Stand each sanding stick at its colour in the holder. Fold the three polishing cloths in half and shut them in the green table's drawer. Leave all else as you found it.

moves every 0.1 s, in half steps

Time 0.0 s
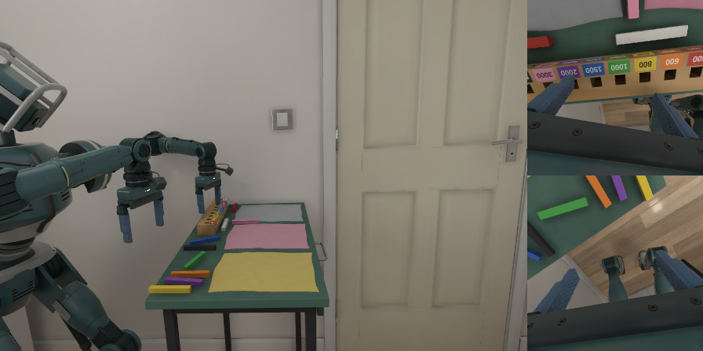C512 R418580456500600500463500407110e378535392 L445595553500600500462500408110e385537597

hold
R500498500 L500498500
R500490500e500490500 L500490500e500490500
R500478500e500478500 L500478500e500478500
R500468500e500468500 L500468500e500468500
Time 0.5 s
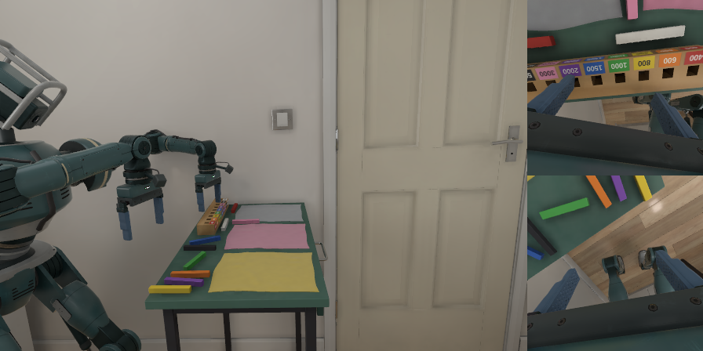C512 R418577456500600500463500407110e378533392 L445592553500600500462500408110e385535597

R500462500e500462500 L500462500e500462500
R500454500e500456500 L500454500e500458500
R500448500e500452500 L500448500e500454500
R500450500e500454500 L500450500e500454500
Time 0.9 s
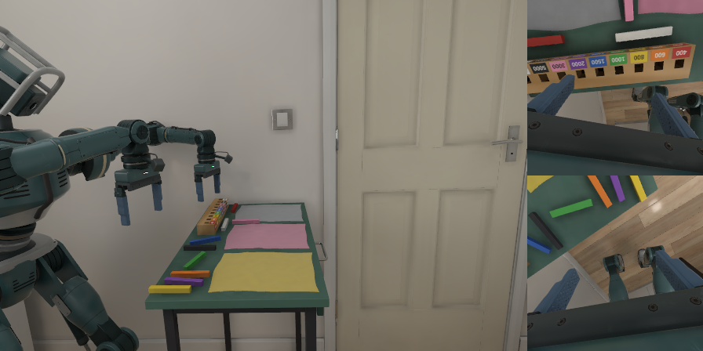C512 R418567456500600500463500407110e378523393 L445582552500600500462500408110e385525597

R500454500e500456500 L500454500e500454500
R500458500e500456500 L500458500e500456500
R500458500e500456500 L500458500e500456500
R500458500e500456500 L500458500e500456500
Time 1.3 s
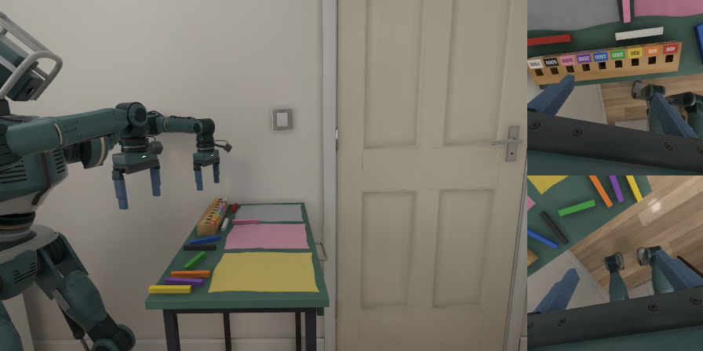C512 R418557456500600500463500407110e378514393 L445572552500600500462500408110e385515597

R500458500e500456500 L500458500e500456500
R500458500e500458500 L500458500e500458500
R500456500e500458500 L500456500e500458500
R500456500e500458500 L500456500e500458500
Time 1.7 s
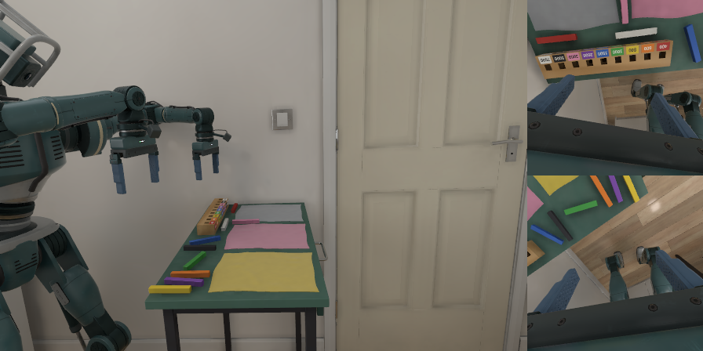C512 R418547456500600500463500407110e378504393 L445562552500600500462500408110e385506597

R500458500e500458500 L500458500e500458500
R500460500e500458500 L500460500e500458500
R500460500e500458500 L500458500e500458500
R500458500e500458500 L500458500e500458500
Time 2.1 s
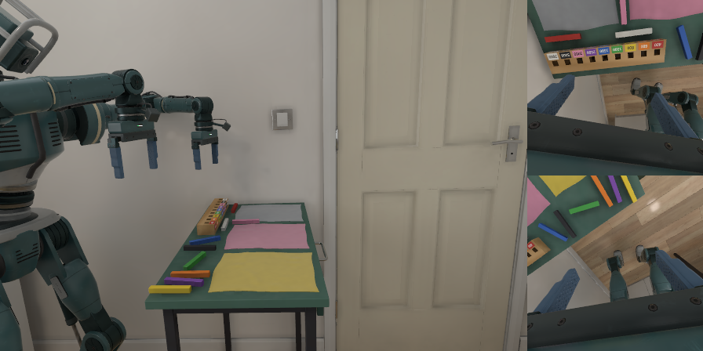C512 R418538456500600500463500407110e378495393 L445553553500600500462500408110e385496597

R500460500e500460500 L500460500e500460500
R500460500e500462500 L500462500e500462500
R500462500e500462500 L500462500e500462500
R500464500e500462500 L500464500e500462500
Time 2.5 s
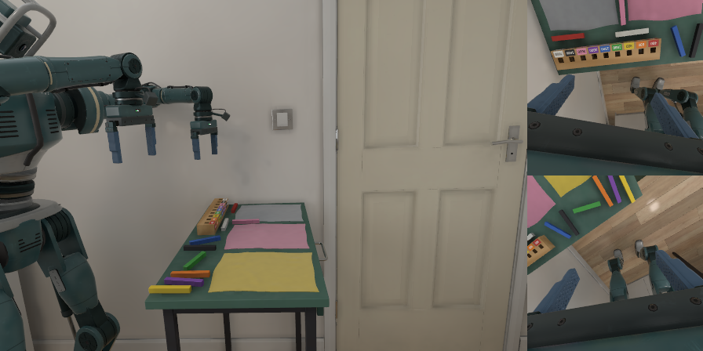C512 R418529456500600500463500407110e378486393 L445544553500600500462500408110e385488597

R500472500e500466498 L500472500e500464500
R500482500e500476498 L500482500e500474500
R500492500 L500492500e500486500
hold
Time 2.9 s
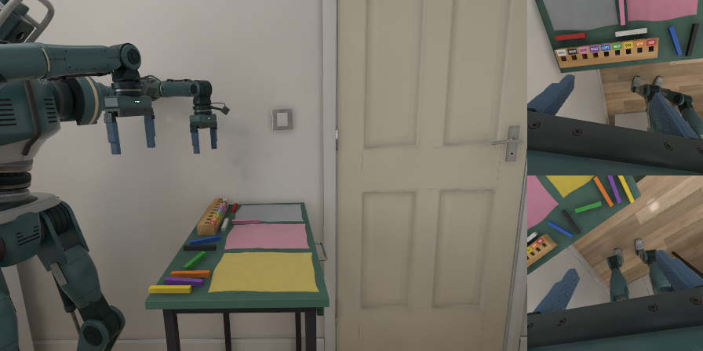C512 R418525456500600500463500407110e378480392 L445540553500600500462500407110e385482597

hold
hold
hold
B502497503
B506492510
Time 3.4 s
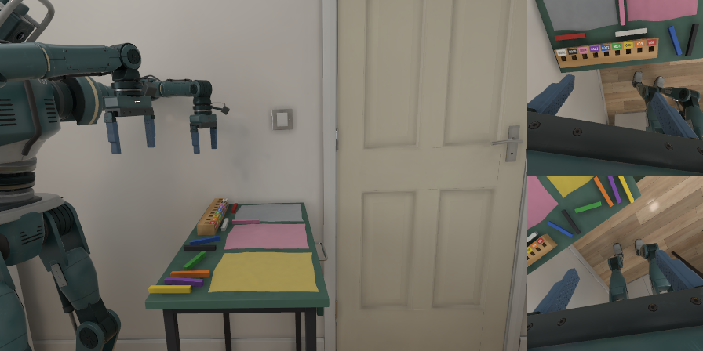C512 R418525456500600500463500407110e379480392 L445540553500600500462500407110e384482597

B512486518
B517480526
B521475532
B524471537
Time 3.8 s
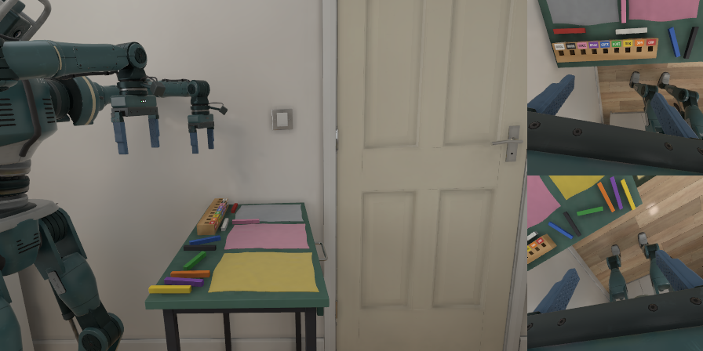C512 R423525453500600500470500405110e388480387 L443540552500600500469500405110e379482591

B526469541
B527468543
B528467542
B527468541
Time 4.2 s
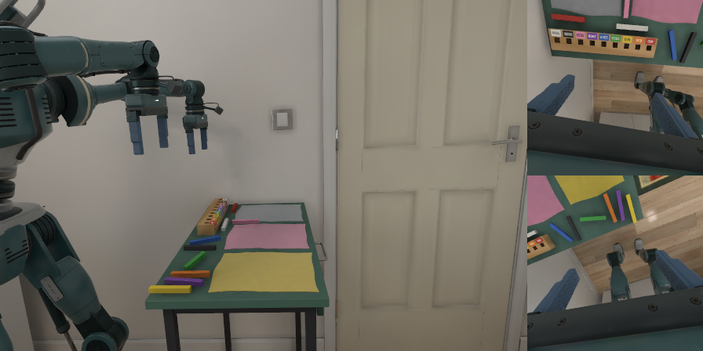C512 R432525449500600500483500402110e406480379 L439540550500600500482500402110e370482581

B524471538
B521475533
B517479527
B513485521
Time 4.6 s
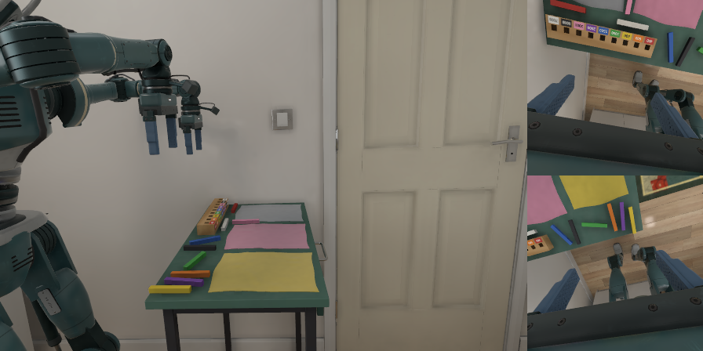C512 R440525447500600500493500400110e421480375 L436540548500600500492500400110e364482572

B508491513
hold
hold
hold
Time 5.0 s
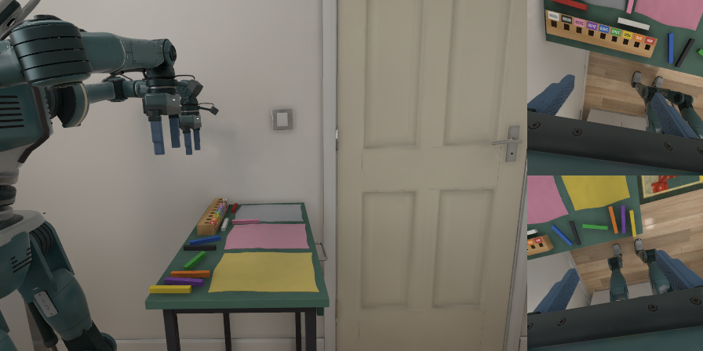C512 R441525447500600500495500400110e424480374 L435540548500600500494500400110e363482570

hold
hold
hold
L499502504500498500500
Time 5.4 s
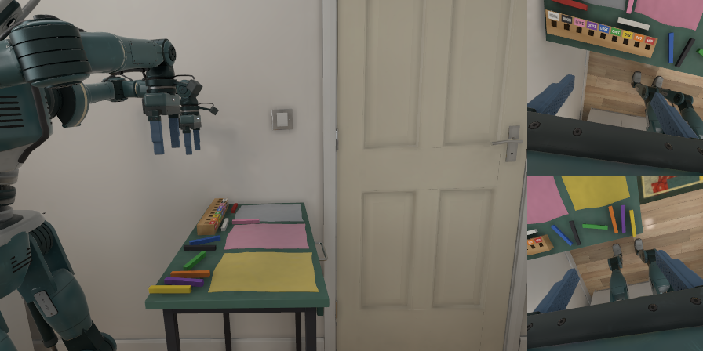C512 R441525447500600500495500400110e424480374 L435540548500600500494500400110e363482570

L502508512502492498500
L505516523502484498500
L505526533504476499500e497540504
L506536541506468497500
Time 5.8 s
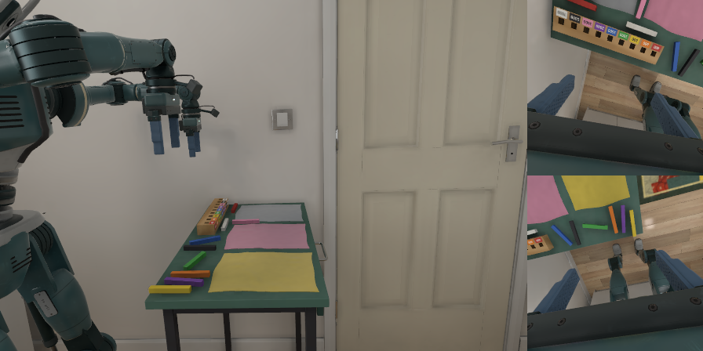C512 R441525447500600500495500400110e424480374 L436544553501600503509503400110e362490570

Re502500500 L506546545506460497500e496566501
L506554545508454497500e501576496
L508566542510452499500e505582491
L507576533512448500500e512588484
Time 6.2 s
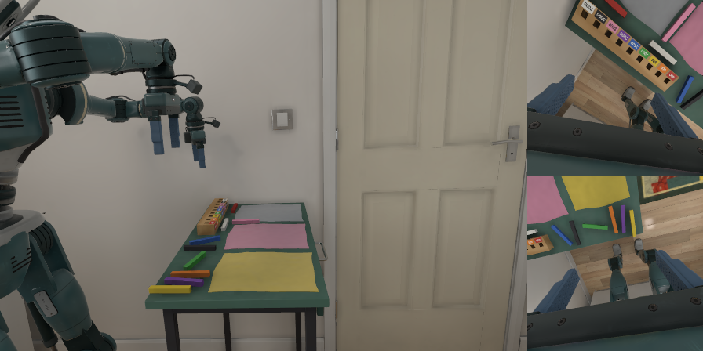C512 R441525447500600500495500400110e424481374 L437555562501600508539507408110e363503569

L511582524512446500500e520594474
L513588510514446502500e527594465
L517586492516448502500e536592457
L524582475518450502500e544588448
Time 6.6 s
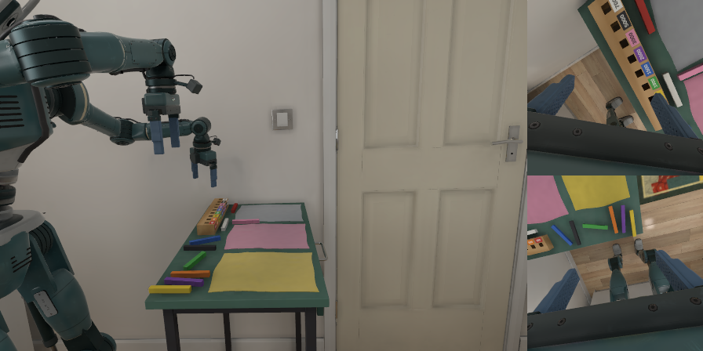C512 R441525447500600500495500400110e424481374 L441576564493598518575517437110e371529559

L530574462520452501500e551580438
L534562448522458499500e554570433
L537550439525462497500e554560429
L542536433525466495500e555550427
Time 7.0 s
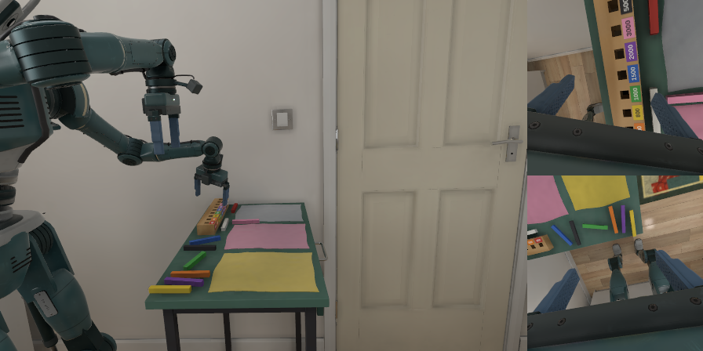C512 R441525447500600500495500400110e424481374 L448588554487595530590524464110e381540548

L542522429525472491500e553538427
L540510429523476491500e548528432
L537502435521480491500e543520437
L532496442520484489500e536514444
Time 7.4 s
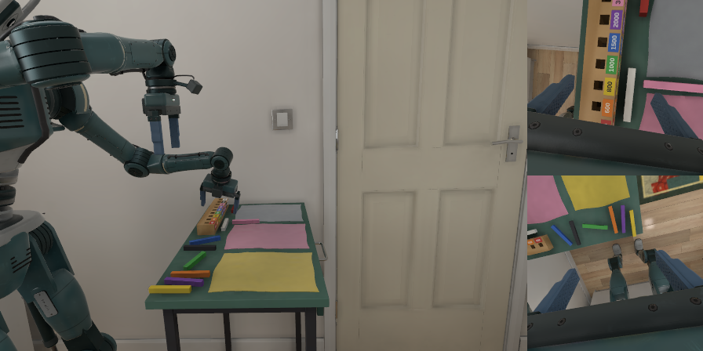C512 R441525447500600500495500400110e424481374 L457591539485589543596523487110e392546532

L527492451516488490500e526508455
L519492464511492491500
L513494478507496495500
L508498489502498498500
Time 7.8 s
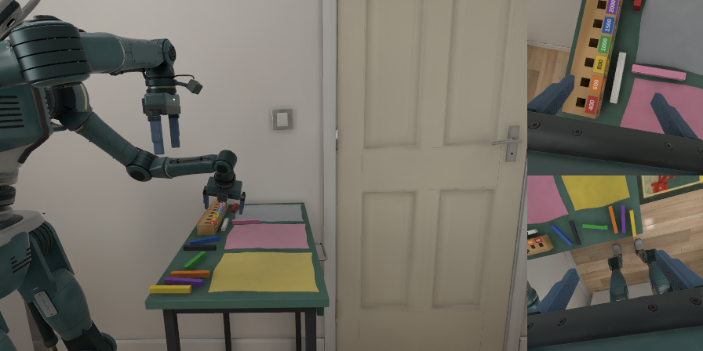C512 R441525447500600500495500400110e424481374 L461590531487585550598518496110e397548525

L503500496
hold
hold
L500502502500500500460
L499504504500500498460
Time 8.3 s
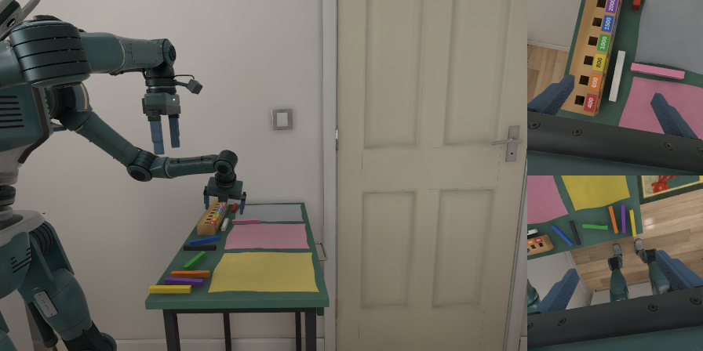C512 R441525447500600500495500400110e424481374 L462590531487585550598517496109e397548524

L499508506500500498460
L501510506501500496460
L501512506501500496460
L499514506501500496460
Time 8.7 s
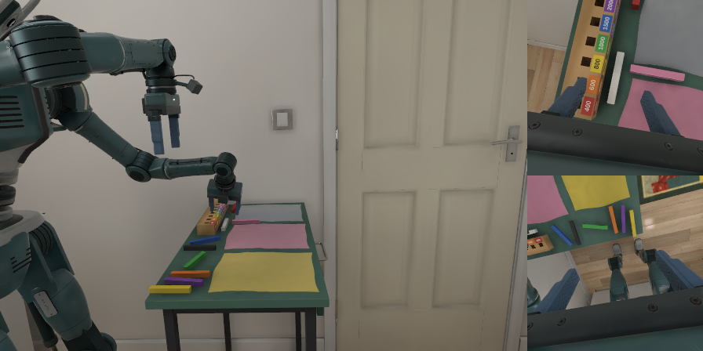C512 R441525447500600500495500400110e424481374 L462592532489586551599515497069e395548525

L501514506499500496460
L501512506498500498461
L499512506500500498500
L499514504
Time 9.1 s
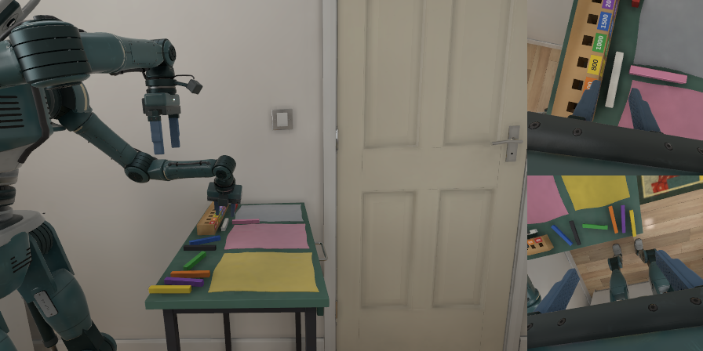C512 R441525447500600500495500400110e424481374 L462595533491586550599513496037e394549525

L499514504500500498500
L501514504
L501510504500500498500
L500506502
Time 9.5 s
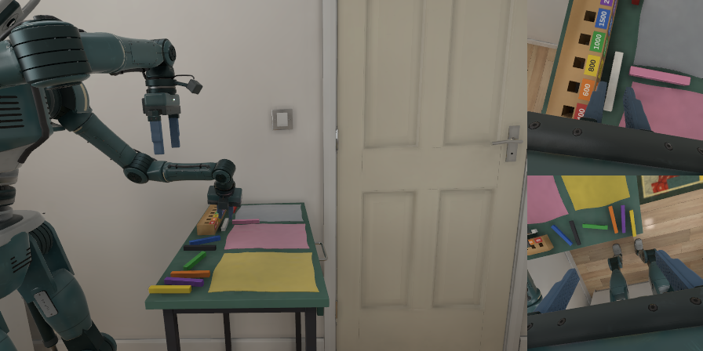C512 R441525447500600500495500400110e424481374 L462598534492586551599512497025e394549525

L500502500
hold
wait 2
L500504500
L500506500
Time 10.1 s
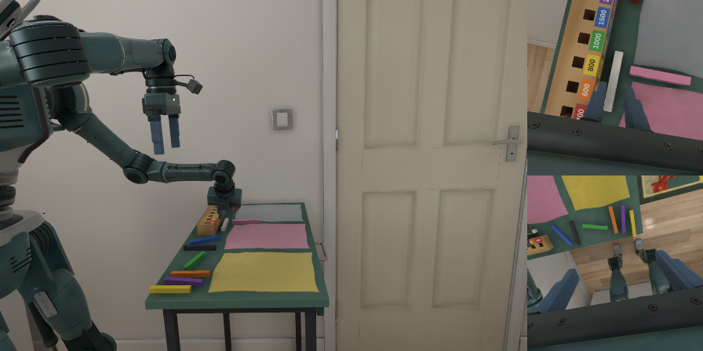C512 R441525447500600500495500400110e424481374 L462598534492586551599511497025e394550525

L500510500
L498512500498500500500
L498512500
L500510500
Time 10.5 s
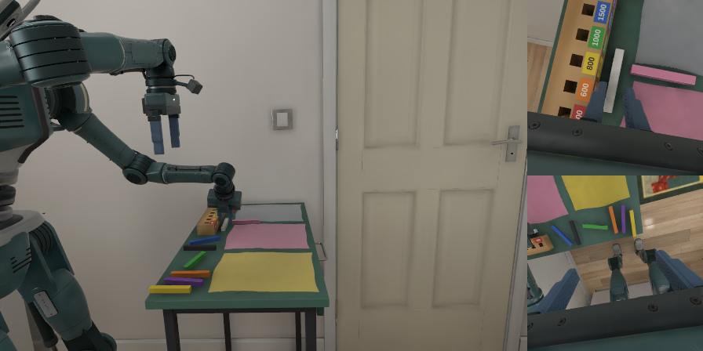C512 R441525447500600500495500400110e424481374 L462601534492586550599511497025e393550525

L500512498
L498512498
L498510500
L498510502
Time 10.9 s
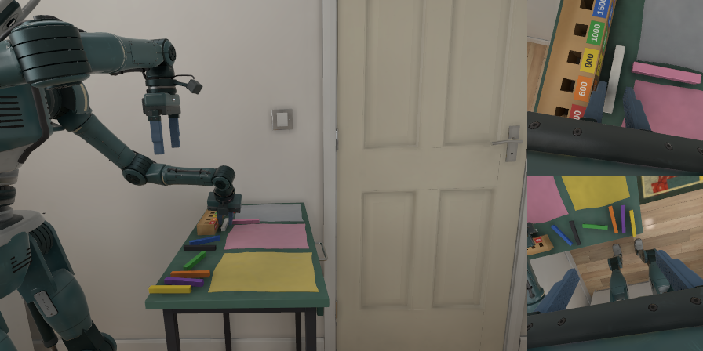C512 R441525447500600500495500400110e424481374 L462603534492586550599511497025e393551524

L498512502
L498512500
L500508500
L500504500
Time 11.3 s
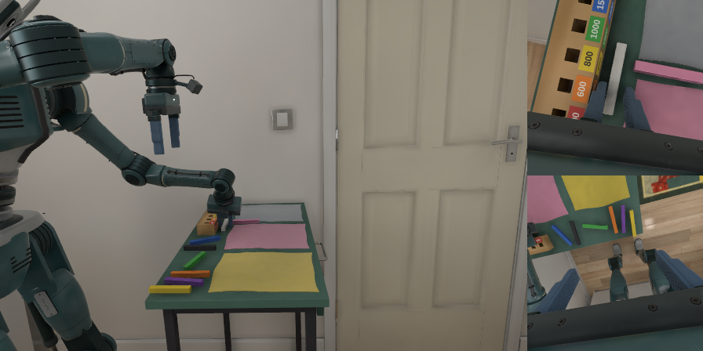C512 R441525447500600500495500400110e424481374 L462605534492586550599511497025e393551523

hold
hold
L500500500500500500475
hold
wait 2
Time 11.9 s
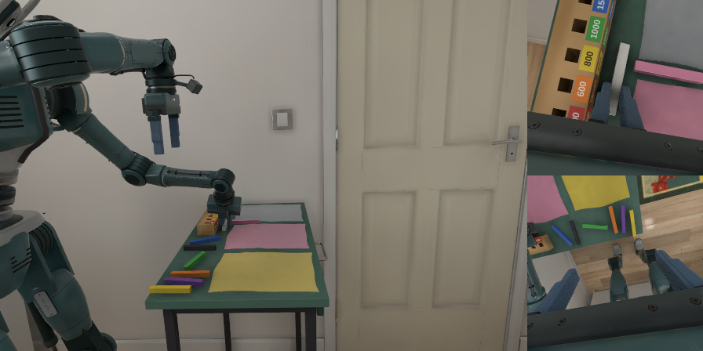C512 R441525447500600500495500400110e424481374 L462605534492586550599511497013e393551523

hold
hold
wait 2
R501502492 L502490500
R504506484 L504472503
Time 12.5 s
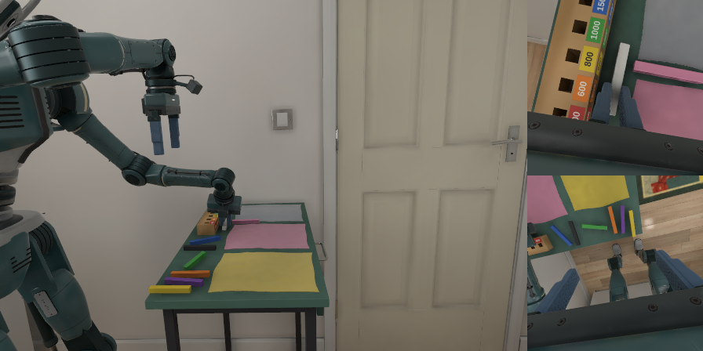C512 R441525446500600500495500400110e424481374 L462604534492586550599511496013e393551524

R506510469500500498500 L505444505
R508512455499500494500 L505424507500502502500
R509514449499500494500 L505428511499512508500
R511514449501500494500 L502444514500524514500
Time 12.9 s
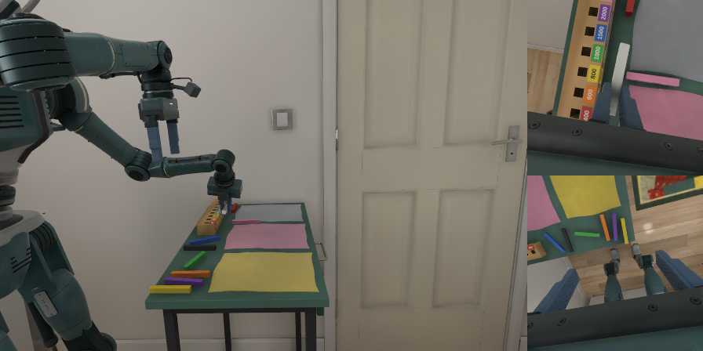C512 R443528436504600500495500400110e423482365 L463589536493586550598515489013e394548527

R511514449499500494500 L500460514502528516500
R509514449499500494500 L500466514502530516500
R507516449499500494500 L498472516500530516500
R507516449499500492500 L498476516500530516500e498478528
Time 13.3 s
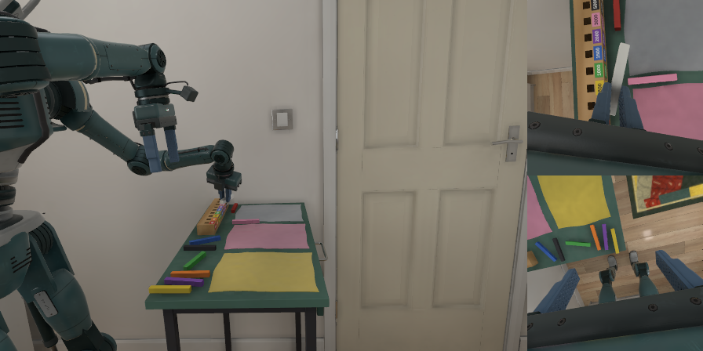C512 R445531425509600500495500400110e420484354 L462582539494585552591527467013e394544532

R507514449499500492500 L498480516500530516500
R507514449499500492500 L496482516499530518500
R507514449499500492500 L496484518499530518500
R505514450499500490500 L496484518500530516500
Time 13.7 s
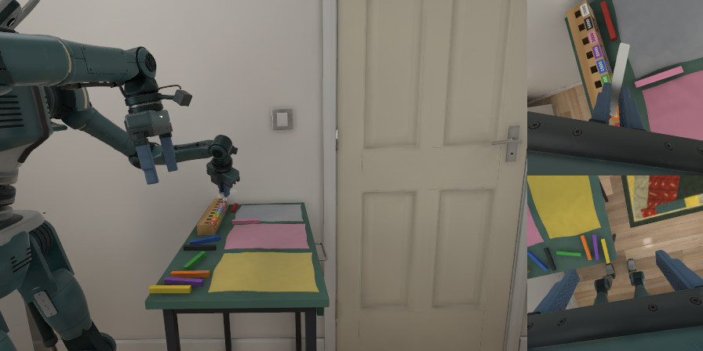C512 R447534413516599500495500400110e416486344 L461578543495584553576538448013e394540538

R503514450499500490500 L496486518500530516500
R503514448499500492500 L496488518500530516500
R505514448499500492500 L496490518500530516500
R503514448499500490500 L494492517500530516500
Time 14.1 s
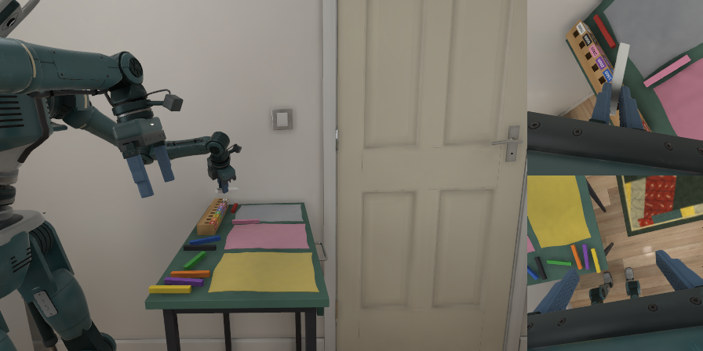C512 R448538402524597499495500400110e410487333 L460575547497584554557546432013e392537543

R503514448499500490500 L493490519500530516500
R501514448499500492500 L493490519500530516500
R501514450499500492500 L495492520502530516500
R501514450499500492500 L495494520502530516500
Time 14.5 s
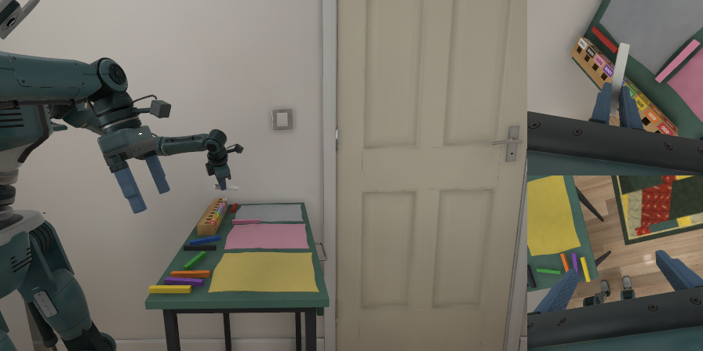C512 R449541391530595499495500400110e402490324 L459573551499583555533552421013e390533547

R499514449499500492500 L493494521500530516500
R499514449497500492500 L493494521500530516500
R499514449499502492500 L493494521500530516500
R497514447499500492500 L493494519500530516500
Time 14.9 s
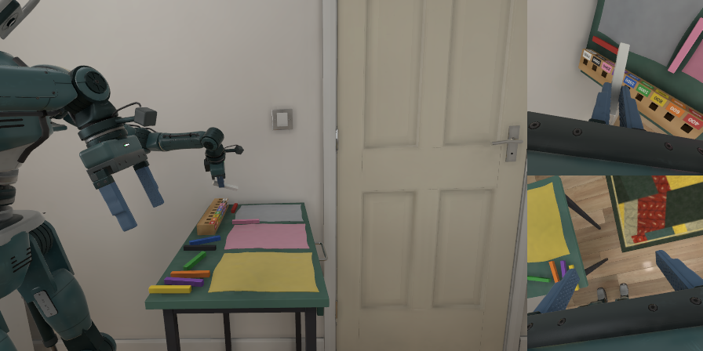C512 R449544379536593498495500400110e392492316 L457572556502583555507555417013e387529552

R495514449499500492500 L493496521501528518500
R495514449499500494500 L493496521505526521500
R497516449499500494500 L493494523507524523500
R497514451 L491494523509524523500
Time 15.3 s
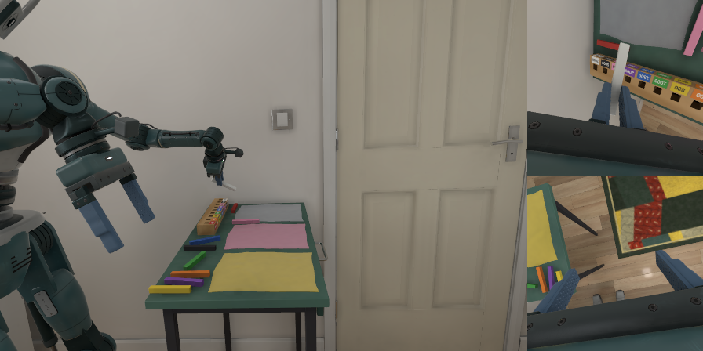C512 R448547368541591498495500400110e382493309 L455571561499581558481557420013e385526555

R495510463500500498500 L490496525509524523500
R497506477500500498500 L492496525509524523500
R499502490 L493496523509522523500
L493496523509522523500
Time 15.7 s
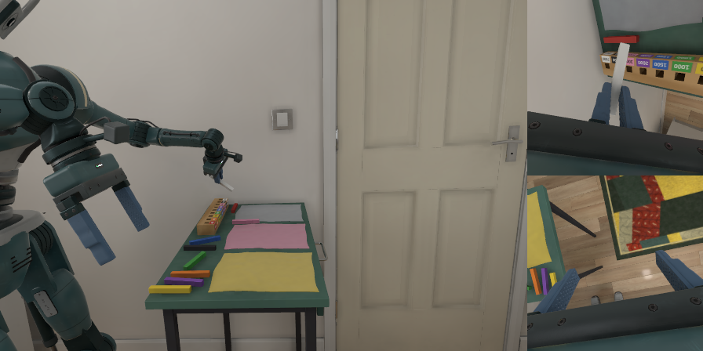C512 R447548363542591498495500400110e376494307 L453570566496577564457556429013e385523556

R500500500 L492496525509524523500
L492496525511524524500
L494498525511522524500
L494498525509522525500
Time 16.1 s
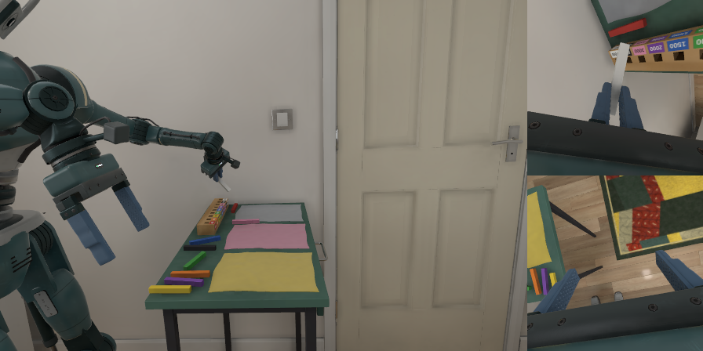C512 R447548364542591498495500400110e376494307 L452570572494570571433549445013e385521558

L494496525509524525500
L494496525509524523500
L494500525509522523500
L496500528509522523500
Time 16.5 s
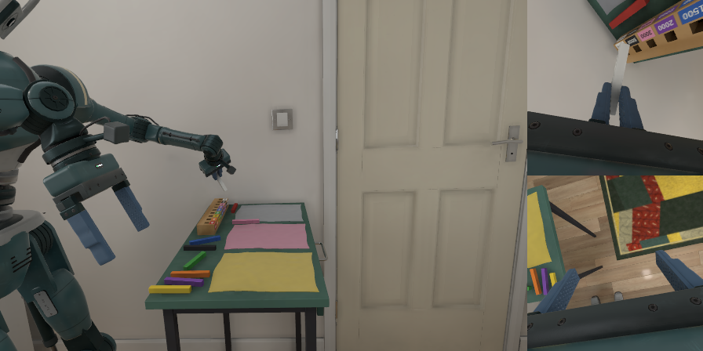C512 R447548364542591498495500400110e376494307 L451569577494565576418540459013e384519559

L498500528509524523500
L496500526509524523500
L498500526511524524500
L498500526509524523500
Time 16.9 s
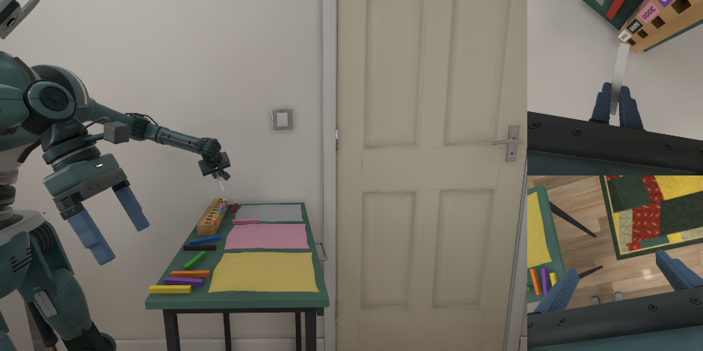C512 R447548364542591498495500400110e376494307 L450569583497559581406526478013e383518560

L498502528509522523500
L500506528509522523500
L500508528509524523500
L500512528509522523500
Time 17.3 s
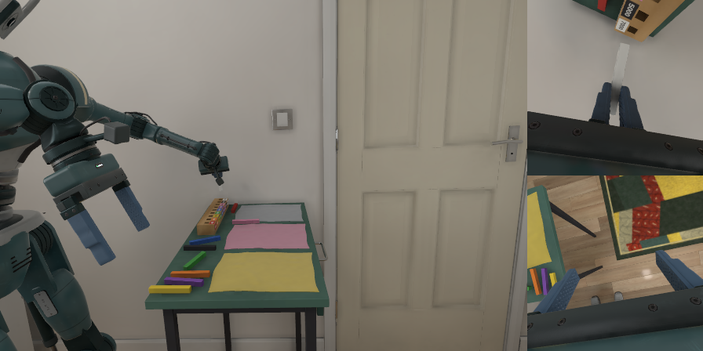C512 R447548364542591498495500400110e376494307 L450571590502553585400509496013e381516561

L500530530507518519500
L502544533504512513500
L501542522
L501530508500502500500
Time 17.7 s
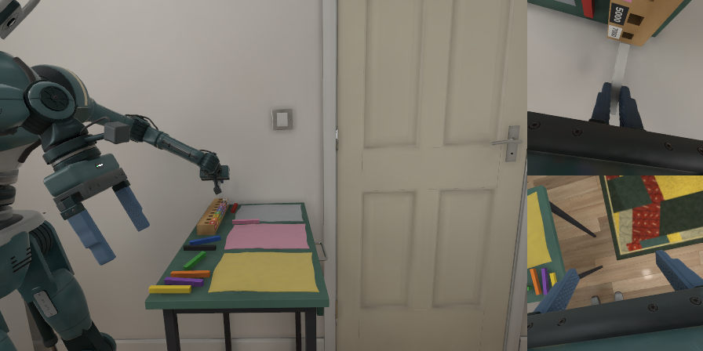C512 R447548364542591498495500400110e376494307 L450579595503551586400501503013e382519560

L500516500500502500500
hold
hold
hold
L498502502500502500500
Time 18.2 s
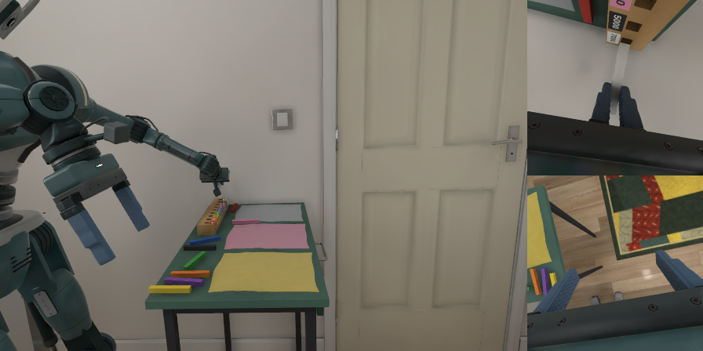C512 R447548364542591498495500400110e376494307 L450580595504551586400501504013e382519560

L495504503
L495506503502502500500
L498506502
L500506500
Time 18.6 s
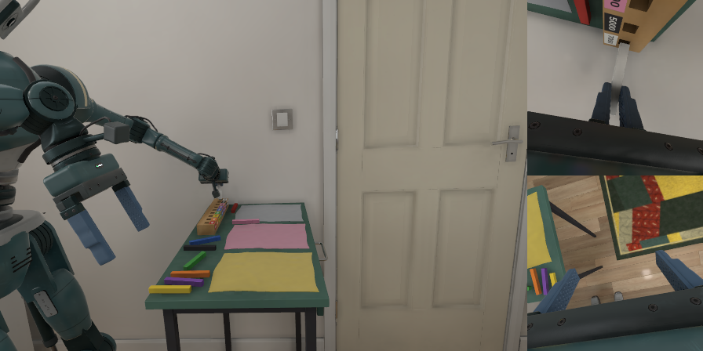C512 R447548364542591498495500400110e376494307 L449581596505550586400500506013e381519560

L500506500
L500506500
L500506500
L500508500
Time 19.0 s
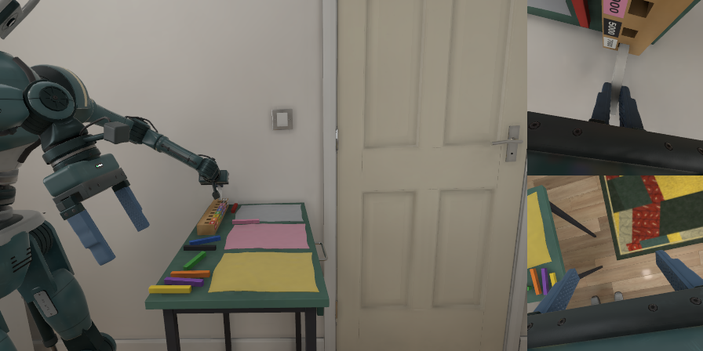C512 R447548363542591498495500400110e376494307 L449583596505550587400500506013e382520560

L500512500
L500512500
L500510500
L500510500
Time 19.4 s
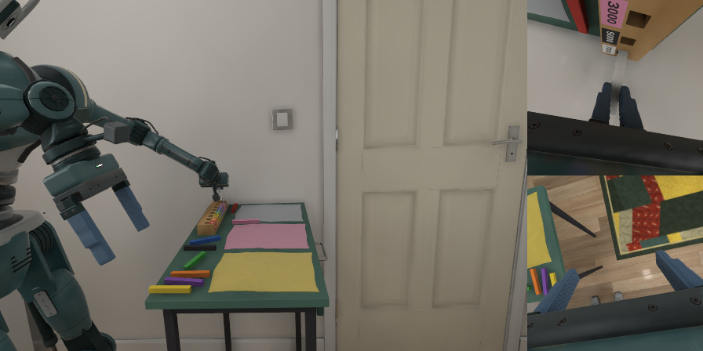C512 R447548364542591498495500400110e376494307 L449585596505550587400500506013e382521559

L500510500
L500510500
L500510500
L500510500
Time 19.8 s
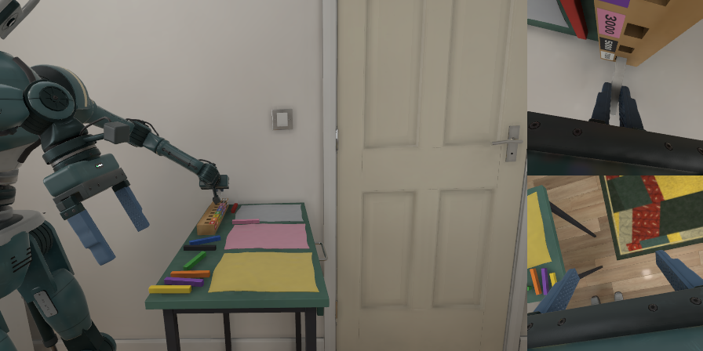C512 R447548364542591498495500400110e376494307 L450588596505550587400500506013e383523558

L500510500
L500512500
L500512500
L500500500
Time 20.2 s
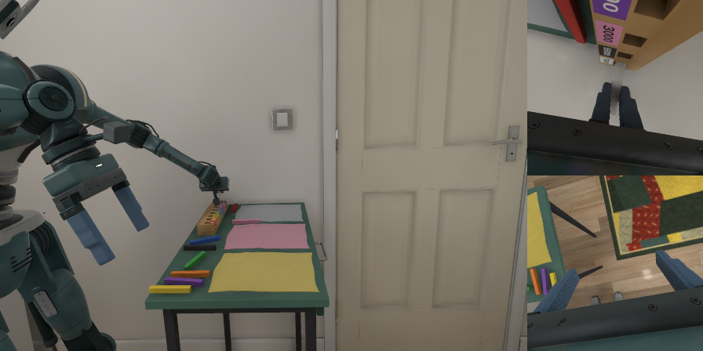C512 R447548363542591498495500400110e376494307 L450589596505549587400501505013e383524557

hold
hold
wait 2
L500500500500500500513
hold
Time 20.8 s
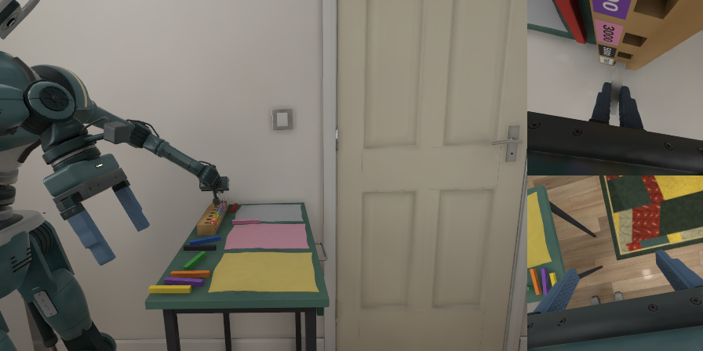C512 R447548364542591498495500400110e376494307 L450589596505550587400500506013e383524557

hold
hold
hold
hold
L499496492
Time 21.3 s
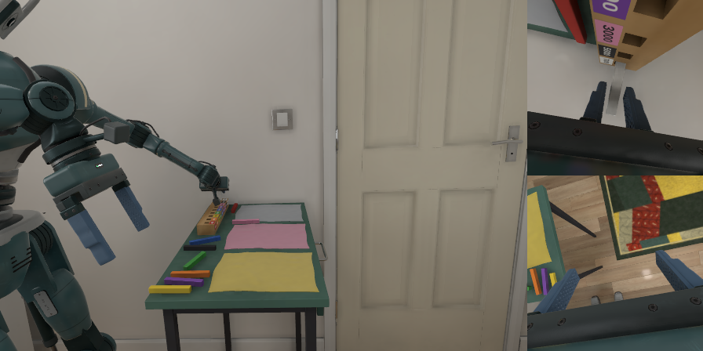C512 R447548364542591498495500400110e376494307 L450589596505550586400500506026e383524557

L501492480
L507484465496500499500
L515478454492500501500
L520480460484500502500
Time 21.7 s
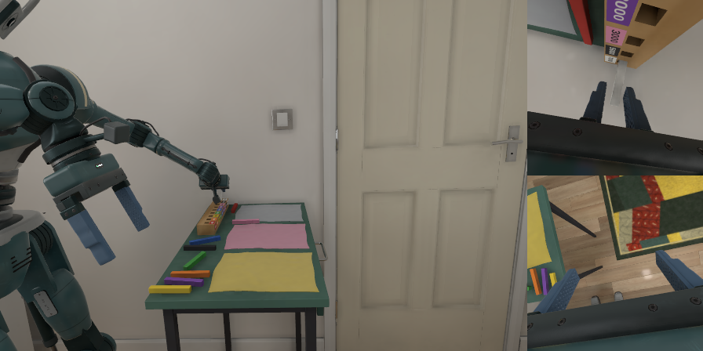C512 R447548364542591498495500400110e376494307 L451586589505552585400500506026e383523558

L524488471478500501500
L527496484474500500500
L526504489473500502500
L525512495473500502500
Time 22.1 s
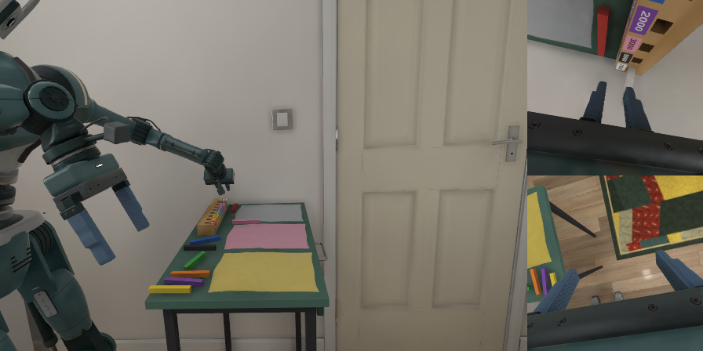C512 R447548364542591498495500400110e376494307 L457584584505567574400501506026e385521557

L527518498473500502500
L526522500474500500500
L524532501476500501500
L520544503475500503500
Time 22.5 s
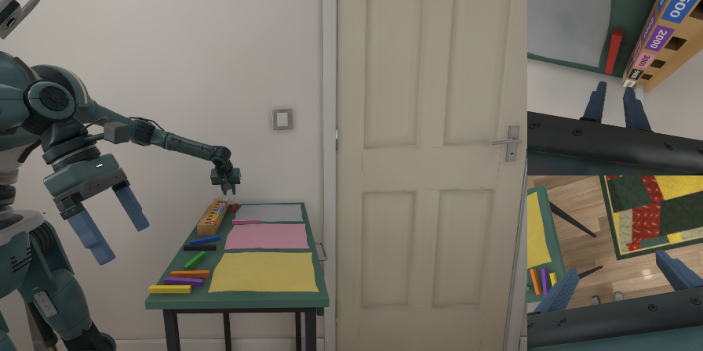C512 R447548364542591498495500400110e376494307 L462590584504581559400501506026e389522555

L518550502478500501500
L510540501486500500500
L502526500
L500514500
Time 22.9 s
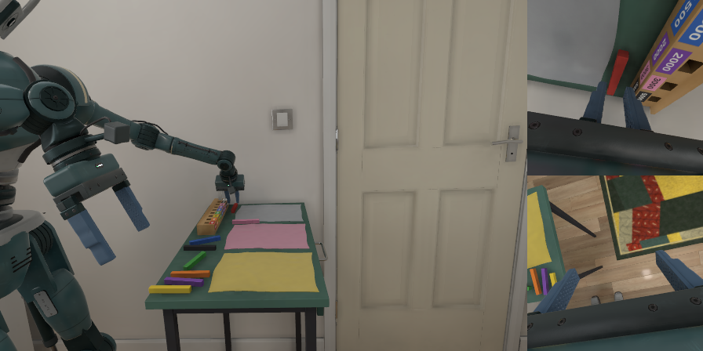C512 R447548364542591498495500400110e376494307 L465598585503587549400501506026e393525551

hold
hold
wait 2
L500502500
L500506500
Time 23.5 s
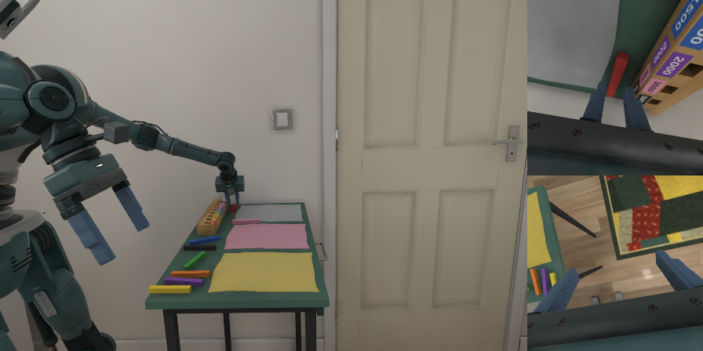C512 R447548364542591498495500400110e376494307 L465599585503587550400501506026e393526550

L500510500
L502512500500500498500
L502512498
L500510500
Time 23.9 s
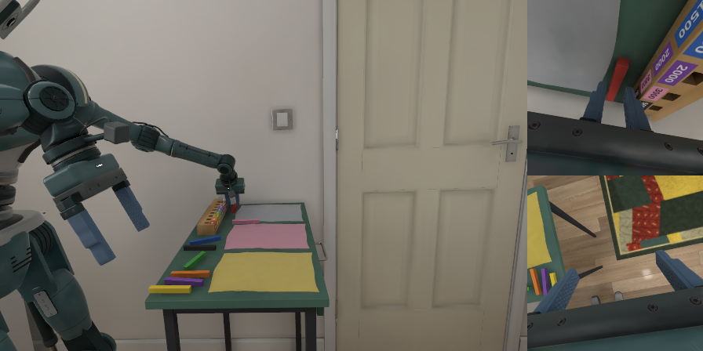C512 R447548364542591498495500400110e376494307 L465602584504587550400502506026e393527549

L500510500498500500500
L500512500
L500512500500500498500
L500510500
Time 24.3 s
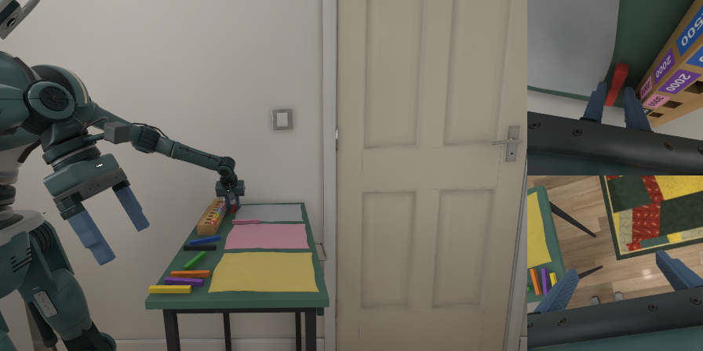C512 R447548364542591498495500400110e376494307 L465604585505587549400502505026e394528548

L500508498
L500506500
L500504500
hold
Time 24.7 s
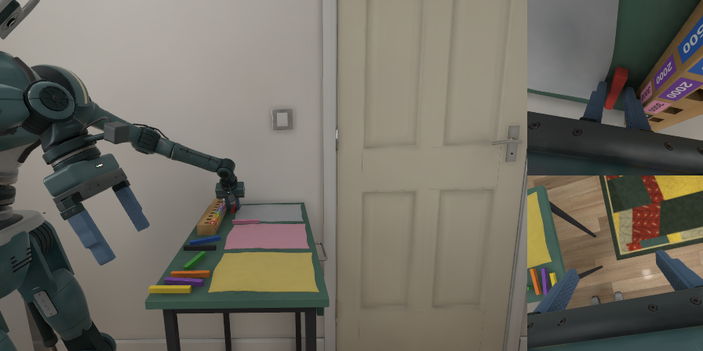C512 R447548364542591498495500400110e376494307 L465606584505587549400502505026e394529548

hold
L500500502500500500474
hold
hold
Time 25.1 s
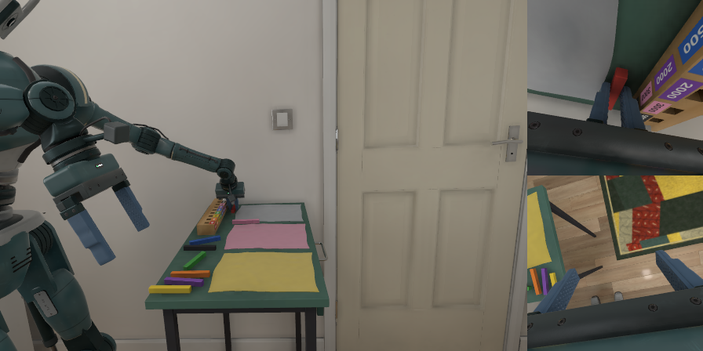C512 R447548364542591498495500400110e376494307 L465606585505587549400502505014e394529548

hold
hold
hold
L500486498
L501470496
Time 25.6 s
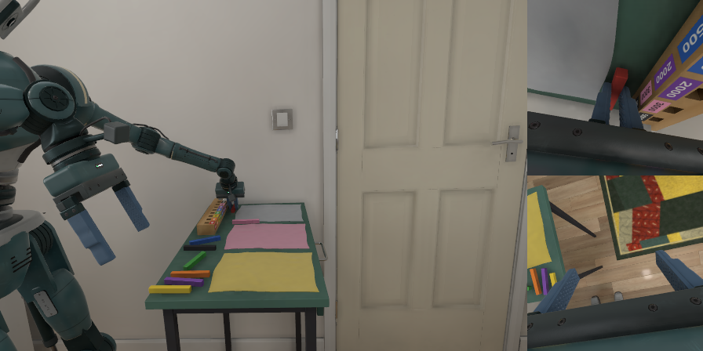C512 R447548364542591498495500400110e376494307 L465605584505587549400502506013e393528548

L499446490
L499428482498498500500
L498430473491492493500
L495444463482484485500
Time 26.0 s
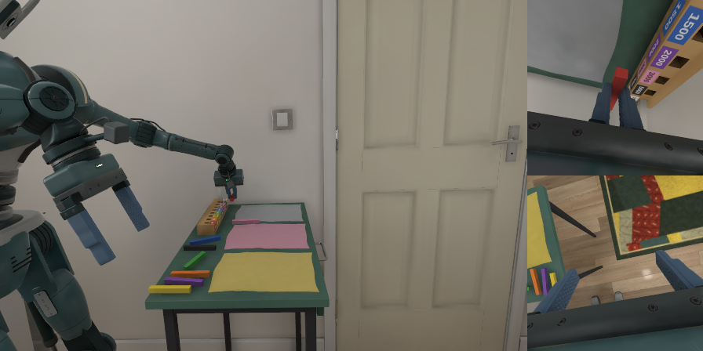C512 R447548363542591498495500400110e376494307 L465591580506588547400505503013e389523555

L493460461478480483500
L493470461478478483500
L493478461478478483500
L489482460478480483500
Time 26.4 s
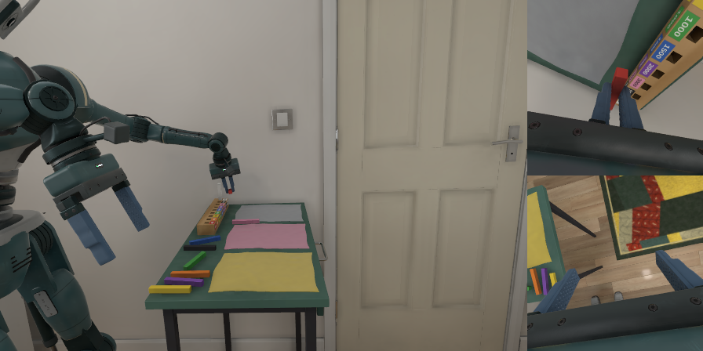C512 R447548364542591498495500400110e376494307 L463583572512593534403518486013e383519559

L489484462478480481500e469476522
L489484462478480481500
L487486462476480483500
L487488464476480483500
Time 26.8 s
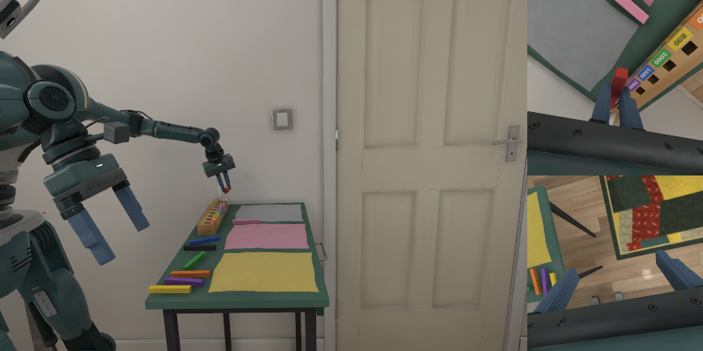C512 R447548364542591498495500400110e376494307 L460580563521595521410527467013e376514564

L487488466478480481500
L487488466478480481500
L487490464478480481500
L485490466478480481500
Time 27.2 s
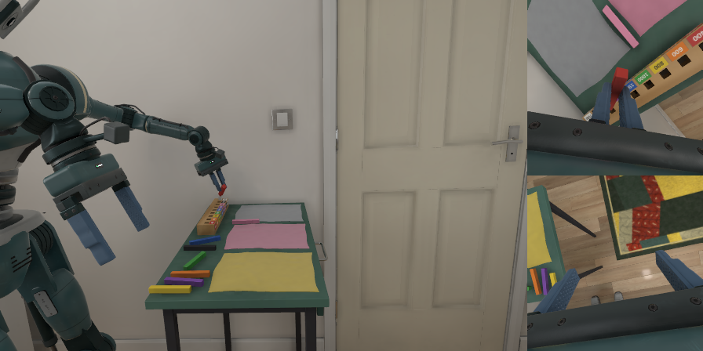C512 R447548364542591498495500400110e376494307 L458577555533594510421533449013e369508568

L485490466478480483500
L487490466478480483500
L487492466478480481500
L484492468478480481500
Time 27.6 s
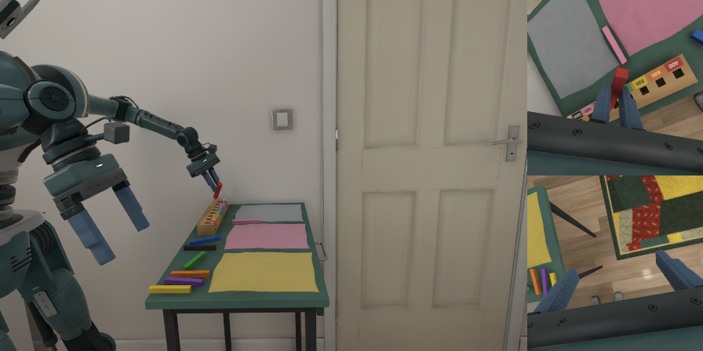C512 R447548364542591498495500400110e376494307 L454575547546589501435534432013e363499570

L484492468478480481500
L486492470478480481500
L486494470478480483500
L486494470478480483500
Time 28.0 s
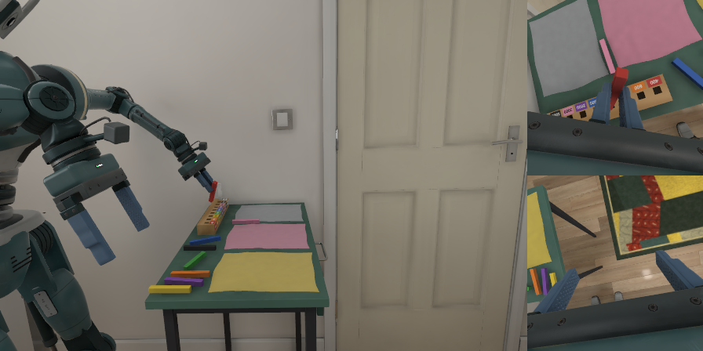C512 R447548364542591498495500400110e376494307 L451574541558581495451530418013e361491571

L486494470478480483500
L488496470478480481500
L490496472478480481500
L490496472476480481500
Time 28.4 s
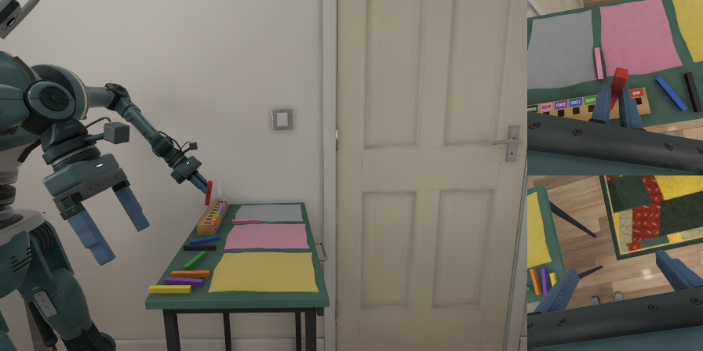C512 R447548364542591498495500400110e376494307 L448573534570571492468522408013e360489571

L491498475476480481500
L495500475478480481500
L495502477478480483500
L495506477478480483500
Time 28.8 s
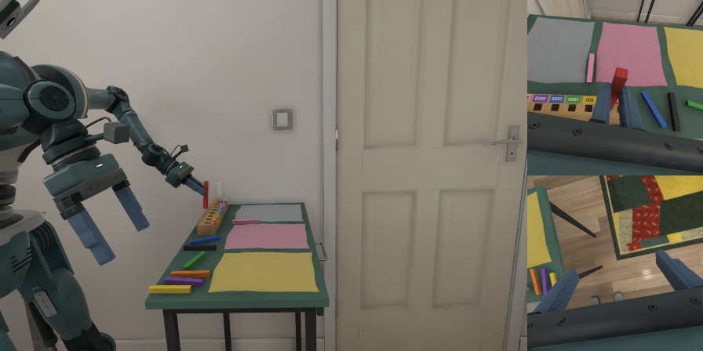C512 R447548364542591498495500400110e376494307 L447573529580559493485509402013e360492571

L495524477482482483500
L497538477486486488500
L498538486493492493500
L497530494498498498500
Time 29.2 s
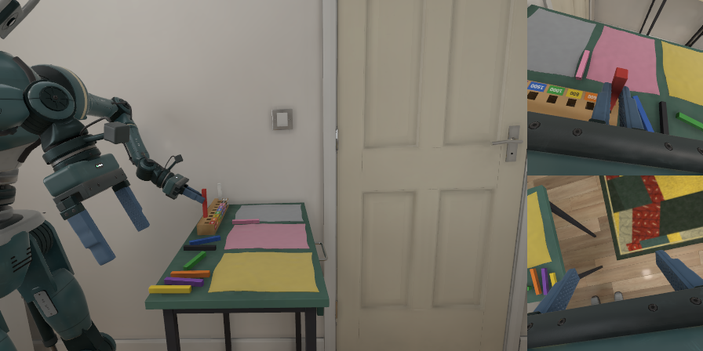C512 R447548364542591498495500400110e376494307 L446579524586551496496499400013e362503570

L498516498
L500506500
hold
hold
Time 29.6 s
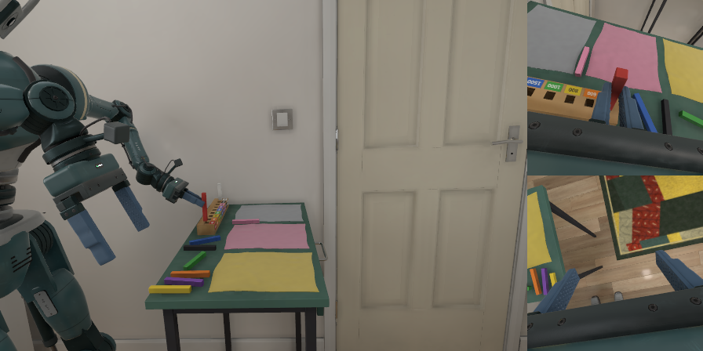C512 R447548364542591498495500400110e376494307 L446582524586551496495499400013e362505569

hold
L502500500
L504502501500500498500
L504504501
L502506502
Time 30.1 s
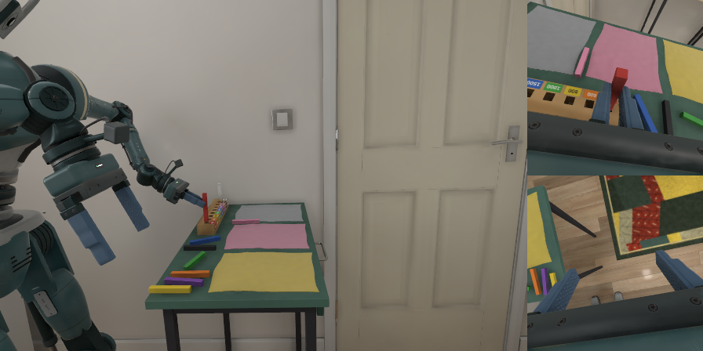C512 R447548364542591498495500400110e376494307 L447582524587550496495499400013e362505569

L500506500498498500500
L500506500
L500506500500500500500
L500506500
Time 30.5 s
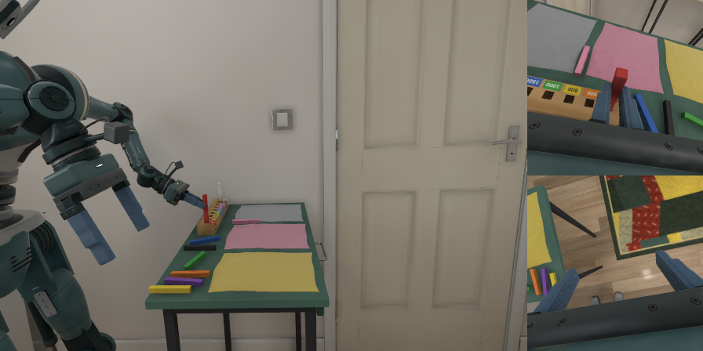C512 R447548364542591498495500400110e376494307 L447583524587550496496499400013e362507569

L500508500
L500510500
L500512500
L500510500
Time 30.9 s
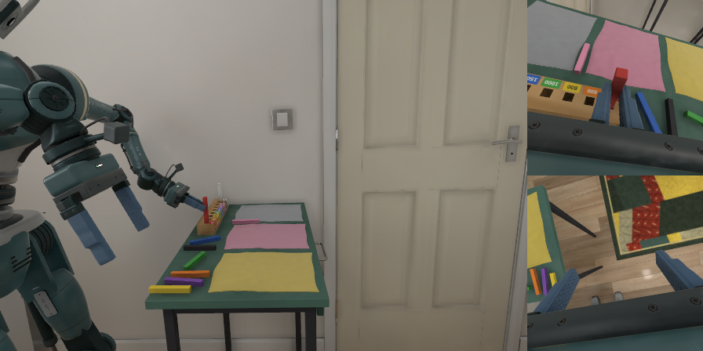C512 R447548364542591498495500400110e376494307 L447586524587550496496499400013e362508569

L500510500
L500510500
L500510498
L500510498
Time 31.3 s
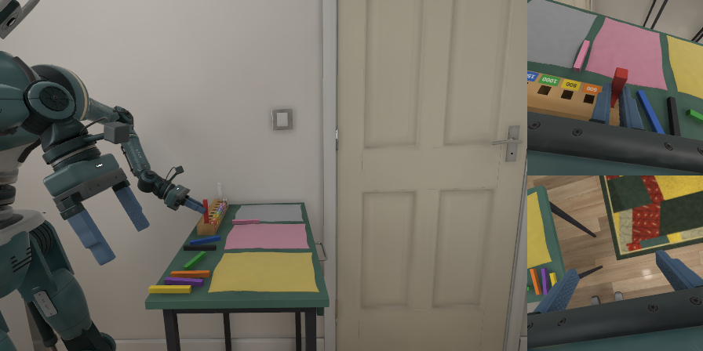C512 R447548364542591498495500400110e376494307 L447588524587550496496499400013e362510568

L500510500
L500510502
L498510500
L498510498
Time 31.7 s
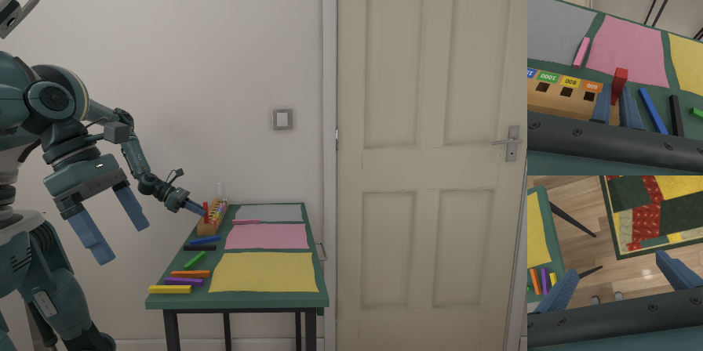C512 R447548364542591498495500400110e376494307 L447590524587550496496499400013e363512568

L500512500
L500500500
hold
hold
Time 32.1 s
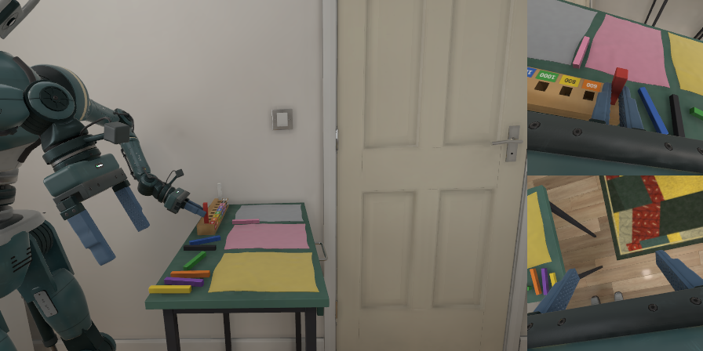C512 R447548364542591498495500400110e376494307 L447590524587550496496499400013e363512567

hold
hold
L500500500500500500513
hold
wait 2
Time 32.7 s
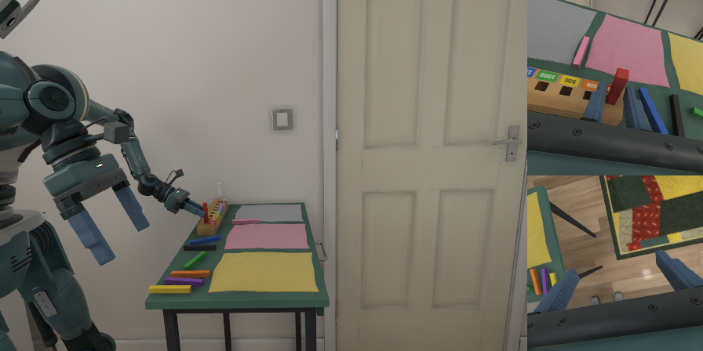C512 R447548364542591498495500400110e376494307 L447590524587550496496499400026e363512567

hold
hold
L494496501
L483492504
L468486510500500502500
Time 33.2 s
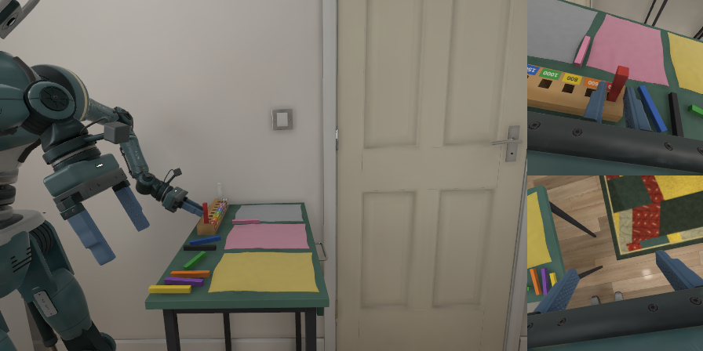C512 R447548364542591498495500400110e376494307 L444589525587550496496499400026e362511568

L461478519499500504500
L470476530501500510500
L485480538501500518500
L501484538501500520500
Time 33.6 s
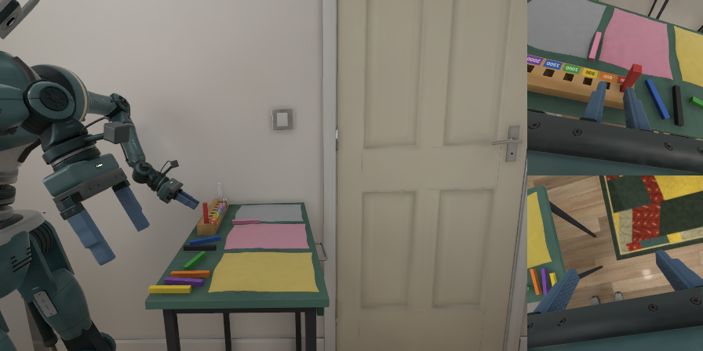C512 R447548364542591498495500400110e376494307 L439584532580560496496499400026e360496571

L513490538501500522500
L519496535503500523500
L526498530503500521500
L531500526501500520500
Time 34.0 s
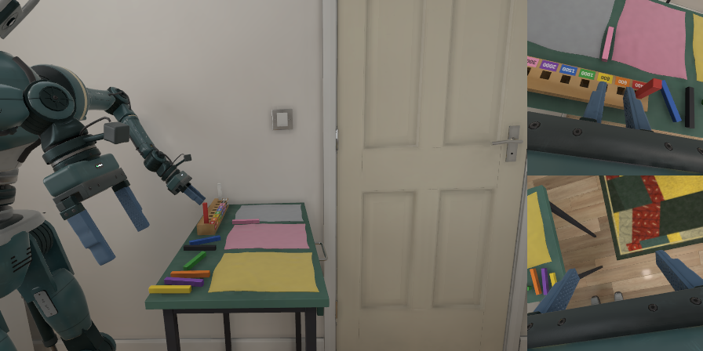C512 R447548364542591498495500400110e376494307 L443584539571571497496500400026e360493571

L535502525501498520500
L540506520501498520500
L544510516501500520500
L547512513501500518500
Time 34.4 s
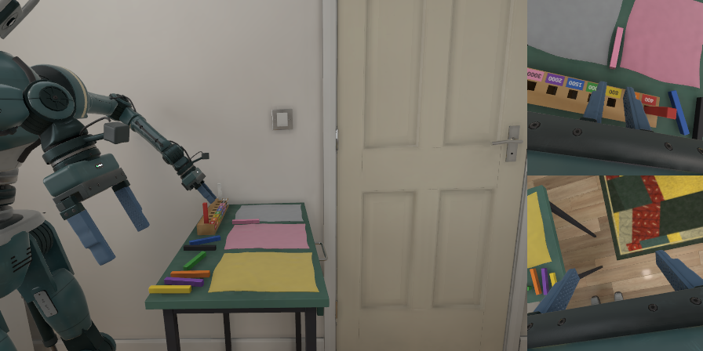C512 R447548364542591498495500400110e376494307 L452585543559580498497500400026e362498570

L549514509500500516500
L552516505501500510500
L552518501501500506500
L553522499
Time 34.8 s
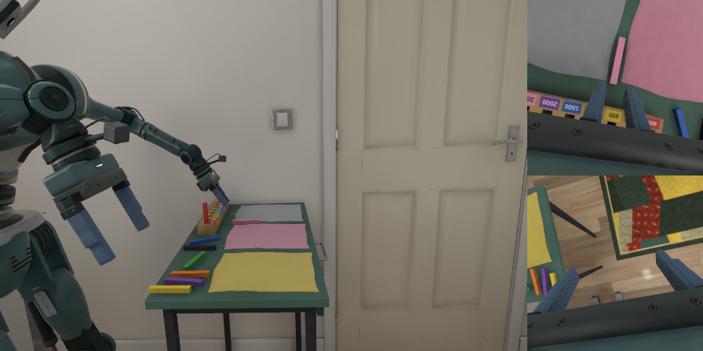C512 R447548364542591498495500400110e376494307 L464588544553584498497499400026e369510567

L551526499
L543534498
L535540497
L521536497
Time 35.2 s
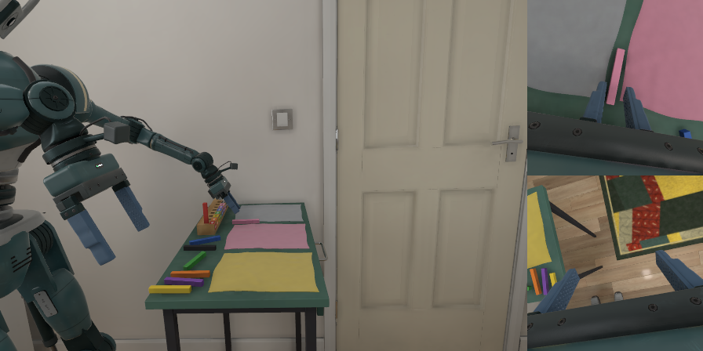C512 R447548364542591498495500400110e376494307 L473597543553585498497499400026e377521561

L508526499
hold
L500504500
L500500502
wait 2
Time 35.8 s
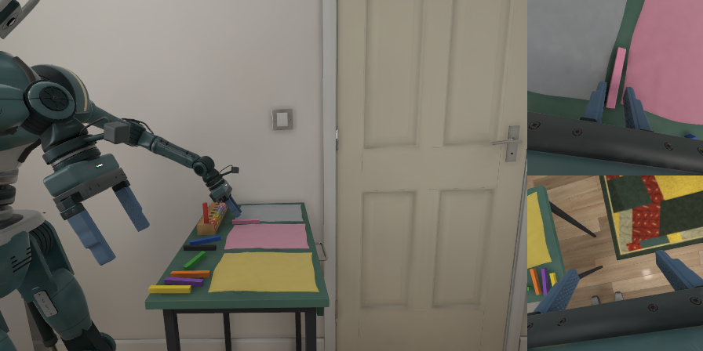C512 R447548364542591498495500400110e376494307 L474599544554584498497499400026e377522560

L500500500
hold
L500504500
L500506500
L500508500
L500510498
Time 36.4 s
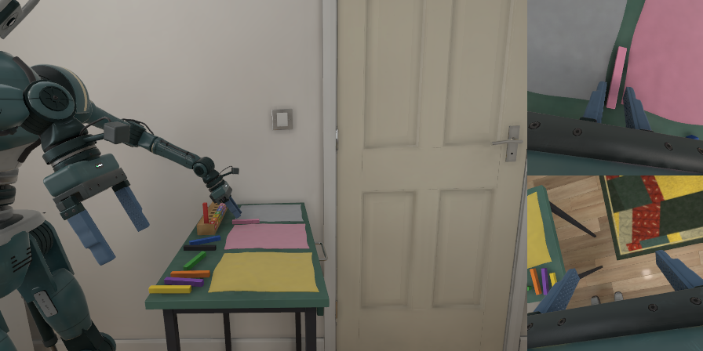C512 R447548364542591498495500400110e376494307 L474600544554584498498499400026e377523560

L500512498
L500512500
L500512500
L500512500
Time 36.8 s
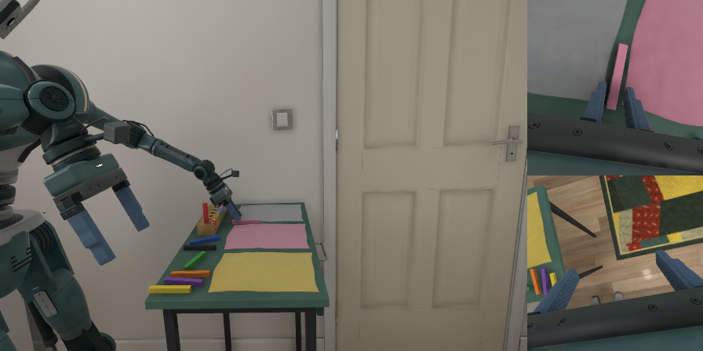C512 R447548364542591498495500400110e376494307 L474602544554584498497499400026e378525559

L500510500
L500510500
L500510500
L500508500
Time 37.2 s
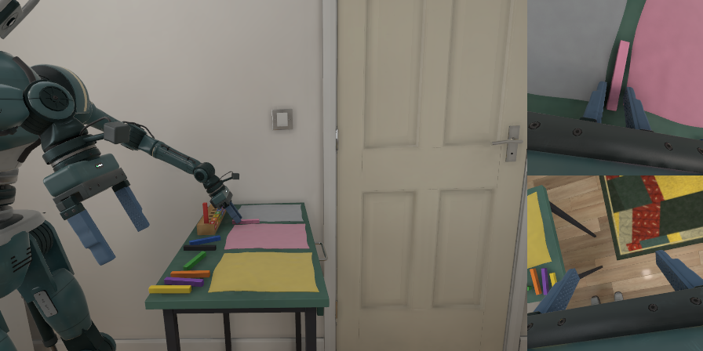C512 R447548364542591498495500400110e376494307 L474605544554584498497499400026e378526558

hold
hold
hold
L500500500498502500474
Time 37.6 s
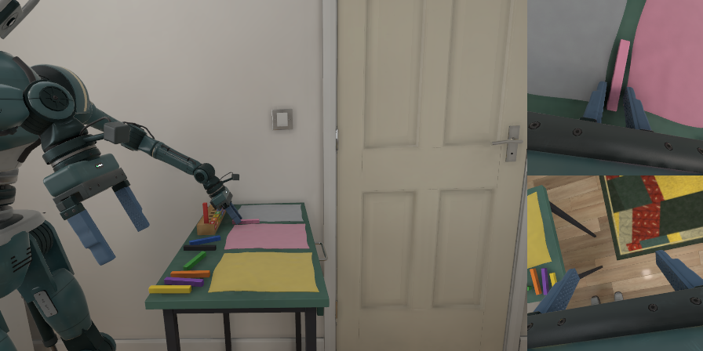C512 R447548364542591498495500400110e376494307 L474605544554584498497499400026e378526558

hold
L500498500500500500500
hold
L500500500
hold
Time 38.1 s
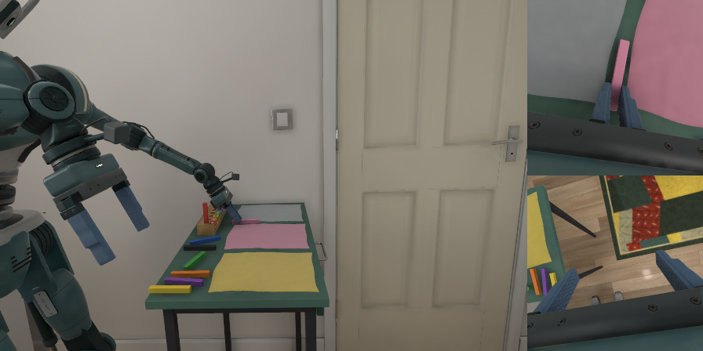C512 R447548364542591498495500400110e376494307 L474605544554584497497499400013e378526558

hold
hold
L500488500
L500472500
L501446504
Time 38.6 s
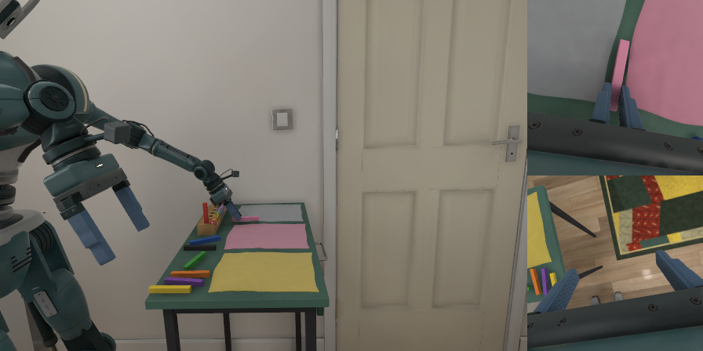C512 R447548364542591498495500400110e376494307 L474601544554584497497499400013e378524559

L501426510502500500500
L498424516507506507500
L497436520512512512500
L495450522516516514500
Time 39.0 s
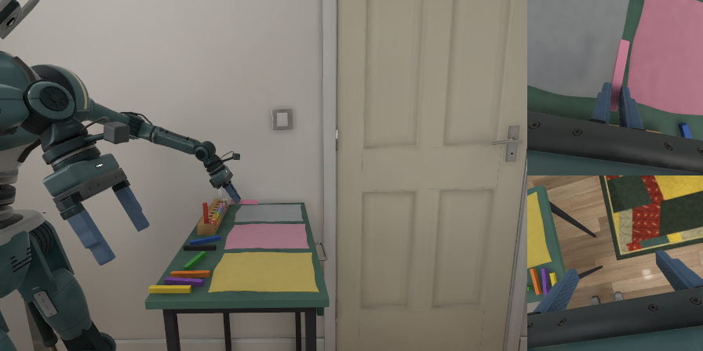C512 R447548364542591498495500400110e376494307 L473585547549587500491505401013e376516563

L493464521518520519500
L491474521520520519500
L491478521520518519500
L491482521522518519500
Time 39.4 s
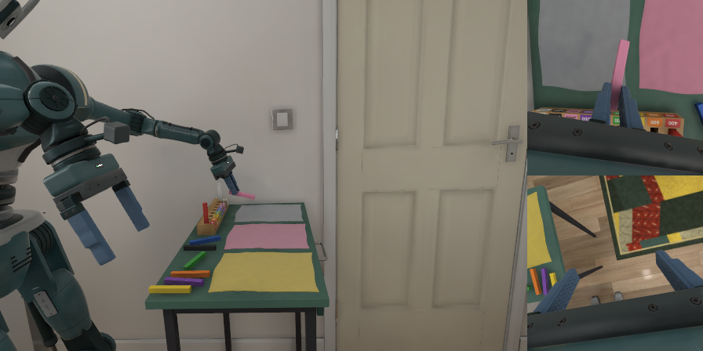C512 R447548364542591498495500400110e376494307 L471579552536593507475517405013e379513563

L489484519522520519500
L487486518520520517500
L487488518520518517500
L487488518520518519500
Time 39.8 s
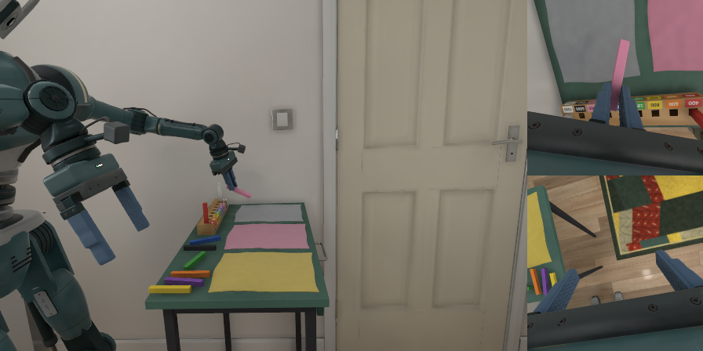C512 R447548364542591498495500400110e376494307 L468577556525595517458527413013e382512562

L485488518522520519500
L485488518522520517500
L486490516520518517500
L484492516520518519500
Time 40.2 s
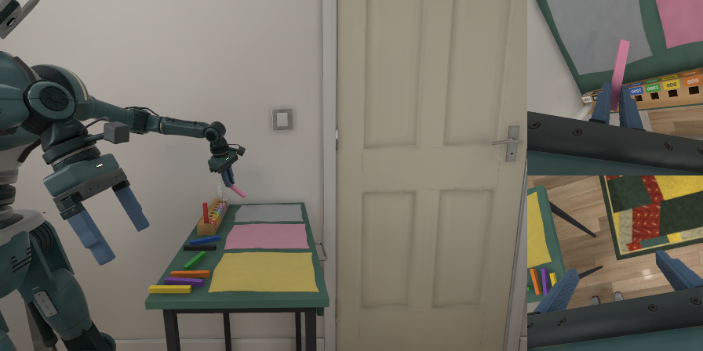C512 R447548364542591498495500400110e376494307 L465574560515594529442532426013e384512561

L485492518520520519500
L486492516520520519500
L484492516522518519500
L484492516522520519500
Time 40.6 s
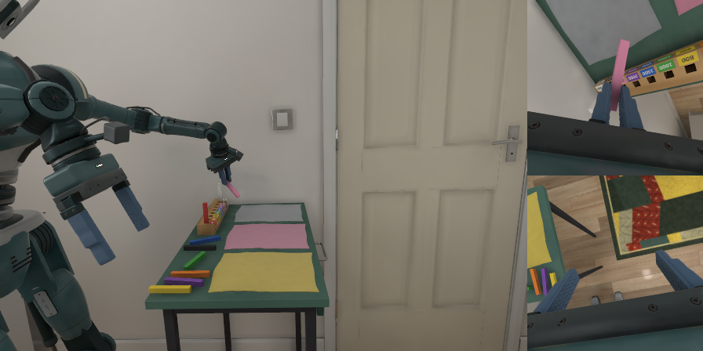C512 R447548364542591498495500400110e376494307 L461572564507590542426533441013e386512561

L484492516520520517500
L484492516520518517500
L485492518522518519500
L486494516520520519500
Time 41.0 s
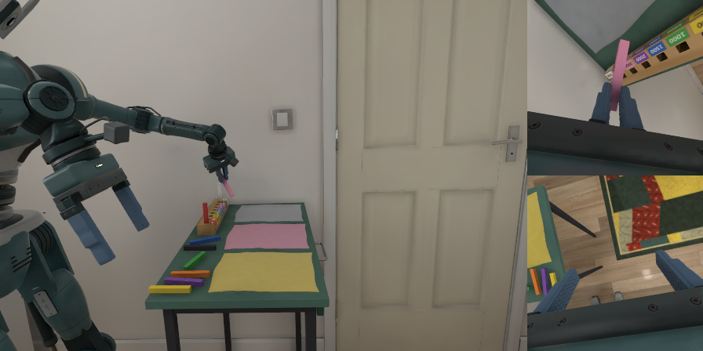C512 R447548364542591498495500400110e376494307 L458571567502583555414530458013e387511560

L486496514520520517500
L486496516522518517500
L486496516522518519500
L486496514520520519500
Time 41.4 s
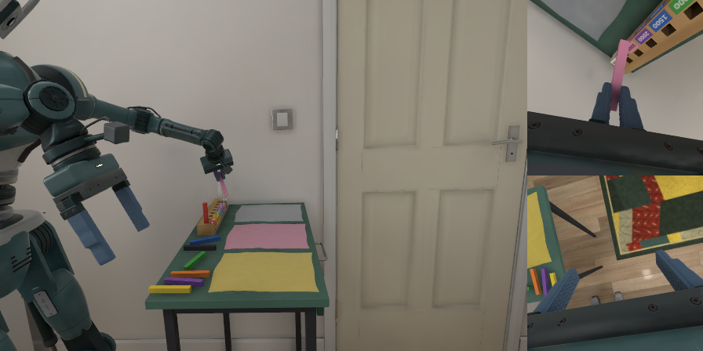C512 R447548364542591498495500400110e376494307 L454570571500574568406522475013e387511560

L488496514520520519500
L488498516520518517500
L488500514520518517500
L488504514520520519500
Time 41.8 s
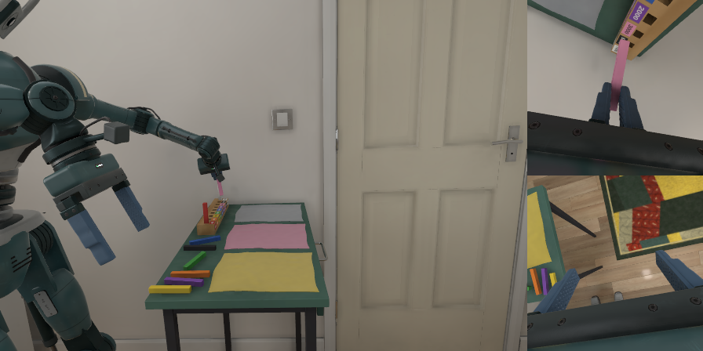C512 R447548364542591498495500400110e376494307 L451570574501563578401511492013e386512560

L488510514520520519500
L488524516518516515500
L488538514513512510500
L493538509507506505500
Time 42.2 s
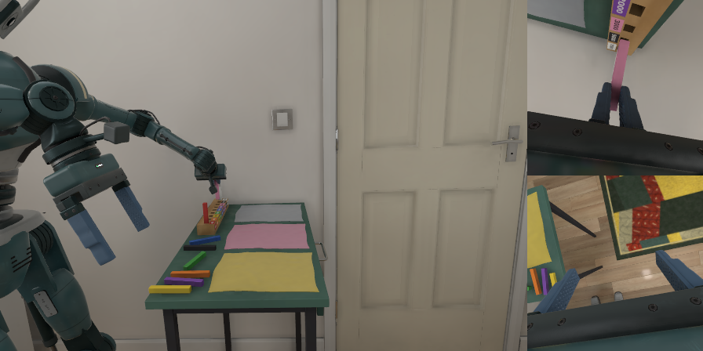C512 R447548364542591498495500400110e376494307 L449576577504553584400501504013e386514560

L497530504
L500518500
hold
hold
hold
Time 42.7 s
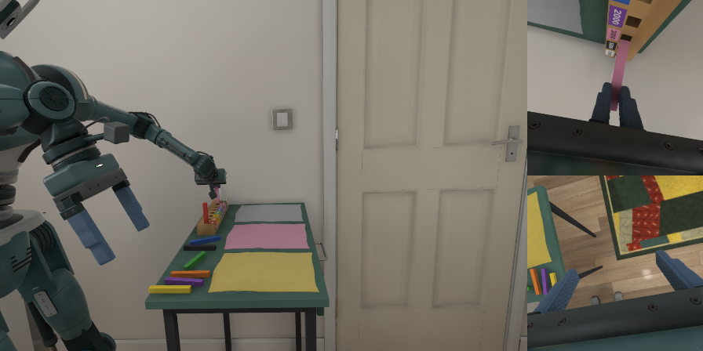C512 R447548364542591498495500400110e376494307 L449579577504553585400501504013e386516559

L500500502498500502500
L498502502
L498502502
L498504500498500502500
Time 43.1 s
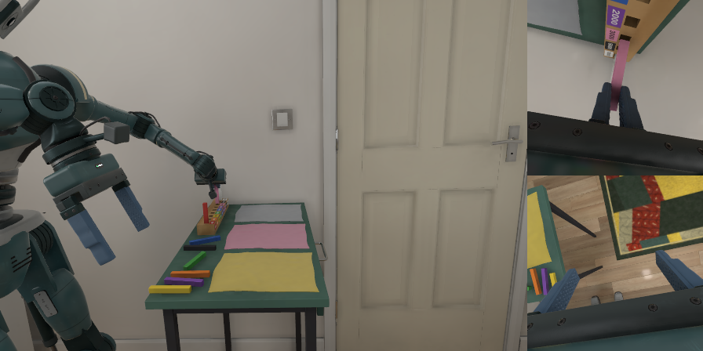C512 R447548364542591498495500400110e376494307 L449579578504554584400500504013e386515559

L500504500
L500506502
L500506500
L500506500
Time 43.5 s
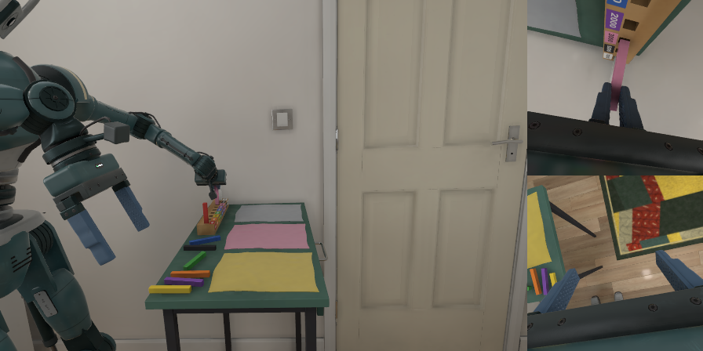C512 R447548364542591498495500400110e376494307 L449581578503555584400500504013e386516559

L500508500
L500510498
L500510498
L500510500
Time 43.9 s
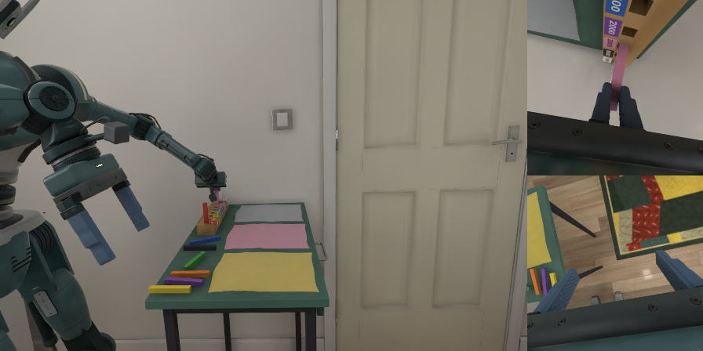C512 R447548364542591498495500400110e376494307 L449583578503555584400500504013e387517558

L500510500
L500510500
L500510500
L500510500
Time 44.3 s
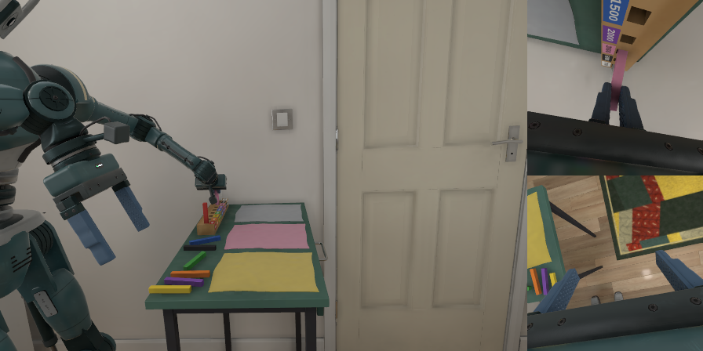C512 R447548364542591498495500400110e376494307 L449585578503555584400500504013e387518558

L500510500
L500510500
L500510500
L500510500
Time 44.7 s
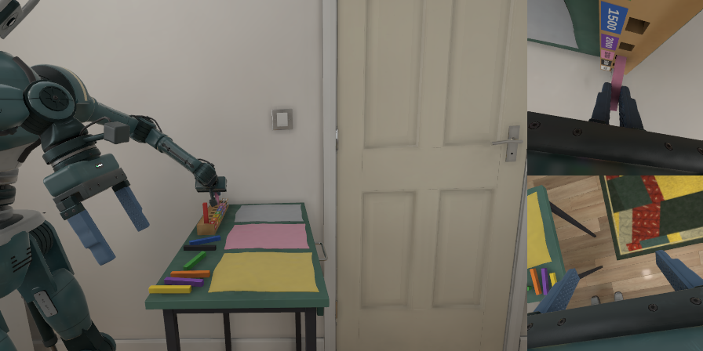C512 R447548364542591498495500400110e376494307 L449587578503555584400500504013e388519557

L500510500
L500510500
L500500500
hold
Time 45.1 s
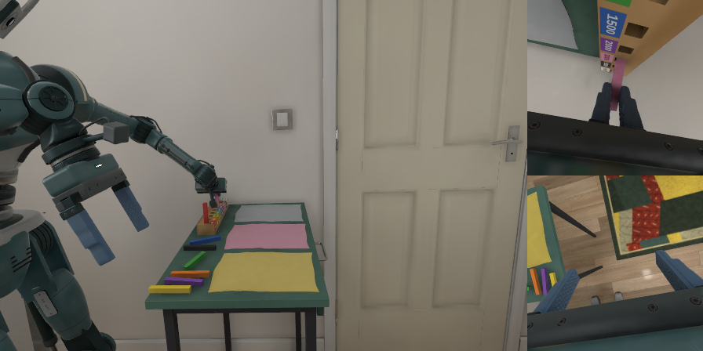C512 R447548363542591498495500400110e376494307 L449588578503554584400500504013e388520557

hold
hold
hold
L500500500500500500511
hold
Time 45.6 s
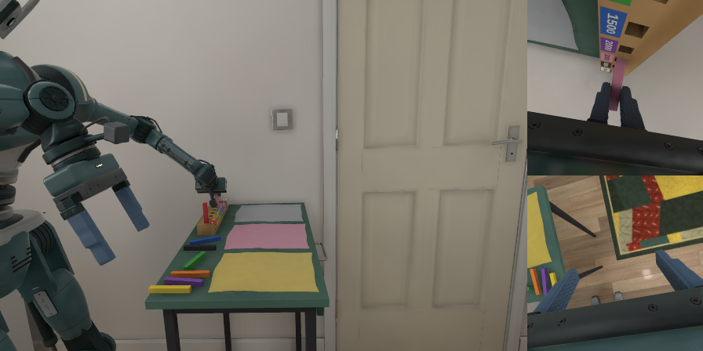C512 R447548364542591498495500400110e376494307 L449588578503555584400500504020e388519557

hold
hold
hold
hold
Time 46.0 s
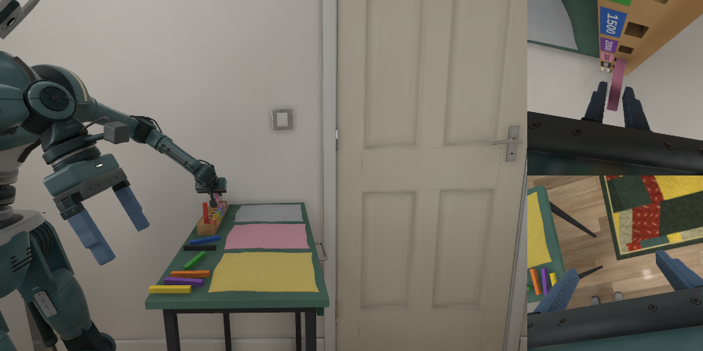C512 R447548364542591498495500400110e376494307 L449588578503555584400500504024e388519557

L499488494
L498476484
L493462465496498497500
L487454448491494493500
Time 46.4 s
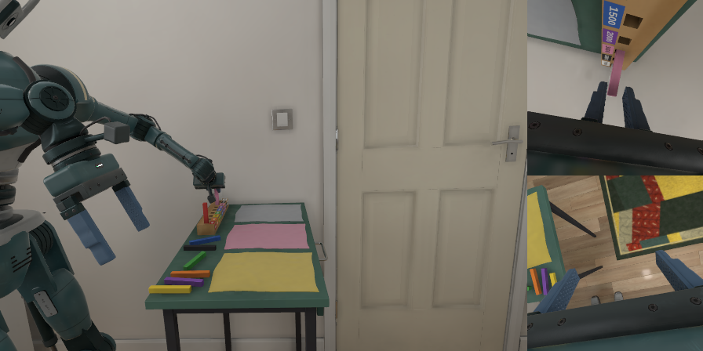C512 R447548364542591498495500400110e376494307 L447581572503556582400501503024e387518558

L483462445486488488500
L485476451480484483500
L486486456478484481500
L486492458476484481500
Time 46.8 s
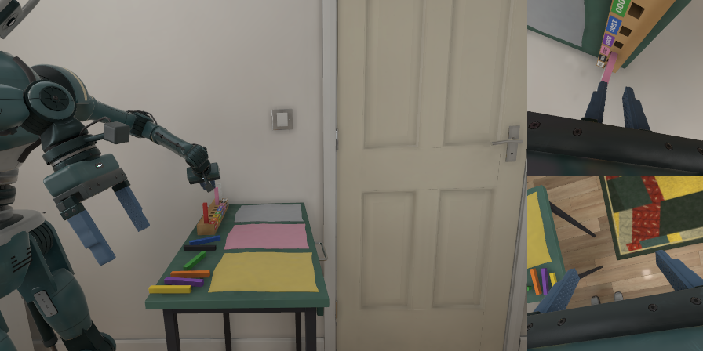C512 R447548364542591498495500400110e376494307 L444576561503568574401514491024e385515560

L486496458476484481500
L487498460476484481500
L490500458476484481500
L489502460476484481500
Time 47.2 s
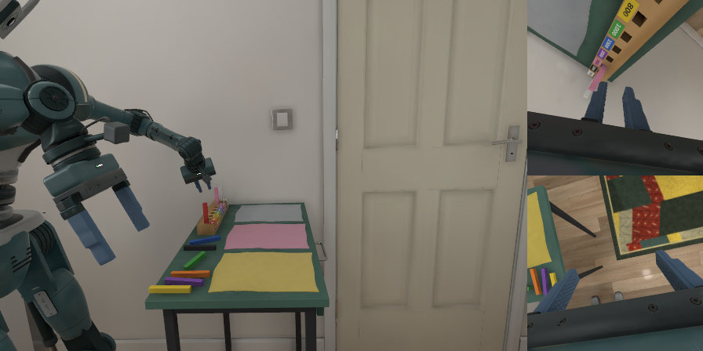C512 R447548364542591498495500400110e376494307 L441576552506579561407526476024e381513562

L487504460476484481500
L489506460476484481500
L489508460476484481500
L490508458476484481500
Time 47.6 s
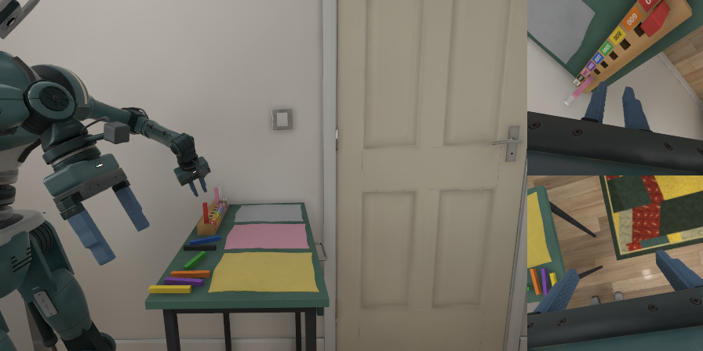C512 R447548364542591498495500400110e376494307 L439577543513587547415534459024e378512564

L491508460476484481500
L491508460476484481500
L491510460476484481500
L493510461476484481500
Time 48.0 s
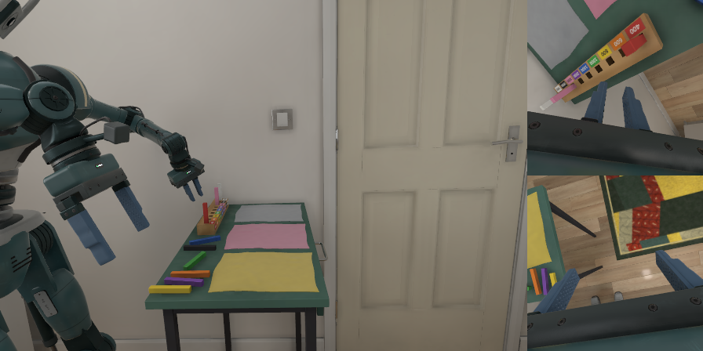C512 R447548364542591498495500400110e376494307 L437579534521592533427538443024e374510566

L494510459476486481500
L494512459478486481500
L493512461478484481500
L495512461476484481500
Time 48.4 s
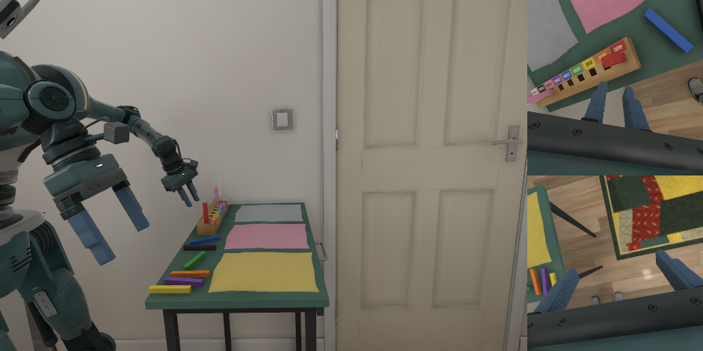C512 R447548364542591498495500400110e376494307 L436582525532592521441537429024e371509567

L496510459476484481500
L496510459476486481500
L498512459476486481500
L497512461476484481500
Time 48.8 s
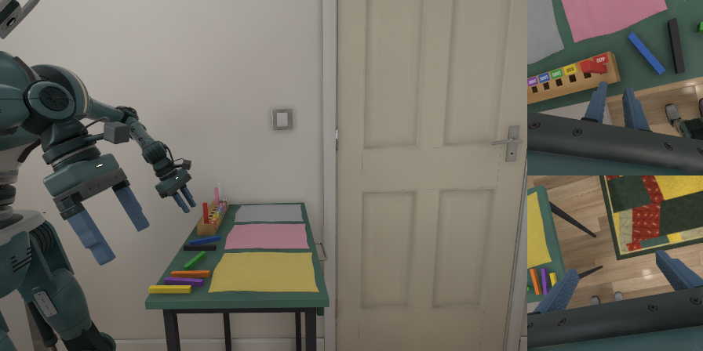C512 R447548364542591498495500400110e376494307 L435584516544589509455531416024e369510567

L498510459476484481500e498508498
L500510458476484481500
L502512458477484479500
L502512458476484481500
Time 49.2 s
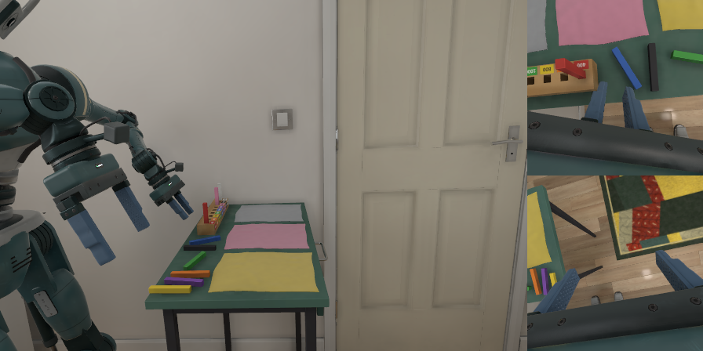C512 R447548364542591498495500400110e376494307 L435587507557582500470521407024e368513566

L502512458476484481500
L504512458476486481500
L504514458476486481500
L504520458478484481500
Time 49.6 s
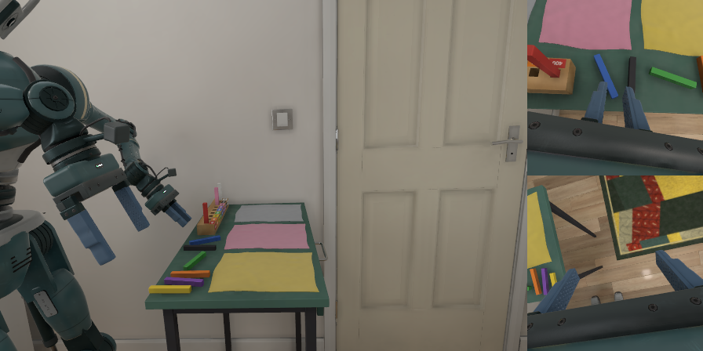C512 R447548364542591498495500400110e376494307 L437590497569572494483507402024e367522563

L504532456482486483500
L506540458486490486500
L504538472491494493500
L502530488496498497500
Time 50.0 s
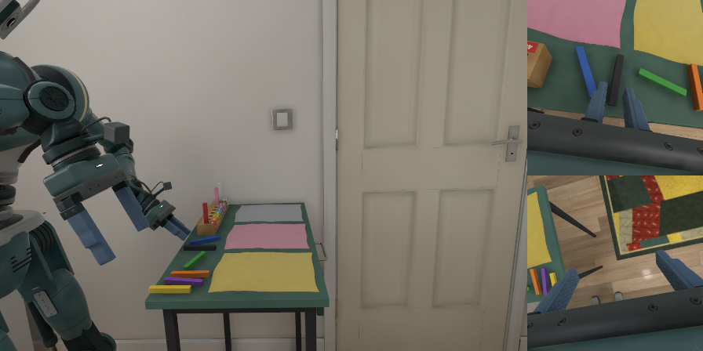C512 R447548364542591498495500400110e376494307 L438598490575565492491499400024e364534557

L501518496
hold
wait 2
L500500502
L500504500
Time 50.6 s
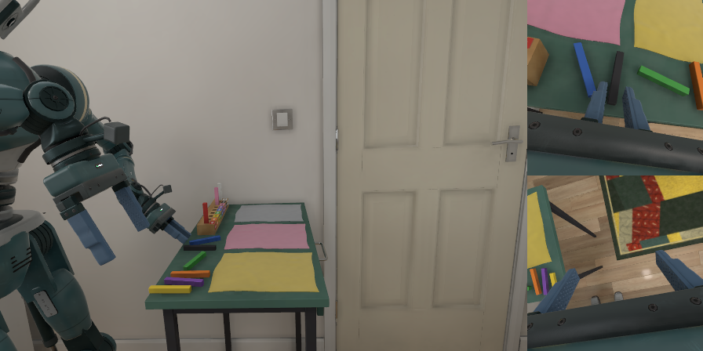C512 R447548364542591498495500400110e376494307 L438599490575565492490499400024e364536556

L500506500e506498499
L498510500
L498512500
L498512498
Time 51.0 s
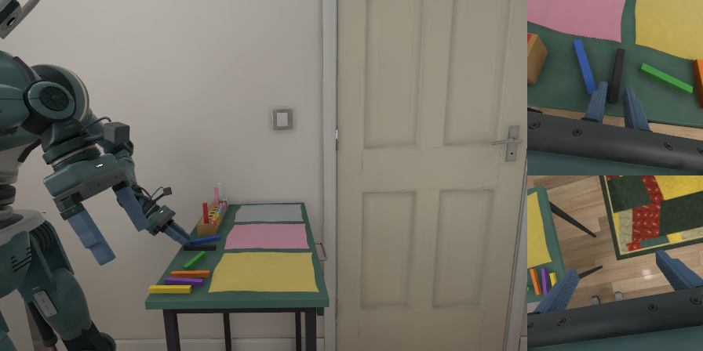C512 R447548364542591498495500400110e376494307 L437602490575565492490499400024e365537555

L500510500
L500510500
L498510500
L498512500
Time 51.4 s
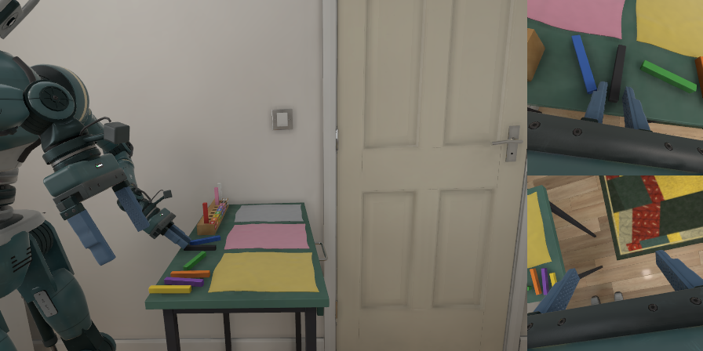C512 R447548364542591498495500400110e376494307 L437604490575565492490500400024e364537555

L500512500
L500508500
L500504500
hold
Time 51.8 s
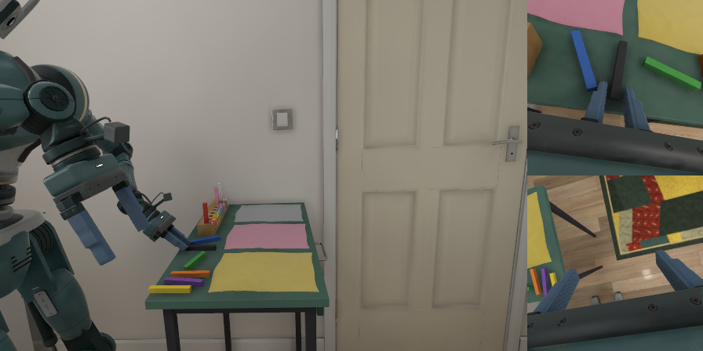C512 R447548364542591498495500400110e376494307 L437606490575565492490500400024e364538554

hold
L500500500500500500476
hold
hold
hold
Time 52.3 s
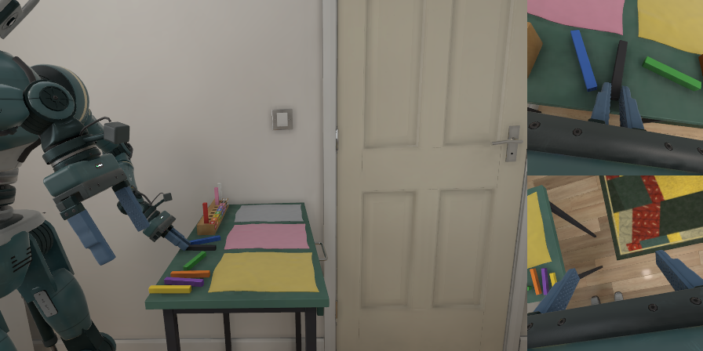C512 R447548364542591498495500400110e376494307 L437606490575565492490500400013e364538554

hold
hold
L502488500
L504470503
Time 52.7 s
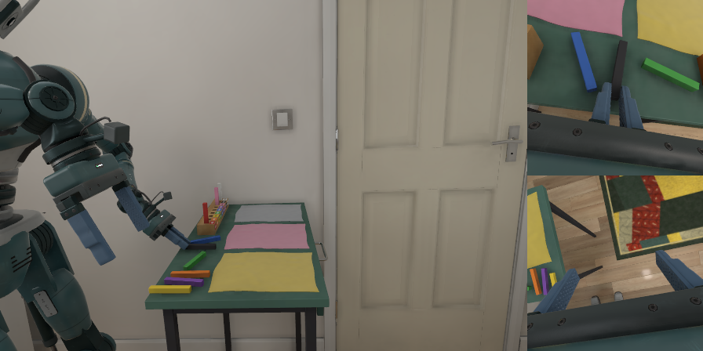C512 R447548364542591498495500400110e376494307 L437604490575565492490499400013e364538554

L510444514
L519426523502502502500
L526424534509508507500
L532430545516514512500
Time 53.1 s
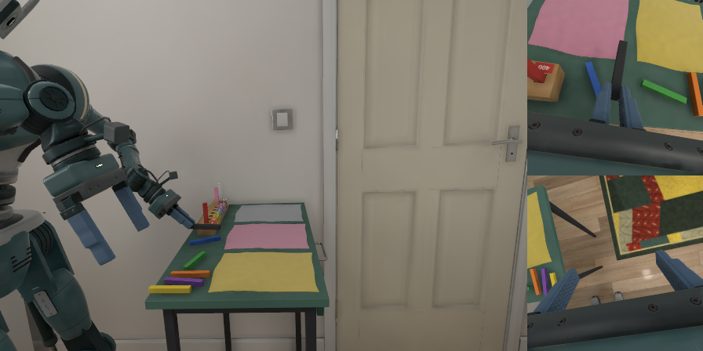C512 R447548364542591498495500400110e376494307 L442588496572569493486504401013e367528560

L535442551520518517500
L535452555522518519500
L532460559522518519500
L532466561522520517500
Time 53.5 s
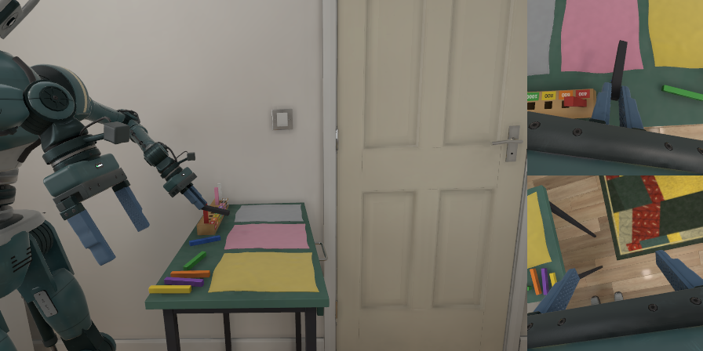C512 R447548364542591498495500400110e376494307 L449578508561579495471517406013e370513566

L530472559520520517500
L526476558520518519500
L524478560522518519500
L522482560522520519500
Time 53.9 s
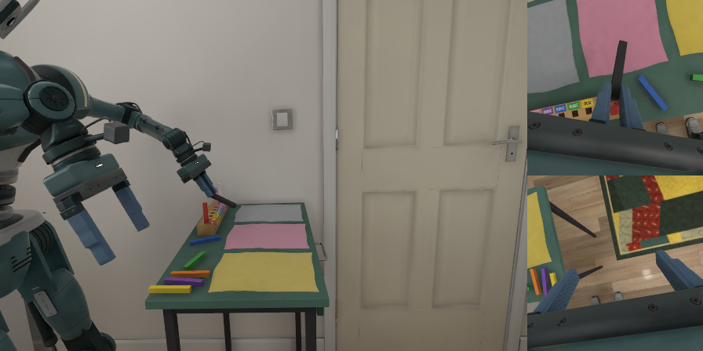C512 R447548364542591498495500400110e376494307 L455572522549587500455525414013e371506567

L520486559522520517500
L520488559522520517500
L518488559522518517500
L516490559522518517500
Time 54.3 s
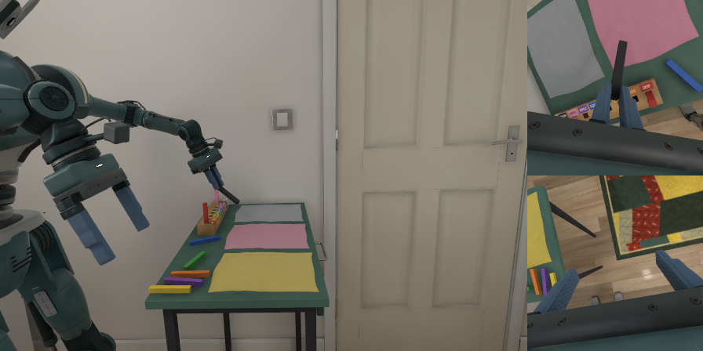C512 R447548364542591498495500400110e376494307 L459570535537592508439531427013e374505567

L514492559522520519500
L512494558522520519500
L510494558522518517500
L508494558524518517500
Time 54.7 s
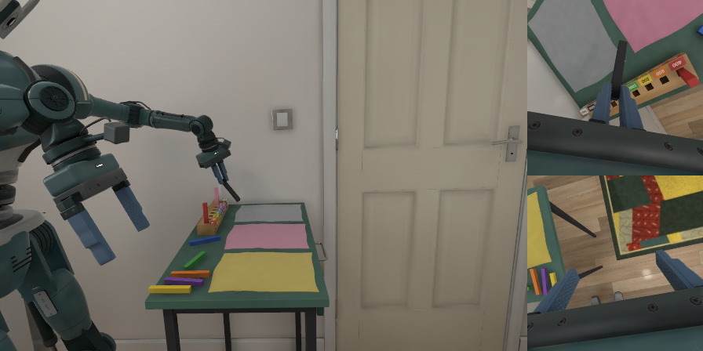C512 R447548364542591498495500400110e376494307 L461568548526595518425532442013e378506565

L506494557524520517500
L506496557522520517500
L502496555522518517500
L501496553522518517500
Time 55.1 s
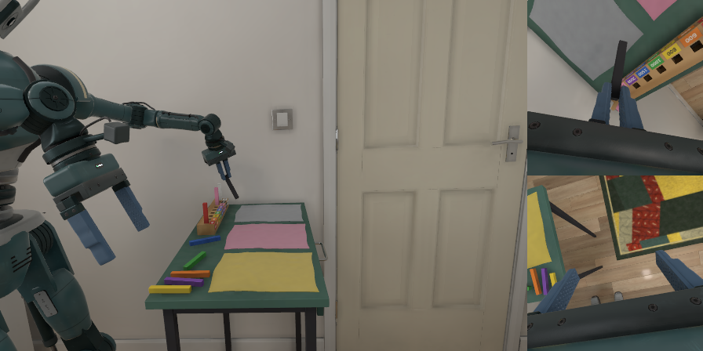C512 R447548364542591498495500400110e376494307 L462567560516594531413529459013e381507564

L499496552522520519500
L495498552522520519500
L491498549522518517500
L491498547522518517500
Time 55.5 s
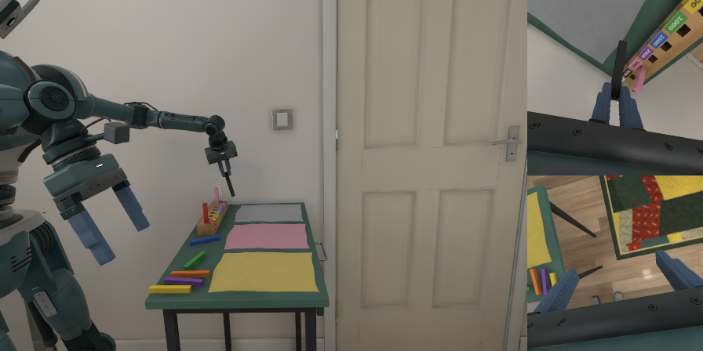C512 R447548364542591498495500400110e376494307 L461567571509589544405521477013e383507563

L488500545522518517500
L484502544522520517500
L480506544522520517500
L476510539520518517500
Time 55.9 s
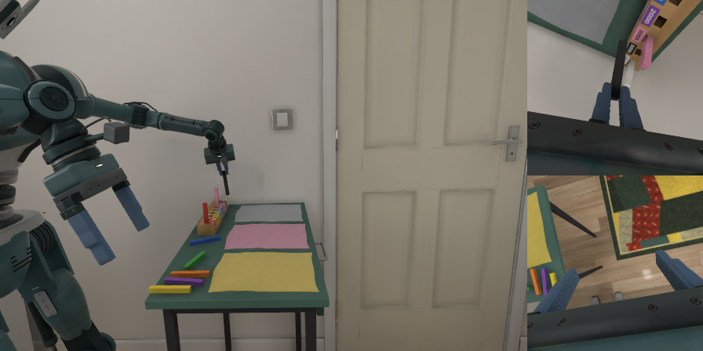C512 R447548364542591498495500400110e376494307 L457568581505582557401510494013e383507563

L471520534520518517500
L468528530518518517500
L471530518511510510500
L479526507
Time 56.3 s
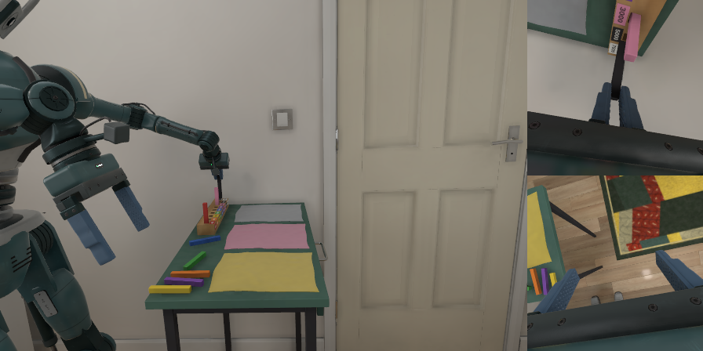C512 R447548364542591498495500400110e376494307 L450573586503576565400501504013e380507564

L490514501
L498504500500500500500
L500500500
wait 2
L498502500
L498504502
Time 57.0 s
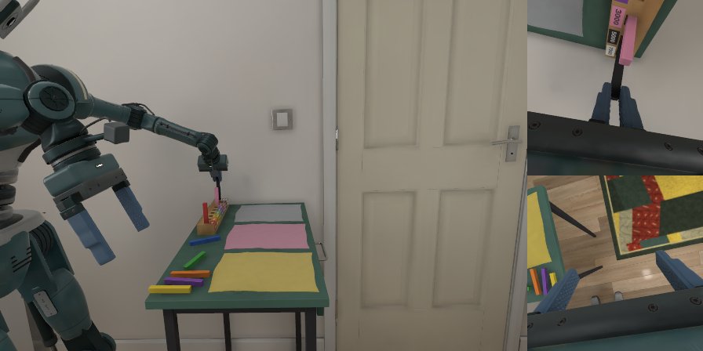C512 R447548364542591498495500400110e376494307 L449575586503576565400501504013e379508565

L498506502
L498506500
L498506500
L500506500
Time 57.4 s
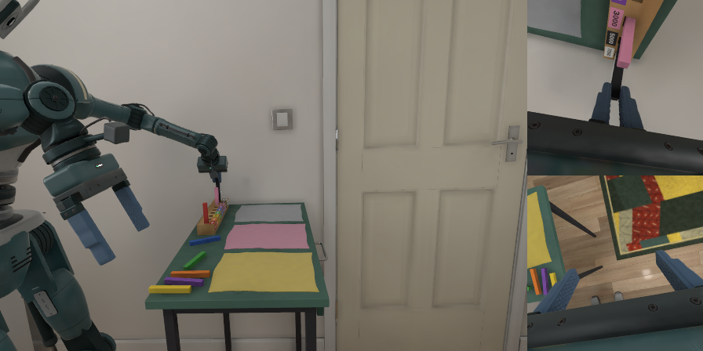C512 R447548364542591498495500400110e376494307 L449576586503576565400501504013e379508565

L500506500
L500508500
L500508500
L500510500
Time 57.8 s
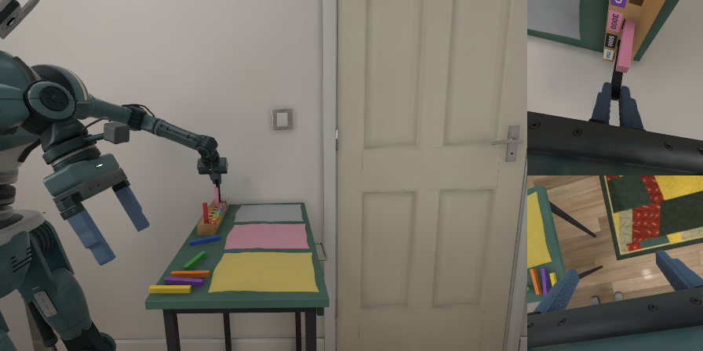C512 R447548364542591498495500400110e376494307 L449577587503576565400501504013e379509564

L500510498
L500510498
L500510500
L500510502
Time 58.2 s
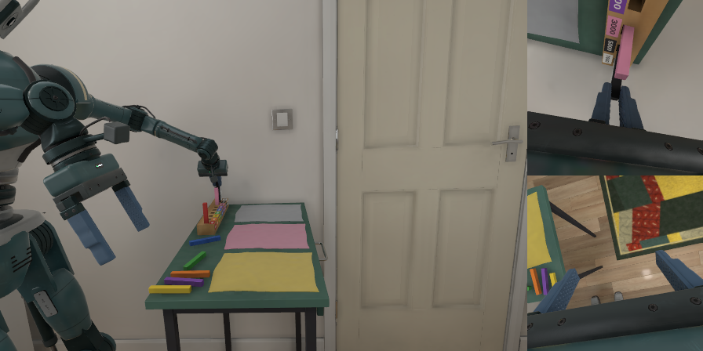C512 R447548364542591498495500400110e376494307 L449580586503576565400501504013e379510564

L500510502
L500510500
L500510498
L500510498
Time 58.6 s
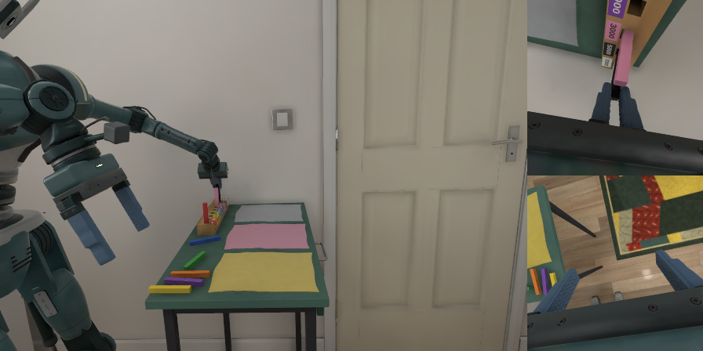C512 R447548364542591498495500400110e376494307 L449582586503576565400501504013e380510564

L500510500
L500510500
L500510500
L500510500
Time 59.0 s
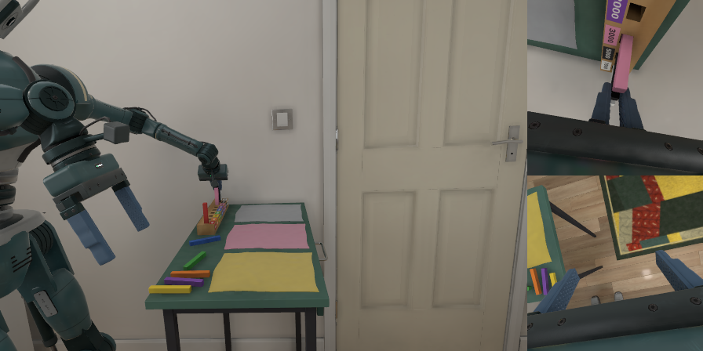C512 R447548363542591498495500400110e376494307 L449584586503576565400501504013e380511563

L500500500
hold
hold
hold
hold
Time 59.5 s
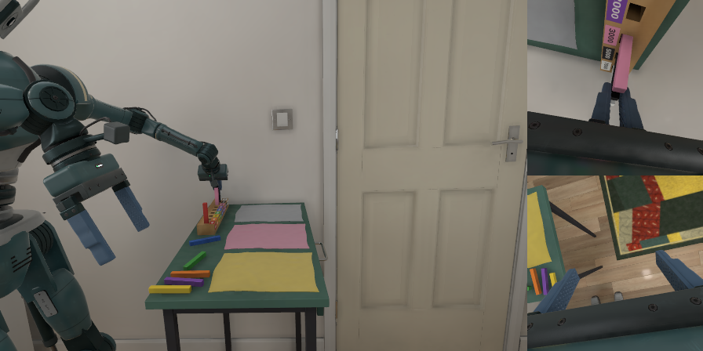C512 R447548364542591498495500400110e376494307 L449584586503576565400501504013e380511563

L500500500500500500511
hold
hold
hold
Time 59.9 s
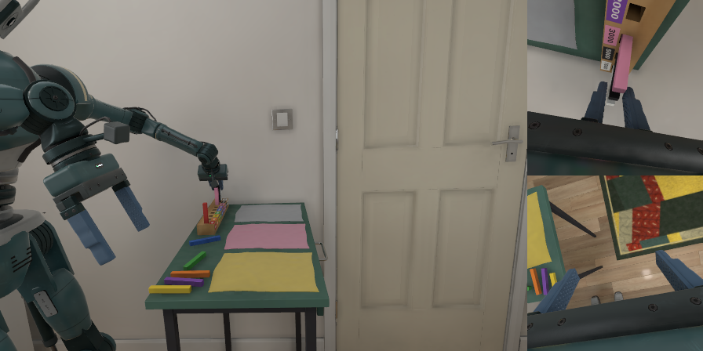C512 R447548364542591498495500400110e376494307 L449584586503576565400501504024e380511563

hold
hold
L501490492
L501478482
L496466457498498498500
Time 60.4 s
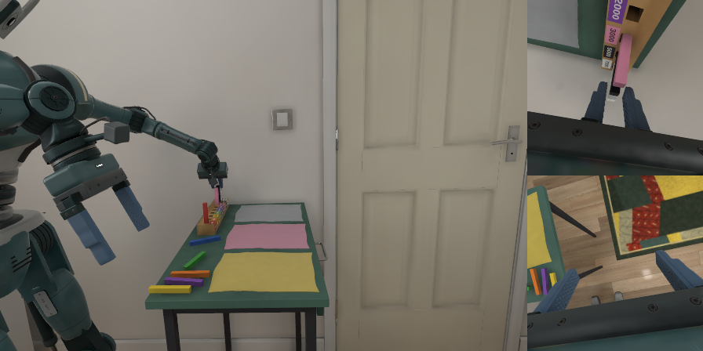C512 R447548364542591498495500400110e376494307 L449580583503576565400501504024e380511564

L493462432495494495500
L493470420489488492500
L493482418484482488500
L491492418480478485500
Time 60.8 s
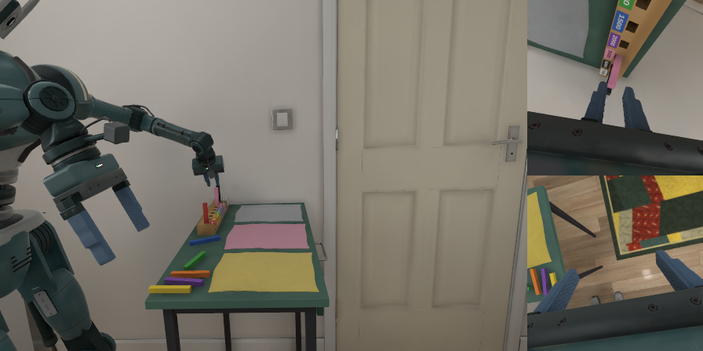C512 R447548364542591498495500400110e376494307 L447575566503582558401509493024e380509564

L491496420478478485500
L493498420480478485500
L493500420480478487500
L493502420480478487500
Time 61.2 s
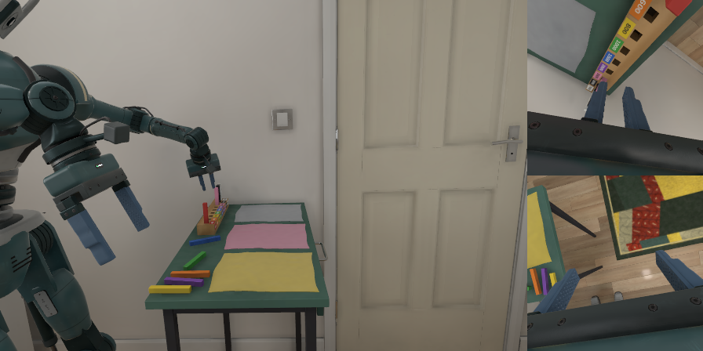C512 R447548364542591498495500400110e376494307 L446574548505589545405517475024e381511563

L493502420480480485500
L493504420478480485500
L493504420478478485500e509508493
L495504421480478485500
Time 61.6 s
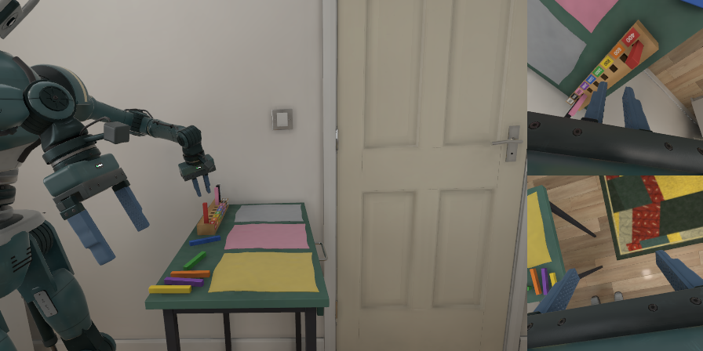C512 R447548364542591498495500400110e376494307 L444575530509594532413523457024e383514562

L495504419480480485500
L493508418480480485500
L493506418480478485500
L493508418480478485500
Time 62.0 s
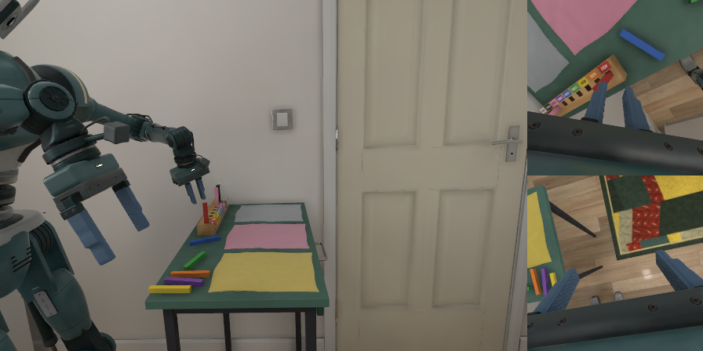C512 R447548364542591498495500400110e376494307 L443576512516597519424525440024e385518559

L495508419480480485500
L493510418480480485500
L494510416478480483500
L494510416478480483500
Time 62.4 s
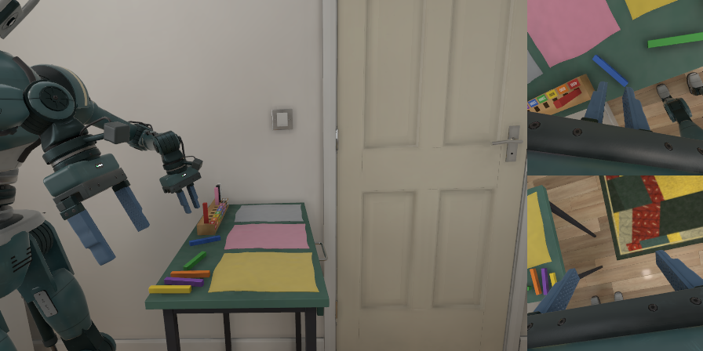C512 R447548364542591498495500400110e376494307 L442578494526596507438523425024e387526554

L495510419480478485500
L496514417480478485500e513540463
L494516416480480485500
L494516416480480485500
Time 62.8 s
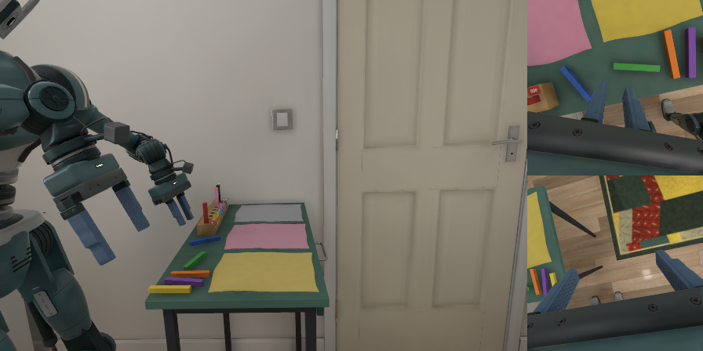C512 R447548364542591498495500400110e376494307 L441582475537593498453517413024e390535546

L494518414480480485500
L494520414480480485500
L494524416480480485500
L494528416480480485500
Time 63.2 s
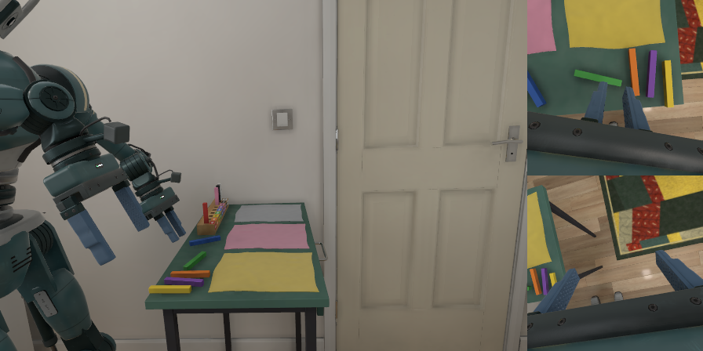C512 R447548364542591498495500400110e376494307 L440587457548587491469507405024e389547533

L495534419480480485500
L494544424486484488500e486540441
L493552434491490491500
L496544459495496495500
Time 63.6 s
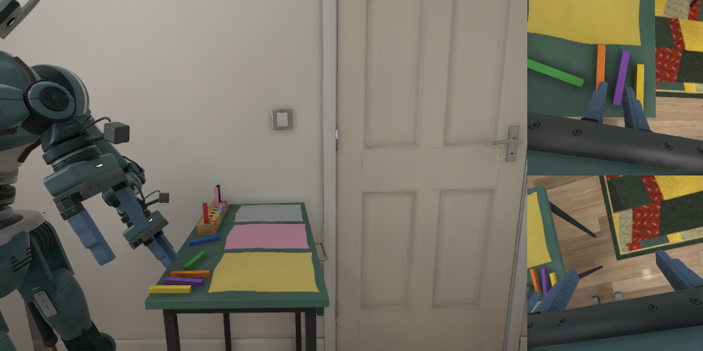C512 R447548363542591498495500400110e376494307 L439597441556582489480500402024e386556520

L496532483
L499518496
hold
hold
hold
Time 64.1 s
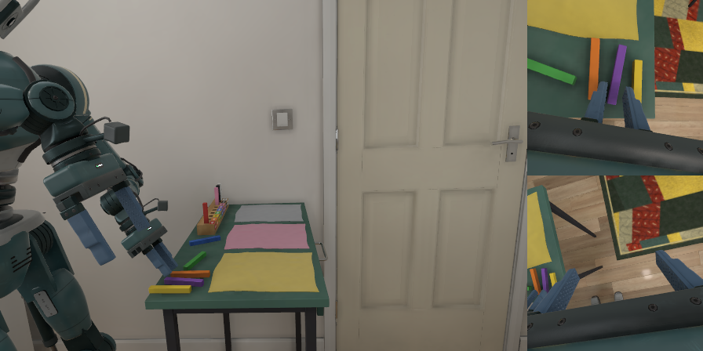C512 R447548364542591498495500400110e376494307 L439600440556582488480499402024e385558518

hold
L500502500
L500506500
L500510500
L500512498
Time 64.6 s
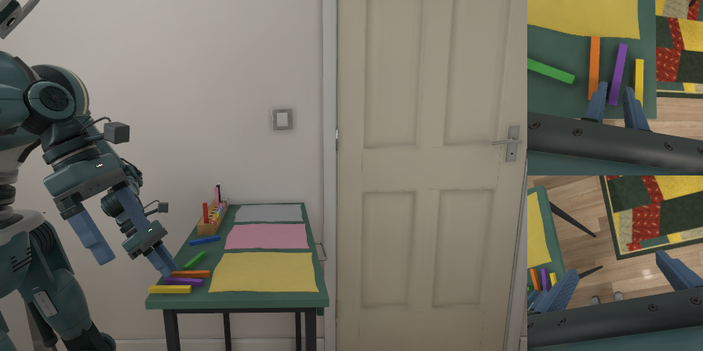C512 R447548364542591498495500400110e376494307 L439601440556582488480500402024e385558518

L498512498
L498510498
L500510500
L500512500
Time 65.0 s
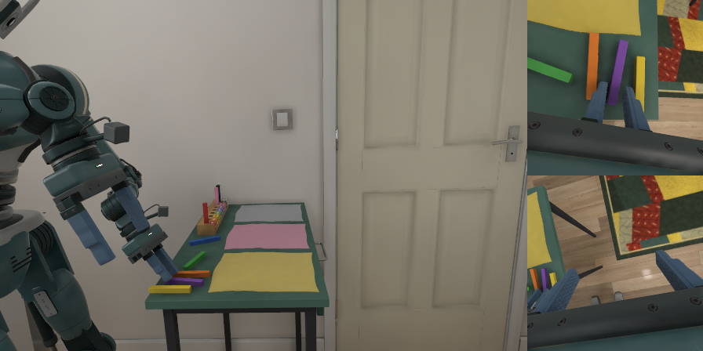C512 R447548364542591498495500400110e376494307 L439604440556582488480499402024e384558517

L500512500
L500512498
L498510500
L498506500
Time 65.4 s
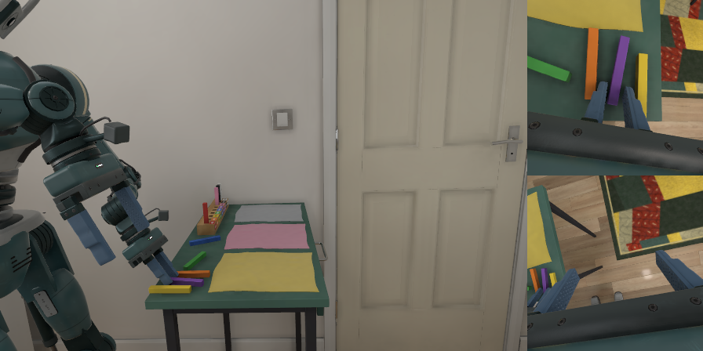C512 R447548364542591498495500400110e376494307 L438606439556582488480499402024e383559517

hold
hold
L500500500502500500476
hold
L500500500500500500500
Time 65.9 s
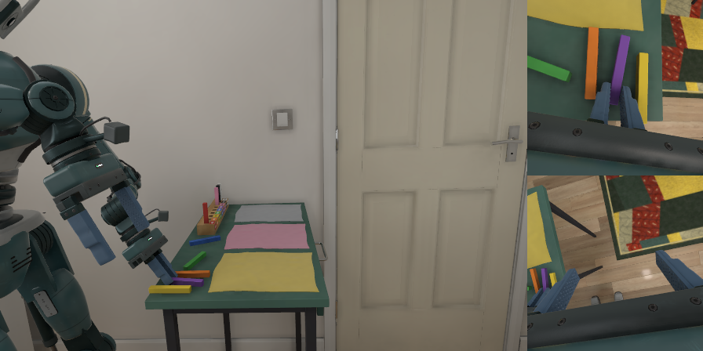C512 R447548364542591498495500400110e376494307 L438606440556582489480500402014e383559516

hold
hold
hold
L502488500
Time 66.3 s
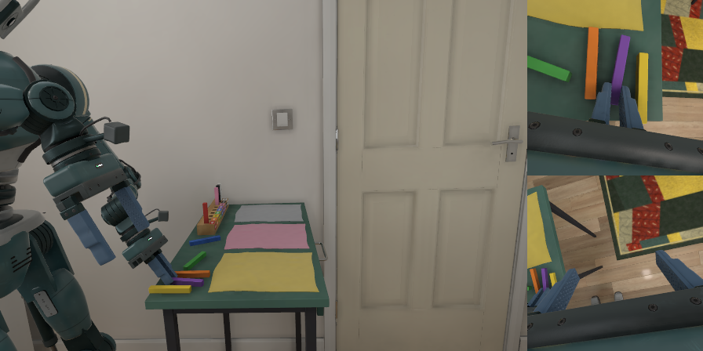C512 R447548364542591498495500400110e376494307 L438606439556582489480500402013e383559516

L503470505
L508446517e518484519
L512428532502502502500e526476532
L517428549511508508500e531468537
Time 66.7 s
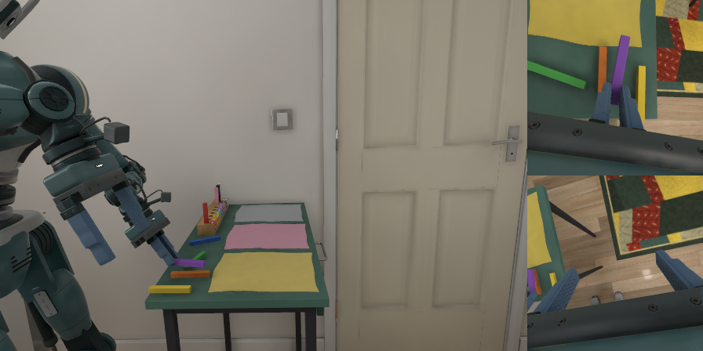C512 R447548364542591498495500400110e376494307 L440593444555583489478501402013e386556521

L520440561518514515500e537460538
L521452568522516517500
L520460571524518517500
L518468571524518517500
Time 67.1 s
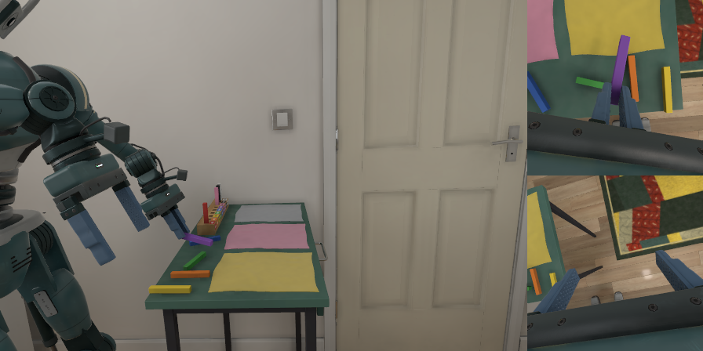C512 R447548364542591498495500400110e376494307 L444583459543590497465513407013e394547529

L518472571524518517500
L518476573524518517500
L516480573522518517500
L514482573522518517500
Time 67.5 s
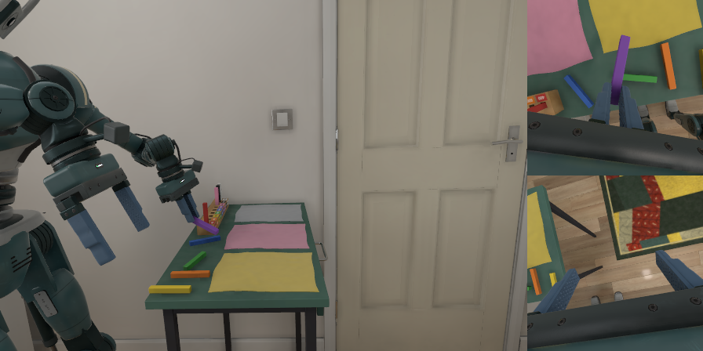C512 R447548364542591498495500400110e376494307 L448578475531595507450523417013e397538537

L514484573524518517500
L514486573524518517500
L512486574522518517500
L512488574522518517500
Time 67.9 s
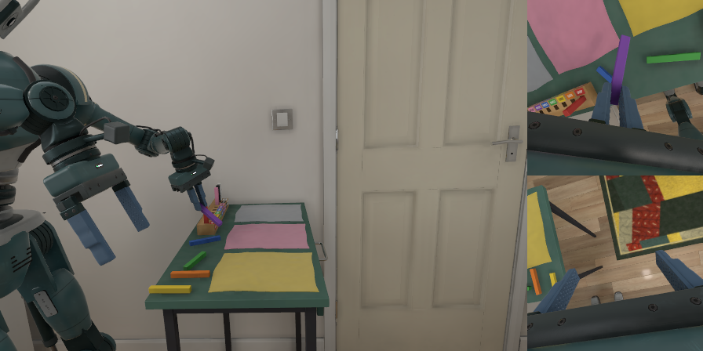C512 R447548364542591498495500400110e376494307 L450574492520596520435528429013e399530542

L512490574524518517500
L510490574524518517500
L510490574524518517500
L510492572522518517500
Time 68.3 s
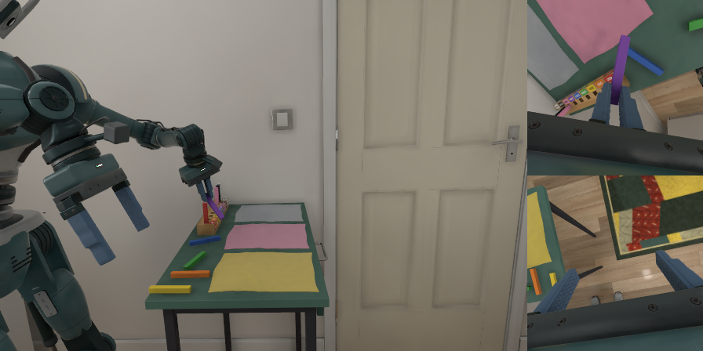C512 R447548364542591498495500400110e376494307 L452572508510593535422529445013e399524546

L508492572522518517500
L508492572524520517500
L506494574524520517500
L506494572522518517500e498476514
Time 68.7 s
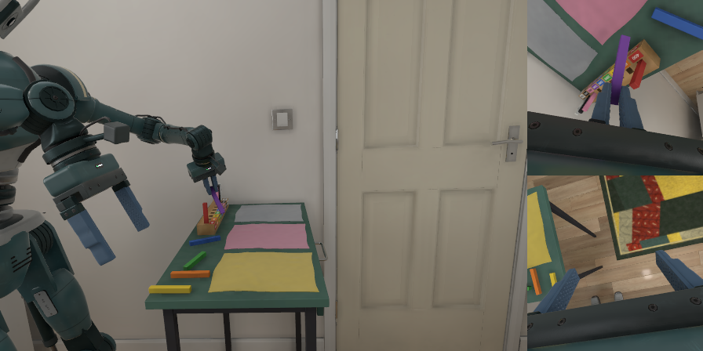C512 R447548364542591498495500400110e376494307 L454571524504587549411526462013e398520549

L506492572522518515500
L504492569524518515500
L502494569524518517500
L502496569522518517500
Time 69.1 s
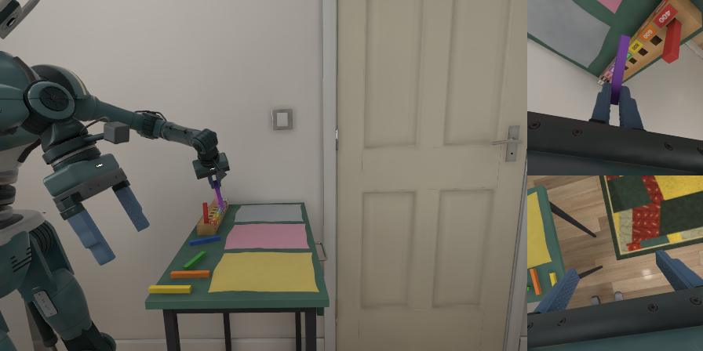C512 R447548364542591498495500400110e376494307 L455569540501578563404519478013e397516552

L500496569522518517500
L499496566524520517500
L497496566524520515500
L493498564522518515500
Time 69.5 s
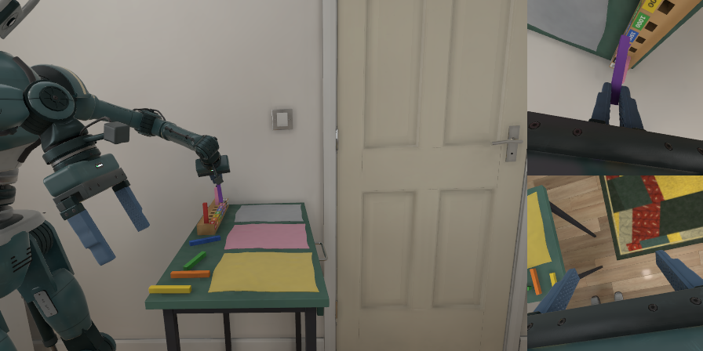C512 R447548364542591498495500400110e376494307 L454569555502566575400508495013e395513555

L489504563520518517500
L481522564514514512500
L473536561509508505500
L476536539
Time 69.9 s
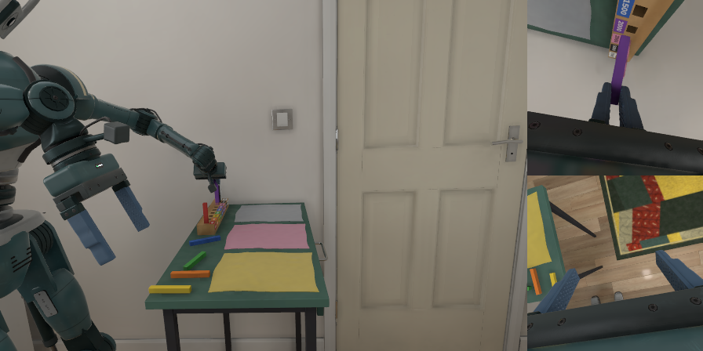C512 R447548364542591498495500400110e376494307 L449574568504558581400501504013e389512559

L486528514
L494516503
hold
hold
hold
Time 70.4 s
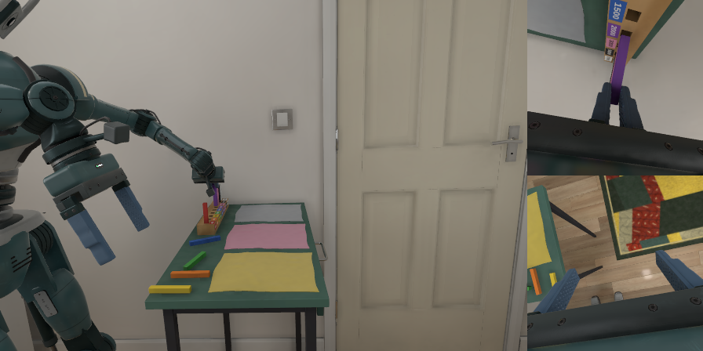C512 R447548364542591498495500400110e376494307 L448577569504558581400501504013e388513559

L500500500502500502500
L500502500
L502504500
L500504500502500500500
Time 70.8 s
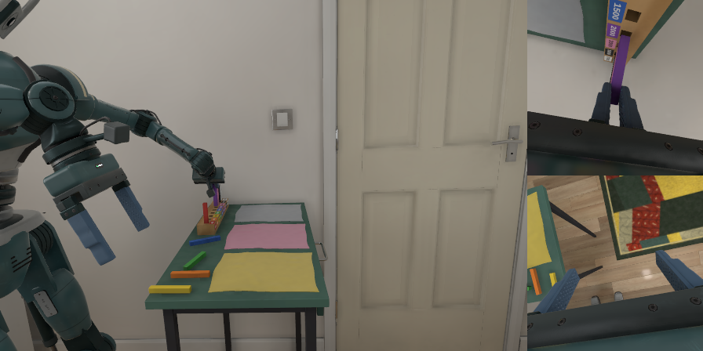C512 R447548364542591498495500400110e376494307 L448577569503558582400500504013e388514559

L500504498
L500504498
L500506500
L500506500
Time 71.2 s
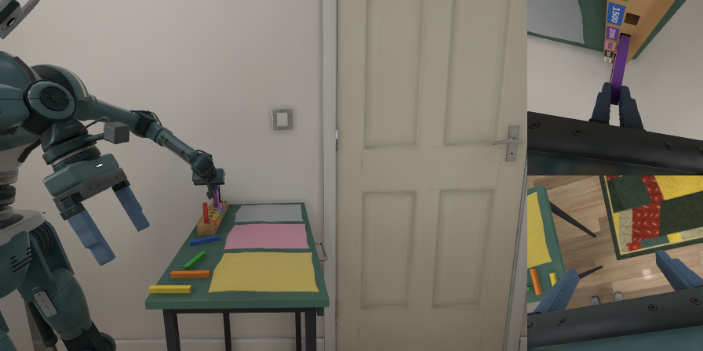C512 R447548364542591498495500400110e376494307 L448579569503557582400500504013e389514558

L500508500
L500508500
L500510500
L500510500
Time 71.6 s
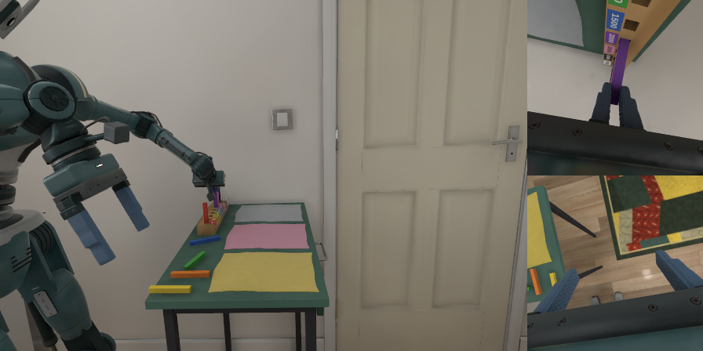C512 R447548364542591498495500400110e376494307 L448581569503557582400500504013e389515558

L500510500
L500510500
L500510500
L500510500
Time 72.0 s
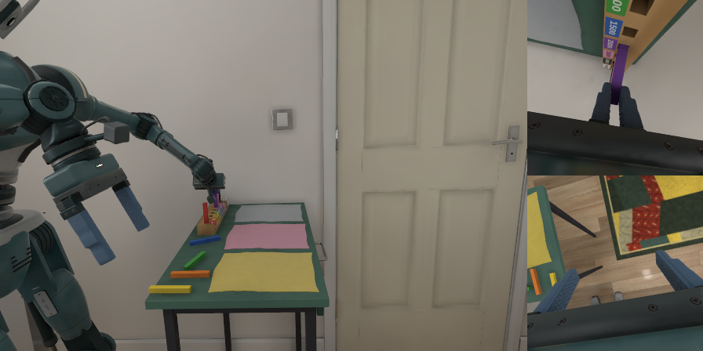C512 R447548364542591498495500400110e376494307 L448583569503557582400500504013e390516557

L500510500
L500510500
L500510500
L500510500
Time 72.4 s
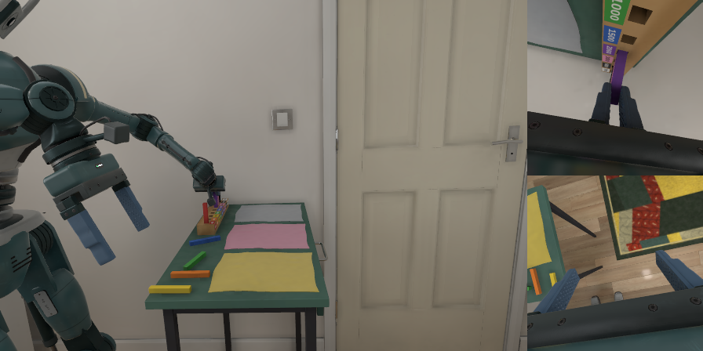C512 R447548364542591498495500400110e376494307 L448585569503557582400500504013e390517556

L498510500
L498510500
L500500500
hold
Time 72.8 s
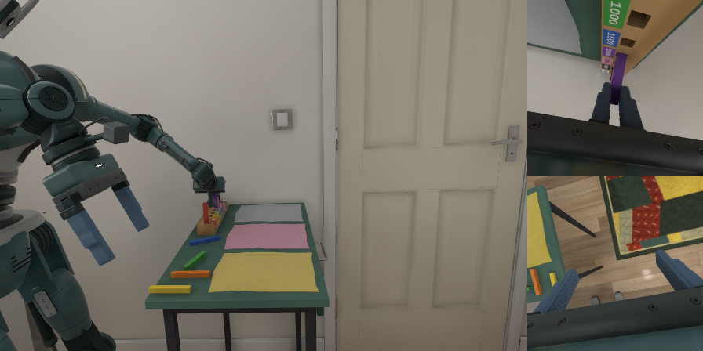C512 R447548363542591498495500400110e376494307 L448586569503557582400500504013e390518556

hold
hold
hold
L500500500500500500511
hold
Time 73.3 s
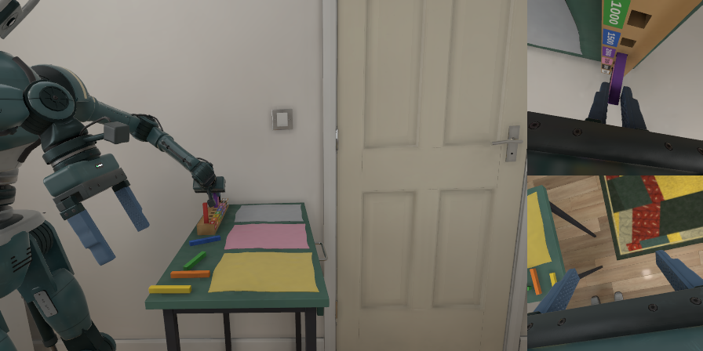C512 R447548364542591498495500400110e376494307 L448586569503557582400500504022e390518556

hold
hold
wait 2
L501488494
L501476482
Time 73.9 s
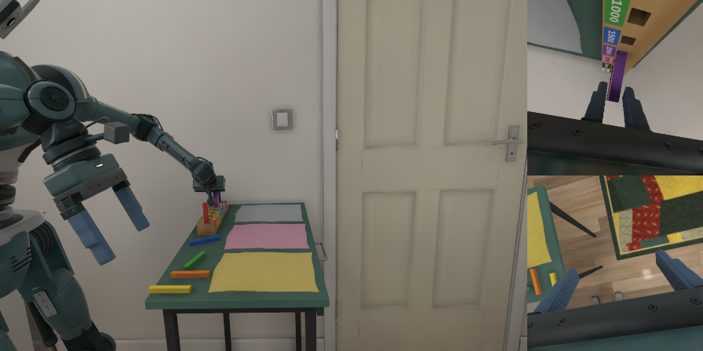C512 R447548364542591498495500400110e376494307 L448584568503557582400500504024e390517556

L505466464495504503500
L511462451489506507500
L515472450482510512500
L517486454480514515500
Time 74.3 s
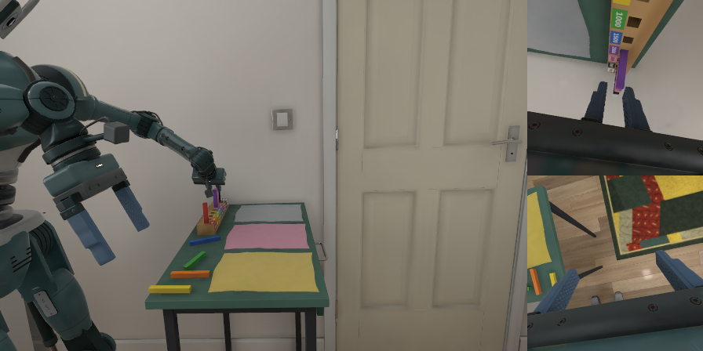C512 R447548363542591498495500400110e376494307 L451577558504565576401494511024e391515557

L514496458477516517500
L513502461475516517500
L513502463475516517500
L513504463475516517500
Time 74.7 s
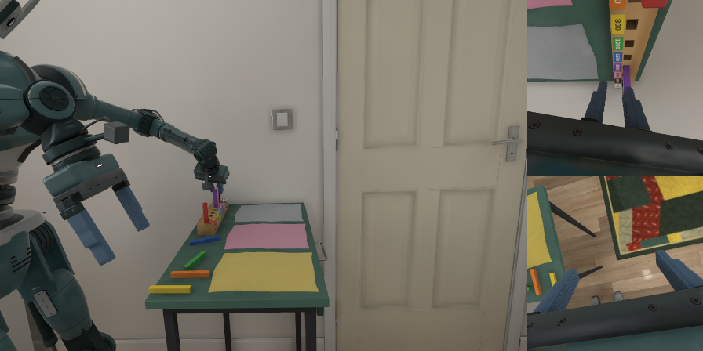C512 R447548364542591498495500400110e376494307 L454577549504578562404485525024e393514556

L513506465475516517500
L513508465475516517500
L511510465475516517500
L511510467475516517500
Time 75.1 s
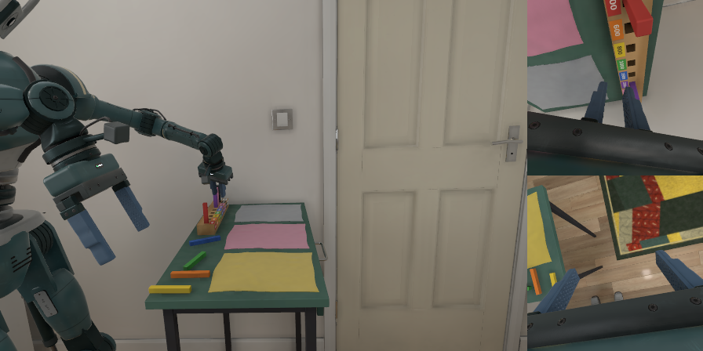C512 R447548364542591498495500400110e376494307 L457579541500589546411479540024e395514555

L508508469475516517500
L509510467475516517500
L509510467475516517500
L507510467475516517500
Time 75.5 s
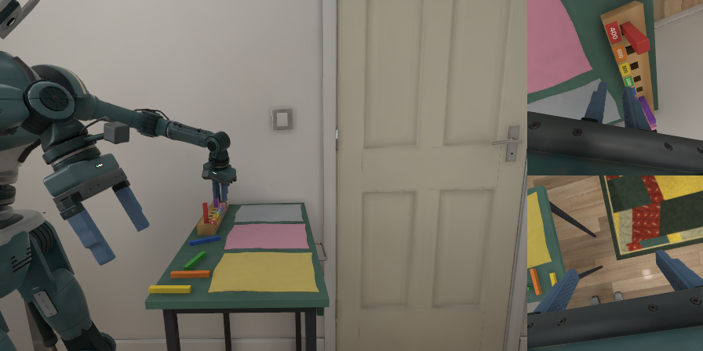C512 R447548364542591498495500400110e376494307 L458581534492595529420477555024e397514553

L507510467475516517500
L506512469475516517500
L504512468475516517500
L503512466475516517500
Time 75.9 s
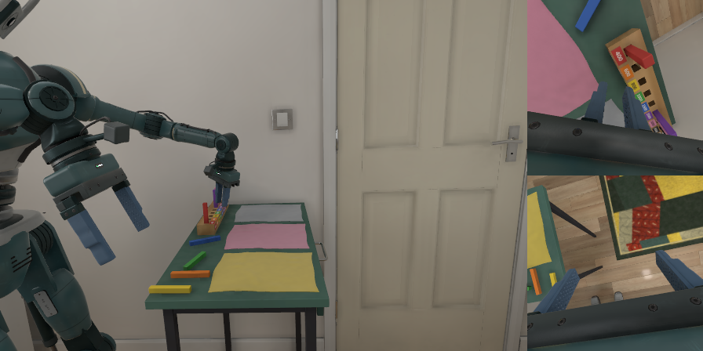C512 R447548364542591498495500400110e376494307 L460584527482598512431479569024e401516549

L503510466476516515500
L500510468476516515500
L498512467477516517500
L497512465477516517500
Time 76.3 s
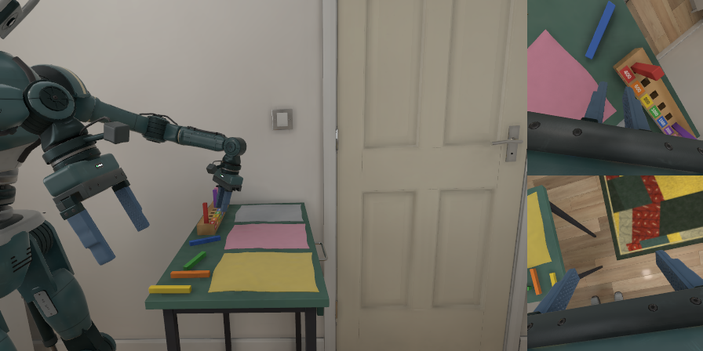C512 R447548364542591498495500400110e376494307 L460586519471596497442485580024e405519544

L497512465475516517500
L495514467475516517500
L491516466475516517500
L489522464477516517500
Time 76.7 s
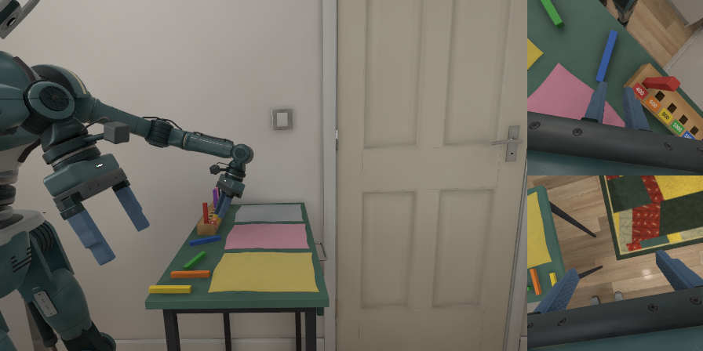C512 R447548364542591498495500400110e376494307 L458590512458589483454495589024e410522536

L489534464480514515500
L490544468484510512500
L493542481491506507500
L497532492
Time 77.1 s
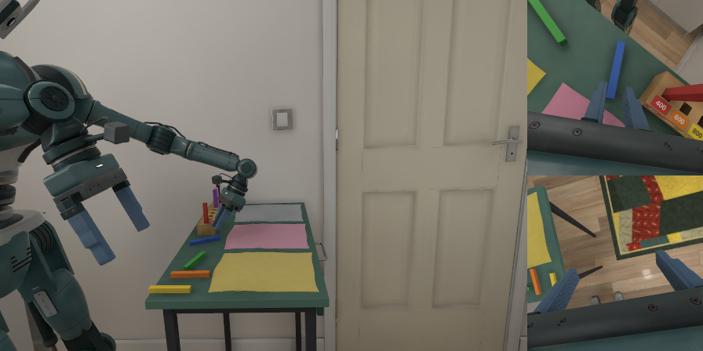C512 R447548363542591498495500400110e376494307 L457598506450584478461501592024e414527526

L500518498
hold
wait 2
L500502500
L500504500
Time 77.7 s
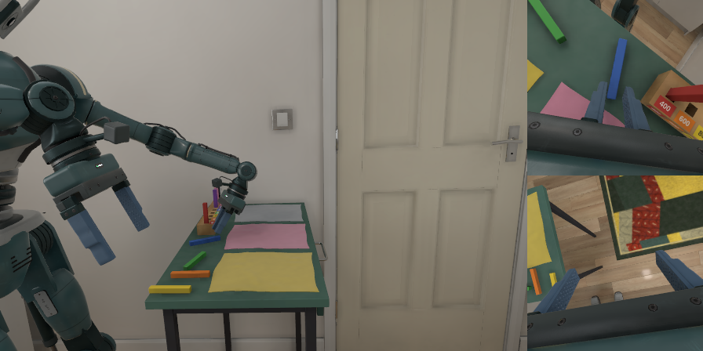C512 R447548364542591498495500400110e376494307 L457600506450584478461501592024e414527524

L500506500
L498508500
L498510498
L500512498500500498500
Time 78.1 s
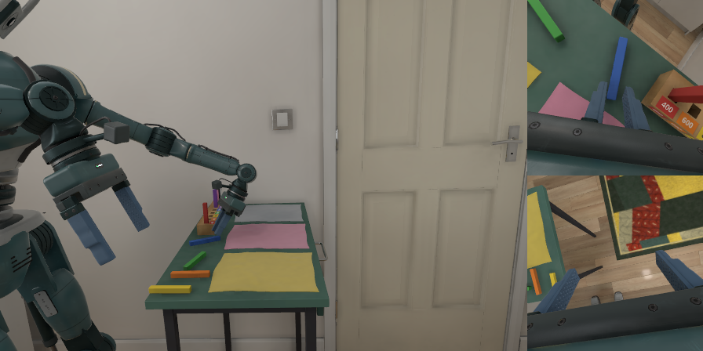C512 R447548364542591498495500400110e376494307 L457602506450584478460501592024e414528523

L500512498
L500512500
L500512500
L498512500
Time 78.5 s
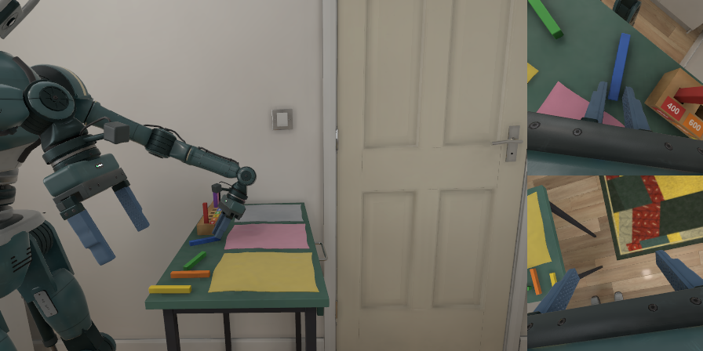C512 R447548364542591498495500400110e376494307 L457604506451584478460501592024e415529522

L498510500
L500508500
hold
hold
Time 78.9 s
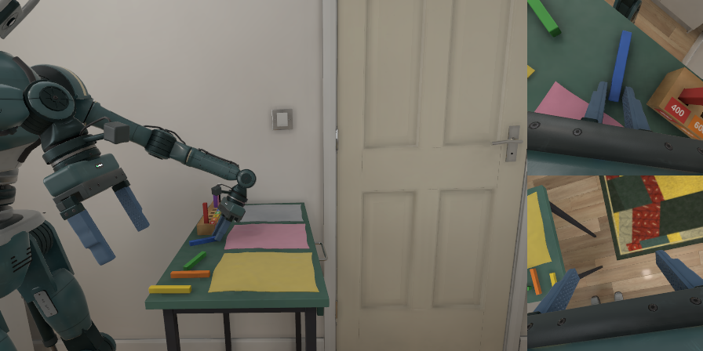C512 R447548364542591498495500400110e376494307 L457606505451584478461501592024e415530520

hold
L500500500500500500476
hold
hold
hold
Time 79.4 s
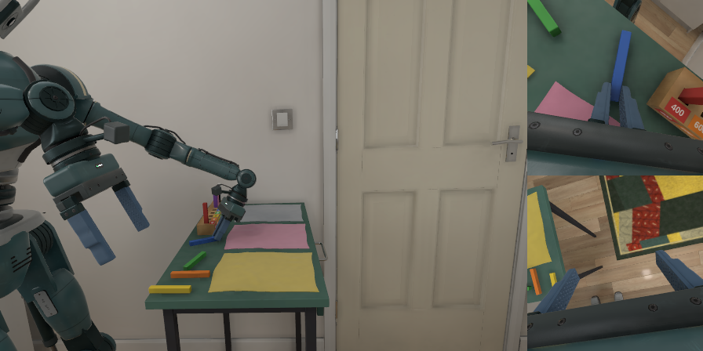C512 R447548364542591498495500400110e376494307 L457606505451584478461501592013e415530520

hold
hold
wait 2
L500488502
L502470502
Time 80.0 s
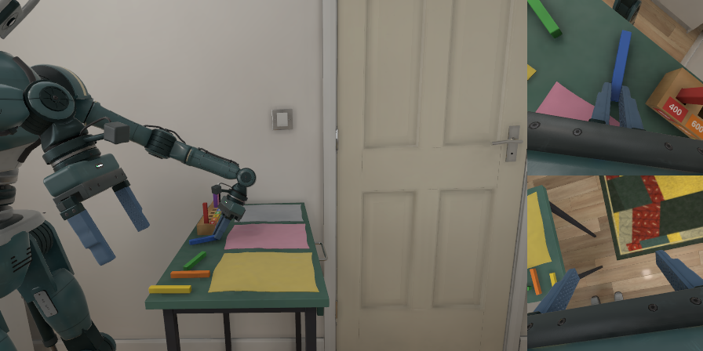C512 R447548364542591498495500400110e376494307 L457604506451584478461501592013e415529521

L507442507502498498500e498472542
L514420514505496497500
L521418523511492491500
L524430530518488486500
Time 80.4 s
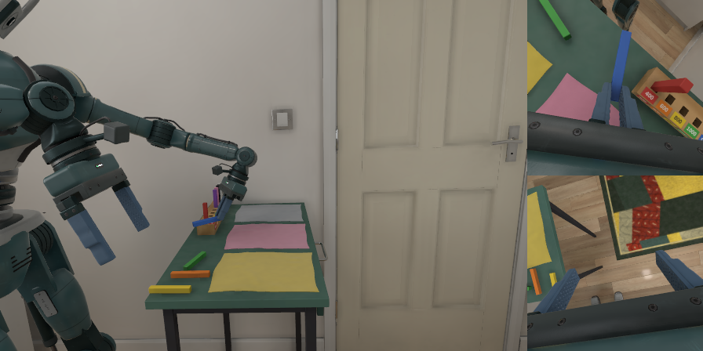C512 R447548364542591498495500400110e376494307 L460588510457588482456497590013e413522532

L525444536522484485500
L525454538525482483500
L523464538525484483500
L521470537525484483500
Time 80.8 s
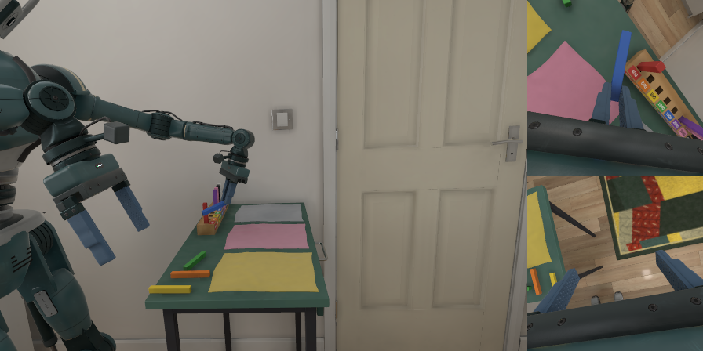C512 R447548364542591498495500400110e376494307 L465578518470595494444487582013e410516539

L517476537525484483500
L513478538525484483500
L511482538525484483500
L509484538525484483500
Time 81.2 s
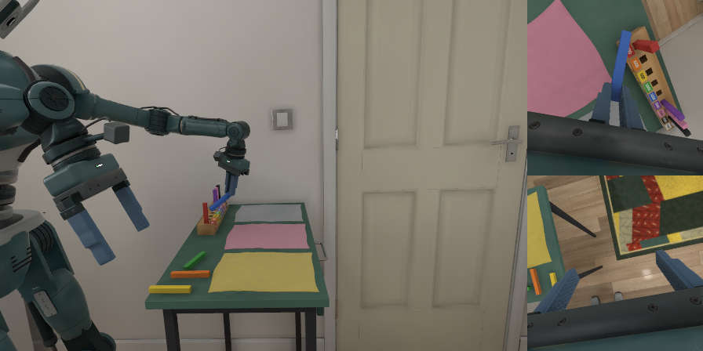C512 R447548364542591498495500400110e376494307 L468574526482598510432480571013e408513544

L507486537525484483500
L505488539525484483500
L503490539525484483500
L501490538527484484500
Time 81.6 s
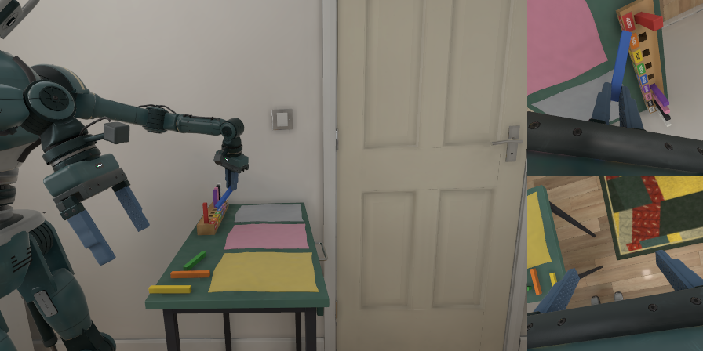C512 R447548364542591498495500400110e376494307 L469571535492596527421477557013e404511548

L499490536527484484500
L497492536525484483500e488490514
L493494535525484483500
L491492535525484481500
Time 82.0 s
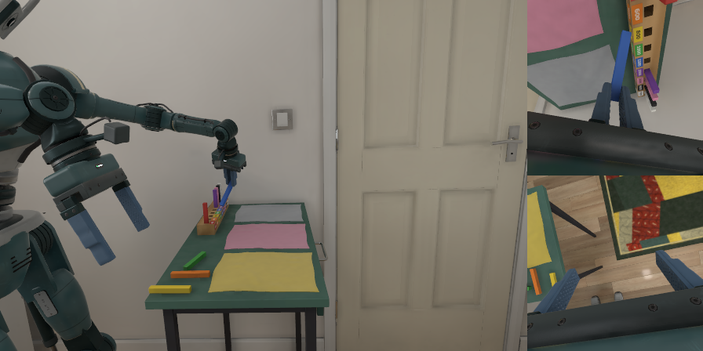C512 R447548364542591498495500400110e376494307 L468569543500589545412479542013e402509551

L487494535525484483500
L485496534525484483500
L481496534525484483500
L477496531525484483500
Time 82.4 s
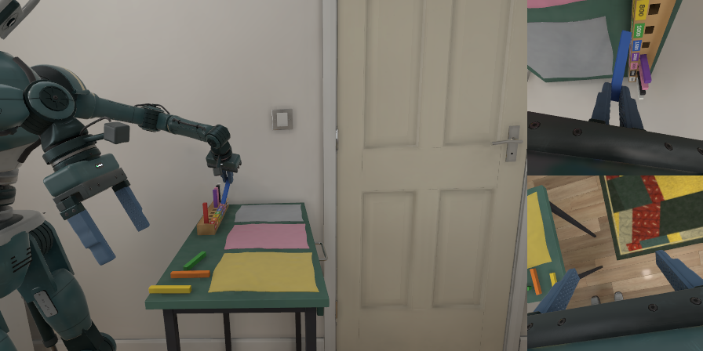C512 R447548364542591498495500400110e376494307 L464568550504579561405484527013e399510553

L475498531525484483500
L472500528525484483500
L468502528525484483500
L464508527525484483500
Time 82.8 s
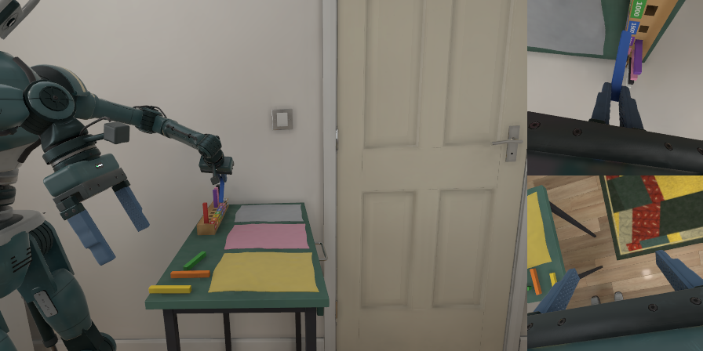C512 R447548364542591498495500400110e376494307 L457569557505566575401493513013e395511555

L456520524525484483500
L453528520522486485500
L464530511513492492500
L477526505
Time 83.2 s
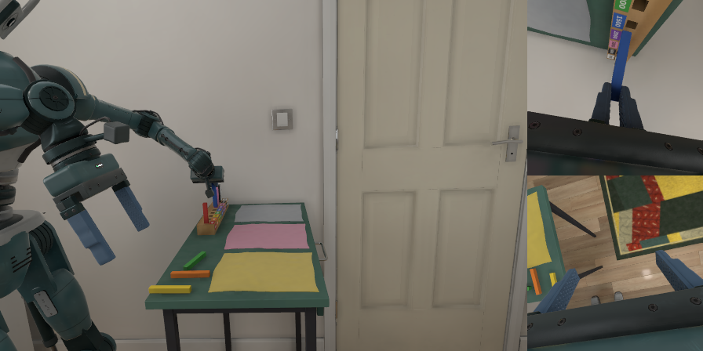C512 R447548364542591498495500400110e376494307 L448574560504554584400501504013e392514556

L490514501
hold
L500502500
hold
hold
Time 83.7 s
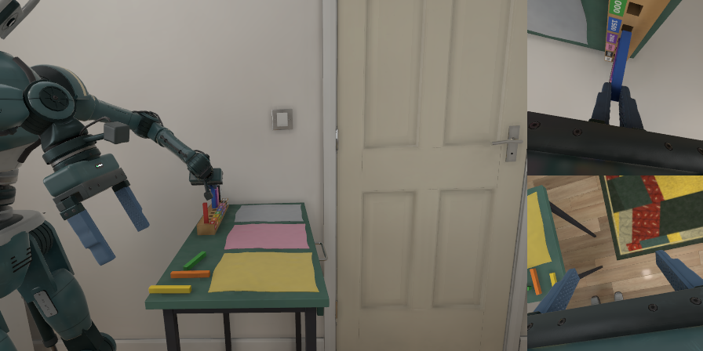C512 R447548364542591498495500400110e376494307 L448576560504555584400500504013e392515556

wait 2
L500502500
L500504500
L500504498502498500500
L500504498
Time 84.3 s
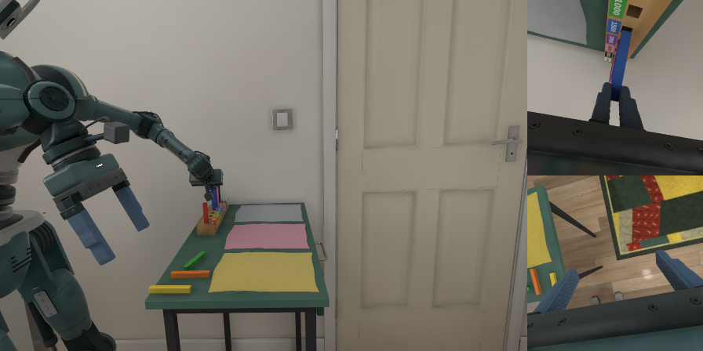C512 R447548364542591498495500400110e376494307 L448576560503554584400500504013e392515556

L502504500500500500500
L502506500
L500506500
L500508500
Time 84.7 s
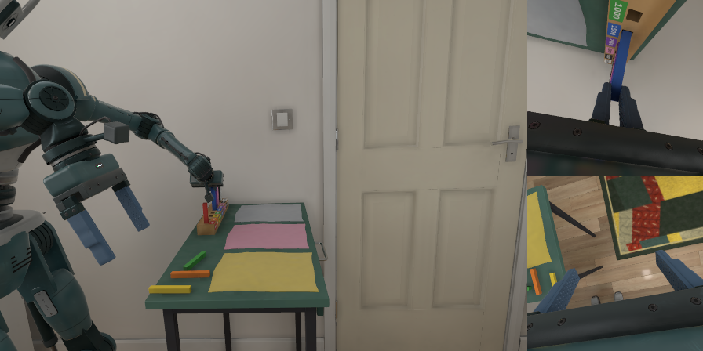C512 R447548364542591498495500400110e376494307 L448578560503554584400500504013e393516555

L500508500
L500510500
L500510500
L500510500
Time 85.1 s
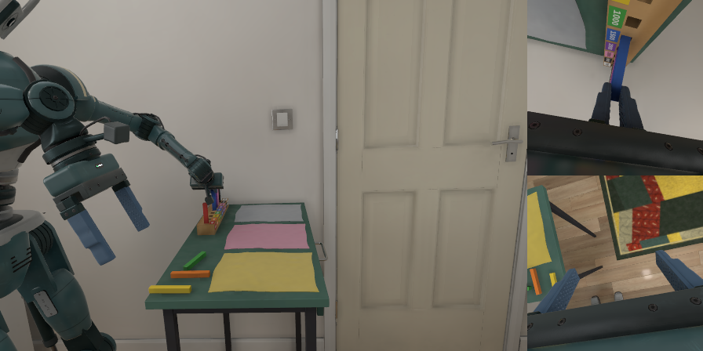C512 R447548364542591498495500400110e376494307 L448580560503554584400500504013e393517555

L500510500
L500512500
L500510500
L500510500
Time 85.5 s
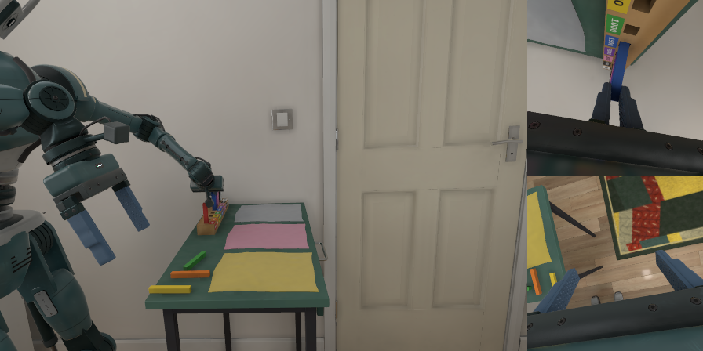C512 R447548364542591498495500400110e376494307 L448582560503554584400500504013e393518554

L500510500
L500510500
L500510500
L500510500
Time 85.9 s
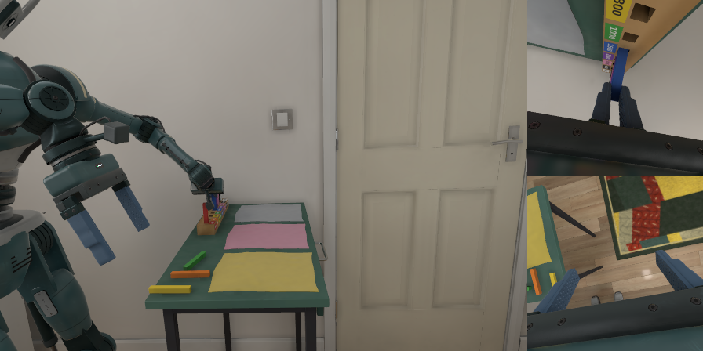C512 R447548364542591498495500400110e376494307 L448584560503554584400500504013e394519553

L500510500
L500500500
hold
hold
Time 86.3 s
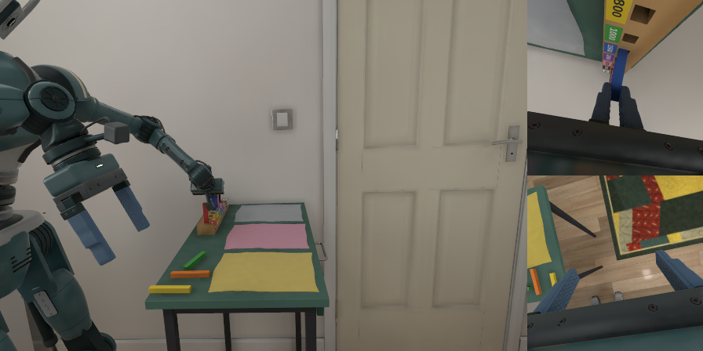C512 R447548364542591498495500400110e376494307 L448584560503554584400500504013e394519553

hold
hold
L500500500500500500511
hold
hold
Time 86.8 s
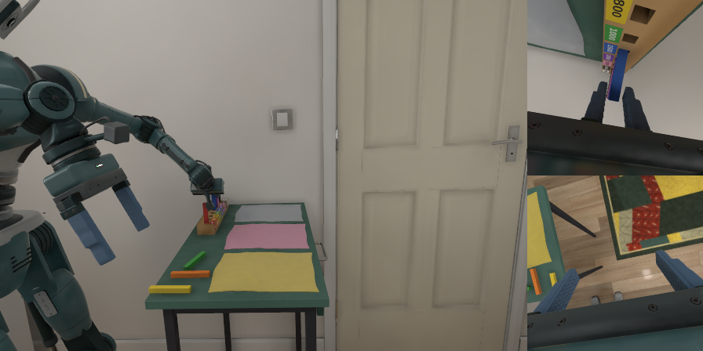C512 R447548364542591498495500400110e376494307 L448584560503554584400500504024e394519553

hold
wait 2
L499490494
L500476484
L501460464496500501500
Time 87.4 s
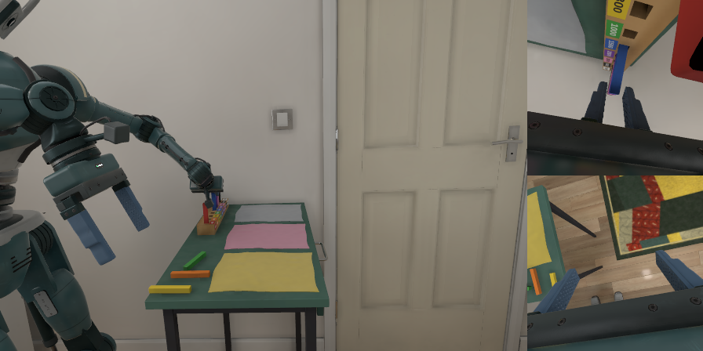C512 R447548364542591498495500400110e376494307 L448581557503555584400500504024e394519554

L499452447490500503500
L500462441479502503500
L502476444471504506500
L503488448469504508500
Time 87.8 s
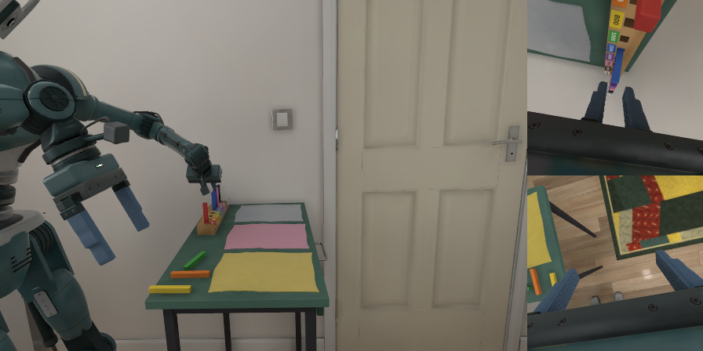C512 R447548364542591498495500400110e376494307 L448573545503569573400498506024e394516554

L503496452469504508500
L501500452467504505500
L501502452467504505500
L503506452469504508500
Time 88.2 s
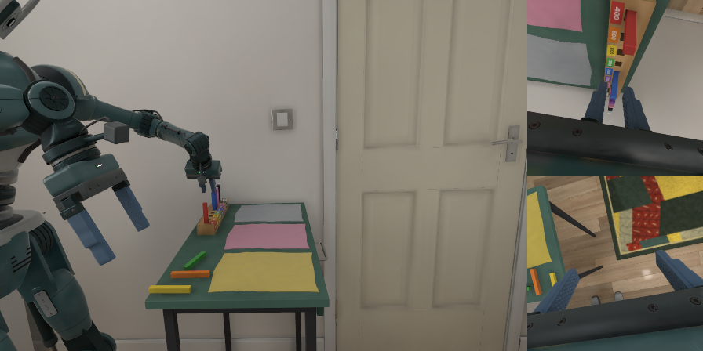C512 R447548364542591498495500400110e376494307 L449573534502584554401495511024e394515555

L502508454469504508500
L502512454467504505500
L500512454467504505500
L500514454467504507500
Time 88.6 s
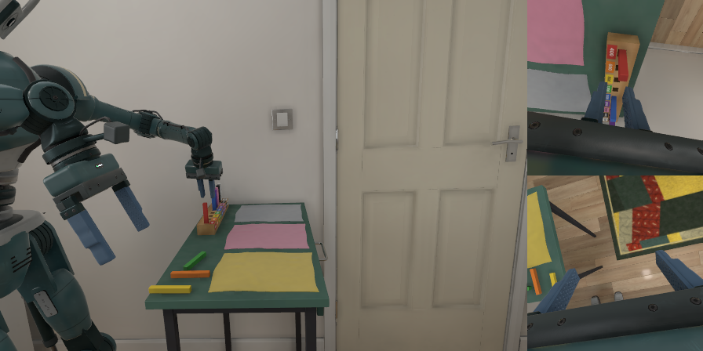C512 R447548364542591498495500400110e376494307 L449576524499595531401494515024e394515555

L502514454467504507500
L502516454469504506500
L501516452469504506500e500504498
L503516452467504505500e500504498
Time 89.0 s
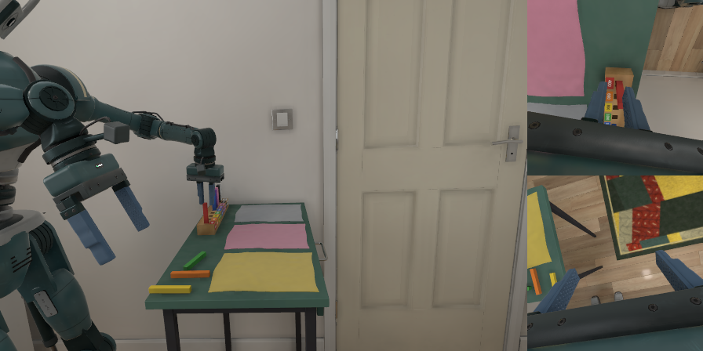C512 R447548364542591498495500400110e376494307 L450579513495600507402493520024e394516555

L502516454467504505500
L500516454467504507500
L501516452467504507500
L501516452469504506500
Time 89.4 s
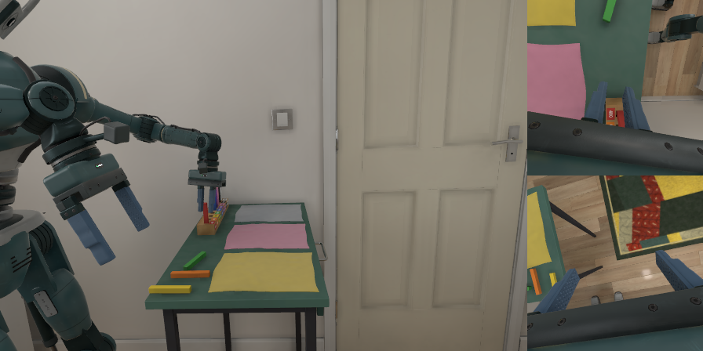C512 R447548364542591498495500400110e376494307 L450583503489598483403494525024e394519553

L501516452469504506500
L501516452467504505500
L501516452467504507500
L501514450469504508500
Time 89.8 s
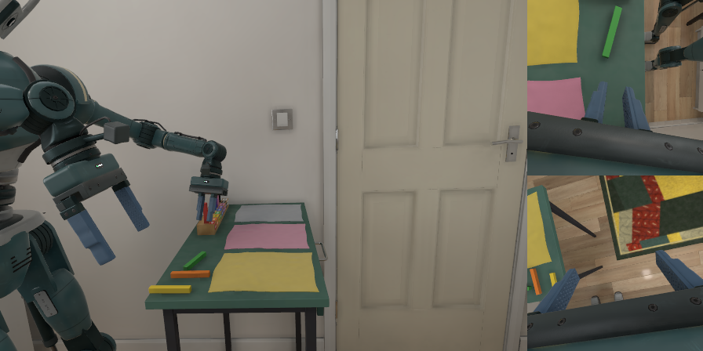C512 R447548364542591498495500400110e376494307 L450586492484590460405496529024e394524550

L501516450469504506500
L501518450467504505500
L499522449467504505500
L501534452473504504500
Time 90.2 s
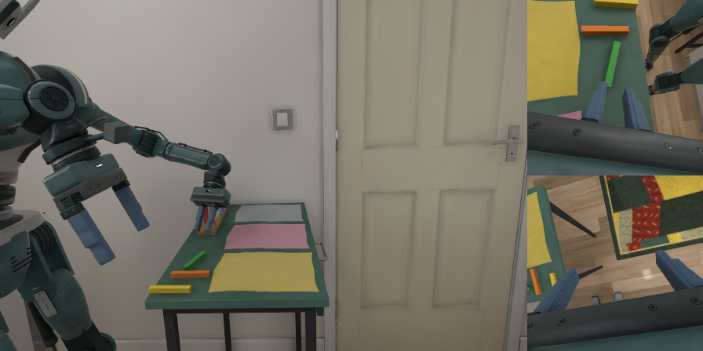C512 R447548364542591498495500400110e376494307 L451591481478577440406500533024e396531545

L500544456479502505500
L500542470
L500532488498500500500
L498518498
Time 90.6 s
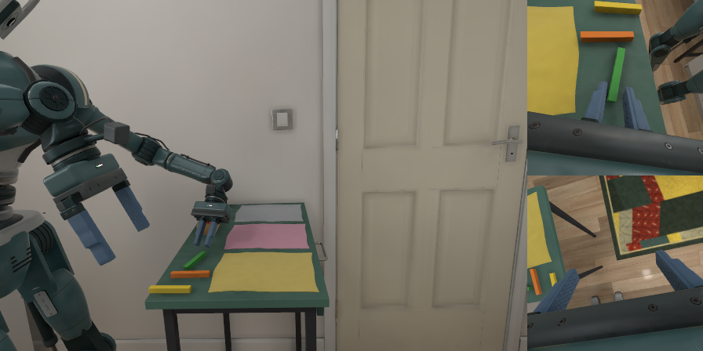C512 R447548364542591498495500400110e376494307 L451599475477572435406500534024e397537538

hold
L502500500500500500500
hold
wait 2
L500502500
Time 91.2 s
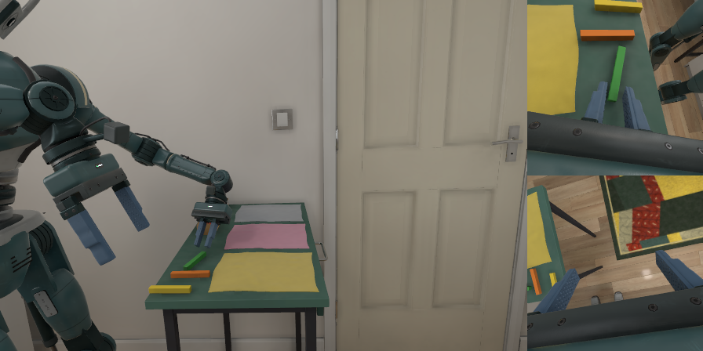C512 R447548364542591498495500400110e376494307 L451599475477572435406500534024e397537537

L498504500
L498508498
L498510498
L498512498
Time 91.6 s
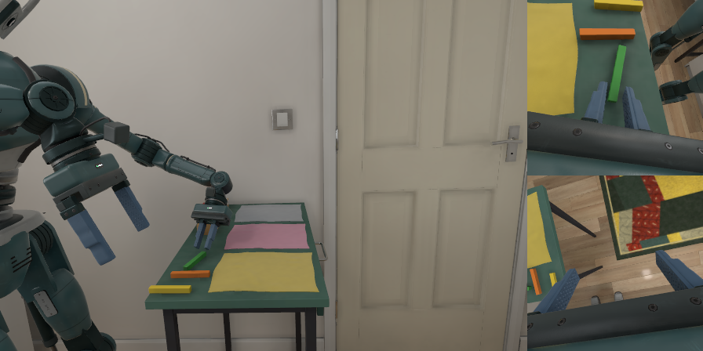C512 R447548364542591498495500400110e376494307 L451601475477572435406500534024e397538537

L500512500e504498499
L500510500
L500510500
L498512498
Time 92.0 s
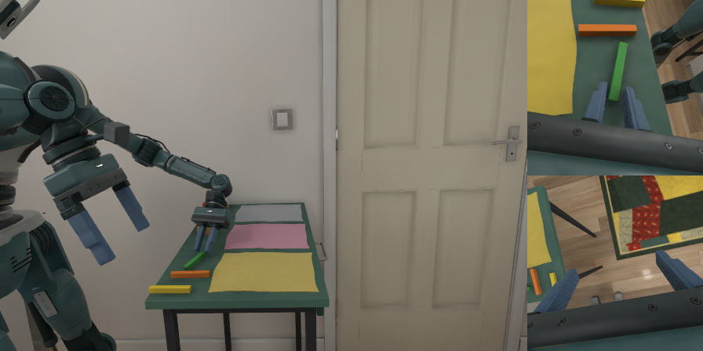C512 R447548364542591498495500400110e376494307 L451603475477572435406500534024e398538536

L500512498
L500508500
L500506500
L500504500
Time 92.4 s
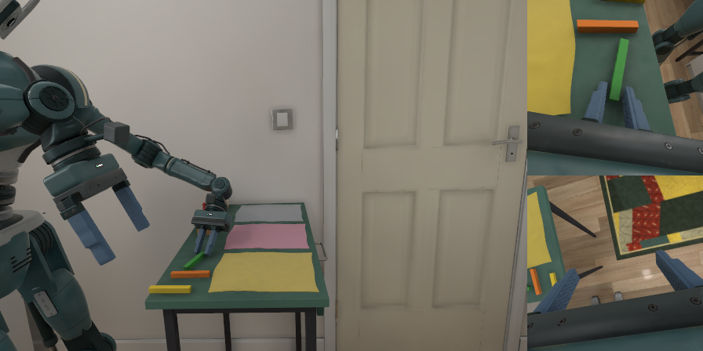C512 R447548364542591498495500400110e376494307 L451605475477572435406500534024e398539535

hold
hold
L500500500500500500476
hold
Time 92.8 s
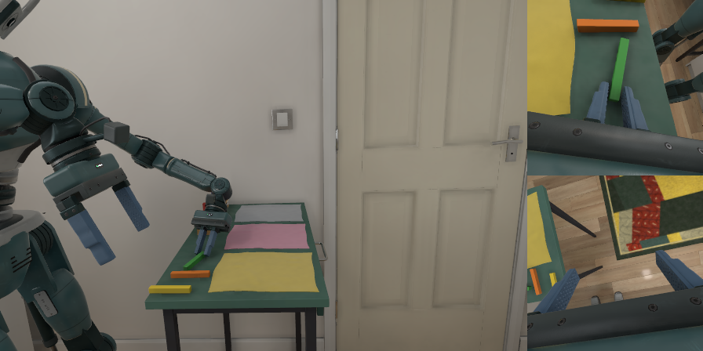C512 R447548364542591498495500400110e376494307 L451605475477572435406500534016e398539535

hold
hold
hold
hold
L500488500
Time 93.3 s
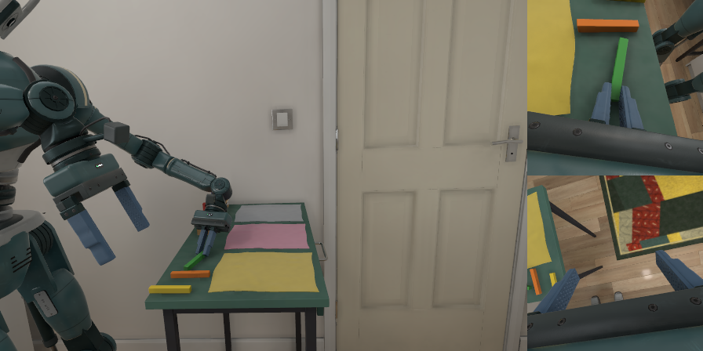C512 R447548364542591498495500400110e376494307 L451605474477572435406500534013e398539535

L500470502
L497444510
L493426519502500500500
L489422533510498497500
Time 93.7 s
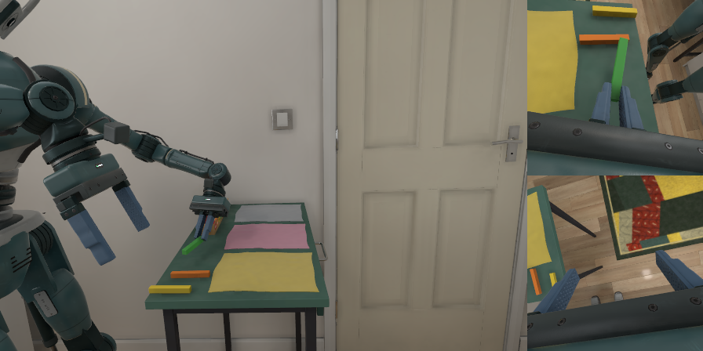C512 R447548364542591498495500400110e376494307 L449592478477574436406500534013e396535541

L486428544521498495500
L485438552527496496500
L484448556529496496500
L485460561529496494500
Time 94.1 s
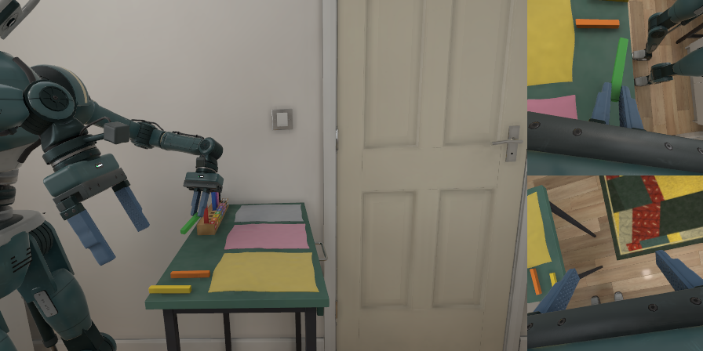C512 R447548364542591498495500400110e376494307 L446579489483586452405498530013e392524552

L487466561531496494500e483454534
L487472561531496494500
L487478561531494494500
L490482559531494494500
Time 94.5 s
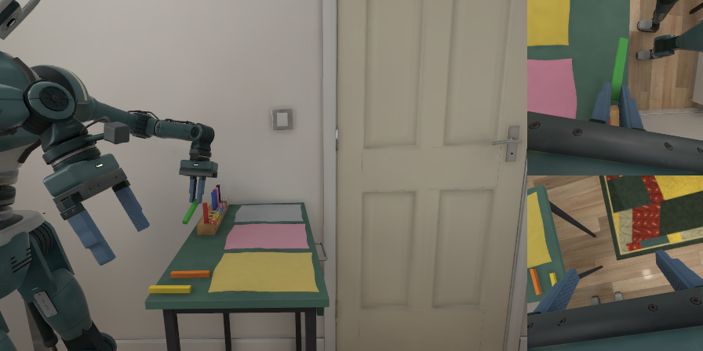C512 R447548364542591498495500400110e376494307 L443573504490597476403496525013e387514560

L492484559531496494500
L494486560531496494500
L494488558531496494500
L496490558531496494500
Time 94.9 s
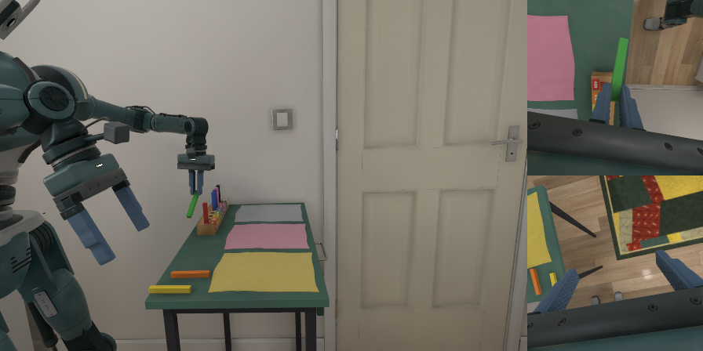C512 R447548364542591498495500400110e376494307 L441570516494600497402495521013e385511562

L496492558531496494500
L496494556531494494500
L498494554531494492500
L501494553533496493500
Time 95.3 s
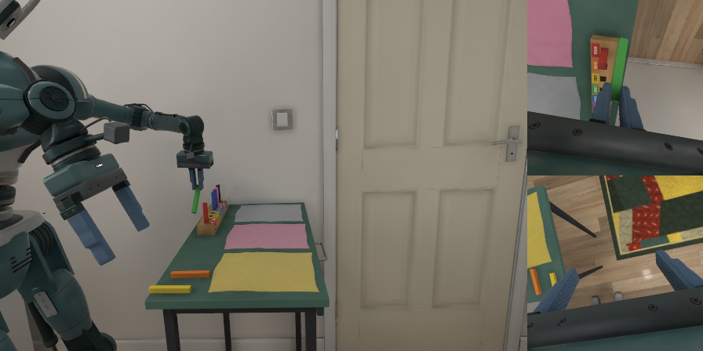C512 R447548364542591498495500400110e376494307 L440569528498598520401495515013e383509563

L503494551533496495500
L505496549531494494500
L506498547531494494500
L506498545531496494500
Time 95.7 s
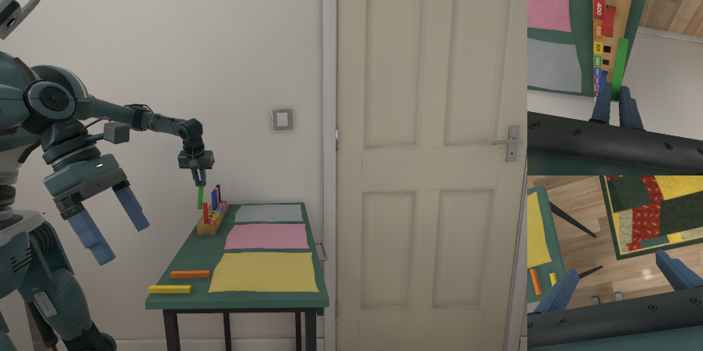C512 R447548364542591498495500400110e376494307 L442568539501590543401496510013e383509563

L510498544531496492500
L513502538531496492500
L513508534531496494500
L518520533531494494500
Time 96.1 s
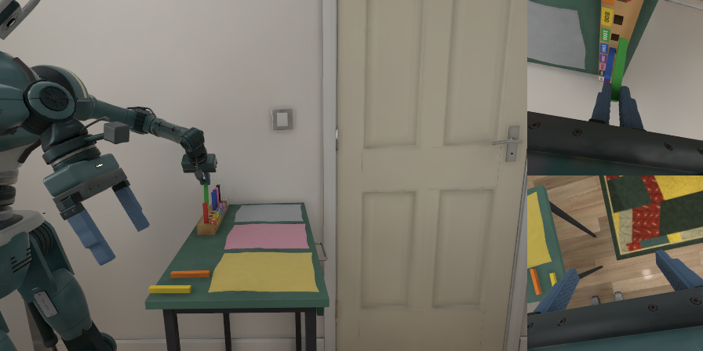C512 R447548364542591498495500400110e376494307 L444569548503577563400499506013e386512561

L520530527529496494500
L516532514517498496500
L511526506
L506514501
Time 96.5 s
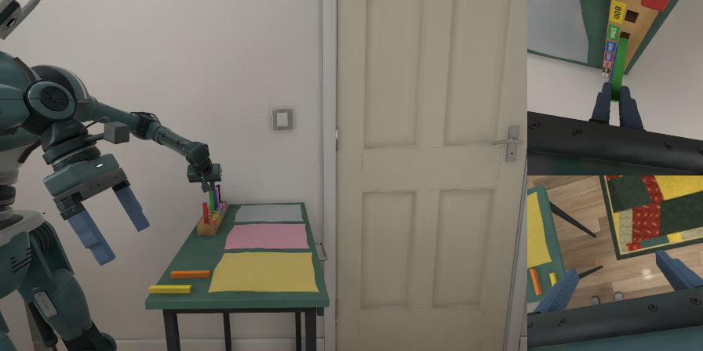C512 R447548364542591498495500400110e376494307 L448575551503570571400501504013e390516557

L502506498500500500500
L500502500
hold
hold
L498500500
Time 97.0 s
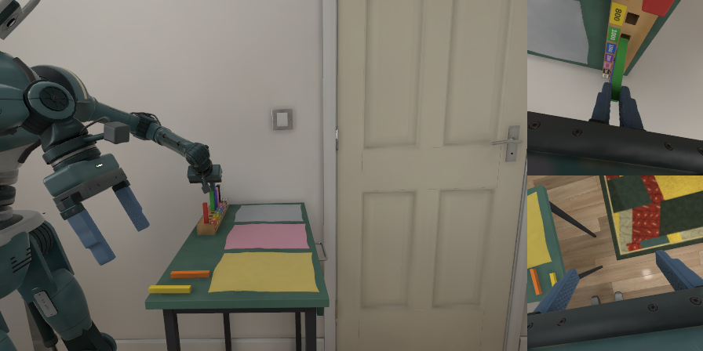C512 R447548364542591498495500400110e376494307 L448576551503570571400501504013e390517557

L498502500502500500500
L498504500
L498504500
L498504502
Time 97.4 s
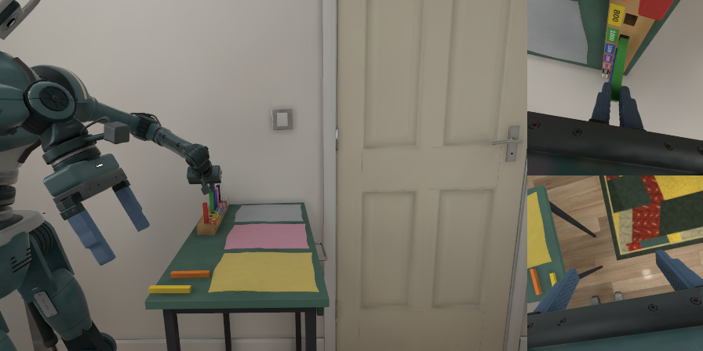C512 R447548364542591498495500400110e376494307 L447577551503569572400501504013e390517557

L500504500
L500506500
L500508500
L500508500
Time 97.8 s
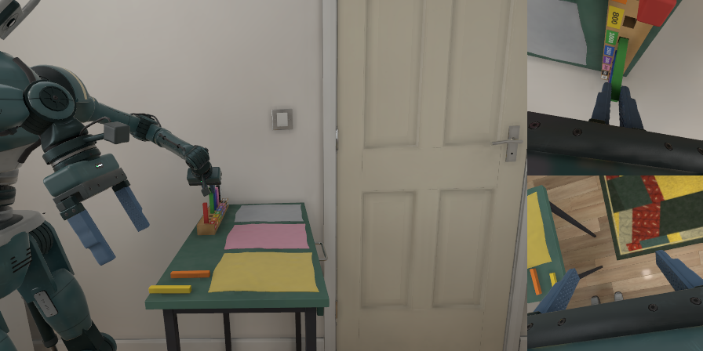C512 R447548364542591498495500400110e376494307 L447578551503569572400500504013e390518556

L500508500
L500510500
L500512500
L500512500
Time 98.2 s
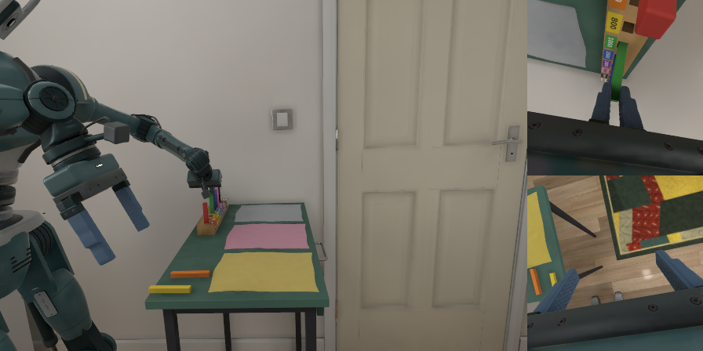C512 R447548364542591498495500400110e376494307 L447580551503569572400501504013e390518556

L500510500
L500510500
L500510500
L500510500
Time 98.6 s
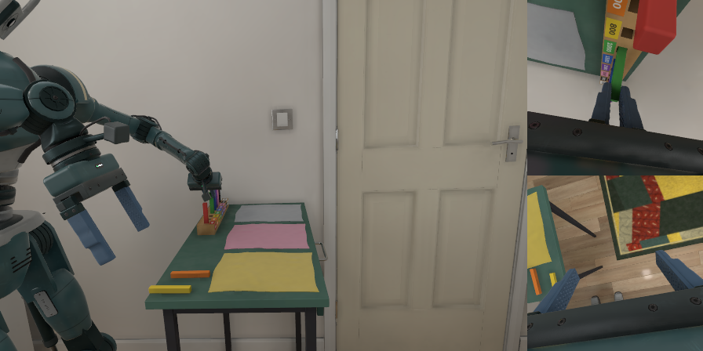C512 R447548364542591498495500400110e376494307 L447582551503569572400501504013e390519555

L500510500
L500510500
L500510500
L500510500
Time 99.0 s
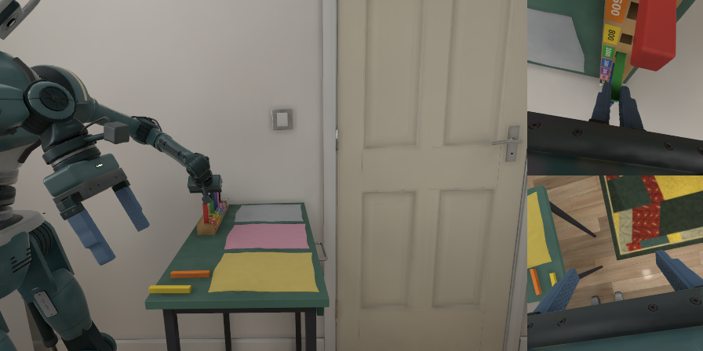C512 R447548363542591498495500400110e376494307 L447584551503569572400500504013e391520555

L500510500
L500500500
hold
hold
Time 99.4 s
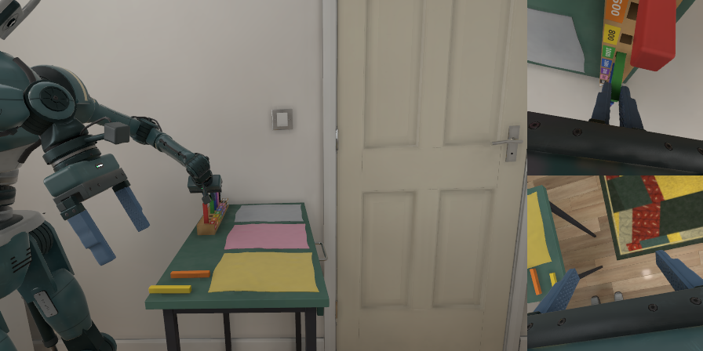C512 R447548364542591498495500400110e376494307 L447584551503569572400500504013e391520555

hold
hold
L500500500500500500511
hold
hold
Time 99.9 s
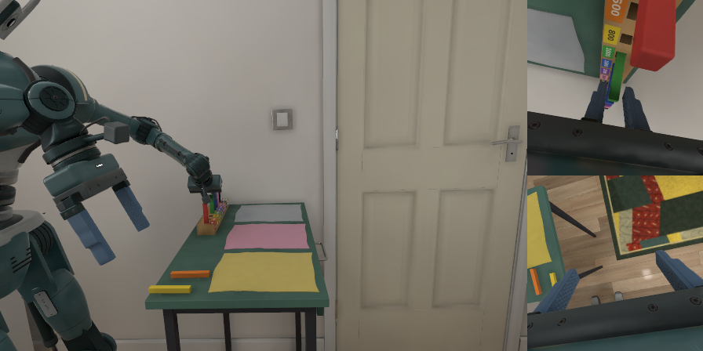C512 R447548364542591498495500400110e376494307 L447584551503569572400501504024e390520555

hold
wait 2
L499490494
L499478482
L496466457496496497500
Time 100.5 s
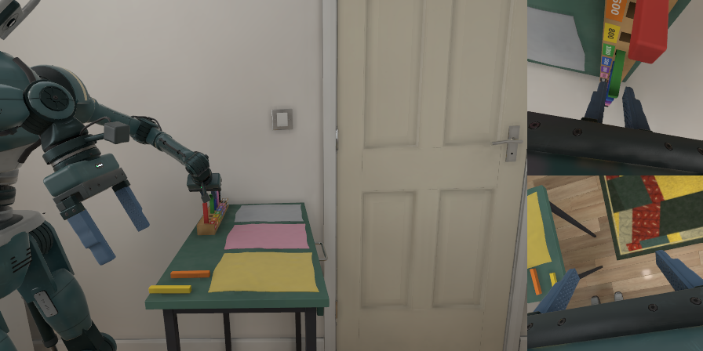C512 R447548364542591498495500400110e376494307 L447582549503569572400501504024e391520555

L493462436493492493500
L492472430486488488500
L489486434480484485500
L489496438480480483500
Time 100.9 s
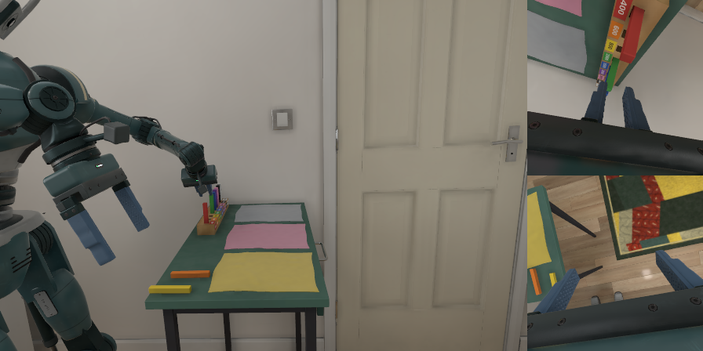C512 R447548363542591498495500400110e376494307 L445576535504576565401509495024e393521553

L490500438480480481500
L490500438478480481500
L490504438478480483500
L492506440478482483500
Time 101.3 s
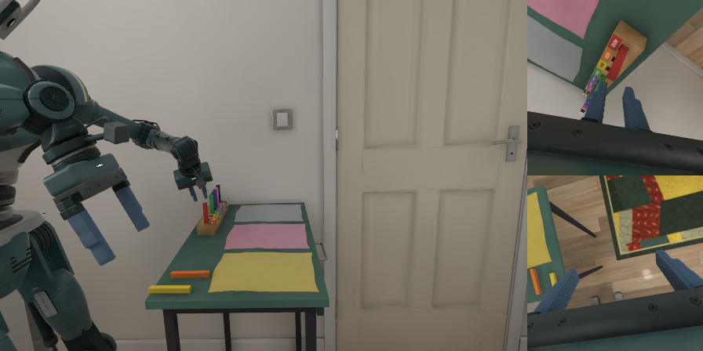C512 R447548364542591498495500400110e376494307 L443576521506585553405521478024e393525550

L490506440478482483500
L490508440478480481500
L490508440478480481500
L492508440478482481500e500516488
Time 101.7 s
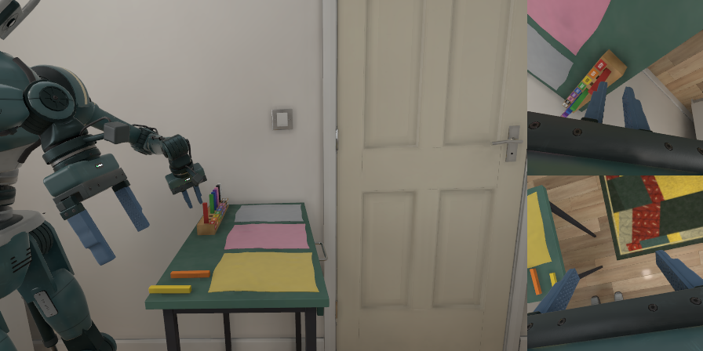C512 R447548364542591498495500400110e376494307 L441578508512591540413529460024e393530548

L492510440478482483500
L492510440478480483500
L490510438478480483500
L490510438480482481500
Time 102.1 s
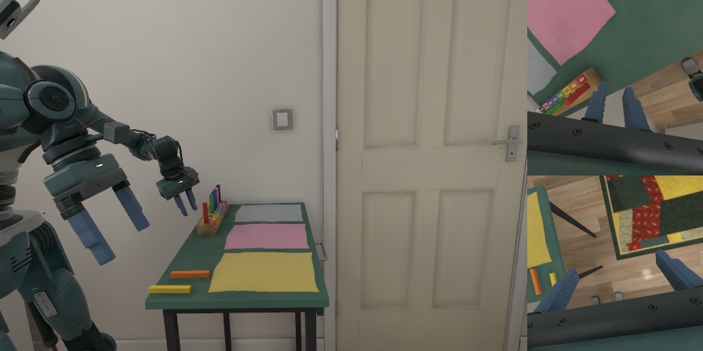C512 R447548364542591498495500400110e376494307 L439580494520594527425533443024e392535545

L490510440480482481500
L492512440478480481500
L492512438478480481500
L492510438478482483500
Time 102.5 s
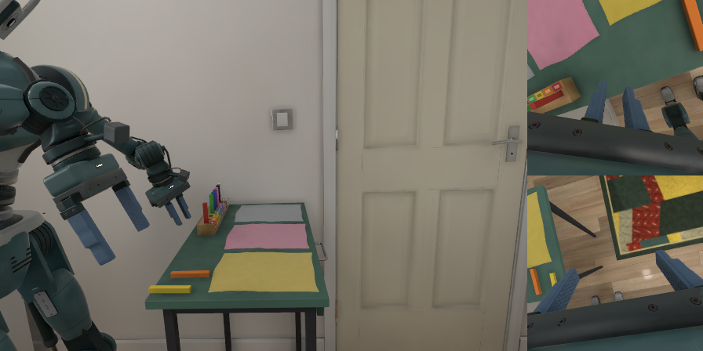C512 R447548364542591498495500400110e376494307 L438582481531594516440533427024e390542539

L490510438478482483500
L490510440478482481500
L492510438478482481500
L492512438478480481500
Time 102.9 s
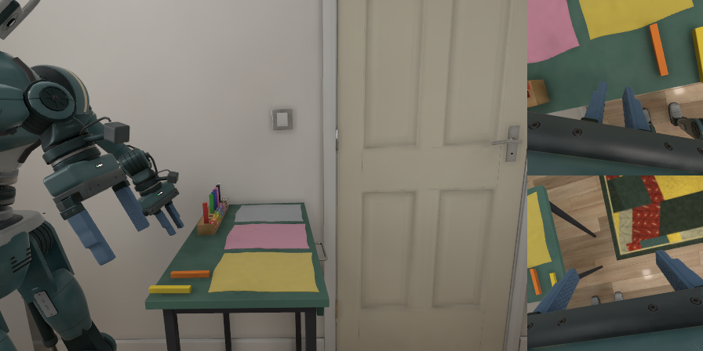C512 R447548364542591498495500400110e376494307 L436585467542590506455527415024e387549533

L490512438480480481500
L490510438480482481500e485528462
L492510438478482481500e485526462
L490512438478482481500
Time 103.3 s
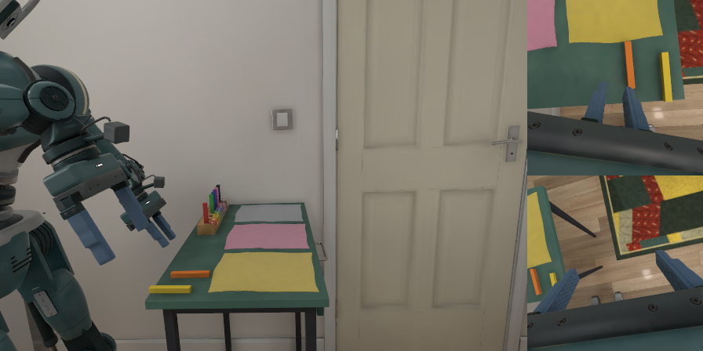C512 R447548364542591498495500400110e376494307 L434587453555584500472518406024e384556524

L491514436478482483500
L491516436478482483500
L490520438480482481500
L490530440482484483500
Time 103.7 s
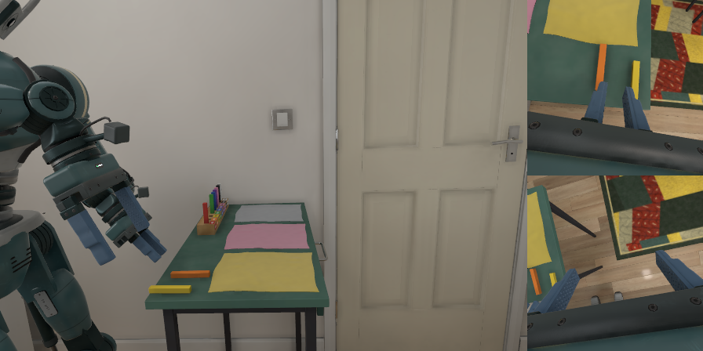C512 R447548364542591498495500400110e376494307 L432591439566575496488506401024e378562513

L490540442486488488500e482516455
L493540461
L498530484
L499518496
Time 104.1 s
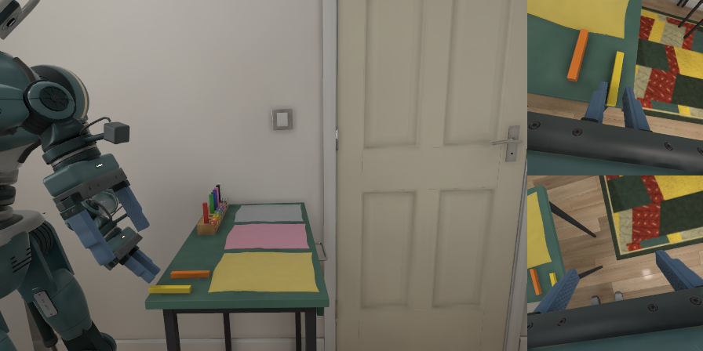C512 R447548363542591498495500400110e376494307 L431599431570571495493500400024e375565506

hold
L500500502500500500500
hold
hold
L500502500
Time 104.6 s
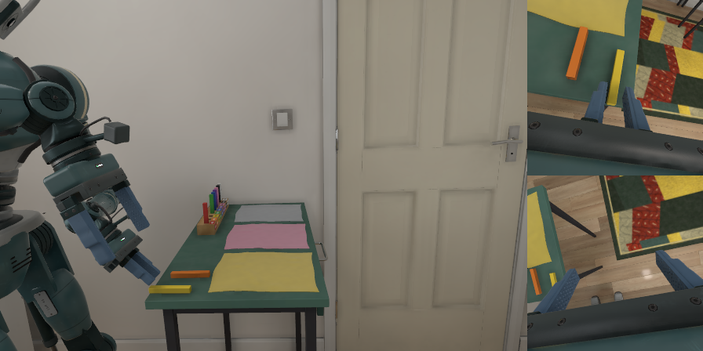C512 R447548364542591498495500400110e376494307 L431600431570571495493500400024e374565506

L500506500
L498508500
L498510500
L500512500
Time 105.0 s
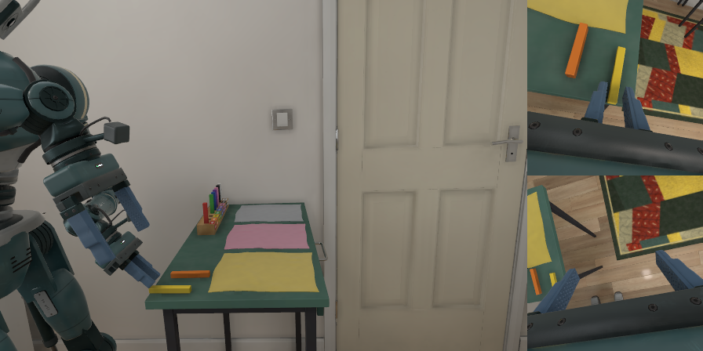C512 R447548364542591498495500400110e376494307 L431602431570571495493500400024e374565506

L500512500
L500510500
L500510500
L500512500
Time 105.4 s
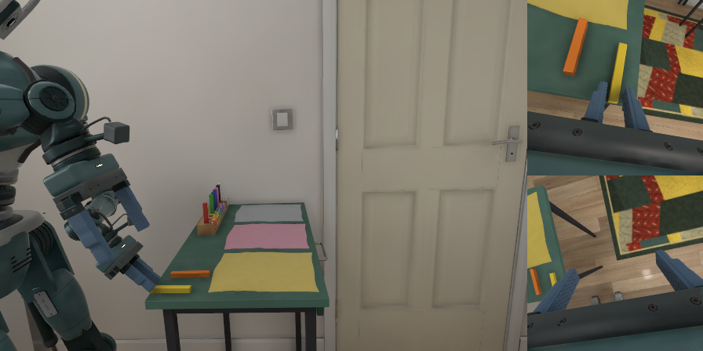C512 R447548364542591498495500400110e376494307 L431604431570571495493500400024e374565506

L498512500
L498510500
L500506500
L500504500
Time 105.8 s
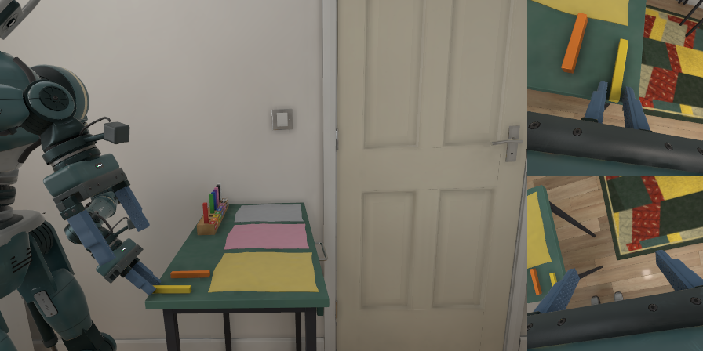C512 R447548364542591498495500400110e376494307 L431606431570571495493500400024e373565506

hold
hold
L500500500500500500476
hold
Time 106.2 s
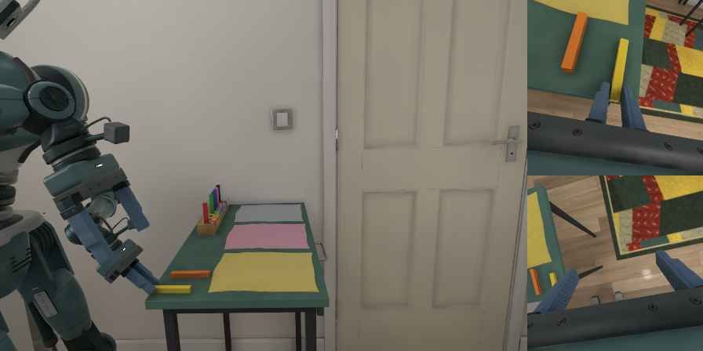C512 R447548364542591498495500400110e376494307 L431606431570571495493500400014e373565506

hold
hold
hold
hold
L502486500
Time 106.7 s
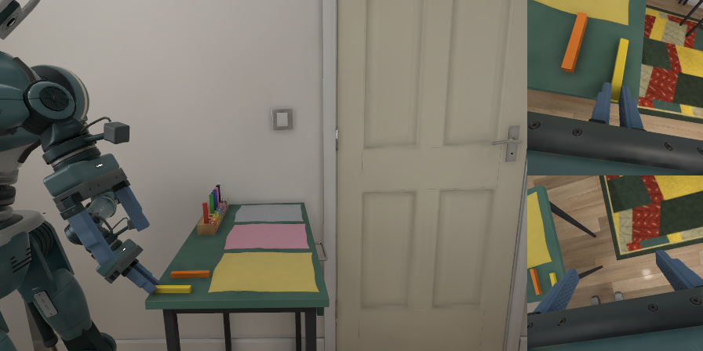C512 R447548364542591498495500400110e376494307 L431606431570571495493500400013e373565506

L504470503
L508446515e516494514
L514426528502502502500e525488524
L520424541509508507500e532482531
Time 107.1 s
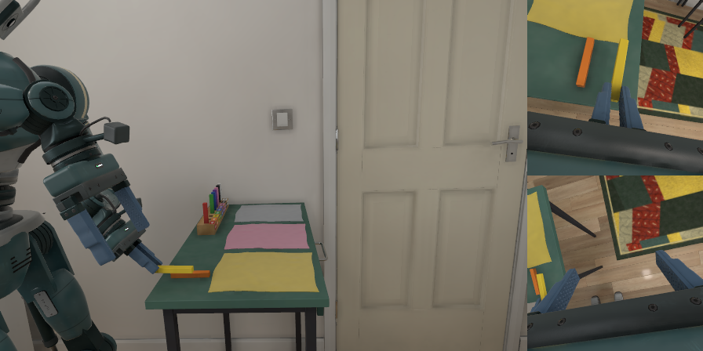C512 R447548364542591498495500400110e376494307 L433593435569572495491501400013e376564509

L525434554516514512500
L526444562520516517500
L527452564522518519500
L527462566522520519500
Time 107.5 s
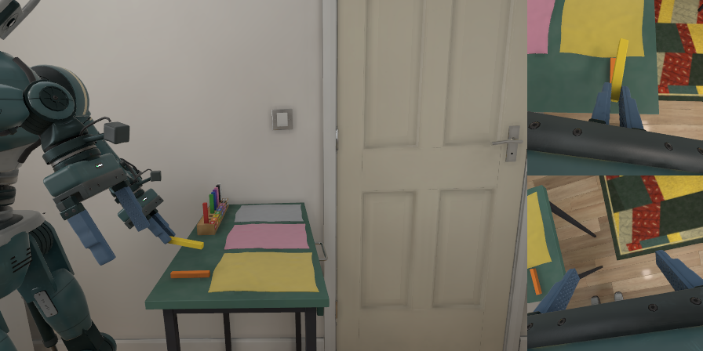C512 R447548364542591498495500400110e376494307 L438581449559581497477514404013e384558518

L525468568522520519500
L525472570522518517500e534460545
L523476570522518517500
L523480570520518519500
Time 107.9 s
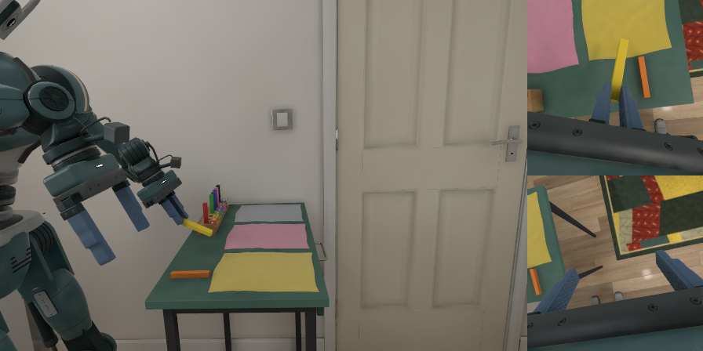C512 R447548364542591498495500400110e376494307 L443575464547588503460524411013e391550528

L521482570520518519500
L519484569522520519500
L517488569522520519500
L517490569522518517500
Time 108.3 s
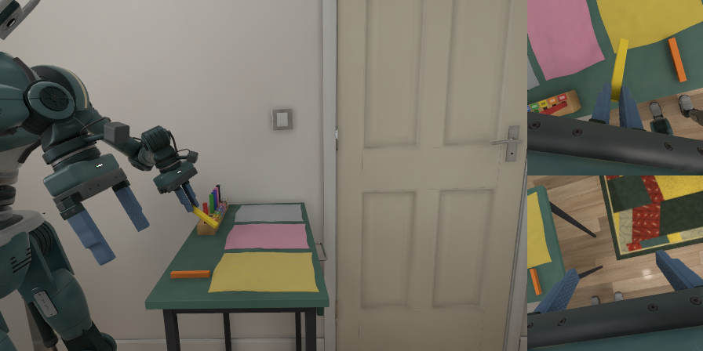C512 R447548364542591498495500400110e376494307 L447571481534593513442531425013e395539538

L515490569522518517500
L515490567520518519500
L515492567522518519500
L513494568522520517500
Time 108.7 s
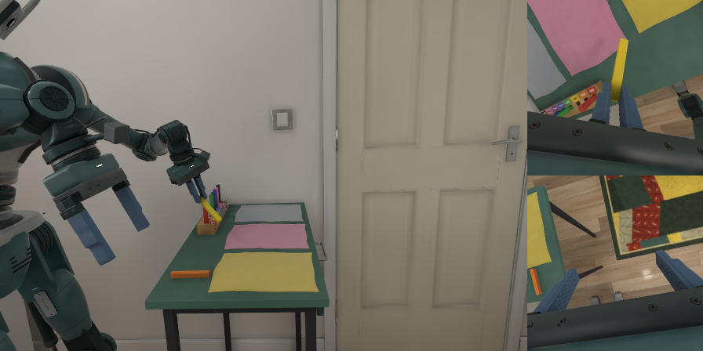C512 R447548364542591498495500400110e376494307 L450569494524595522429533437013e396534542

L511496566520520517500
L509494566522518519500
L507496564522518519500
L508496562522520517500
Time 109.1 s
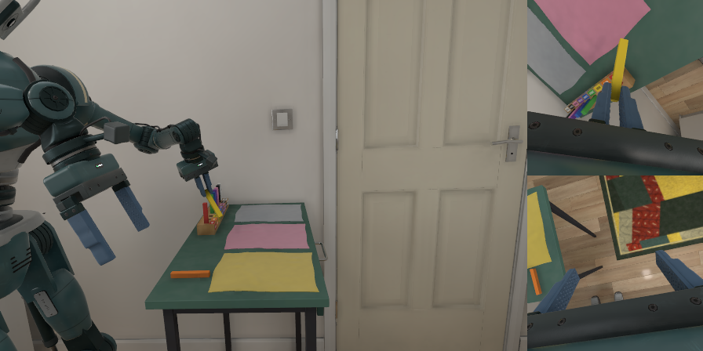C512 R447548364542591498495500400110e376494307 L452568509515593534417530454013e396528546

L506496561522520517500
L504496559520520517500
L502496559520518517500
L500498557522518519500
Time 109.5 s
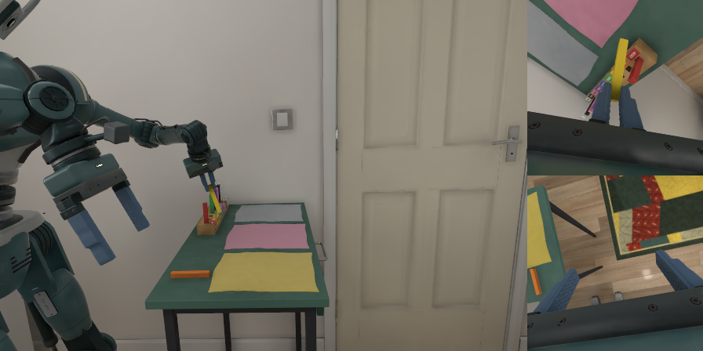C512 R447548364542591498495500400110e376494307 L453568522508588547407524471013e396524550

L498498554522520519500
L497500550522520517500
L495502548522520517500
L492504545522520519500
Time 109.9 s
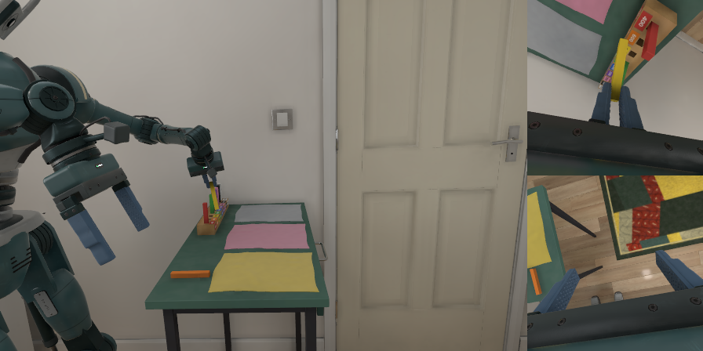C512 R447548364542591498495500400110e376494307 L452568533504580560401513489013e395521552

L488510543520518519500
L485518538520518517500
L483526534520518515500
L485530520513512510500
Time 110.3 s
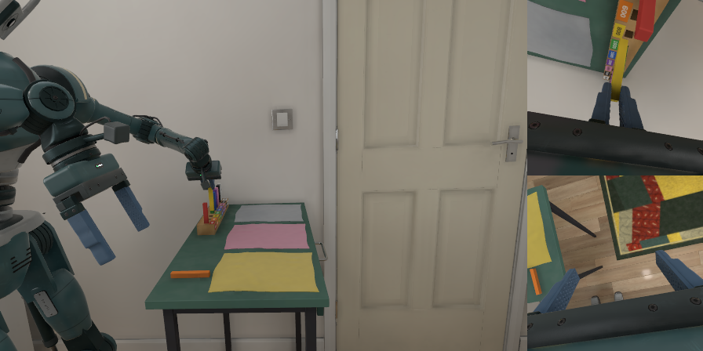C512 R447548364542591498495500400110e376494307 L448572541503571570400501504013e393520553

L487528508
L494516503
hold
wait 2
L500502500
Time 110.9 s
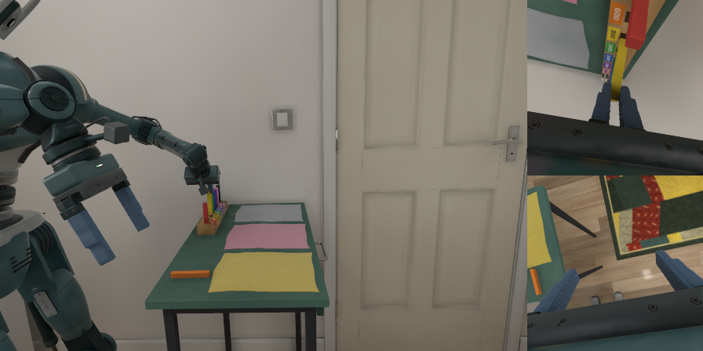C512 R447548364542591498495500400110e376494307 L447575542503571571400500504013e392521553

L498504500
L498504500498500502500
L500504500
L500506500
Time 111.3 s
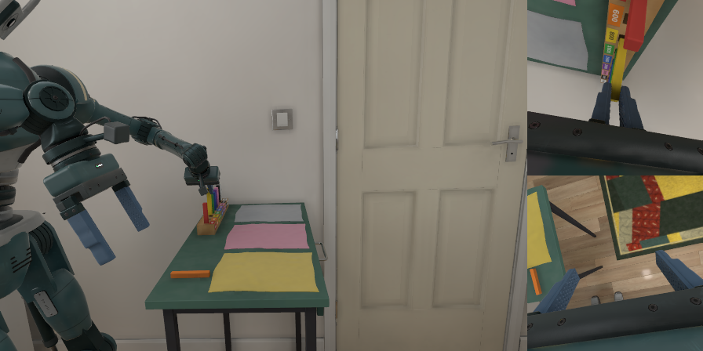C512 R447548364542591498495500400110e376494307 L447576542503571570400500504013e392521554

L500506498
L500506500
L500506500
L500508500
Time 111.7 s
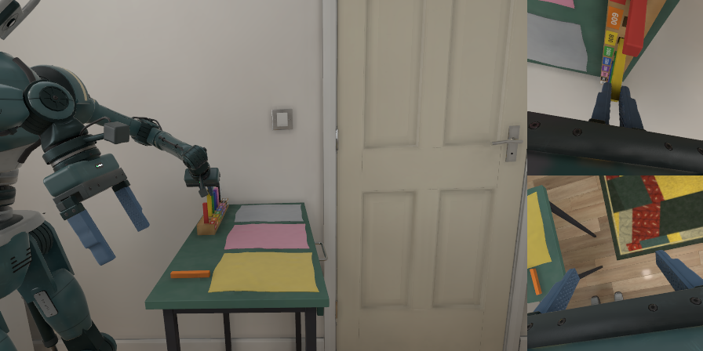C512 R447548364542591498495500400110e376494307 L447578542503571570400500504013e392522553

L500510498
L500510498
L500510500
L500510500
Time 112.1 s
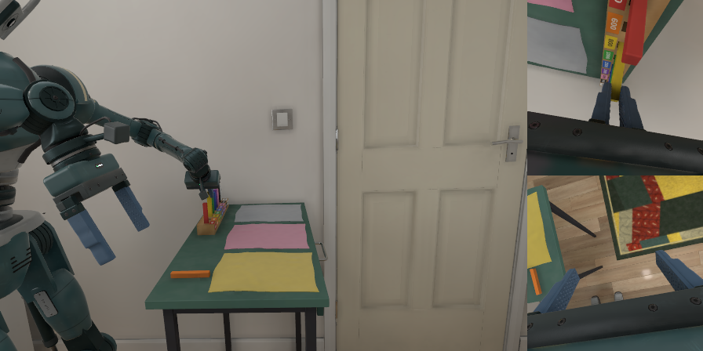C512 R447548364542591498495500400110e376494307 L447580542503571570400500504013e392522553

L500510500
L500510500
L500510500
L500510500
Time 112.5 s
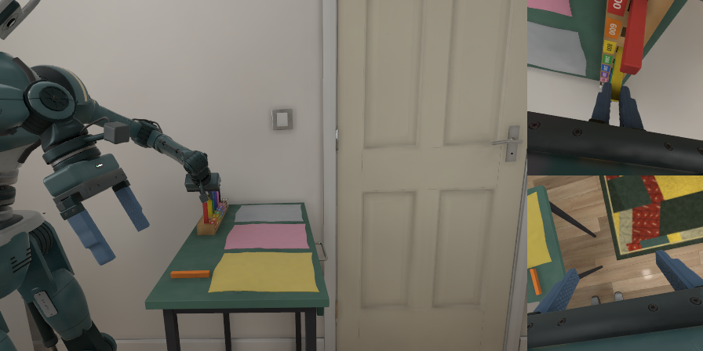C512 R447548364542591498495500400110e376494307 L447582542503571570400500504013e392523552

L500510500
L500510500
L500510500
L500510500
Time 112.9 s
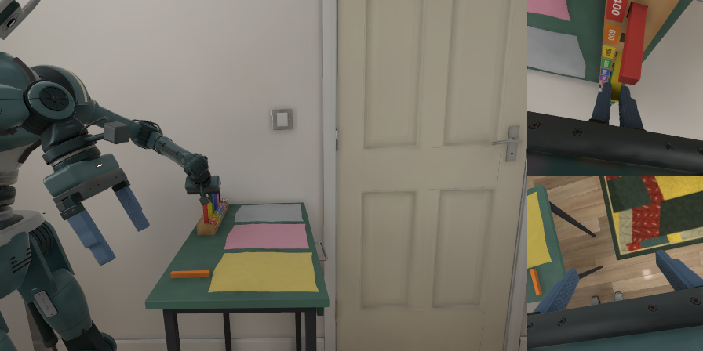C512 R447548364542591498495500400110e376494307 L447584542503571570400500504013e392524552

L500510500
L500500500
hold
hold
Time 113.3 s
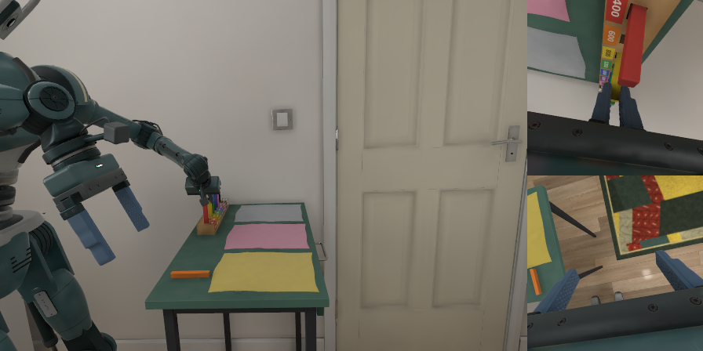C512 R447548364542591498495500400110e376494307 L447584542503571570400500504013e392524552

hold
hold
L500500500500500500511
hold
hold
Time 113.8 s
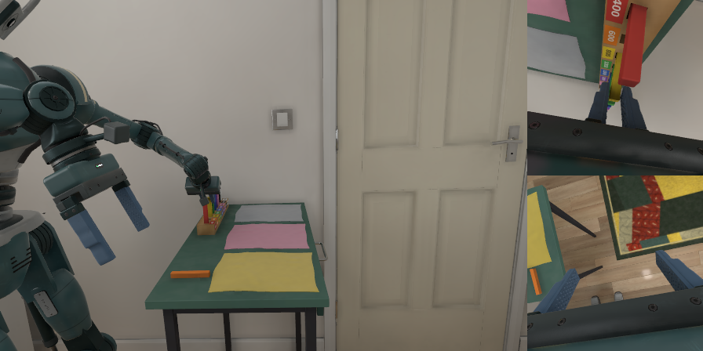C512 R447548364542591498495500400110e376494307 L447584542503571570400500504022e392524552

hold
hold
hold
L499490494
L499478482
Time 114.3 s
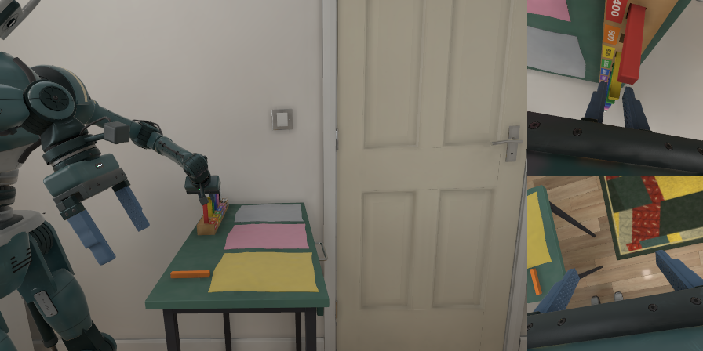C512 R447548364542591498495500400110e376494307 L447583541503571570400500504024e393524552

L497466461496496497500
L496462445493492493500
L494472443488488488500
L493486447482484485500
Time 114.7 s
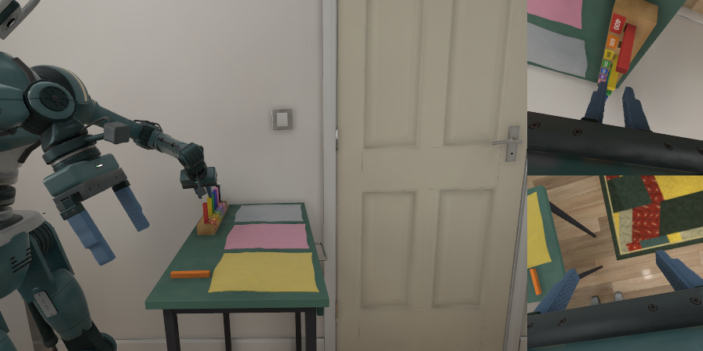C512 R447548363542591498495500400110e376494307 L446576529503576565400507497024e395525550

L495496451480482483500
L494498453480482481500e503502496
L494500455480482481500e504494501
L496502457480482481500e500500500
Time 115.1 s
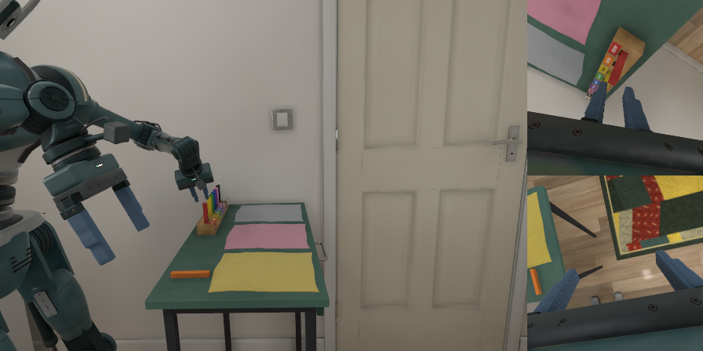C512 R447548364542591498495500400110e376494307 L445576519507584553404519482024e395525549

L496504455480482483500e496510497
L494506455478482483500e495512495
L496508455478482481500
L496508455480482481500
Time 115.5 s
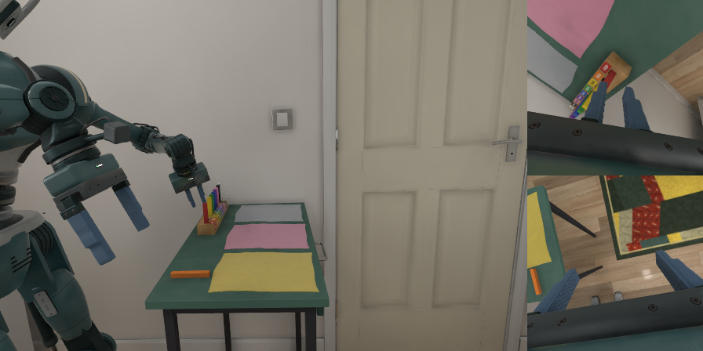C512 R447548364542591498495500400110e376494307 L444577509513590541411529465024e394528548

L496508457480482483500
L496508457480482483500
L496510457480482483500
L496510455478482481500
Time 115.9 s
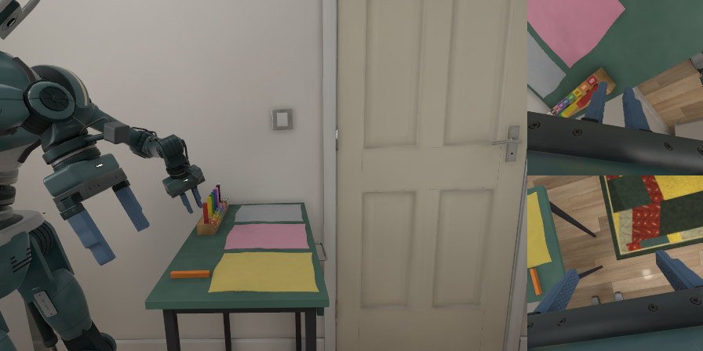C512 R447548364542591498495500400110e376494307 L443579499520593529421533448024e392532547

L496510457478482481500
L496508457480482481500
L496510457480482483500
L496510457480482483500
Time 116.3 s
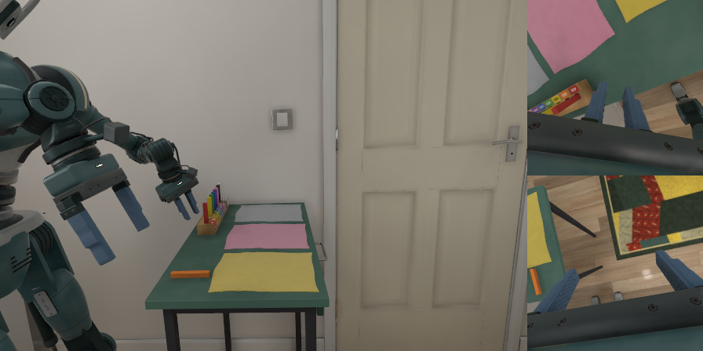C512 R447548364542591498495500400110e376494307 L442581490530594518435534433024e389536545

L496510457480482481500
L496510457480482481500
L496510455480482481500
L498510455480482481500
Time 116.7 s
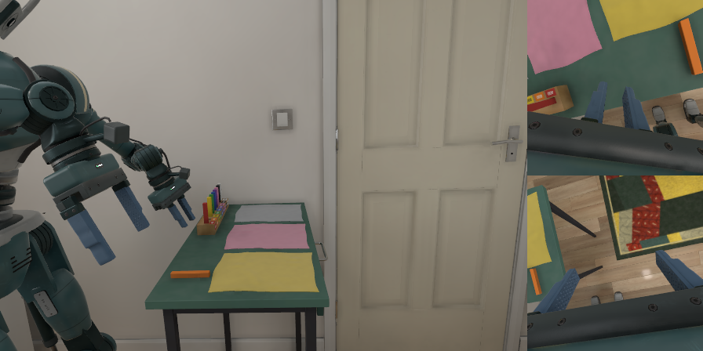C512 R447548364542591498495500400110e376494307 L441584480542590510450532419024e386542542

L496510457478482483500
L496510457478482481500
L496510457480482481500
L496510457480484481500
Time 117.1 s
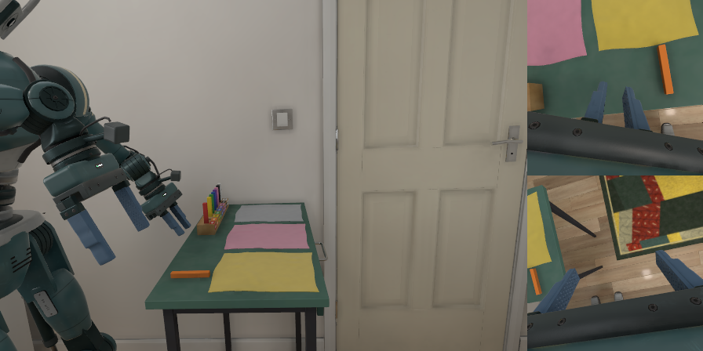C512 R447548364542591498495500400110e376494307 L441586470554584502466524409024e382548537

L496510455480484481500
L496510455480482483500
L496512455480482483500
L496514455480482481500
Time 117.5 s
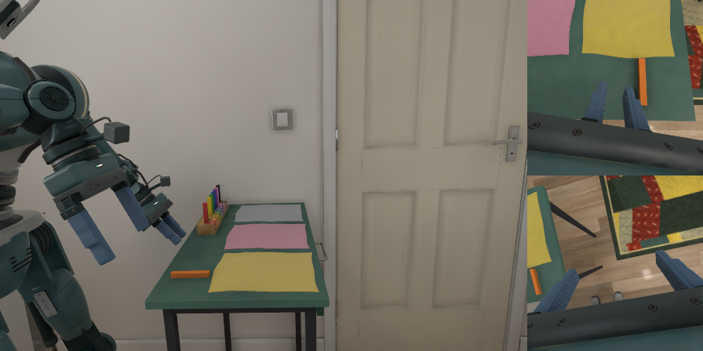C512 R447548364542591498495500400110e376494307 L440588460565576498482513403024e377555531

L496514455480482481500
L496518457480482481500
L494530455484486484500
L494542457488490488500
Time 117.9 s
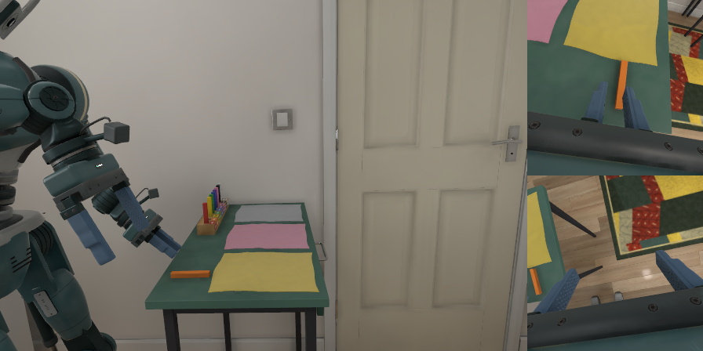C512 R447548364542591498495500400110e376494307 L439594450574567497495502400024e370561522

L496540471493494493500
L498530488
L498516498
hold
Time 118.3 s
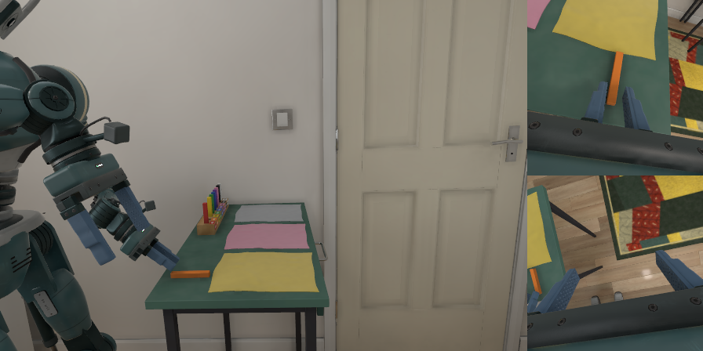C512 R447548364542591498495500400110e376494307 L439599448576565498497500400024e368564518

hold
L500502500
L500504500
L500506500
L500510500
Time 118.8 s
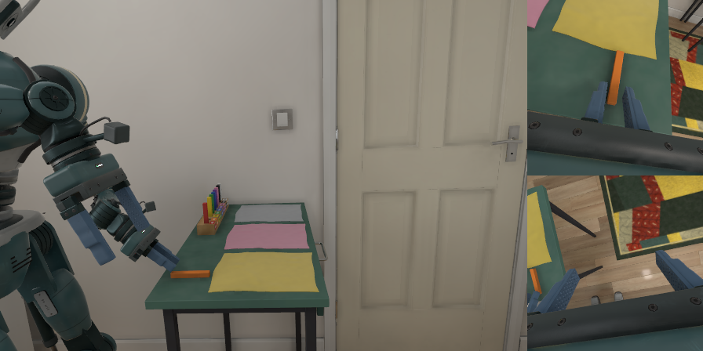C512 R447548364542591498495500400110e376494307 L439600448576565498497500400024e368564518

L500512500
L500512500
L500510500
L500510500500502502500
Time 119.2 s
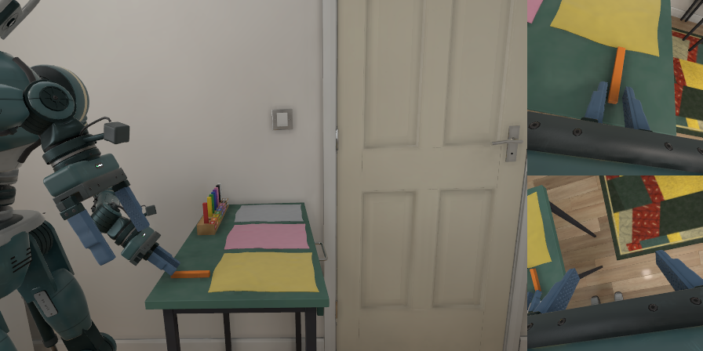C512 R447548364542591498495500400110e376494307 L439603448576565497497500400024e367564518

L500512500
L500512500
L500510500
L500508500
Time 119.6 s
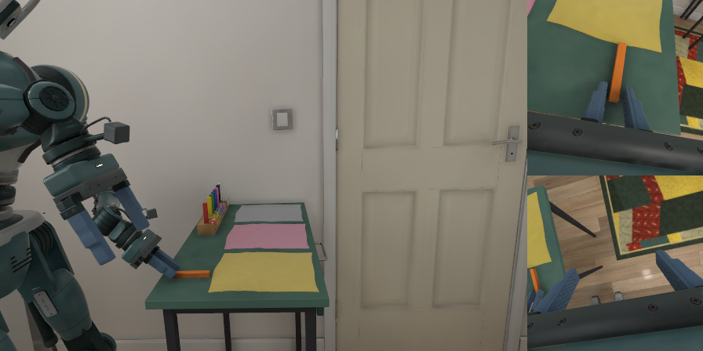C512 R447548364542591498495500400110e376494307 L439605448575566497496500400024e367564518

L500508500
hold
hold
L500500500498500500476
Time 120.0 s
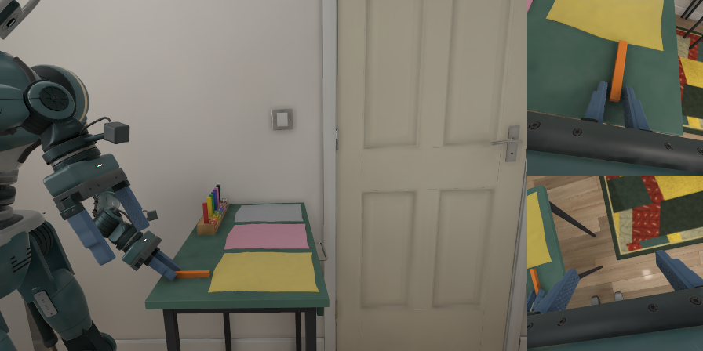C512 R447548364542591498495500400110e376494307 L439606448575566497496500400024e367564517

hold
L500500500500500500500
hold
hold
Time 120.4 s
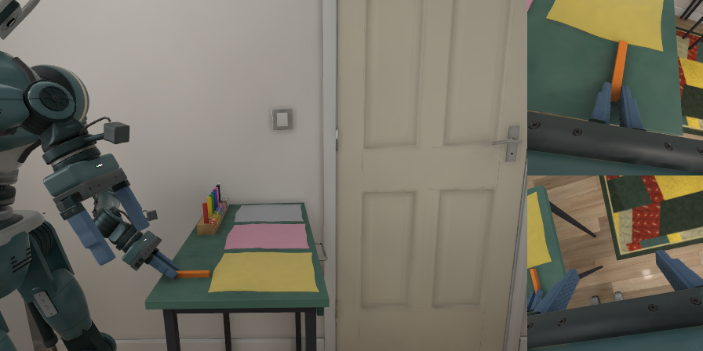C512 R447548364542591498495500400110e376494307 L439606448575566497496499400013e367564518

hold
L500488500
L502470502e511496508
L510444514e518492519
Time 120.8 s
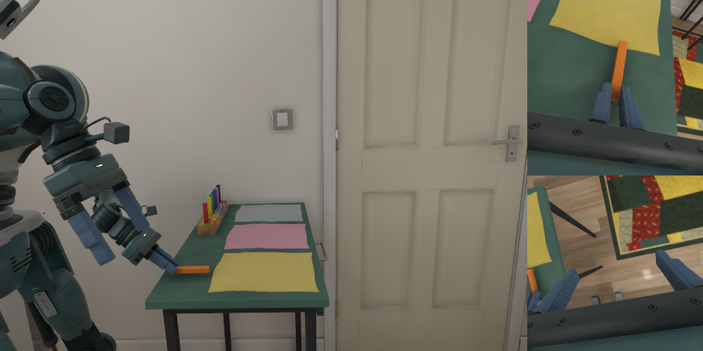C512 R447548364542591498495500400110e376494307 L439602448575566496496499400013e367563518

L516424527e520486527
L522424542505504505500
L529432553513510510500
L528446556518516515500
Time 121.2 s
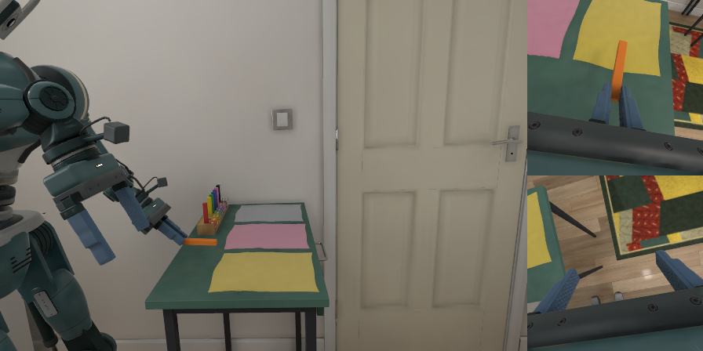C512 R447548364542591498495500400110e376494307 L444585458571570496490505401013e373559526

L528456556520518519500
L524464556520520519500
L523470556520520519500
L521476555522520519500
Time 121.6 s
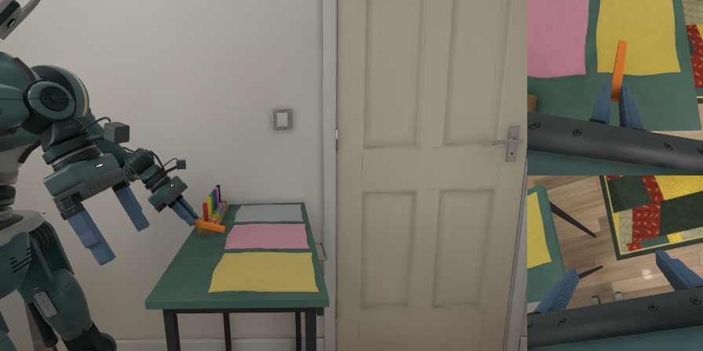C512 R447548364542591498495500400110e376494307 L450578470560580498473518405013e382550536

L521480555522520519500e533454535
L519484555520518519500
L515486555520518519500
L513488552522520519500
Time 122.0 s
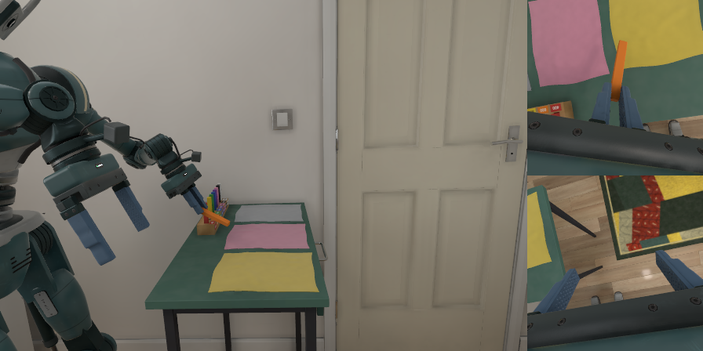C512 R447548364542591498495500400110e376494307 L453574483548588503456527414013e387541543

L513488550522520519500
L513490550522520519500
L511492552522518519500
L509494550520518519500
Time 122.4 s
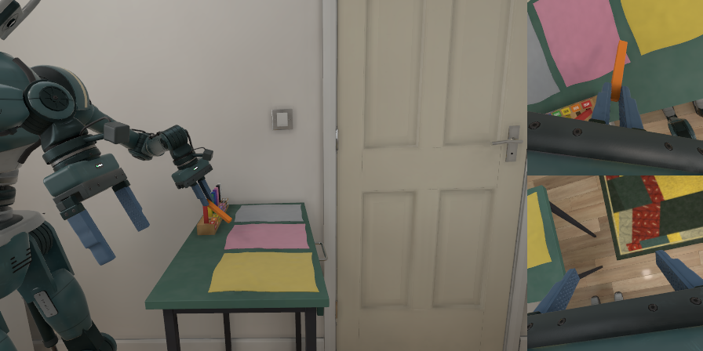C512 R447548364542591498495500400110e376494307 L455572494535593511440532427013e391534546

L509494548520520517500
L507494547522520517500
L508496546522520519500
L506496545522520519500
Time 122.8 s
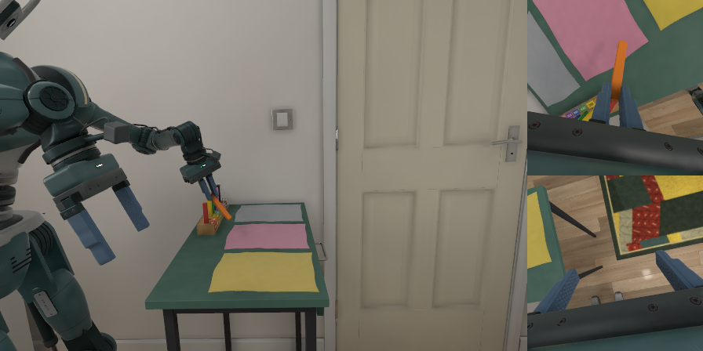C512 R447548364542591498495500400110e376494307 L457571504524595522425532443013e394529548

L504496545522520519500
L504496543522518519500
L504496541520518517500
L503498537520520517500
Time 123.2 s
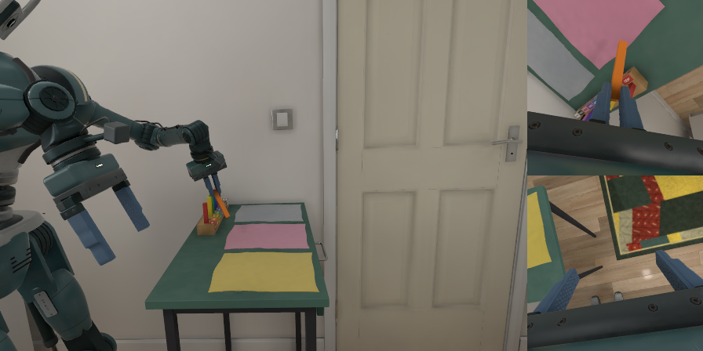C512 R447548364542591498495500400110e376494307 L458570514515593533413529459013e397525548

L501498536522520519500
L501496535522520519500
L499496534522520519500
L498498532522520517500
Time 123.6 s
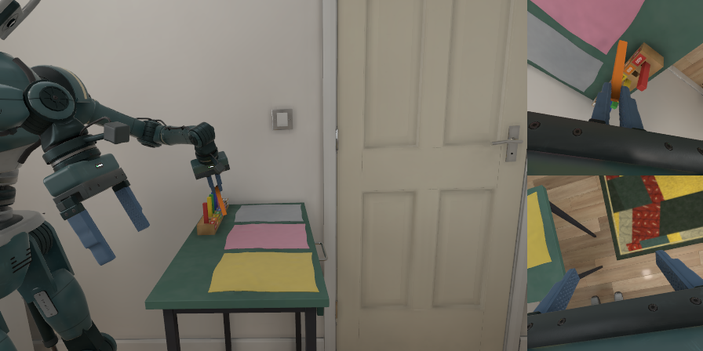C512 R447548364542591498495500400110e376494307 L458569521508588547405520478013e399523547

L496498528520520517500
L496498528520520519500
L494498527522520519500
L491498523522520519500
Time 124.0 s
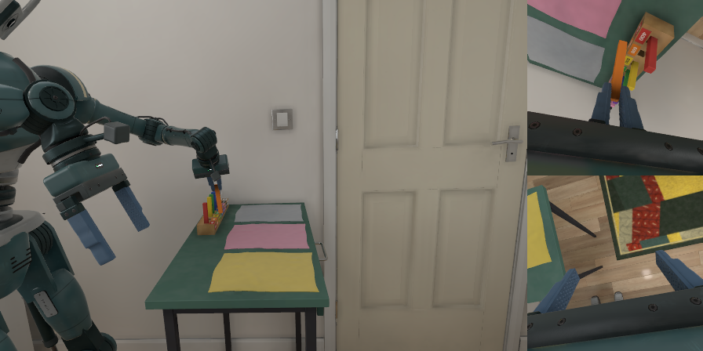C512 R447548364542591498495500400110e376494307 L457569527504581559400508495013e401521547

L485500522520518517500
L464512525512512512500
L446522527507506505500
L455528518504502503500
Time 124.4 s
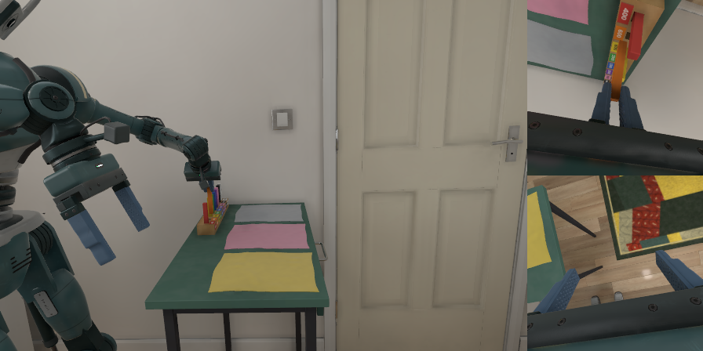C512 R447548364542591498495500400110e376494307 L448572533503575566400501504013e397521550

L479528505
L494516499
hold
L500500500
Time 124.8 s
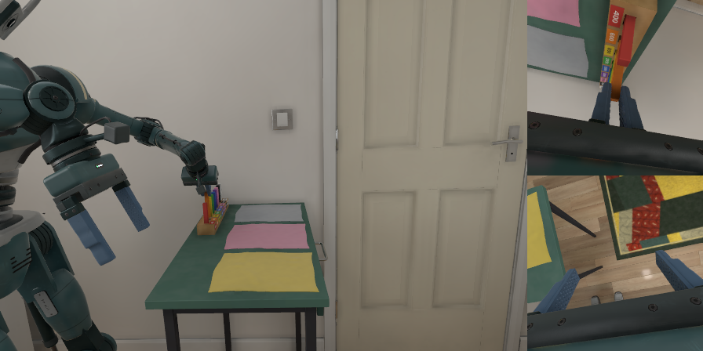C512 R447548364542591498495500400110e376494307 L446575533503575566400500504013e395522551

hold
hold
L500502500
L500504502498502500500
L500506502
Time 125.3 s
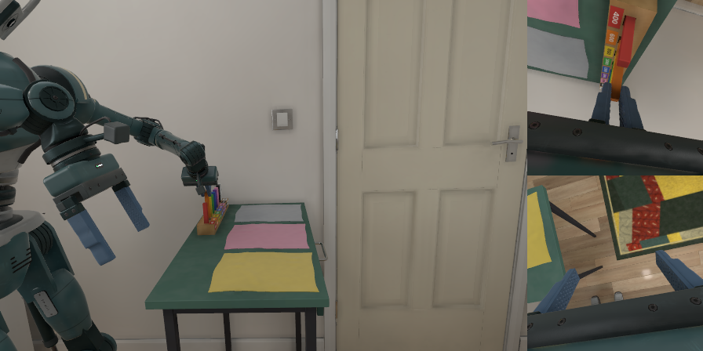C512 R447548364542591498495500400110e376494307 L446576533503576565400500504013e395522551

L502504500
L502504500
L500506500
L500508500
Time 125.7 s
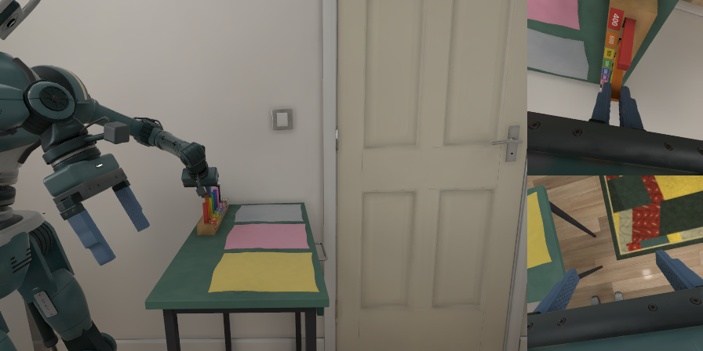C512 R447548364542591498495500400110e376494307 L447577533503576565400500505013e395522551

L500508500
L500508500
L500508500
L498510498
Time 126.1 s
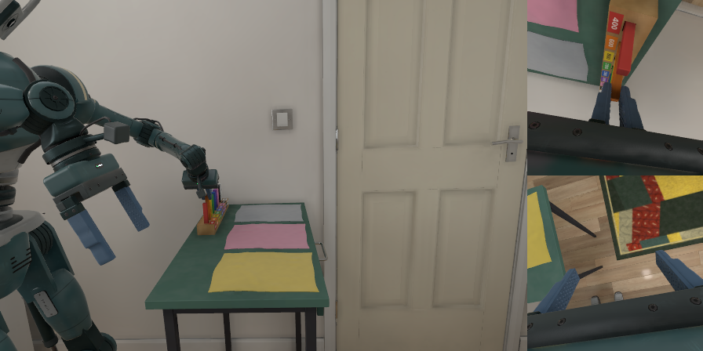C512 R447548364542591498495500400110e376494307 L447579533503576565400500504013e395523551

L498510500
L500510500
L500510500
L500510500
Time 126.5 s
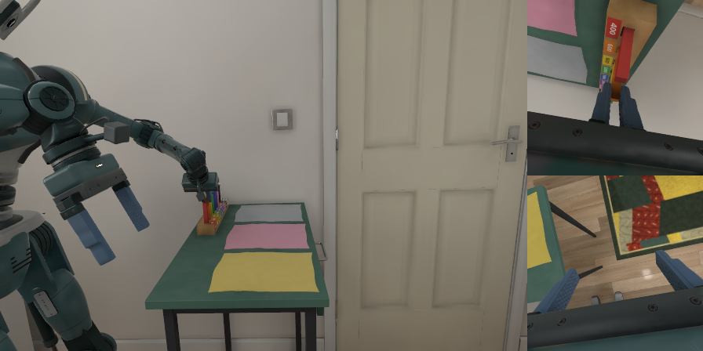C512 R447548364542591498495500400110e376494307 L447581533503576565400500505013e395524550

L500510500
L500510500
L500510500
L500510500
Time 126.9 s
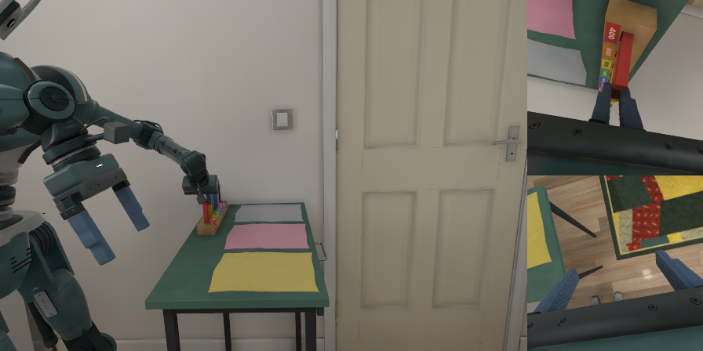C512 R447548364542591498495500400110e376494307 L447583533503576565400500504013e395524550

L500510500
L500510498
L500510498
L500500500
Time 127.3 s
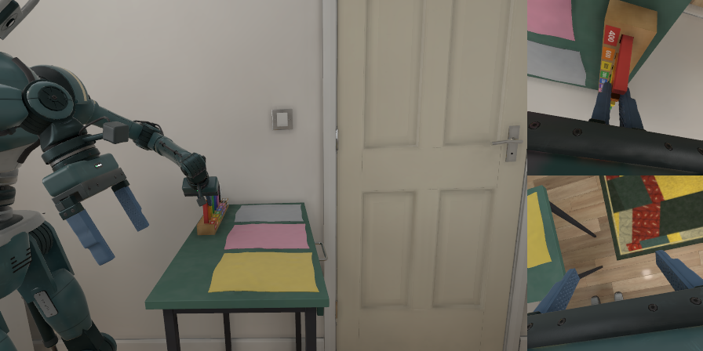C512 R447548363542591498495500400110e376494307 L447584533503575566400500504013e395525549

hold
hold
hold
hold
L500500502500500500511
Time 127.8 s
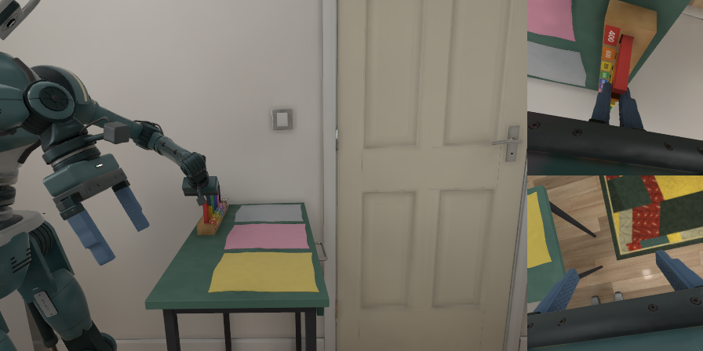C512 R447548363542591498495500400110e376494307 L447584533503576565400500505013e395525550

hold
L500500500
hold
hold
hold
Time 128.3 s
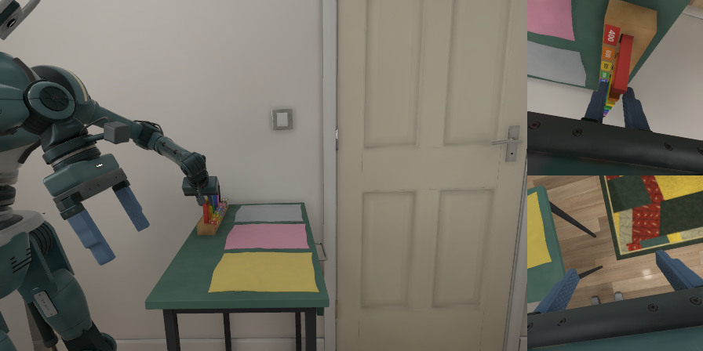C512 R447548364542591498495500400110e376494307 L447584533503576565400500505024e395525550

L501492494
L500480486
L500462472496500499500
L500450460492500497500
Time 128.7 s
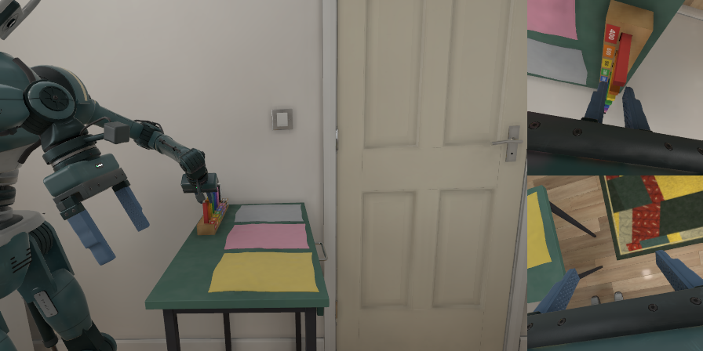C512 R447548364542591498495500400110e376494307 L447580530503577564400501505024e396524549

L498454455486502496500
L498462455478504495526
L500470456475504492500e501480510
L500476456475502492500e503476510
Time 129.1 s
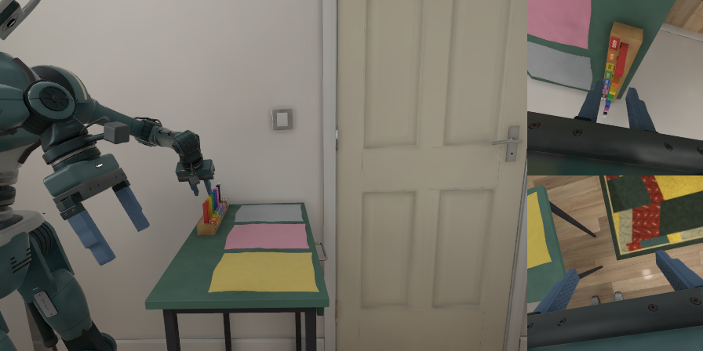C512 R447548364542591498495500400110e376494307 L446571520509585552400506507038e396521550

L498480455475502494500e499484508
L498482453475504494500e495492507
L499484451475504492500
L499486451475504492500
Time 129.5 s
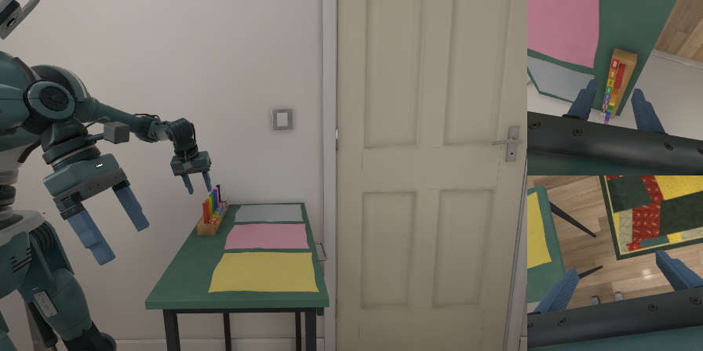C512 R447548364542591498495500400110e376494307 L446567509515593535401513507050e396519552

L497488449475502492500
L498490445475502494500
L498494441475504494500
L499496437475504492500
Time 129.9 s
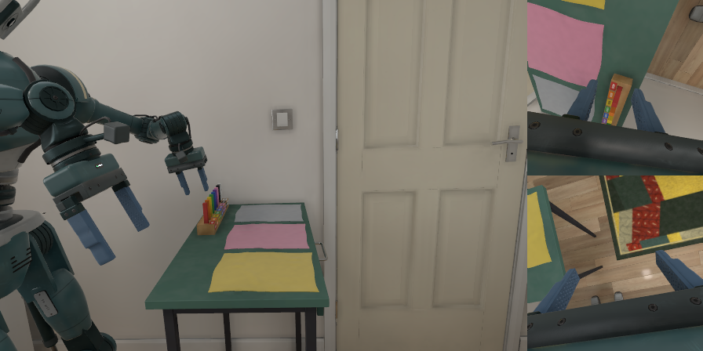C512 R447548364542591498495500400110e376494307 L446564497520597516402520507050e396520552

L498502431475504492500
L496506429477504493500
L497508447484502496500
L498508467492500499500
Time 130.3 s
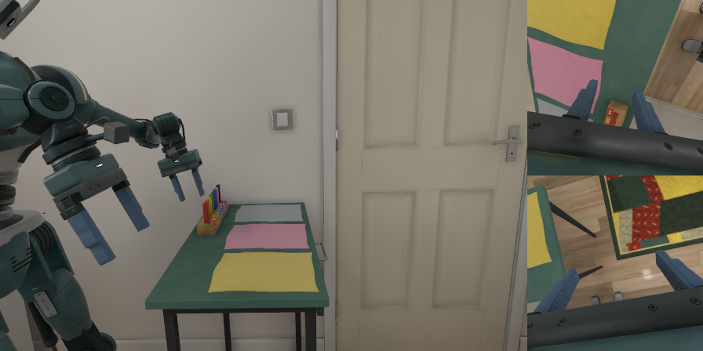C512 R447548364542591498495500400110e376494307 L445565483525597500403525505050e397524548

L500506486496500499500
hold
hold
hold
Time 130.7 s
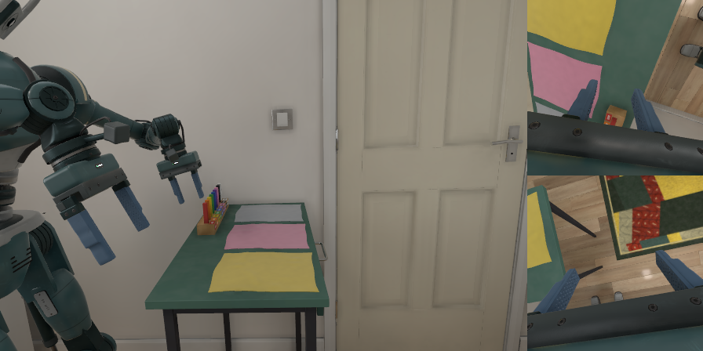C512 R447548364542591498495500400110e376494307 L445566481526597499403526505050e397525548

hold
R499502504502500500500
R498504514508502501500
R498508528516502504500
R496510542523504505500
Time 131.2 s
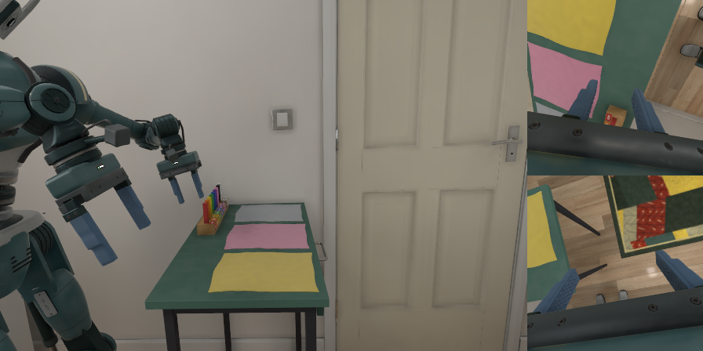C512 R447549367541591503494506400110e377494307 L445566481526597499403526505050e397525548

R494512556529508506500
R492512570539510509500
R491508581546512515500
R489502591554516518500
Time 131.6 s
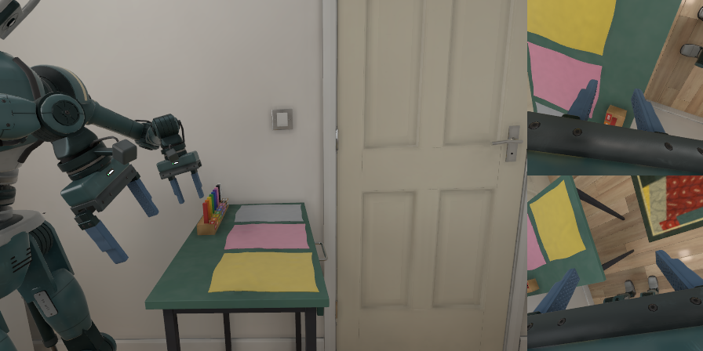C512 R445551382535590526485533407110e379497309 L445566481526597499403526505050e397525548

R488496601562520521500
R489484606567526526500
R493472608572530532500
R499458605577534539500
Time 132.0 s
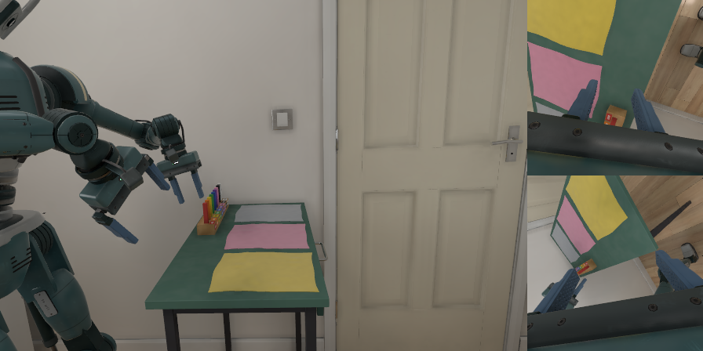C512 R443548405527573562459567438110e382503311 L445566481526597499403526505050e397525548

R511446596583540544500
R523438584586546550500
R537434566589550559500
R552432544590552565500
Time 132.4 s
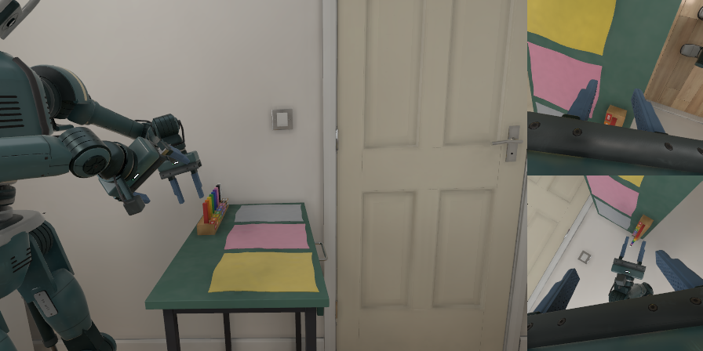C512 R448535423531534589422562504110e385512314 L445566481526597499403526505050e397525548

R566440521593554572500
R574452502596556578500
R575470484595554584500
R568490475595552586500
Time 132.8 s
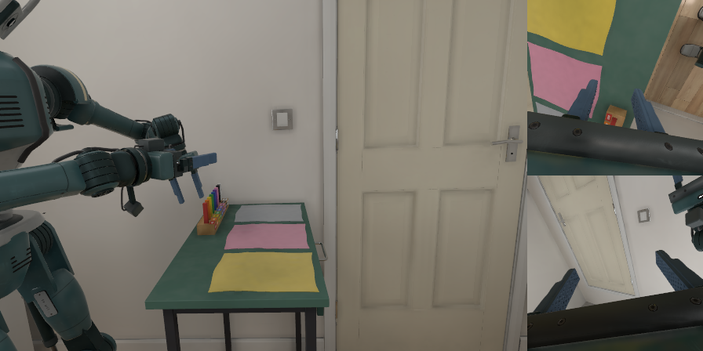C512 R463524424559498581420486558110e386523320 L445566481526597499403526505050e397525548

R558510472591550587500
R549528466583550582500e500550532
R542538457571552572500e495554534
R534546448554552562500e494546531
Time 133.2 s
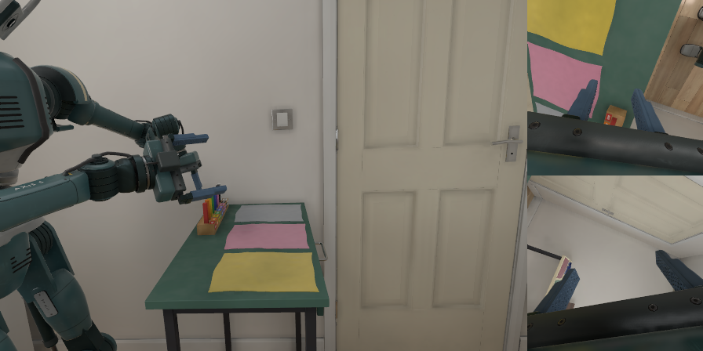C512 R475529417586502551475414545110e385534326 L445566481525597499403526505050e397525548

R522550441537550554500e492540529
R509554437526548548500e490538529
R496556439518544547500e490534527
R483560445512540546500e488532527
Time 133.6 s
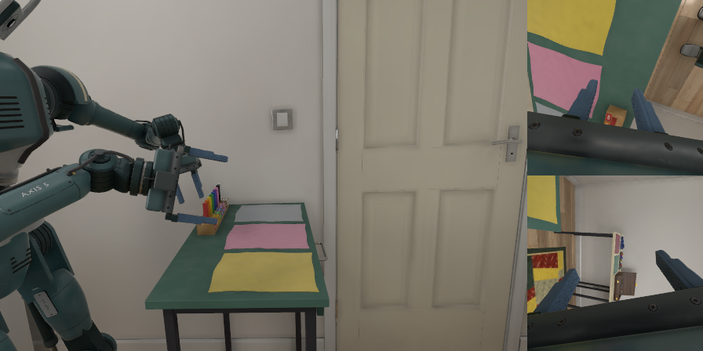C512 R477541403593530521525406524110e383542332 L445566481525597499403526505050e397525548

R470562451510536546500e488530527
R459562458508530546500e486528524
R454558465506524545500e487526522
R450554471504520543500e489522521
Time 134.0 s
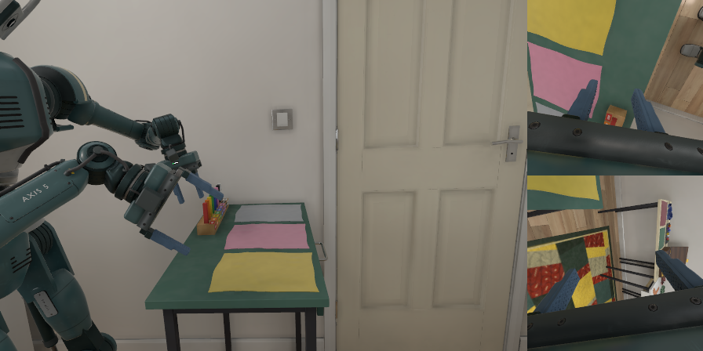C512 R469555394580560504560420509110e380548337 L445566481526597499403526505050e397525548

R446548478505518539500e489520519
R448540483503514535500e489518519
R451532487503510533500e490516517
R457528490502508529500e492512515
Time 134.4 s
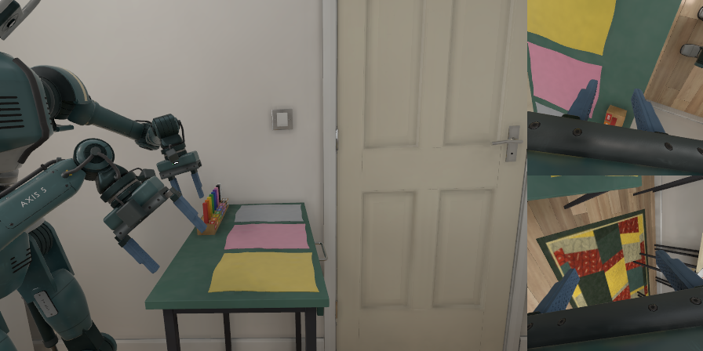C512 R458564390560580498580440499110e377552341 L445566481526597499403526505050e397525548

R463522493501506522500e494510511
R471516494501504518500e495508507
R478510497502502514500e497506508
R488506498
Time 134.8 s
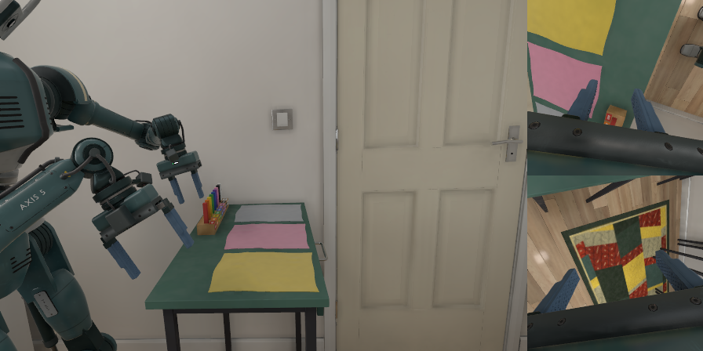C512 R451568389547588498588453496110e376554343 L445566481526597499403526505050e397525548

R496502499
hold
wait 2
B500498502
B500496504
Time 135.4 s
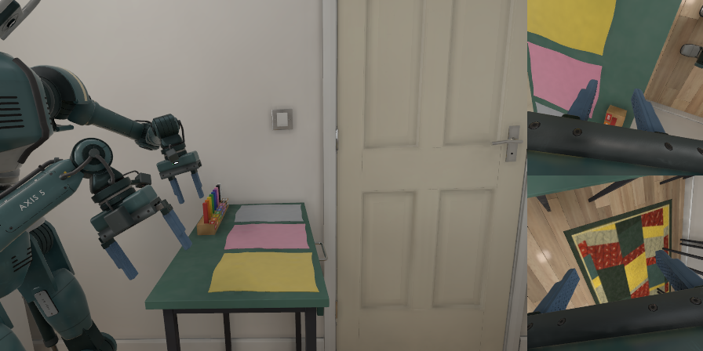C512 R450568389547588498588453496110e376554343 L445566481526597499403526505050e397525548

B501494506
R500500500500500502500 B501491509
R500500500 B501489511
B501487513
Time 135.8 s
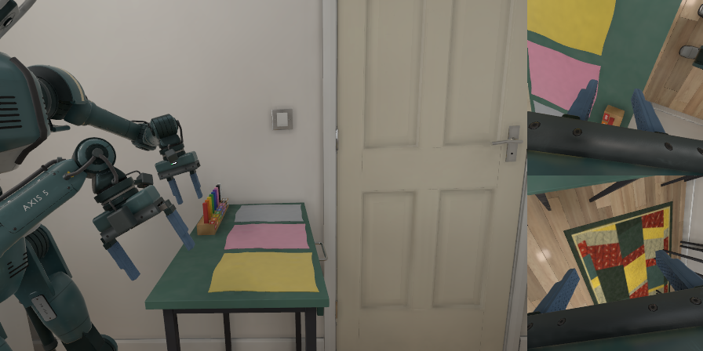C512 R452568388547588499588453498110e379554340 L444566480526597499403526502050e394525545

B502485515
B502482518
B503480520
B503478522
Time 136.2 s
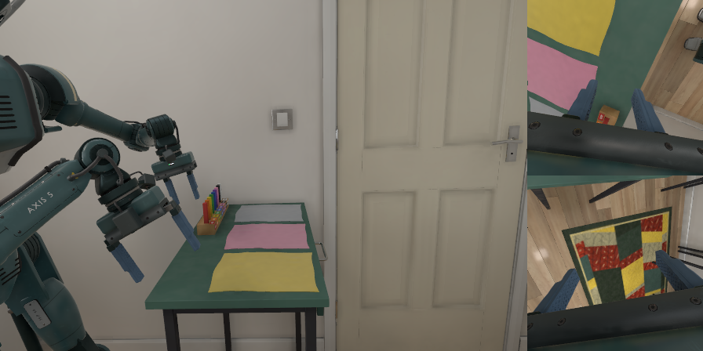C512 R455568386547588501588453503110e385554335 L442566478526597501403526497050e389525541

B503477523
B503475525
B503473527
B503471529
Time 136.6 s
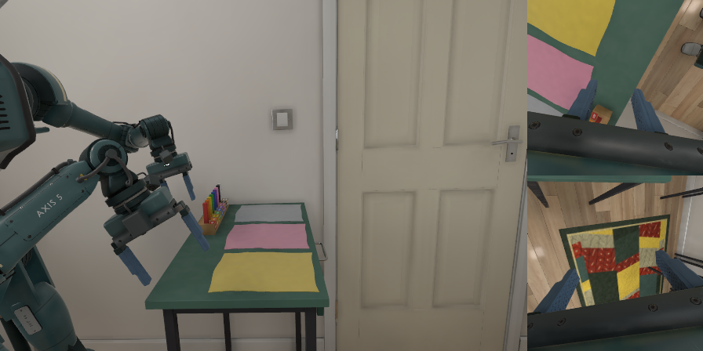C512 R459568384546588505588453510110e393554328 L440566475525597503404526490050e382525533

B504470531
B504468532
B504467533
B505466534
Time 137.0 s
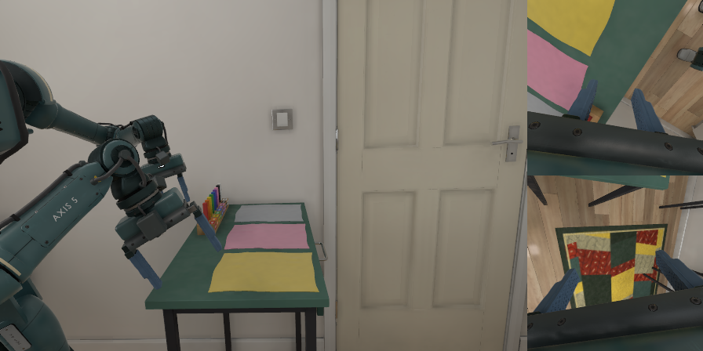C512 R465568382546588510587453518110e405554320 L437566471525597505405526480050e373525523

B505465536
B505464537
B505463537
B505462538
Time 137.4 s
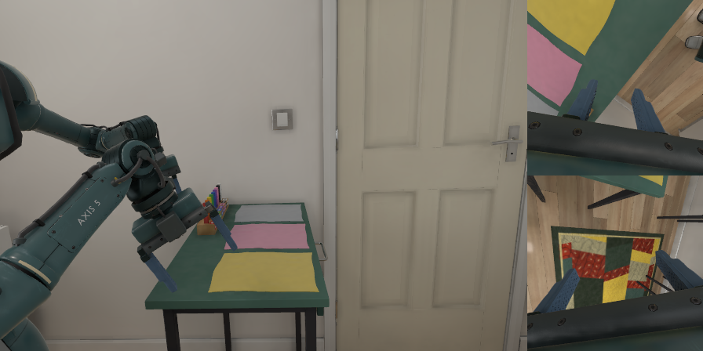C512 R472568381544588515584453528110e420554312 L434566466524597508408526470050e365525510

B505461539
B505461539
B505461539
B505461540
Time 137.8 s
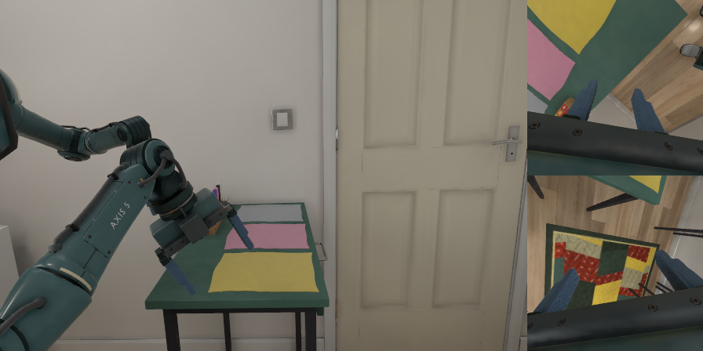C512 R481568380542588521579453539110e440554304 L431566459523597511413526457050e356525492

B506461540
B506460540
B505460539
B505461539
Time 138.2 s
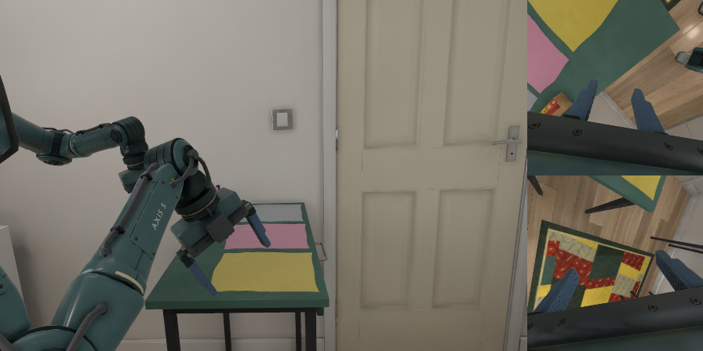C512 R488568381539588525575453548110e453554301 L430566454522597514418526448050e352525480

B505462539
L500500500 B505463538
B505463537
B505464536
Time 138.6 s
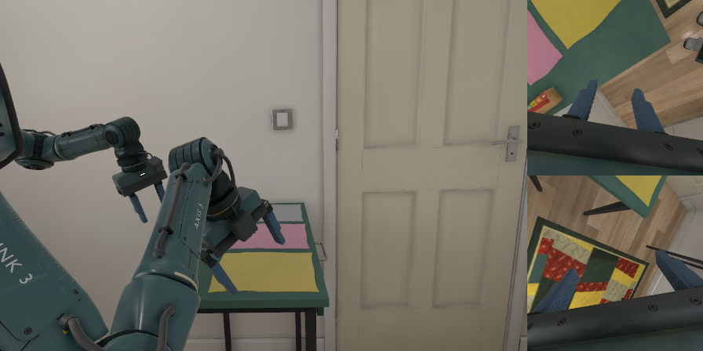C512 R495568382536588529568453556110e470554299 L429566448520597516425526439050e349525465

B505465535
B504466534
B504468533
B504469532
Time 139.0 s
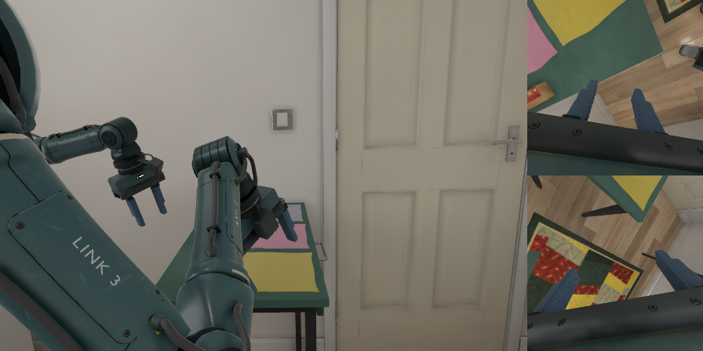C512 R502568384533588533562453563110e486554298 L429566442518597518432526431050e347525451

B504470530
B503472528
B503474526
B503475525
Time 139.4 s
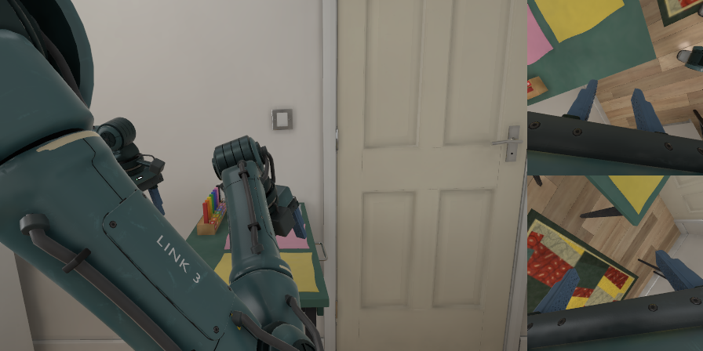C512 R507568386529588536556453569110e501554300 L429566437516597520439526425050e347525436

B503477523
B503479521
B502481519
B502484517
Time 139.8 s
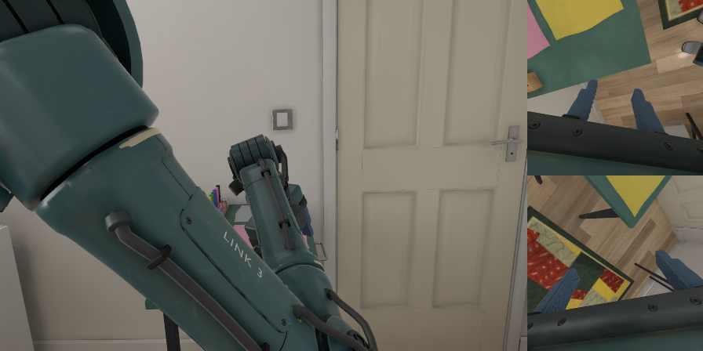C512 R511568388527588538552453572110e508554301 L430566434515597521443526422050e348525430

B502486515
B501488512
B501490510
B501492508
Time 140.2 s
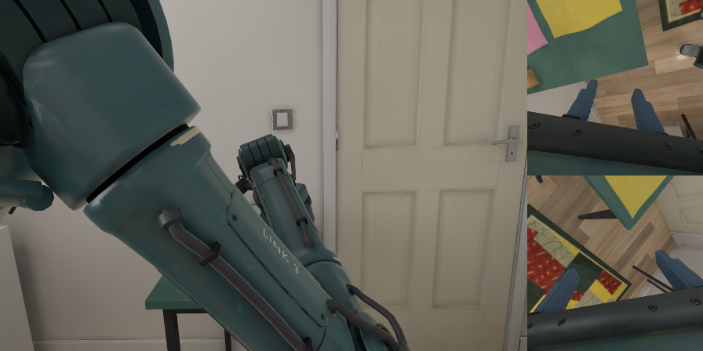C512 R513568389526588539549453574110e514554302 L430566432514597521447526419050e349525424

B501494506
B500496503
hold
B500499501
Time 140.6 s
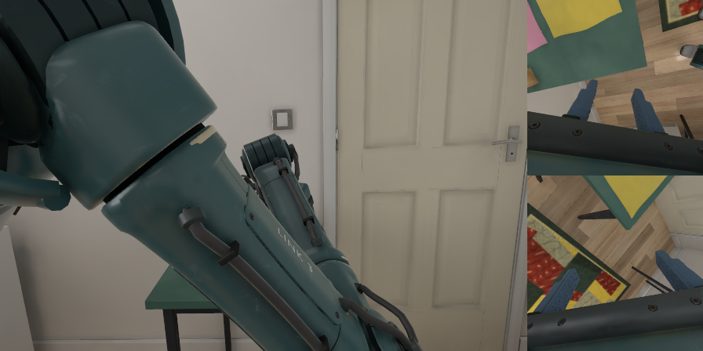C512 R513568389525588539548453574110e515554302 L430566431514597521447526419050e349525423

B500497503
B500494505
B500492507
B501490509
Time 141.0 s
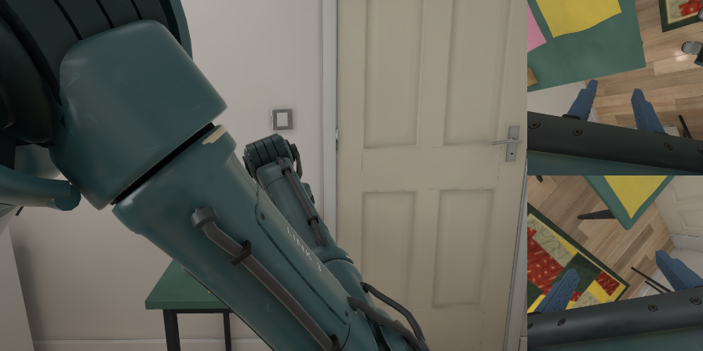C512 R514568390525588540547453575110e517554303 L431566430514597522448526418050e349525421

B501488511
B501486513
B501485515
B501483516
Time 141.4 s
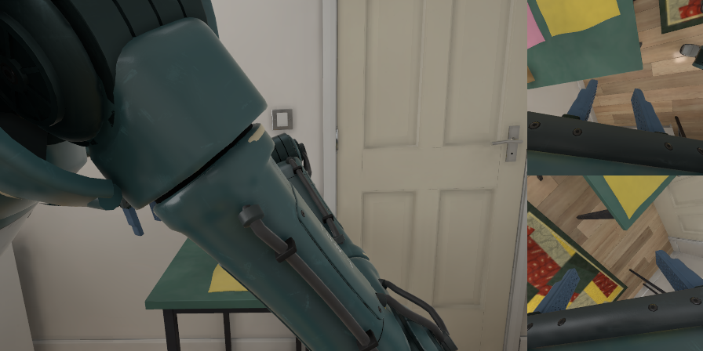C512 R516568391523588540544453577110e523554304 L431566428513597522452526416050e350525416

B501481518
B501478520
B502477521
B502475523
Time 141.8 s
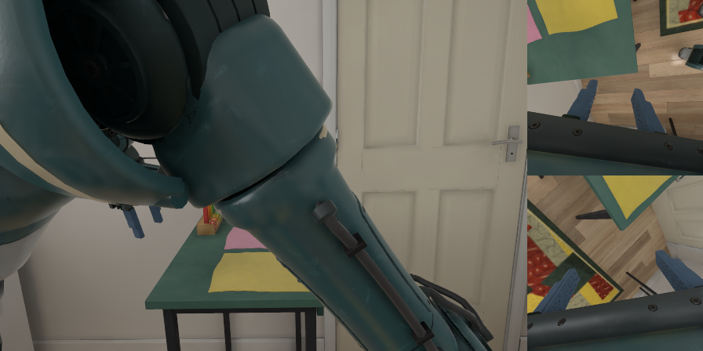C512 R520568392521588542539453579110e532554306 L433566424511597523457526414050e353525407

B502474524
B502472526
B502471527
B502469528
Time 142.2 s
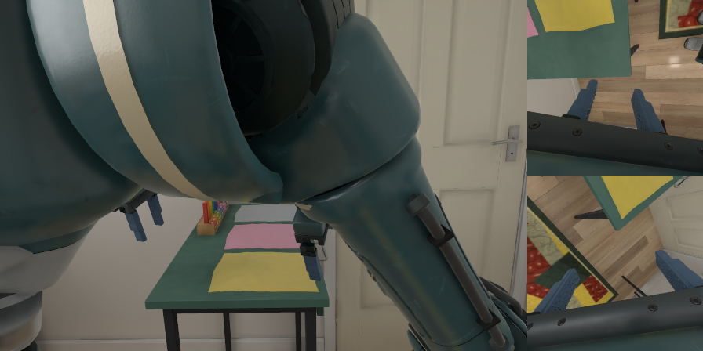C512 R524568394517588543533453582110e543554309 L435566420510597524464526410050e357525396

B502468530
B502467531
B503466532
B503465532
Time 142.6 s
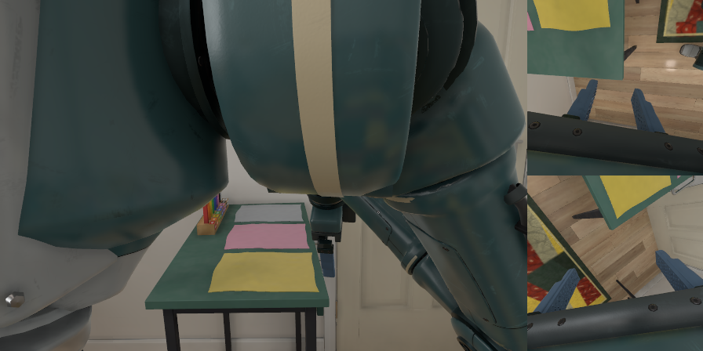C512 R529568397513588545525453585110e556554315 L438566414507597525472526407050e362525383

B503464533
B503463534
B503462536
B503461536
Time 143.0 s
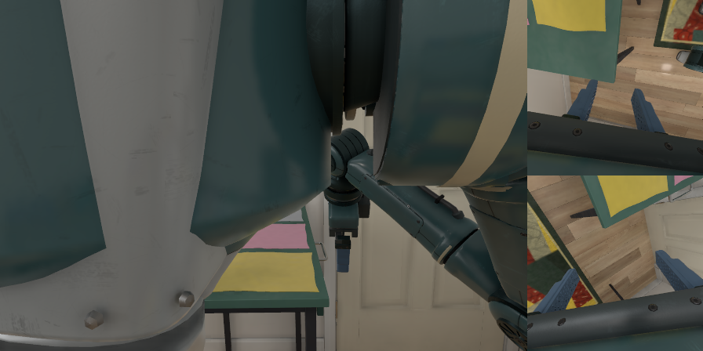C512 R535568402508588546516453587110e570554322 L442566409505597525482526405050e370525370

B503461536
B503461536
B503461537
B503460537
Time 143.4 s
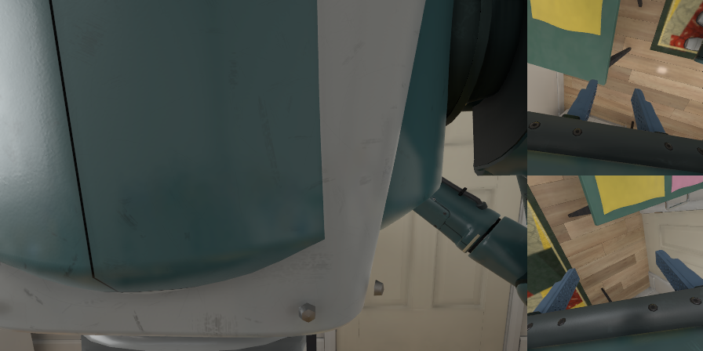C512 R540568407503588547506453588110e584554332 L447566403502597526493526404050e380525356

B503460537
B503460536
B503461536
B503461537
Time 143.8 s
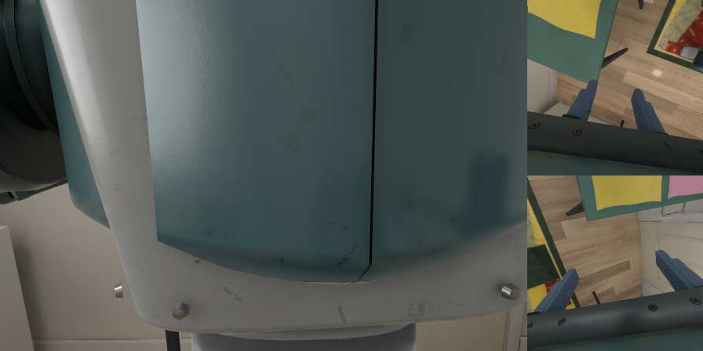C512 R545568412498588547496453588110e597554342 L453566398499597526504526403050e391525344

B503461537
B503461535
B503462534
B503463534
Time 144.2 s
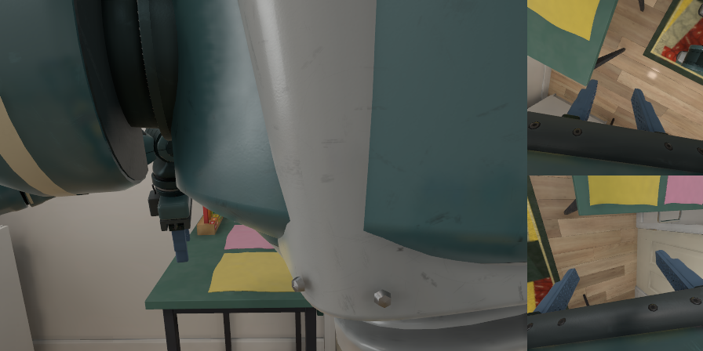C512 R549568418493588546486453587110e608554355 L459566394496597525515526404050e404525334

B503464534
B503465533
B503466532
B502467531
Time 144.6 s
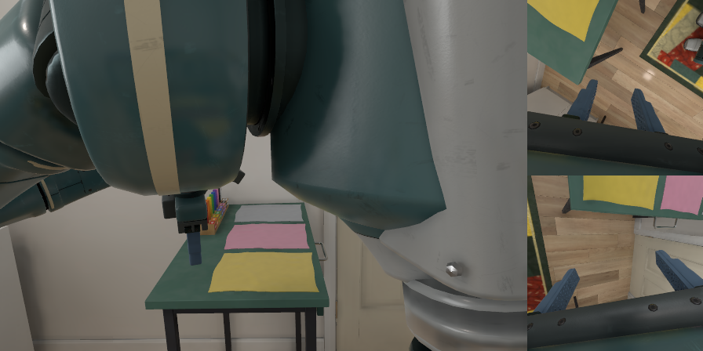C512 R552568424488588545477453585110e617554367 L465566391494597525525526406050e416525325

B502468530
B502469528
B502470527
B502472526
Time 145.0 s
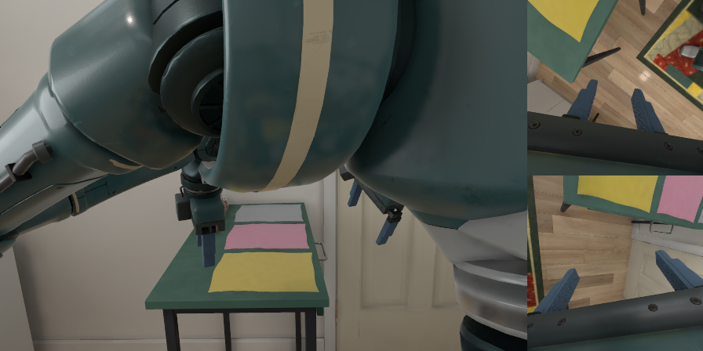C512 R554568429484588544470453583110e624554378 L470566388491597524533526409050e427525319

B502474525
B502475523
B501477521
B501479520
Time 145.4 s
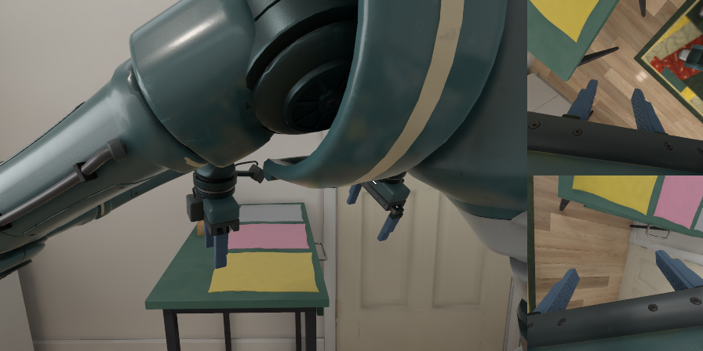C512 R555568434481588543464453581110e629554388 L475566387490597523539526412050e437525314

B501481518
B501482516
B501484515
B501486513
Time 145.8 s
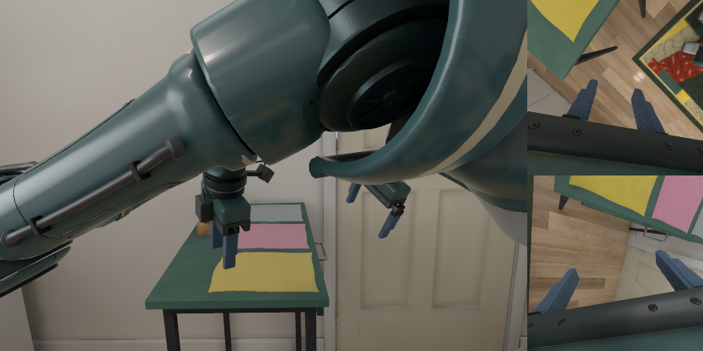C512 R556568437479588542460453579110e632554395 L478566386488597523544526414050e444525311

B501488511
B501490509
B500492507
B500495505
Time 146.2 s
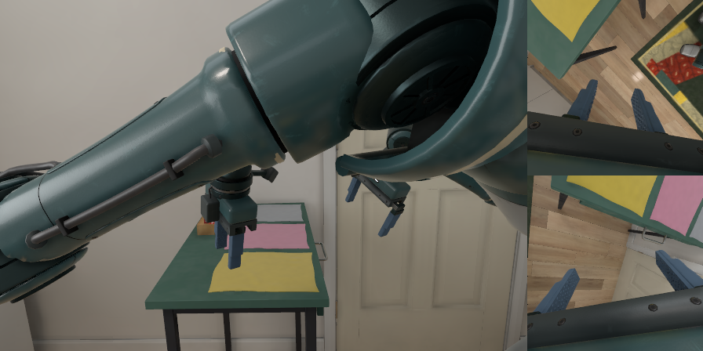C512 R556568439478588541457453578110e634554399 L480566386488597522546526415050e448525310

B500497503
hold
B500499501
B500497502
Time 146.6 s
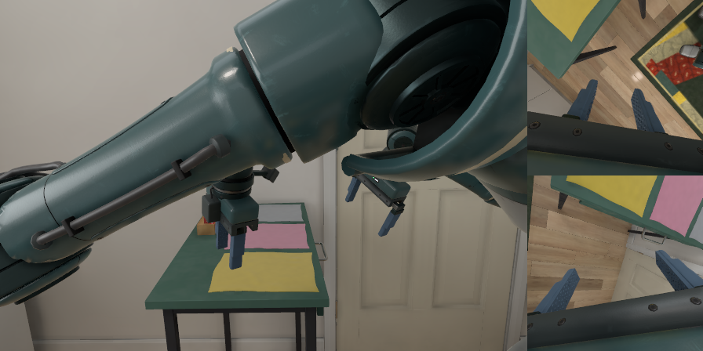C512 R556568439477588541457453577110e634554400 L480566385488597522547526415050e449525310

B500495504
B501493505
B501492507
B501490508
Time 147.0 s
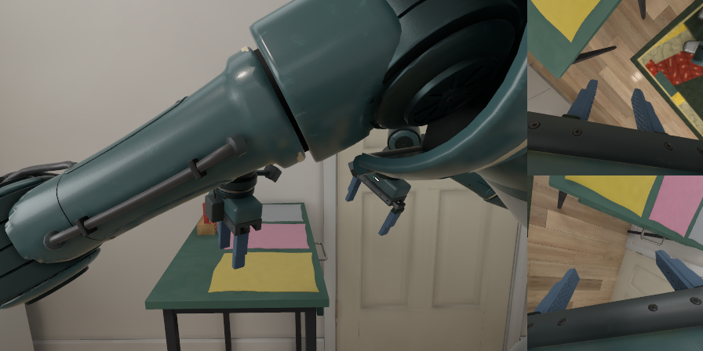C512 R557568440477588540456453577110e635554402 L481566385487597522548526416050e451525309

B500488510
B501486511
B501484512
B501482514
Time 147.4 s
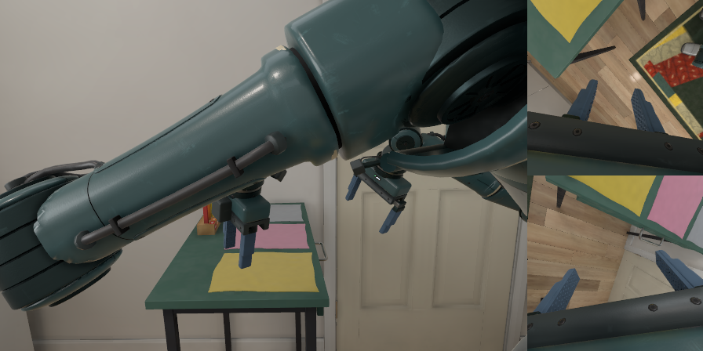C512 R558568443475588540453453575110e637554407 L484566386487597522551526418050e457525308

B501481516
B502479517
B502477518
B502476519
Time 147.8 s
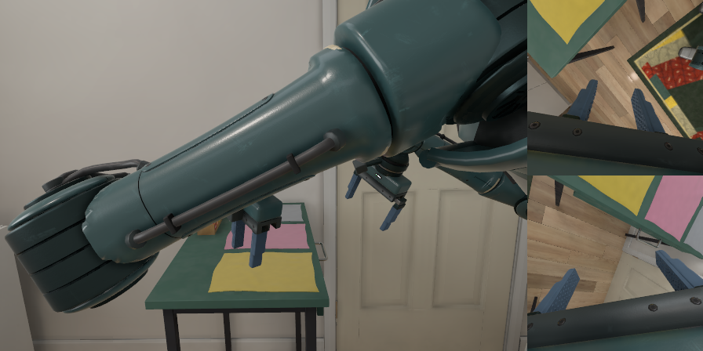C512 R559568447473588538449453572110e640554416 L489566386485597521555526421050e465525308

B502475520
B502473521
B502471523
B502470524
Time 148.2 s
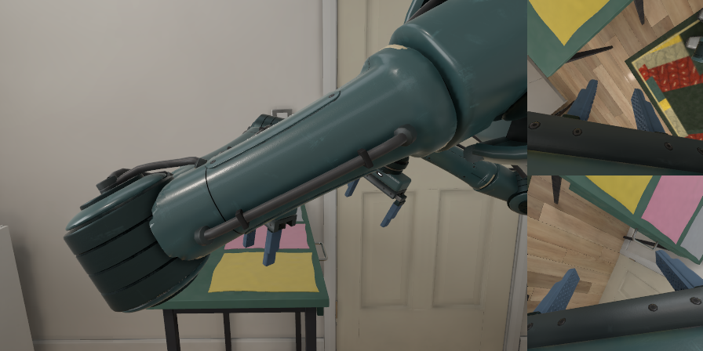C512 R560568452471588536445453569110e643554426 L494566387484597520560526424050e476525307

B502469525
B502468526
B503467527
B503466527
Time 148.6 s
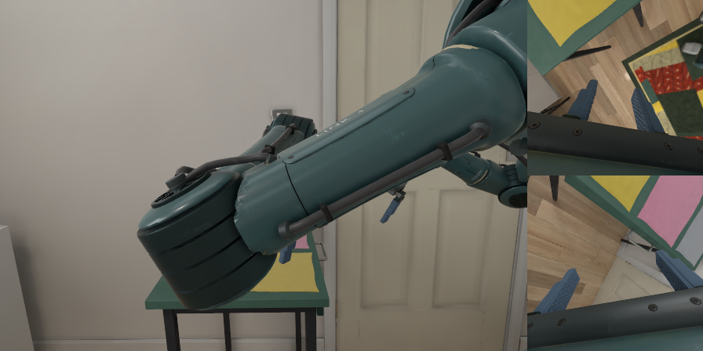C512 R561568459468588534439453564110e646554440 L501566388483597519566526429050e489525307

B503465528
B503464529
B503463530
B503462530
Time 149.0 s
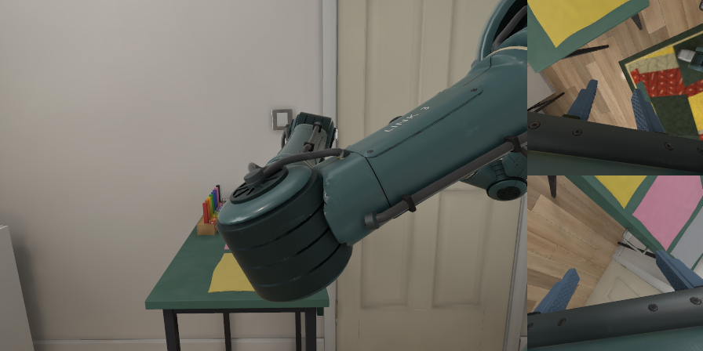C512 R562568466465588531434453559110e648554455 L508566390481597517572526436050e504525309

B503461530
B503461531
B503461532
B503461532
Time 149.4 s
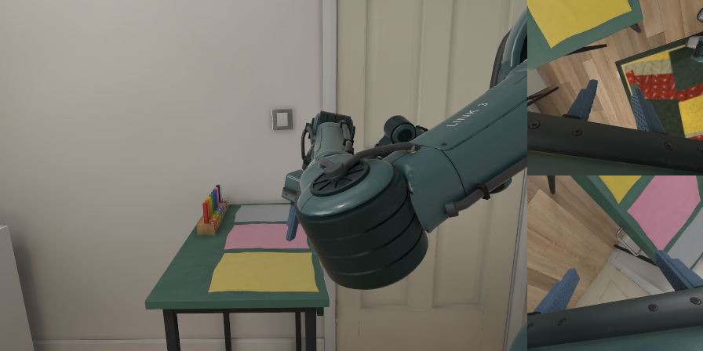C512 R562568474462588528428453552110e649554471 L516566393479597515578526443050e519525312

B503460531
B503460531
B504460532
B504460532
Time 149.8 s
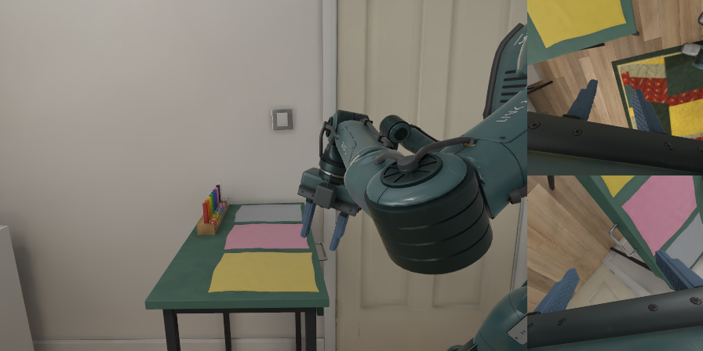C512 R562568482460588524424453545110e648554488 L523566398478597513583526451050e535525317

B503460532
B503460532
B503461532
B503461531
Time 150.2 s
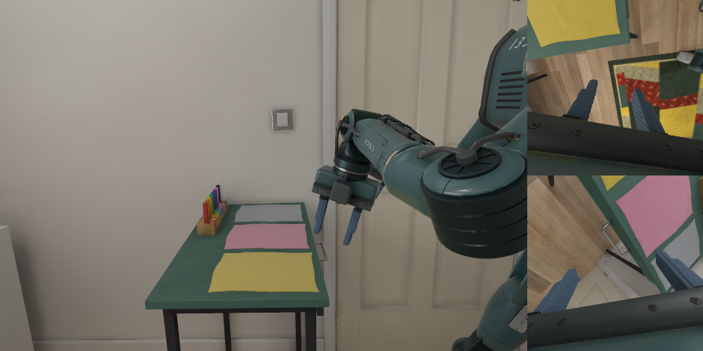C512 R560568490458588520420453537110e646554504 L530566402477597511588526459050e550525323

B503462530
B503462530
B503463530
B503464529
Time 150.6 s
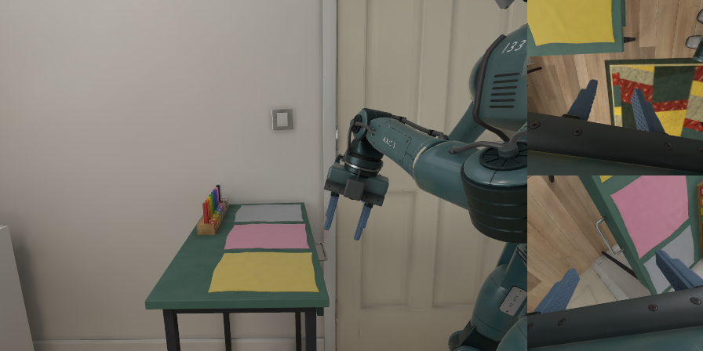C512 R558568498456588516417453529110e642554520 L536566407476597509591526468050e563525330

B503465528
B503465528
B503466527
B503468526
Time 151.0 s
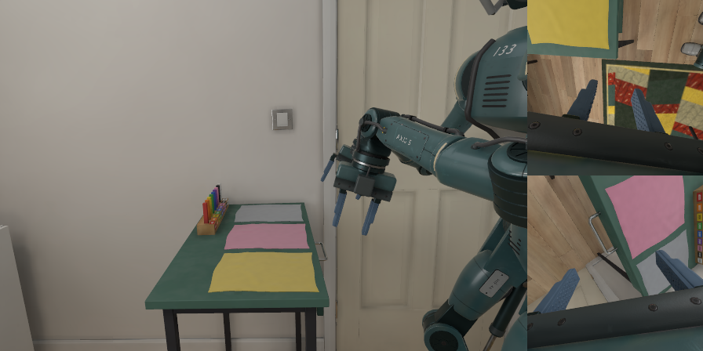C512 R555568504455588512414453522110e637554534 L541566412475597506594526475050e575525338

B502469525
B502470524
B502471523
B502473522
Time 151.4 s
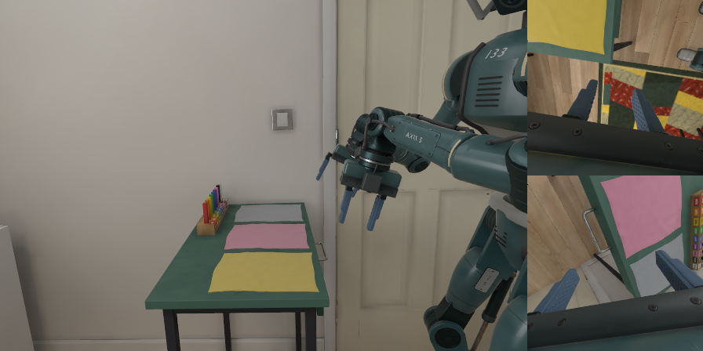C512 R552568511454588508413453515110e631554548 L546566418475597504595526483050e587525347

B502474520
B502476519
B502477518
B501479517
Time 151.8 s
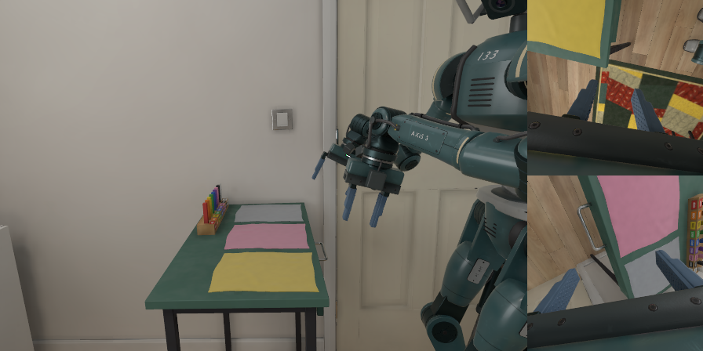C512 R549568515454588505412453510110e626554556 L549566422475597503596526489050e593525353

B501480516
B501482514
B501484513
B501486511
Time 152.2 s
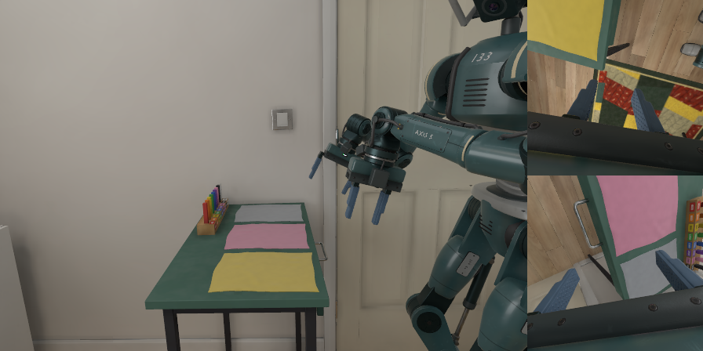C512 R548568518453588503412453506110e623554561 L551566425475597502596526493050e597525357

B501488510
B501490508
B500491507
B500493505
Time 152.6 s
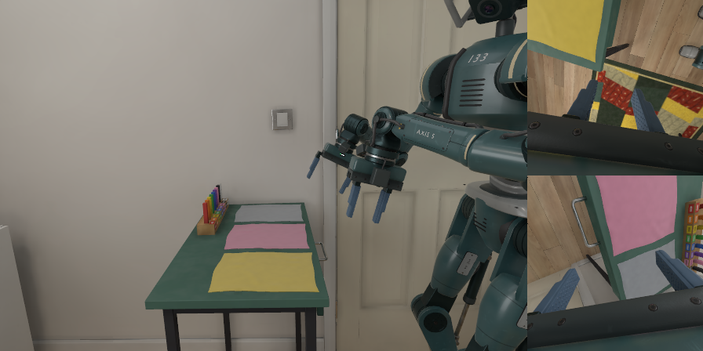C512 R546568519453588502412453504110e621554565 L552566426475597501597526495050e600525360

B500495504
hold
hold
hold
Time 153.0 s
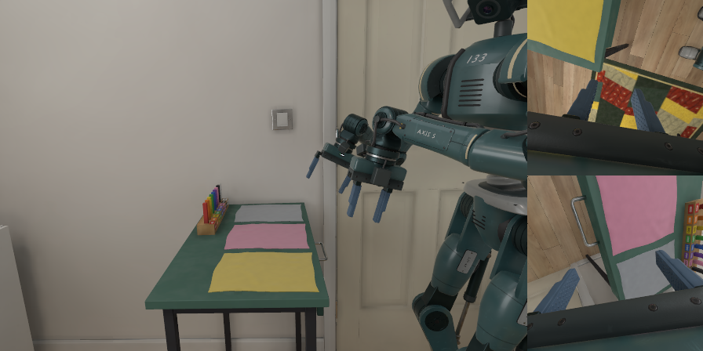C512 R546568520453588502412453503110e620554566 L552566427474597501597526496050e601525361

R504506499500500498460
R508516497501500496460
R513534494499500492460
R514548488499500490460
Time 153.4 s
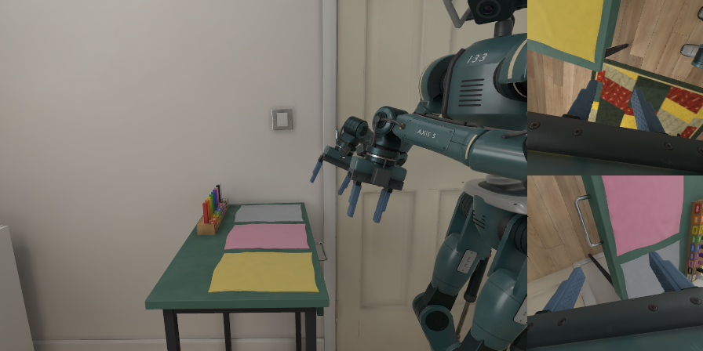C512 R548572519456590502410456503088e621555565 L552566427474597501597526496050e601525361

R512554484500500488460
R508552483500500488460
R506552483500500488462
R504554482500502488500
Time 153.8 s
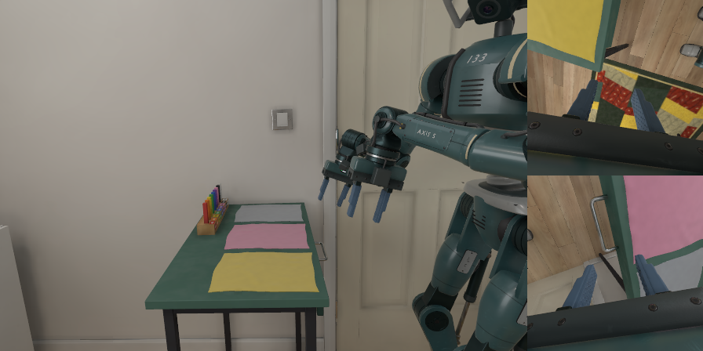C512 R550584515465594502406465503052e622557562 L552566427474597501597526496050e601525361

R500554484498502488500
R498552484498500488500
R496552483500500488500
R494552483500500488500
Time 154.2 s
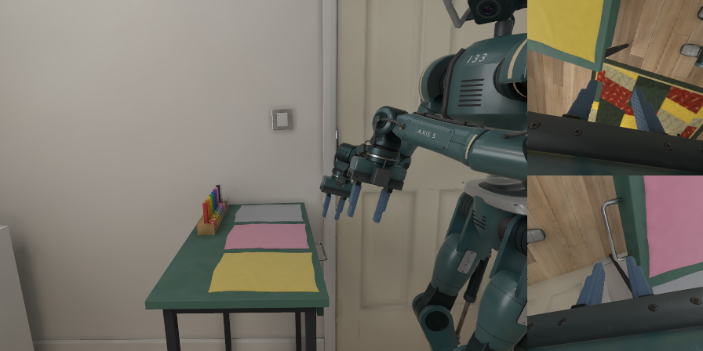C512 R549596512474597501404474505032e621559557 L552566427474597501597526496050e601525361

R494552485499500490500
R492550487499500490500
R489550490499500490500
R487548492499500492500
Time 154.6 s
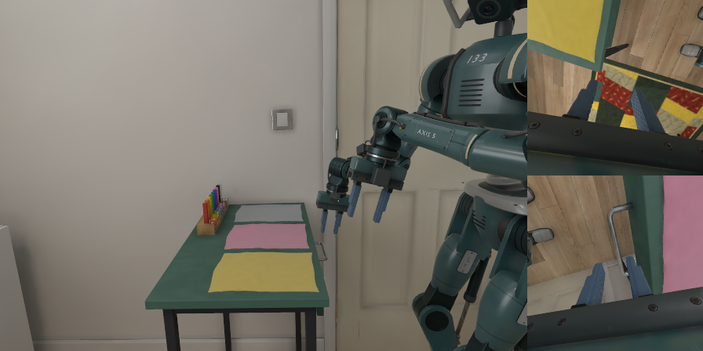C512 R547608509483598501402483505032e618559552 L552566427474597501597526496050e601525361

R490538497
R492522499500500498500
R496510499500500498500
hold
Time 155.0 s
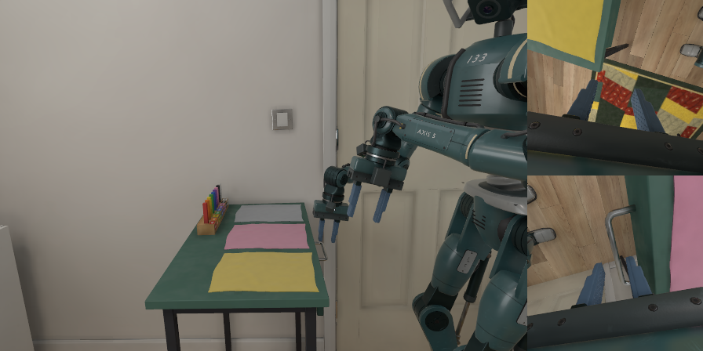C512 R546614508485599501401485505032e616559550 L552566427474597501597526496050e601525361

hold
hold
R500504502
R498512502
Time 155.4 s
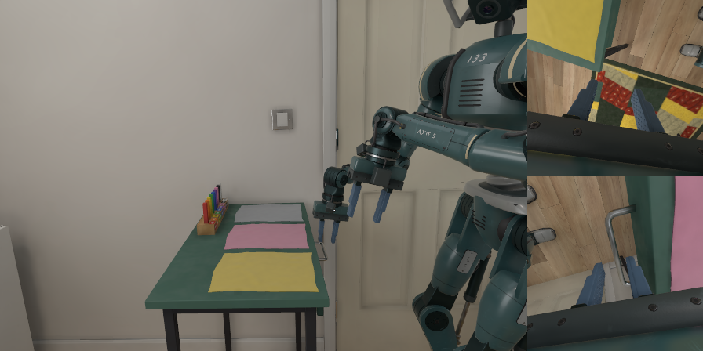C512 R545614508485599501401485505032e617559550 L552566427474597501597526496050e601525361

R496524499
R494532499
R494536501
R494536501
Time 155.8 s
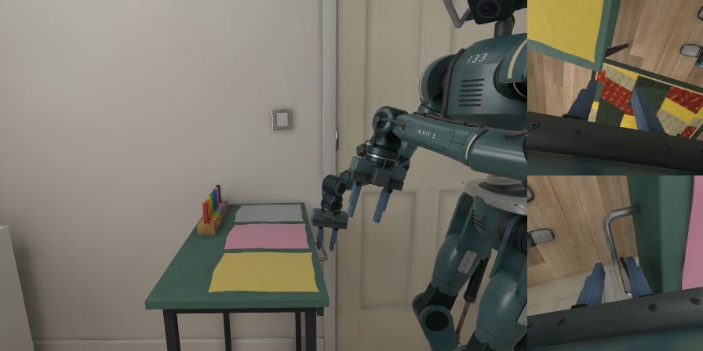C512 R544621508486599501401485505032e616560548 L552566427474597501597526496050e601525361

R496526499
R498514500
R498506500
hold
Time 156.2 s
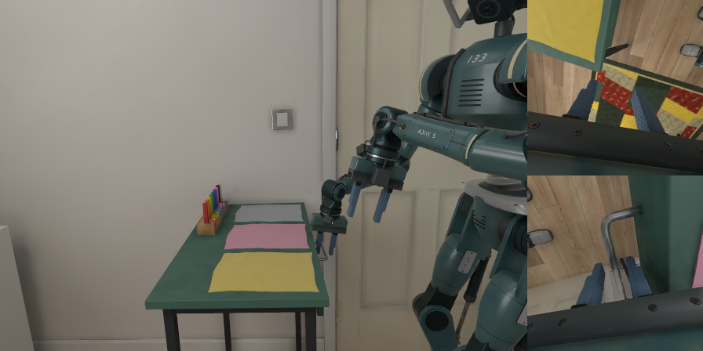C512 R544624508485599501401485505032e616560547 L552566427474597501597526496050e601525361

hold
hold
R500500502500500500468
hold
hold
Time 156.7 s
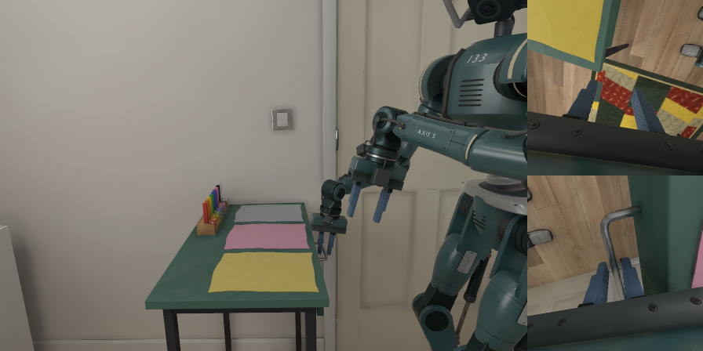C512 R543624508485599501401485505016e616560547 L552566427474597501597526496050e601525361

hold
hold
hold
R504502499
R508500499
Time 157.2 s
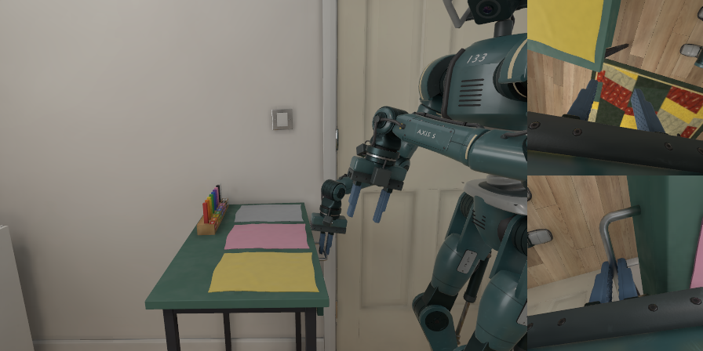C512 R543624508485599501401485505010e616560547 L552566427475597501597526496050e601525361

R512500498
R516500498
R516500498
R516500498
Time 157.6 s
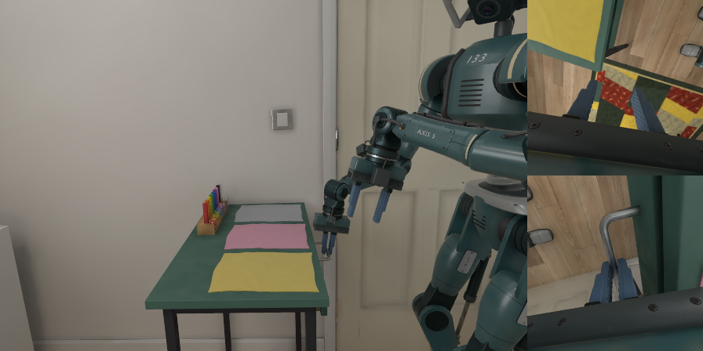C512 R546624508485599501401485504010e617560548 L552566427475597501597526496050e601525361

R512500498
hold
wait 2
R508500499
R510500499
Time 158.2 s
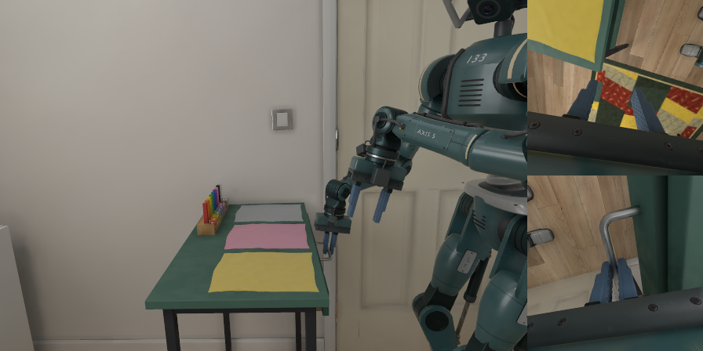C512 R547624508485599501401485504010e618561548 L552566427475597501597525496050e601525361

R516500498
R523500497
R529500498
R533500497
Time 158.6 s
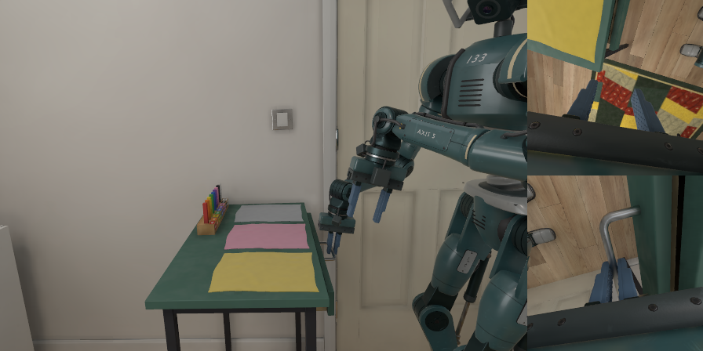C512 R550624508485599501401485504010e621561550 L552566427475597501597525496050e601525361

R539500497
R541500496
R541500496
R541500496
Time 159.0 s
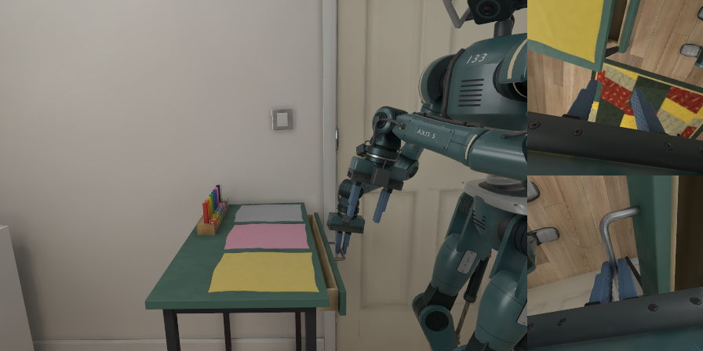C512 R558624508484599501401484504010e627563552 L552566427475597501597525496050e601525361

R543500496
R543498496
R541498496
R541498496498500500500
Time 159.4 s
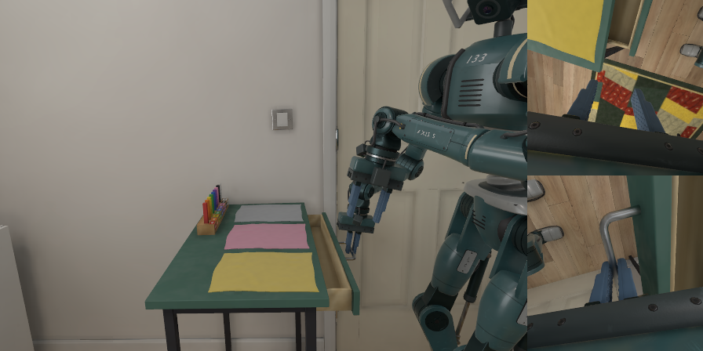C512 R566624507484599501401484504010e633563555 L552566427475597501597525496050e601525361

R543498496
R541498496
R541498496
R541498496
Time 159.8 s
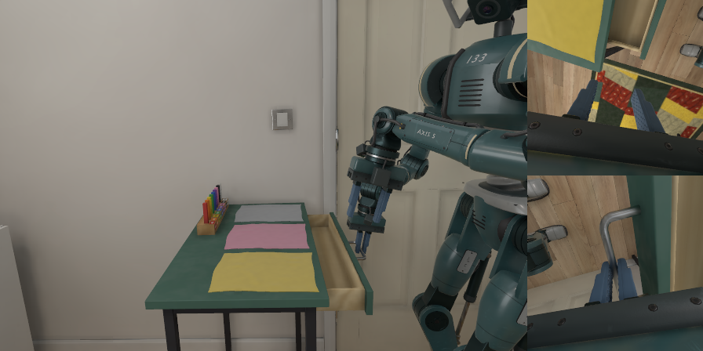C512 R574624507484599501401484504010e639564557 L552566427475597501597525496050e601525361

R541498496
R541496496
R543496494
R543496494
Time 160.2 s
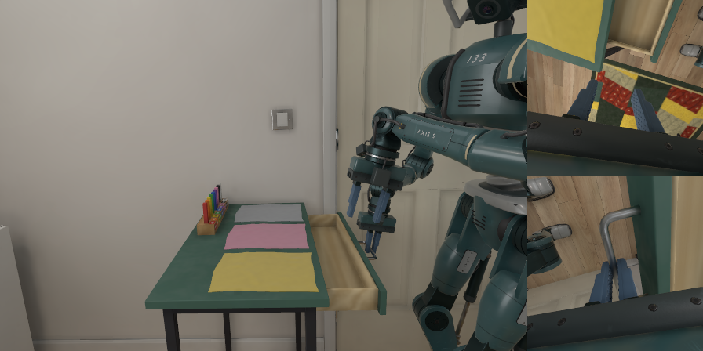C512 R582625507484599501401484504010e644563560 L552566427475597501597525496050e601525361

R541496494
R541496496
R539496495500500500500
R535496495
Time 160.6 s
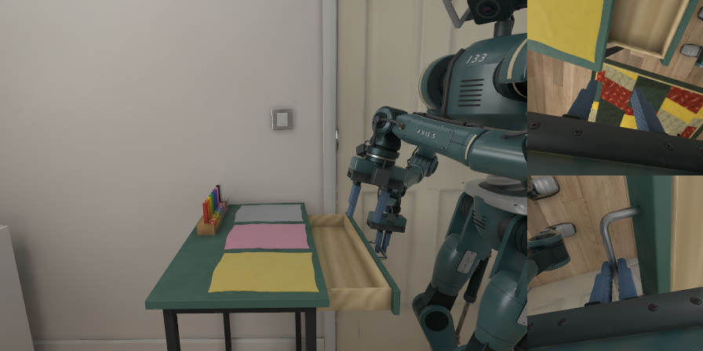C512 R590625506483599501401483504010e650563562 L552566427475597501597525496050e601525361

R529496496
R525496495500500502500
R519496497
R513496496
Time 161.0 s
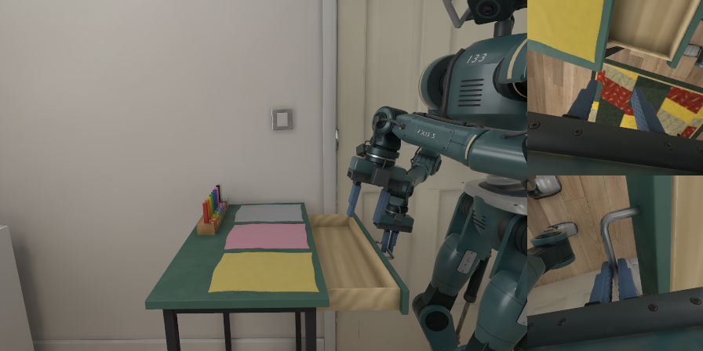C512 R595625506482598501402482504010e653562563 L552566427475597501597526496050e601525361

hold
hold
hold
R500500500
hold
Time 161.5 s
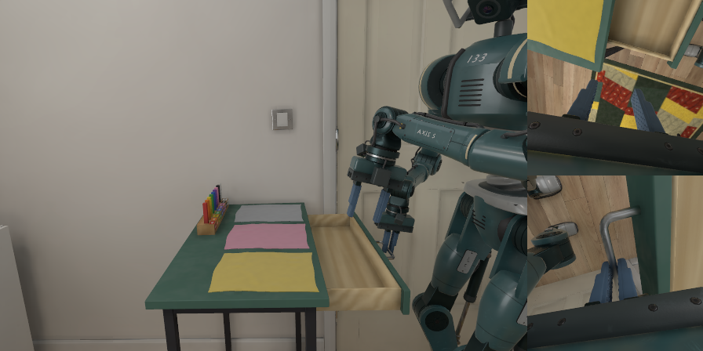C512 R595625506482598501402482504010e653562563 L552566427474597501597526496050e601525361

hold
hold
R500500500500500500520
hold
hold
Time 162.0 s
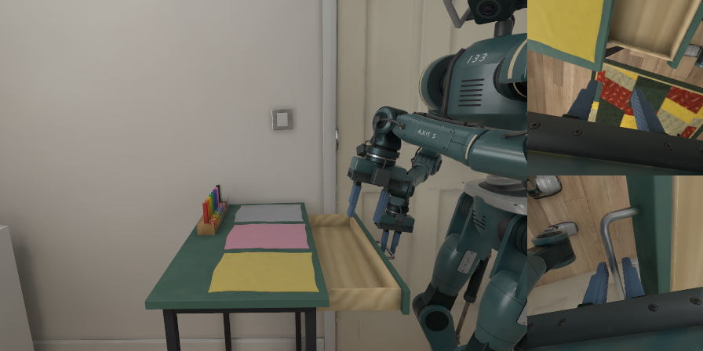C512 R595625506482598501402482504026e653562563 L552566427474597501597526496050e601525361

hold
hold
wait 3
R504488499 L497500506
R506474497 L492502511
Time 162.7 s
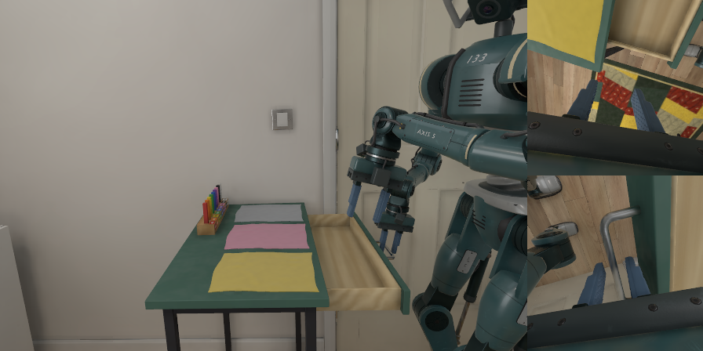C512 R596624506482598501402482504030e653562563 L552566427474597501597526496050e600525361

R506454499 L487504520500500498500
R504436501500500502500 L482506528
R496430499499500506500 L479508531499500496500
R488430500501500508500 L479508531499498496500
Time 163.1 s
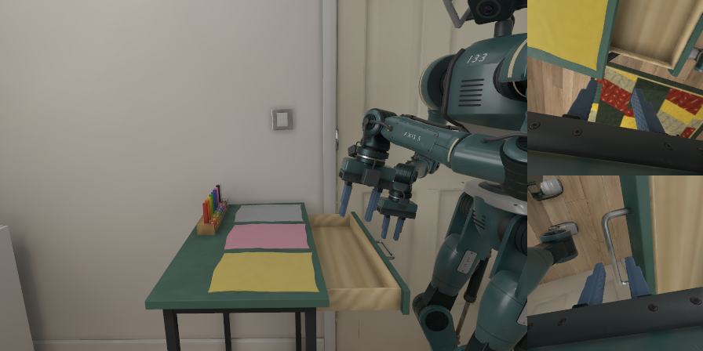C512 R596611506480598501402480504030e653561565 L548567433476597501597524496050e596528367

R477432503500502512500 L481506532501498496500
R469434504500502516500 L481506532501500496500
R459440504501500518500 L481508532501500496500
R449446503502500516520 L481508532501500496500
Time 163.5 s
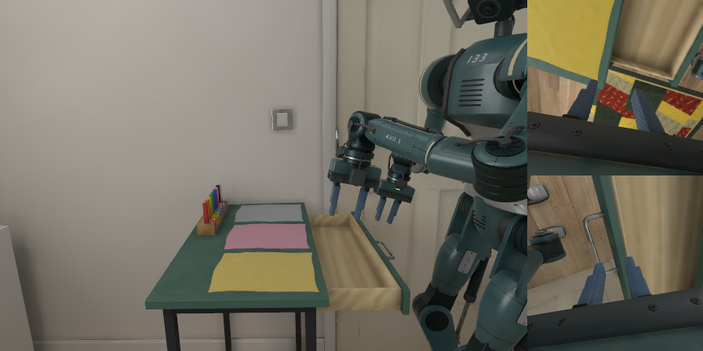C512 R590596506469595501405469504030e650561566 L544569440480598501598520497050e590529375

R445452504501500510500 L479508531501500496500
R443458506498500502500 L479508531501498496500
R441464506497498492500 L481508532499498496500
R439468506498498486500 L481508532499500494500
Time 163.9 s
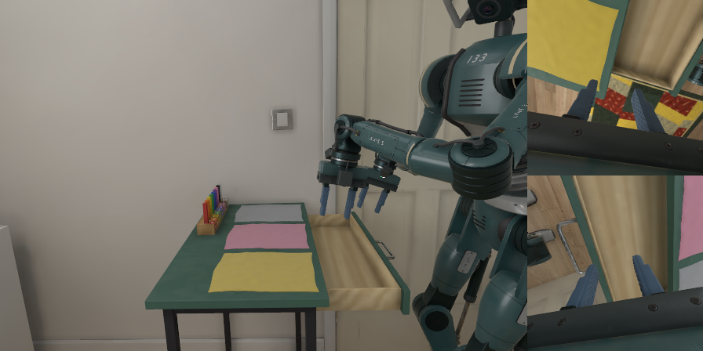C512 R576586508469595500405469504050e635561562 L539571448484599500599516497050e584530385

R439472506498498486500 L481510532501500494500
R437476505498498486500 L481510532501498496500
R434480507500498488500 L481508532501498496500
R434482507500498488500 L480510529501500496500
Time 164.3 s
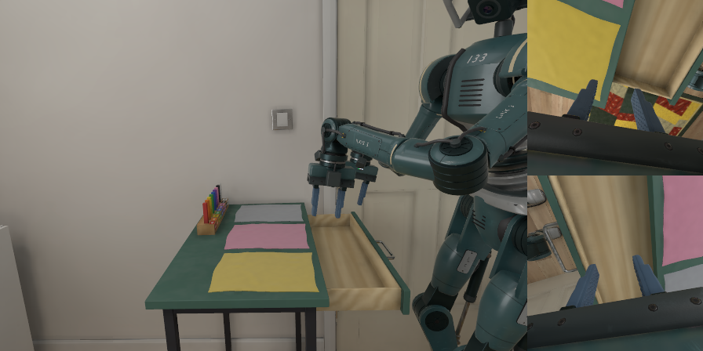C512 R563581509478598499402478503050e624559558 L535573454488599500599512498050e582530391

R434486507498498488500 L480510529501500496500
R433488505497498490500e436468497 L482510530501500496500
R432492507499500492500e432456511 L481510532499500496500
R430494506499500492500e437458505 L481510532499498496500
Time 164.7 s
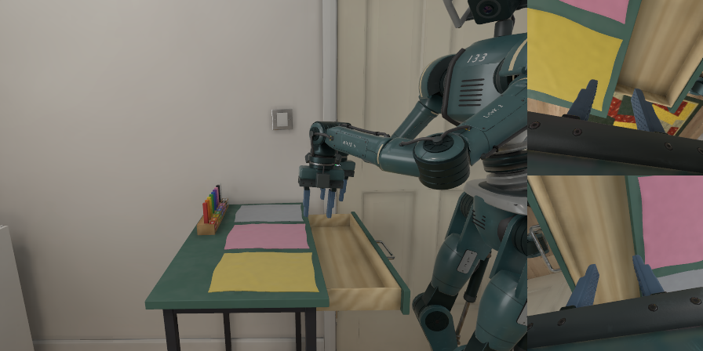C512 R549578510487599497401487502050e609553557 L531575461491600500600509498050e579530400

R430496506499500494500 L481512532
R431496504499498494500 L482512530500500498500
R431500504499498494500 L482510530500500498500
R433502505499500496500 L482510530500500498500
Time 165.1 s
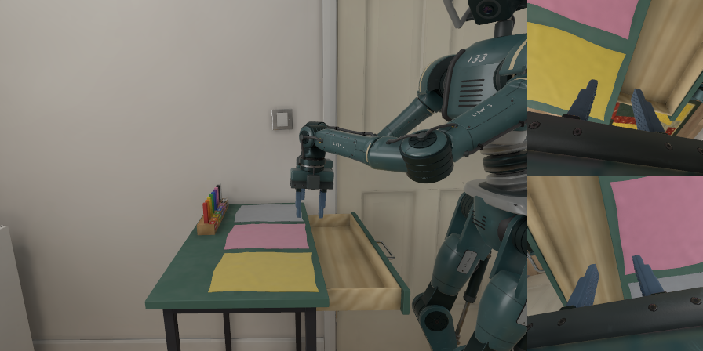C512 R533578511493600496400493501050e597545552 L527578467494600500600506499050e576529409

R451502503 L487508522500500498500
R469502502500500500500 L492506513
L495502505
R496500499
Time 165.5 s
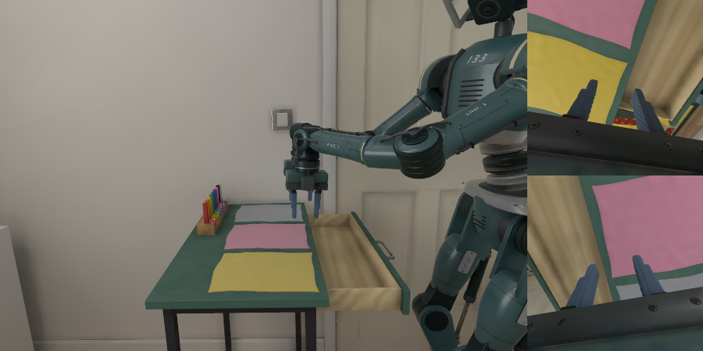C512 R525578511494600496400494501050e593541549 L524579471495600500600505499050e576528414

hold
hold
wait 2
B501499500
B503499499
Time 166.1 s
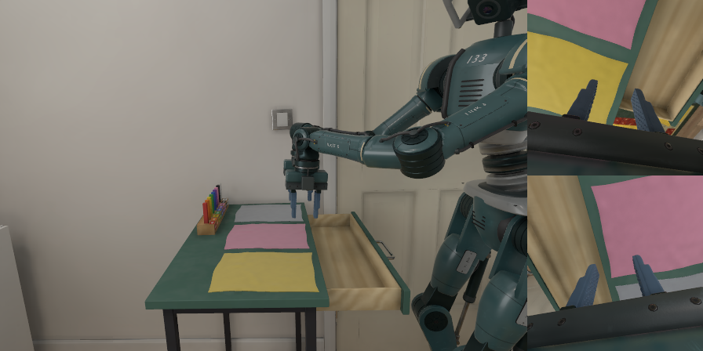C512 R525578511494600496400494501050e593541549 L524579471495600500600505499050e576528414

B504498499
B504498499
B505497499
B506497499
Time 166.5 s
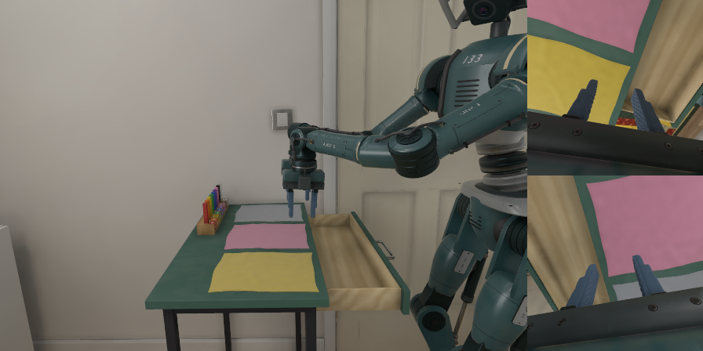C512 R523578513494600496400494502050e591541551 L522579473495600500600505499050e573528415

B507496498
B507496498
B508496498
B509496498
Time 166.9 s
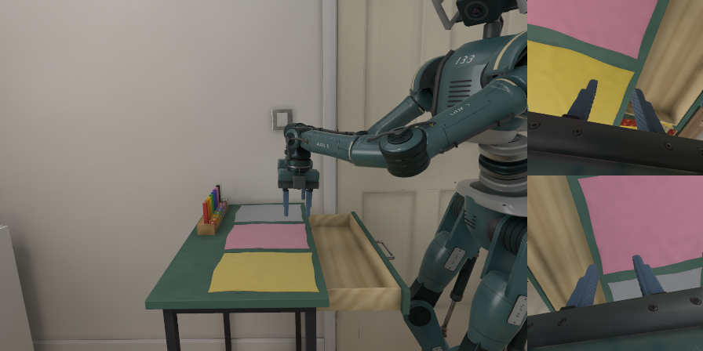C512 R520578516494600496400494502050e588541553 L519579475495600500600505498050e570528417

B509495498
B509495498
B509495498
B509495498
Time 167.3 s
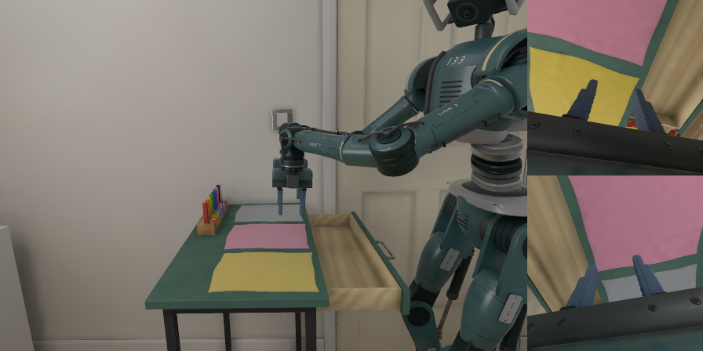C512 R516578519494600496400494503050e585541556 L515579479495600500600505498050e566528420

B509495498
B509495498
B509496498
B508496498
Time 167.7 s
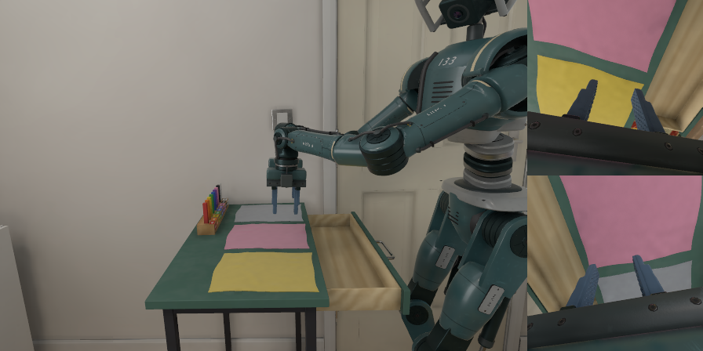C512 R513578522494600496400494503050e581541558 L511579482495600500600505497050e561528423

B508496498
B507496498
B506496499
B506497499
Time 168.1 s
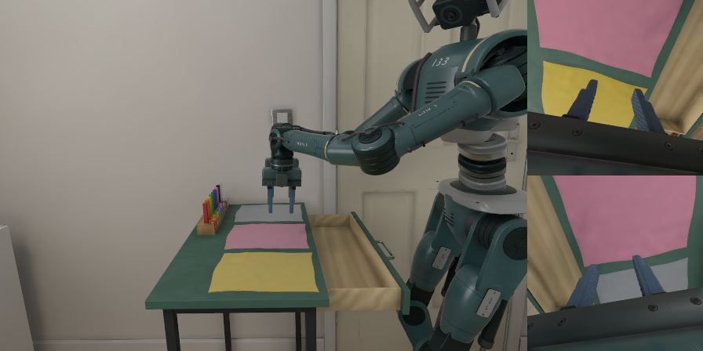C512 R510578525494600496400494504050e579541561 L508579484495600500600505497050e558528425

B505498499
B504498499
B503498499
B503498499
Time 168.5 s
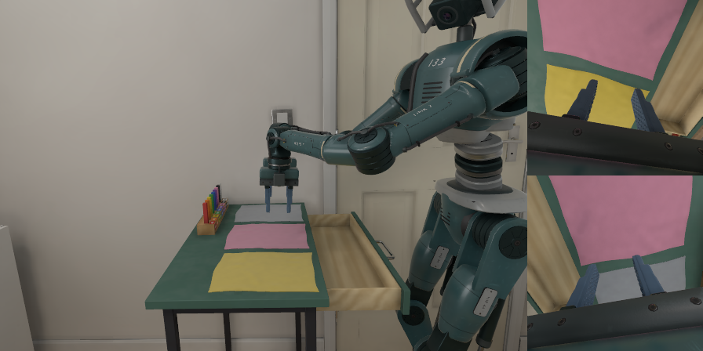C512 R509578526494600496400494504050e577541562 L507579486495600500600505496050e556528427

hold
hold
hold
B501500500
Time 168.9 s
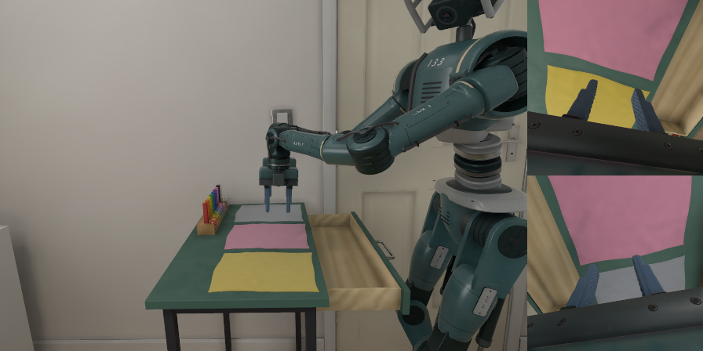C512 R508578526494600496400494504050e577541562 L506579486495600500600505496050e556528427

B502499500
B503499499
B503498499
B503498499
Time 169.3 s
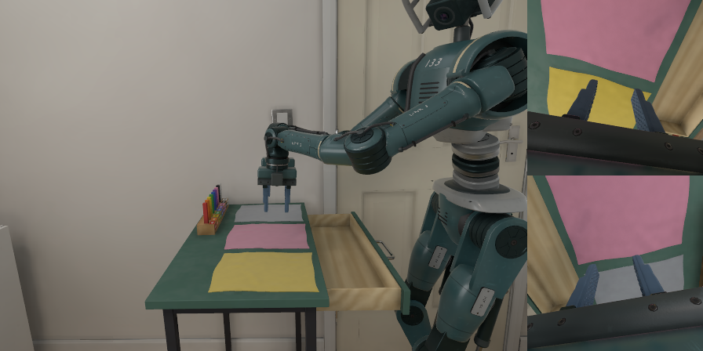C512 R507578527494600496400494504050e576541563 L505579487495600500600505496050e555528428

B504498499
B504498499
B504498499
B504498499
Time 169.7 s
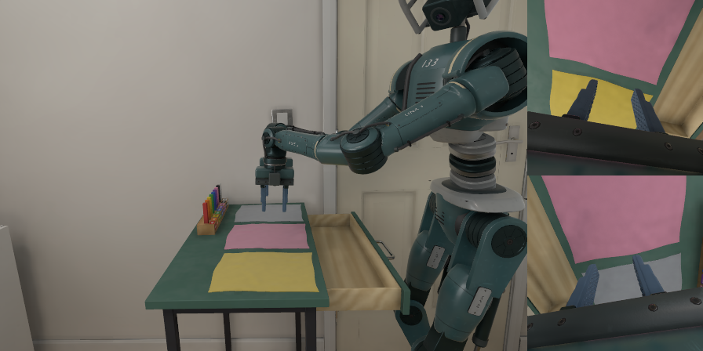C512 R506578529494600496400494505050e575541564 L503579488495600500600505496050e553528429

B505497499
B505497499
B504498499
B504498499
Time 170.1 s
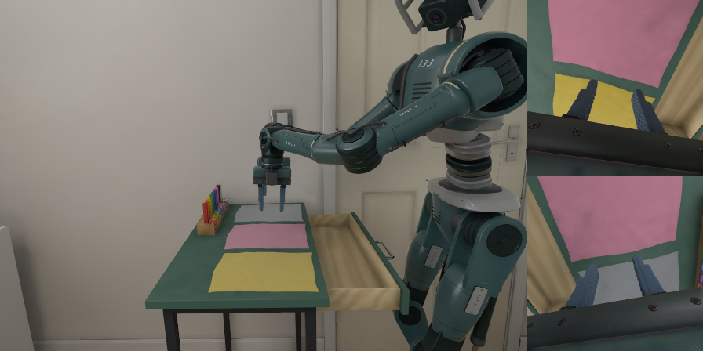C512 R504578531494600496400494505050e573541566 L501579490495600500600505495050e551528431

B503498499
B503498500
B503499500
hold
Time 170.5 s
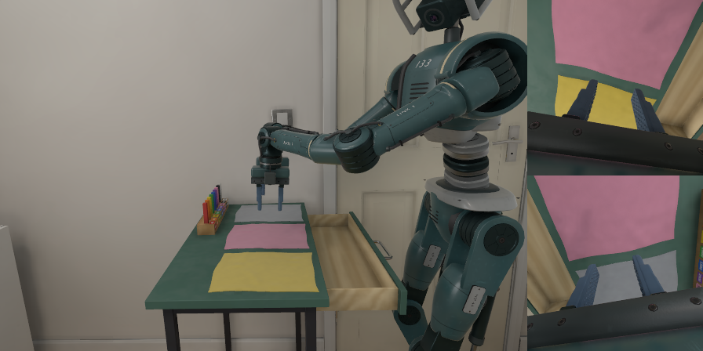C512 R503578531494600496400494505050e572541567 L500579491495600500600505495050e549528432

hold
B501499500
hold
hold
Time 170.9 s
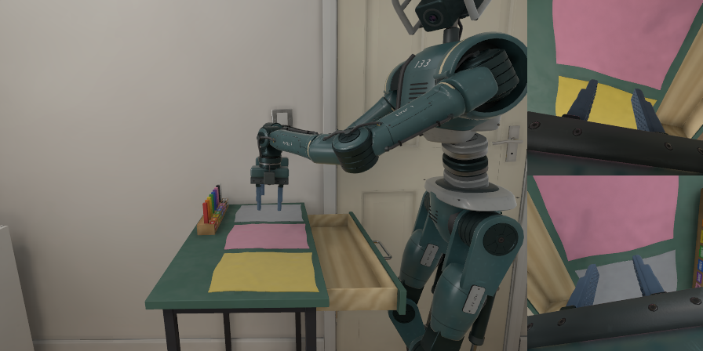C512 R502578532494600496400494505050e571541567 L500579491495600500600505495050e549528432

hold
hold
R500506500e500506500 L500506500e500506500
R500520500e500520500 L500520500e500520500
R500538500e500536500 L500538500e500536500
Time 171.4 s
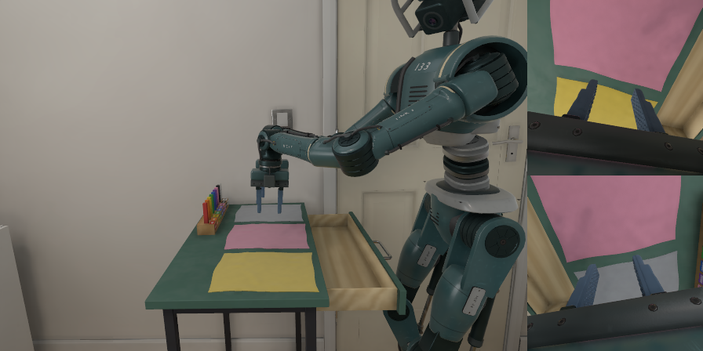C512 R502581532494600496400494505050e571543567 L500582491495600500600505495050e549530432

R500548500e502544500 L500548500e502544500
R500552500e502544498 L500552500e502546502
R500544500e500540500 L500544500e500542500
R500538500e500540500 L500538500e500540500
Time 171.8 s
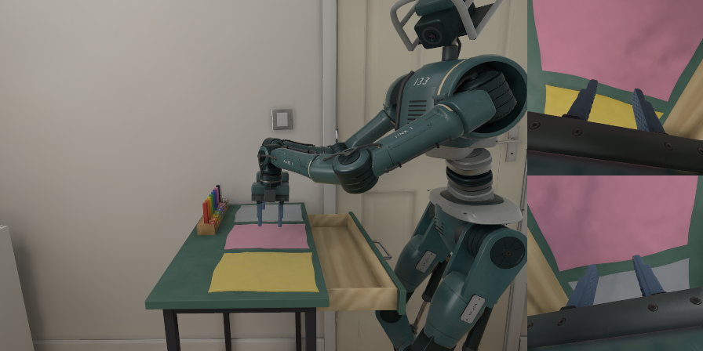C512 R502592532494600496400494505050e572553567 L500593491495600500600505495050e549540432

R500530500e498538500 L500530500e498536500
Re498526502 L500516502e498524500
R500502500 L500502500
hold
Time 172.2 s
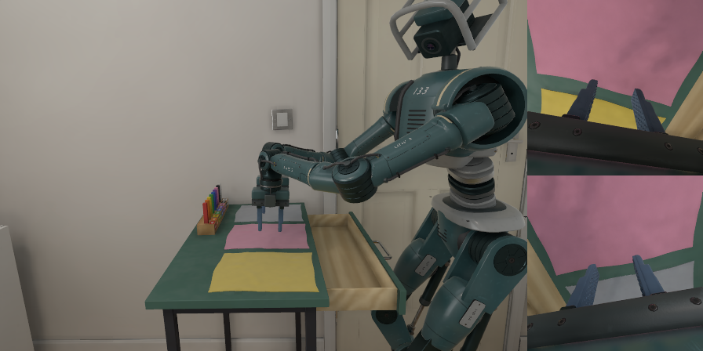C512 R502594532494600496400494505050e571558567 L500595491495600501600505495050e549545432

hold
hold
hold
B496500500
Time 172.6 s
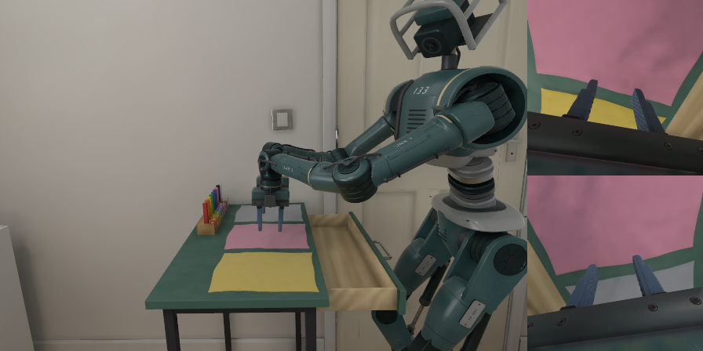C512 R503595532494600496400494505050e571558567 L500596491495600500600505495050e549545432

B491500500
B490499500
hold
hold
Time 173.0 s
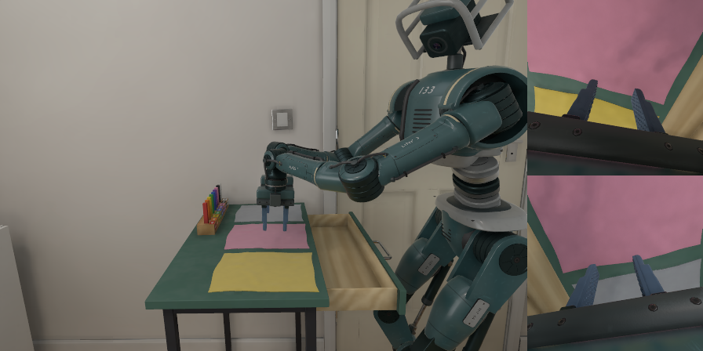C512 R506595532494600496400494505050e575558567 L503596491494600500600506495050e552545432

hold
hold
hold
hold
hold
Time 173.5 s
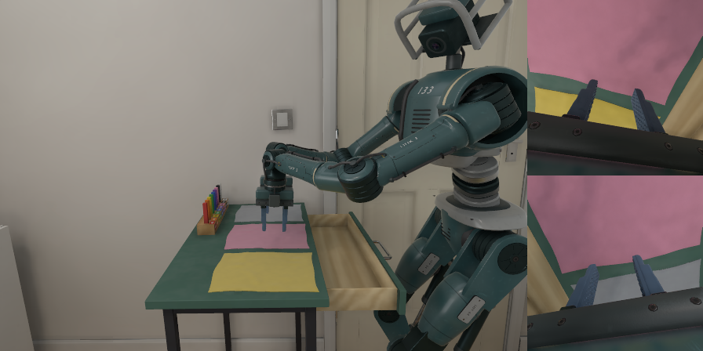C512 R505595532494600496400494505050e574558567 L503596491495600500600505495050e552545432

Re504510484
Re509522467
Re510526457
Re511524453
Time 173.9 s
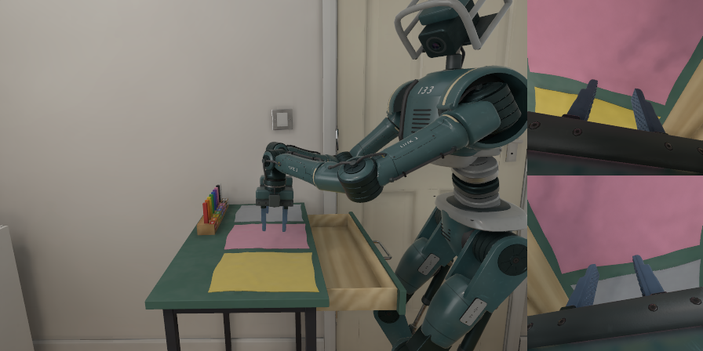C512 R505595532494600496400494505050e576562561 L503596491495600500600505495050e552545432

R500500500e511522451
Re509518453
hold
Re502504486
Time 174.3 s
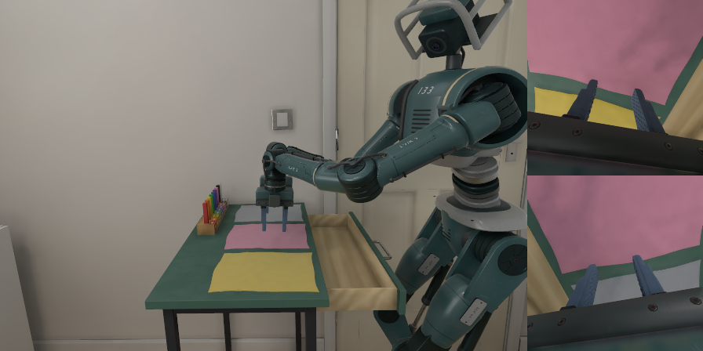C512 R505595532494600496400494505050e578566552 L503596491495600500600505495050e552545432

R500500500
hold
hold
R498502500 L496502499
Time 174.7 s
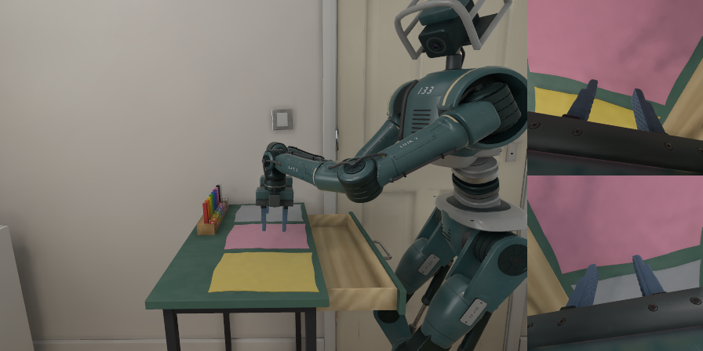C512 R505595532494600496400494505050e578566551 L503596491495600500600505495050e552545432

R492504499 L492504501
R486510498500500498500 L488510502500500498500
R482514498503500496500 L484514500501500496500
R482518498503500496500 L482518499501500496500
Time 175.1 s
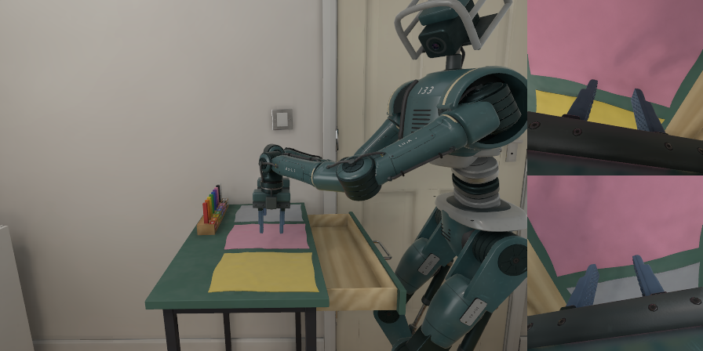C512 R503597531495600497400496505050e576564550 L500598491496600501600504495050e552544434

R484520498503500496500 L484520500499500496500
R488524500503500496500 L488522500499500496500
R490524501503500496500 L490524501501500496500
R494526499 L492524499
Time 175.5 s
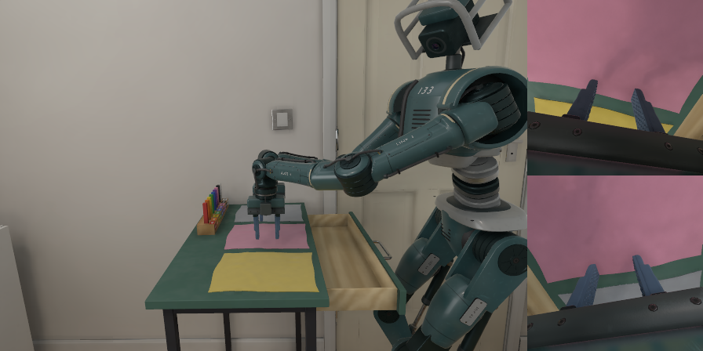C512 R500602531499600499400499505050e573561549 L497603491500600500600500495050e552543439

R496524499502500498500 L496524499
R498518500 L500518500
R498510500 L500512500
R500506500
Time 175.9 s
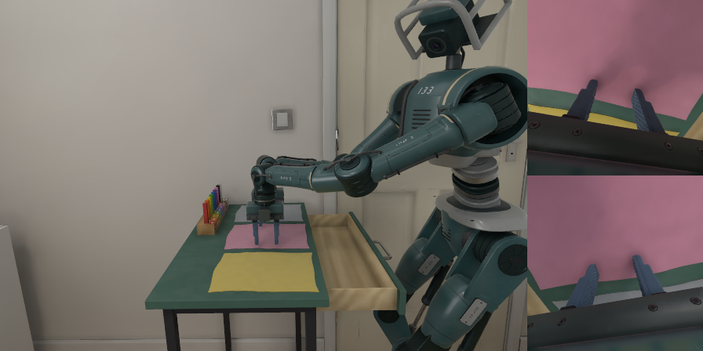C512 R499606531499600500400499505050e573561548 L497607491500600501600500495050e552544441

R500502500
hold
hold
R500502500 L500502500
R500504500 L500504500
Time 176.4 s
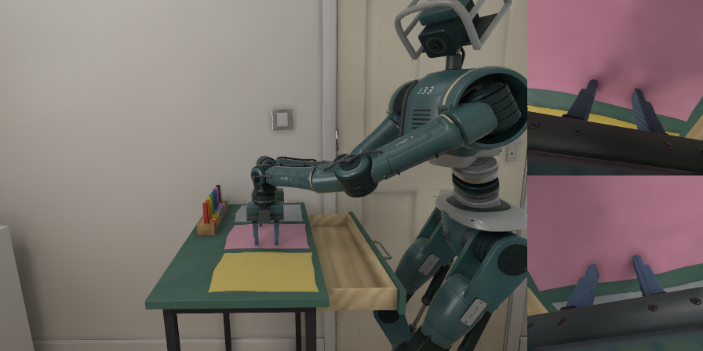C512 R499607531499600500400499505050e573561548 L497607491500600501600500495050e552544441

R500506500 L500506500
R500506500 L500508500
R500508500 L500508500
R500510500
hold
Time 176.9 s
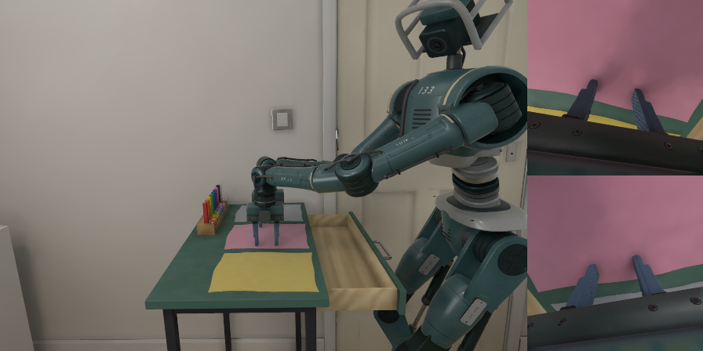C512 R499607531499600500400499505050e573561548 L497607491500600500600501495050e552544441

hold
R500508500500500500495 L500508500500500498495
hold
L500508500500500500500
hold
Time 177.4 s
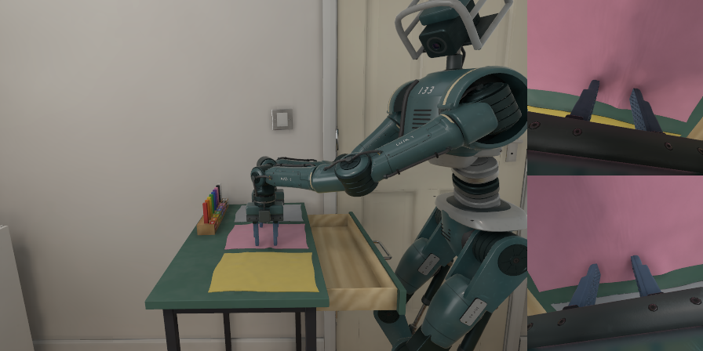C512 R499607531499600500400499505045e573561548 L497607491499600500600501495045e552544442

R500508500498500500495 L502508500500500498495
hold
R500508500500500500500 L500508500
hold
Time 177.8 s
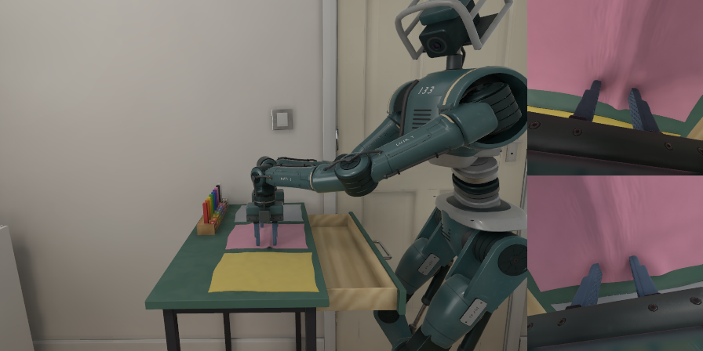C512 R499607531499600500400499505041e573561548 L497607491500600500600500495041e552544442

R500508500500500500494 L500508500500500500494
hold
hold
hold
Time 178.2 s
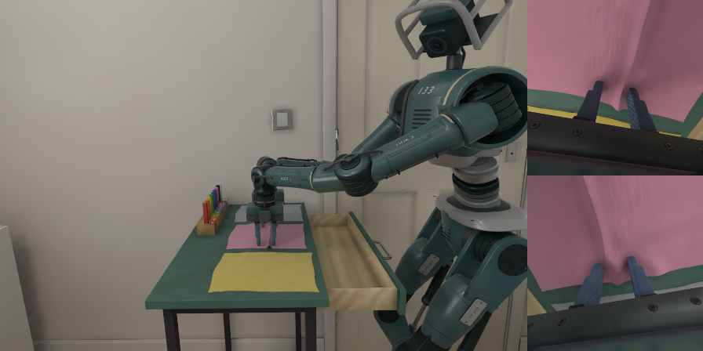C512 R499607531499600500400499505035e573561548 L497607491499600500600501495035e552544442

R500508500500500500495 L502508500500500498495
hold
hold
hold
R500508500500500500494 L502508498500500500494
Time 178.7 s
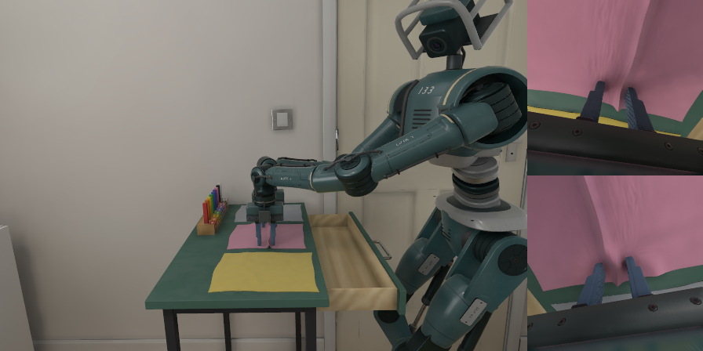C512 R499607531499600500400499505027e573561548 L497607491500600500600501495026e552544442

hold
hold
hold
R500510502500500500495 L500508498500500498495
hold
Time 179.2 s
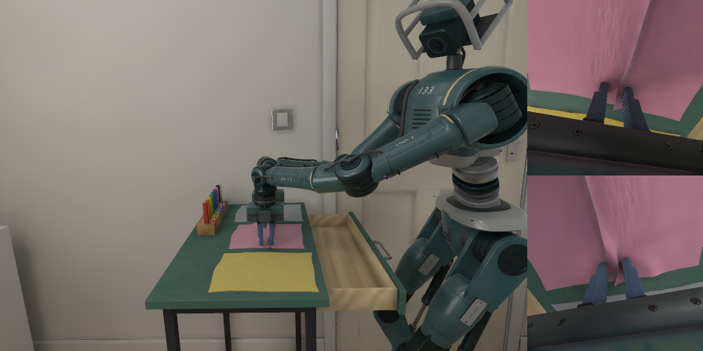C512 R499607531499600500400499505021e573561548 L497607491499600501600501495020e552544441

R500508502500500500497
hold
R498508502500500500496 L500510498498500500495
hold
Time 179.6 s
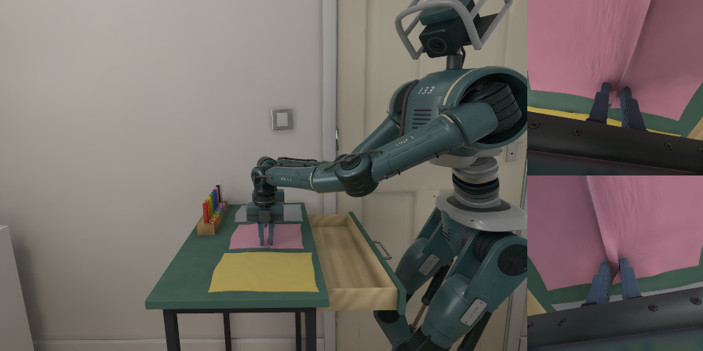C512 R499607531499600500400499505015e573561548 L497607491499600500600501495016e552544442

L500508500
hold
R500510500500500500492 L500508500500500498492
R500508500500500500492 L500508500500500498492
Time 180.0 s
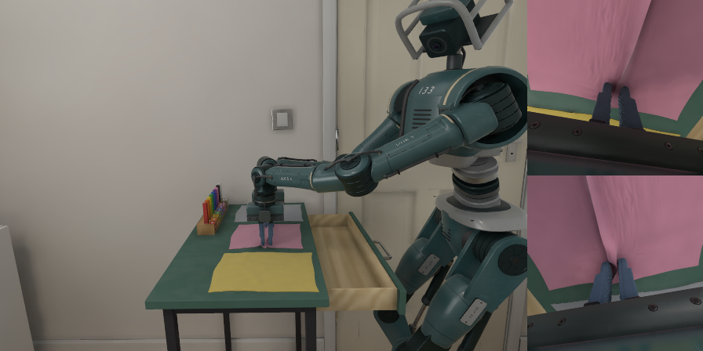C512 R499607531499600500400499505008e573561548 L497607492500600500600500495008e552544442

hold
hold
R498510502
hold
R498508502
hold
hold
hold
hold
hold
hold
hold
R498510502
hold
hold
R498508502
hold
hold
hold
hold
hold
hold
R498510502
hold
hold
R498508502
L496510497
hold
L496508497
hold
R498510502
hold
R498508502
hold
hold
hold
hold
hold
R498510502
hold
hold
R498508502 L496510497
hold
L496508497
hold
hold
R498510502
hold
R498508502
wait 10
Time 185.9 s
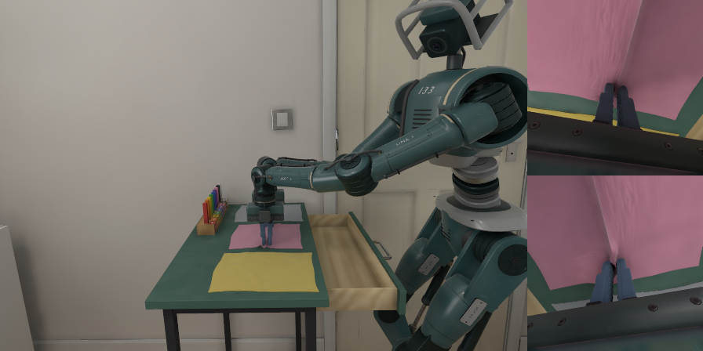C512 R499607531499600500400499505008e573561548 L497607492500600500600500495007e552544442

R498504502 L496504497502498502500
R498498502500500502500 L498498498501498504500
R500486502501500506500 L498486498501498508495
R502474500501502510500 L500472500501500510500
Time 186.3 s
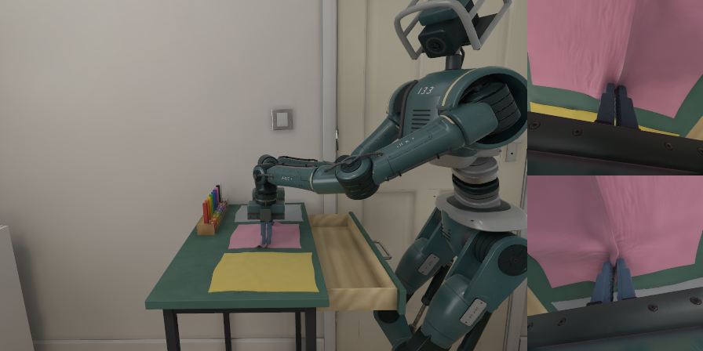C512 R499605531496600500400496505007e574562549 L497605491496600501600504496002e552545439

R502464498500502514500 L504462501500500514500
R504460501502500516500 L506460499502500516500
R508460501502500516500 L508460499502500516500
R508458499499500518500 L510460499501500518500
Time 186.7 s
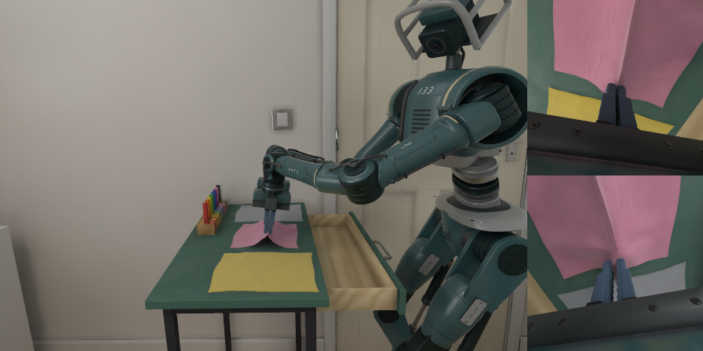C512 R501596531483599501402483505007e578566551 L498596491483599502599517496002e552546431

R510460499501500520500 L514460500501500520500
R514462500501500520500 L516462498501500520500
R518462499501500520500 L518462499501500520500
R520464499501500522500 L520464499501500522500
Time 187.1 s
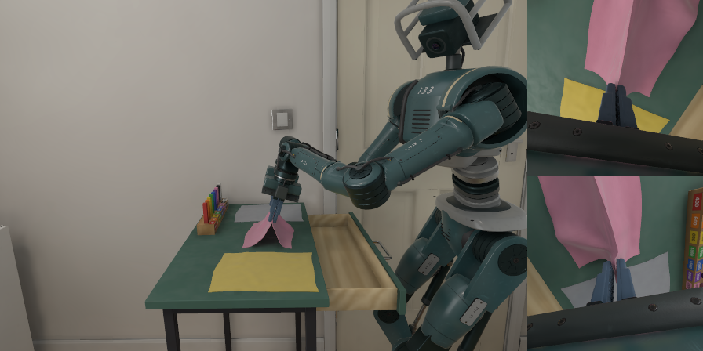C512 R505586531465594501406465505007e585571555 L503586491465594503594535497002e553547423

R524468499501500522500 L524468499501500522500
R527470498501500520500 L528470500501500522500
R531474498501500520500 L533474498501500520500
R535478497501500520500 L535480497499500520500
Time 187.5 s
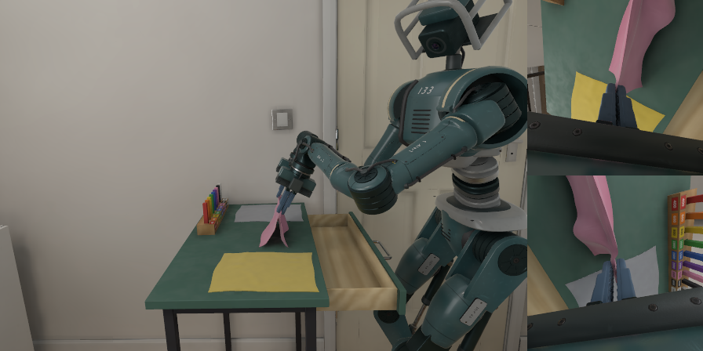C512 R511580531452588502412452505007e591575557 L509581491452588503588548497002e555548419

R533484498502500516500 L535484499499500518500
R529488498500500514500 L531488498500498514500
R520494499501500510500 L520494499501500508500
R514498500e516508498 L512498500499500504500
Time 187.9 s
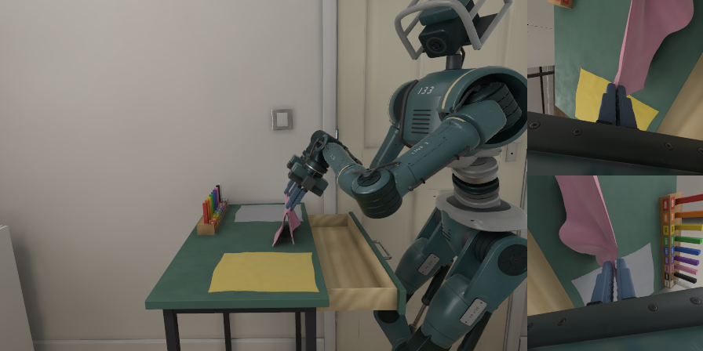C512 R516578530444583503417444504007e599578560 L515579490444583503583556497002e556549416

L506500501500500502500
R500500500500500500500
hold
hold
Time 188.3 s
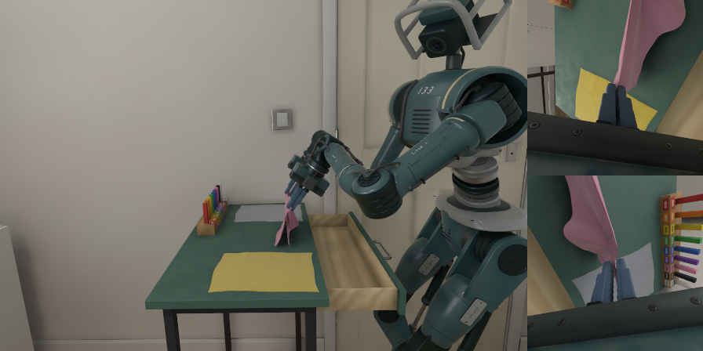C512 R517578530444583503418444504007e599579559 L515579490444583503583556497002e556549416

hold
hold
hold
hold
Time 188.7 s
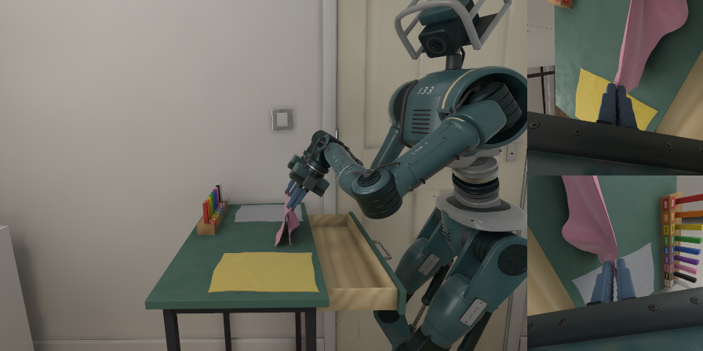C512 R517578530444583503417444504007e599579559 L515579490444583503583556497002e556549416

hold
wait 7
R504504499 L502504500
R508508499500500502500 L506508499
R514514500 L514514498
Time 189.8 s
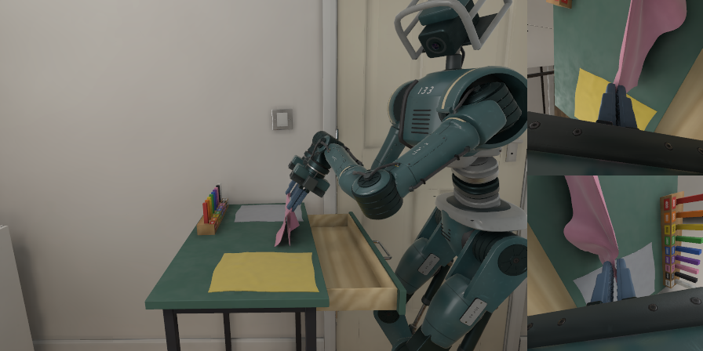C512 R518579530443582503418443504007e601579560 L516580490444583503583556497002e556550416

R520520499 L520520499
R527526498 L526524500
R529530498 L529528498
R529530498 L531530498e509510493
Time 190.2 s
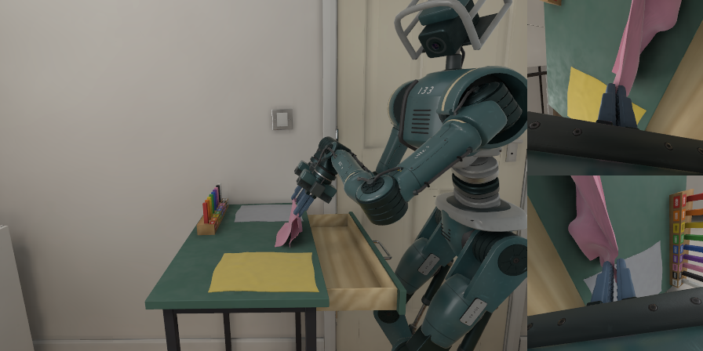C512 R523584530443582503418443505007e608581561 L521585490444583503583556497002e559553415

R531530498500498498500 L531530498
R530530500 L529530498
R528530500 L528532500500500498500
R529532498 L528530500
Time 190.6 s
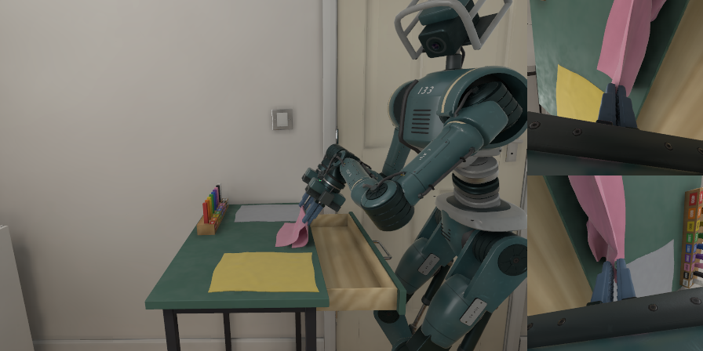C512 R529591530444582502418443504007e616583564 L528592490444583503583556497002e561556414

R529532498500500498500 L529530498
R529532498 L529530498498500498500
R529532498500500498500 L529532498
R528532500499500496500 L526532500500500498500
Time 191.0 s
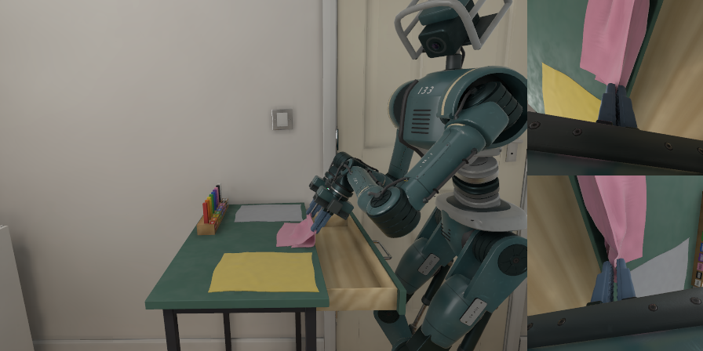C512 R536598529445583503417445504007e624584565 L534599490445584502584555497002e564559414

R526532500 L527534498501500496500
R526532500501500496500 L527534498
R527534498501500496500e531500496 L526534500501500496500
R527534498499500494500 L524534499499500494500
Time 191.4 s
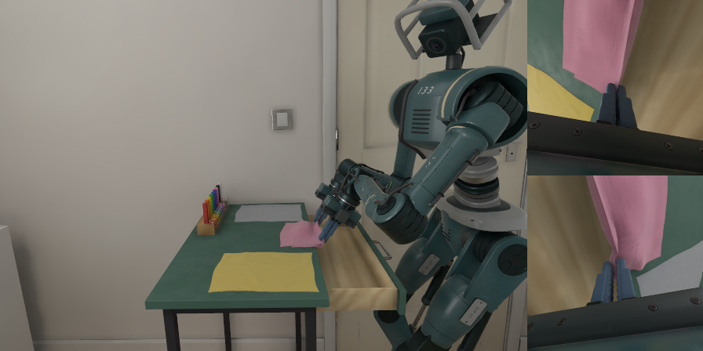C512 R541606529447585502415447504007e631584566 L540606489448585503585552497002e568563413

R527534498499500494500 L525534497499500494500
R524534499501500492500 L524534499501500494500
R524534499499500492500 L526534500499500492500
R526534500499500492500 L527532498499500492500
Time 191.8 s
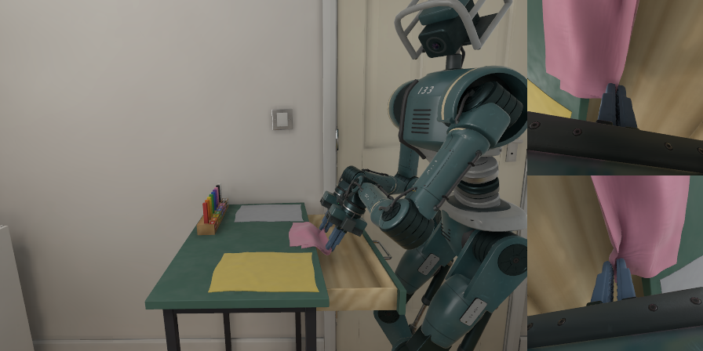C512 R547613529452588502412452504007e636583567 L545614489452588502588548497002e571566413

R528532500499500492500 L527532498499500490500
R529530498499500490500 L529530498499500490500
R531528498499500490500 L530528500499500490500
R533526498499500490500 L533526498499500490500
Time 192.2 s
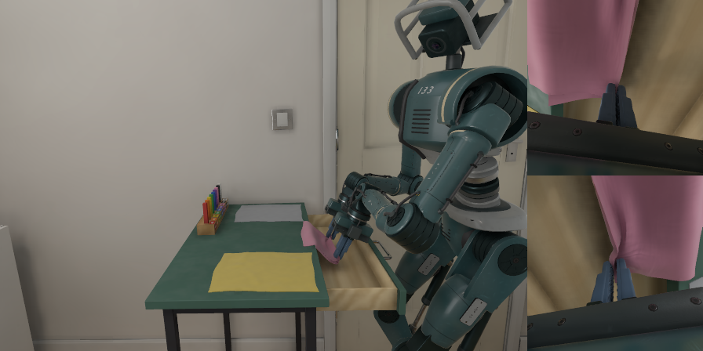C512 R553620529458591502409458504007e640583567 L552620489459591502591541497002e574568413

R535522499499500492500 L535522499501500492500
R533516498501500494500 L535516497501500494500
R531510498501500496500 L531510498
R522506499 L522506499498500498500
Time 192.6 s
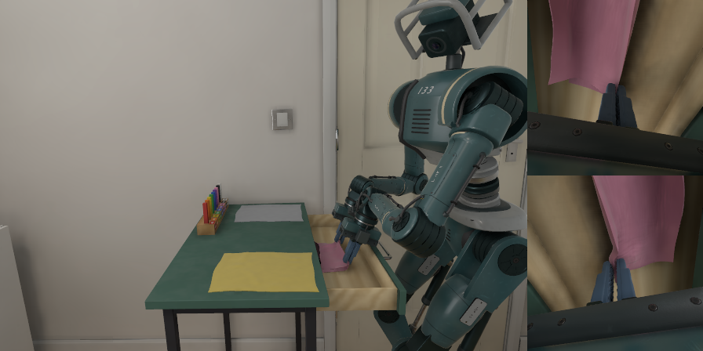C512 R560624528463593502407463504007e644582568 L559624488463593502593537497002e577570413

R514502498 L514502500
R506500499
hold
hold
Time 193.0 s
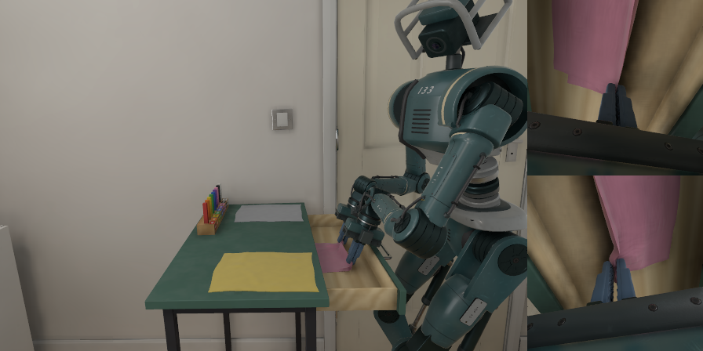C512 R562624528463593501407463504007e646581569 L561625488464593501593536496002e578571413

R500500500500500498500 L500500500500502498500
R504502501499502494500 L506502499501502494500
R510502499499502492500 L510502499501500492500
R512502500499500492500 L512504500501500490500
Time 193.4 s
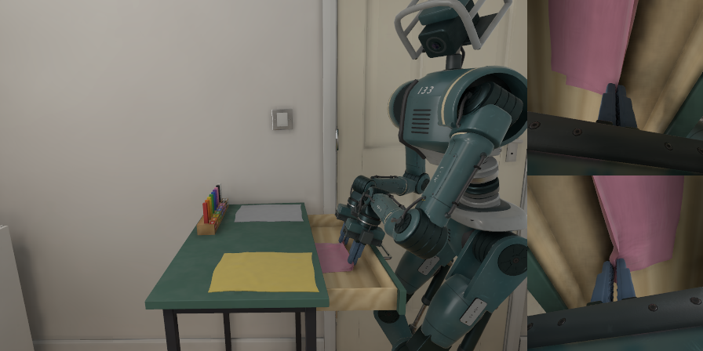C512 R564625528468595501405468505007e645581568 L563625488469595503595531496002e578571412

R512502500499500492500 L512504500499500490500
R510502499499500490500 L510504497499500492500e494496499
R508502499499500490500 L510502499499500492500
L506500499
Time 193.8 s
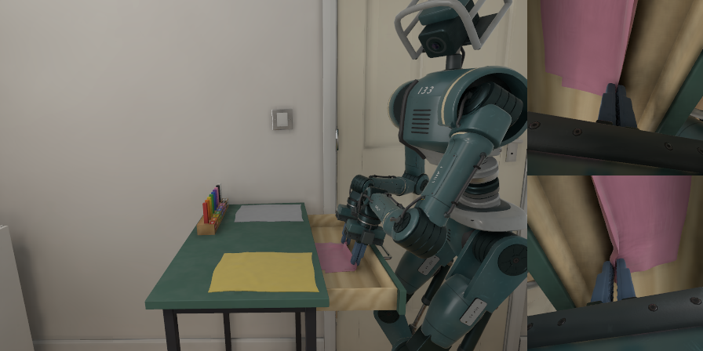C512 R566625528473596501404473505007e644582568 L565625488474596502596526496002e577570412

R502500498 L502500500500500498500
hold
R502500500
hold
hold
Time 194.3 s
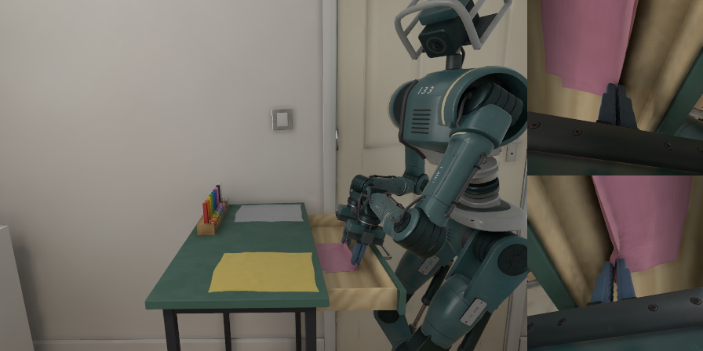C512 R566625528473596501404473505007e644582568 L565625488474597502596526496002e577570412

R500498500500500500513 L500498498498500500518
hold
R500498500 L500498500
R500496500 L502496500
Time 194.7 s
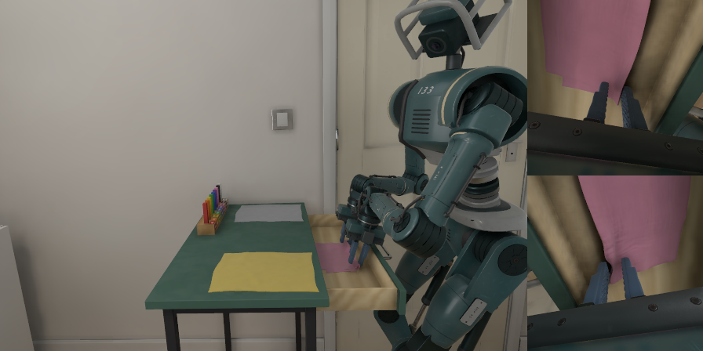C512 R566625528474596501404474505020e644582568 L565625488474597501596526496020e577570413

R500492500 L502492500
R502488500 L504488501
R506480499502500502500 L506478499
R506472499501500504500 L506470499499500504500
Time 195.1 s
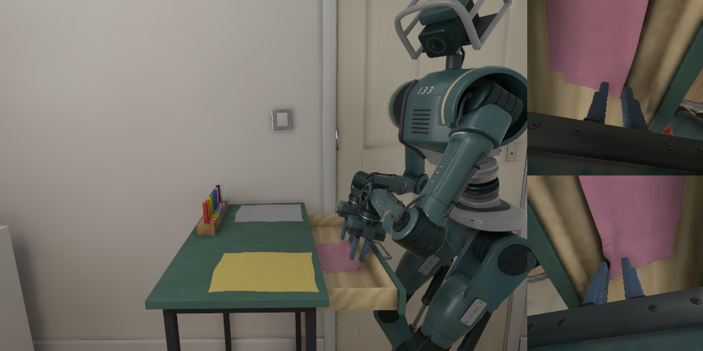C512 R567621528472596501404472505020e644582568 L566621488474596501596526496020e577570413

R504462501501500506500e508498499 L502464500501500506500
R500456500501500508514e506500499 L500458500501500508514
R494454499499500510500e498502498 L494454499501500510500
R488454500501500510500e490502499 L488452502501500510500
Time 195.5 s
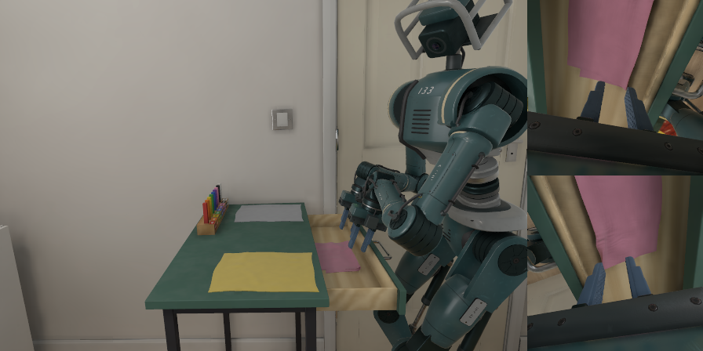C512 R567611528466594501406466505034e645582568 L565612488467594502594533496034e575569413

R484456502501500508500e484502498 L484456502501500508500
R482462499501500508500 L484464502499500508500
R486474500 L486474500
R492484501 L492484501
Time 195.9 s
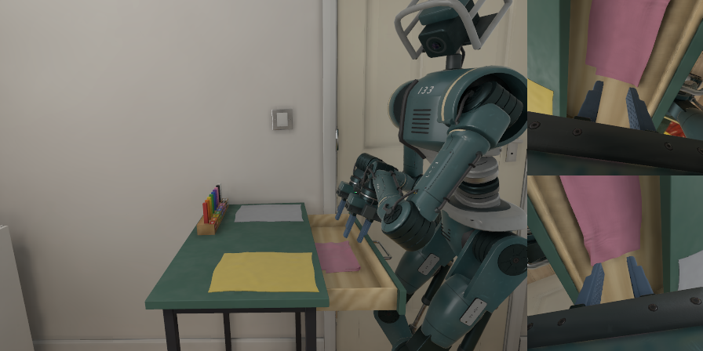C512 R563604528462592502408462505034e642582567 L562604488463593502593537495034e572567414

R496494501 L496492499
L498498500
R500500500
hold
hold
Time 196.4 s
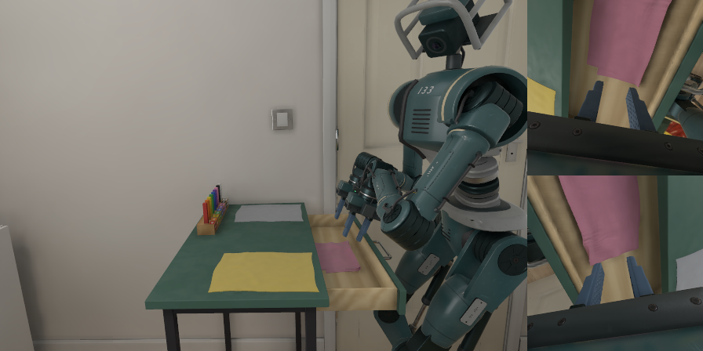C512 R563603528462592502408462505034e641582567 L562604488463593502593537495034e572566414

L496504501
L490512501500500498500
L482522501501500494500
L474530500501500492500
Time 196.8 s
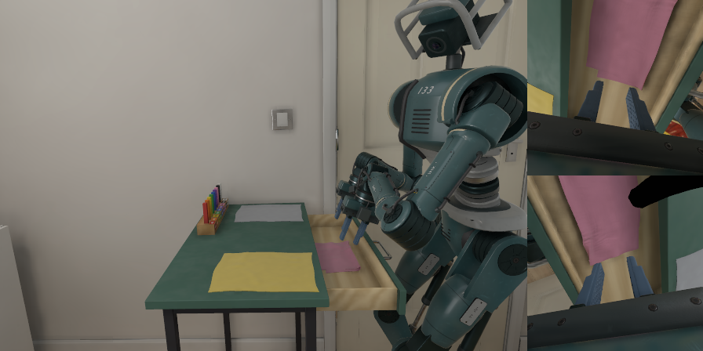C512 R563603528462592502408462505034e641582567 L559607488466594502594534496034e572566414

L474536500500500488500
L476538501500500486500
L480540501500500486500
L484542500500500486500
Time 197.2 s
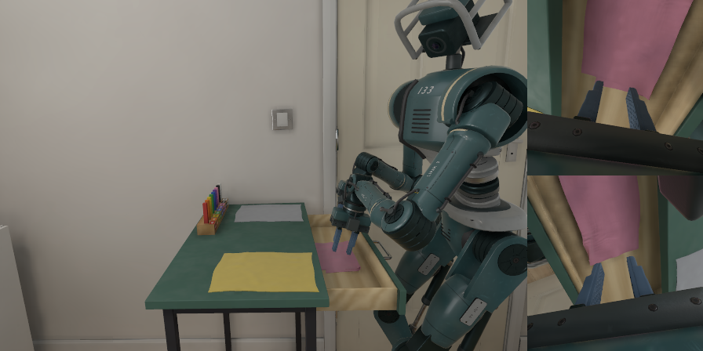C512 R563603528462592502408462505034e641582567 L554616488476597501597524496034e572566413

L486542500500498486500
L488540500499500490500
L494532501501500494500
L498520500500500498500
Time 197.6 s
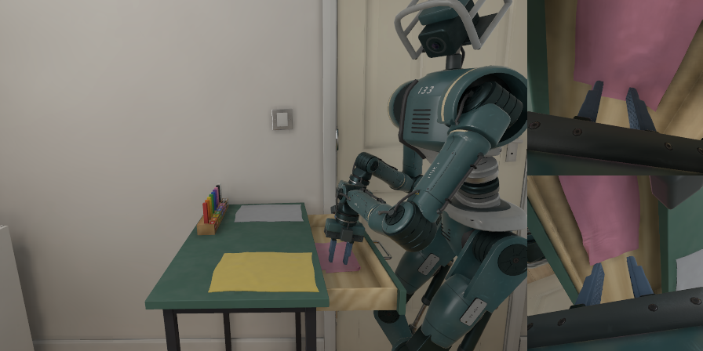C512 R563603528462592502408462505034e641582567 L551624488483598501598518496034e573567414

L498508500
hold
L500500500
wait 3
L500502500
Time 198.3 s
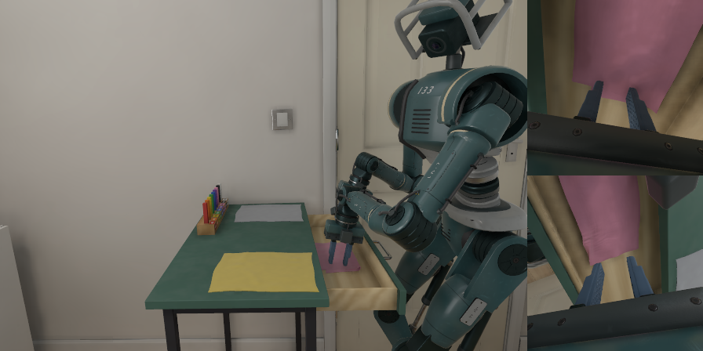C512 R563603528462592502408462505034e641582567 L551625488482598501598518496034e573567414

hold
hold
L500502500
hold
L500502500
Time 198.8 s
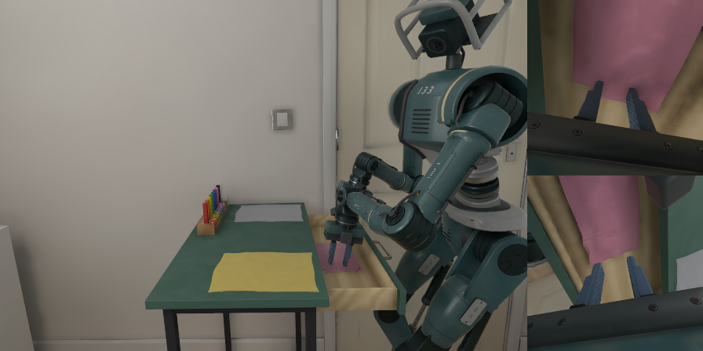C512 R563603528462592502408462505034e641582567 L551625488482598501598518496034e573567414

hold
L502502500
L504502499
L506502499
L506502497
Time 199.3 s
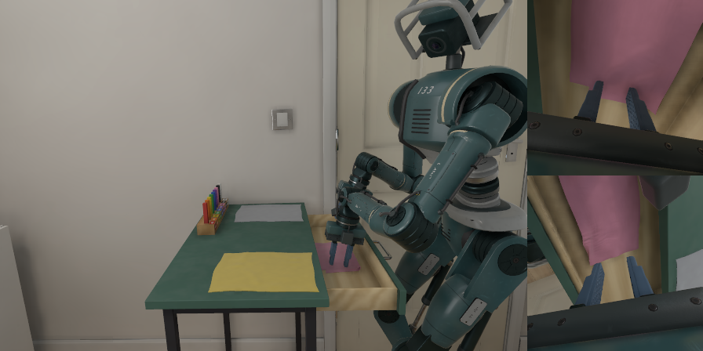C512 R563603528462592502408462505034e641582567 L552626488482598501598518496034e573568414

L508502497
L508502499
L508502499
L508502497
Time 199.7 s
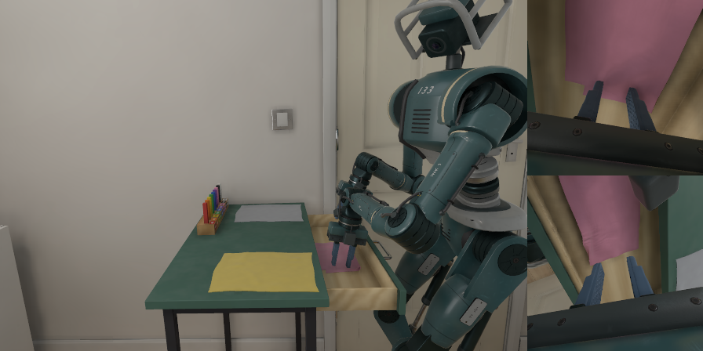C512 R563603528462592502408462505034e641582567 L554626488482598501598518496034e574568413

L508502497
L508502497
L508502497
L508502499
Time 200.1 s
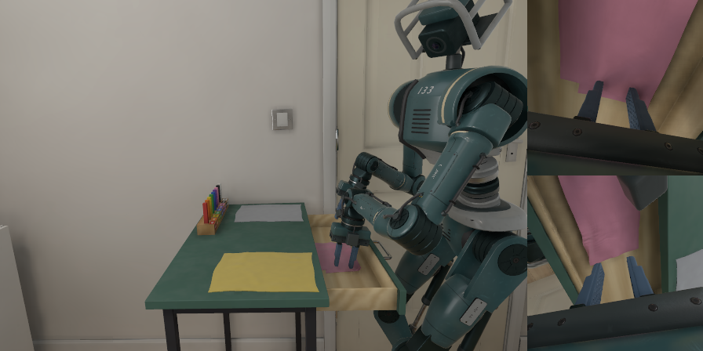C512 R563603528462592502408462505034e641582567 L556627487482598501598518496034e575569412

L506500499
L504500499
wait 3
L500502500
hold
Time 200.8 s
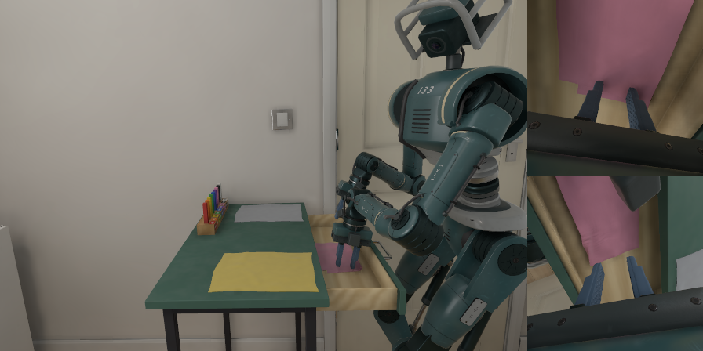C512 R563603528462592502408462505034e641582567 L557627487482598501598518496034e575569412

L500502500
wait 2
L502502498
L506502499
L508500497
L510502497
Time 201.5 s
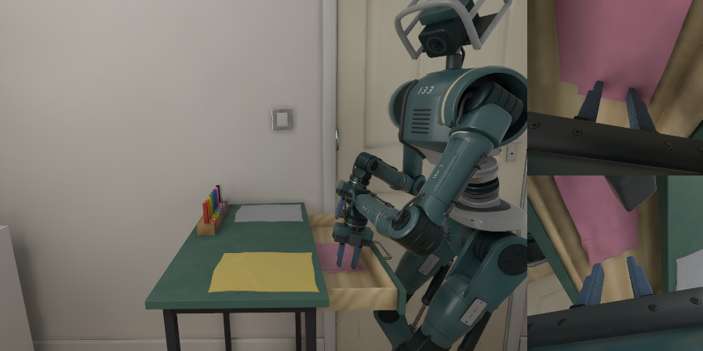C512 R563603528462592502408462505034e641582567 L558627487482598501598518496034e576569412

L508502497
L510502497
L510502497
L508500499
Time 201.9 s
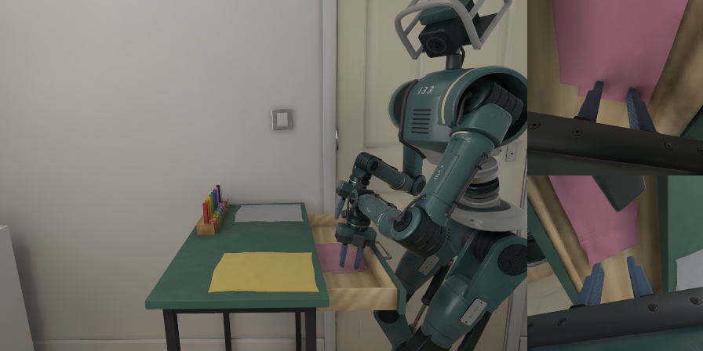C512 R563603528462592502408462505034e641582567 L560627486482598501598518496034e577569411

L506500499
L504502499
hold
hold
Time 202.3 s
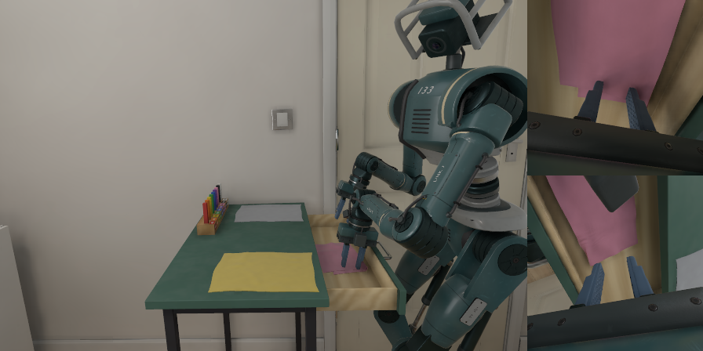C512 R563603528462592502408462505034e641582567 L561627486482598501598518496034e577569411

L498494500
L496490497
L488484496501506496500
L481482493499512492504
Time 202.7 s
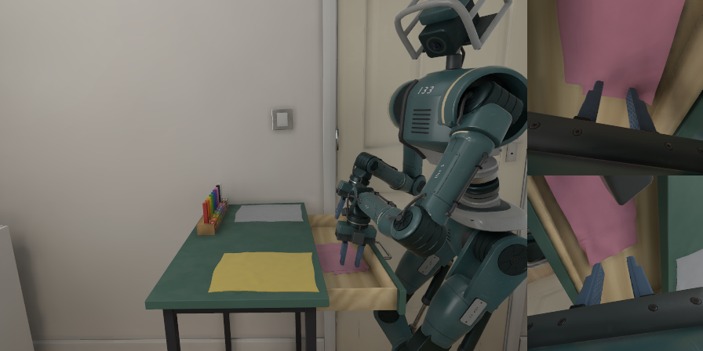C512 R563603528462592502408462505034e641582567 L559624485485599502599515492038e575567410

L477488491497512490500
L477492491497512490500
L479496491499512490500
L479500491499512492500
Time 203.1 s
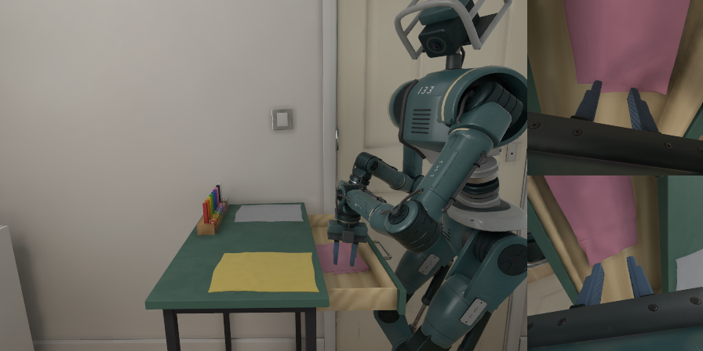C512 R563603528462592502408462505034e641582567 L554623483492600502598508484038e572565409

L477502491497514492500
L475504490497514490500
L477512491499512492500
L479518491499510494500
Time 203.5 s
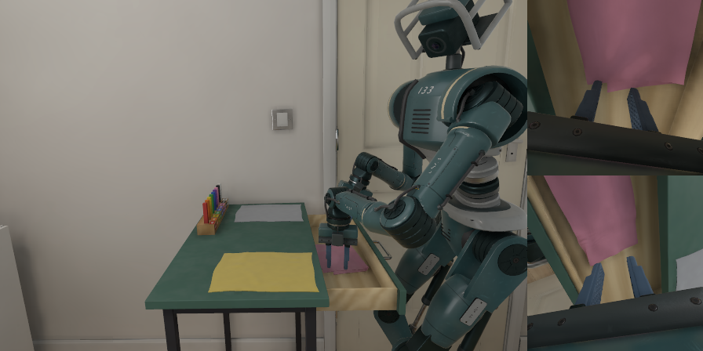C512 R563603528462592502408462505034e641582567 L549625481499600501597501474038e570563409

L487518494
L494514499
L500510500
hold
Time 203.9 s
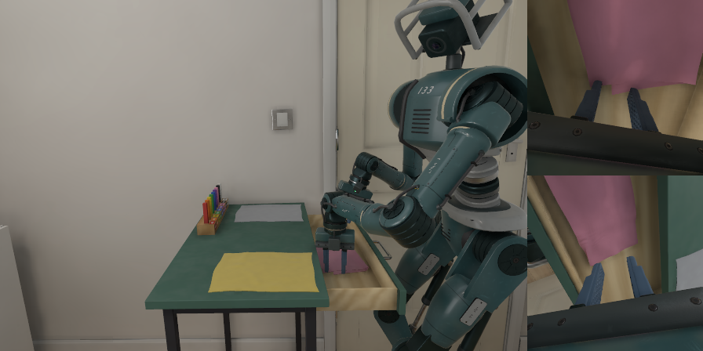C512 R563603528462592502408462505034e641582567 L548627481500600500596500473038e569563410

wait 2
L500502500
L500506500
L500508500
L500506500
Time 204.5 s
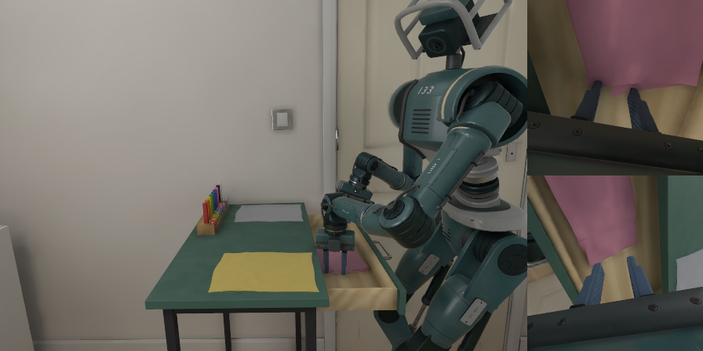C512 R563603528462592502408462505034e641582567 L548628481500600500596500473038e570563410

L500506498
hold
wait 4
L498504500
L496504499
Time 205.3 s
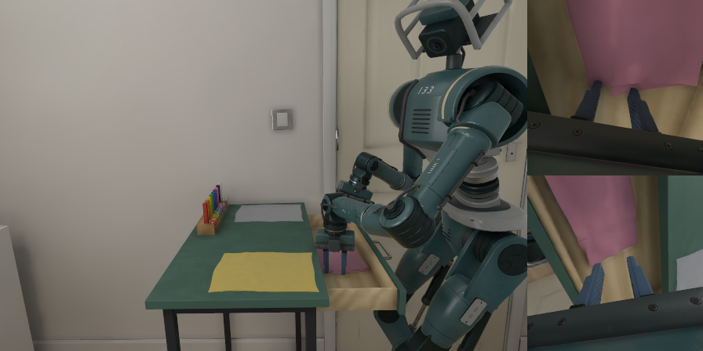C512 R563603528462592502408462505034e641582567 L548628481500600501596500473038e570563410

L494506501500500500495
L494504501
L496504499500500500493
L494504499
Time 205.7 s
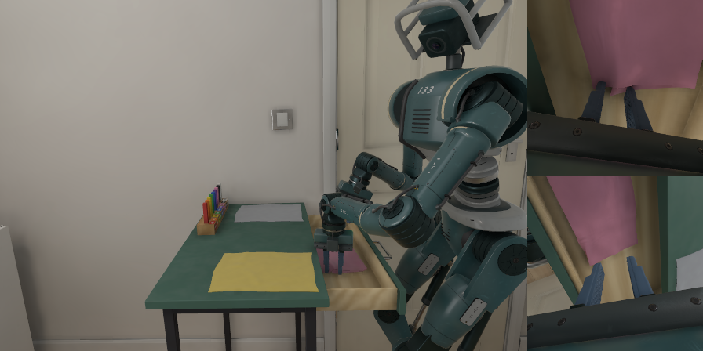C512 R563603528462592502408462505034e641582567 L547628481500600501596500472028e569563410

L494504499500500500495
L494506501
L494504501498500500495
L494504499
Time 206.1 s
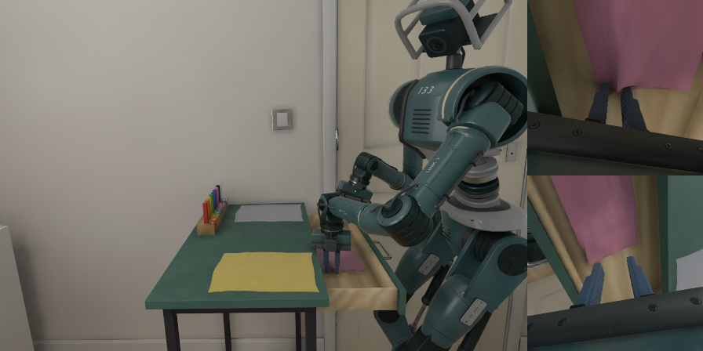C512 R563603528462592502408462505034e641582567 L545628482500600501596500472018e569563411

L496506499500500500495
hold
hold
L500504498
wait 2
L500494500
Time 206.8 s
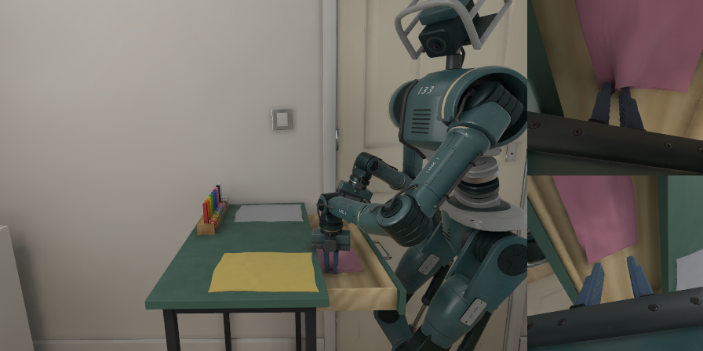C512 R563603528462592502408462505034e641582567 L545628482500600501596500472013e569563411

L500486500
L500468500500498500500
L502452502500496502500
L503446506499492504500
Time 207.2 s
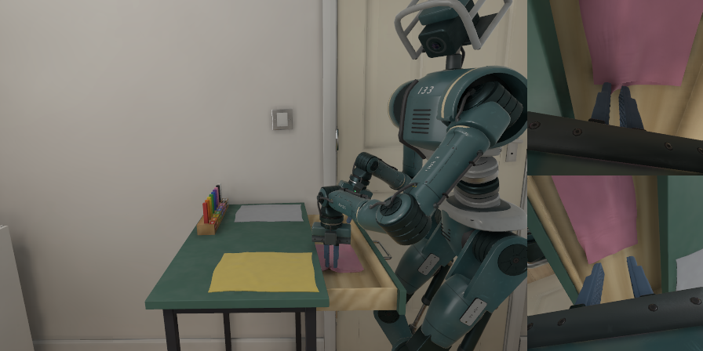C512 R563603528462592502408462505034e641582567 L545621482500600501596501474013e568561410

L505448509501486508512
L505454509501482510500
L505460509501482510523
L503462508503482510500
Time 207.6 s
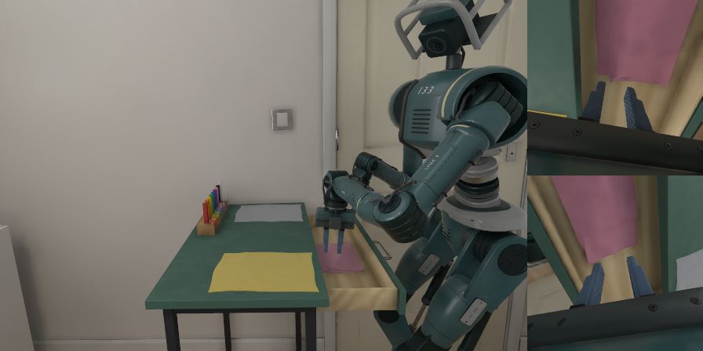C512 R563603528462592502408462505034e641582567 L547611484493600501599507485033e567560410

L501464506503482510500
L500472502501486508500
L498482502499492504500
L498492502
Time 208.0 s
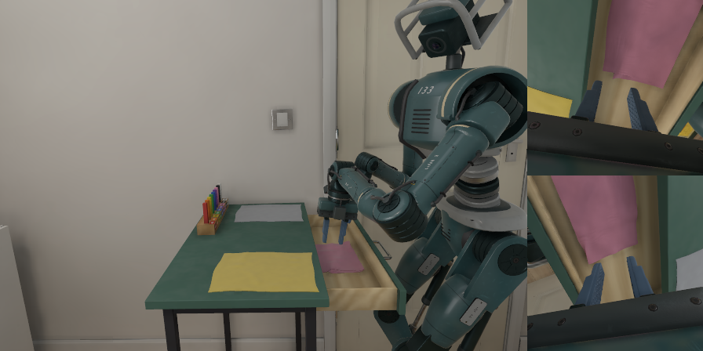C512 R563603528462592502408462505034e641582567 L546605485486599501599514496038e566560411

hold
L500500500
hold
L502500500500500500517
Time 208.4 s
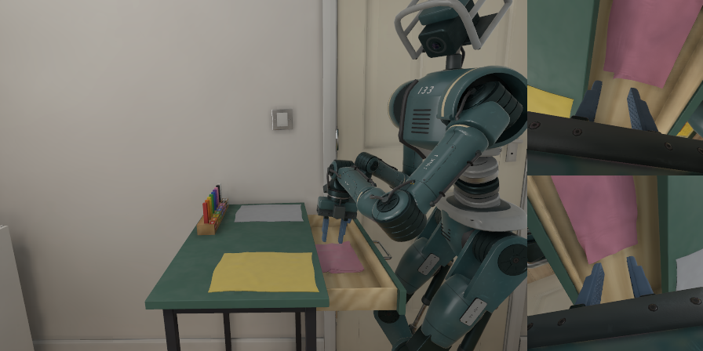C512 R563603528462592502408462505034e641582567 L546604485487599501599513496038e566560411

R494496499 L503500505
R486488502 L505502511
R469480506 L505504519504500499500
R456476510 L509504525508500497500
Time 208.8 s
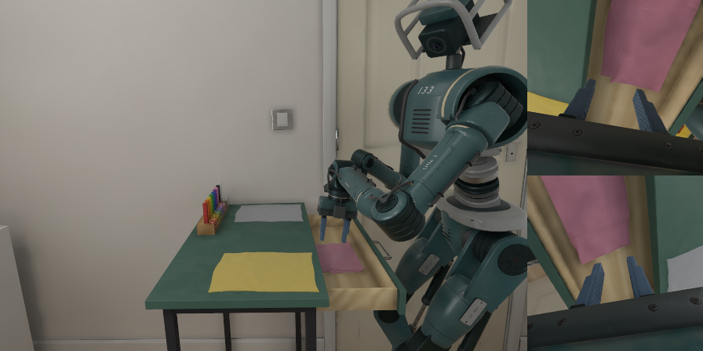C512 R558600529462592502408462505034e637583566 L548605488487599503599513496055e566561413

R449478515 L511506526510500497500
R449482519500500498540 L512508528510500497500
R449486521499500496540 L510510528511502495500
R449488521499500494540 L509510525511502495500
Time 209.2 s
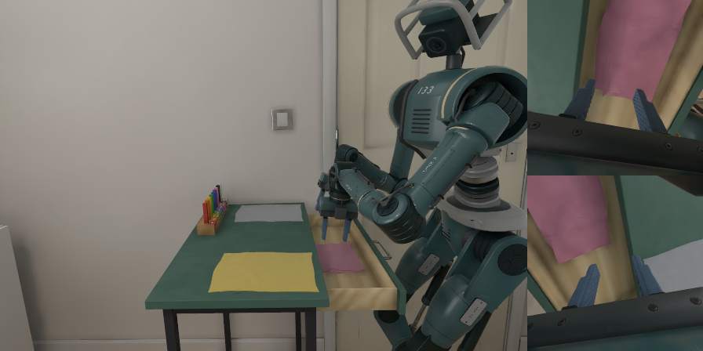C512 R547596533464593502407464505052e625584565 L550607494490599511599510496055e567563415

R450492523499500492540 L509512523513500496500
R450496525499500492540 L511512524513500496500
R450498525499500492540 L509512523511502495500
R450498523499500492536 L509512525511502495500
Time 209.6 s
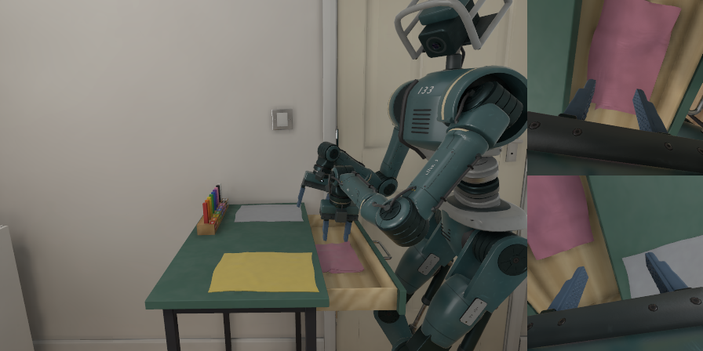C512 R536595538470596501405470505088e613582565 L552609499493598519600507496055e569565415

R450500523499500490500e450488495 L509514523513500496500
R450500523501500490500e450486493 L509516521513500496500
R451502521499500490500 L507516521511502495500
R448502523499500490500 L507516523511502495500
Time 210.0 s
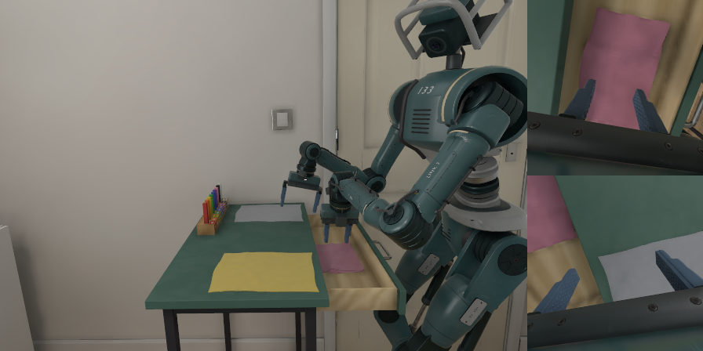C512 R525596543479598500402479505110e601578564 L553613504497596528600504496055e572567416

R449502521500500488500 L509518523512500498500
R449504517500500488500 L509522521512500498500
R449506515500500488500 L507522521511502495500
R447508515500500488500 L505522521511502495500
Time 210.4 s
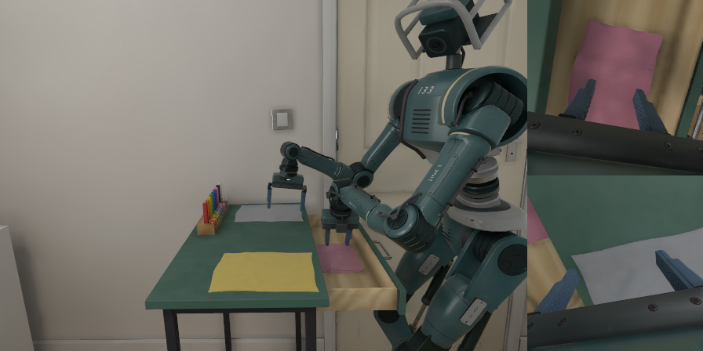C512 R513597547489599500401489505110e589572564 L555617509500593536600502496055e575569417

R448512513500500488500 L506524517508500497500
R452516509500500488500 L506526515506500497500
R457526506499500490500 L504526515506500499500
R463534505499500492500 L502526512
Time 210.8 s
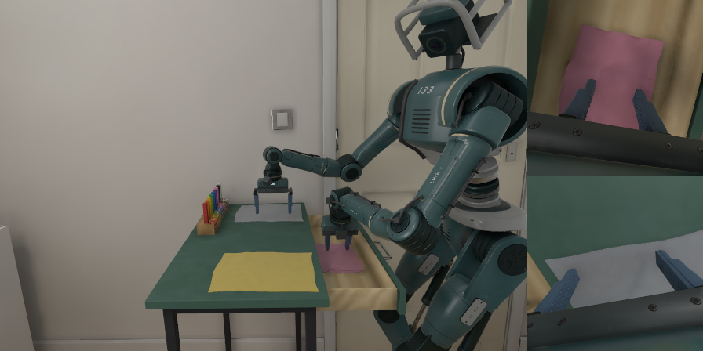C512 R503602549498600499400498505110e578564561 L556623512501591541600500496055e577571418

R479532503 L503522506
R492522501 L502514502
R498512500
R500504500
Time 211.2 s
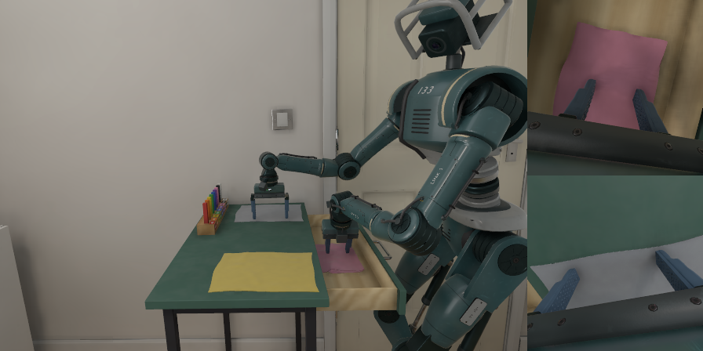C512 R501606549499600499400499505110e575562560 L556626513501591541600501496055e578572419

hold
hold
L500502500
L500504500
L500506502
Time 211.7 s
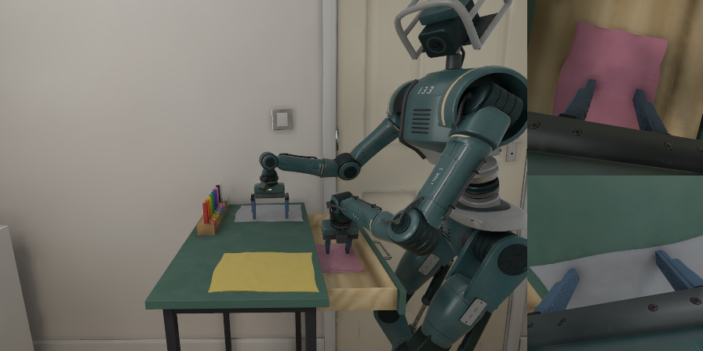C512 R501606549499600499400499505110e576562560 L556626513501591541600501496055e578572419

L500506502
L500504500
hold
L500504500
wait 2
L501502504
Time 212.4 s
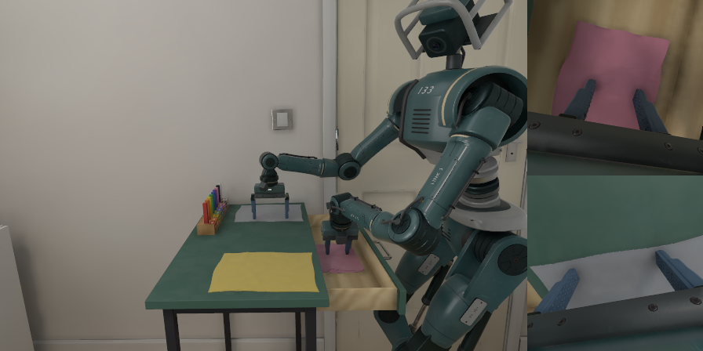C512 R501606549499600499400499505110e576562560 L556627513501591541600501496055e578573420

L501502510
L502504516
L501502524
L502502531
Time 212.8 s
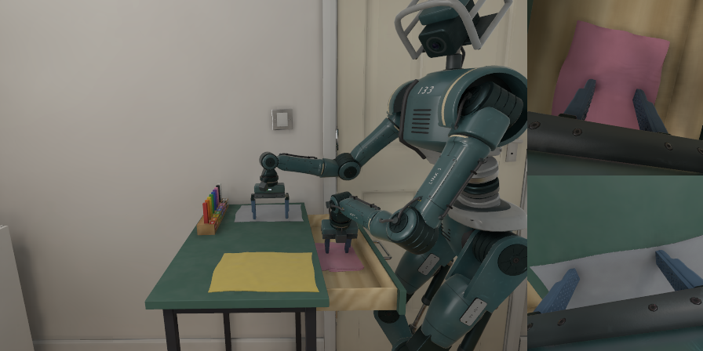C512 R501606549499600499400499505110e576562560 L556627517501591541600501496055e578573423

L501502535
L501502535
L503502537
L503502537
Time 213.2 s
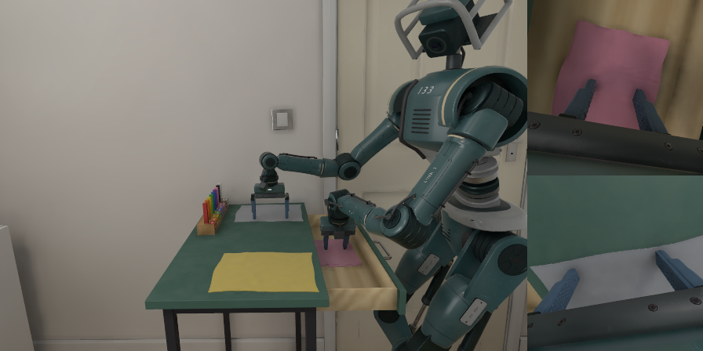C512 R501606549499600499400499505110e576562560 L557627524501591541600500496055e577573430

L501502536
L501502535
L503502535
L503502537
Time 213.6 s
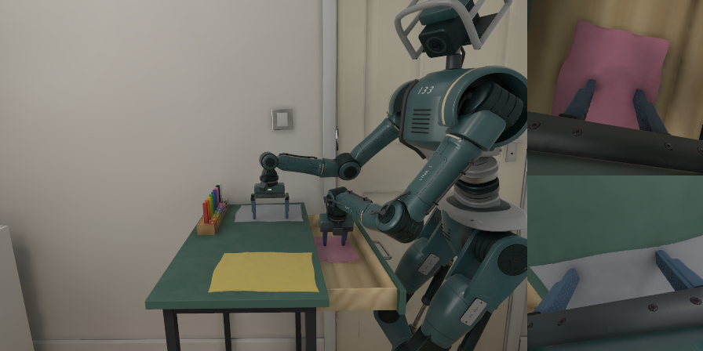C512 R501606549499600499400499505110e576562560 L557627532501591541600500496055e577573438

L501502536
L501502535
L501502535
L501502535
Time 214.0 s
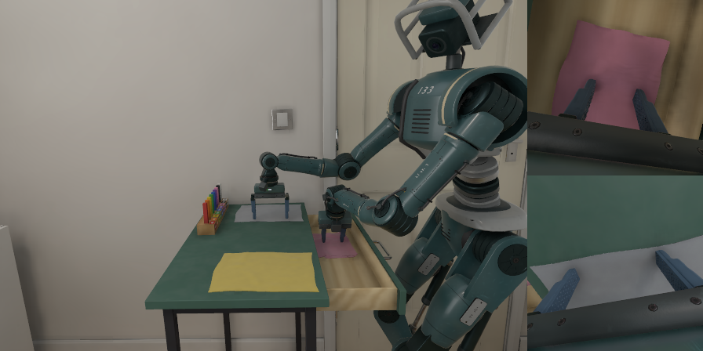C512 R501606549499600499400499505110e576562560 L557627540501591541600500496055e577571446

L501502536
L501502536
L503502535
L503502535
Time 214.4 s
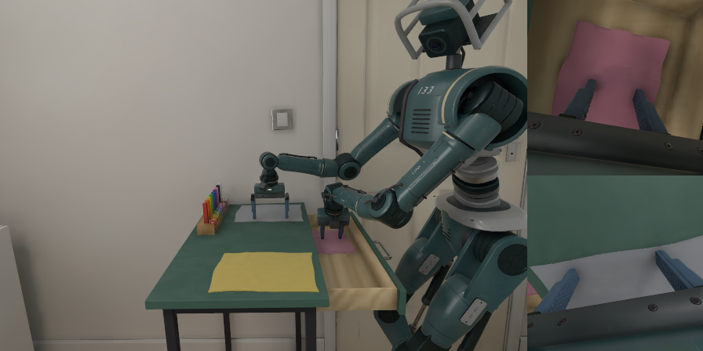C512 R501606549499600499400499505110e576562560 L558627548501591541600500496055e578570454

L502502533
L500502526
L499502518500500500500
L500502512
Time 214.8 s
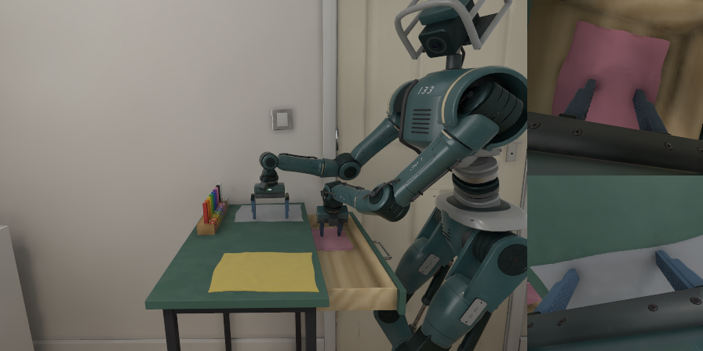C512 R501606549499600499400499505110e576562560 L558627553501591541600500496055e579567460

L501502508
hold
hold
hold
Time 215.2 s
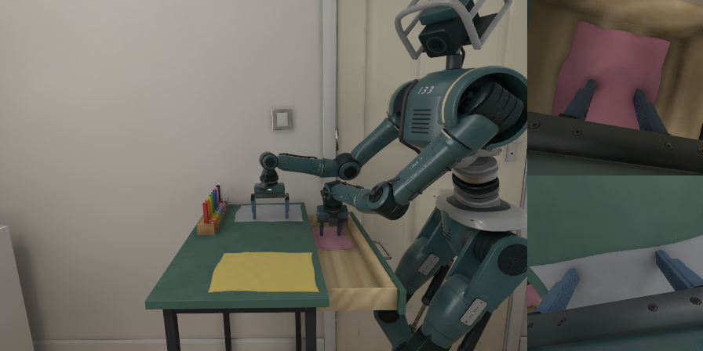C512 R501606549499600499400499505110e576562560 L558627554501591541600500496055e579567461

L499490494
L498476484
L495456465498500502500
L494444445494500503500
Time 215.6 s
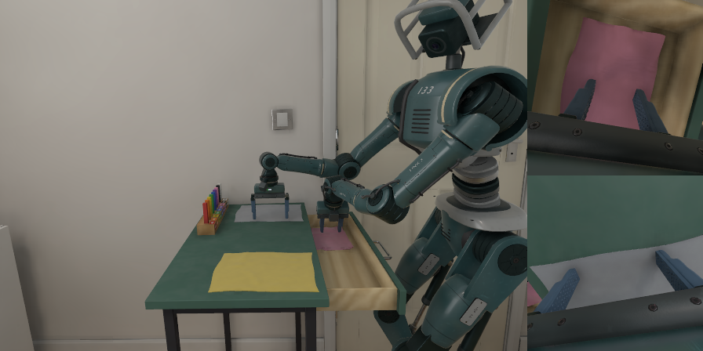C512 R501606549499600499400499505110e576562560 L558620549500592539600501496055e577568456

L492446430489498505500
L489452422487498504483
L487460417487498506500
L487464417485500506500
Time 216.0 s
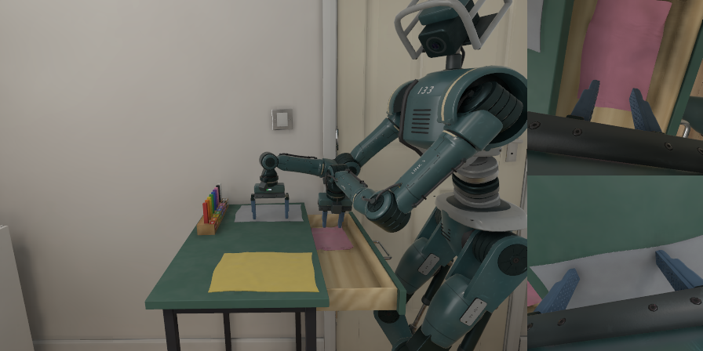C512 R501606549499600499400499505110e576562560 L556610531496595531600506497040e572568443

L486468415485500506500
L482472415485498506500
L480474412485498506500
L478476412485498506500
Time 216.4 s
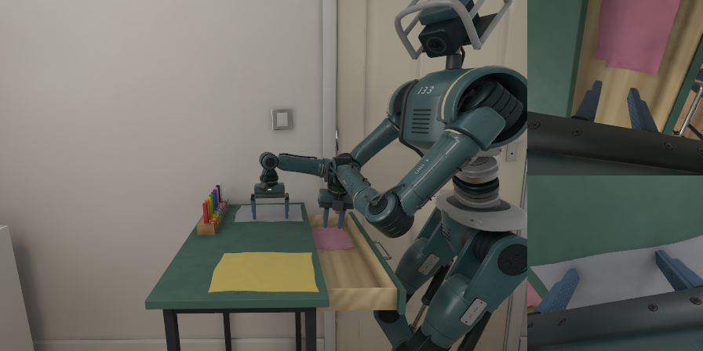C512 R501606549499600499400499505110e576562560 L552604513491597520599510497038e568566431

L476480412485498506500
L474482414485500504500
L471484415487500504500
L468486415487498506500
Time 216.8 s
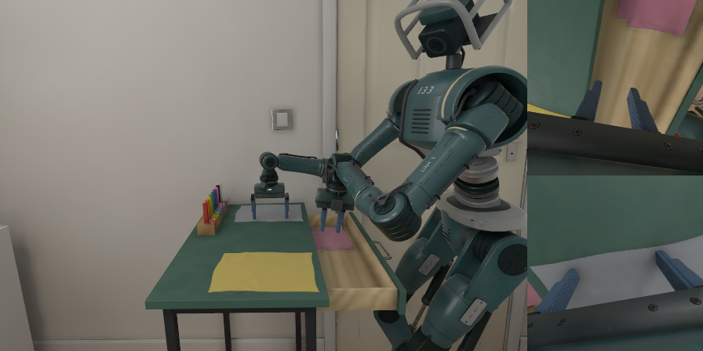C512 R501606549499600499400499505110e576562560 L546600494486598511599514496038e567563418

L465490416489500505500
L461492418490500503500
L457494419492498503500
L456498425492498503500
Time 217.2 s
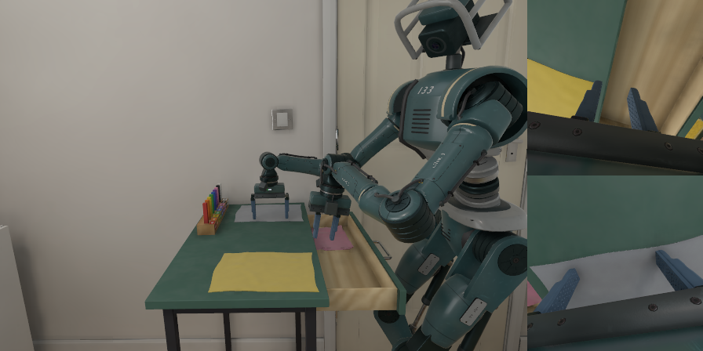C512 R501606549499600499400499505110e576562560 L537598475484599504599516496038e567558404

L465500445494500503500
L478500467
L490500486
L497500495
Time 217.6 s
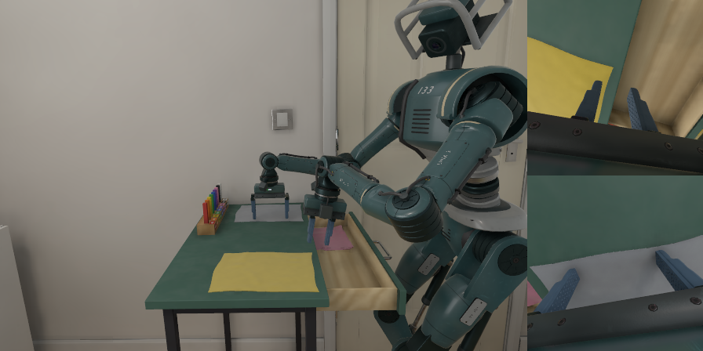C512 R501606549499600499400499505110e576562560 L533598469483598502598517496038e568555398

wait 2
R500502500
R500508500
R500512500
R500510500
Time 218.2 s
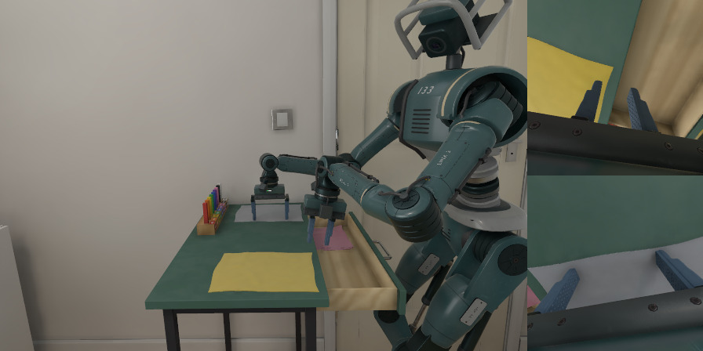C512 R501607549499600499400499505110e576562560 L533598469483598502598517496038e568555398

R500506500
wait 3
R500506498
R501506494
R500504488
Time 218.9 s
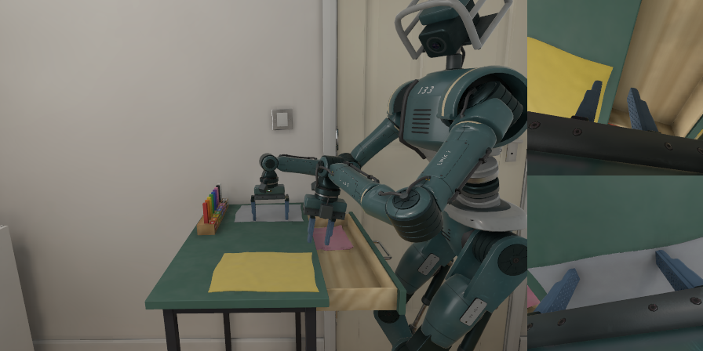C512 R501607549499600500400499505110e576562560 L533598469483598502598517496038e568555398

R499504478
R500506468
R500504460
R500504456
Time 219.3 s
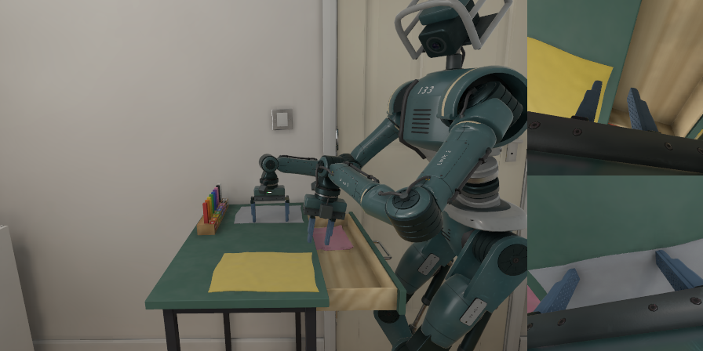C512 R501607543499600500400499505110e575562557 L533598469483598502598517496038e568555398

R500506456
R498504453
R499504451
R498504453
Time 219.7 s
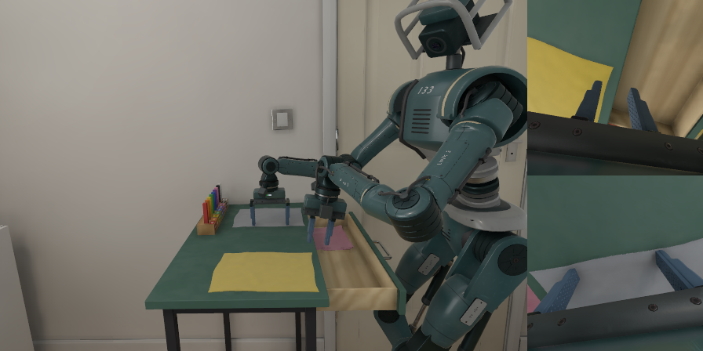C512 R500607534499600500400499505110e574562552 L533598469483598502598517496038e568555398

R500504456
R500506454
R500506454
R501506452
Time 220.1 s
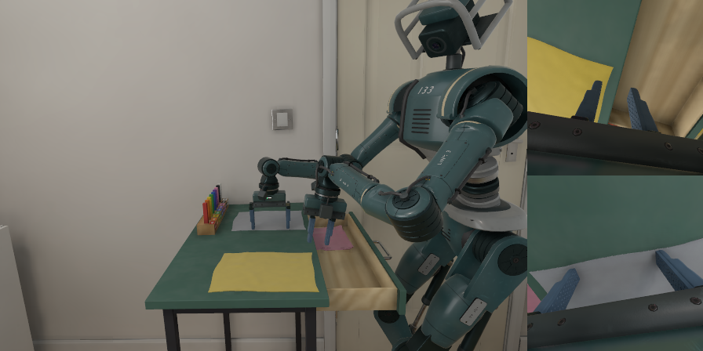C512 R500607525499600500400499505110e573561546 L533598469483598502598517496038e568555398

R500506454
R498506453
R498504453
R501504452
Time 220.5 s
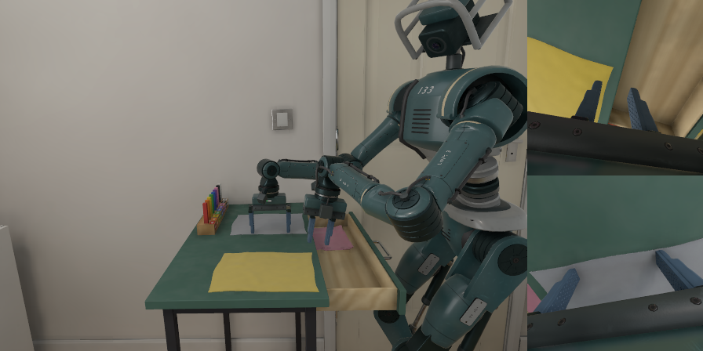C512 R500607516499600500400499505110e571559541 L533598469483598502598517496038e568555398

R500506454
R500506454
R500506454
R498506453
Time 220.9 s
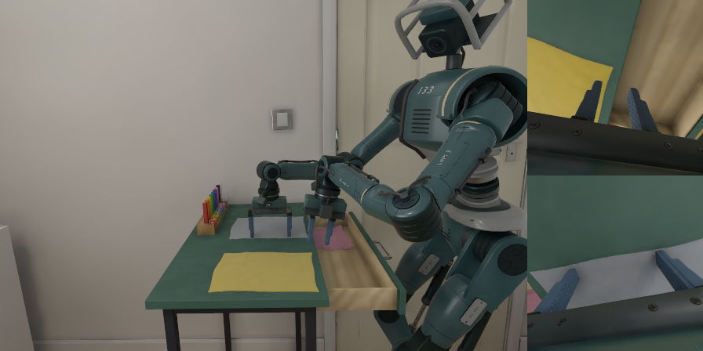C512 R500607507499600500400499505110e570557535 L533598469483598502598517496038e568555398

R498506453
R500506454
R500504454
R500506456
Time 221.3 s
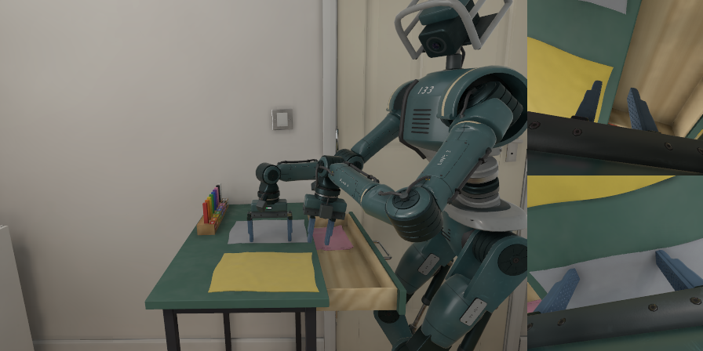C512 R500607497499600500400499505110e569553529 L533598469483598502598517496038e568555398

R499506464
R502504474
R501504480
R500504488
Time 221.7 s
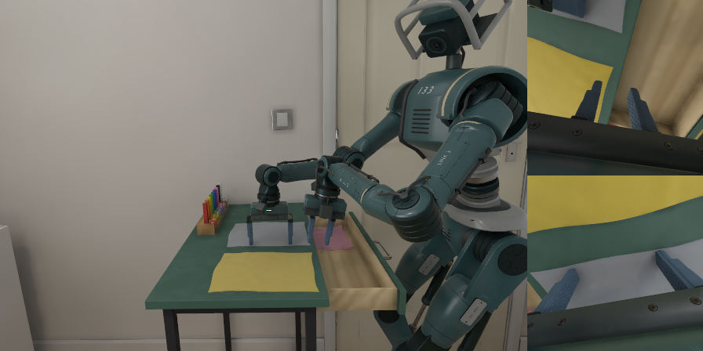C512 R500607492499600500400499505110e568550525 L533598469483598502598517496038e568555398

hold
hold
R502496500
R501488508
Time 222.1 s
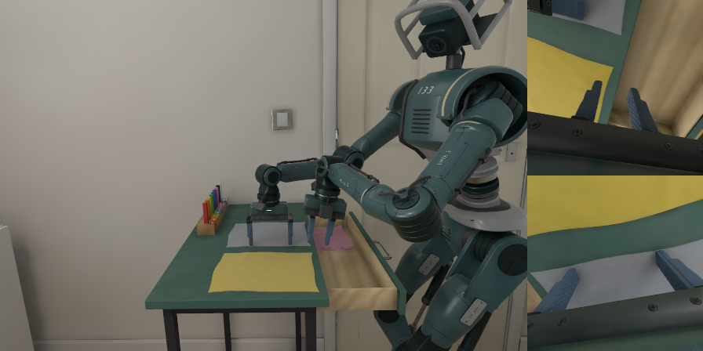C512 R500606492499600500400499505110e568550525 L533598469483598502598517496038e568555398

R500480530
R499476548500500500460 L498500502
R500480559500500500460 L493500505
R500486561500500500460 L485500508
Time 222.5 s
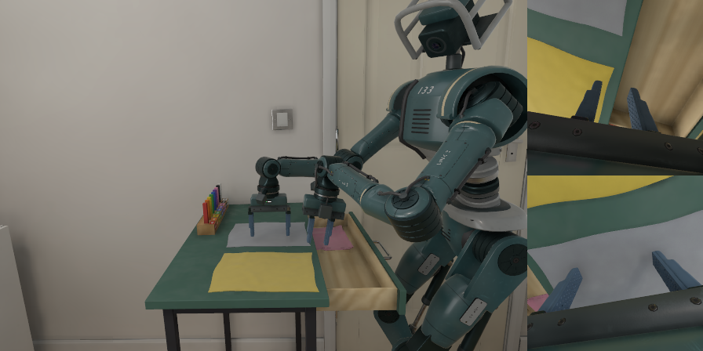C512 R500602501499600499400499505097e569554532 L533598469483598502598517496038e567555399

R499492563500500500460 L471500516499500496500
R499496563500500500460 L458500524499500494500
R499500564500500500460 L454500528499500494500
R499502563500500500468 L456500528501500494500
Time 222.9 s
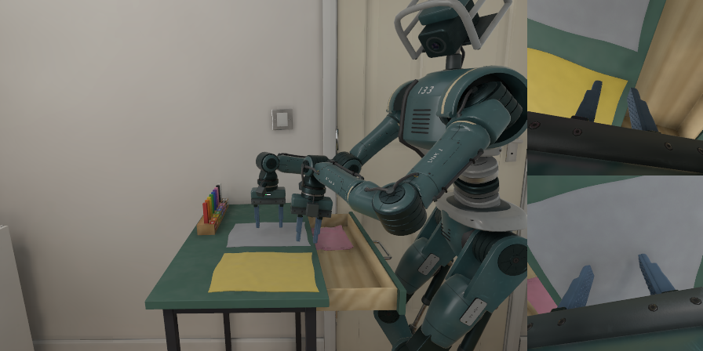C512 R499601515498600499400498505061e570558541 L524598474487599501599513496038e563554406

R501506563 L457500530501500494500
R501508563 L457502532499500494500
R499514563 L457504532499500494500
R500520557 L457504532499500494500
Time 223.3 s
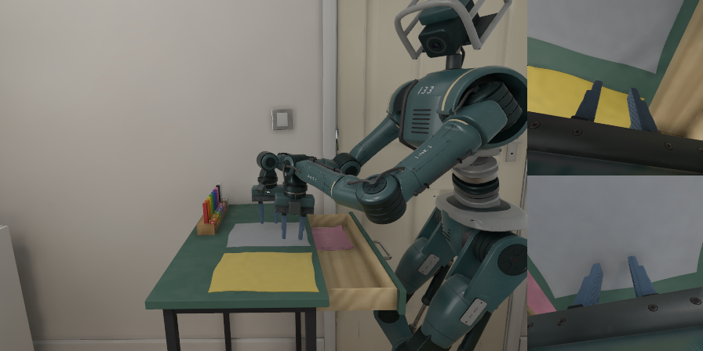C512 R499602529498600499400498505038e572560549 L515598481492600501600508496038e558551417

R501520538 L459504533499500494500
R499516520 L459508533501500494500
R499510508 L459510533501500494500
L459514533499500494500
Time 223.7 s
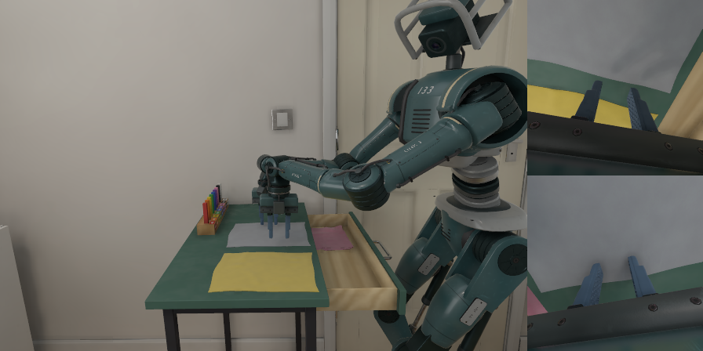C512 R499606534498600499400498505038e573561552 L505600488498600501600502496038e554548430

L461518531499500496500
L466524528500500498500
L477522519
L486516510
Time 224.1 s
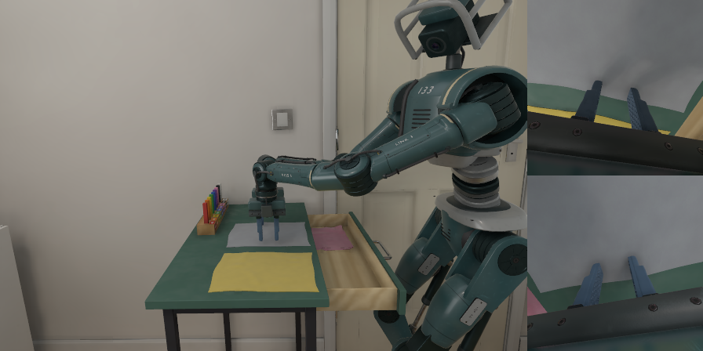C512 R499606535498600499400498505038e573561552 L498605494501600500600499496038e552544443

hold
hold
L500502500
L500502500
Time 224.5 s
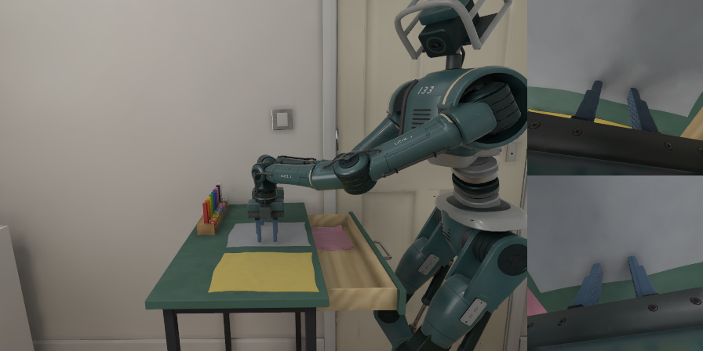C512 R499606535498600499400498505038e573561552 L497606494500600500600500496038e552544444

L500502500
R502504502500500498500 L498508500
R502510502503500496500 L498514500
R500510500 L498514500
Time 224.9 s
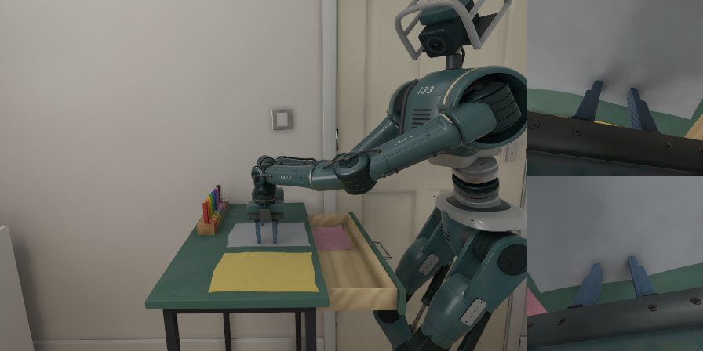C512 R499607535500600500400500505038e573561552 L497607494500600500600500496038e553544445

R500510500 L500510500
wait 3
L500508500
hold
hold
R500510500498500500496 L500508500500500498496
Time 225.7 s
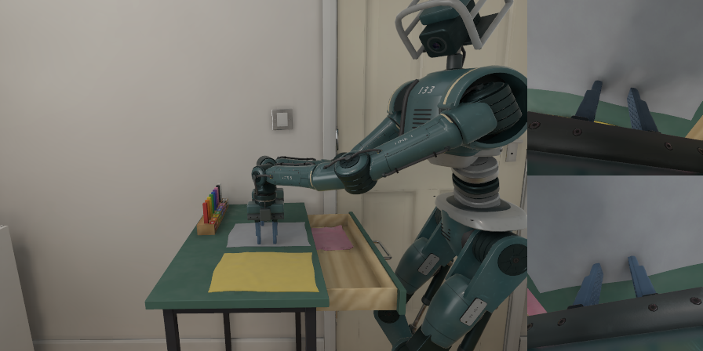C512 R499607535499600501400499505038e573560552 L497607494500600500600500496038e553544445

R500508500
hold
R500510500
R500510500500500498496 L500508500500500500496
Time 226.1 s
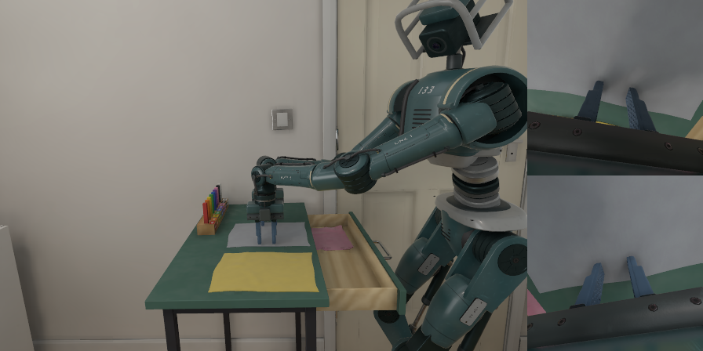C512 R499607535499600500400499505031e572560552 L497607494500600500600500496031e553544445

hold
R502508500
hold
R502510500500500500496 L502506500500500498495
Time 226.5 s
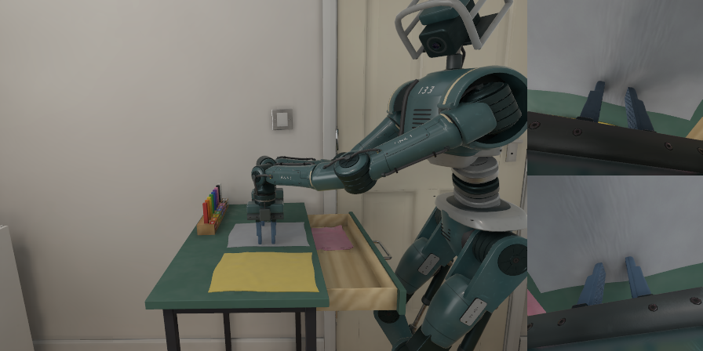C512 R499607535499600500400499505027e572560552 L497607495500600500600500496027e553544445

hold
R502510500500500498497
L500508500
R502510500500500500497 L500508500500500500496
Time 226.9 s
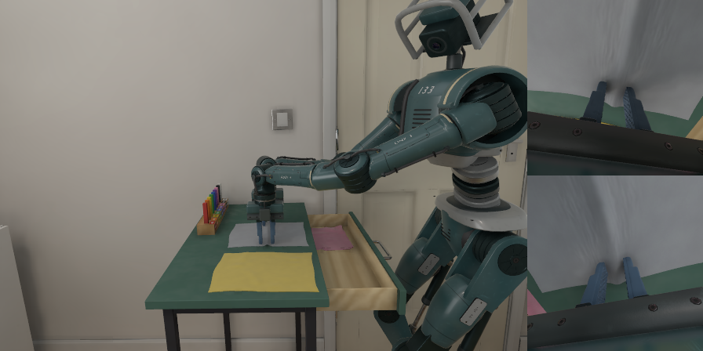C512 R499607535499600500400499505022e572560552 L497607495500600500600500496022e553543446

hold
hold
hold
R502510500498500498496 L502508498502500498496
hold
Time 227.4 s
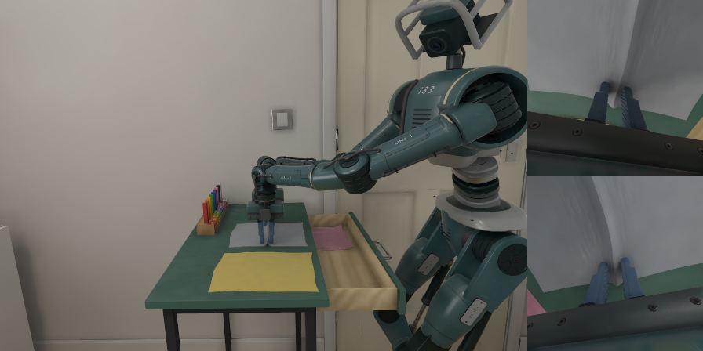C512 R499607535499600500400499505019e573560552 L497607495500600501600500495019e553544445

R500508500 L500508498500500498497
hold
R500510500500500500496 L500508498500500500497
hold
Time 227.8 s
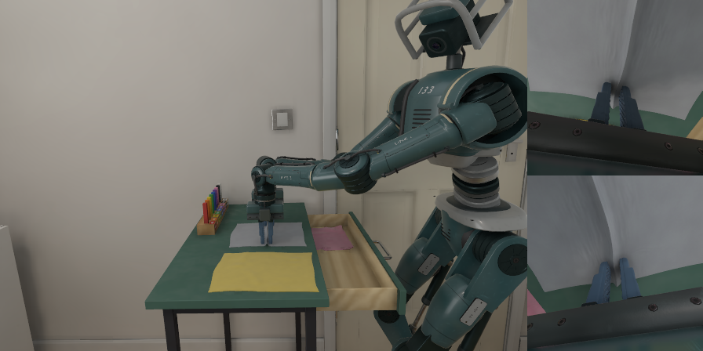C512 R499607535499600500400499505015e573560552 L497607495500600501600501495014e553544445

R502510500500500500497
hold
R502510500500500498494 L500508498498500498493
R502510500500502498494 L500508498498500498493
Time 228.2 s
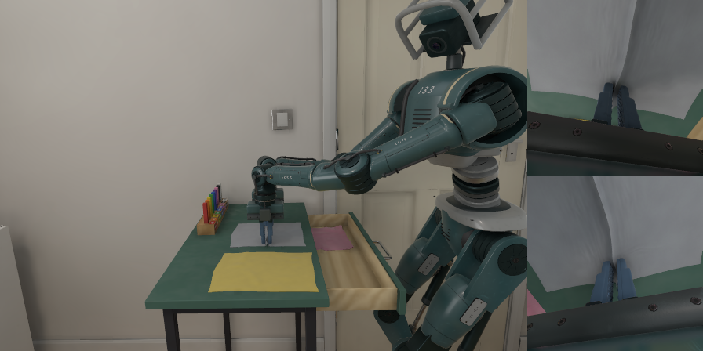C512 R499607535499600500400499505003e573560552 L497607495500600500600500495004e553543446

R500510502
R500508502500500500495 L502508498500500500495
hold
hold
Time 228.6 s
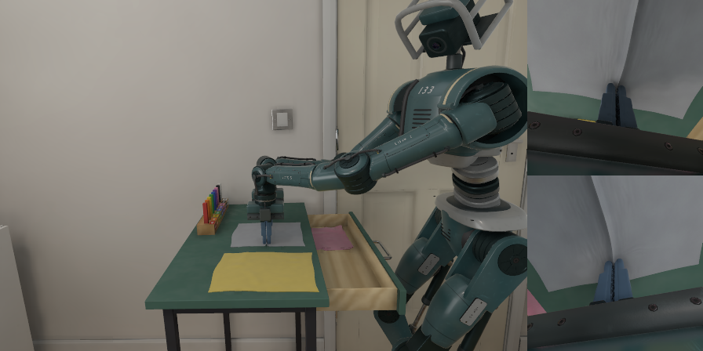C512 R499607535499600500400499505002e573560552 L497607495499600500600501495002e553544445

R500510502
L500510498
hold
hold
R500506500500500500500 L500506498500498498500
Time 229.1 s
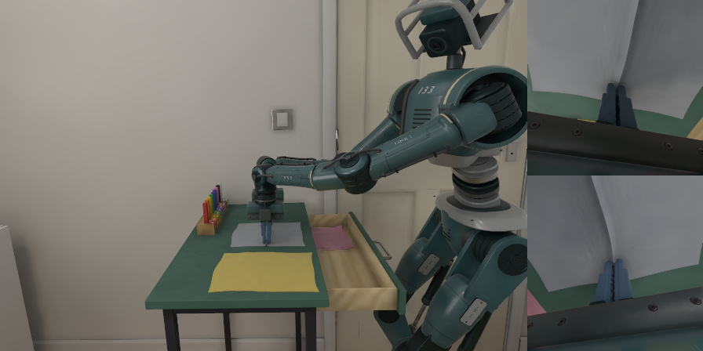C512 R499607535499600500400499505002e573560552 L497607495499600500600501495002e553544445

R500500500500500502500 L500500498500498500500
R500490500499500506500 L502488498501498504500
R502476498499500508500 L503476496501500508500
R503468496501500510500 L503468496500500512500
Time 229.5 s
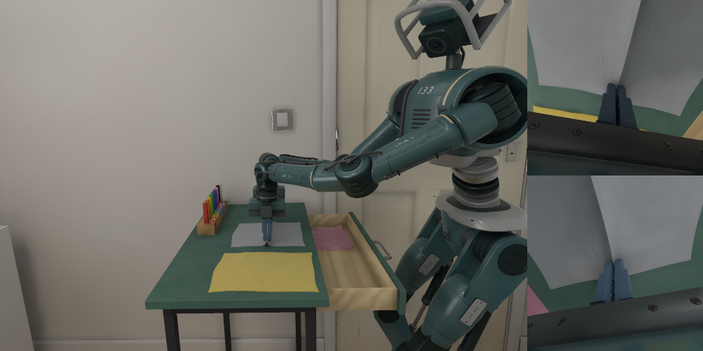C512 R499603534494600500400494505002e574562553 L497604494495600501600505496002e553545441

R503466496500500514500 L503464496500500514500
R505464497500500516500 L505462495500500514500
R507464495500500514500 L507462495502500514500
R507464495502500516500 L509464495502500516500
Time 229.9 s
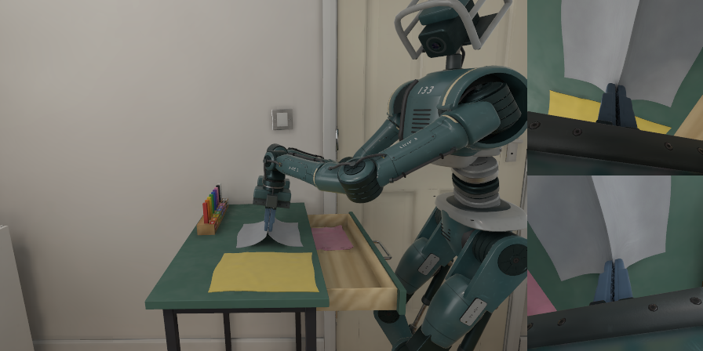C512 R500595533483598500402483505002e578565555 L499595493483599501599517496002e552546433

R509464493501500518500 L509466493502500516500
R511464493501500518500 L511466493501500518500
R513466492501500518500 L513466492501500518500
R515468492501500518500 L517468492499500518500
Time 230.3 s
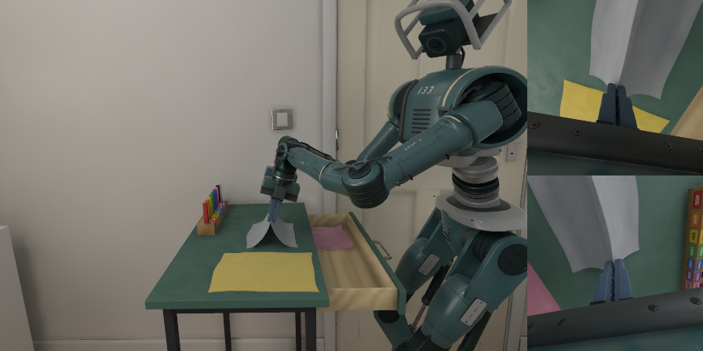C512 R503587532468595501405468505002e582569557 L502588491470595502595530496002e553546426

R519470491501500518500 L519468493499500520500
R523472491499500520500 L523470493501500520500
R525474491501500520500 L525474491501500518500
R527476492501500518500 L528478490501500518500
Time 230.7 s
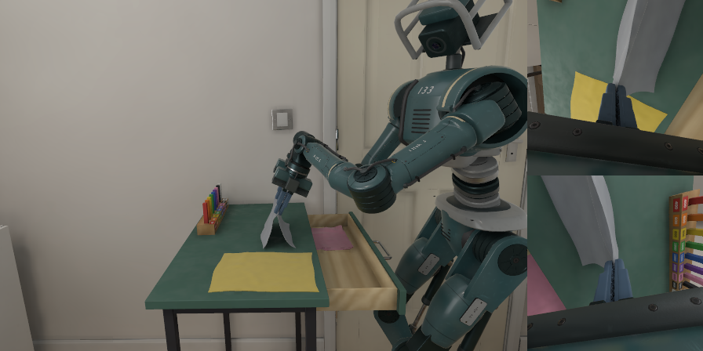C512 R509581530454589502411454505002e589573559 L507581490456590503590544497002e554547419

R528480490501500518500 L530482490501498518500
R527486492500500516500 L529486492500498516500
R525490493500500512500 L527490494500500512500
R519494495501500508500 L519494497501500508500
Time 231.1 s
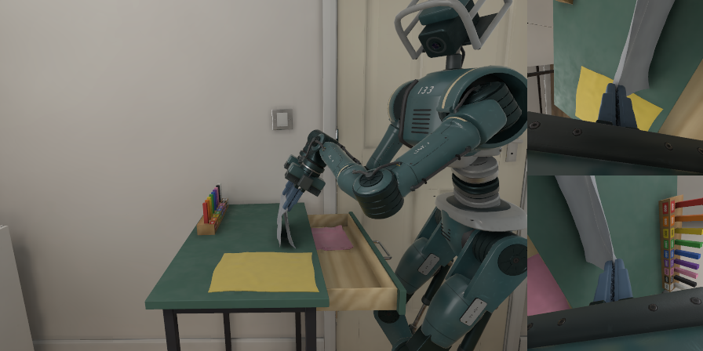C512 R515578528445583502417445504002e595576561 L513578488446584503584554497002e556549415

R511498495 L510498497499500504500
R504500499500500502500 L504500499
hold
hold
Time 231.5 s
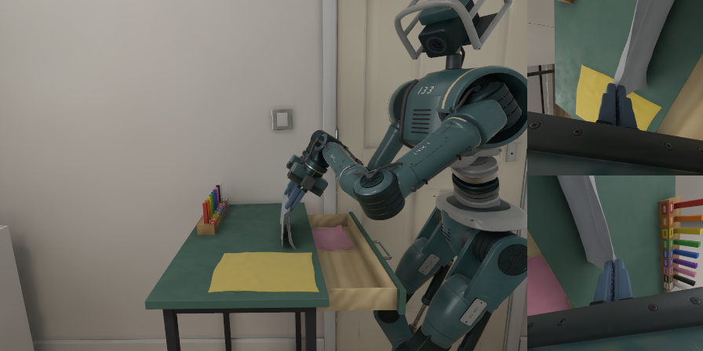C512 R516578528444583502417444504002e597577562 L514578488445584503583555497002e557549414

hold
hold
L500500500500500502500
hold
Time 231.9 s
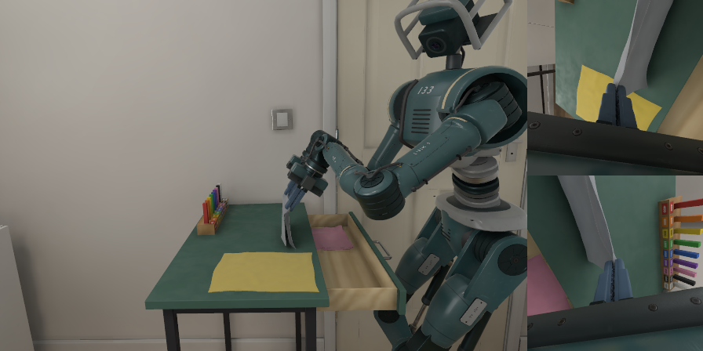C512 R516578528444583502417444504002e597577562 L514578488445583502583556497002e557549414

L500500500
hold
hold
hold
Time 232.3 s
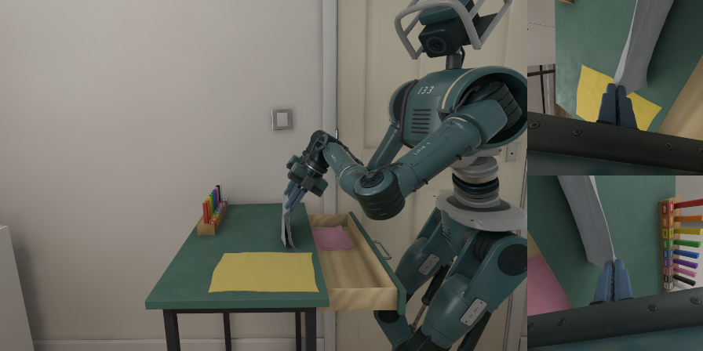C512 R516578528444583502417444504002e597577562 L514578488445583502583556497002e557549414

hold
hold
hold
hold
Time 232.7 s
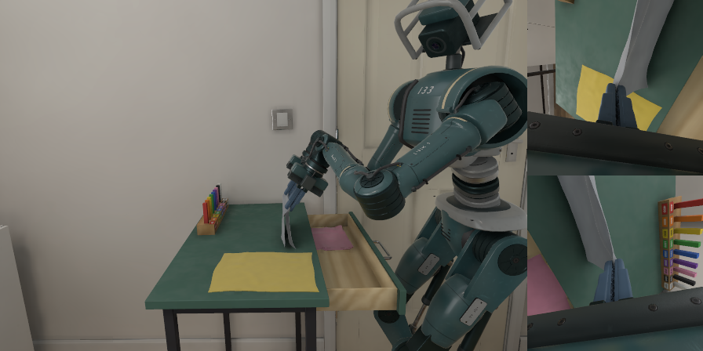C512 R516578528444583502417444504002e597577562 L514578488445583502583556497002e557549414

hold
hold
hold
R504500501 L504500501500502502500
R510500501502500502500 L510500499
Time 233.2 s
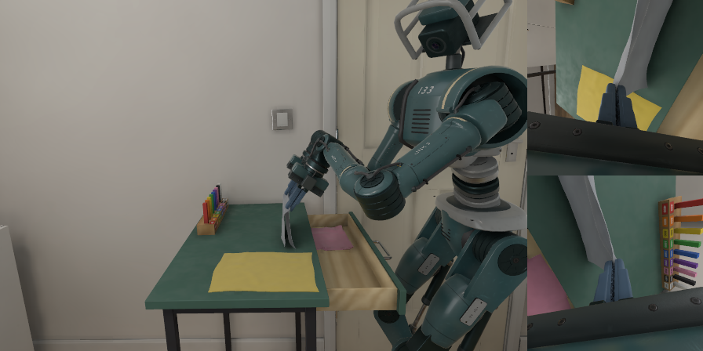C512 R516578528444583502418444504002e597577562 L515578488444583503583556496002e557549414

R518500501e516508498 L518500499500500502500
R525500497500500502500 L525500497499500504500
R531502496500500502500 L531502498
R536504499501500504500 L535504499502500502500
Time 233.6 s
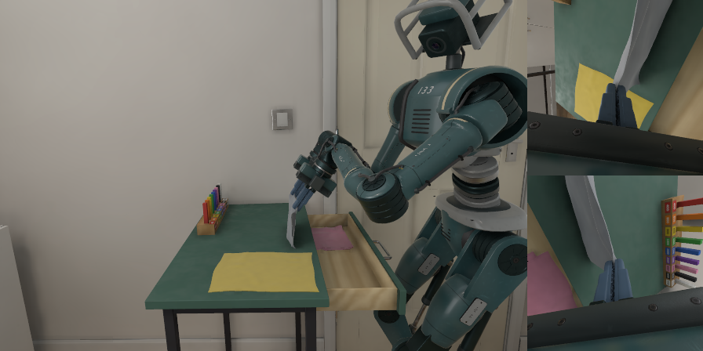C512 R522578528442581503419442504002e601579562 L521578488442582503582558496002e558551413

R536506499 L537506497e505504493
R537508497500500502500 L537510497499500504500
R535510499500500502500 L535510499
R535512499 L535512499
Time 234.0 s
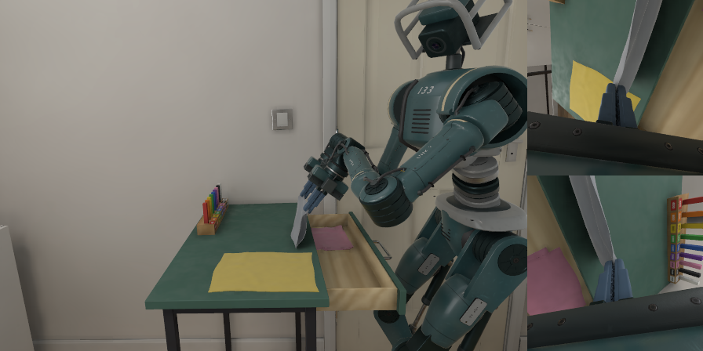C512 R530580527441580503420440504002e609581564 L529580487441580503580559496002e559552412

R535514499 L535514499
R535516499 L535516499
R533516498500500498500 L535516499500500498500
R533518498 L533518498
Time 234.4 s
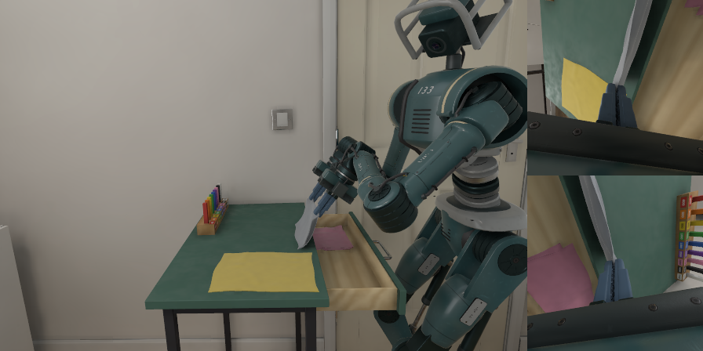C512 R538584527441581503419441504002e616582566 L536584487441581503581559496002e562555412

R531520498501500496500 L531522498501500496500
R529522498499500496500 L529524498
R529524498499500496500 L527524498499500496500
R527526498501500494500 L527526498499500494500
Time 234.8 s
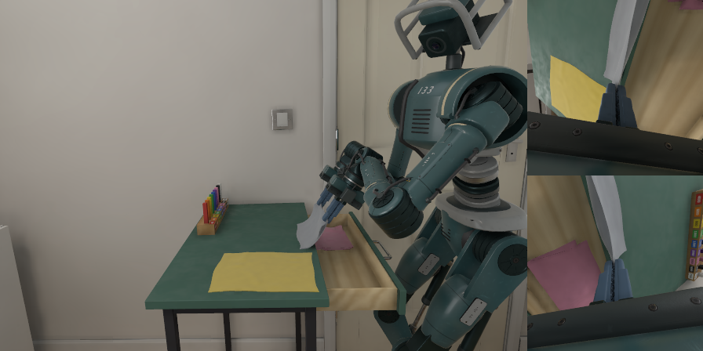C512 R544589527444583503417444504002e623583568 L542589486444583503583556496002e564559412

R524528499501500494500 L524528499499500492500
R522530499499500492500 L522528499499500494500
R522530499499500492500 L522530499501500494500
R522532499499500492500e526502500 L522532499501500492500
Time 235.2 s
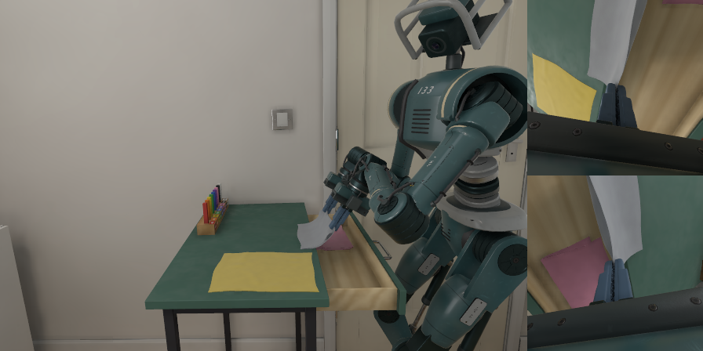C512 R549595527449586503414449504002e627583569 L548596486448586503586552496002e567561411

R520532499499500494500 L520532499499500492500
R518530499499500494500 L518532499499500492500
R518532501501500492500 L518532501499500492500
R518534501501500492500 L518534499499500492500
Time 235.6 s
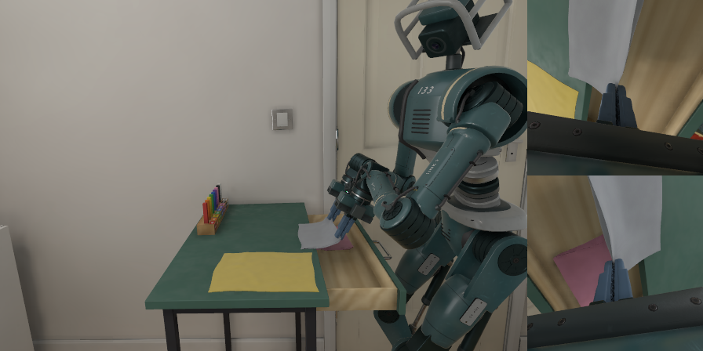C512 R553603527453588503412453504002e632582570 L552603486454589502589546496002e570564411

R518534499499500492500 L516534498501500494500
R516532498499500494500 L516534498501500494500
R516532500499500494500 L516532498499500492500
R516534500499500492500 L514534500499500492500
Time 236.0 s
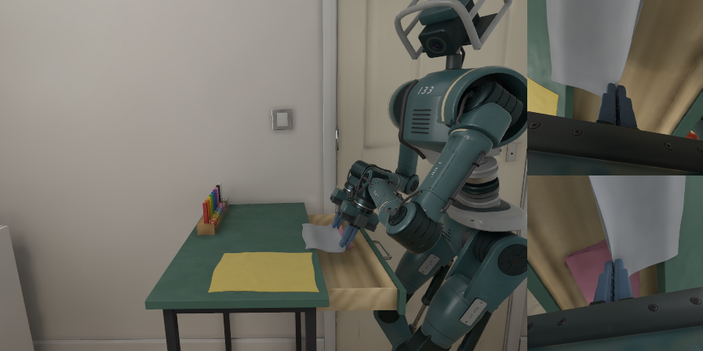C512 R557610526458591502409458505002e636582571 L555611486459591502591541496002e573566410

R514534500501500494500 L514534500499500494500
R514534498501500494500 L514534498501500494500
R516534498499500494500 L516534498501500494500
R516532500499500494500 L516532498499502494500
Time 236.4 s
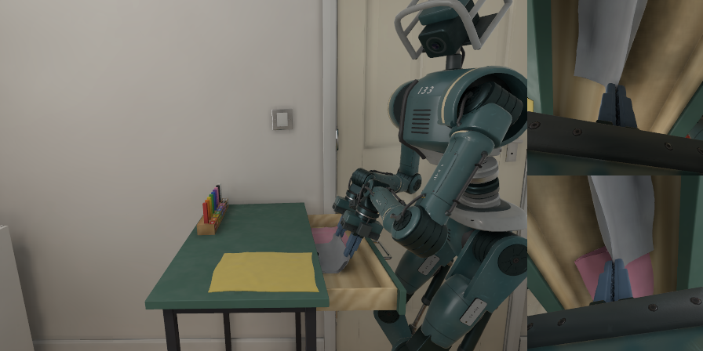C512 R560618526463593502407463505002e639582571 L559618485463593502593537496002e576568410

R516528500499500494500 L516528500499502494500
R516524500499500494500 L516524500501500494500
R514516500501500494500 L512516498501500494500
R508508499 L506508499
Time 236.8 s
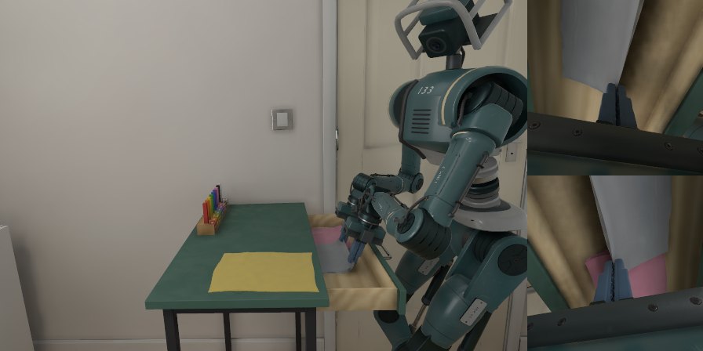C512 R563622526466594502406466505002e641581571 L561623485467594503594533496002e578570409

L502504500498500498500
R500502500 L502502500
hold
R500500500
hold
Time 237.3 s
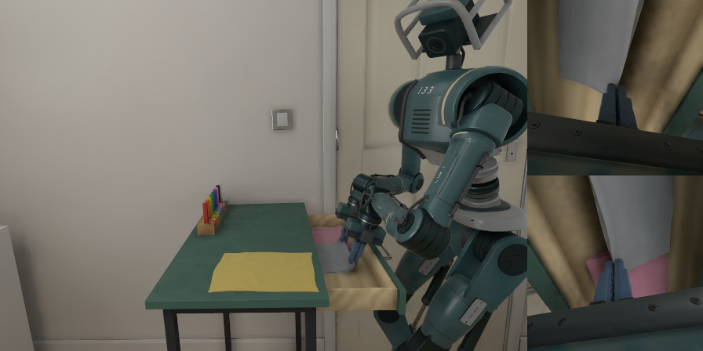C512 R563623526466594502406466505002e641581571 L562623485467594502594533496002e578570410

R504502501499500496500 L504502501501498496500
R508504499499500494500 L508506499501498494500e496496499
R510504499499500492500 L510508499501500492500e496496499
R510504499499498492500 L508506499499500492500
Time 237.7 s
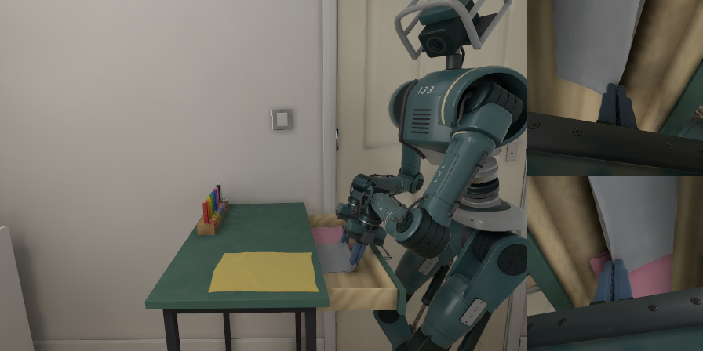C512 R565623526470596501405470505002e641581571 L563624485471596502596529496002e578569410

R506502501499500494500 L506506499499500494500
R504502501501500496500 L506504501
L502502498500500498500
hold
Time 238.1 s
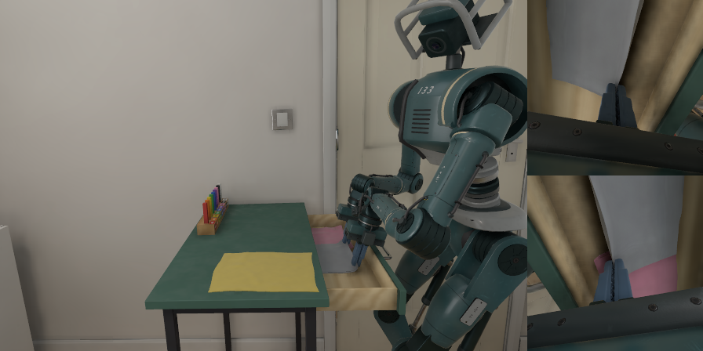C512 R566624526473596501404473504002e640581571 L564625485474596502596526496002e578570410

L500500500
hold
R500500500500500500518 L500500500500500500518
hold
R502500500500502500500 L500502500498500500500
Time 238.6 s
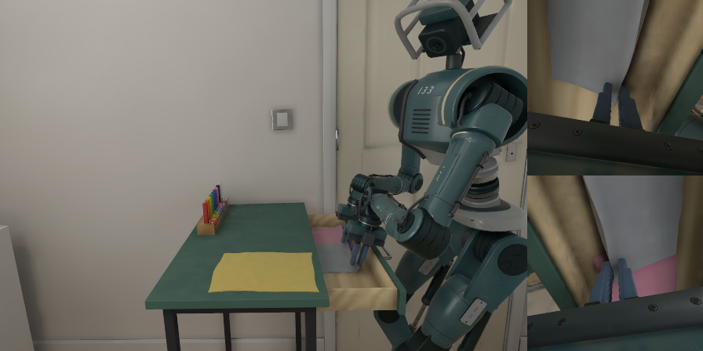C512 R566624526473596501404473504015e640581571 L564625485474596502596526496016e578570410

L500500500
R500498500 L502496500
R502492500 L502492500
R504486501 L504488501
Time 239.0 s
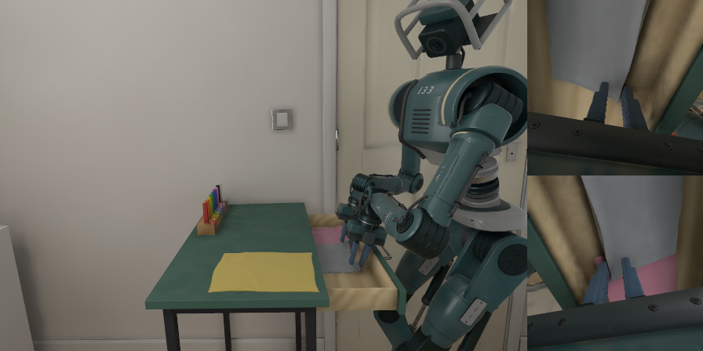C512 R566623526473596501404473505020e640581571 L565624485474597501596526496020e578570410

R506480501 L504480501
R504472499499500504500 L506470501501500504500
R502462498499500506500e508500499 L504462501501500506500
R500456500501500508518e505500497 L500456500501500508518
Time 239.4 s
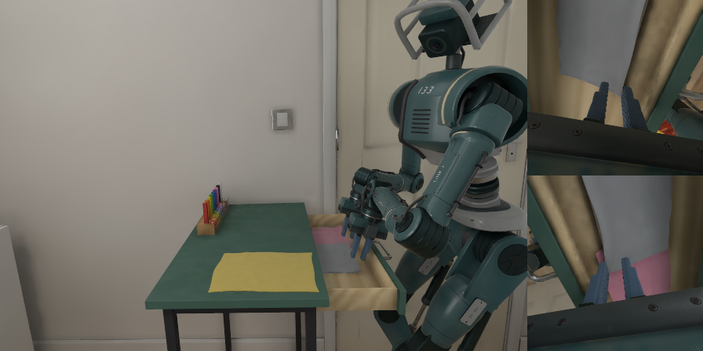C512 R567617526471596501404471505020e641581571 L566618485472596502596529496020e577569410

R494452501501500510500 L492450501501500510500
R488450502501500508500 L486450500499500508500
R480454501501500508500 L480454501499500508500
R476460501501500508500 L477460503501500508500
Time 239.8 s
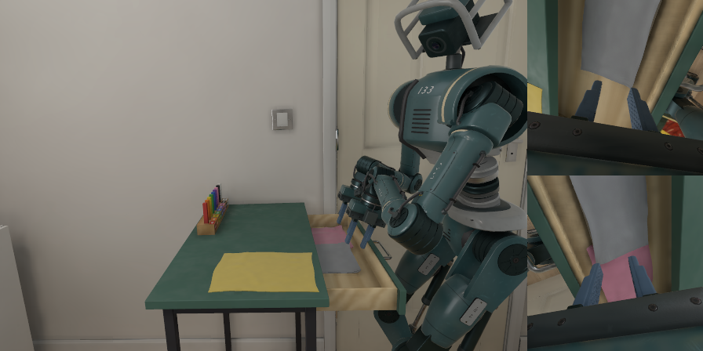C512 R565606526464593501407464505038e639582571 L563607485465594502594535496038e574567411

R480470501 L482470501501500506500
R486480500500500502500 L488482500
R492492499 L494492501
R498498500
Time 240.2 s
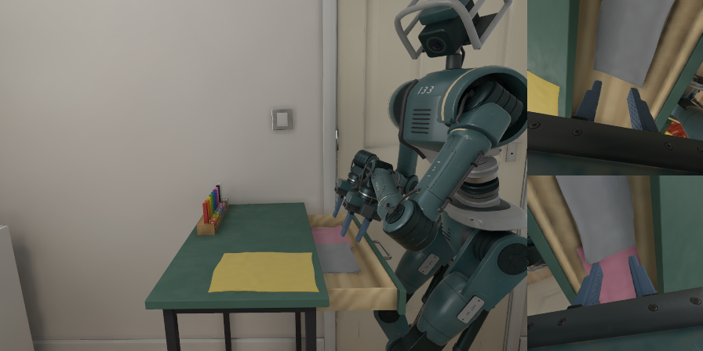C512 R561601526462592501408462505038e635582569 L560603486463593502593537496038e572566412

hold
L500500500
hold
B500504500
B499510500
B499518500
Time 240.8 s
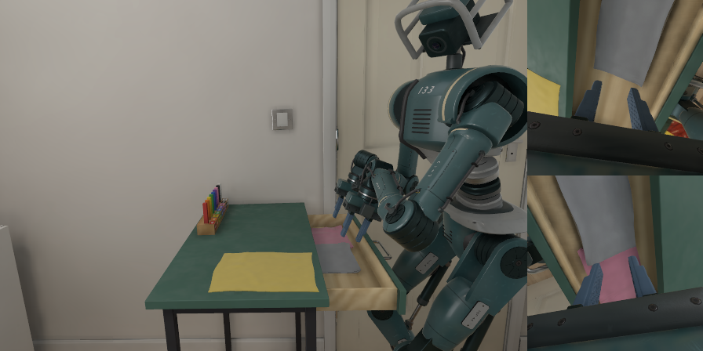C512 R561601524462593501408462505038e635582568 L560603484463593502593537496038e572566410

B498524500
B498529500
B498531500
B497532500
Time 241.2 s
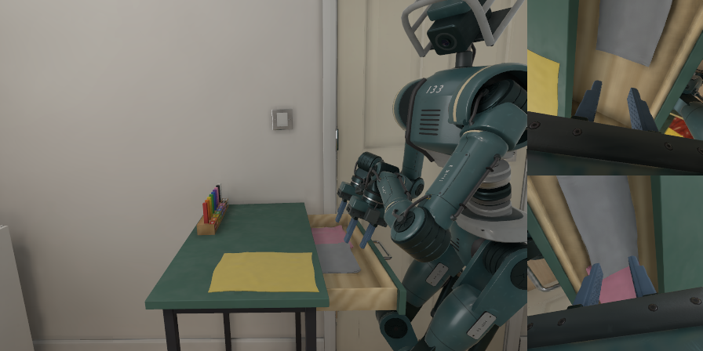C512 R561601512462593501408462505038e635582556 L560603472463593502593538496038e572566398

B497531500
B498529501
B499525501
B499519500
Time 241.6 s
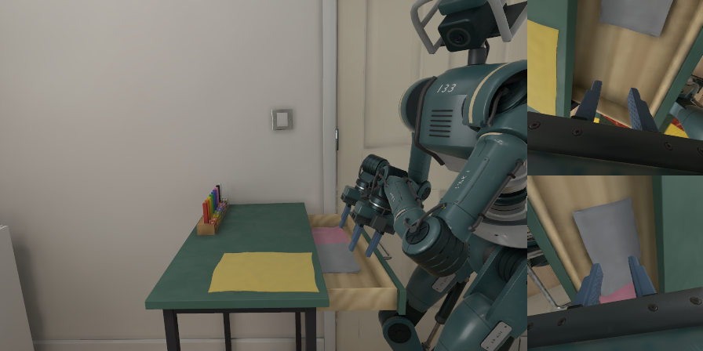C512 R561601499462593501408462505038e634582543 L560603458463593502593537496038e572566385

B499512500
hold
hold
hold
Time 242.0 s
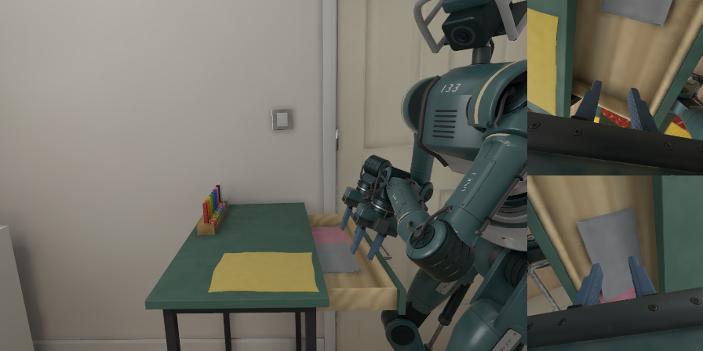C512 R561601496462593501408462505038e634582539 L560603455463593502593537496038e572566381

hold
hold
R492496497 L492496497
R485490494 L485490494
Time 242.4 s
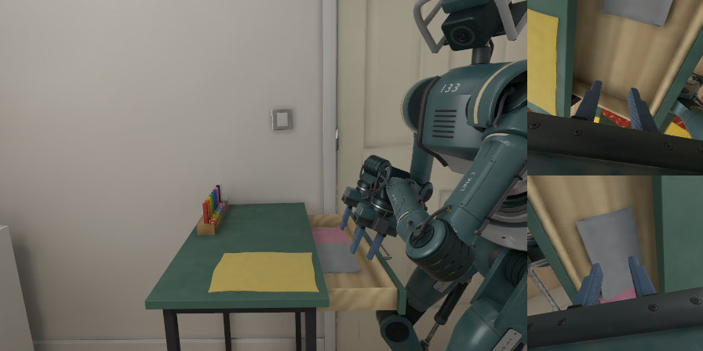C512 R561601496462592501408462505038e634582539 L559602455463593502593538496038e572565381

R469484488 L467484487
R454480481 L454480483
R446480478 L448480479
R446484478500500498500 L446484478500500498500
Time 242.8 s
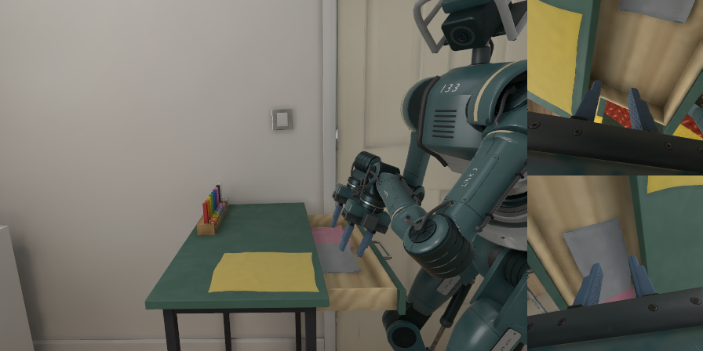C512 R552597492462593501408462505038e623584533 L550598452463593502593537496038e569561377

R446488478501500496500 L444488478499500496500
R446492478499500494500 L444492478499500494500
R446496478499500494500 L446494478501500492500
R447498476499500492500 L447496476499500492500
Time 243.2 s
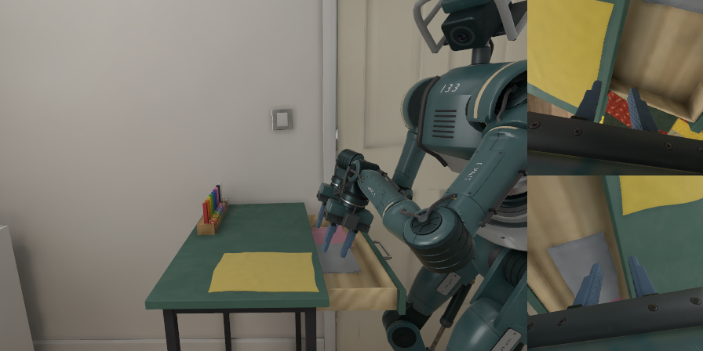C512 R540595487466594501406466505038e609583526 L538596447467594502594533496038e567557373

R447498476499500492500 L447498476499500492500
R446498478499500492500 L446498478499500492500
R448500479499500490500 L446500478499500490500
R448502479499500490500 L446502478499500490500
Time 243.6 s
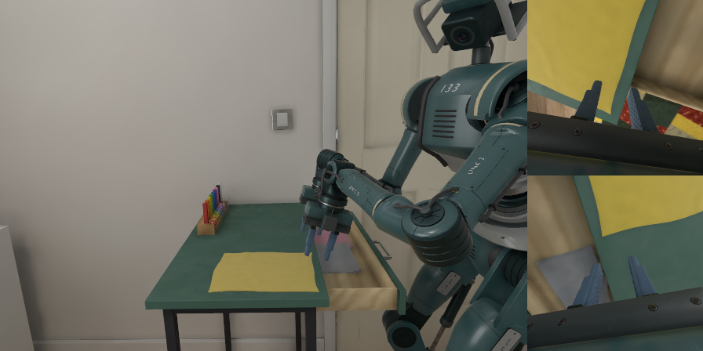C512 R528595482474596501404474505038e597579519 L526596442474597501596526496038e564553371

R446504480499500490500 L446502478499500490500
R446504480499500490500 L446502480499500490500
R446504480499500490500 L446502482500500488500
R446504482499500490500 L446504482500500488500
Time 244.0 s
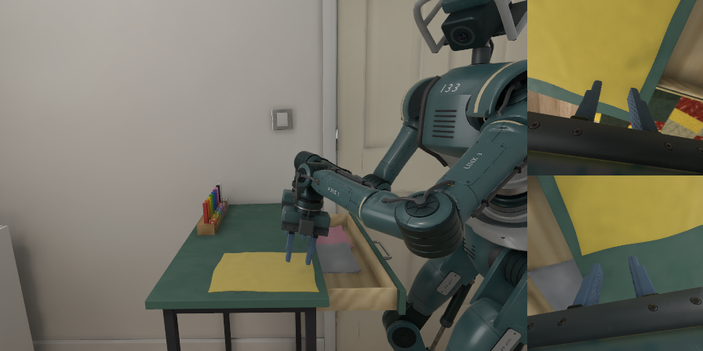C512 R516596478482598501402482505038e585572513 L514596437483599501598517496038e561549372

R448504483500500488500 L446506482500500488500
R448506483500500488500 L448506483500502488500
R445510486500500488500 L448510485500500488500
R447514487500500488500 L447514487498500488500
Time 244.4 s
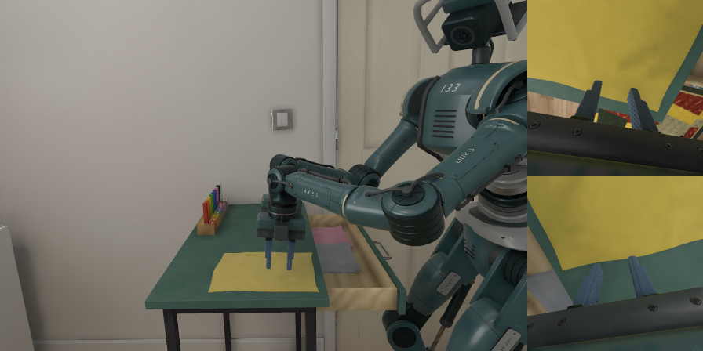C512 R504597474492600501400492505038e574562507 L502598434493600501600507496038e557546378

R453524487499500490500 L453524487498500488500
R459532490499500492500 L461532489499500490500
R474530496 L477530495
R490522499 L490520499
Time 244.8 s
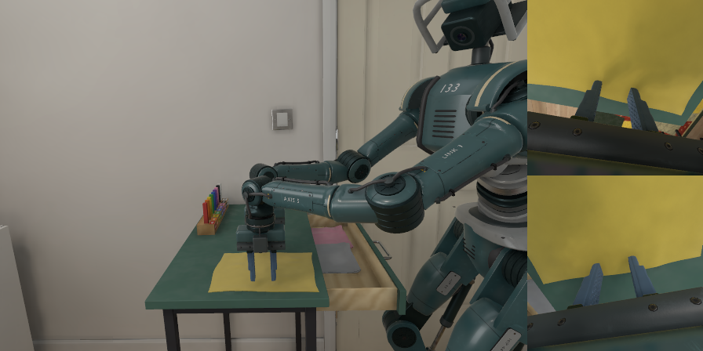C512 R496603472499600500400499505038e566550501 L494604432501600501600499495038e553545386

R500512500 L498512500
R500504500500500500500
hold
hold
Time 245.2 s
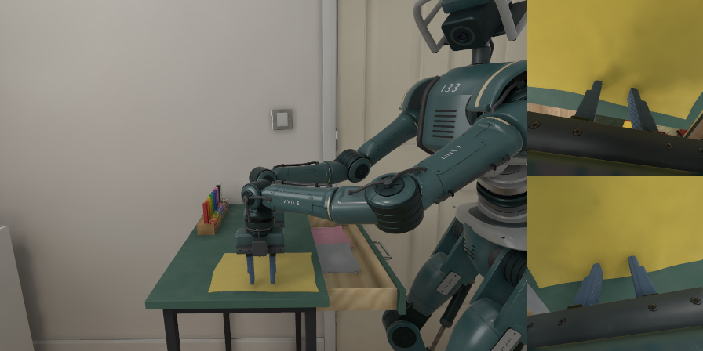C512 R496605471499600500400499505038e566550501 L494605432500600501600500495038e554545387

R500500500 L500500498
R502510500500502502500 L498508498500502500500
R502518500498504502500 L498516498500504500500
R502516500 L498516500
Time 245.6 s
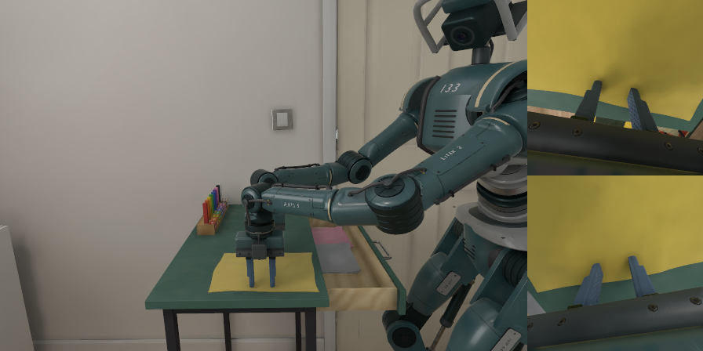C512 R496607471498600499400498507038e567551501 L493607431500600501600500494038e554546387

R500510500500502500500 L500510500
R500510500 L500510500
hold
hold
L500508500
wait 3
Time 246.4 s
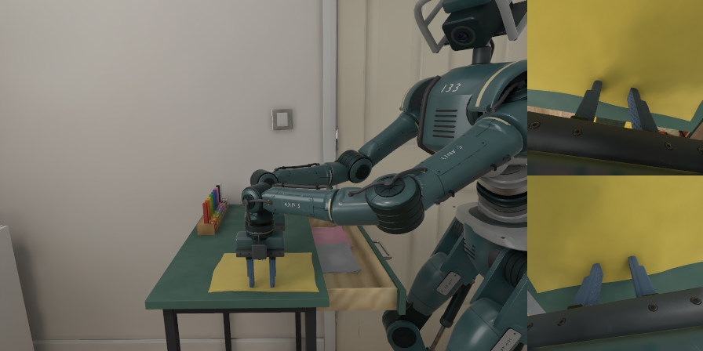C512 R496607471499600500400499507038e566551501 L493607431500600500600500494038e554546387

R500508500500500498500
hold
R500508500498500498500
hold
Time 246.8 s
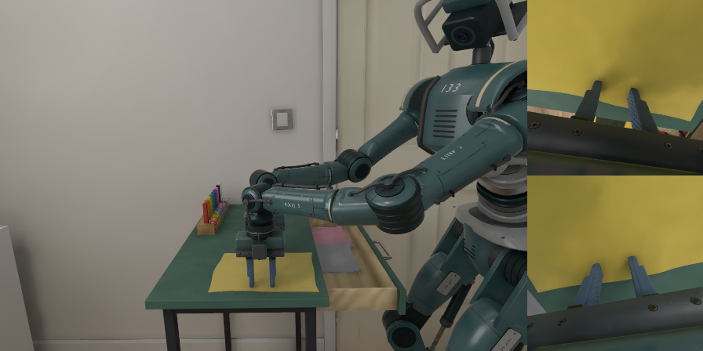C512 R496607471500600499400500507038e566550500 L493607431500600500600500494038e554546387

hold
R500508500500500500496 L500508500500500500496
hold
hold
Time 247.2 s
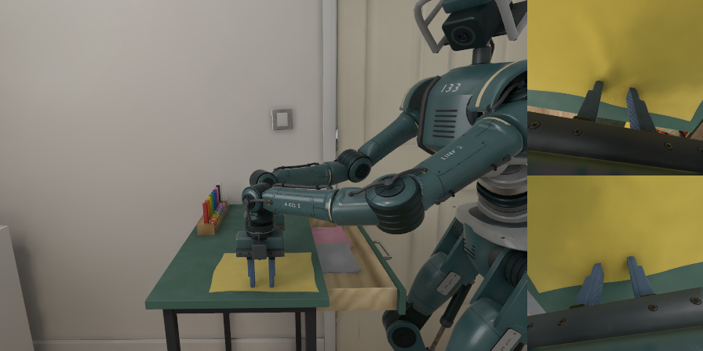C512 R496607471499600499400499507035e566550500 L493607431499600500600501494035e554546387

R502508500
R502508500500500498496 L500508500500502498495
hold
R502510500500500498497 L500508500500500500500
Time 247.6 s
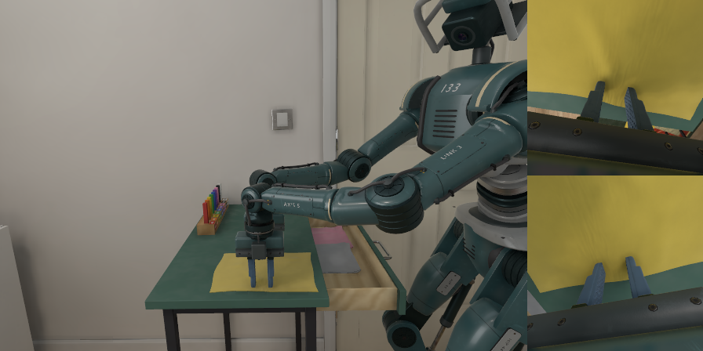C512 R496607471499600500400500507029e566550500 L493607431500600500600500493030e554546387

hold
R502508500500500498497 L500508500500500500496
hold
hold
hold
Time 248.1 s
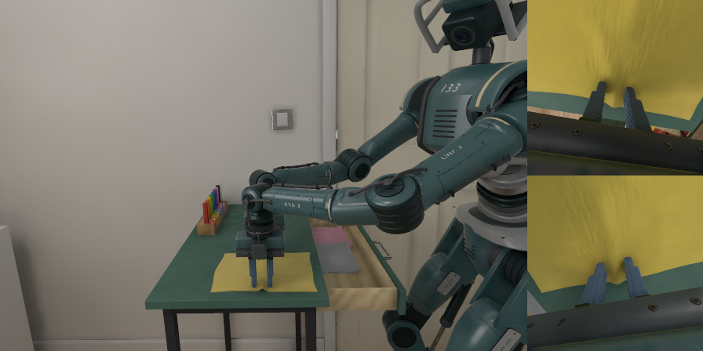C512 R496607471500600500400500507026e566550500 L493607431499600500600501493027e554546387

R502508500498500500496 L500508500500500498495
hold
R502510502500500498500
R502510502500500498497
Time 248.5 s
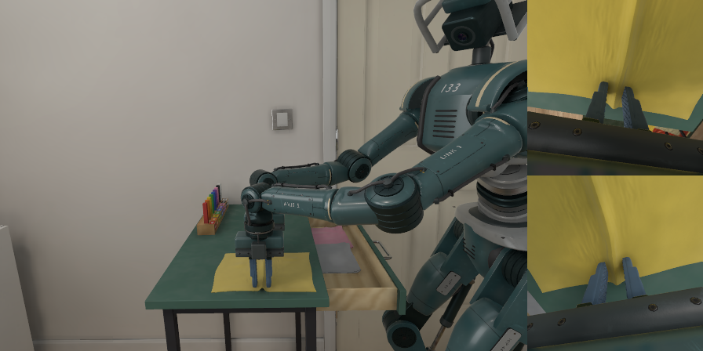C512 R496607471499600499400499507023e566550500 L493607431500600500600500493022e554546387

R502508502500500498495 L500508500500500500496
hold
hold
hold
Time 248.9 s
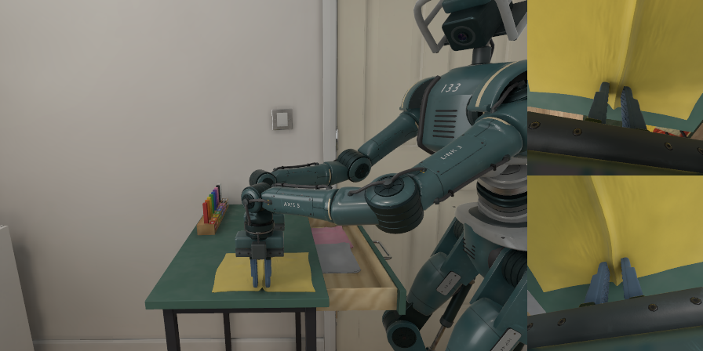C512 R496607471500600499400500507018e566550500 L493607431499600500600501493018e554546387

R502510500500500498496 L502508498500500498496
hold
L500508498500498500497
R502508500
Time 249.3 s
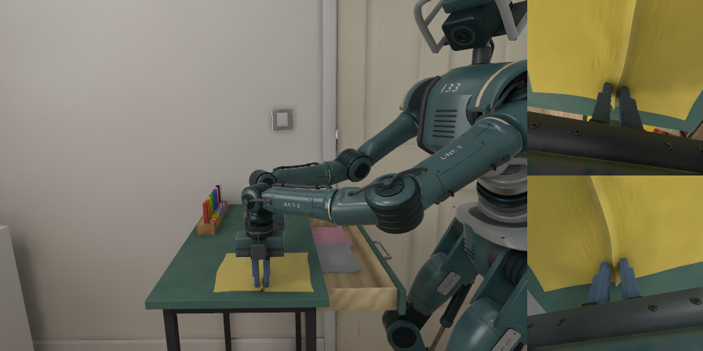C512 R496607471500600499400500507015e566550500 L493607431499600500600501494012e554546387

R502508502500500500493 L502508498500500498494
R502508500500500500493 L502508498500500498494
R502508502500500498495
L500508500500500500495
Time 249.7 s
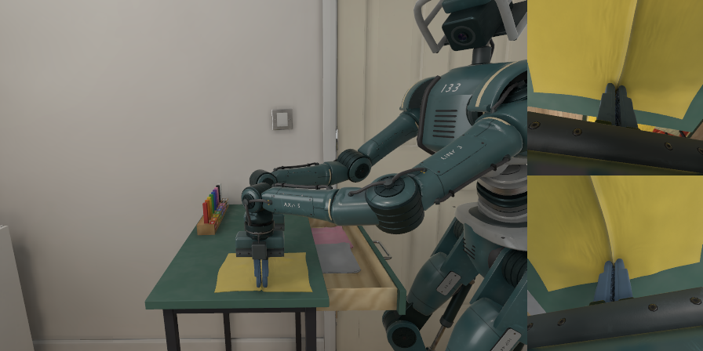C512 R496607471500600499400500507002e566550500 L493607431500600500600500493002e554546387

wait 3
R502510502
hold
hold
R502506502500498500500 L500506500500498498500
R502500502500496502500 L500500500500494500500
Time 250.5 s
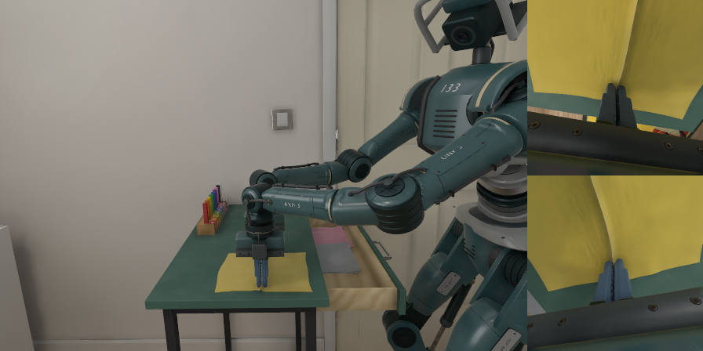C512 R496607471499600499400499506002e566550500 L493607431500600500600500494002e554546387

R502492502501498504500 L500490500501496504500
R500480500501500506500 L500480498501498506500
R500470498501500510500 L502470498501500510500
R502468500501500510500 L502466500500500512500
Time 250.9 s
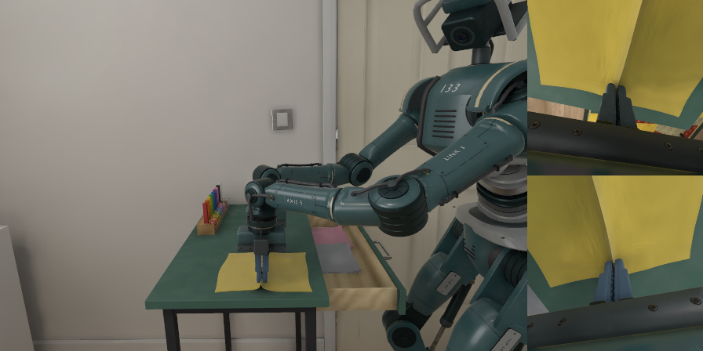C512 R496602471493600500400493506002e569555503 L494602431493600501600507496002e555545382

R502466502503500510500 L502468500501500510500
R500466502502498512500 L502468500501500510500
R502466500500500512500 L502466500500500512500
R502466500500500514500 L504466503500500514500
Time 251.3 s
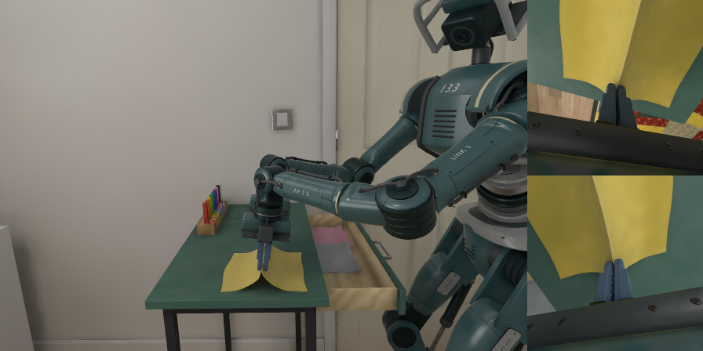C512 R496595472485599500401485505002e571558505 L494596431486599501599514496002e556545378

R504468503500500514500 L504466503500500514500
R504468503500500514500 L504468503502500514500
R504468503502500514500 L504468503502500514500
R503466505502500516500 L505468505500500516500
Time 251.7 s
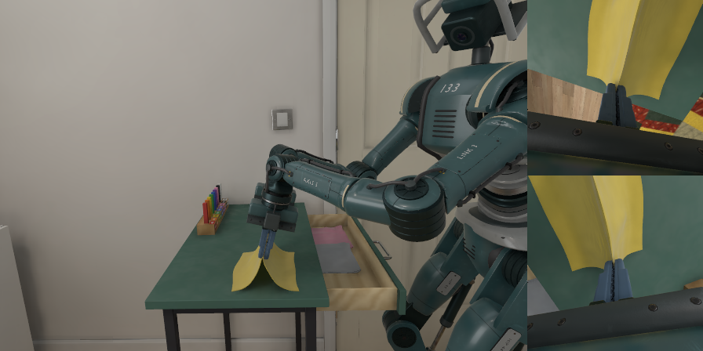C512 R497588472474597501404474505002e573561507 L495588432475597502597525496002e557544374

R505466507502500516500 L507466507500500516500
R507468509502500516500 L509466509502500516500
R510468514502500516500 L510468514501500518500
R514470518499500518500 L514470518501500518500
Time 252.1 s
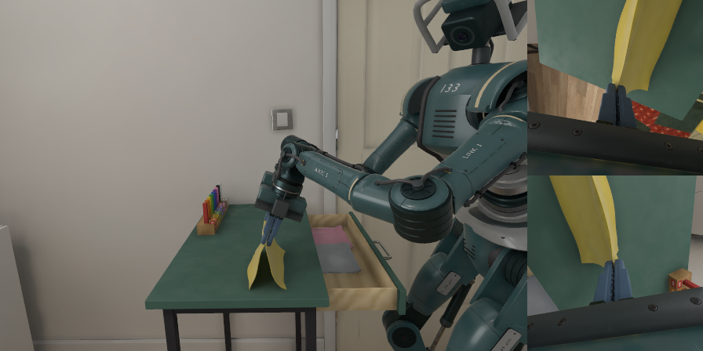C512 R499580474462592502408462505002e576564511 L497581434462592502592538496002e558543371

R516472529499500518500 L518472529501500518500
R523478538502500516500 L523476538500500516500
R530486545502500514500 L530486547500500514500
R534494547500500512500 L534494549500500512500
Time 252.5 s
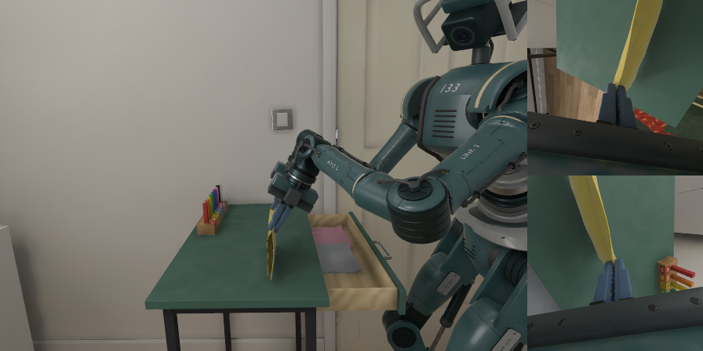C512 R504575482450586502414450505002e582570519 L502576442451587503587549496002e558544373

R535502541501500510500 L537502541501500510500
R534508531501500506500 L534506531501500508500
R530510518501500504500 L529510520
R523510509 L523510509499500504500
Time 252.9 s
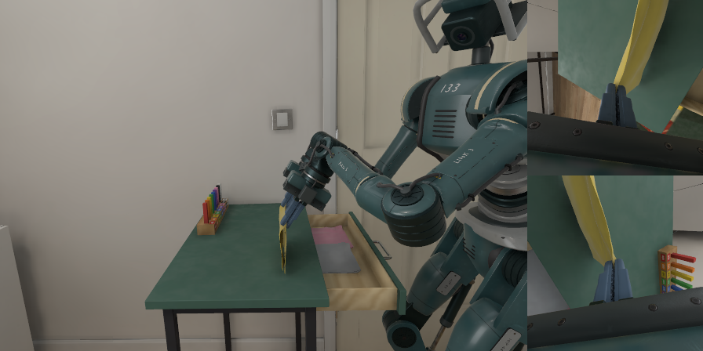C512 R512576489445583503417445504002e590574527 L510577449446584503584554497002e558547377

R516510504500500502500 L516508502
R510506501 L510506501
hold
hold
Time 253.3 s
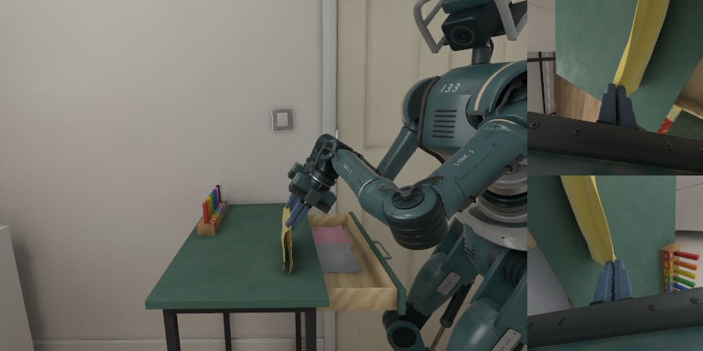C512 R514578490444583502417444504002e593576528 L512578450445583503583555496002e559548377

L500500500
hold
hold
hold
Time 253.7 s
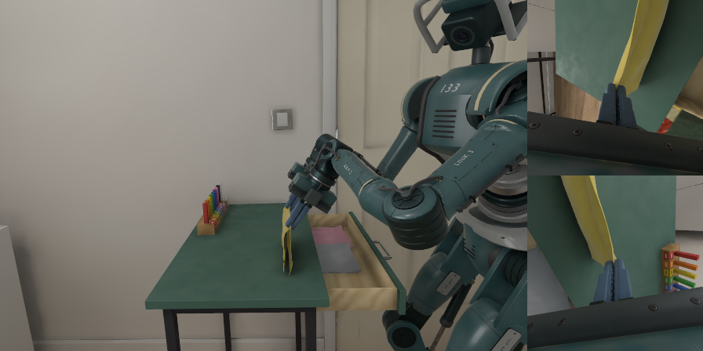C512 R514578490444583502417444504002e593576528 L512578450445583503583555496002e559549377

hold
hold
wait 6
R504500501500500502500 L504500499502500502500
R510500499499500504500 L510500499
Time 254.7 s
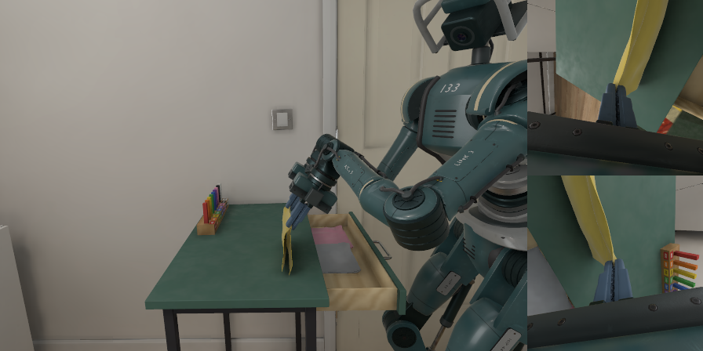C512 R515578490443582502418443504002e593576528 L513578450444583503583556497002e559549377

R518500501 L518500501502500502500
R524500499502500502500 L524500499499500504500
R533502498502500502500e526512502 L533502498e503502494
R536504501499500504500 L536504499500500502500
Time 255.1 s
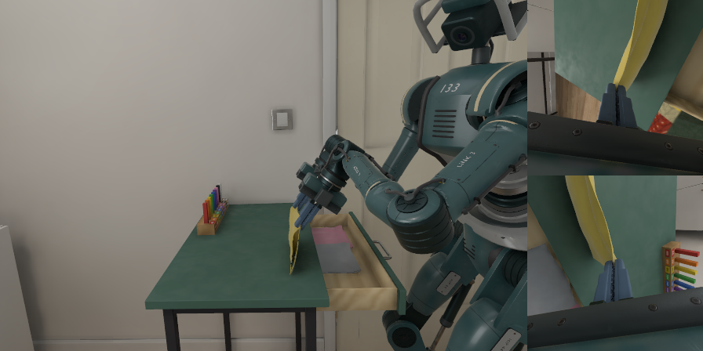C512 R521578490442581503419442504002e597578529 L519578449442582503582558497002e560550375

R536508499 L536506499502500502500
R535510499500500502500 L536510499500500502500
R535510499 L535512499500500502500
R535512499 L535512499
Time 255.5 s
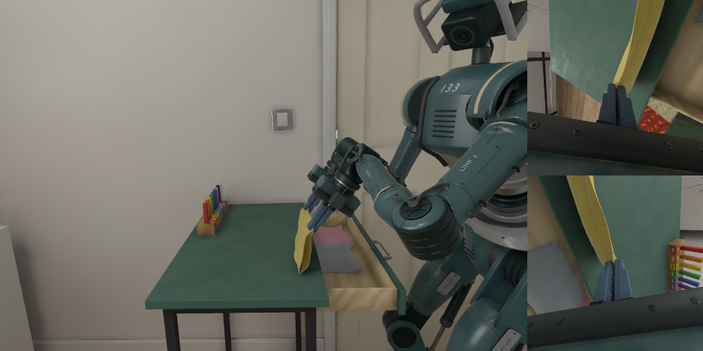C512 R529580490440580502420440504002e604580531 L527580449441581504581559497002e562552374

R535514499 L535514499
R535516497 L535516499
R533516497 L533516498
R533518498500500498500 L533518498
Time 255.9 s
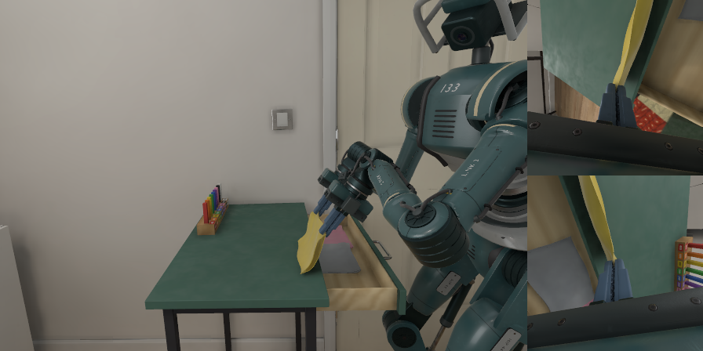C512 R536584489441580502420441504002e611582533 L534584449441581504581559497002e565555374

R531522498501500496500 L531520498498500498500
R529522498501500496500 L531522498499500494500
R528524500501500494500 L529524498501500494500
R526526500499500494500 L527526498501500494500
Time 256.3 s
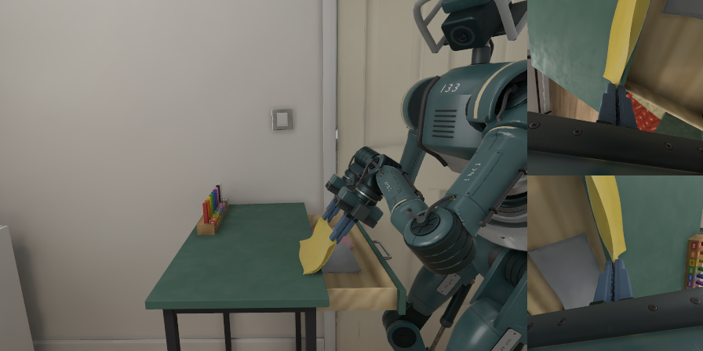C512 R542589489444583503417444504002e616583535 L541589449444583503583556497002e567558374

R525528497499500494500 L524528499499500494500
R523530497499500494500 L522530499499500494500
R522530499501500492500 L522530499499500492500
R522530501501500492500 L520530499499500492500
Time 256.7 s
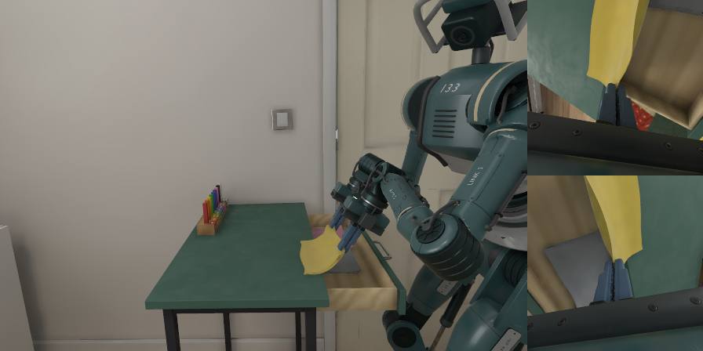C512 R547595489448586503414448504002e621583536 L546596448449586503586551496002e570560373

R520532501499500492500 L520532499501500494500
R518532499499500492500 L520534499501500494500
R518532499499500494500 L518532499499500492500
R518532499499500494500 L518532501499500492500
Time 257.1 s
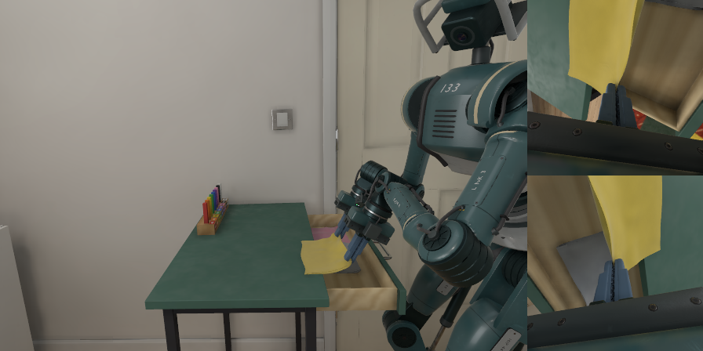C512 R552603489453588502412453505002e626583537 L550603448454589503589546497002e573563373

R516534498499500492500 L518534501499500492500
R516534500501500492500 L516534498499500492500
R516534500501500494500 L516534498501500494500e506504497
R516534500499500494500 L514534500501500494500
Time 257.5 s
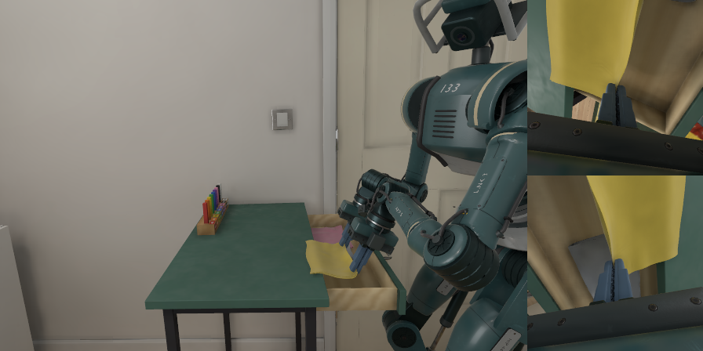C512 R555610488458591502409458505002e629583538 L554611448458591502591542497002e575565372

R514532500499500494500 L514534500501500494500
R514534498499500494500e517500496 L516534500499500492500
R516534498499500494500e519500497 L516534498499500494500
R516532498499500494500 L516532498501502494500
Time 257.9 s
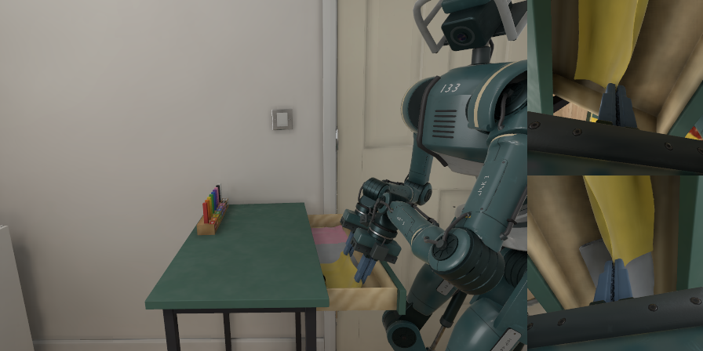C512 R558618488462593501408462505002e633583538 L557618448463593502593537496002e577566372

R516528500501500494500 L516528498501502494500
R516522498501500494500 L516524500499500494500
R512516500499500494500 L512516502499500494500
R508510499 L508508501
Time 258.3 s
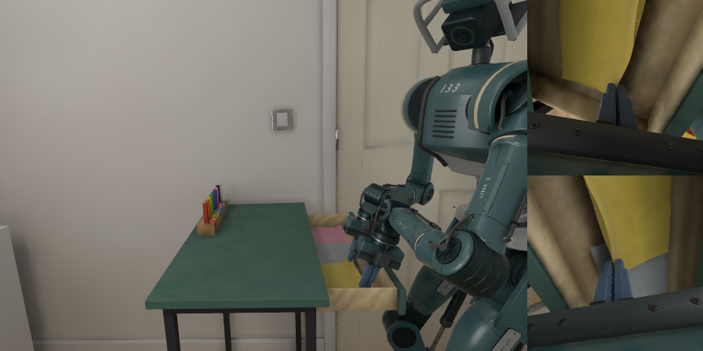C512 R561622488466594501406466505002e635583538 L560623448467594502594533496002e579568372

L504504499
hold
hold
hold
R504502501501500496500 L504502501501500496500
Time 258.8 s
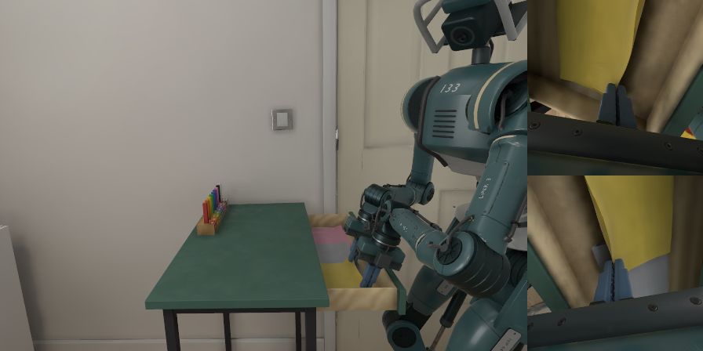C512 R562623488466594501406466505002e635583538 L560623448467594502594533496002e580568372

R508504499501500492500 L508506499499498492500
R510504499501500492500 L508508499499498492500
R510504499501500492500 L510508499499500494500
R508504499499500494500 L508506499499500494500
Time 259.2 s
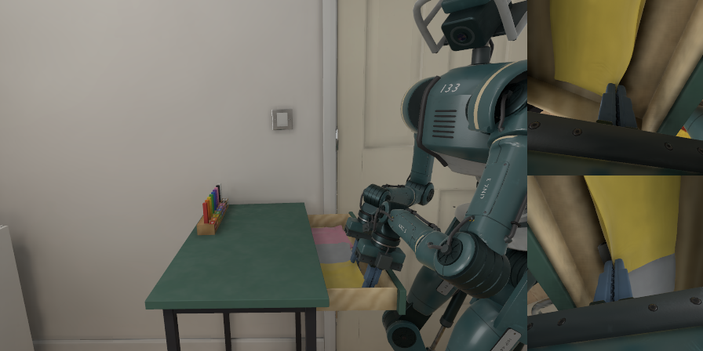C512 R564623488472596502404472505002e634583537 L562624448472596502596528496002e580568372

R506502501499500496500 L506504501
R504502501 L502502500500500498500
hold
hold
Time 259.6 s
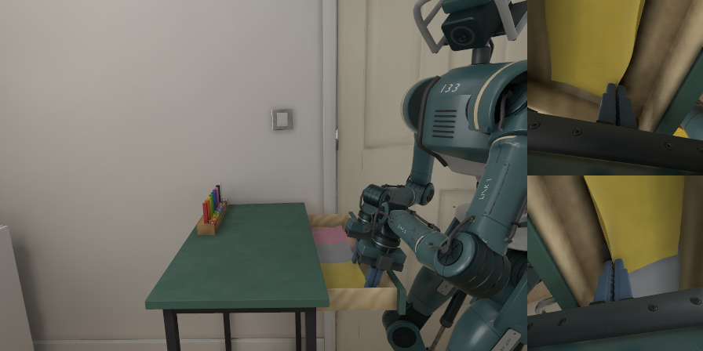C512 R564624488473596501404473505002e634583537 L563625448474597501597526496002e580568372

hold
R500500502500500500518 L500500500500502500518
hold
L500498500
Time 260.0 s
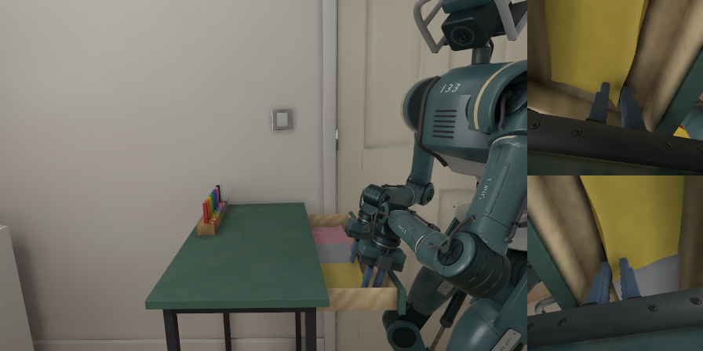C512 R564624488473596501404473505019e634583537 L563625448474597502596526496020e580568372

R500498500 L500496500
R502492500 L502492500
R502486498 L504488499
R504478499500498502500 L504480499500500502500
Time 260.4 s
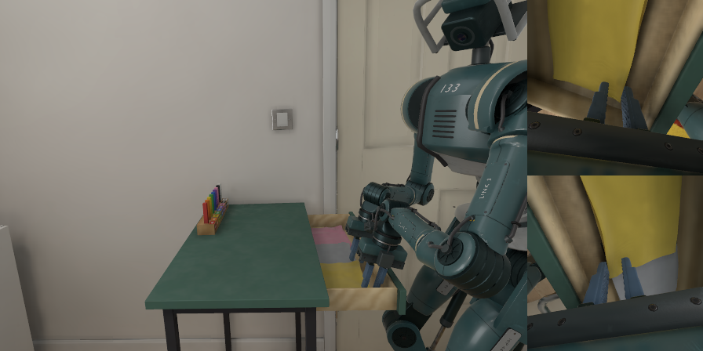C512 R565622488473596501404473505020e634583537 L564623447474597502596526496020e580568372

R506470499501498504500 L504470501501500504500
R504464501501500506500 L504462501501500506500
R500456500501502508518 L500456500501500508518
R494452499501500508500 L494452501499500510500
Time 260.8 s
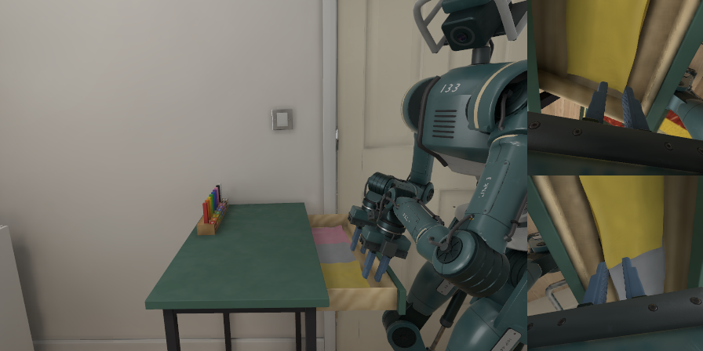C512 R565611488467594502406467504031e634583538 L564613448468595502595532495032e578567372

R486450500501500508500 L486450500499500510500
R478454501501500508500 L480452501501500508500
R476460501501500508500 L478460501501500508500
R482470501499500506500 L480472501
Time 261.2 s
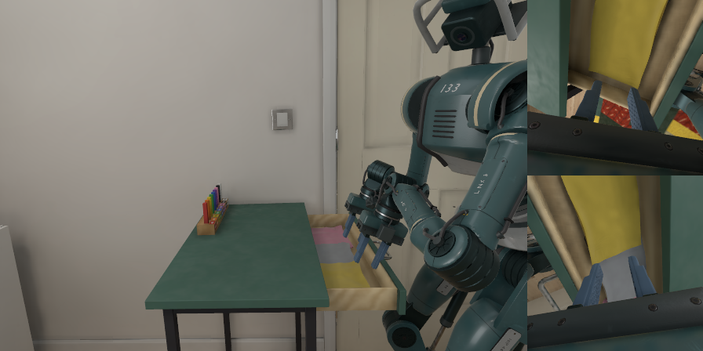C512 R561603488462593502408462504038e630583537 L560604448462593503593538496038e576565373

R486480500 L488482502
L494490501
R498498500
hold
hold
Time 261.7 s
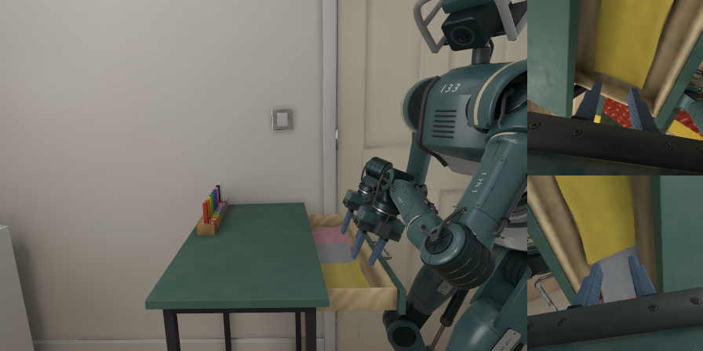C512 R560601488462592502408462504038e628583536 L558602448463593502593538495038e574564373

B499497500
B495491500
B489483500
B485476500
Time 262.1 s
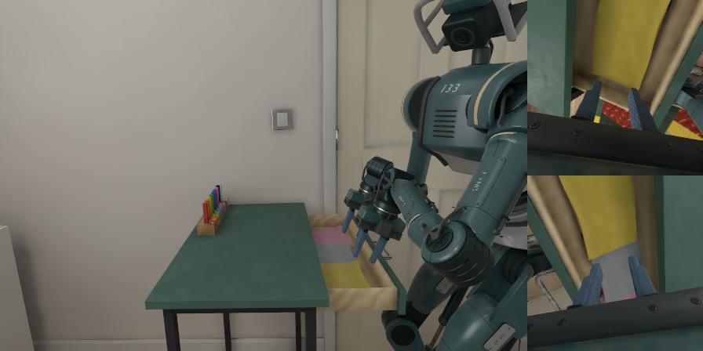C512 R562601491462592502408462504038e631583540 L561603451463593503593537496038e577564377

B484474500
B485476500
B489482500
B495491500
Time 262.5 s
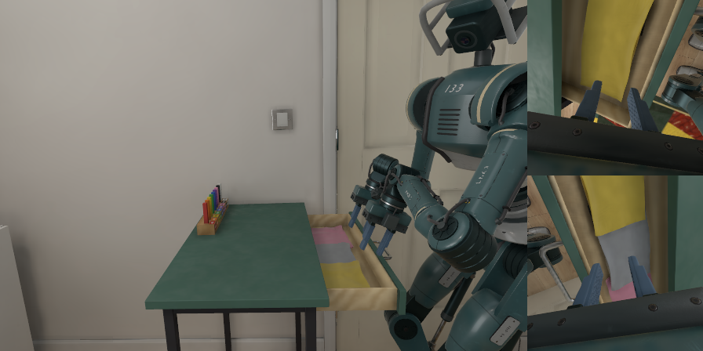C512 R570601502462592502408462504038e638583550 L568602461462593502593538495038e584564386

hold
hold
hold
hold
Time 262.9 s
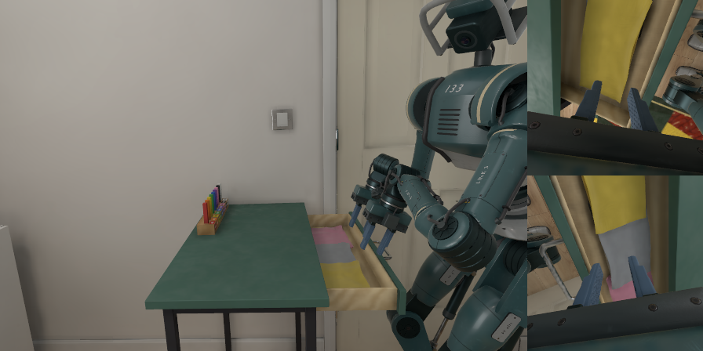C512 R570601502462592502408462504038e638583550 L568602462463593502593538496038e584564387

hold
R508502501500500500494
R520504503500500498500
R535506507501500496500
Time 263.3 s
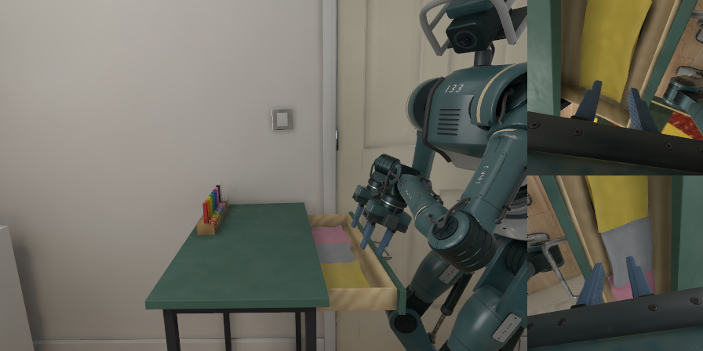C512 R573602502463593502407463504032e641583551 L568602462463593502593538495038e584564387

R549510509499500492500
R557512512499500490500
R557514512500500488500
R557518512498500484500
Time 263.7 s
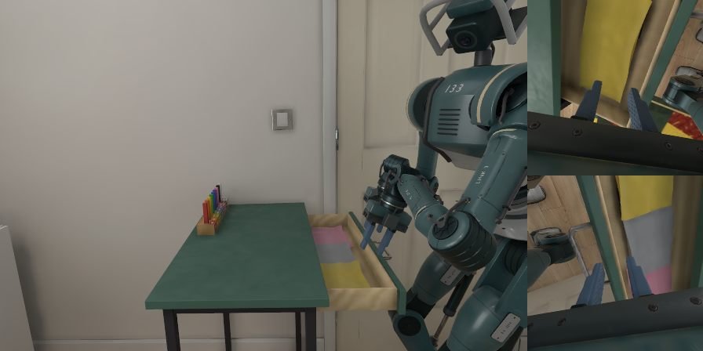C512 R583604505469595501405469504032e648582555 L568602462463593502593538495038e584564387

R555522514499502482500
R550530515499502480500
R541536512499500480500
R523532507500500488500
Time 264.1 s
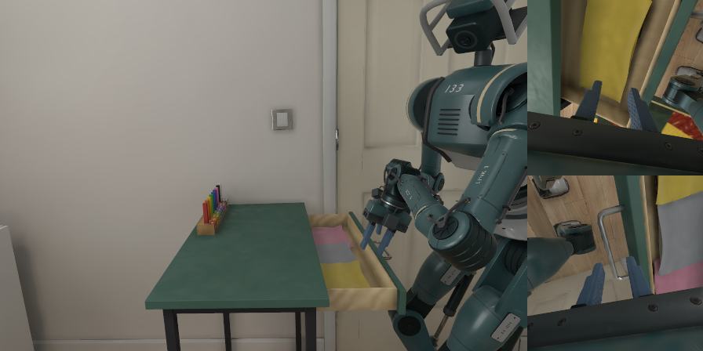C512 R594611507483599500402483505032e654579558 L568602462463593502593538495038e584564387

R508522503501500496500
R502510500
hold
hold
hold
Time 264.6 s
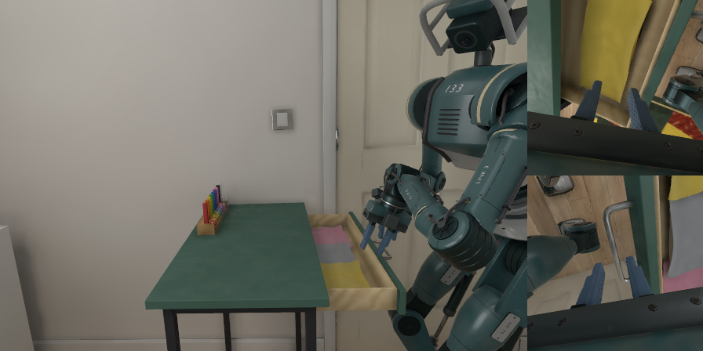C512 R595614508485599501401485505032e656579559 L568602462463593502593538496038e584564387

R498508500
R496520501
R494538501
R494550501
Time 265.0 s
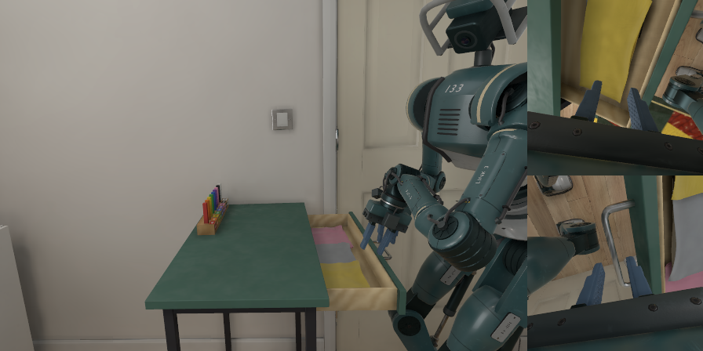C512 R594618508485599501401485505032e656578559 L568602462463593502593538495038e584564387

R496542499
R496526499
R498512500
hold
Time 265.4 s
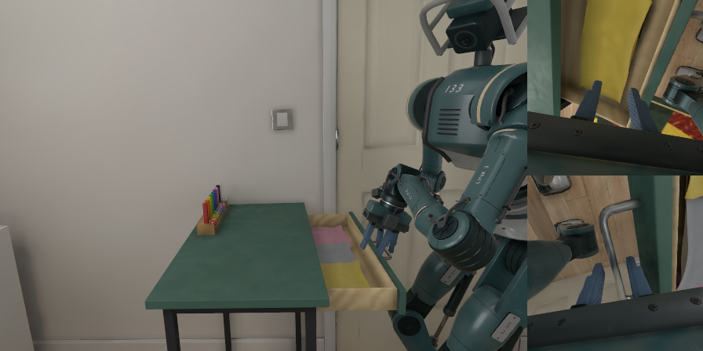C512 R594625508485599501401485505032e656578559 L568602462463593502593538495038e584564387

R500500500
R500500500500500500468
hold
hold
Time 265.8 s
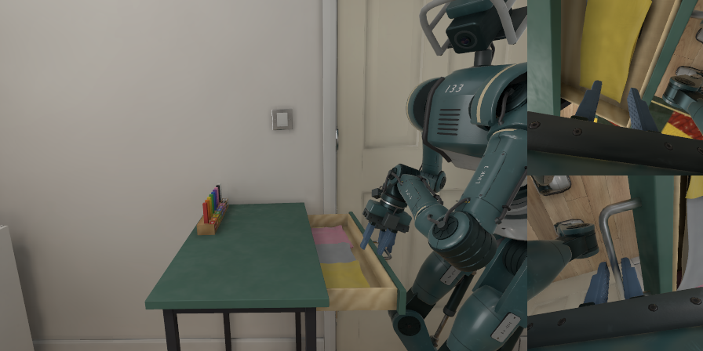C512 R594625508485599501401485505014e656578559 L568602462463593502593538495038e584564387

hold
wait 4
R500500500
R496500499
R486500500
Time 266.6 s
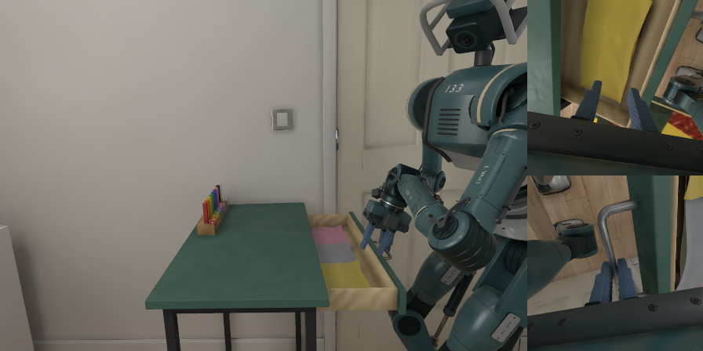C512 R593625508485599501401485504010e656578559 L568602462462593502593538495038e584564387

R471500502
R461500503
R455500502
R451500503
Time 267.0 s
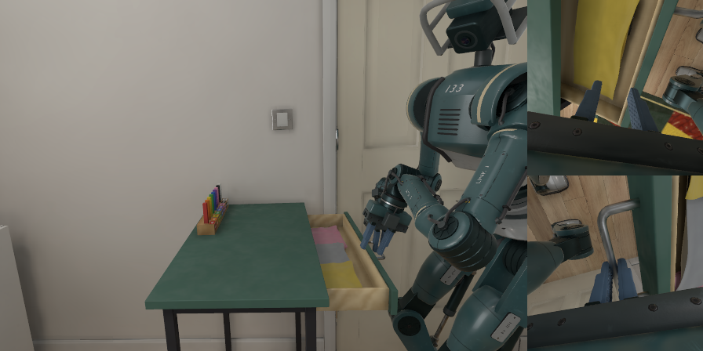C512 R587625508486599501401486504010e651580558 L568602462462593502593538495038e584564387

R451500503
R451500503
R451500503500500502500
R451502503
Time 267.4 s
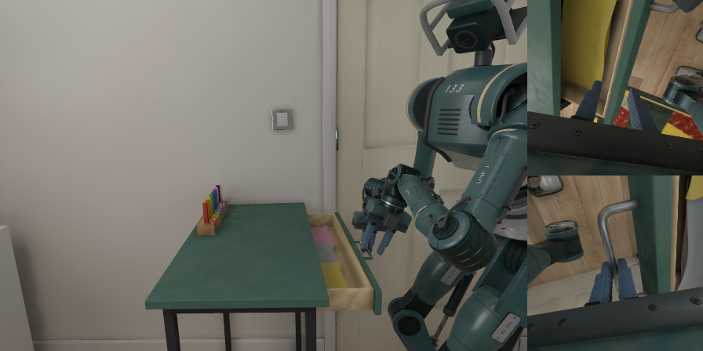C512 R578625509486599501401486504010e643582556 L568602462462593502593538496038e584564387

R451502503
R451502503
R451502503
R451502505
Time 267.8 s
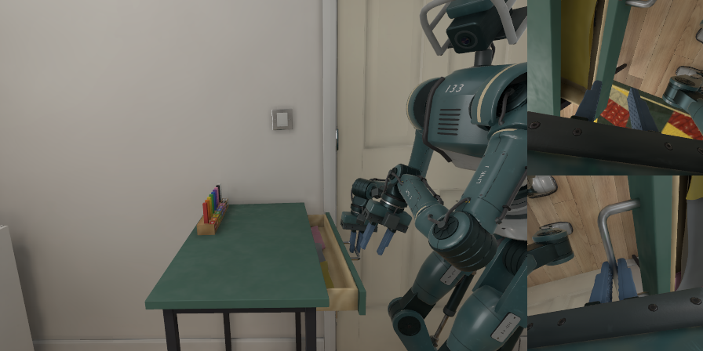C512 R567625509486599501401486504010e633582553 L568602462462593502593538496038e584564387

R451502505
R453502506500500500500
R453502506
R453502506
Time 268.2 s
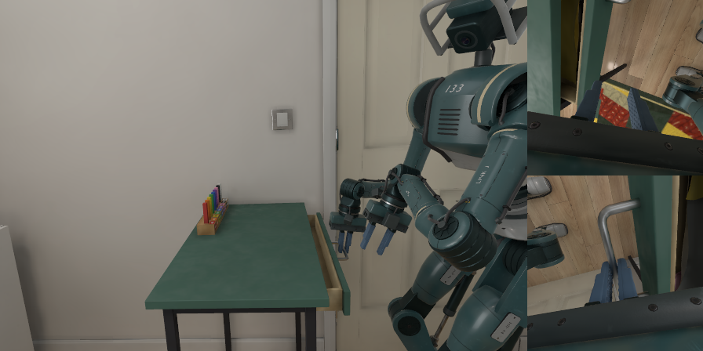C512 R559625510487599500401487504010e627582552 L568602462462593502593538496038e584564387

R455502506
R461502505
R465502505
R469502504
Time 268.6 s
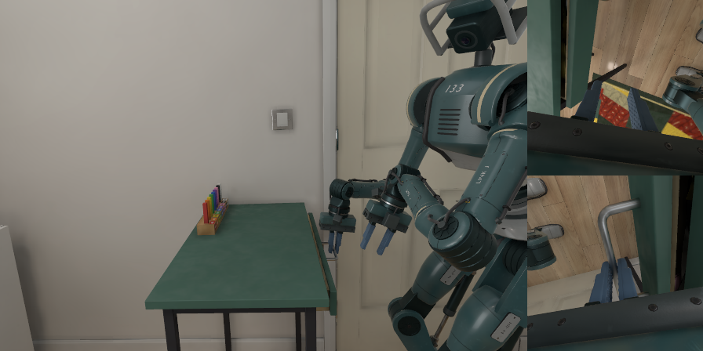C512 R551625510487599500401487504010e621581550 L568602462462593502593538496038e584564387

R475502505
R481502503
R485502504
hold
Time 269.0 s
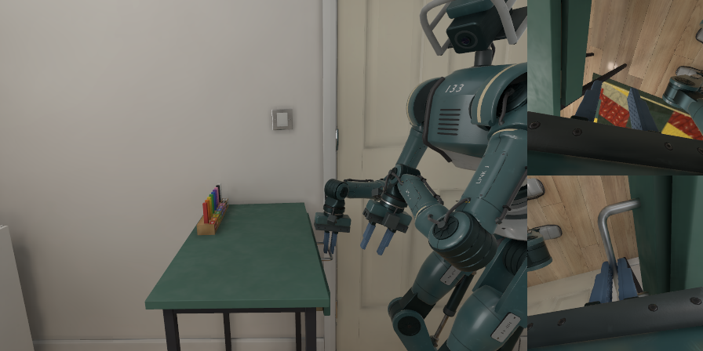C512 R547624510487599500401487504010e618581549 L568602462462593502593538496038e584564387

R494502503
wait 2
R494502503
R489502505
R487502504
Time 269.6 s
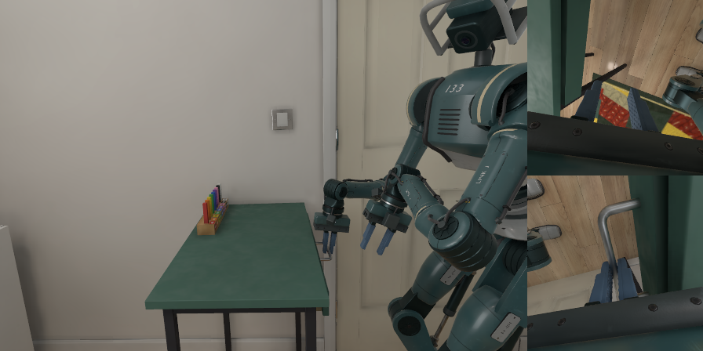C512 R547624510487599500401487504010e618580549 L568602462462593502593538496038e584564387

R485502504
R485502504
R487502504
R489502505
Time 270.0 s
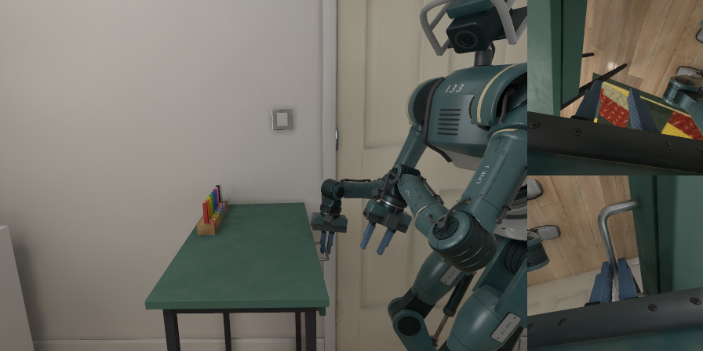C512 R545624510487599500401487504010e616580548 L568602462462593502593538496038e584564387

R489502505
R489502505
hold
R492502503
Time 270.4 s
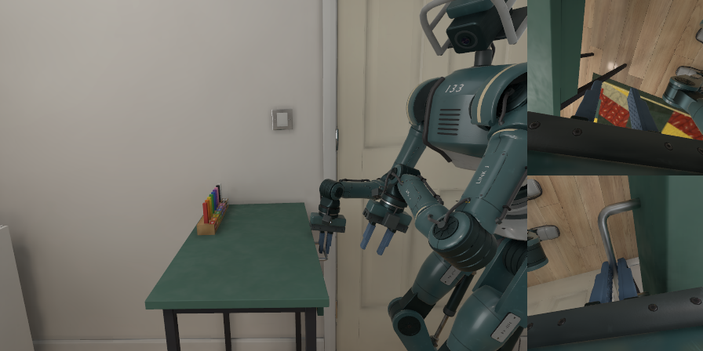C512 R544624510487599500401487504010e615580548 L568602462462593502593538496038e584564387

R491502505
R489502505
R487502504
R485502504
R498502502500500500500
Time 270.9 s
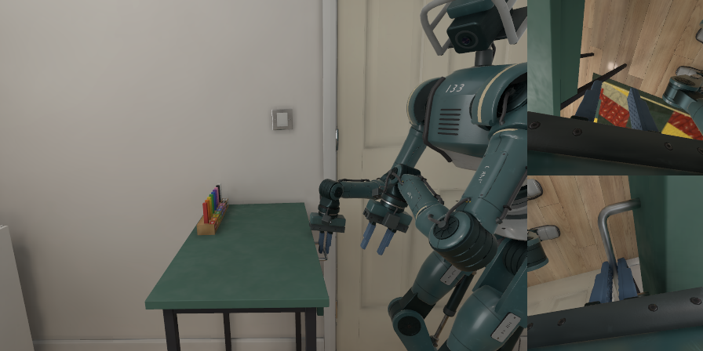C512 R543624510488599500401488504010e615580548 L568602462462593502593538495038e584564387

R498502502500500502500
hold
R498502502
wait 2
R500500500500500500500
hold
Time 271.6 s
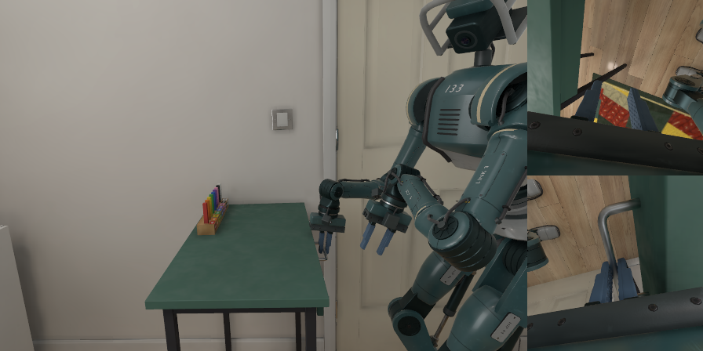C512 R543624510487599500401487504010e615580548 L568602462463593502593538495038e584564387

hold
hold
R500500500500500500518
hold
hold
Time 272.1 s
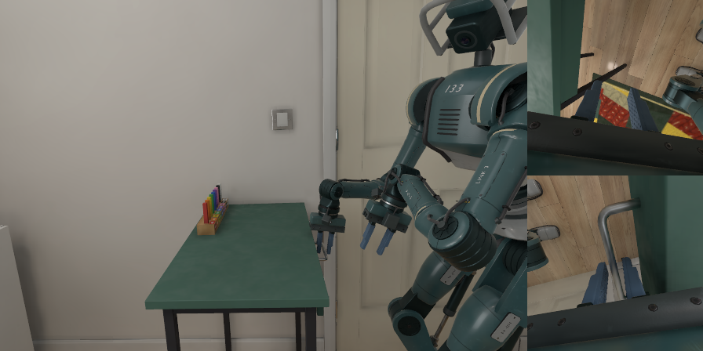C512 R543624510487599500401487504027e615580548 L568602462463593502593538495038e584564387

hold
hold
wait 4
R500494502500500502500
R502484502
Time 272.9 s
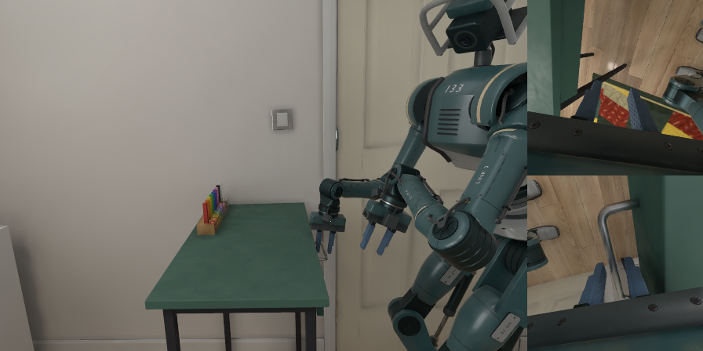C512 R543623510487599500401487504028e615580548 L568602462463593502593538495038e584564387

R508466501502502502500
R514450500
R522444501500500502500
R526446502499500504500
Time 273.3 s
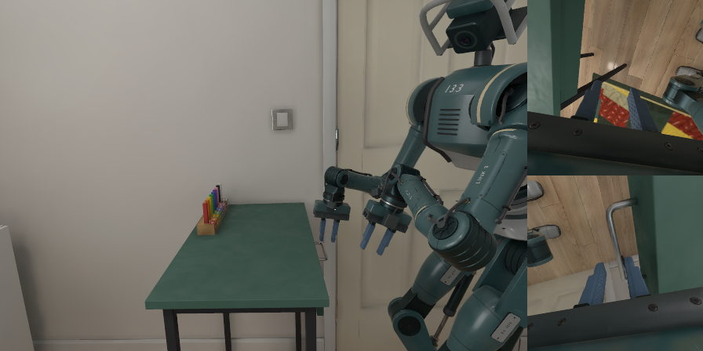C512 R547613511485599500401485504028e616580550 L568602462463593502593538495038e584564387

R532450502501500508500
R538456503501500510540 L500500500500500500540
R544460504500502512540 L500500500500500500540
R546464506500502512540 L500500500500500500540
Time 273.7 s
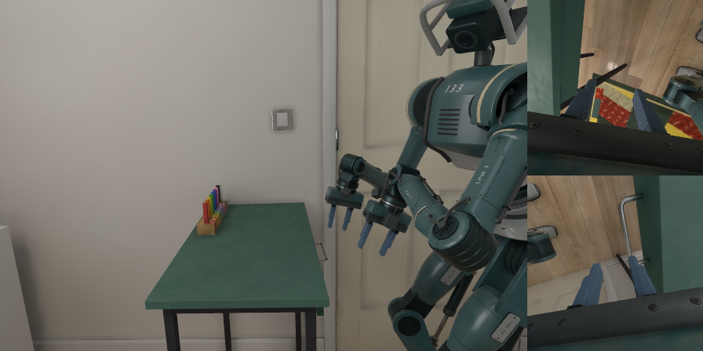C512 R556603511476597501403476505043e622580554 L568602462463593502593538495058e584564387

R550470507501500510540 L500500500500500500540
R550476507501500508540 L500500500500500500540
R540482506501500506540 L500500500500500500539
R526490504502502502540
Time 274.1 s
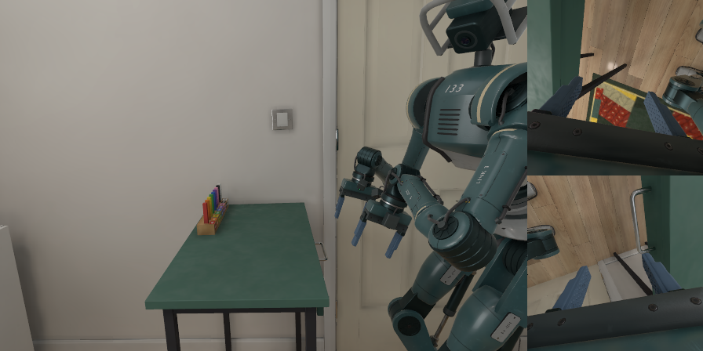C512 R566598513470595502405470505079e630580559 L568602462463593502593538495094e584564387

R512496502500500500536
hold
R500500500500500500500
hold
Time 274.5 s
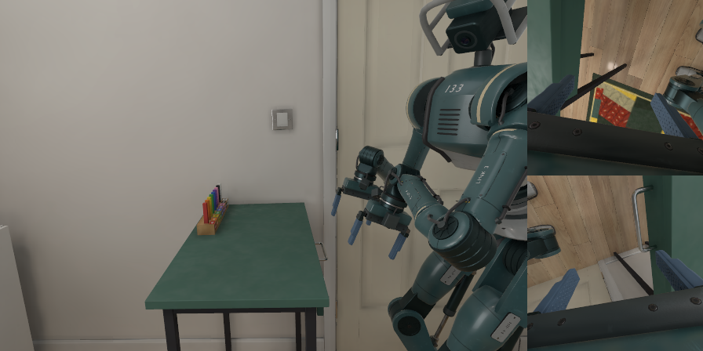C512 R567598513470595502405470505110e631580559 L568602462463593502593538496110e584564387

hold
hold
hold
hold
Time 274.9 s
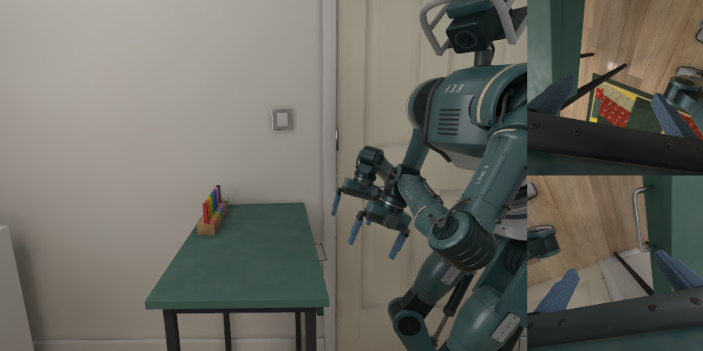C512 R567598513470595502405470505110e631580559 L568602462463593502593538495110e584564387

hold
hold
hold
hold
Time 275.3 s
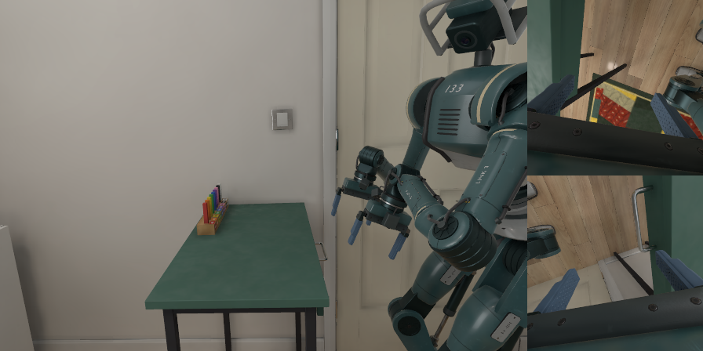C512 R567598513470595502405470505110e631580559 L568602462463593502593538495110e584564387

done
